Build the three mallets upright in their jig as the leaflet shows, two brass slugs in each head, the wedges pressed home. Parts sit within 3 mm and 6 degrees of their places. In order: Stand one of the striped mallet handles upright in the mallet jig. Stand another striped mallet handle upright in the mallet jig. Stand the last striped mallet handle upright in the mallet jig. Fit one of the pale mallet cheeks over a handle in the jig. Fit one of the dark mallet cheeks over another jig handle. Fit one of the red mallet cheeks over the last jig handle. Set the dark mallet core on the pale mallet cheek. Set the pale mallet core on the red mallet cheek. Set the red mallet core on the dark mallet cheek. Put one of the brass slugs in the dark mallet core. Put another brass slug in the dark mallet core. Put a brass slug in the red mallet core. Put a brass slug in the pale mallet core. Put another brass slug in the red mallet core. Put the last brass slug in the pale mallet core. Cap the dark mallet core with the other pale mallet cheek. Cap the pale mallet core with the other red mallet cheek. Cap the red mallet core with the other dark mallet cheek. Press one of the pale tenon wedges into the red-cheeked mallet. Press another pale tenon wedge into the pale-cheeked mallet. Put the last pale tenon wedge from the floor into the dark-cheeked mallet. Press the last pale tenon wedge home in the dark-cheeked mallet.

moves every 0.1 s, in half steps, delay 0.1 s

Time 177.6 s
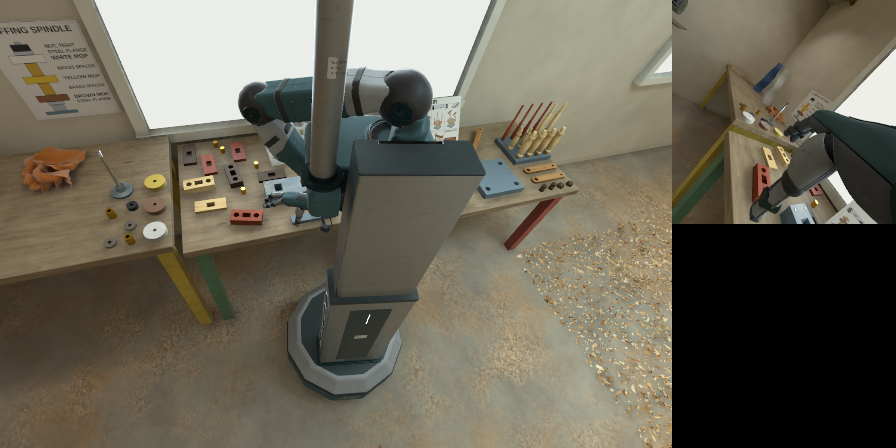C554 R473723420453588509416452526096t515488623i521606624m504606625e463626427

hold
R488502503501500503500
R465508510502500505500
R438510520503502508500
R415510532502502510500
R403502540502504510500
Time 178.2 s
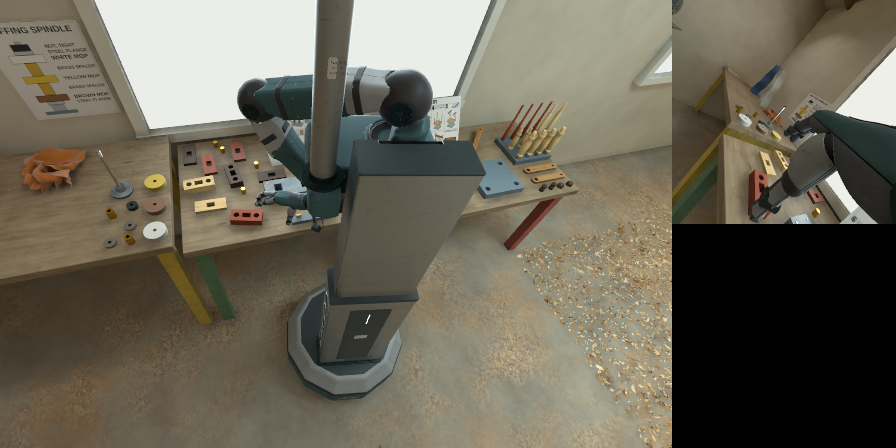C554 R461725424448585511419448526096t515488623i521606624m504606625e462623428

R400494547502506505500
R404486553501506503500
R407478557502508501500
R413470562500508500500
R418462566501508498500
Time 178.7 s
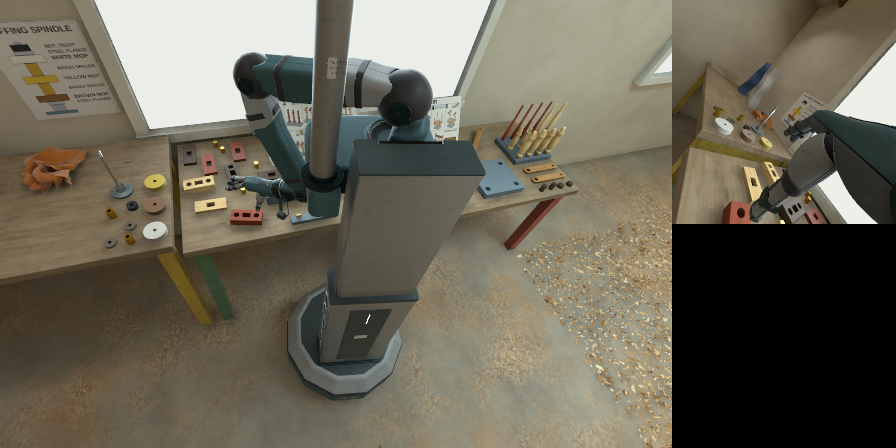C554 R436721438447583515422445530096t515488623i521606624m504606625e461609433

R422454570501510498500
R430448574500510496500
R439444578498510495500
R447438579498510495500
R455432581498512495500
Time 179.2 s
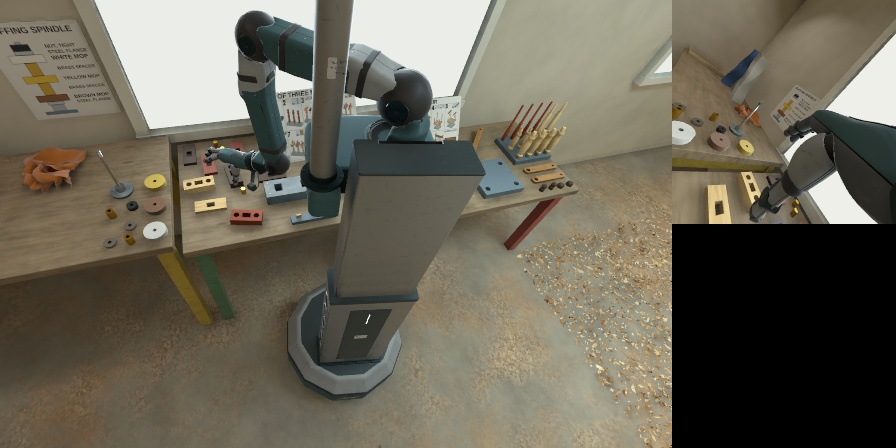C554 R418708457451585519423448538096t515488623i521606624m504606625e465589440

R465428583499512493500
R474426583499512493500
R483424582497512492500
R492420582497512492500
R501416580497512492500
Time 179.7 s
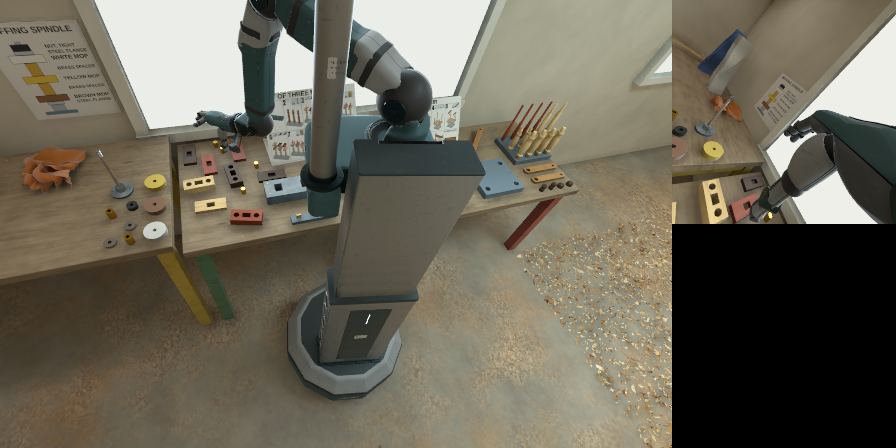C554 R411691476458588521424453546096t515488623i521606624m504606625e472573445

R511416577497514492500
R520416577495514491500
R530416575495514491500
R539416570495514491500
R547418565495514491500
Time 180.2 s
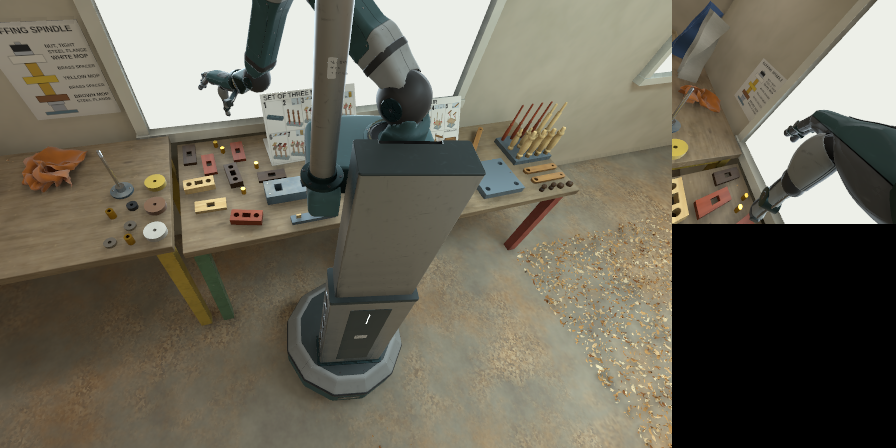C554 R416669495468592522427461556096t515488623i521606624m504606625e485554447

R554418561495514491500
R562422557495514491500
R569424551493516492500
R575426547493516492500
R580428542493516492500
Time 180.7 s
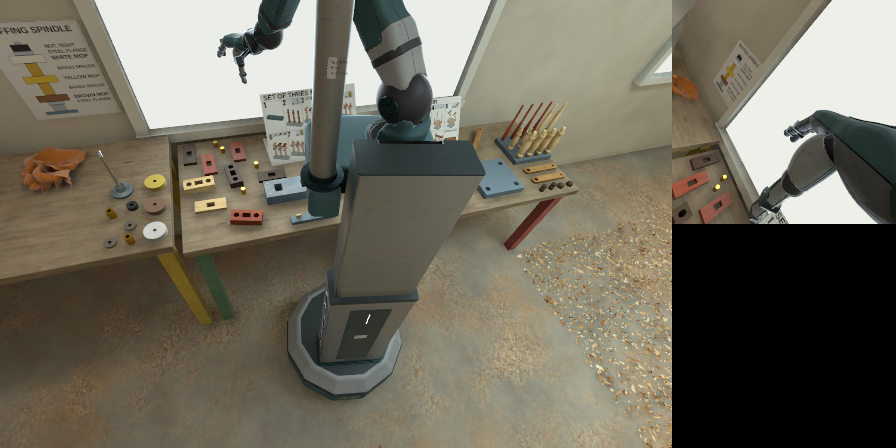C554 R433647510478595520434470569096t515488623i521606624m504606625e505536444

R586434534493516492500
R590436529493516492500
R595440523493516492500
R599444518493516492500
R603450514493518492500
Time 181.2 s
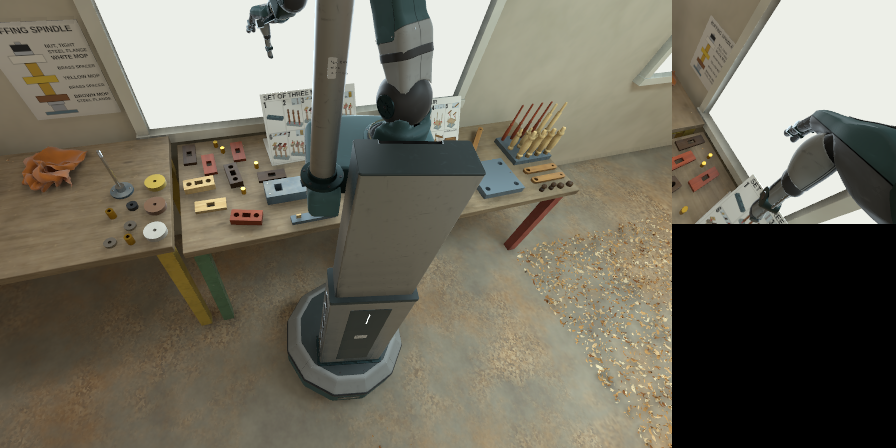C554 R454632516486598517442478579096t515488623i521606624m504606625e518527437

R606454508493518492500
R609462501492518494500
R612468495492520494500
R612474491492520494500
R614480486494520495500
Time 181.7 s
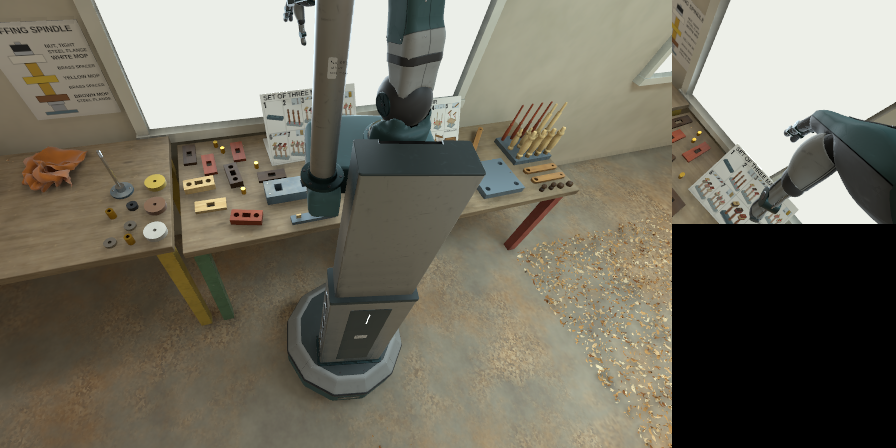C554 R481621516493599512456486589096t515488623i521606624m504606625e532520425

R609488483494520495500
R599496481493520497500
R580502483495516498500
R560504488496512498500
R538504493499508497500
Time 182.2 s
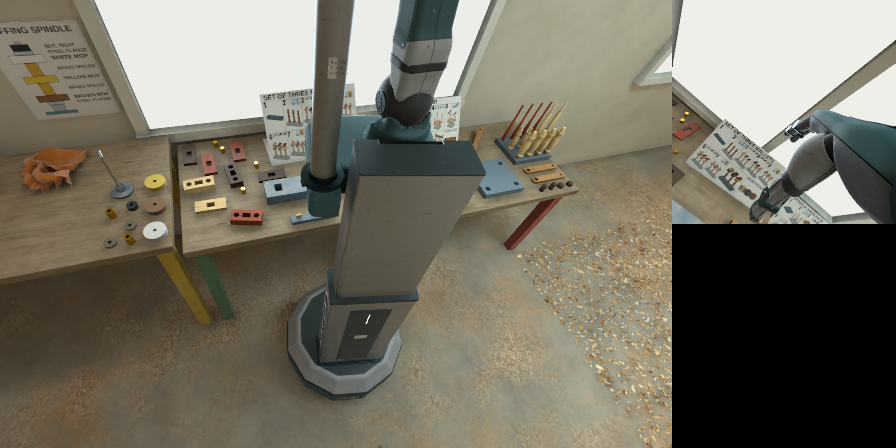C554 R504619511497600508470492595096t515488623i521606624m504606625e540518413

hold
hold
hold
hold
R502500501500500500500
hold
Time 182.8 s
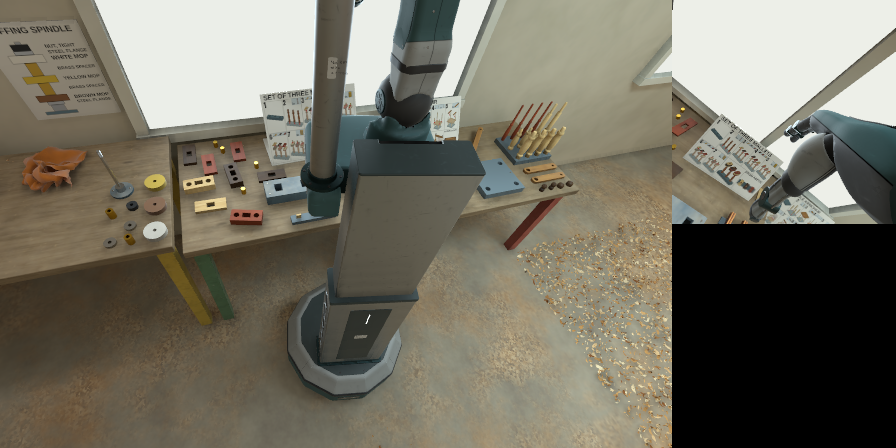C554 R508620511498600507473492596096t515488623i521606624m504606625e540518412

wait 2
Rm500498500
Ri498500500m500481499
Ri496500500m500456485
Ri495500500m501446462
Rm502460457
Ri498500500m502483470
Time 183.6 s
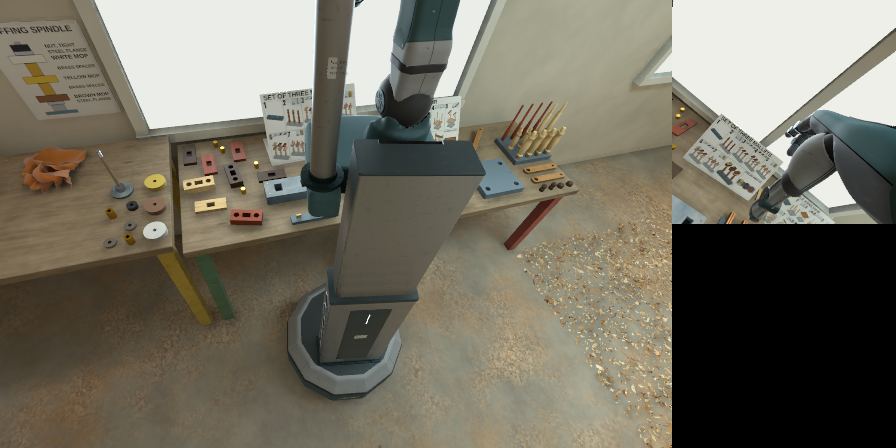C554 R508620511498600507473492596080t515488623i517606624m505560608e541518412

Rm501496488
Rm500499494
Rm500500495
B500500496
B500500487
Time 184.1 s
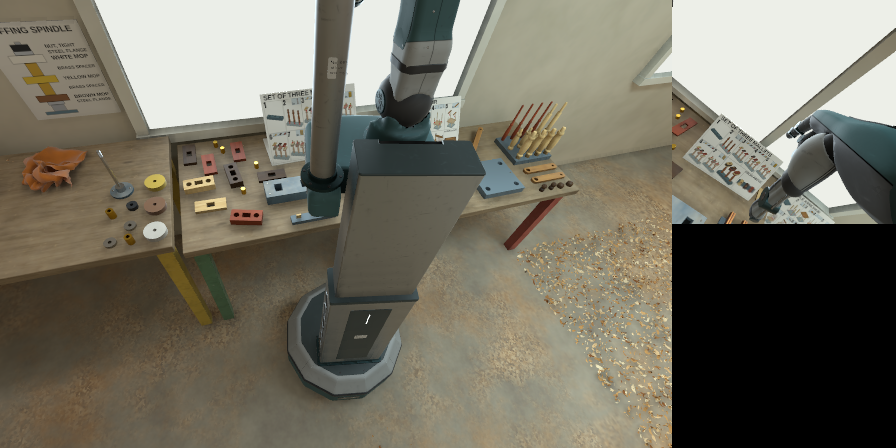C554 R508620511498600507473492596072t515488623i515606624m506543575e541518412

B500500472
B500500458
R502500501 B500500446
B500500437
R502498501 B500500429
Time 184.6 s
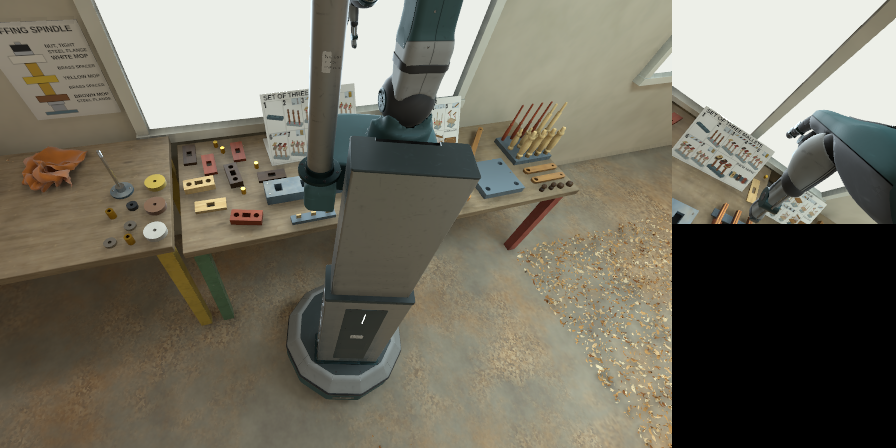C554 R524620514499600508486492599072t515488623i515606624m506543574e544518412

B500500425
R502500500 B500500422
B500500422
B500500425
B500500430
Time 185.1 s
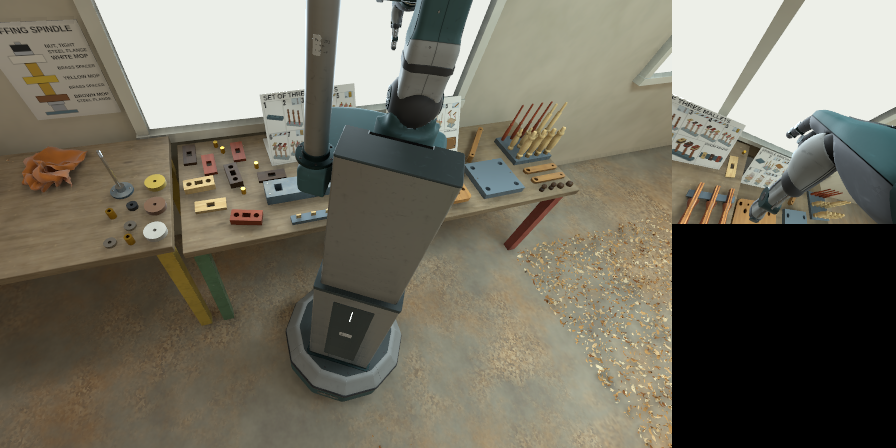C554 R559620515501600508513492599072t515488623i515606624m506543574e549518411

B500500439
B500500449
B500500461
B500500474
R500500500 B500500489
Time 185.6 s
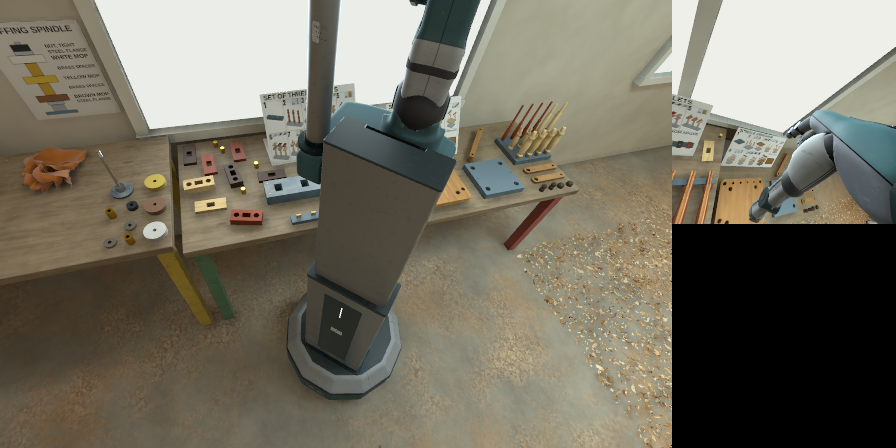C554 R582620510502600507532492595072t515488623i515606624m506543574e553518410

R498500500 B497500493
B490500486
B482500473
B474501460
R501498494 B467501449
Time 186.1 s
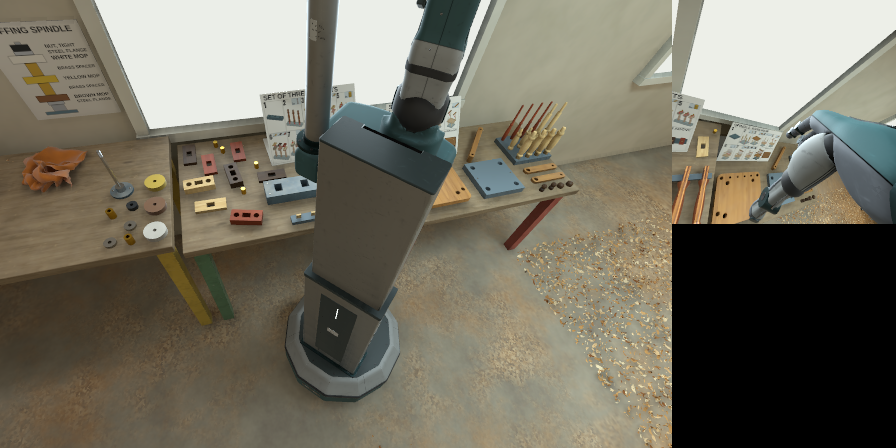C554 R587620503503600507537493592072t515488623i515606624m506543574e551518403

B460502440
R499498498 B456503433
B451503425
B449504423
B447504419
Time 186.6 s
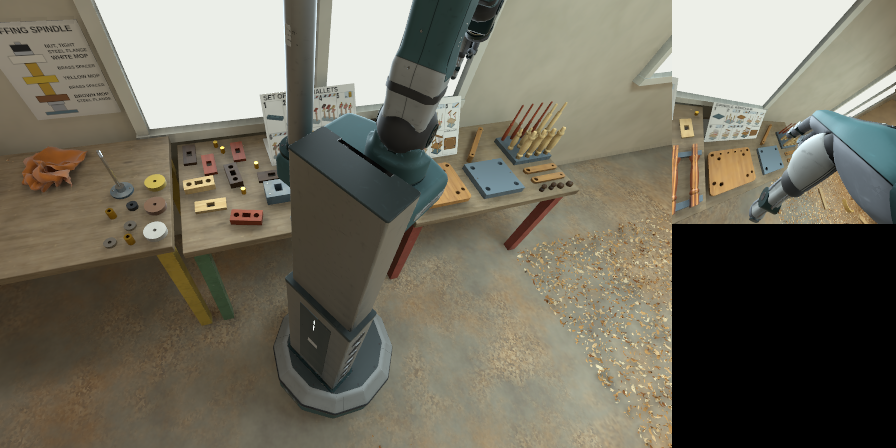C554 R598620476504600506556492583072t515488623i515606624m506543574e542518387

R499500498 B447504420
B447504421
B449504424
R500500500500500500500 B453503430
B458503437
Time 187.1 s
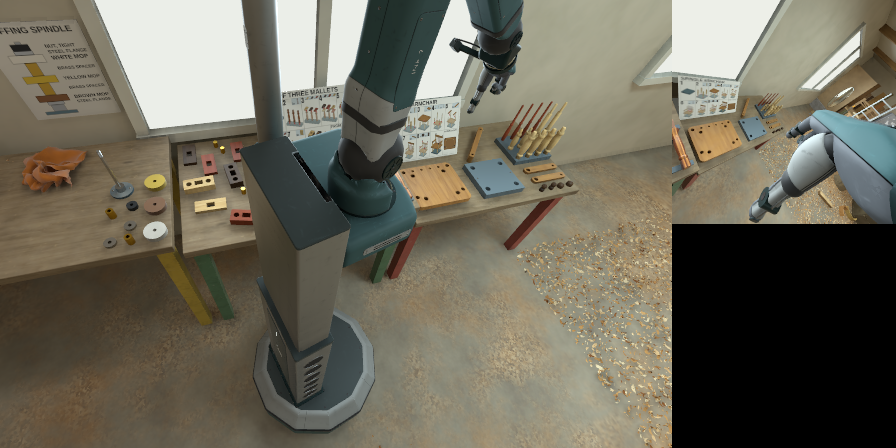C554 R602620435506600505577492563072t515488623i515606624m506543574e524518366

B463502444
B470502454
R502500501 B477501466
B485501478
B492501490
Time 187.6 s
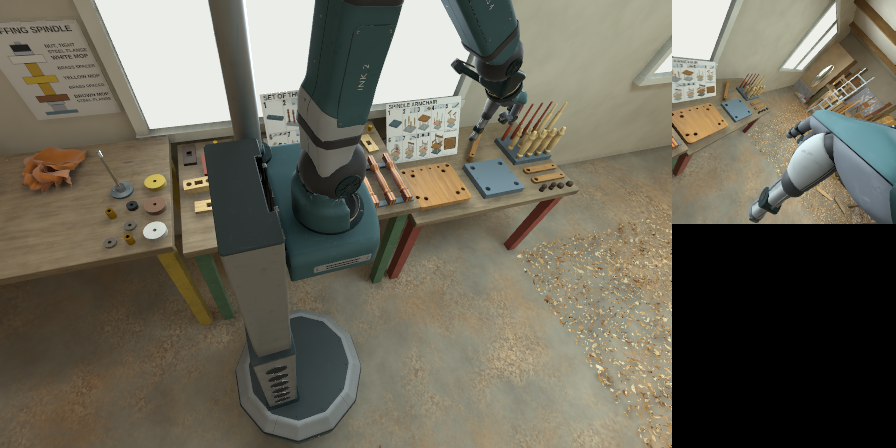C554 R599620408507600504588492547072t515488623i515606624m506543574e509518356

R502502504
hold
hold
hold
hold
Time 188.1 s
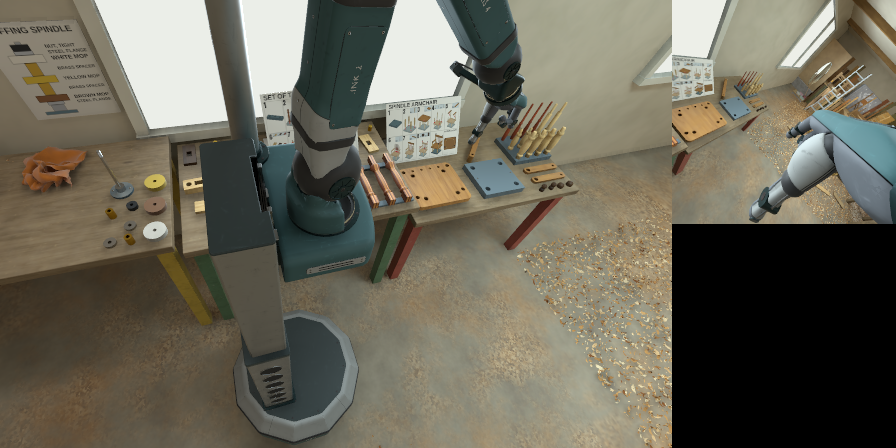C554 R598620407507600504588492546072t515488623i515606624m506543574e508518355

B500500500
R500506500
R500512500e500512500
R500520500e498524499
R500528500e497532498
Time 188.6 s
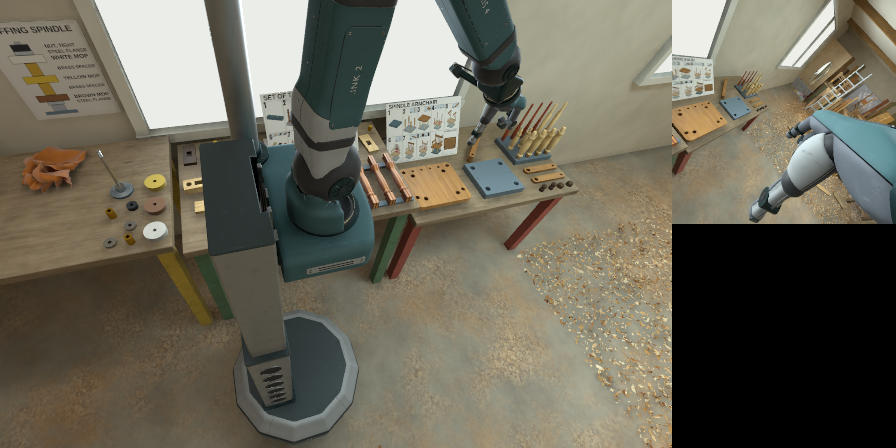C554 R598622407507600504588492546072t515488623i515606624m506543574e508520355

R500534500e498536499
R500540500e500540500
R500546500e503542502
R500554500e508544503
R500552500e505544504
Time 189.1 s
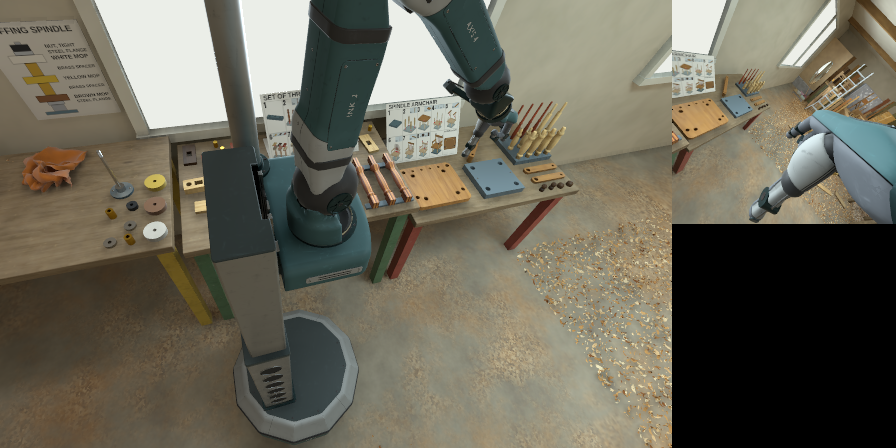C554 R598632407507600504588492546072t515488623i515606624m506543574e509530355

R500548500e502544501
R500542500e500544500
R500542500e498544499
R500542500e498544499
R500544500e500544500
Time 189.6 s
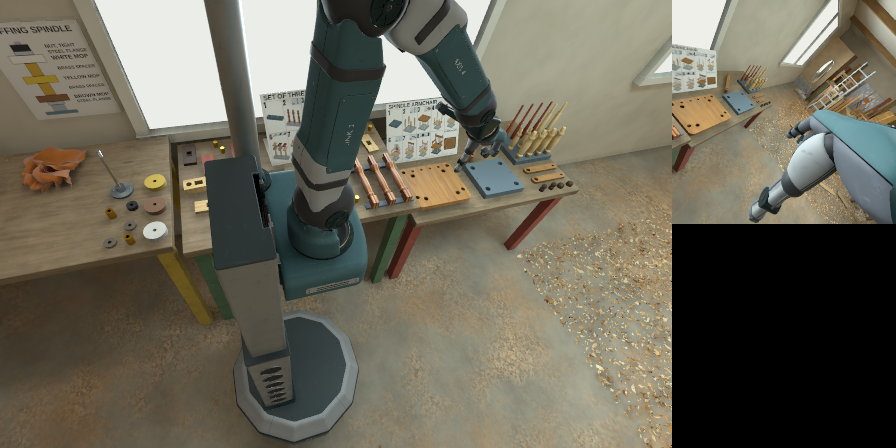C554 R598644407507600504588492546072t515488623i515606624m506543574e509542356

R500542500e498542499
R498544499e500544500
R500542500e498544499
R500544500e500544500
R500542500e500544500
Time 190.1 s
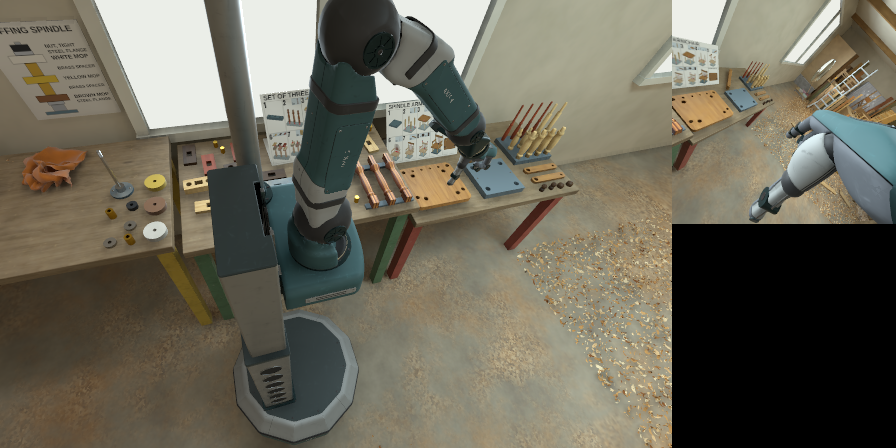C554 R598656407507600504588492546072t515488623i515606624m506543574e509553355

R500546500e502544501
R500544500e500544500
R500546500e500544500
R500542500e498544499
R500544500e500544500
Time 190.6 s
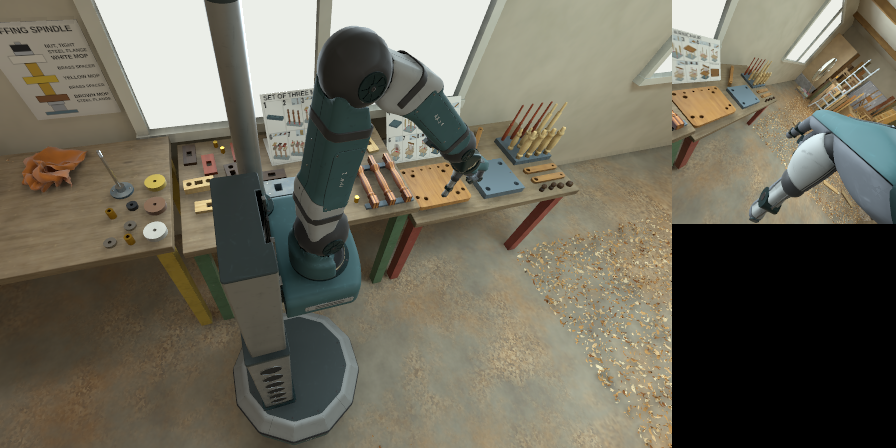C554 R598666407507600504588492546072t515488623i515606624m506543574e509563356

R500542500e500544500
R500544500e500544500
R500542500e498544499
R500544500e500544500
R500544500e500544500
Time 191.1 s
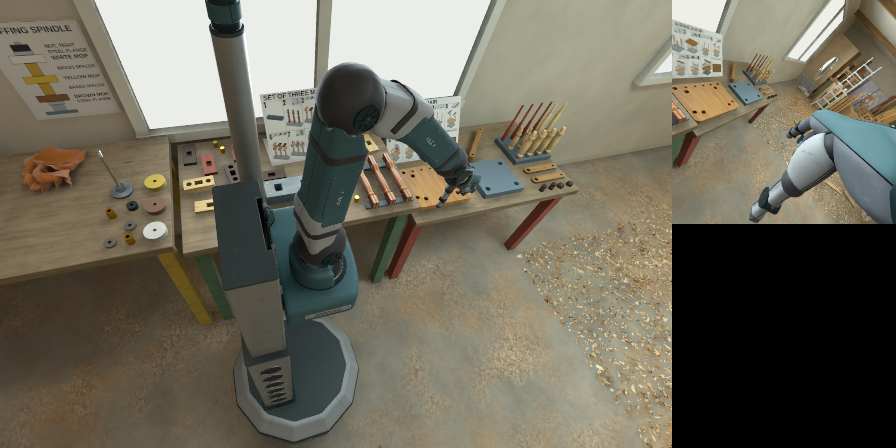C554 R598678407507600504588492546072t515488623i515606624m506543574e509574356

R500544500e500544500
R500542500e498544499
R500542500e500544500
R498544499e500544500
R500544500e500542500
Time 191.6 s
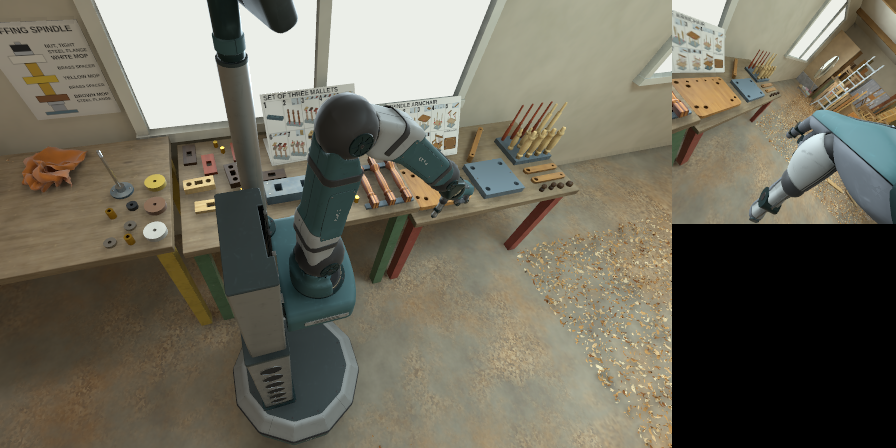C554 R598690407507600504588492546072t515488623i515606624m506543574e509588355

R501542498e500542500
R500542500e500542500
R500542500e498542499
R500540500e498544499
R500536500e495544496
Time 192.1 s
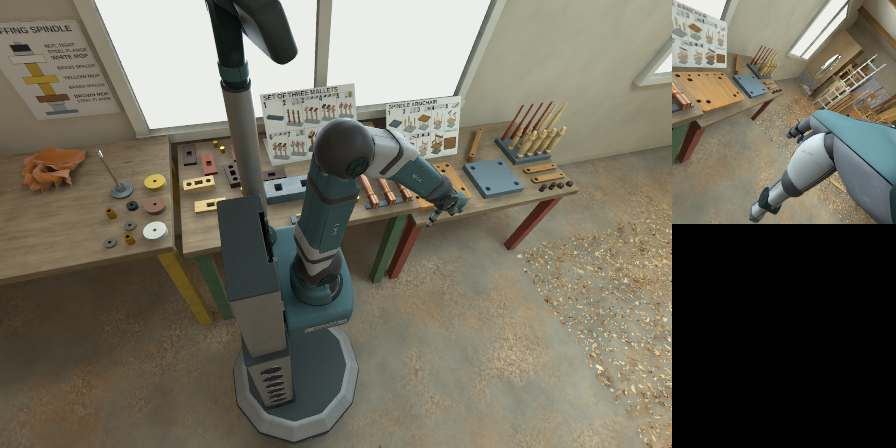C554 R598701407507600504588492546072t515488623i515606624m506543574e509599355

R500530500e492542497
R500524500e495530496
R500514500e498518499
R500508500
hold
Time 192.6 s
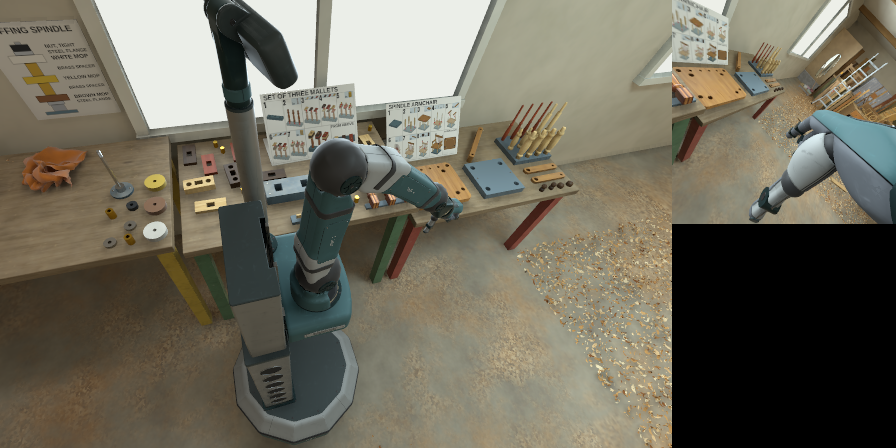C554 R598708407507600504588492546072t515488623i515606624m506543574e507606355

hold
hold
E504499
E521496
E551489
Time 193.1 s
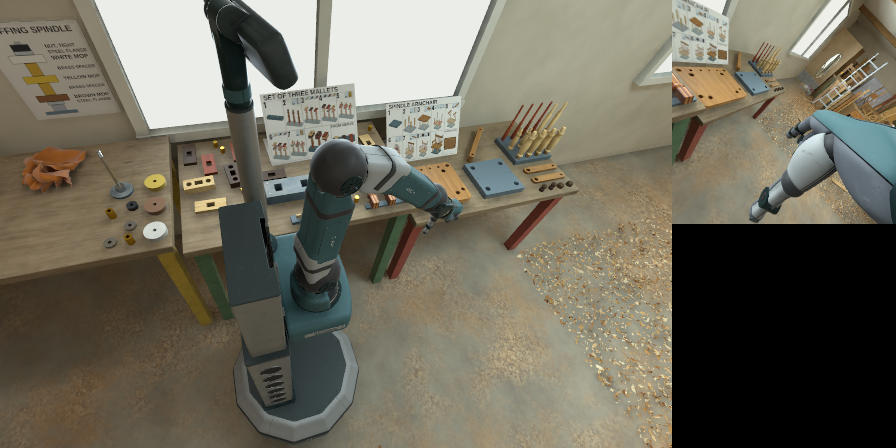C554 R598708407507600504588492546072t515488623i515606624m506543574e508606355

E586482
E616476
E635472
E638471
E627473
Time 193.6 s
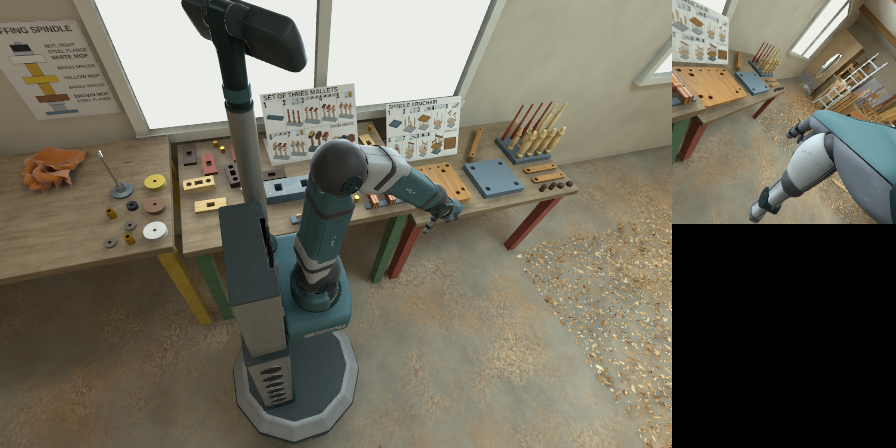C554 R598708407507600504588492546072t515488623i515606624m506543574e508606355

E601479
E566486
hold
hold
hold
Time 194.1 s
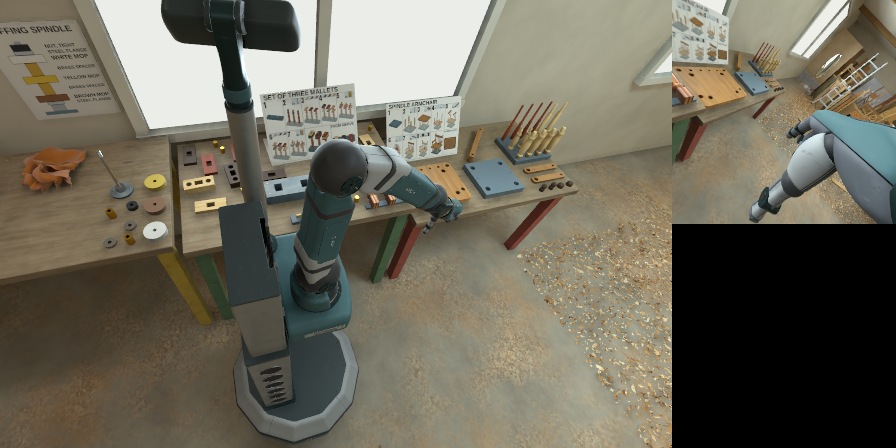C554 R598708407507600504588492546072t515488623i515606624m506543574e508606355

hold
hold
hold
R496504510496492500500t500503501i500497501
R490508522490484500500t500512502i500489502
R482514532486476502500t500511501i500489501
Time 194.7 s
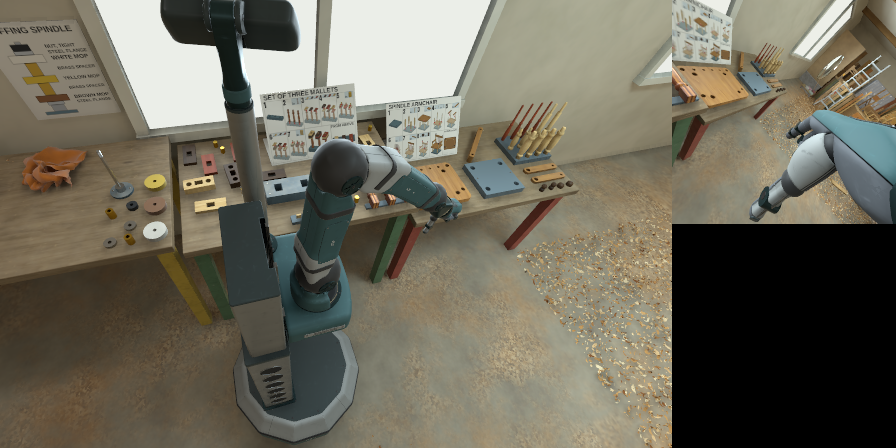C554 R598708408507600502587493549069t515489624i515603624m506543574e508606355

R478518540484470502500t500512500i500487500
R476518544482468502500t500509500i500489500
R476518546482466502500t500511500i500488500
R474518546482466500500t500512500i500490500
R472518546484466500500t500508500m500500499
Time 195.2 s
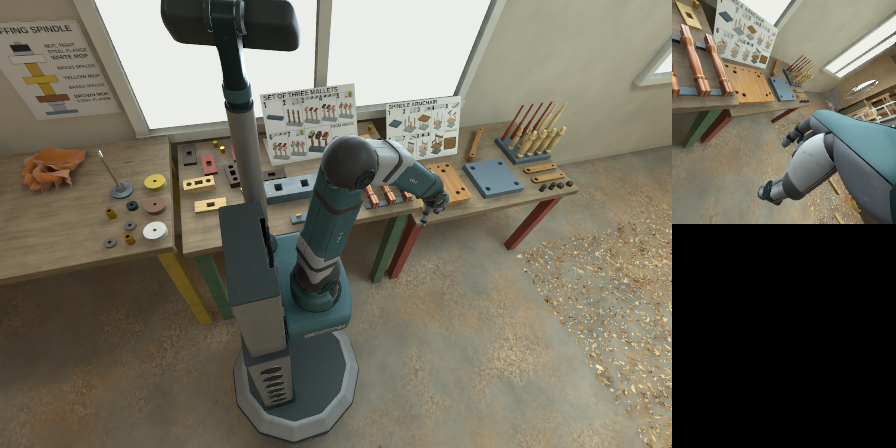C554 R592713417507599488570504571040t515508625i516582625m506543574e513606359

R472520546484464500500t500501500m500500501
R472520546482464500500t500502500m500500501
R472518546484466500500t500503499i500494499m500500501
R472518546484466502500t501516497i501482497m500500497
R472518546484466500500t500504500i500496500m500500499
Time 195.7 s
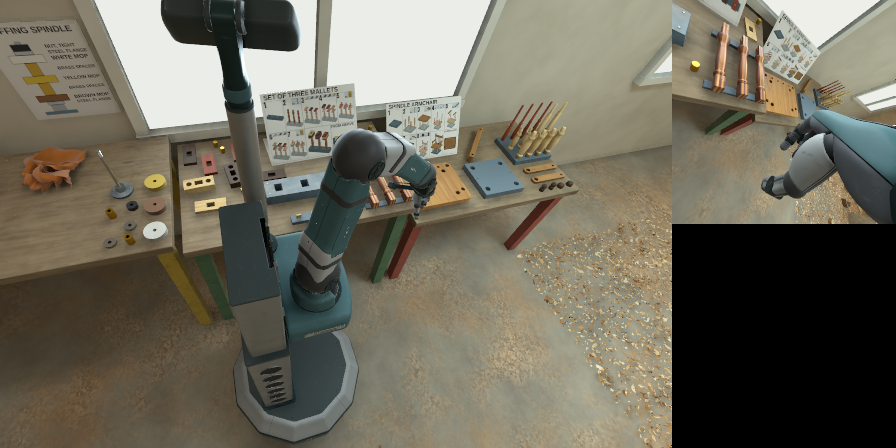C554 R585718429514596475541518589023t516519624i516571624m506543574e518608367

R472520546486466500500t499497501i499507501
R470520544486464500500t499493501m500500502
R470518544486464500500m500500501
R470518544486464500500
R472518546486464500500
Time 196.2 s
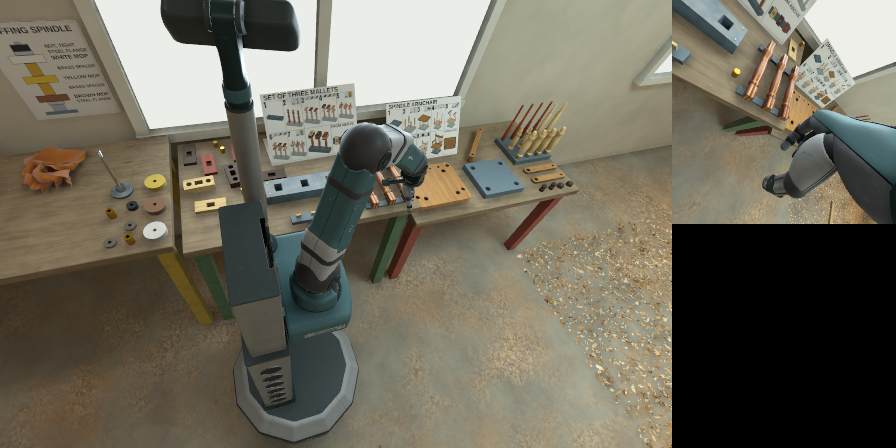C554 R579722438523592468515529595029t515516624i515577625m506543574e521610373

R470520544486464500500
R470520544486464500500
R470520542488464500500
R470518542488466500500
R470518544488464500500
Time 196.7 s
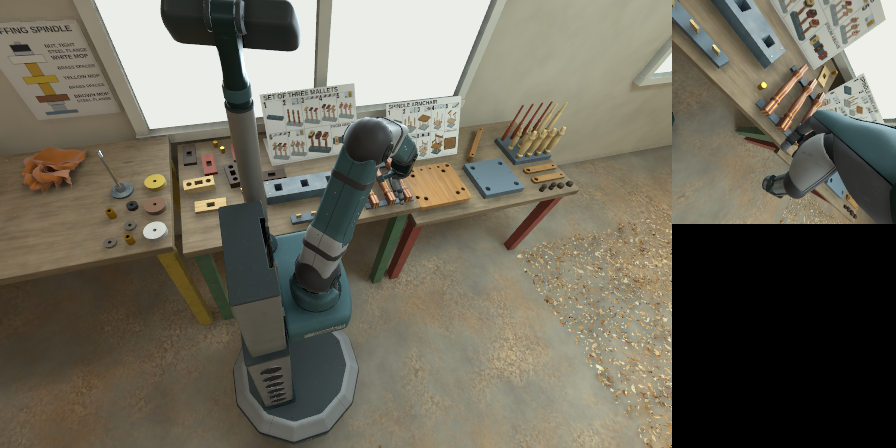C554 R572727449534588466485541590029t515516624i515577625m506543574e524614383

R470520544488464500500
R470520542488464500500
R470520542488464500500
R472518542488464500500
R472520542488464500500
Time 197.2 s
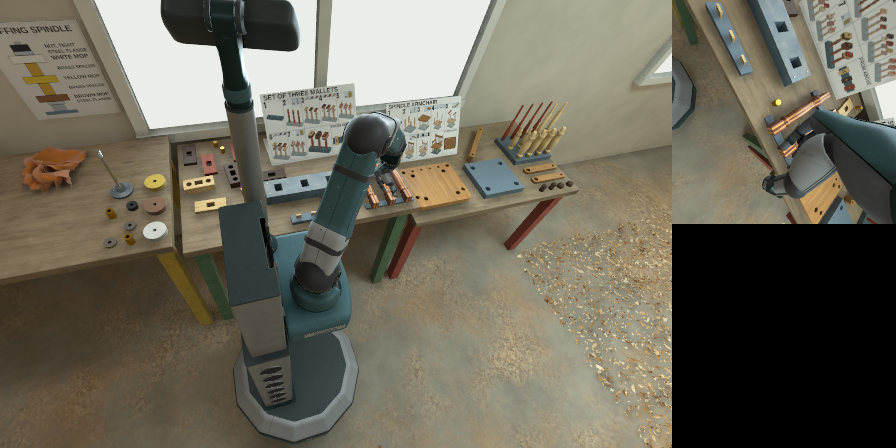C554 R565732460545584469457551575029t515516624i515577625m506543574e524619393

R470520544488462500500
R470520544488462500500
R472518544488464500500
R472518542488464502500
R472518542488464502500
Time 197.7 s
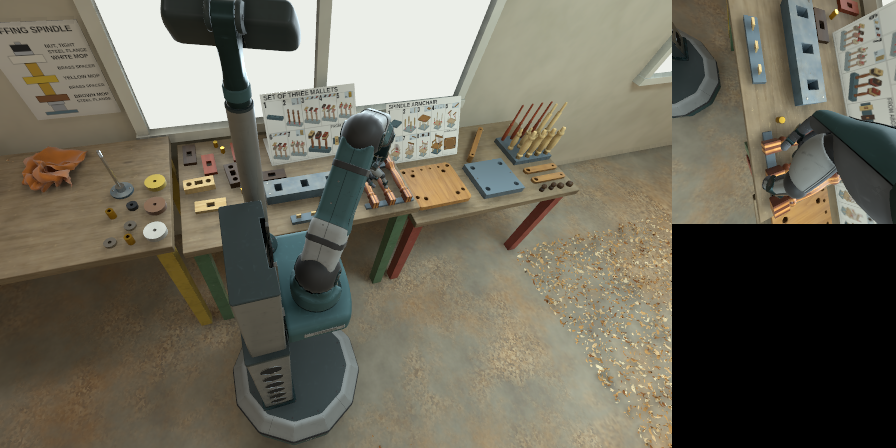C554 R558738473555581477434558548029t515516624i515577625m506543574e523628406

R470520542490464502500
R472520542490464502500
R472518542490464502500
R472518544488462502500
R472520544488462504500
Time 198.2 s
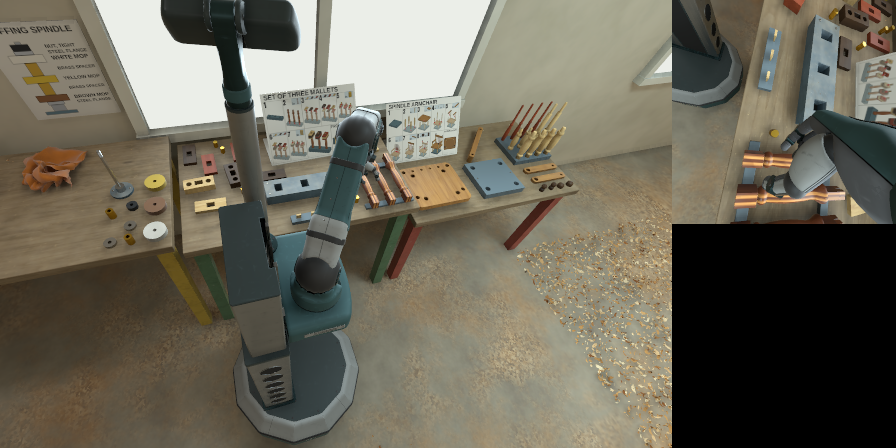C554 R551742483559580487423560521029t515516624i515577625m506543574e522635414

R470520544488464504500
R470520544490464504500
R470520544490464504500
R474520544490466504500
R476518540490468504500
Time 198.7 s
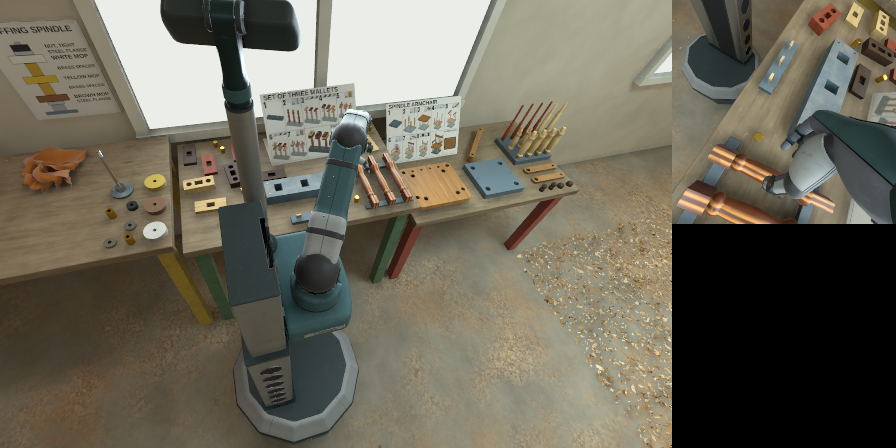C554 R543747495558581498419558488029t515516624i515577625m506543574e519648424

R480518534492474504500
R488516524496482504500
R496514514498490502500
R500508506
R500504500500498500500
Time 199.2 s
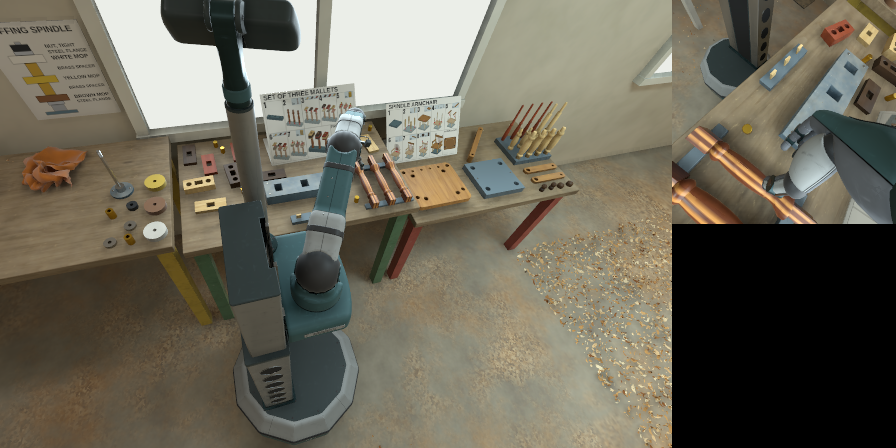C554 R539752502556583504421554471029t515516624i515577625m506543574e517661431

hold
hold
hold
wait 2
R514514500
R528530500502502500500
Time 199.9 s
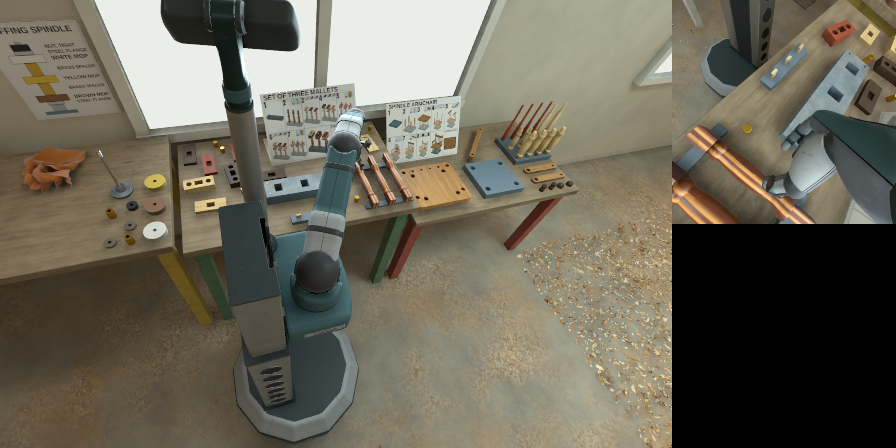C554 R539752502556583504421554470029t515516624i515577625m506543574e517660431

R538544500504504500500
R540548500
R540548500504504500500
R536548502t500506500i500495500
R526536502502504500500
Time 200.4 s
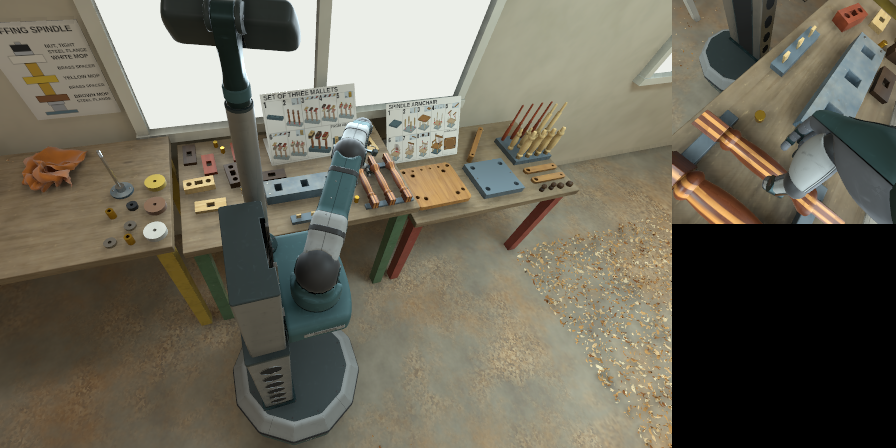C554 R549763502556583504421555474029t515516624i515577625m506543574e523670432

R516524500t500506500i500495500
R506510500t500504500i500495500
Rt500504500i500495500
Rt500504500i500495500
Rt500501500i500499500
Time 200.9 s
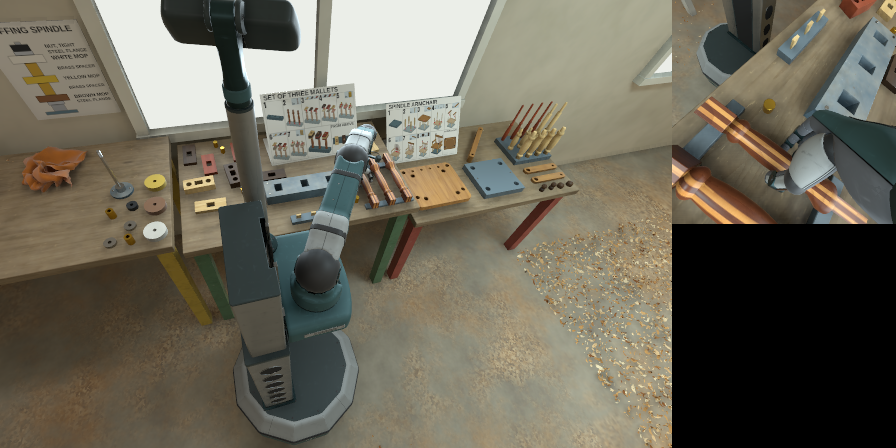C554 R552768503556583504420555475018t515524624i515570626m506543574e524673433

Rt501504499i501495499m500500499
Rt501508498i501491498m500500497
Rt501510498i501489498
Rm500500497
Rt500510498i501489498m500500497
Ri501489497m500500497
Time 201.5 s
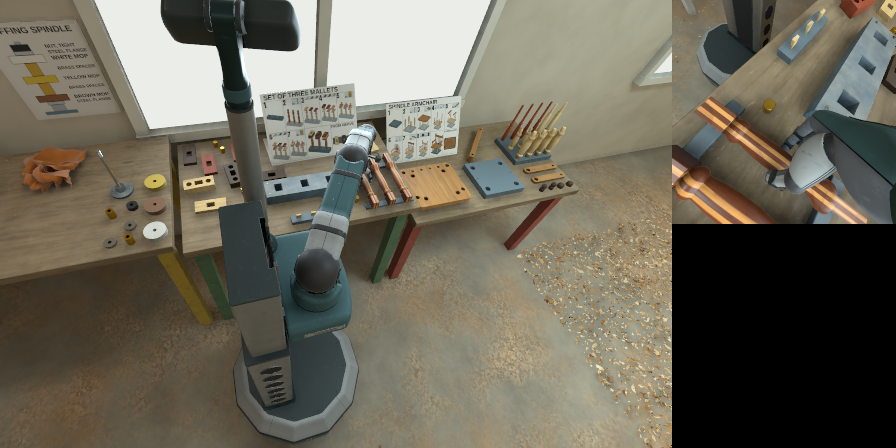C554 R552768503556583504420555475017t515525624i515569626m506543570e524673433

Rm500500497
hold
Rt501511498m500500497
hold
Rm500500497
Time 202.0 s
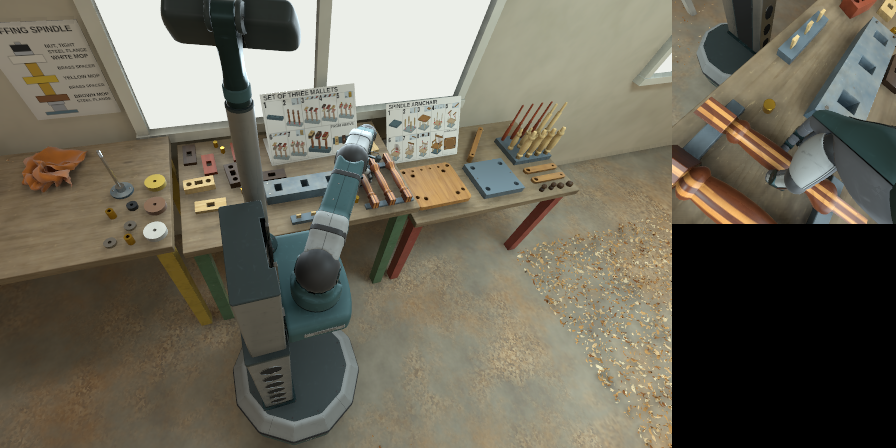C554 R552768503556583504420555475016t515525624i515569625m506543566e524673433

hold
hold
R500478500m500501499
R494458498504500498500
R468442492516500496500
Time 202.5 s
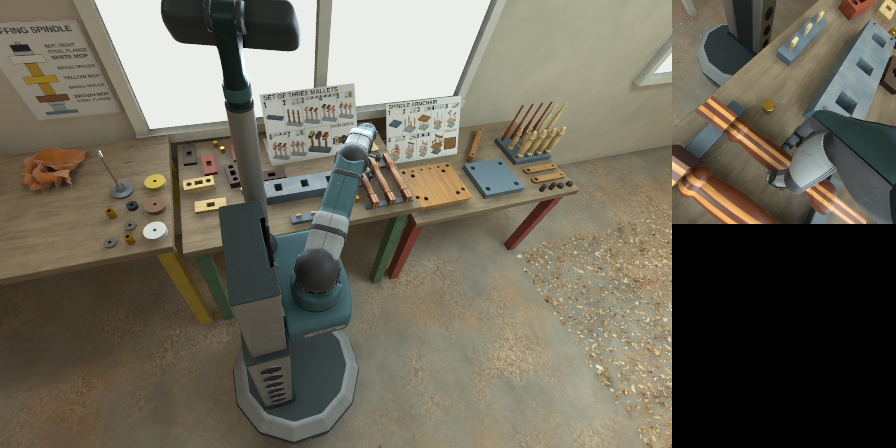C554 R552765503556583504420555476017t515525624i515569625m506544563e524672433

R438438486528500492500
R420440479534500492500
R418448477536500494500
R420454479538500496500
R420454479538500498500
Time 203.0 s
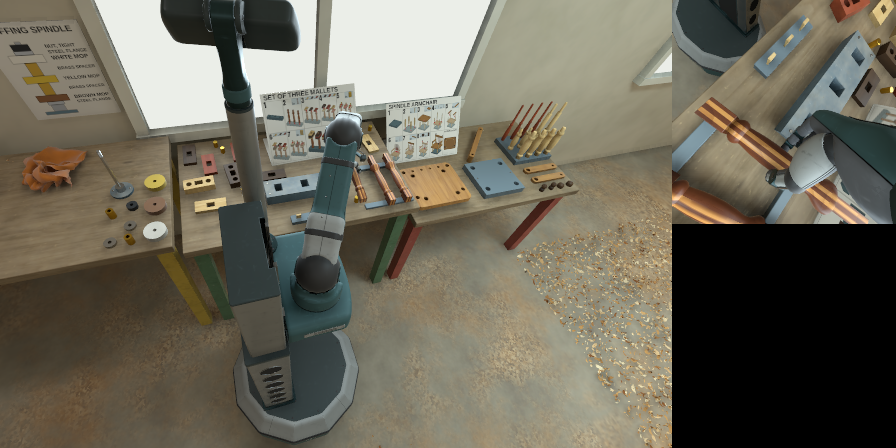C554 R536751499561575526424564492017t515525624i515569625m506544563e515644422

R418456479538498498500
R420460479538498500500
R420462481538498502500
R420464481538496504500
R420466481538496506500
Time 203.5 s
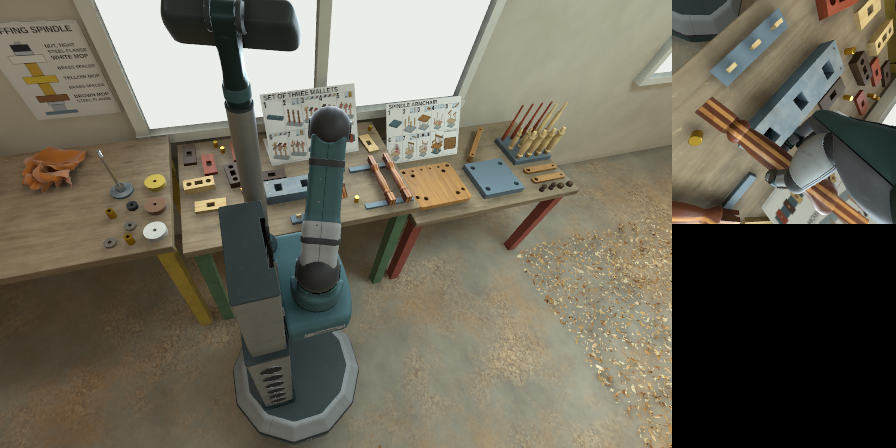C554 R516740495560562551423563514017t515525624i515569625m506544563e505626407

R422468483536496508500
R422470483536494510500
R422472483536494512500
R424474483536494514500
R426476483536492514500
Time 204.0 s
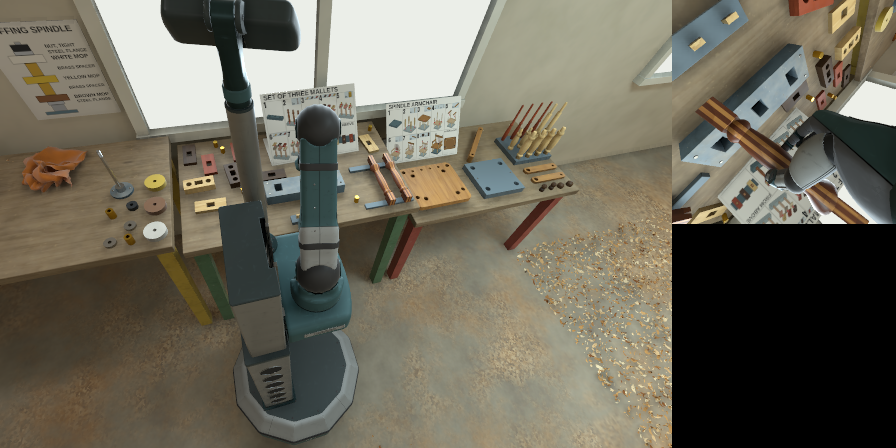C554 R494731491551545573417546530017t515525624i515569625m506544563e497618397

R426480483534492516500
R426484483534492516500t499510498
R428488485534490518500
R430490485534490518500
R430494485532490520500
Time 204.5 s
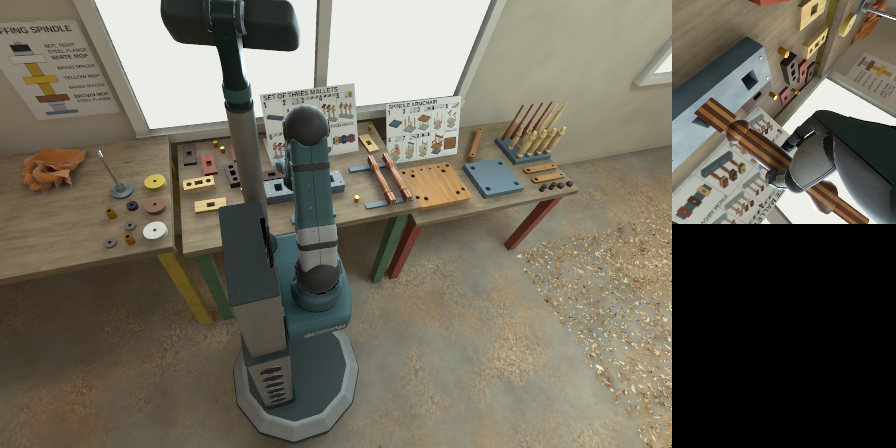C554 R476726488539528588409523534017t515525624i515569625m506544563e490621399

R432502483530490520500
R440512488526490518500
R450518490522492516500
R466522494516494512500
R480524494510496506500
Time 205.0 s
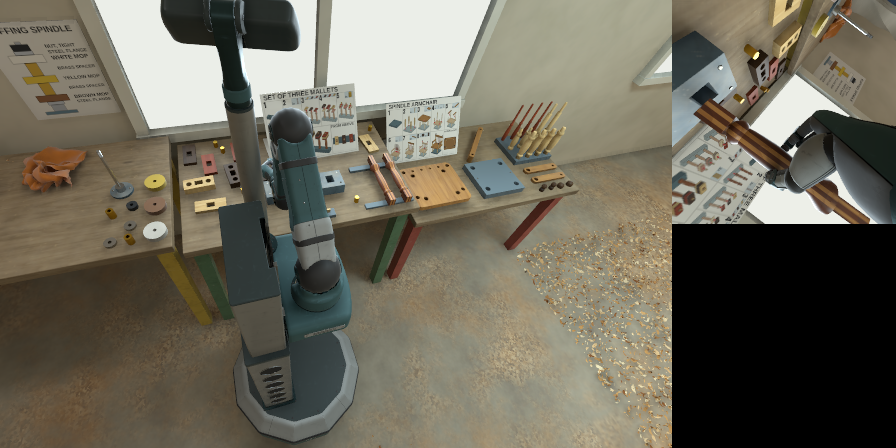C554 R463728486530515594404502530017t515525625i515569625m506544563e483629407

R490516496
R496506498
hold
hold
hold
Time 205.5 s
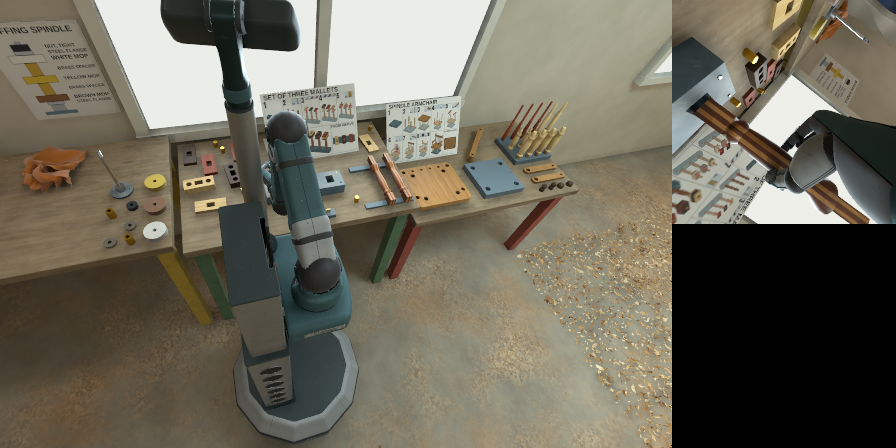C554 R461731485528513595404500528017t515525625i515569625m506544563e480633411

hold
hold
R500500502498500500500
R500504504496500500500
R502508502
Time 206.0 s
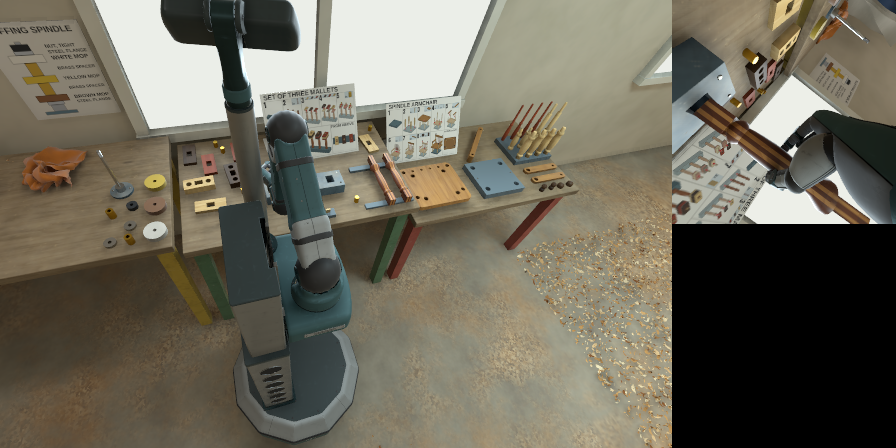C554 R461731485528514595404501528017t515525625i515569625m506544563e480633411

R502510500498500500500
R500510500
R500510500
hold
hold
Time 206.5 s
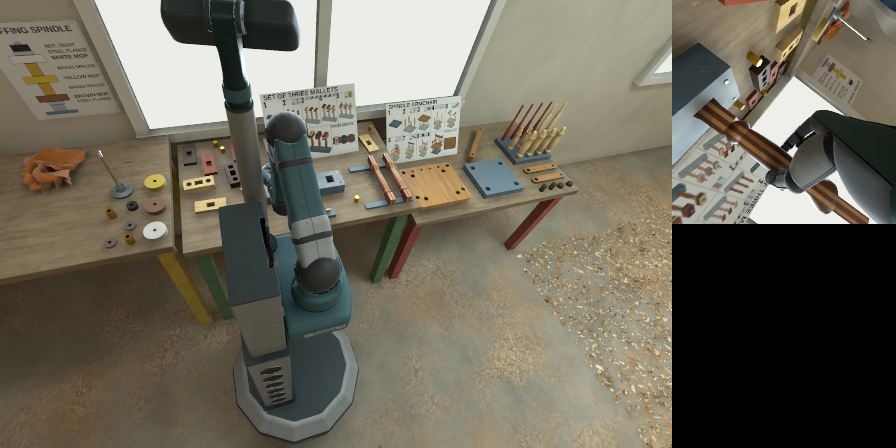C554 R461734486528515595404501529017t515525625i515569625m506544563e480635412

hold
R500512498
R500524500
R500534500
R500536500
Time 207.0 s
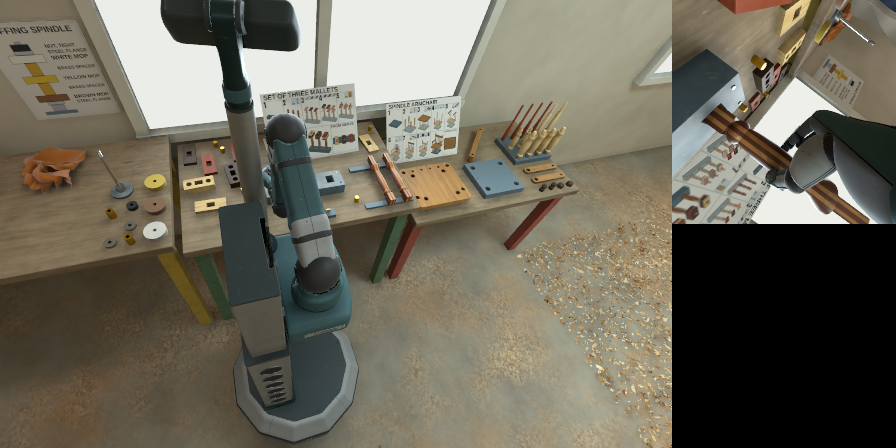C554 R461738486528515595404501529017t515525625i515569625m506544563e479639415

R500530498
R500518500
R500508500
hold
hold
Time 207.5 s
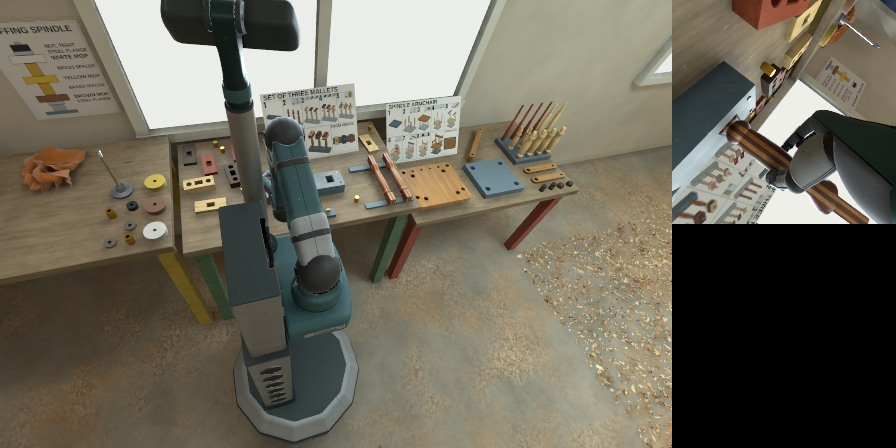C554 R461743486529515595404501529017t514525624i515569625m506544563e478643418

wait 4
Rt500505499i501495499
Rt501500500i500499500
Rt500498500i500502500
Rt500496500i500504500
Rt500492500i500508500m500499503
Ri501506500m500500506
Rt501496500m500499507
Rm500500506
R498498490t501501500m500500505
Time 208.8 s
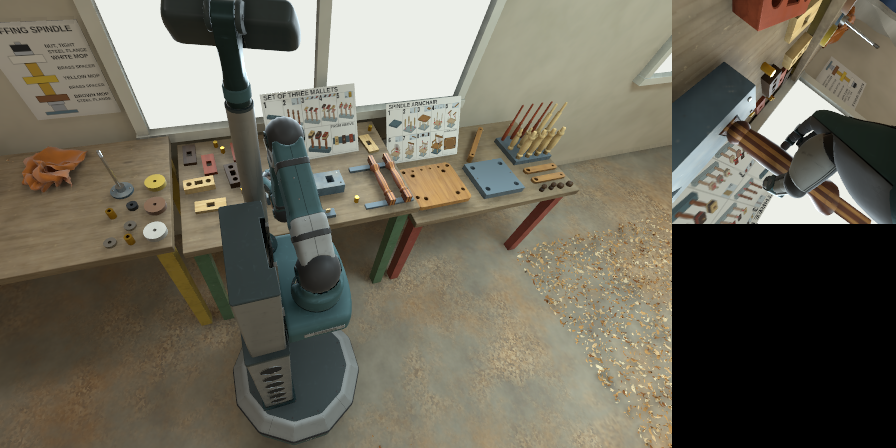C554 R461743486528515595404501529029t515516625i515577625m506543570e478643418

R492496472500496500500
R492494452496494498500t500499500i500501500m500500502
R498494438486494490500t500499500
R512496442478496484500
R526500458474500480500
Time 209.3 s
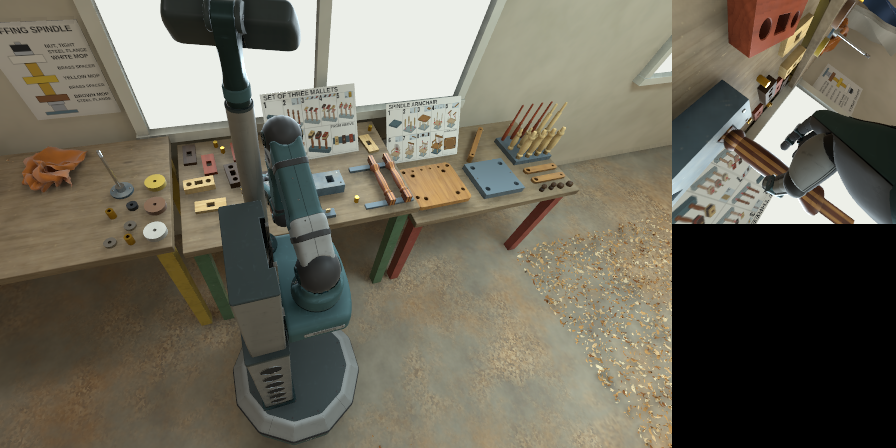C554 R460742477526518595403505525030t515516625i515578625m506543574e477639415

R538504476470502478500
R544506486468504478500
R548504490468506480500
R552504492468506482500
R554504496468508482500
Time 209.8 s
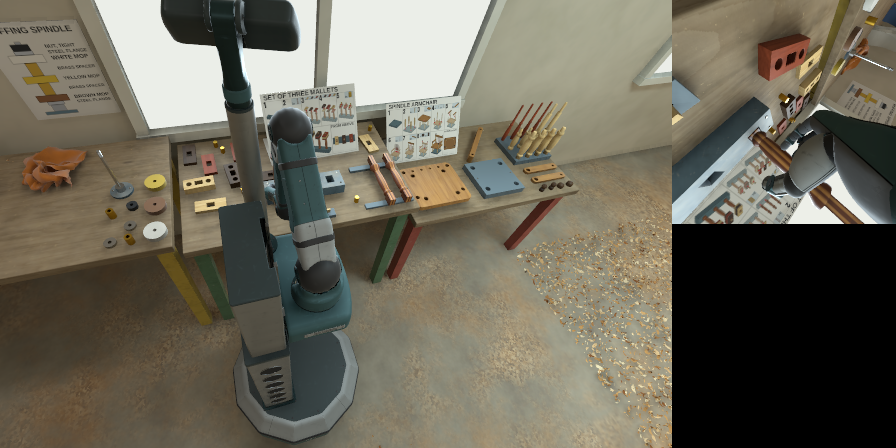C554 R469744470533536587407529523030t515516625i515578625m506543574e484626404

R556502498466508482500
R558502500466508484500
R560502500466508486500
R560504500466508486500
R560504502464508488500
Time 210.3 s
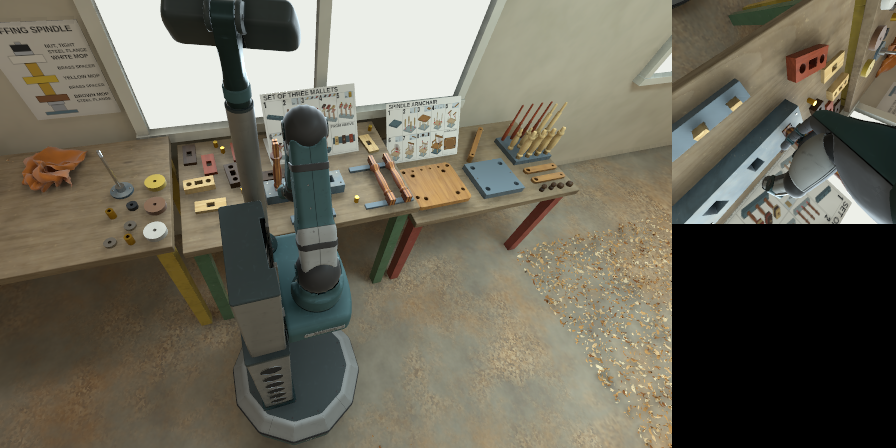C554 R484746469545553572414549517030t515516625i515578625m506543574e492619397

R562504502464508488500
R562504502464508490500
R560504500466508492500
R554504500468506494500
R546502502474506496500
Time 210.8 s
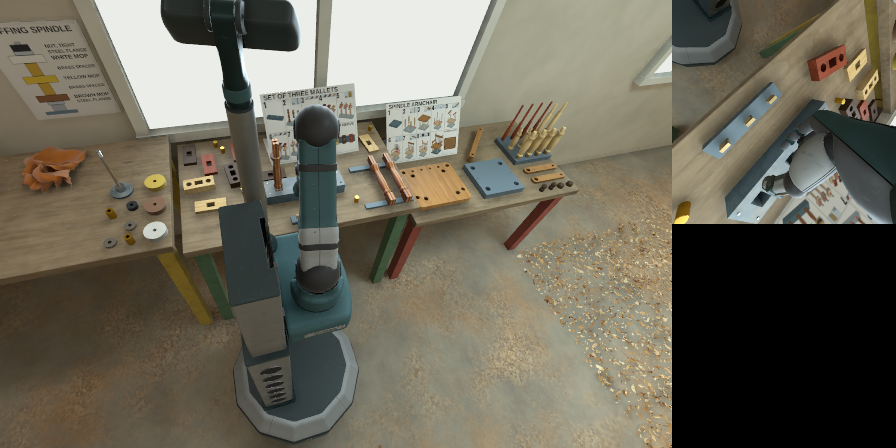C554 R499747468554568550421561505030t515516625i515578625m506543574e498618397

R534502502480504498500
R522502500488502498500
hold
hold
hold
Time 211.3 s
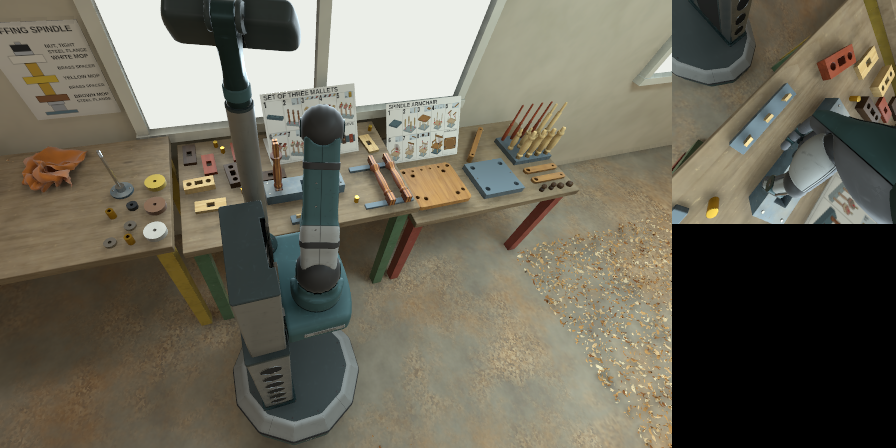C554 R506748468557573538422563497030t515516625i515578625m506543574e500620400

R502500500 B504500500
B516500500
B532500500
B546500500
B554500500
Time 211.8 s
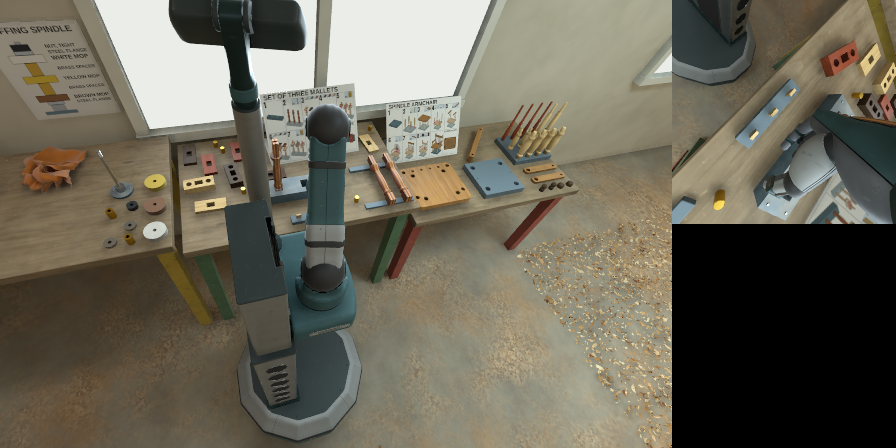C554 R512748470557573538422563497030t515516625i515578625m506543574e507620401

B554500500
B548500500
B535500500
B519500500
hold
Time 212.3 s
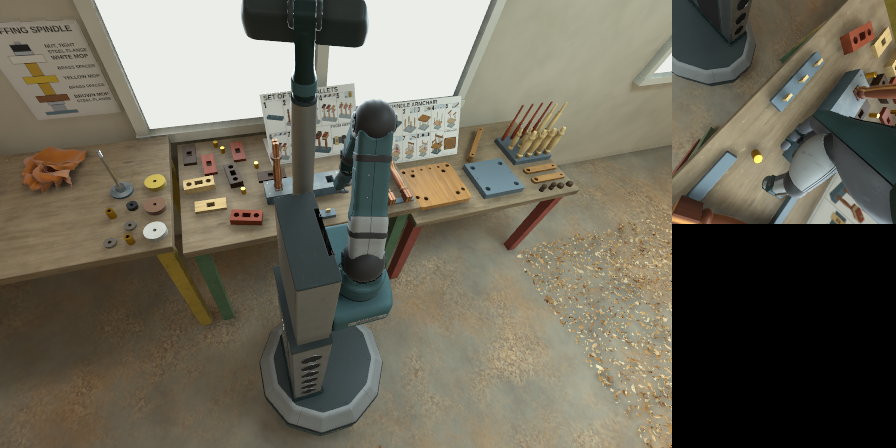C554 R538748477557573538422562497030t515516625i515578625m506543574e532620409

hold
hold
hold
hold
hold
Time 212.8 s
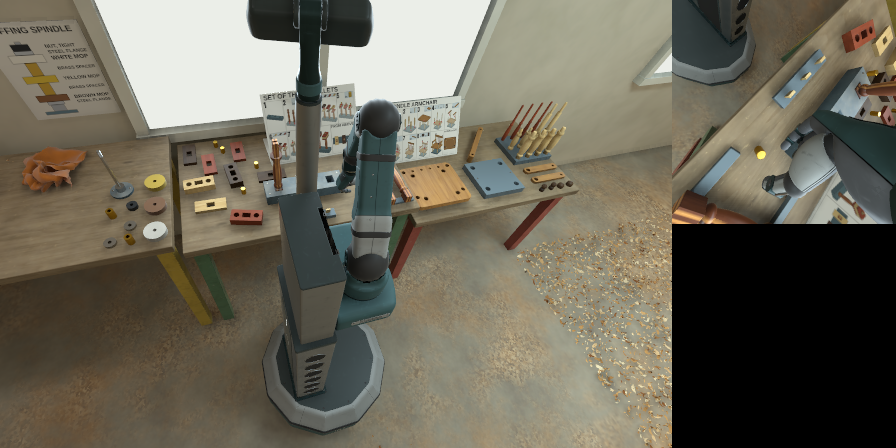C554 R538748477557573538422563497030t515516625i515578625m506543574e532620409

R510502514494502500500
R522506530486502500500
R538512552478504498500
R548514566472504500500
R555514576468504500500
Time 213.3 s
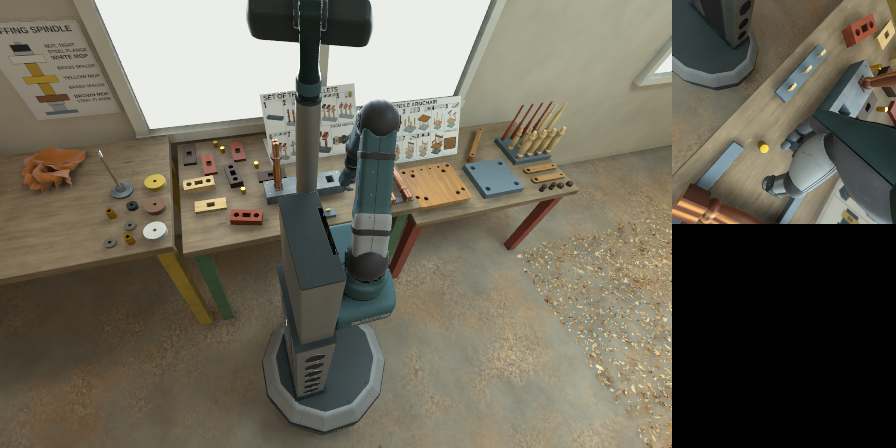C554 R543750484559576528423563492030t515516625i515578625m506543574e535627418

R555514578466504502500
R553514578468502502500
R551512574470502504500
R545512566474502504500
R538510552480500504500
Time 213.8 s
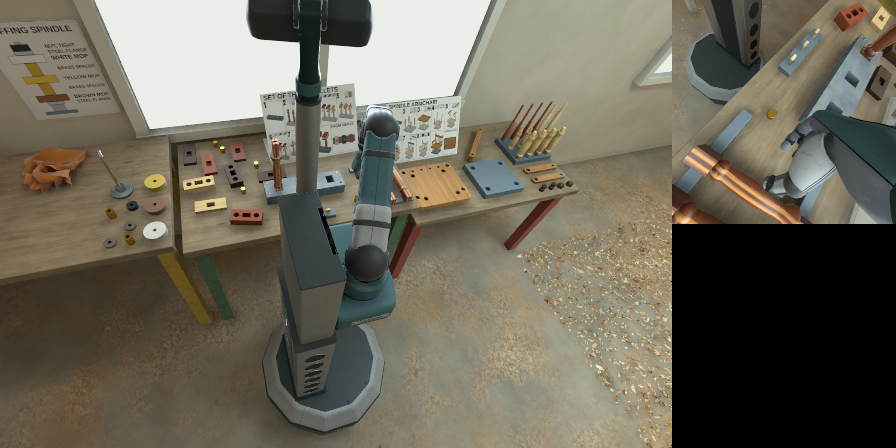C554 R557753503558582503421557475030t515516625i515578625m506543574e542653437

R526512534486500502500
R516510518
R506508508498502500500
R500502502
hold
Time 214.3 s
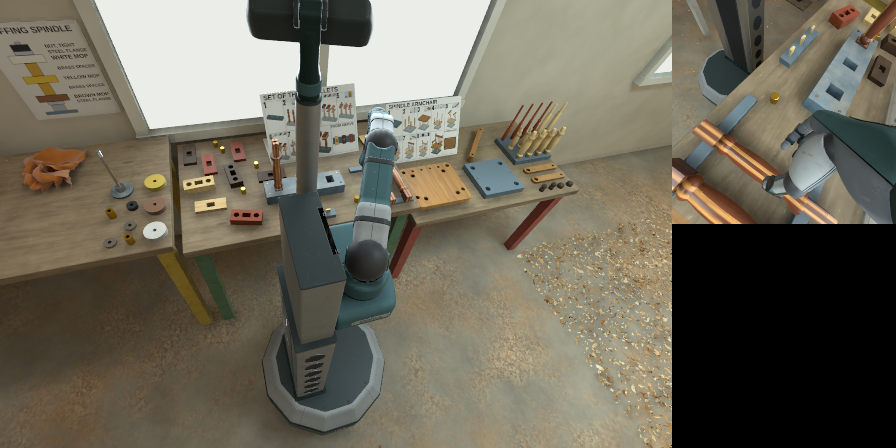C554 R563756509557582494420553471030t515516625i515578625m506543574e544666442

hold
hold
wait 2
R508510498
R518522496500502500500
R526534496500504500500
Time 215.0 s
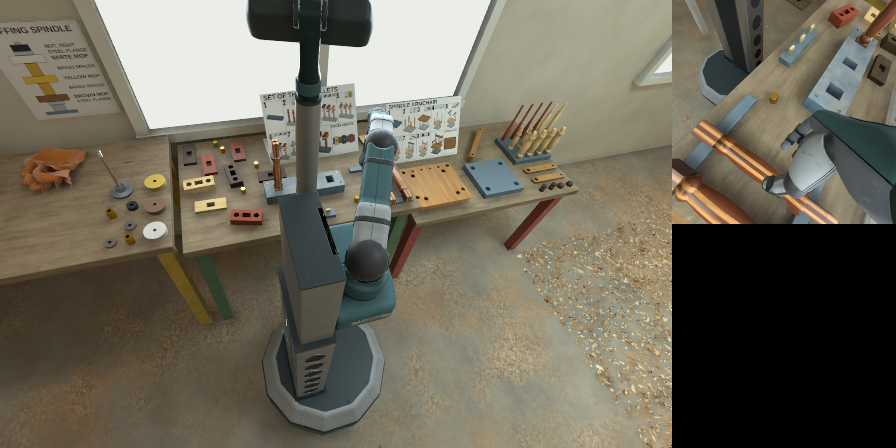C554 R563757509557582495420553471030t515516625i515578625m506543574e545666442

R528538496500506500500
R526538496502506500500
R520532496502504500500t500506500i500495500
R514522496500502500500
R510514498500502500500i500495500
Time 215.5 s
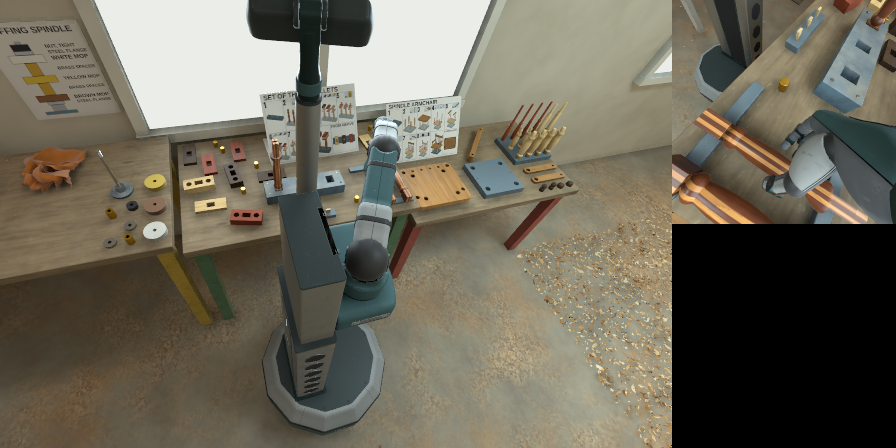C554 R569766508556582493419553475028t515517625i515577625m506543574e548671443

R506508500t500505500i500495500
R502502500t500504500
Rt500505500i500495500
Rt500501500i499500500
Rt500504499i500496499
Rt501508498i501492498m500500497
Rt501511497i502489497
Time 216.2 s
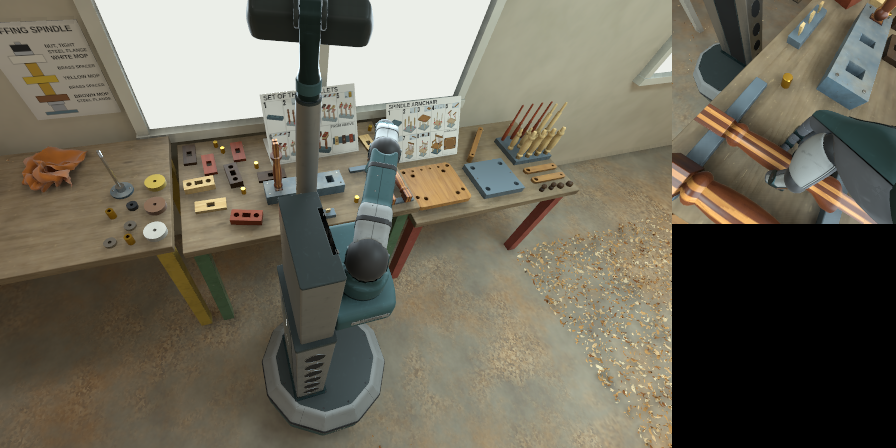C554 R571768508556582492419553476018t515524625i515570625m506543574e549673443

Rm500500497
Rm500500497
Rm500500497
Rm500500497
hold
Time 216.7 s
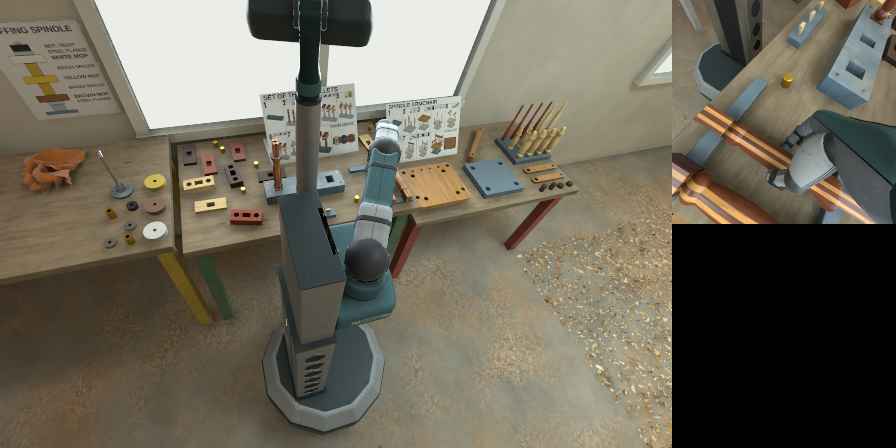C554 R571768508556582492419553476016t515526624i516570625m507544568e549673443

Rm500500497
hold
Ri501489498m500500497
hold
hold
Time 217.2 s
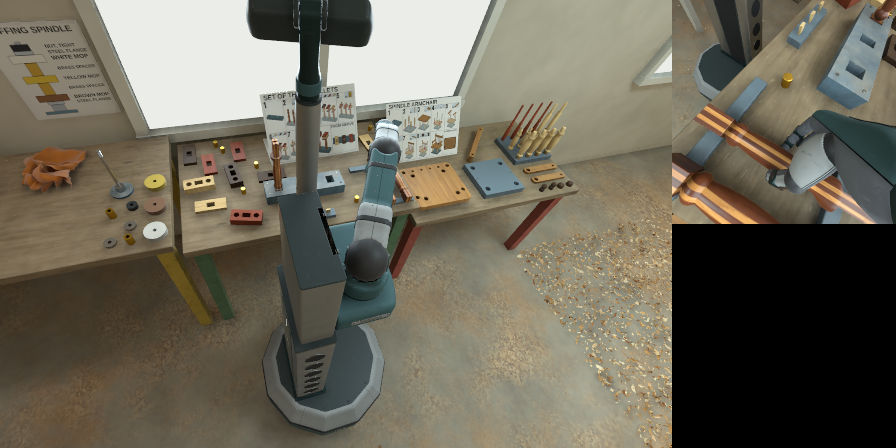C554 R571768508556582492419553476016t515526624i516570625m507544565e549673443

R500478498m500501499
R494456498504500500500
R470440494516500496500
R444436488528500494500
R430438481534498494500
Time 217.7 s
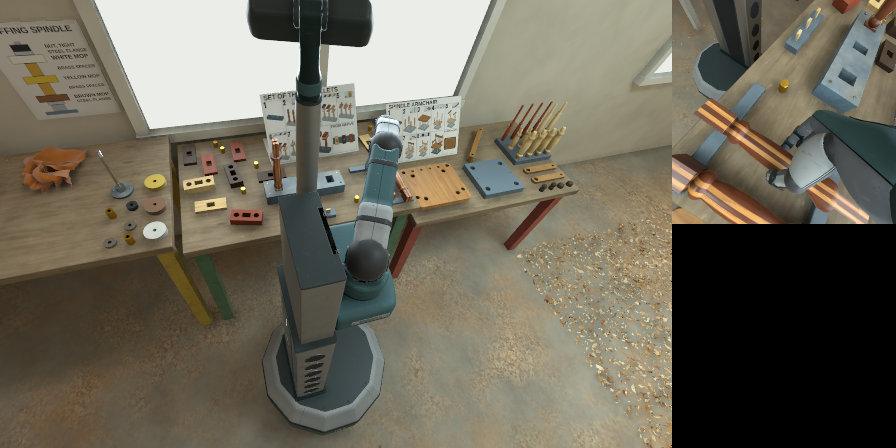C554 R568761508557582496419555478017t515526624i516570625m507545563e547663441

R430444479536498494500
R430450479538498496500
R428454481538498498500
R428456481536498500500
R428458483536498502500
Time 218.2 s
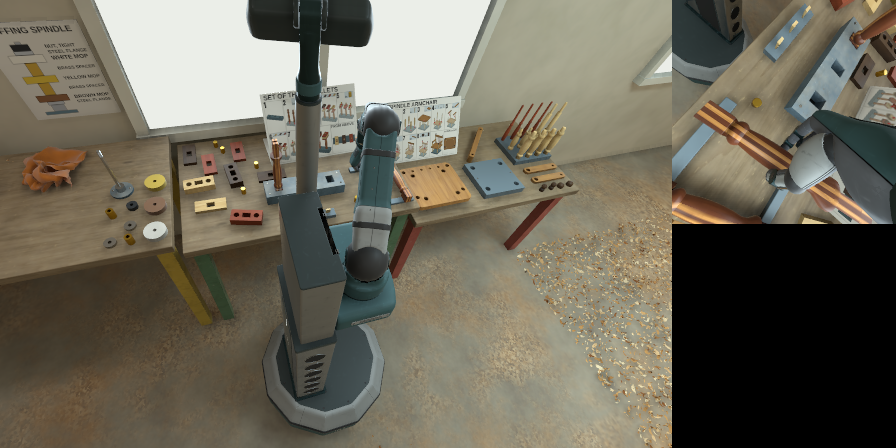C554 R550747504560576524422562497017t515526624i516570625m507545563e537635426

R428462483538496504500
R428464483538496504500
R428466483536496506500
R430466483536496508500
R430470483536496510500
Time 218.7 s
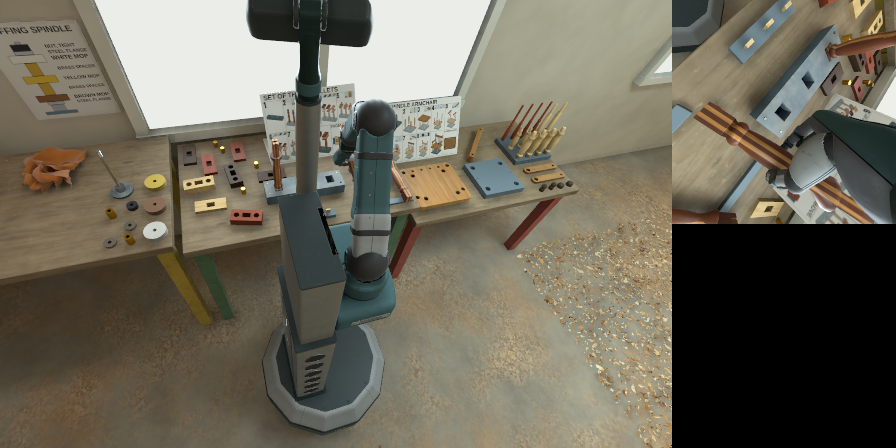C554 R532737501556566550419557515017t515526624i516570625m507545563e530622411

R430472483536496512500
R430474485536494514500
R432476485536494514500
R432480485534492516500
R432484485534492516500
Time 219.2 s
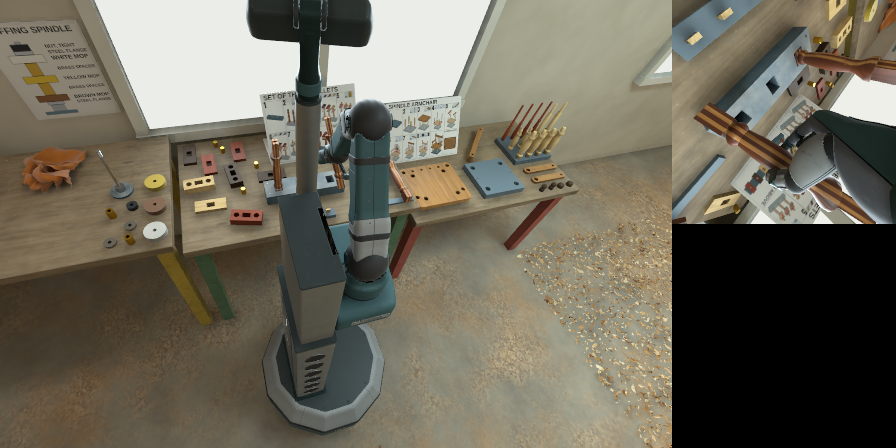C554 R515729498547552571413541528017t516526624i516570625m507545563e525617403

R434488486534492518500
R436490486534492520500
R436496486532492520500
R436502486530490520500
R444512490528490518500
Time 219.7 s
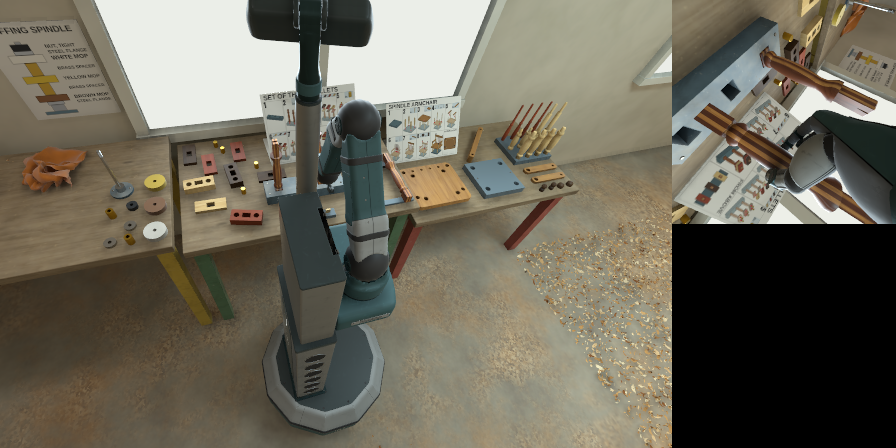C554 R498726495535536587406517530017t516526624i516569625m507545563e519619405

R454520492522492516500
R470524494514494510500
R482524494510496506500
R492514496
hold
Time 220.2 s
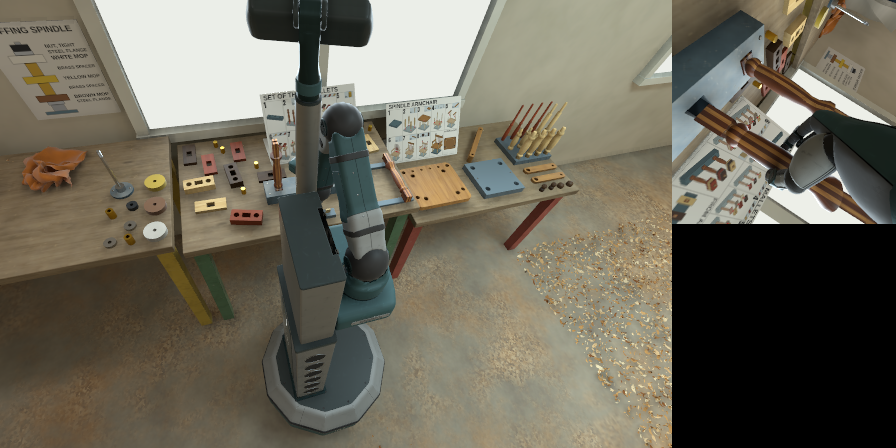C554 R488731493526524594404500526017t516525624i516569625m507545563e511629415

hold
R500500500
hold
hold
hold
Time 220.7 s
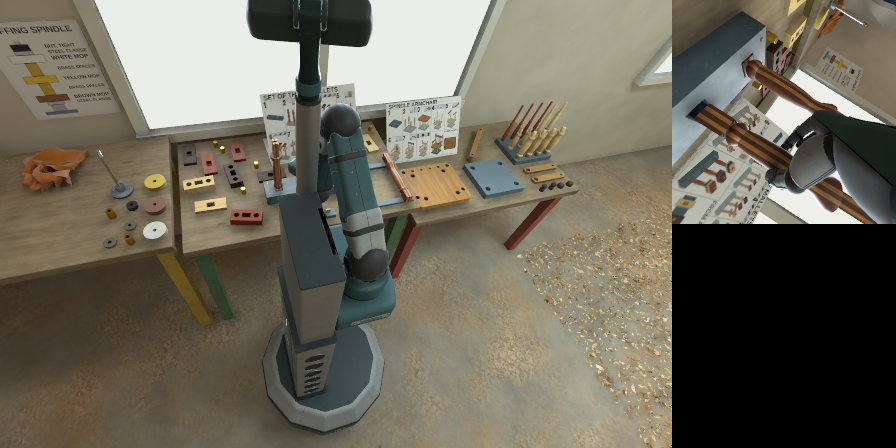C554 R487731493526524594404500526017t516525624i516569625m507545563e511629416

R500502500498500500500
R500506502496500500500
R500510502496500500500
R500510502
R500510500498500500500
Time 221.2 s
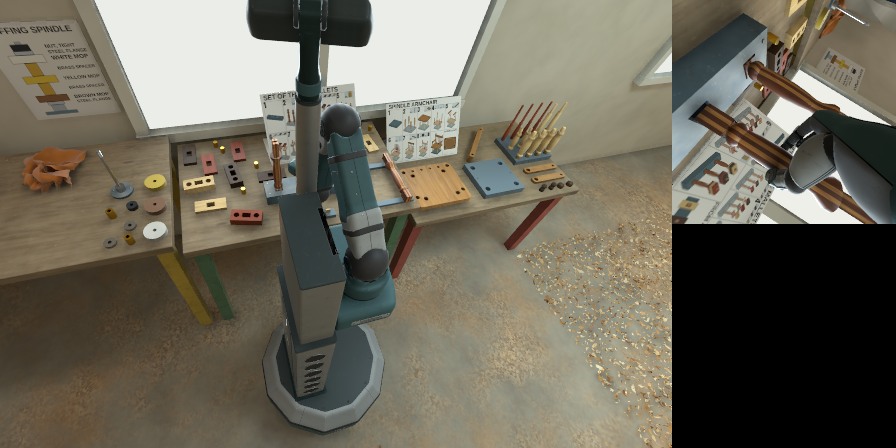C554 R487733494526526593404501527017t516525624i516569625m507545563e511630416

R500510498t499510498
hold
R500502500
hold
hold
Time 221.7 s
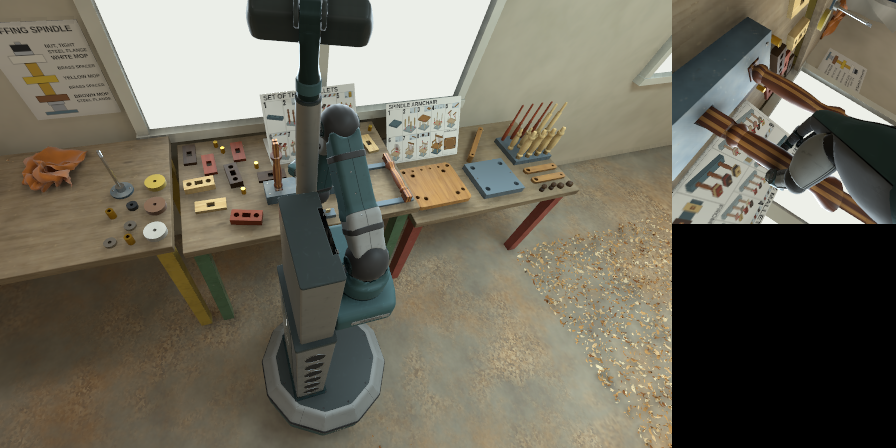C554 R487734494526526593404501527017t515525624i516569625m507545563e511631417

R500510498
R500524498
R500534500
R500536500
R500528500
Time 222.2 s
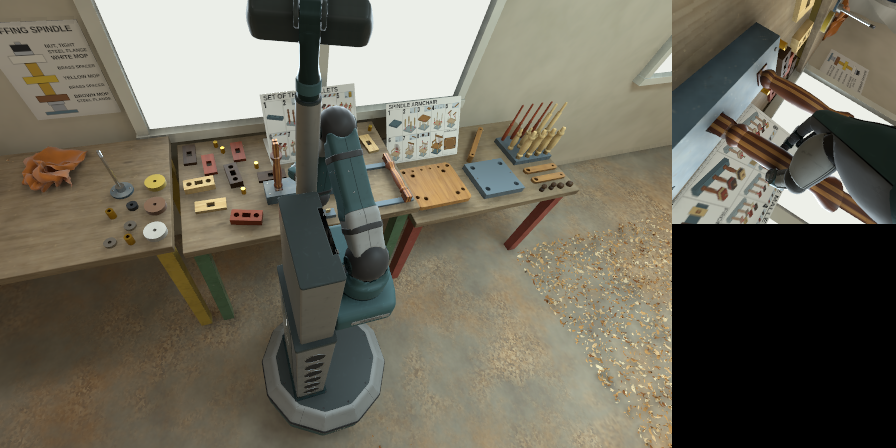C554 R487741494526526593404501527017t515525624i516569625m507545563e509636421

R500518500
R502508498
R502502498
hold
hold
R500500500
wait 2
Rt500505499i501495499
Rt501500500i500499500
Rt500498500i500502500
Rt500496500i500504500
Rt500493500i500507500m500499503
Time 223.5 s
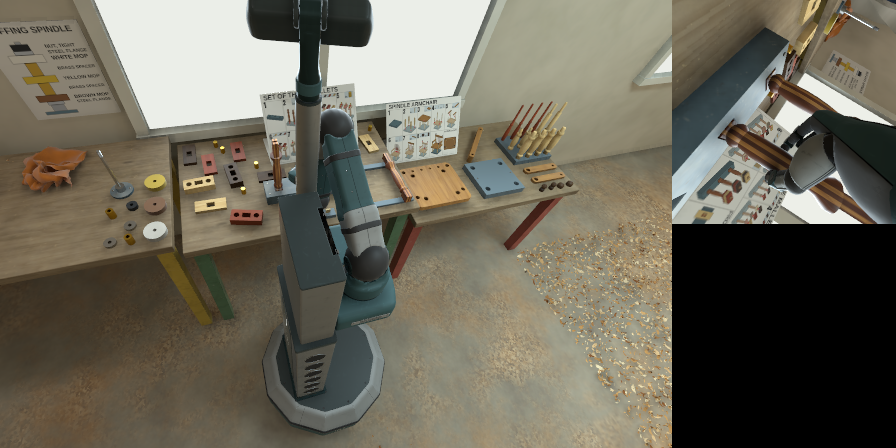C554 R487743494526526593404501527019t515523624i515570625m507545563e508638423

R500500500m500500506
Ri500503500m500499507
Rm500500506
R498496490500498500500m500500505
R492492470500496500500
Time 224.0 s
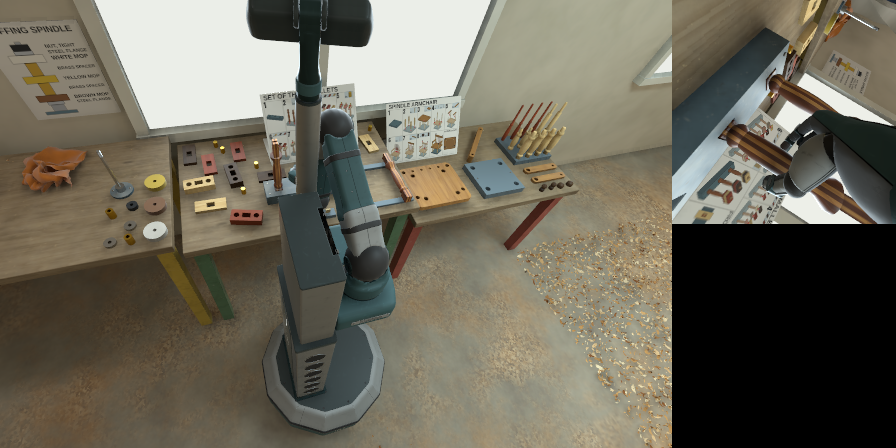C554 R487743493526526593404501527029t515517624i515577625m507544571e508638423

R494488450496494496500t500499500i500501500
R503488434488494490500
R518494440480496484500
R534500462474500480500m500500501
R546506488470504478500
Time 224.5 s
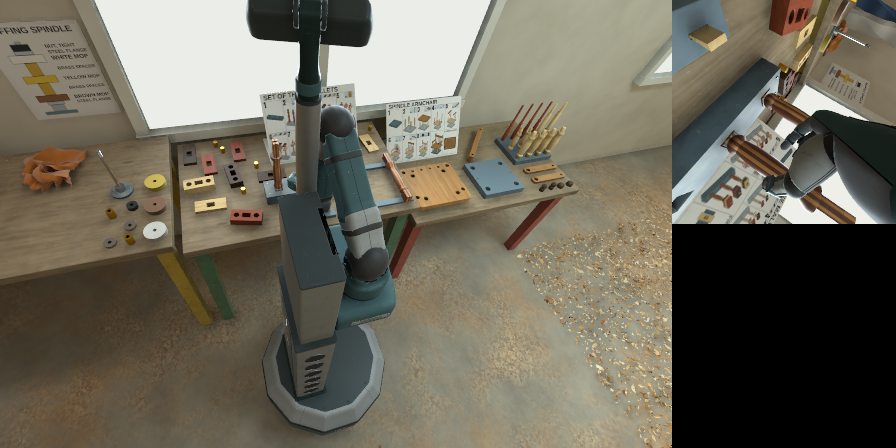C554 R488741481524532592403509522030t515516624i515578625m507544574e509630416

R552508502468506478500
R554508508468508480500
R556508514466508480500
R556508518466508482500
R558508524466508484500
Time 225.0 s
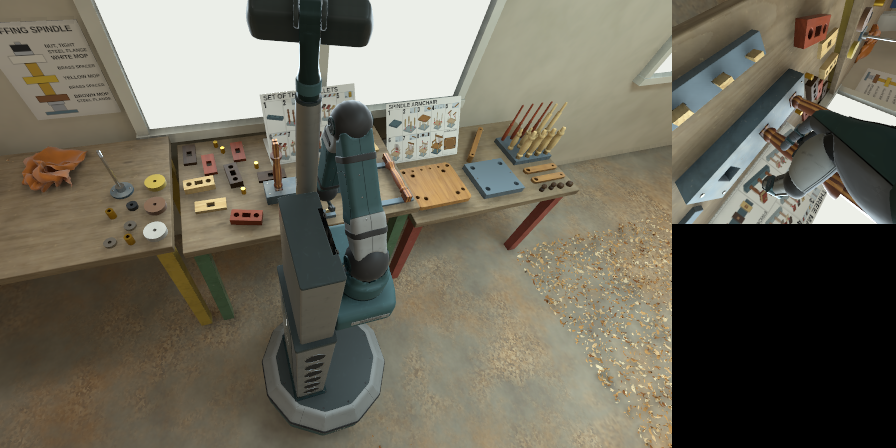C554 R502744481538551577409536520030t515516624i515578625m507544574e519621408

R560508526464508484500
R560508528464508486500
R560510530464508486500
R562510532464508488500
R562510532464506490500
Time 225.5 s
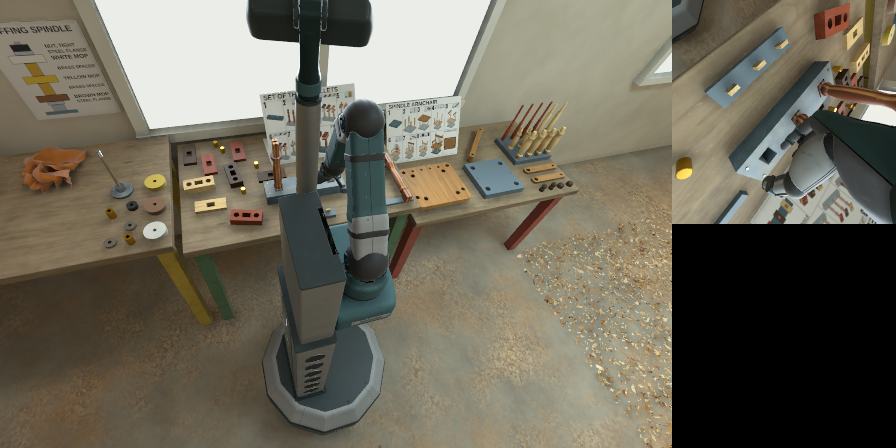C554 R518747487550566556416553512030t515516624i515578625m507544574e525622411

R564512532462506490500
R564512534462506492500
R566512536462506494500
R566512535462504496500
R566514535462504498500
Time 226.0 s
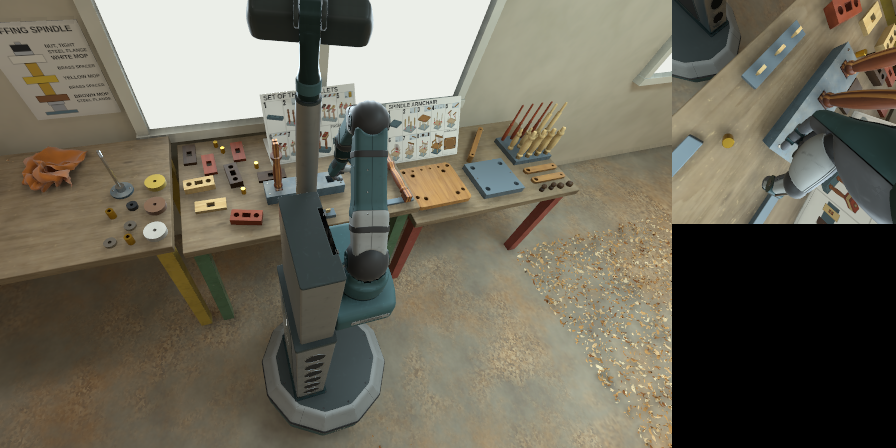C554 R532750495557575532421561498030t515516624i515578625m507544574e529629420

R564514536462504498500
R564516536462504500500
R562516534464504502500
R554514530468502502500
R542510524474502502500
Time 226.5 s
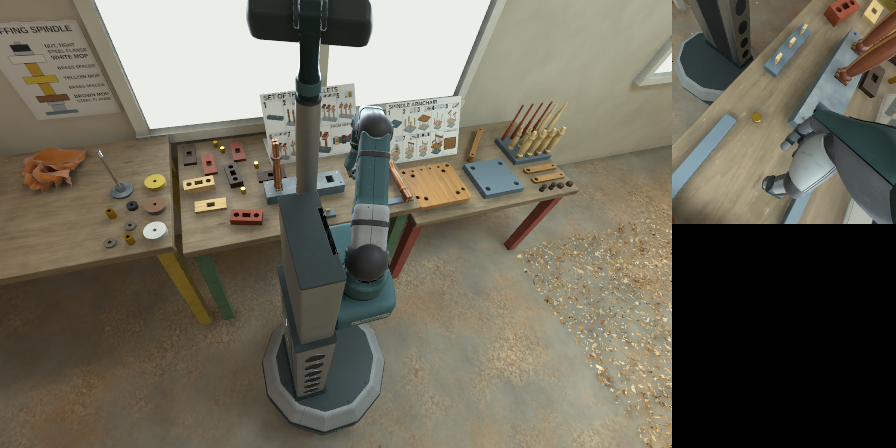C554 R550755504559581501421557479030t515516624i515578625m507544574e538654438

R530508516482502502500
R516504510490500502500
R506502504496500500500
hold
hold
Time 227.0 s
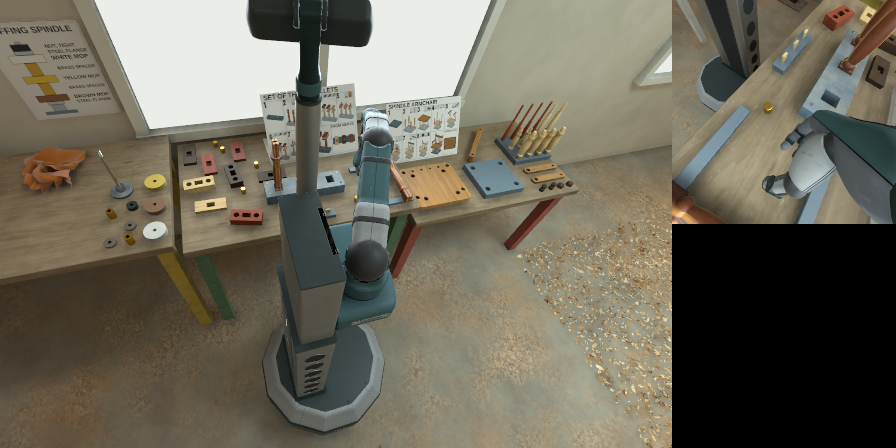C554 R556756506557581490420553472030t515516624i515578625m507544574e541664442

R498498500500500500500
hold
B504500500
B516500501
B533500503
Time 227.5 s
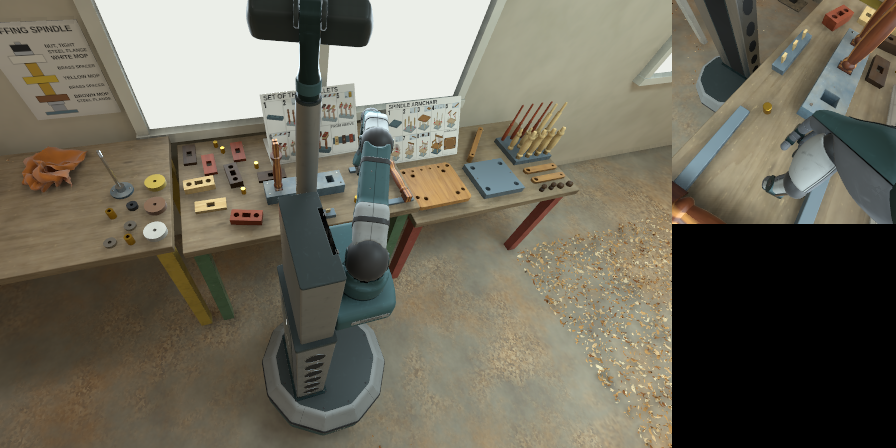C554 R556756506558581490420553472030t515516624i515578625m507544574e541664442

B546500504
B552500505
B549500505
B540500505
B525500503
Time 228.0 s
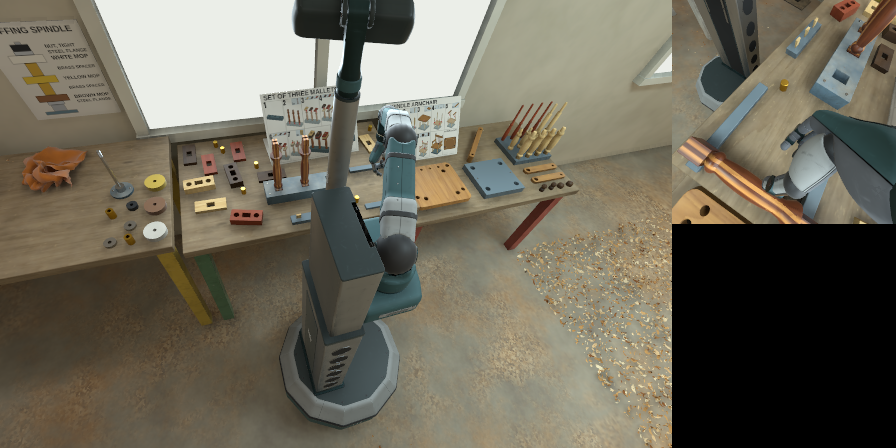C554 R578756514558581491420553471030t515516624i515578625m507544574e565664450

hold
hold
hold
hold
hold
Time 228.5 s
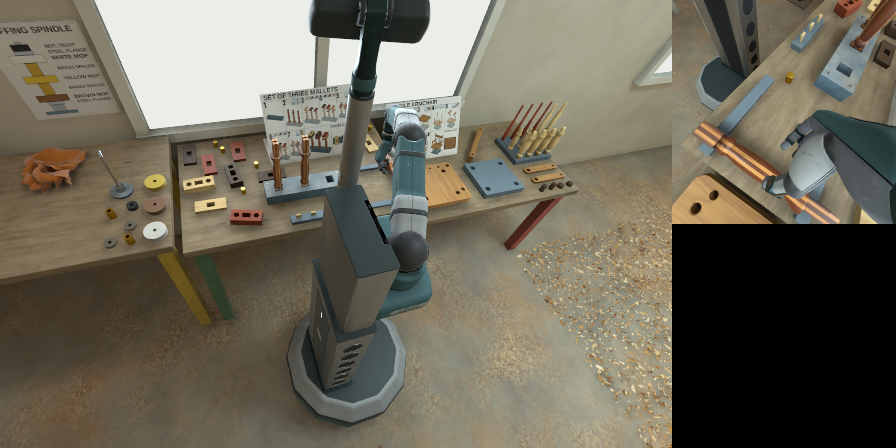C554 R580756515558581491421553471030t515516624i515578625m507544574e567664450

hold
hold
hold
hold
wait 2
R508512498500502500500
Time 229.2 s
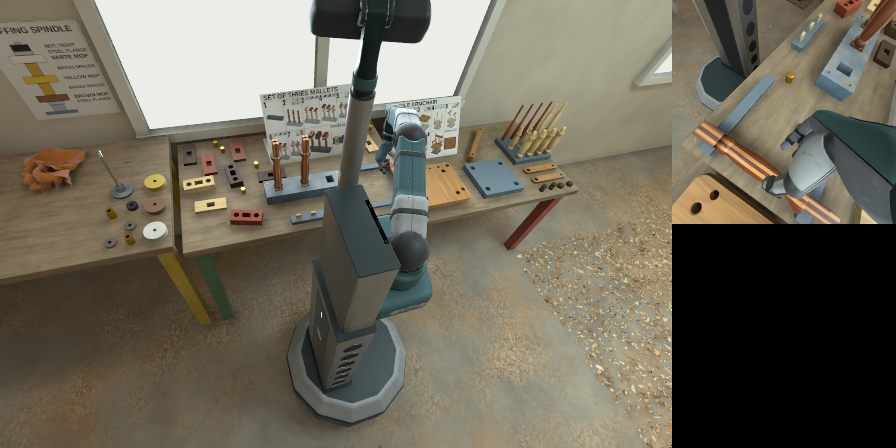C554 R581756515558581491421553471030t515516624i515578625m507544574e567664450

R514524496500504500500
R522534495498506500500
R524538493498506500500
R524538493500506500500
R522532495500504500500t500505500i500495500
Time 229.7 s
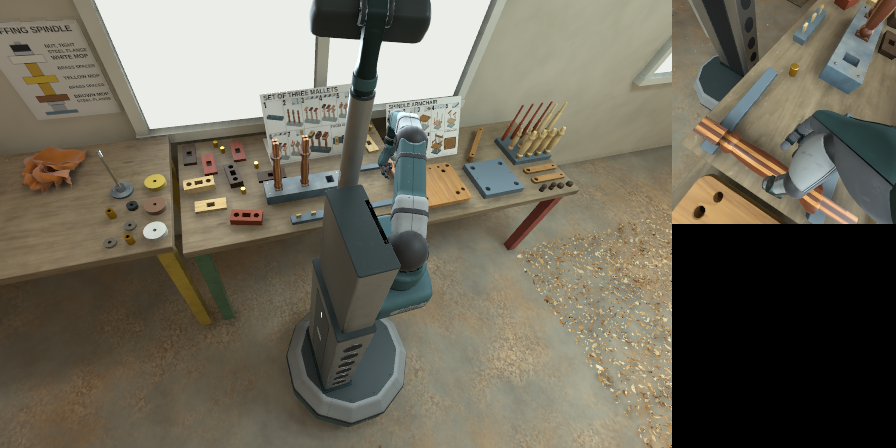C554 R585764514557581488419553474030t515516624i515578625m507544574e570669452

R516522496500502500500
R510516498500502500500t500505500i500495500
R506506498t500504500i500495500
Rt500504500i500495500
Rt500504500i500495500
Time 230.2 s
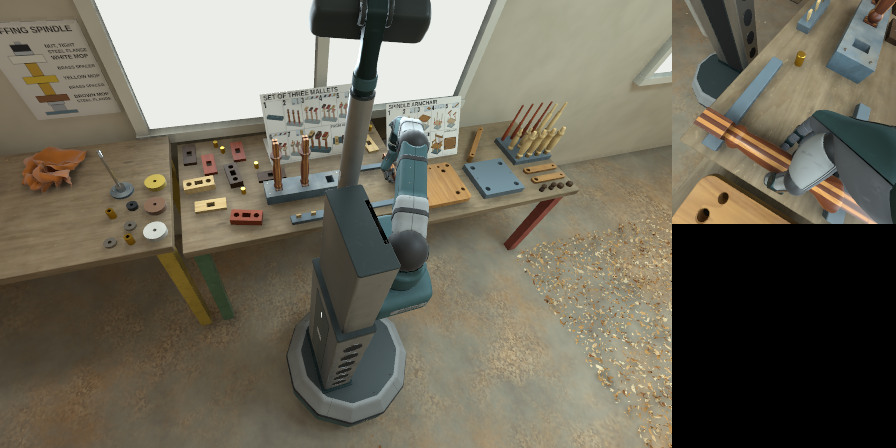C554 R588768513557581487419553475021t515521624i515571625m507544574e571671452

R500500500t500504500i500501500
Rt500501499i500497499
Rt500505499i500493499m500500498
Rt500509498i501489498m500500497
Rt501510498i502489498m500500497
Rt501511498i502489498m500500497
Ri501489497m500500497
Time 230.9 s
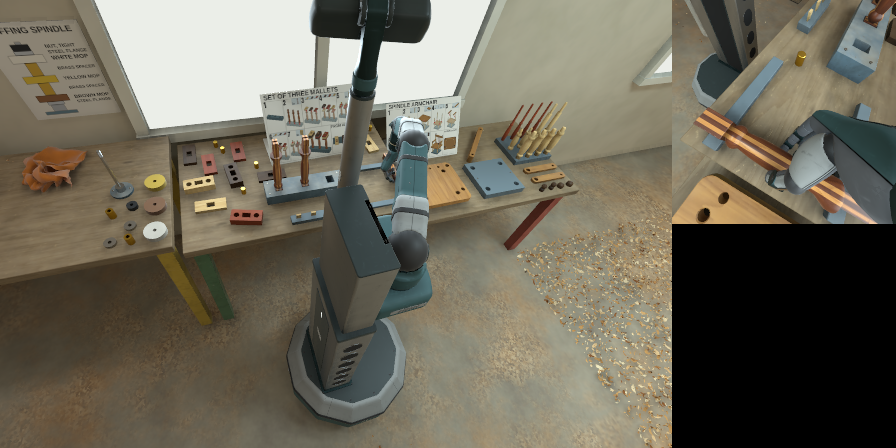C554 R589768513557581487419553475017t515524624i515568625m507544572e571671452

R500496500m500500497
R498480500m500500497
R494458500504500500500
R474440493516498496500m500500497
R452434489528498495500
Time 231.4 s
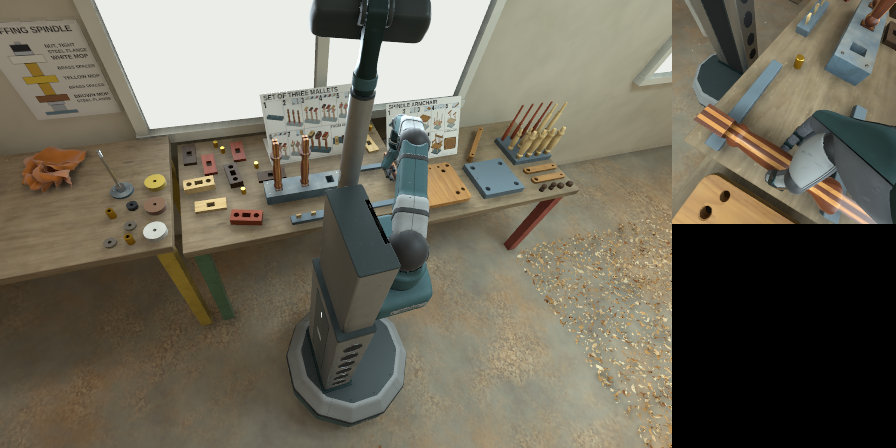C554 R588763513557581489419554477017t515524624i515568625m507544567e570662450

R438434484534498495500m500500497
R438442484536498497500
R438450484538498499500
R438454484538498499500t500511498m500501499
R436456484536498501500
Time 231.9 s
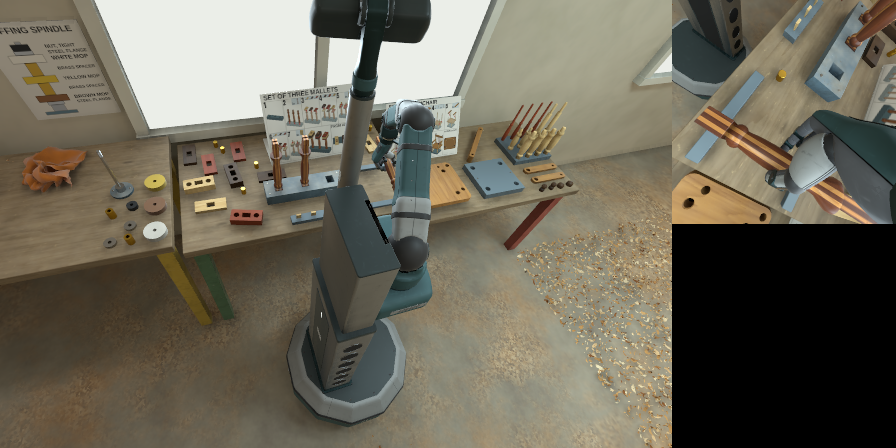C554 R574749511560579513421561492017t515524624i515568625m507544564e563639438

R436458484536498503500
R436462486538498505500
R436464484538496505500
R436466484536496507500
R436468486536496509500
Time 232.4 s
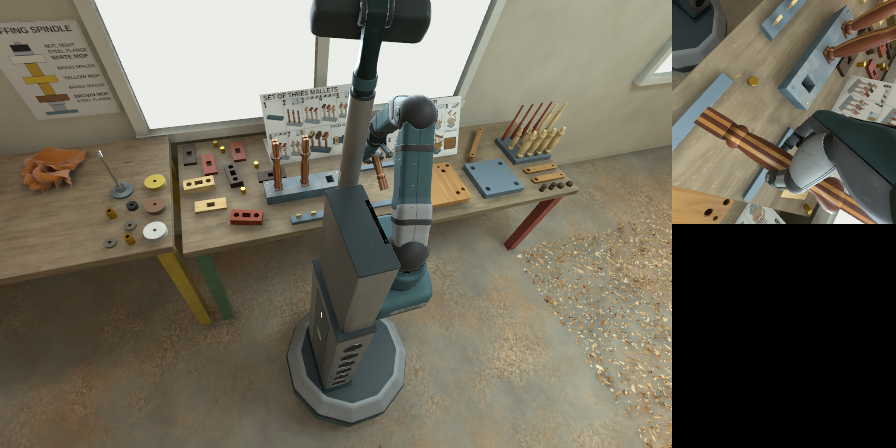C554 R558739508557572540419558511017t515525624i515568625m507545563e557624422

R436470486536496511500
R436472486536496511500
R436474486536494513500
R438478486536494515500
R438480486536494515500
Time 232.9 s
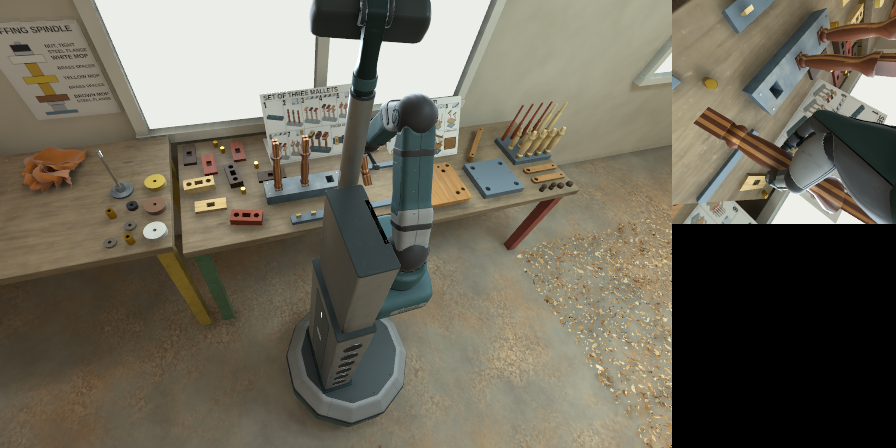C554 R540730506548559566413542525017t515524624i515568625m507545563e552617411

R438482486534494517500
R438486486534494519500
R440492486534492519500
R442496489532492519500
R442502489532492519500
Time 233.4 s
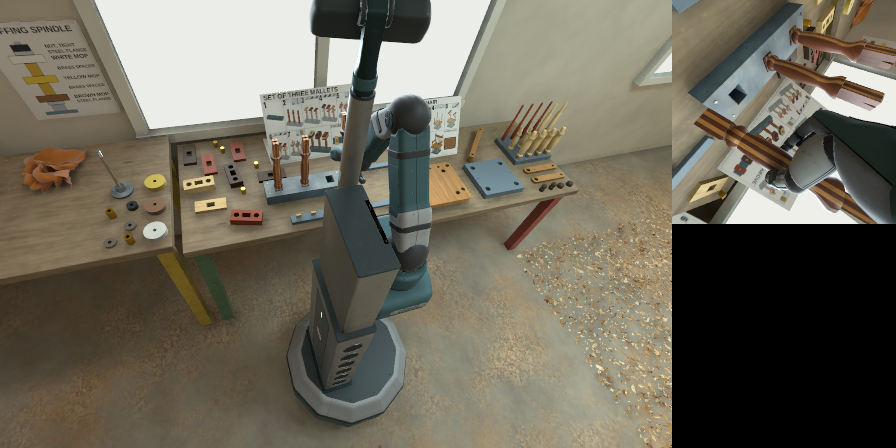C554 R526726503537545582407522530017t515524624i515568625m507545563e548617411

R448510491528492519500
R458518491522494515500
R472522493516496510500
R482522496510496506500
R490514498
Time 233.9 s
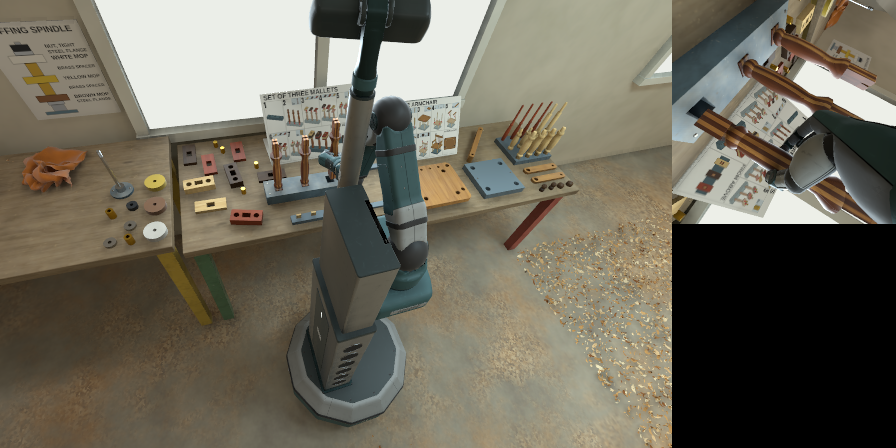C554 R515729501526531592404502527017t515524625i515568625m507545563e540625420

hold
R500500498
hold
hold
hold
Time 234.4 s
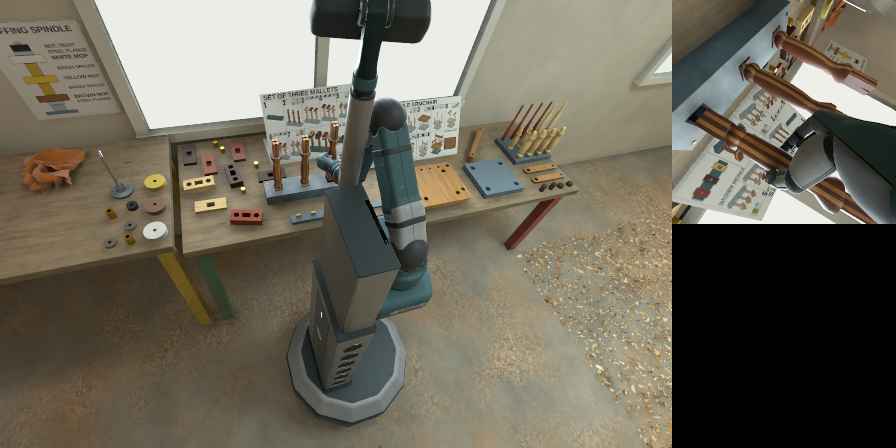C554 R513731501525529592403500526017t515524625i515568625m507545563e539627422

hold
R502502500498500500500
R502506502496500500500
R500510502496500500500
R500512500496500500500
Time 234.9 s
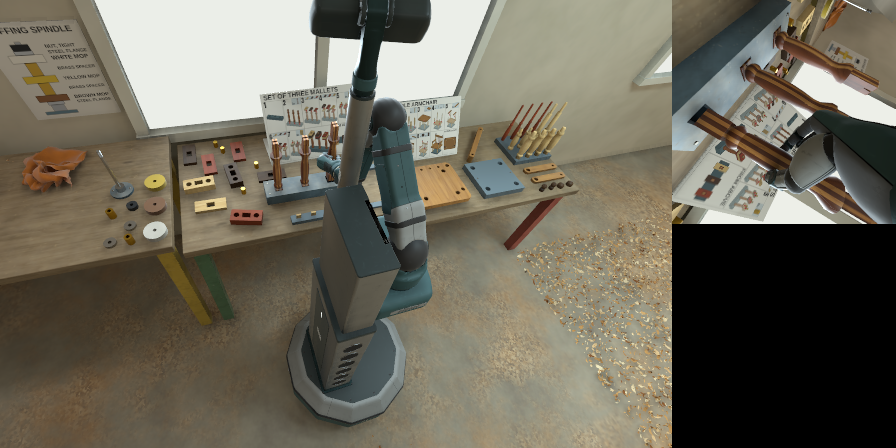C554 R513732501525530592404501526017t515524625i515568625m507545563e539627422

R500512500
R502510500
hold
R500502498
hold
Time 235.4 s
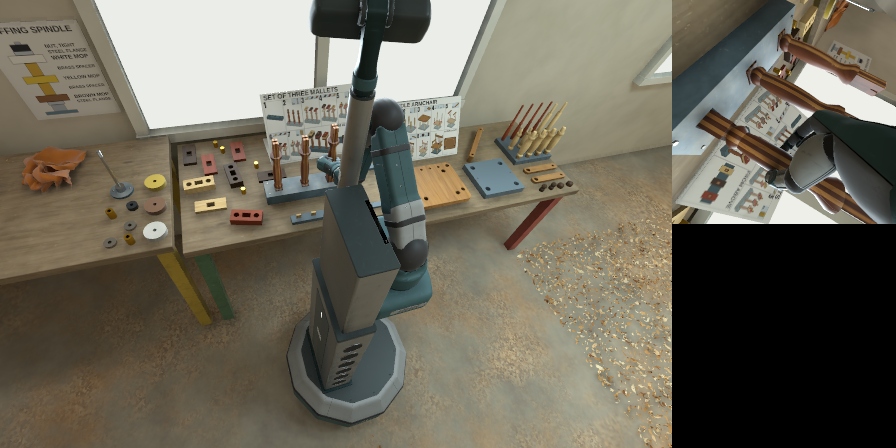C554 R514734502526532591404501527017t515524625i515568625m507545563e538629424

hold
R500510500
R500522500
R500534500
R500536500
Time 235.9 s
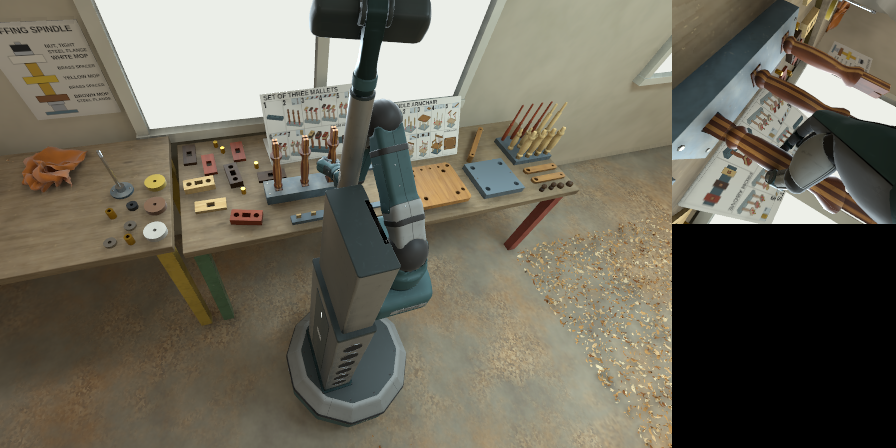C554 R513738502526532591404501527017t515524625i515568625m507545563e537631425

R500528500
R500518498
hold
hold
hold
hold
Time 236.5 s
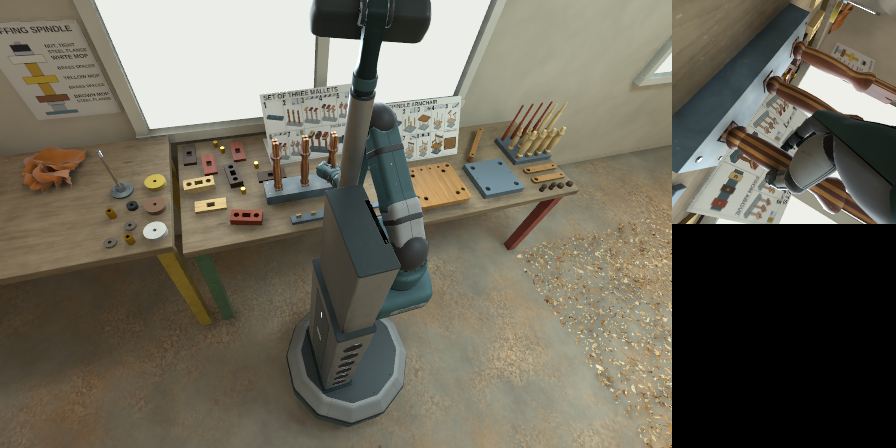C554 R513743501526532591404501527018t515524625i515568625m507545563e536636430

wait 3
R500502500t500505499i501495499
Rt501500500i500499500
Rt500498500i500502500
Rt500496500i500504500
Rt500493500i500508500m500499503
Rt501494500m500499507
Rt501497500m500498507
Ri501501500m499500506
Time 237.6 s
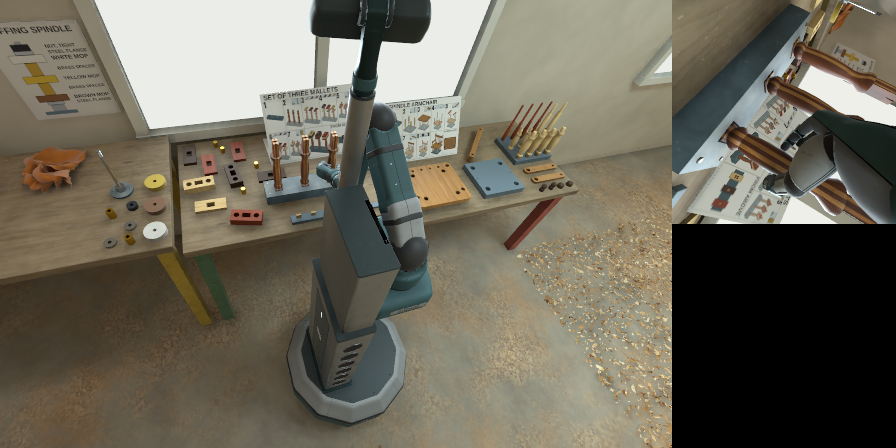C554 R513743501526532591404501527029t515517625i514577625m507544568e535636430

R498496490m499500504
R495490472500496500500m500500503
R499484452496496502500t500489500i500511500m500500502
R512482434486500506500i500512500
R530484435478506509500t500491500
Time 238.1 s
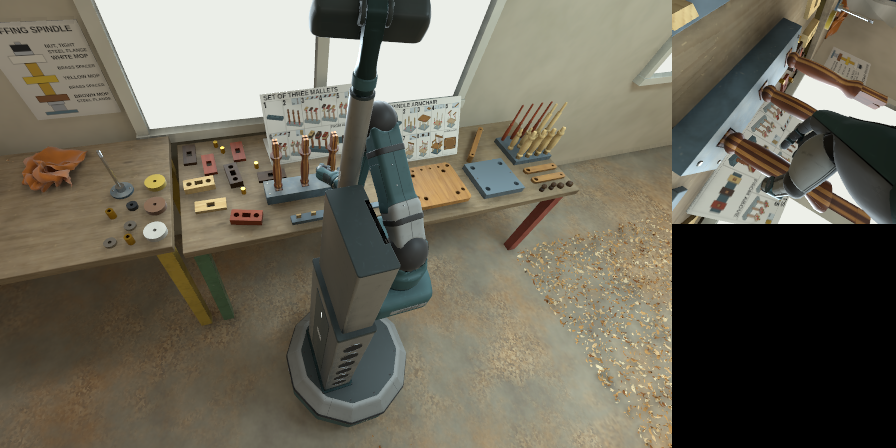C554 R514741492524536590403501525041t515509625i515586626m506543574e536631425

R545490451474514513500
R555496469472520513500
R558500482472522513500
R558498490474524513500
R560498496476526515500
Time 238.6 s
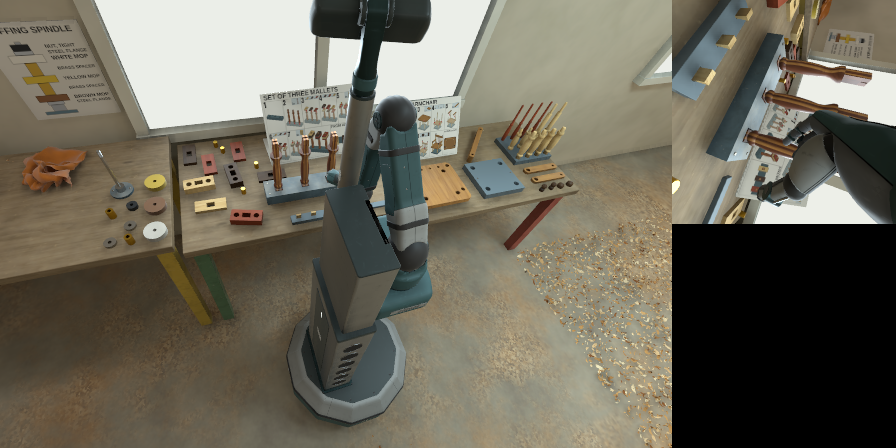C554 R526740484531557576408498539046t515505625i515589625m506543574e543622417

R562498500478528515500
R564500504480528515500
R564498506482530516500
R566498508484530516500
R562498508486528514500
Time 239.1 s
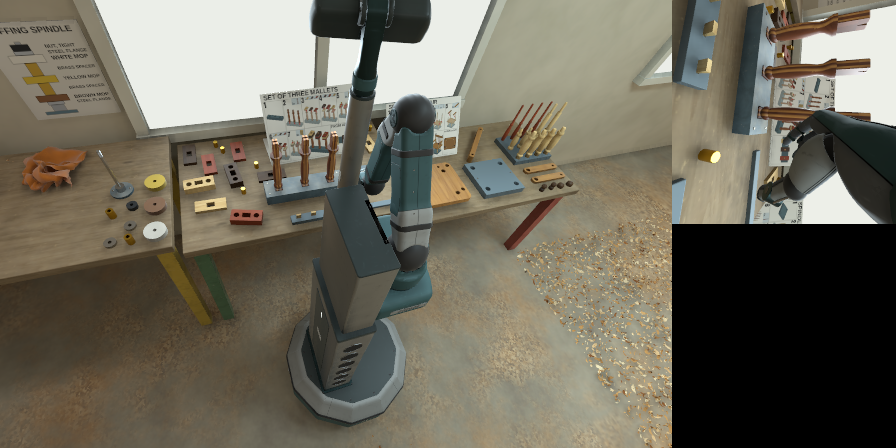C554 R543741483538576553423495564046t515505625i515589625m506543574e553617411

R556498507488526512500
R546498505490522510500
R536498501494516508500
R524498501498510504500
hold
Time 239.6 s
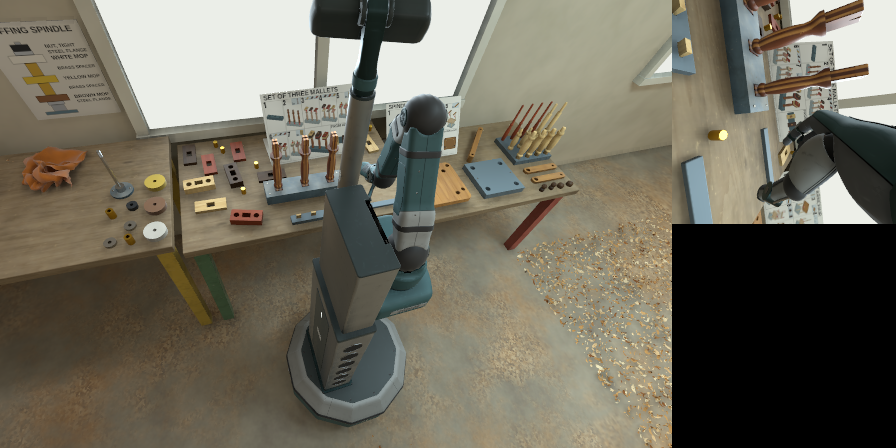C554 R553741484539583541435494576046t515505625i515589625m506543574e557615409

R504500500
hold
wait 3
B497500500
B492500500
B486500499
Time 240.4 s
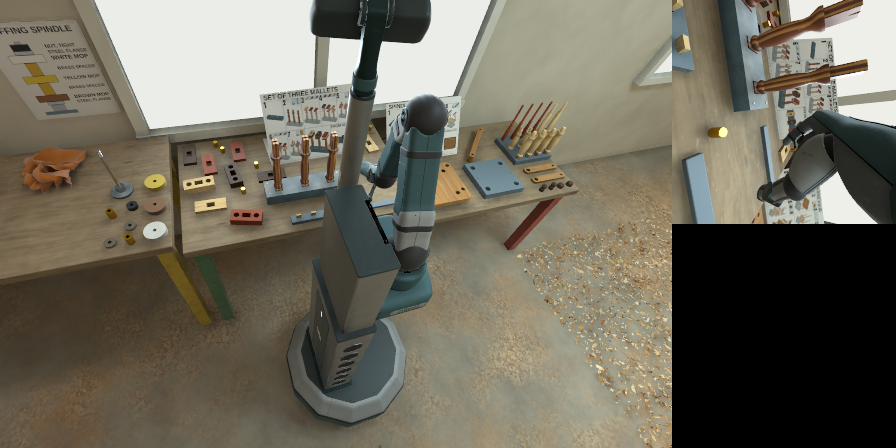C554 R554741484539583540436494576046t515505625i515589625m506543574e557615409

B480500498
B474500497
B468500496
B462500496
B457500496
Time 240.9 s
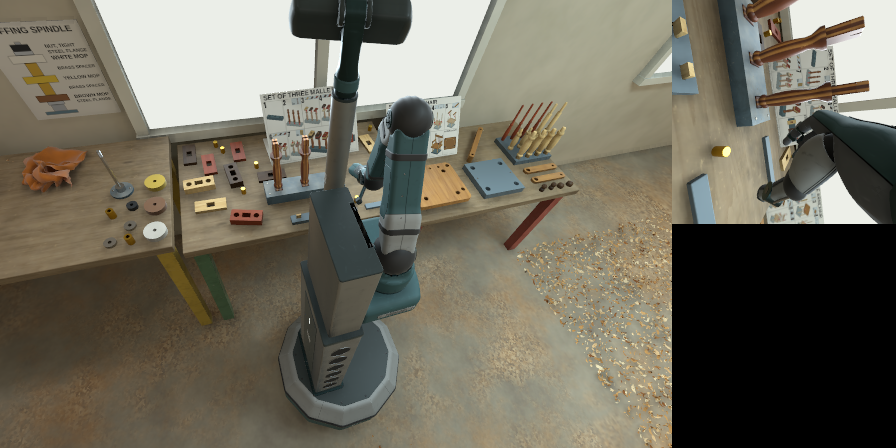C554 R543741480540583540436494576046t515505625i515589625m506543574e546615406

B452500496
B447500495
B443501495
B439501495
B436500496
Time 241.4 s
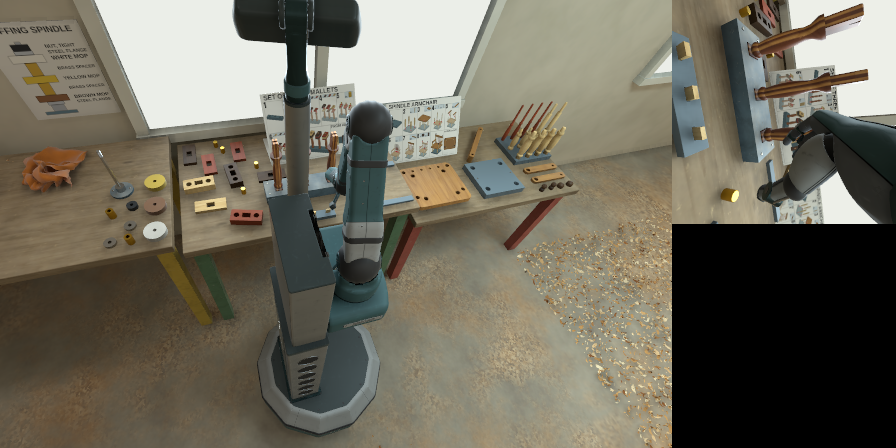C554 R518741472540583539437494578046t515505625i515589625m506543574e516615397

B433500497
B430501494
B427501493
B425500495
B424500496
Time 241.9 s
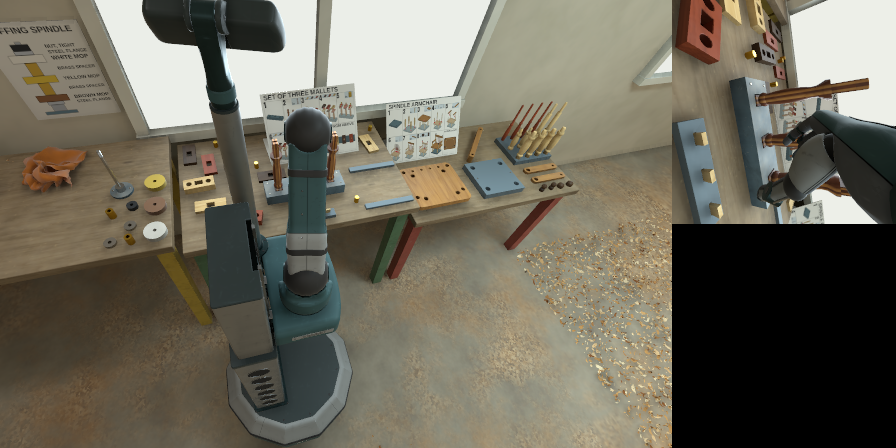C554 R485741462541583539439494579046t515505625i515589625m506543574e482615387

B423501494
B422501493
B423500495
B424500496
B424500494
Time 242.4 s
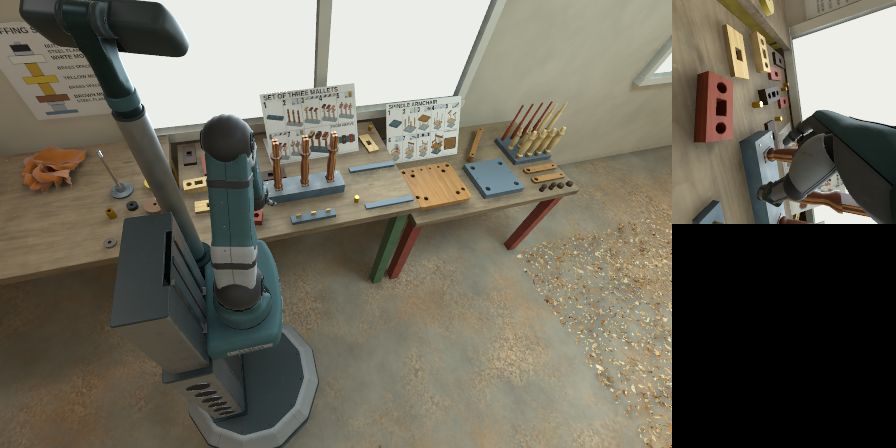C554 R448741452542583538440494580046t515505625i515589625m506543574e444615377

B426501493
B427501494
B430500496
B433500497
B437500495
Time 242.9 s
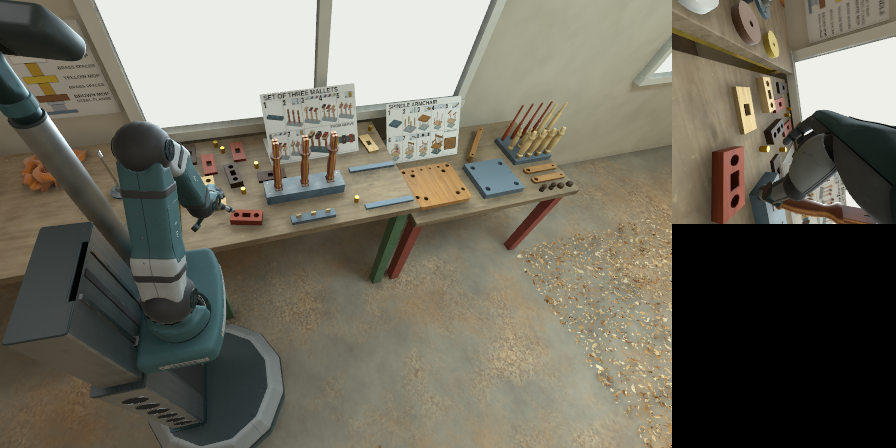C554 R417741444543583537442494581046t515505625i515589625m506543574e415615370

B440500494
B445500495
B449500495
B454500496
B459500497
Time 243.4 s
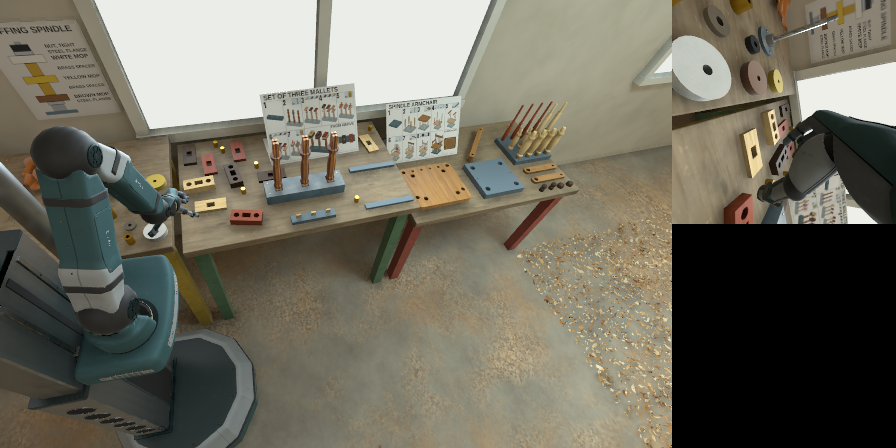C554 R387741437543582536443494582046t515505625i515589625m506543574e381615362

B464500497
B469500497
B475500498
B481500499
B488500499
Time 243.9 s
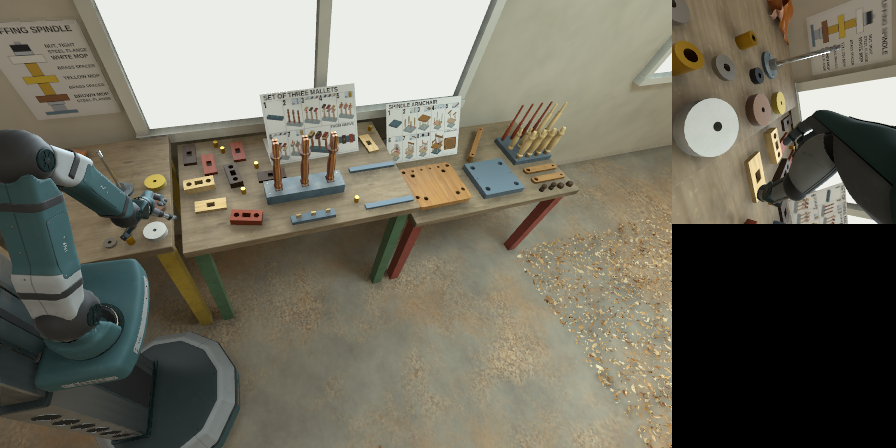C554 R372741433544582536444494583046t515505625i515589625m506543574e367615359

B494500500
hold
hold
R502502502 B500500500
R511508515498504502500
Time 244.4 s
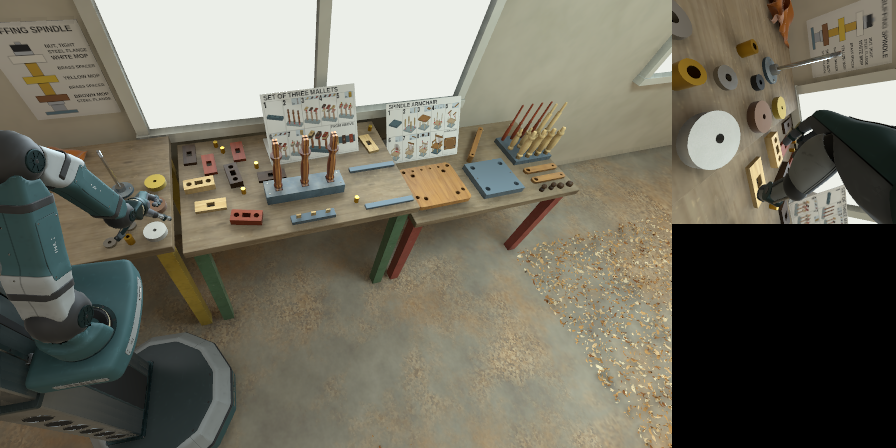C554 R370741433544583536444494583046t515505625i515589625m506543574e365615358

R523518530496510504500
R538532551493516509500
R552540566491520509500
R558544573491520511500
R558544575491520511500
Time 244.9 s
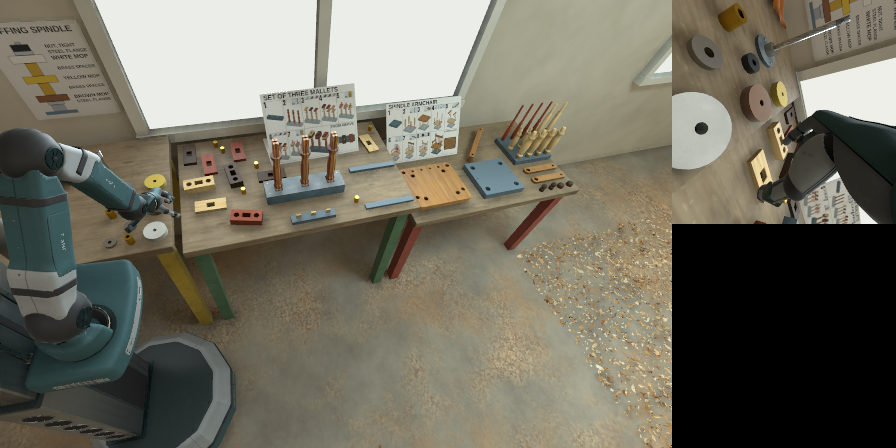C554 R377747442543586527453495588046t515505625i515589625m506543574e368621367

R559544577491520511500
R560542575493520511500
R553536564495518510500
R542530551495514508500
R527526534496508504500
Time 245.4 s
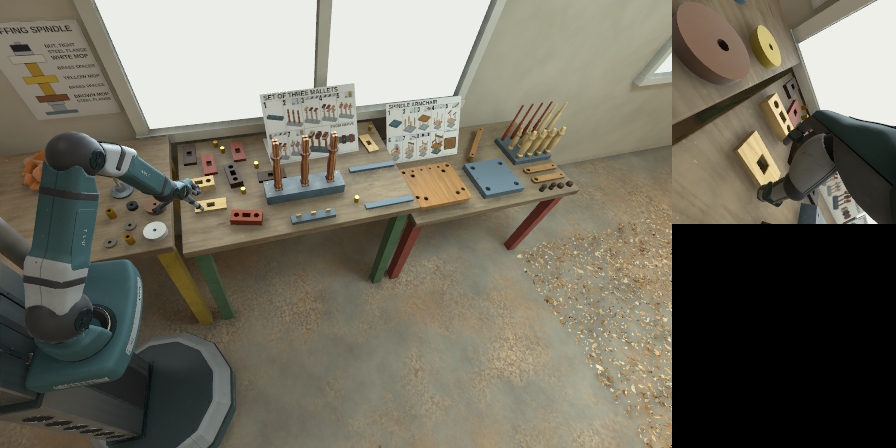C554 R391759461538592513470499595046t515505625i515589625m506543574e376634381

R514522519498504502500
R505512508
hold
R500498500502500500500
hold
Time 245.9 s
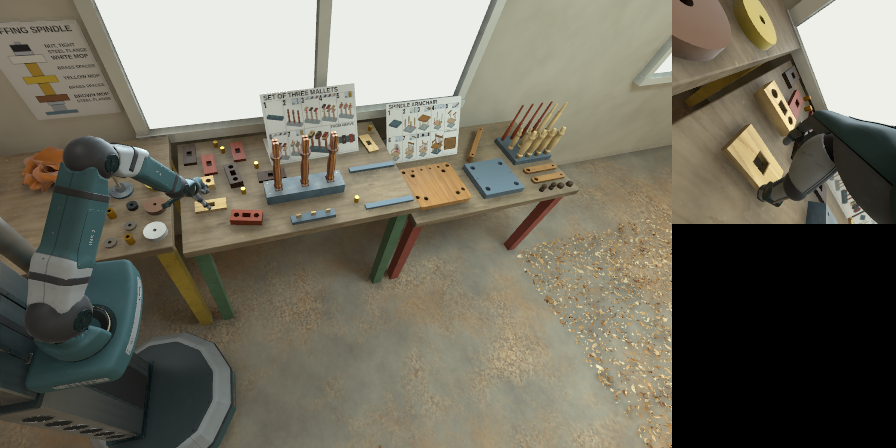C554 R395763466536593509474500597046t515505625i515589625m506543574e378640386

hold
hold
hold
R502514500
R502530500
R502540498500498498500
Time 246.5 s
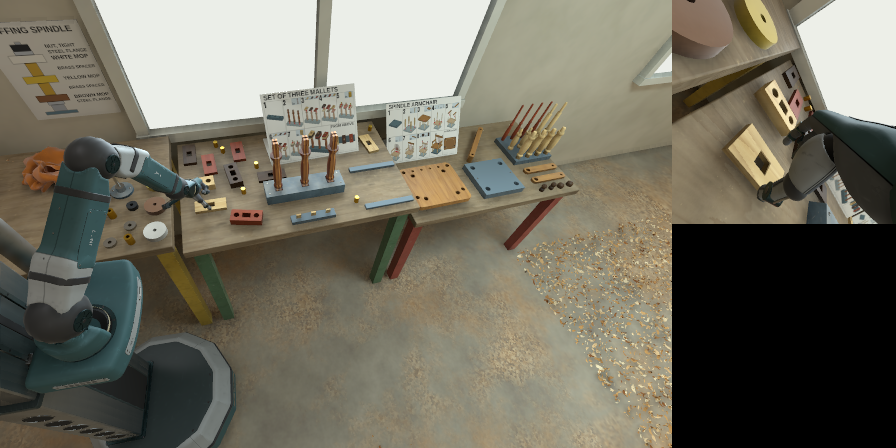C554 R395766466536593510474500597046t515505625i515589625m506543574e378642387

R502540498t500504500i500495500
R502532498
R502520500i500495500
R500510500t500503500i500495500
Ri500495500
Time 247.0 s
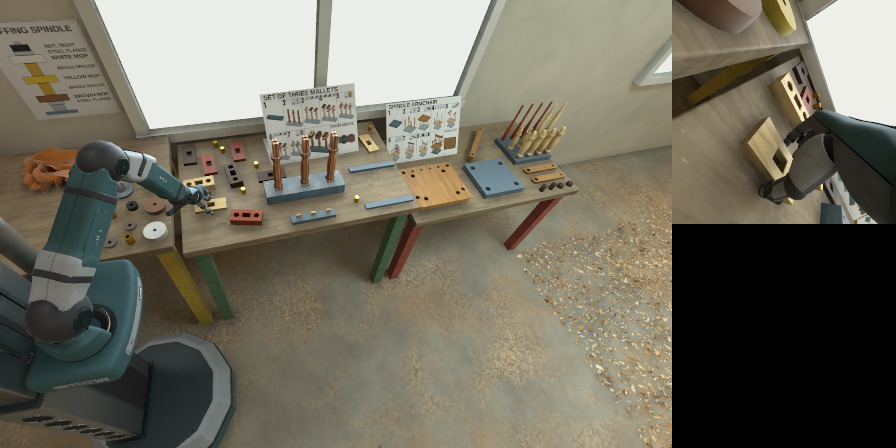C554 R396773466537592510473500596040t515508625i515583625m506543574e379647390

Rt500503500i500495500
Ri500495500
Rt501503500i500495500
Rt501504500i500495500
Ri500499500
Rt501502500i501497500
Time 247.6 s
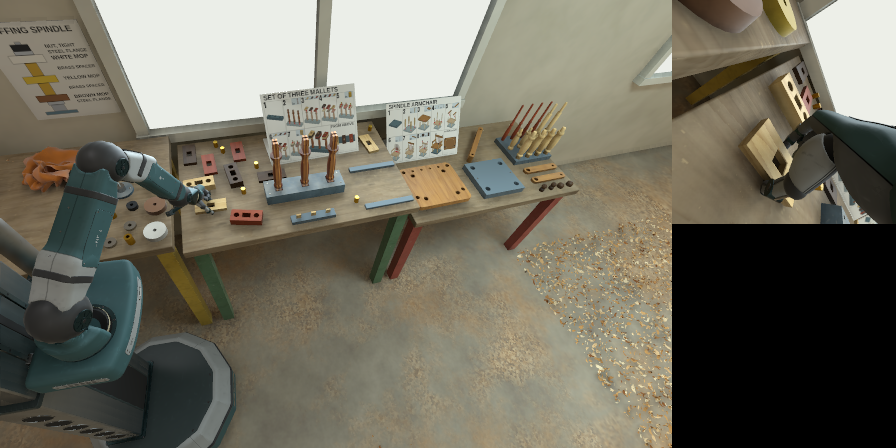C554 R396773466537592510473500596033t515512624i515577625m506543573e379647390

Rt501507499i501492499m500500498
Rt501511499i501487498m500500497
Rt501511499m500500497
Rt501513499i502487498m500500497
Ri502487498m500500497
Rm500500497
hold
Rm500500497
hold
Rm500500497
hold
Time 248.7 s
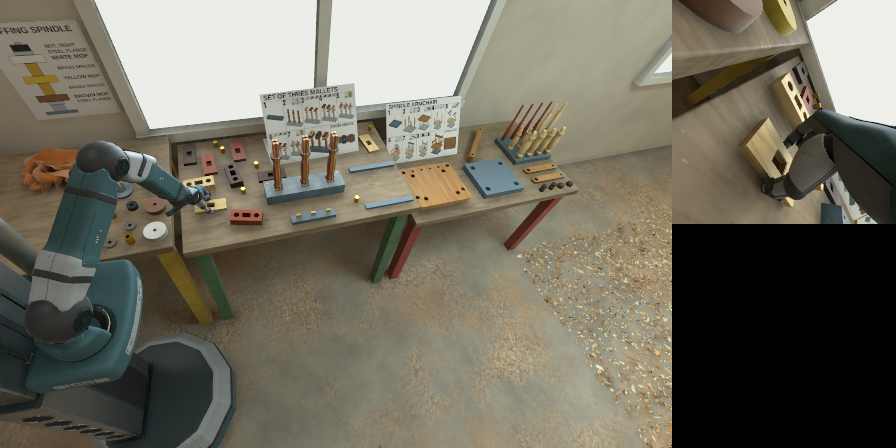C554 R396773466537592510473500596033t515512624i515576625m506544566e379647390

Rm500501498
R500500500498504504500
R502502502499510508500
R504500502497518516500
R504500502496526520500
R506500503496530524500
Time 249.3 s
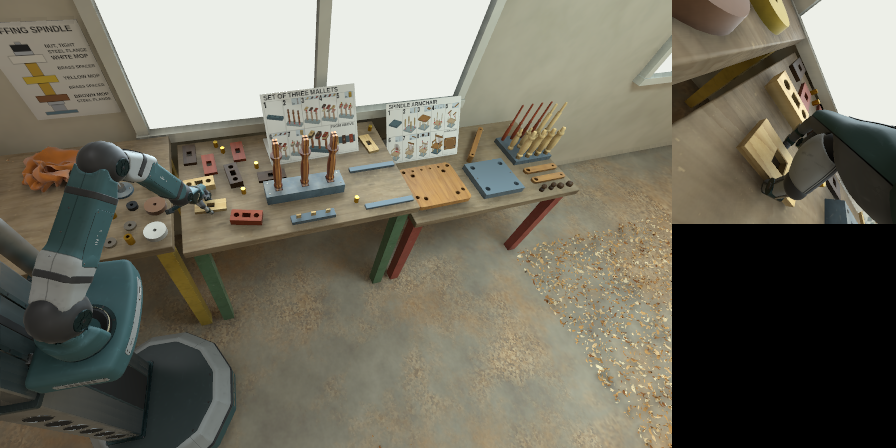C554 R396773466532595507480500598033t514512624i515576625m506545563e379647390

R506500502498530524500
R508502501500532524500
R508502501502532524500
R506502500502532522500
R506502500504532522500
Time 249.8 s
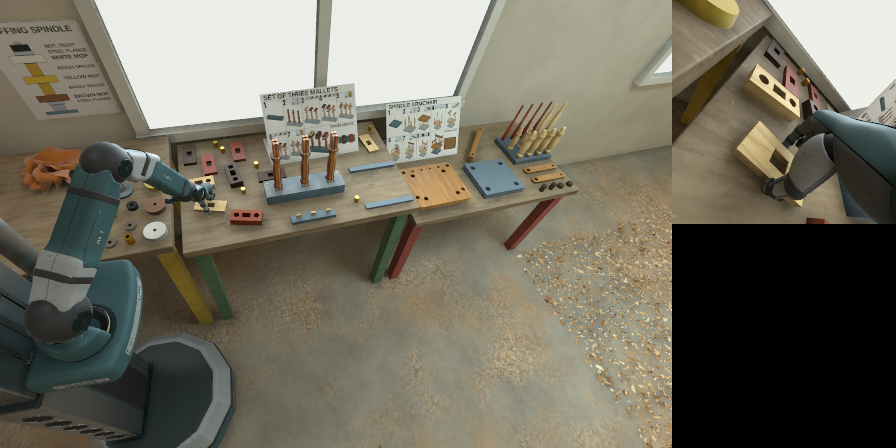C554 R396773466509600499511500599033t513512624i516576625m506545563e381647390

R506502498504532522500
R506502498506532522500
R506502498508532521500
R506502498510532521500t503513499
R504502498510532521500
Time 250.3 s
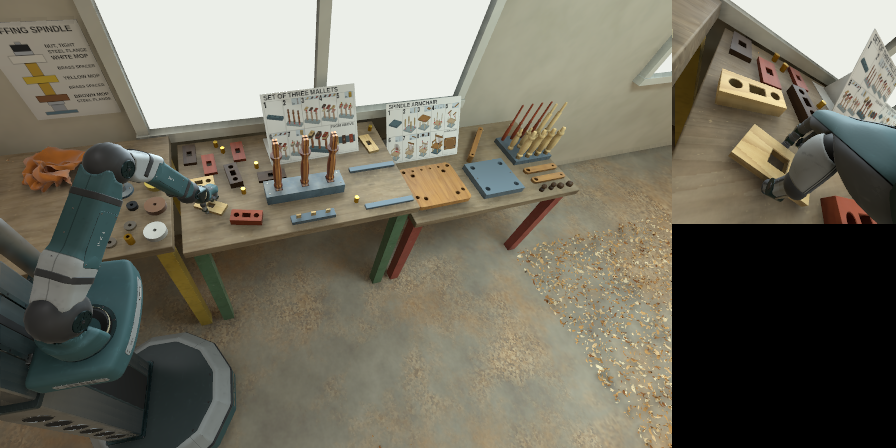C554 R397773466492600503536500593033t514512624i516576625m506545563e383647389

R504502496512532521500
R504502496514532521500
R504502496516532521500
R503504494518530521500
R503504494518528521500
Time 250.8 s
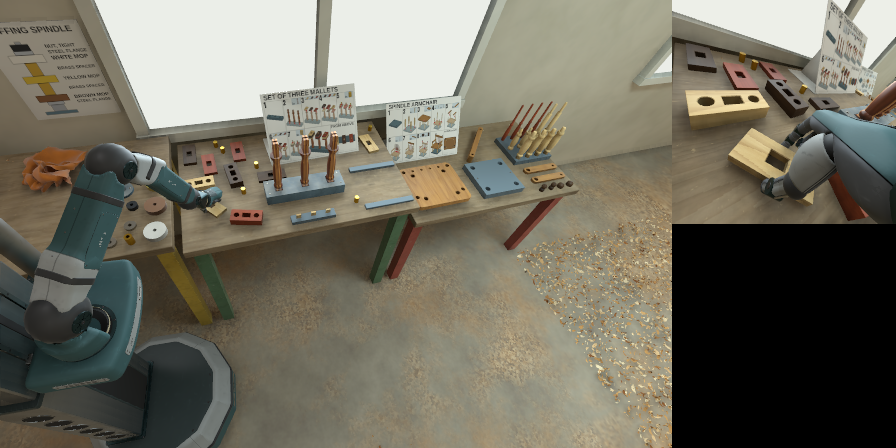C554 R397773466474594520563500578033t515512624i516576625m506545563e384647389

R503504494520528520500
R503504494522526520500
R502506494524524518500
R502506494526524518500
R502506494526520518500
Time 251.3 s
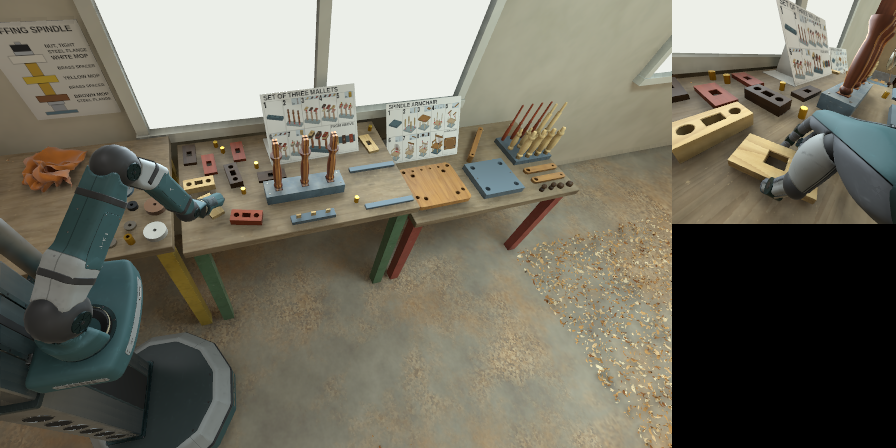C554 R397773465466585541578500563033t516512625i516576625m506545563e385649390

R502504496523518514500
R502504496519512510500
R502504498515508507500
R502502498508504503500
hold
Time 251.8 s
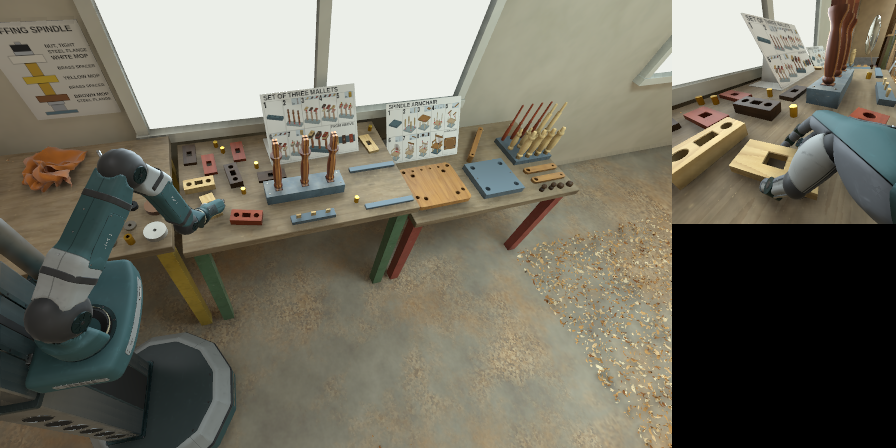C554 R398773465464571560586500551033t516512625i516576625m506545563e386654392

hold
R500480500
R502454500
R506420503
R514398505500502500500
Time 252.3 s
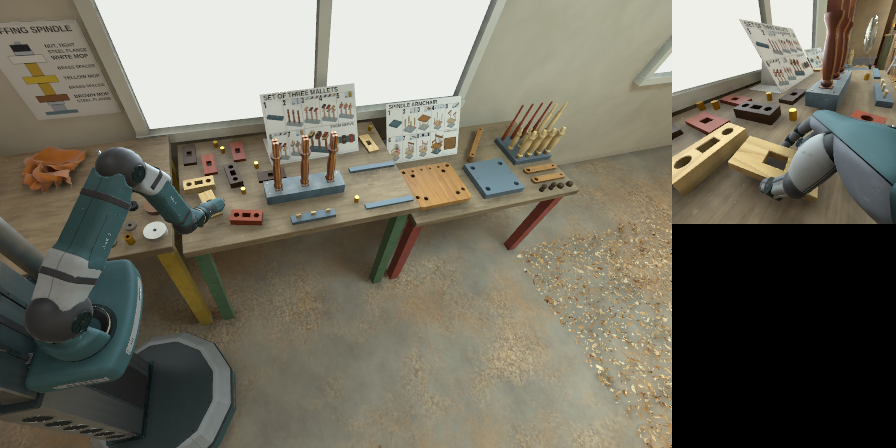C554 R398769465464570561586500551033t516512625i515576625m506545563e386650391

R527390508498504500500
R537390511498504498500
R545394516498504496500
R552398518498506498500
R560402519498508498500
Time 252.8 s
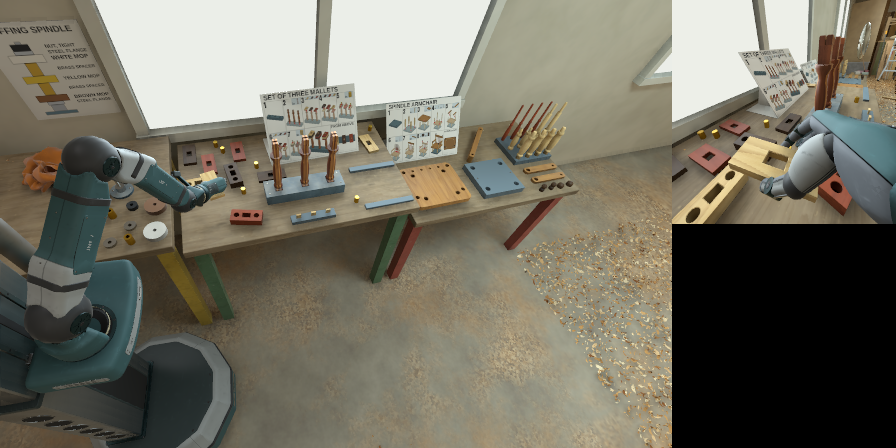C554 R407740468467572562588499547033t516512625i515576625m506545563e384629374

R564404519498508496500t500513498
R568408521498506496500
R574412522498508496500
R580418524496508498500
R582422525496508498500
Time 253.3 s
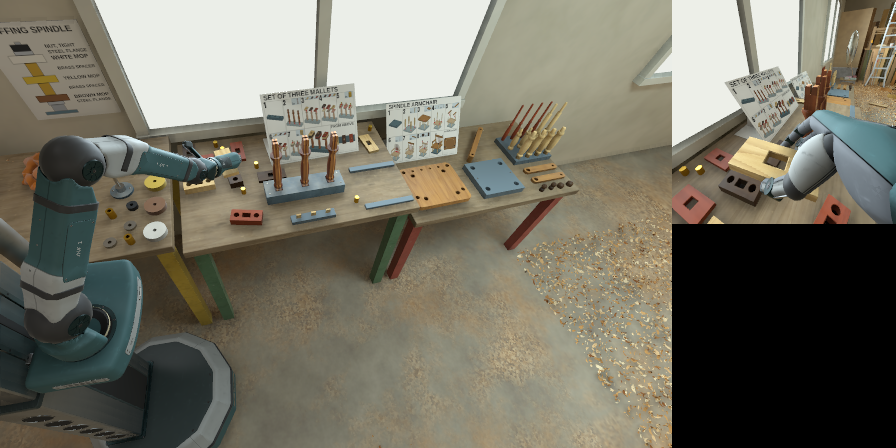C554 R424716473473574562591498541033t515512624i515576625m506545563e386623365

R588424527496508498500
R592432527496508498500
R597442528496508498500
R599454528496508498500
R592470527496508500500
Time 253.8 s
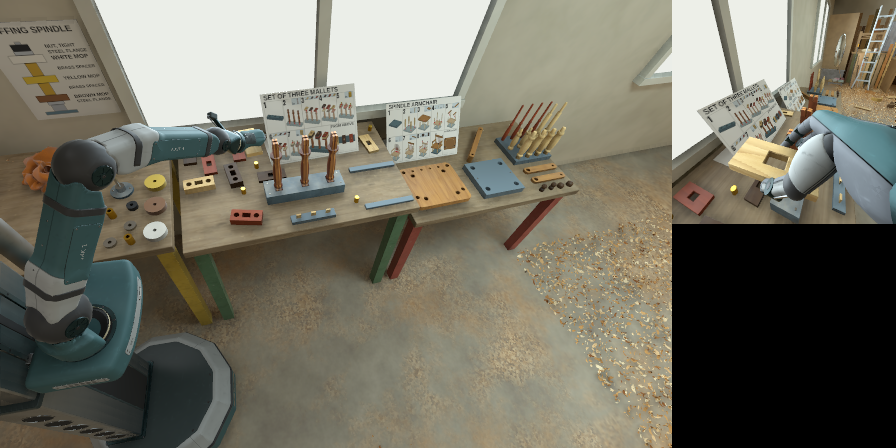C554 R447699481479577560594499535033t515512624i515576625m506545563e393627367

R582488521496508500500
R557506515
R531516508
R512514501502502500500
hold
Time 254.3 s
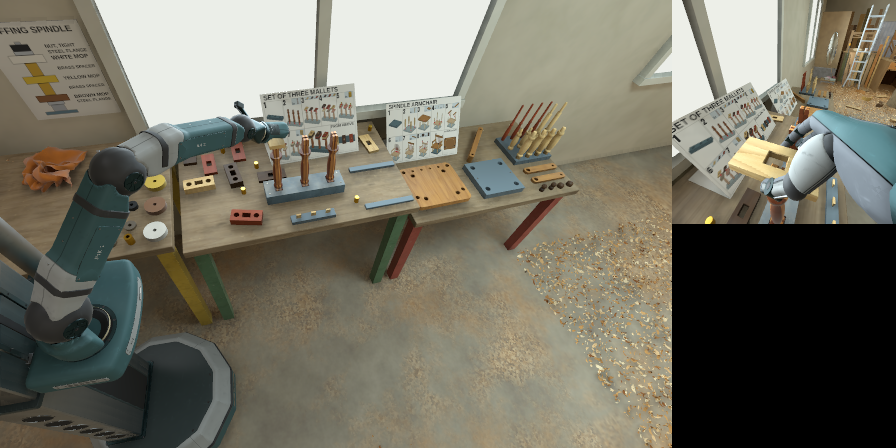C554 R462698486481579559595500531033t515512624i515576625m506545563e399634372

hold
hold
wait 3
R500508498
R502518496498500502500
R502522496
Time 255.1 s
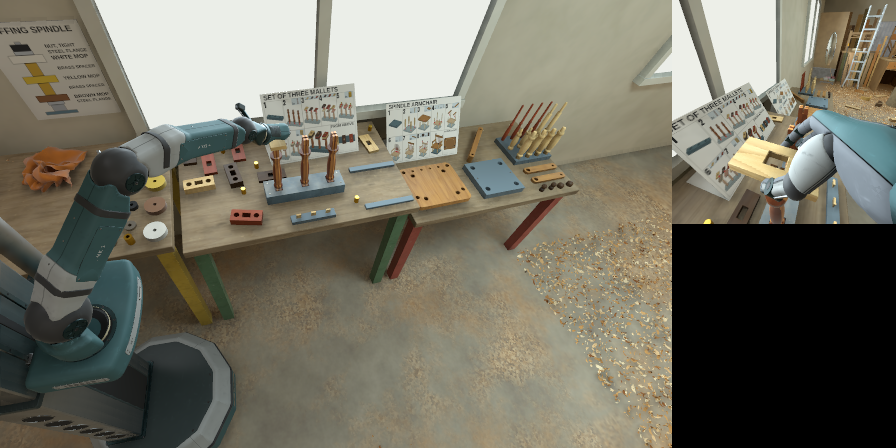C554 R462699486481578560595500530033t515512624i515576625m506545563e399634372

R500522498
R500532500
R500544500
R500556500t500513499
R500556498
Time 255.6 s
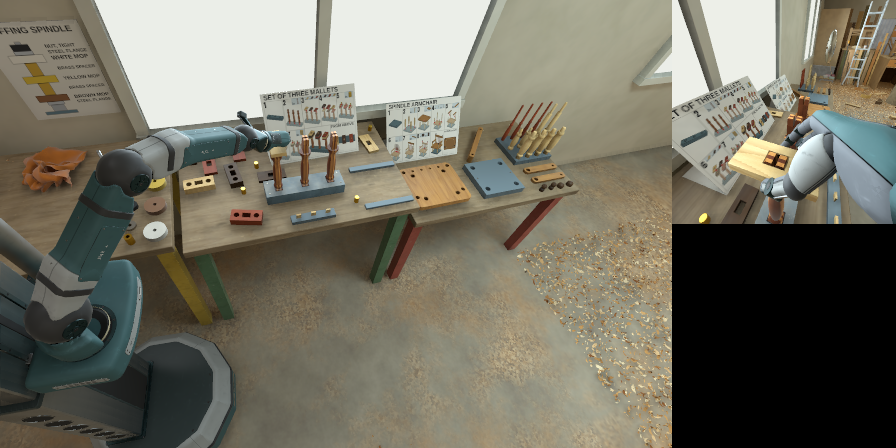C554 R462707485481579559596501530033t515512624i515576625m506545563e401637374

R500544498
R500530498
R500514498
R500504500
R500500500500500500500
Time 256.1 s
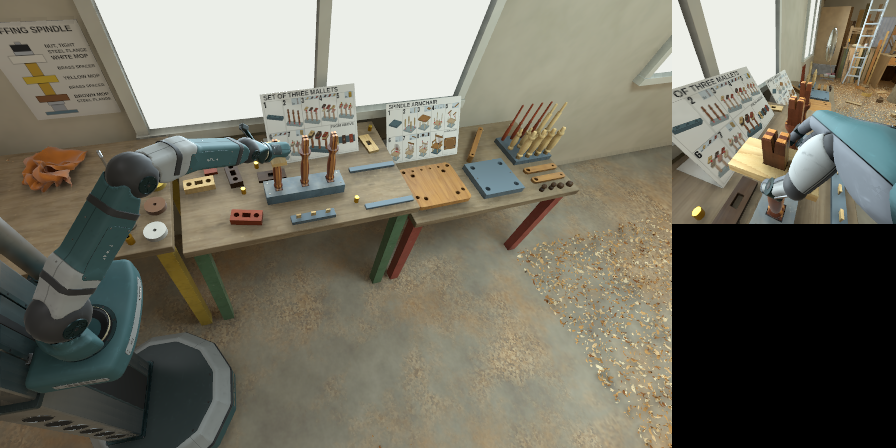C554 R462717485481579559596501530033t515512624i515576625m506545563e402640376

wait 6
R500502500
hold
hold
Rt500510499i500490499
Rt500503500i500497500
Rt500499500i500501500
Rt500497500i500503500
Rt500495500i500505500
Rt500494500i500508500m500499505
Rt500498500m500500506
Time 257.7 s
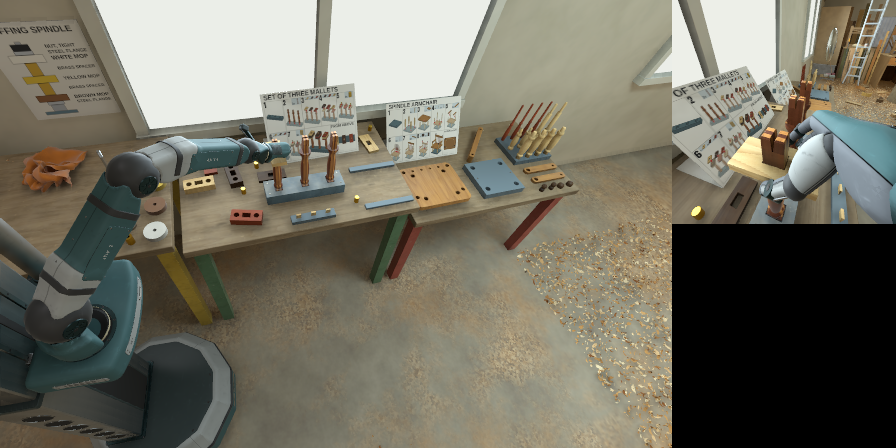C554 R462718485481579559596501530038t515509624i515580625m506545563e402640376

Rm500500506
R500496500t500502500i500501500m500500506
R500482498
R501464492500500498500t500498500i500503500m500500503
R505450465495496490500
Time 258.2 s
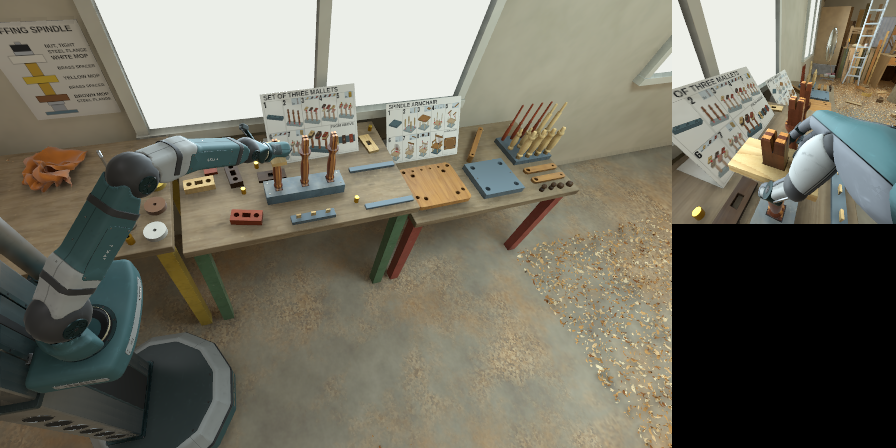C554 R462715485481579559596501530043t515508624i515586625m506544573e402639375

R509448435491490483500m500500501
R503458419486486477500
R494472422482482475500
R482486433480480476500
R473494442480478478500
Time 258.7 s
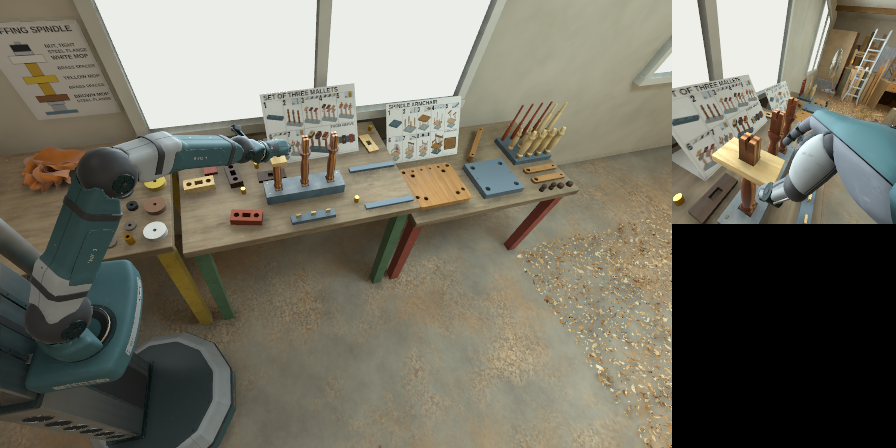C554 R463706470488586550592489539046t515505624i515589625m506544574e398627365

R464500451482476477500
R457504459482476479500
R451510466482474481500
R449512470482474481500
R446514474482474481500
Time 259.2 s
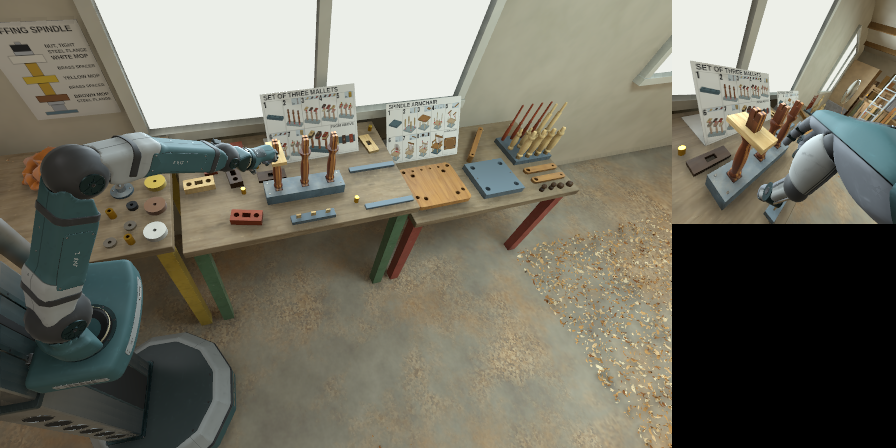C554 R454707457498594535578480559046t515505624i515589625m506544574e392619357

R446516478483474483500
R448514482485476483500
R457512486489478487500
R467510489491484491500
R477508494494490495500
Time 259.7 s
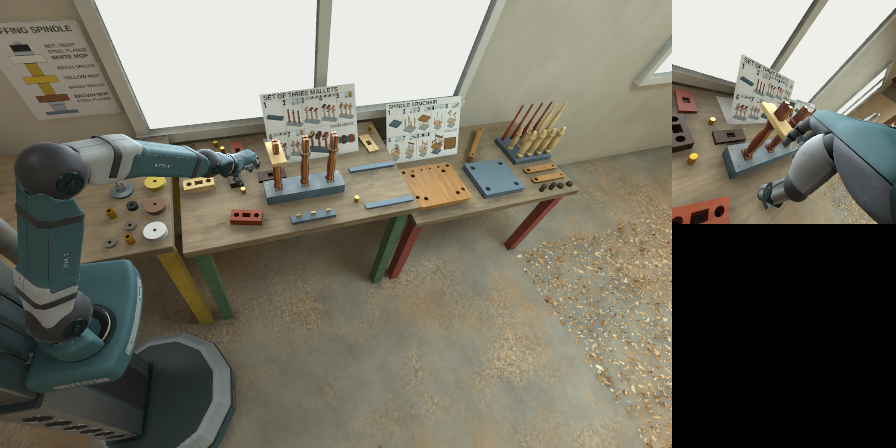C554 R441711450507597522558478579046t515505624i515589625m506544574e385615352

R488504497498494496500
hold
hold
hold
B505500505
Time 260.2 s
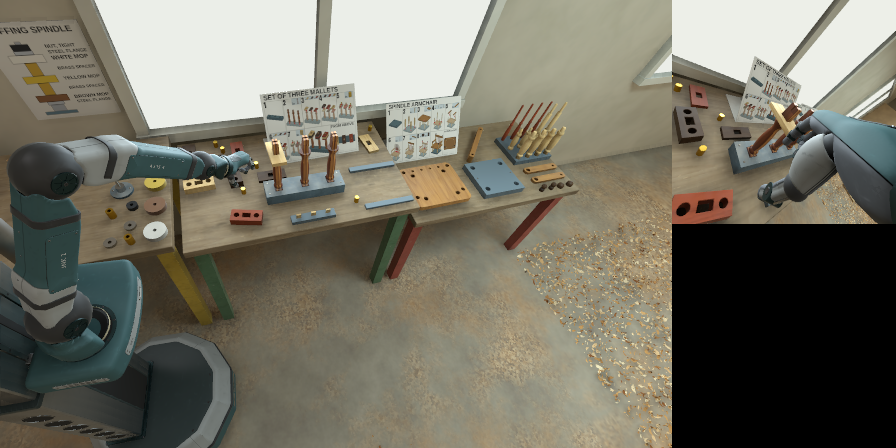C554 R439711449509597520554478581046t515505624i515589625m506544574e385615352

B517500519
R500500502 B532501537
B543502549
B543502548
B533501536
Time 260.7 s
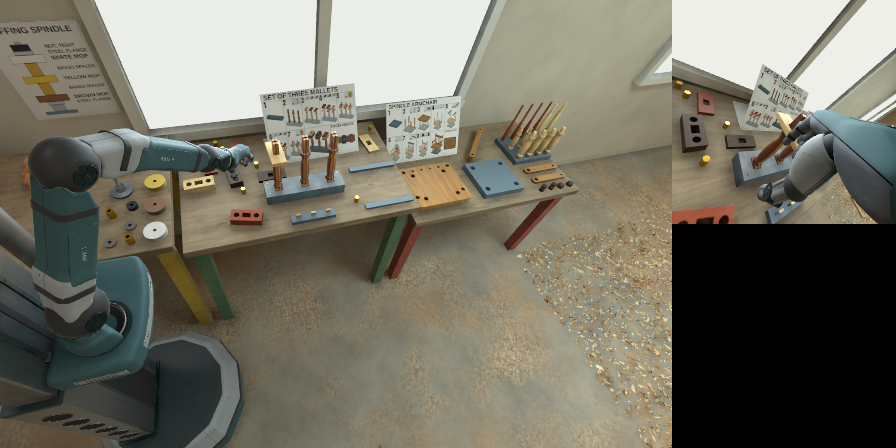C554 R437711462506598521545478587046t515505624i515589625m506544574e395615360

B515500517
R498498498
hold
hold
R502500500
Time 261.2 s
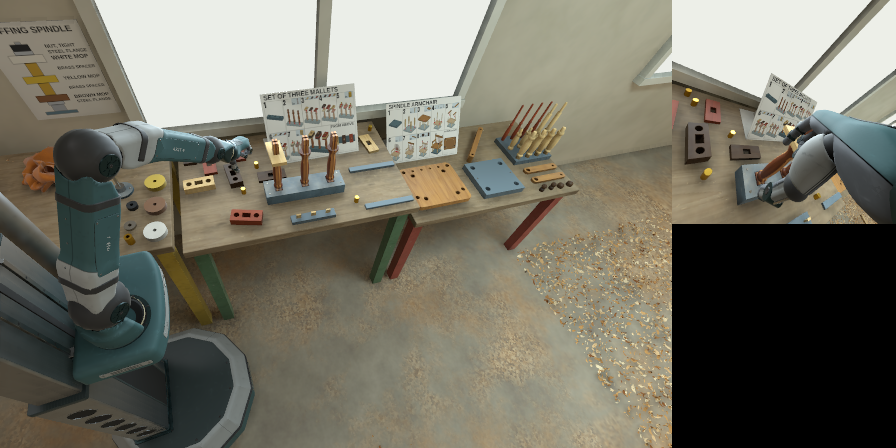C554 R436711467505597522541478589046t515505624i515589625m506544574e398615362

hold
hold
hold
hold
R501512512498494496500
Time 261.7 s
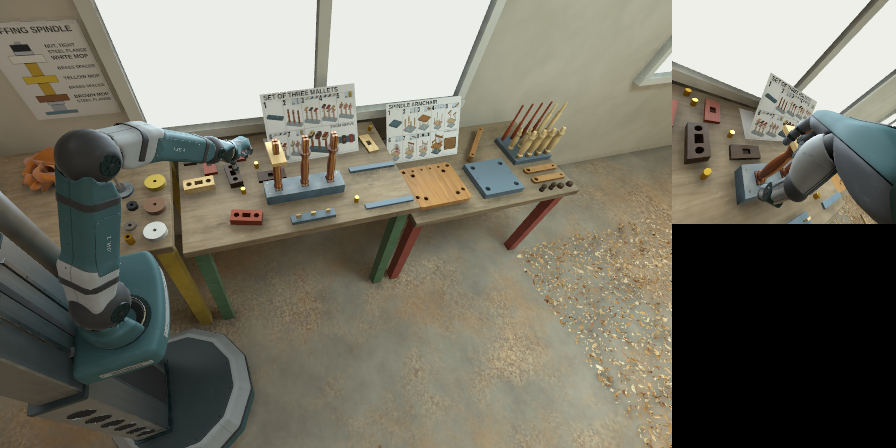C554 R436711467505598522541478588046t515505624i515589625m506544574e398615362

R504528528497488490500
R505546546493482483500
R506556559491478479500
R503562564492476477500
R503564566494474477500
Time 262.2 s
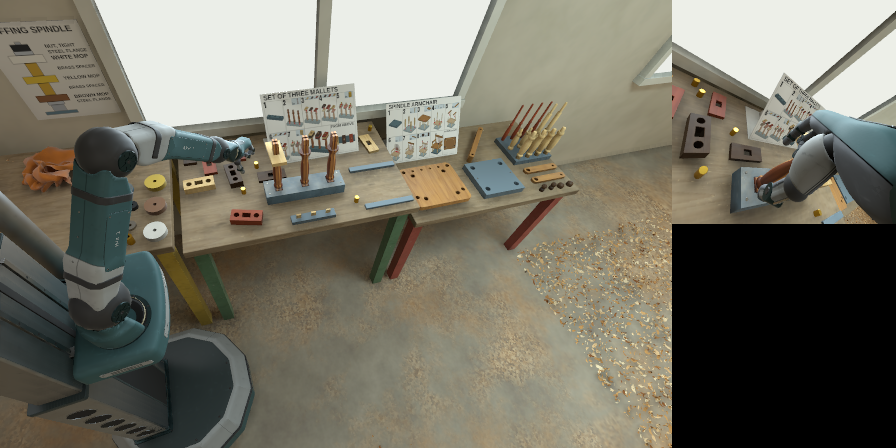C554 R438721477515597518526479594046t515505624i515589625m506544574e402624375

R503564566494474475500
R503564564494474475500
R503564564494474475500
R503564564494474475500
R507566563494474473500
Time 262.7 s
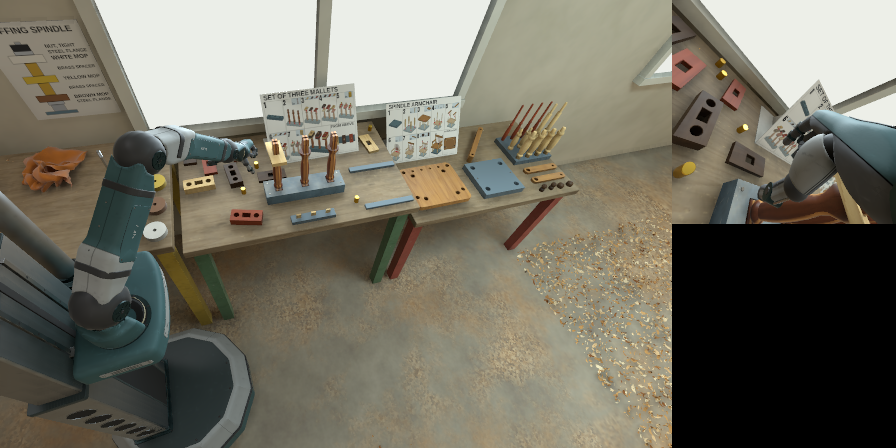C554 R439736492530594516502483598046t515505624i515589625m506544574e404637389

R511568563492474473500
R520570560492476475500
R526570554492478475500
R533562543491482479500
R534552529493488485500
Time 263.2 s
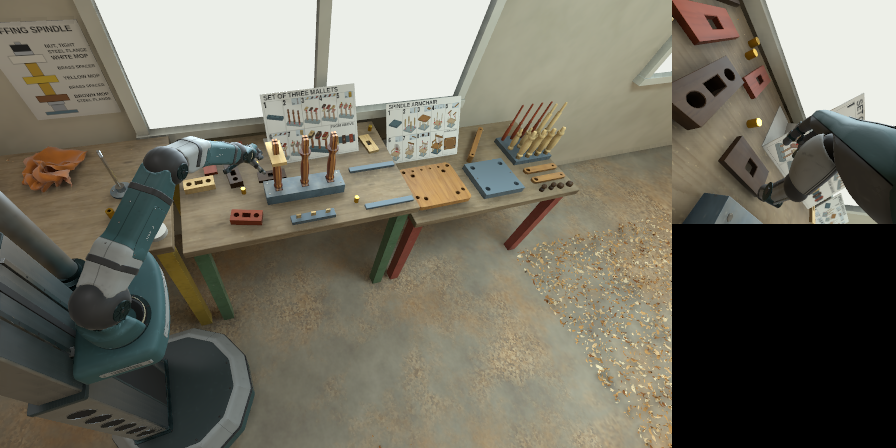C554 R444754508546587517477493597046t515505624i515589625m506544574e407660401

R527538514495494492500
R518528505
hold
R502504500
hold
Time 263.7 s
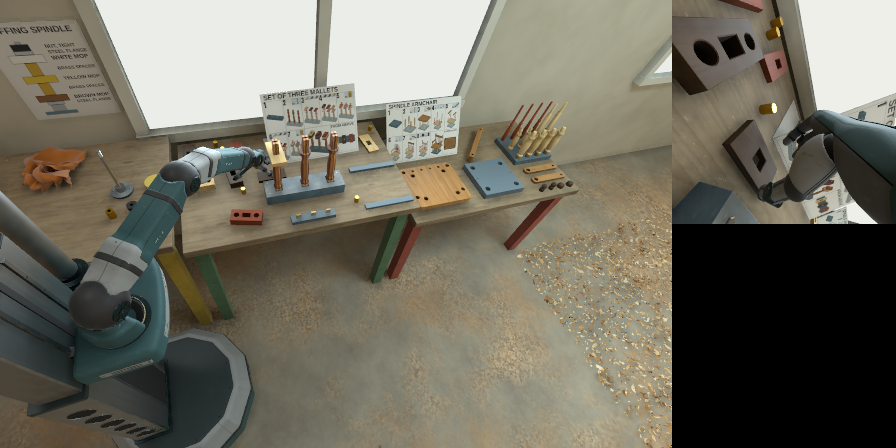C554 R450763512552584516471500596046t515505624i515589625m506544574e410672405

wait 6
R502498498
hold
hold
hold
R502514500
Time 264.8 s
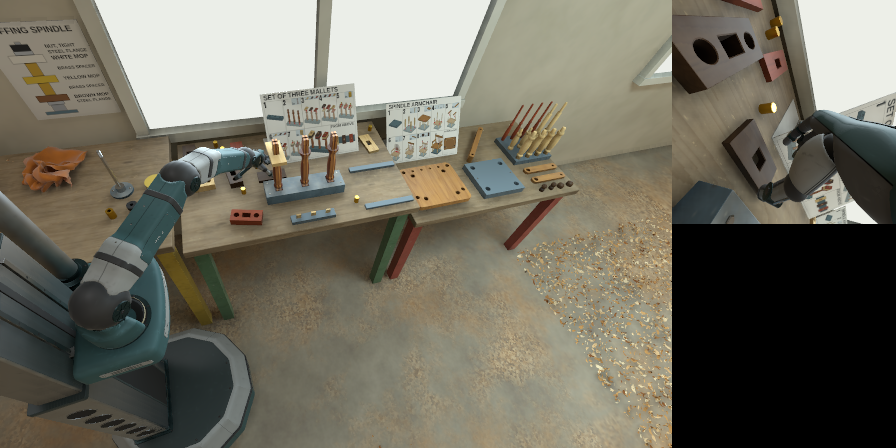C554 R450763512552584516472499596046t515505624i515589625m506544574e410672405

R502530500
R502540500
R502538500500500500500t500505500i500495500
R502530500
R500522498t500505500i500495500
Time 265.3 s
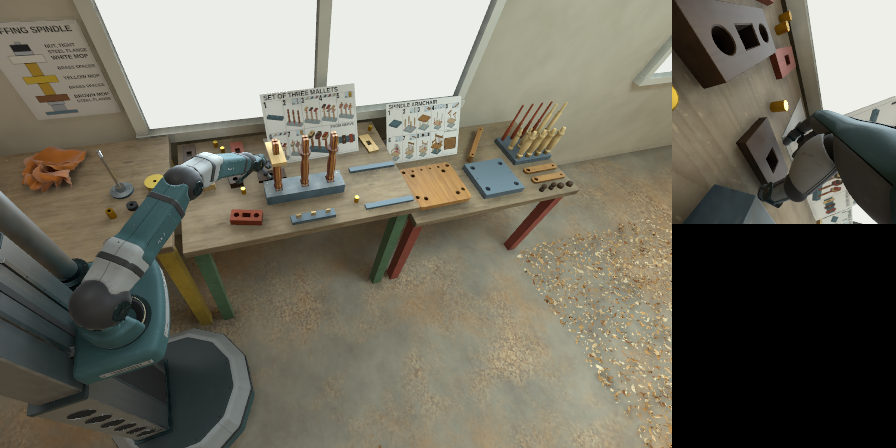C554 R451770512552584516472500596045t515506624i515587625m506544574e410678406

Rt500504500i500495500
Rt500504500i500495500
Rt500504500i500495500
R500500500t500504500i500495500
Rt500501500i500498500
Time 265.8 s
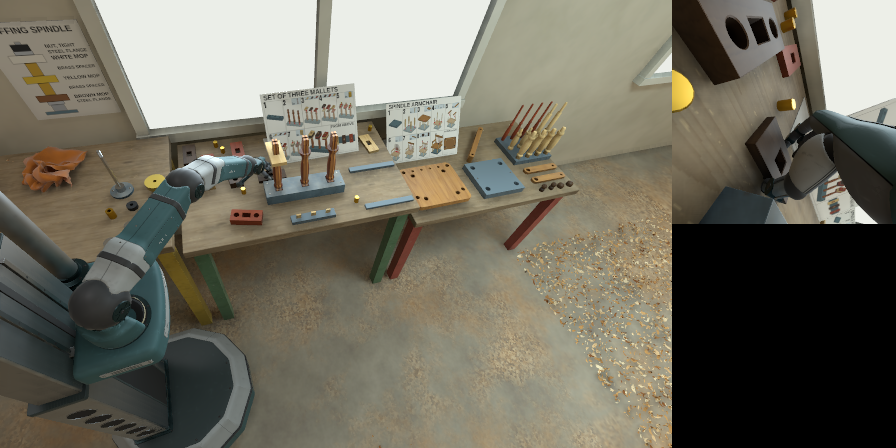C554 R451773512552584516472500596033t515513624i515579626m506544574e411680406

Rt501505500i501494500m500500499
Rt501510499i501490499m500500497
Rt501512499i501489499
Rt501513498i501487498m500500497
Rm500500497
R500496500m500500497
R498480500m500500497
R492458497
R469438486500496500500m500500497
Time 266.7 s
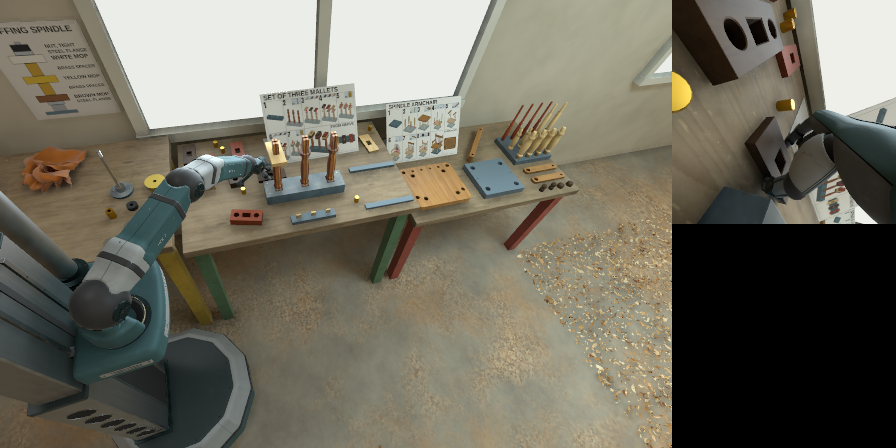C554 R451770512552584516472500596032t515514624i515578625m506544568e410676405

R442432472500492498500
R421444456500488498500m500500497
R410464443498488498500
R407482433498488500500
R409494429498488500500m500501499
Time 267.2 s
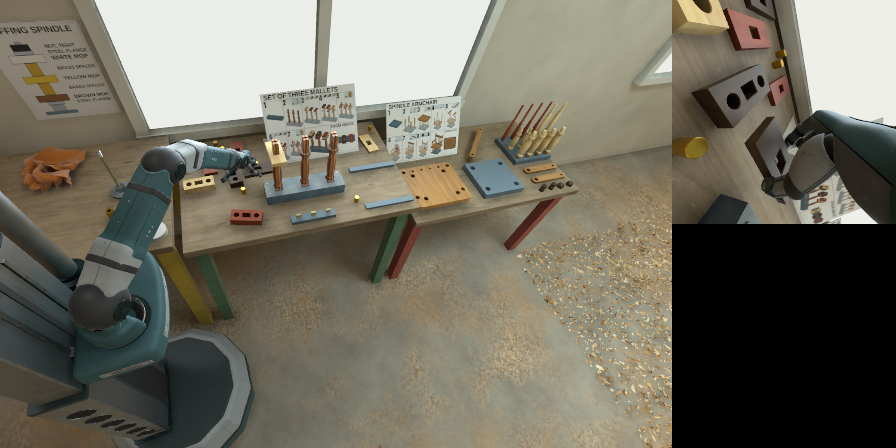C554 R433757502552583520463500593032t515514624i515578625m506544564e402652400

R409502425500488500500
R413510424500490502500
R418518420498490502500
R422524418498490502500
R426534416498490502500
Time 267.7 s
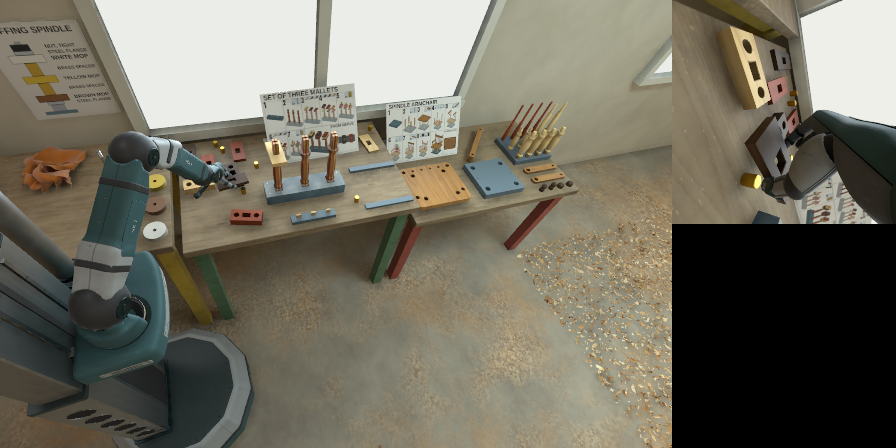C554 R411759482549583526454500589032t515514624i515578625m506545563e393641394

R431542423498490502500
R452548442
R472550466498496502500
R487540485498500502500
R496526496498502504500
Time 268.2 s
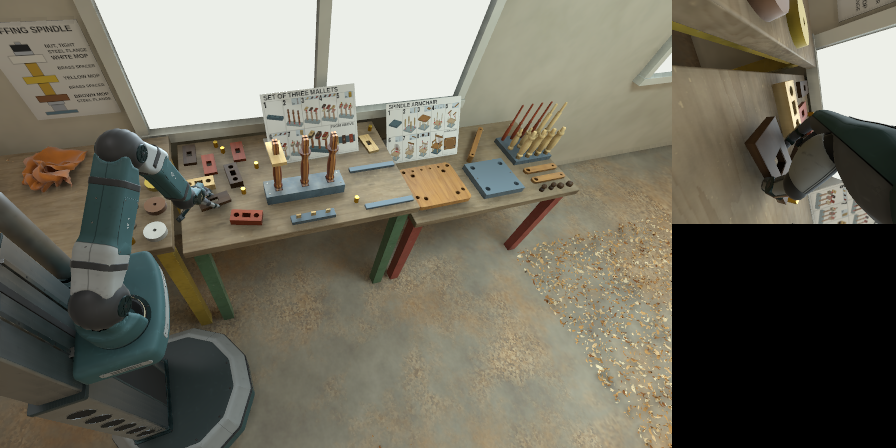C554 R399771467546584528449500586032t515514624i515578625m506545563e389643397

R500510502495510512500
R502500504491518519500
R504498504488524523500
R504498504490526525500
R504498502490528525500
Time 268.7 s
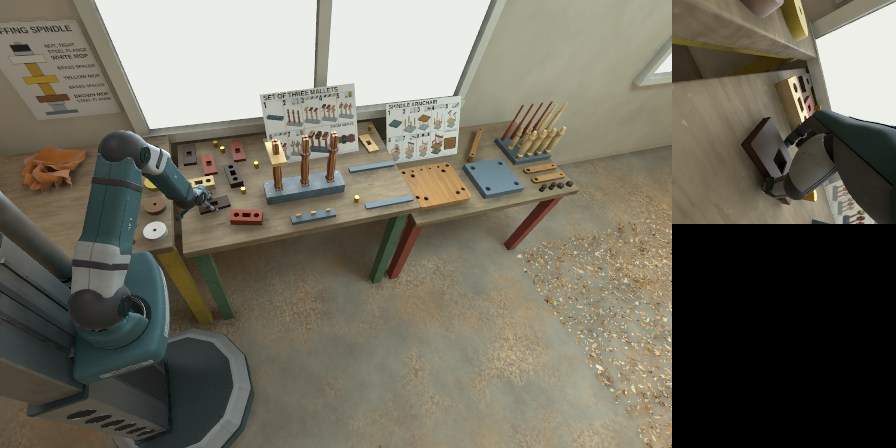C554 R399773468539590518459500591032t515514624i515578625m506545563e390644397

R506500502492528525500
R506500502494530524500
R506500502496530524500
R506500500496530524500
R506500500498532524500
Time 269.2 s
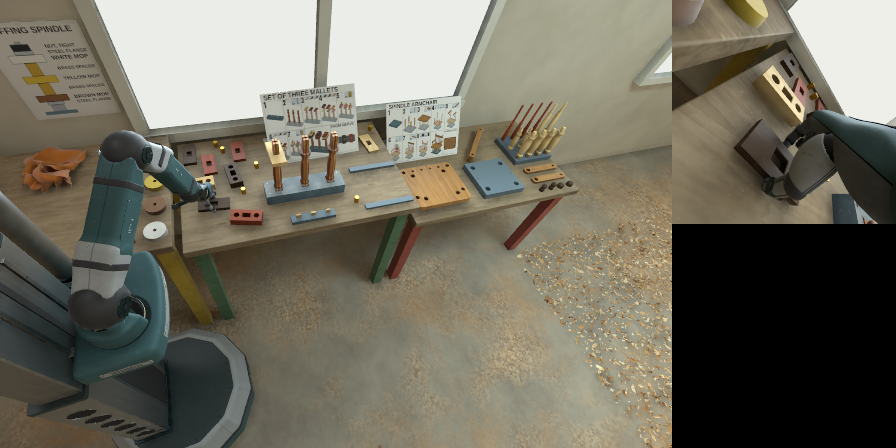C554 R399773468521598504485499599032t515514624i515578625m506545563e391643396

R506500500500532524500
R506500500500532522500
R504500500502530522500
R504500498502530522500
R506500498504532522500
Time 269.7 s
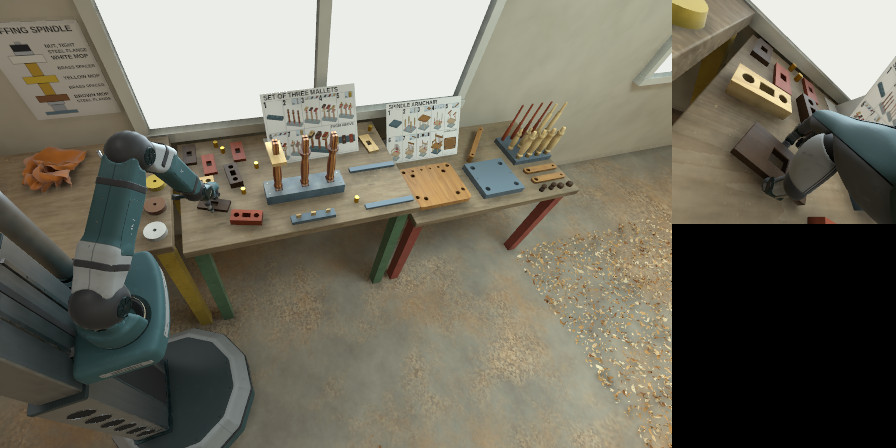C554 R399773468499600501516499599032t515514624i515578625m506545563e393643396

R506500498506532523500
R504500498509530521500
R504500496509530521500
R504500496510530523500
R504502496512530523500
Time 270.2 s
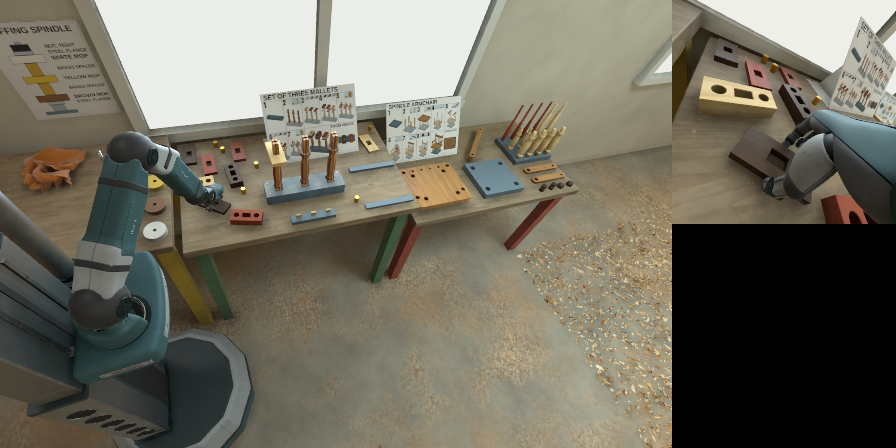C554 R400773468482598509541499591032t515514624i515578625m506545563e394643396

R504502496513528521500
R502502494515528521500
R502502494517528521500
R502504494519526521500
R504504494520526522500
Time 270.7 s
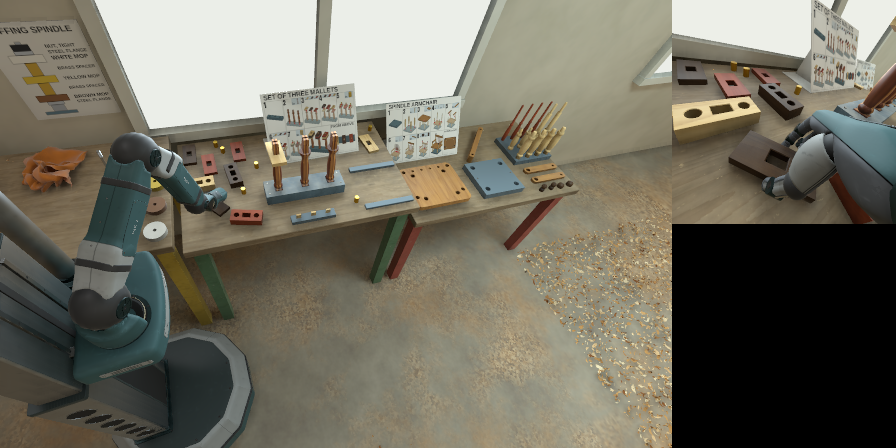C554 R400773467468591527563500577032t515514624i515578625m506545563e396645397

R502504494522524522500
R502504496521520520500
R502504494519516515500
R502504496515512511500
R500502498511508509500
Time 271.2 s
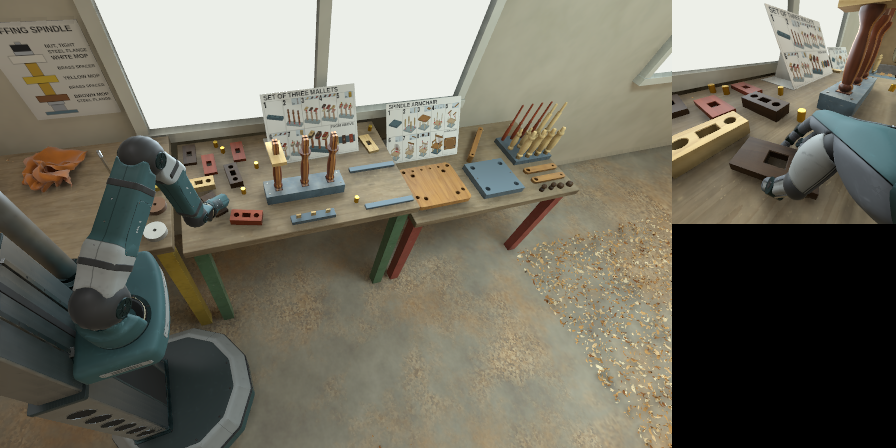C554 R400773467460576551578500562032t515514624i515578625m506545563e397650399

R500502498
hold
hold
R500480500
R500458500
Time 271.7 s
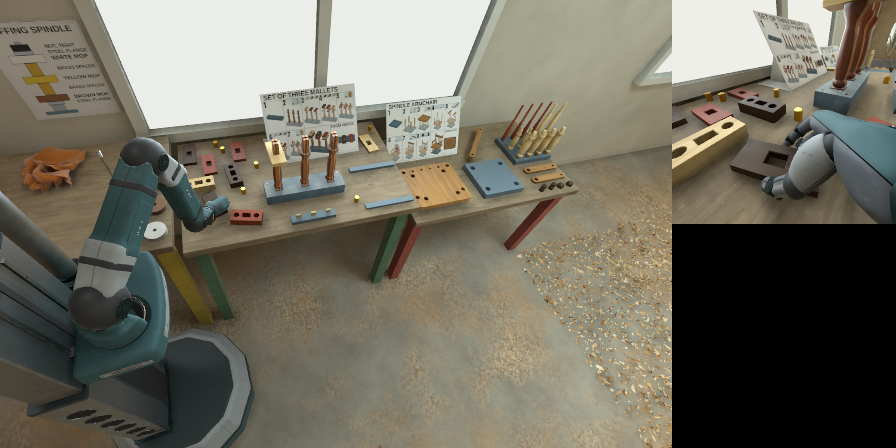C554 R400773467459573554580500560032t516514624i515578625m506545563e397651400

R504428500
R508406503502502500500
R514394503500502500500
R522394504498504500500
R530396506498504498500
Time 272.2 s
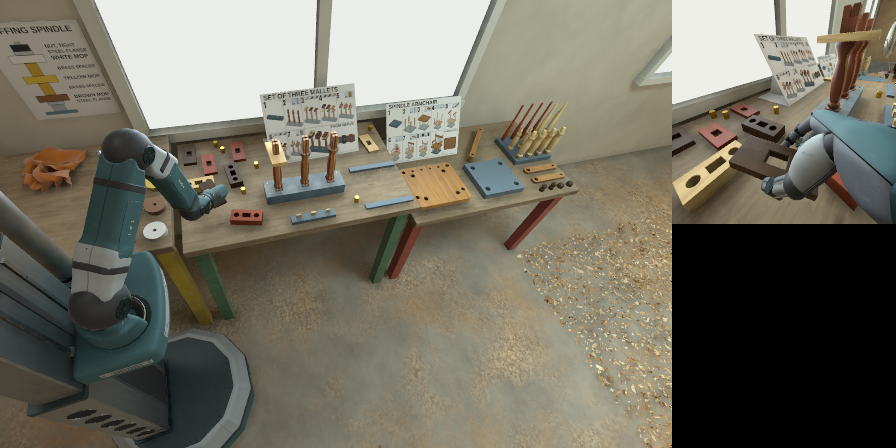C554 R403751467460573555580500559032t515514624i515578625m506545563e395631386

R537396511500506498500
R545400511500506498500
R553404514498508498500
R561410514498508498500
R565412517498510498500
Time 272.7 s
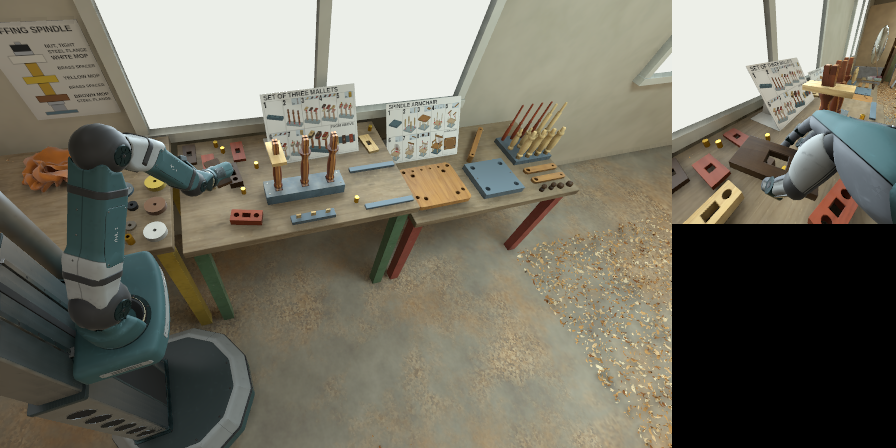C554 R414726470464574556584499555032t515514624i515578625m506545563e396619370

R571418517498510498500
R579424520496510498500
R585432522496510498500
R589438522498510498500
R592444525498512498500
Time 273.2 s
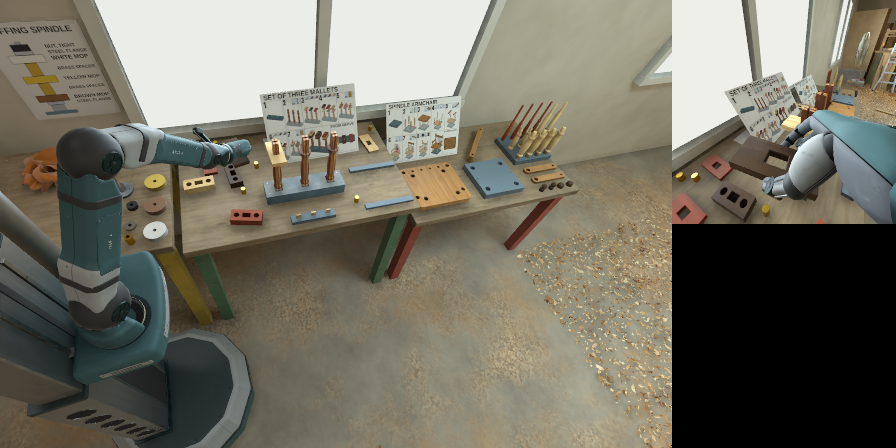C554 R431708475470576557588499548032t515514624i515578625m506545563e398616364

R596450525496510498500
R600460527496510498500
R602468527498510498500
R606476530498510498500
R604484530498510500500
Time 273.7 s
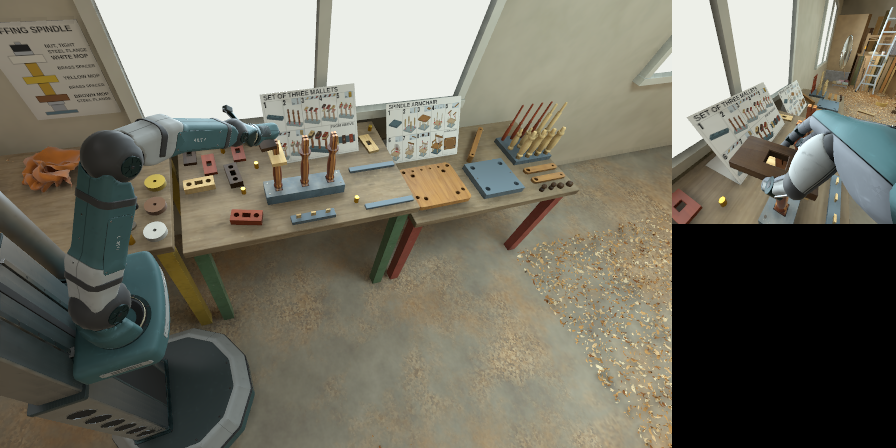C554 R456696483477579557592499539032t515514624i515578625m506545563e405620368

R604494532498510500500
R602502531498510500500
R588512528498508500500
R573518521498506498500
R549520514
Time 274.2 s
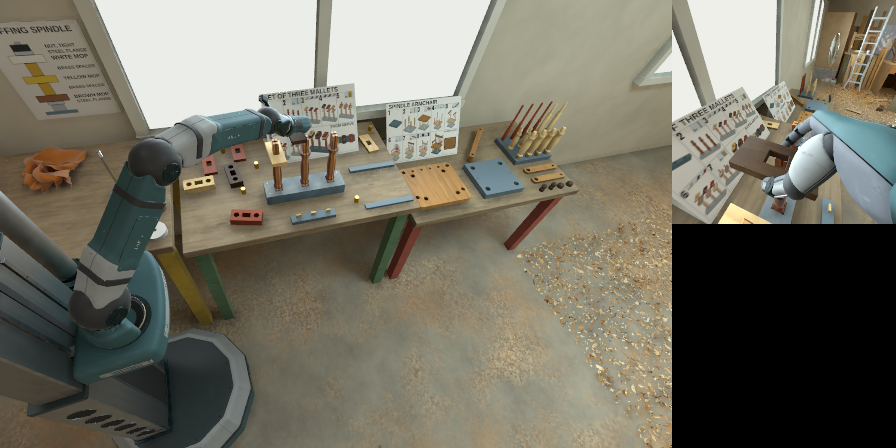C554 R481695491481580556595500531032t515514624i515578625m506545563e417633378

R529518508
R512510503
hold
hold
hold
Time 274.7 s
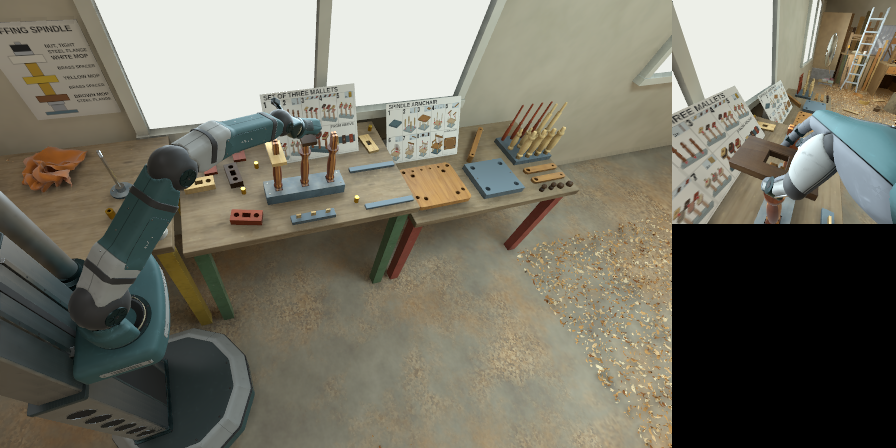C554 R488699493483581556595499530032t515514624i515578625m506545563e421639382

hold
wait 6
R500508498502502502500
R500518498
R500524498
R500522498
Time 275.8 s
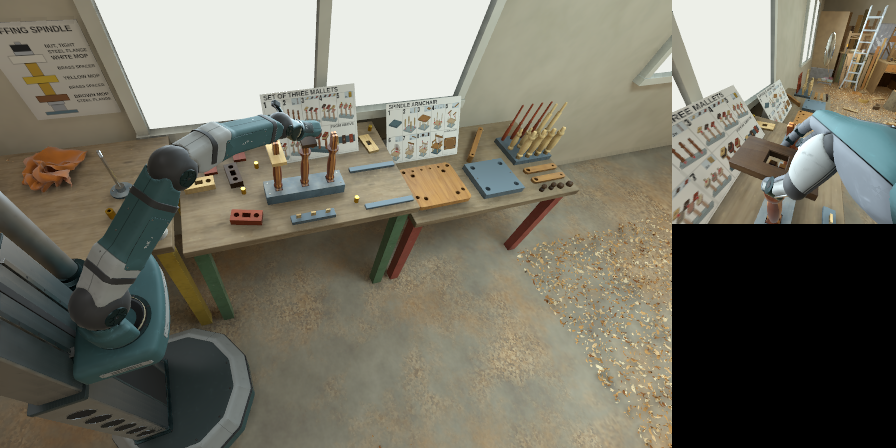C554 R488701493483580557596500529032t515514624i515578625m506545563e422639382

R500532498
R500546500
R500556500
R500556500
R500544498
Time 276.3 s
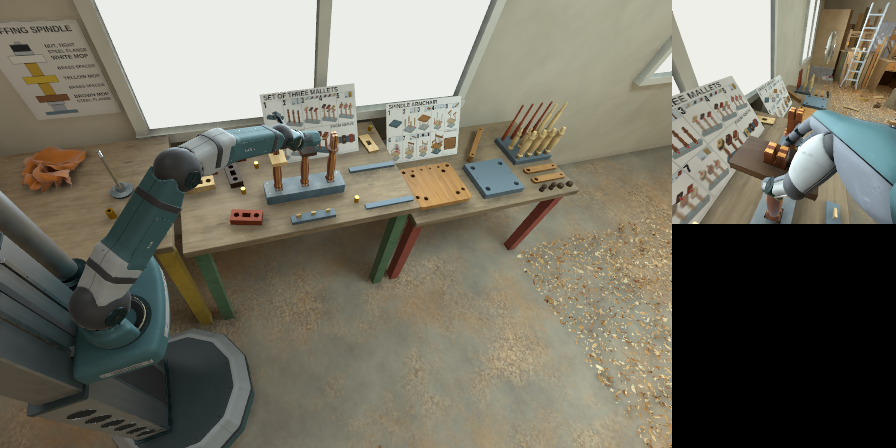C554 R488712493483580557596500529032t515514624i515578625m506545563e423642383

R500532498
R500514500
R500504500
hold
hold
hold
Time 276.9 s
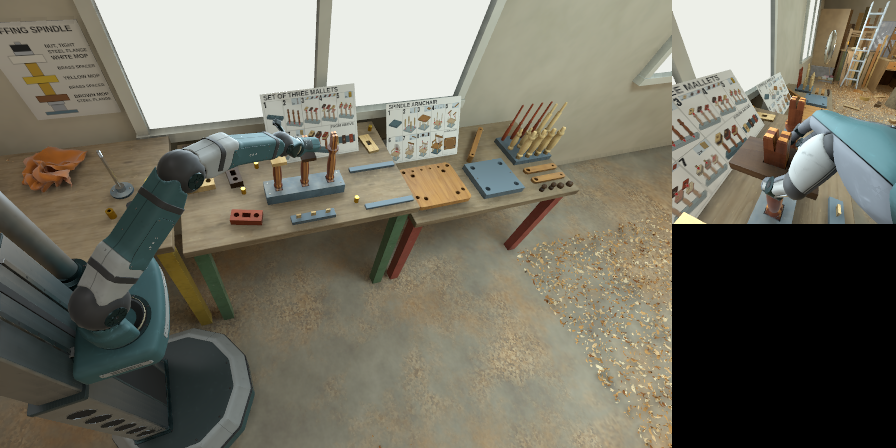C554 R488717493483580557596500529034t515513624i515578626m506545563e424644385

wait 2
Rt500506500i500494500
Rt499500500i500499500
Rt500498500i500502500
Rt500496500i500504500
Rt500494500i500507500m500499503
Rm500499506
Rt500498500m500500506
Ri500501500m500500506
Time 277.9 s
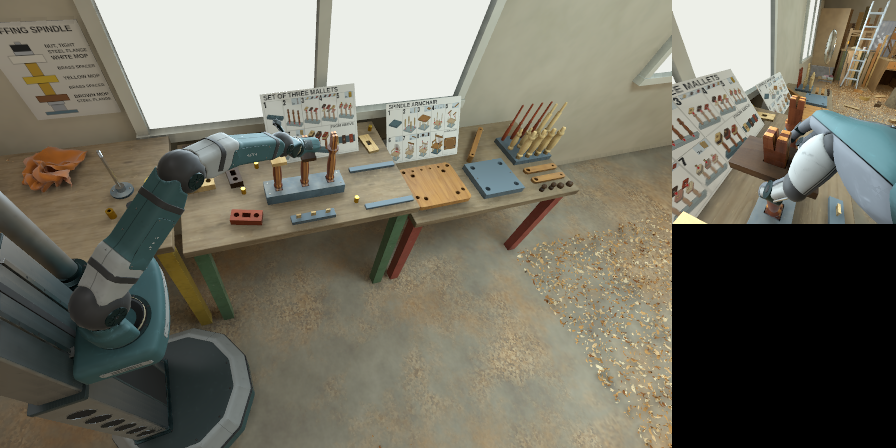C554 R488718493483580557596500529043t515507624i515586626m506544567e424645385

R500488500m500500505
R500470500
R498444500m500500502
R496418500
R490402505498496500500m500500501
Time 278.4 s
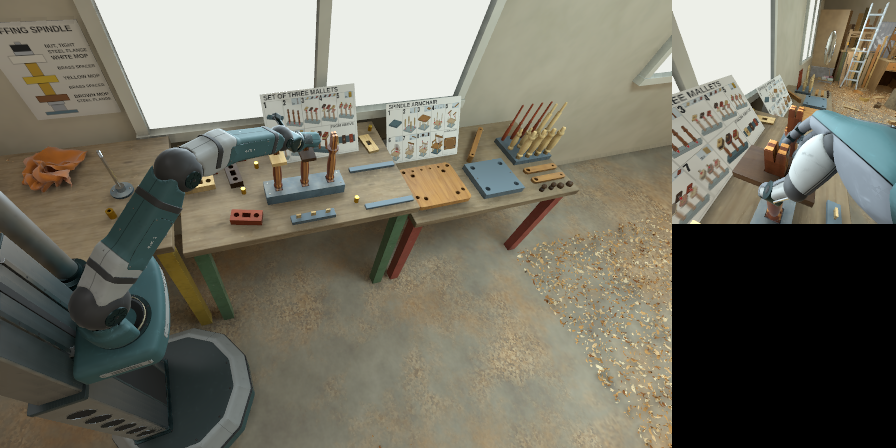C554 R488710493483580557596500529043t515507624i515586626m506544573e423642384

R479396511496494498500
R461414519494488496500
R438440532493480491500
R427472539491478491500
R429502537493478491500
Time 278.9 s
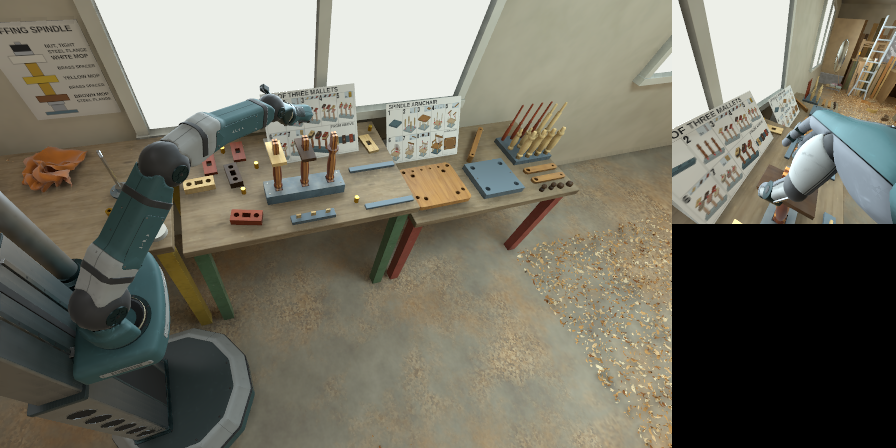C554 R478689498481583552592497539043t515507624i515586626m506544574e418637382

R444516528494484494500
R463512519496488496500
R477506512
R490502505
R496498502500498500500
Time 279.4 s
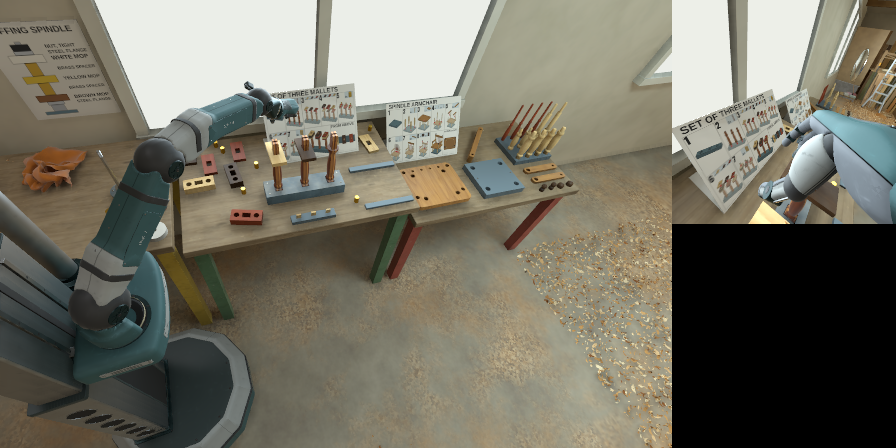C554 R467691503479586546587495549043t515507624i515586626m506544574e414637385

hold
R500500500500500500500
Rt500499500i500502499m500500501
Rt500489500i501514497m499504513
Rt497473495i503528492m498524533
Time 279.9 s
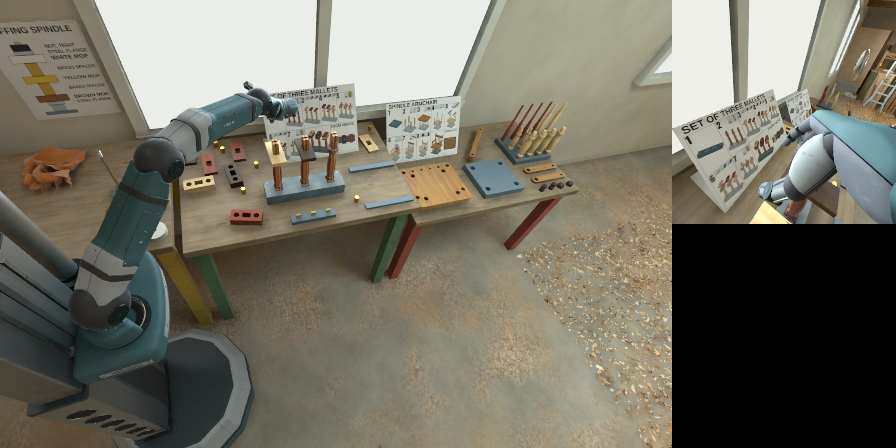C554 R467691503479586545587495550044t515507624i515587625m506544575e414638385

Rt498465488i505535486m498564537
Rt500470484i505529484m499577518
Rt500483487m500556500
Rt502493493i501507495
Rt501497497m500511496
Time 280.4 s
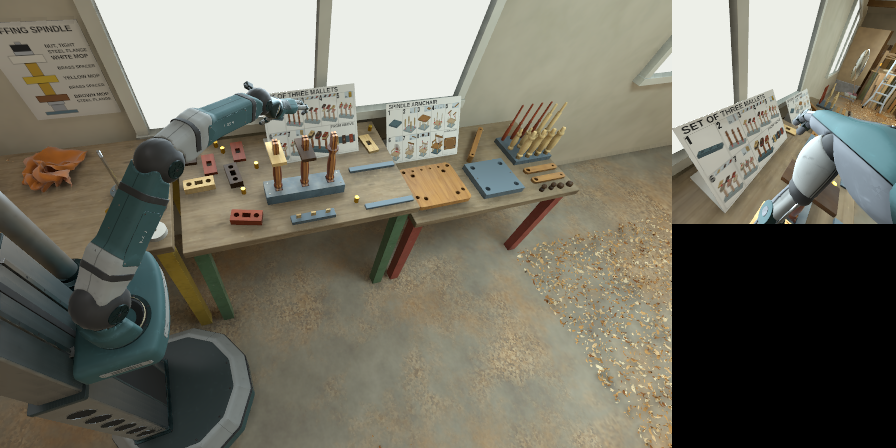C554 R467691503479586546587495550096t514466608i521629607m504623611e414638385

Rt501498498
B504500500
Rm500501499 B515500499
B530500499
B544500501
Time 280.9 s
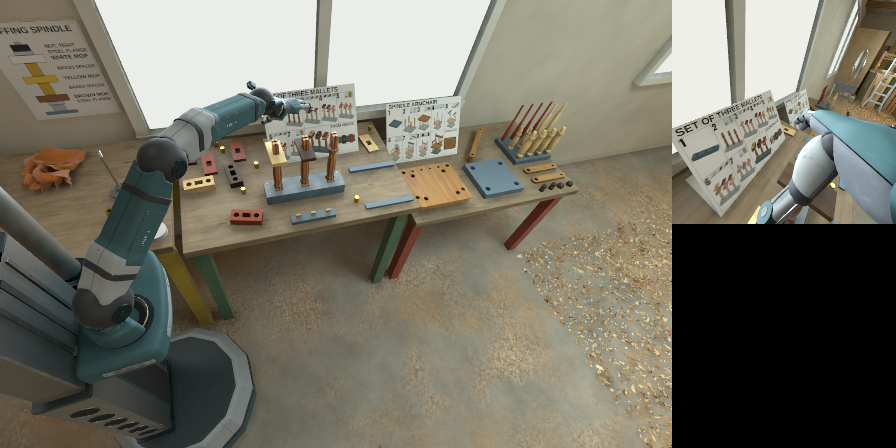C554 R474691504479586546587495549096t515463606i521630607m504631608e420637386

B554500502
B558500501
B559501500
B552501499
B542500498
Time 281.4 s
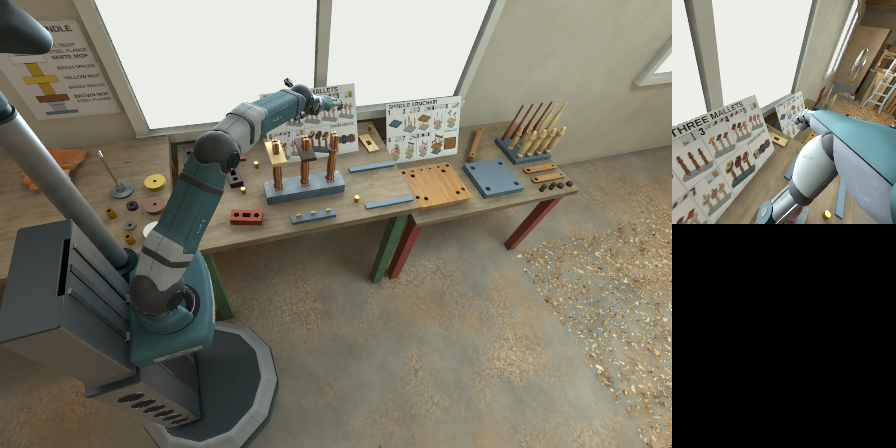C554 R502691514479586546587495549096t515463606i521630607m504631608e447638396

B527500497
hold
hold
hold
hold
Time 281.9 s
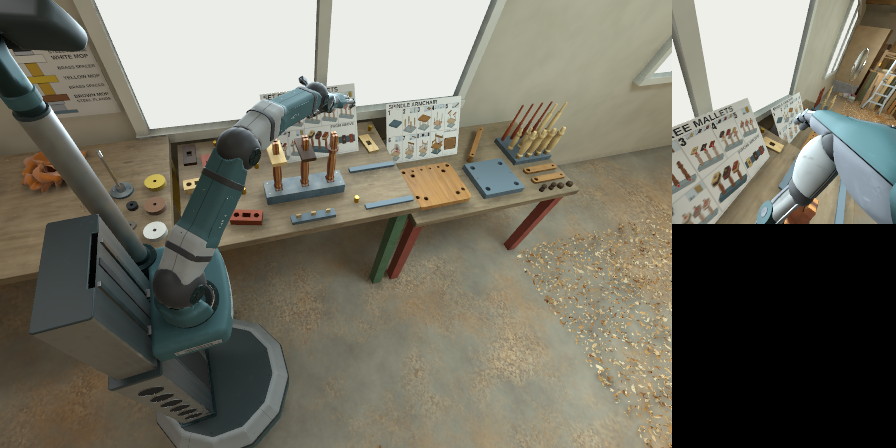C554 R508691516479586546587495549096t515463606i521630607m504631608e454637398

hold
hold
hold
hold
hold
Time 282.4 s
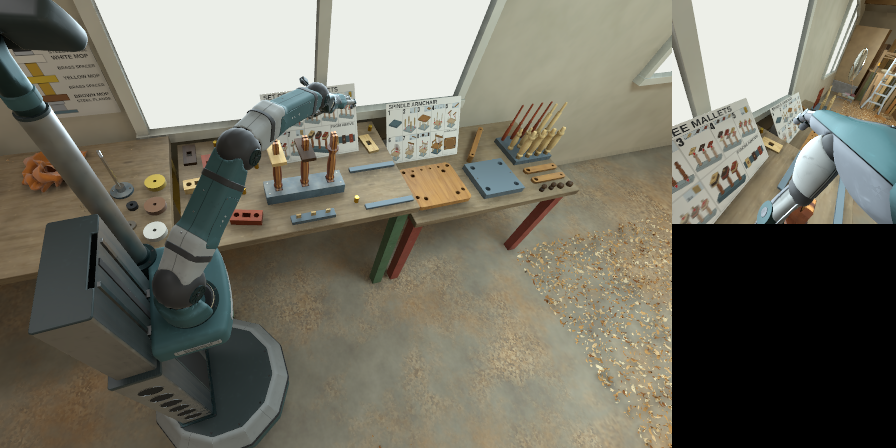C554 R509691515479586546587495548096t515463606i521630607m504631608e454637398

hold
R496500500t500501501i500498502m500499501
R480508505498494498500t500505505i500494505m500495505
R455518509494488496500i500494505
R427530514492482494500t500504504i500494505m500494504
R409538519490476491500t500503503i500496504m500495504
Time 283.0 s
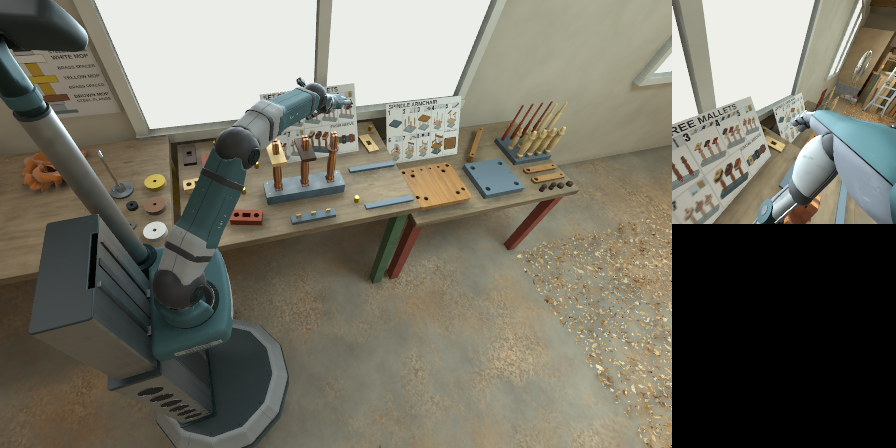C554 R503694517479588543584495553096t515468610i521625612m504626612e451637398

R399544520490474491500t500503502i500497502m500496503
R395548520488472491500t500503502
R395548518491472489500t500501500i500498501m500499500
R395548516491470489500t500501500i500497501m500498500
R395550514491470489500t500501500i501500500m500499500
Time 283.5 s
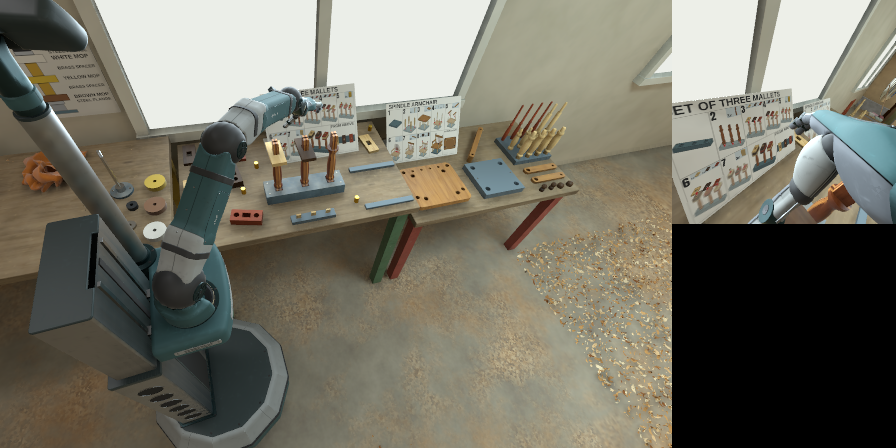C554 R480704520478593531570493571096t515471613i521621615m504621616e444636401

R395550514493470490500t500501501i500499501m500499501
R395552512493470490500t500504503i500497502m500498501
R395552512493470488500t500506504i499494502m500497501
R395554510495470488500t500499499i500503498m500502499
R395556508495468488500t500497498m500503499
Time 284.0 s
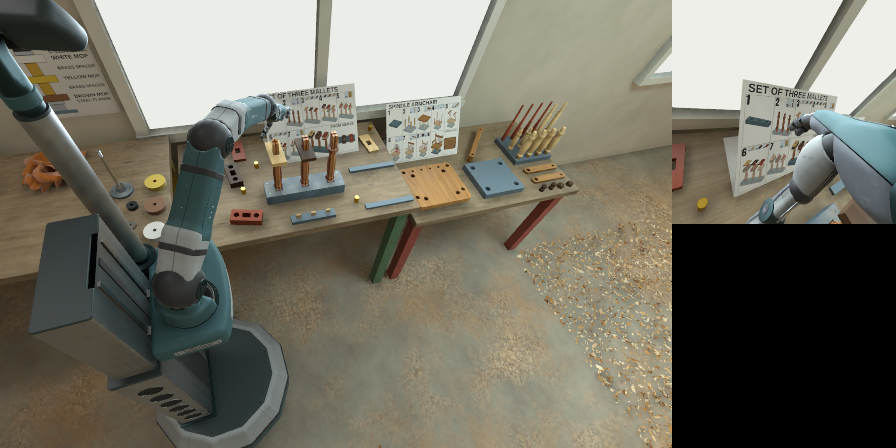C554 R451719523482597517545493589096t515476616i521615617m504618617e434640407

R397554508495468488500
R397556506495468488500
R397556506497468488500
R396558504497468488500
R398558502497468486500
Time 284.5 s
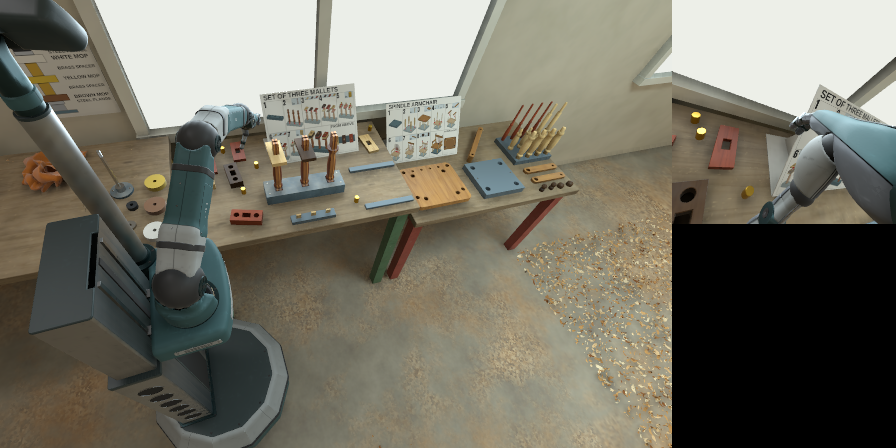C554 R427733525490599509520493598096t515473614i521621614m504621616e426645411

R398560500497468486500
R398560500499468486500
R398562498499468486500
R400562498501468486500
R404562496501468486500
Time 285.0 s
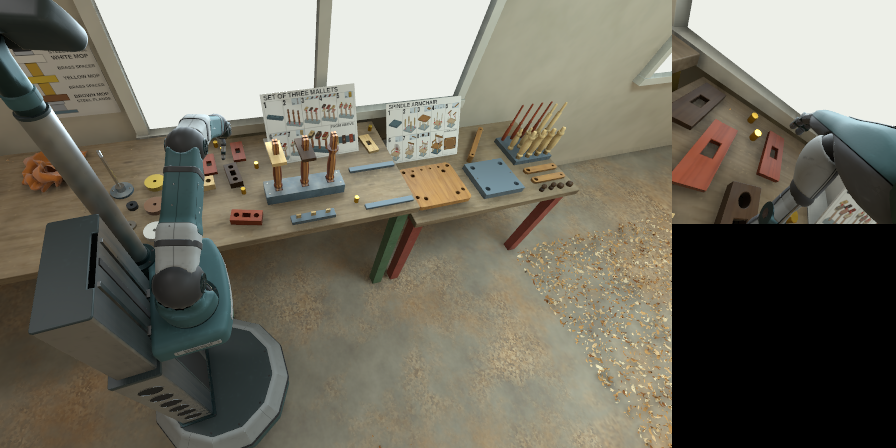C554 R399750525502600505487495599096t515473614i521621614m504621616e413658417

R416556497501472488500
R430548496500478492500
R452536497500486494500
R472526498500492496500
R488514499
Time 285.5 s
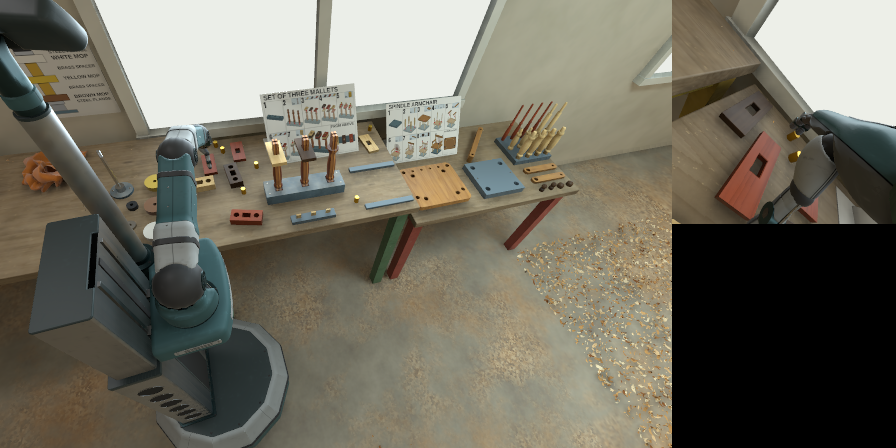C554 R382763524509599506467497594096t515473614i521621614m504621616e406668420

hold
R498498498502500500500
hold
R500498500500500500500
hold
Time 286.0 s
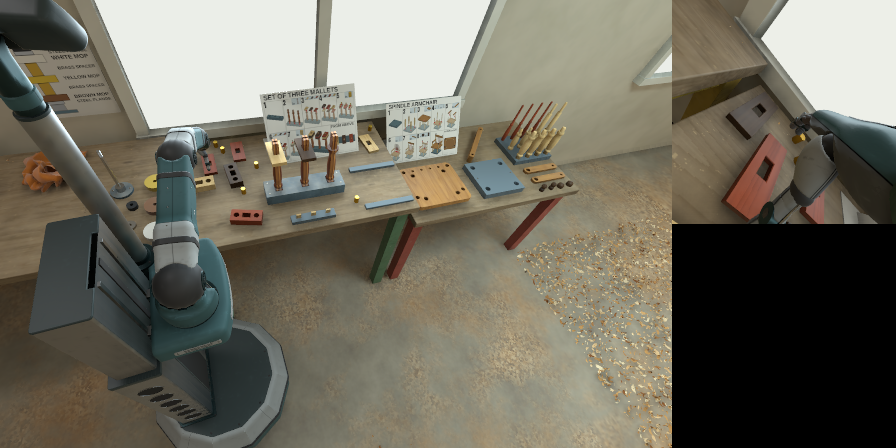C554 R381764524509599507466497594096t515473614i521621614m504621616e405668420

R500500500
hold
hold
R500514498
R502530498
R502540500
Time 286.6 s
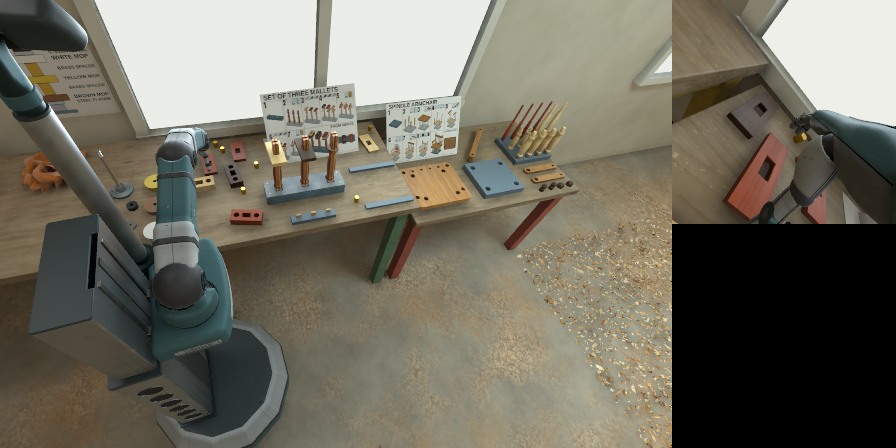C554 R381767524510599507466497594096t515473614i521621614m504621616e405670420

R504540500t500503502i500495503m500495503
R502530500t500505504i500495504m500495504
R500520498
R500510498i500496503m500496503
Rt500499499i500494503m500495503
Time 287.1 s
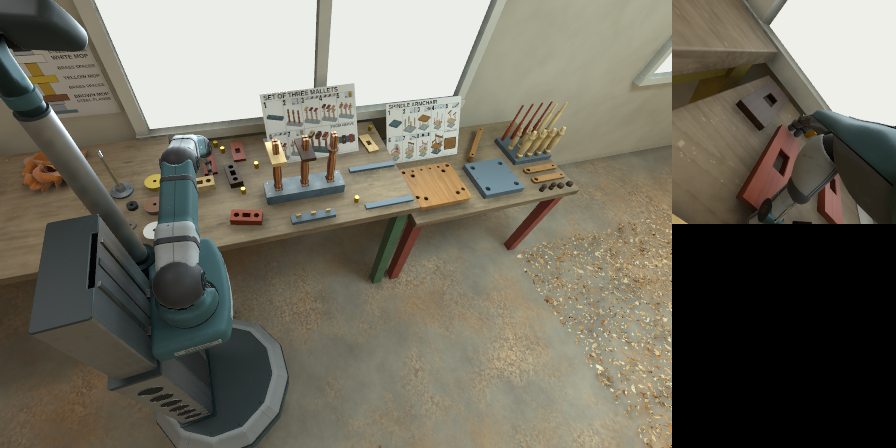C554 R382774524510599507466497594096t515477618i521616619m504616620e405675421

Rt500497497i500494504m500495503
R500500500i500499500m500495503
Rm500495503
Rm500495503
Rt500501501i500499501m500499500
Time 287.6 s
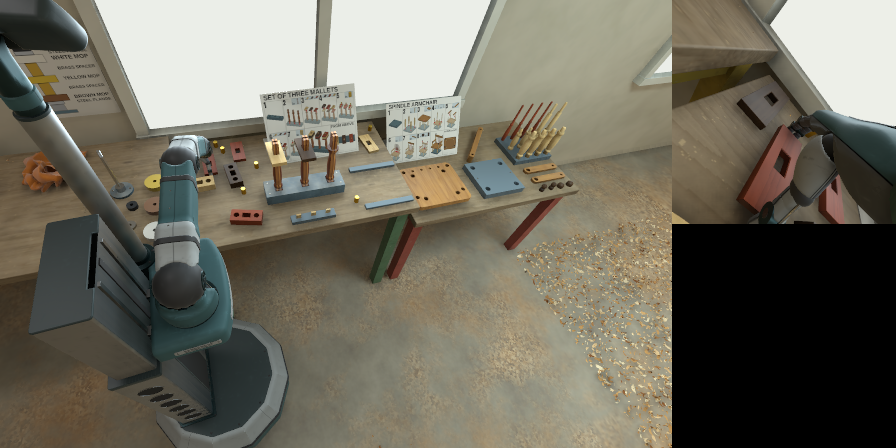C554 R382774524510599507466497594096t515474615i521613620m504610624e405675421

Rt500504502i500496502m500498499
Rt500508504i500494503m500497500
Rt500508503i500494502m500496500
R500496500i500493503m500494502
R500480500t500505502i500492503m500493502
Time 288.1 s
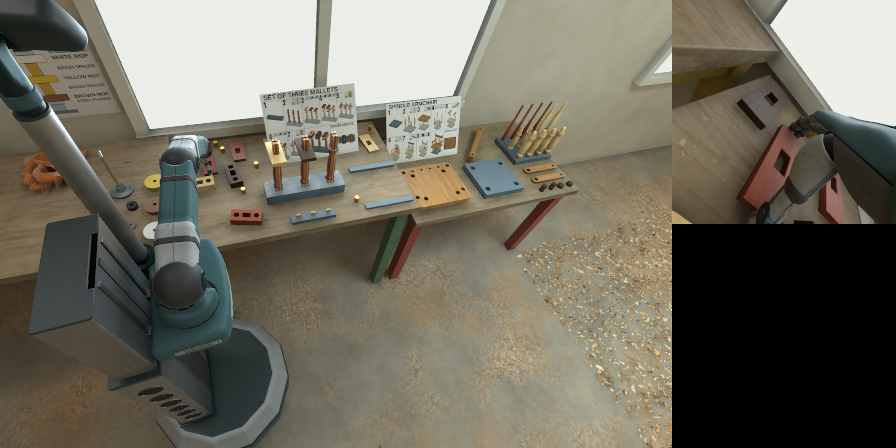C554 R382774524510599507466497594096t516479618i521611621m504610623e405675421

R500456496t499504502m500492502
R503424486t498504502
R506404472
R511398455
R513402441
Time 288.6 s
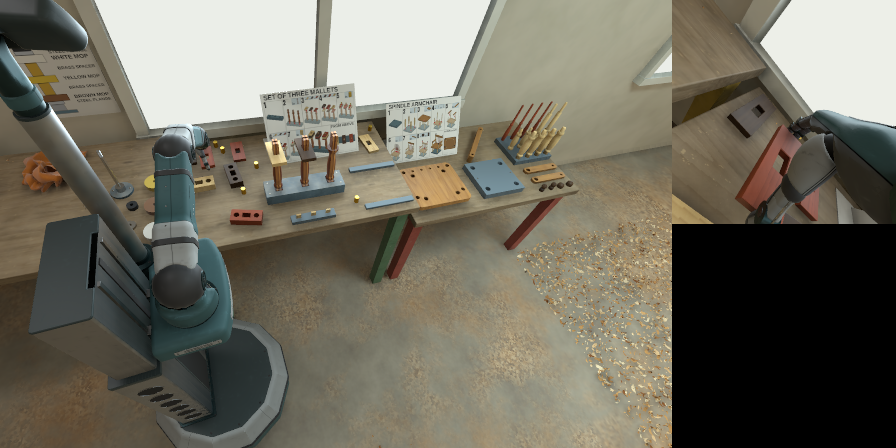C554 R383755518509599507466496594096t516478618i521610622m504609624e406656416

R516406433
R516412427
R518414423
R518416423
R520418423
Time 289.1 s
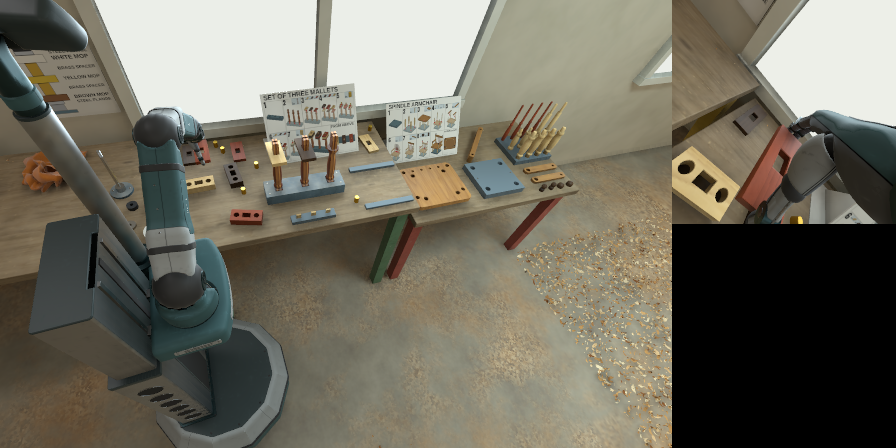C554 R387733500510599508466496594096t516478618i521610622m504609624e410631399

R520418423
R519416421t498504501
R518416423498500500500
R518416423
R520416425
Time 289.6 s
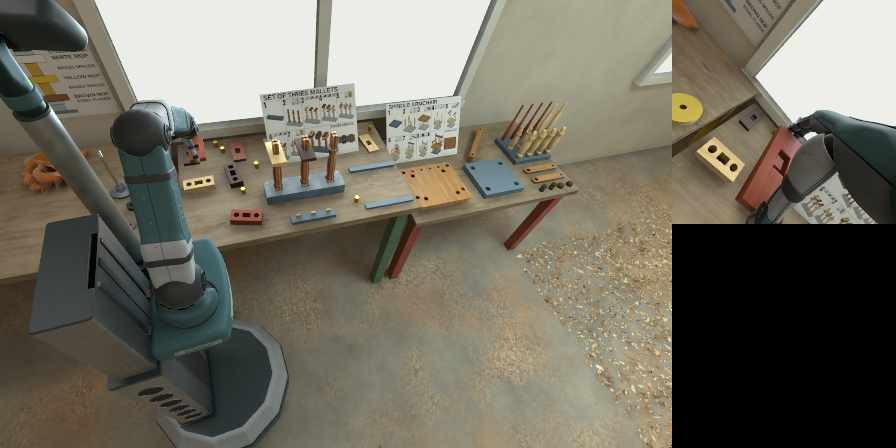C554 R391714482510599508466496594096t515478617i521610622m504609624e414617381

R518424433498502500500
R515434443
R511450457
R508464470
R505482486
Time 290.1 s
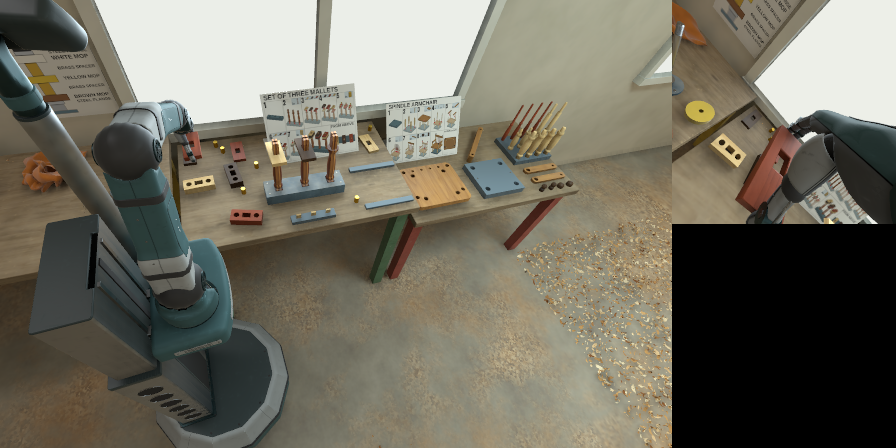C554 R395697467510599507467496594096t515478617i521610622m504609624e418608359

R502492496
hold
hold
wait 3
B502500500
B508500500
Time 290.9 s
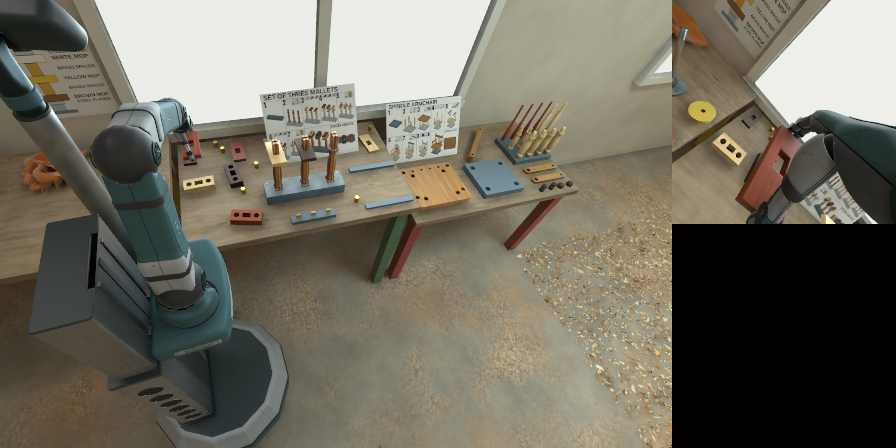C554 R395696466510599507467497594096t515478617i521610622m504609624e419607357

B516500499
B525500498
B534500498
B542500497
B549500497
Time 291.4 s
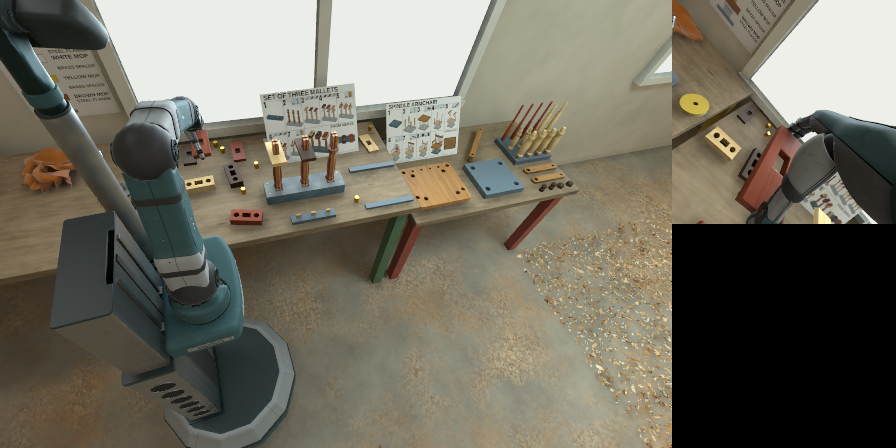C554 R407695470510599507467497594096t515478617i521610622m504609624e432607362

B556500497
B562500497
B566500497
B570500497
B572500497
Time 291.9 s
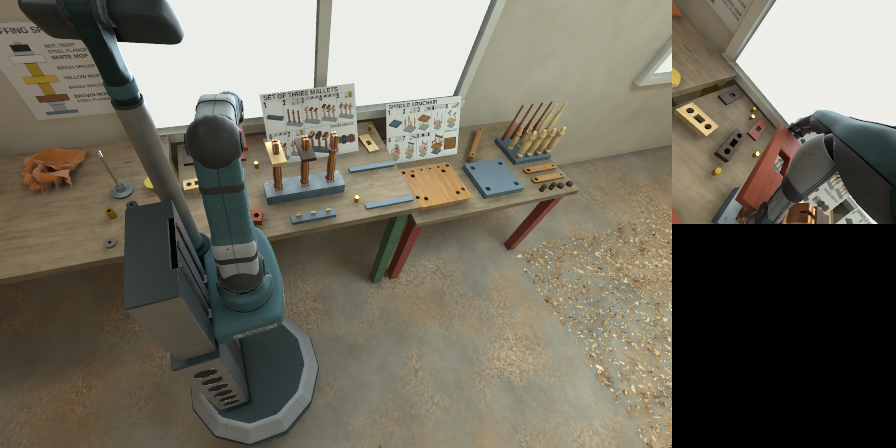C554 R434695479510599507468497595096t515478617i521610622m504609624e456607370

B573499497
B574499497
B573500499
B571500500
B568500498
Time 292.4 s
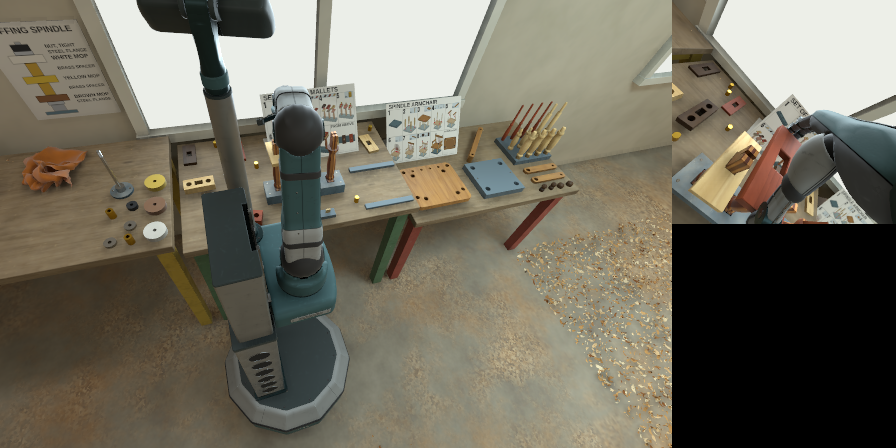C554 R475696492510599507469497595096t515478617i521610622m504609624e499607384

B564500497
B559500498
B553500498
B546500498
B538500498
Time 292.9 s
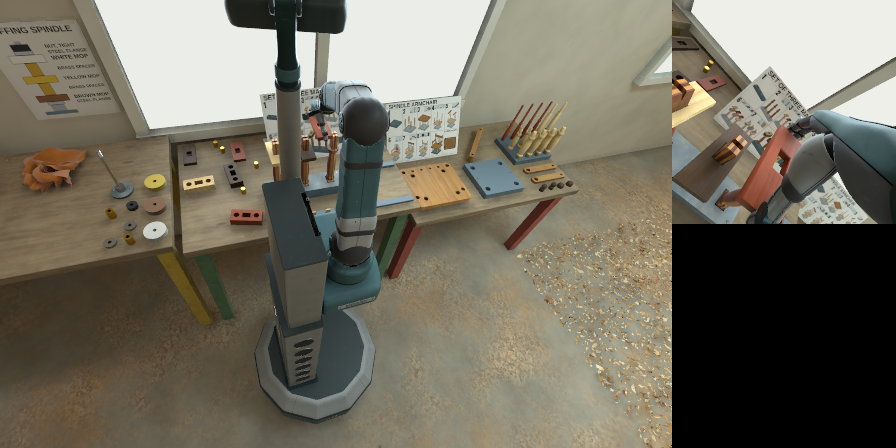C554 R505696501510599507470497595096t515478617i521610622m504609624e528607392

B530500499
B522500499
B513500500
hold
hold
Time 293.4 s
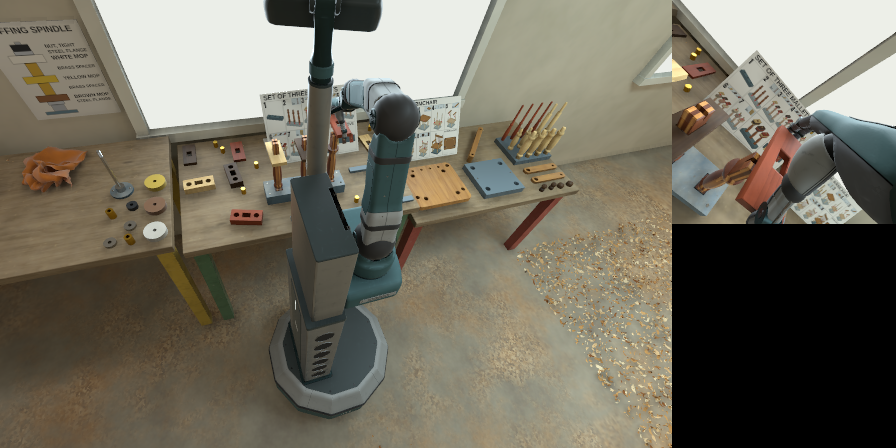C554 R518696505510599506470497595096t515478617i521610622m504609624e537607395

hold
hold
Rt500504501i499493502
hold
hold
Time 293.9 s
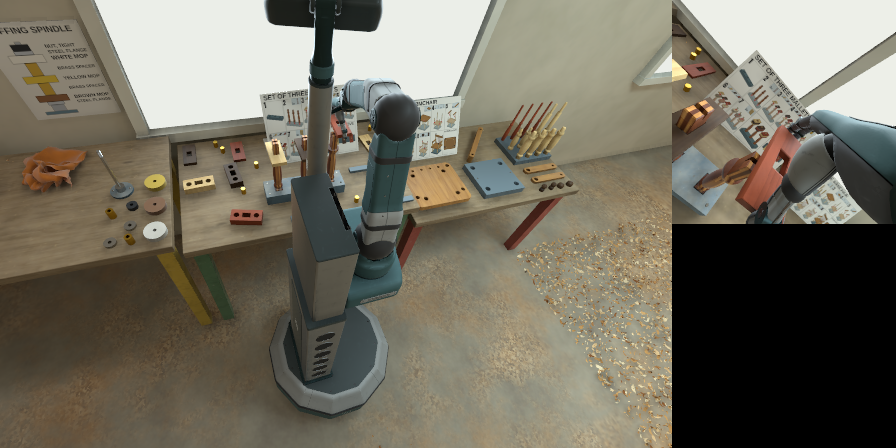C554 R517695505510599507470497595096t516478617i521610622m504609624e537607395

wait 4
Rt497504501
hold
hold
R492514496500500502500
R482528491
R480532489500498502500
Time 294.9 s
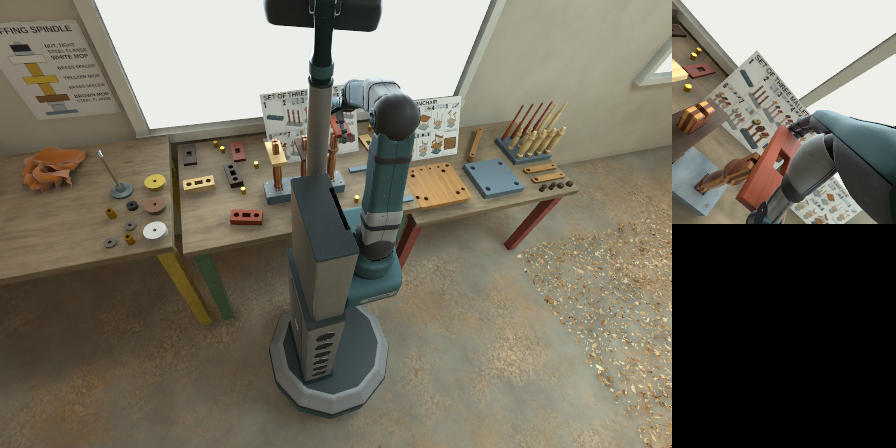C554 R517696505510599507470497595096t516478618i521610621m504609624e537607396

R484528492
R492524496500500502500
R498524498
R500532500
R500546500
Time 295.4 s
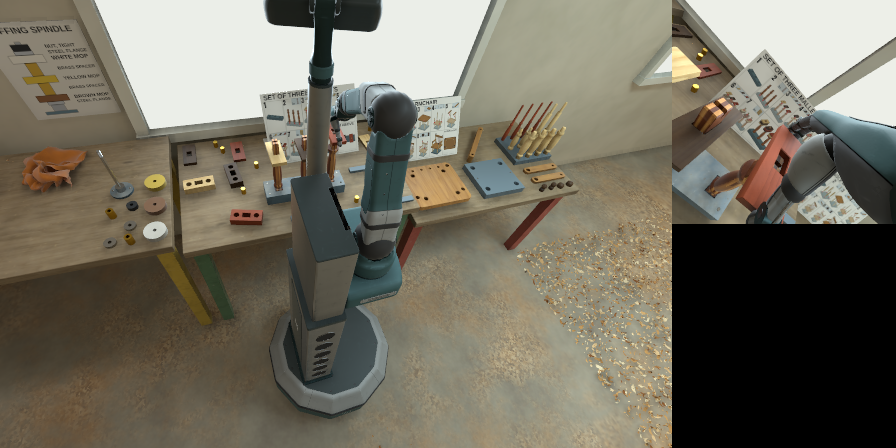C554 R514704503508599506470496595096t516478618i521610621m504609624e536608398

R500554500
R500554500
R500542498
R500530498
R500514500
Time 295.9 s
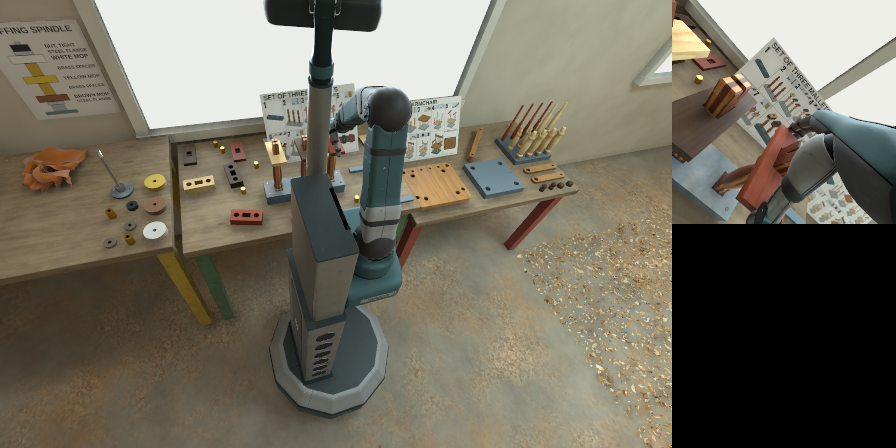C554 R514717503508599506470496595096t516478618i521610621m504609624e535611406

hold
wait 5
Rt498502501i500496502m500496501
Rt501500500i500500501m500500501
R500502500t501498499i500502499m500502499
Rt501496498i500504497m500504497
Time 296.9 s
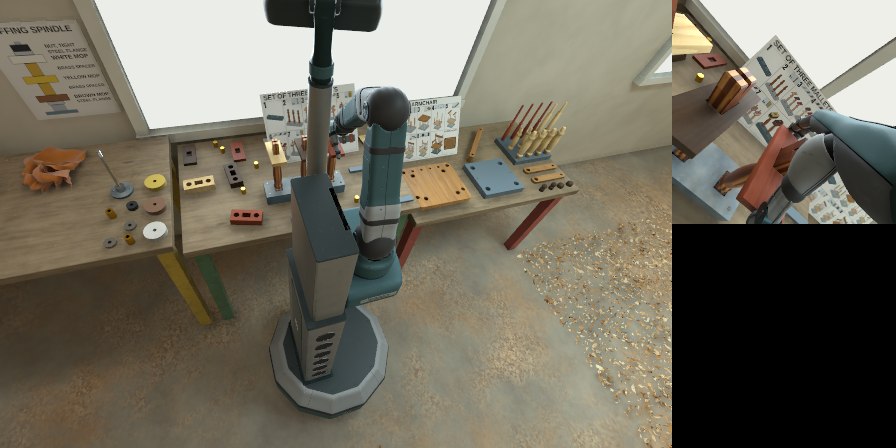C554 R513718503508599506470496595096t515478617i521612621m504610624e534611406

Rt501494496i500507494m500509492
Rt498495496i500506495
Rt498499498m500505496
Rt499503502i500501500
R500492500
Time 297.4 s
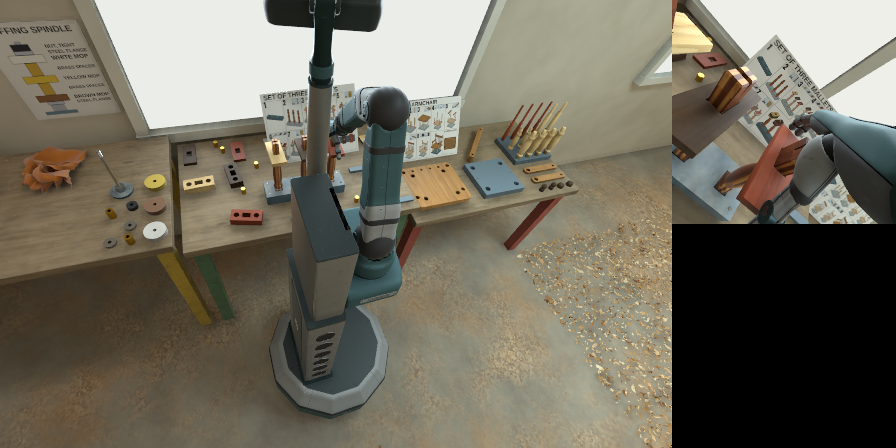C554 R513718503508599506469496595096t515471613i521619616m504619617e534611406

R500482500
R500472500
R500464500
R500464500t500498498i500502498m500502499
R500474498
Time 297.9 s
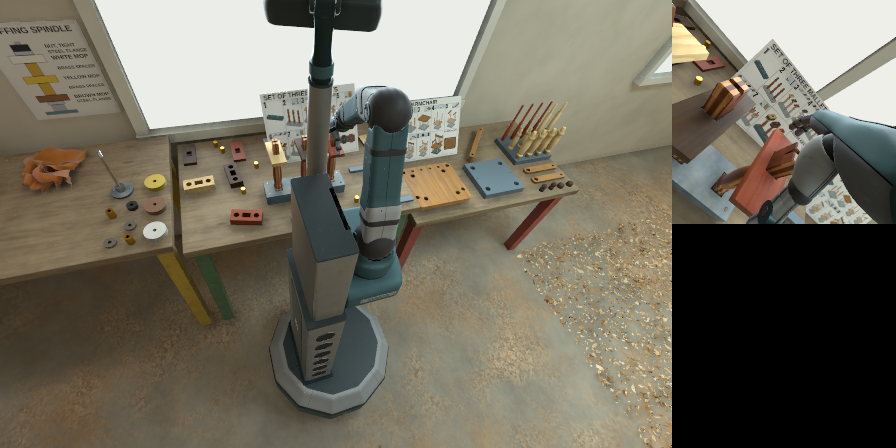C554 R513712503508599507469496595096t515475616i521619616m504619617e535609402

R500484500i500501499
R500492500
hold
hold
hold
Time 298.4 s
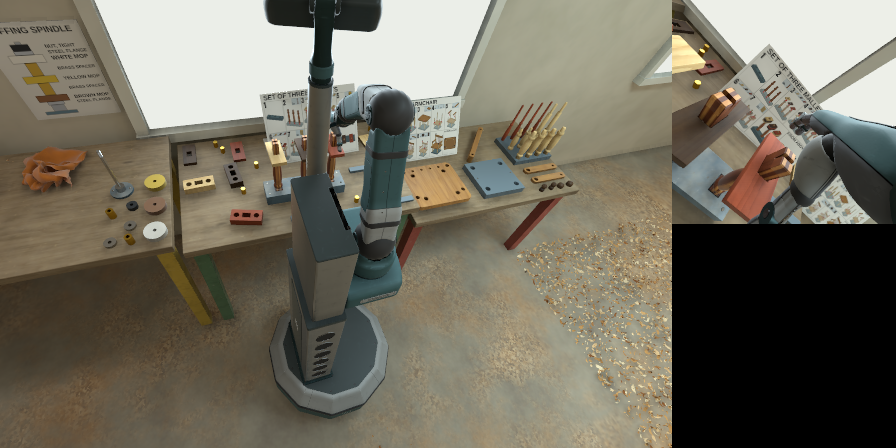C554 R513709503508599506469496595096t515473614i521621615m504621616e535609401

B497500501
B487500503
B473500506
B460500510
B449499514
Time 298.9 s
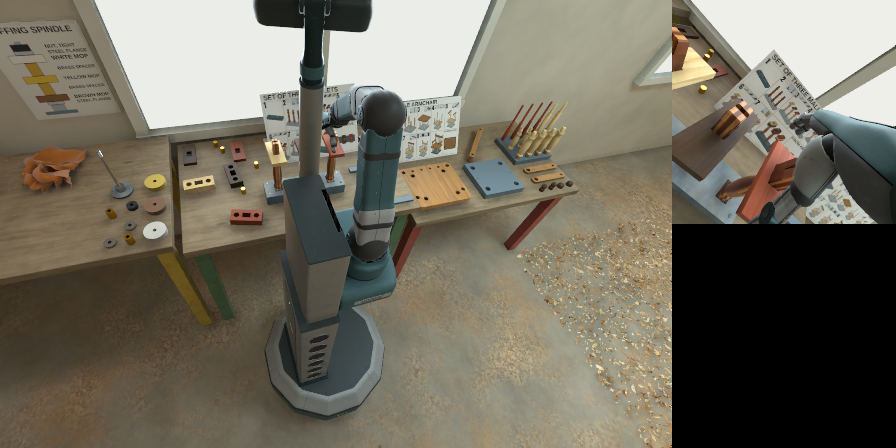C554 R505709501508599506469496595096t515473614i521621615m504621616e530609400

B441499516
B436499516
B436499515
B439499515
B444499513
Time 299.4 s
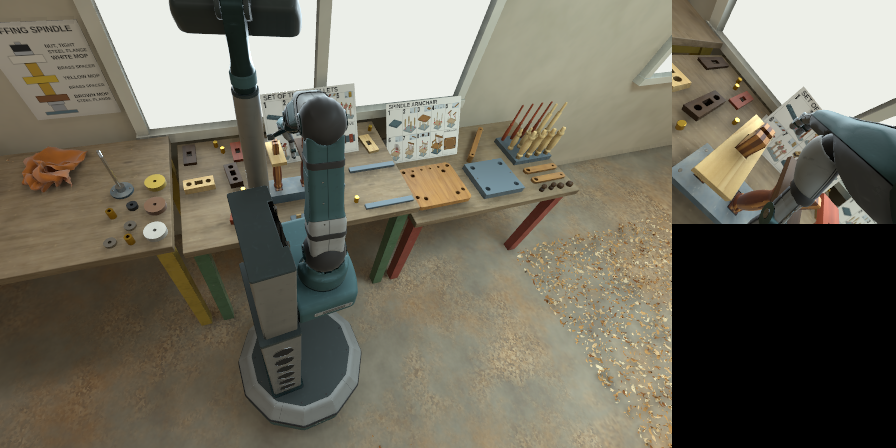C554 R468709489508599507463496593096t515473614i521621615m504621616e500609390

B453499511
B465500508
B480500504
hold
hold
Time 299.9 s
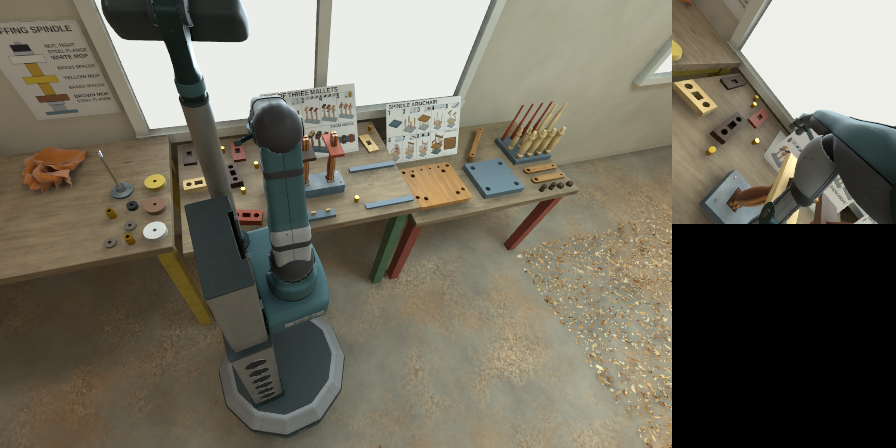C554 R447709481508599507460496592096t515473614i521621615m504621616e479609382

hold
hold
R489516507
R478534517500500502500
R462554529499498504500
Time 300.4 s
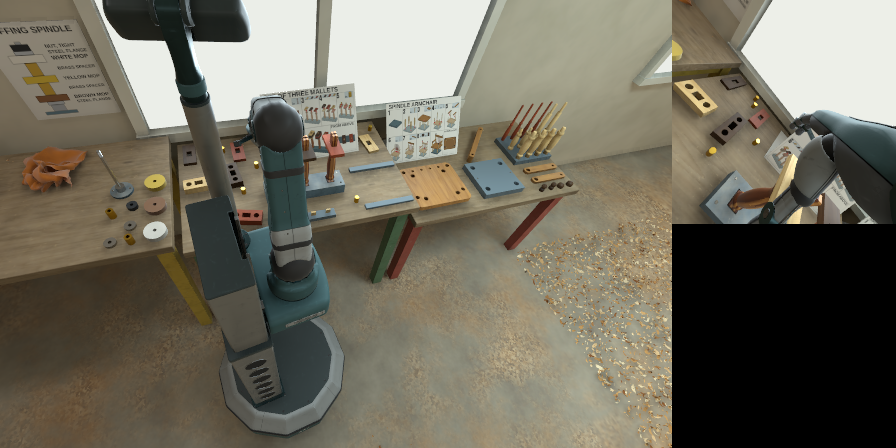C554 R445713483507600507460496592096t515473614i521621615m504621616e478610386

R449568536498498504500
R445576539498498504500
R443580539499498506500
R441578539
R440578541499500506500
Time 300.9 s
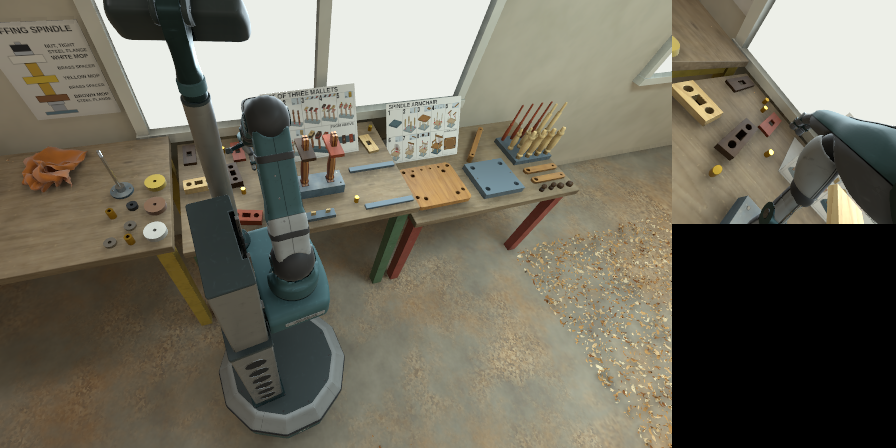C554 R432732493503600505459497591096t515473614i521621615m504621616e469621405

R440578543499500506500
R440578541499500506500
R440576541499500506500
R443572539499500506500
R451566534
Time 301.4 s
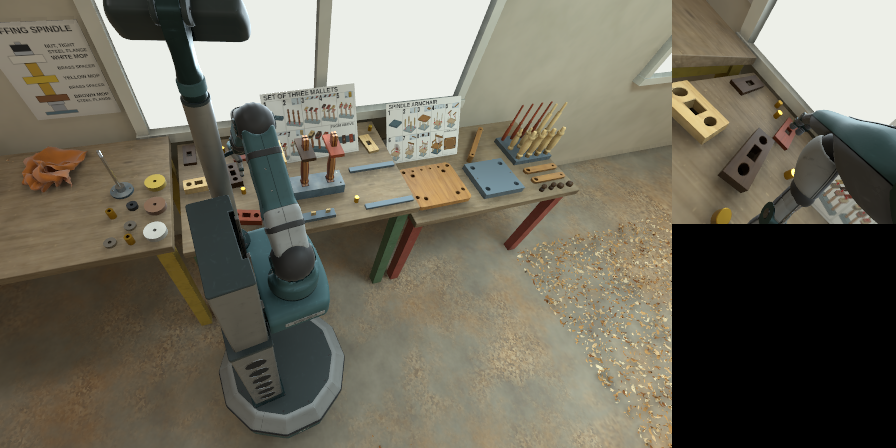C554 R417752504499600502459497591096t515473614i521621615m504621616e458638421

R462554527501500504500
R474540517
R485528508
hold
R500504500
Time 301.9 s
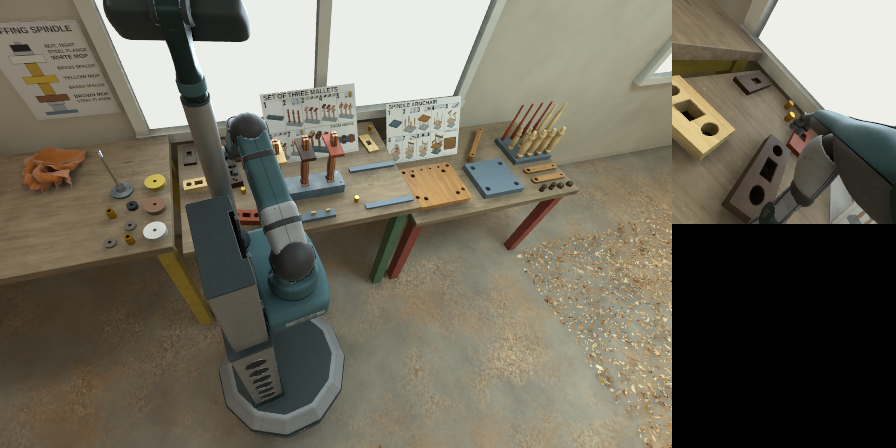C554 R410762508497600503459496591096t515473614i521621615m504621616e454648426

R500500500500500500500
R500500500
hold
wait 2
R502514500
R502528500
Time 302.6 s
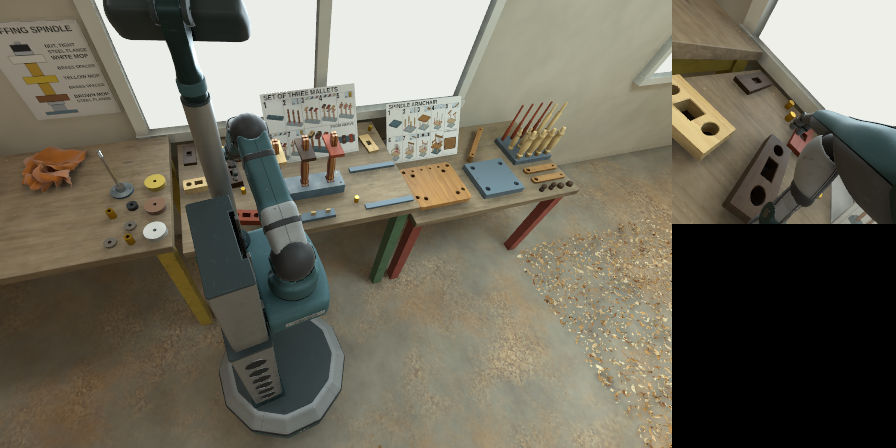C554 R410762508497600503459496591096t515473614i521621615m504621616e454648426

R502538500
R500538500t501503502i500495503m500495503
R500532498t501505504i500495504
R500522498t500504503i500495503m500496503
Ri500495503m500496503
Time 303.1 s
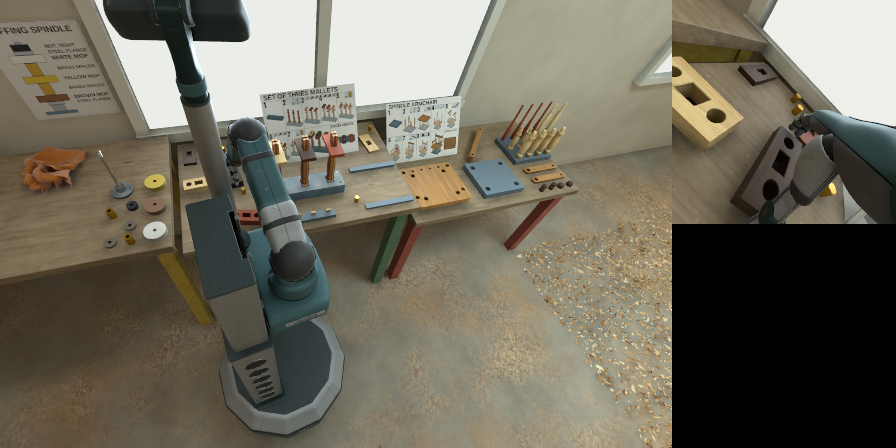C554 R411771508497600502459497591096t515476616i521617618m504617619e453654429

Rt500498498i500495503m500496503
Ri500501500m500496503
R502502500m500495503
Rm500495503
Rt500501501i500497502m500499500
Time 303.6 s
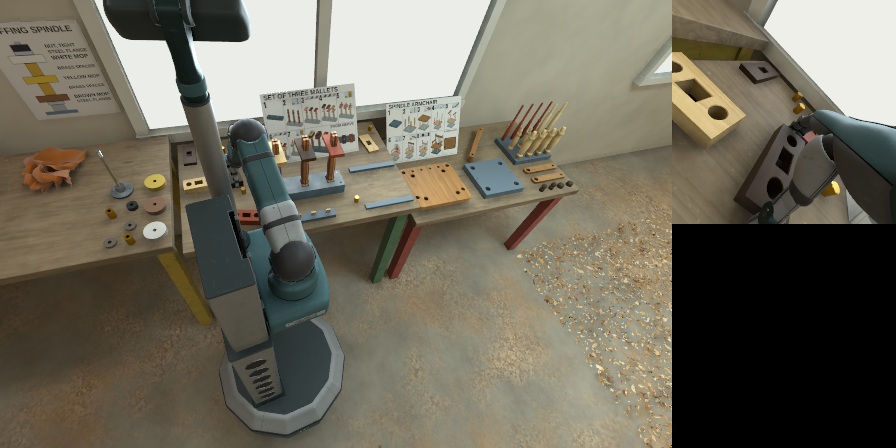C554 R411772508497600503459496591096t515474615i521615619m504611623e453654429

Rt500505502i500494502m500499499
R500500498t500508504i500492503m500498500
Rt500507503i500493502m500496500
Rt500506503i500493503m500494502
R500496500i500492503m500494502
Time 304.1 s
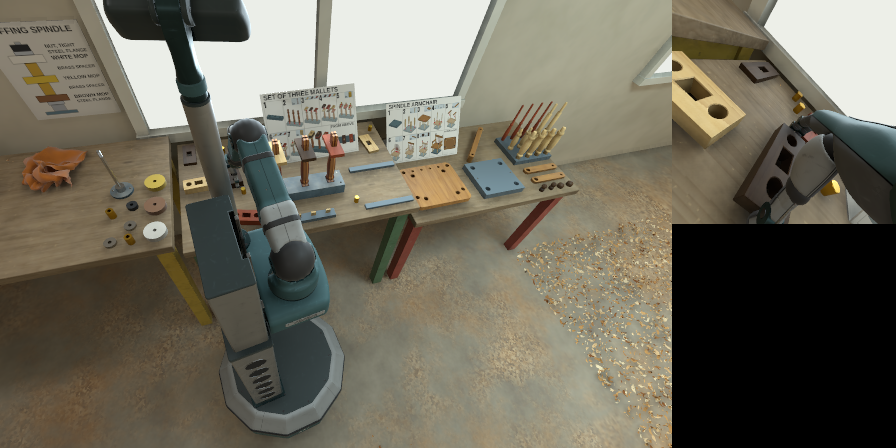C554 R411772508497600503459496591096t515478617i521612620m504611623e453654429

R500480500
R502456498t499504501
R508426487
R515404476
R523396465
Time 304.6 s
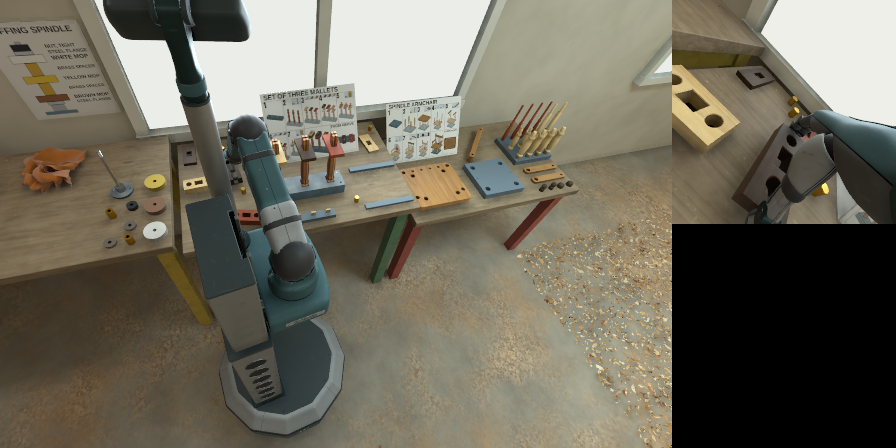C554 R411763507497600503459496591096t516479618i521612620m504610624e454648426

R527398459500502500500
R532402454
R533400450498502500500
R533400450t498503501m501494501
R530400451498502500500
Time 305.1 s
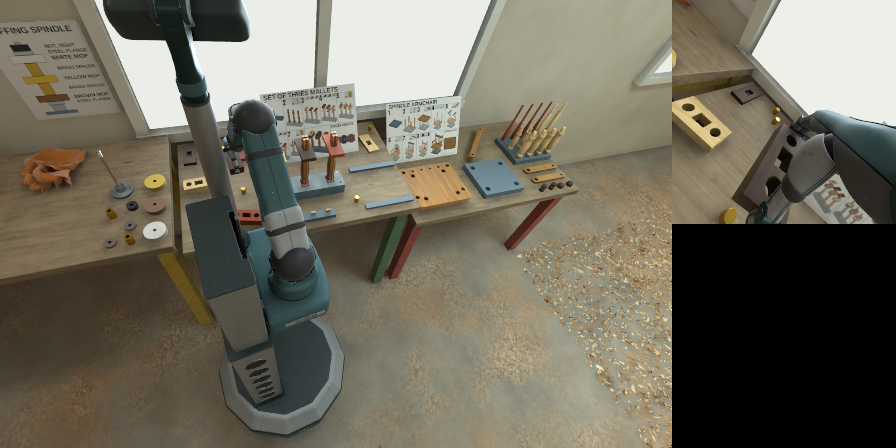C554 R419735495497600503460496592096t516479618i521612620m504610624e464623407

R530402453
R530400453498502500500
R530398453
R528400457
R525408461498502500500
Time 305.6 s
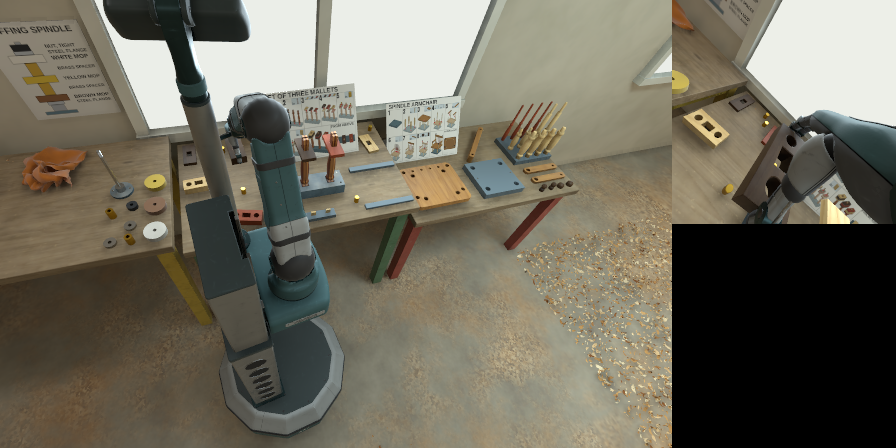C554 R427709483497600503462496592096t516479618i521612621m505610624e475610386

R522422467
R517440476
R512458485
R505480493
R502492498500500500500
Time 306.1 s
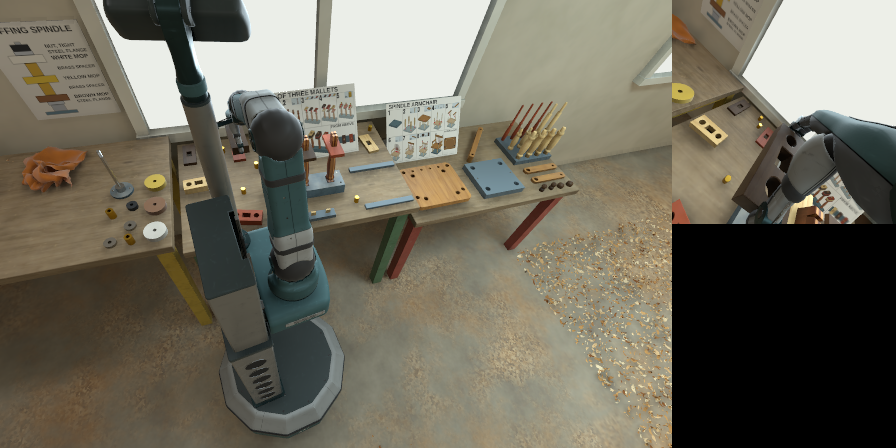C554 R431694476497600503463496593096t516479618i521612621m505610624e479607375

R500498500
hold
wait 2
Rt499503501m499493501
hold
hold
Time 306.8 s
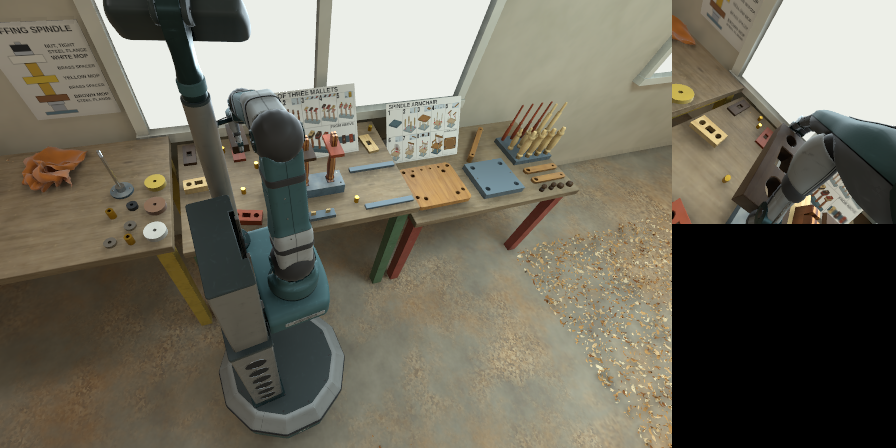C554 R431693476497600503463496593096t516479618i521612621m504610623e479607375

B504500498
B516500492
B532500484
B544499478
B545499477
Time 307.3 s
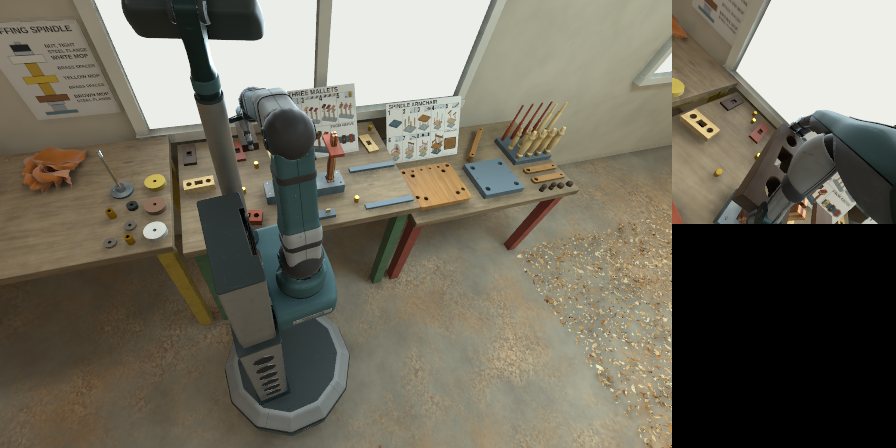C554 R443693481497600503465496594096t516479618i521612621m504610623e486607377

B537499482
B522500490
hold
hold
hold
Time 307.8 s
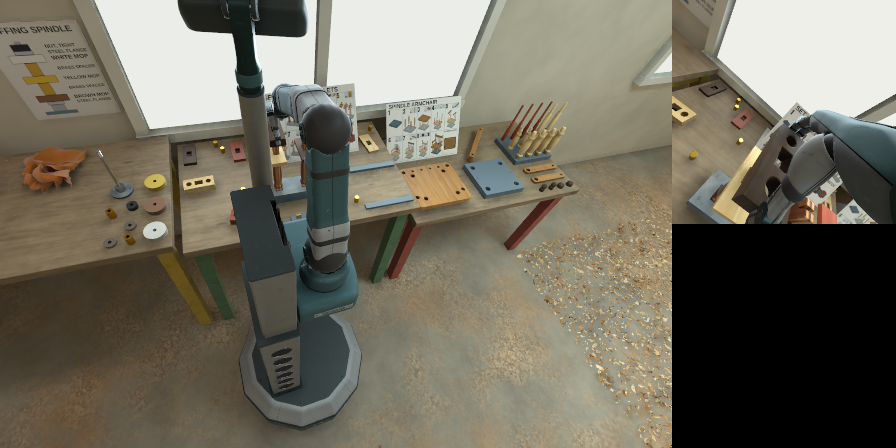C554 R461693487497600503470496595096t516479618i521612621m504610623e501607382

hold
hold
hold
hold
hold
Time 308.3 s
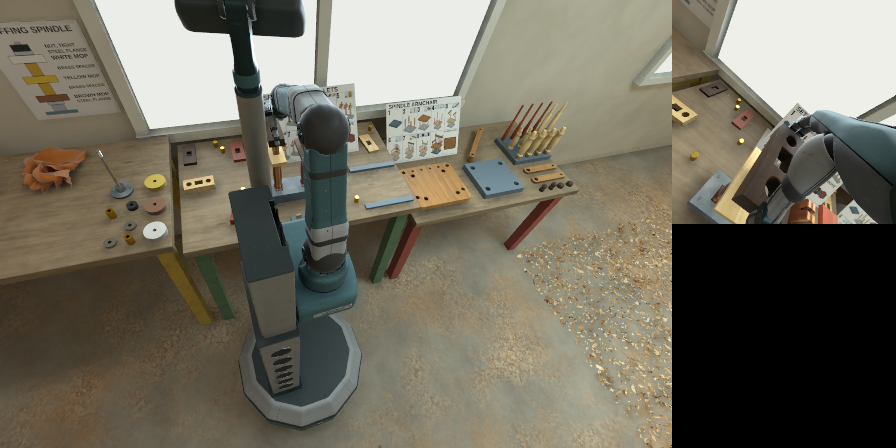C554 R460693487497600503469496595096t516479618i521612621m504610623e501607382

hold
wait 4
R502512500i500491503m501494501
R504526500502500500500
R504532500
R502528498502498500500
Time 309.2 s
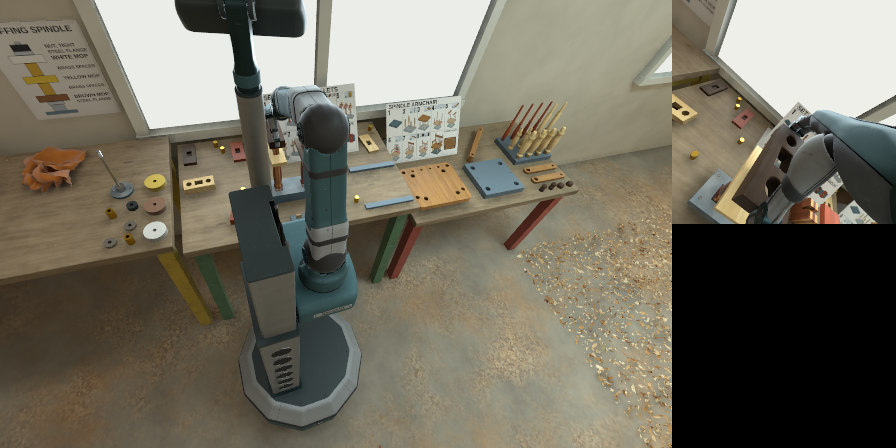C554 R461696487497600503469496595096t516479618i521611621m504610623e501607383

R502520500
R502518500502500500500
R500524500
R500534498500500500500
R500542498
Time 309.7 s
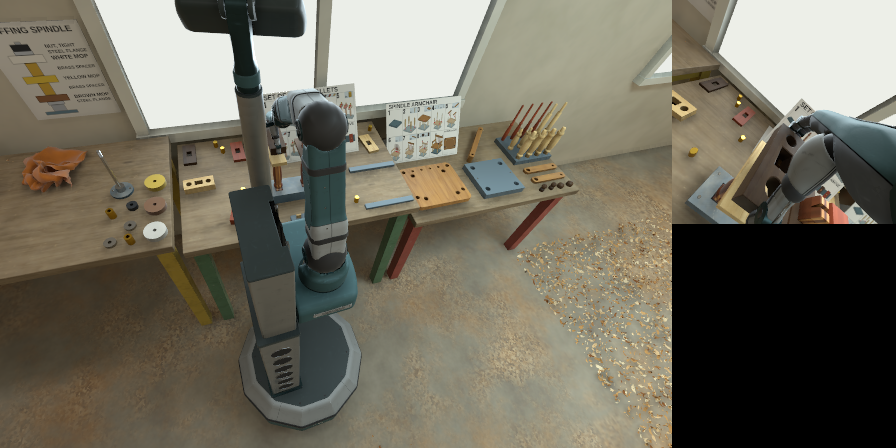C554 R461703487497600505469495595096t516479618i521611621m504610623e500608386

R500544500
R500534500
R500522500
R500510498
hold
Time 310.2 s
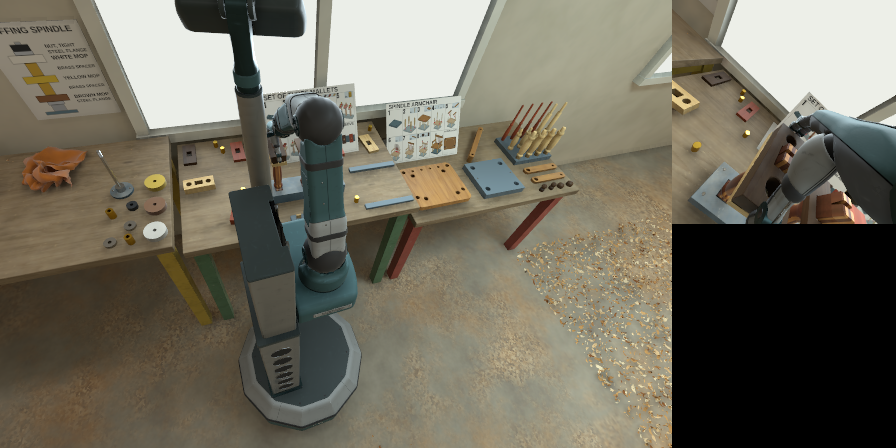C554 R461712487497600505469495595096t516479618i521611621m504610623e498609390

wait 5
Rt499502501i500496502m500497501
Rt501500500i500500501m500500501
Rt501498499i500502499m500502499
Rt500496497i500503497m500504497
Rt500496497i500503496m500504496
Rt500497498i500503498
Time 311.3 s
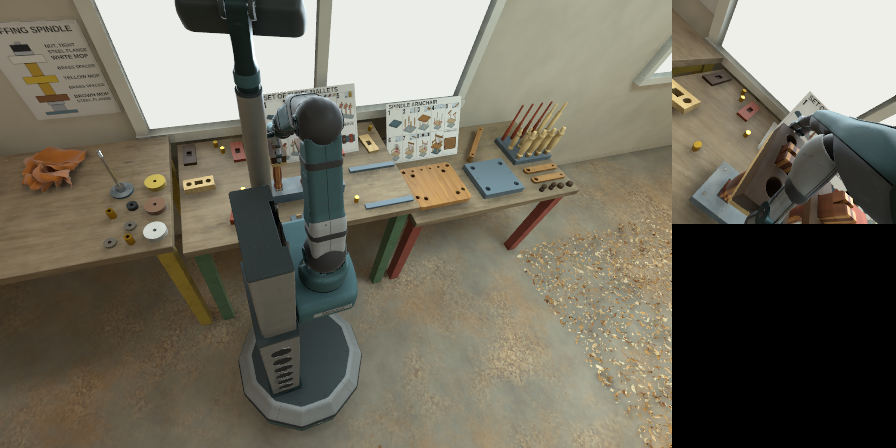C554 R461712487497600504469495595096t516475616i522615618m504613622e498609390

Rt499498499i500501499
Rt499501501i500501500m500504498
R500492500m500504498
R500478500i500501499m500503498
R500464500
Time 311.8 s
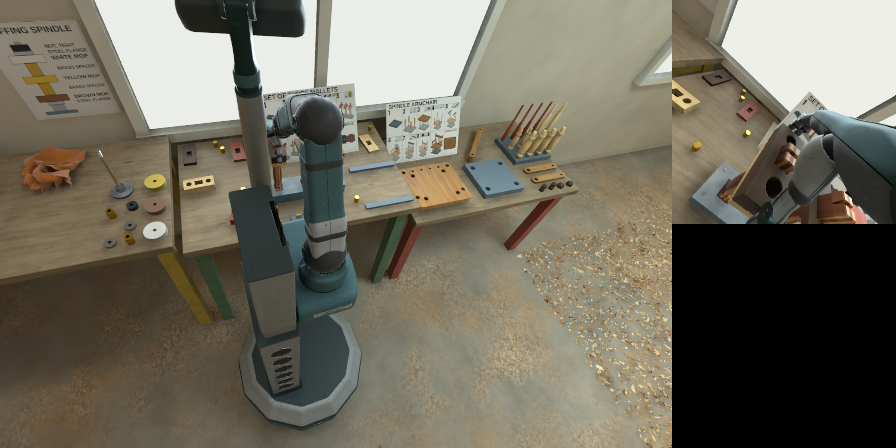C554 R461710487497600505469495595096t515474615i522618617m504619618e498609389

R500454500
R500456500i500501500
R500464500
R500480500
R500490500
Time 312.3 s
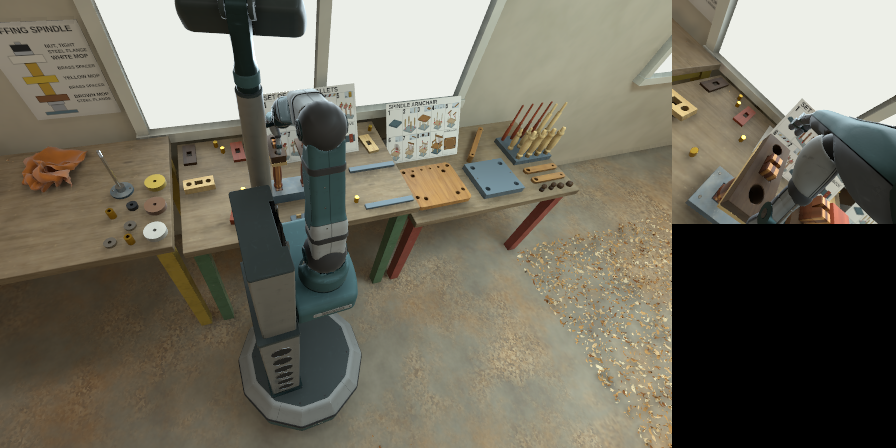C554 R461701487497600505469495595096t515475616i522619616m504619617e500608385

hold
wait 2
Ri499499500m500499500
Rt500503502i498496503m499483503
Rt501507505i496492506m500447493
Rt500511506i495489506m501433471
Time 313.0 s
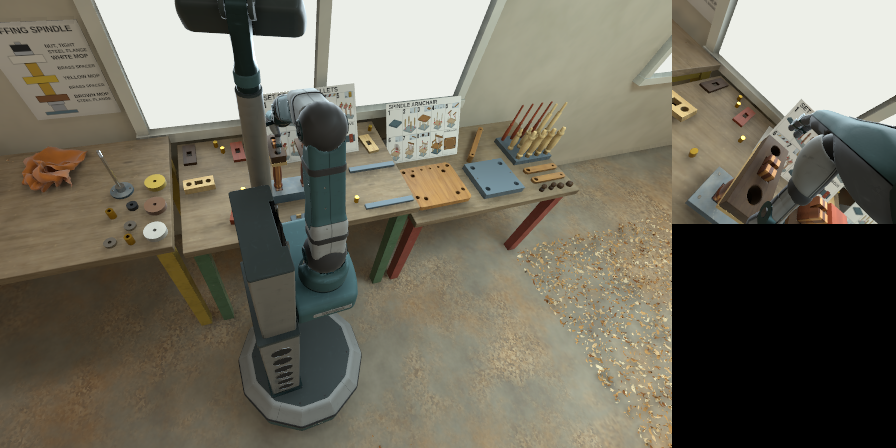C554 R461701487497600505469495595096t516477618i519616619m504594619e500608385

Rt502510505i496490504m502449457
Rt500507503i498494502m501478470
Rm501495488
Rm501499494
Rt499500500
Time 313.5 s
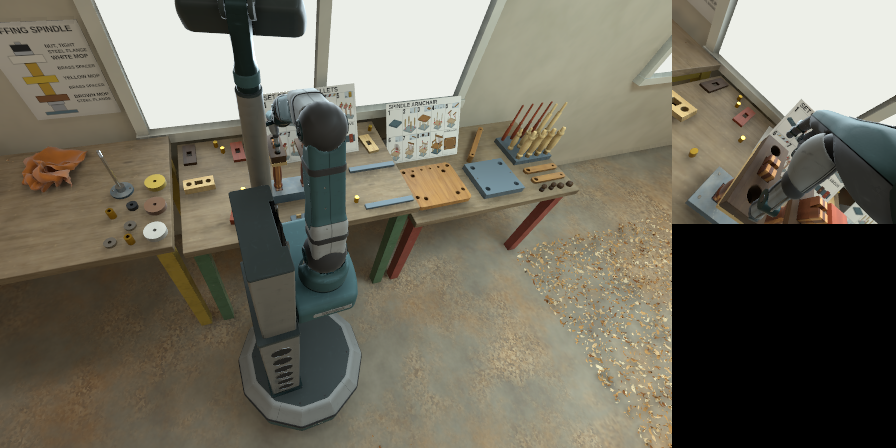C554 R461701487497600505469495595072t516488623i516606623m506544579e500608385

hold
hold
B497500500
B489500499
B479500499
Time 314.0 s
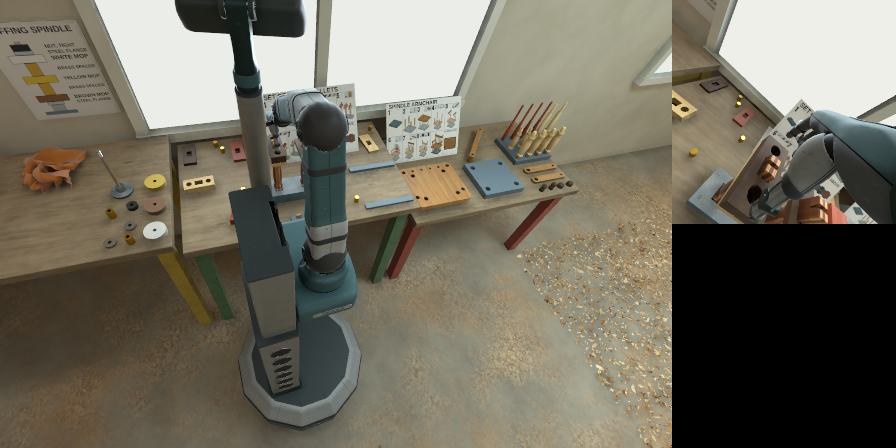C554 R461701487497600505469495595072t515488623i516605623m506544575e500608384

B468500500
B459500501
B451500500
B444500499
B437500498
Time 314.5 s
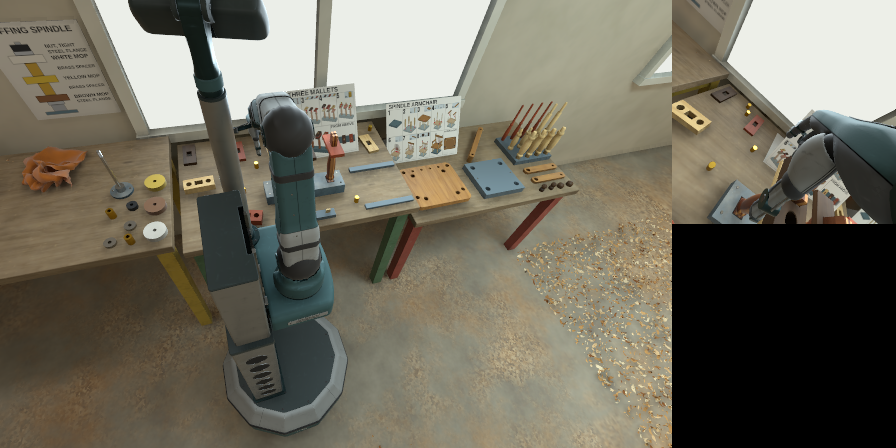C554 R440701480497600505470495595072t515488623i516605623m506544575e478608377

B432500497
B430500496
B428500495
B429500495
B430500495
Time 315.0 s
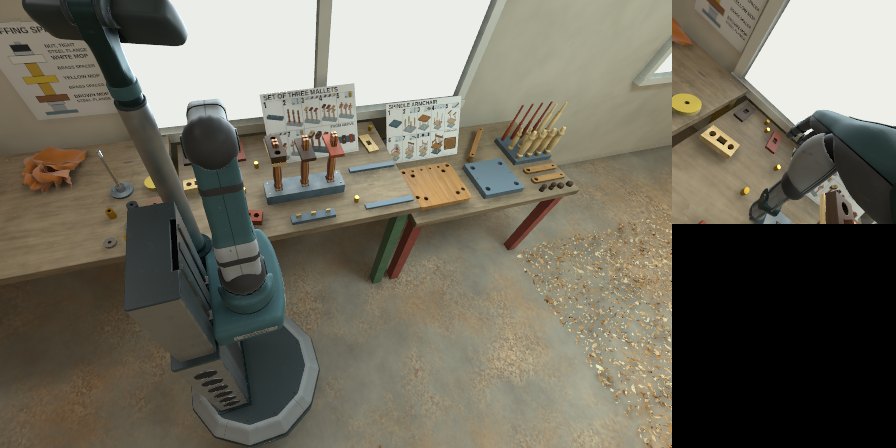C554 R410701470497600505471495596072t515488623i516605623m506544575e451608368

B434500496
B438500496
R502500500 B444500496
B452500496
B461500497
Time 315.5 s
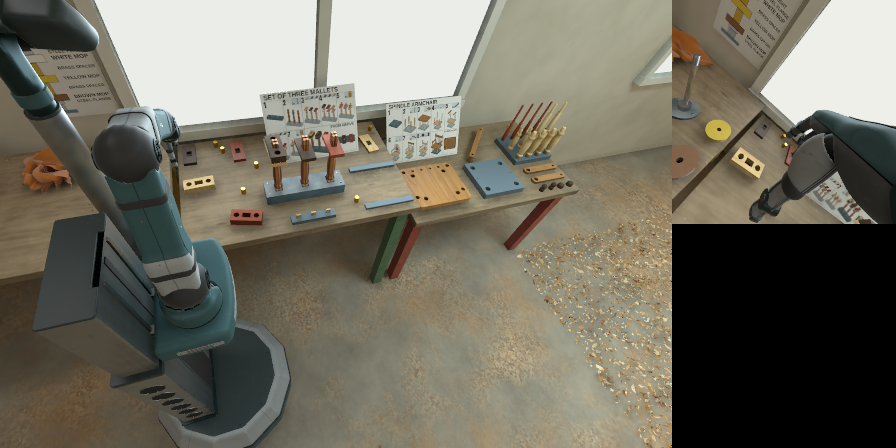C554 R379701460498600505473495596072t515488623i516605623m506544575e414608356

B470500498
B480500499
B491500500
hold
hold
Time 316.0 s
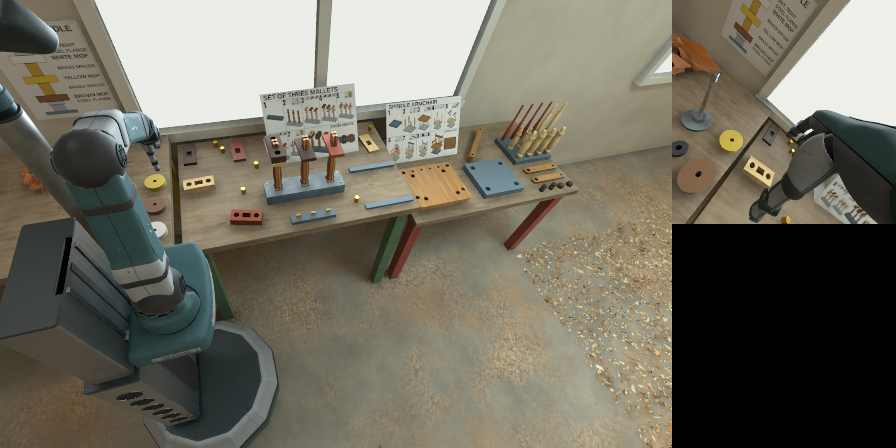C554 R371701458498600505473495596072t515488623i516605623m506544575e406608354

hold
hold
B500500500
hold
hold
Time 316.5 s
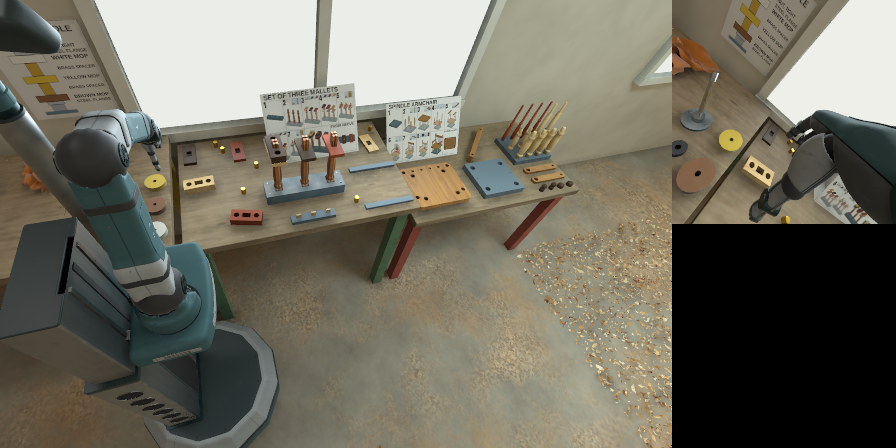C554 R371701458498600505473495596072t515488623i516605623m506544575e406608354

R502516508t500516502i500483502
R506536520500500498500t500508503i500490503m500500499
R509560534500498496500t500510502i500489502m500500497
R511576544500498494500t500506499i500496499m500499500
R513586550500498494500i500499499m500500501
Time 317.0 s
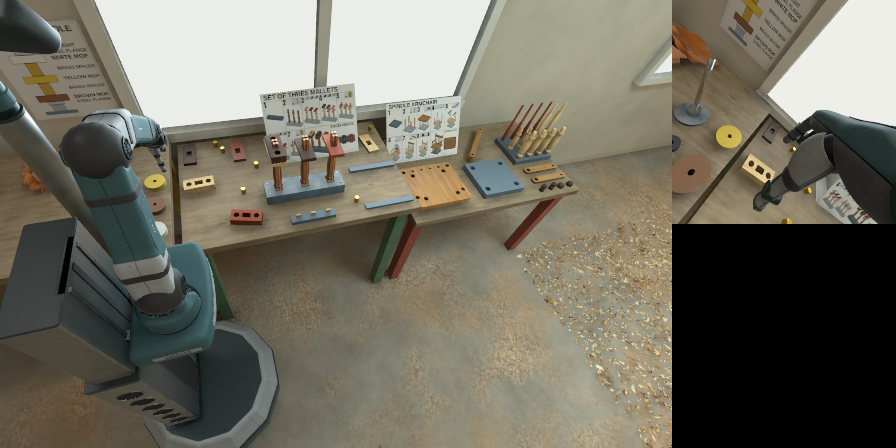C554 R372712464500600504472496596052t515500626i516590626m507544573e403611364

R513588554500498494500t500503498i500499499
R513588554502496494500t500494499i500496500
R513586556502496494500t500501500i500491500m500500498
R515584556500496494500i500498500m500500499
R515584558500496494500t500508500i500497500m500500499
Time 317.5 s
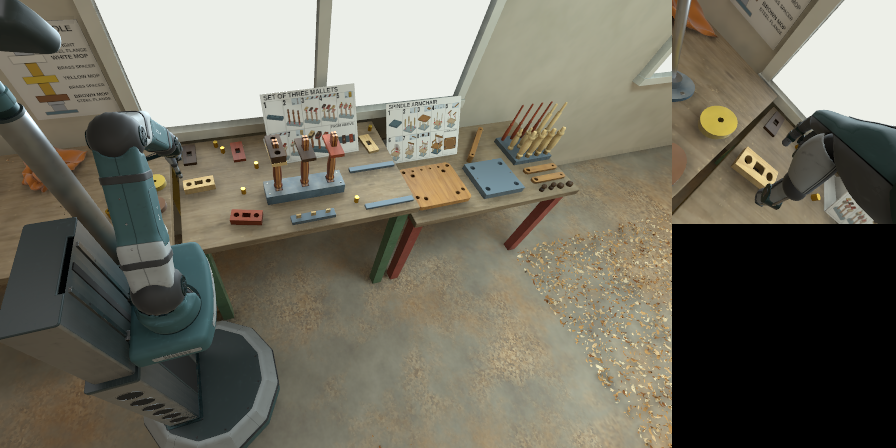C554 R375732477505600504469498595048t515502625i516585625m507544573e400620382

R515586556502496494500t500502500i500504500m500500501
R513584552502496494500
R511576540
R510566530500498496500
R506550516
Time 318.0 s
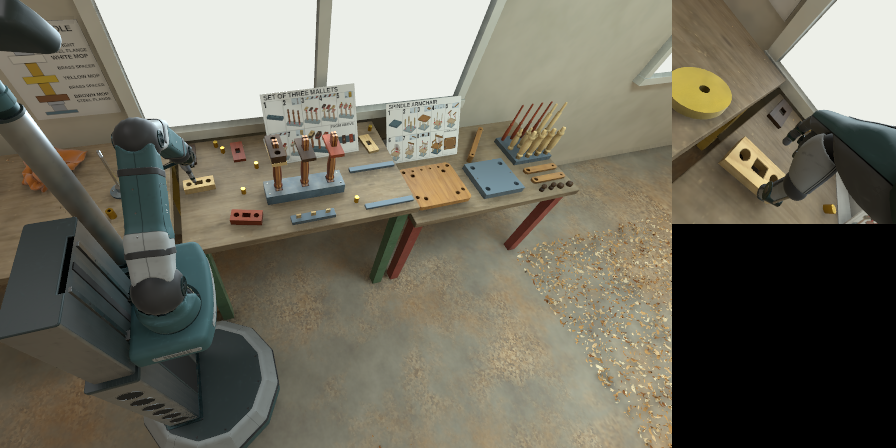C554 R379755490511599504466500594046t515505625i516588625m506544574e398639402

R502534508
R500516502502500500500
hold
hold
hold
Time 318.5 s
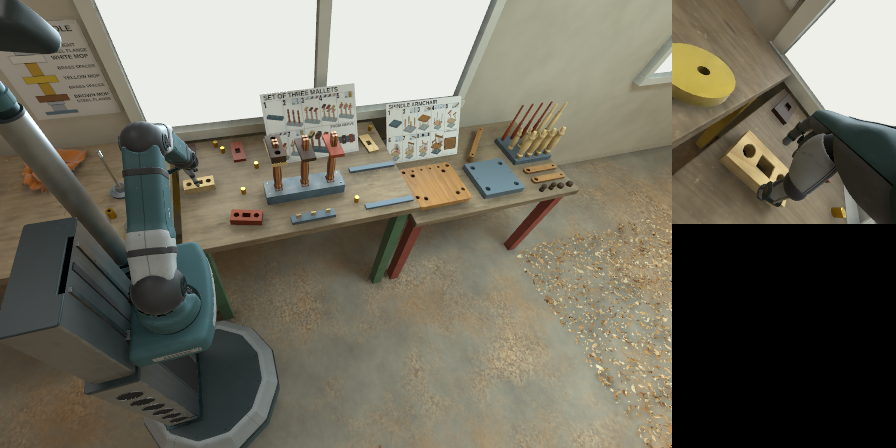C554 R379760491511599504466500594046t515505625i516588625m506544574e398642404

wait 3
R502516500
R504530500
R504540500
R502538500t500503500i500495500
R500532498
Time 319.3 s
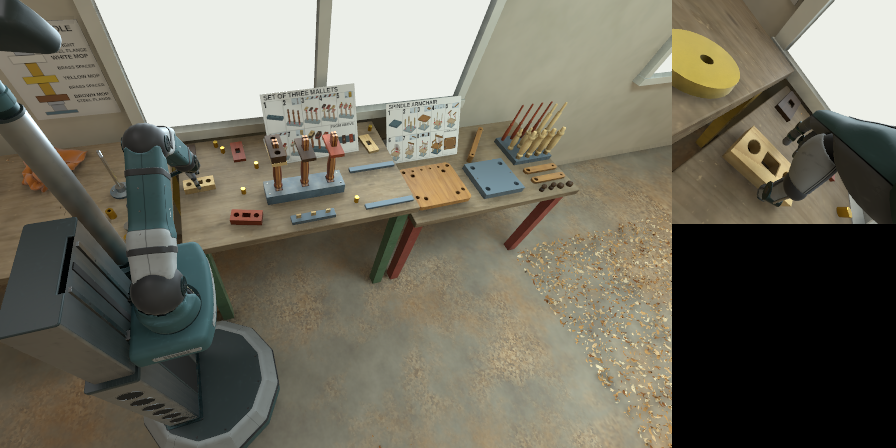C554 R379766491511599504466500594046t515505625i516588625m506544574e398647407

R500520500t500503500i500495500
R500510500t500503500i500495500
Ri500495500
Rt500503500i500495500
Rt500503500i499500500
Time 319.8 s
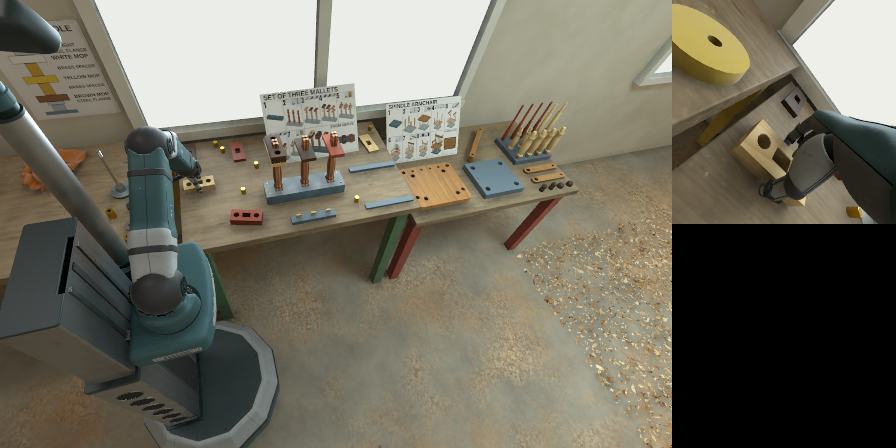C554 R379770491511599504466500594038t516509625i516581625m506544574e397649408

Rt500503500
Rt500504500
Rt500499500
Rt500503500i501495500
Rt500507499i501490499m500500497
Rt500512498i501487498
Rm500500497
Rt500513499i501488499m500500497
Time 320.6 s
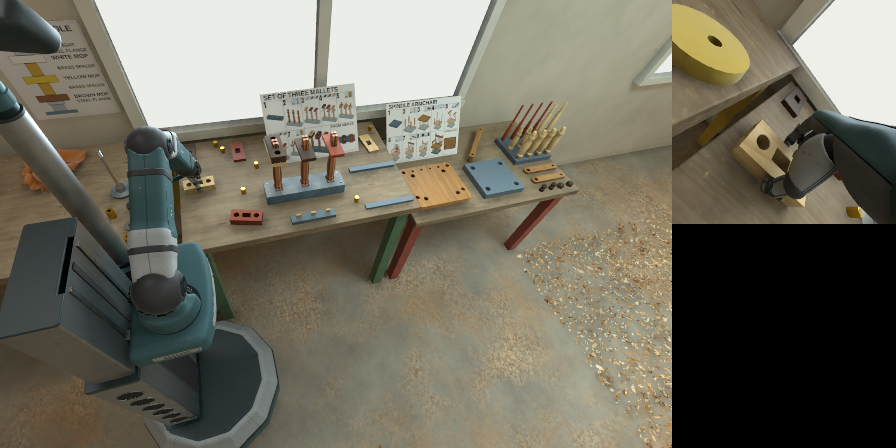C554 R379770491511599504466500594032t515513624i515577625m507544572e397649408

Rt501513499m500500497
Rm500500497
Ri501488498m500500497
hold
Rm500500497
hold
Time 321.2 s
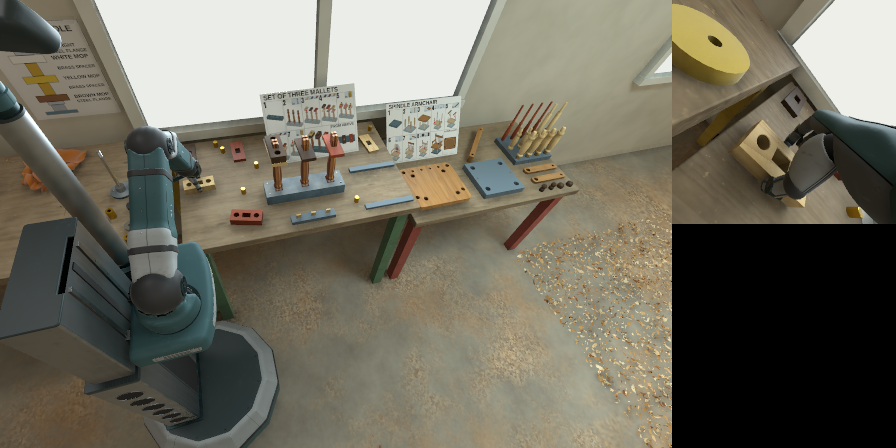C554 R379770491511599505466499594032t515513624i515577625m507544566e397649408

Rm500500497
hold
R502500500500506504500
R504500500498514510500
R506500500496522514500
R508500502496528518500
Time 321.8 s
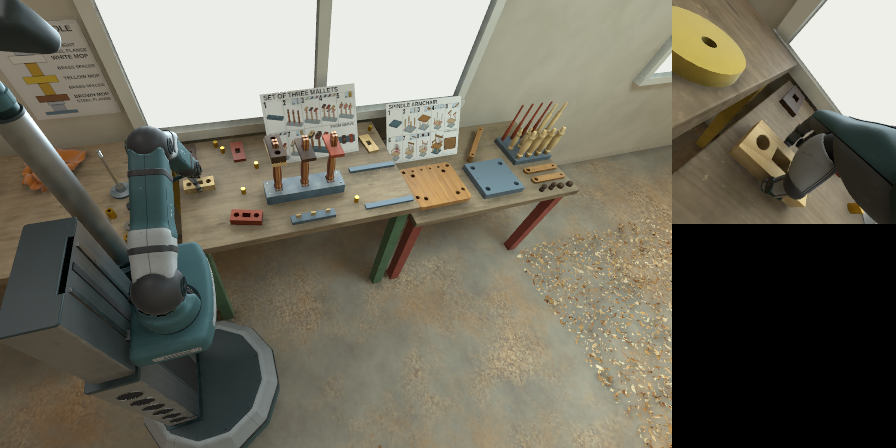C554 R380770491507600503472499596032t515514624i515577625m507544563e398649408

R508500502496532522500
R508500500498532522500
R508500500498532522500
R508500500500532522500
R508500498502530522500
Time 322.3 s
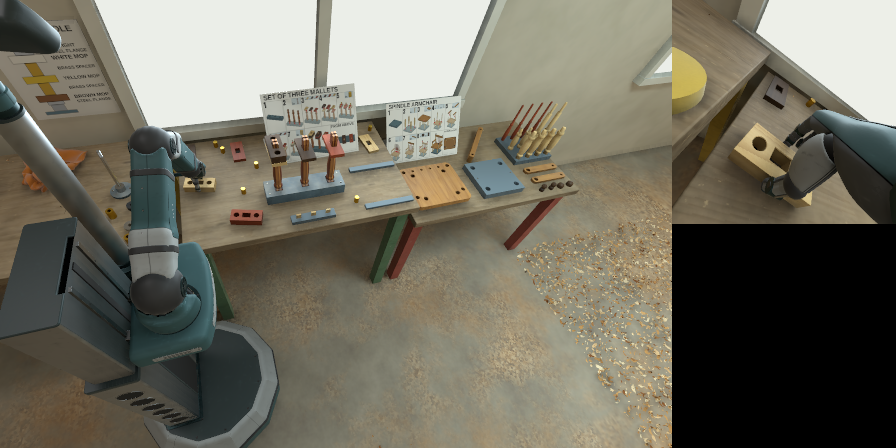C554 R381770492490599500497499600032t515514624i515577625m507544563e399649409

R508500498502530524500
R508500498504530524500
R510502498506530524500
R510502496508530524500
R508502496508528526500
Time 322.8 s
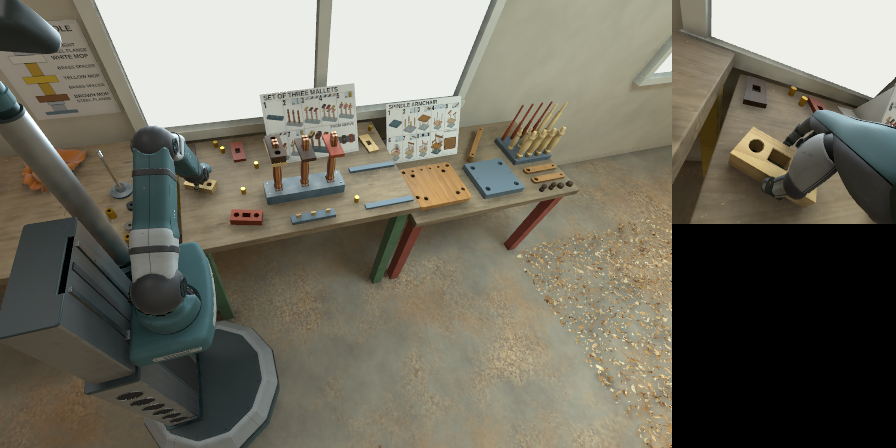C554 R382770492468594510527499596032t515514624i515577625m507544563e401649409

R508502496510528526500
R508502496512526526500
R508502496514524526500
R506504496514522526500
R506504496514520524500
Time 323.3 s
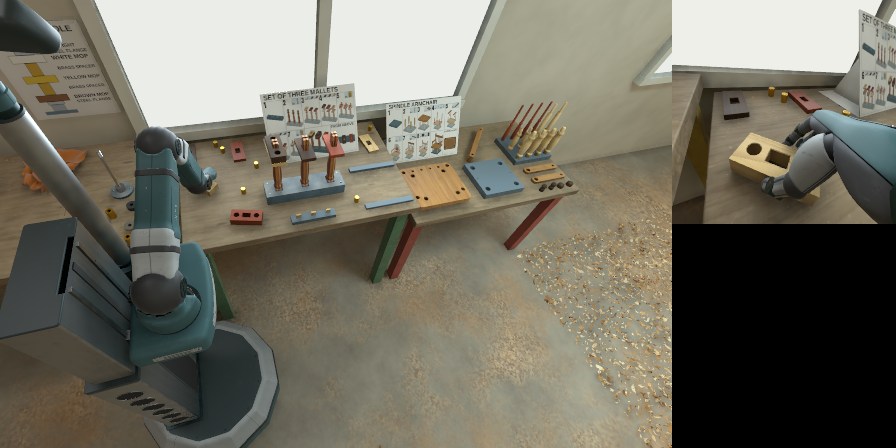C554 R383770492451583528549499587032t515514624i515577625m507544563e402651410

R506502496514516522500
R504502498512512516500
R502502498508508510500
hold
R500502500500502502500
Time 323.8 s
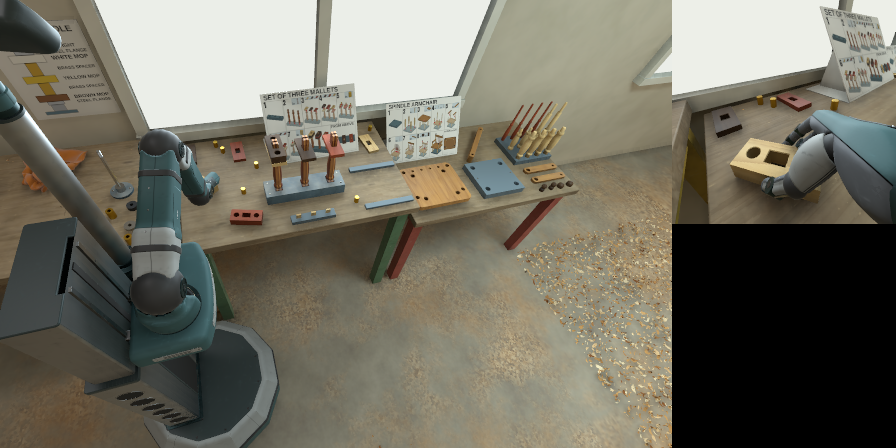C554 R384770492444572541559500581032t515514624i515577625m506544563e403654412

R500502500
hold
R500498498
R498480498
R498458500
R502426500
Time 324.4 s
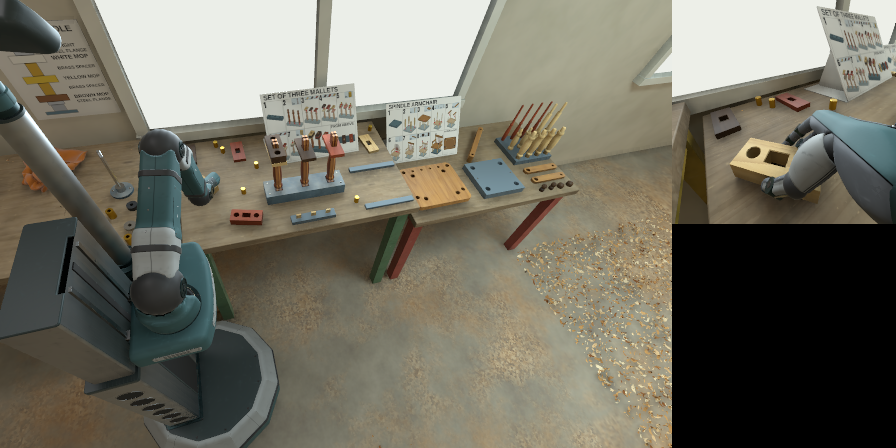C554 R384768492444571541559500581032t515513624i515577625m507544563e403650410

R508404500
R518392502500502500500
R526392502500504498500
R536394503498506498500
R544398503498506498500
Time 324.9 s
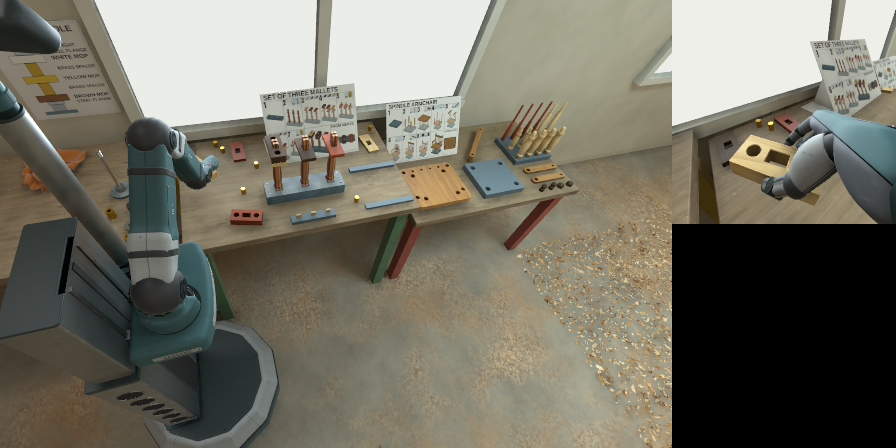C554 R389743492445572543561499579032t515513624i515577625m507544563e407631396

R554402503498508498500
R560408505498510498500
R568412505498510498500
R574416505498510496500
R580422505496512496500
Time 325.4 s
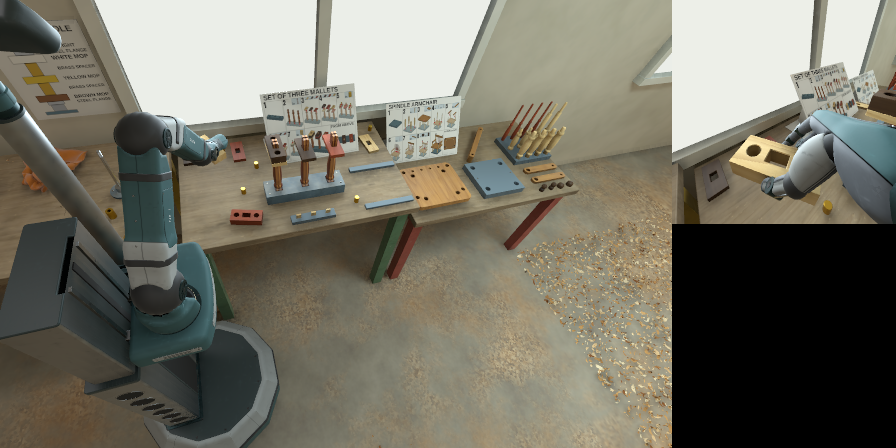C554 R404719493450574546567500574032t515513624i515577625m507544563e413620382

R586428507496514498500
R592436507496514498500
R596440508498514496500
R600446506498514496500
R602452506498516498500
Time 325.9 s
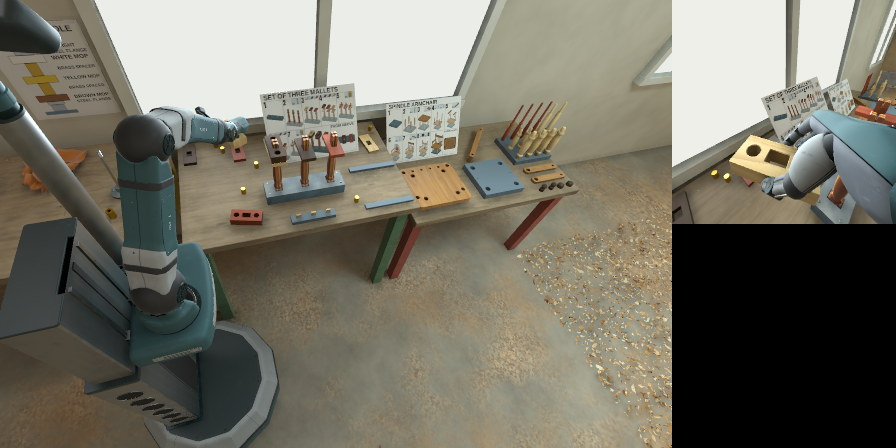C554 R427701495458576549576500565032t515513624i515577625m507544563e418616375

R604456506498516498500
R606462506496516498500
R608468506496514498500
R610474506498514498500
R612478506498516498500
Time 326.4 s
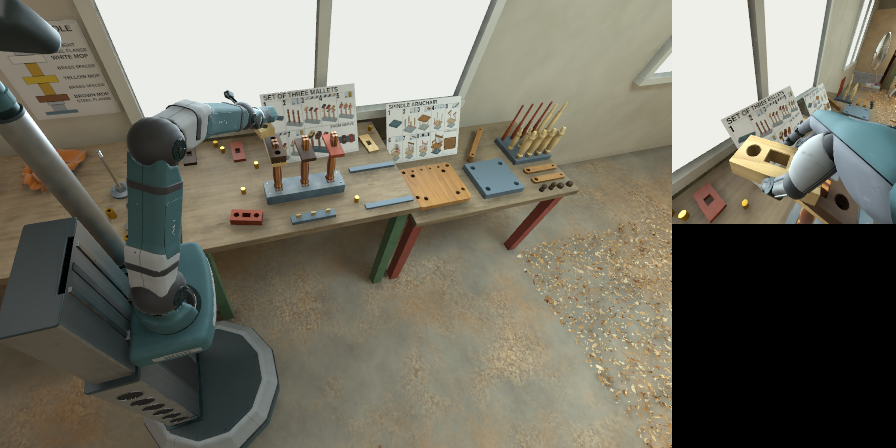C554 R454691498466578552584500554032t515513624i515577625m507544563e425617376

R612482504498516498500
R614490504498514498500
R614494504498514498500
R614500506498514498500
R612504504500514498500
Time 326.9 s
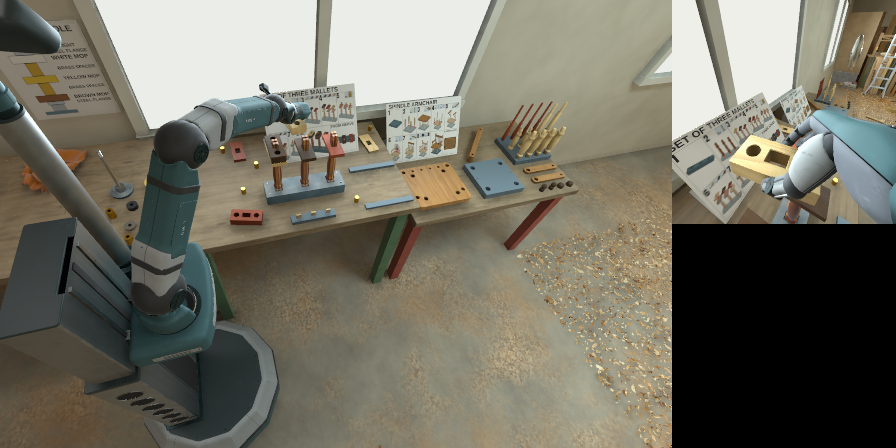C554 R480689499474580554590500544032t515513624i515577625m507544563e433621380

R612512504500514498500
R608516504500512498500
R596520504500510498500
R576522501500510500500
R552518499
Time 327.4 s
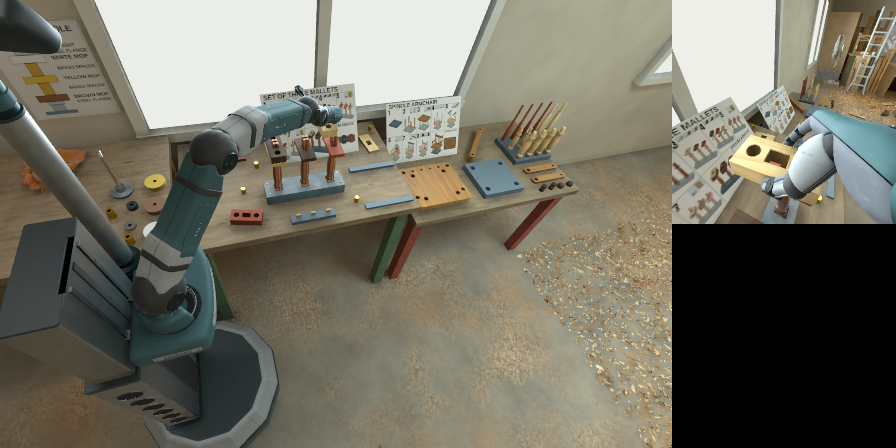C554 R509693502481581555594500533032t515513624i515577625m507544563e446634388

R532516497
R514508498502502498500
hold
hold
hold
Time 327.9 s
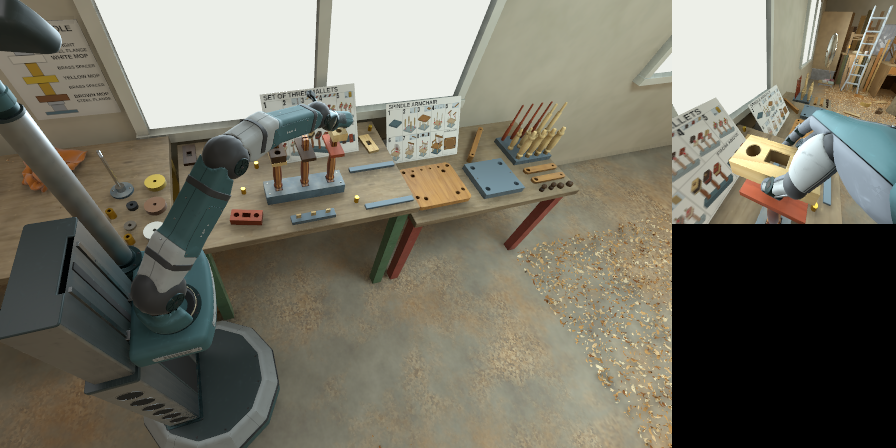C554 R515695502482581556595500530032t515513624i515577625m507544563e448636389

hold
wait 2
R500510498502502500500
R500520498504502502500
R502520500
R500518500
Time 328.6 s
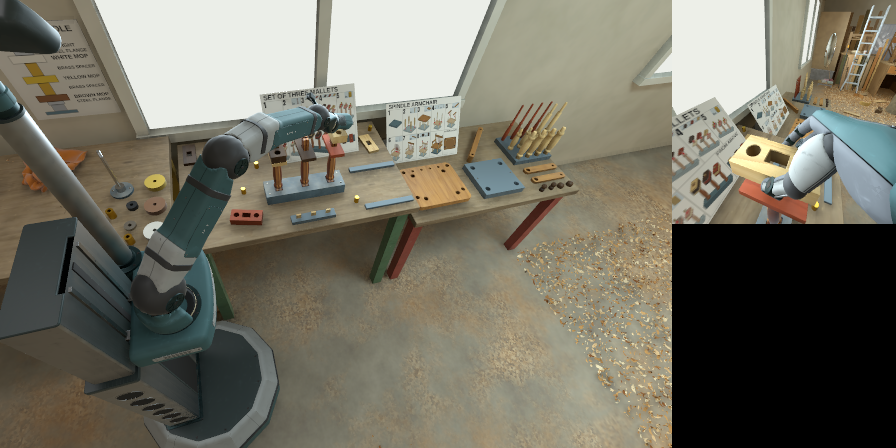C554 R515697501483580558596500529032t515513624i515577625m507544563e449636389

R500524498
R500532498500500500500
R502540500
R500546500
R500538498
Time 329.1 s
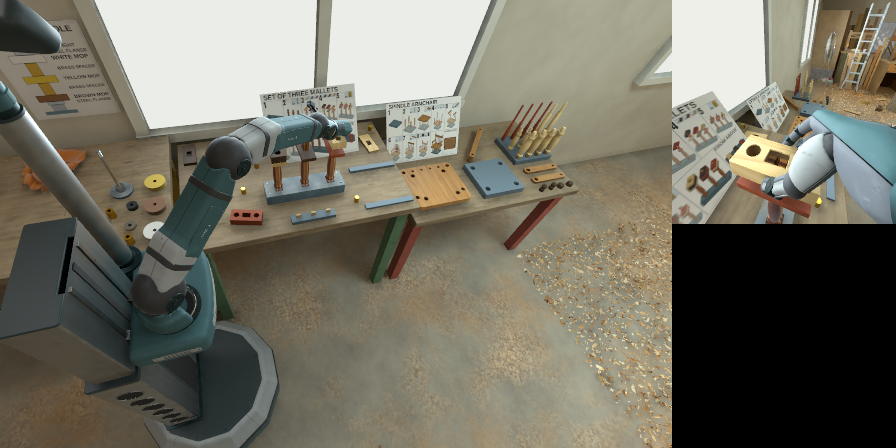C554 R515706502483580558596500529032t515513624i515577625m507544563e450639391

R500526498
R500510500
hold
hold
hold
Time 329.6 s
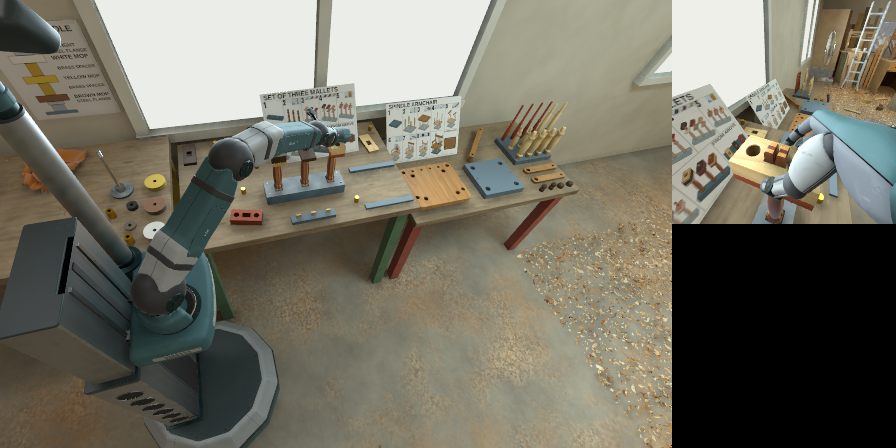C554 R515711502483580558596500529034t516512625i515578626m507544563e450640392

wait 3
Rt501506500i501494500m500501500
Rt499500500i500500501m500500499
Rt500498500i500502500m500499500
R500502500t500496500i500504500m500499500
Rt500494500i500508499m500500503
Rm500499506
Rt499498500i500504500m500499507
Rt499501500m500500506
R500488498t500501500m500501505
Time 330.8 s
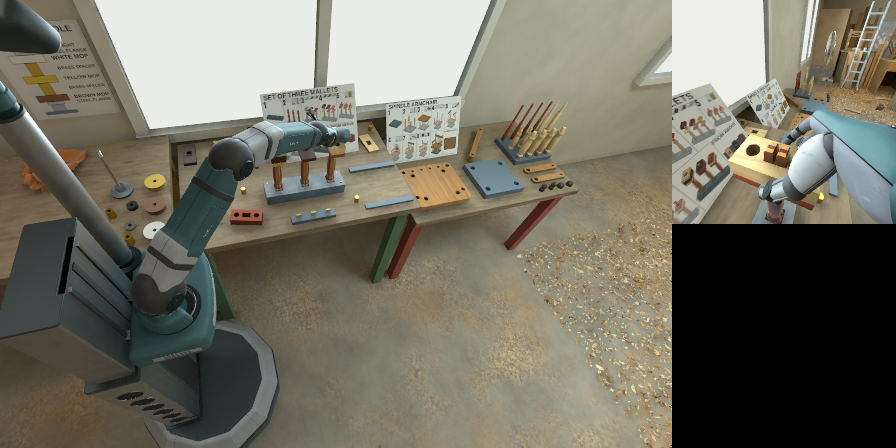C554 R515711502483580558596500529043t515507625i515587625m507542569e450640392

R500468496i500499500m500501504
R498454474498498494500t500497500i500502500
R497450438492492486500
R489464414486486478500t500498500
R479486410482480476500
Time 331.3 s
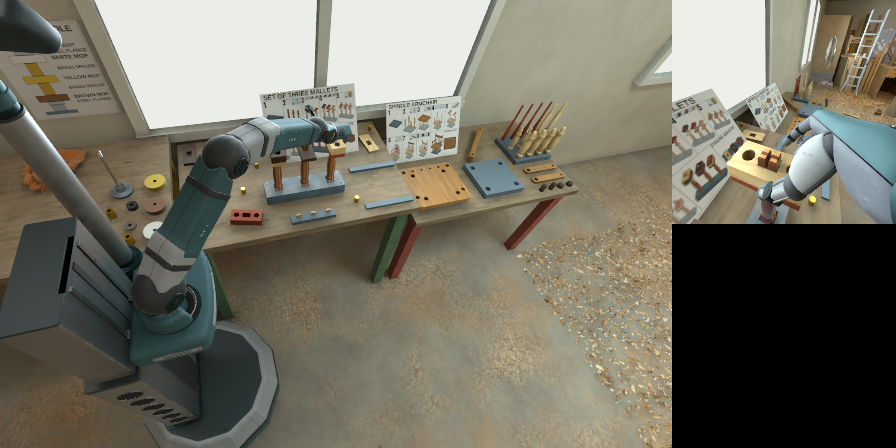C554 R515702493486582555594494532046t515505625i515588625m507543574e447630383

R469510418478478476500
R463524427478476476500
R461534439478474478500
R459540451478474480500
R457548461478474480500
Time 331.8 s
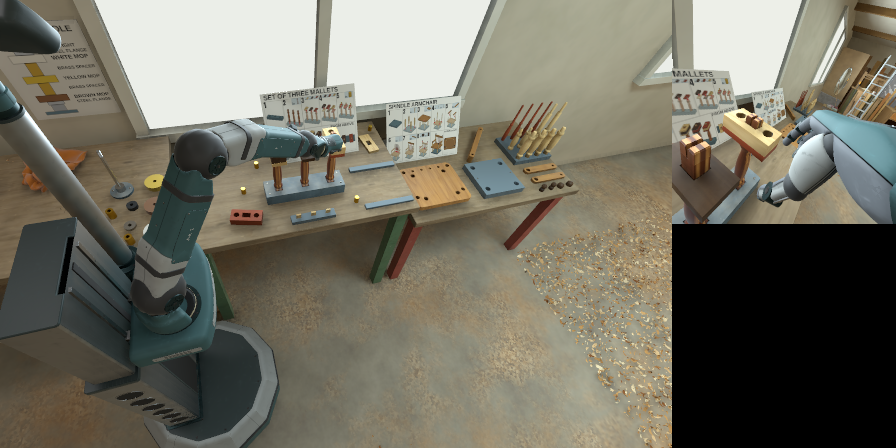C554 R508706475495592540584482551046t515505625i515588625m507544574e441621375

R455550465478472482500
R454554469478472482500
R454554475480472482500
R454556481480472482500
R452558483480470484500
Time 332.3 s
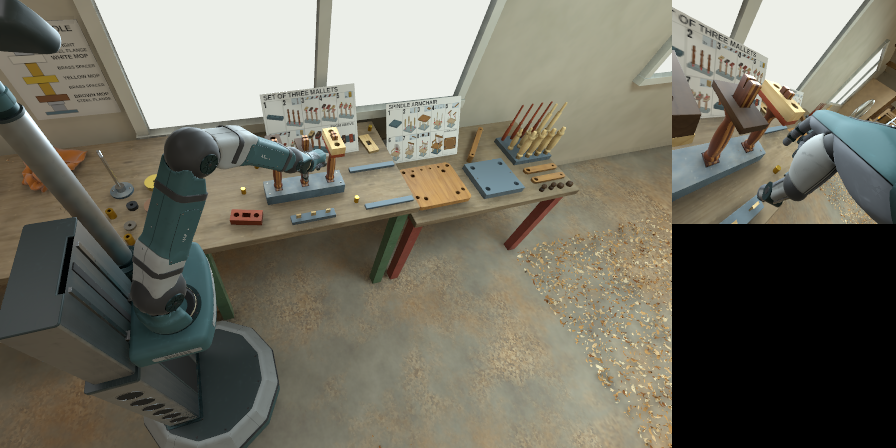C554 R497719465505597522565480573046t515505625i515588625m507544574e438619373

R452562485480470484500
R454564487482470484500
R454564489482470484500
R454562491482470484500
R454564491482468484500
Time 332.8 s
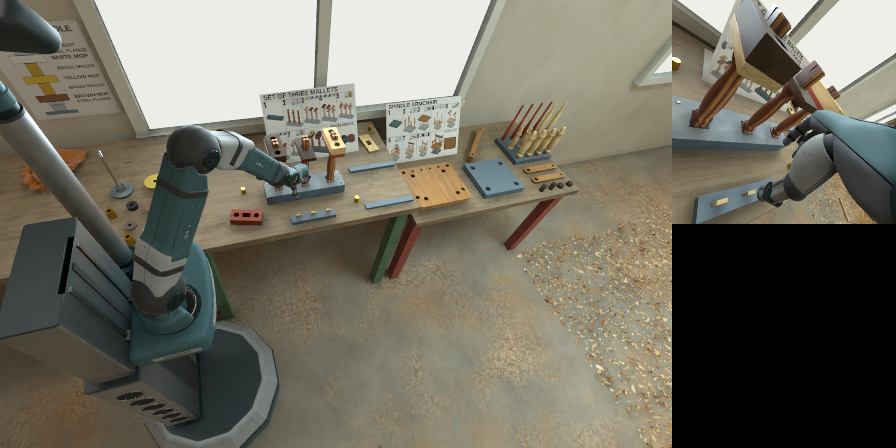C554 R484737460518598507538487592046t515505625i515588625m507544574e438623379

R456564491482468484500
R458562491484470486500
R462556493486474488500
R468546495490478490500
R476534496492482492500
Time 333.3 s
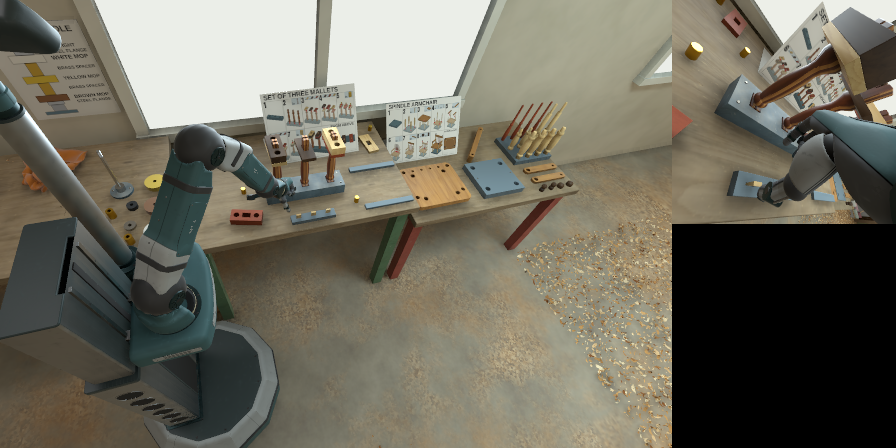C554 R475752458530595500511497599046t515505625i515588625m507544574e438628387

R486520498496490494500
R494508500498496498500
hold
hold
hold
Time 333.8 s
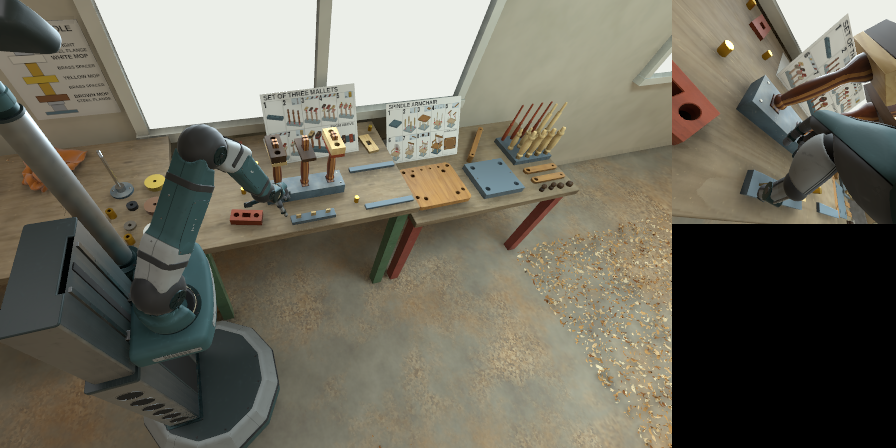C554 R472756457533594499504499600046t515505625i515588625m507544574e438629388

B496500501
B484500505
B468500510
B454499515
B447499517
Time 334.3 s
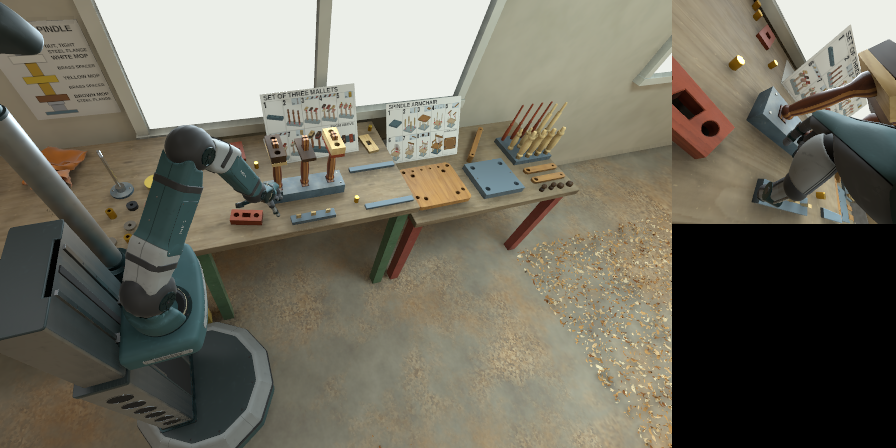C554 R458756456533594500502499600046t515505625i515588625m507544574e425629386

B447499516
B453499513
B465500511
B481500505
hold
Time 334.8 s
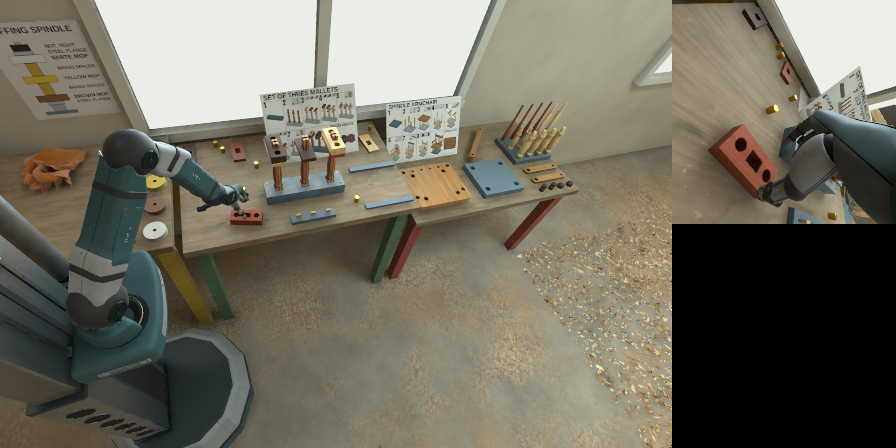C554 R433756452534594502498499600046t515505625i515588625m507544574e404629381

hold
hold
hold
hold
hold
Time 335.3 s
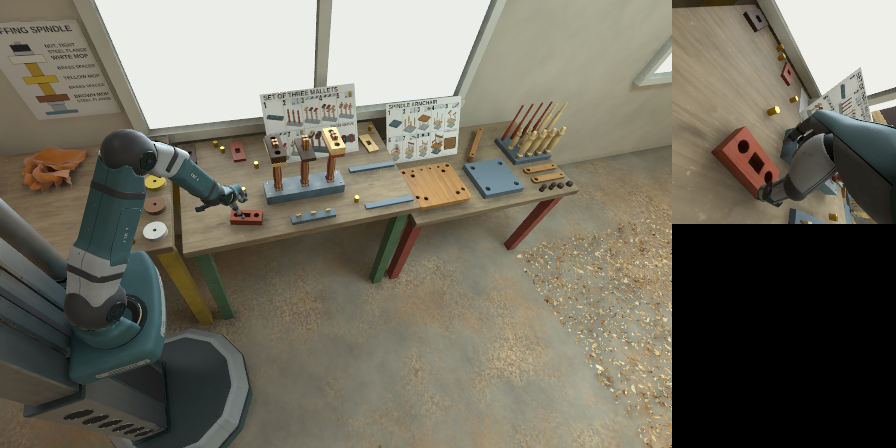C554 R433756452533594501497499600046t515505625i515588625m507544574e403629381

hold
hold
hold
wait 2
R500520500
R500540500
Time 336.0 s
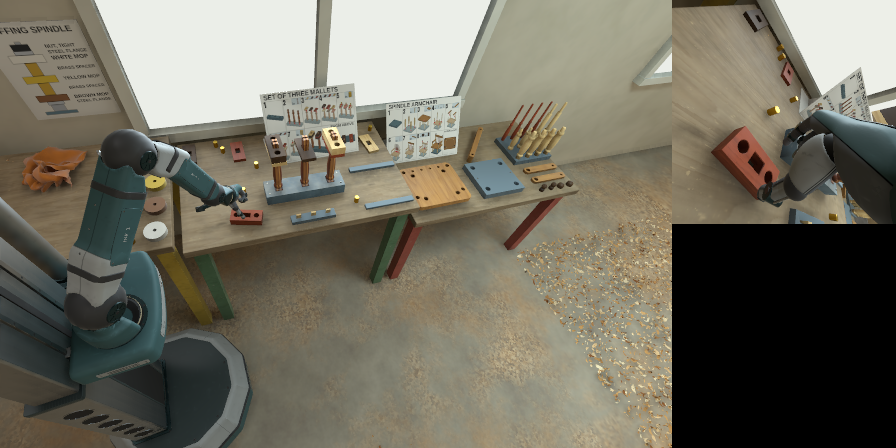C554 R433757452533594502497499600046t515505625i515588625m507544574e403630382

R502554502
R502556502t500504500i500496500
R500544500
R500528500i500496500
R498512498t500503500i500495500
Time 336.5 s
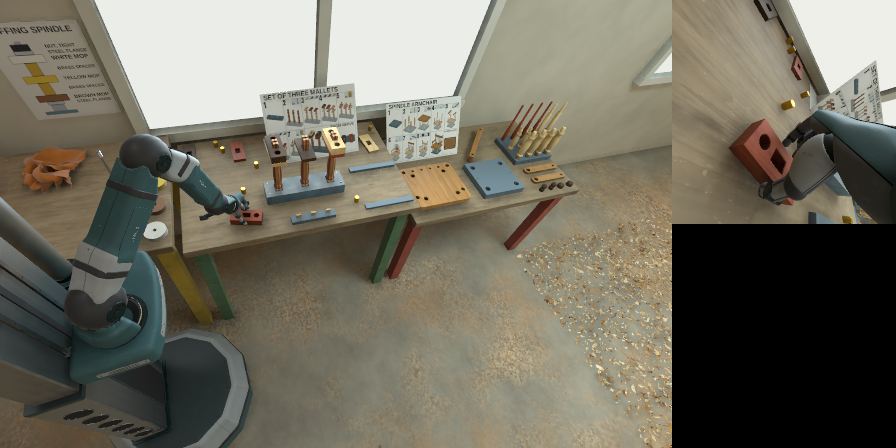C554 R433769452533594501498499600041t515508625i515584625m507544574e406638388

Rt500503500
R500500500t500503500i500495500
Rt500503500i500495500
Rt500503500i500501500
Rt500504500i500502500
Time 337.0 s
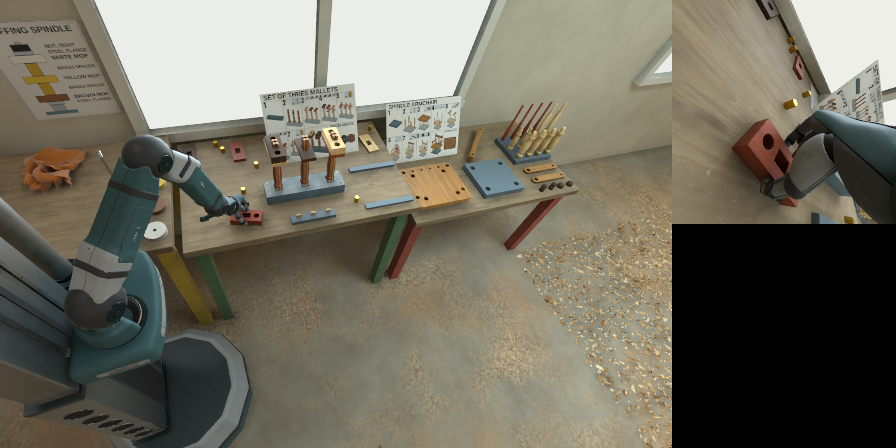C554 R433770452533594501498499600035t515512625i515580626m507544574e406639389

Rt500502500i500496500
R500500500t500506499i501490499m500500498
Rt501510499i502486498m500500497
Rt501511499m500500497
Rt501513498i501488498m500500497
R500500500500506504500m500500497
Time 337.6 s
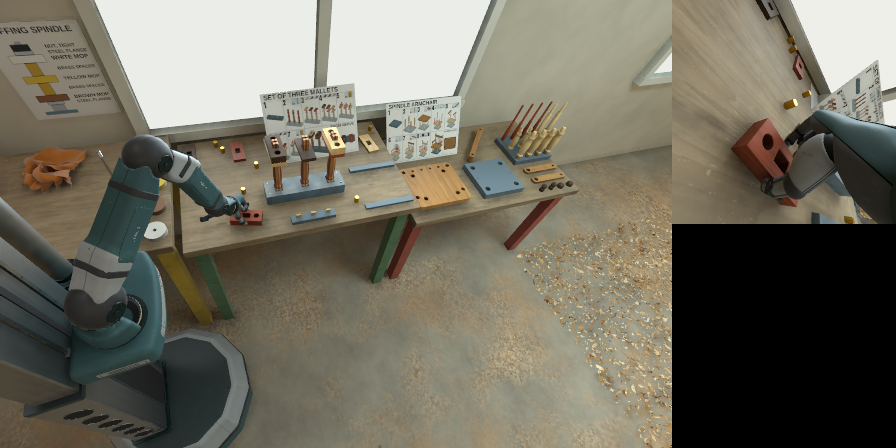C554 R433770452533594501498499600032t515513624i516577625m507544571e406639389

R502500500501512510500m500500497
R504498500501520516500t501512499m500500497
R504498500500526520500
R506500501502528522500m500500497
R506500501504530522500
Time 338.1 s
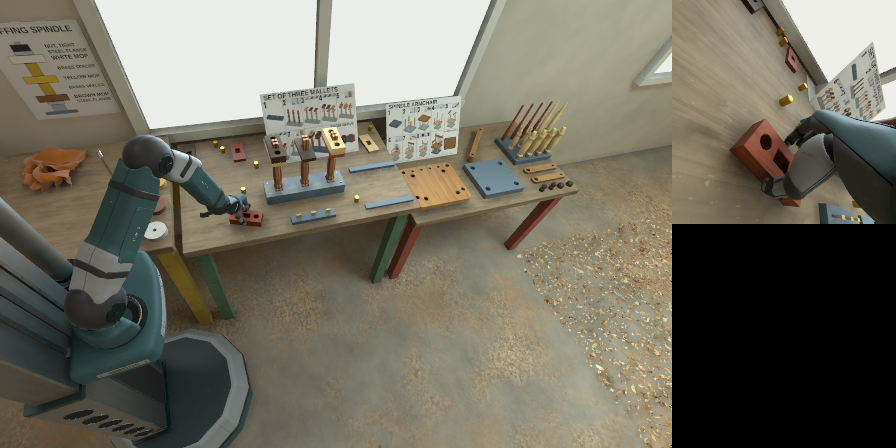C554 R433770452523597498510499599032t515513624i515577625m507544567e407639388

R504500498506530523500
R504500498506530521500t502513499m500501498
R506500499506530521500
R506500499508530521500
R504500498510530519500
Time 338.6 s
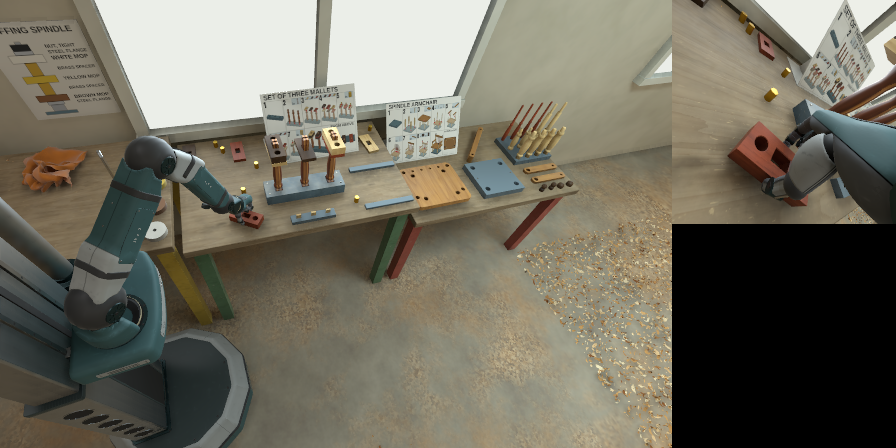C554 R434770452503600499537500593033t514513624i515577625m507545563e408639388

R504500496510530519500
R504500496512530519500
R504500496513530517500
R503500494515530517500
R503500494515530517500
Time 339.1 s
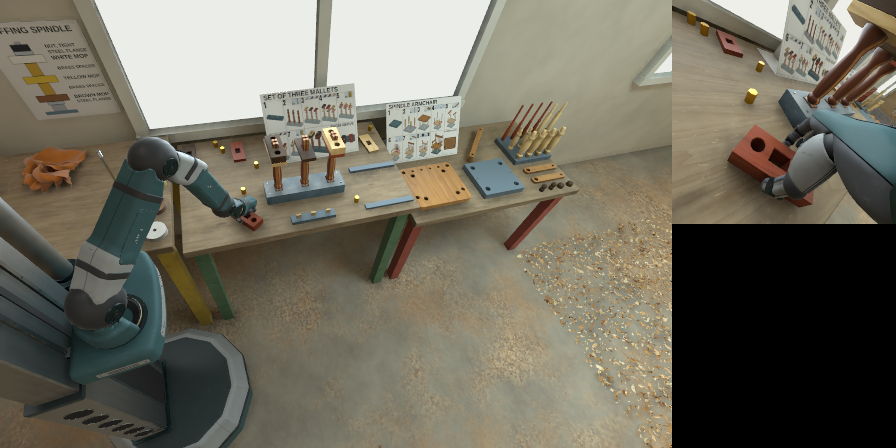C554 R434770452486598512563499578033t515513624i515577625m507545563e410639387

R504502496517530517500
R504502496517528515500
R503502494519526516500
R501502494521526516500
R501502494523526516500
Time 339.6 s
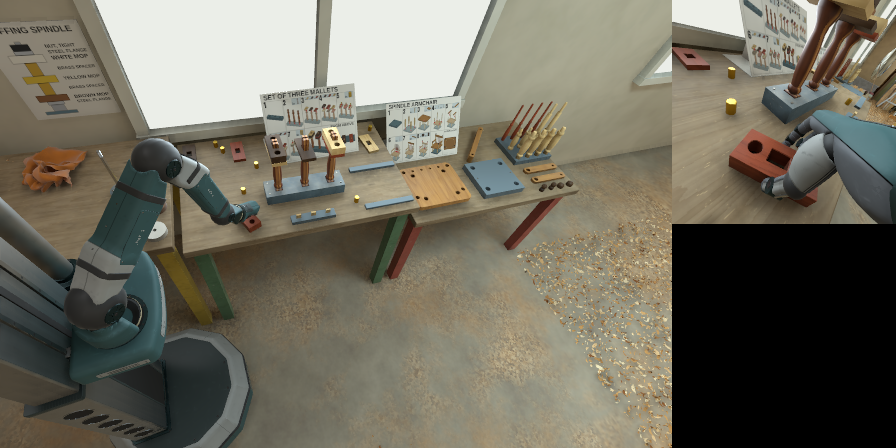C554 R434770452478593529579500561033t515513624i515577625m507545563e411640387

R501502494523524514500
R501502494525524514500
R501502494527522512500
R501504494525518510500
R501504494521516510500
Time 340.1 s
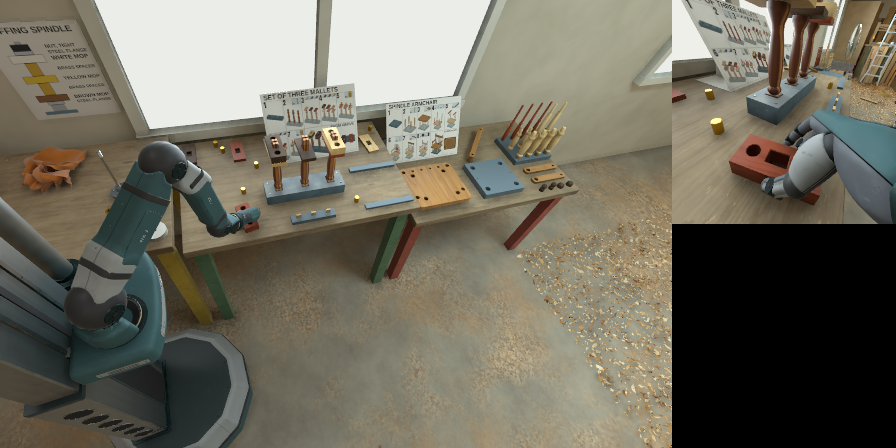C554 R434770451475579556591500541033t515513624i515577625m507545563e413645390

R500502496517512508500
R500502498512506505500
R500500500506504503500
hold
hold
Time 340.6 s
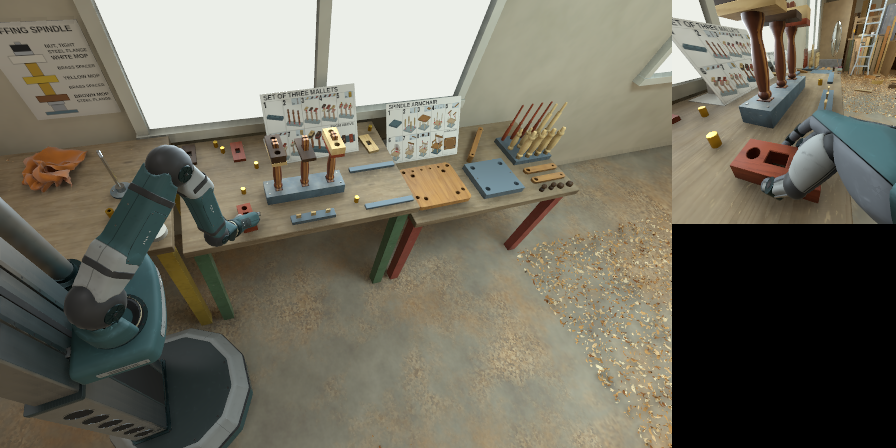C554 R435770451476572566594500534033t515513624i515577625m506545563e414648391

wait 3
R498502500t503513499
hold
hold
R498480500500500500500
R498452500
R498418502
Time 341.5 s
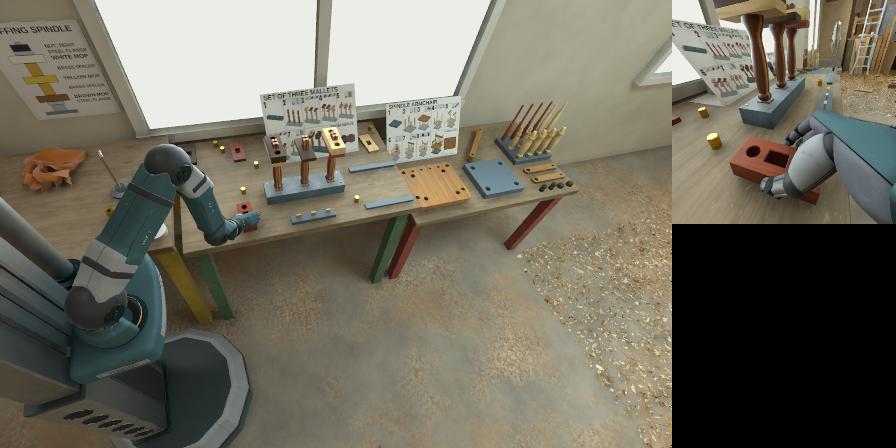C554 R435766451476572566594500534033t517513625i515577625m507545563e413644389

R500398504
R505386506
R509384509t500512499i501488499
R511384513
R515384517498500498500
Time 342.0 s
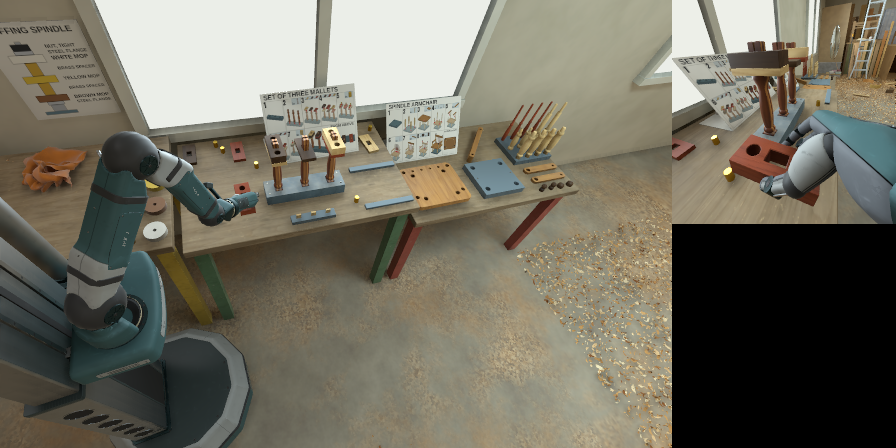C554 R436738453476572566594500534033t516513625i515577625m507545563e405623372

R522386522
R528390526498500498500
R535394533498500498500
R543398540496500498500
R552406545496502498500
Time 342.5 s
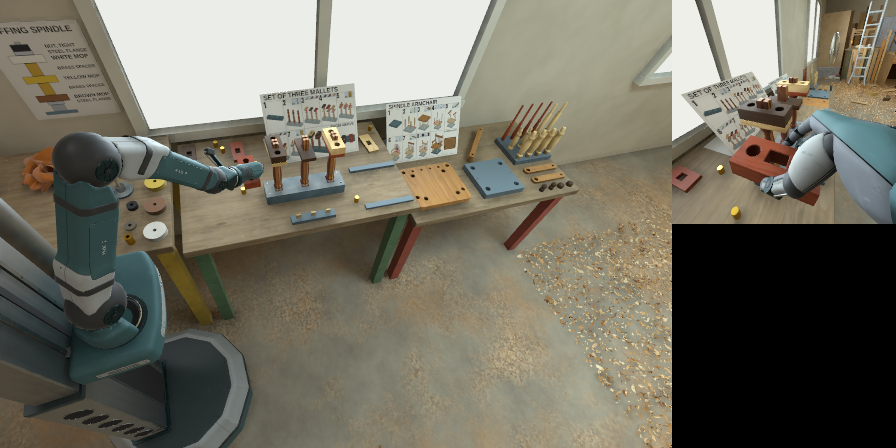C554 R443712459478573564594499534033t516513625i515577626m507545563e399614359

R562416549496502498500
R571430556496502498500t500513498
R579442561494502497500
R587456566494504497500
R591472566496504498500
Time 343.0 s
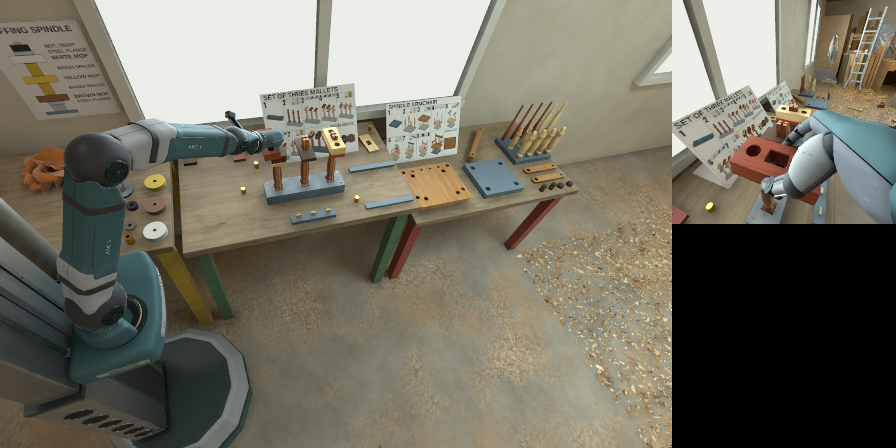C554 R460693474480577561595499532033t516514624i515577626m507545563e402616361

R593488566496504498500
R593500564494504497500
R586512555
R570520546496502500500
R550520530
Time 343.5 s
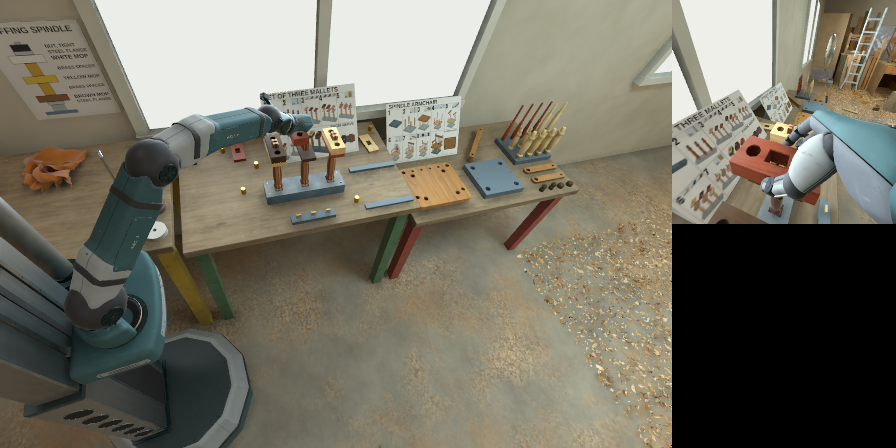C554 R483692490483580557596500530032t515514624i515577626m507545563e415631376

R531518517
R514510505
hold
R502500498
R502500498500500500500
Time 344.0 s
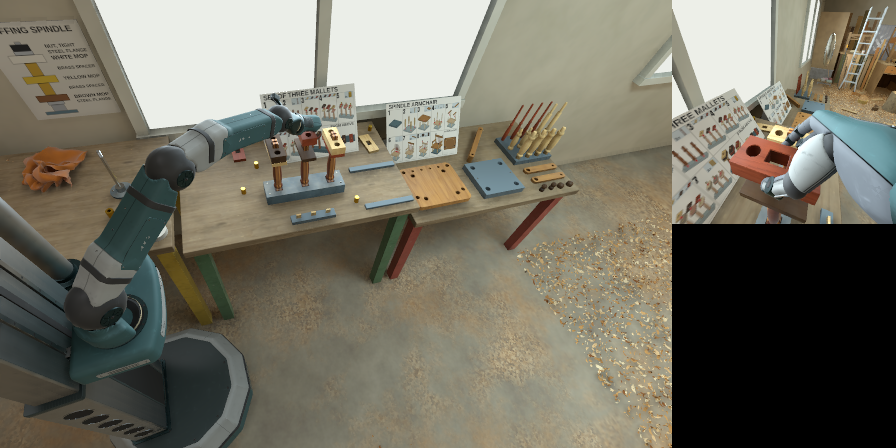C554 R488695494483581556596500529032t515514624i515577626m507545563e420640382

hold
hold
R498498500
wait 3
R500508498504502500500
R500516498506504501500
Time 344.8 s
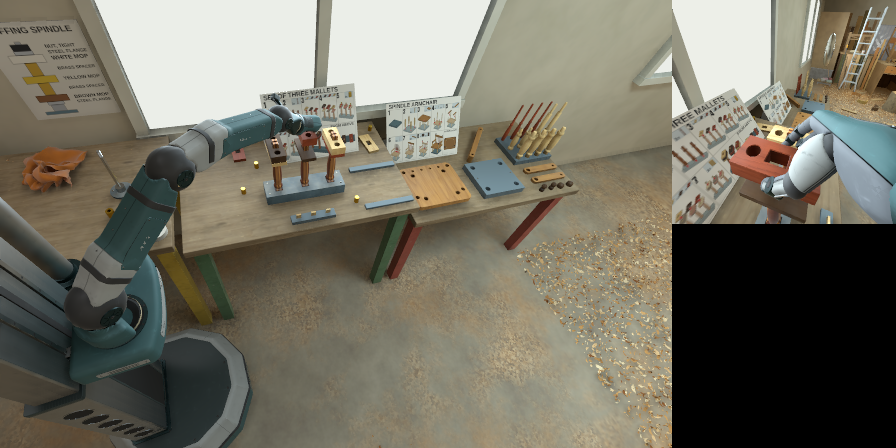C554 R488696494483581556596500529032t515514624i515577626m507545563e420640382

R500518498
R500518498
R500522498
R500532500
R500542500
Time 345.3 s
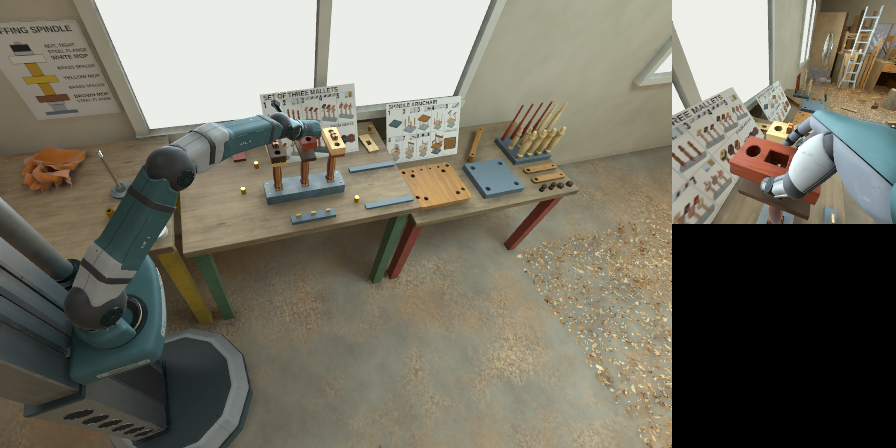C554 R488701493484579559596499527032t515514624i515577626m507545563e420641382

R498548500
R500538500
R500524498
R500512498
hold
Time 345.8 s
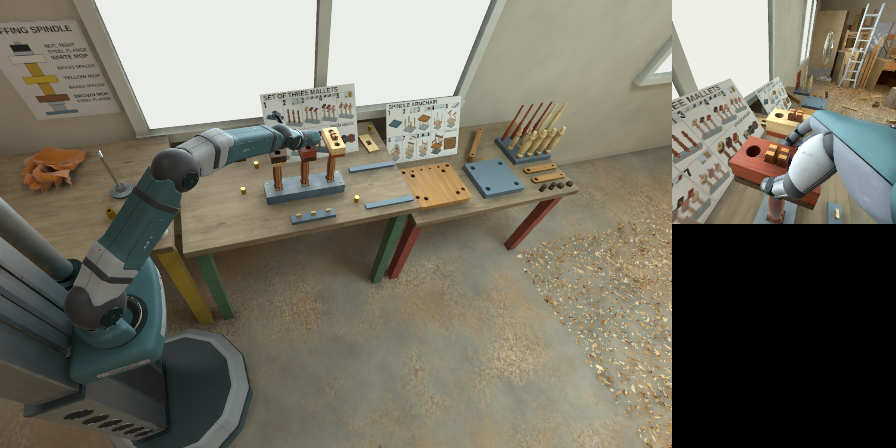C554 R488710494484579559596499527032t515514624i515577626m507545563e421643384

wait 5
Rt500506499i501494499
Rt499500500i500499500
Rt500498500i500502500
Rt500496500i500504500
Rt500494500i500508500m500499503
Rm500499506
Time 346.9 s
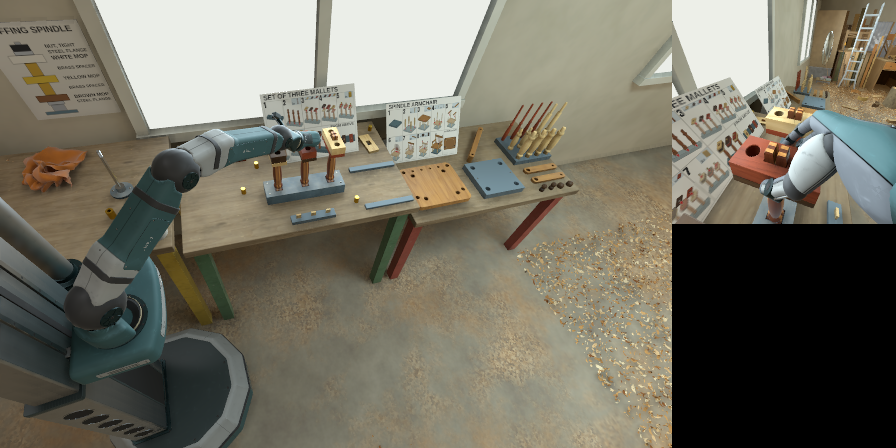C554 R488711493484579559596499527039t515509624i515583626m507544564e421643384

Rt500498500i500504500m500500506
Rm500500506
R500488500t500501500m500500505
R500468498m500500504
R496452476500502500500t500512500i500489500m500500503
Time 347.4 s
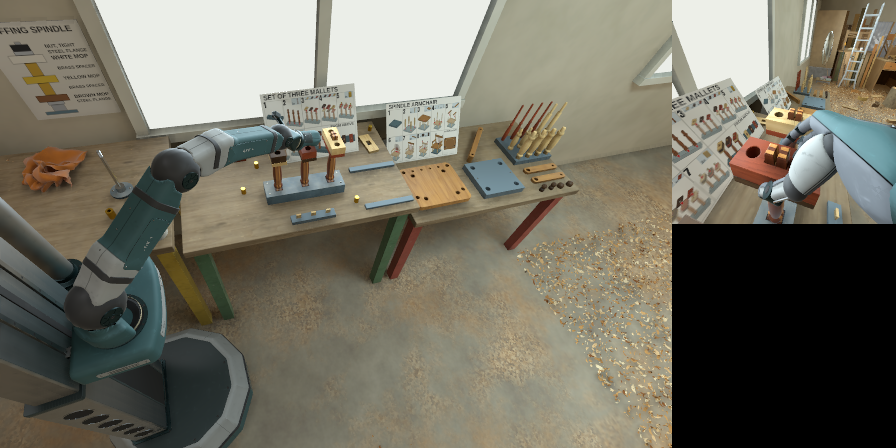C554 R488709494484579559596499527043t515507624i515586626m507544572e421643384

R493448439498504500500
R482464410496504500500t500511500i500489500
R468490399494502499500t500503500
R454518404494500499500t500501500i500496500
R441540415492496499500t500502500
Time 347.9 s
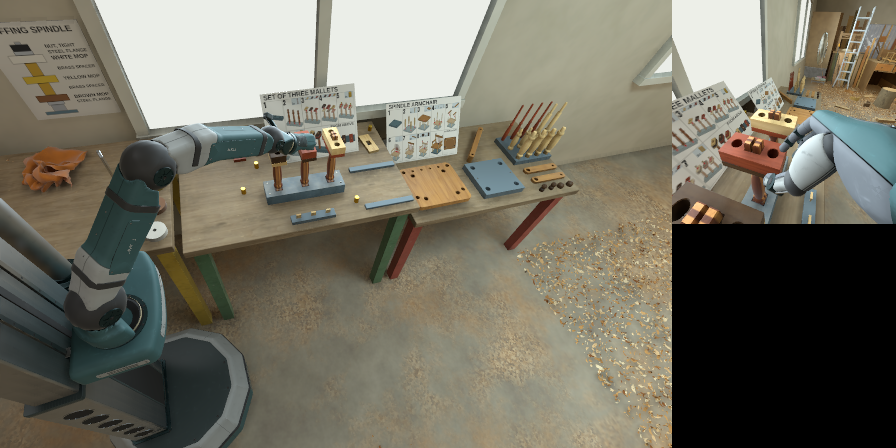C554 R482702473486581557597499525024t515519624i515573626m507544574e414625369

R432558432492492499500t500501500i500497500
R424572451492490499500t500505499i500493498m500500498
R420578469492488499500t500502500i500500499m499500500
R421582485494486499500i500502500
R422584501494484499500m500500501
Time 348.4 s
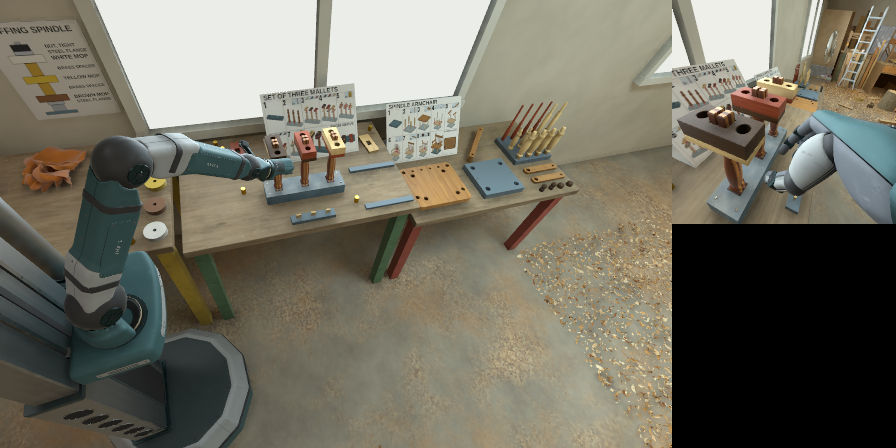C554 R463720460482584551594500534019t515522624i516570625m506543574e408621366

R423586513494482499500
R426586524496482498500
R429586532498484498500
R430584540498484500500
R434582547498484500500
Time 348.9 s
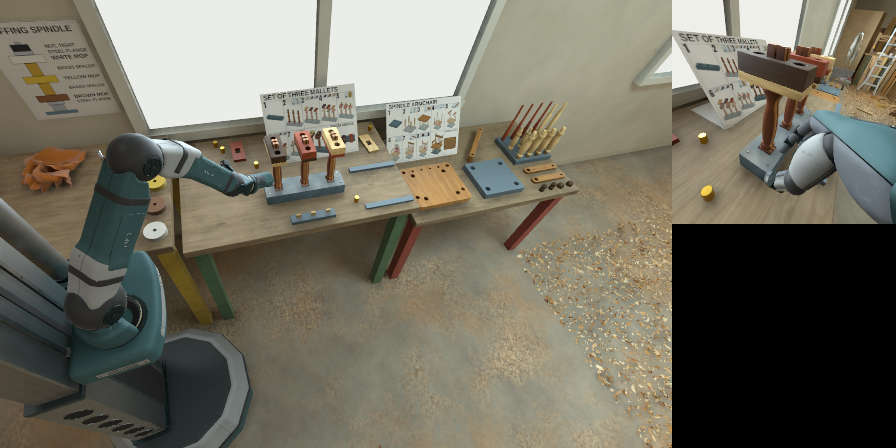C554 R444743467476586545588500548020t515522624i516571625m506543574e408630379

R440578549498484500500
R448570550500486500500
R458558543500490500500
R469542534502494500500
R480524520502496500500
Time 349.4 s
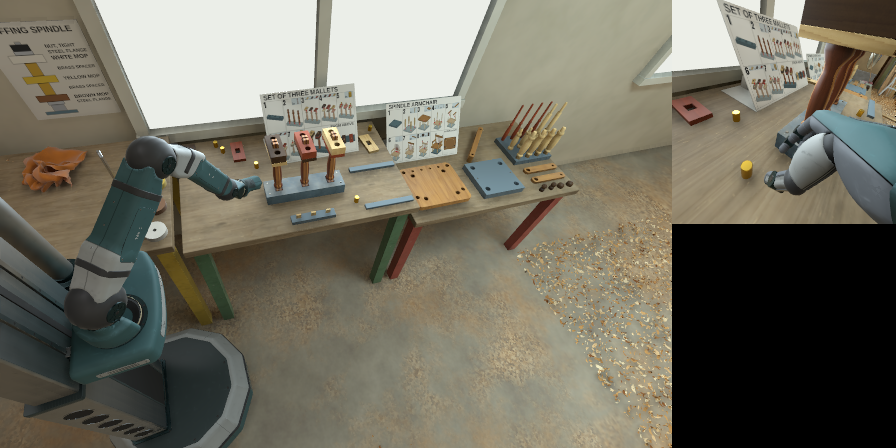C554 R432760478472587541582500557020t515522624i516571625m506543574e407643391

hold
R498500502
hold
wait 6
R502500498
hold
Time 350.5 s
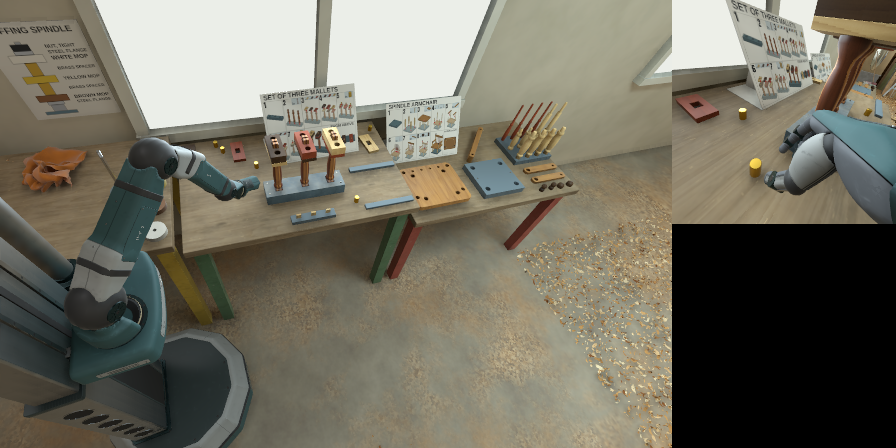C554 R431761479471586541582500557020t515522624i516571625m506543574e407644392

hold
hold
R493510511500498500500
R484524523500496500500
R480534528500494500500
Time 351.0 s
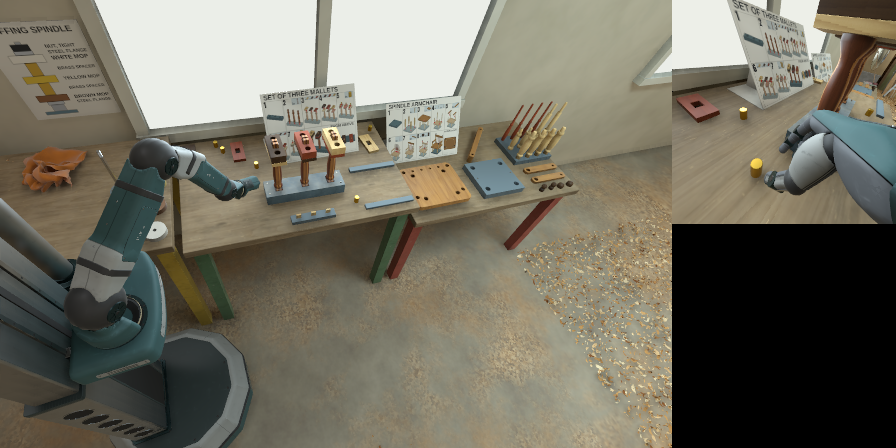C554 R430762480471586541581500558020t515522624i516571625m506543574e406645393

R480534528500494500500t500506500i500496500
R484526523
R489516515500498500500t500505500i500496500
R494508505t500504500i500496500
Rt500504500i500496500
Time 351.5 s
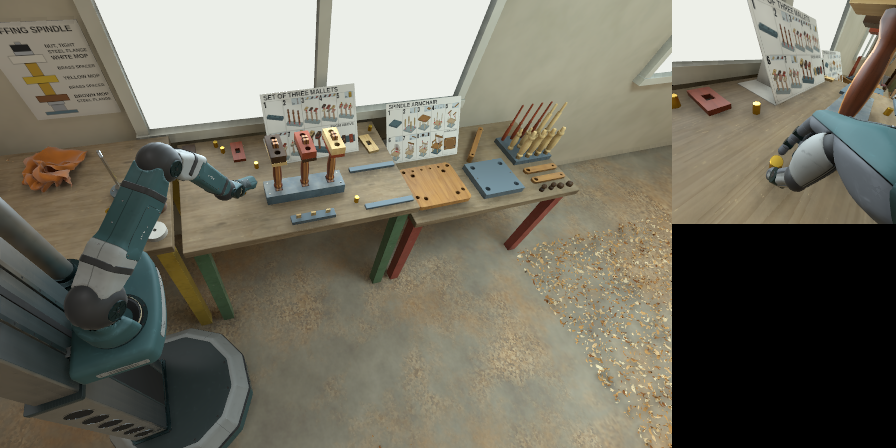C554 R426769486469587540579500561012t515528624i516566625m506543574e405652398

R500500500t500504500i500496500
Rt500504500i500495500
Rt499500500i500495500
Rt500503499i500497499
Rt501507498i501494498m500500498
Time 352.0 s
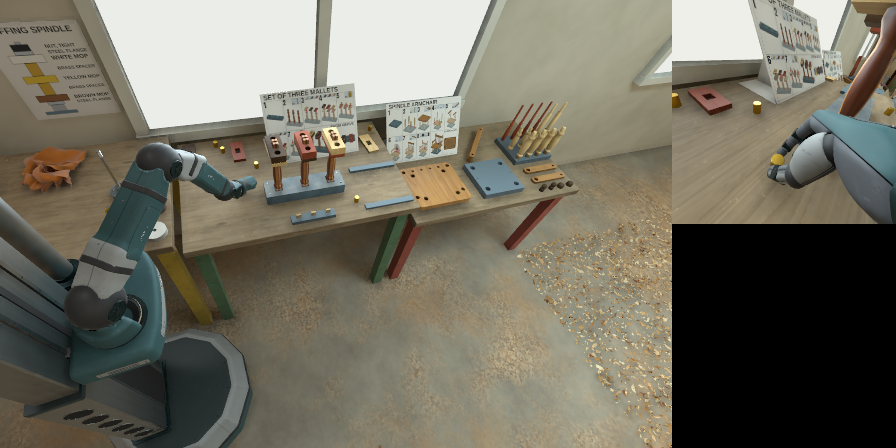C554 R426769486469586540579500561008t515530625i515562626m506543574e405652398

Rt501512497i501491497m500500497
Rt501511497m500500497
Rt501512497i502490497m500500497
R500496500t501511497i502490497m500500497
R500480500m500500497
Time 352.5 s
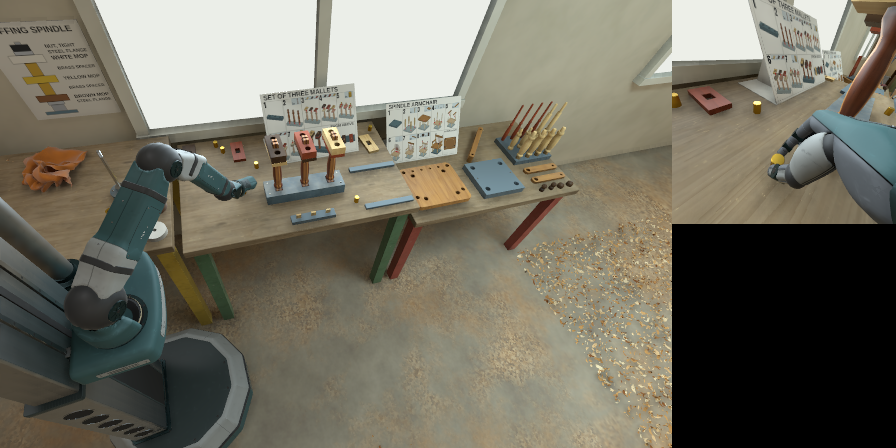C554 R426769486469586540579500561006t515532624i516562625m506544570e405652398

R500460500
R502432498m500500497
R504410500
R508396503m500500497
R510396501
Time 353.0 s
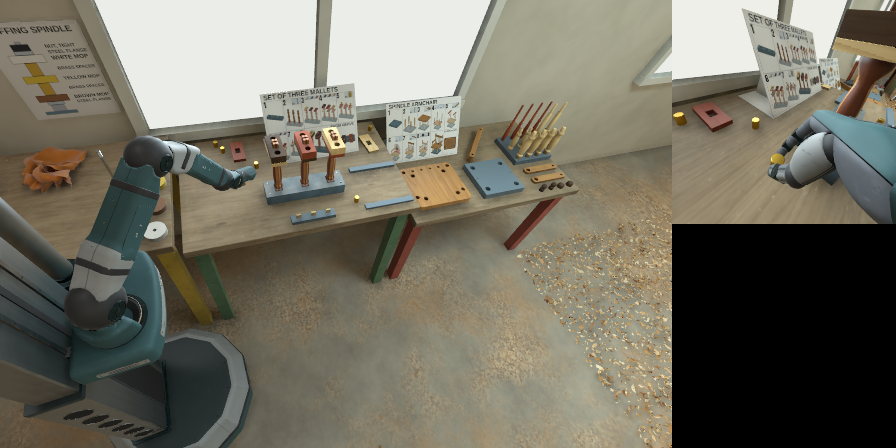C554 R427754486470586540579500561006t515532624i516562625m507544566e404644393

R514396503500502500500m500500497
R518394506500504502500
R522396506
R526398506500504500500
R534400507500504500500
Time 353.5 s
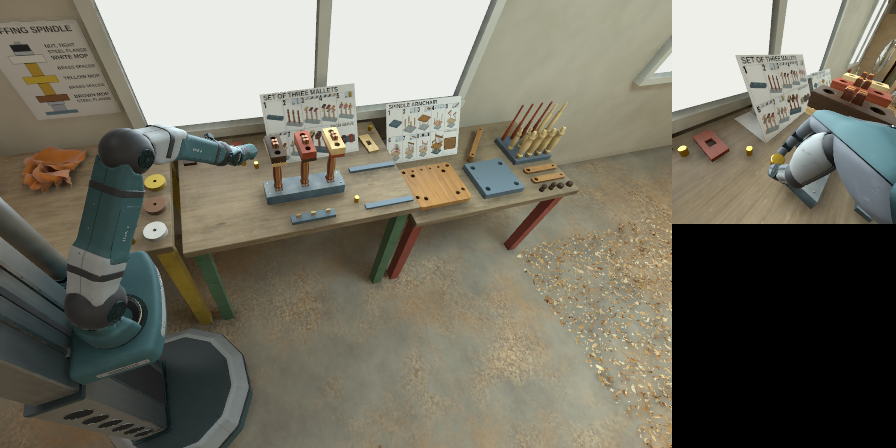C554 R431727487470586541581500559006t515532624i516562625m507544563e401630382

R539402509500506500500
R545406512498506500500
R555412515500508500500
R567424518500508500500
R575440518500510500500
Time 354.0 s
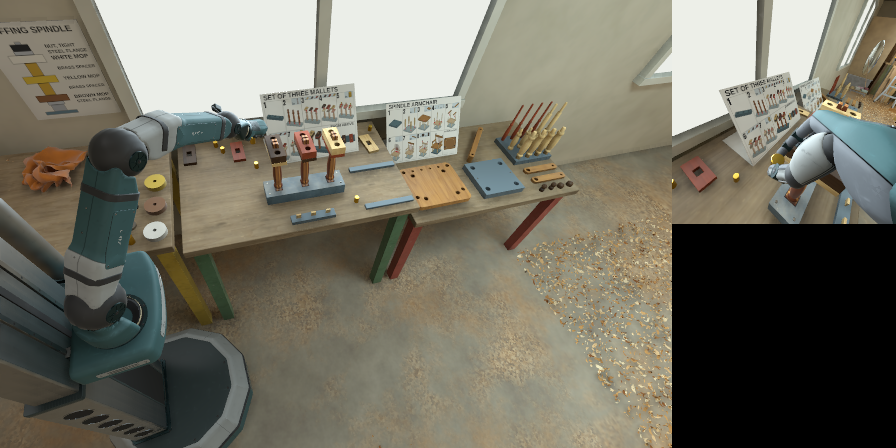C554 R445701491473586542585500553006t515532624i516562625m507544563e403625375

R575468518500510500500
R565494516500508498500
R545510510
R524516504
R510510501502502500500
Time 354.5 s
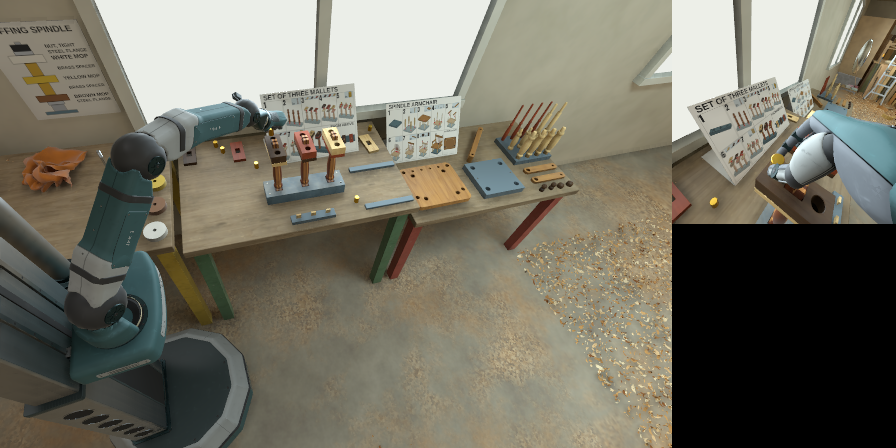C554 R458698495476587543587500549006t515532624i516562625m507544563e408630379

hold
hold
hold
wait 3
R502512498
R502522498
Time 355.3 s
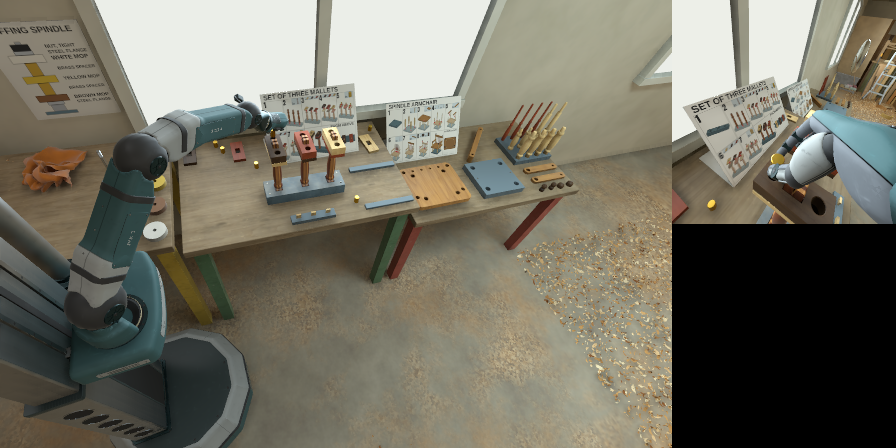C554 R459699495476586544588500548006t515532624i516562625m507544563e409631380

R502524498502502500500
R500518500
R500516500500500500500
R500518500
R500512500
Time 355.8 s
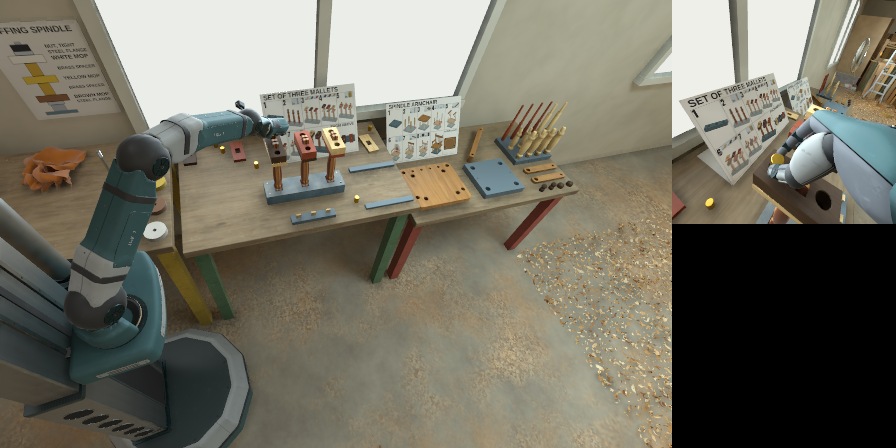C554 R459705495476586545588500548006t515532624i516562625m507544563e409632381

hold
hold
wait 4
Rt500505499i500495499m500501500
Rt499500500i500499500m500500499
Rt500498500i500502500m500499500
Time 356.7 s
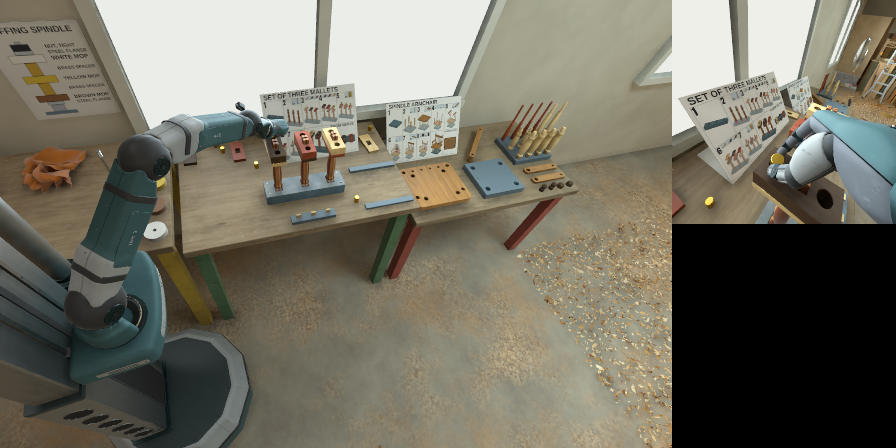C554 R459706495476586544588500548007t516532624i516563626m507544563e409632381

Rt500496500i500504500m500499500
Rt500496500
Ri500502500
hold
Rt500498500
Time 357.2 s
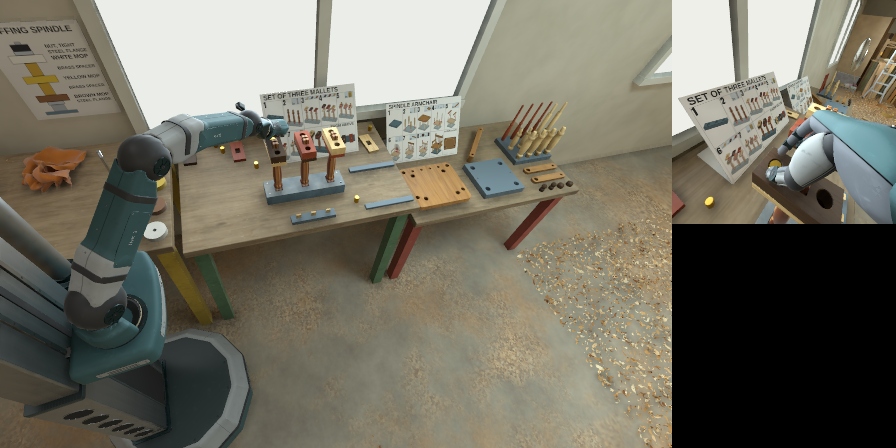C554 R459706495476586544588500548012t516528624i516566626m507543563e409632381

R505494492
R510482481500504500500
R505464462502504500500t499494500i500505500m500500505
R491448445504504498500t500495500m500499506
R460460446506500499500t500497500m500499507
R429494464506494499500t500499500m500500506
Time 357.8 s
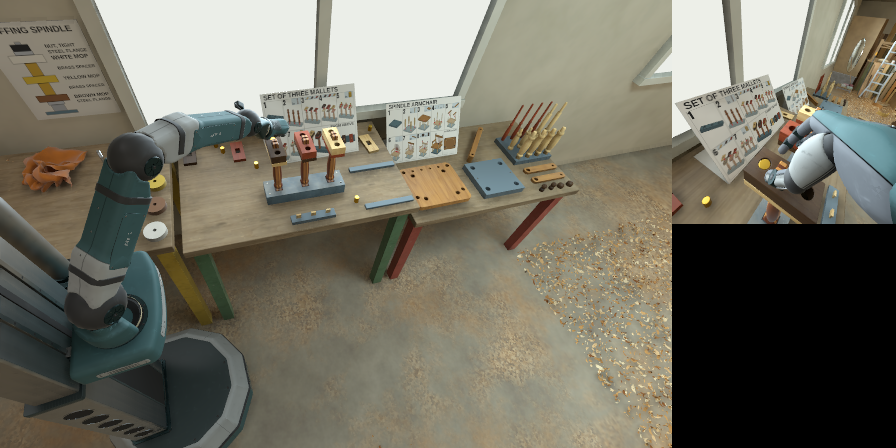C554 R460699488477586546589499546019t515523624i516570626m507543567e407626375

R410532490506488499500m500501505
R411558510506488499500
R422572523506488501500
R433582530506490501500
R447588538504492502500
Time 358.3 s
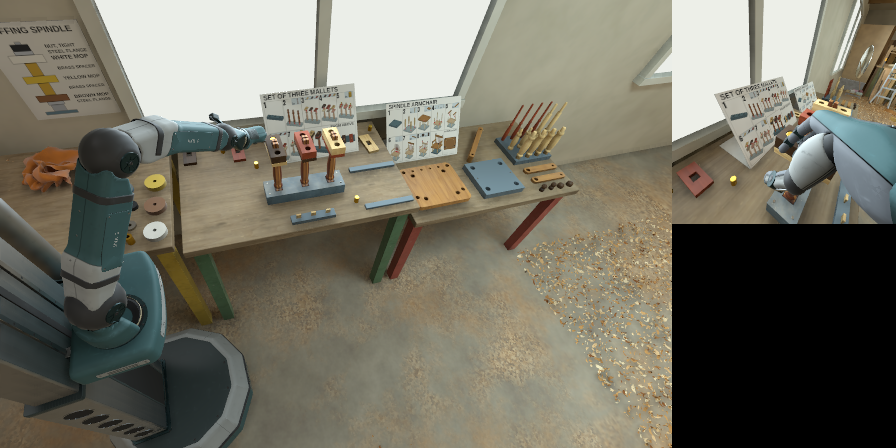C554 R440707485474583550585495553020t516522624i516571626m507543574e401622372

R458592543504494502500
R472594546504496502500
R486596549502498502500
R498596552500500504500
R510592553
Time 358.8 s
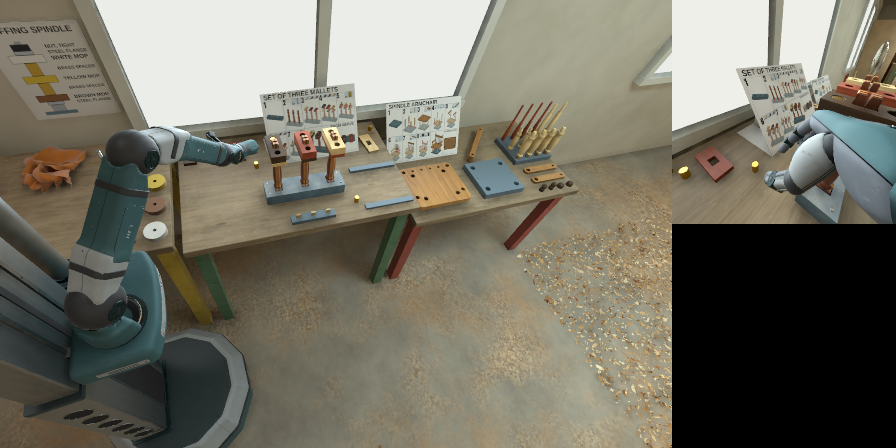C554 R430734498470581550582495557020t516522624i516572626m507543574e403640391

R520590554500502504500
R529586555500504504500
R536578551500506504500
R538564543
R531546533500504502500
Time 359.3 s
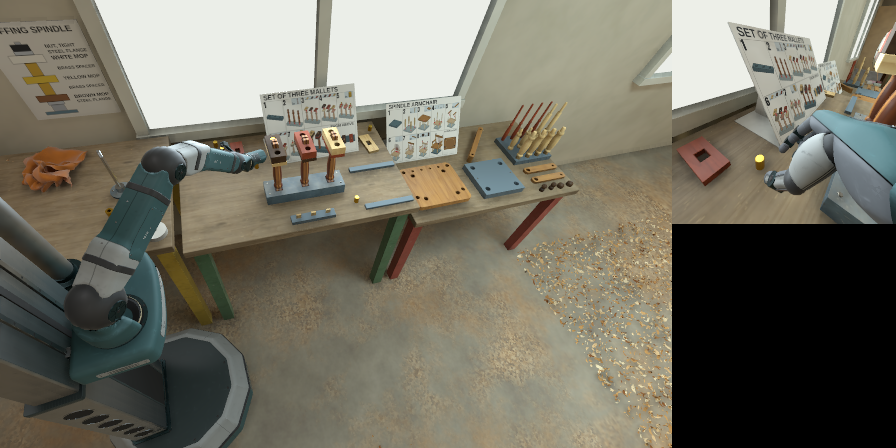C554 R435754511468581550583499555020t516522624i516572626m507543574e406659401

R520528524
R513514515
hold
R504500500500500500500
hold
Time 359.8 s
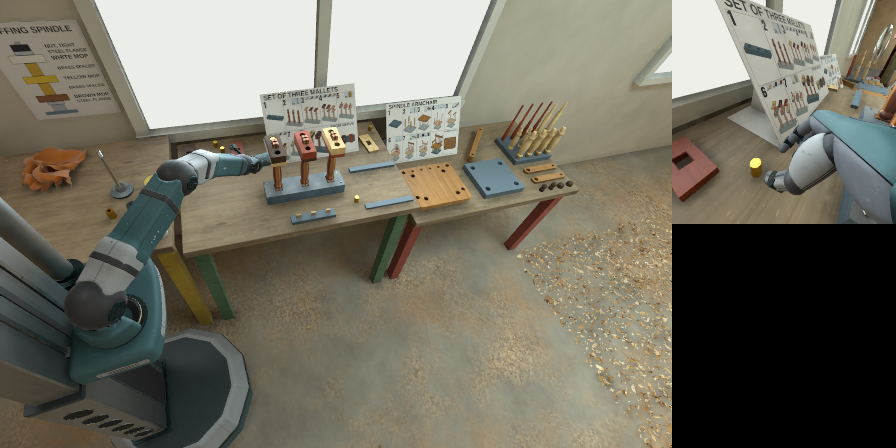C554 R439762516469581550584500554020t515522624i516572626m507543574e409671404

hold
hold
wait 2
R493510511
R484522525500496500500
R477532532
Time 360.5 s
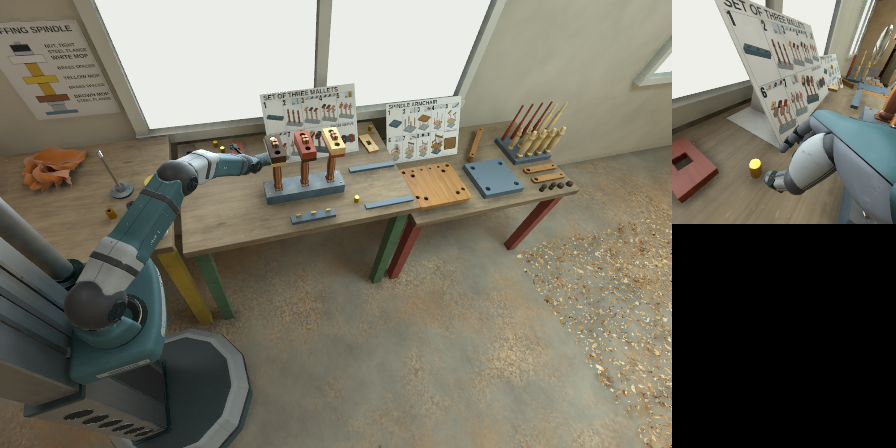C554 R438763518468581550584500554020t516522624i516572626m507543574e408675405

R477530532500496500500t500505500i500494500
R484522525
R491514515500498500500t500505500i500494500
R495508508t500504500i500494500
R498502502t500504500i500494500
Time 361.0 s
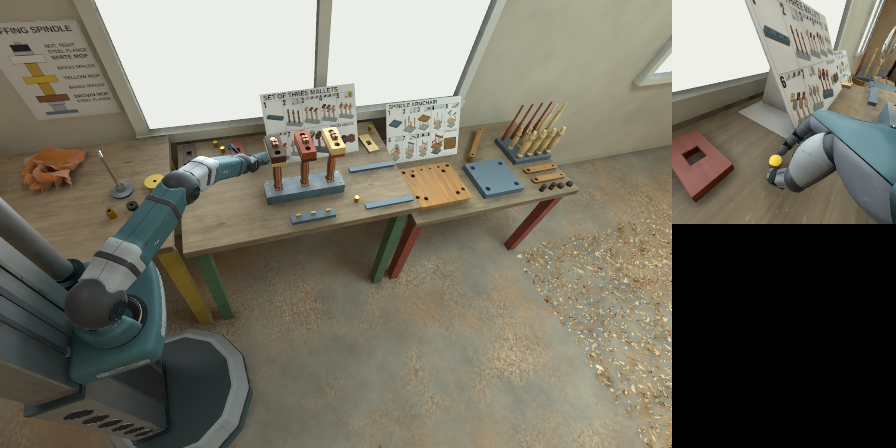C554 R434769524467581548582500557012t516527624i516565626m507543574e406685407

Rt499504500i500494500
Rt500504500i500498500
Rt500503499i501495498
Rt500507498i501491497m500500498
Rt501510497i502488496m500500497
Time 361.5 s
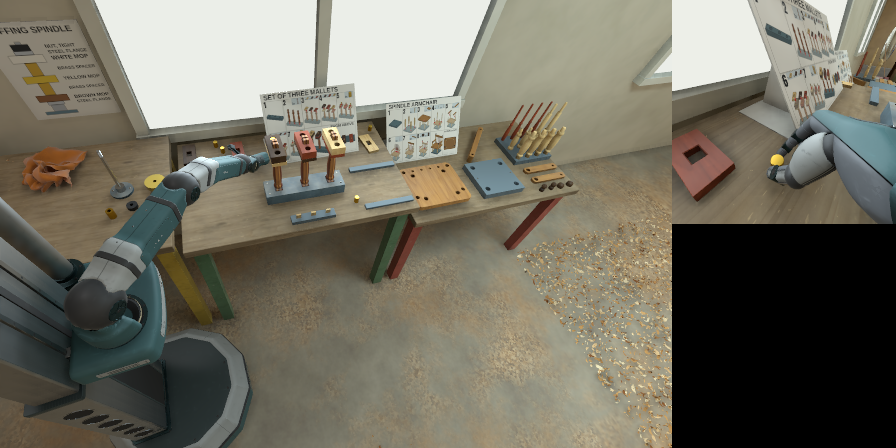C554 R434769524467581548582500557008t515530625i516561626m507543574e406685407

Rm500500497
Rt501511497i502489497m500500497
Rm500500497
R500494500m500500497
R498478500
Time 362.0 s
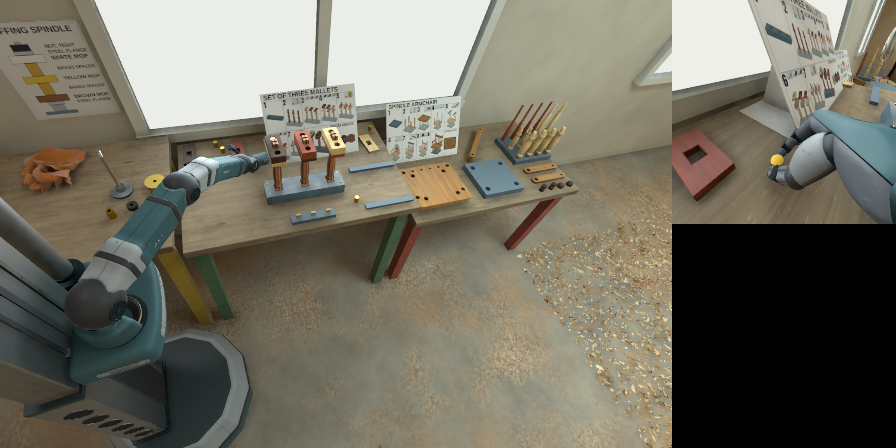C554 R434769524467581548582500557007t515530624i516560626m507544569e406685407

R498454498m500500497
R491422489502498498500
R486400479m500500497
R481390466500498498500
R479394458
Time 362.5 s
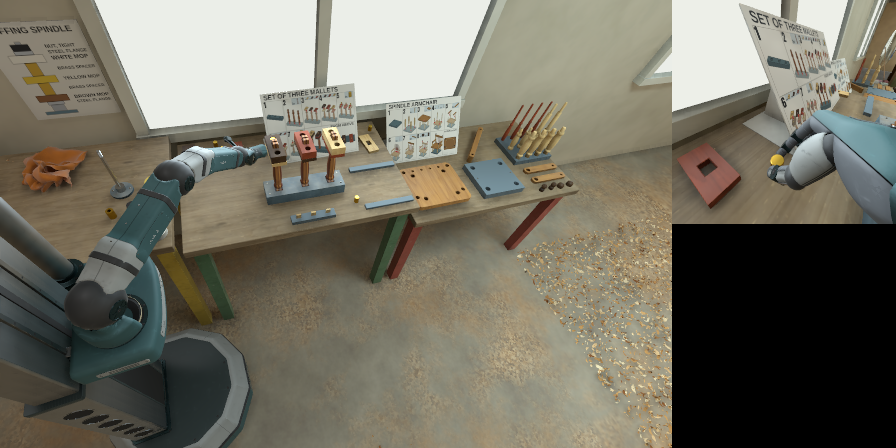C554 R432755522467581549582499557007t515530624i516560626m507544565e405670405

R480394450498498498500m500501498
R485396444
R493398439
R501402436498502500500
R514404435498504500500
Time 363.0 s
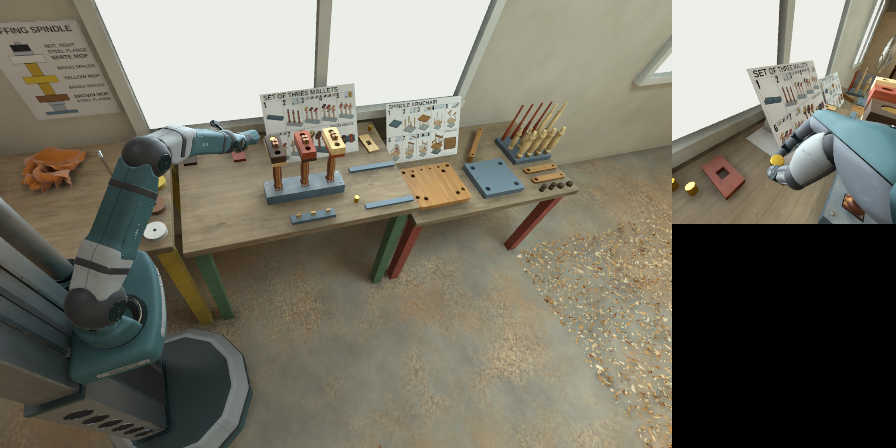C554 R429726508468581549582498558007t515531624i516560626m507545563e401638389

R524406434498506500500
R538414433498510500500
R550418434498512500500
R566426437498514502500
R575436440498516502500
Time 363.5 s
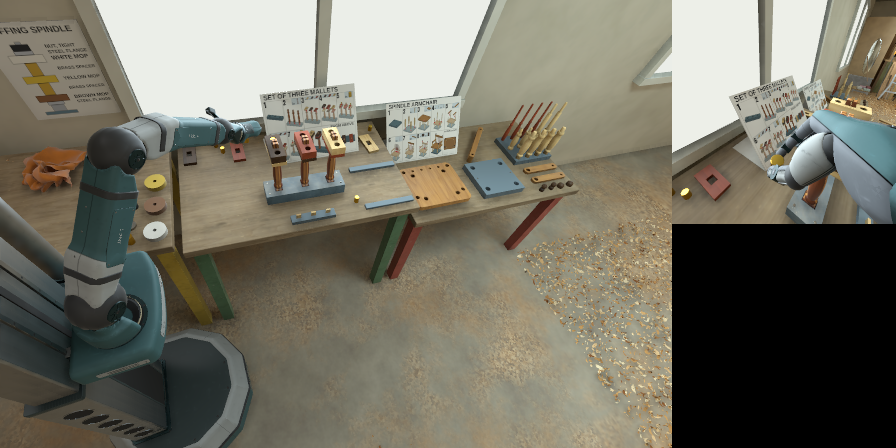C554 R438703491472581551586498551007t515531624i516560626m507545562e400622373

R587450443500518502500t502511497
R595464448500520502500
R590490457500518502500
R579514469500516502500
R552528480
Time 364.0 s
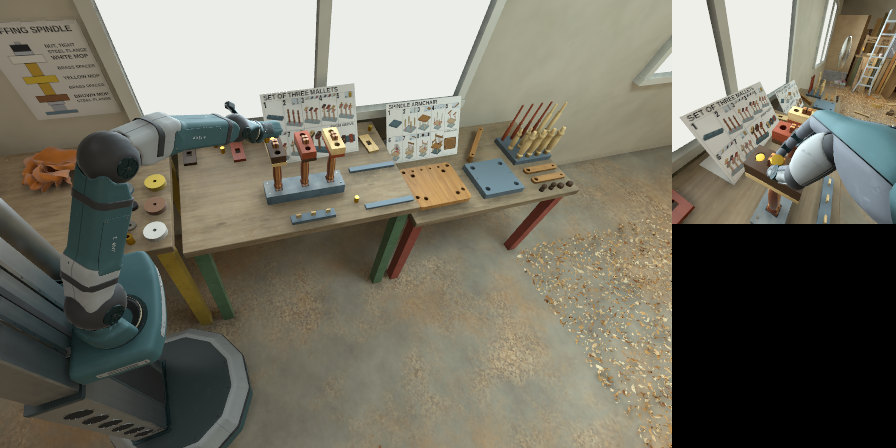C554 R460694478479581555593500537007t516531624i516560626m507545562e405620367

R527528490500504500500
R508518495
hold
R502500498
hold
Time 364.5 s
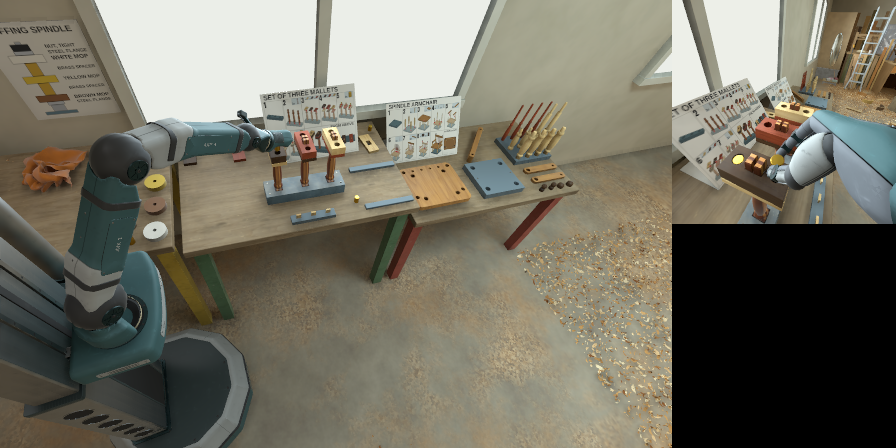C554 R465699477480581555594500534007t516531624i516560626m507545562e407621368

R500500500500500500500
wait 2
R500508498
R500518498
R500522500
R500520500
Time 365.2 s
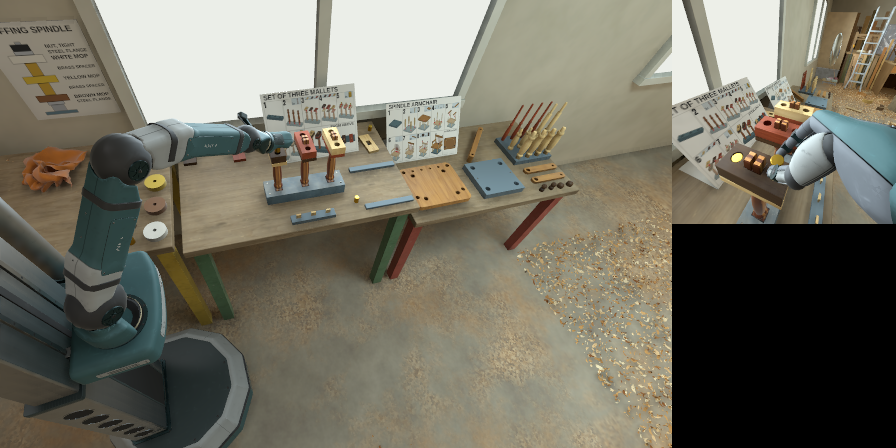C554 R465702477480581556594500534007t516531624i516560626m507545562e407622368

R500520500498500500500
R500518498t503511497
R500512500
hold
hold
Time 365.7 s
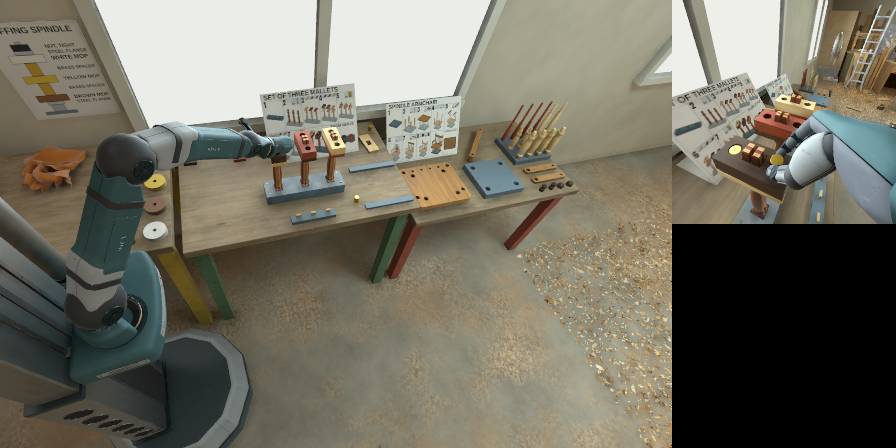C554 R465706477480581555594500534007t517531624i516560626m507545562e408623370

R500500500500500500500
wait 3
Rt500505499i500494499
Rt499500500i500499500
Rt500498500i500502500
Rt501496500i500504500
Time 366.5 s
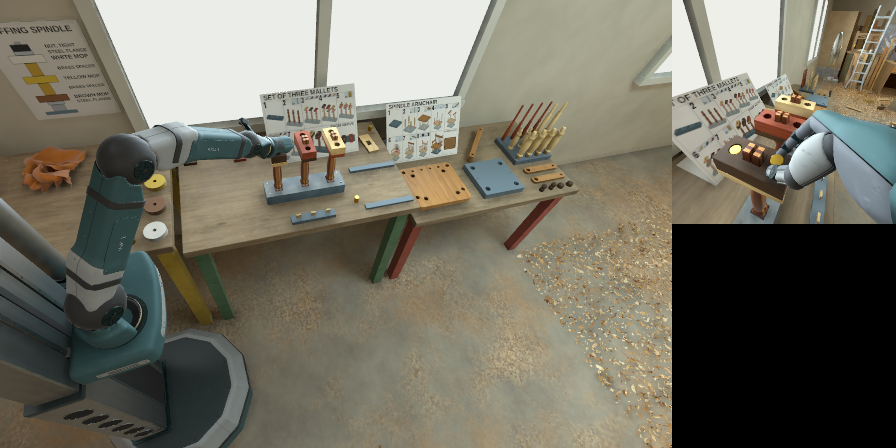C554 R465706477480581555594500534008t517530625i516561626m507545562e408623370

Rt501496500i500505500
Rt501498500i500504500
Rt500501500i500504500m500500501
Rt500501500i500504500
hold
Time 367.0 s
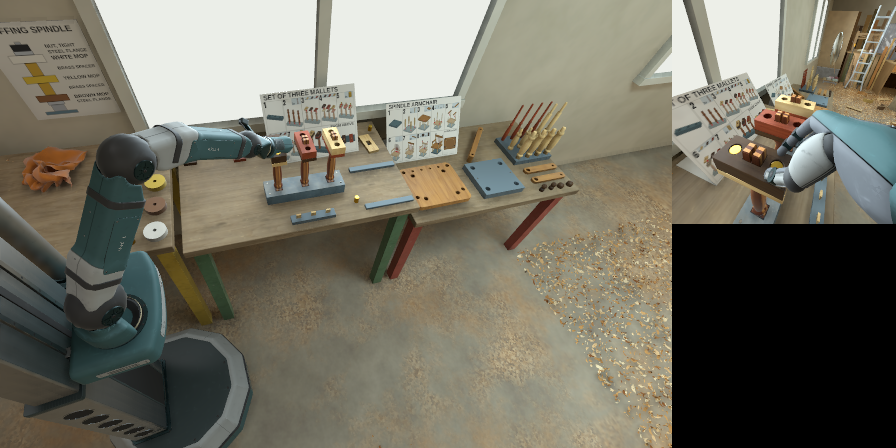C554 R465706477480581555594500534014t517526625i516566626m507545563e408623370

hold
R501494492i500501500
R504482478500502500500i499501499
R484472473500500500500t499496500i500504499m500499505
R444472479502494498500t498496500i499503500m500500506
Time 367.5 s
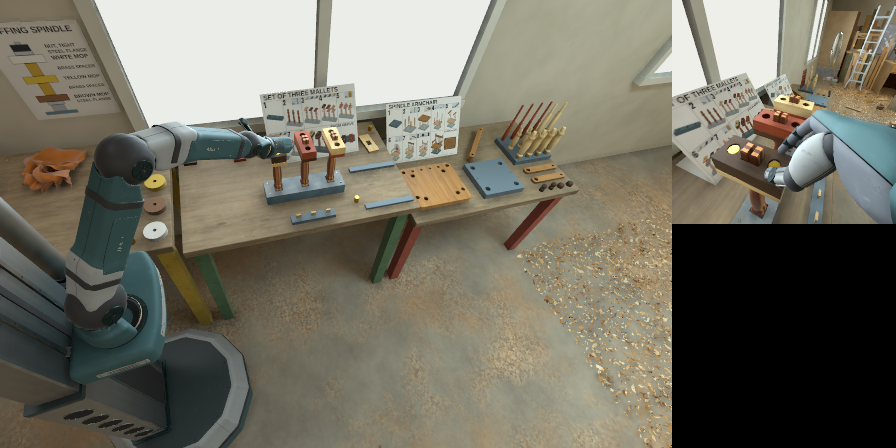C554 R465705475480581555594500534015t517526625i516569626m507545563e408622368

R412488499502486498500m499500506
R400510522502482498500m499500506
R406532540500482500500m500500502
R415548553500482500500m500500502
R423558560500484500500m500500502
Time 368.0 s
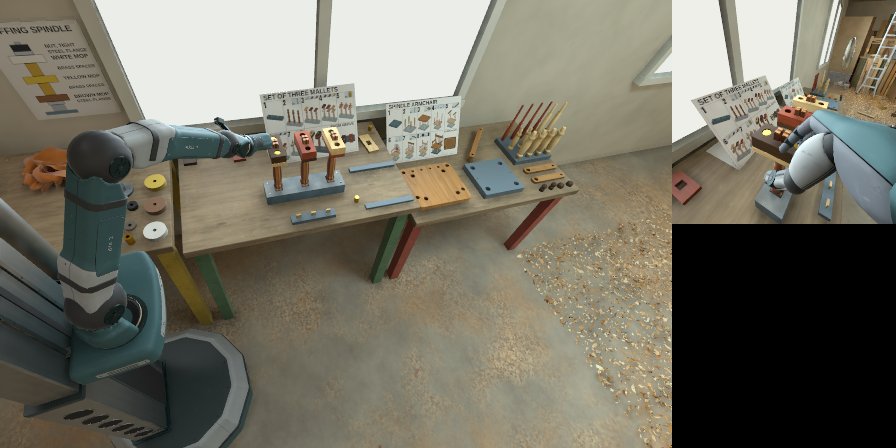C554 R444705477475581553589498545020t516523625i515572626m506544572e400619368

R430566564502486500500
R440568565502488500500
R446572566500488500500m500500501
R450574568500488500500
R452576568500490502500
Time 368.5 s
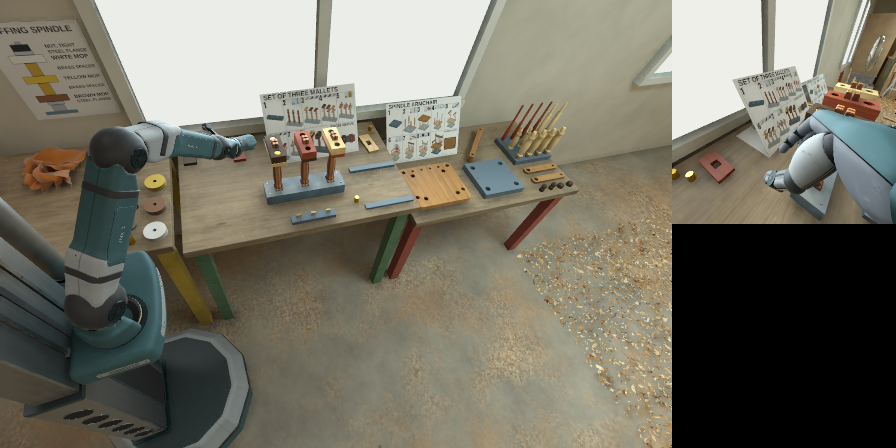C554 R427723494468581550583498556020t516523625i515572626m506544574e399631384

R456576569500492502500
R458576567500492502500
R460578567500492500500
R460578567502492500500
R463574563502492500500
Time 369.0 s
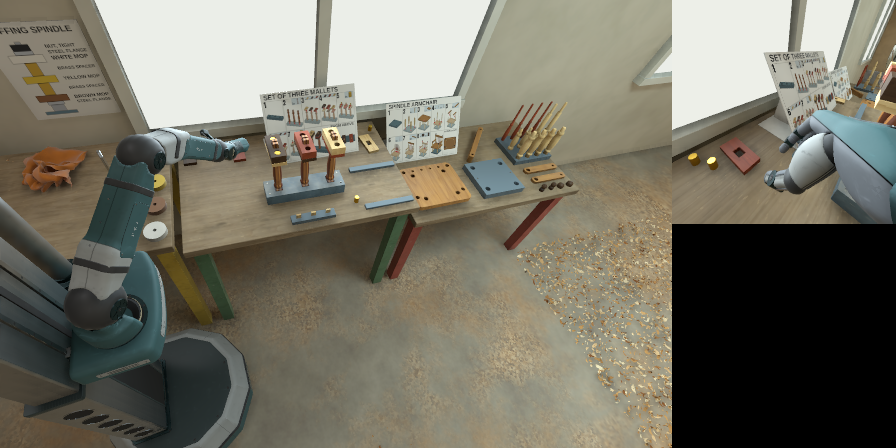C554 R417741510464581546578500562020t516523625i515572626m506544574e398647397

R467566557500494500500
R474554546500496500500
R483540533502498500500
R490524521
R497508510502500500500
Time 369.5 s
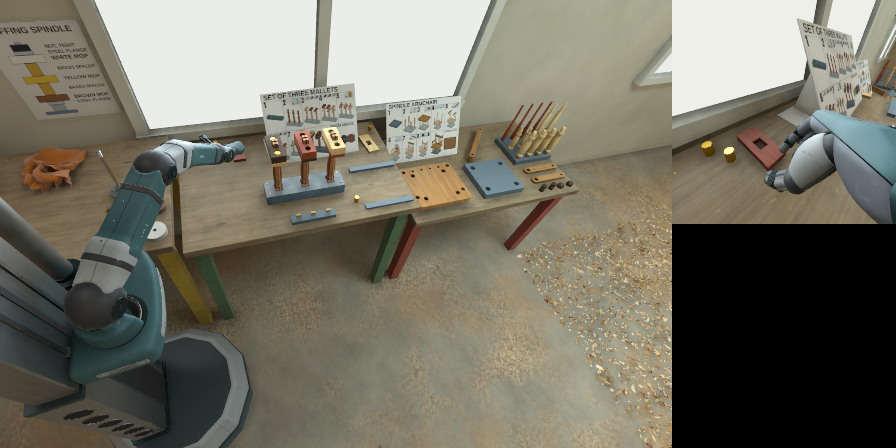C554 R408758523461581544575500566020t516523625i515572626m506544574e396669407

R500500502
R502498498500500500500
hold
hold
B504500503
B516500513
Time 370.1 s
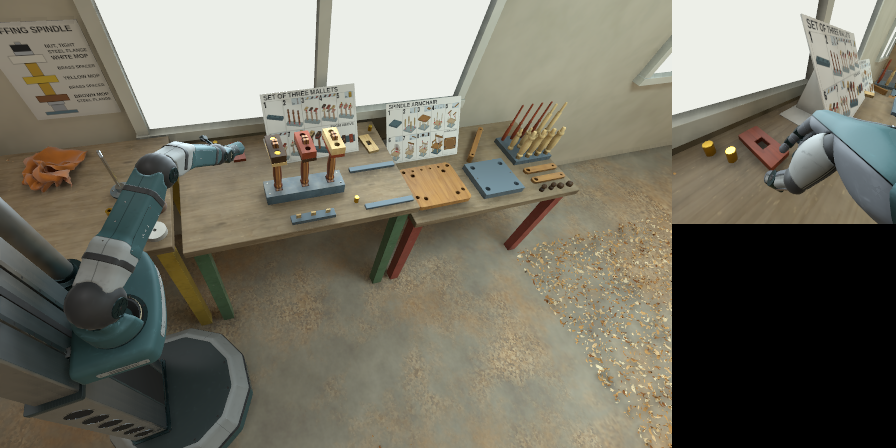C554 R408758524461581544575500566020t516523625i515572626m506544574e396669407

B533501526
R500502502 B547501536
B552502540
B549502539
B539501531
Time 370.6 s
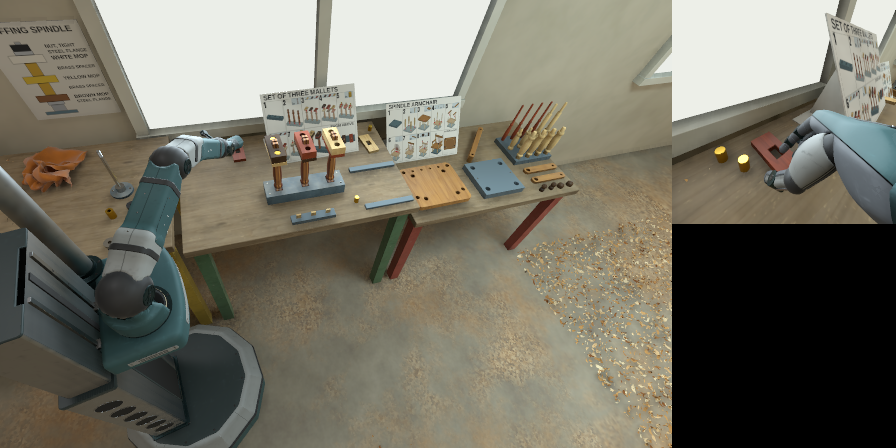C554 R404758534457581540568500573020t516523625i515572626m506544574e403669416

B523500516
R502498499
hold
hold
hold
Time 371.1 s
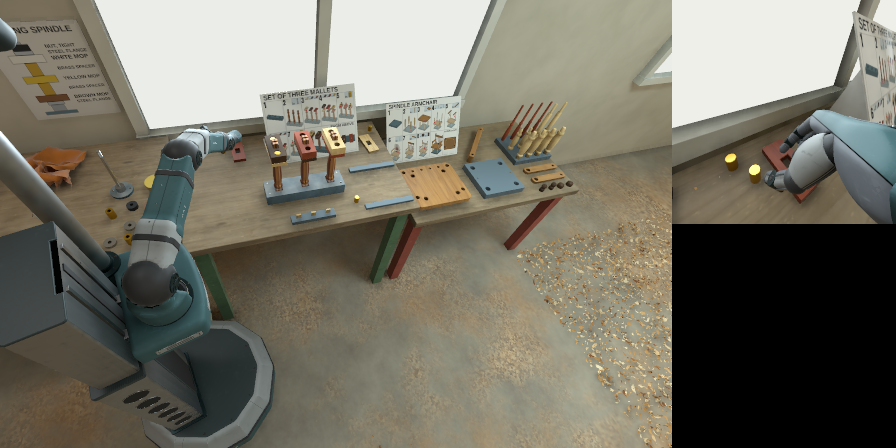C554 R401758540455581537564500577020t516523625i515572626m506544574e407669423

hold
hold
hold
hold
R500508498
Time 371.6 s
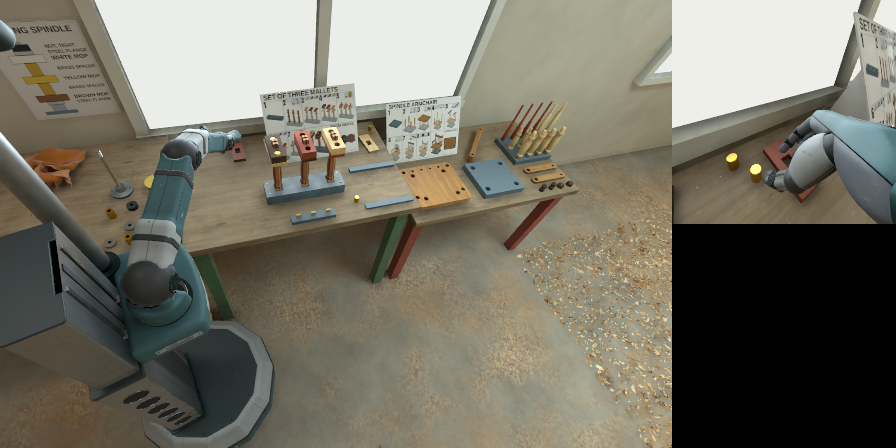C554 R401758540455581537563500577020t516523625i515572626m506544574e407669423

R500516498
R500520500
R500516500
hold
hold
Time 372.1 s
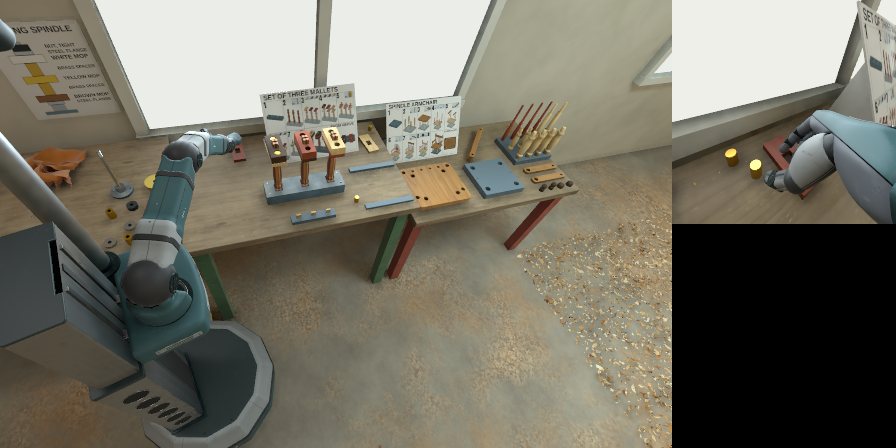C554 R401762540455581537563500577020t516523625i515572626m506544574e407672423

hold
hold
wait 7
R490510508500498500500
R479522518
R469532523500496500500
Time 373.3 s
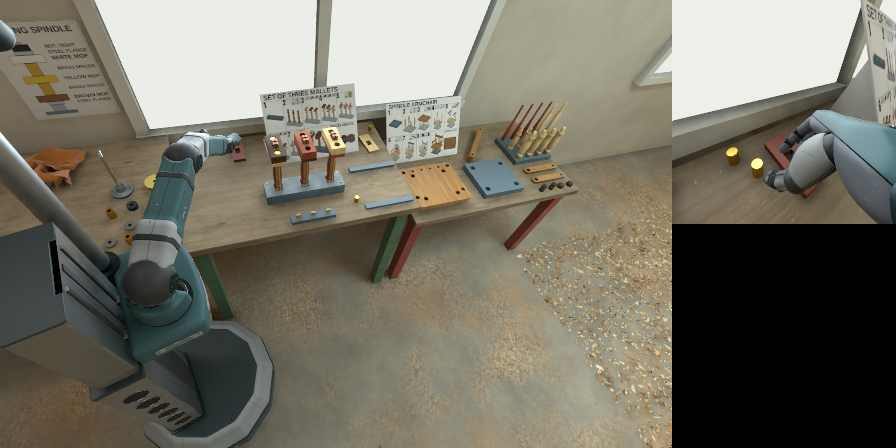C554 R400763541454581537563500578020t516523625i515572626m506544574e407673423

R469530523500496500500t499506500i500494500
R477522517500496500500
R485514511t500506500i500493500
R492506506t500505500i500493500
Rt500505500i500493500
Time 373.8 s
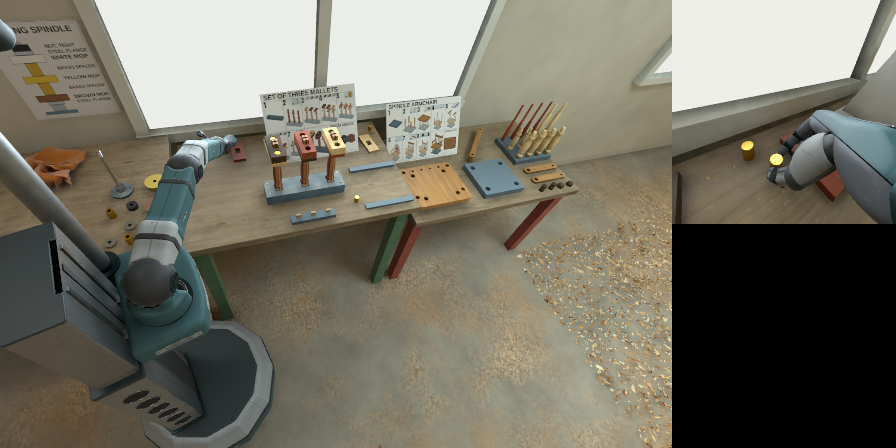C554 R393769546453581535561500580009t515530625i515564626m506544574e404686425

Rt500505500i501493500
Rt501503499i501496499
Rt500506498i501492497m500500498
Rt501511497i502489496m500500497
Rt501512496i502489496m500500497
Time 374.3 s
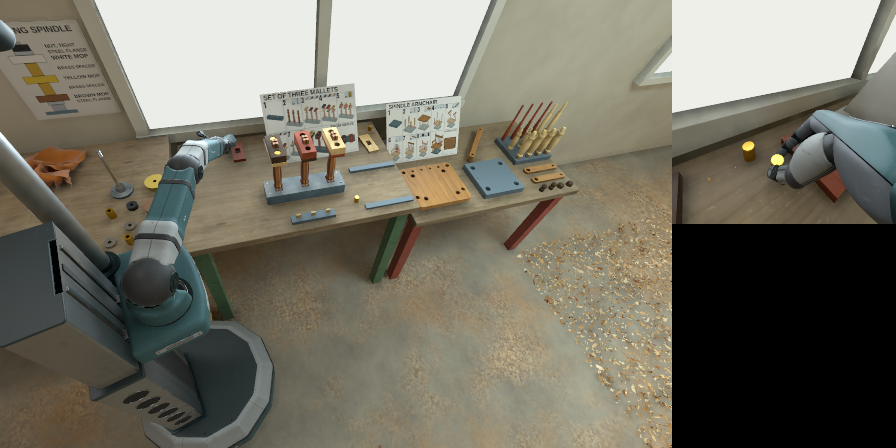C554 R393769546453581535561500580007t515530625i515561626m506544573e404686425

Rm500500497
R500500500t501511497m500500497
Rm500500497
R500496498
R502480499m500500497
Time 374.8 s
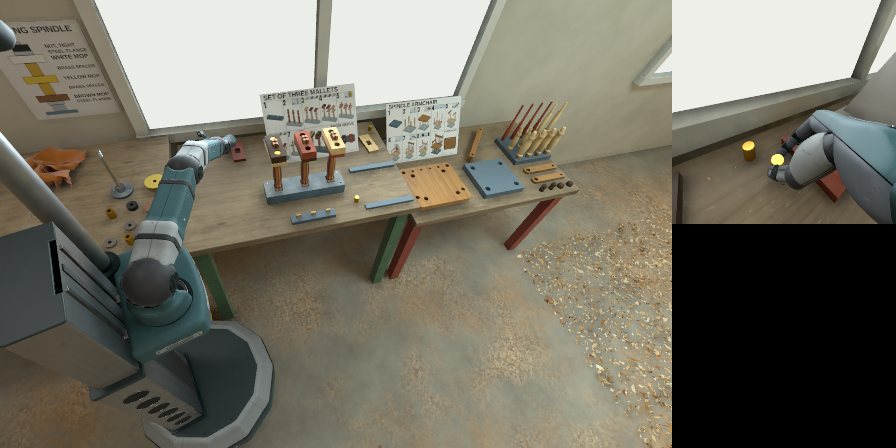C554 R393769546453581535561500580006t515531624i516561625m506544568e404685425

R509460496
R528434488500504500500i501490497m500500497
R547420479500506500500
R563414472500508500500m500500497
R570418468500510500500
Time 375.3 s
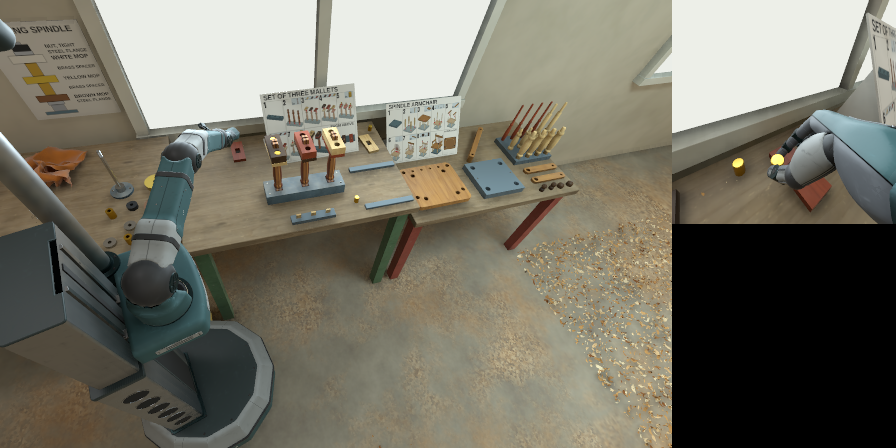C554 R400755543454581537563500578006t515531624i516561626m507544565e406673423

R573420464500512500500
R577422463500512500500
R579426464498512500500
R579428464498512500500
R579430462500512500500
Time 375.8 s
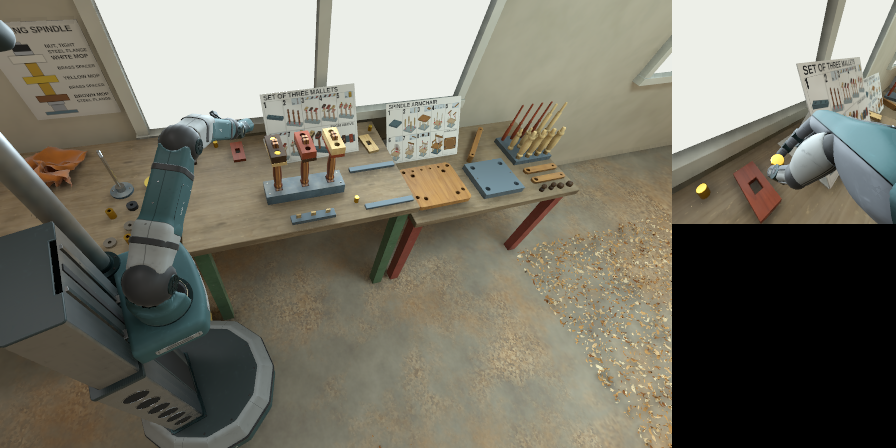C554 R422734533459581542572500570006t515531624i515561626m507544563e415648413

R582430461500512500500
R582432461498514500500
R584434461498514500500
R584436461500514500500
R584438459500514500500
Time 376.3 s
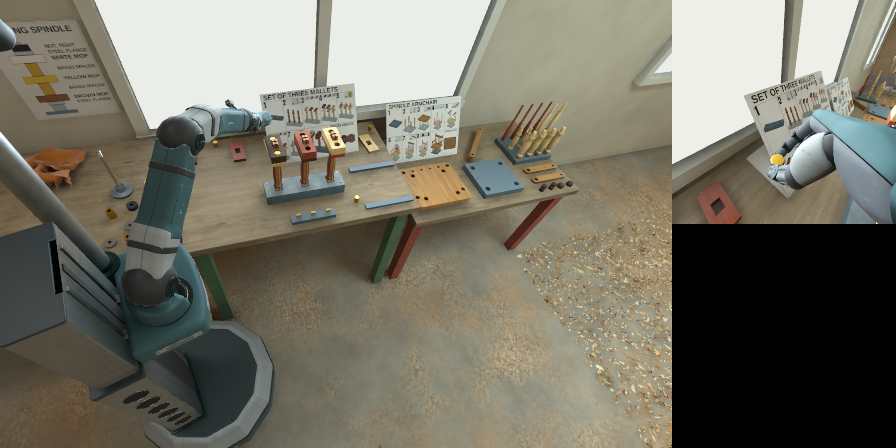C554 R441718524463581547579500562006t515531624i515561626m507544563e420637405

R586438460498514500500
R589442458498514500500
R589444456500514500500
R590448454500516500500
R592454455500516500500
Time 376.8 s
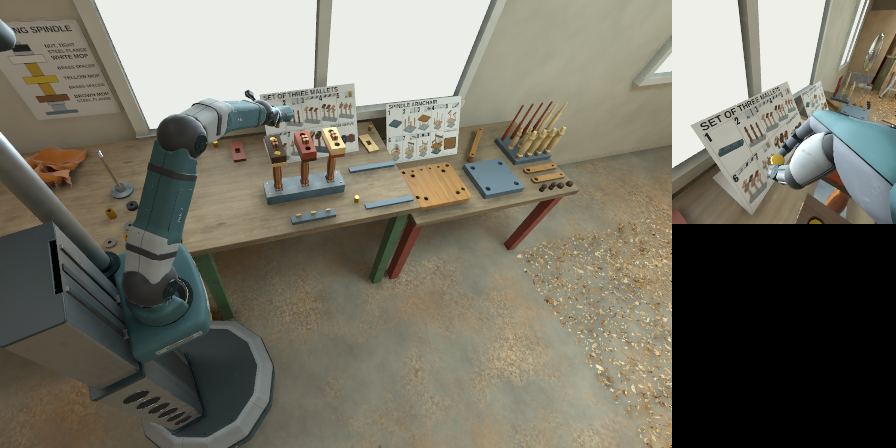C554 R465702513471581551587500550006t515531624i515561626m507544563e427628393

R592462455500516500500
R584478459498514500500
R571492464498512500500
R547508475500508500500
R526518486
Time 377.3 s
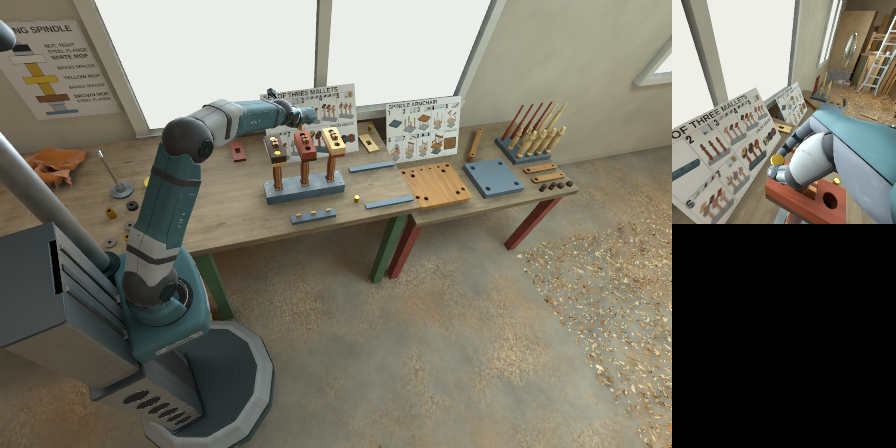C554 R484697503477581554592500539006t515531624i515561626m507544563e432626388

R510514494
hold
R502500499500500500500
hold
hold
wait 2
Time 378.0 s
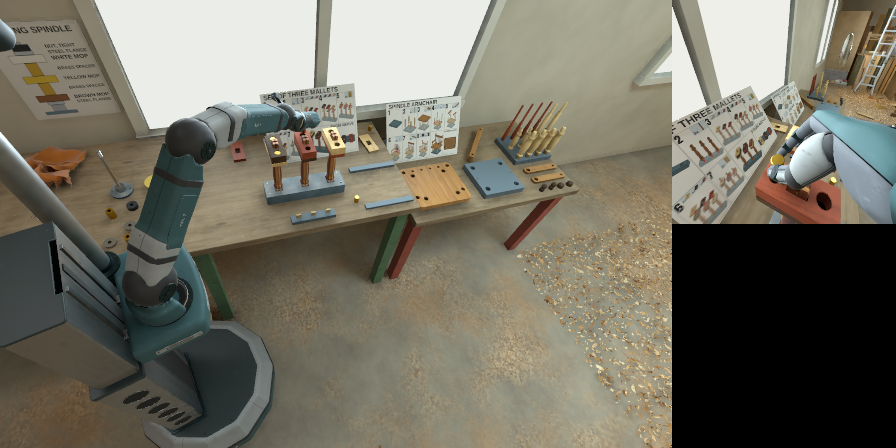C554 R486699503477581554592500539006t515531624i515561626m507544563e432626389

R499510498502502500500
R499520498
R499522498502502500500
R498520500
R500518500
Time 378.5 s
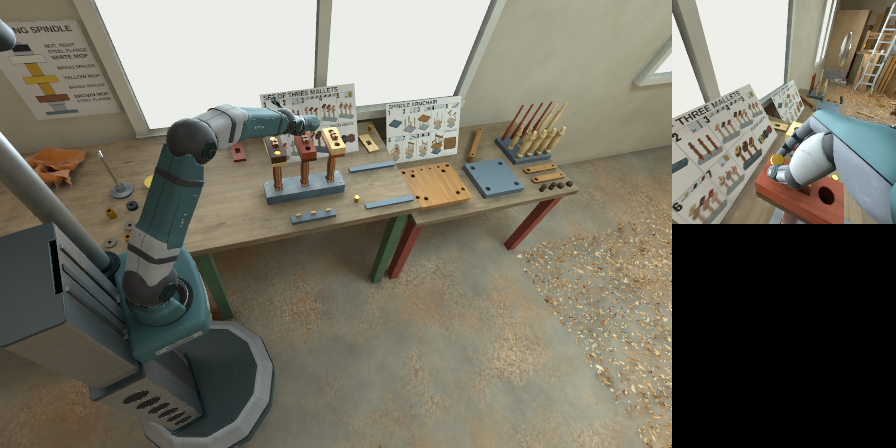C554 R485703503477580556593500538006t515531624i515561626m507544563e433627390

R500518500
hold
hold
R500500500
hold
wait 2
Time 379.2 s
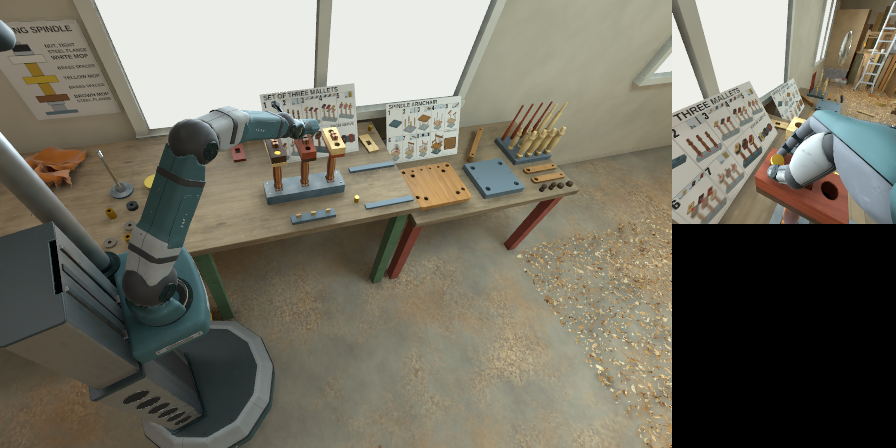C554 R485706503477580556593500538006t515531624i515561626m507544563e433628390

hold
Rt501505499i501495499
Rt499500500i500499500
Rt500498500i500502500
Rt500496500i500504500
Rt500496500i500504500
Ri500504500m500500501
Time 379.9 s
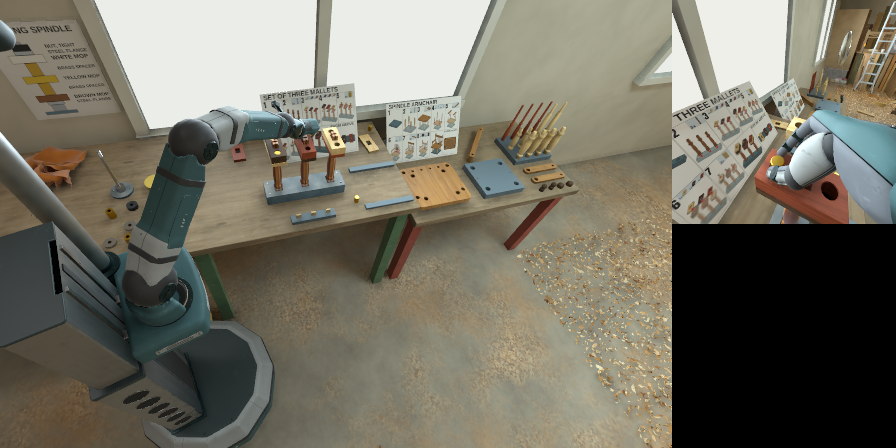C554 R485706503477580556593500538010t516529625i516563626m507544563e433628390

Rm500500502
R500500498500500500500
R504494491
R510482478500504500500
R519468455500506500500t500495500i500504500m500499504
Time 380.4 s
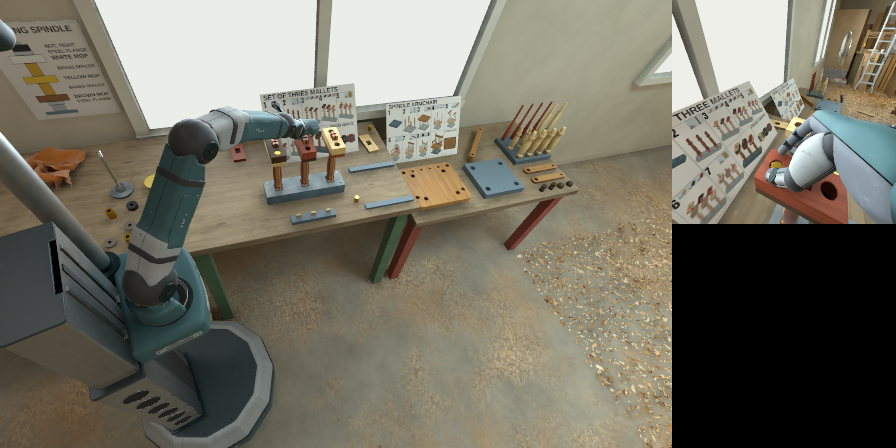C554 R486706502477580555593500538015t516526625i516567626m507544565e433627390

R531458433500510500500t500496500m500500506
R548460421500514500500m500500506
R565480419498516501500m500500505
R575512430498516501500
R580540444498516500500m500500502
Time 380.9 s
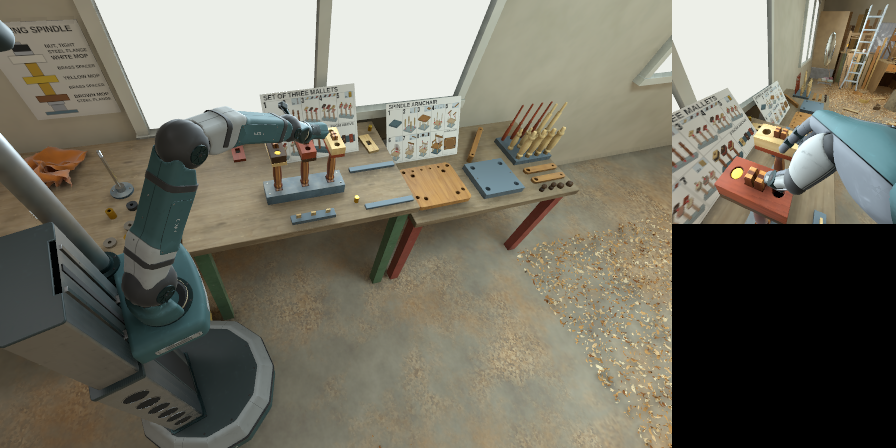C554 R496697486483580558596500528020t515522625i516571626m507543572e432620379

R579564456498514500500
R577576465498512500500
R573584473500512500500
R567588478500510500500m500500501
R566590481500510500500
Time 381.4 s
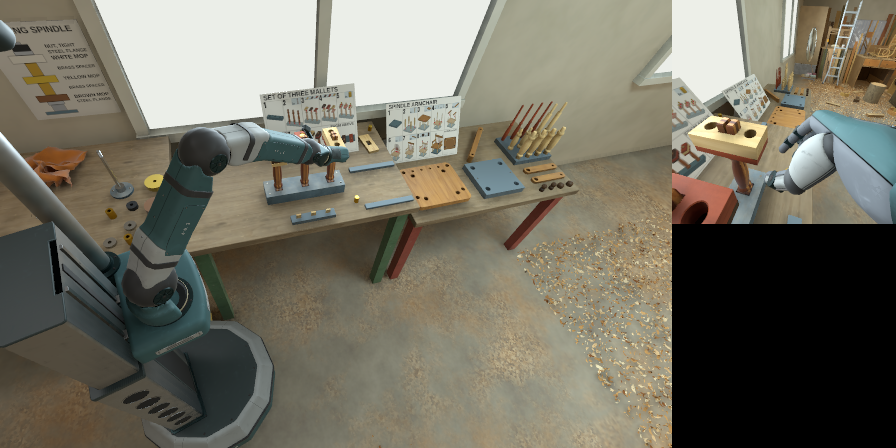C554 R517716475490580558599501515020t515522625i516571626m507543574e445629383

R564592485500508500500
R562594484500508498500
R559594488500506498500
R558594490500506498500
R555596493500506498500
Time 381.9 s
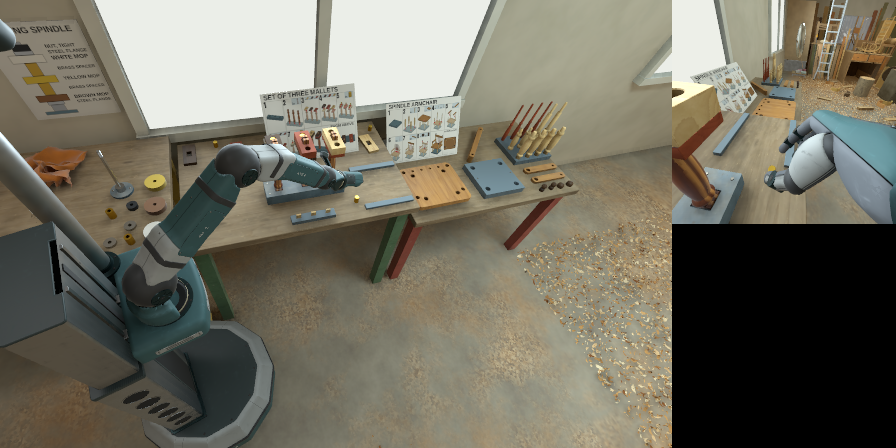C554 R531737472494581559600501509020t515522625i516571626m507543574e456642388

R551590494500506498500
R542580496
R531560499
R520540503
R512522503
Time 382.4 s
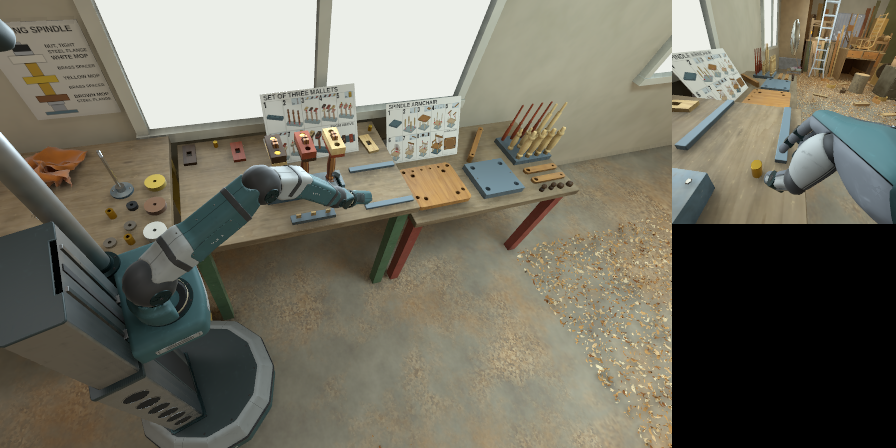C554 R543759472497581558600500506020t515522625i516571626m507543574e465661393

hold
hold
hold
hold
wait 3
R499510514
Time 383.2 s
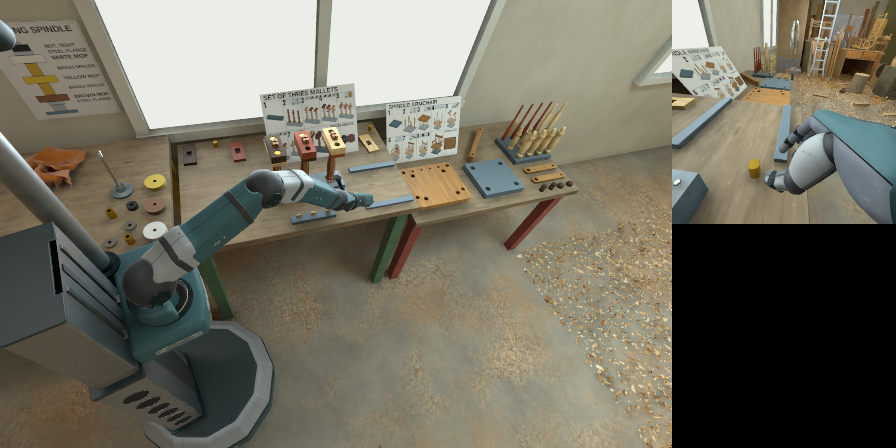C554 R544762472497581559600500505020t515522625i516571626m507543574e466664393

R497522530500496500500
R496532540500496500500
R496530540500496500500t500506500i500493500
R496522532500496500500
R497514520t500505500i500493500
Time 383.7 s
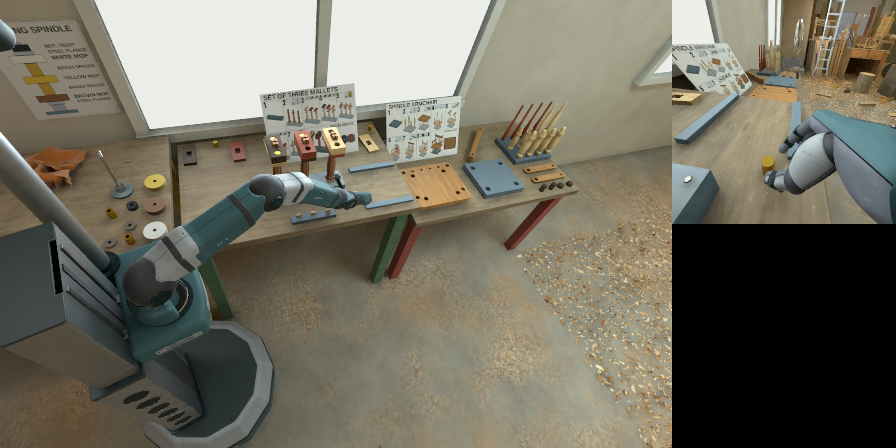C554 R544767480495581559600500508018t516523625i516570626m507543574e466672396

R500506508t499505500i500493500
R500502502t499505500i500493500
R500500500t500505500i501492500
Rt501503499i501495498
Rt501507498i501491497m500500498
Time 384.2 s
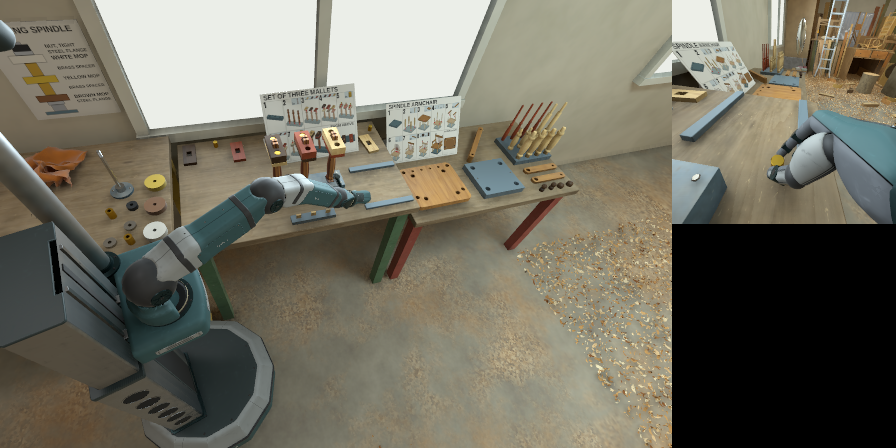C554 R543769482495581558600500509007t515530625i515561627m507543574e466676398

Rt501511496i502489495m500500497
Rt501512496i502489496m500500497
Rm500500497
Rt500511497m500500497
Rm500500497
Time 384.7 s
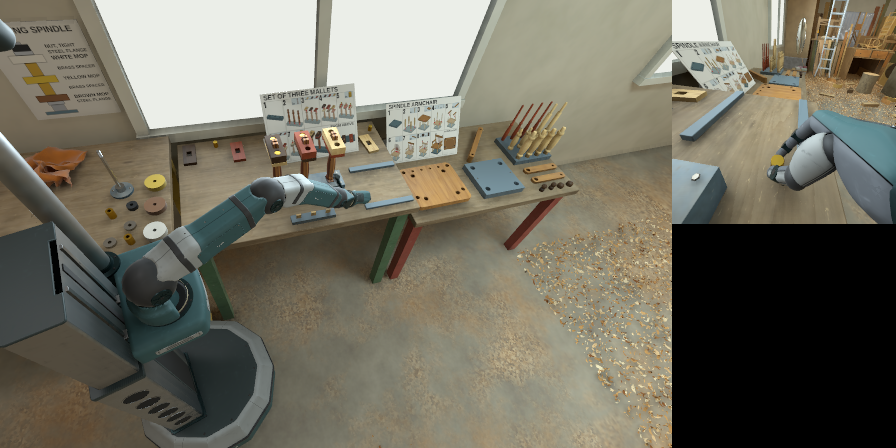C554 R543769482494581558600500509007t515530624i516560626m507544570e466676398

R500496500
R500478500t501510497m500500497
R500454502
R499422504m500500497
R500400508
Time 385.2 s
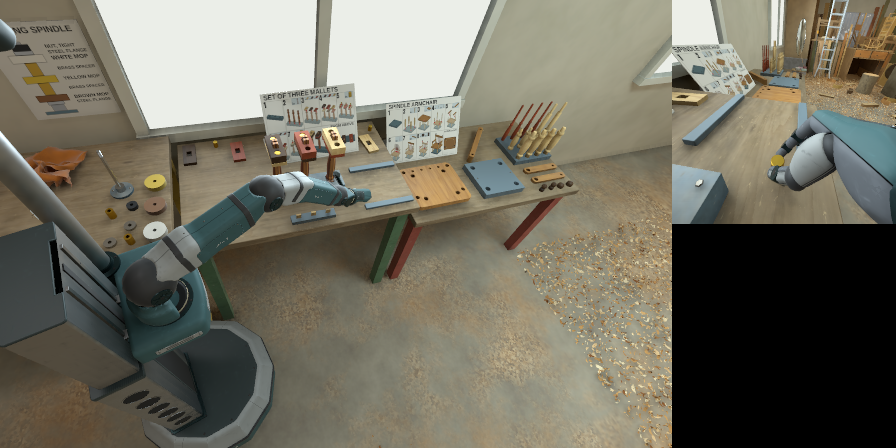C554 R543765482495581559600500509007t515530624i516560626m507544567e466672397

R499388514500498500500t502511498m500500497
R497386522
R493386529500496500500
R492388533500496500500t502511497m500501499
R488392538498494501500
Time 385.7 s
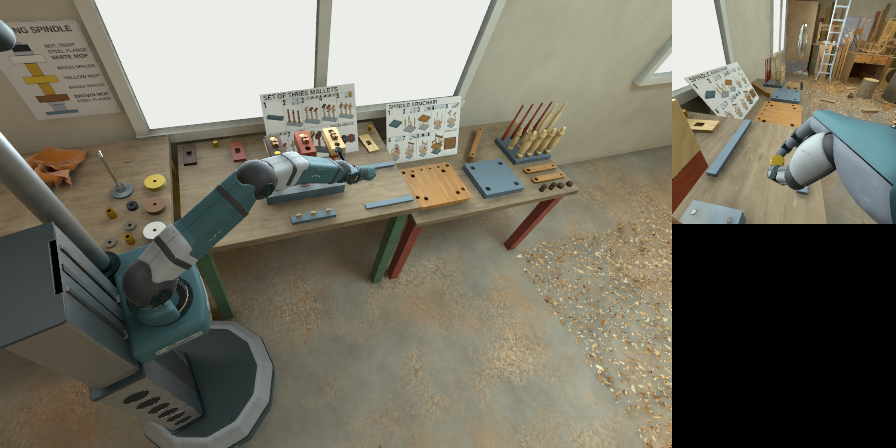C554 R542734488493581559599500511007t515530625i516560626m507544563e460655395

R483394543498494501500
R474398547500492500500
R467400550502492500500
R458406552500490500500
R445416554500490500500
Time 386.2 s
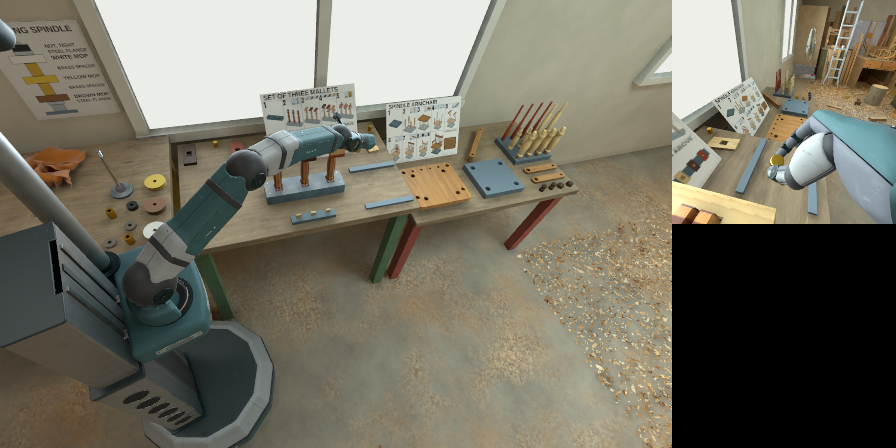C554 R537710498490581558599500517007t516530624i516560626m507545562e456651396

R429430553500488500500
R416444547502486500500
R416476533502488499500
R427506521502490500500
R450524510500492500500
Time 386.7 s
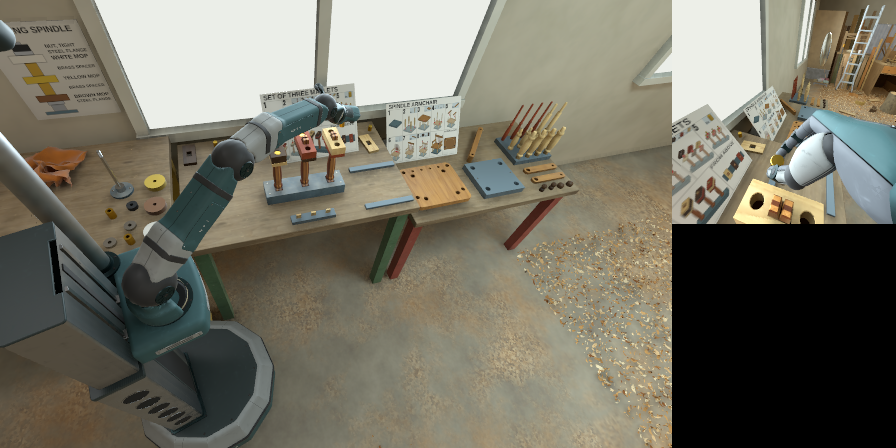C554 R517695510484581557596500528007t516530624i516560626m507545562e447644398

R474528506
R491518502
hold
hold
hold
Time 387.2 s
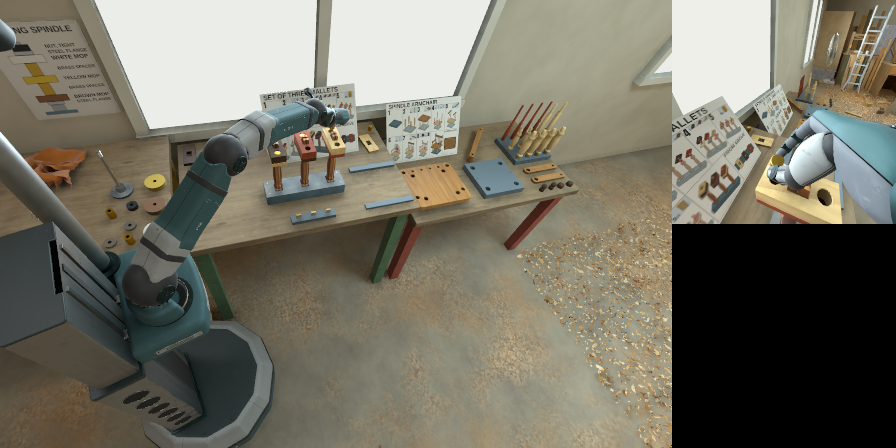C554 R512699511483581556595500530007t516530624i516560626m507545562e445643398

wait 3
R496510499
R494520499498498500500
R496522499
R500518500
R500518500
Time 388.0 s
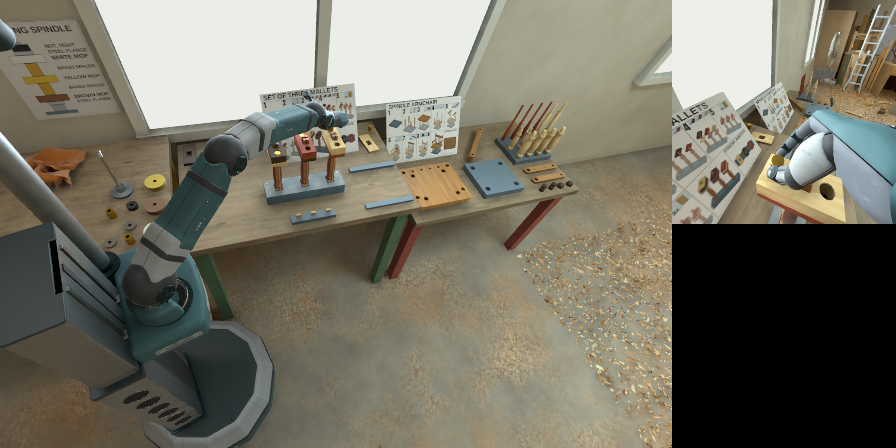C554 R512703511482581555595500531007t516530624i516560626m507545562e445644399

R500518500
R500512500
hold
hold
hold
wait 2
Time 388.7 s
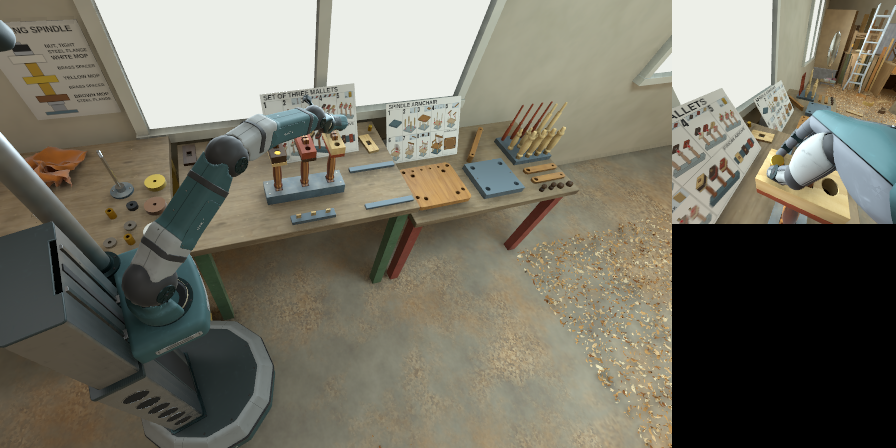C554 R512706511482581555595500531007t516530624i516560626m507545562e446645399

hold
Rt501506499i501495499
Rt501500500i500499500
Rt500498500i500502500
Rt500496500i500504500
Rt500496500i500504500
Ri500505500m500500501
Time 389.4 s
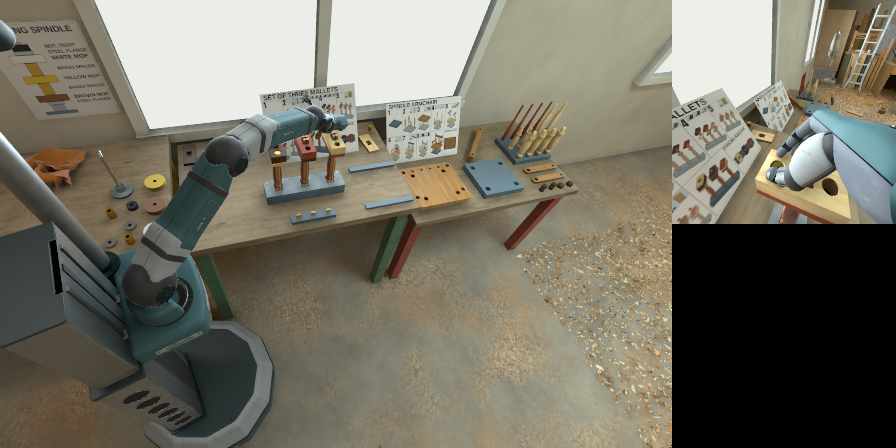C554 R512706511482581555595500531012t516527625i516563626m507545562e446645399

Rt499500500i499503500m500499506
Rm499500507
Rm499500506
Rm500500502
R501496494t500501499i500500499m500500502
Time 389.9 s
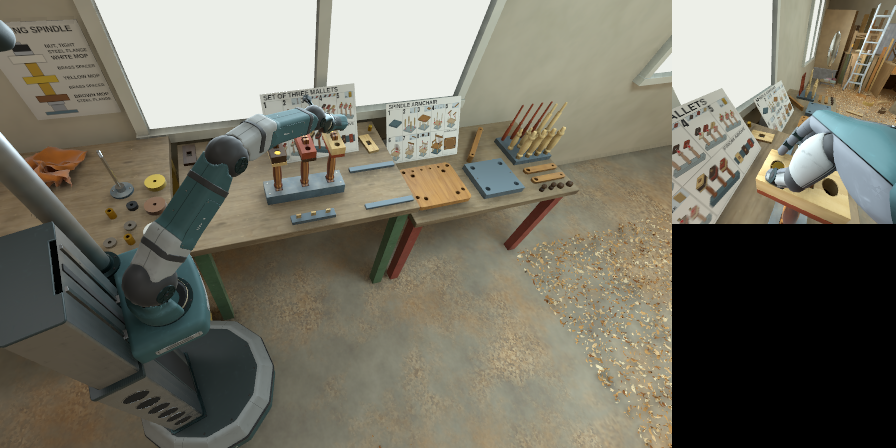C554 R512706511482581555595500531015t515526625i515567626m506544570e446645399

R504488484500502500500m500500502
R504478484502502500500m500500502
R499470498504502501500m500500502
R494472509506502501500t500495500i500504500m500500502
R493476511506502501500m500500502
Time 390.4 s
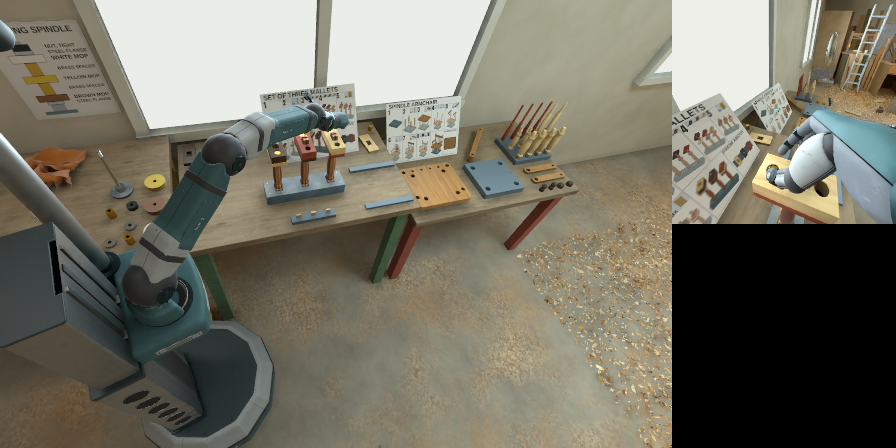C554 R512700510483580558596500529015t515526624i516568625m506544573e445642397

R495484505504502501500
Rm500500501
R500500502
hold
R500500500
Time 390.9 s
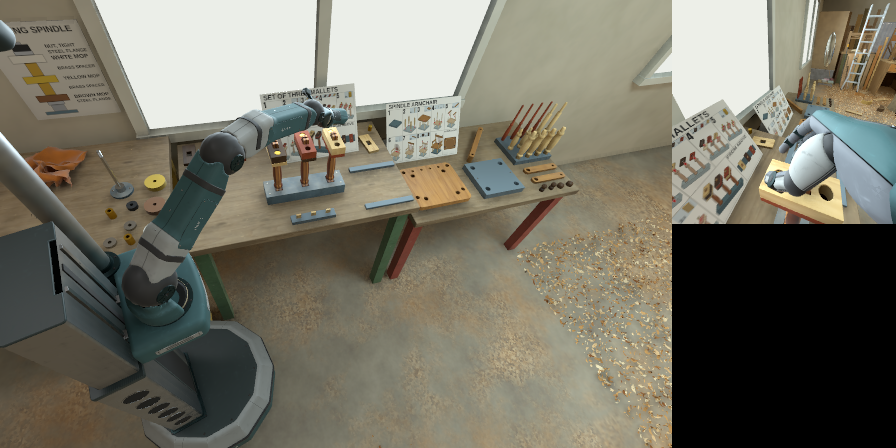C554 R511698511483579559596500528020t515522624i516571625m506544574e444641397

B500500503
B500500512
B500500527
R498500501 B500500541
R496500501500500500500 B500500554
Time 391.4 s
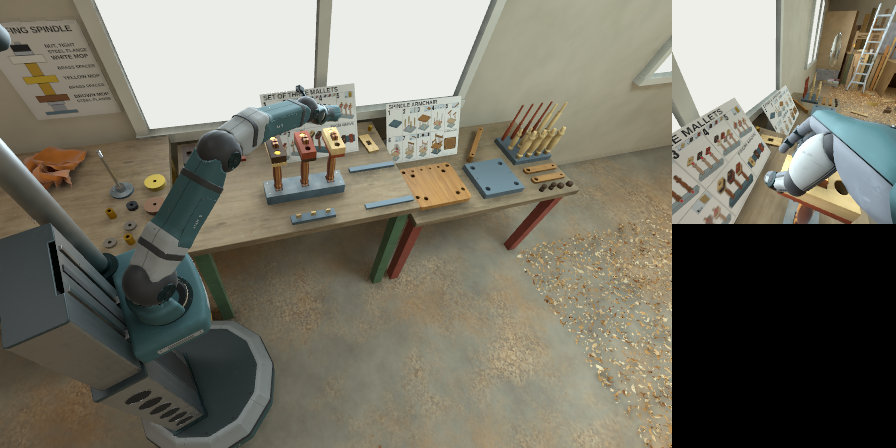C554 R502698516480579558594500533020t515522624i516571625m506544574e442641399

R497500501 B500500564
R497498501 B500500571
B500500575
B501500577
B501500577
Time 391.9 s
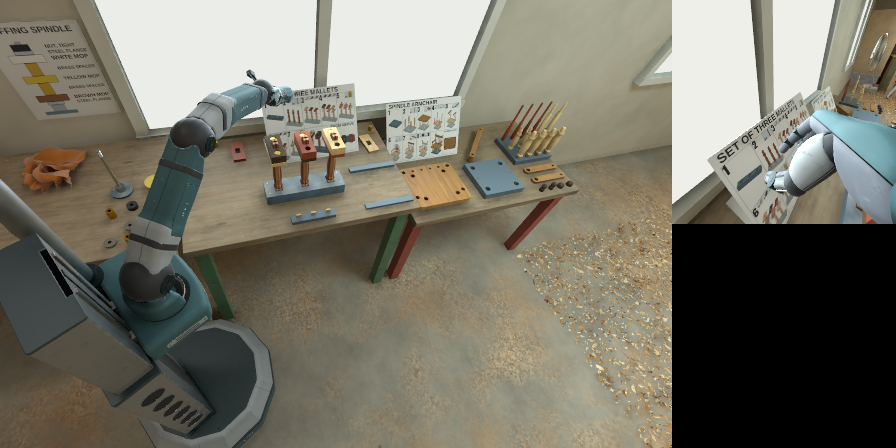C554 R453698538466579552584500555020t515522624i516571625m506544574e425641409

R500500500 B501500573
B500500566
B500500556
R503500500 B501500545
B501500531
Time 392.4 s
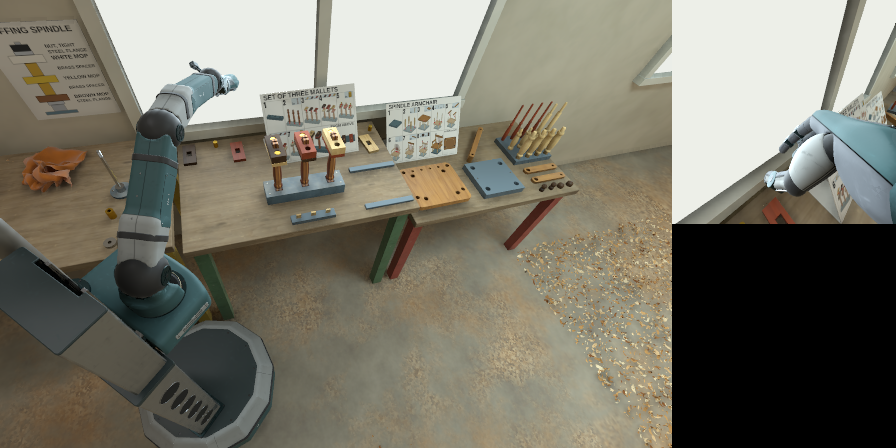C554 R400698546454579542567500574020t515522624i516571625m506544574e403641415

B501500518
R501500499
R504500499
R503500500
hold
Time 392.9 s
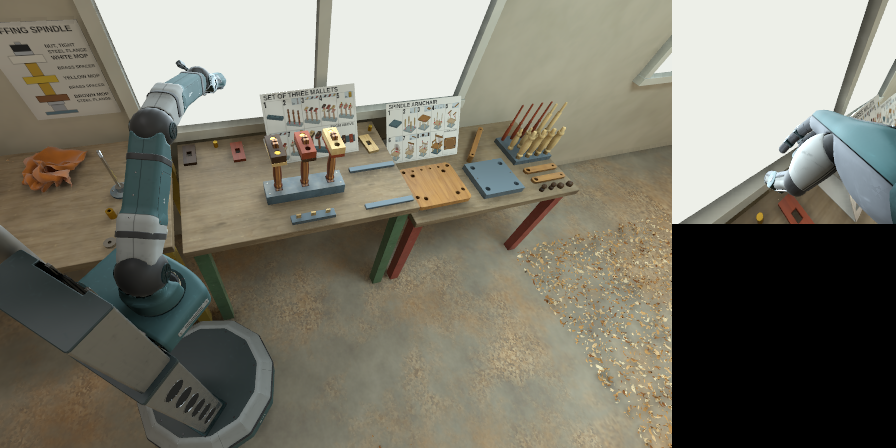C554 R394698547453579540565500576020t515522624i516571625m506544574e400641415

hold
hold
E498500
E482500
E454500
E419500
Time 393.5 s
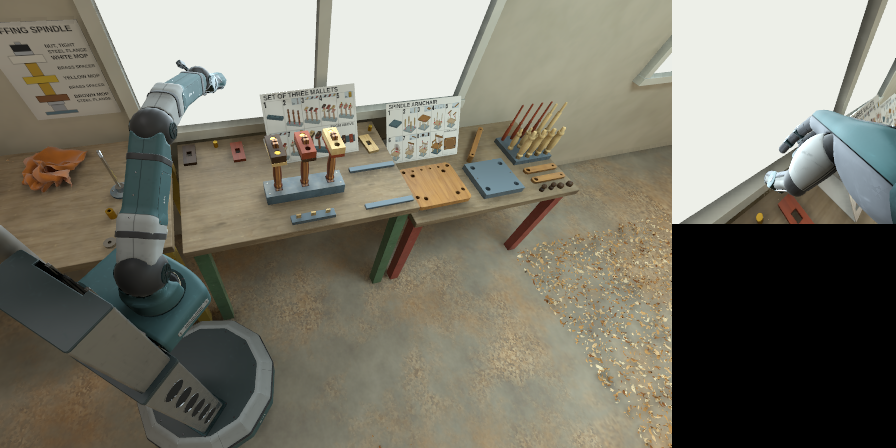C554 R394698547453579540565500576020t515522624i516571625m506544574e400641415

E389500
E371500
E369500
E384500
E415500
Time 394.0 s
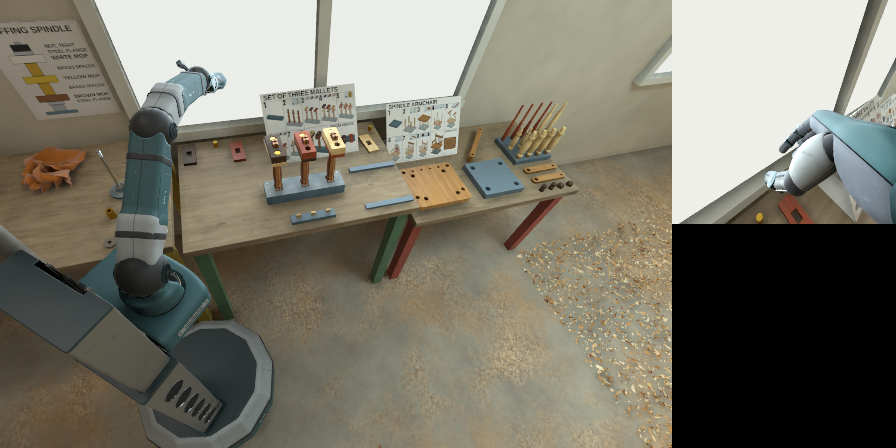C554 R394698547453579540565500576020t515522624i516571625m506544574e400641415

hold
hold
hold
hold
hold
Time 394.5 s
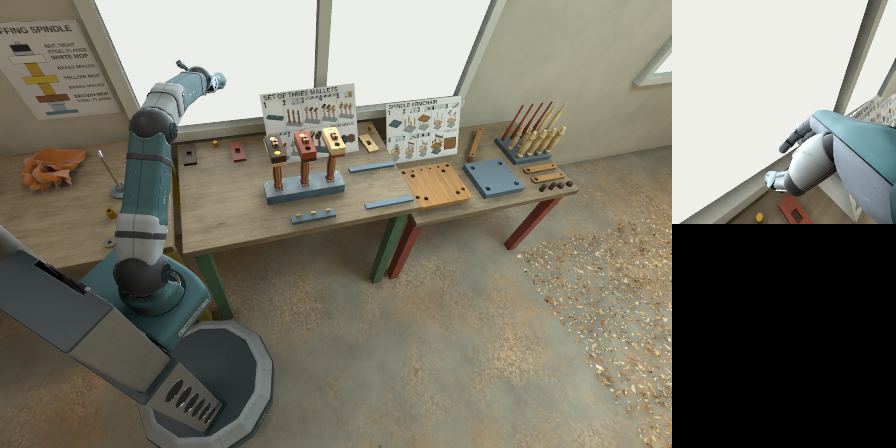C554 R394698547453579540565500576020t515522624i516571625m506544574e400641415

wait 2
R500524500
R498550500
R498582502502500502500
R498600502502502502500
R498614500
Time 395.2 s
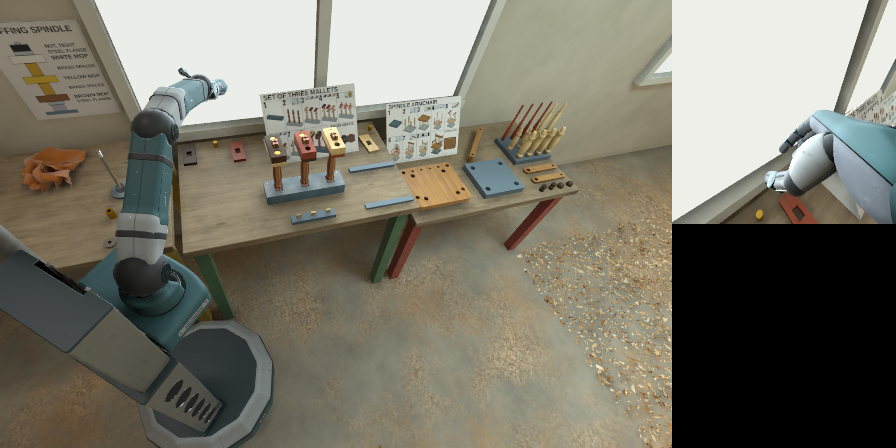C554 R394711547453578541565499576020t515522624i516571625m506544574e400646419

R496616500502502502500
R498614500
R500614498502502502500
R500614498502502502500
R500612498502502502500
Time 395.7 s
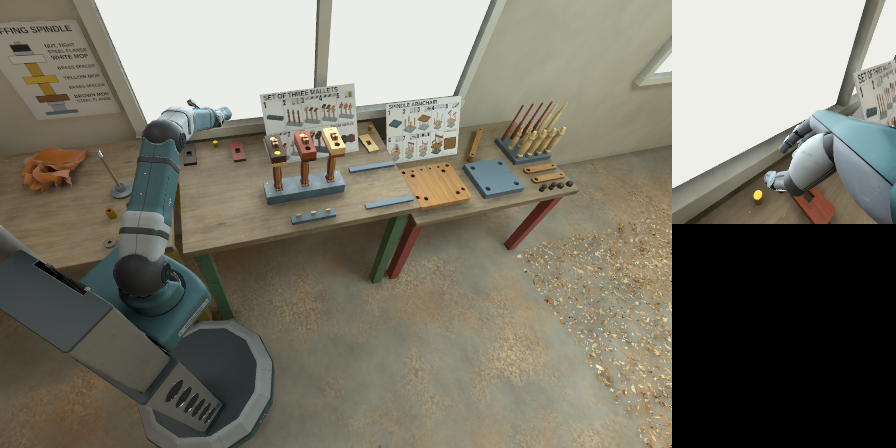C554 R393740547452577542566500575020t515522624i516571625m506544574e400660426

R500598500502502502500
R498582500
R496558502
R494536506
R496514504502500500500
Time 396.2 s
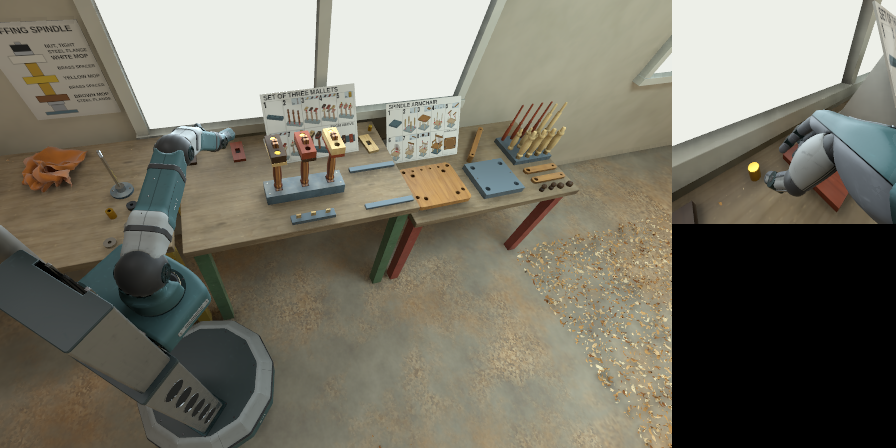C554 R392761547451576543566500575020t515522624i516571625m506544574e400672429

R498504500
R500500500500500500500
hold
R500500500
hold
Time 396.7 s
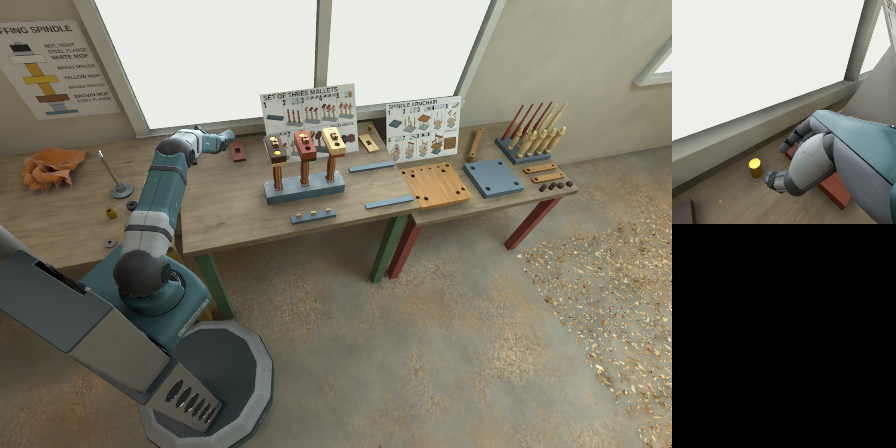C554 R392763548451576543566500575020t515522624i516571625m506544574e400675430

hold
hold
hold
R498498500
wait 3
R488510510500498500500
R477520521
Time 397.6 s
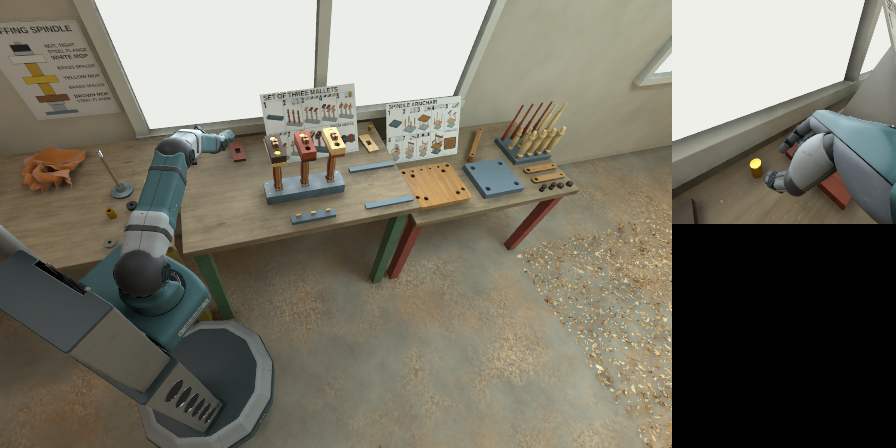C554 R391763548451576543566500575020t515522624i516571625m506544574e400674430

R469528525500496500500
R469526527500496500500t500504500i500496500
R477520521
R484514512500498500500
R492506506t500503500i500496500
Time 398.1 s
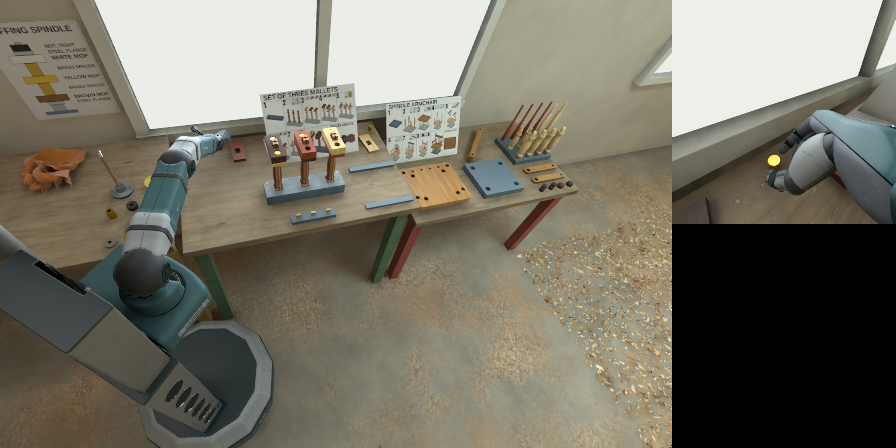C554 R384769554449576541564500577016t515525624i516568625m506544574e397689431

hold
Rt500503500i500496500
Ri500496500
Rt500503500i500496500
Rt500503500i500496500
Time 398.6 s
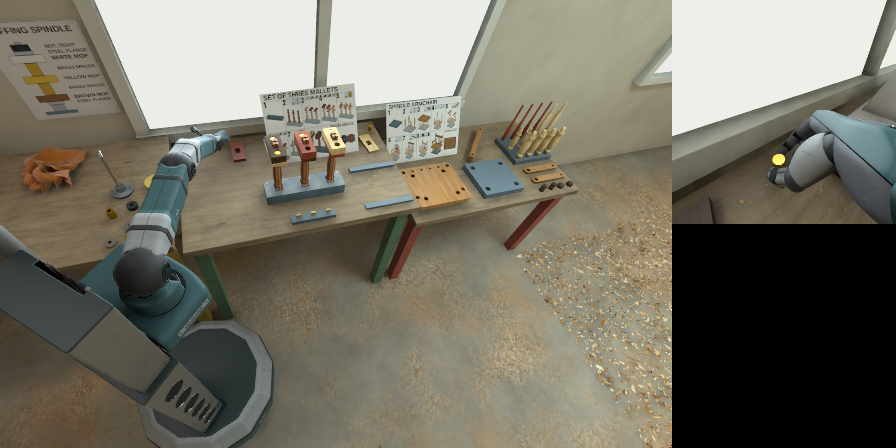C554 R383769555449576541563500577010t516529624i516563625m506544574e396690431

Rt499503500i499500500
Rt500502500i500497499
Rt500505499i501493498m500500498
Rt501509498i502489497m500500497
R500496500t501509497m500500497
R502478498t501511497i502490497m500500497
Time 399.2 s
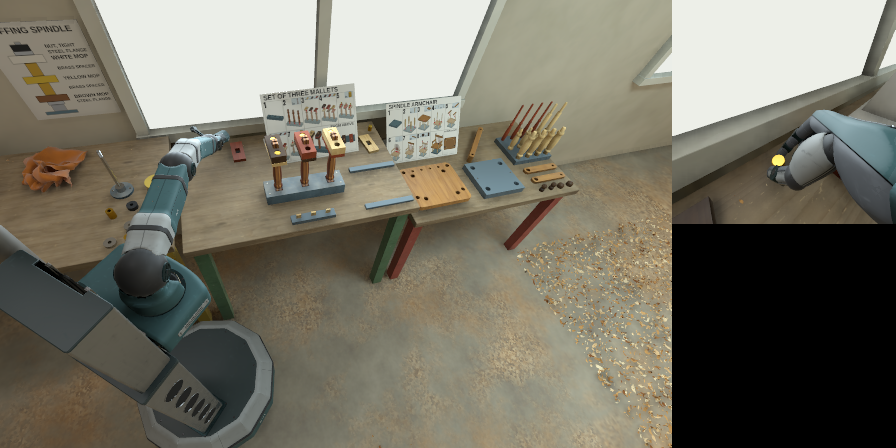C554 R384769555449576541563500577007t515530624i516560625m506544572e396690431

R508456496i501490497m500500497
R528430487502504500500m500500497
R547418475500506500500m500500497
R561412466500510500500
R569416460500510500500m500500497
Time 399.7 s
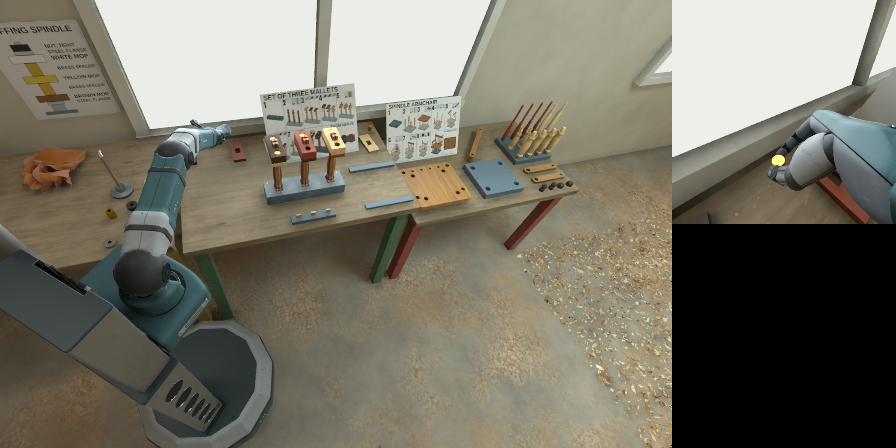C554 R389757552450575543565500576007t515530624i516560625m507544568e398675430

R573420458500510500500
R577424456498512500500m500500497
R579426454498512500500
R579428452500512500500
R581430452500512500500
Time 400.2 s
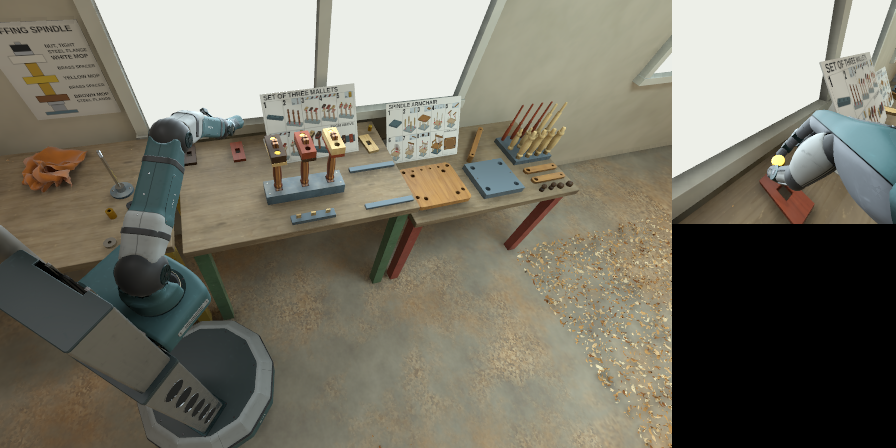C554 R410735540455575549573499568007t515530624i516560625m507544564e407647419

R581432450498514500500
R583434450498514500500
R583436448500514500500
R583438446500514500500
R585440446498514500500
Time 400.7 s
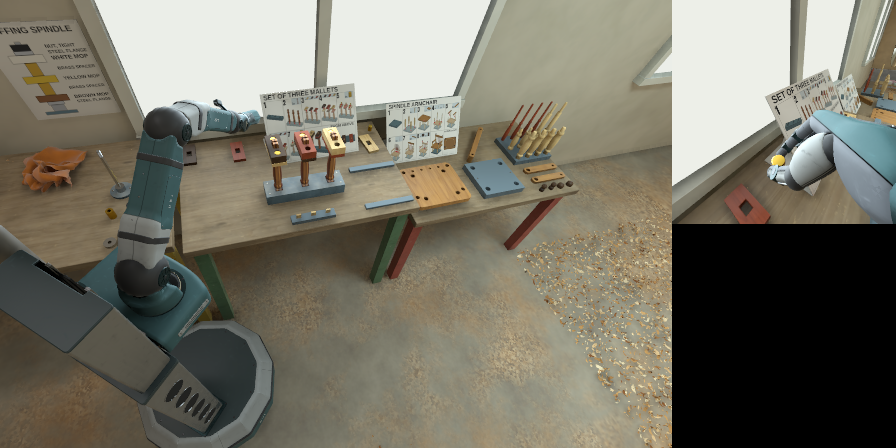C554 R431718527461575554581499559007t515530624i516560625m507544564e413632406

R584442444498514500500
R586444444498516500500
R586446442500516500500
R586450440500516500500
R586452438500516500500
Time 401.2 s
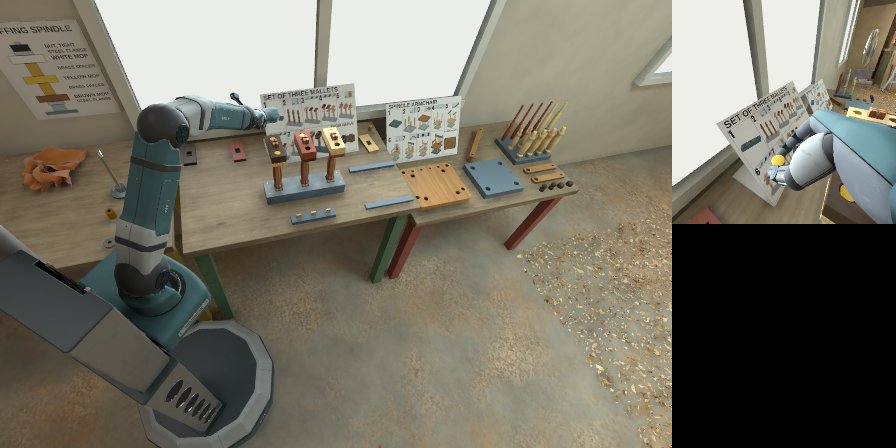C554 R450704515468575558588500548007t515530624i516560625m507544564e417624396

R588454436498518500500
R588462436498518500500
R590468433498518500500
R590478431498518500500
R588488430500518498500
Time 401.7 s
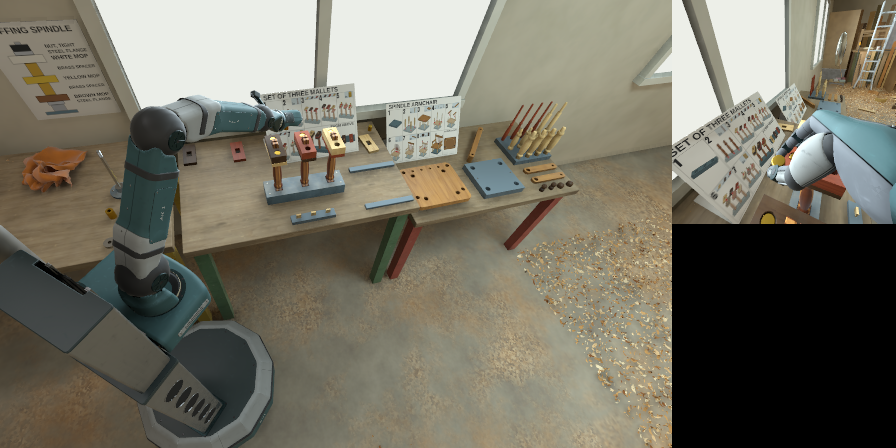C554 R473694498478575562594500534007t515530624i516560625m507544564e420618384

R578510438500516498500
R561528450500514500500
R537536471
R518532486
R506518494
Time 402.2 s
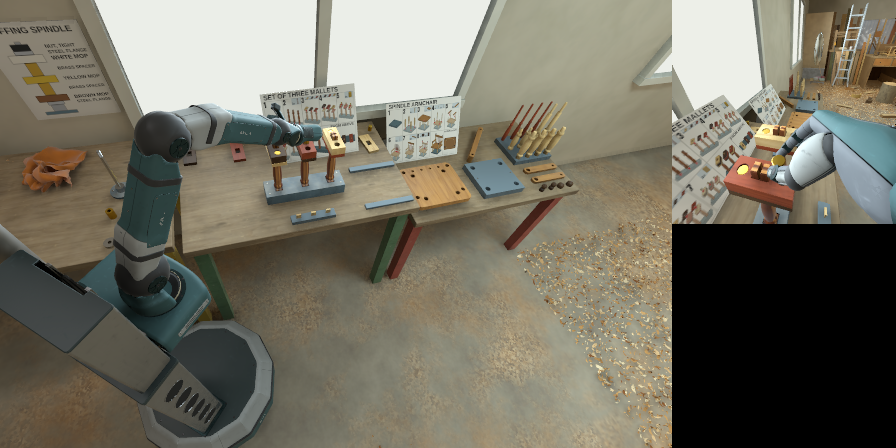C554 R490698485486575564598500521007t515530624i516560625m507544564e425617381

R504506498500500500500
R502500498
hold
hold
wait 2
R500510502498500500500
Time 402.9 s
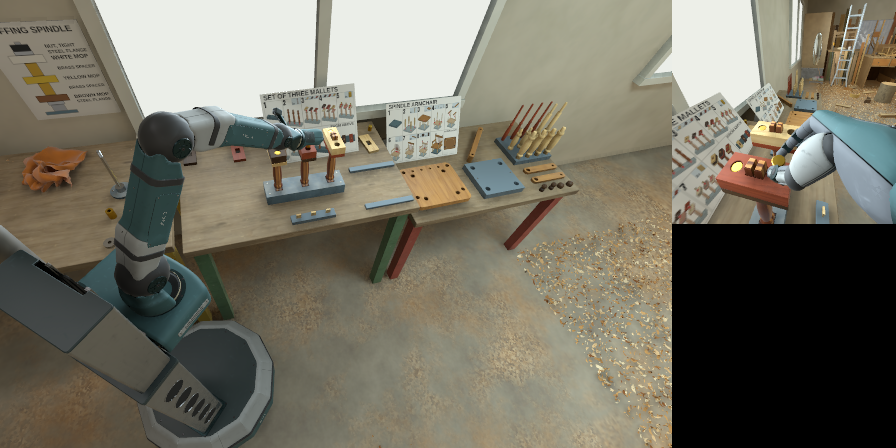C554 R491699484486575564598500521007t515530624i516560625m507544564e425617381

R500518504
R500522504
R500518502500500500500
R498518500
R500518500
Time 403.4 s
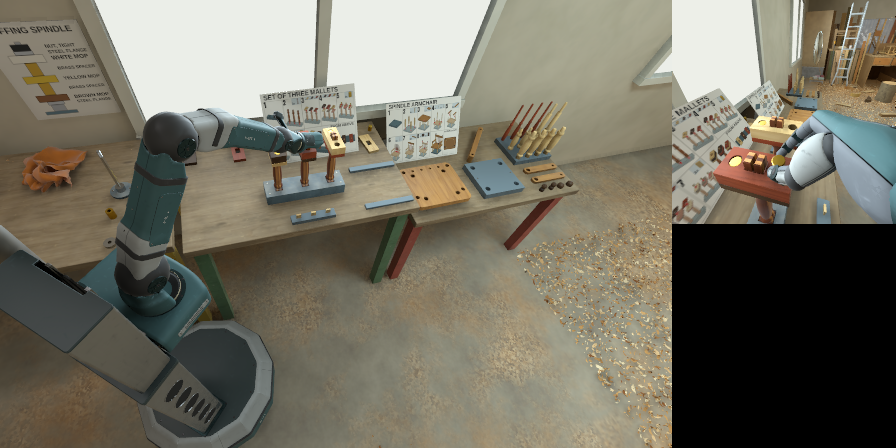C554 R491704485486576564598500522007t515530624i516560625m507544564e426619383

R500512500
hold
hold
hold
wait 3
Rt501505499i501495499
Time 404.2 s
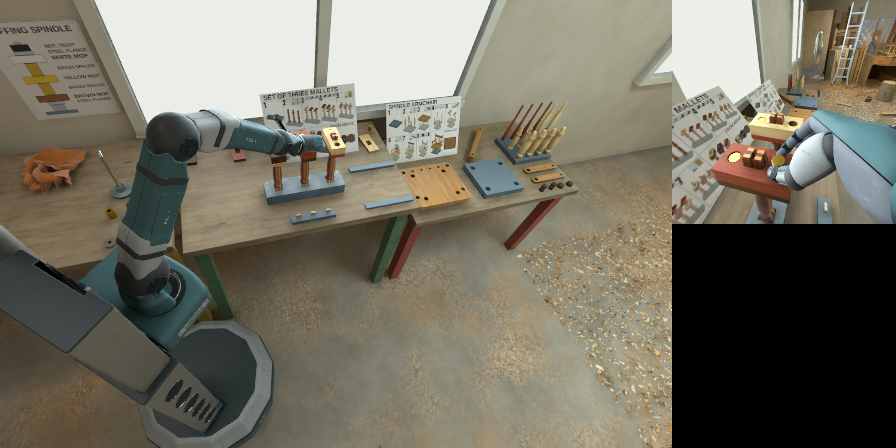C554 R491706485486576564598500522007t515530624i516560625m507544564e427619384

Rt499500500i500499500
Rt500498500i500502500
Rt500496500i500504500
hold
Rt500499500i499504500m500500502
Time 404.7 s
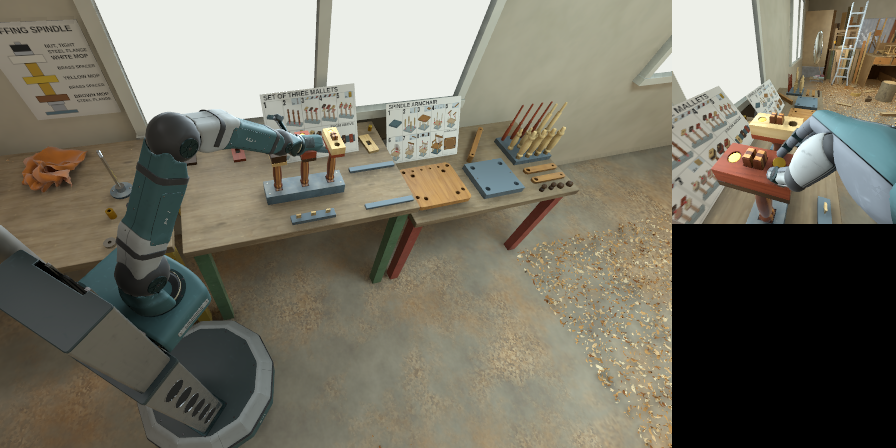C554 R491706485486576564598500522012t515527624i516564626m507544564e427619384

Rm500499505
Rm500500504
R502496492m500500507
R503486478500502500500
R487476468498498496500t500495500i500504500m499500505
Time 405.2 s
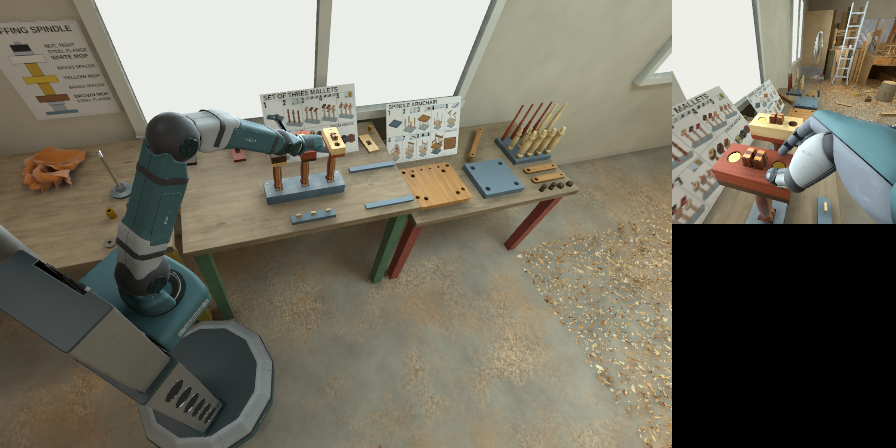C554 R491705484486576563598500521013t515527624i515567626m507543570e426618382

R457470469492488490500
R429468476488478486500
R417470482488474484500t500499500m500500501
R416472486488472482500
R416472488488470482500
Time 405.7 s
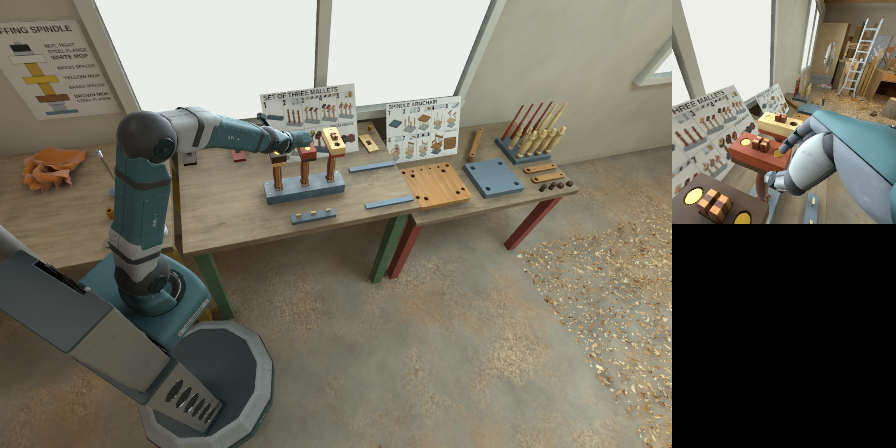C554 R477698477486582556593492536020t515522624i515571626m506543574e416611372

R416472488488470482500
R416472486488470482500
R416472486490472484500
R418472486490472484500
R424474488490472484500
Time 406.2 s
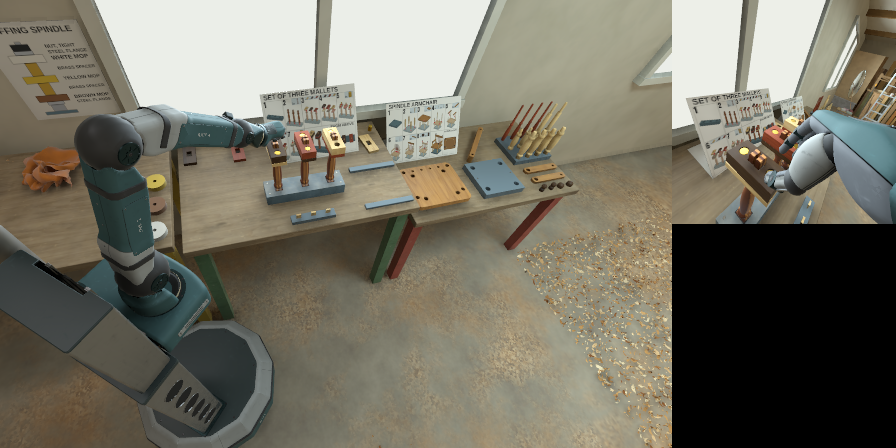C554 R456691472487589543578483559020t515522624i515571626m506543574e406607360

R434478490492476486500
R446484491494480490500
R460488495496486492500
R474492499498492496500
R488496500
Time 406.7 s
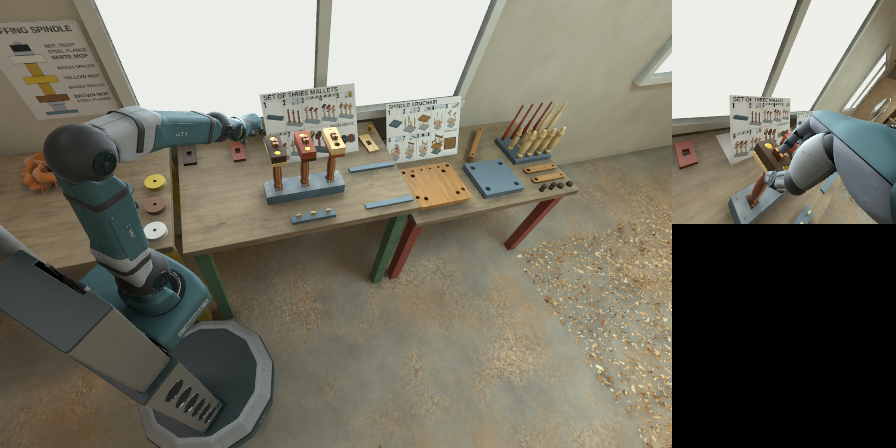C554 R443686469490593536564479574020t515522624i515571626m506543574e402606353

hold
hold
R498500500500500500500
hold
B500500498
B500500490
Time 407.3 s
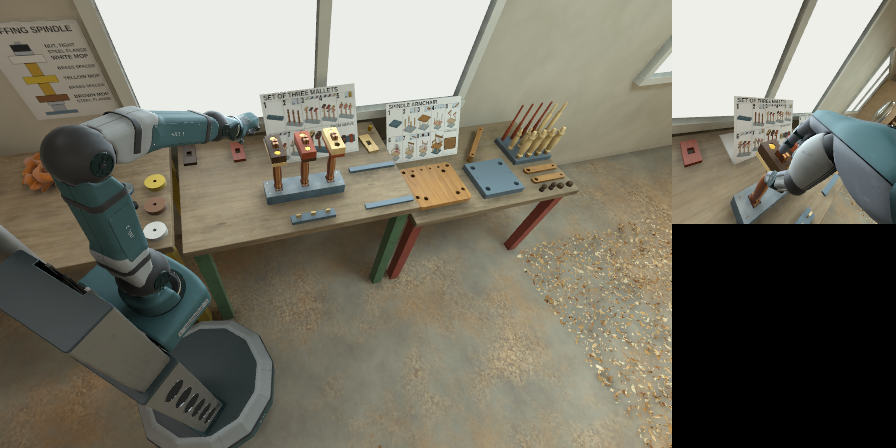C554 R442686469489593536564479574020t515522624i515571626m506543574e402606353

B500500478
R502500500 B500500466
B500500455
R502500500 B500500446
B500500438
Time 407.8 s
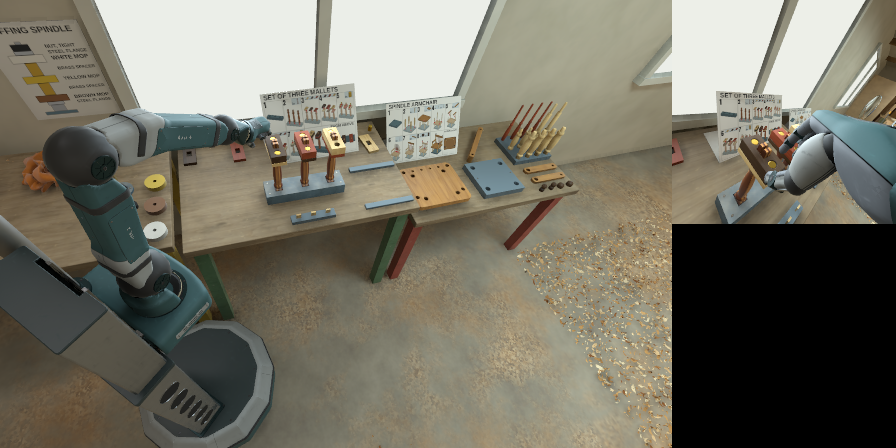C554 R457686463494593537572479567020t515522624i515571626m506543574e404606352

B500500430
B500500424
R501500498 B500500420
B500500418
B500500418
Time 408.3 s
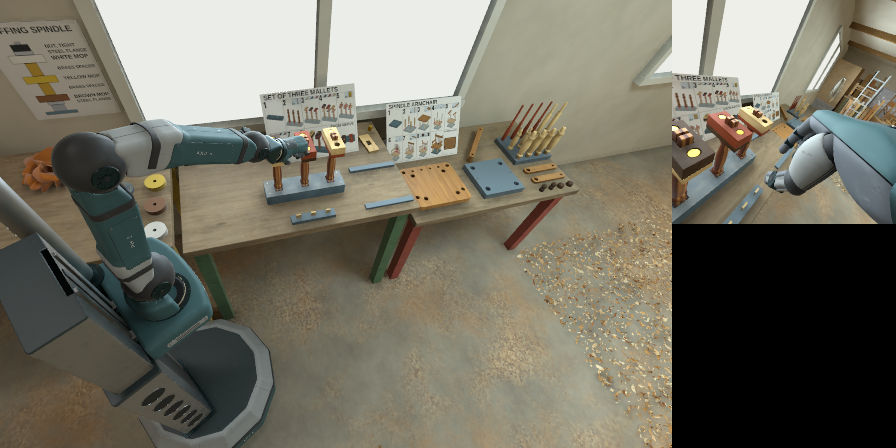C554 R485686444502593537585479548020t515522624i515571626m506543574e408606349

B500500419
B500500422
B500500426
B500500432
B500500441
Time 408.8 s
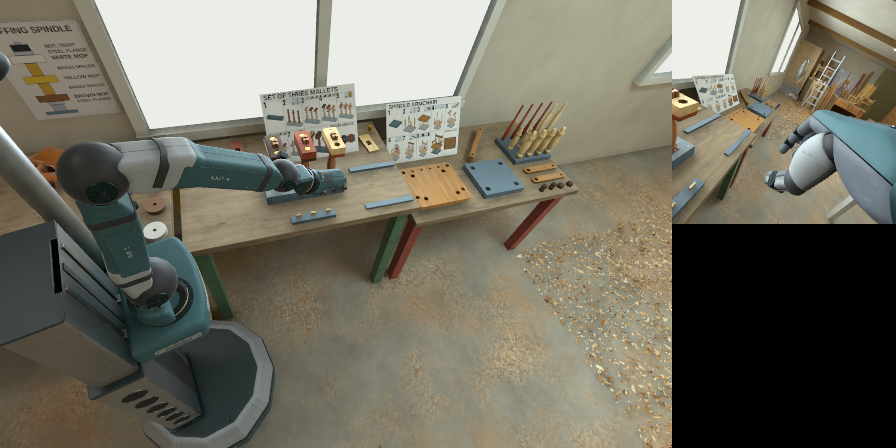C554 R515686410514593535596479519020t515522624i515571626m506543574e413606343

R500500500 B500500450
B500500460
R500500500 B500500471
R499500501 B500500482
hold
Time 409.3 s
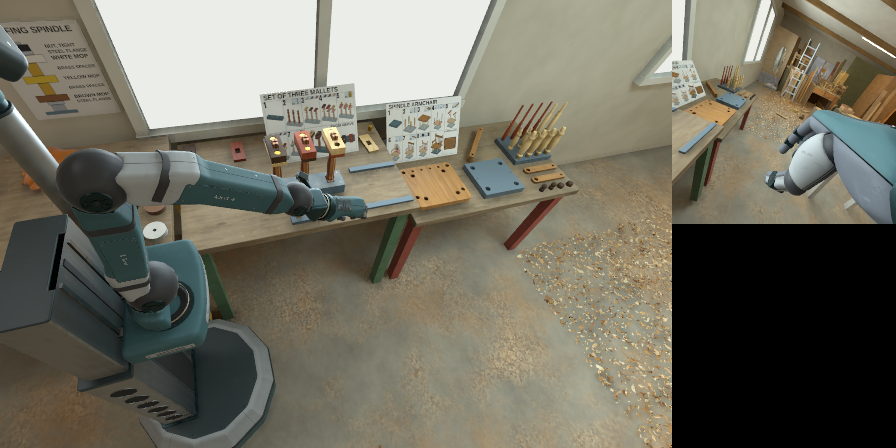C554 R525686390519593532598479505020t515522624i515571626m506543574e414606340

R500498503 B504500499
B509500501
B516500501
B522500501
B529500501
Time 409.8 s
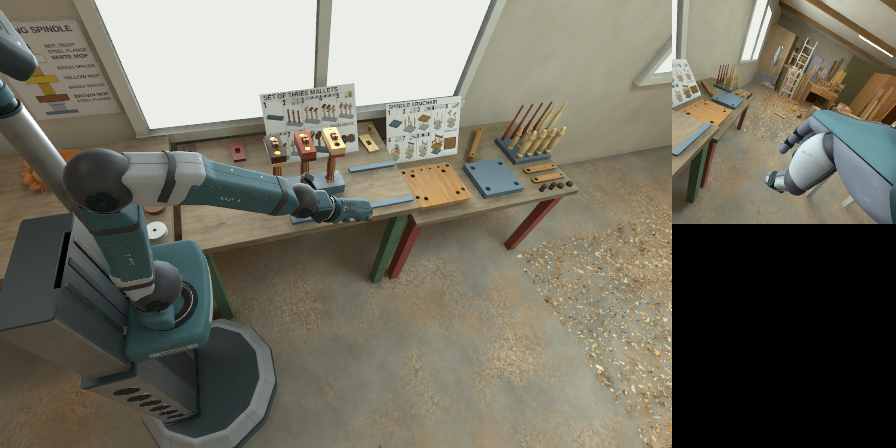C554 R530686391519593532598479504020t515522624i515571626m506543574e419606341

B534500501
B540500501
B545500500
B551500500
B555500500
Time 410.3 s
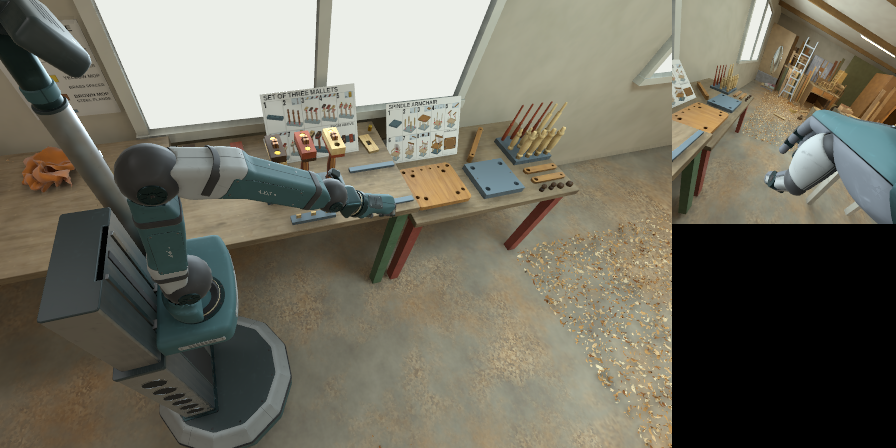C554 R549686397519593532598479504020t515522624i515571626m506543574e440606347

B559500501
B563500501
B567500501
B569500500
B572500500
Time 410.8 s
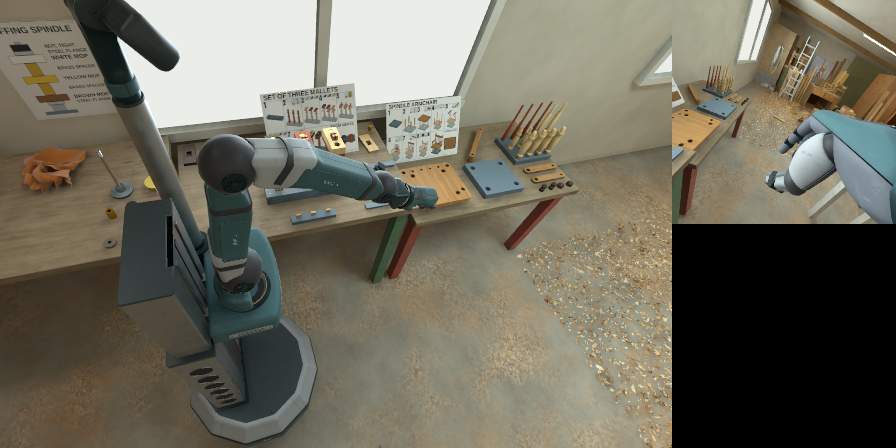C554 R580686406519593532598479505020t515522624i515571626m506543574e472606357

R499500499 B574500500
B576500500
B577500500
B577500501
B577500501
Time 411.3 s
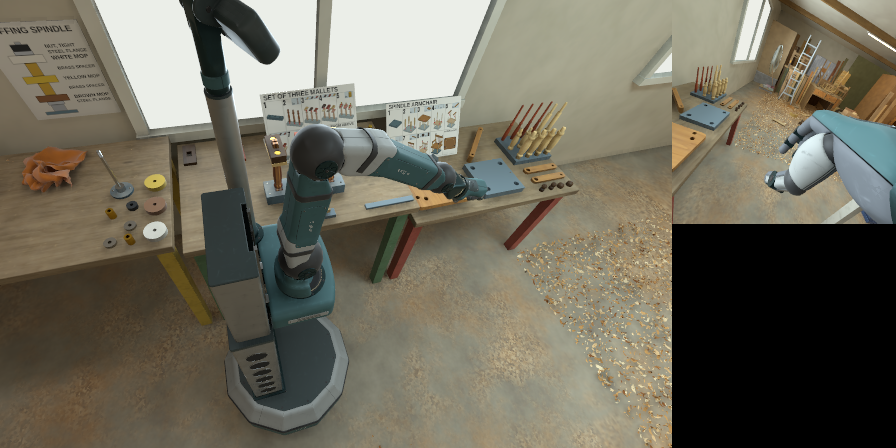C554 R618686417519593532598479504020t515522624i515571626m506543574e510606367

B576500501
B575500500
B574500500
B571500500
B568500500
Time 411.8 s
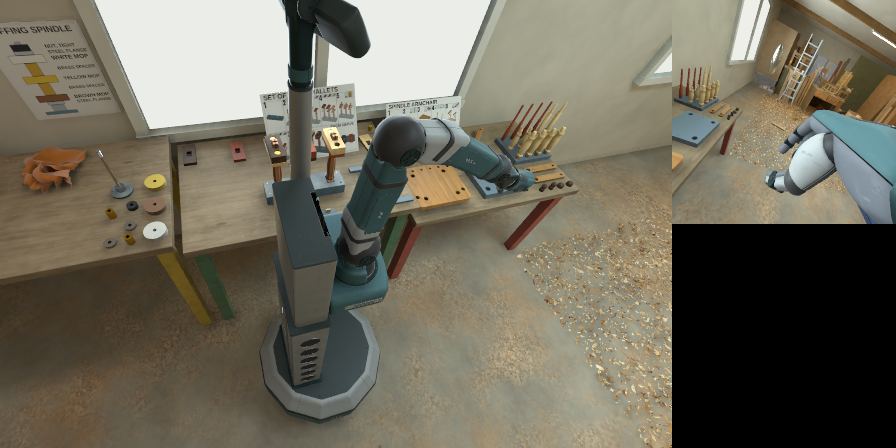C554 R652686427519593532598479505020t515522624i515571626m506543574e540606376

B566500501
B563500501
B559500500
B554500500
B549500500
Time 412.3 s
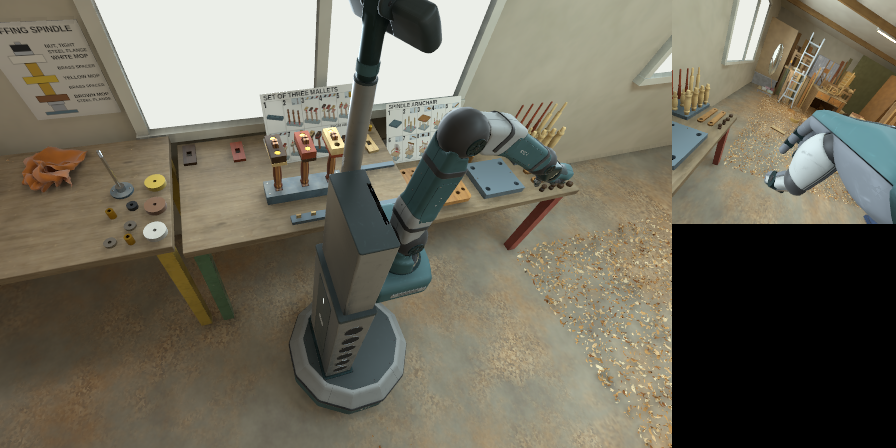C554 R687686437519593532598479505020t515522624i515571626m506543574e578606387

B544500500
B538500500
B533500501
B528500501
B521500500
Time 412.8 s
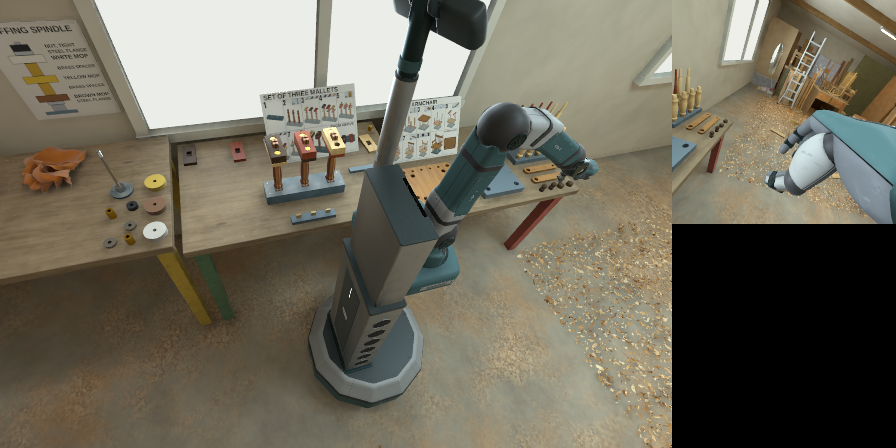C554 R705686443519593532598479505020t515522624i515571626m506543574e594606392

B514500500
B508500500
B503500502
B501500509
B500500521
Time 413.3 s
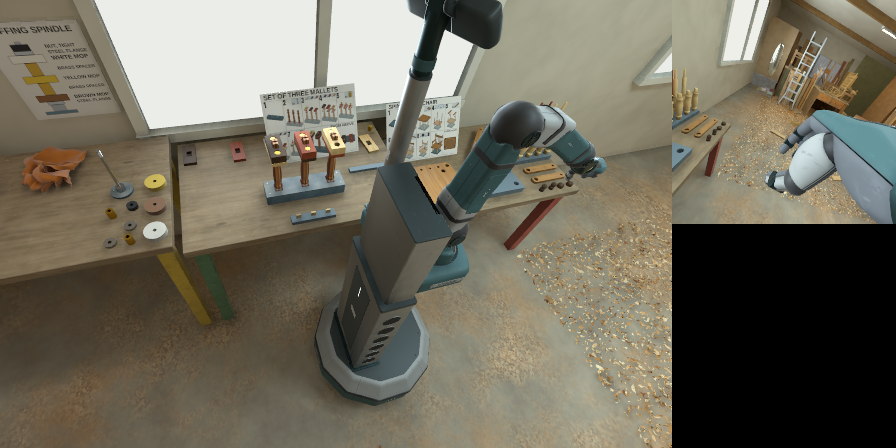C554 R712686445518593532598479505020t515522624i515571626m506543574e600606394

R499500501 B500500535
B500500548
R499500501 B500500559
B500500567
B500500574
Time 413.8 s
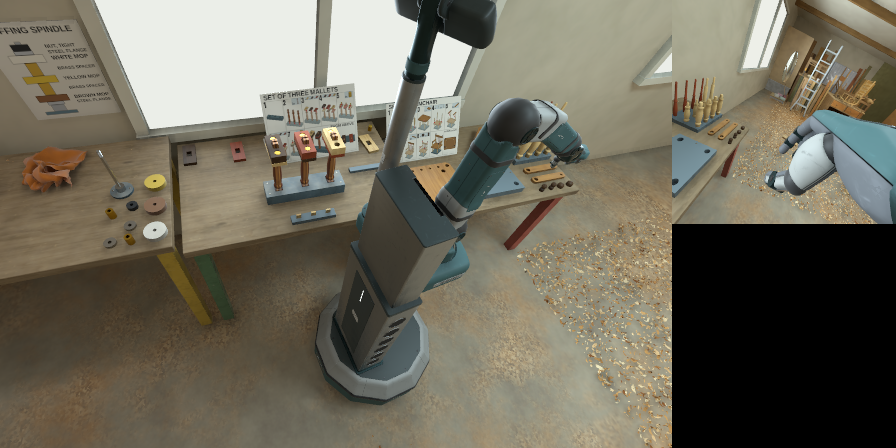C554 R701686466513593535596479521020t515522624i515571626m506543574e599606398

R498500501 B500500578
B500500580
R498500501500500500500 B500500579
B500500576
B500500570
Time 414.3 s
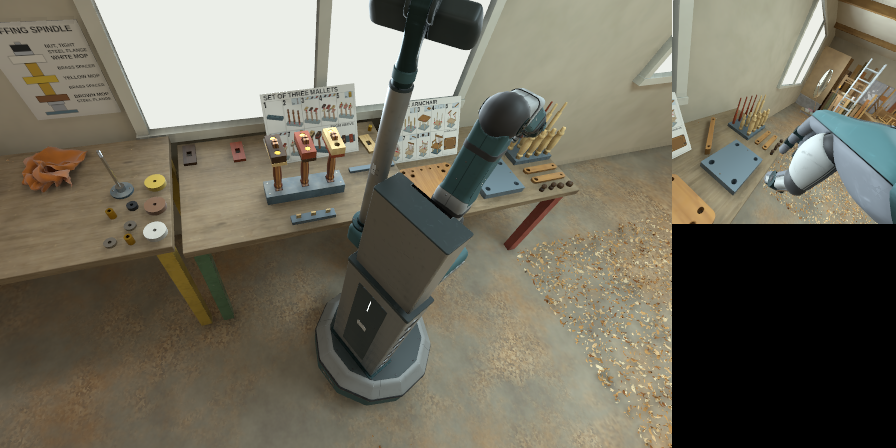C554 R673686497503593537586479547020t515522624i515571626m506543574e595606403

R502498499 B500500562
B500500553
B500500542
B500500529
R502500500 B500500516
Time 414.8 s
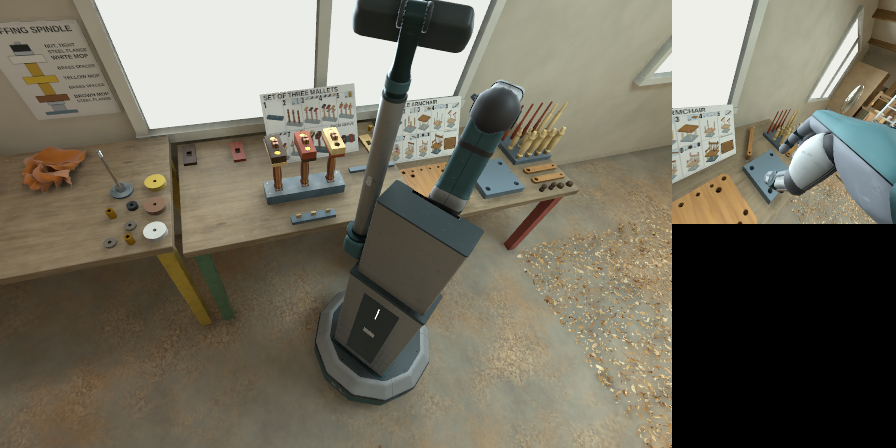C554 R652686512496593537576479562020t515522624i515571626m506543574e592606405

hold
hold
hold
R481506507497492496500 B500500500
R460514517497484494500
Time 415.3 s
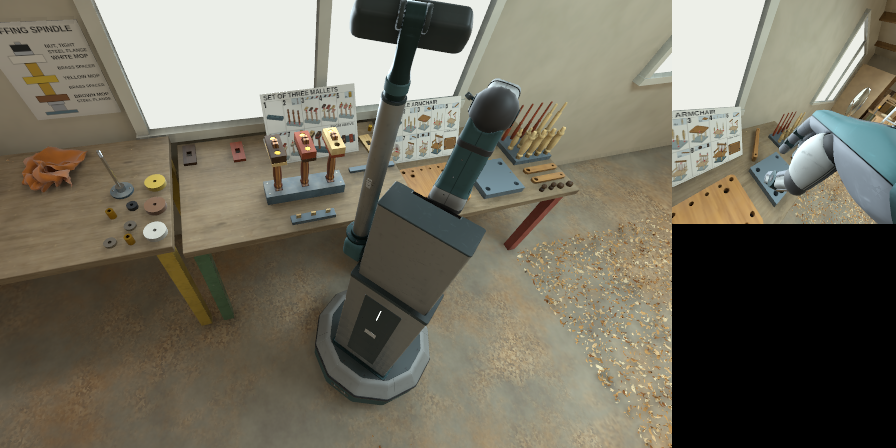C554 R648686514495593537574479564020t515522624i515571626m506543574e592606406

R438524529494476491500
R423532538492470489500
R416536543492466487500
R415536546493466485500
R415536546495466485500
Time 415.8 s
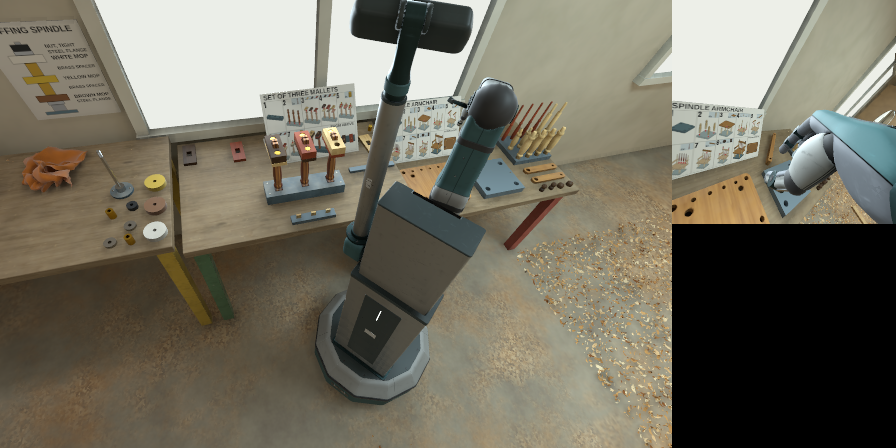C554 R631694523496595530553477581020t515522624i515571626m506543574e593607412

R413538548493466485500
R416540552495466485500
R418542553495466485500
R418544553495466483500
R419544557497466482500
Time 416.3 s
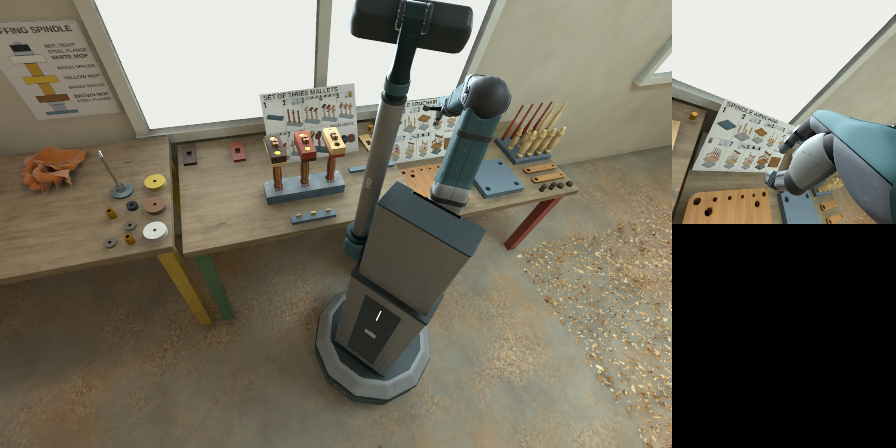C554 R613703533501597525526476593020t515522624i515571626m506543574e593609422

R421546559499466482500
R425550560499468482500
R428552564498468480500
R431552567498468480500
R433554569500468478500
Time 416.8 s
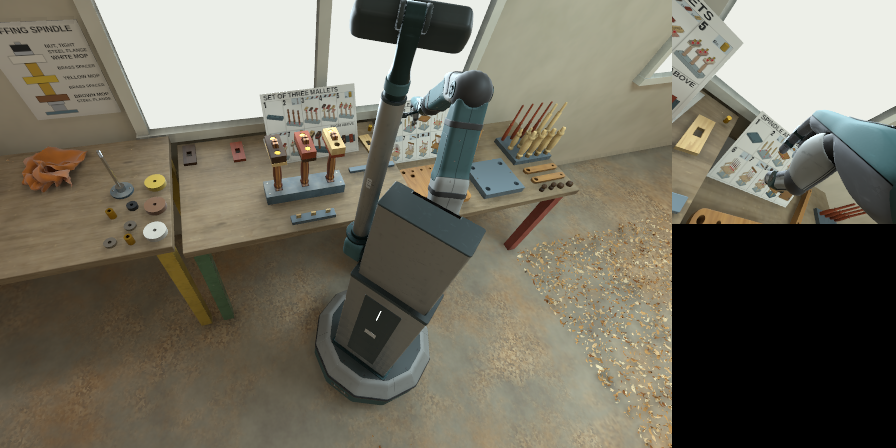C554 R593717550512596523490478597020t515522624i515571626m506543574e589618443

R435556570500468478500
R440558572502470477500
R442560573502470477500
R444562575502470475500
R449562576504470475500
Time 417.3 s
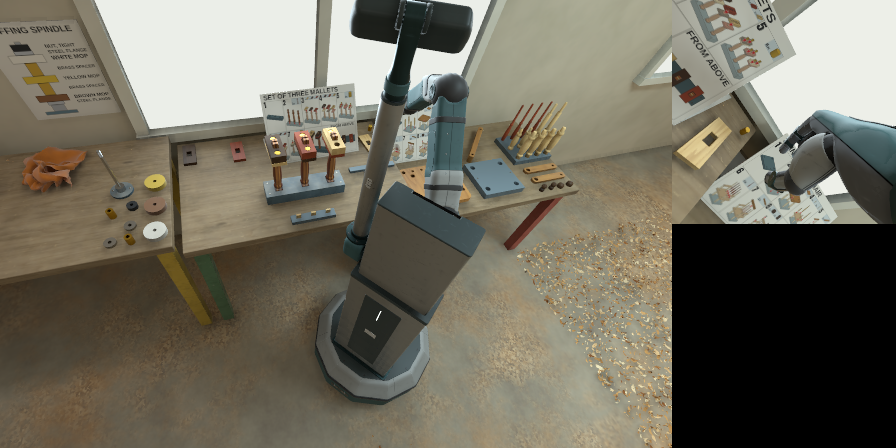C554 R580730567523593527463482591020t515522624i515571626m506543574e585630458

R451564578504472475500
R453564579504472475500
R455564579506472475500
R456564575506472475500
R463558564506476479500
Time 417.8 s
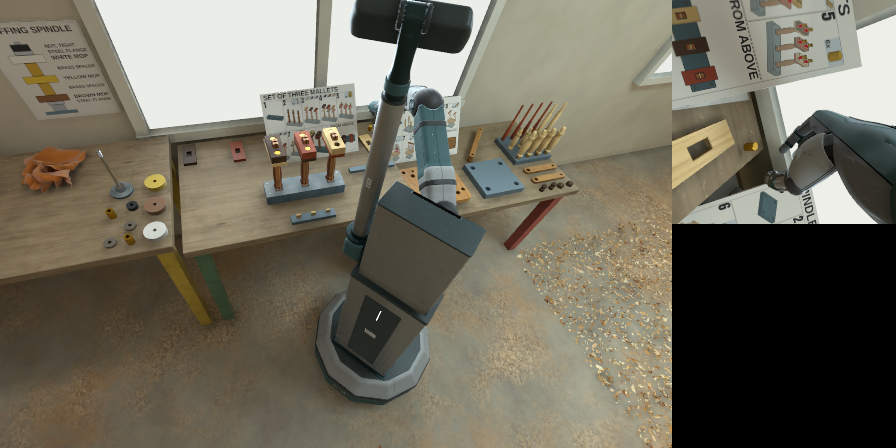C554 R567748589537585538436494576020t515522624i515571626m506543574e578658477

R469550554505480483500
R482536538504486487500
R490524522505492493500
R495512509504496497500
hold
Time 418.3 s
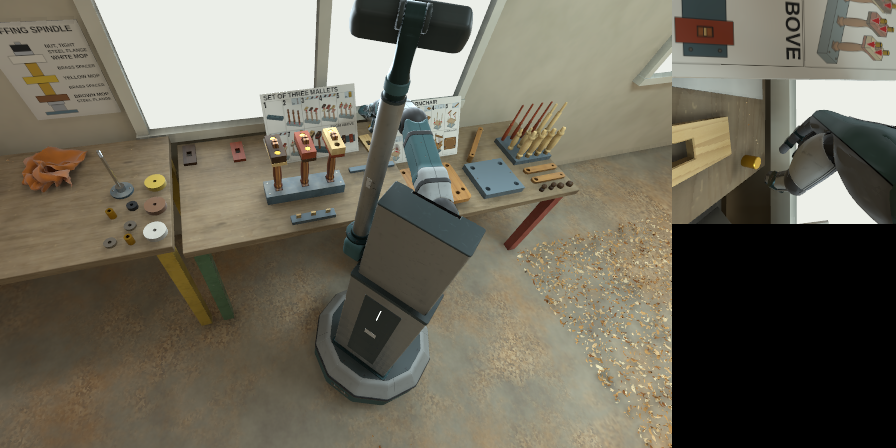C554 R561758600541579546426500567020t515522624i515571626m506543574e575673482

hold
hold
hold
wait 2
R505516505
R510532510500502500500
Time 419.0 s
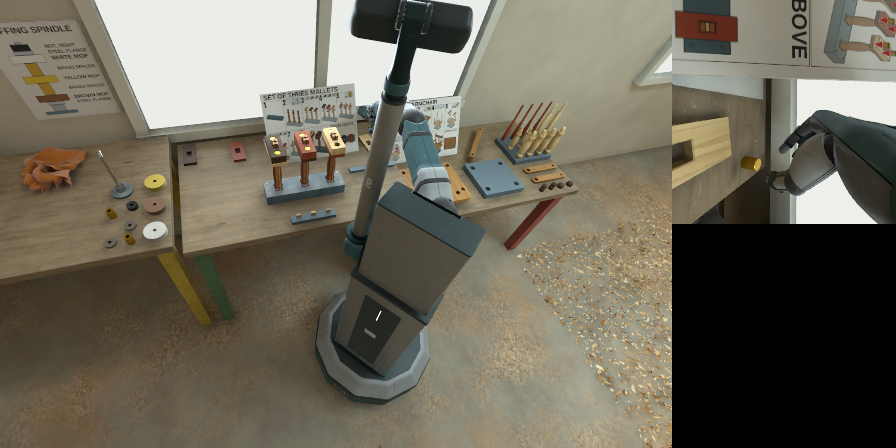C554 R561758600541579546426500567020t515522624i515571626m506543574e575673482

R513546514
R513546514500502500500t500505500i500493500
R510538510
R507524507t500505500i500493499
R502510502t500504500i501493499
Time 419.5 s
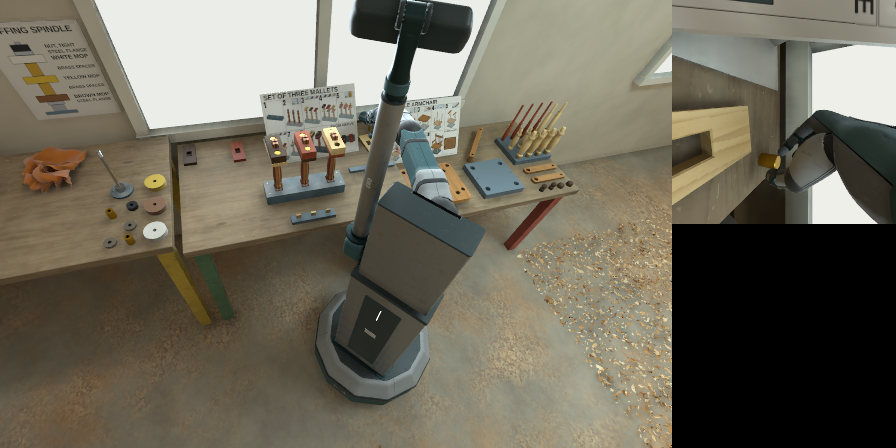C554 R564769603542579545427500568013t515527624i515565626m506543574e576685483

Rt500504500i501494500
Rt500504500
R500500500t500501499i500499499
Rt500505499i500495498m500500498
Rt501509497i501491496m500500497
Rt501510497m500500497
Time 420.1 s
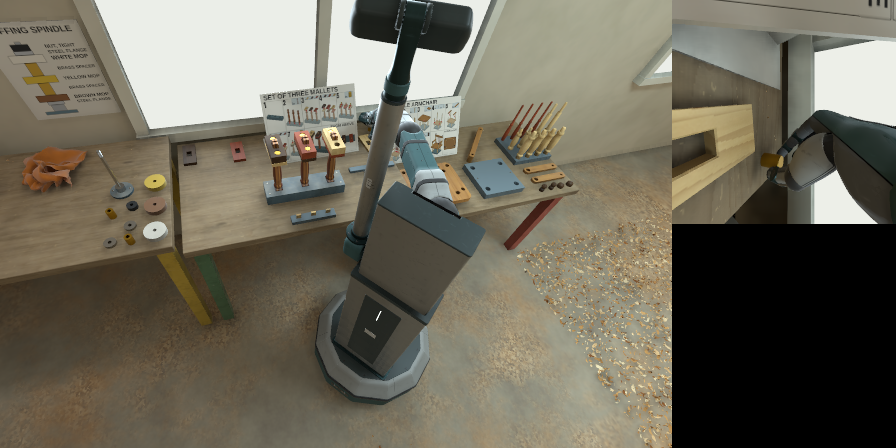C554 R564769603542579545427500568008t515529624i516561625m506544574e576687484

Rt501511497i502491497m500500497
Rm500500497
Rt501510498i501491498m500500497
R500496500m500500497
R502480498
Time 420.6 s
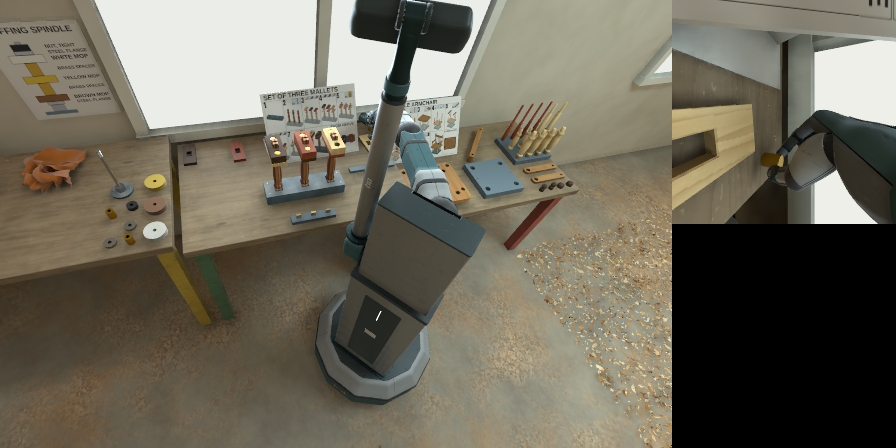C554 R564769603542579545427500568007t515530624i516560625m506544569e576687484

R501458494m500500497
R502434475
R500420453500500502500m500500497
R500418431
R498422419
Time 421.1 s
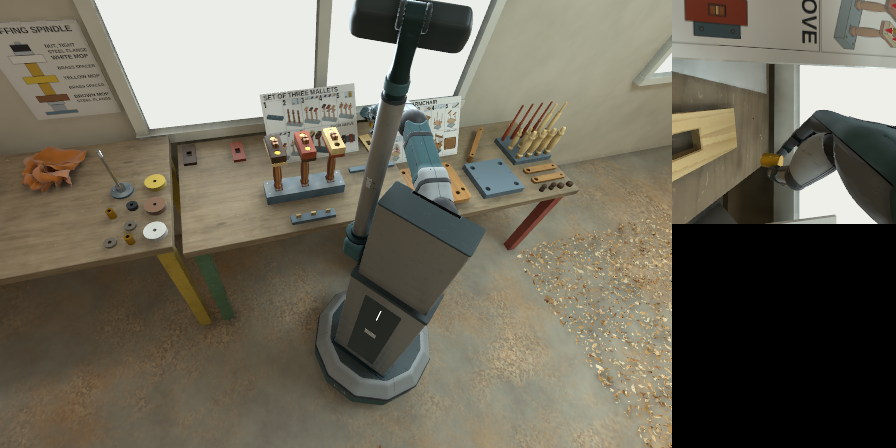C554 R564758599542579546427500568007t515530624i516560625m506544565e576670481

R495428416498498500500m500501498
R491432412496498501500
R488436411496498501500
R486438409498496500500
R482440410498496500500
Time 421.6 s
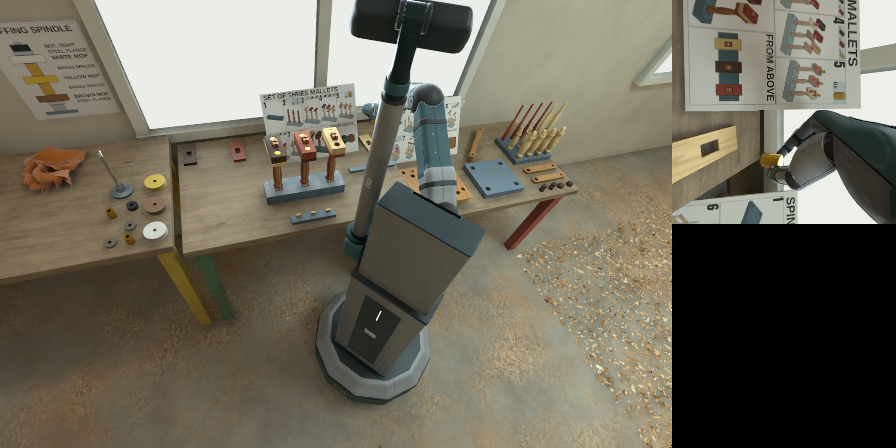C554 R562737574540579546425499566007t515530624i516560625m506545562e576636464

R480442408498494500500
R475444407498494500500
R473444407498492500500
R470444410498490500500
R466446411498490500500
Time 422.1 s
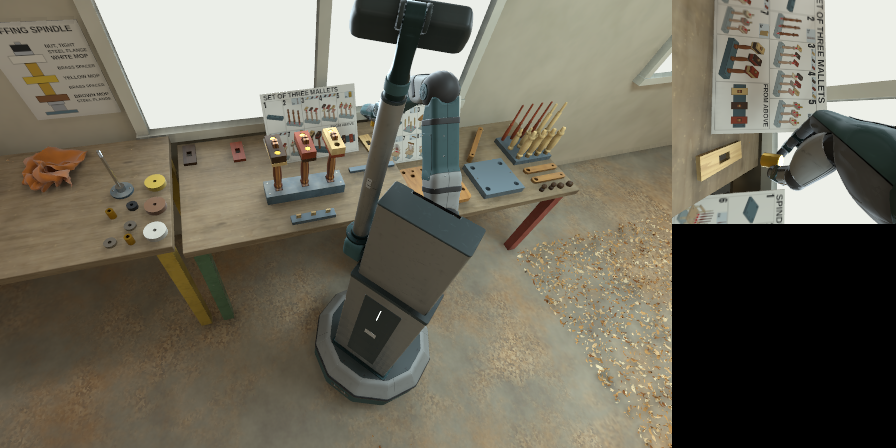C554 R557724553537579548422499562007t515530624i516560625m506545562e577622448

R462448409498488500500
R459448408498486498500
R456450410498486498500
R452452413498484500500
R448454414500482500500
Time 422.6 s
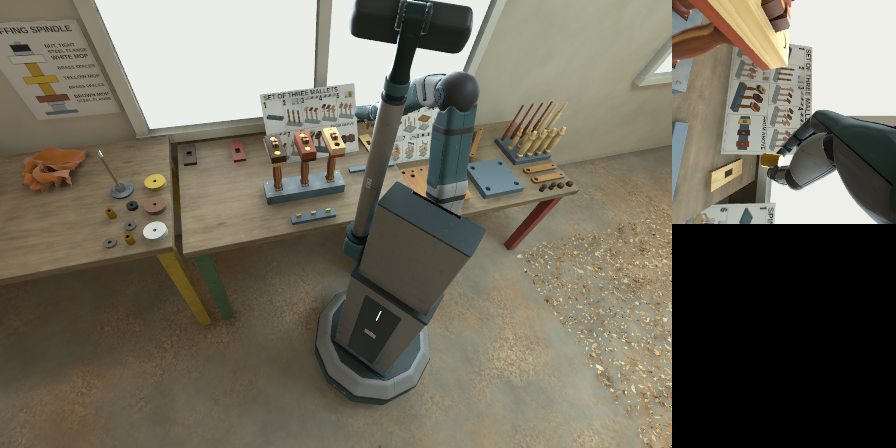C554 R546709527531579552415499552007t515530624i516560625m506545562e579609421

R444454412500480500500
R440456413498480500500
R434460416498478500500
R429466419500476498500
R428472423500474498500
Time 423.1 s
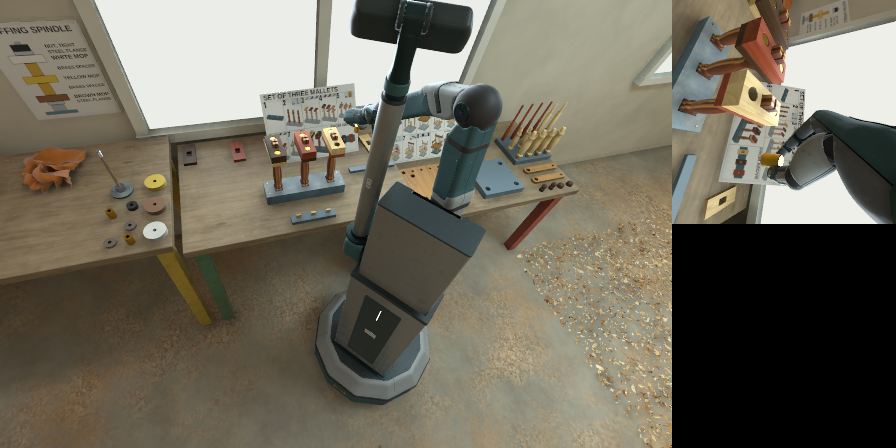C554 R533699508523579557408499538007t515530624i516560625m506545562e584606406

R429488433500476500500
R438504446500480500500
R455516465500486500500
R474522482
hold
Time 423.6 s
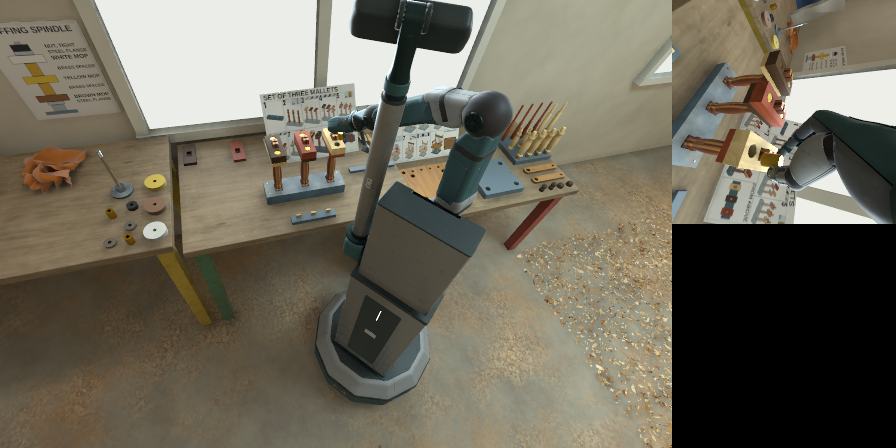C554 R518697493513578561402500520007t515530624i516560625m506545562e586606401

R495506497
hold
hold
hold
R500498500500500500500
hold
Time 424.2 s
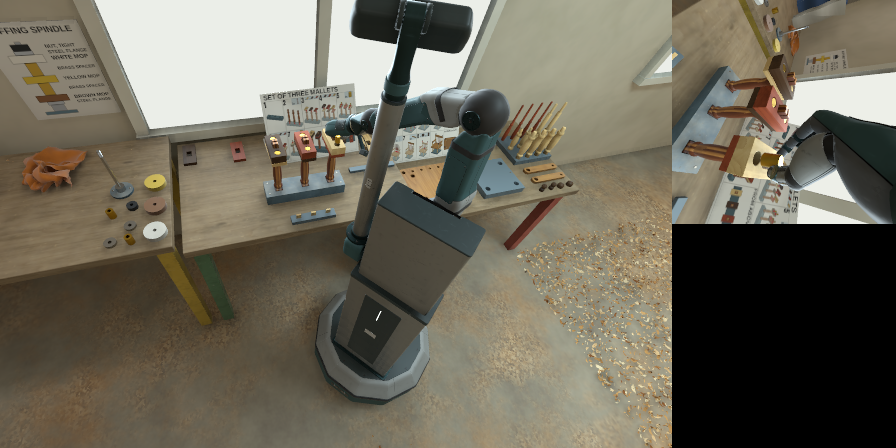C554 R516699492512579561402500519007t515530624i516560625m506545562e585606402

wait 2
R498510500
R498520500
R500522500
R500518500
R502518500
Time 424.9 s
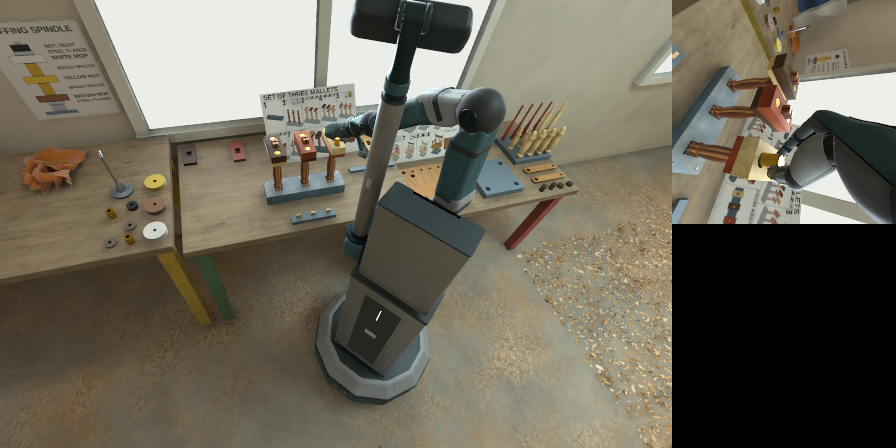C554 R516702493512579561402500519007t515530624i516560625m506545562e584606404

R500518500
R500512500
hold
hold
hold
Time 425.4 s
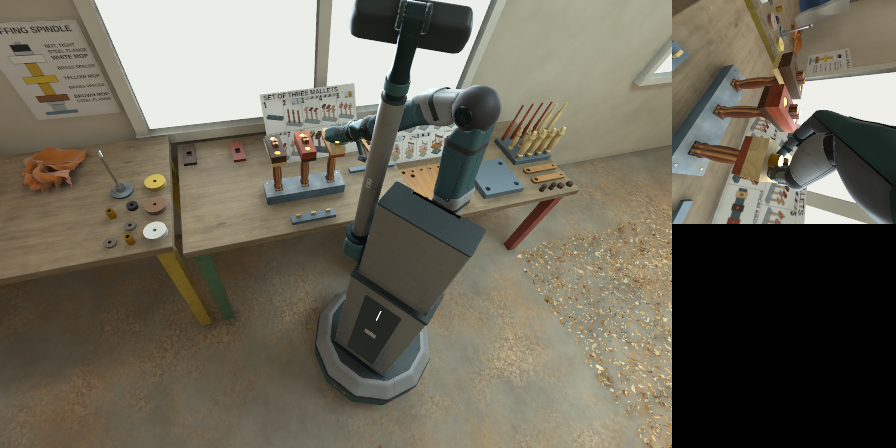C554 R516706493512579561402500519007t515530624i516560625m506545562e582606406

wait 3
Rt500505499i501495499
Rt500499500i500499500
Rt500498500i500502500
Rt500496500i499504500
hold
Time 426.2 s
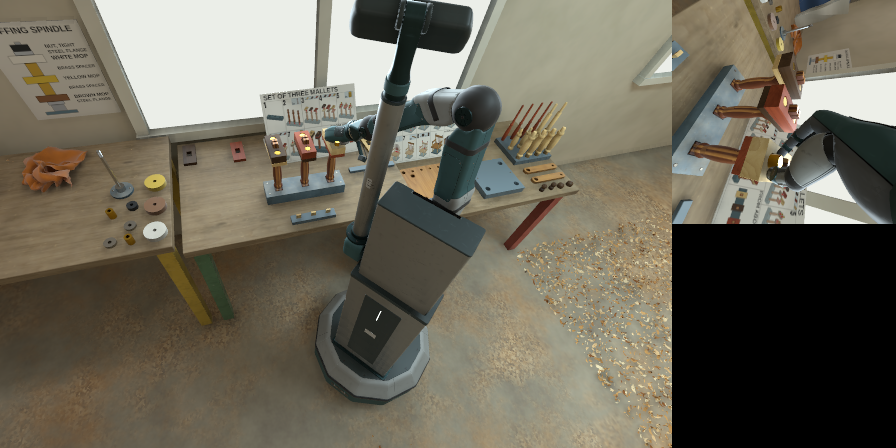C554 R516706493512579561402500519010t515528624i515562626m506545562e582606406

Rt500499500i500504500m500500502
Rm500497504
Rm500500505
R500494498m500498506
R499484494m500500507
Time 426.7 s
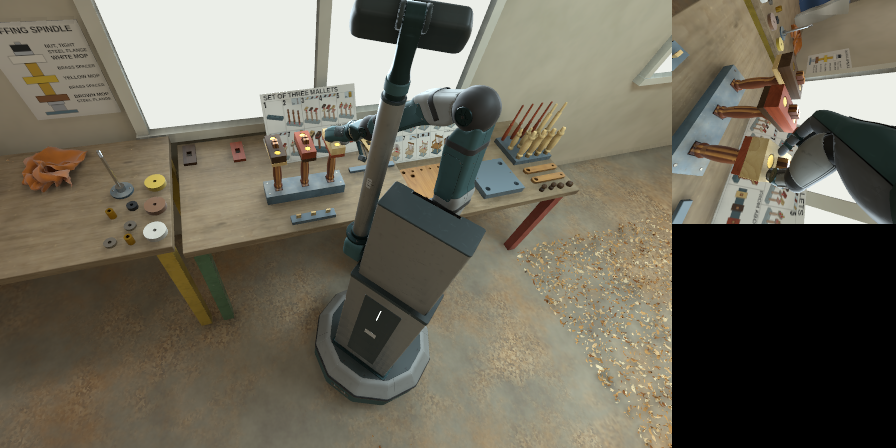C554 R516706493512579561402500519014t515527624i515567626m506544567e582606406

R499474492500498500500
R499466492m500501503
R499466496m500501502
R502474498
R502484500
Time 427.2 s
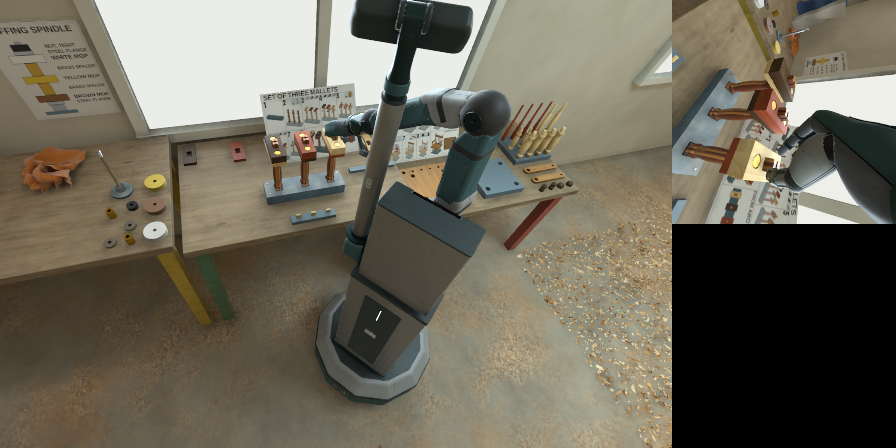C554 R516698491511579561402500519014t515527624i515567626m507544574e586606401

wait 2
R500500500
hold
Rt500498500i499504500m500500501
Rt500484502i499519500m499504513
Rt500462498i500539494m497524533
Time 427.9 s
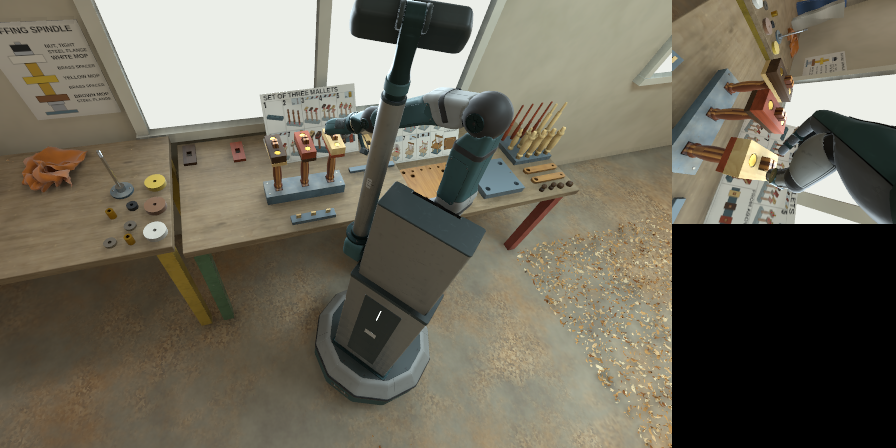C554 R516697491511579561402500519022t515522625i515573626m506544578e587606400

Rt500448487i502551485m495564537
Rt498457483i503538485m498577519
Rt499473483i506522488m501555500
Rt500489491i505510493m502525494
Rt501496495m501511495
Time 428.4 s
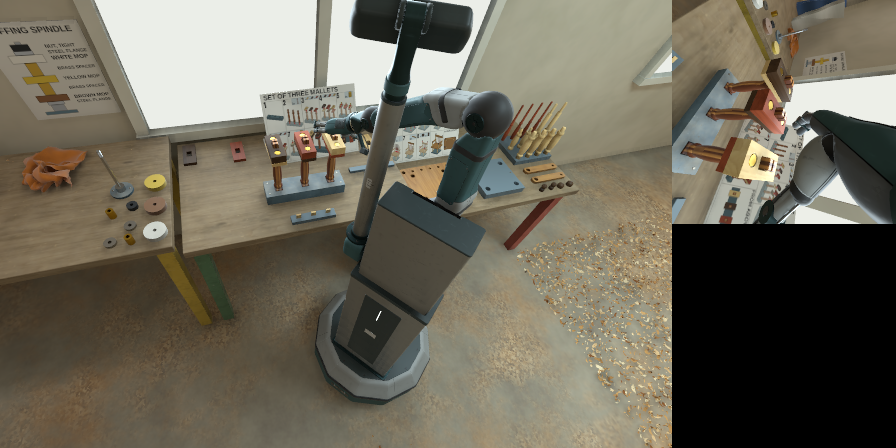C554 R516697491511579561402500519096t514465608i520627609m504624611e587606400

Ri501503498
R506502509498504500500t501504504i500496504m500497504
R517508525496512503500t500504505m500496504
R529516550495520507500i500494504m500495504
R543524570494528509500t500503503i500495504m500495503
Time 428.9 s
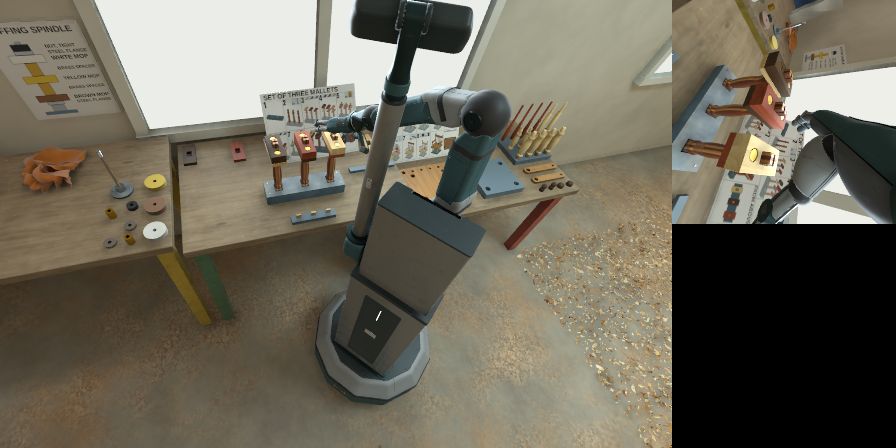C554 R519699496514580558404498526096t515468611i521625611m504625613e585606403

R553530582492534512500t500503502m500496503
R560534587490536512500t500503502
R564538588490536512500t500501500m500501500
R566544588492534512500t500502501i500497501m500499500
R566548588492534512500t500500501i500499500m500499500
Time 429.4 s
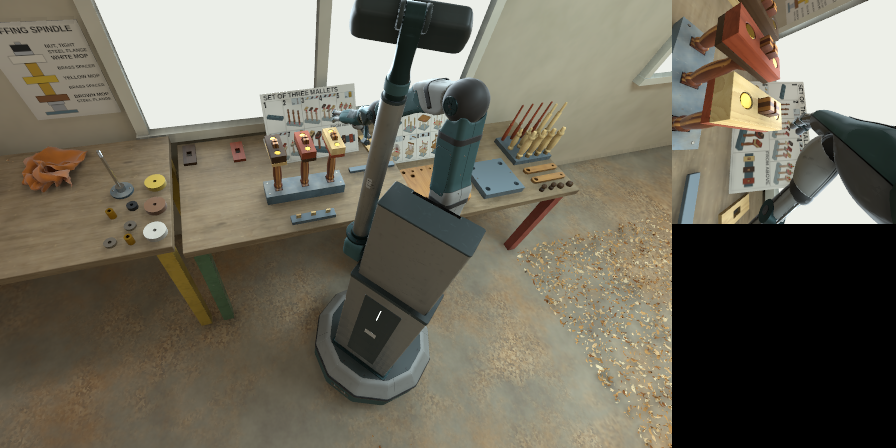C554 R533708517521587545417492555096t515471613i521620615m504622615e578608419

R566550588492534512500t500502501i500498501m500498501
R566554588494532511500t500504502i500496502m500498501
R564556584494530511500t500501500i500501500m500501500
R561560583494528511500
R559564583494528509500t500498499
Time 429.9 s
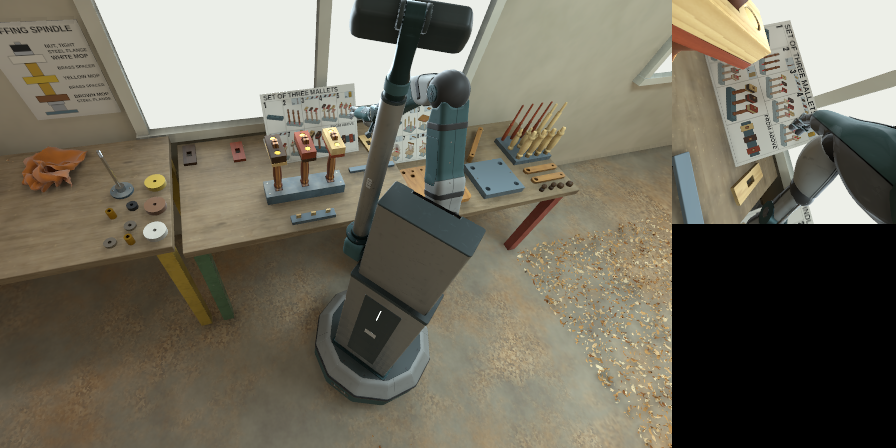C554 R549723539523592531436490576096t515474615i521620615m504621616e576617440

R555568582494524509500
R551570580494524509500
R547574579494522509500
R540576578493518507500
R530580576493514505500
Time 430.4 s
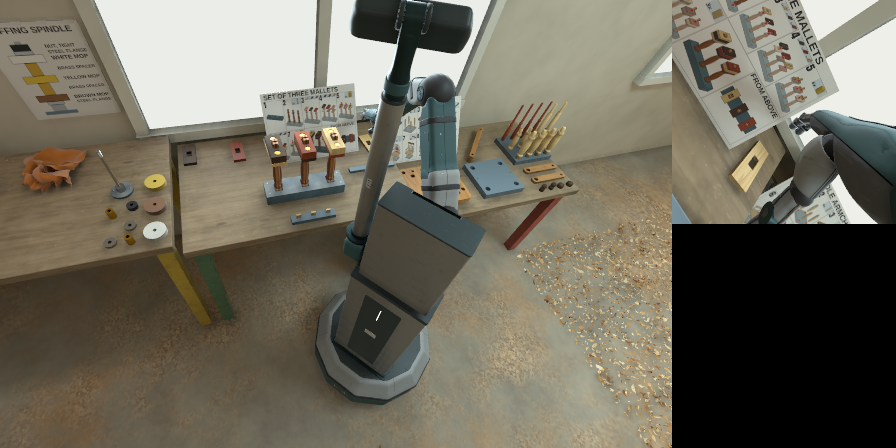C554 R560740557521596521452491587096t515473614i521620615m504621616e577629457

R522584575493512505500
R508582568492508503500
R498574555494504501500
R493558540
R492540524500500500500
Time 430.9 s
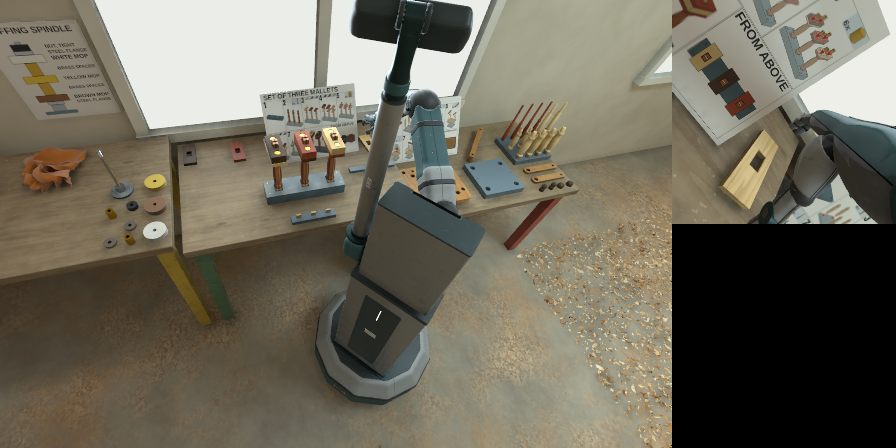C554 R562760573519597512459497591096t515472614i521620615m504622616e577651474

R492522512
hold
R498502500
hold
R500500500
hold
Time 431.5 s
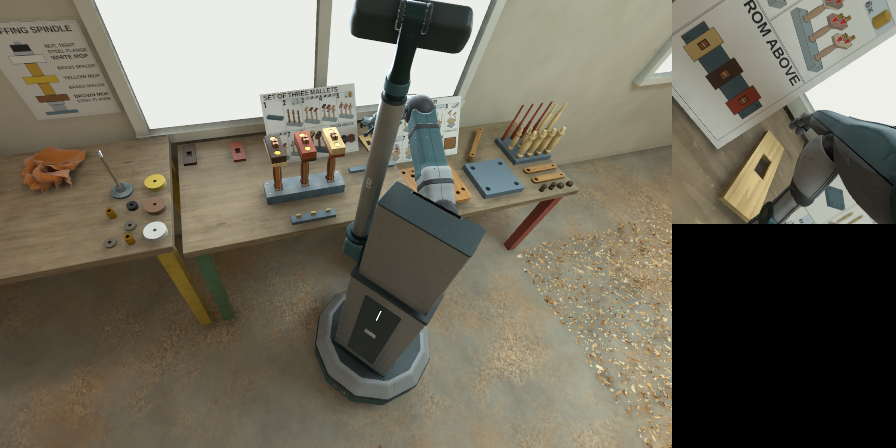C554 R561764576519597512459497591096t515472614i521620615m504622616e576657477

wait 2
R500514500
R500530498
R500540498
R500540498t500503503i500495504m500495504
R500530500t500505504
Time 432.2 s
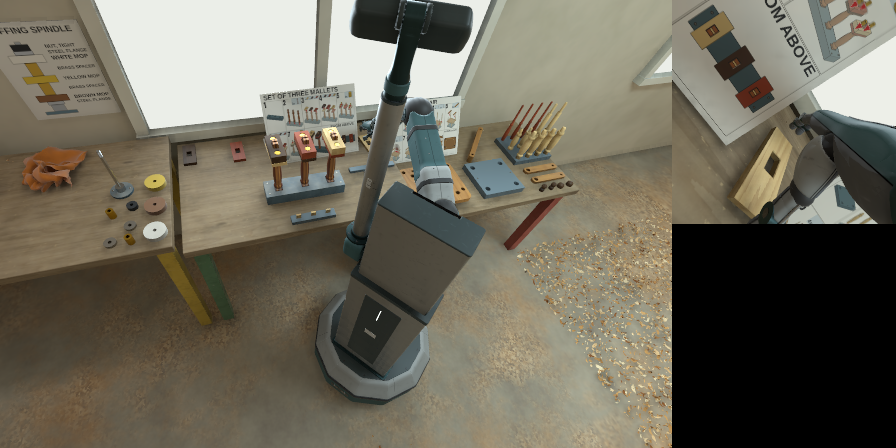C554 R561770576519597512459497591096t515473614i521620615m504621616e576661478

R500520500t500504503i500494504m500495504
R500508500t500504501i500493504m500494503
Rt500500499i500493504m500494504
Rt500497498i500497502m500494503
R500502498i500499500m500495503
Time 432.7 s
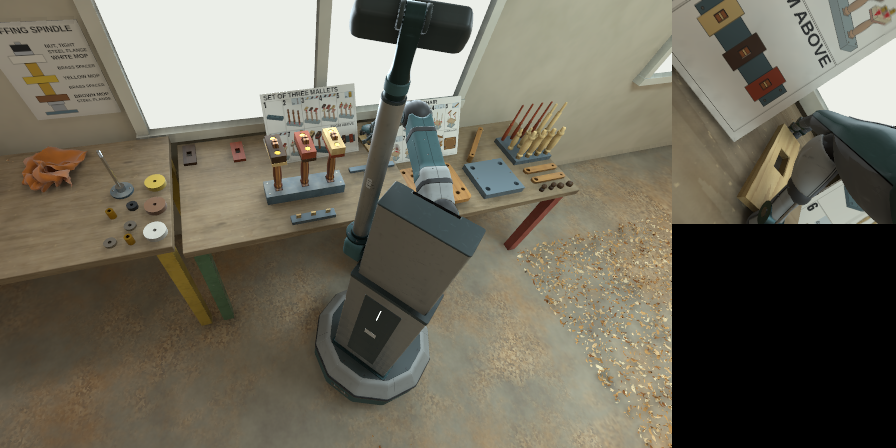C554 R561774576519597512459496591096t515476616i521612621m504612623e576664479

Rm500494502
Rm500495501
Rt500504502i500495502m500499500
Rt500508504i500493503m500499500
Rt500511504i500492503m500498500
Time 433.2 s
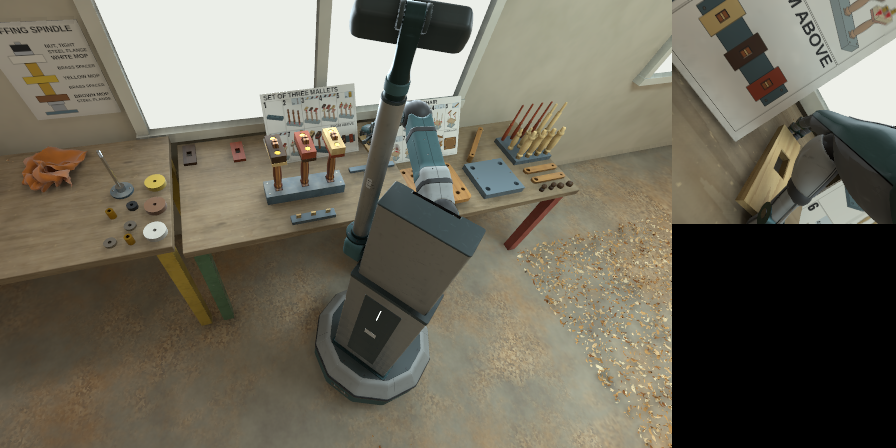C554 R561774575519597512459497591096t515475616i521610622m504608624e576664479

Rt500508503i500492503m500496501
R500498502t500506502m500495501
R500480500i500490503
R503458495
R509428484500502500500
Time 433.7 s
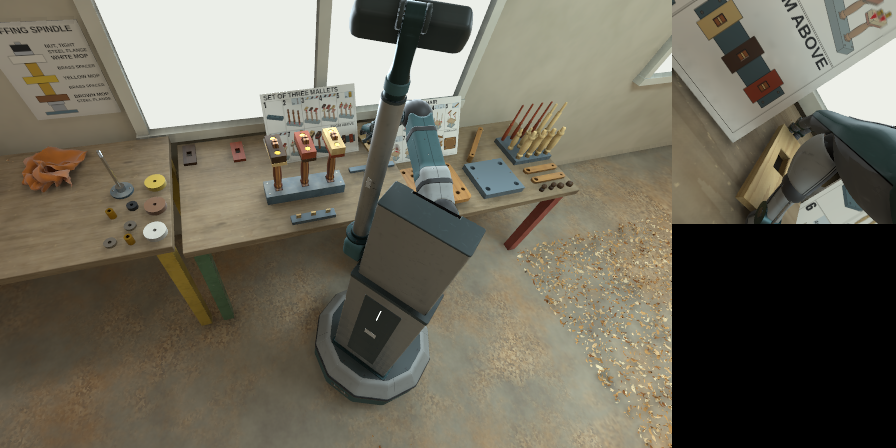C554 R561772575519597512459497591096t516478618i521610622m504609624e576663479

R515408469500504502500t498504501i500492503
R508398454
R496400444500502502500i500491503
R478406443498498502500
R460410446498494502500
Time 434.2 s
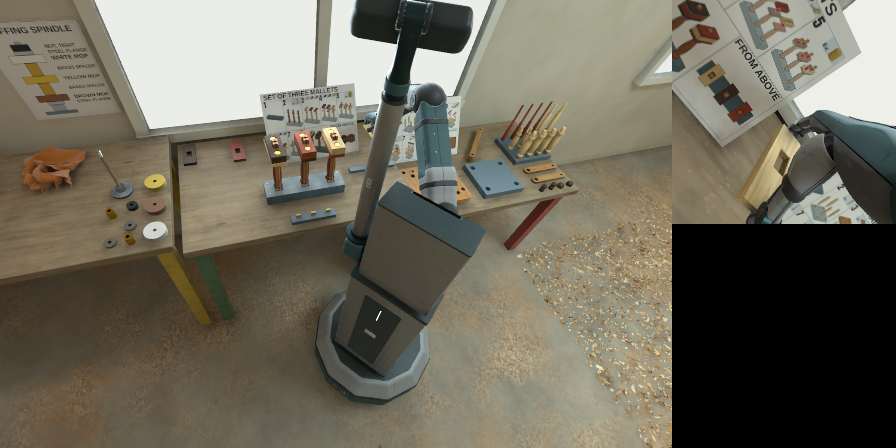C554 R562748565517598513461495592096t515478618i521610622m504609624e578642469

R444416449498490500500
R433420453500486500500
R426424458498484498500
R420426461498484498500
R416430462498484500500
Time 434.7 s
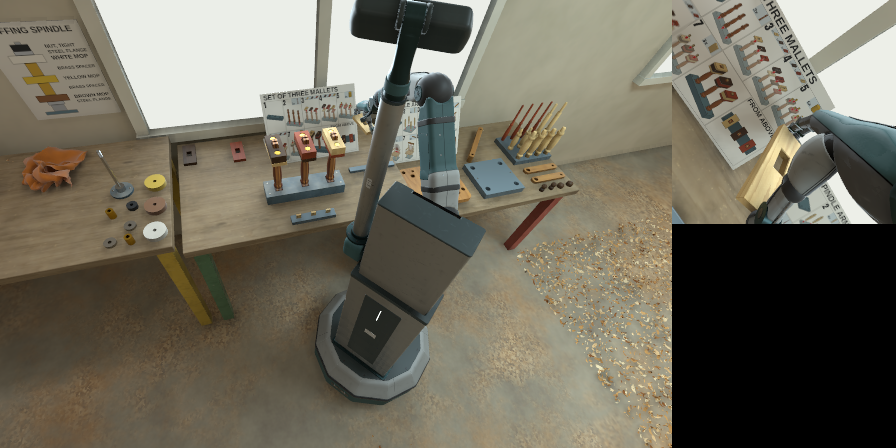C554 R544725552516598514450496586096t515478618i521610622m504609624e573625451

R412432463500482500500
R411432465500482500500
R409432465500482498500
R409434467500482498500t498503501i499490503m501494501
R411436467500482498500
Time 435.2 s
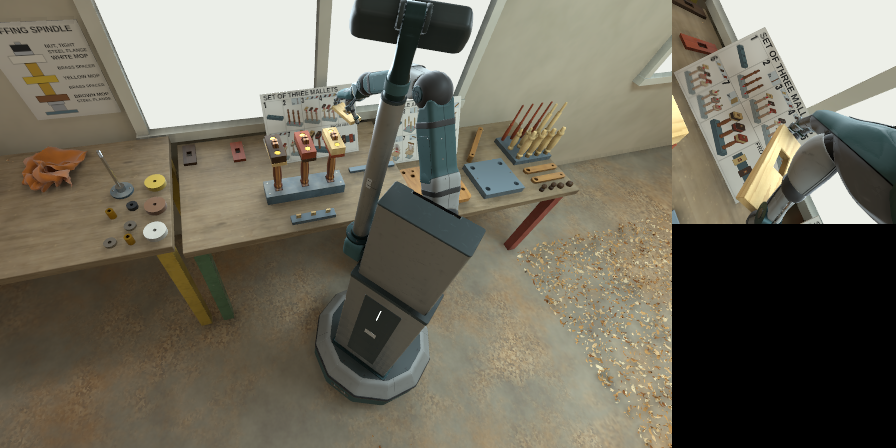C554 R522708543514598517436496577096t515478617i521610622m504609624e569619442

R417440470500484500500
R426448472500486500500
R443462478500488500500
R461472485500492500500
R480484491
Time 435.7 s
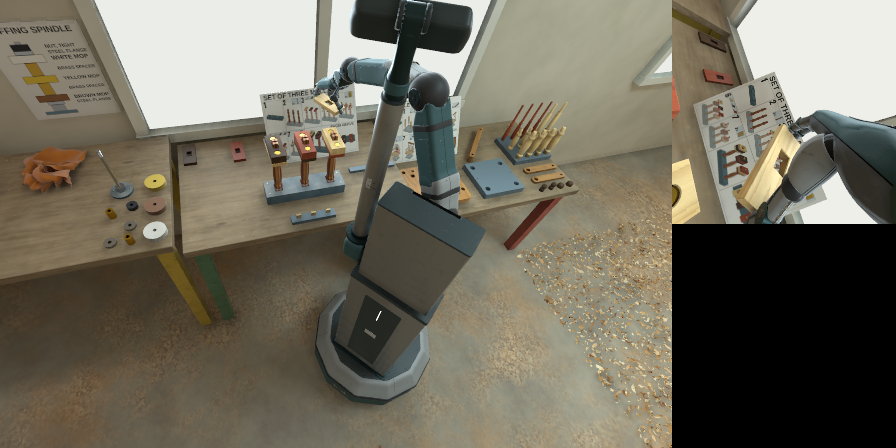C554 R506696537513597519428497569096t515478617i521610622m505609624e565618438

R491494495
hold
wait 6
R502500500
hold
hold
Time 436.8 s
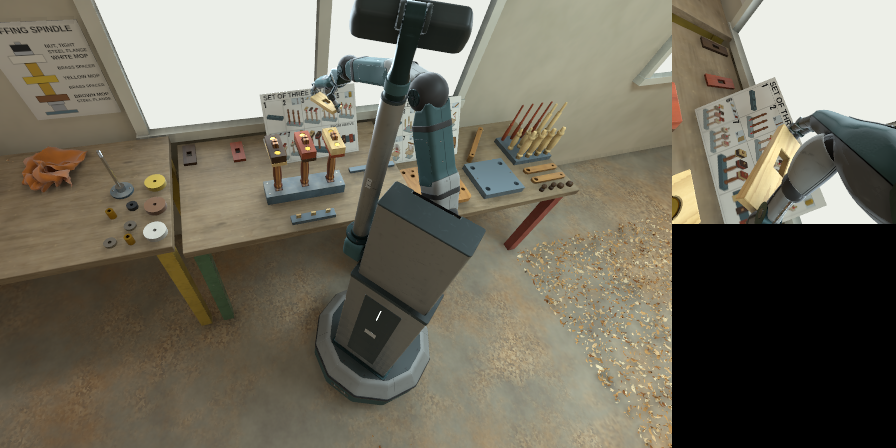C554 R505696537513597519427496569096t515478617i521610622m505609624e565618438

Rt500503501m500494501
hold
hold
B495500494
B487500483
B477501469
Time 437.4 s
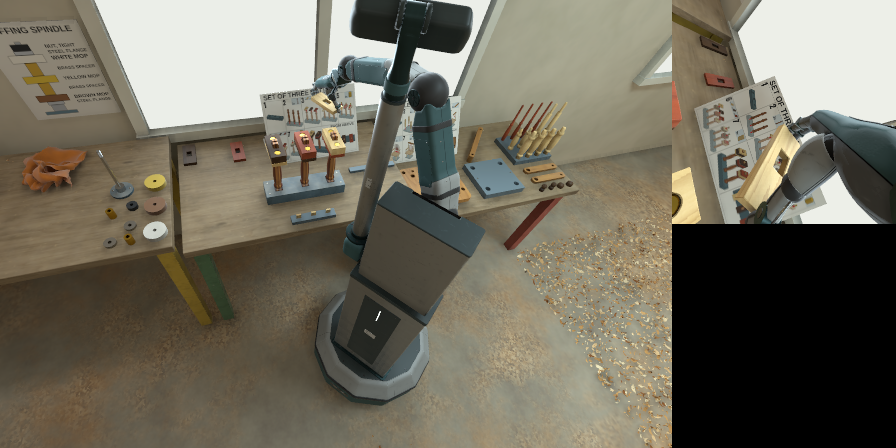C554 R506696537513597518428496570096t516478617i521610622m504608624e565618437

R502498498 B468501456
R504498499 B460502446
B454503437
B449503429
R503500501 B444504425
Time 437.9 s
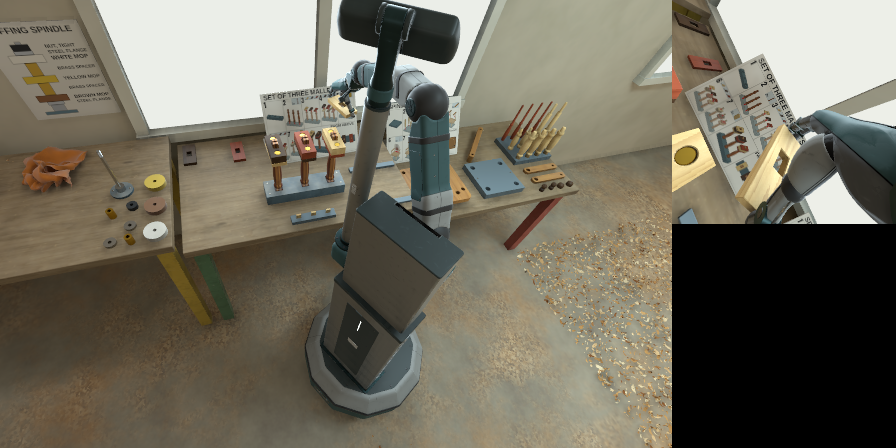C554 R525696532517597515445496583096t516478617i521610622m504608624e561618422

Rt498503501 B442504422
B441504421
B443504423
B446504426
B450504432
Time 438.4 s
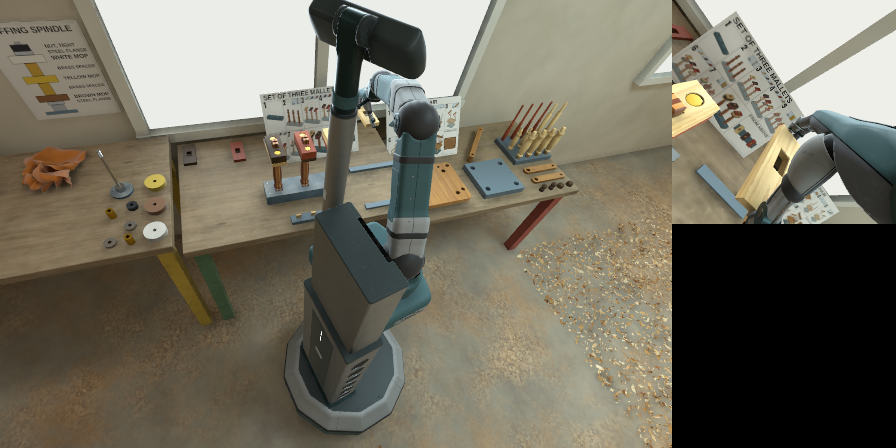C554 R545696521520597511468496595096t516477617i521610622m504608624e553618407

B456503441
R500500500 B463502452
B472502463
R501500501 B481501474
R500498500 B490501488
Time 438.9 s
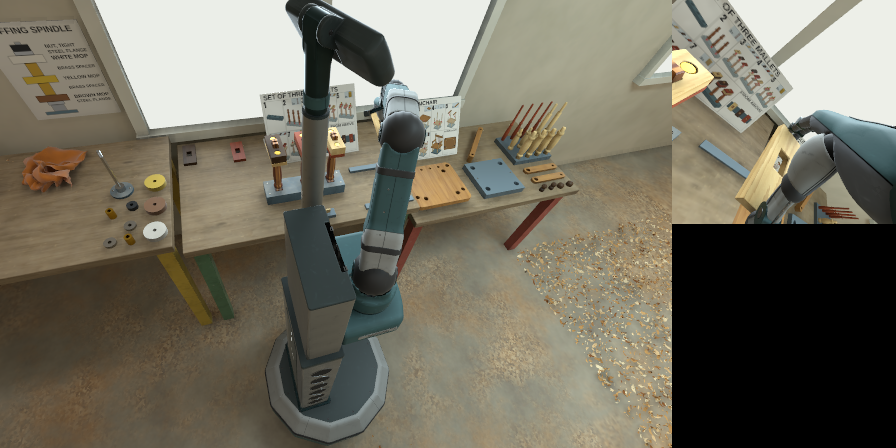C554 R558696510522597507486496599096t516477617i521610622m504608624e544618396

R499500502 B493501498
B487501503
B475501508
R495496496498500499500 B463500514
B452500519
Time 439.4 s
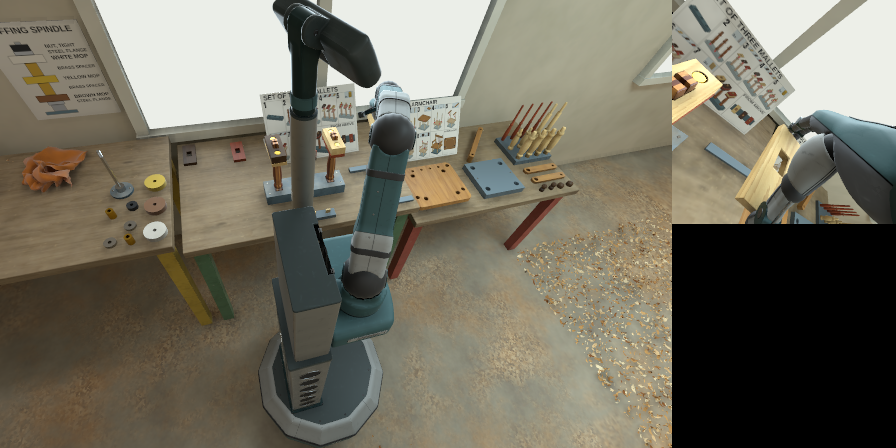C554 R550696508521597506486497599096t516477617i521610622m504608624e537618394

R499498499 B444499520
R500500500 B437499522
B434499524
B432498524
B434498524
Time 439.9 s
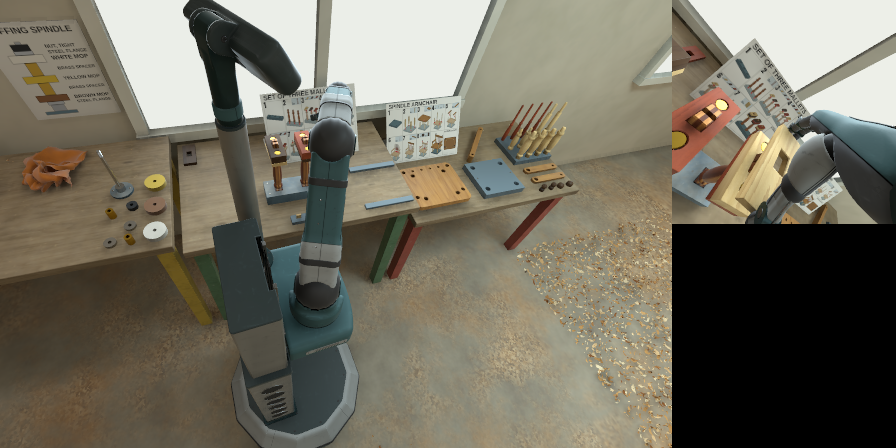C554 R509696501521597507479497598096t516477617i521610622m504608624e506618386

B437498522
Rt497504501i500490503 B443499518
B451499516
B462499512
R503500500 B474499509
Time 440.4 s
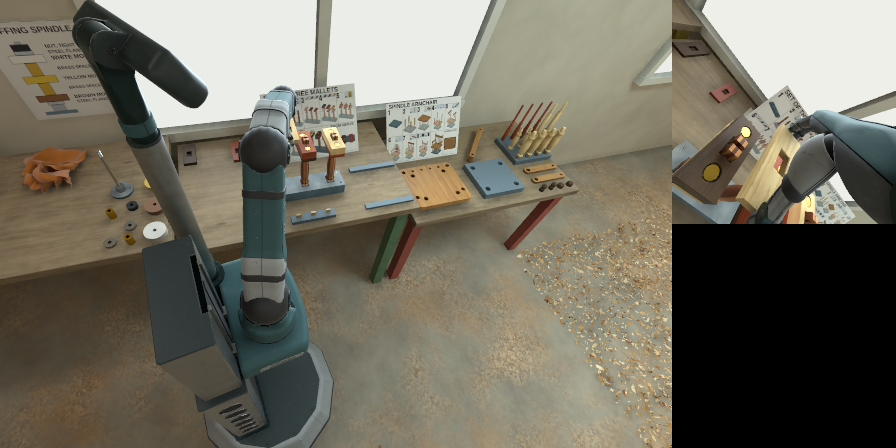C554 R467696490521597509472497596096t515478617i521609622m505608624e469618375

B486499504
hold
hold
Rt499503501
R497498500500500500500
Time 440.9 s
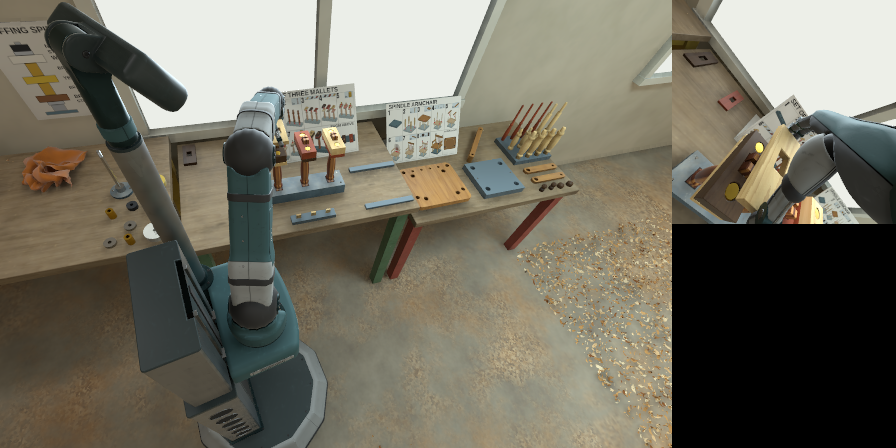C554 R464696489520597509471497596096t515478617i522609622m505608624e466618373

hold
hold
hold
hold
B500500500 E502500
E520500
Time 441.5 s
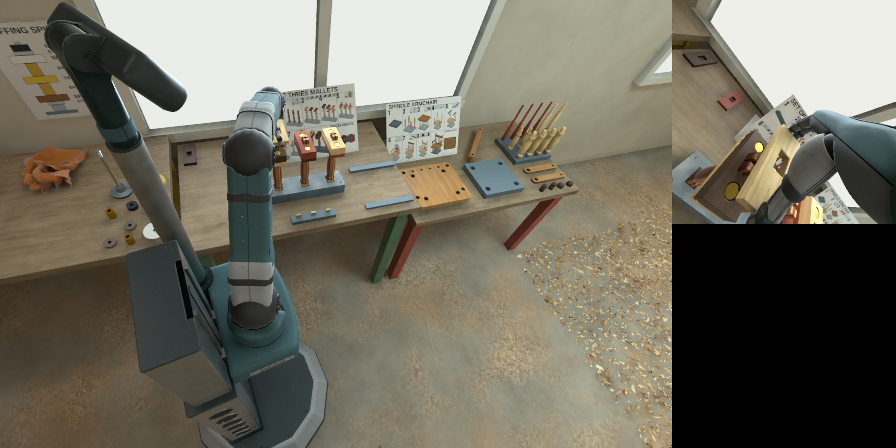C554 R464696489520597509471497596096t515477617i521609622m505608624e466618373

Rt500504501 E551500
E585500
E610500
E617500
E605500
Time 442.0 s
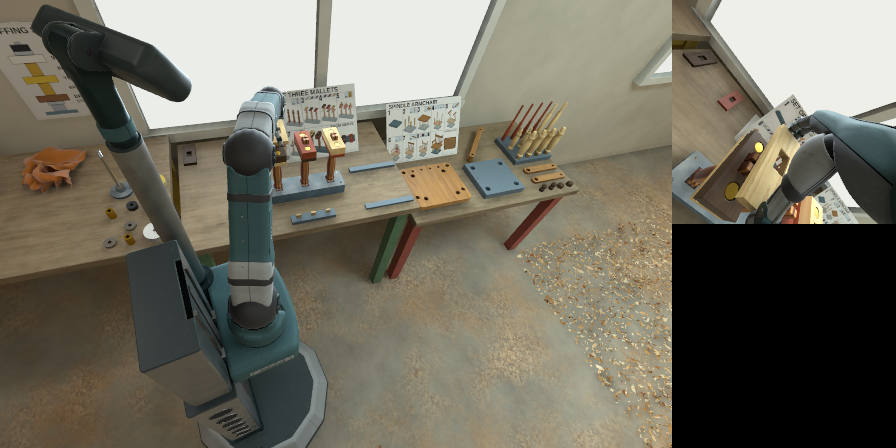C554 R464696489520597509471497596096t516478617i522610622m505608624e466618373

E575500
hold
hold
hold
hold
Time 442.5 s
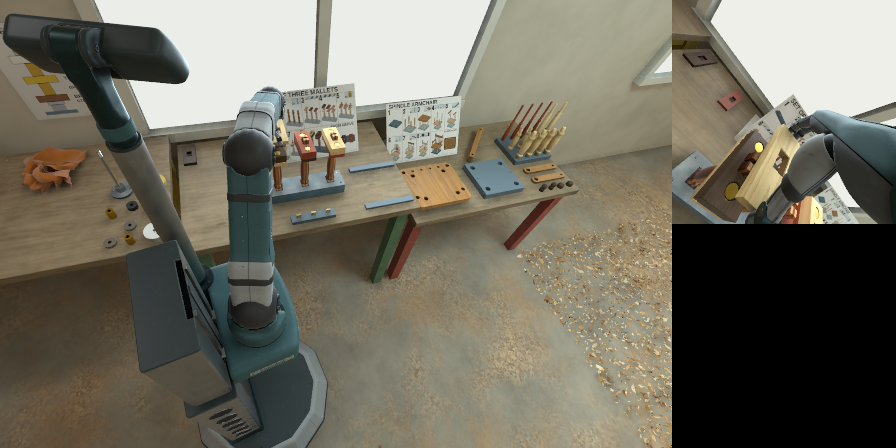C554 R464696489520597509471497596096t516478617i522610622m505608624e466618373

hold
hold
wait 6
R494514494
R488528488500498500500
R486532488
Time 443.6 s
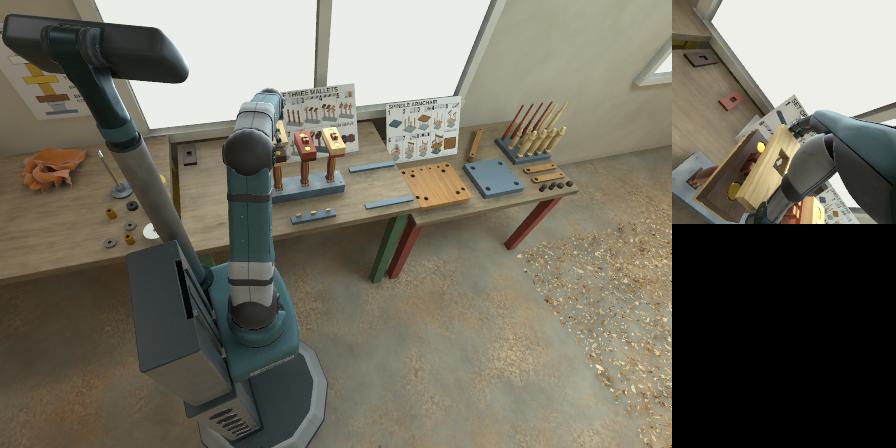C554 R463698489520598509471497596096t516478617i522610622m505609624e466618373

R490526492500498500500
R496524494t497503501
R498522498
R500522498
R500522500
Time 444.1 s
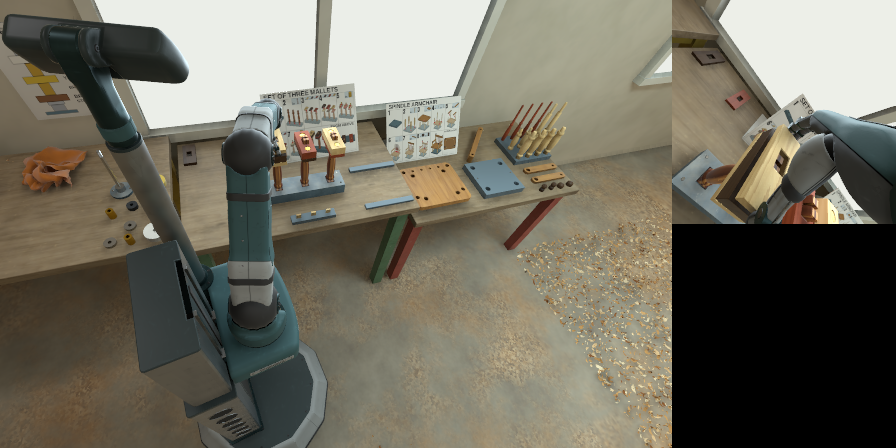C554 R461704487520597509470497595096t515478617i522609622m505608624e465619374

hold
R500504500
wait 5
Rt500502501i500495502m500497501
Rt501500500i500500501m500500501
Rt499498499i500502499m500502499
Rt500496497i500503497m500504497
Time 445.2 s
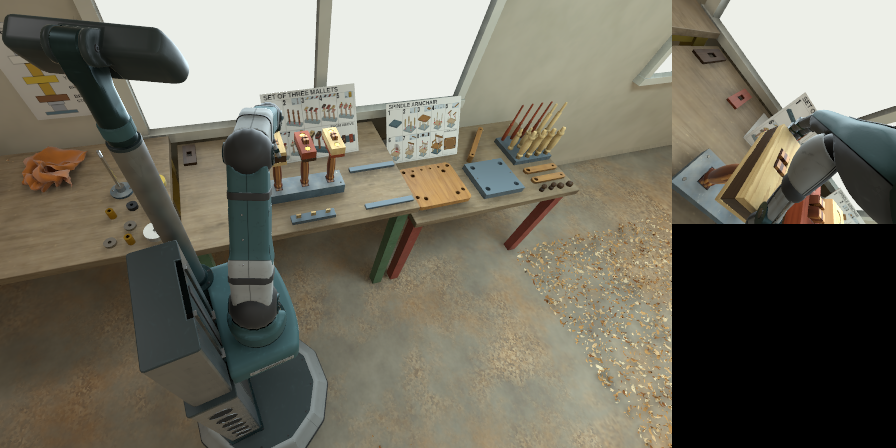C554 R461707487520597509470497595096t516477617i522613621m505610625e465619375

Rt500495496i500506495m500510492
Rt500495496i500508493m500509494
Rt499500499i500505496
Rt500503502i500501499
R500492498t500503502
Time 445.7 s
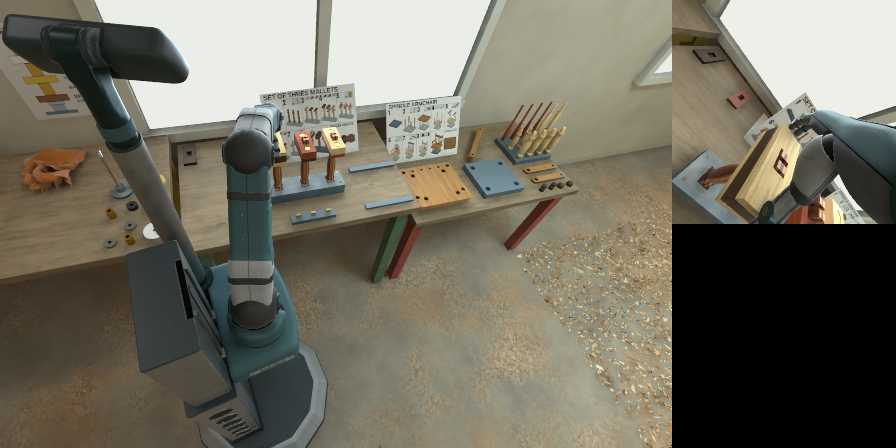C554 R461707487520597509470497595096t515471613i521619615m505619618e465619375

R500478500
R508466496500504502500t500499499i500502499m500502498
R522464489500508504500
R528468487500510504500
R524476489498510504500
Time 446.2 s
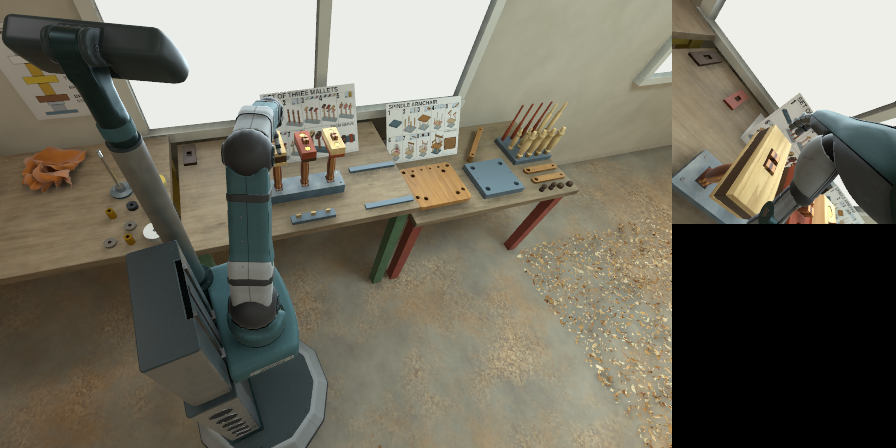C554 R463701486519598509473497596096t515473614i522620615m505621616e466618373

R516488494498506504500
R508494498
hold
R502498500500500500500
hold
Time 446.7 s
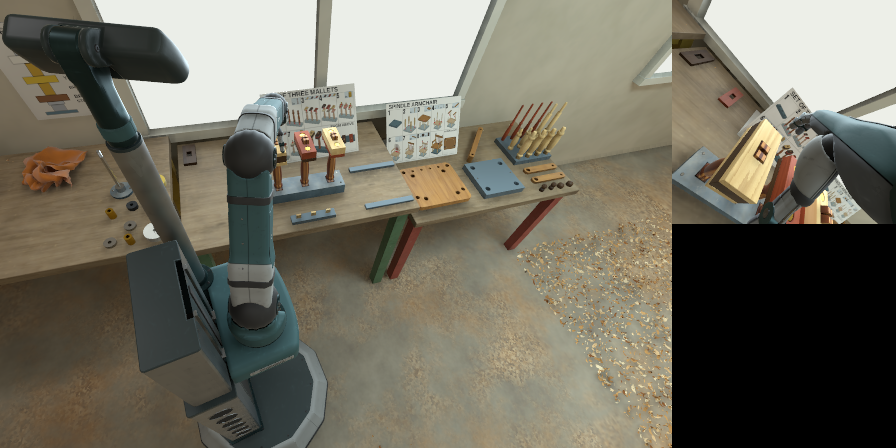C554 R466698485517598507477497597096t515473614i522621615m505622615e467617371

hold
R500500500 B500500501
B497500507
B493500520
R496500498 B487500535
B482499549
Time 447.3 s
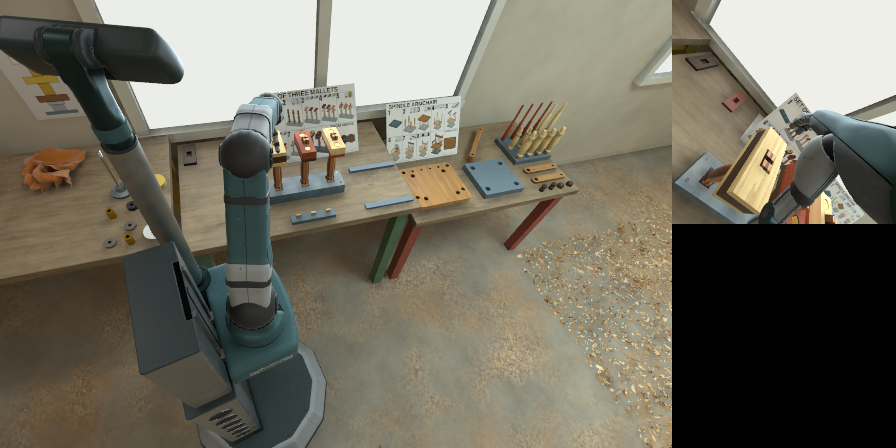C554 R455698484517598508472497596096t515473614i522621615m505622615e462617370

B478499560
R498498500 B476498569
R498498500 B474498573
B472498576
B472498574
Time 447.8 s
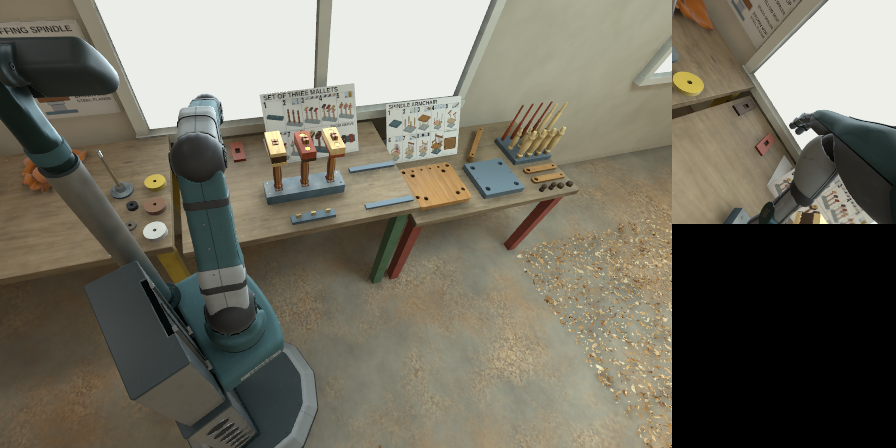C554 R404698473514598512450497586096t515473614i522621615m505622615e439617364

B474498571
B477499564
B480499554
B485499542
R502500501 B490499530
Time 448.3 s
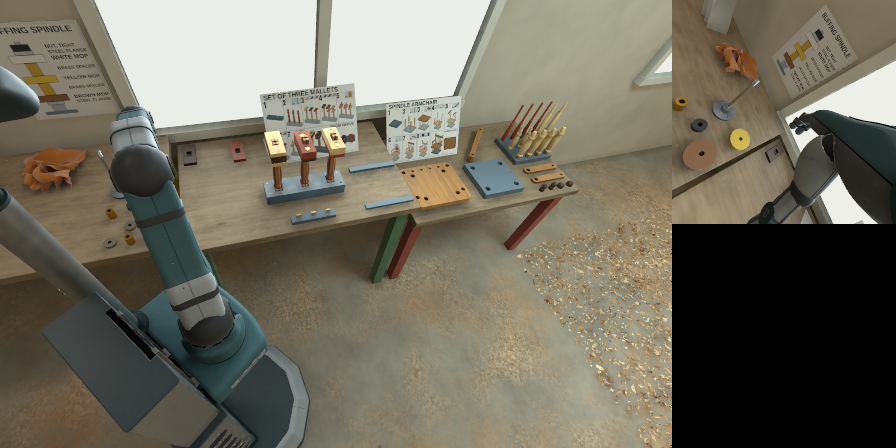C554 R365698455512598515433497574096t515473614i522621615m505622615e423617356

B495500514
R503500502 B504500504
B516500500
B530500501
R503502504 B543500501
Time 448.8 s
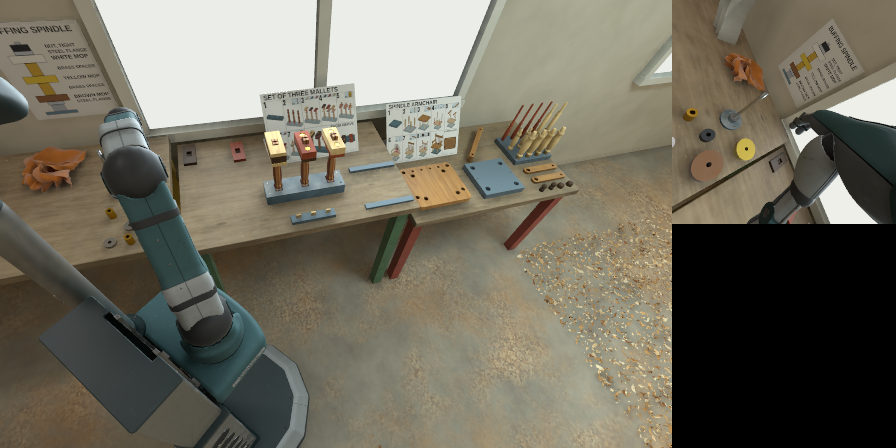C554 R361698454511598515430497572096t515473614i522621615m505622615e420617355

B553500502
B560500502
B564500501
B566500501
B563500501
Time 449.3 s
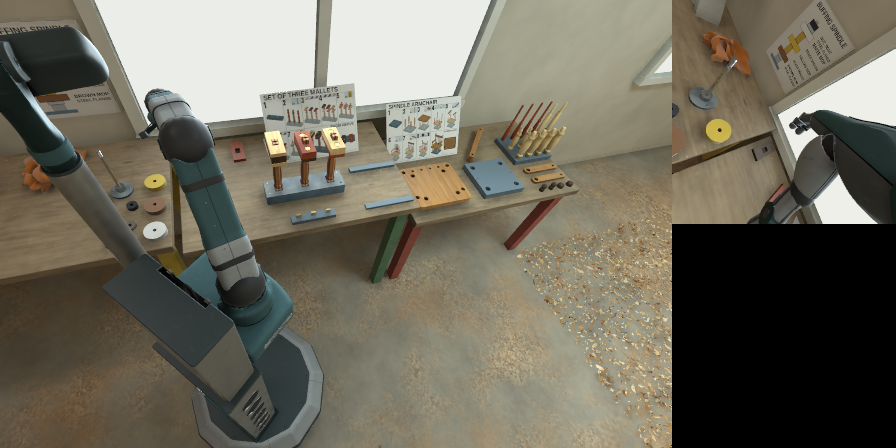C554 R378698478511598515430497572096t515473614i522621615m505622615e435617378

B558500501
B550500500
B540500500
B527500500
B513500500
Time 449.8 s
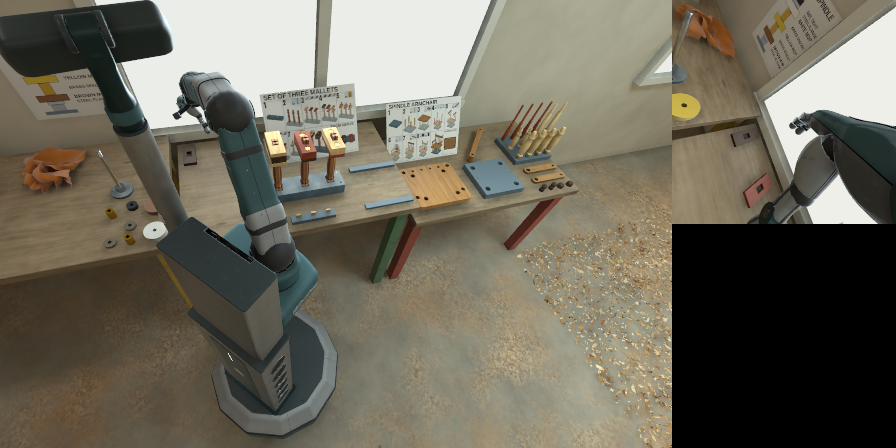C554 R393698500511598515430497572096t515473614i522621615m505622615e451617401

hold
hold
hold
hold
hold
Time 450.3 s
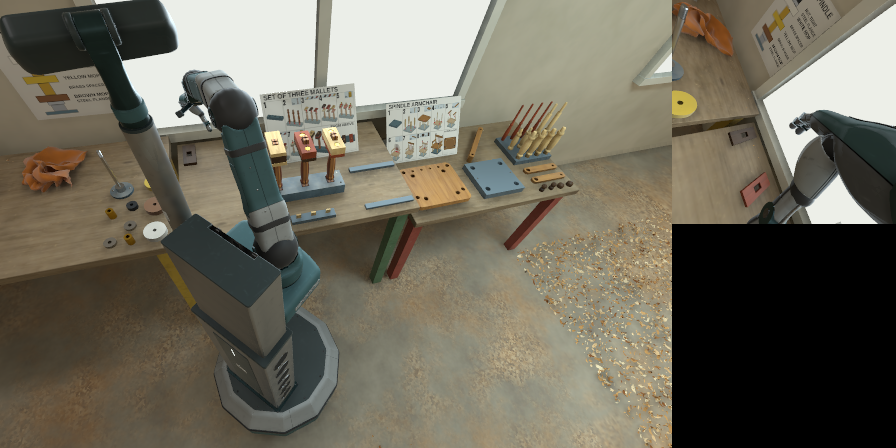C554 R393698501511598515430497571096t515473614i522621615m505622615e453617404

hold
R505516512499504502500
R509534526498508503500
R513558542498512503500
R519574552497514505500
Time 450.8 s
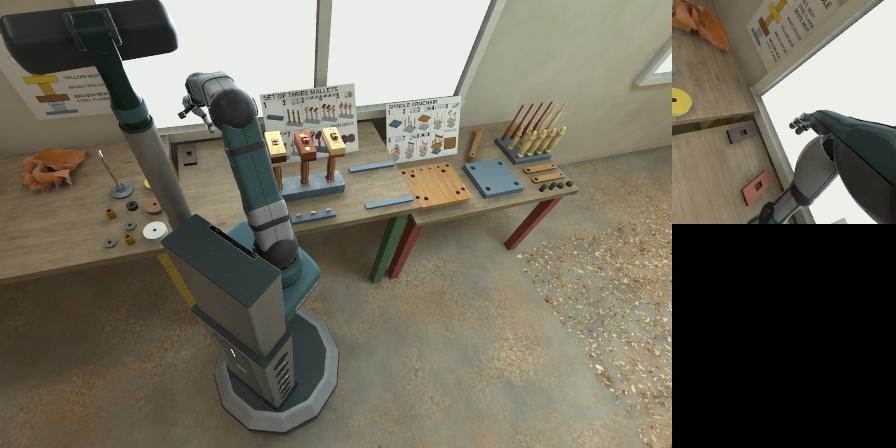C554 R395704506510599514434497575096t515473614i522621615m505622615e452620408

R522584558495516504500
R522584563496518507500
R523584566496518507500
R524582567498518508500
R524582567498518508500
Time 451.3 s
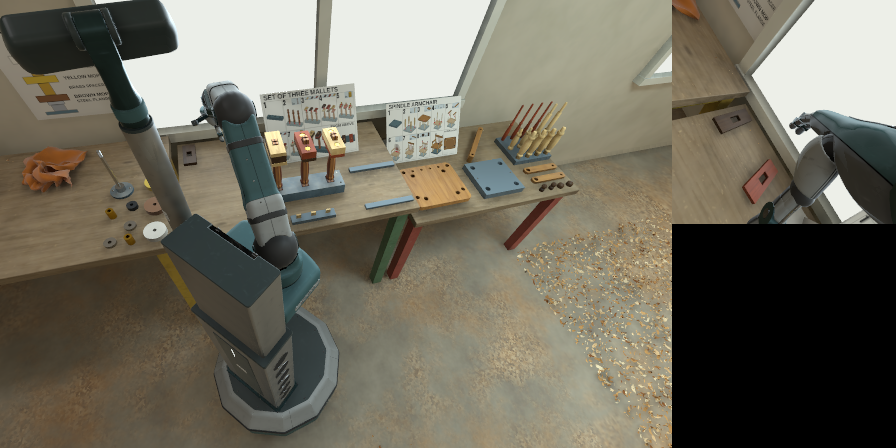C554 R400726522507599508447497585096t515473614i522621615m505622615e448633425

R526580568498518508500
R526580568496518507500
R526580568498518508500
R523582566498516508500
R523582561499516506500
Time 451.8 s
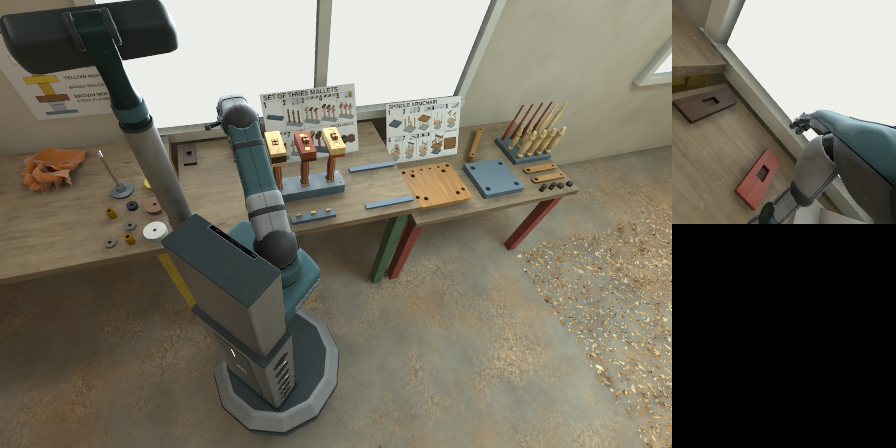C554 R405745537502600504460497592096t515473614i522621615m505622615e447649437

R518578549499512506500
R514568536500510504500
R509550521
R504534509
R501518503
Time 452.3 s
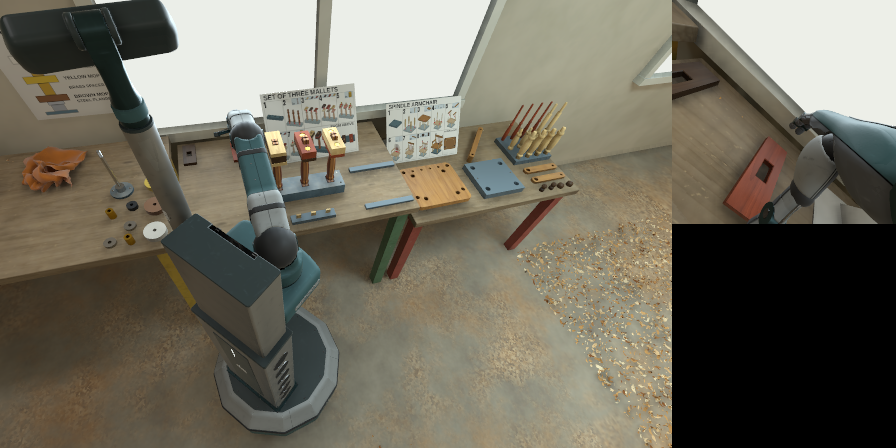C554 R409763547499600502468498595096t515473614i522621615m505622615e448671446

hold
hold
hold
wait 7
R500514500
R500530500
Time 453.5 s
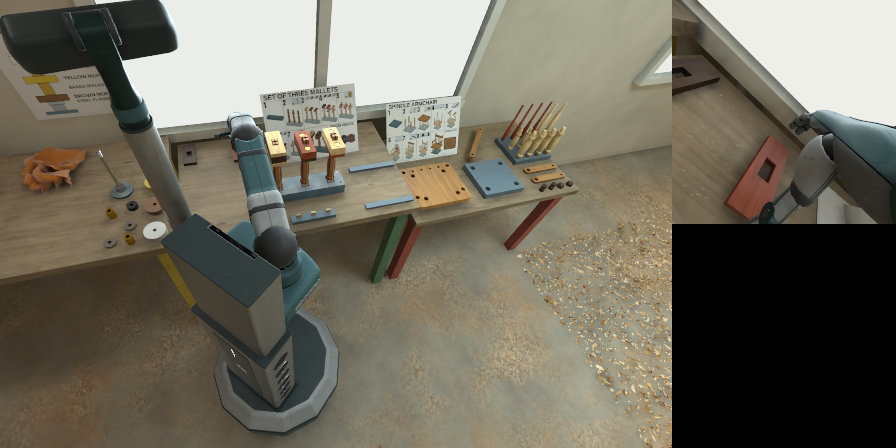C554 R408764547499600502468497595096t515473614i522621615m505622615e448671446

R500540500
R501540498t500502502i500495504m500495504
R501532498t500505504
R500520500t500505503i500494504m500495503
R500510500i500493504m500495503
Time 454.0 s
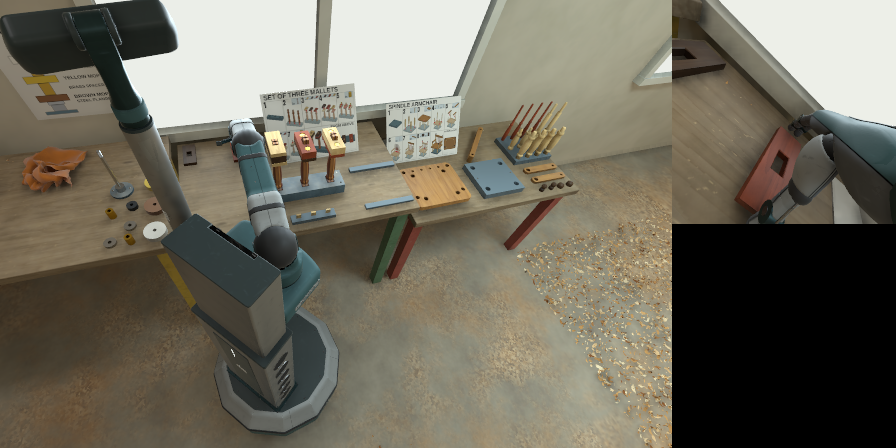C554 R408773547499600502468497595096t515476617i521617618m505617619e447677447

Rt500499500i500493504m500495503
Rt500496498i500497502m500495503
Ri500499500m500495503
Rm500495503
Rm500495502
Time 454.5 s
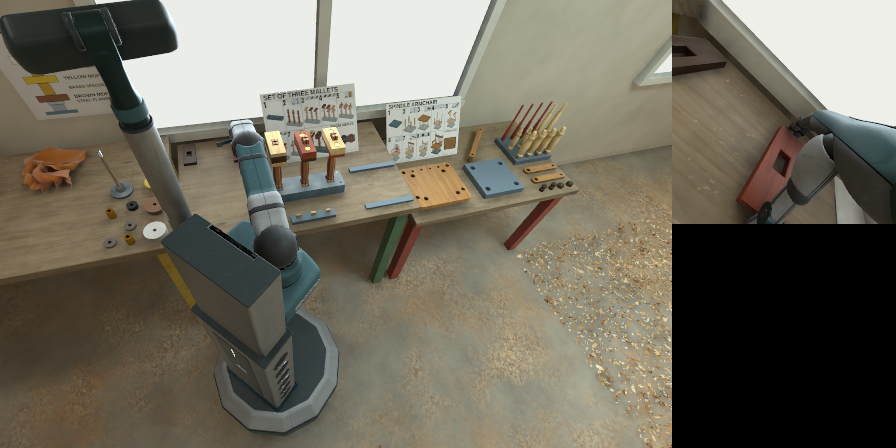C554 R408774547498600502468497595096t515474616i521612621m505610624e447678447

Rm500494502
Rm500499500
Rt500504501i500498501m500498500
Rt500508503i500495502m500497500
Rt500509504i499493502m500495501
Rm500494501
Ri500493503m500492502
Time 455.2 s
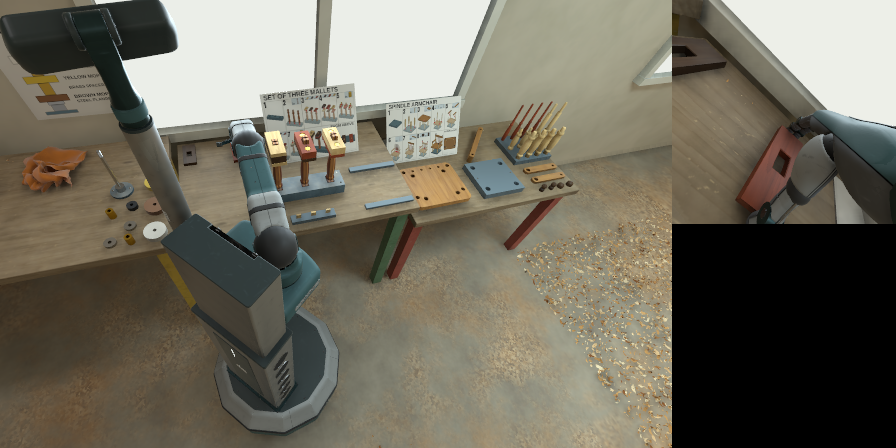C554 R409774547499600502468497595096t515478618i521610621m505609624e447678447

hold
hold
hold
R498484495
R493466484500498500500
R484448459500496500500t498505501
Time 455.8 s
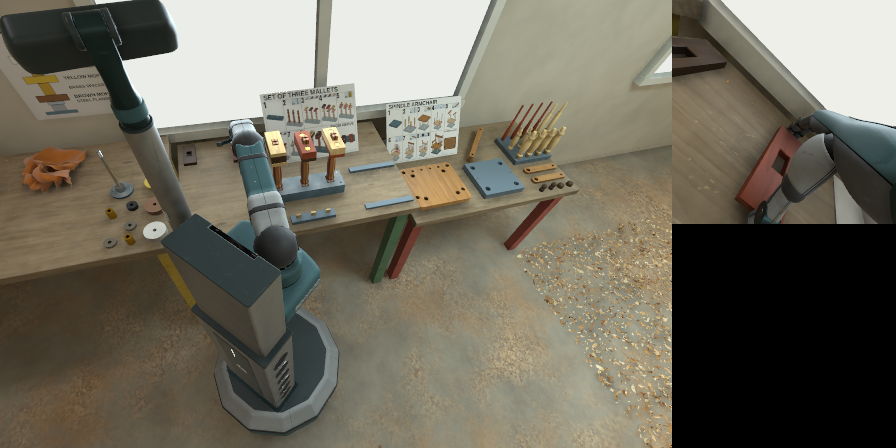C554 R408772547498600502468497595096t516478618i521610622m504609624e447674447

R476440433500492500500
R470438419500490500500
R467440412498490499500
R465440411498490499500
R464440410498488499500
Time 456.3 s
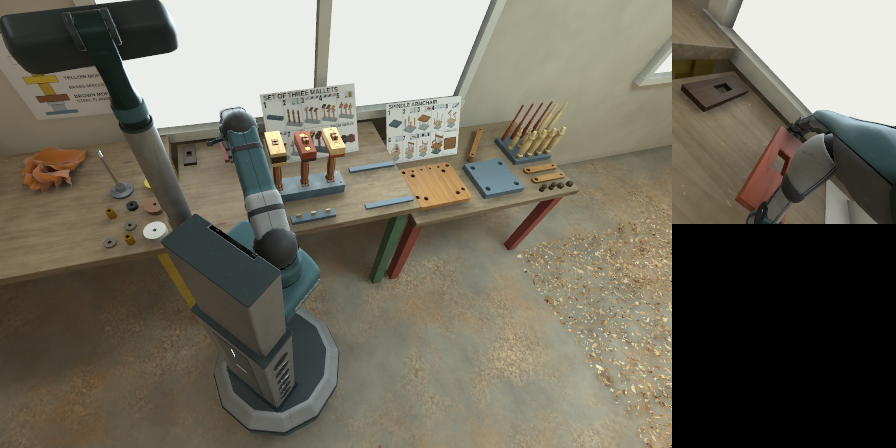C554 R402759530498600503462497592096t516479618i522610622m504609625e445654439

R464442410498488499500
R464442410498488499500
R464440410498488499500
R464440410498488499500t498504501
R462440409498486499500
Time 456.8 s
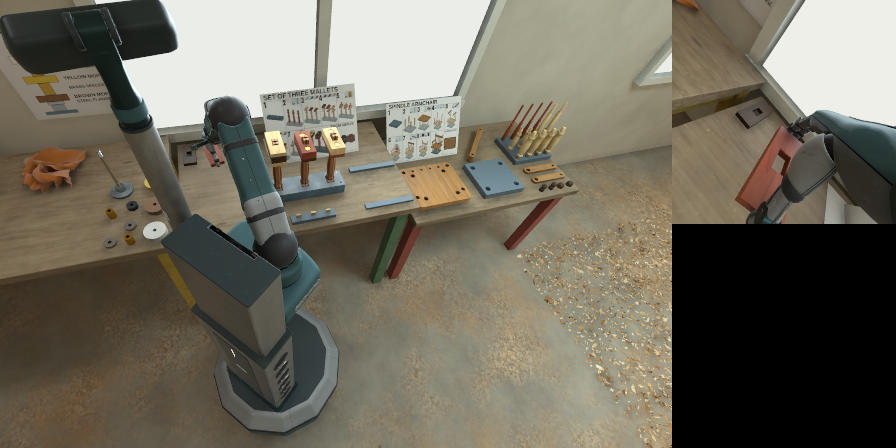C554 R393742505498600503451497587096t516479618i522610622m504609625e444631421

R464440410498486499500
R464438410500486500500
R462438409500486500500
R462440409498484499500
R462440409498484499500
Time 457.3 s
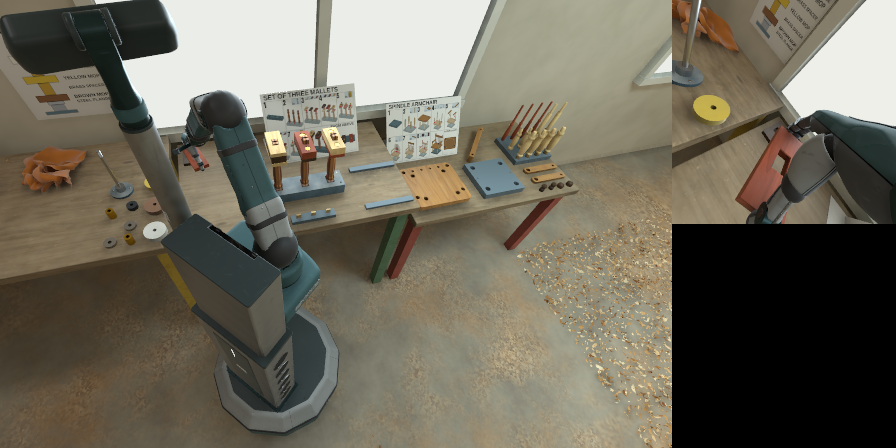C554 R385728485498600503442496581096t515479618i522610622m504609625e446621407

R463440412498484499500
R462438409498484499500t498503501i500492502
R462438409498482499500
R462438409500482500500
R462438409500482500500
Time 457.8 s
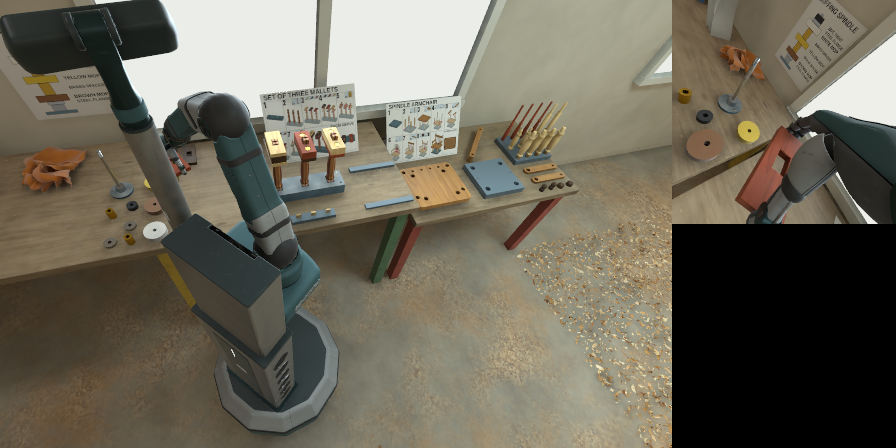C554 R376711460498600502429497570096t515478618i522610622m505609625e453611388

R462438409498482499500
R466444418498482499500
R470452428500484500500
R474464444499488502500
R482474460497492501500
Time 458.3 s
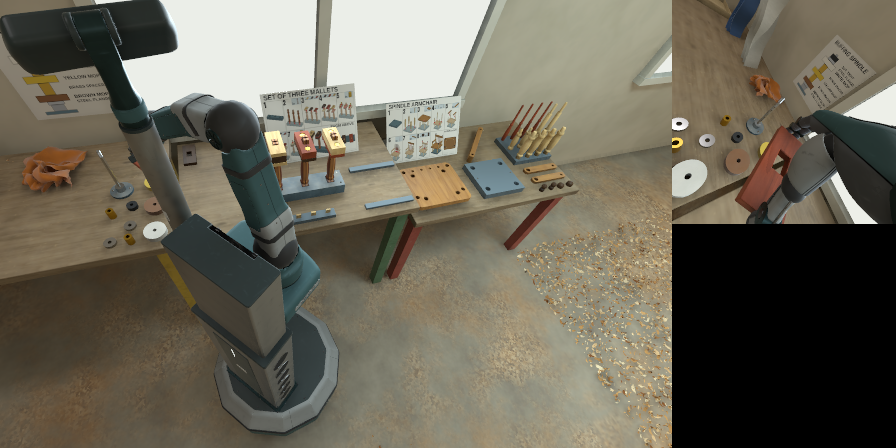C554 R369699442498600502420497559096t515478617i522610622m505609625e459608379

R490486478498496499500
hold
hold
hold
hold
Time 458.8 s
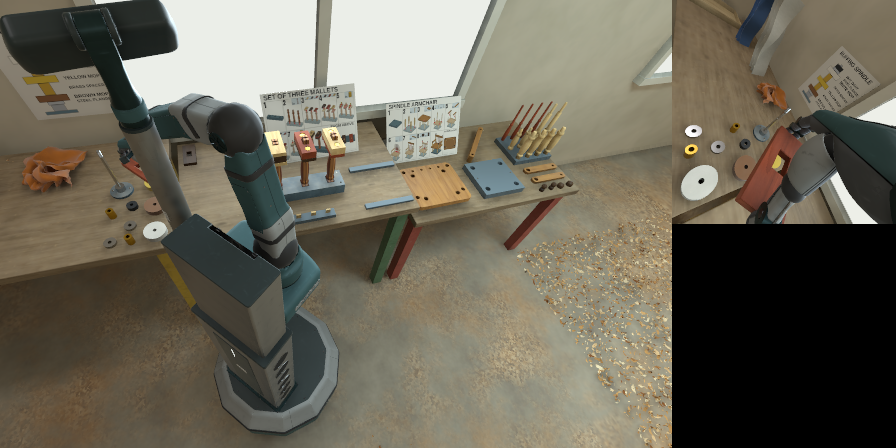C554 R366695436498600501417498556096t515478617i522610622m505609625e460607377

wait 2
B500500498
B500500489
B500500476
R502500501 B499500462
R502500501 B499500450
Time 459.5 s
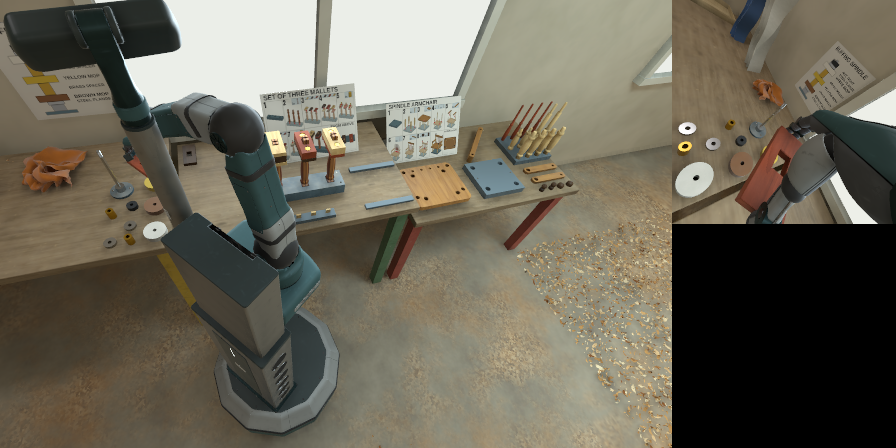C554 R370695441498600501420498560096t515478617i522610622m505609625e461607378

R502500501 B499500440
B499500432
B498500425
B498500421
B498500420
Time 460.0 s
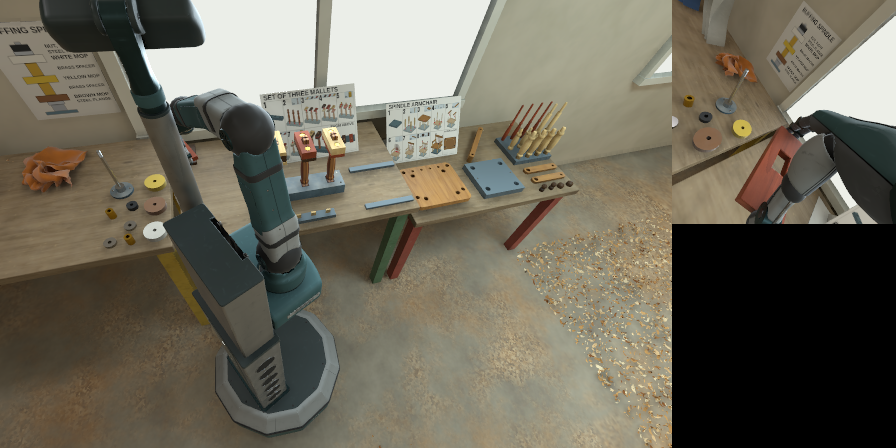C554 R392695461498600502436498577096t515478617i522610622m505609625e465607378

R502498500 B499500421
B499500424
B499500429
B499500436
B499500445
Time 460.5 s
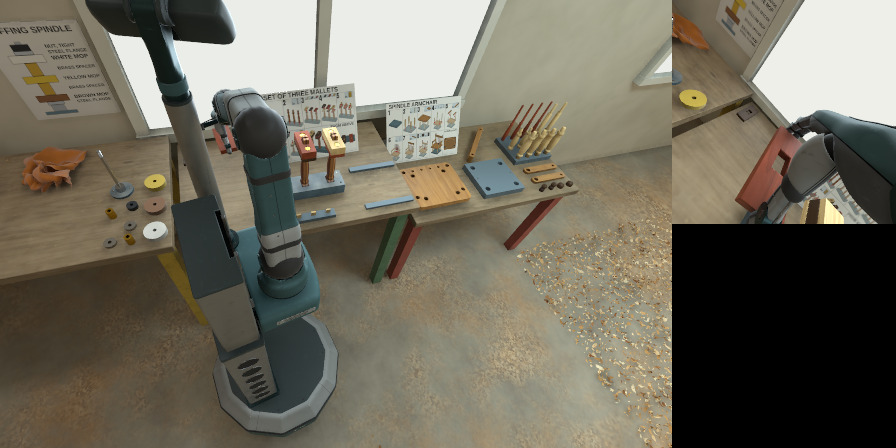C554 R426695477499600502462498592096t515478617i522610622m505609625e472607376

R500500500 B499500456
B499500468
Rt500504501i499492503m500492502 B499500481
B501500494
R498498498 B509500500
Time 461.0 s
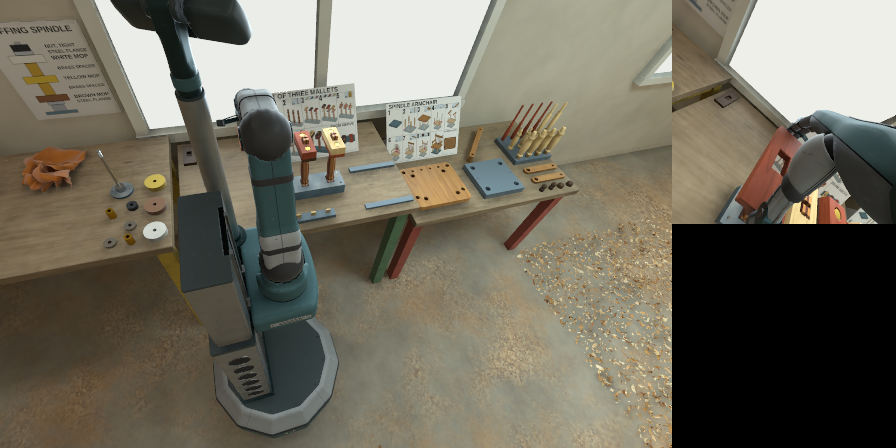C554 R438695480499600502471498596096t516479618i521610622m505609625e474607375

B520500501
B532500501
R504500501 B543500501
Rt497503501 B552500501
B559500501
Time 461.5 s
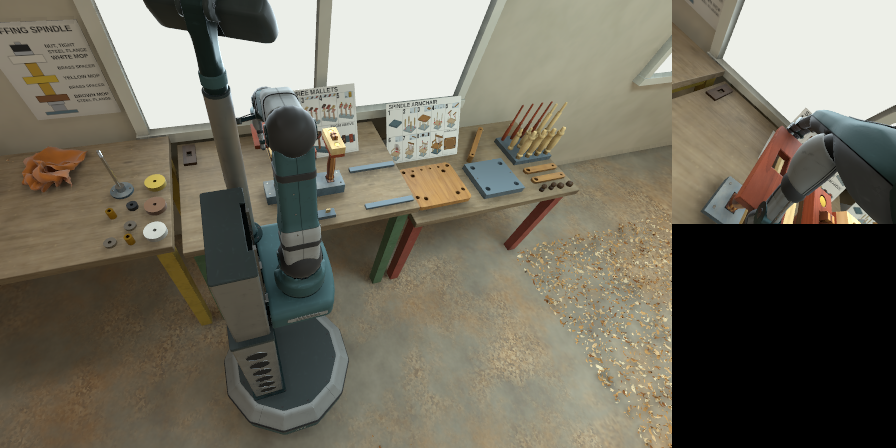C554 R452695484499600502471498596096t516479618i521610622m504609625e486607379

B564500501
B568500501
B570500501
B568500501
B564500500
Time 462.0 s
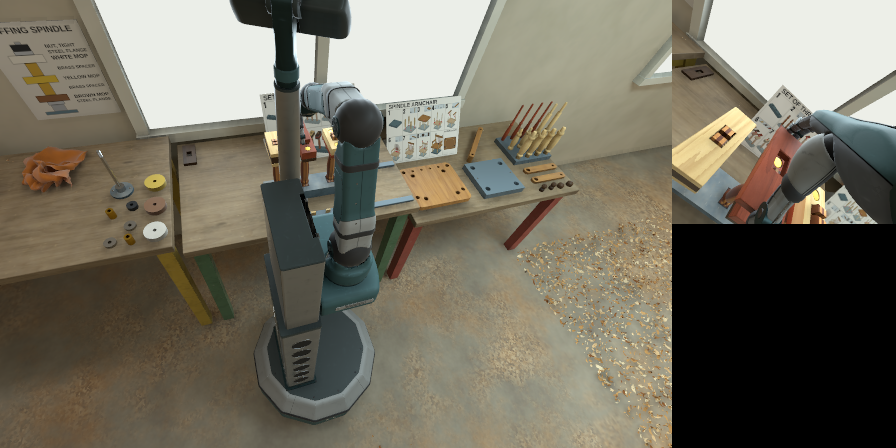C554 R485695494499600502471498596096t515478617i521609622m504608625e518607388

B557500500
B549500500
B540500501
B530500500
B517500500
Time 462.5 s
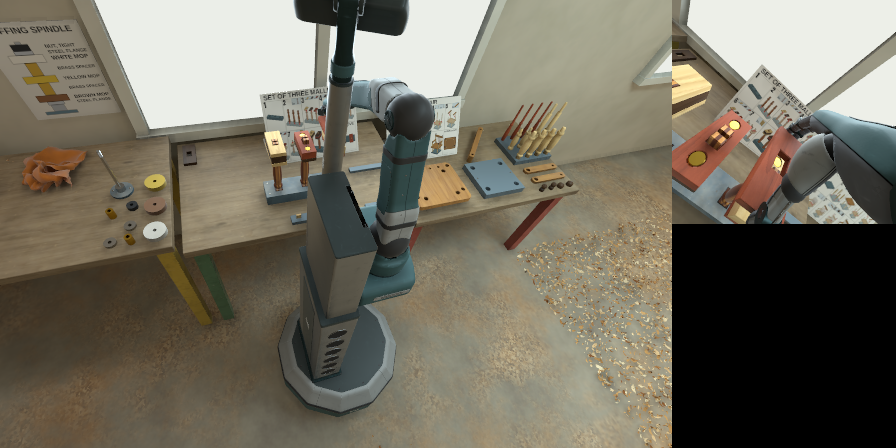C554 R511695502499600502471498596096t515478617i521609622m504608625e547607397

hold
hold
hold
hold
hold
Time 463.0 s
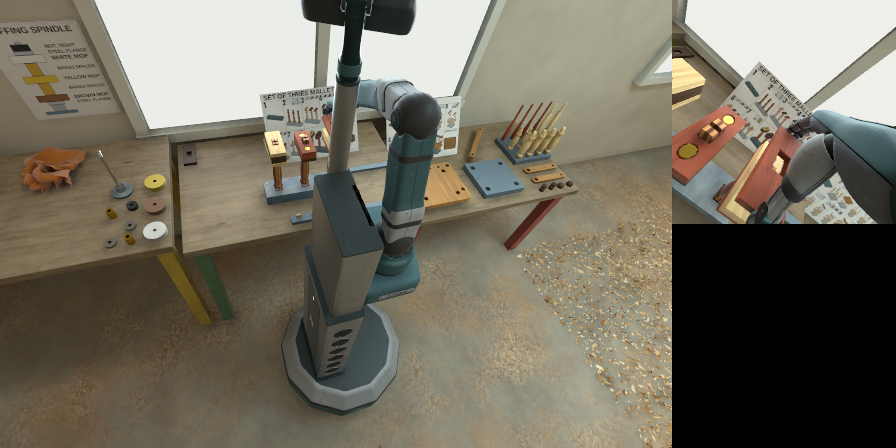C554 R512695502499600502471498596096t515478617i521609622m504608625e549607398

hold
hold
hold
hold
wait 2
R504516501
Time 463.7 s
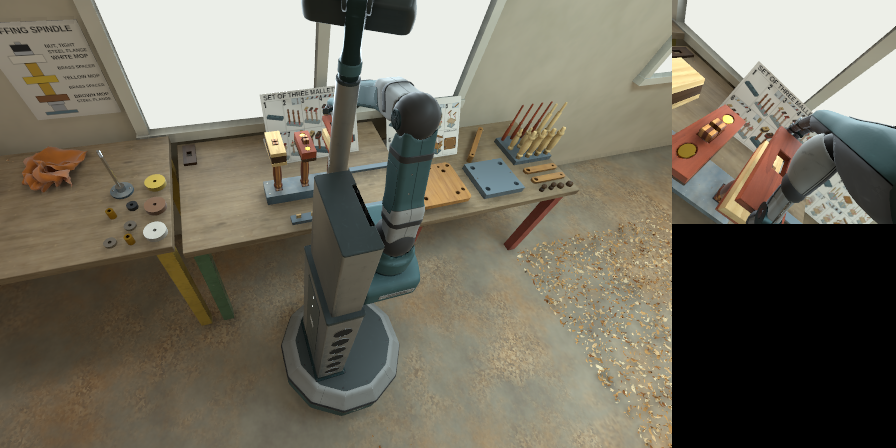C554 R512695502499600502471498596096t515478617i521609622m504608625e549607398

R507530503502500498500
R507532503
R504526499
R502522500
R500522500
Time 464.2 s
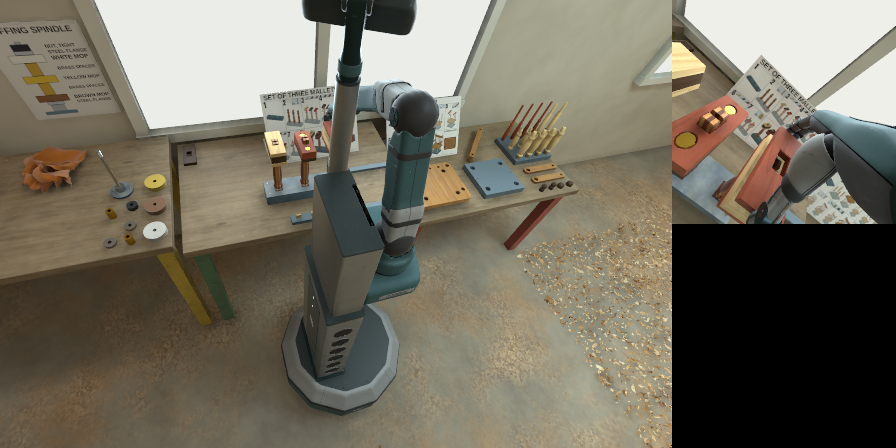C554 R513702503500600503471497596096t515478617i521609622m504608625e548608401

R500522500
R500520498
R500512498
hold
hold
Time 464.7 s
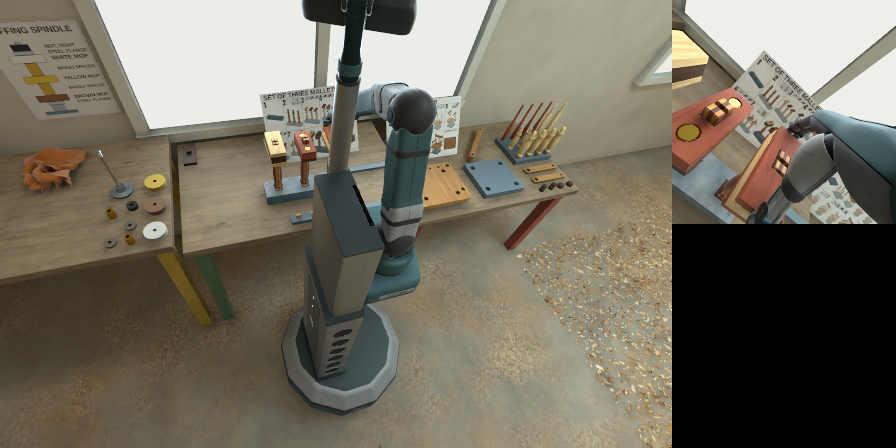C554 R513706503500600503471497596096t515478617i521610622m504608625e547609403

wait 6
R502500500
hold
hold
hold
Rt499502501i500496501m500496500
Rt501500500i500499500m500500501
Rt500498499i500502499m500502499
Rt500496498i500504498m500504498
R500500500t500493495i500508494m500507494
Rt498495496i500507495m500510492
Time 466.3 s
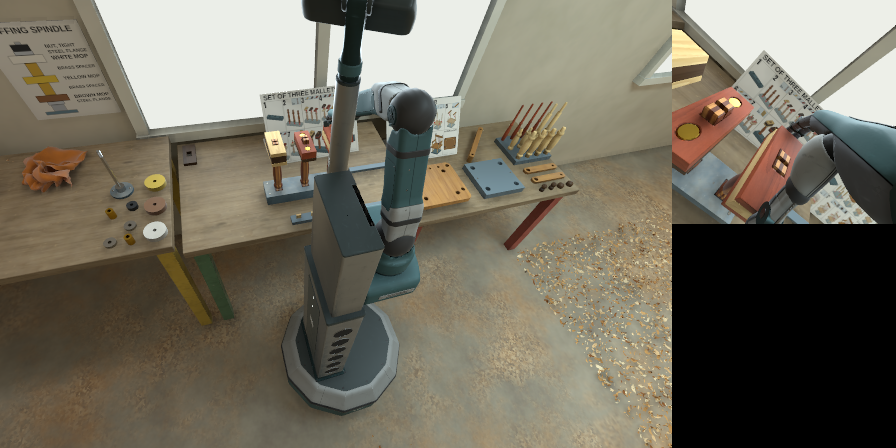C554 R513706503500600503471497596096t516473615i521614619m504613622e547609403

Rt499501500m500507495
Rt500504502
R500490500
R500474500
R515460506500504500500t500498499i500502499m500501498
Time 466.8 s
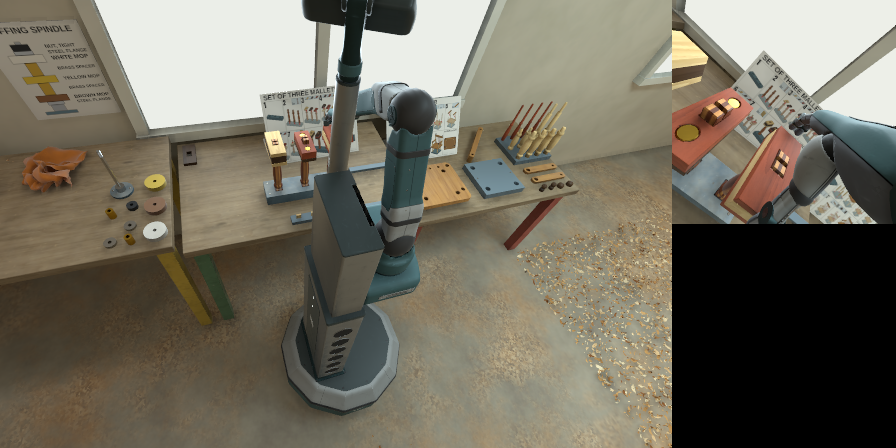C554 R513704503500600503471497596096t515474615i521619616m504620617e548608402

R539452516500510500500
R557456525500514502500
R559462529500516502500
R550472522500514500500
R539480516500510500500
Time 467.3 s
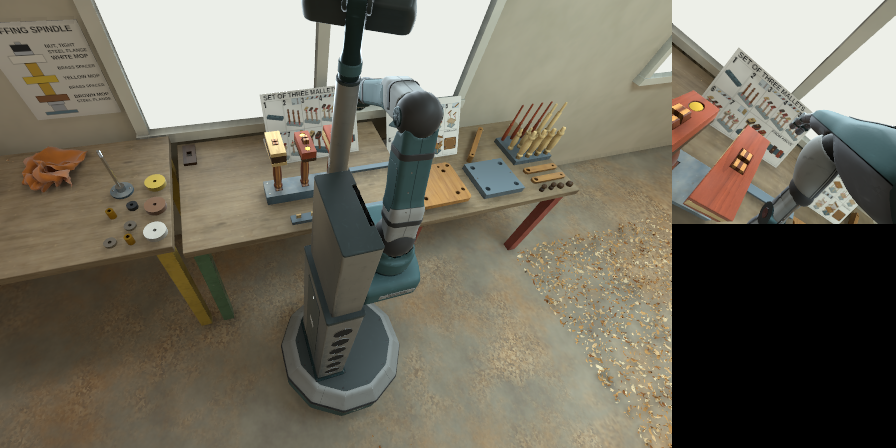C554 R525694508499600503482497598096t515473614i521621615m504621616e550608399

R526488510
hold
R504498501
hold
hold
B498500500
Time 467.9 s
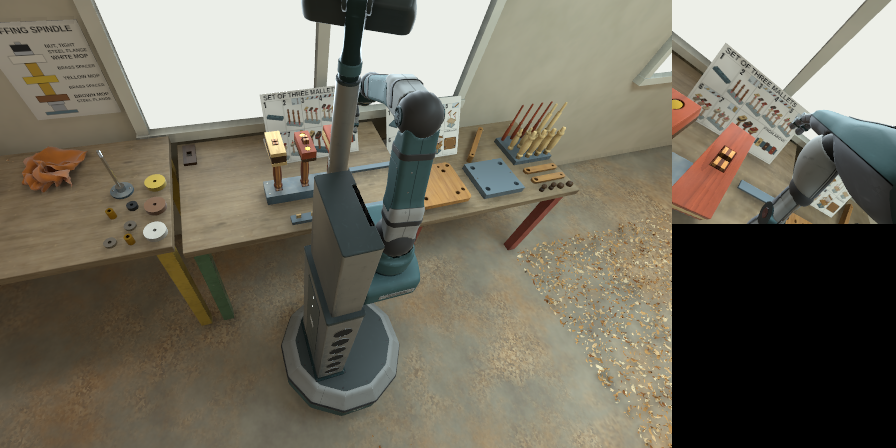C554 R528692510499600503484497599096t515473614i521621615m504621616e551608399

B493500500
B484500499
R498500498 B475500498
B466500498
B458500497
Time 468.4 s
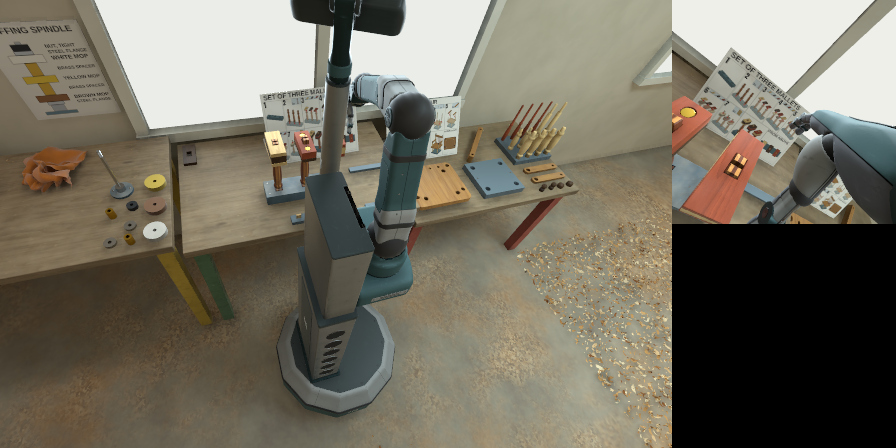C554 R519692507499600503484497599096t515473614i521621615m504621616e542608397

B451500497
B445500496
B439500496
B434500496
B431500496
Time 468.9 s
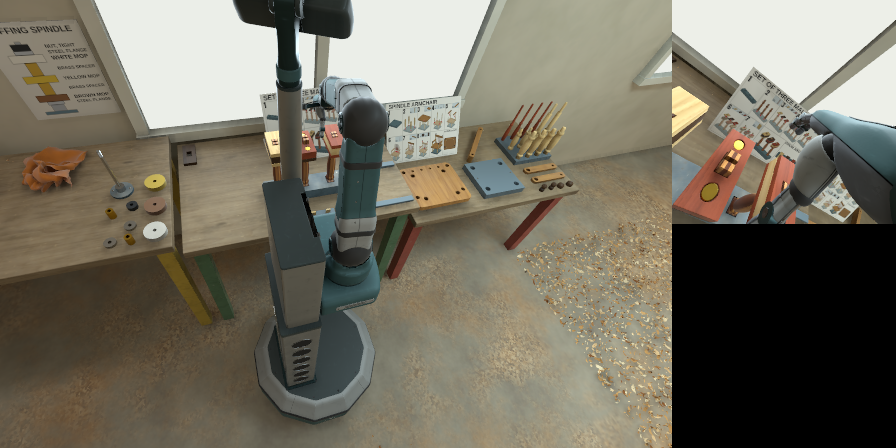C554 R496692500499600503485497599096t515473614i521621615m504621616e520608390

B428500495
B427501495
B426501495
B427500497
B429500497
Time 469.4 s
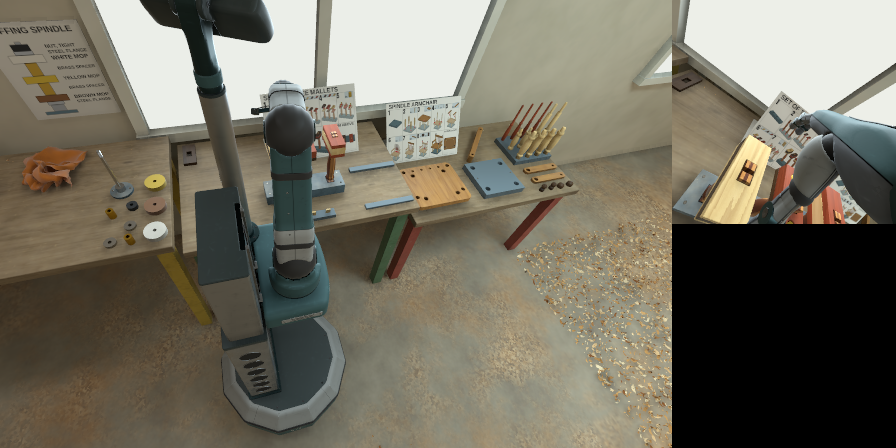C554 R458692489499600503487497599096t515473614i521621615m504621616e478608378

B431500496
B435500495
B441500496
B447500496
B453500497
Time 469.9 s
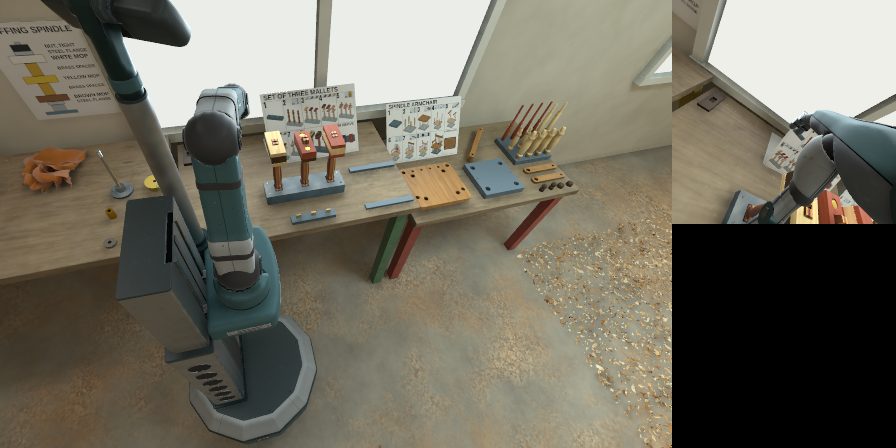C554 R429692481499600503488497599096t515473614i521621615m504621616e446608370

B460500498
B469500498
B477500499
B486500499
B494500501
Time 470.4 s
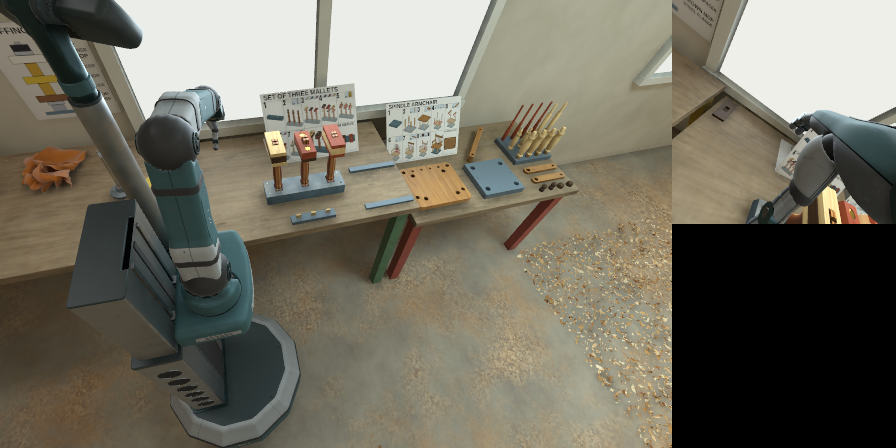C554 R415692477499600503489497599096t515473614i521621615m504621616e433608366

B499500509
B501500523
B501500539
R496500499 B500500552
B500500563
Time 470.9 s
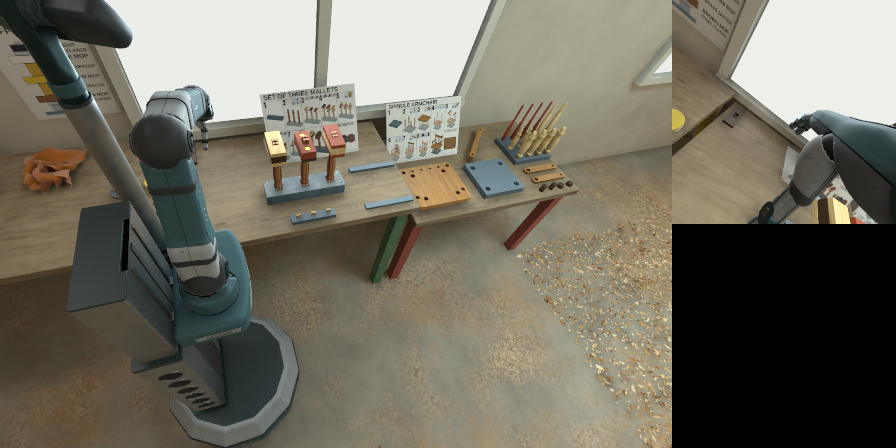C554 R405692476499600503481497598096t515473614i521621615m504621616e430608367

B500500570
R500500500 B500500575
B500500577
B500500575
B500500569
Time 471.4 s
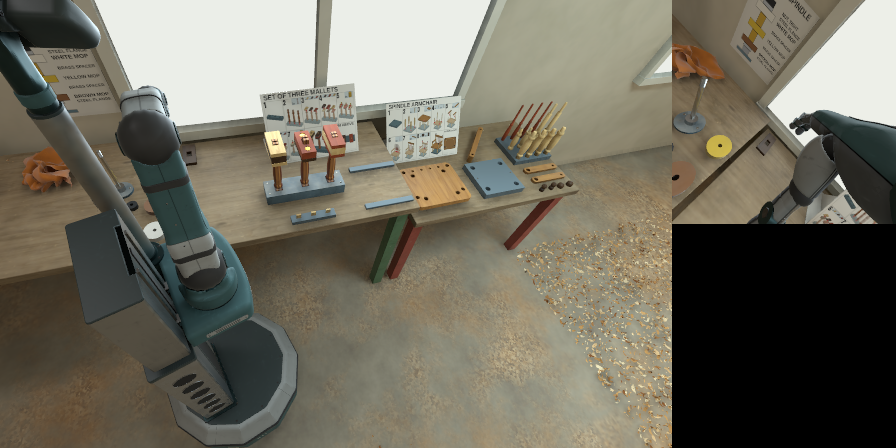C554 R370692468498600503457497590096t515473614i521621615m504621616e424608369

B500500560
B500500549
B500500535
B500500520
R502500501
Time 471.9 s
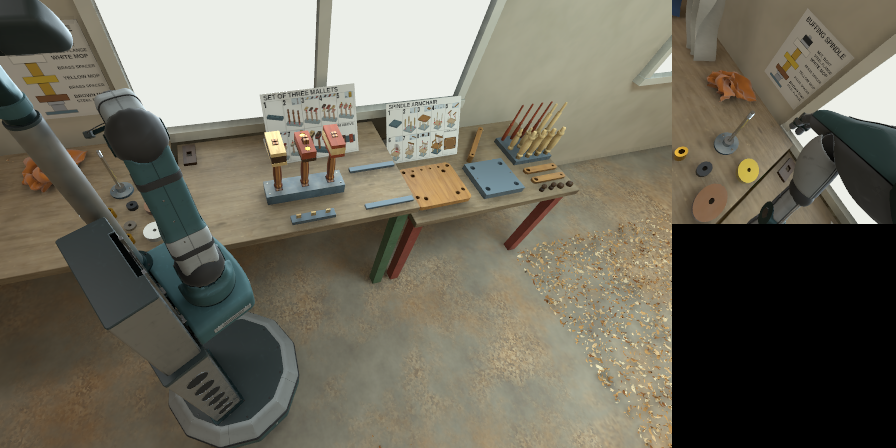C554 R348692457498600502441497580096t515473614i521621615m504621616e419608369

hold
R502500501
hold
hold
hold
R505512518500504500500
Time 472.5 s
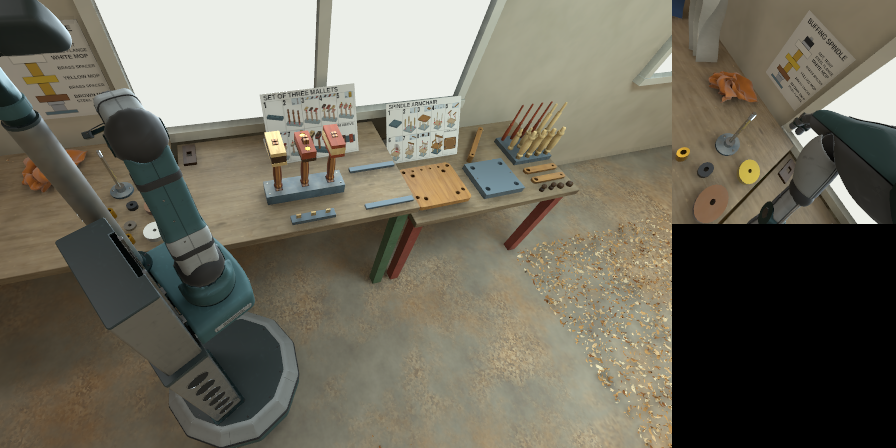C554 R349692457498600502441497581096t515473614i521621615m504621616e419608369

R510528539500508500500
R514546561499512502500
R517558577501514503500
R517566583501514503500
R519568586501514503500
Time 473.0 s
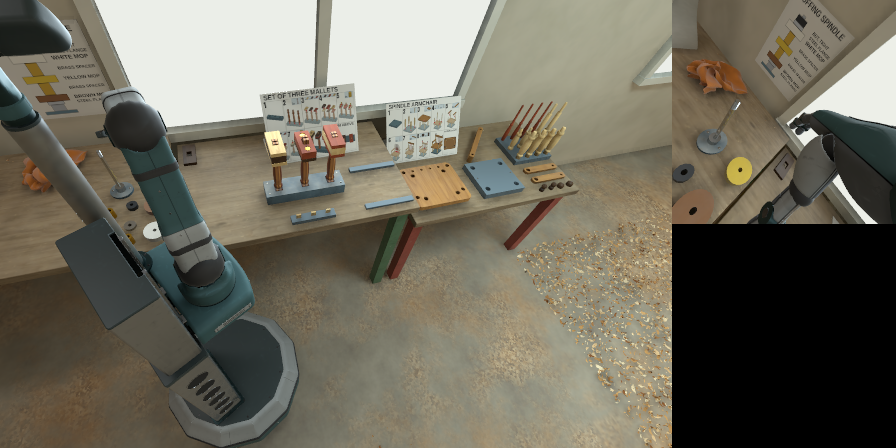C554 R351704473497600502449496586096t515473614i521621615m504621616e413612382

R516570587501512503500
R514572587501512503500
R515572585499512502500
R513574584500510500500
R511572583502508501500
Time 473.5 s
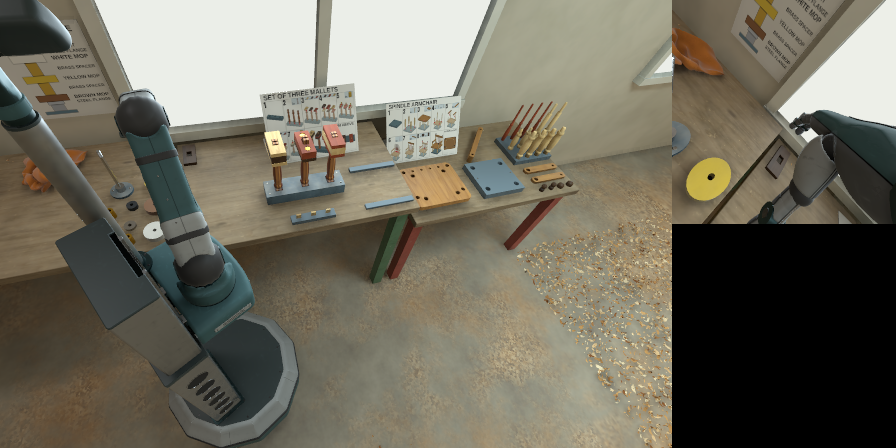C554 R354721492496600501458497591096t515473614i521621615m504621616e407622398

R510574585501508503500
R510574585501510503500
R509574583501508503500
R507574582502508501500
R507574582502506501500
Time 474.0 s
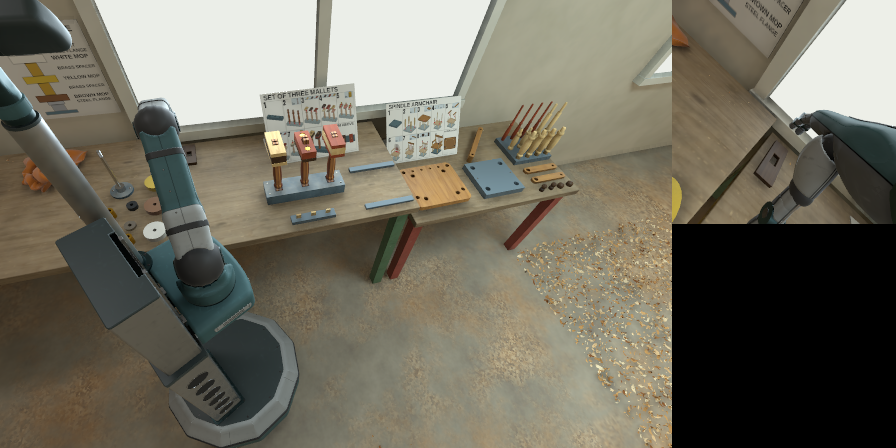C554 R356740514496600501465497594096t515473614i521621615m504621616e402640417

R507574582502506501500
R506572580501506503500
R505566569499506502500
R505556556
R504542539502502501500
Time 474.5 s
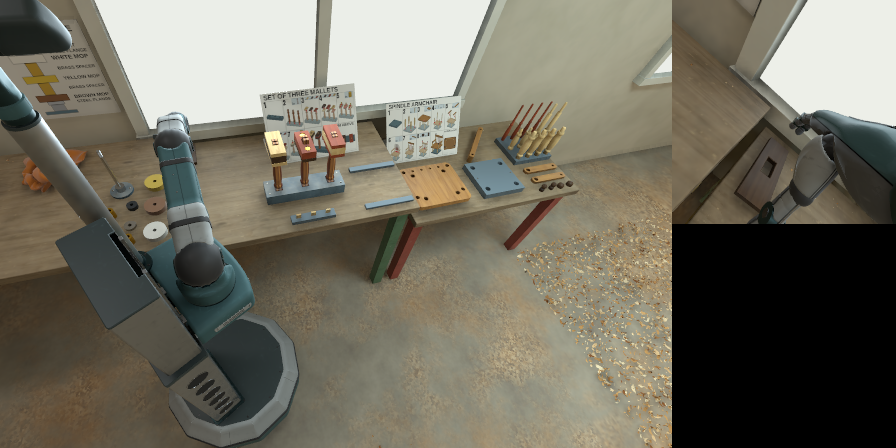C554 R357760534495600500470499595096t515473614i521621615m504621616e401673432

R501528521
R501512509
hold
hold
hold
hold
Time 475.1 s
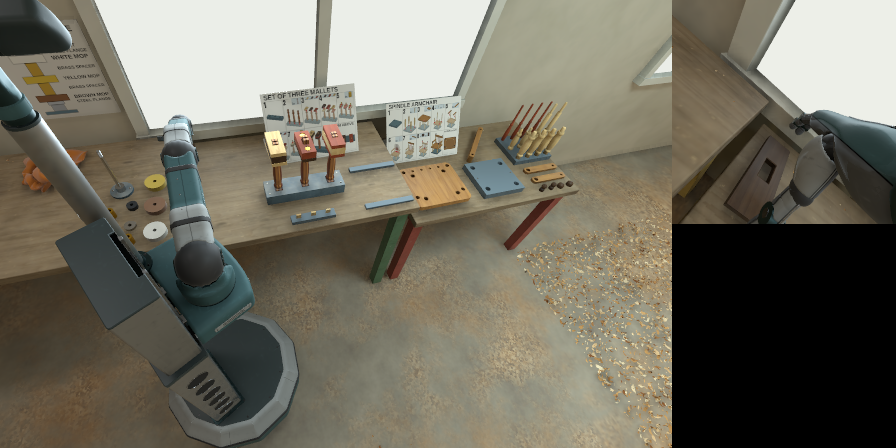C554 R357764537495600501470497595096t515473614i521621615m504621616e401680433

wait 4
R498500499
hold
hold
hold
R500514500
R501528498
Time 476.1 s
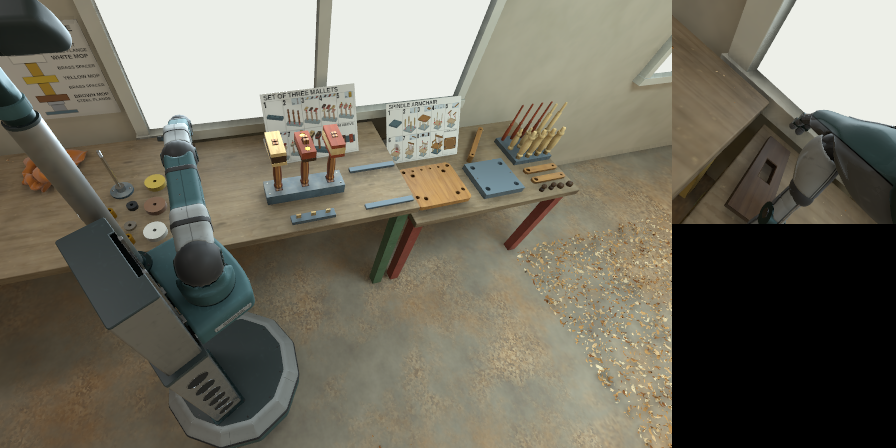C554 R357764537495600501470497595096t515473614i521621615m504621616e401680433

R501538498
R501538498t500503502i500494504m500496504
R503532499t500505503
R502520501t500505503i500494504m500495504
R500508500i500495504m500494504
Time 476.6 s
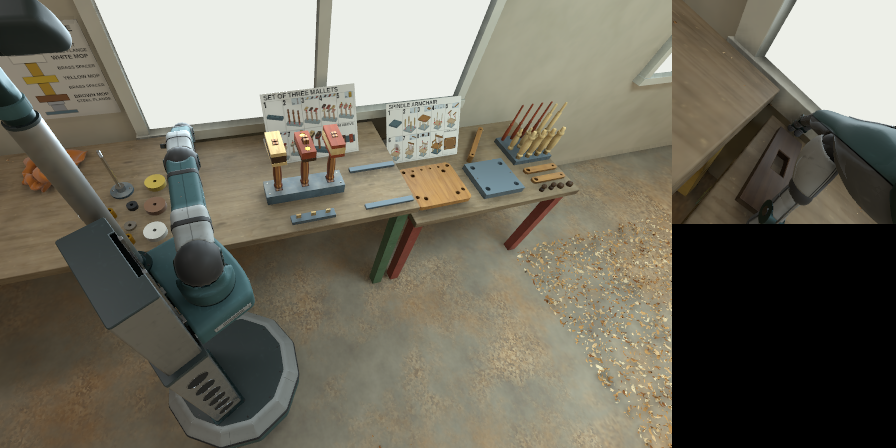C554 R357773537495600501470498595096t515476616i521616618m504618619e400686434

Ri500495503m500494503
R500500500t500496497i500492504m500494503
Rt500496497i500496501m500494503
Rm500495503
Rm500495502
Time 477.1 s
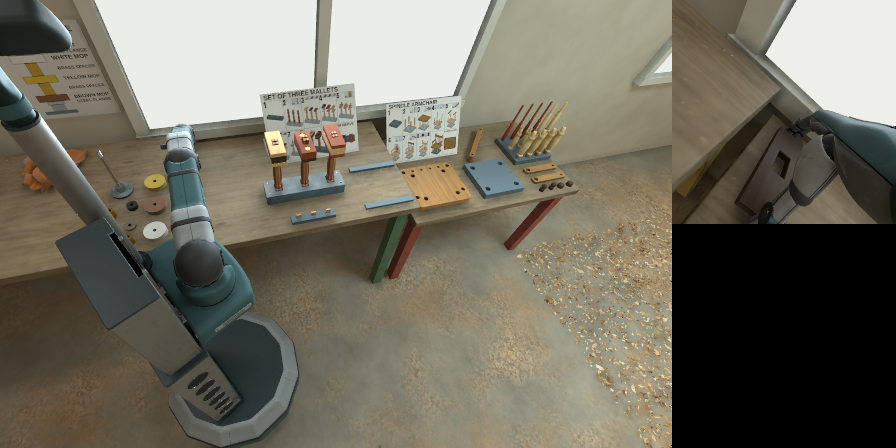C554 R357773537495600501470497595096t515474615i521609622m504609624e400687434

Ri500501500m500494501
Ri500502499m500494500
Rt500502501i500500499m500498500
Rt500505503i500497501m500498501
Rt500508504i500495502m500496501
Rt500507503i500495502m500495501
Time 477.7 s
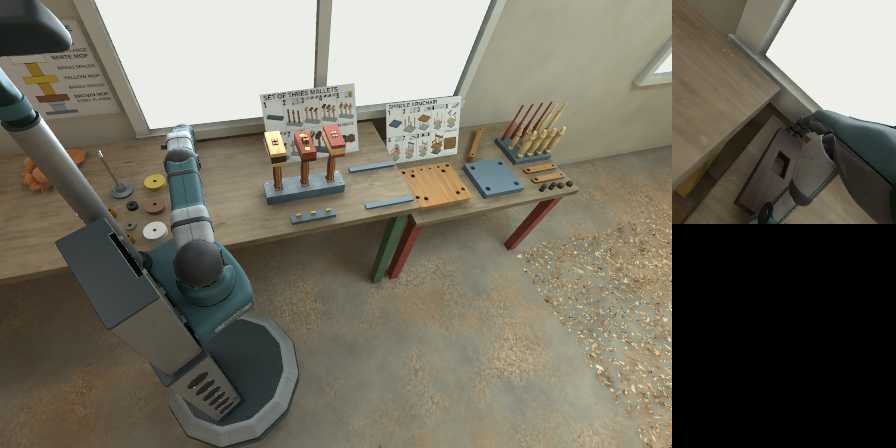C554 R357773537495600502470497595096t515476616i521609622m504608625e400687434

Rt499507502i500494502m500492501
Rt499505502
Ri500493503m500491502
Rt498503501i500492503
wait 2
R502484494
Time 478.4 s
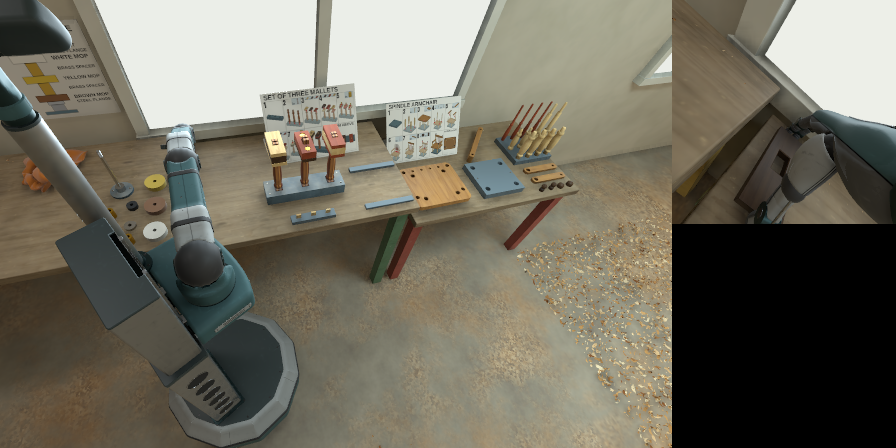C554 R357773537495600502470497595096t516478617i521609622m504608625e400687434

R502462488
R502436467t497503501i500493502
R504422442500498500500
R505416426500496500500
R502418421
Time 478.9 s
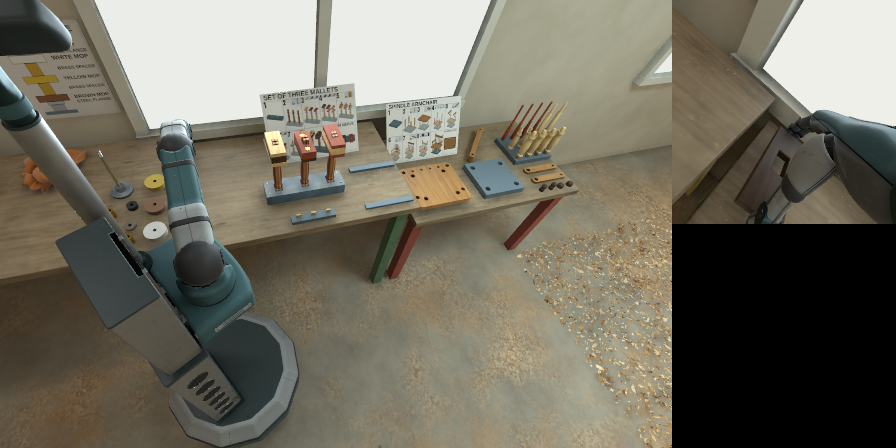C554 R358760529495600502469497595096t515477617i521609622m504608625e401662429

R500418422498496499500
R498418422498494499500
R495418418498494499500
R494420420498494499500
R492418420498494499500
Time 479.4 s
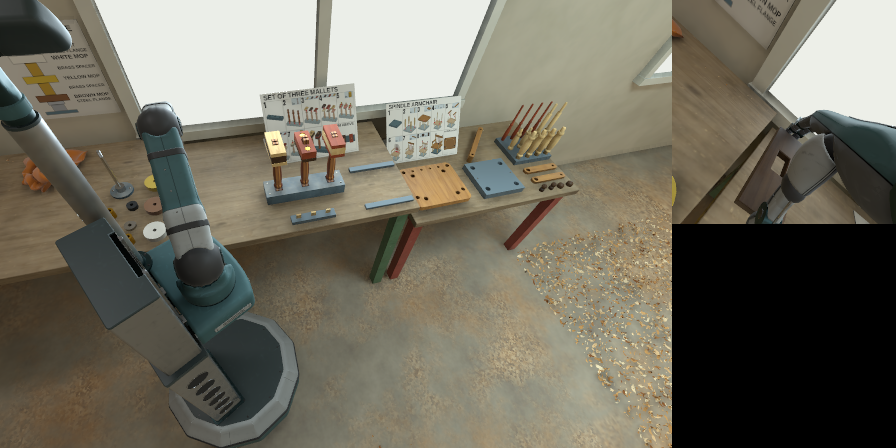C554 R358740508494600502465496594096t515477617i521608622m504608625e404636413

R492420420498492499500
R490418421498492499500
R490418421498492499500
R488420420498492499500
R490420421498492499500
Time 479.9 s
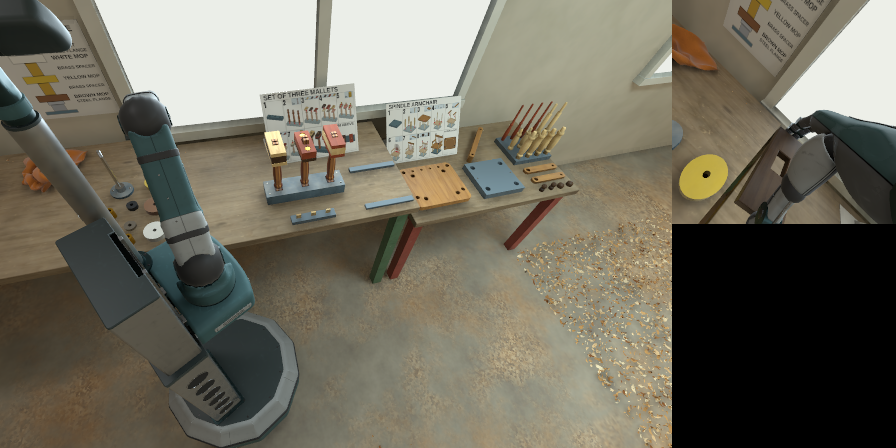C554 R356719488494600502459496591096t515477617i521608622m504608625e409619394

R488418420498490499500
R489420423498490499500
R488428427498490499500
R491438438498492499500
R492452453498494499500
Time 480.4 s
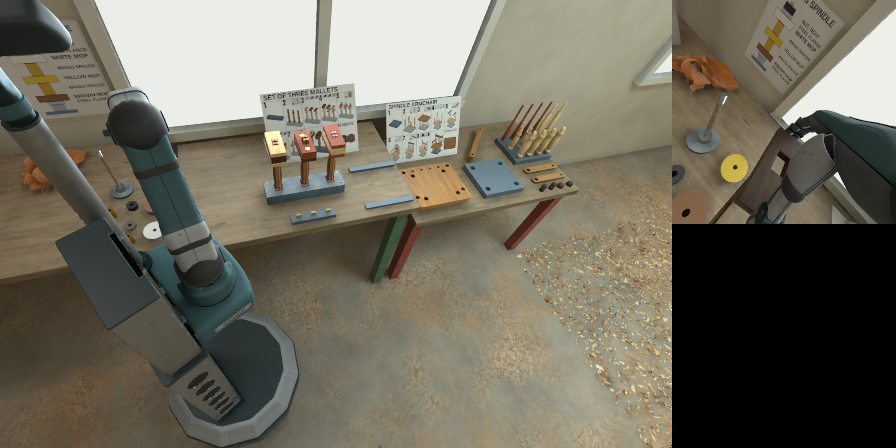C554 R354700468495600501452496588096t515477617i521608622m504608625e417609375

R494466467498496499500
R495482484t499504501i499493502m501491501
hold
hold
R498500499
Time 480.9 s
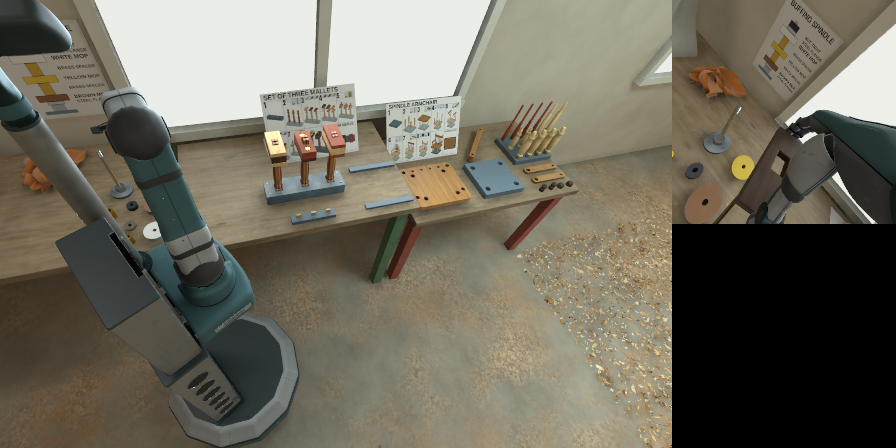C554 R353694463495600500450497587096t515478617i521609622m505608625e418608371

hold
hold
hold
B500500497
B500500487
B500500472
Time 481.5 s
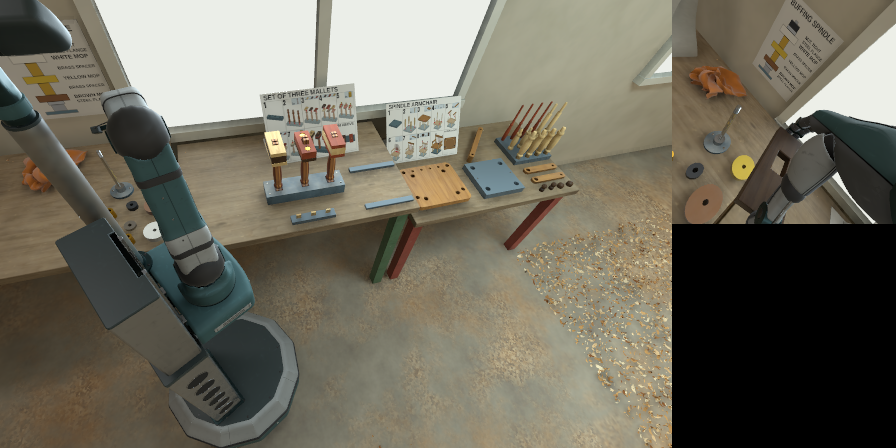C554 R355694463495600500451497587096t515478617i521609622m505608625e419608371

R502498501 B500500456
B500500443
R502498500 B500500434
R502500500 B500500428
B500500425
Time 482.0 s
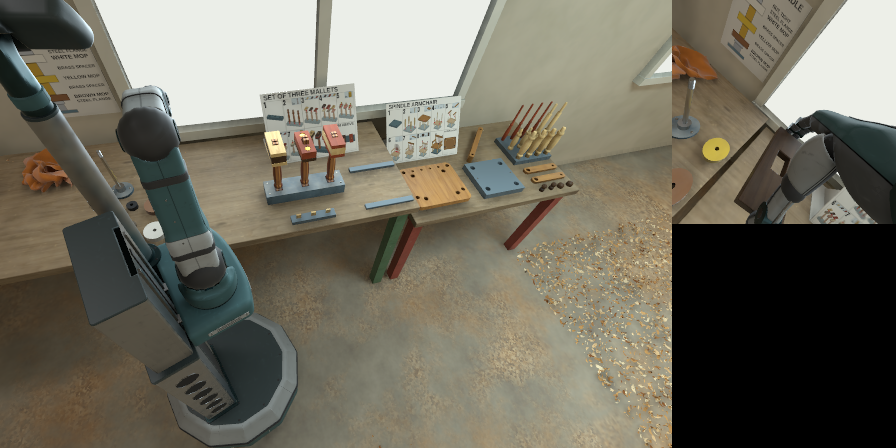C554 R381694474495600501470497595096t515478617i521609622m505608625e425608371

R502500498 B500500424
B500500427
B500500435
B500500445
B500500457
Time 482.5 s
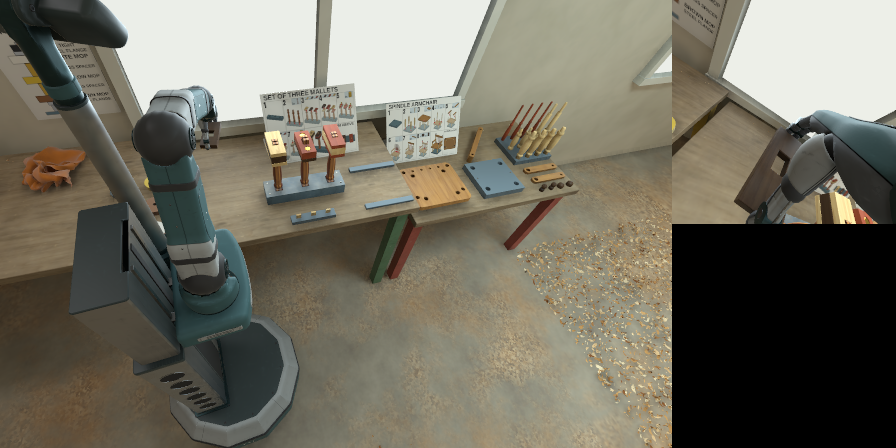C554 R414694479496600502494497600096t515478617i521609622m505608625e431608369

R498498500 B500500472
B500500488
R498500500 B504500498
B512500502
R502500500 B523500503
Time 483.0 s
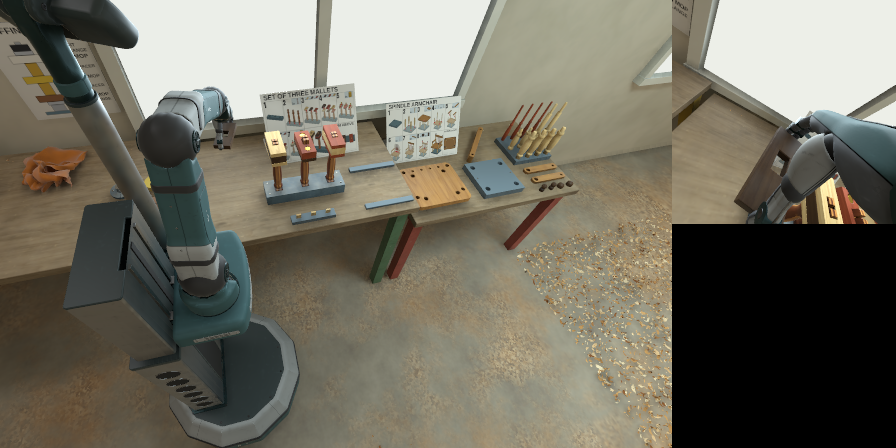C554 R422694480496600503499497600096t515478617i521609622m505608625e434608369

B533500503
B542500503
Ri500492503m499491502 B549500504
B556500505
B563500505
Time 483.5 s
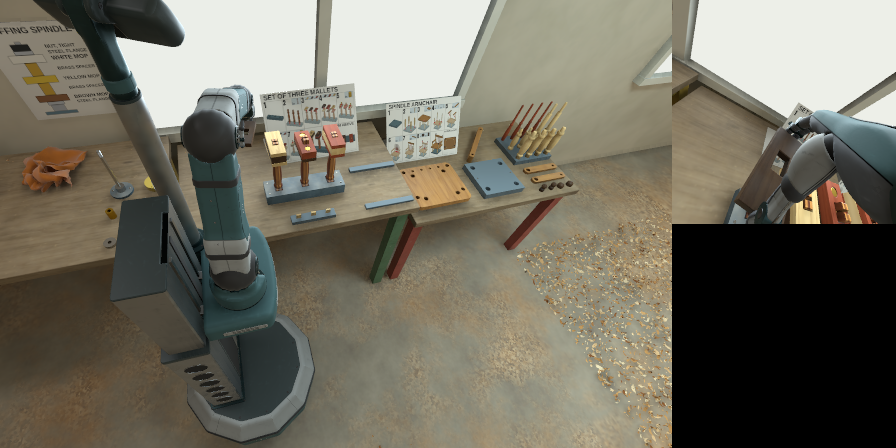C554 R440694485496600503498497600096t515478617i521609622m504608625e450608373

B568500505
B570500505
B571501506
B572501506
B571500504
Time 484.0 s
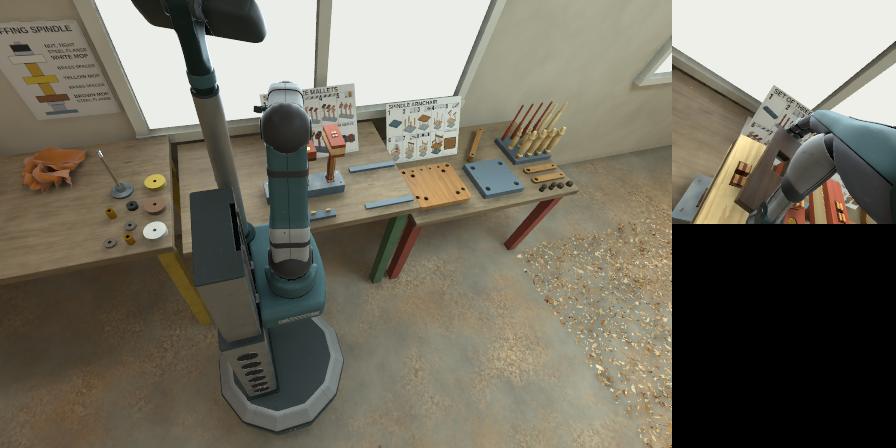C554 R474694495495600502496497600096t515478617i521609623m504608626e490608384

B569500503
B564500505
B559500505
B551500504
B543500504
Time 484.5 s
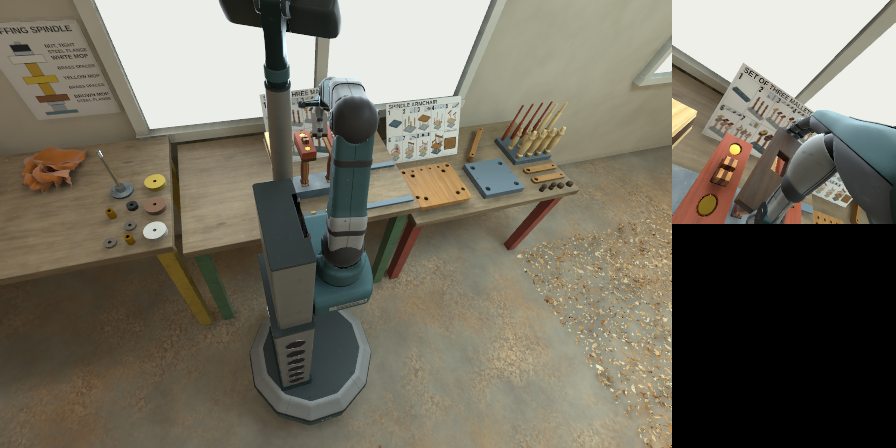C554 R504694504495600502495497600096t515478617i521609623m504608626e521608394

B535500503
B526500502
Rm501491501 B517500501
hold
hold
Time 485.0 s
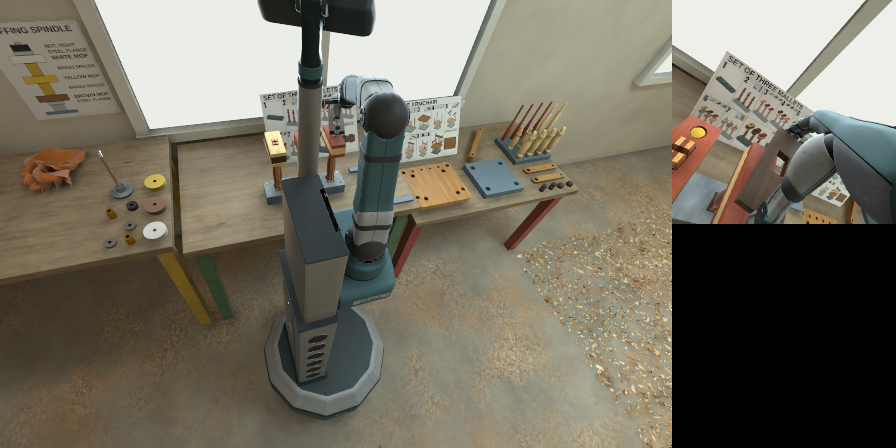C554 R515694508495600502494497600096t515478617i521609623m504608626e532608397

hold
hold
hold
hold
hold
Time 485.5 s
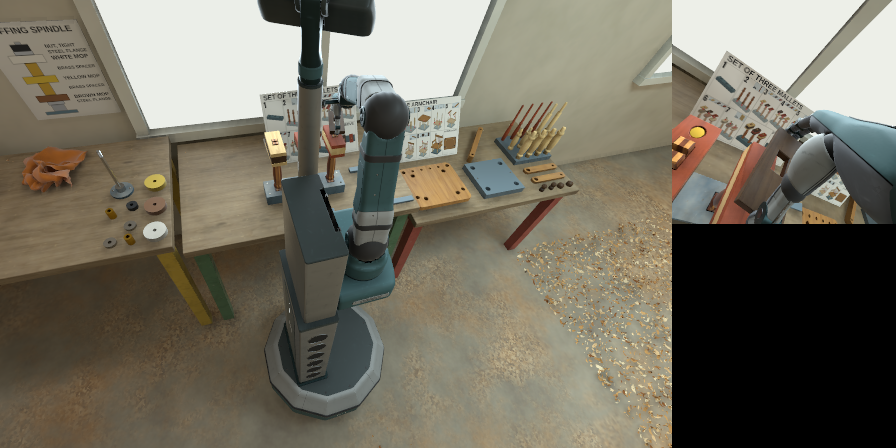C554 R514694508495600502494497600096t515478617i521609623m505608626e532608397

R485500492500496500500
R467502485500492500500
R443504474500488500500
R426506467500482500500
R418506464500480500500
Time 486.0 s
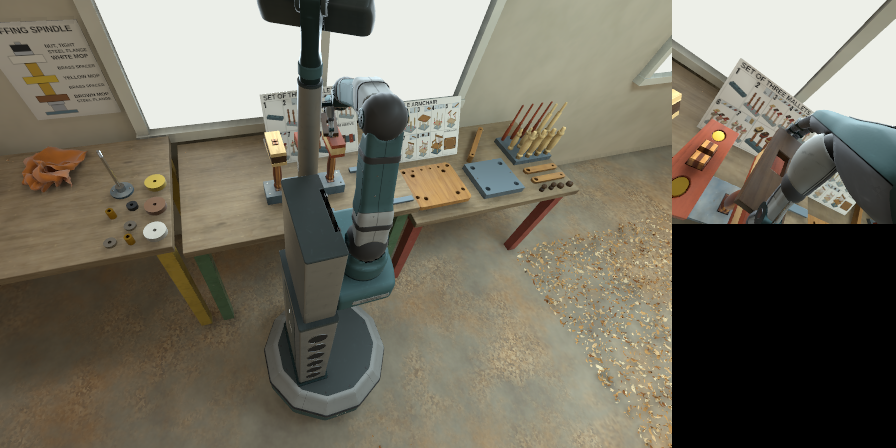C554 R504695503496600502485497599096t515478617i521609623m505608626e531608395

R417506462500480500500
R426506467500482500500
R437508473500486500500
R457512482500492500500
R476514489498496500500
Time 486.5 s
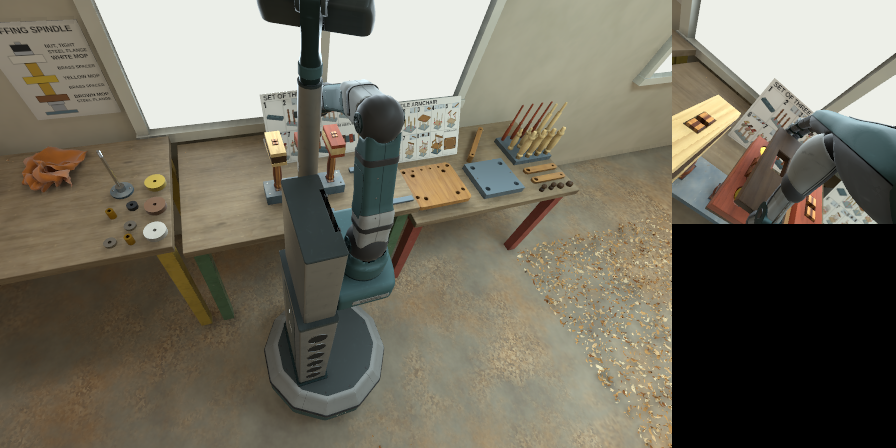C554 R489697496496600502472497596096t515478617i522609623m505608626e529607393

R489510494
hold
hold
hold
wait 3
R500508498
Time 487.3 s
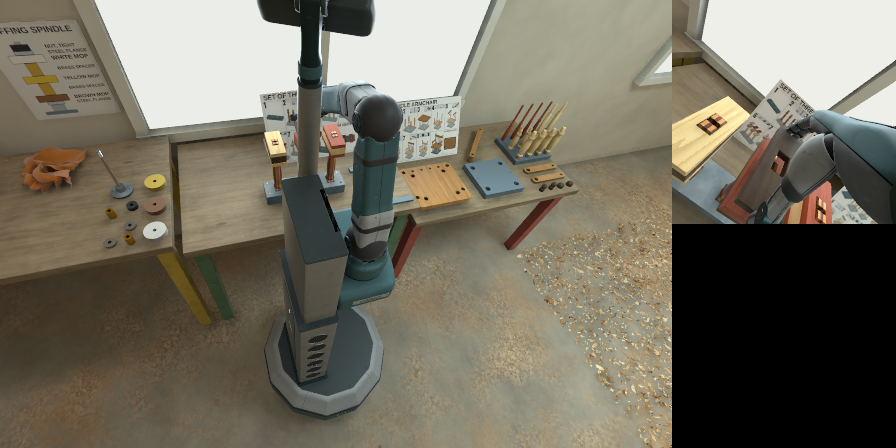C554 R487699495496600501471498596096t515478617i522609623m505608626e528608394

R500516498502500502500
R500518498
R502516498500500500500
R502518500
R500520500
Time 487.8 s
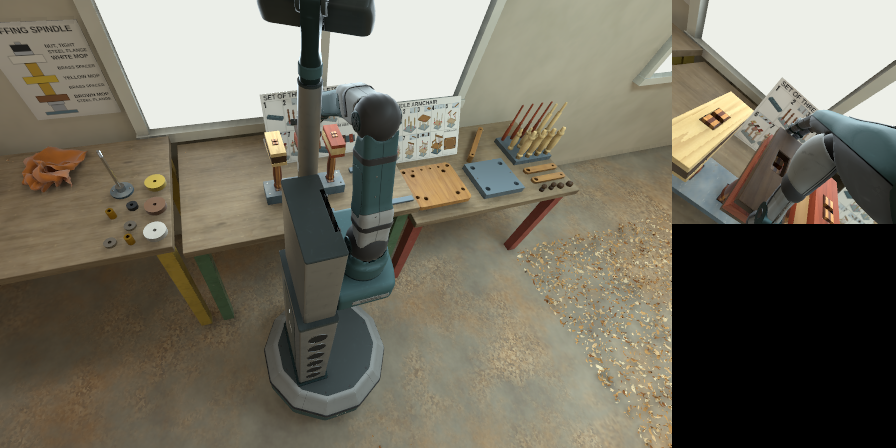C554 R487702495495600502471497596096t515478617i522609623m505608626e528608395

R500520500
R500516498
hold
hold
hold
hold
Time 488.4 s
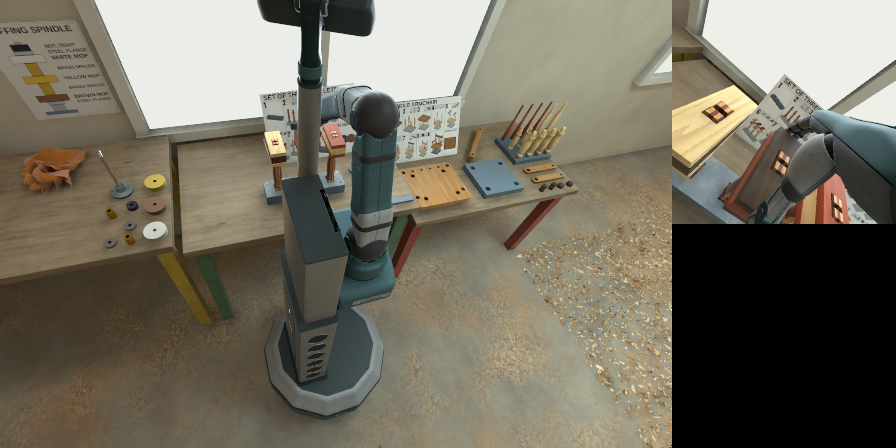C554 R487706495495600502471497596096t515478617i521609622m505608626e527608397

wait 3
R500502500t500502501i500496502m500495501
Rt500499500i500499500m500499500
Rt501498499i500502499m500502499
Rt500496497i500504497m500504497
Rt499494495i500509493m500507494
Rt497495496i500508494m500510492
Rt500501501i500505497m500507495
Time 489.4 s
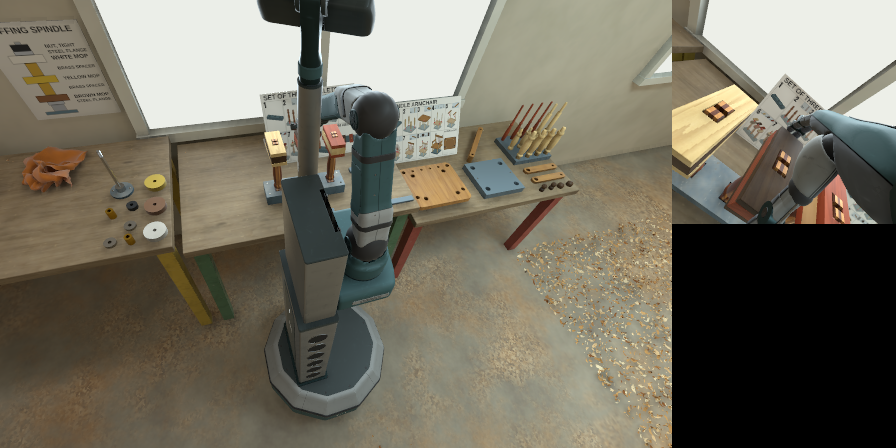C554 R487706495495600501471497596096t515471613i522618616m505616619e527608397

hold
Rt501504502
hold
R502494500t500501500
R502482500
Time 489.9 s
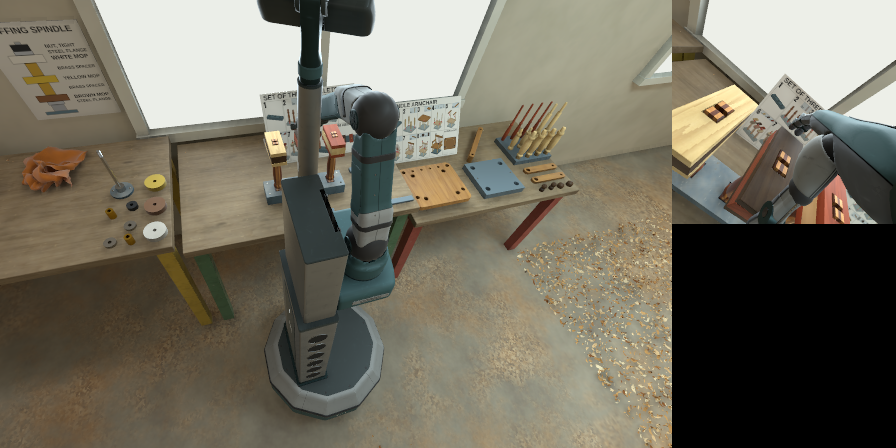C554 R487706495495600501471497596096t515475615i522619616m505619617e527608397

R500470500
R500464498
R500466500
R500472500
R500484500
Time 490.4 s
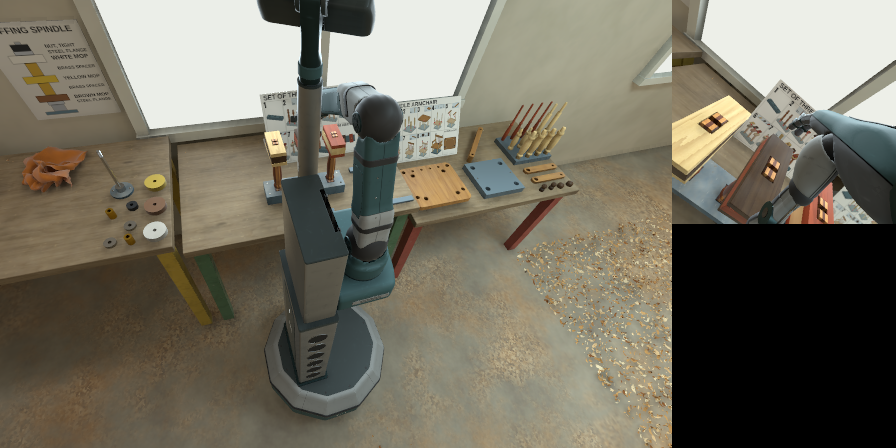C554 R487698495495600502471497596096t515475615i522619616m505619617e528607393

hold
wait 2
Ri499499500m500499500
Rt500503502i498496503m499483503
Rt501506505i496492506m500447493
Rt499511507i495489507m501433471
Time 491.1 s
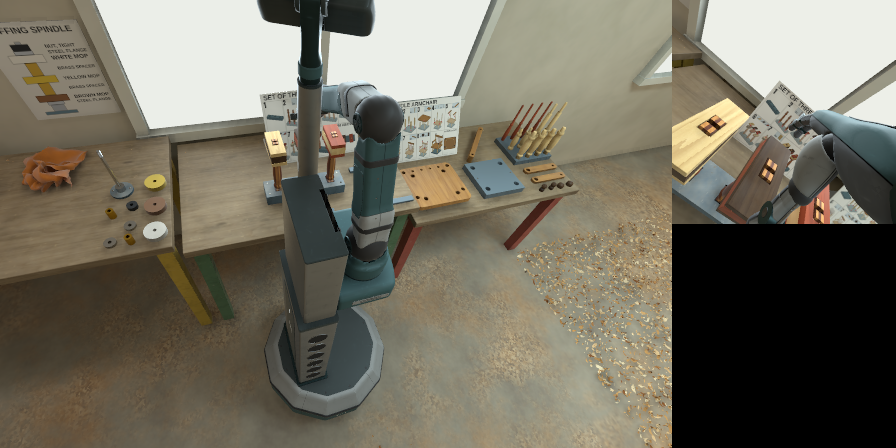C554 R487697495495600501471497596096t515477618i519616619m504595619e528607393

Rt502510505i496490505m502449457
Rt500507503m501478471
Rm501495488
Rm501498493
hold
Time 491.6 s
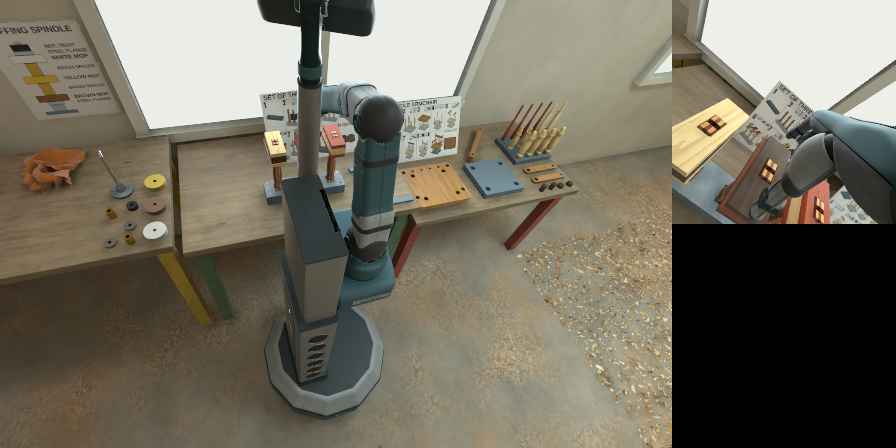C554 R487697495495600501471497596072t516487623i515604624m506544578e528607393

B500500504
Rm500500499 B500500515
B500500531
R498500498 B500500546
B500500559
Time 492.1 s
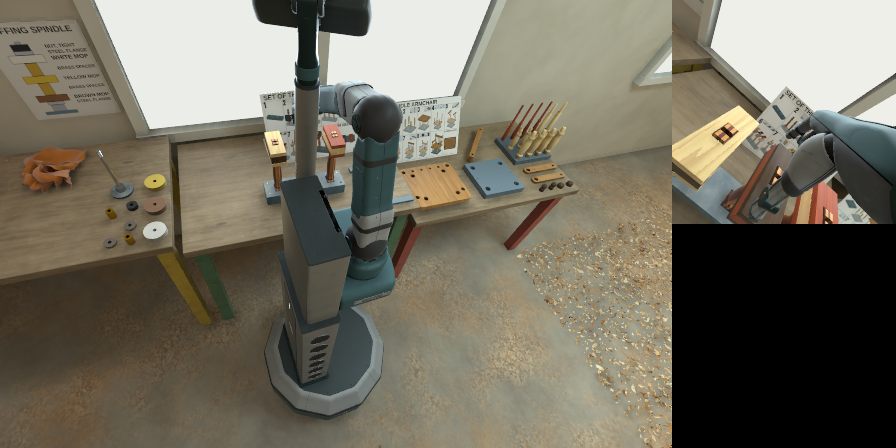C554 R480697493495600501466497594071t516488623i515604624m506543574e527607393

B500500568
R498498500 B500500573
B500500574
B500500571
B500500564
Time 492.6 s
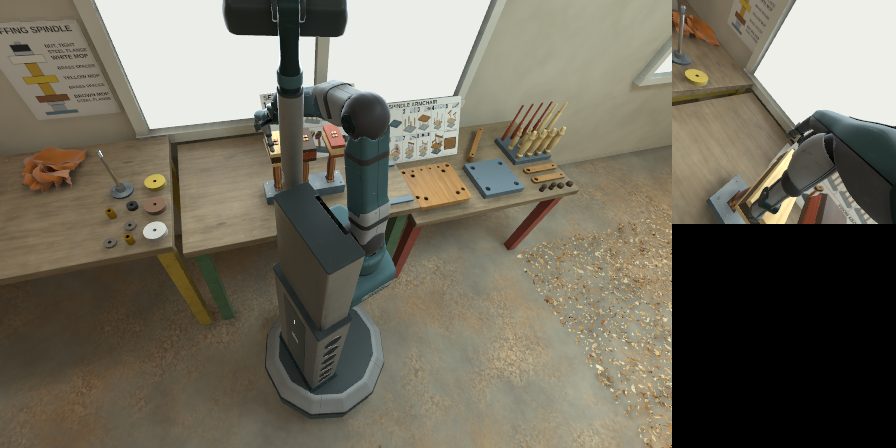C554 R448697477495600500441497581071t516488623i515604624m506543574e521607394

B500500553
B500500540
R502500501 B500500523
B498500508
R502500501 B487500500
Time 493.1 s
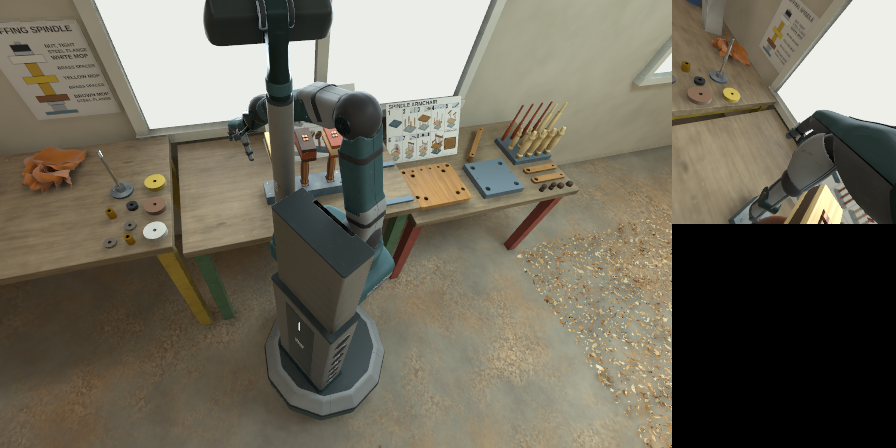C554 R435697467495600499432497573071t516488623i515604624m506543574e518607394

B471500499
B456500499
B448500499
R502500501 B448500499
B456500499
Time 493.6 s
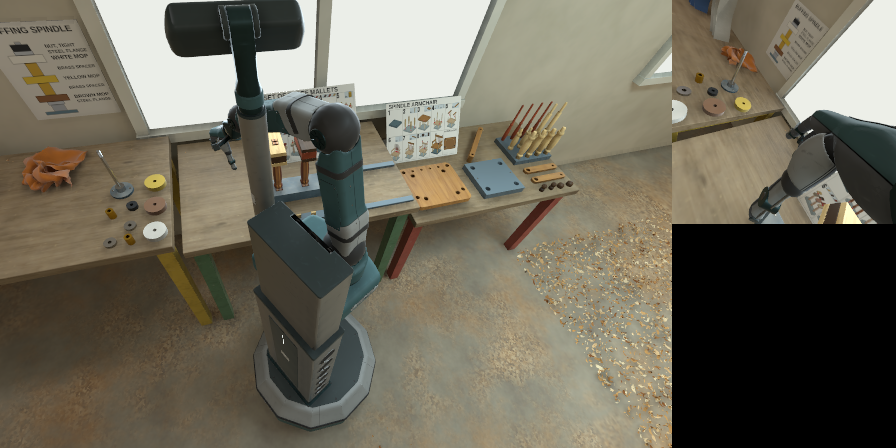C554 R420697453495600499432497573071t516488623i515604624m506543574e502607379

B471500499
B487500498
B498500491
B501500477
B501500460
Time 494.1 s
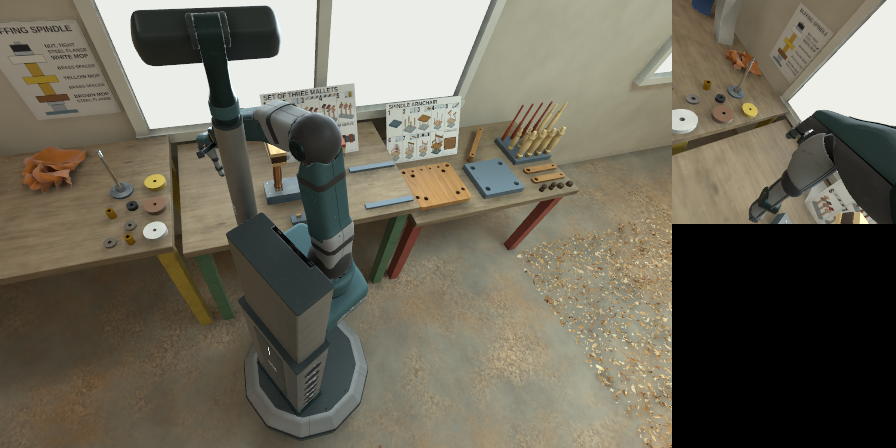C554 R418697450495600499434497575071t516488623i515604624m506543574e498607374

R500500500 B500500446
B500500436
B500500429
B500500426
B500500427
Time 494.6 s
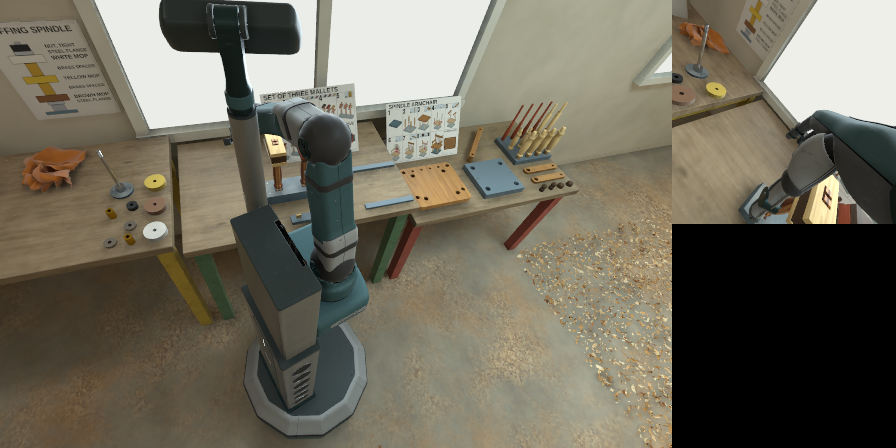C554 R439697465495600500451497587071t516488623i515604624m506543574e502607374

R502500500500502500500 B500500431
B500500440
R500498500500500500500 B500500452
R498498498 B500500467
B500500483
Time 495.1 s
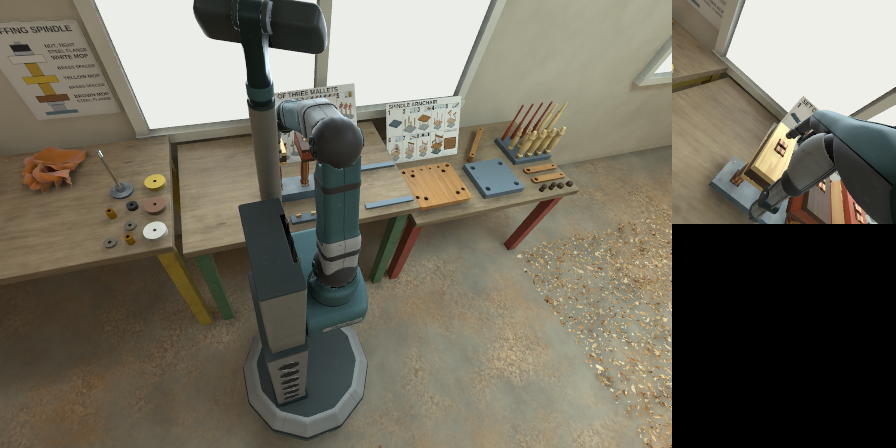C554 R465697475495600501471497596071t516488623i515604624m506543574e507607373

hold
R498500500
hold
hold
R514498484t500502501i500497501
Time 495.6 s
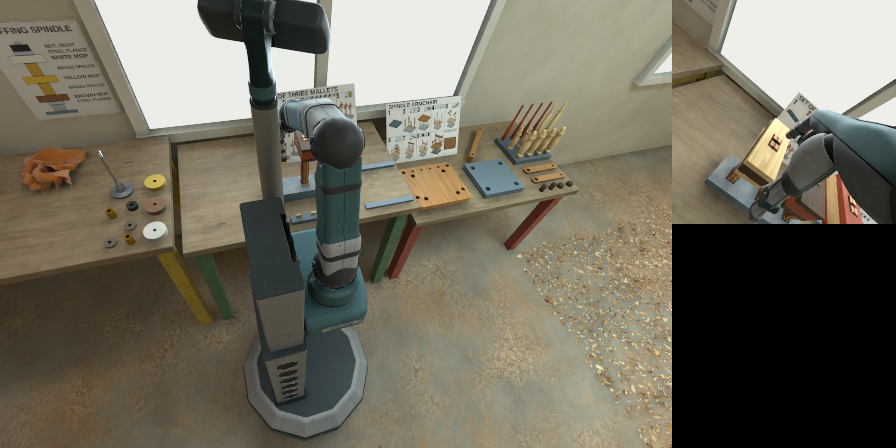C554 R467697475495600501472497596071t516488623i515604624m506543574e507607373

R531498467504502499500t500512501i500487501
R550502445506502497500i500487501
R564512431505502495500t500512501i500489500
R568532430503502493500t500507499i500490499
R567550436501504494500t499506499i499489500
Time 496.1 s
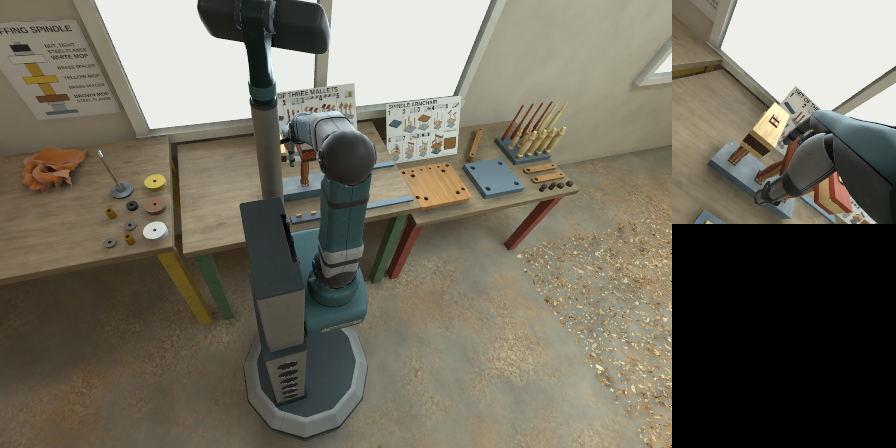C554 R479700462498600506474494596048t516503625i515587626m506543574e513606358

R559570454501502492500t499509500i499489500
R556584469498502490500t500511500i500488500
R552596483496502490500t500510500i500488500
R546596497499502492500t500509500
R541598505499502492500t500509500i500494500
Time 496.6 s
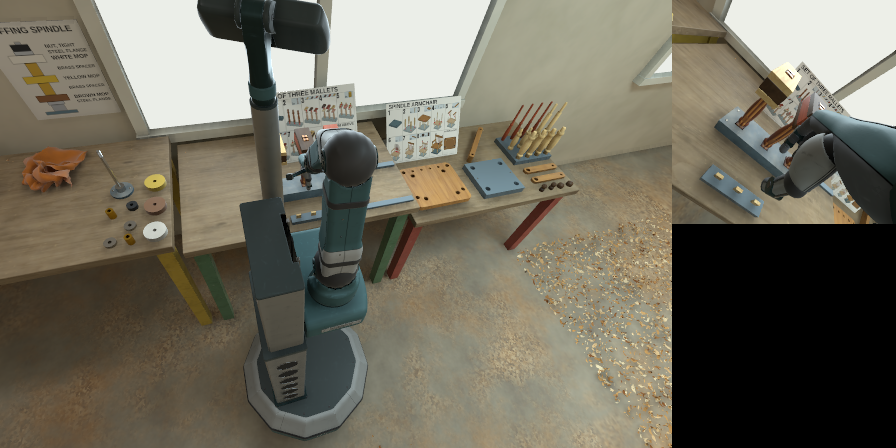C554 R493722454505600505476496597025t515516625i515569626m506543574e512606365

R538600512497502492500t500510500i500496500
R535600519497502492500t500501499
R532596521499502494500t500504499i501493499m500500499
R525586518499500494500t500505500i500499500m499500500
R518570513t500504500
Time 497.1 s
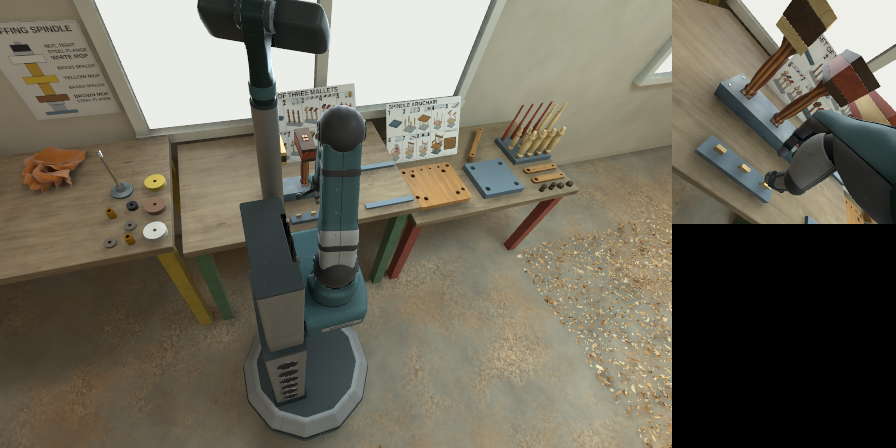C554 R501747459510599502477500597013t515525624i516562625m506543574e510614393

R510550509t500504500m500500501
R505534503
R502516502
R500504500
R500500500
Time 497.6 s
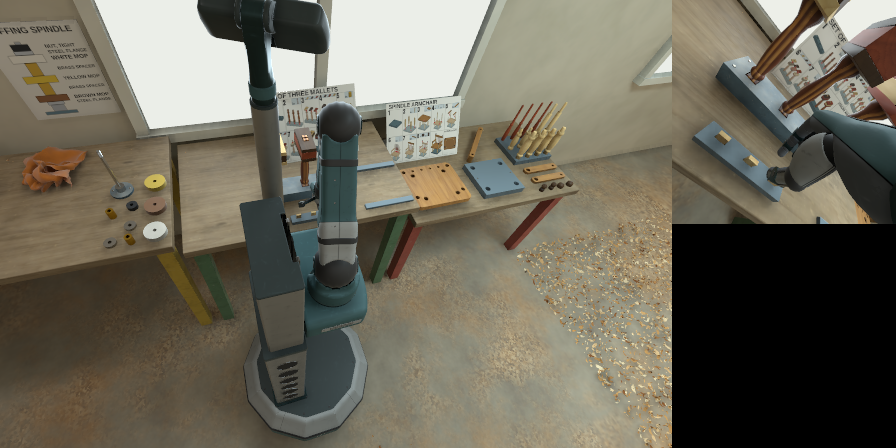C554 R502755460511599502476500597010t515529624i515564626m506543575e509619402

hold
hold
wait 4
R491512497500496500500
R483528495500494500500
R479538493500494500500
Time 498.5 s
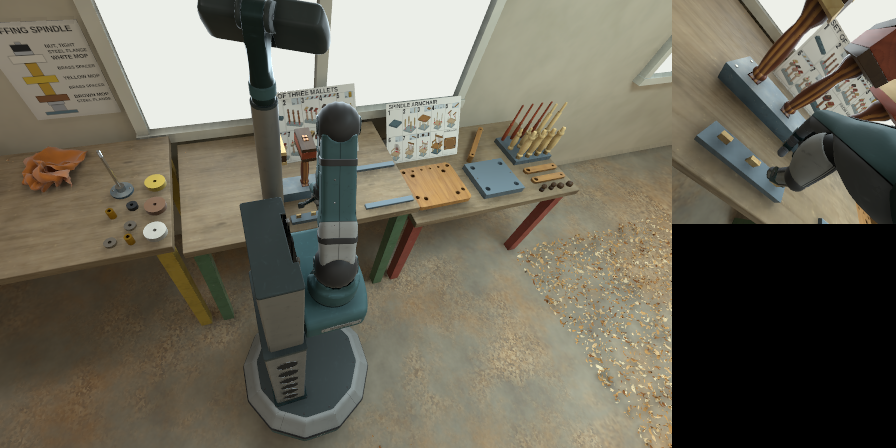C554 R501757459512599503475500597010t515529624i515564626m506543575e509620403

R481542495500494500500t500504500i501494500
R487534496
R496522499t500504500i501494500
R498510498t500504500i501494500
Rt500504500i500494500
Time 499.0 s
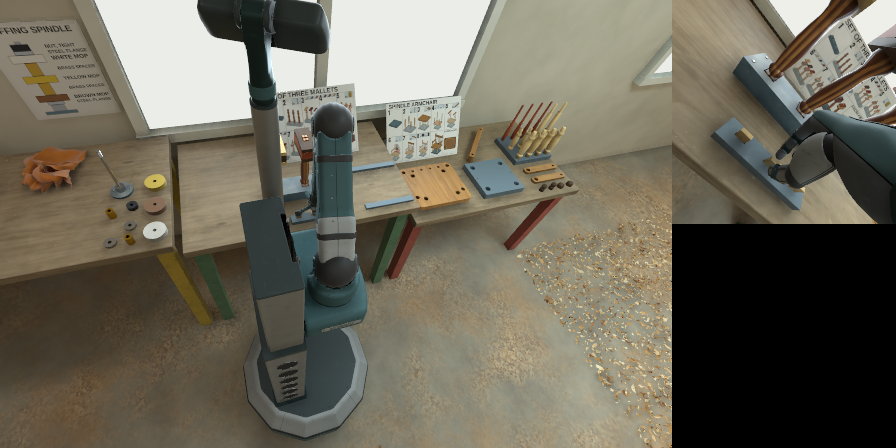C554 R498765459512599503472501596002t515533624i516557626m506543575e506626411

Rt499504500i500494499
Rt499504500i500495499
Rt500503499i501495499m500500499
Rt501508497i501491497m500500497
Rt502513495i503486494
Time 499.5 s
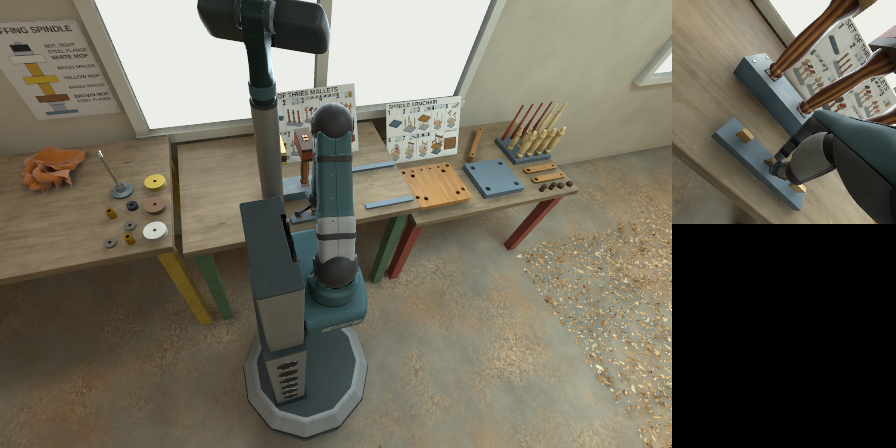C554 R498765459512599503472500596000t515536624i516553626m506543573e506626411

Rm500500497
Rt501514496i502487495m500500497
Rt501513496m500500497
R500496500m500500497
R500478500
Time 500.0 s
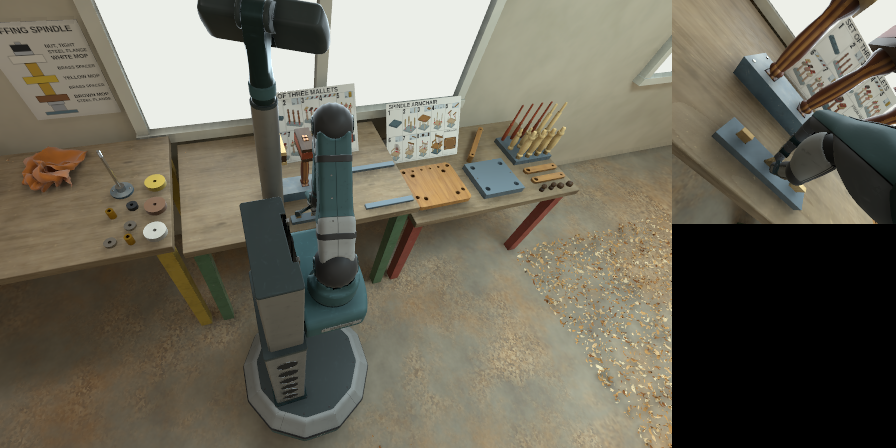C554 R498765459512599503472501596000t515537624i516552626m506544568e506626411

R500456500m500500497
R500424500
R500402502m500500497
R499388504
R499386506
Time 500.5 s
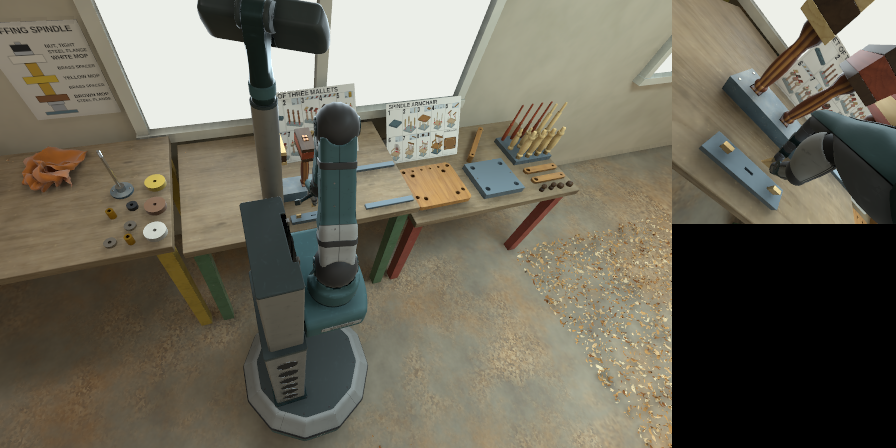C554 R498745459511599503472500596000t515537624i516552626m506544564e509613391

R496386511t502513496m500501498
R496386515i502489496
R493388521500500502500m500501499
R492390528i502488495
R490392536t501512496i502488495
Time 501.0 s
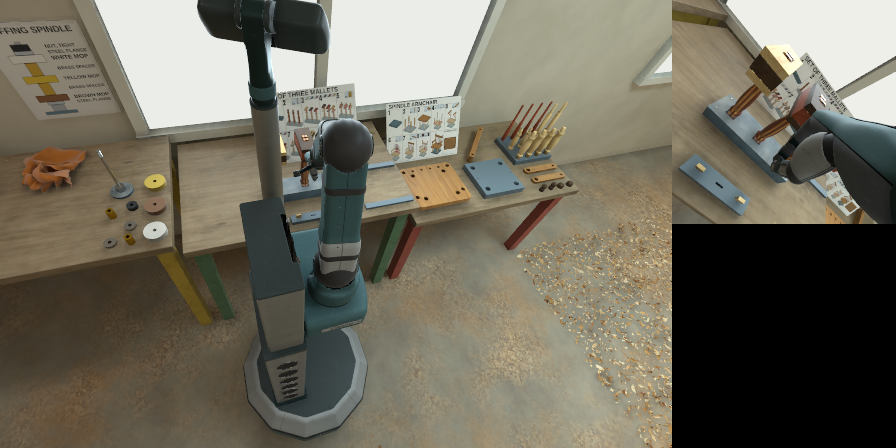C554 R497715464511599504472499596000t515539624i517549625m506545563e512606368

R490406536
R494448523
Rt501504499i501496499m500501498
Rt501502499i501499499m500500501
R502500500t501501499i501499499m500499503
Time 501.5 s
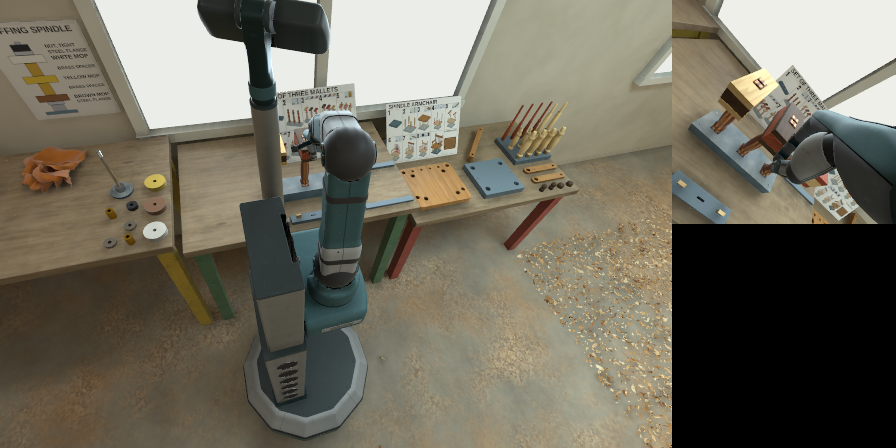C554 R495703469511599503472500596000t515539624i517550625m506545562e512606365

Rm500499505
R500500500
Rm500500502
Rm500500501
R502504498t500491501i499510502m500499508
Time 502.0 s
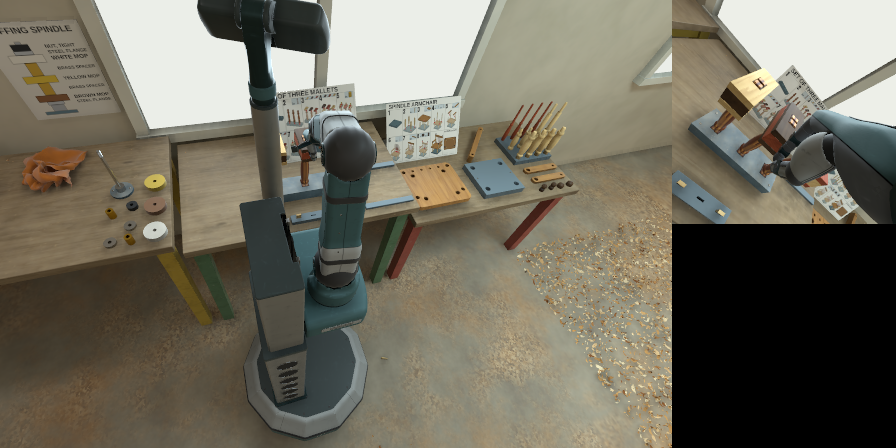C554 R495703469511599503472500596000t515538623i518550625m506544567e512606365

R511516492t500489501i498516501
R520534485502502498500
R531558481503502495500t500496500i498507500
R540578481503502495500
R542590487501502494500
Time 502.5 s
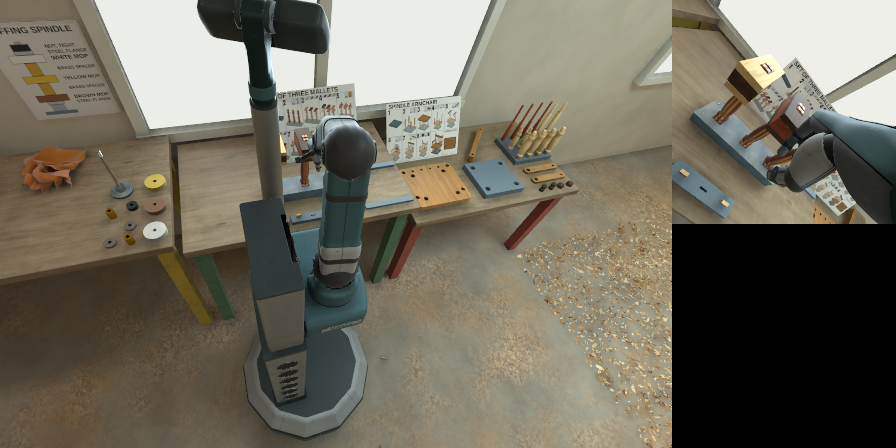C554 R500712466512599505473499596011t515528624i515565626m506543575e512606366

R541594491501502494500
R542594495501502494500
R542594497501502494500t500501500
R540594499501502494500
R536590500501502494500
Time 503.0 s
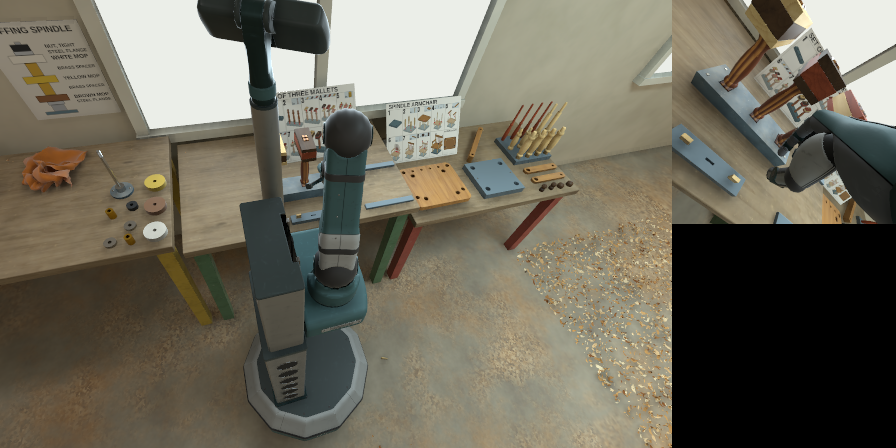C554 R511736464518598505475500597011t515528624i515565626m506543575e513610383

R531578501501500494500
R524564500501500496500
R514546500502500498500
R506530497
R502514498
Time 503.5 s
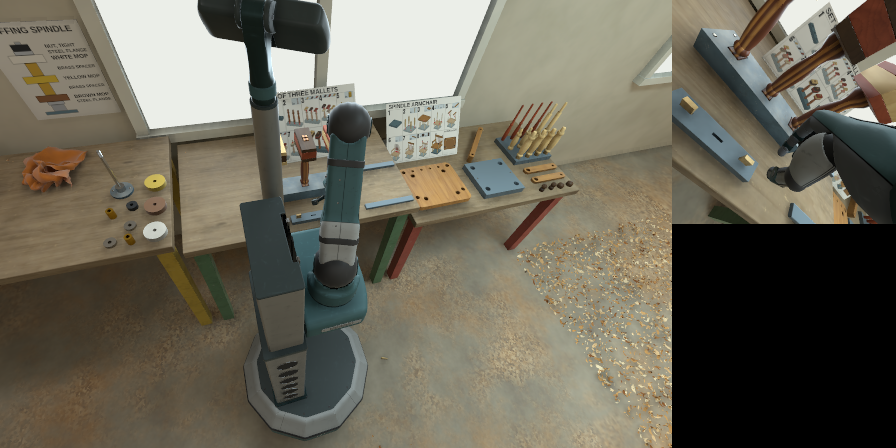C554 R516754464521598505475500597011t515529624i515565626m506543575e515619402

hold
hold
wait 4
R491514497500496500500
R483530497500494500500
R479542495500494500500
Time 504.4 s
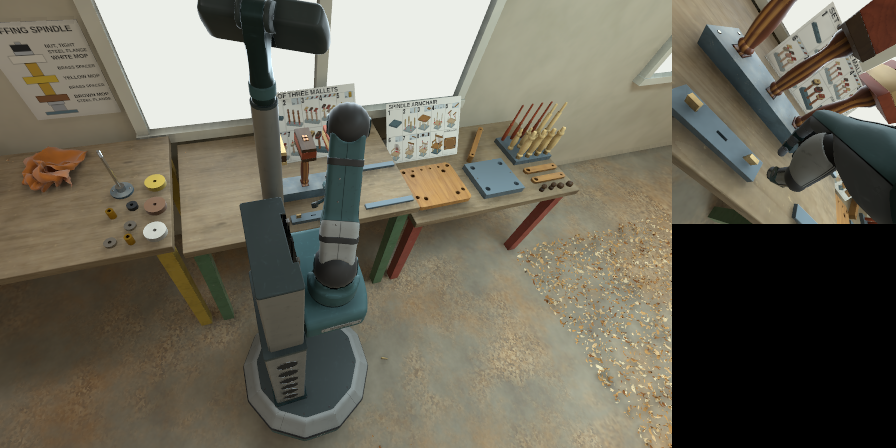C554 R515758464522597506473500596011t515529624i515565626m506543575e514622406

R483544495500494500500t500504500i501494499
R489536496
R494524499t500504500i501495500
R498512500t500504500i500497500
Ri500496500
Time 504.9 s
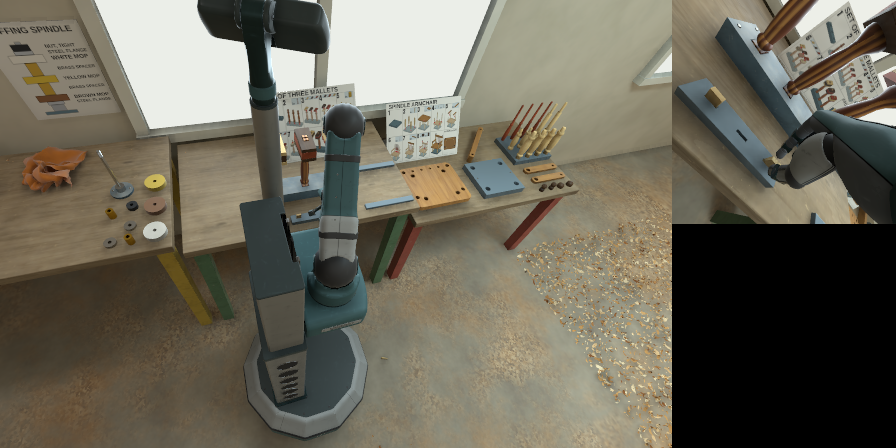C554 R512765463522597506471500596004t515533624i516560626m506543575e513627413

Rt500504500i500496500
Rt499504500i500496500
Rt500504500i501495500
Rt500501500i500498500
Rt501505498i501494497m500500499
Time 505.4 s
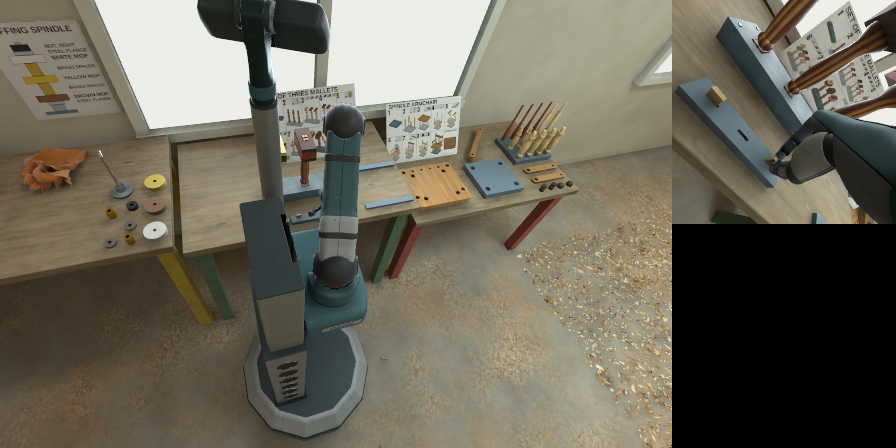C554 R512765463522597506471500596000t515537625i516556626m506543575e513627413

Rt501510496i502489495m500500497
Rt501513495i502487494
Rt501512496i502488496m500500497
R500496500m500500497
R500478500m500500497
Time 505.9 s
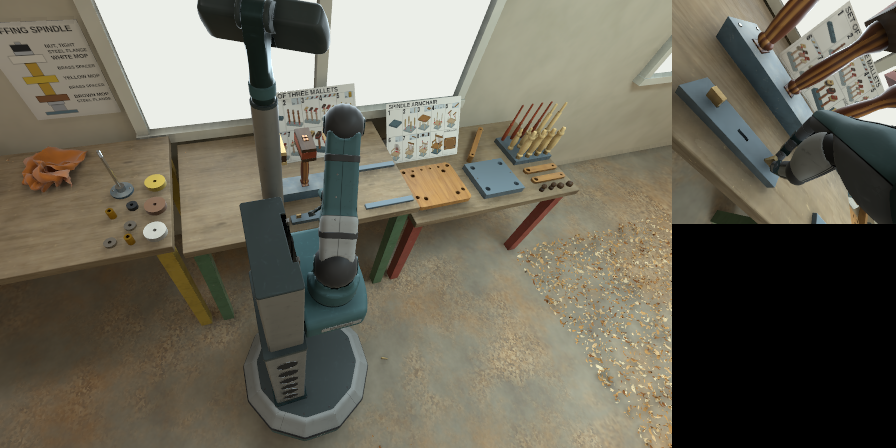C554 R512765463522597506471500596000t515538624i516554625m506543570e513627413

R500454498i502488495m500500497
R500422500
R502398502m500500497
R503386506
R503384508500502500500t502512496m500500497
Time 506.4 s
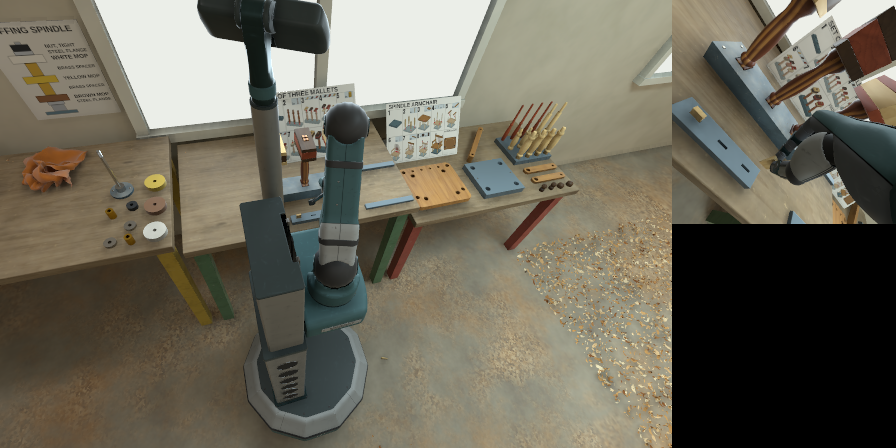C554 R513748463522597507471500596000t515538624i516554625m506544567e513617399

R504384513
R505386517
R506388525i502489496m500501498
R507390531498502500500
R506392539
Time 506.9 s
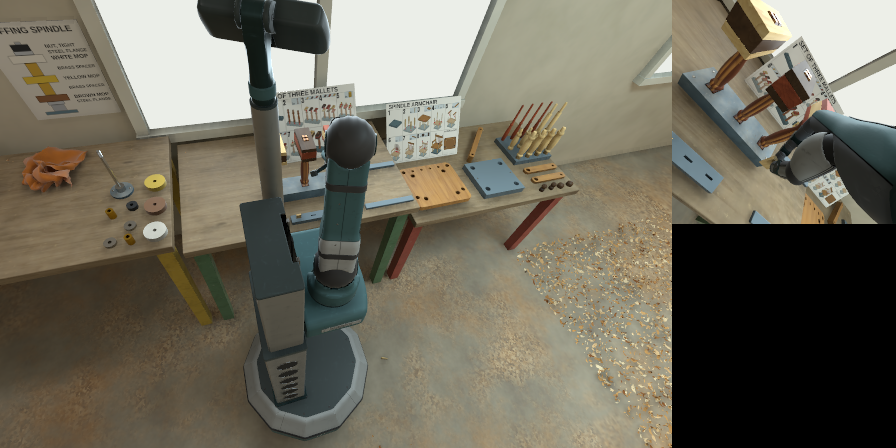C554 R514715469522597506472500596000t515538624i516554625m507545563e513607371

R506394548
R505400558500502500500
R505408568
R503418581
R502430587
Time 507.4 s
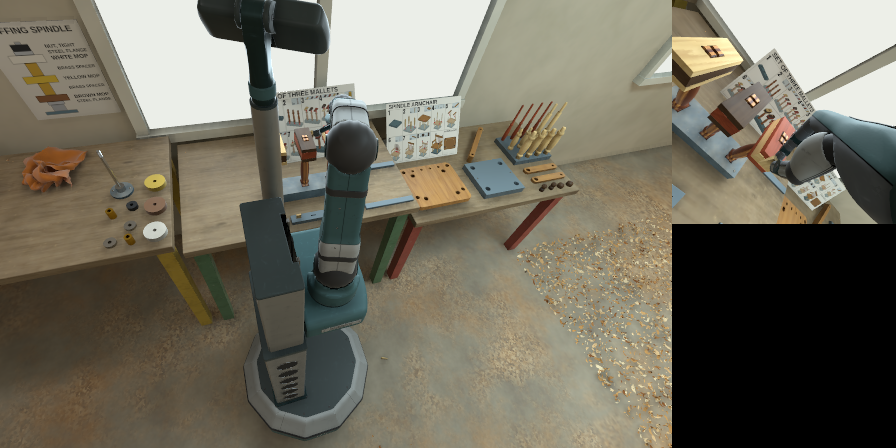C554 R515690485521598505473501596000t515538624i517554625m507545563e514607372

R500450585502500502500
R498468575
R497488555
R498502535
R498506514
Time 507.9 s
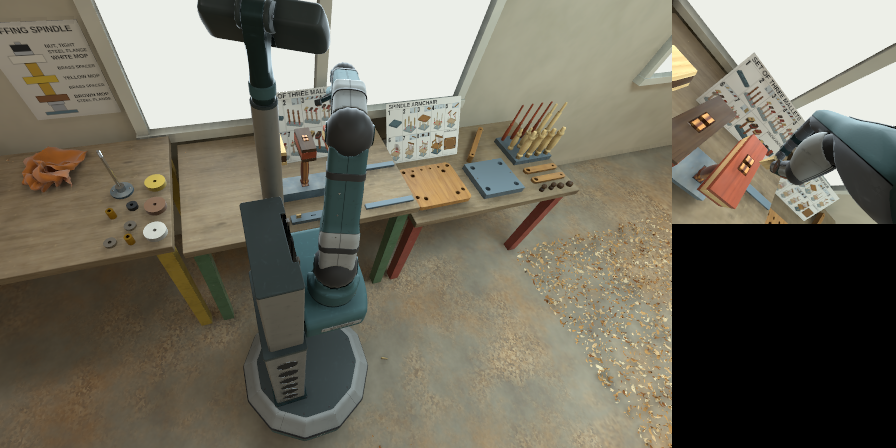C554 R514682501521598506473500596000t515538624i517554625m507545563e514610384

R499504504502500500500
R500500500
R500500500502500500500
hold
hold
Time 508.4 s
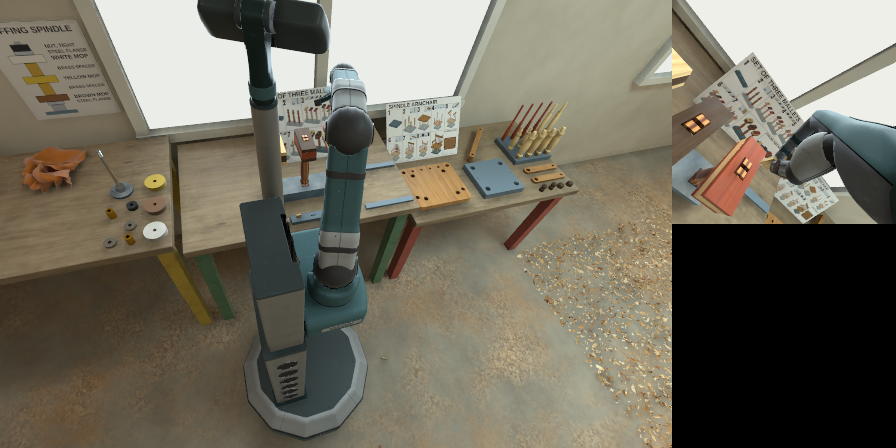C554 R514683503521598507473499596000t515538624i517554625m507545563e514611386

hold
hold
hold
R502498498
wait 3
R500518498502500500500
R500536498504502501500
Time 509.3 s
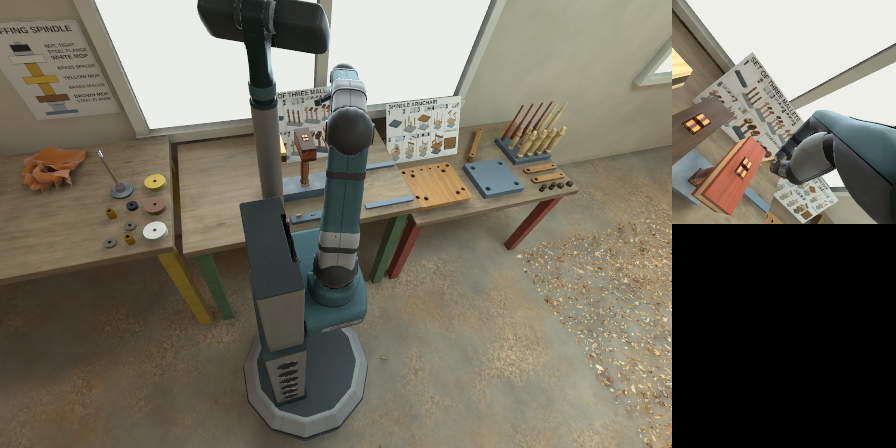C554 R514683502521598507473499596000t515538624i517554625m507545563e514611386

R500550498509502503500
R500554498509502503500
R502544498
R502530500
R500524500
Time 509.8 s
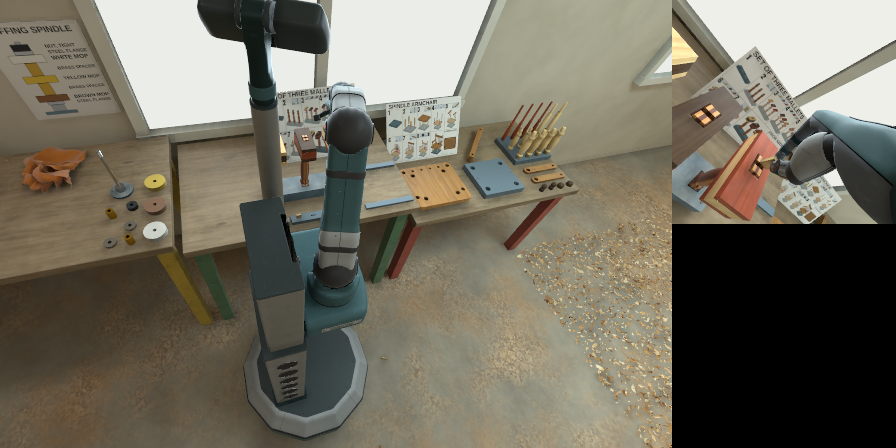C554 R514694502520597512475494597000t515538624i517554625m507545563e514611387

R500520498502500500500
R500520498
R500518500
R500516500
R500512500
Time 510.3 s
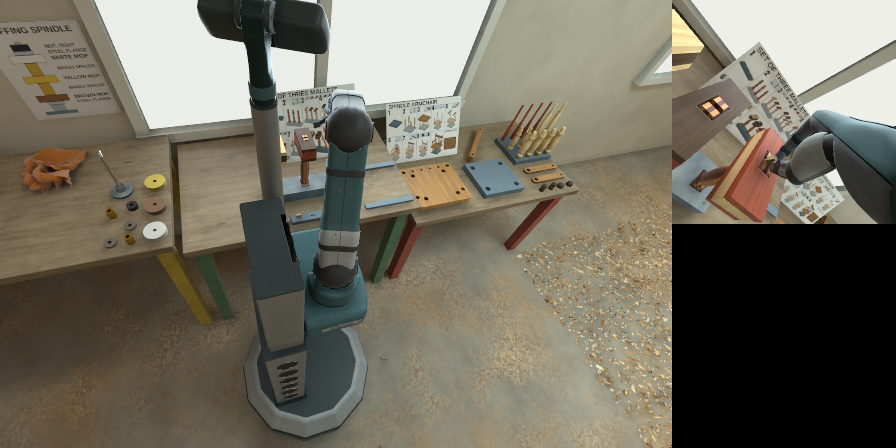C554 R514700502520597512475493597000t515538624i517554625m507545563e514612389

R500510498
R500512500
R500510500498500500500
Rt503511496
R502504500
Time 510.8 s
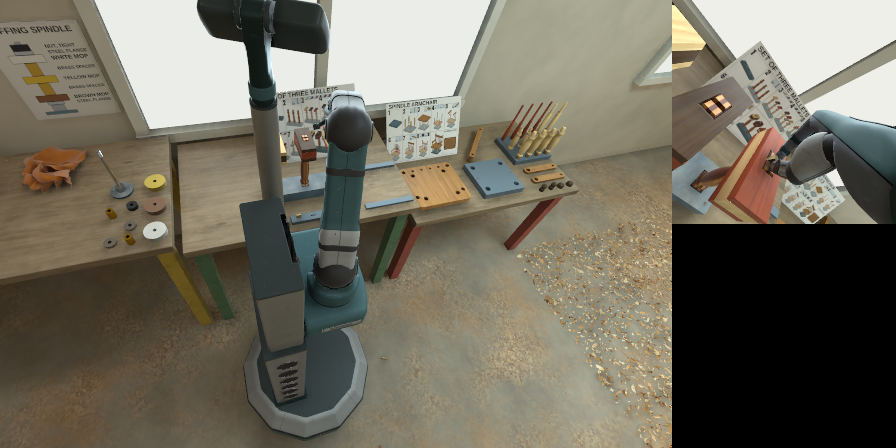C554 R514701502520597513475493596000t515539624i516554625m507545563e514612390

R502498500
R502494500
R500490500
R500490500
hold
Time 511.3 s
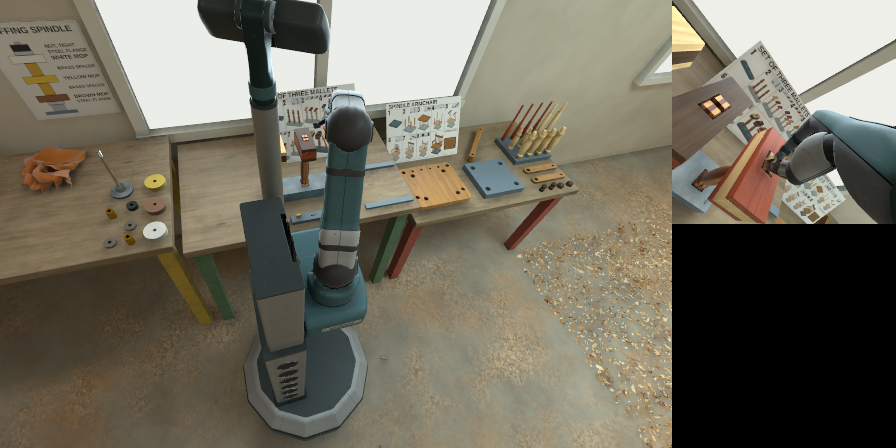C554 R514700502520597512475493597000t516538624i517554625m507545563e514612389

hold
hold
R500494498
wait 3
R500502498
R500506498t501509497i501491496
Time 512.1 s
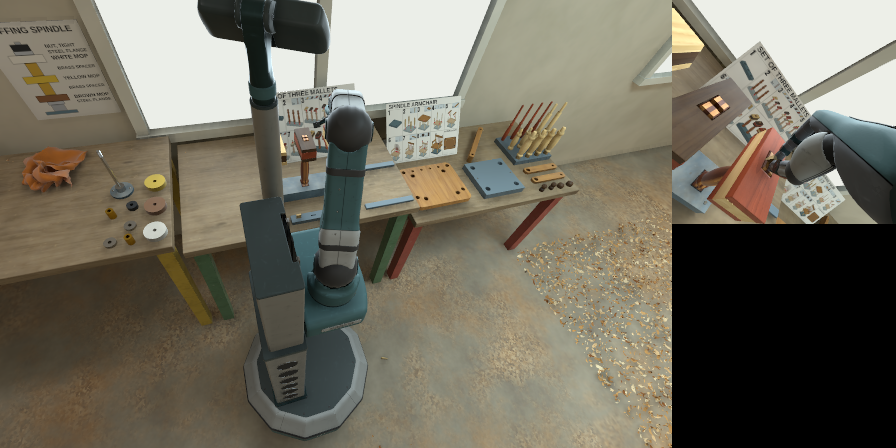C554 R514700502520597512475493597000t516538624i517554625m507545563e514612389

Rt500503499i500497499
R502502500t500499500i500501500
Rt500497500i500503500
Rt501495500i500505500
Rt500493500i499508500m500501503
R500500498t500496500m500499505
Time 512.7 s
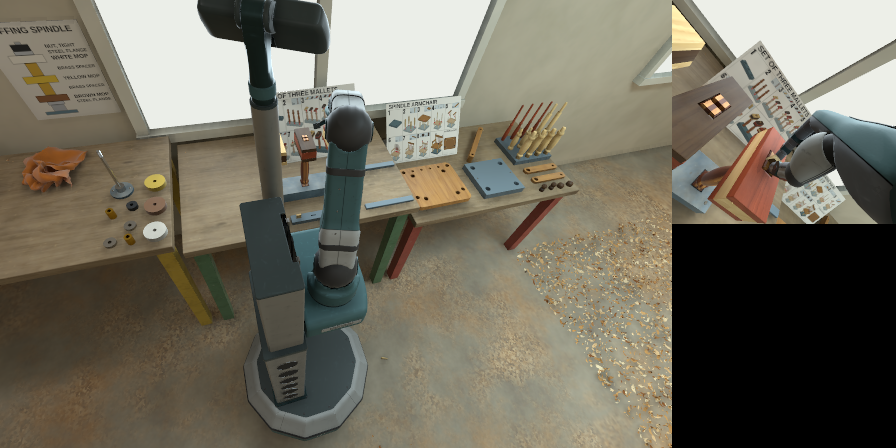C554 R514701502520597512475493597003t516534624i516559625m507545563e514612389

Ri499503500m500499508
R500496500m500500505
R500480498t499499501m500501504
R498464490t499498501i500501500m500500502
R493462459501502504500m500500502
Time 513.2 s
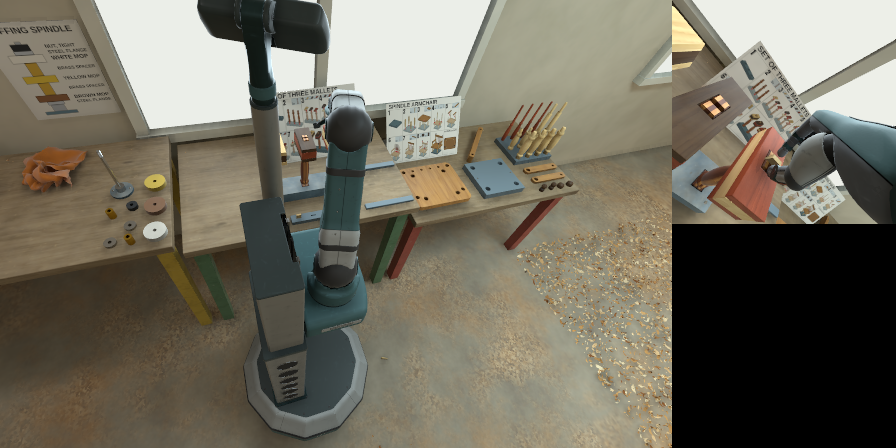C554 R514699502520597512475493597009t516531624i515563625m507544571e514612389

R487472423499506506500t500499500
R482496402498508511500m499500502
R480520400496508511500
R477546409494508511500m500499501
R474564417493506509500
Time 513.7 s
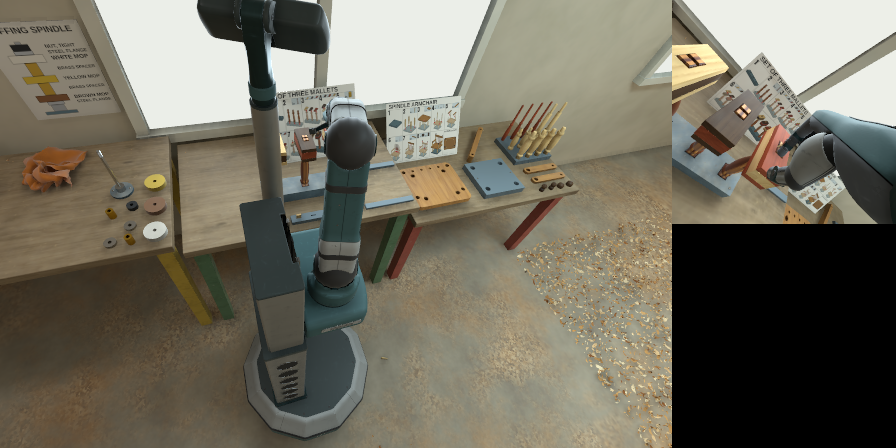C554 R511696484514598511480492598011t515529625i515565625m506544574e513607371

R472578428491504510500
R470584438493504509500
R465592449493502507500
R464594455493500507500
R464596463495498505500
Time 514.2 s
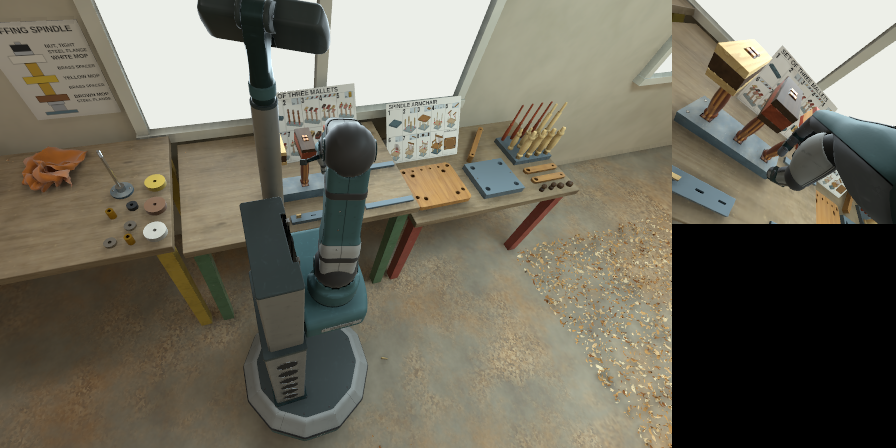C554 R502718464506600504484497599010t515529625i515565625m506543574e512607371

R463598470497496505500
R462600476496494503500
R462598480496494503500
R463590482498492502500
R467578485500492502500
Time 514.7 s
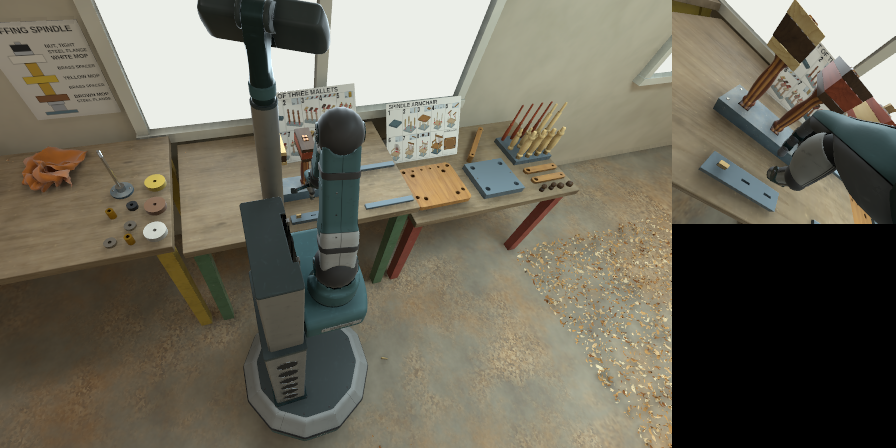C554 R493744457503600501480500598010t515529625i515565625m506543574e507614392

R474558490500494500500
R481540493500496500500
R487520496
hold
R498500500500500500500
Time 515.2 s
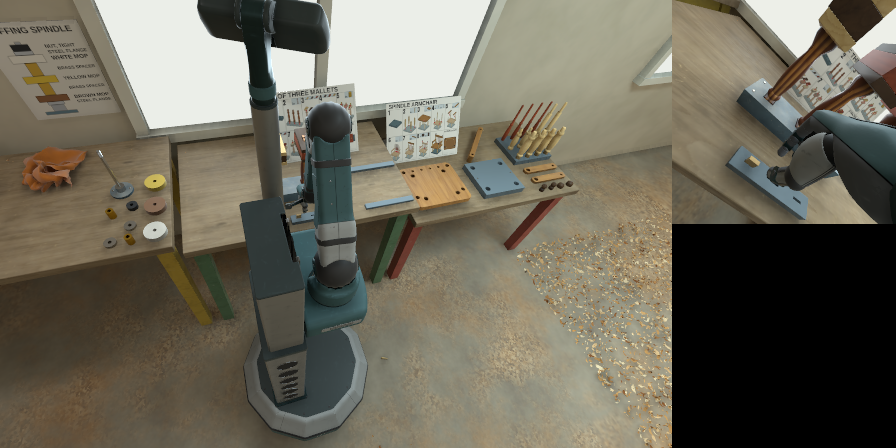C554 R489755455503600501476500597010t515529625i515565625m506543574e504619401

R500500500
hold
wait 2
R491512497500498500500
R481526495500494500500
R477538496500494500500
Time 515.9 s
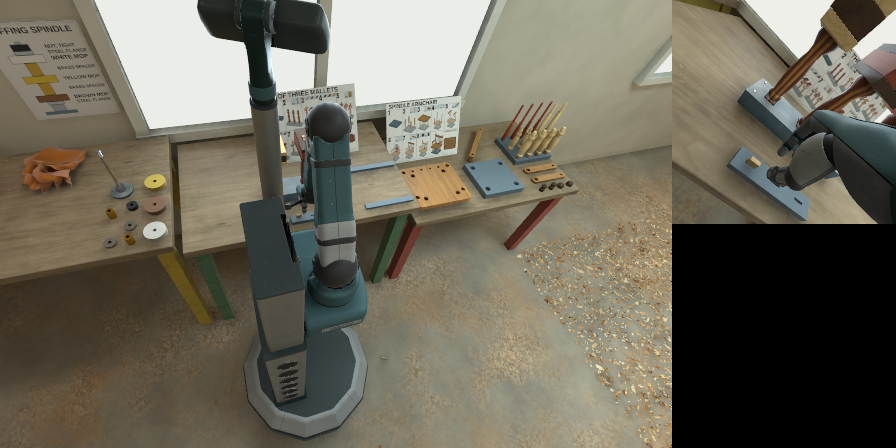C554 R487757455502600501474500597010t515529625i515565625m506543574e502621404

R481540497500494500500t500506500i500495500
R489534496
R495522497t500505500i500494500
R498510498t500505500i501494500
Rt500505500i501494500
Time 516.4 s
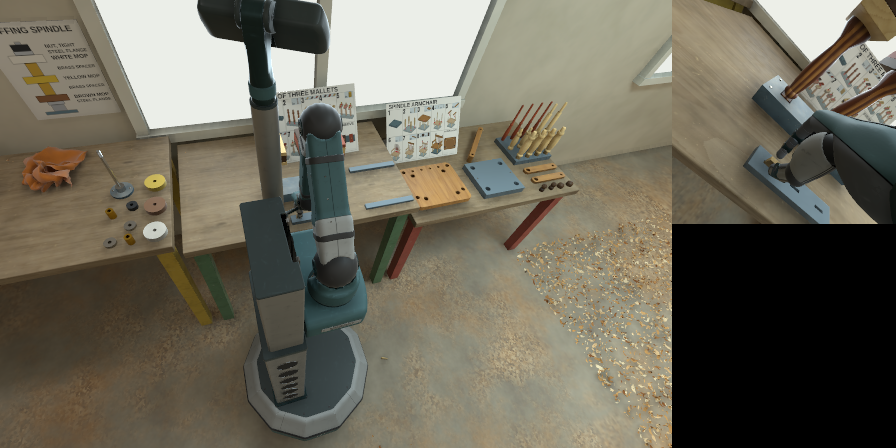C554 R484765454503600501471500596002t515535625i516559626m506543574e499626410

R500500500t500505500i501494500
Rt500501499i500497499
Rt500506498i501493497m500500499
Rt501511496i502489495m500500497
Rt501514495i502488495
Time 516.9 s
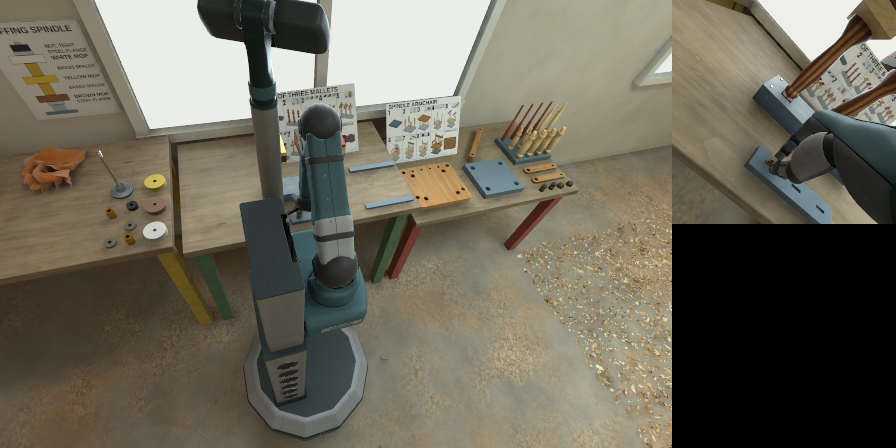C554 R484765454503600501471500596000t515537625i516555626m506543574e499626410

Rm500500497
R500500500i502488495m500500497
Ri502487495m500500497
R500498500m500500497
R500482500
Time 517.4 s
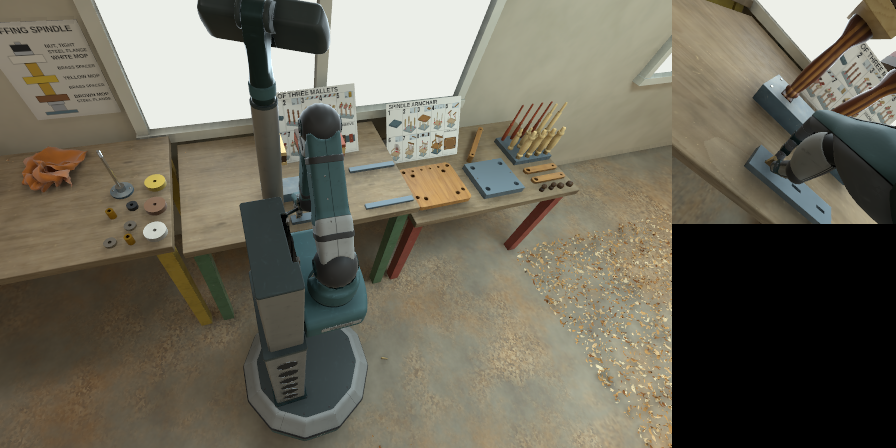C554 R484765454503600501471500596000t515539624i516554625m507543569e499626410

R500460500t502512496m500500497
R500432500
R500410500m500500497
R499398504
R497394507
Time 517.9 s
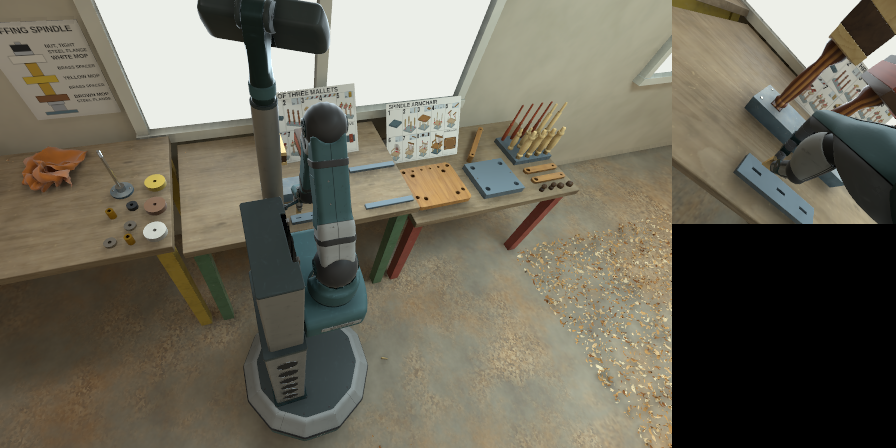C554 R484750455503600501471500596000t515538624i516554625m507544565e504614393

R496394511m500501499
R496396515
R495396519
R494396525500502500500
R493398530
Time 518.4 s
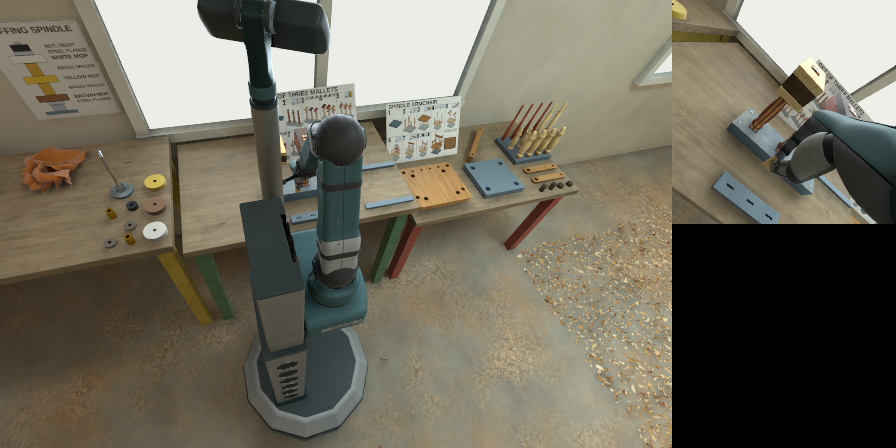C554 R483723458502600501471500596000t515538624i516554625m507545563e510607370

R492402536498502500500
R493406544
R493410554500502500500
R494418564
R496430572500502500500
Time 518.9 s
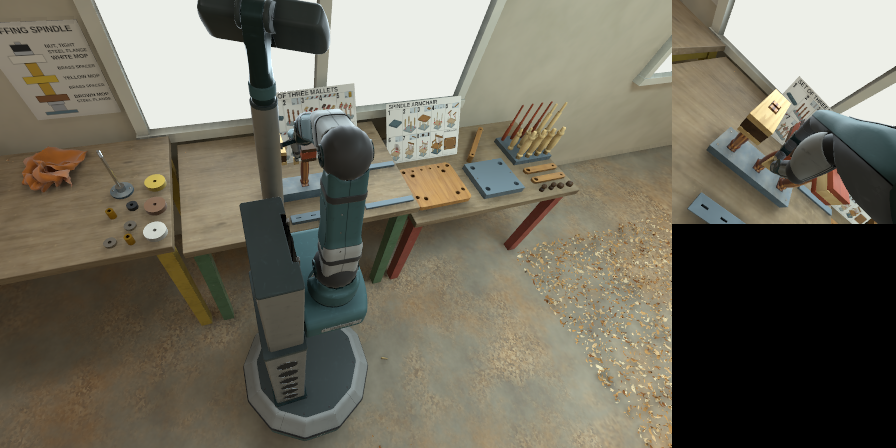C554 R481697470502600500473500596000t515538624i516554625m507545563e511606366

R501450571500504500500
R506468564
R508482547502502500500
R507490531502502500500
R507496515
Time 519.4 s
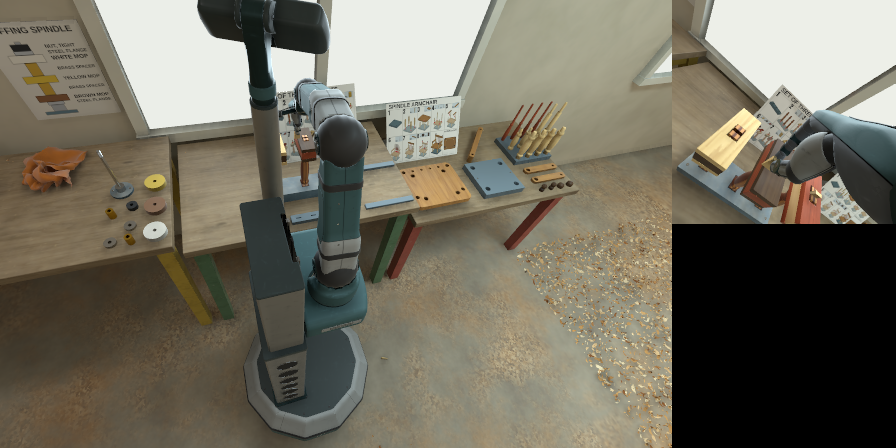C554 R481688484502600500475500597000t515538624i516554625m507545563e509608375

hold
hold
hold
hold
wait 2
B496500501
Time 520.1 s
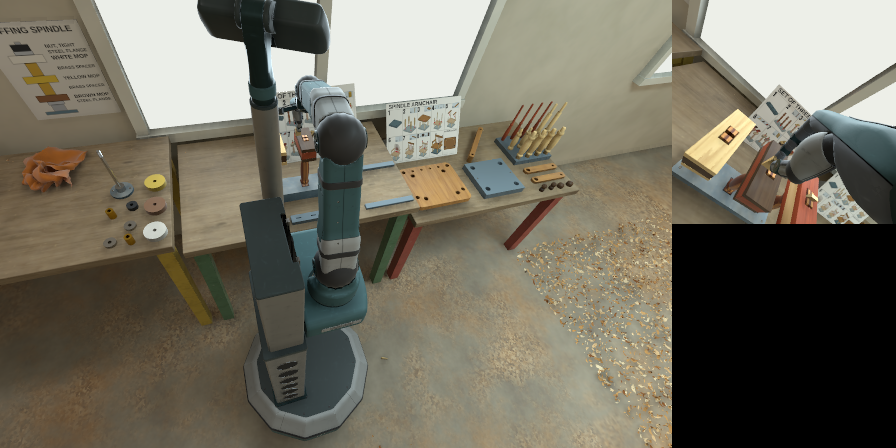C554 R482687486503600501476500597000t515538624i516554625m507545563e509608376

B483500502
B467500504
B457500505
B457500505
B467500504
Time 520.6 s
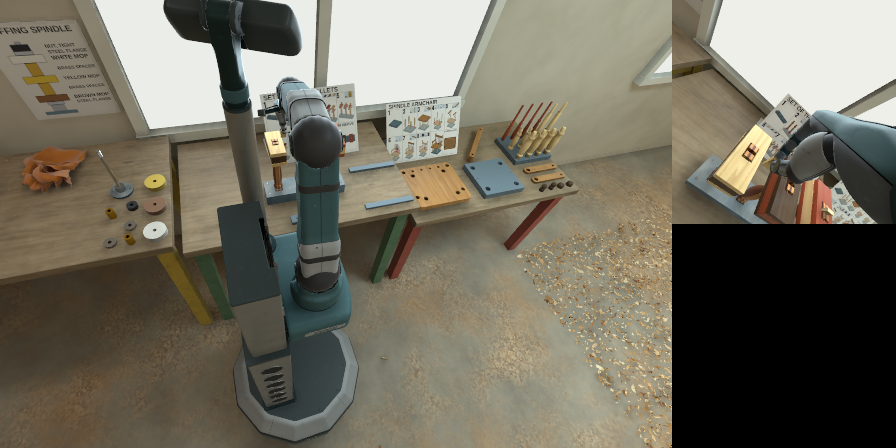C554 R467687482503600501475500597000t515538624i516554625m507545563e498608373

B483500503
hold
hold
hold
hold
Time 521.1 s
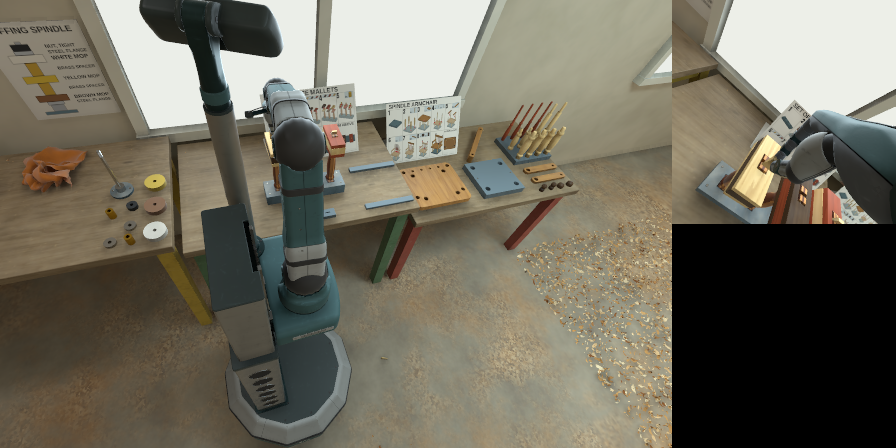C554 R460687480503600501474500597000t515538624i516554625m507545563e489608371

hold
hold
R504490516504500499500
R506480529506500499500
R507480531506500499500
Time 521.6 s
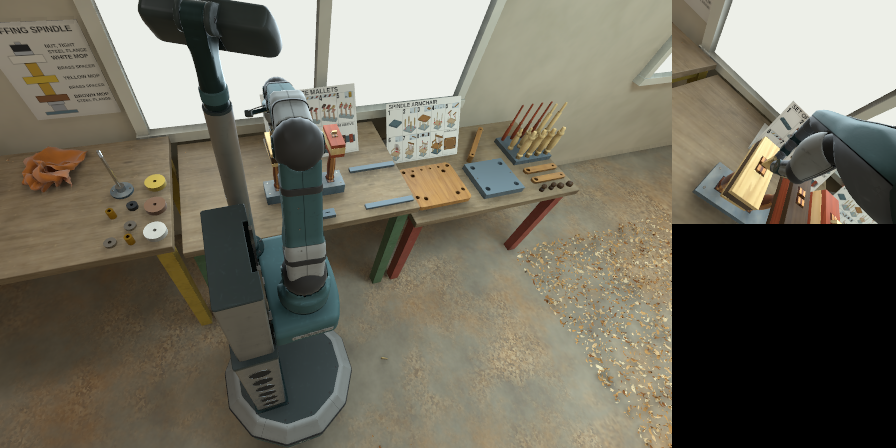C554 R461686482503600503474498597000t515538624i516554625m507545563e489608371

R505486523506498499500
R504492514
R503496506502500500500
hold
hold
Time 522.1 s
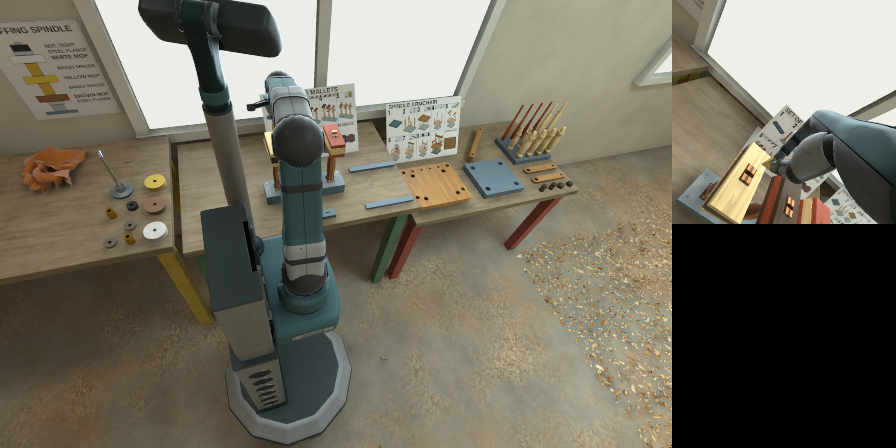C554 R462683487503600506474495596000t515538624i516554625m507545563e489609374

R500500498
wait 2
R498516498
R498534498
R498550498
R498554498
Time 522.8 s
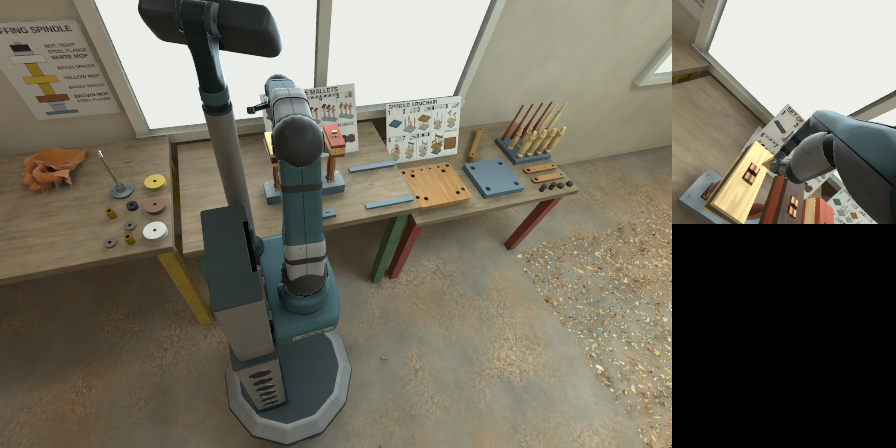C554 R462688487503600505473496596000t515538624i516554625m507545563e489609375

R498544498
R500530498
R500522498
R500520500
R500518500
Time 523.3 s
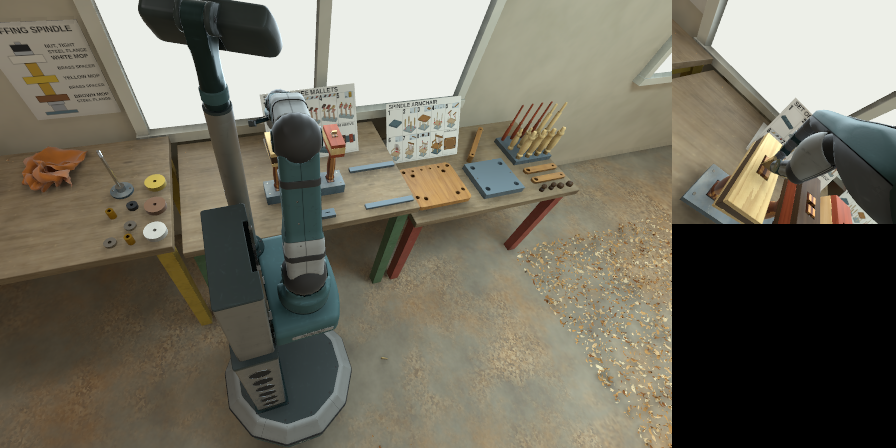C554 R461697486503600506473495596000t515538624i516554625m507545563e488610378

R500518500t503513496
R500516500
R500512500
R500510498
R500512498498500500500
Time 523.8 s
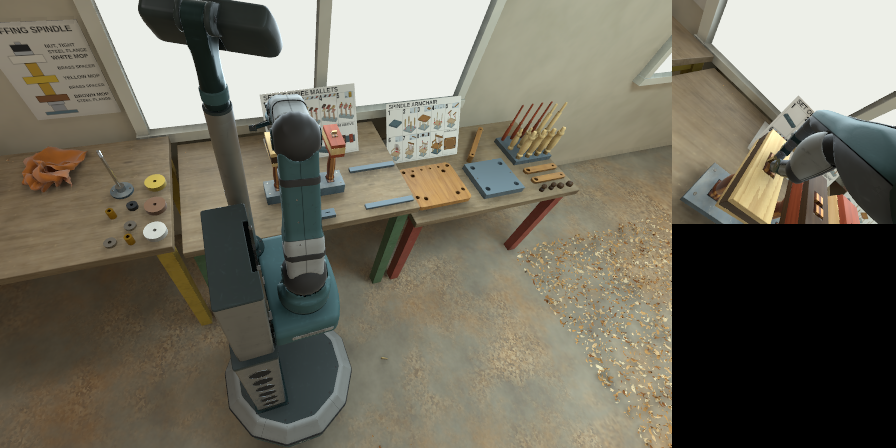C554 R461701486503600506473495596000t515539624i516555625m507545563e488611379

hold
hold
R502504500
R502498500
R500494500
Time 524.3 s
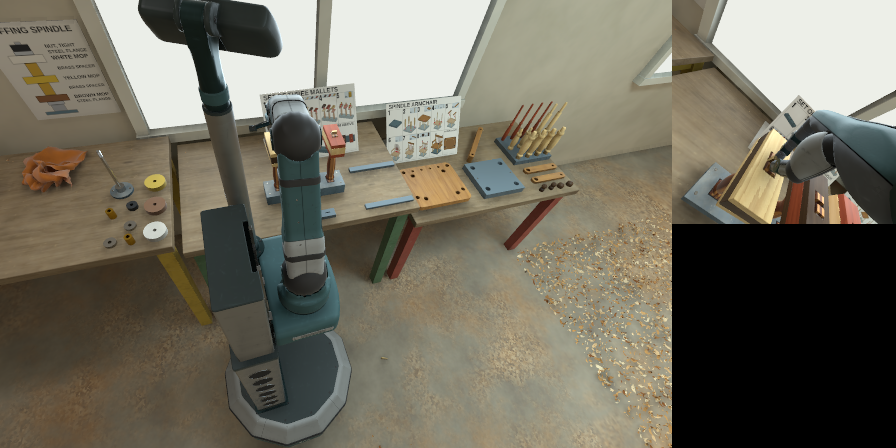C554 R461701486503600505474496596000t516539624i516555625m507545563e488611379

R500490498
R500490498
hold
hold
hold
hold
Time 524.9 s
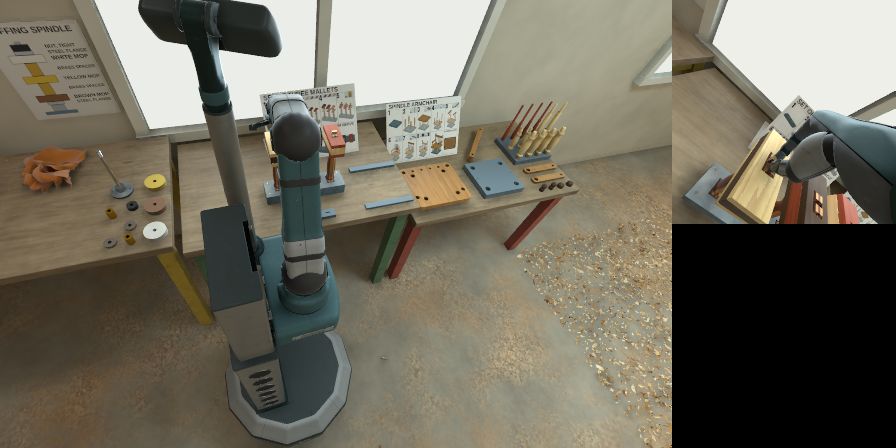C554 R461700486503600505474496596000t516538624i516554625m507545563e488611379

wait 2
R500500500
R500506500t501510497i501491497
Rt500503499i500497499
R502502498t500499500i500501500
Rt501497500i500503500
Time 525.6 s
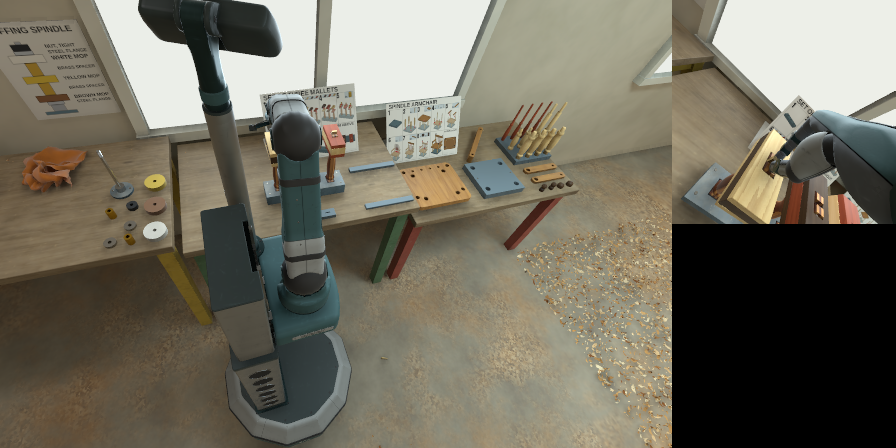C554 R461701486503600505474496596000t515537625i516555626m507545563e488611379

Rt500495500i499505500
Rt500493500i499508500m500500502
Ri499506500m500499507
Rt500497500m500499505
hold
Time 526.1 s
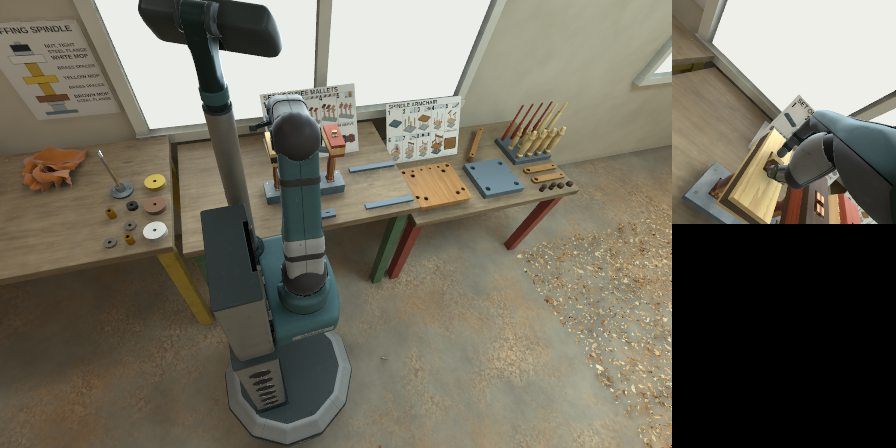C554 R461701486503600505474496596009t516530625i515564626m507544569e488611379

Rm500499504
R500496500
R500480500
R505462495500502500500m499500502
R531456475498506500500m499501502
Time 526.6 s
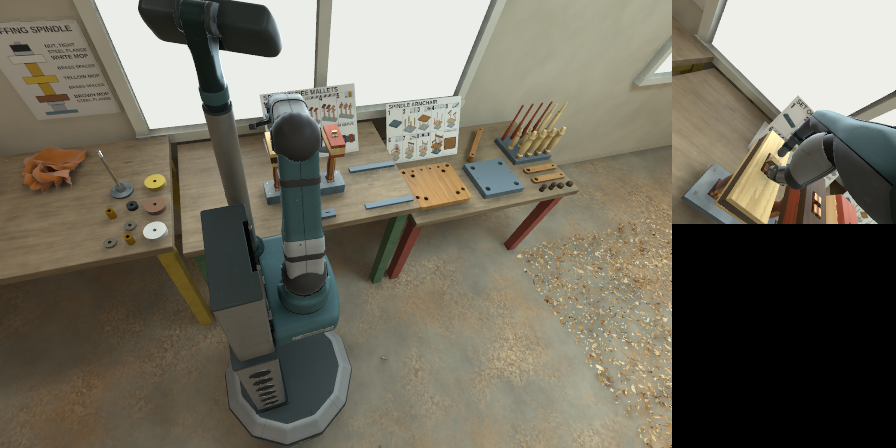C554 R462697486503600505474496596008t516530625i515564626m507542573e488610377

R558460453498510500500
R578480438496514501500m500501501
R587502435496518501500
R590520436494520499500
R592528438494520499500
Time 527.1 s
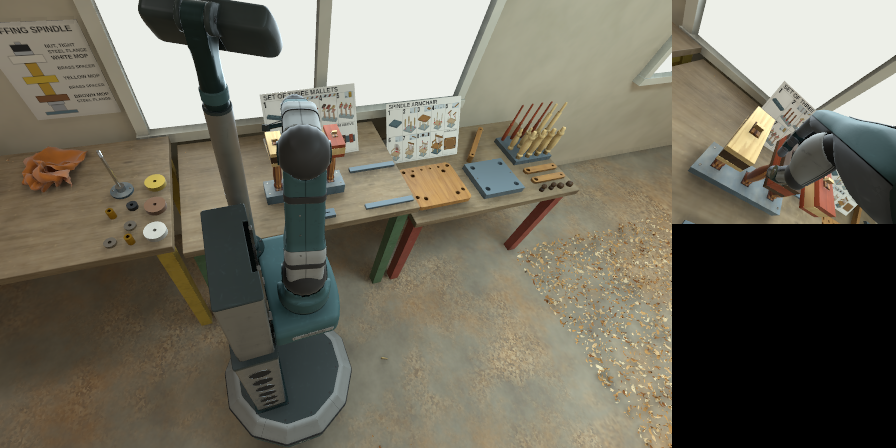C554 R478693473503600503485498599009t516530625i515564626m506543574e492607365

R592534438494520499500
R592538440494522499500
R593542442494524501500
R593546442494526501500
R593548442496526501500
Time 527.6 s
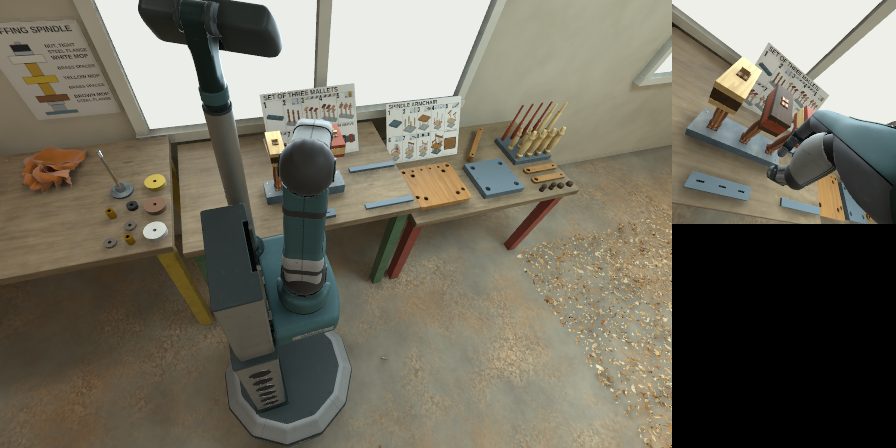C554 R500703458502600497505503600009t516530625i515564626m506543574e494606354

R593550442496526499500
R593552442494526501500
R593552444494528501500
R593556444496530501500
R591556444496530501500
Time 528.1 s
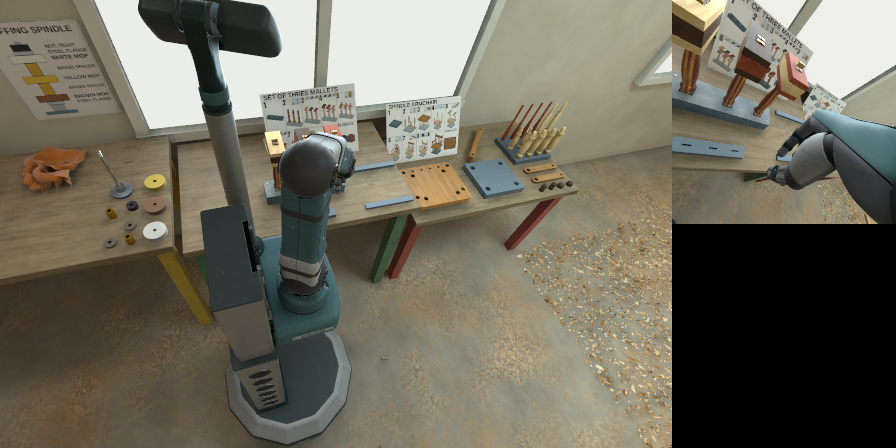C554 R523717442499600493531507595009t516530625i515564626m506543574e495606354

R591558444496530501500
R591558444494530501500
R591560442496530501500
R591560442496530501500
R589562443496530501500
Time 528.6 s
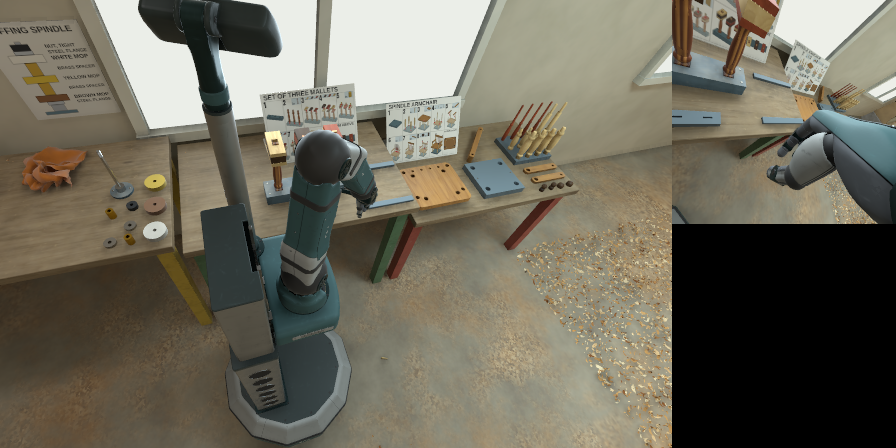C554 R544732429495599490555511583009t516530625i515564626m506543574e503607363

R589562443496530503500
R589562443498530500500
R589562443498530500500
R587564443498528502500
R587564443498528502500
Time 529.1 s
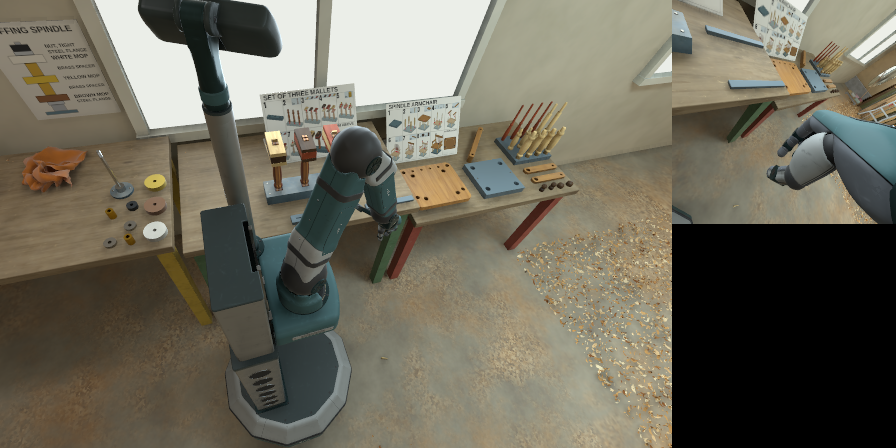C554 R565748416490599490575514565009t516530625i515564626m506543574e521613373

R586564441498526500500
R584564441498526500500
R582564441498524502500
R582564441498524502500
R582566439498524500500
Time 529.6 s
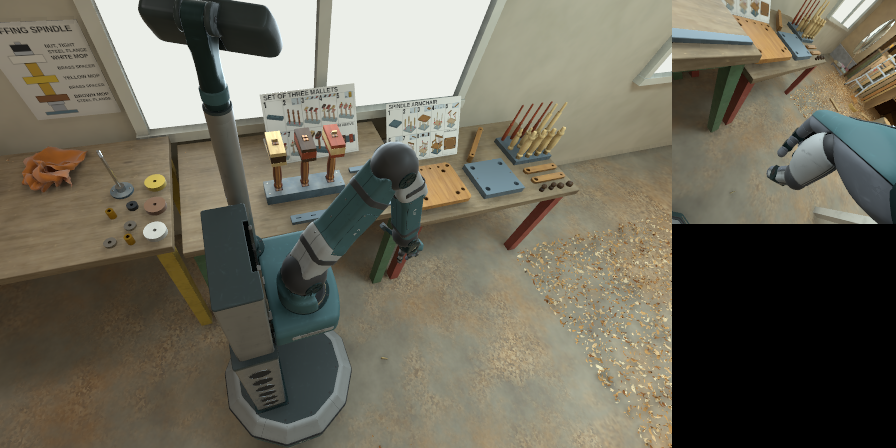C554 R583763404485598491586517548009t516530625i515564626m506543574e538622376

R582566439500522500500
R580564442500522500500
R580564442500520500500
R573558445500518500500
R561550451500514500500
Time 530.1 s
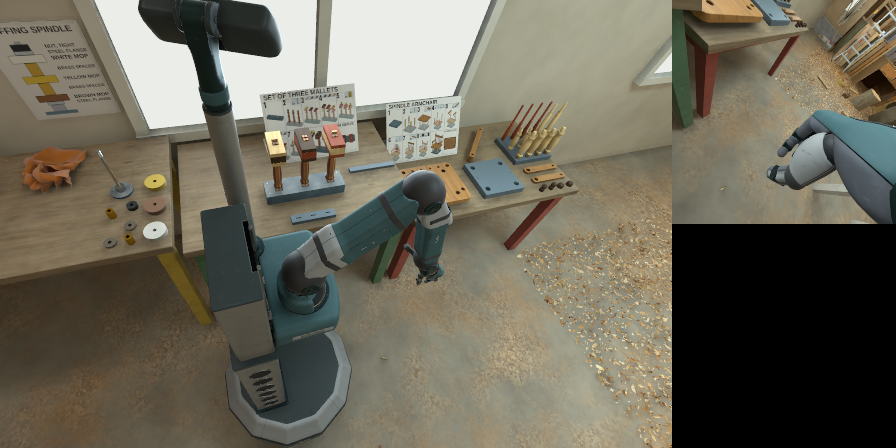C554 R605780389482598494594519529009t516530625i515564626m506543574e560640371

R547536463500512500500
R532526473500508500500
R516514486
hold
R502500498
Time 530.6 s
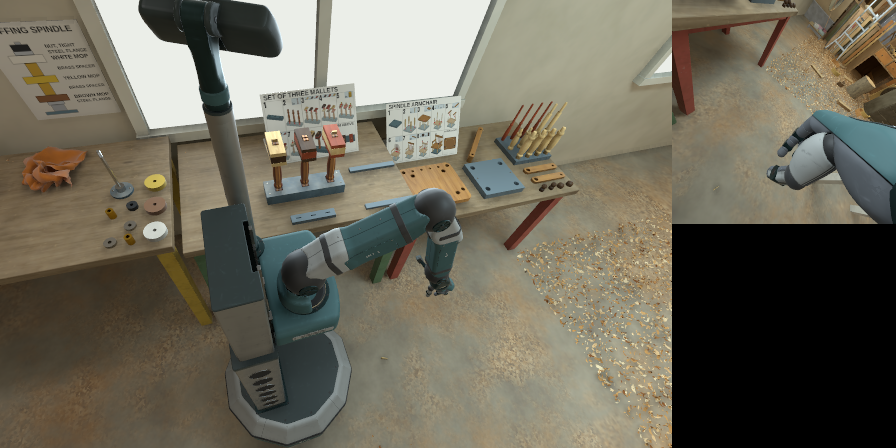C554 R612786384481598495595520524009t516530625i515564626m506543574e565647368

hold
hold
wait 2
R507500477500506500500
R513500452500512500500
R517500423500518500500
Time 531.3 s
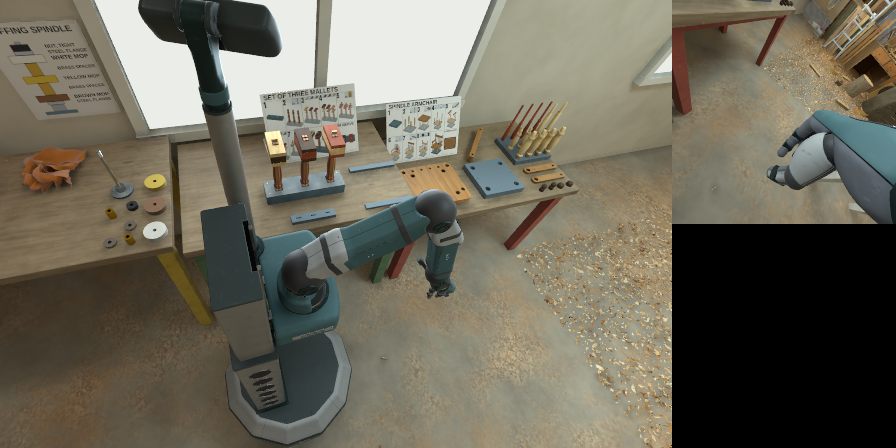C554 R613786379481598496596519520009t516530625i515564626m506543574e565647365

R518498404500522500500
R518498390500524500500
R514500387500526500500
R508500386500526500500
R503500384500526500500
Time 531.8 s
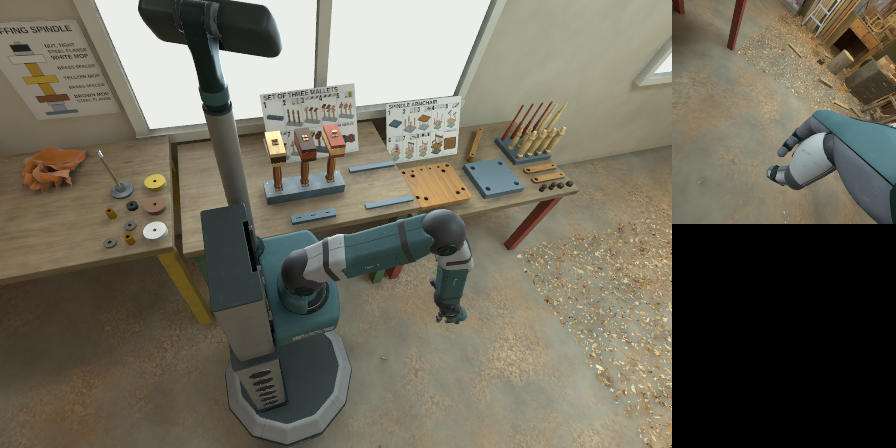C554 R617786353481598501598519498009t516530625i515564626m506543574e567647350

R497500383500524500500
R491500384500524500500
R485500385500524500500
R481500386500526500500
R476500388500526500500
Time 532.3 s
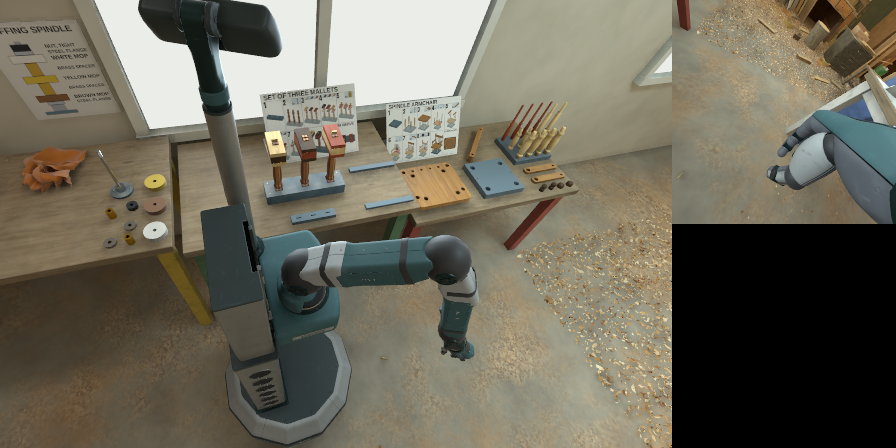C554 R616786328481598505596520478009t516530625i515564626m506543574e566647336

R472500389500524500500
R466500390498524500500
R462500390498524500500
R456500393500526500500
R450500394500526500500
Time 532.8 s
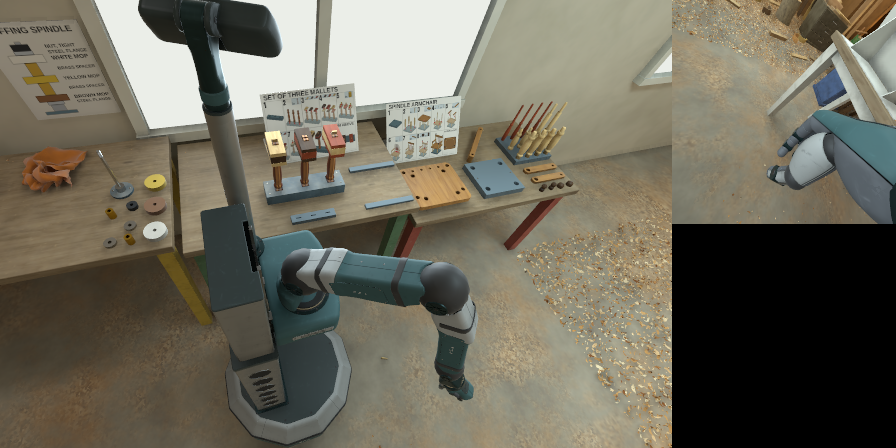C554 R608786300482598509588520457009t516530625i515564626m506543574e561647320

R445500399498524500500
R441500401498524500500
R437500404500524500500
R434500407500524500500
R437500418500522500500
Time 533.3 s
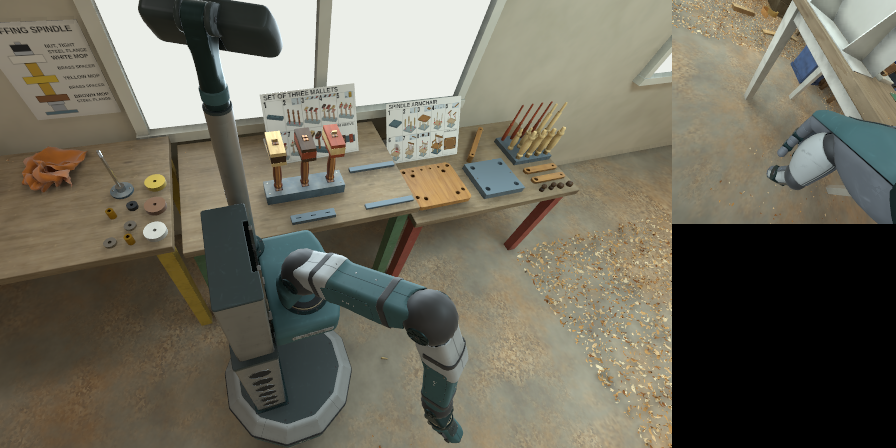C554 R592786273485598513575520437009t516530625i515564626m506543574e550647303

R441500430500520500500
R454500448498514500500
R467500464498510500500
R481500481
R491500491500502500500
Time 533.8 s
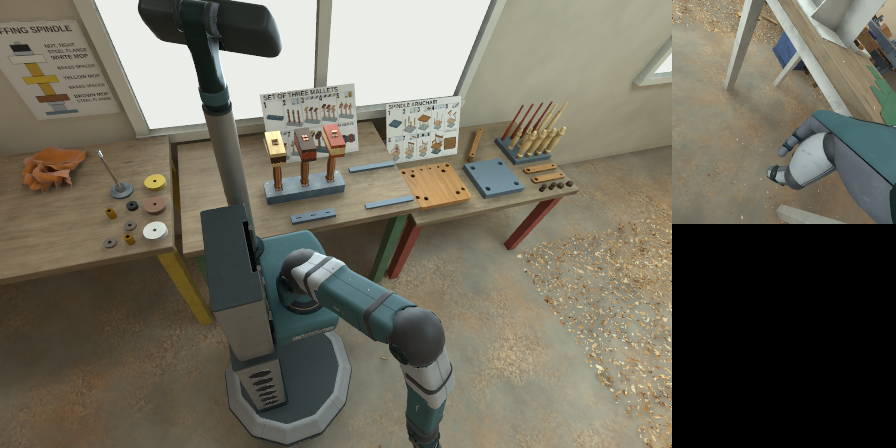C554 R582786262487598514567519428009t516530625i515564626m506543574e544647297

hold
hold
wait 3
B500500502
B500500507
B500500515
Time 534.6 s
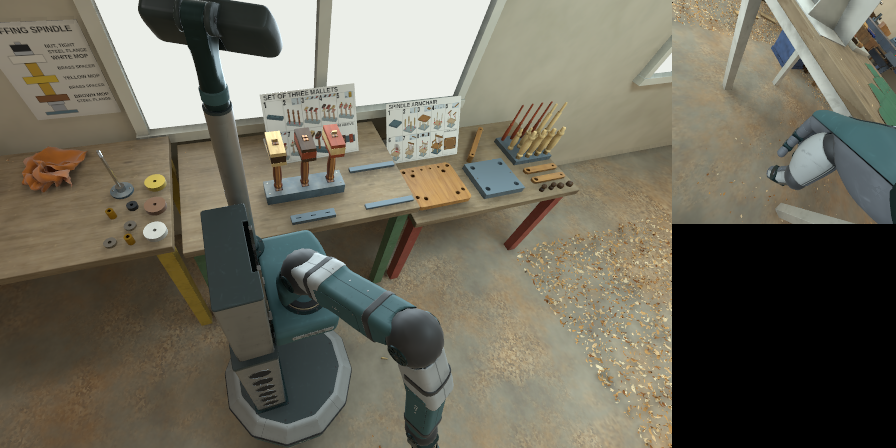C554 R582786261487598514567519428009t516530625i515564626m506543574e544647297

B500500524
B500500532
B500500540
R500498502 B500500547
B500500554
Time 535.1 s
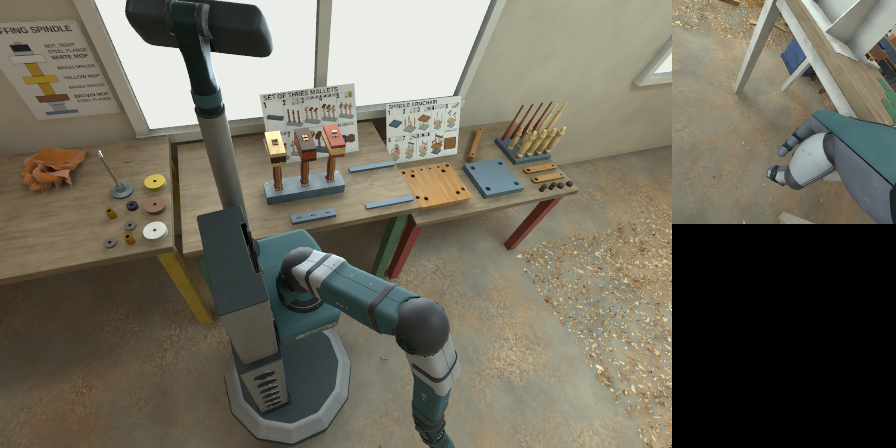C554 R591786273486598513574519436009t516530625i515564626m506543574e550647305

B500500560
B500500565
R502500500 B500500571
B500500575
B500500579
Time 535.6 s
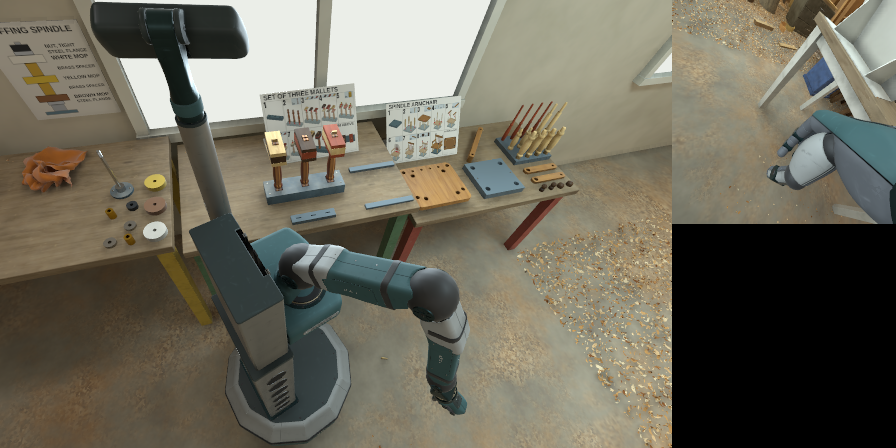C554 R605786301483598509587519455009t516530625i515564626m506543574e558647323

B500500582
B500500585
R499500502 B500500587
B500500586
B500500586
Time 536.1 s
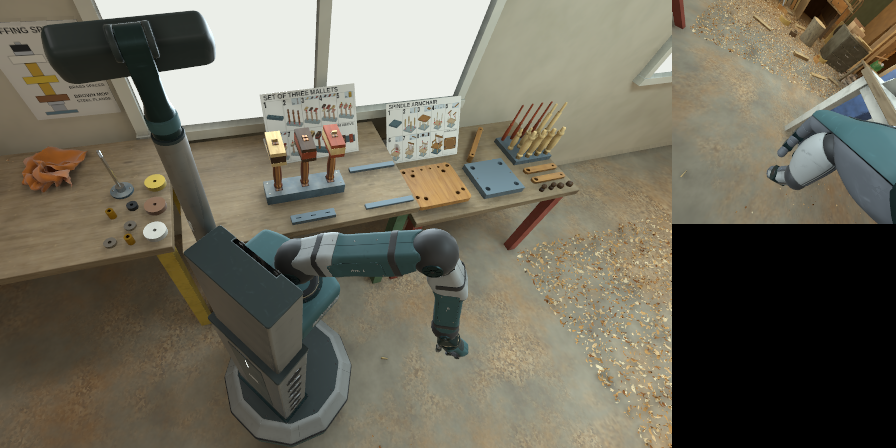C554 R612786341481598504597519483009t516530625i515564626m506543574e561647348

B500500586
B500500585
R500500500 B500500583
B500500579
B500500575
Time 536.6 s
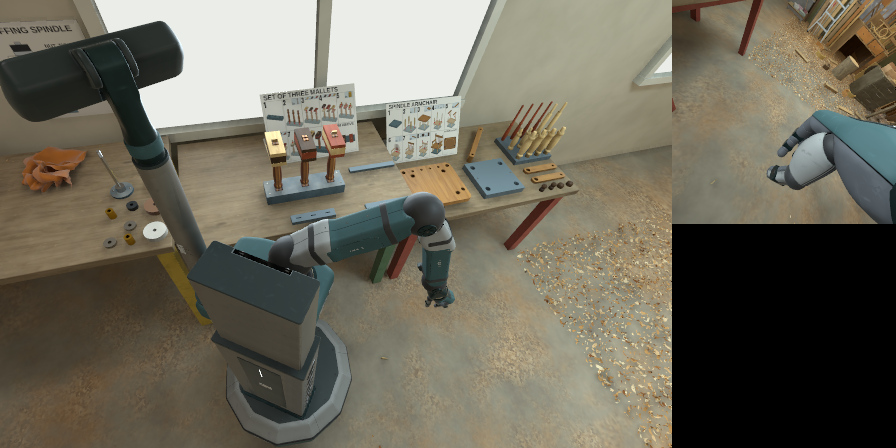C554 R609786377481598498598519510009t516530625i515564626m506543574e558647368

B500500571
R500500500 B500500565
B500500559
B500500553
R500500500 B500500546
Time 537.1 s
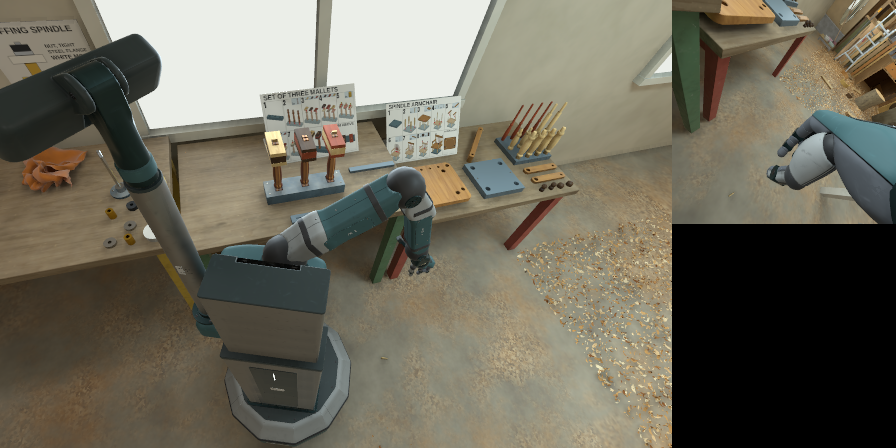C554 R597786408482598494592519534009t516530625i515564626m506543574e550647386

B500500538
B500500530
R500500500 B500500523
B500500515
R501500497 B499500507
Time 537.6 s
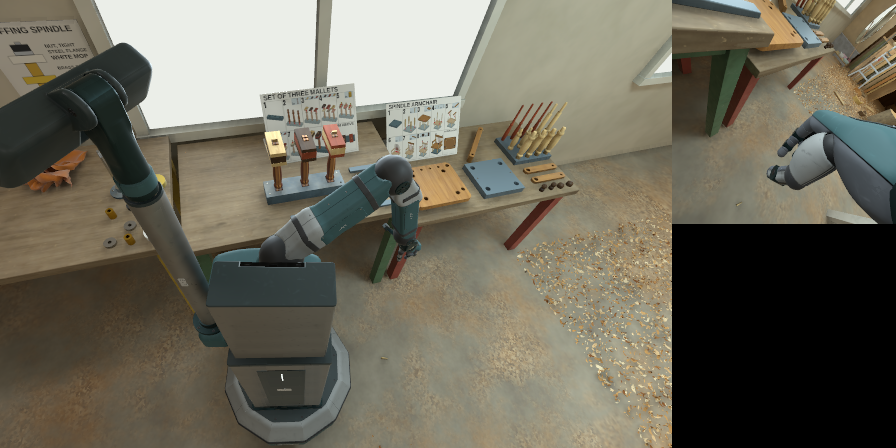C554 R588786423483598491587519546009t516530625i515564626m506543574e544647396

B494500503
B484500505
B471500510
B458500515
B448499519
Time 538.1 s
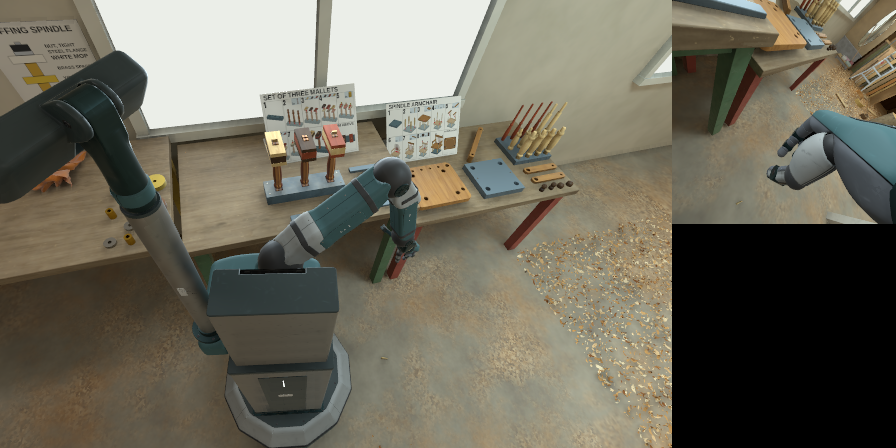C554 R587786419483598490586519548009t516530625i515564626m506543574e543647390

B441499523
R499500503 B436499524
B433499524
B433499525
B436499524
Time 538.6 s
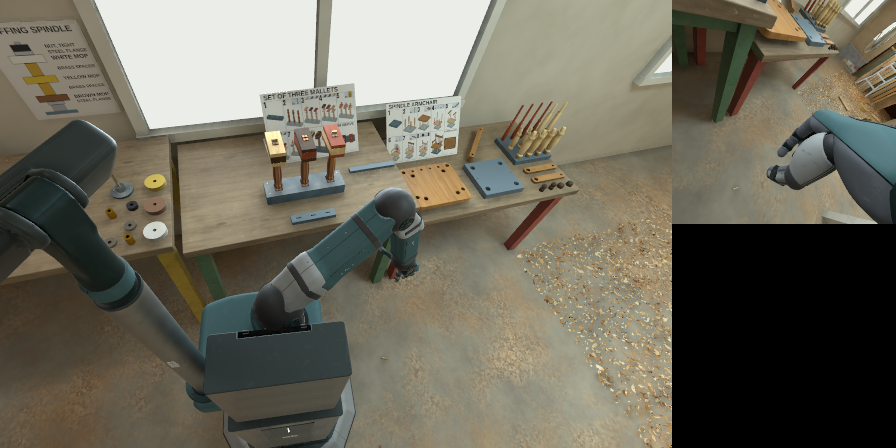C554 R583786394484598489581519555009t516530625i515564626m506543574e542647359

B443499521
R500500500 B451499518
B461499514
B473500509
B487500504
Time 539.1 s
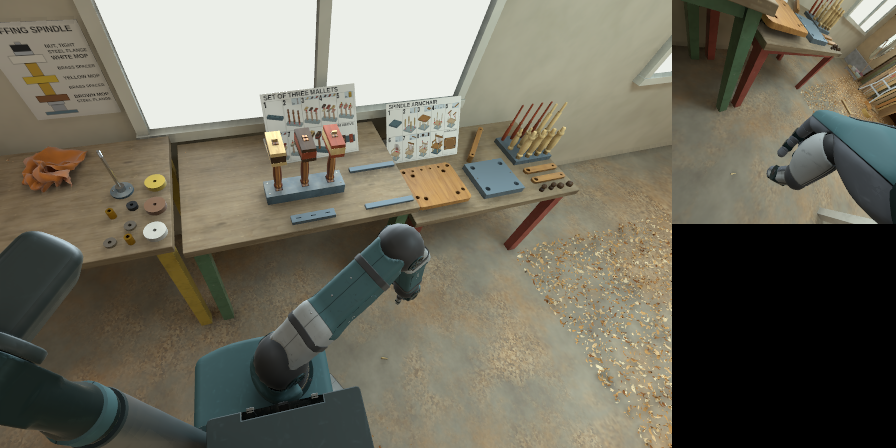C554 R582786375485598488577519560009t516530625i515564626m506543574e543647339

hold
hold
hold
hold
hold
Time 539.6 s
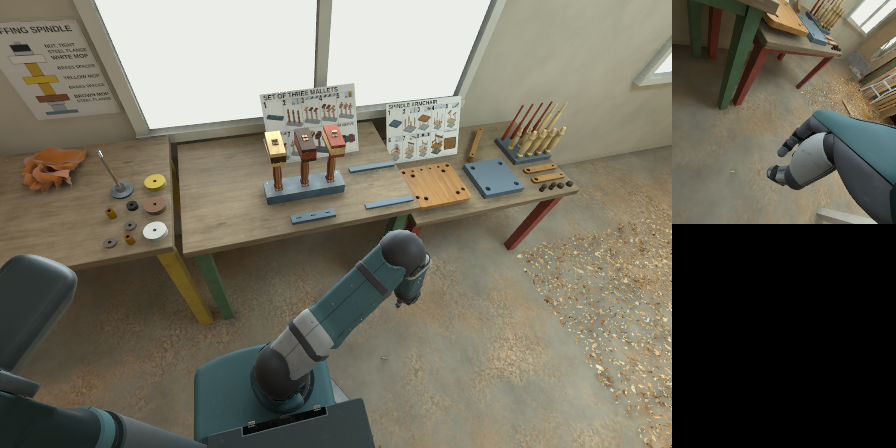C554 R582786374485598488577519561009t516530625i515564626m506543574e543647339

R500500500
hold
hold
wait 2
R500506500e500506500
R500516500e500516500
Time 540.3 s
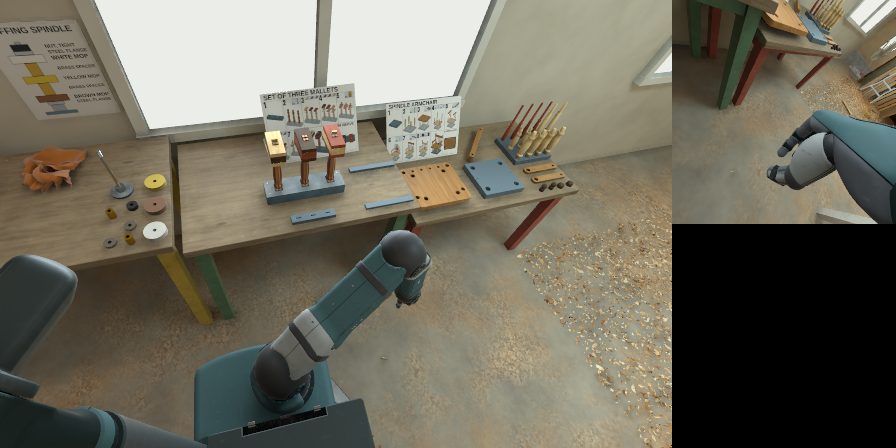C554 R582786374485598488577519561009t516530625i515564626m506543574e543648339

R500526500e500526500
R500532500e500534500
R500542500e500542500
R500550500e502550502
R500554500e505552503
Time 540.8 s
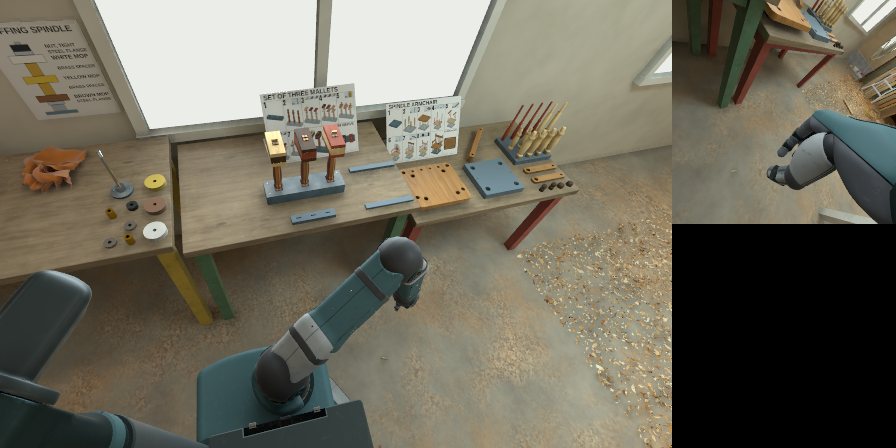C554 R582795374485598488577519561009t516530625i515564626m506543574e544658339

R500546500e502544502
R500540500e500540500
R500540500e500540500
R500540500e500540500
R500538500e500538498
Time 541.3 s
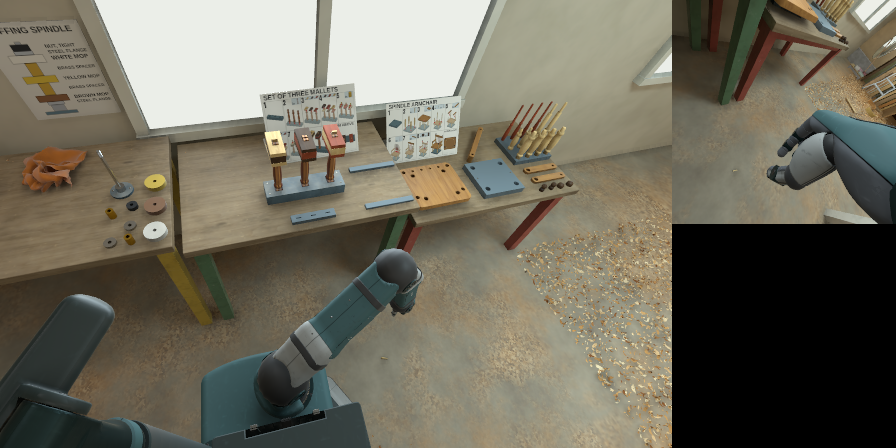C554 R582807374485598488577519561009t516530625i515564626m506543574e544669339

R500540500e500540500
R500542500e500542500
R500540500e500540498
R500542500e500542500
R500542500e500542500
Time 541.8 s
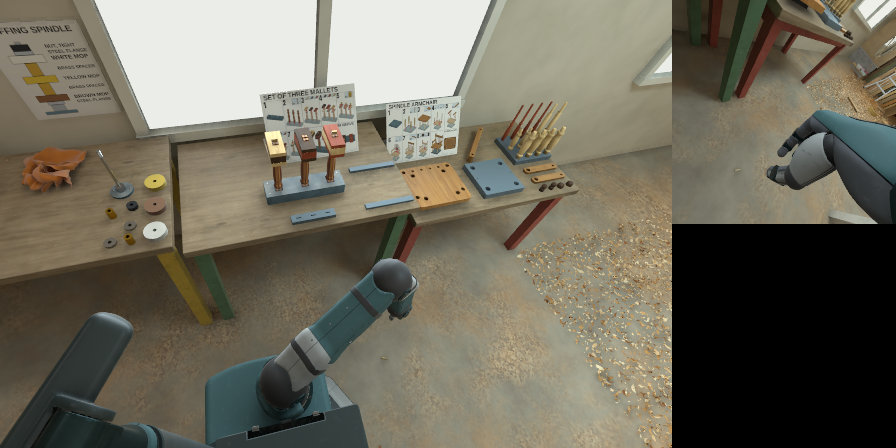C554 R582816374485598488577519561009t516530625i515564626m506543574e544677339

R500544500e500544500
R500540500e498542498
R500544500e500544500
R500544500e500542500
R500542500e500542500
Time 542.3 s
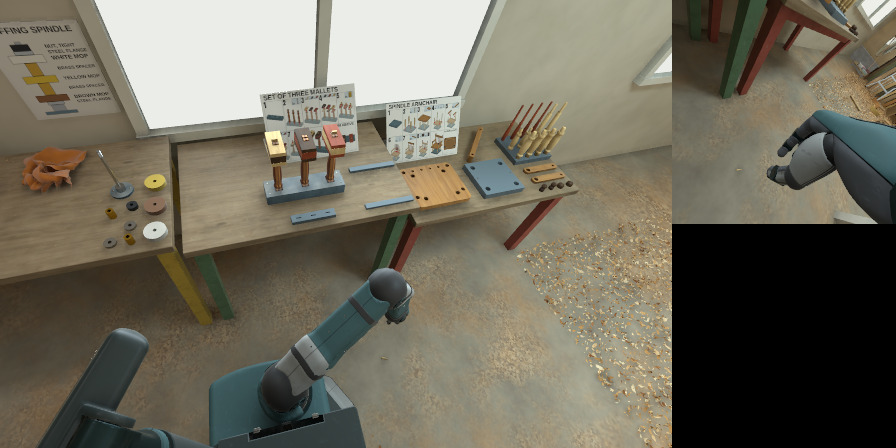C554 R582829374485598488577519561009t516530625i515564626m506543574e544691339

R500540500e500540498
R500542498e500542500
R500542500e500542500
R500542500e500542500
R500542500e500542500
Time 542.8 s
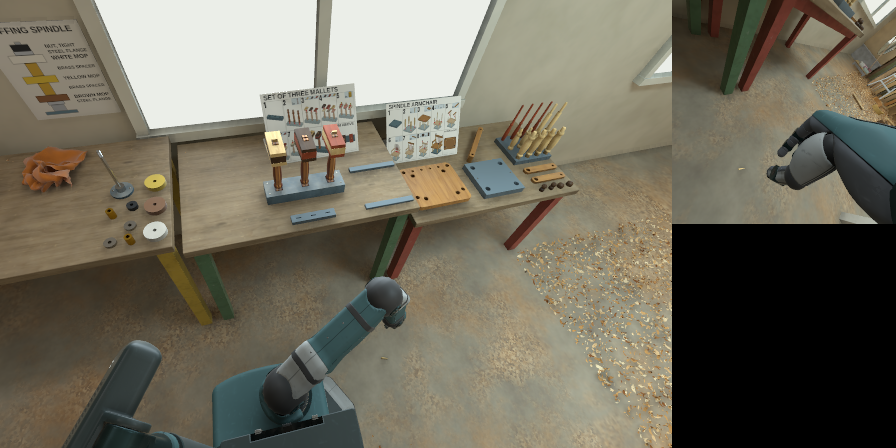C554 R582840374485598488577519561009t516530625i515564626m506543574e544702339

R500542500e500542500
R500538500e498538498
R500528500e495532495
R500518500e495520497
hold
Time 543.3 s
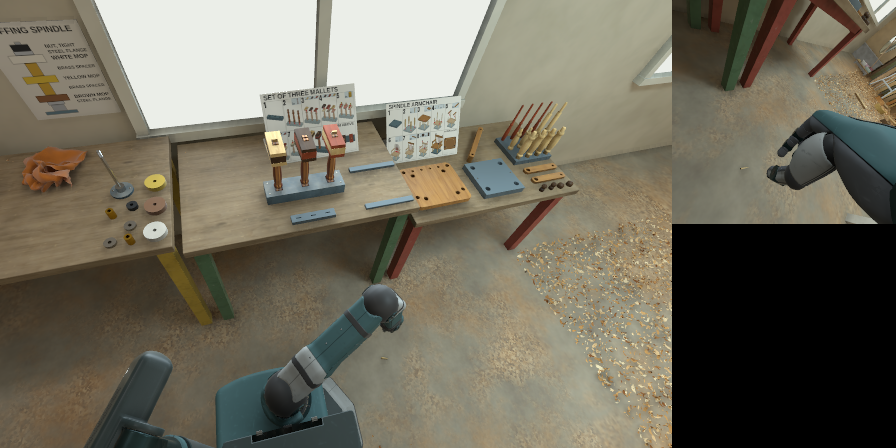C554 R582849374485598488577519561009t516530625i515564626m506543574e544710339

R500504500
hold
hold
hold
R500502500
R500508500e500508500
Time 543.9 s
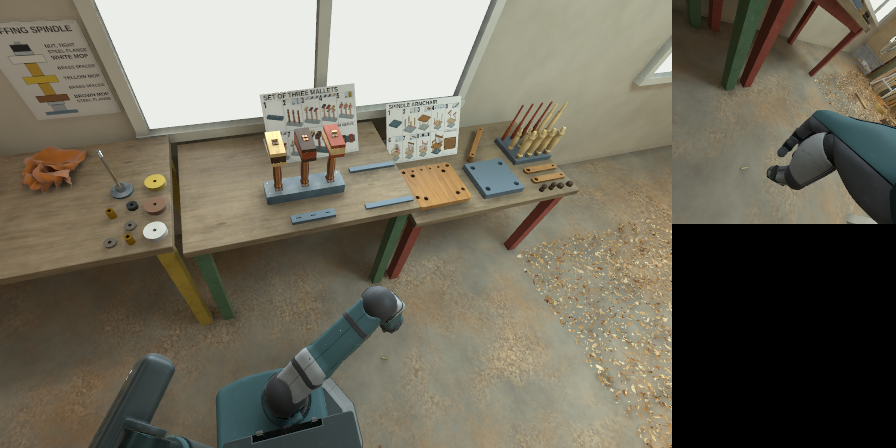C554 R582850374485598488577519561009t516530625i515564626m506543574e543711339

R500516500e500516500
R500526500e500526500
R500534500e500534500
R500544500e500544500
R500552500e502550502
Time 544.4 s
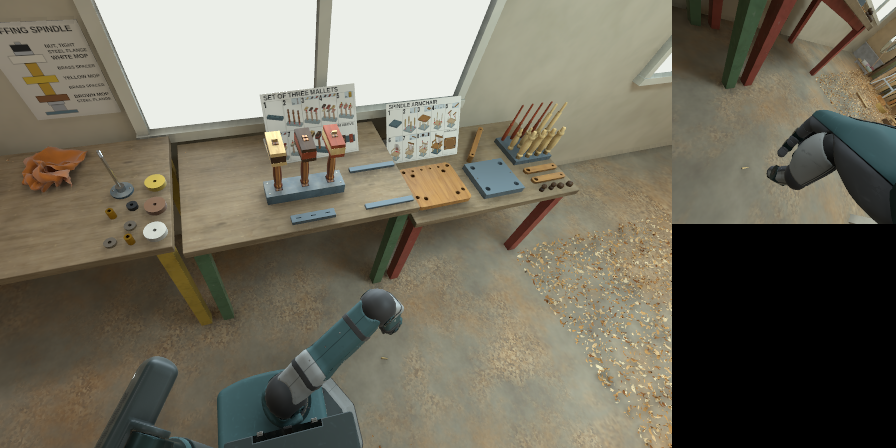C554 R582856374485598488577519561009t516530625i515564626m506543574e544719339

R500552500e502550502
R500548500e502548502
R500544500e500544500
R500544500e500544500
R500544500e500544500
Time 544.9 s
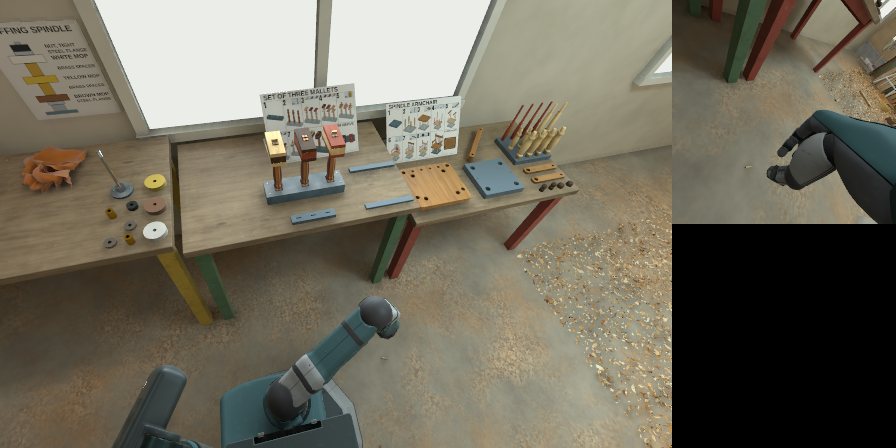C554 R582869374485598488577519561009t516530625i515564626m506543574e544731339

R500542500e500542500
R500540500e500540500
R500538500e500538500
R500540500e500540500
R500542500e500542500
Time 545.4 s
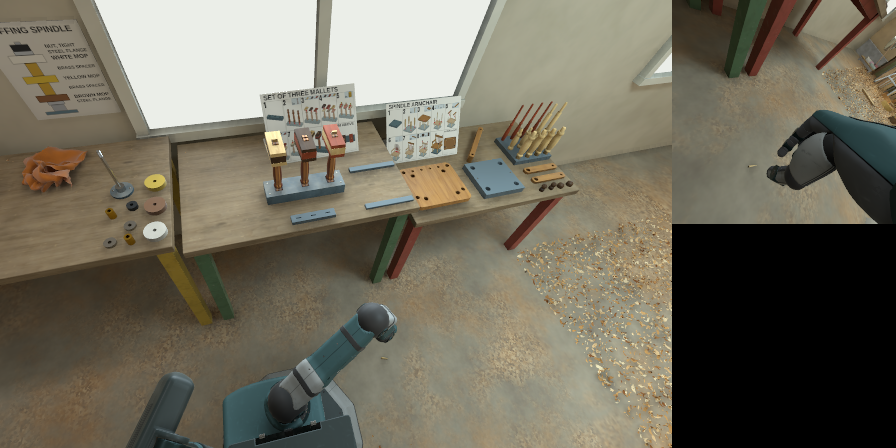C554 R582880374485598488577519561009t516530625i515564626m506543574e544742339

R500542500e500542500
R500540500e500540500
R500538500e500538500
R500538500e500538500
R500538500e500538498
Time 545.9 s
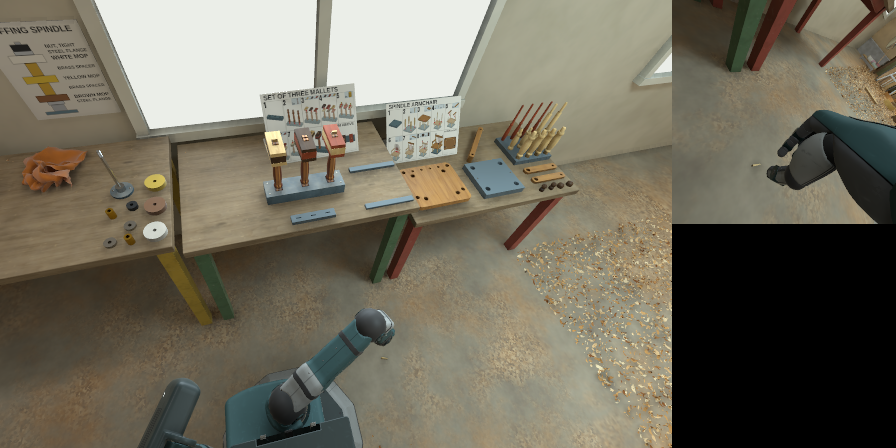C554 R582890374485598488577519561009t516530625i515564626m506543574e544752339

R500542500e500542500
R500544498e500544500
R500542500e500542498
R500542500e500542500
R500542500e500542500
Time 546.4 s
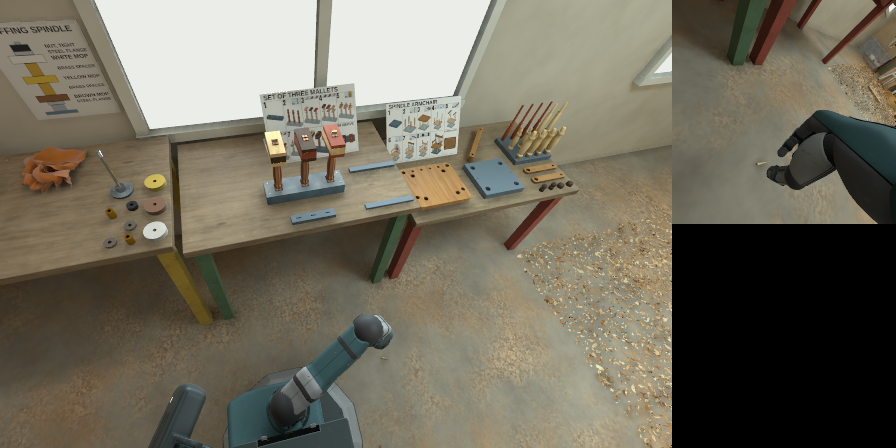C554 R582901374485598488577519561009t516530625i515564626m506543574e544763339

R500542500e500542500
R500542500e500542500
R500536500e498538498
R500528500e495532495
R500518500e495522497
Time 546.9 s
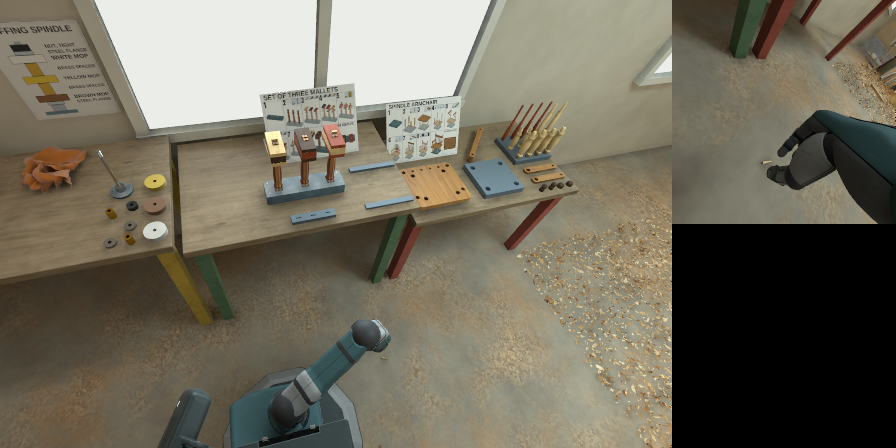C554 R582911374485598488577519561009t516530625i515564626m506543574e544772339

R500510500
hold
hold
hold
R502508500499494496500t500498500i500502500
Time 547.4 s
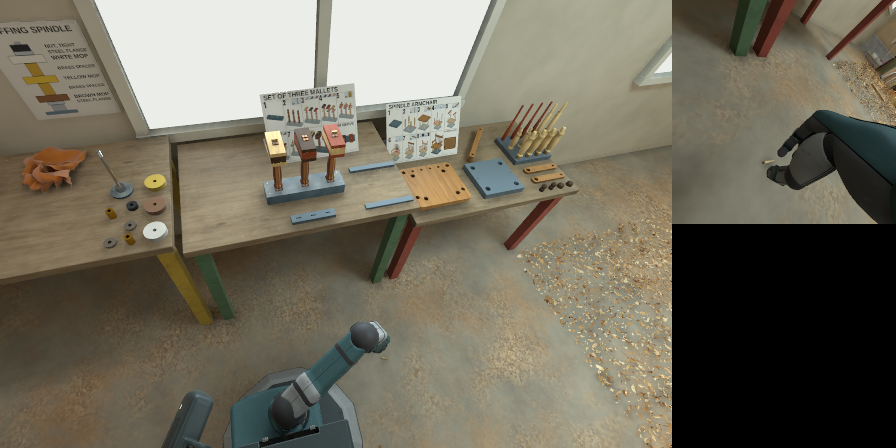C554 R582913374485598488577519561009t516530625i515564626m506543574e543775339

R504516499500486490500
R504526501498478484500
R507532503499474480500
R509536502499472476500
R508536500496470474500
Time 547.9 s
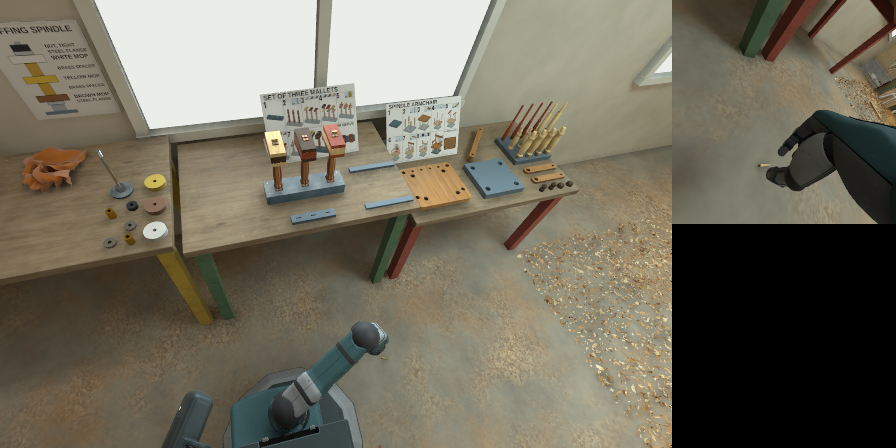C554 R584919374499599486568511572012t515528625i515565626m506544574e546781341

R506536501496470474500
R506536501496472474500
R506536501496472472500
R508538500494474473500
R508538500494474473500
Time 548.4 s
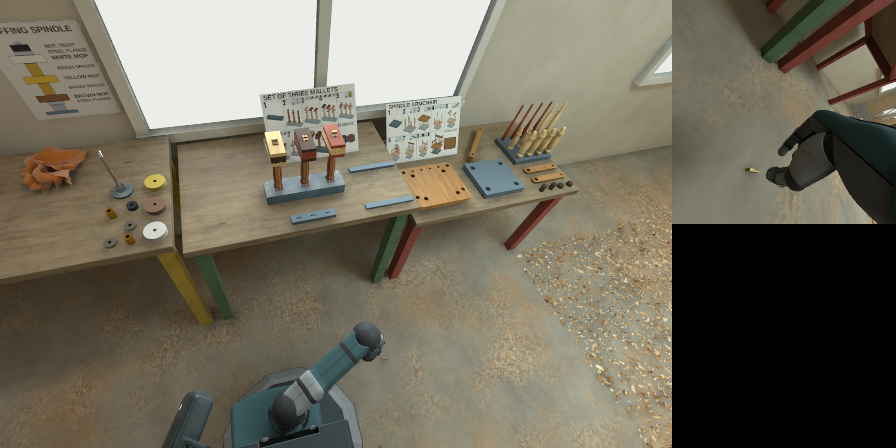C554 R587928374527595485548500588012t515528625i515565626m506544574e549792344

R508538500494474473500
R506538501493476471500
R506538501493476471500
R508538500491476469500
R506538501491478471500
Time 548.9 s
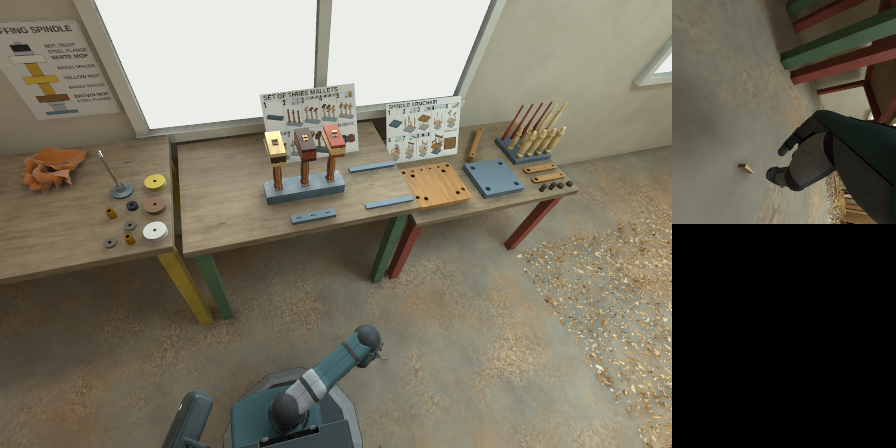C554 R589937374550586487529497596012t515528625i515566626m506544574e551803346

R506534501492480473500
R506530501492484475500
R504522499494488481500
R502516500497492486500
hold
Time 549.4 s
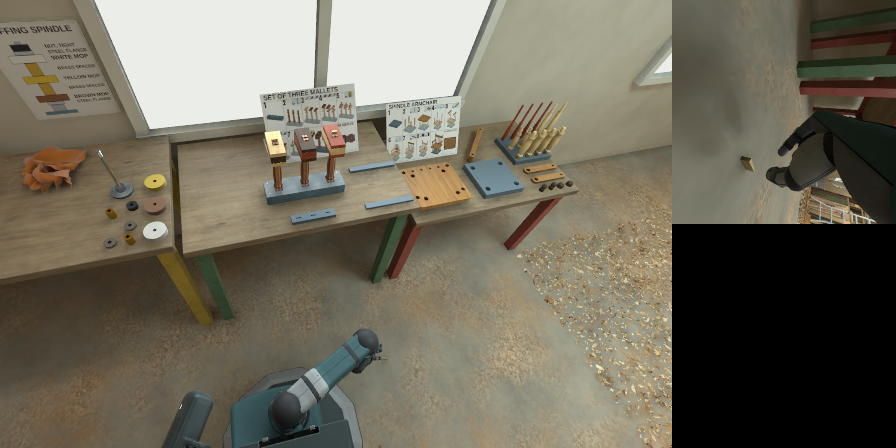C554 R592944374570571491513500599012t515528625i515565626m506544574e551816348

hold
R500500500500500500500
hold
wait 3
R506512501
R512526499500502502500
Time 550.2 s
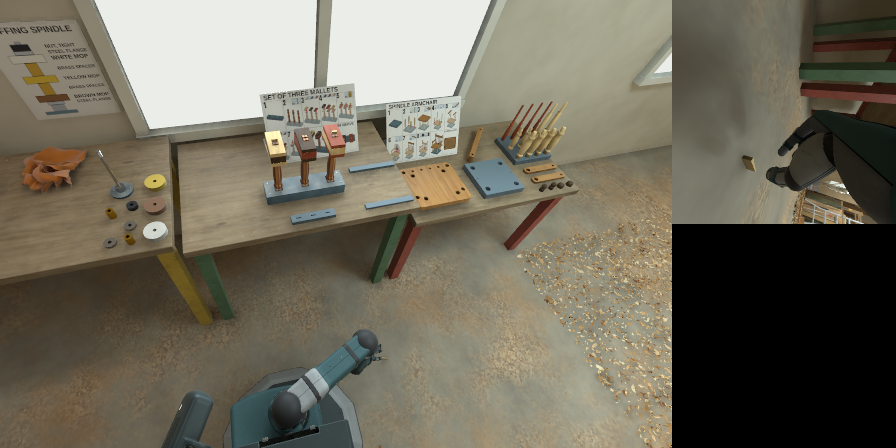C554 R592946374572569492511500599012t515528625i515565626m506544574e552819348

R516540498500504502500
R516544498500504502500
R512544499
R508536500500502502500t499506500i500495500
R504528499
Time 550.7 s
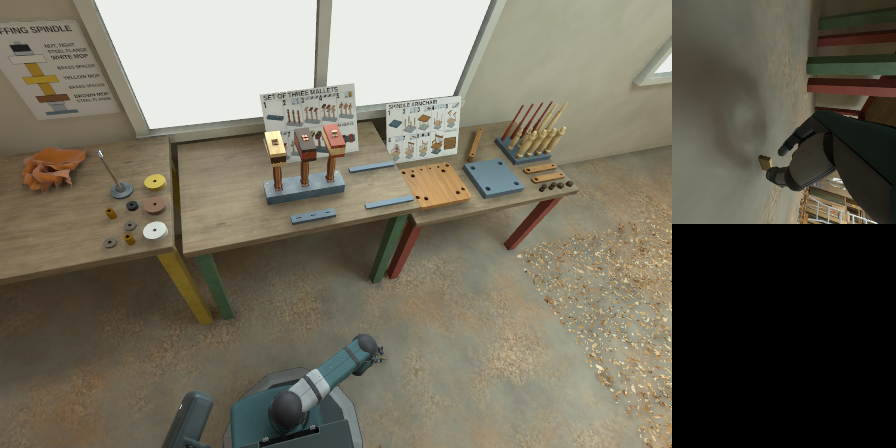C554 R596956374571570490514500599012t515528625i515565626m506544574e552829346

R500518500t500506500i501494500
Rt501506500i501494500
R498502500t500505500i500494500
Rt500505500i500494500
R500502500t500505500i501494500
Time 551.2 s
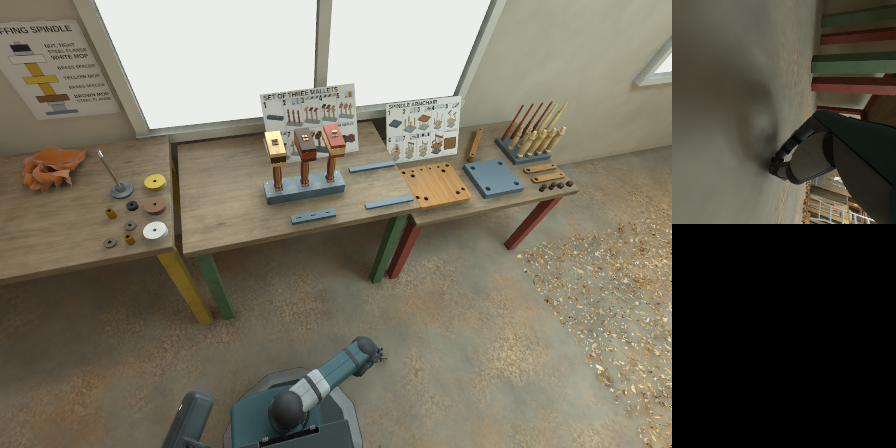C554 R596959374571570490514500599000t515537625i516556626m506544574e552832346

Rt501504498i501496498
Rt501508496i502491496m500500498
R500500500t501513495i502487494m500500497
Rt501509497i501491496m500500497
Rt501505499i501494498m500500497
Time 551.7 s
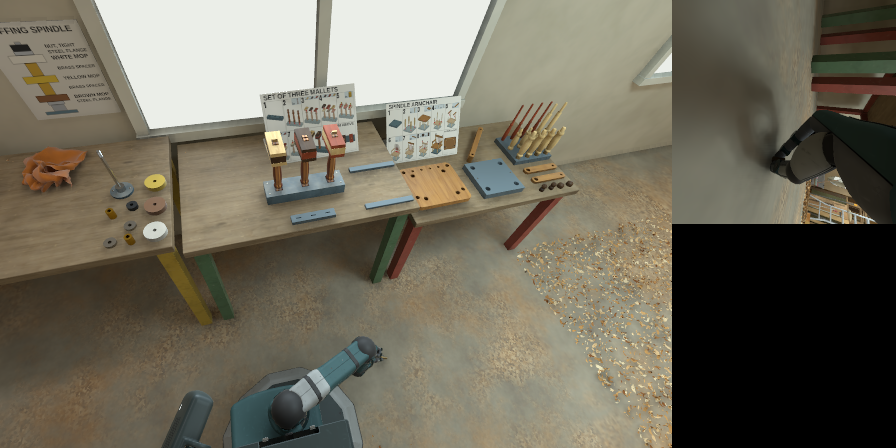C554 R596959374571570490514500599000t515539624i516555625m506544573e552832346

Rm500500497
R500496500t501506498m500500497
R500482500m500500497
R500464500m500500497
R495448497i501493498m500500497
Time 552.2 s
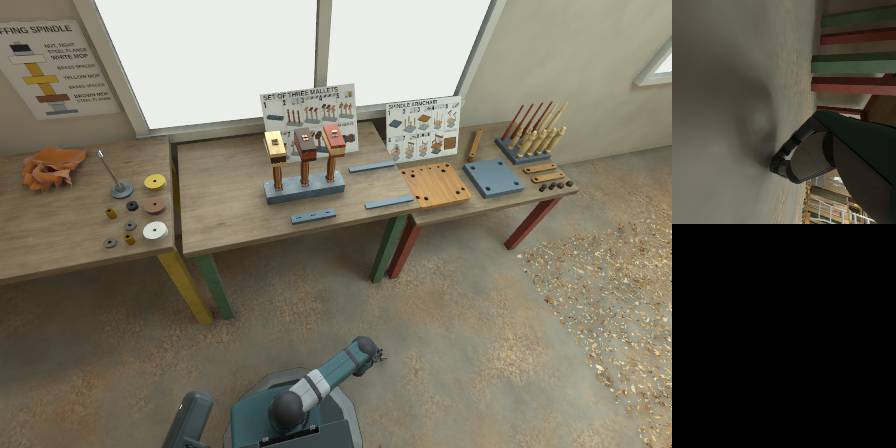C554 R596958374571570490514500599000t515539624i516555626m506544568e552830346

R490442494t501507498m500500497
R490438490t501508498i501492497m500501498
R489436488t501509497i501491496m500501498
R487436489t502510497i502489496
R487442489t502512496
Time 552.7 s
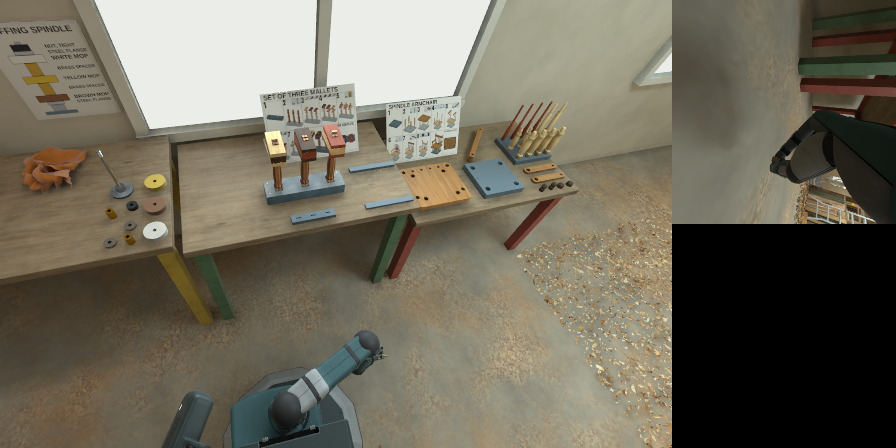C554 R594943373571570490514499599000t515539624i516555625m506545564e552815346

R490452490t501513495i502487495
R494466491
R497482495t502512496
hold
hold
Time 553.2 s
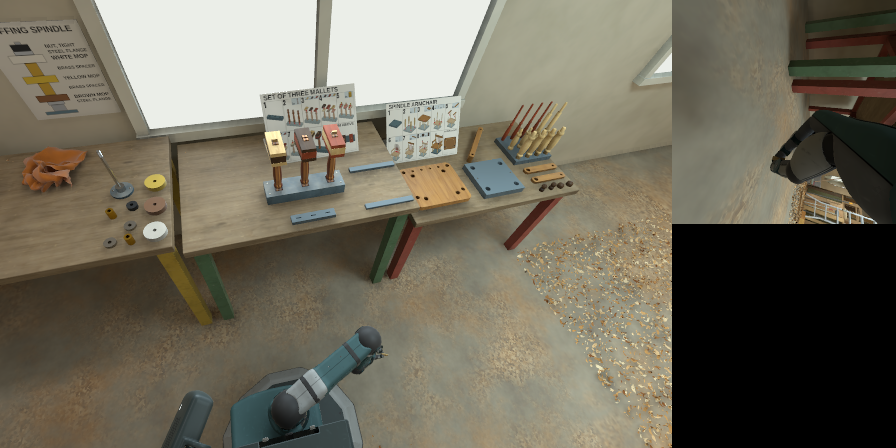C554 R591932370570570490514500599000t515539624i516554625m506545563e551804346

hold
hold
R500498500
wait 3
R500498500
R500492500e500492500
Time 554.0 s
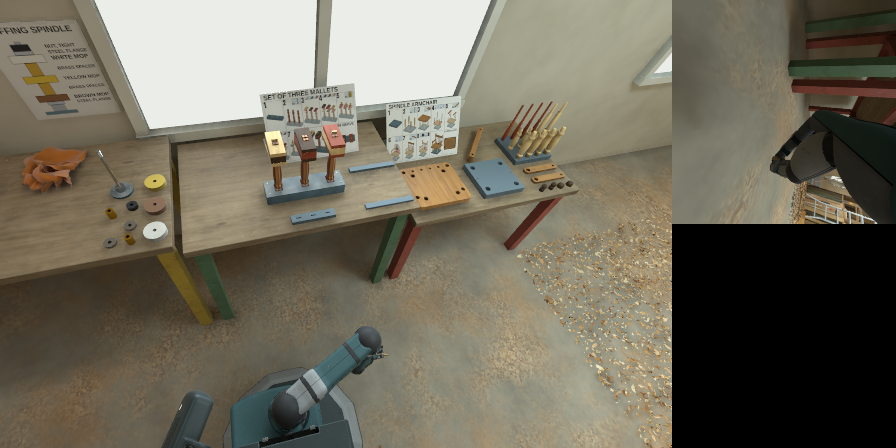C554 R591932370570570490514500599000t515539624i516554625m506545563e551804346

R500482500e500482500
R500472500e500472500
R500464500e500464500
R500454500e500454500
R500448500e498446500
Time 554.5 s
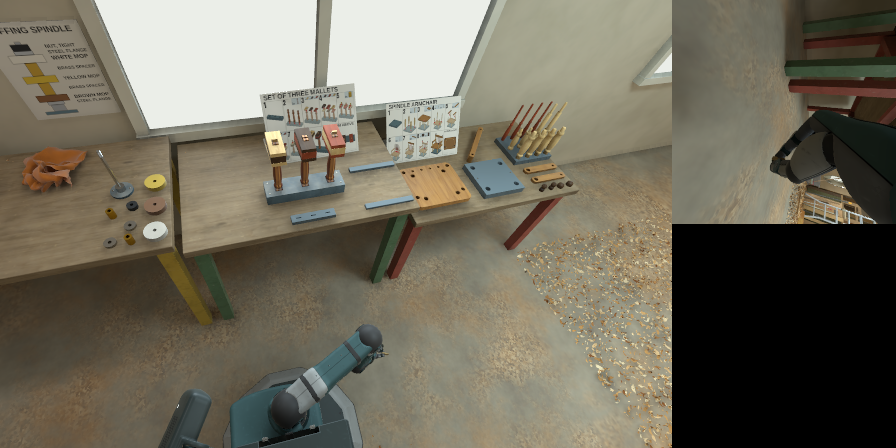C554 R591925370571570490514500599000t515539624i516554625m506545563e551795345

R500450500e500450500
R500452500e500452500
R500452500e500452500
R500450500e500450500
R500454500e500452500
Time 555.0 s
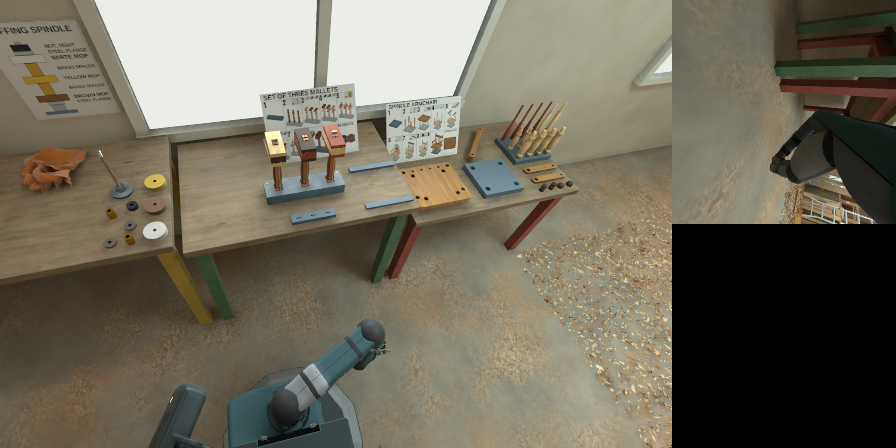C554 R591913370571570490514500599000t515539624i516554625m506545563e551785345

R500454500e500454500
R500458500e500458500
R500460500e500460500
R500460500e500460500
R500456500e500456500
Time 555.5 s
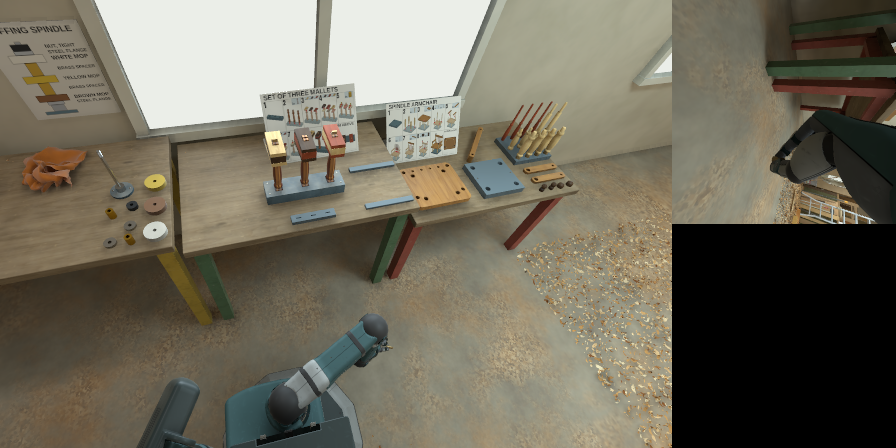C554 R591900371570570490514500599000t515539624i516554625m506545563e551771345

R500454500e500454500
R500458500e500458500
R500462500e500460500
R500464500e500462500
R500462500e500462500
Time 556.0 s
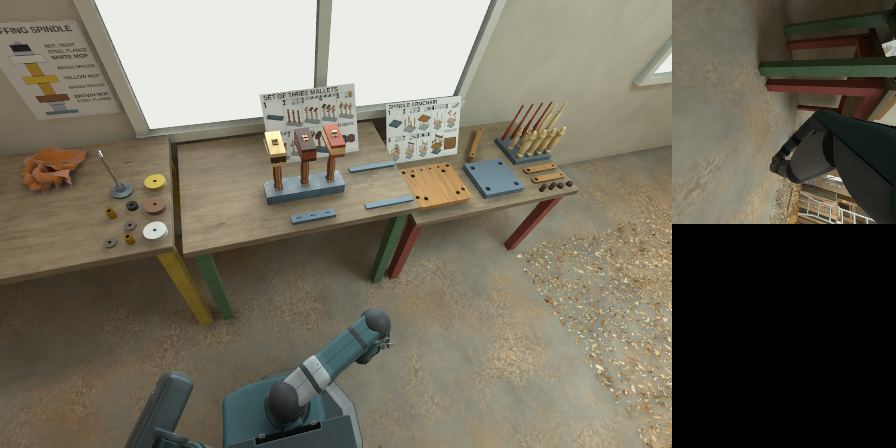C554 R591889371570570490514500599000t515539624i516554625m506545563e551760345

R500460500e500460500
R500460500e500460500
R500462500e500462500
R500464500e500464500
R500464500e500462500
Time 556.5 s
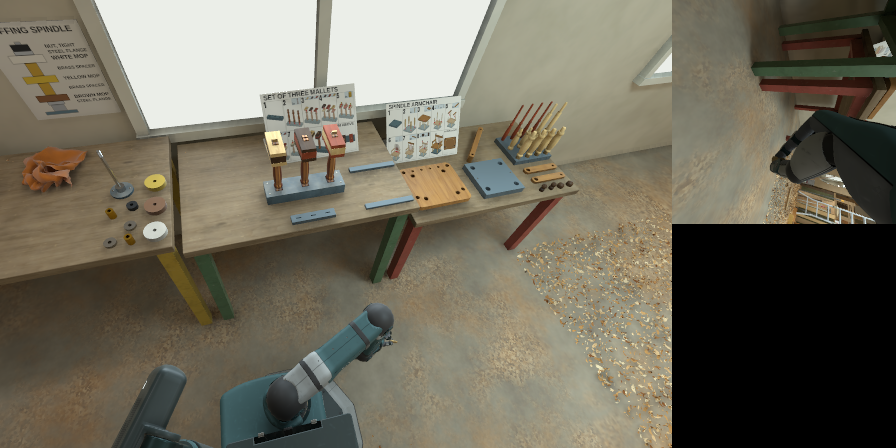C554 R591880371570570490514500599000t515539624i516554625m506545563e551752345

R500462500e500462500
R500462500e500462500
R500466500e500466500
R500472500e502472500
R500480500e502480502
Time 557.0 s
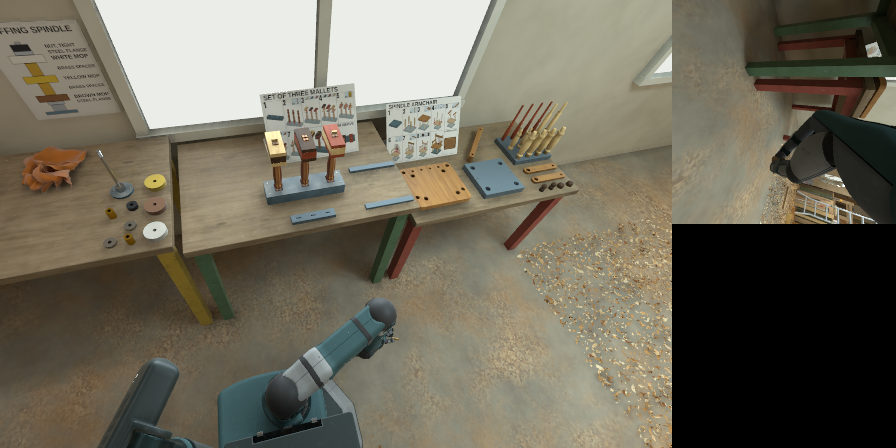C554 R591870371570570490514500599000t515539624i516554625m506545563e551741345

R500490500
hold
hold
hold
hold
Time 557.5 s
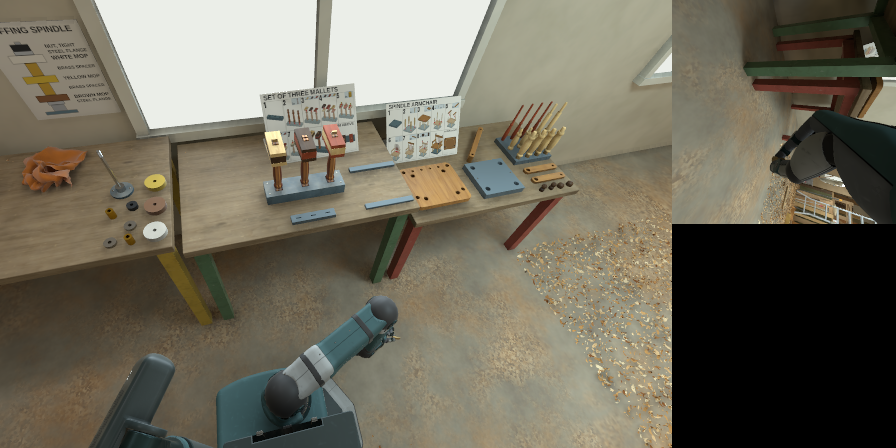C554 R591868371570570490514500599000t515539624i516554625m506545563e551740346

hold
R500494500
R500488500e500488500
R500478500e500478500
R500468500e500468500
R500460500e500460500
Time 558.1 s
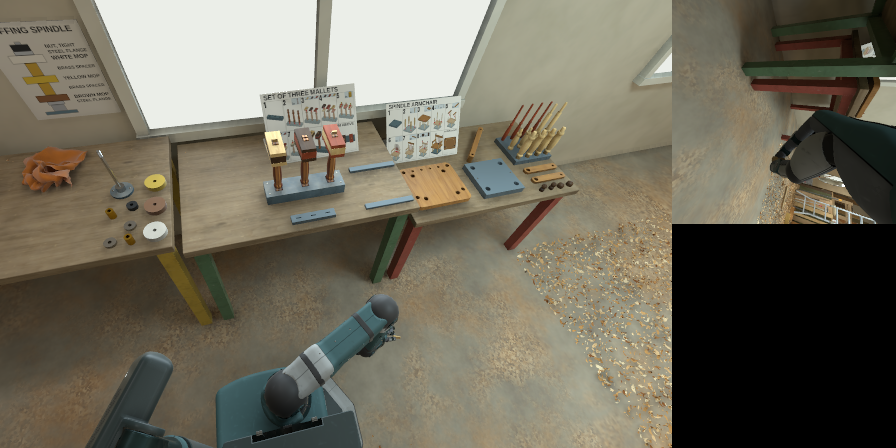C554 R591864370570570490514500599000t515539624i516554625m506545563e551736346

R500452500e500452500
R500446500e500446498
R500450500e500450498
R500456500e500456500
R500456500e500456500
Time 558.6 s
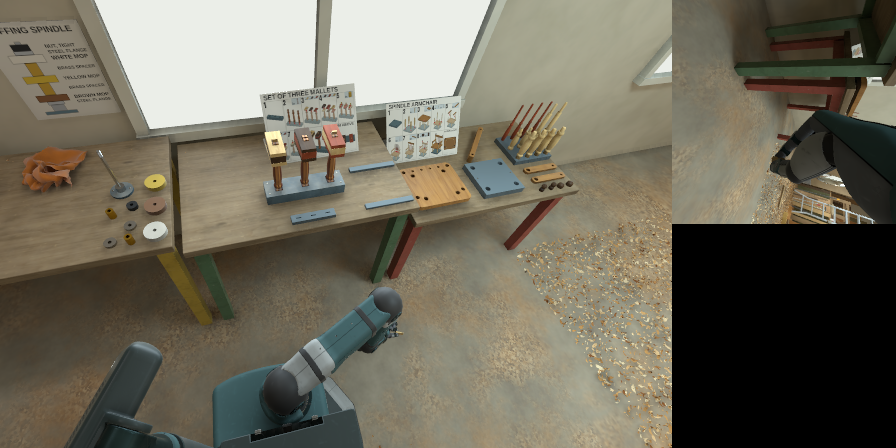C554 R591851371570570490514500599000t515539624i516554625m506545563e551723345

R500458500e500458500
R500462498e500460500
R500462498e500462500
R500460500e500460500
R500460500e500460500
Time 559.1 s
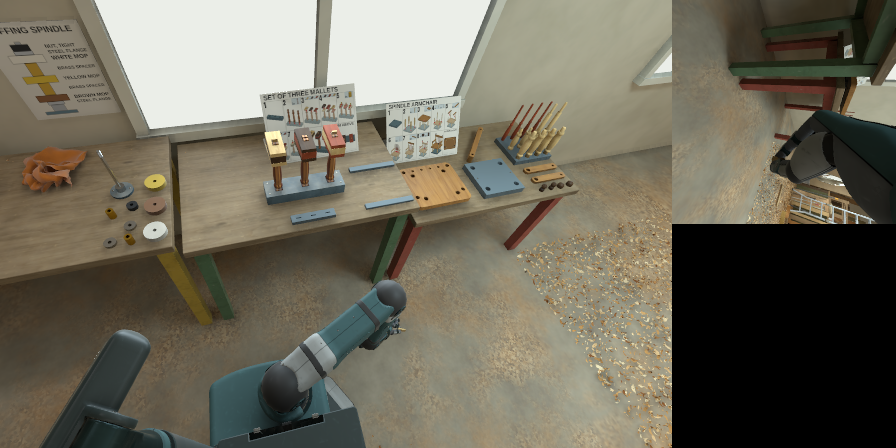C554 R591841370571570490514500599000t515539624i516554625m506545563e551713345

R500462500e500460500
R500462500e500462500
R500460500e500460500
R500460500e500460500
R500462500e500462500
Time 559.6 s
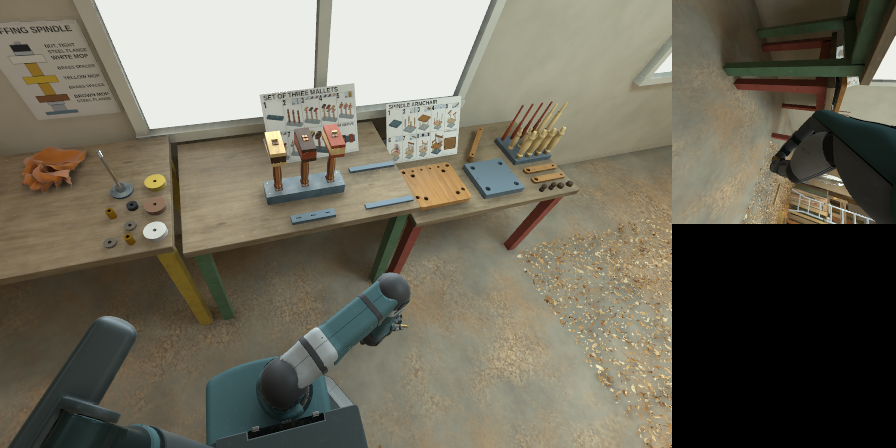C554 R591831370571570490514500599000t515539624i516554625m506545563e551704345

R500462500e500462500
R500462500e500462500
R500462500e500462500
R500462500e500462500
R500460500e500460500
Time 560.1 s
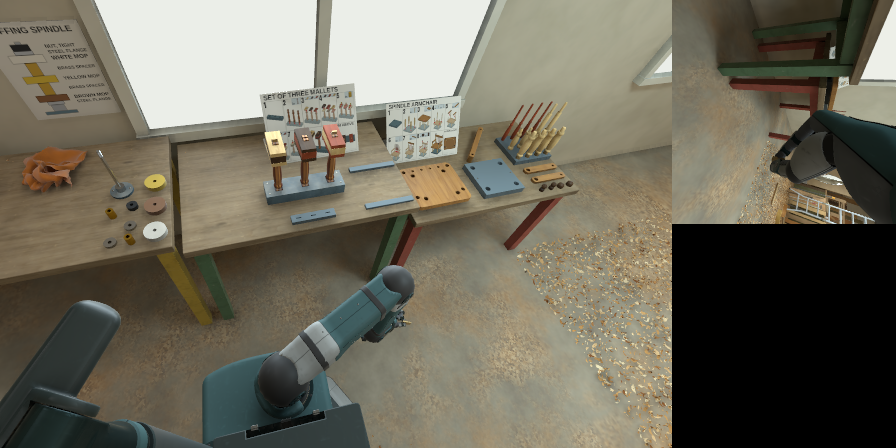C554 R591821370570570490514500599000t515539624i516554625m506545563e551692345

R500460500e500460500
R500462500e500460500
R500462500e500462500
R500462500e500462500
R500462500e500462500
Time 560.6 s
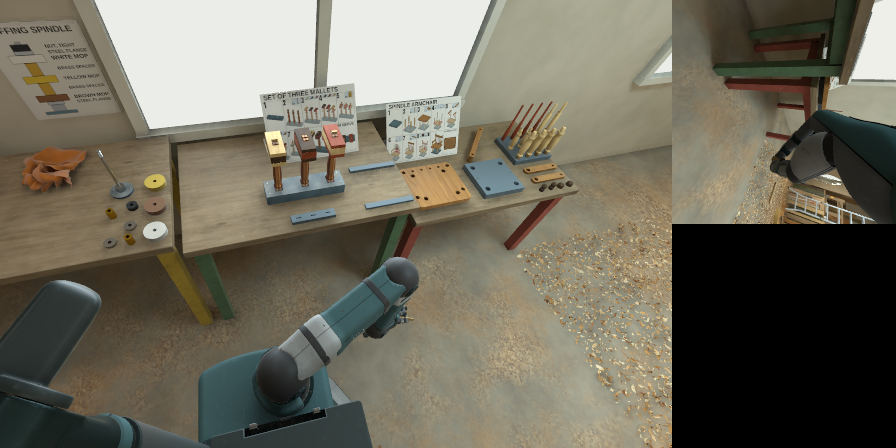C554 R591810370570570490514500599000t515539624i516554625m506545563e551682345

R500466500e500466500
R500472500e500472502
R500482500e502482502
hold
R500498500
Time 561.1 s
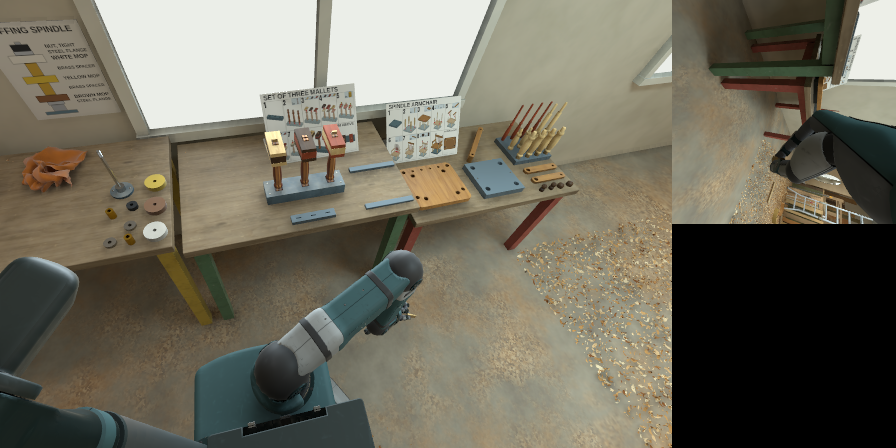C554 R591805370570570490514500599000t515539624i516554625m506545563e552677346

hold
hold
hold
R483486516502496502500
R463474535505494503500
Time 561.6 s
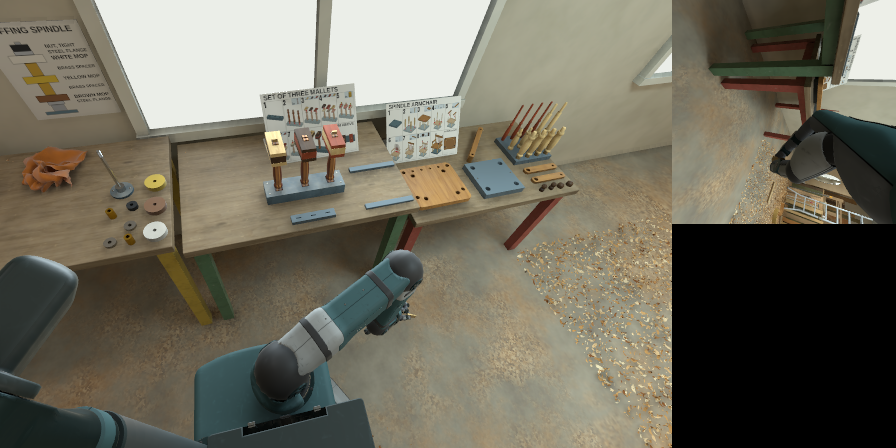C554 R591804371570570490514500599000t515539624i516554625m506545563e551676346

R442460552508490506500
R429454559509488510500
R420450562509488510500
R417450560509488510500
R415450559509488510500
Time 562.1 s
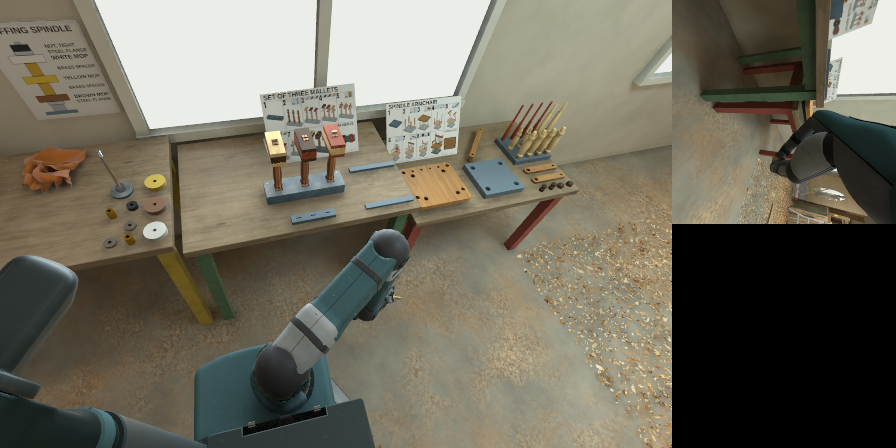C554 R572792386565576503504493600000t515539624i516554625m506545563e539663354

R413452557509488512500
R409452552509486512500
R406450548509486512500
R406450546507486513500
R403450543507486513500
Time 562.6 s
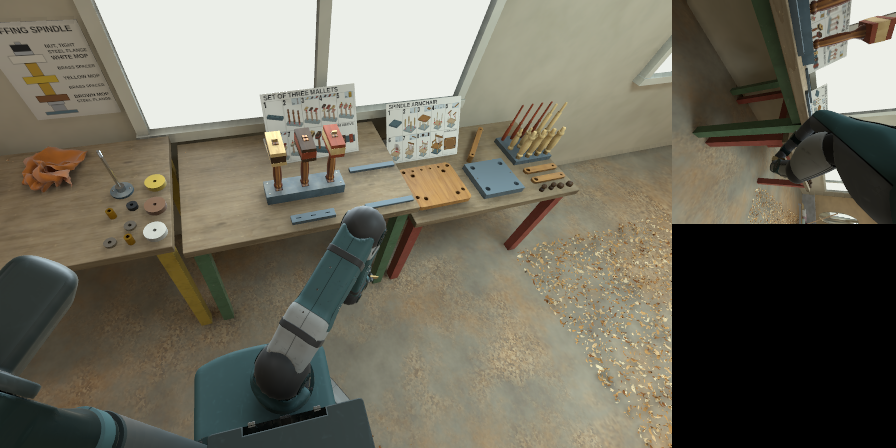C554 R548779400555582516493485599000t515539624i516554625m506545563e522650359

R402450539507486513500
R401452535506488515500
R400452531506488515500
R400452527506486515500
R397452524506486515500
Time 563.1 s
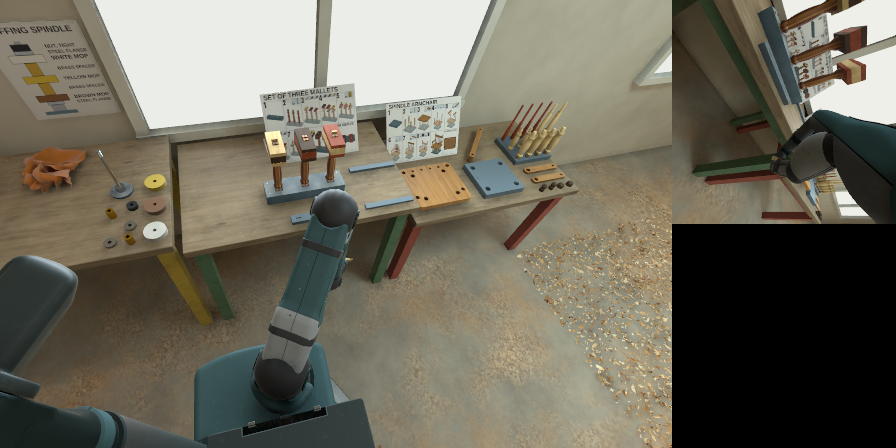C554 R526768407544586525485479597000t515539624i516554625m506545563e509640358

R396452520504486516500
R395452516504486516500
R394452512502486516500
R393452508502486516500
R394454504502486516500
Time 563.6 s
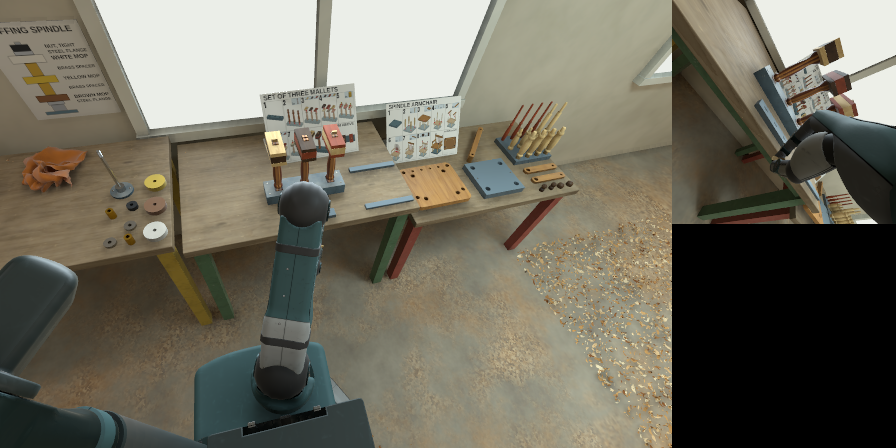C554 R499756412529590532477474594000t515539624i516554625m506545563e493629351

R394454502500486516500
R393454498500486516500
R391454492500486516500
R391456490498486517500
R392456486498486517500
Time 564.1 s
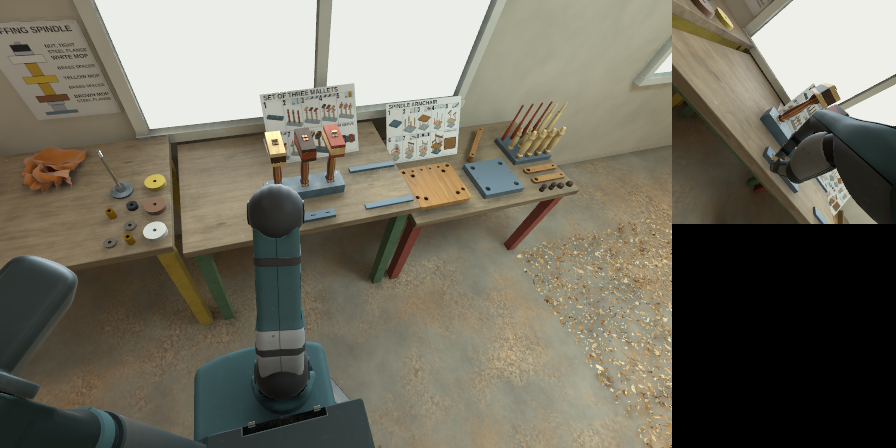C554 R469743411510593534469470590000t515539624i516554625m506545563e480619338

R393456481498486517500
R394458477495486515500
R394458475495486515500
R395458471495486515500
R394458467495486515500
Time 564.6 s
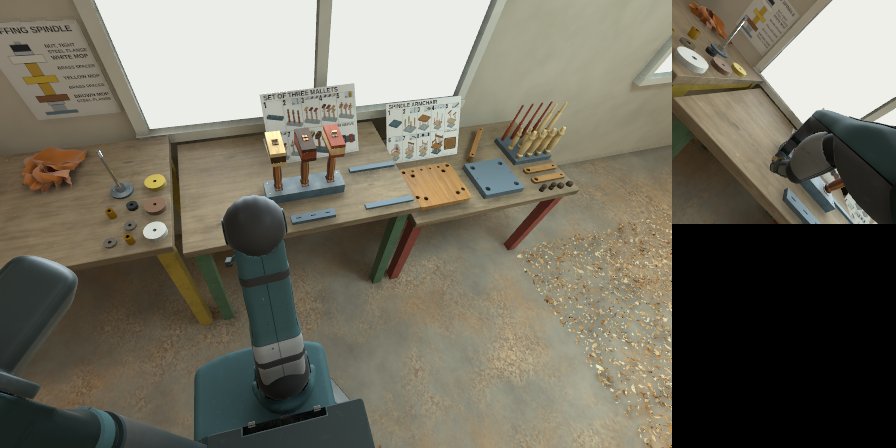C554 R445733406495595532463468587000t516539624i516554625m506545563e475614328

R395460463493486516500
R396460460493486514500
R399462455493486514500
R399462451491486514500t503512496
R400464447491486514500
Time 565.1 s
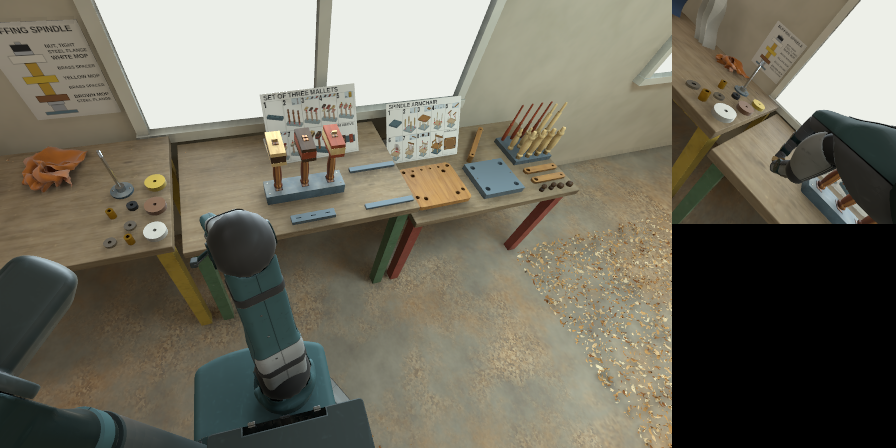C554 R419723395480595525456469584000t516539624i516554625m506545563e472610317

R403464444491486514500
R405464442491486512500
R406464438489486513500
R407466433489486513500
R410468430488486511500
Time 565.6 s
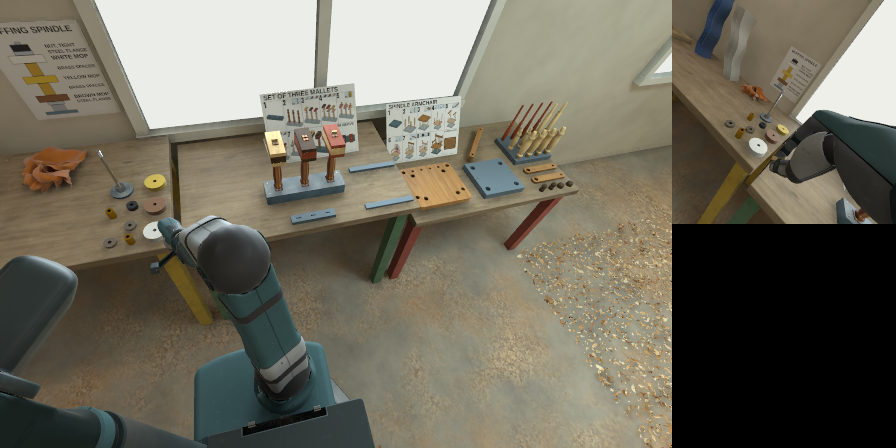C554 R395713380467593513449471581000t516539624i516554625m506545563e471609309

R414468427488486511500
R415470423488486511500
R418470420488486509500
R422470417488486509500
R423472415488486509500
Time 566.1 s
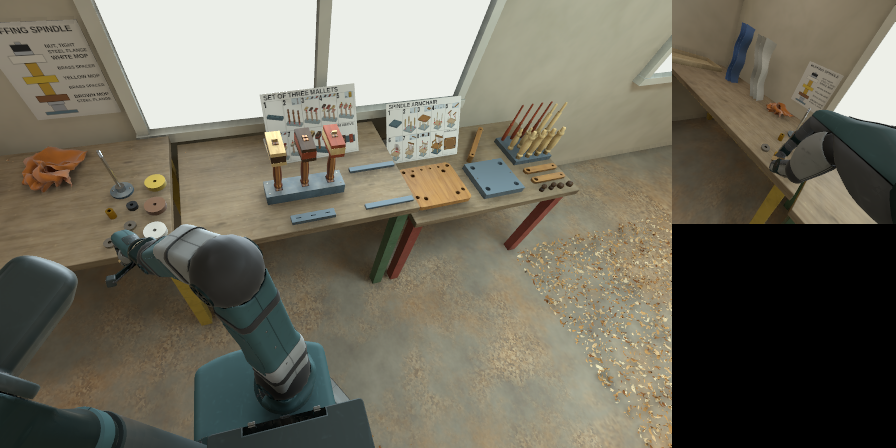C554 R374705361459591499442474577000t516539624i516554625m506545563e470608305

R426474410488486509500
R429474407487486507500
R433474405487486507500
R437476404487486505500
R440478401487486505500
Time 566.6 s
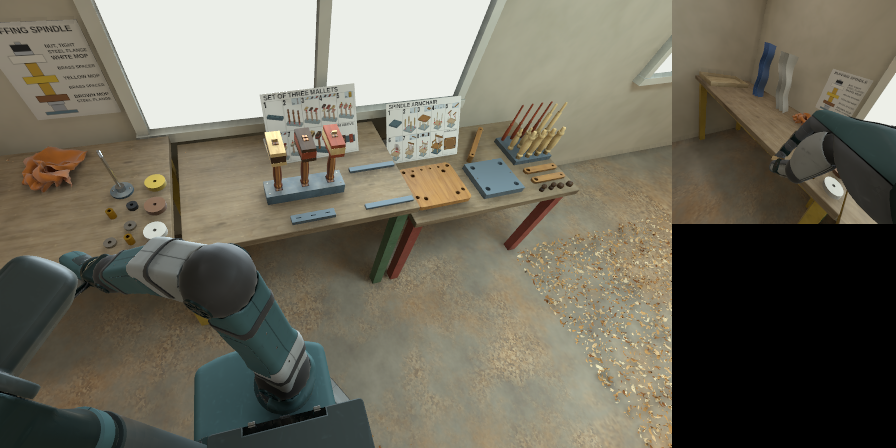C554 R354698335454587483434479572000t516539624i516554625m506545563e467608301

R444478398487486505500
R447478395487488505500
R453482394486488503500
R457482393486488503500
R460482390486488503500
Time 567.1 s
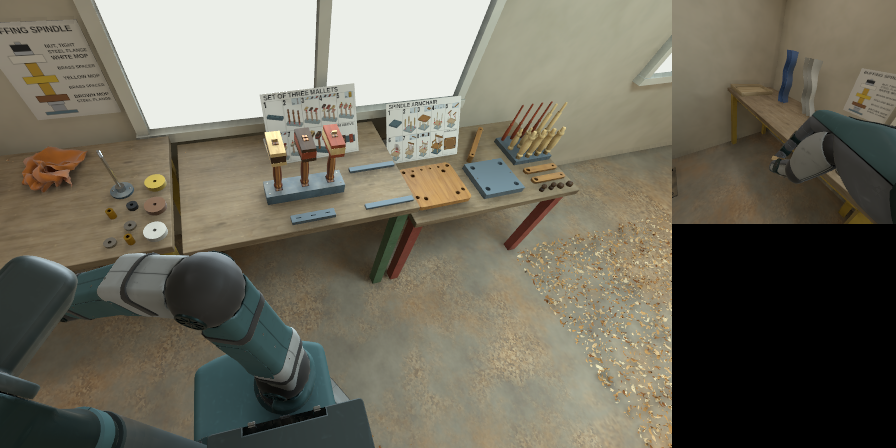C554 R342693309455583467426485566000t516539624i516554625m506545563e463609297

R462484390486488503500
R468486386486488501500
R472486385486488501500
R478486386488488501500
R482488385488486501500
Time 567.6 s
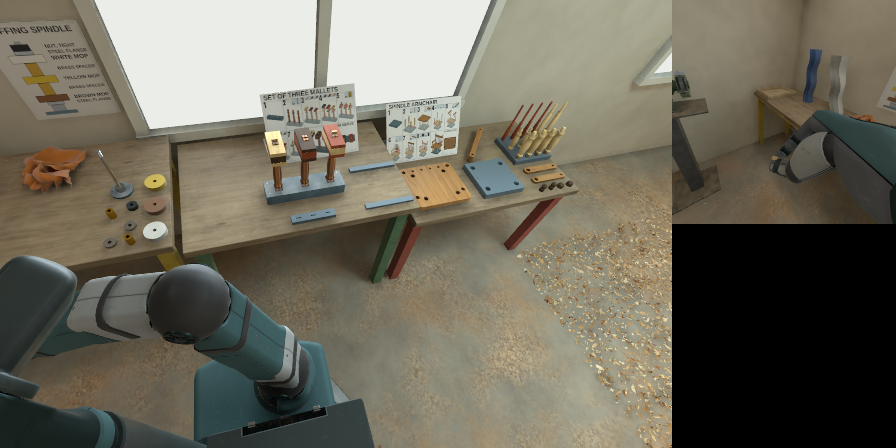C554 R334689280458578453419492559000t516539624i516554625m506545563e459610292

R486490384487488499500
R490490383487488499500t501513495
R495494390487488499500
R498494402489490498500
R501496422492492500500
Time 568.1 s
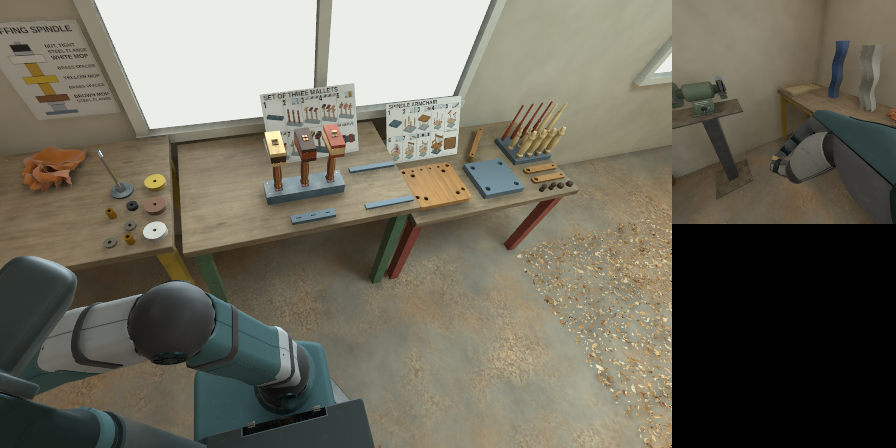C554 R332686252465573441414499551000t516539624i516554625m506545563e455612287

R501498442494494499500
R503498469
hold
R502500498
hold
hold
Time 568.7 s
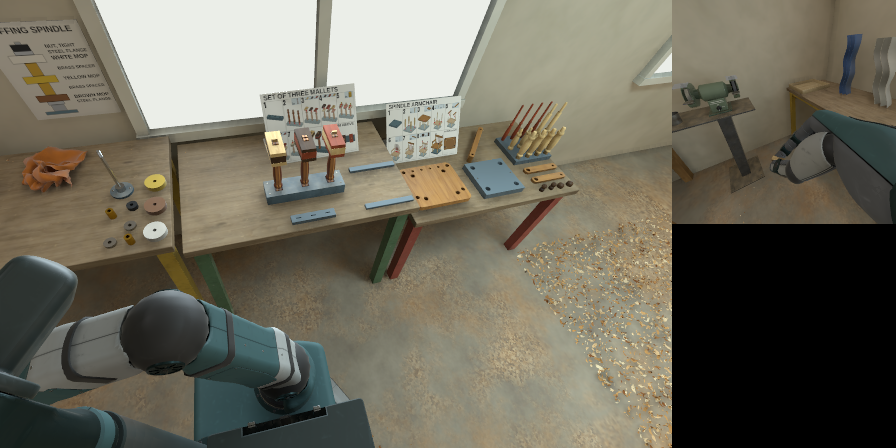C554 R332686245467571438412501548000t516539624i516554625m506545563e453612285

hold
B501500499
B502500494
B505500487
B508500480
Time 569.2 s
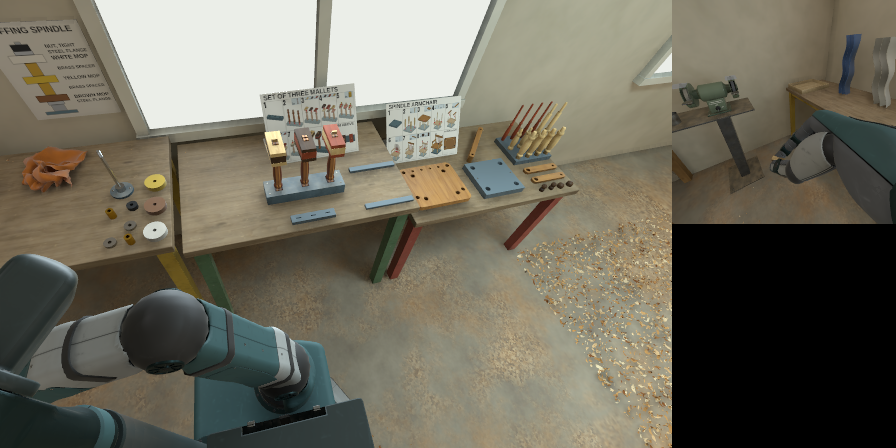C554 R332686248466571439413501550000t516539624i516554625m506545563e453612286

B512500473
B515500466
R501498502 B517499460
B519499453
B522499449
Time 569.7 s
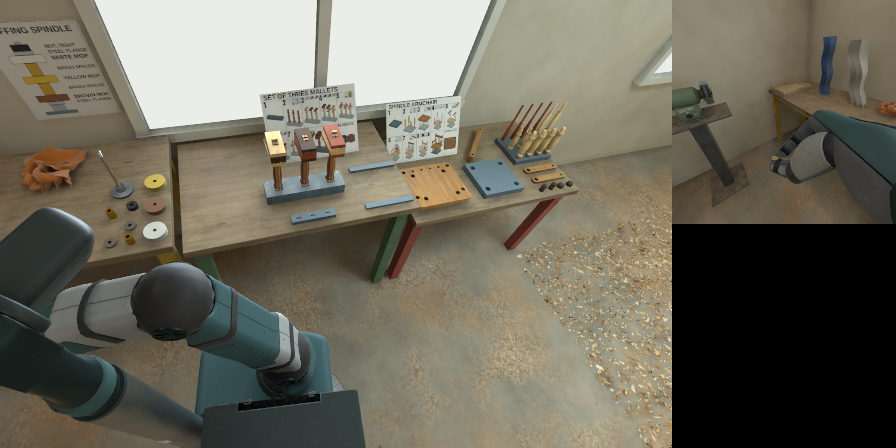C554 R328686272459571443419501559000t516539624i516554625m506545563e453612295

R501500502 B525499443
B527498437
Rt501512496 B529498432
B531498429
B533498426
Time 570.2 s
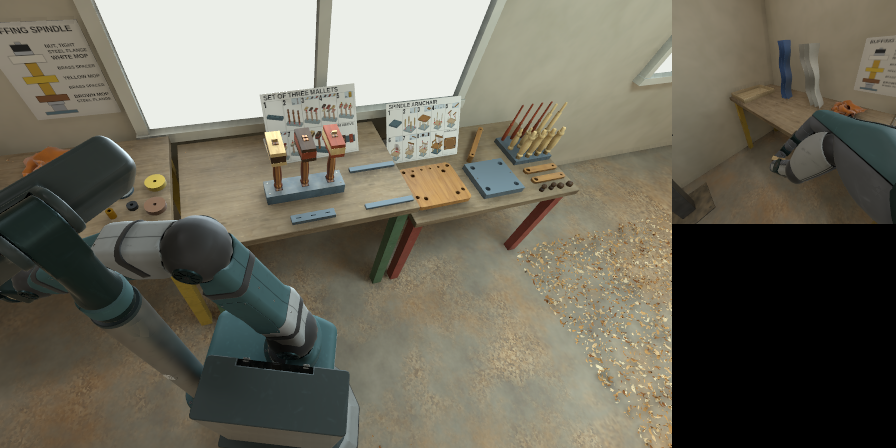C554 R329686321448572453434501575000t516539624i516554625m506545563e456612316

B534498422
B535497418
B536497416
B537497414
B538497414
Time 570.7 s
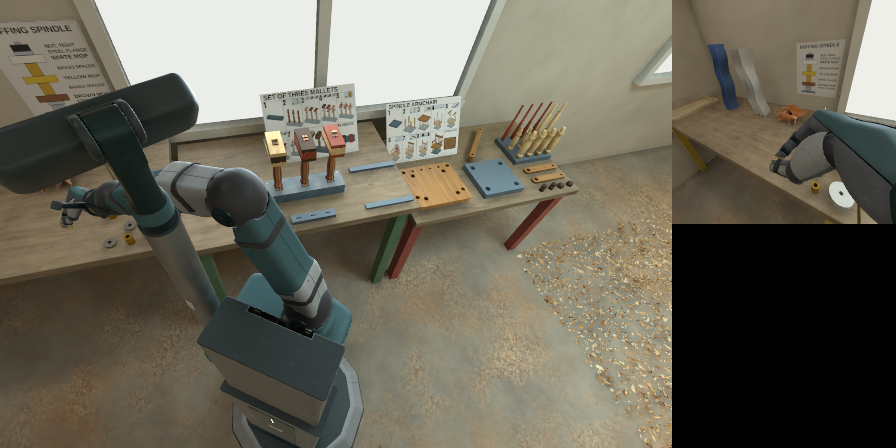C554 R350686390436571472461501592000t516539624i516554625m506545563e470612346

B538497412
R502498501 B538497412
B538496412
B538496413
B538497415
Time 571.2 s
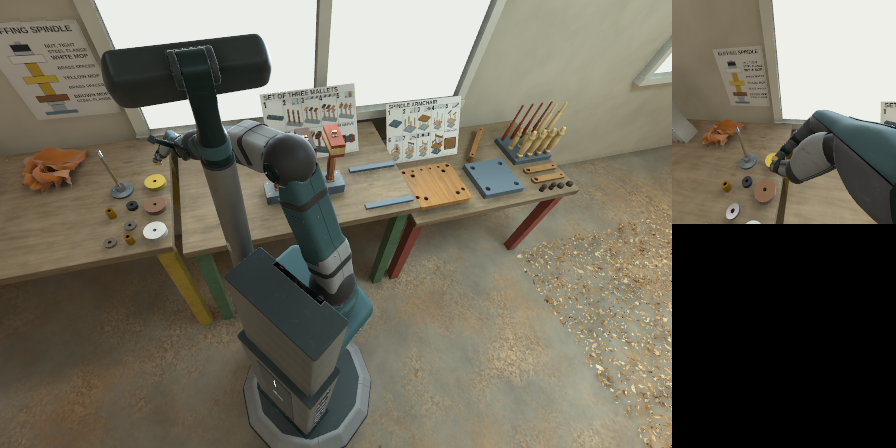C554 R391686449430572495493501600000t516539624i516554625m506545563e491612369

B536497419
R501500498 B535497418
B534497421
B533497425
B532497429
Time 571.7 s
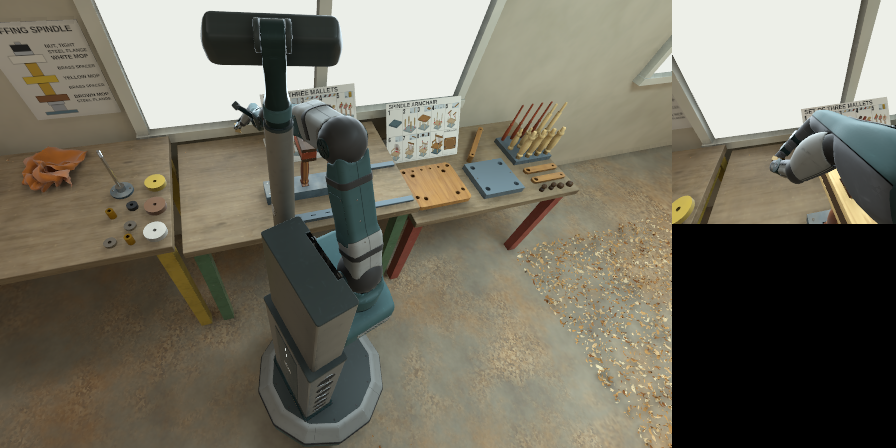C554 R443686488432571515522501598000t516539624i516554625m506545563e516612383

B530497433
B527498438
R500500498 B525498444
B523498449
B520498454
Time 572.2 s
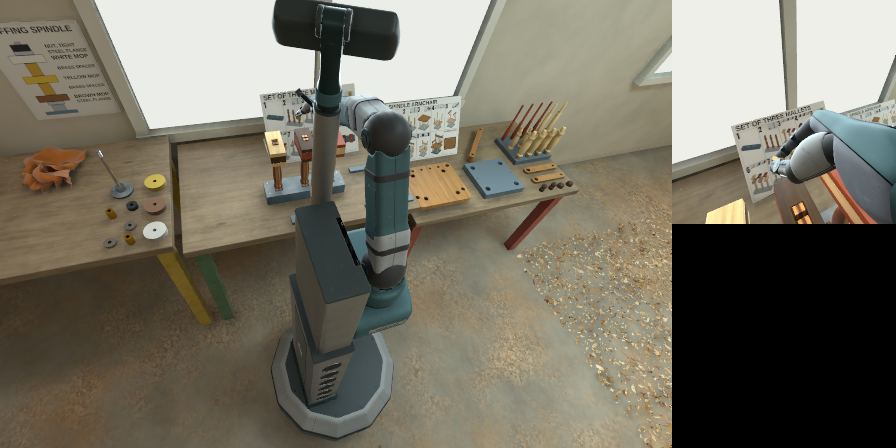C554 R490686507437571530543501590000t516539624i516554625m506545563e537612388

R500498500 B517498460
B515499466
B512499472
B509499477
B506499483
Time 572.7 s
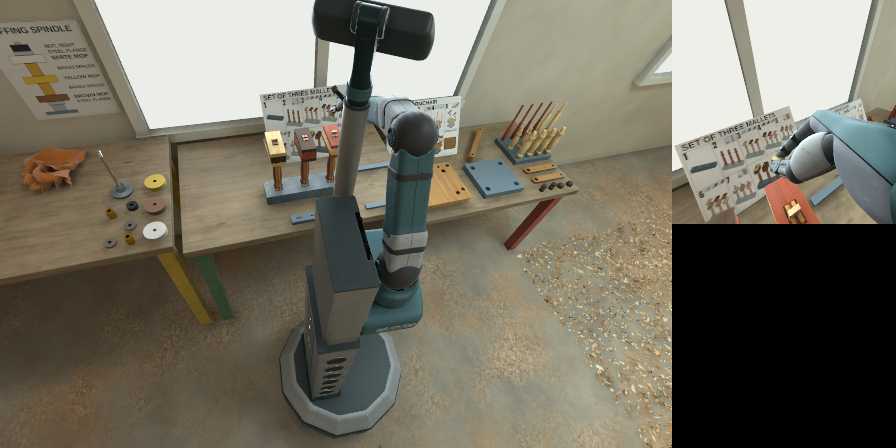C554 R515686512440571537553501585000t516539624i516554625m506545563e548612389

R496500499 B503499490
R498500499 B503499499
B508499508
B516499520
B525500535
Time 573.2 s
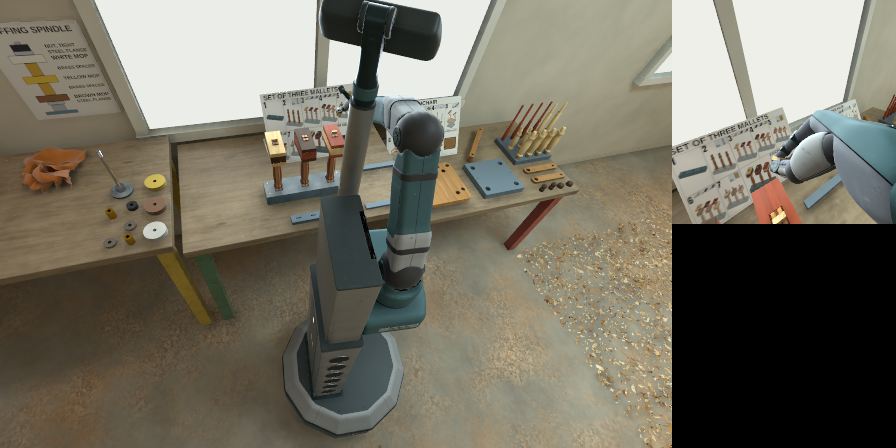C554 R518686513440571537553501585000t516539624i516554625m506545563e552612390

R500500500 B534501550
B542502562
R500500500500500500500 B548503570
B554504577
R498500500 B559505583
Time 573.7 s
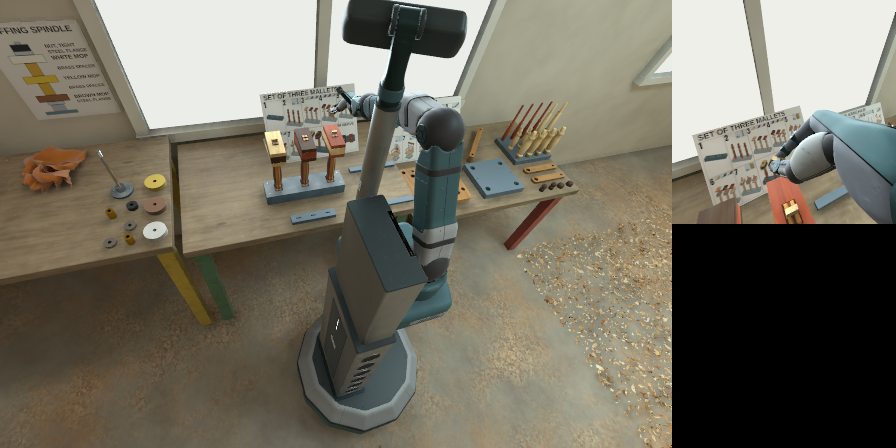C554 R509686510434571524535501594000t516539624i516554625m506545563e566612396

B563505586
R500500500 B564506588
B565506589
B565507587
B563506582
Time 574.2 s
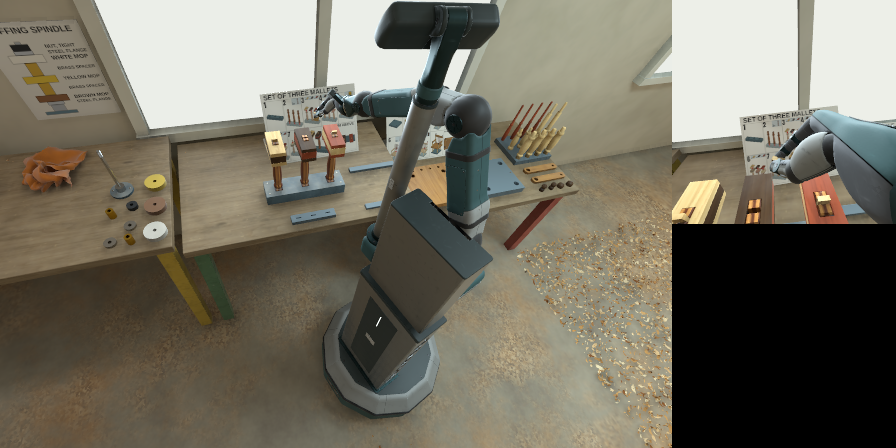C554 R495686503430571503506501600000t516539624i516554625m506545563e584612411

B560506576
B555505569
B550505562
R500500500 B543504552
R500500500 B536503542
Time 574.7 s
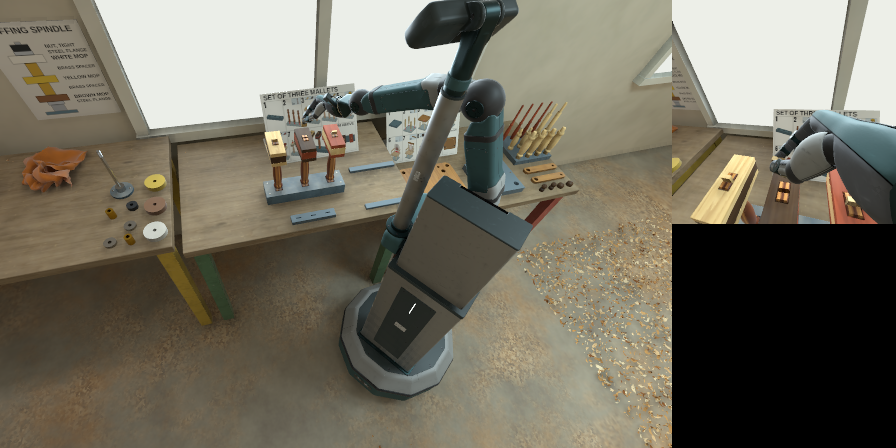C554 R487686495431571487482501598000t516539624i516554625m506545563e593612424

B527502530
B518502520
R500500500 B509502510
hold
hold
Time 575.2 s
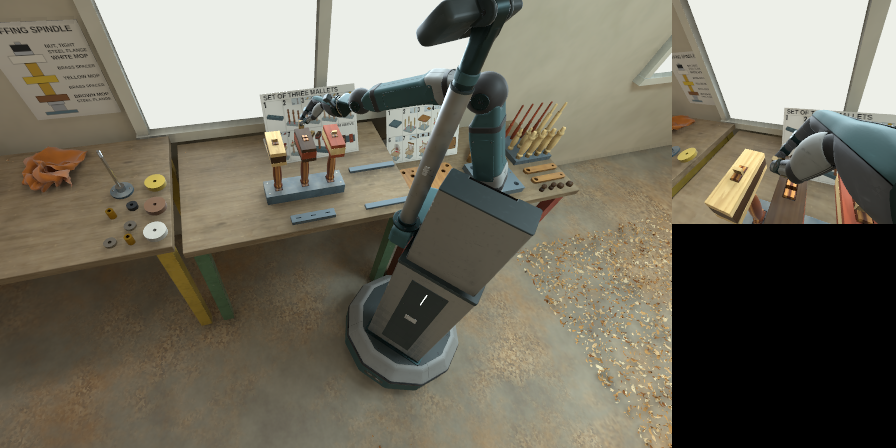C554 R485686493432571482474501597000t516539624i516554625m506545563e598612433

hold
R510516503500502500500 B500500500
R517532507
R517538507500502500500
R513532505500502500500
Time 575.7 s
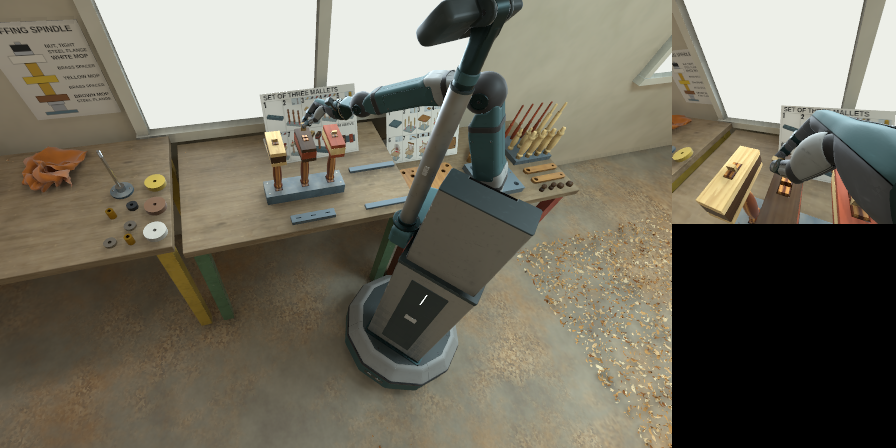C554 R488691494432571483476501597000t516539624i516554625m506545563e597613434

R508518502
hold
R502500501
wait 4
R500508500
R500516500501498498500
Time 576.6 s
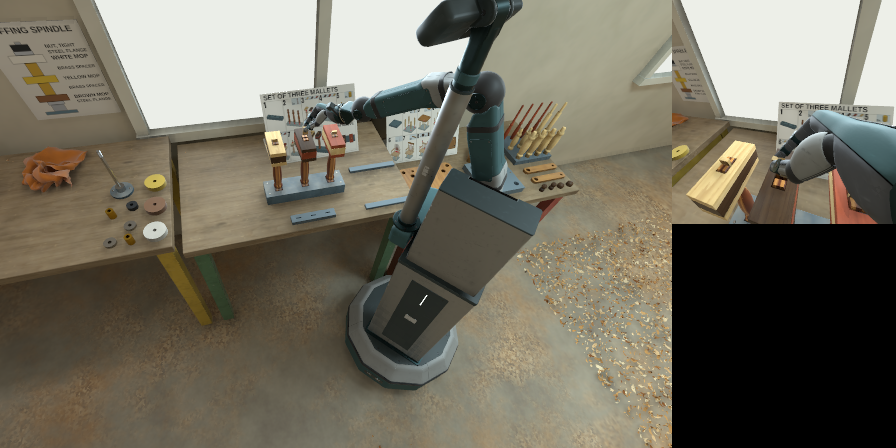C554 R488694495432571483476501597000t516539624i516554625m506545563e597613434

R500518500
R500514500
R502512501
R502510501
R500510500
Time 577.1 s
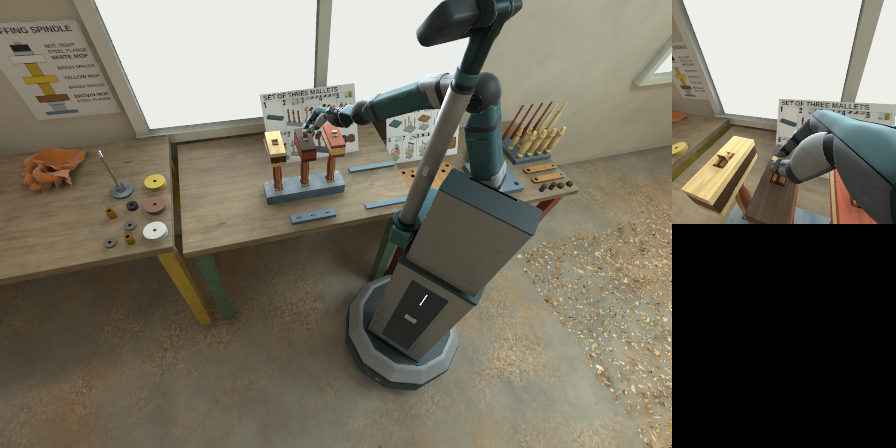C554 R488697495433572483476500597000t516539624i516554625m506545563e595614436

R501508498
R501506498
hold
hold
hold
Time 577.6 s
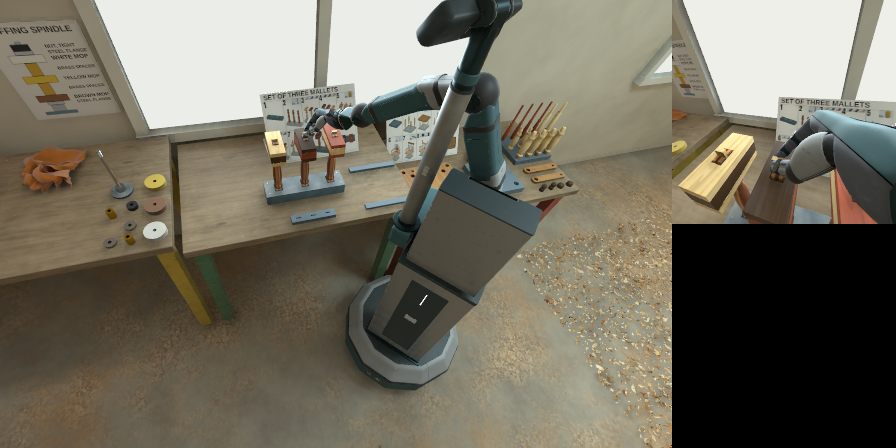C554 R489699494433572483476500597000t516539624i516554625m506545563e595614436

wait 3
R500504500
R502508501
R502512501
R500510500
R500506500
hold
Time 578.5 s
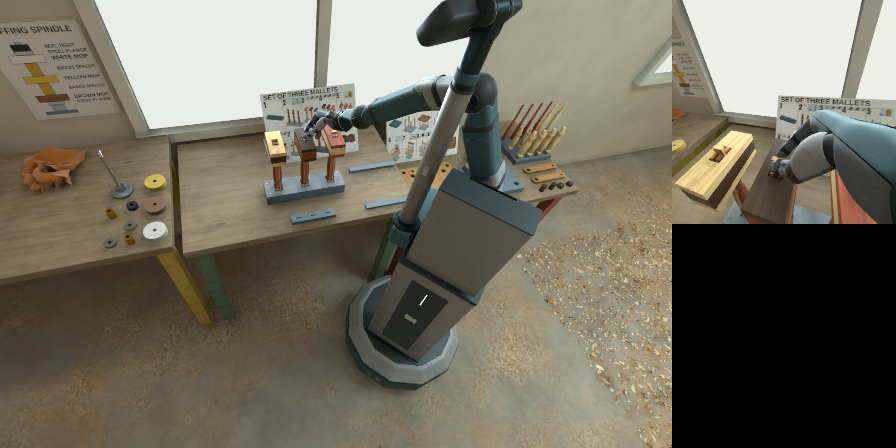C554 R489701495433572483476500597000t516539624i516554625m506545563e594615437

hold
hold
Rt500506498i501493498
Rt499500500i500499500
Rt500498500i500502500
Rt500496500i499504500
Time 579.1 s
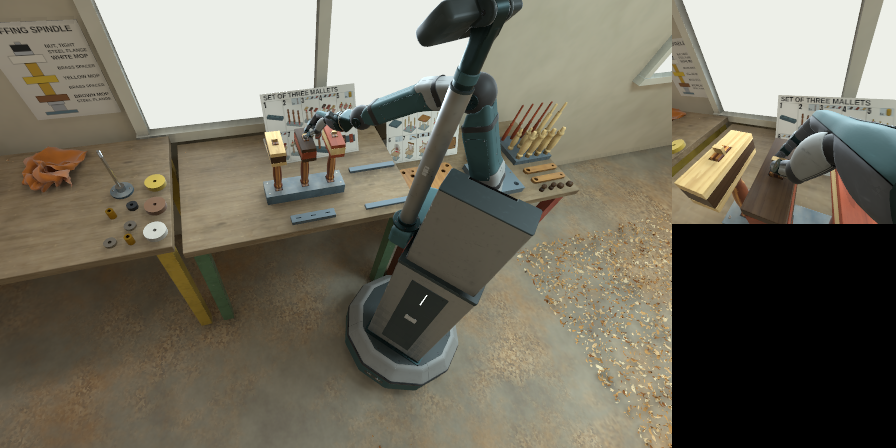C554 R489701495433572483476500597000t515538624i516555626m506545563e594615437

Rt500493500i499508499m500500502
Rt500493500m500501504
Rt500496500m500499506
Rm500499504
R500490500m500498505
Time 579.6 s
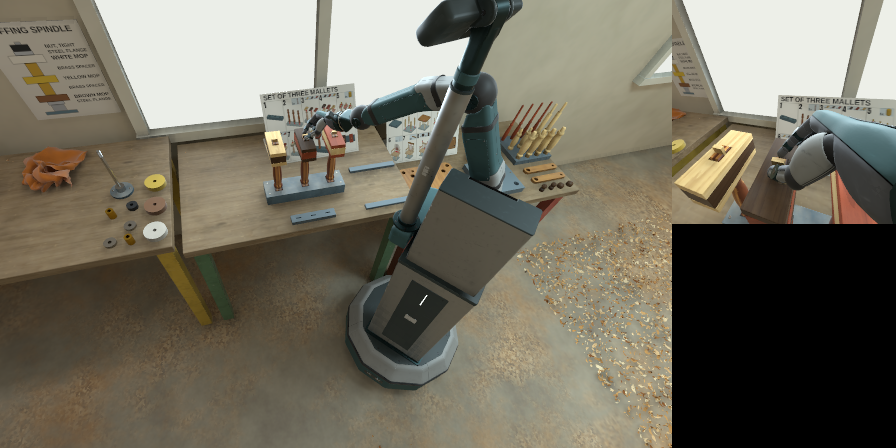C554 R489701495433572483476500597009t515530624i515563625m506544568e594615437

R500470500m500499504
R499460497504494493500t500499500i500501500
R496462495510486483500m500500502
R491472495514480476500t500499500m500501502
R490482494515476474500
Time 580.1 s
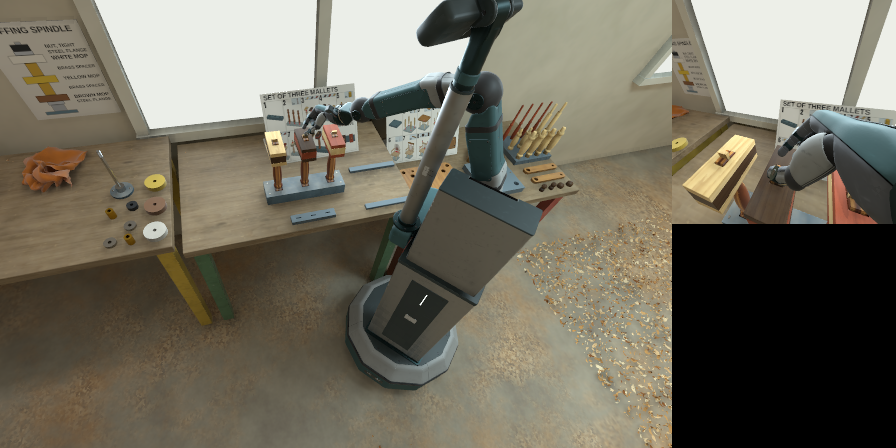C554 R488695494438576482471499596009t515530624i515565625m506543573e596614435

R491488492515476474500
R492490490514476476500
R492492490514474476500
R492492490514474476500
R492494490514474476500
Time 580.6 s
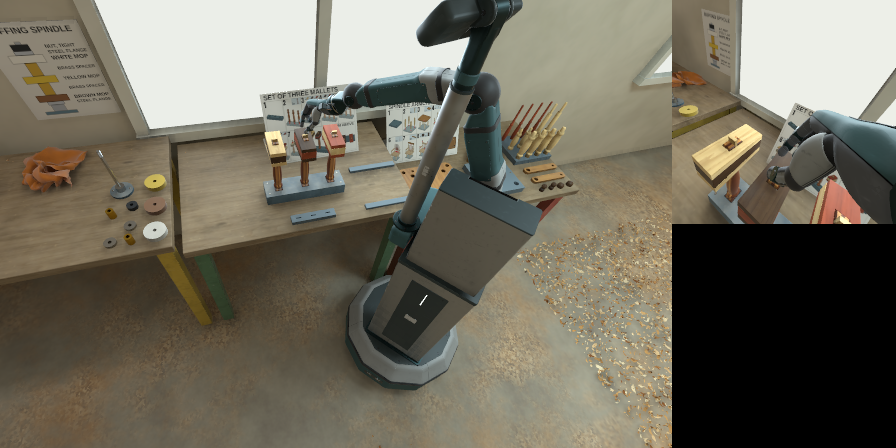C554 R487692493460590483450495587010t515529624i515565625m507544574e594614435

R492494490511474477500
R492496490510474478500
R493496491511476481500
R495498492509480484500
R495498492504486489500
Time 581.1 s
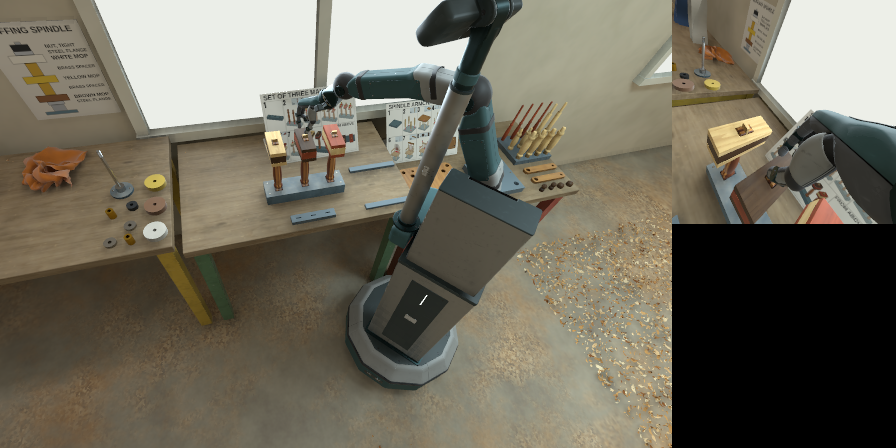C554 R486691490485598487429498571010t515529624i515565625m507544574e590617437

R496498495502492492500
R499500497502496497500
R500500500
hold
hold
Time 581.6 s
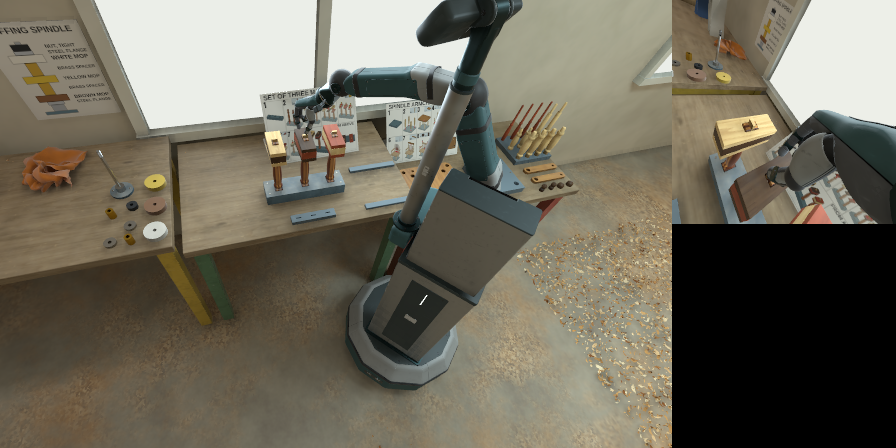C554 R485691490490599488425500567010t515529624i515565625m506544574e589617437

B497500497
B490500490
B479500478
B467501467
R501498498 B456502457
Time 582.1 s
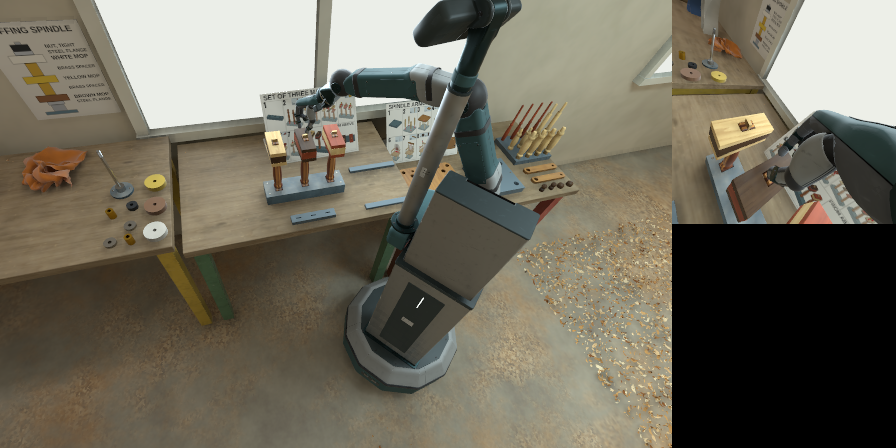C554 R486691491489599489430500571010t515529624i515565625m507544574e586617432

B447502449
R500500500 B441503442
B435504435
B432504432
R502500501 B431504431
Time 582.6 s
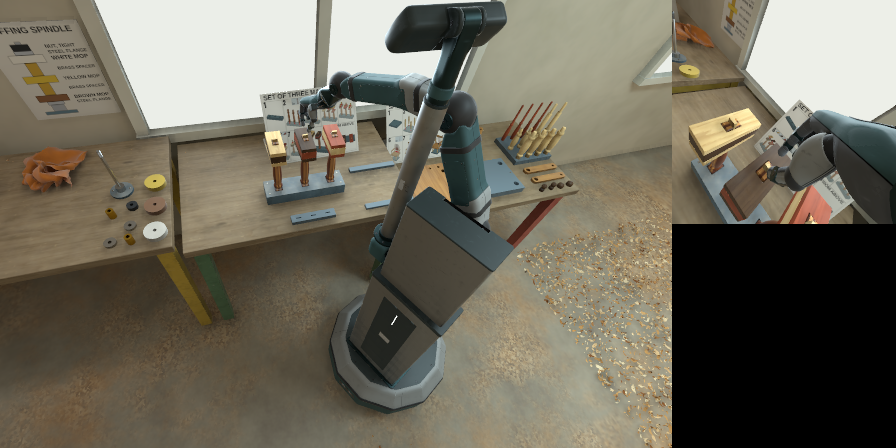C554 R489691494487599491445500583010t515529624i515565625m507544574e577617418

R500500500 B433504432
B436504434
B441503440
B448503448
R500500500 B457502457
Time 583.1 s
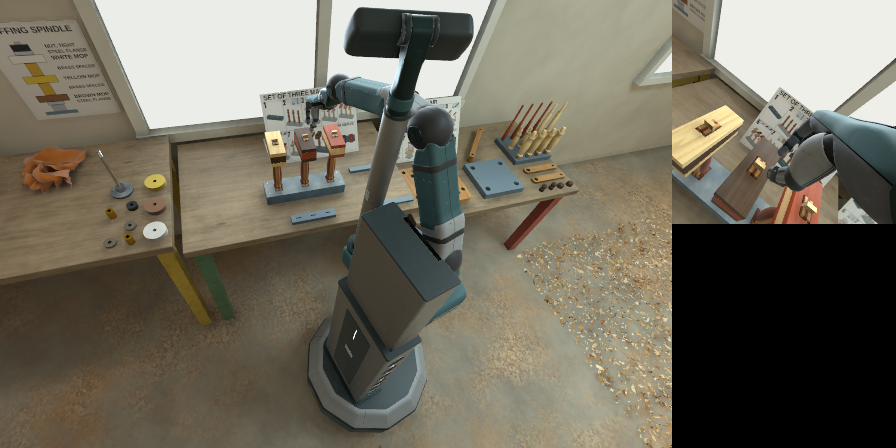C554 R492691496486599495467500594010t515529624i515565625m507544574e557617399

B467501468
R500500500 B479501480
B490501490
R502500500
hold
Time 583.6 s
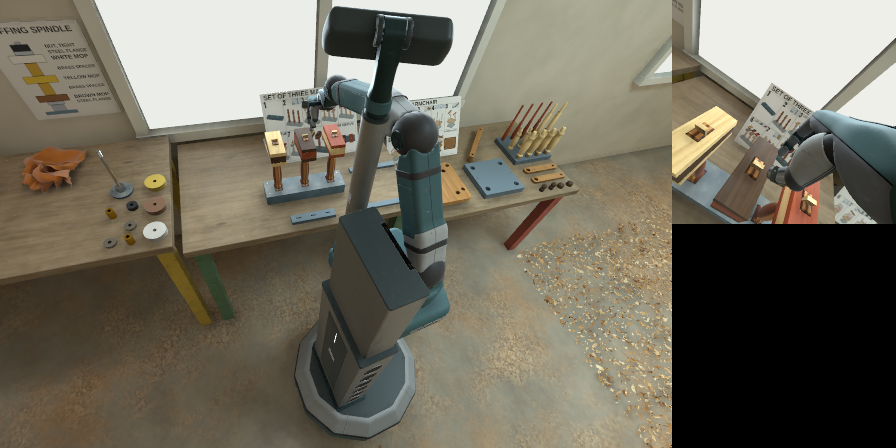C554 R492691496485599496473500596010t515529624i515565625m507544574e551617395

hold
hold
B500500500
hold
hold
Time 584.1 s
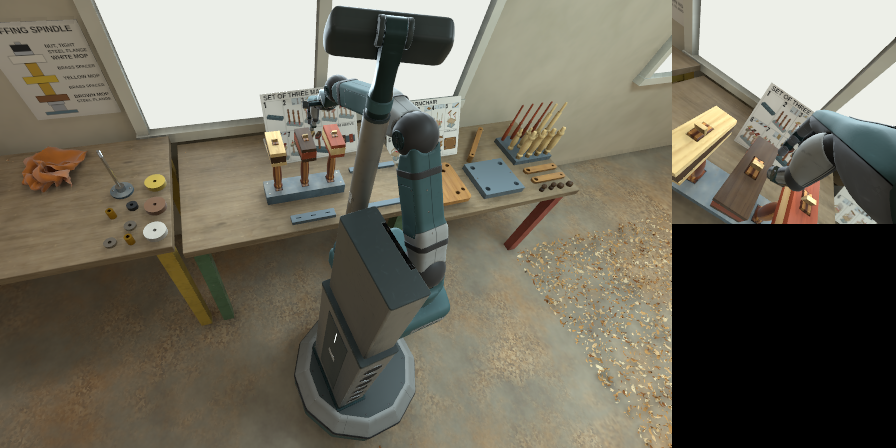C554 R492691496485599496473500596010t515529624i515565625m507544574e551617395

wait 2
R490512496500498500500
R482524495
R480534493500496500500
R482536495t500505500i500497500
R490530496
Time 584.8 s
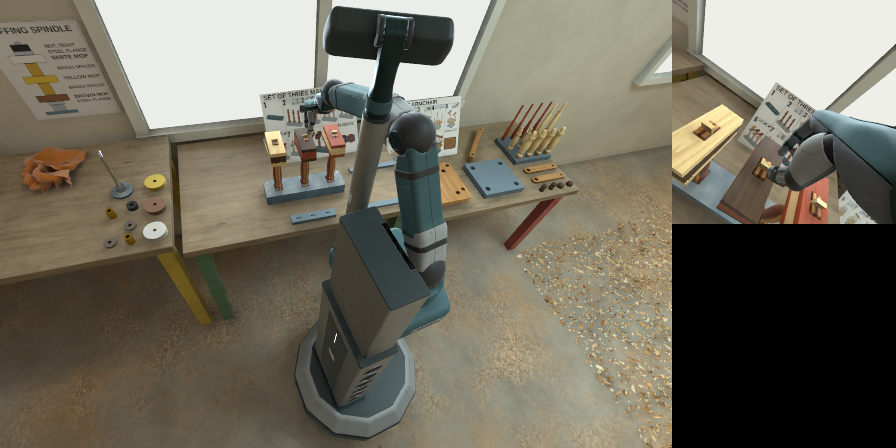C554 R489696495485599495471500596010t515529624i515565625m507544574e549619397

R496522498i500497500
Rt500504500i500497500
Rt500504500i501497500
Rt500504500i501497500
Rt499504500i500497500
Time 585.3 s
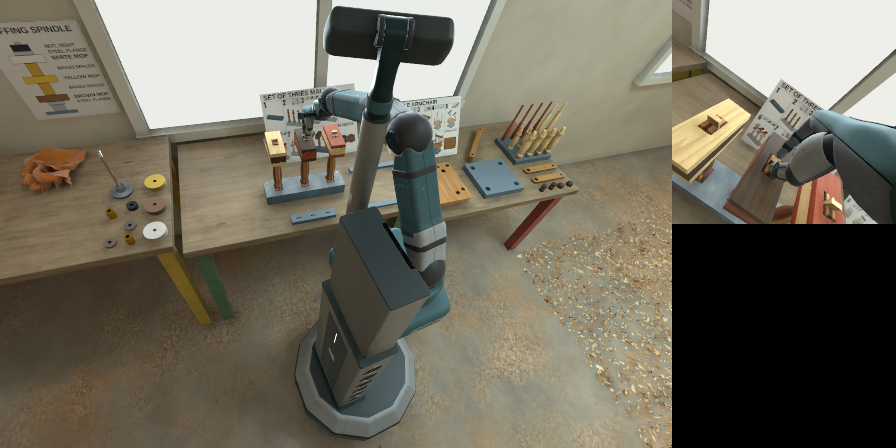C554 R488700495485599495471500596001t515536624i516560625m506544574e548619398

R500500500t500504500i500497500
Rt500499500i500497500
Rt500501500i500499500
Rt501506498i501496499m500500499
Rt501512496i501491497m500500497
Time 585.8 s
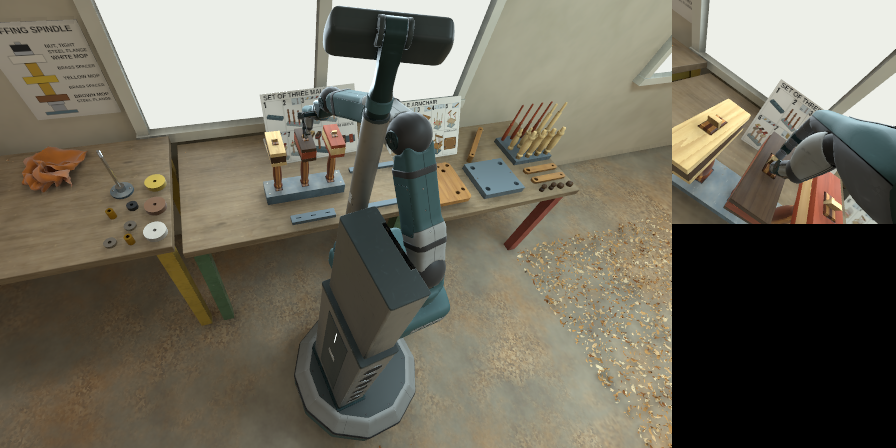C554 R488700495485599495471500596000t515537625i516557625m506544574e548619398

Rt501513495i502489495
Rm500500497
R500504498t501512496i502488496m500500497
R500508500m500500497
R500510500m500500497
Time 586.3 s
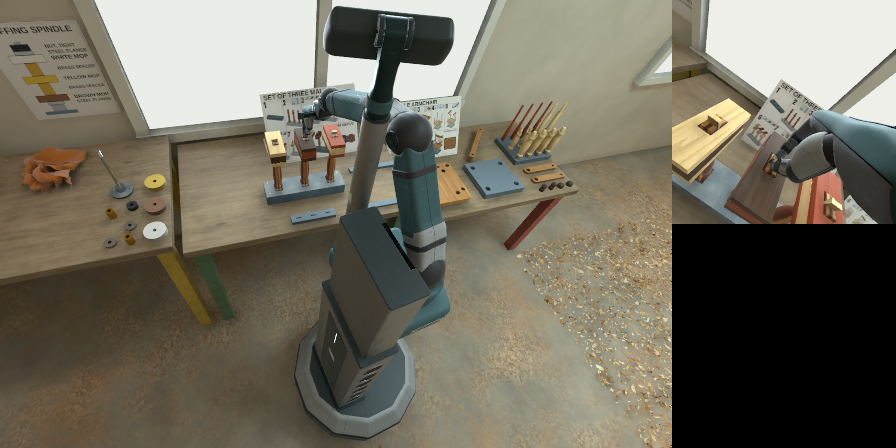C554 R488700495485599495471500596000t515540624i516556625m507544570e548619398

R500512500
Ri502489496m500500497
hold
R500504500m500500497
R500498500
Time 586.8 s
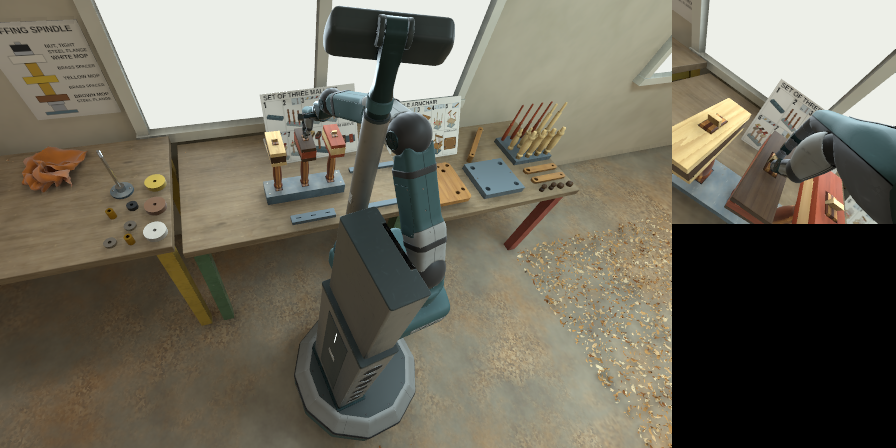C554 R488701495485599496471500596000t515540624i516556625m507544566e548619398

R500494500m500501498
R500490500
R500490498
hold
hold
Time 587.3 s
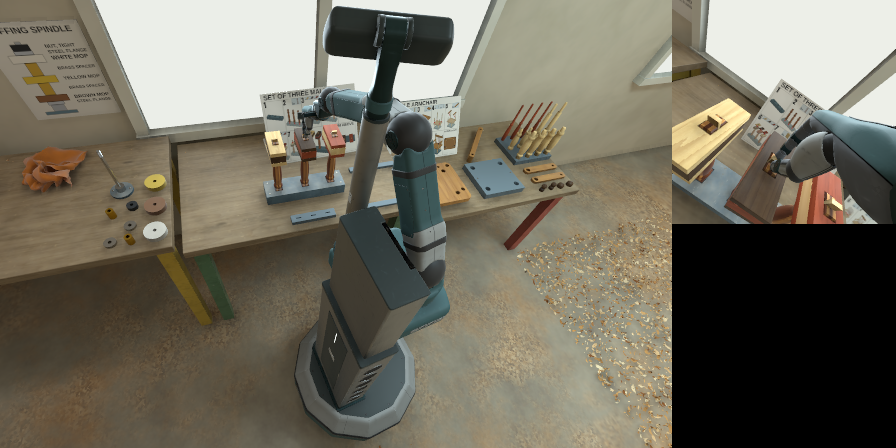C554 R488700495485599495471501596000t515539624i516556625m507545563e548619398

R500494500
hold
hold
hold
R500500498
R500506498t501510497i501492497
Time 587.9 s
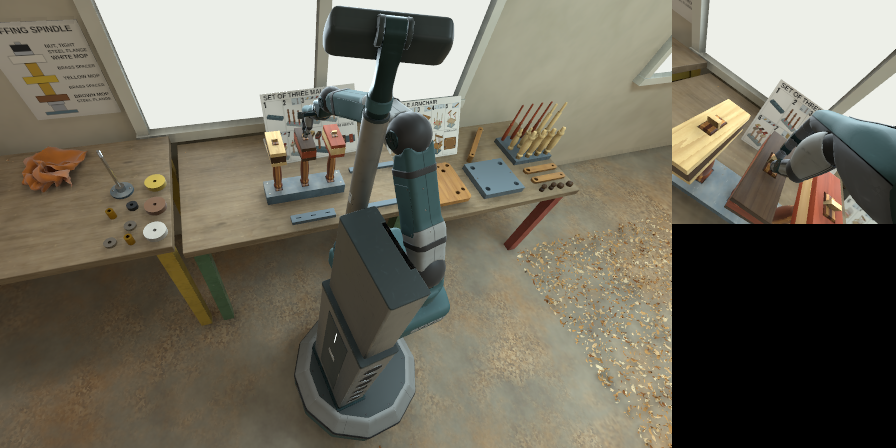C554 R488700495485599495471500596000t515539624i516556625m507545563e548619398

Rt500503499i500497499
Rt500499500i500501500
Rt500497500i500503500
R500502500t500495500i500505500
Rt500492500i499507500m500499505
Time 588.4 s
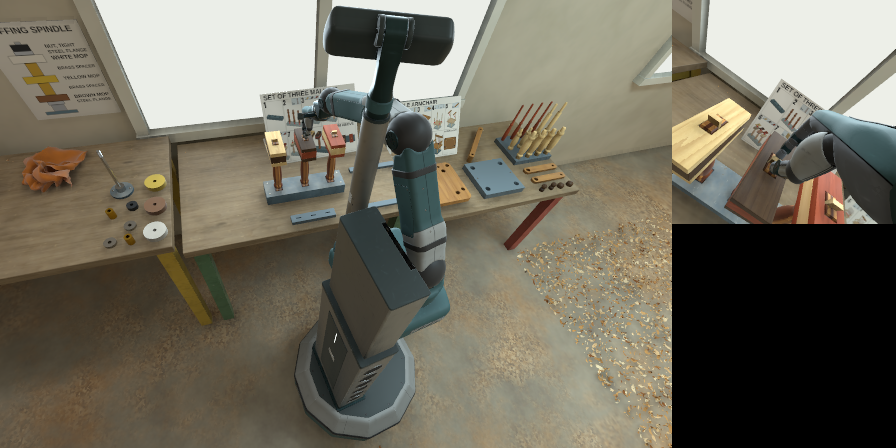C554 R488701495485599495471500596001t515536624i516559625m507545563e548619398

Ri499504500m500500504
Rt500497500m500500505
R500496498m499501504
R502480498m500498505
R506462492t500494500i500506500m500498504
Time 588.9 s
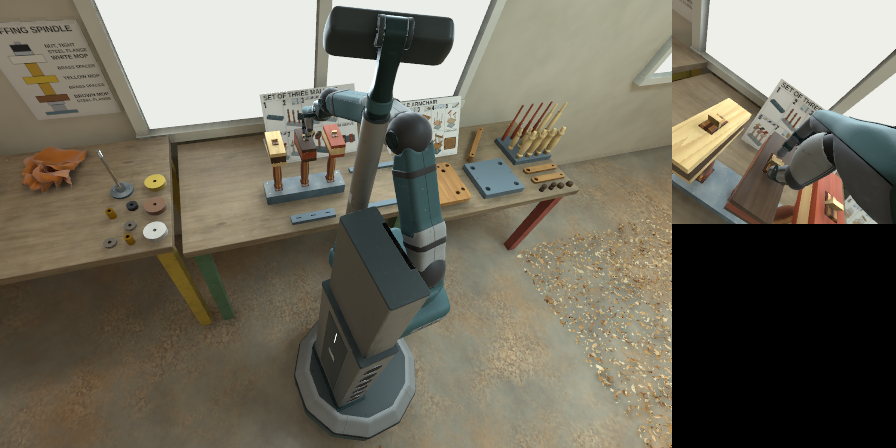C554 R488700495485599495471500596009t515530625i515563625m506545570e548619398

R521452465t500482500i500518500m500499503
R537452434t500480500i500520500
R551454414
R553458412m500500501
R547464420
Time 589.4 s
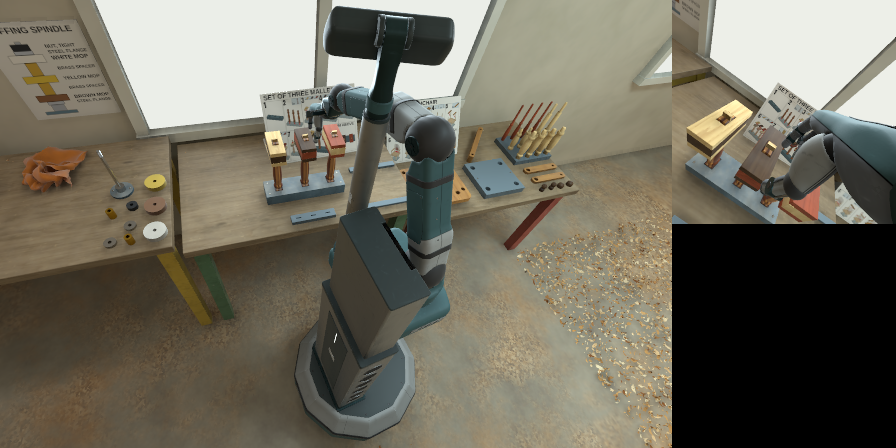C554 R497688479485599496471499596039t515510625i515584625m506543574e558610380

R541468430498502500500
R532476449
R521482465
R509492484
R504498494
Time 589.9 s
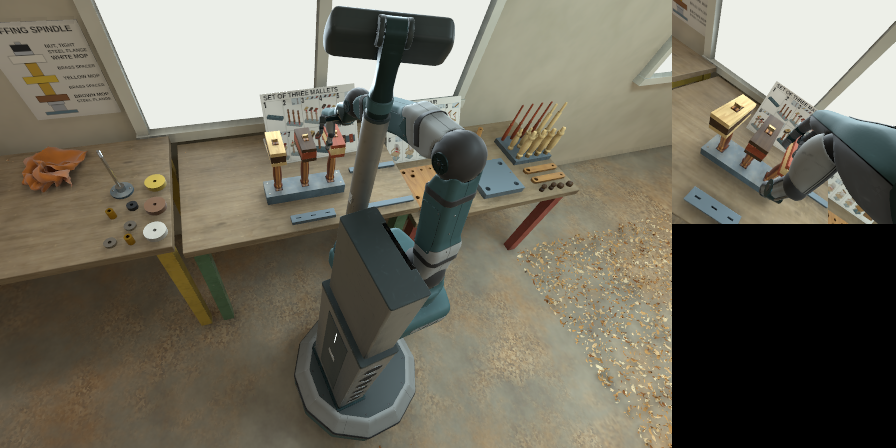C554 R504682467484599496472500596040t515509625i515584625m506543574e564607368

hold
hold
hold
hold
hold
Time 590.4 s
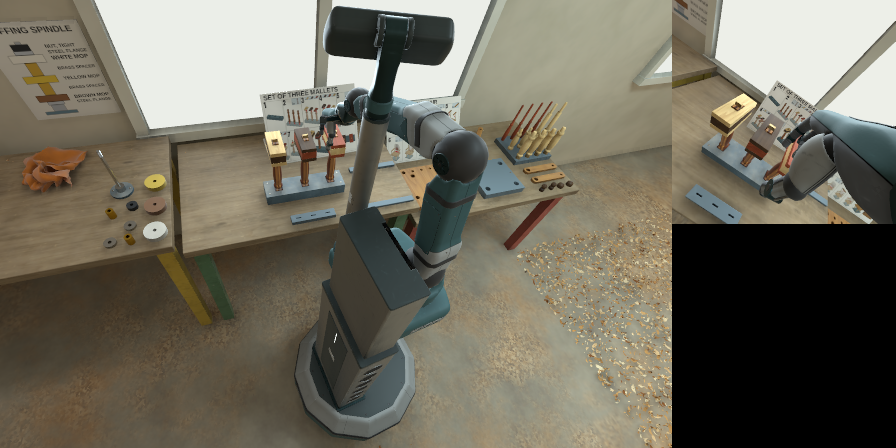C554 R505682467485599495472500596040t515509625i515584625m506543574e565607368

hold
hold
hold
hold
hold
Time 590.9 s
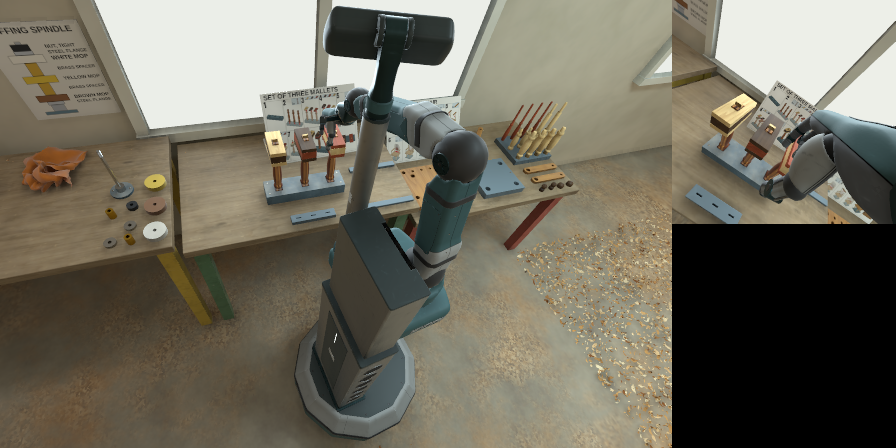C554 R505682467485599495472500596040t515509625i515584625m506543574e565607368

done
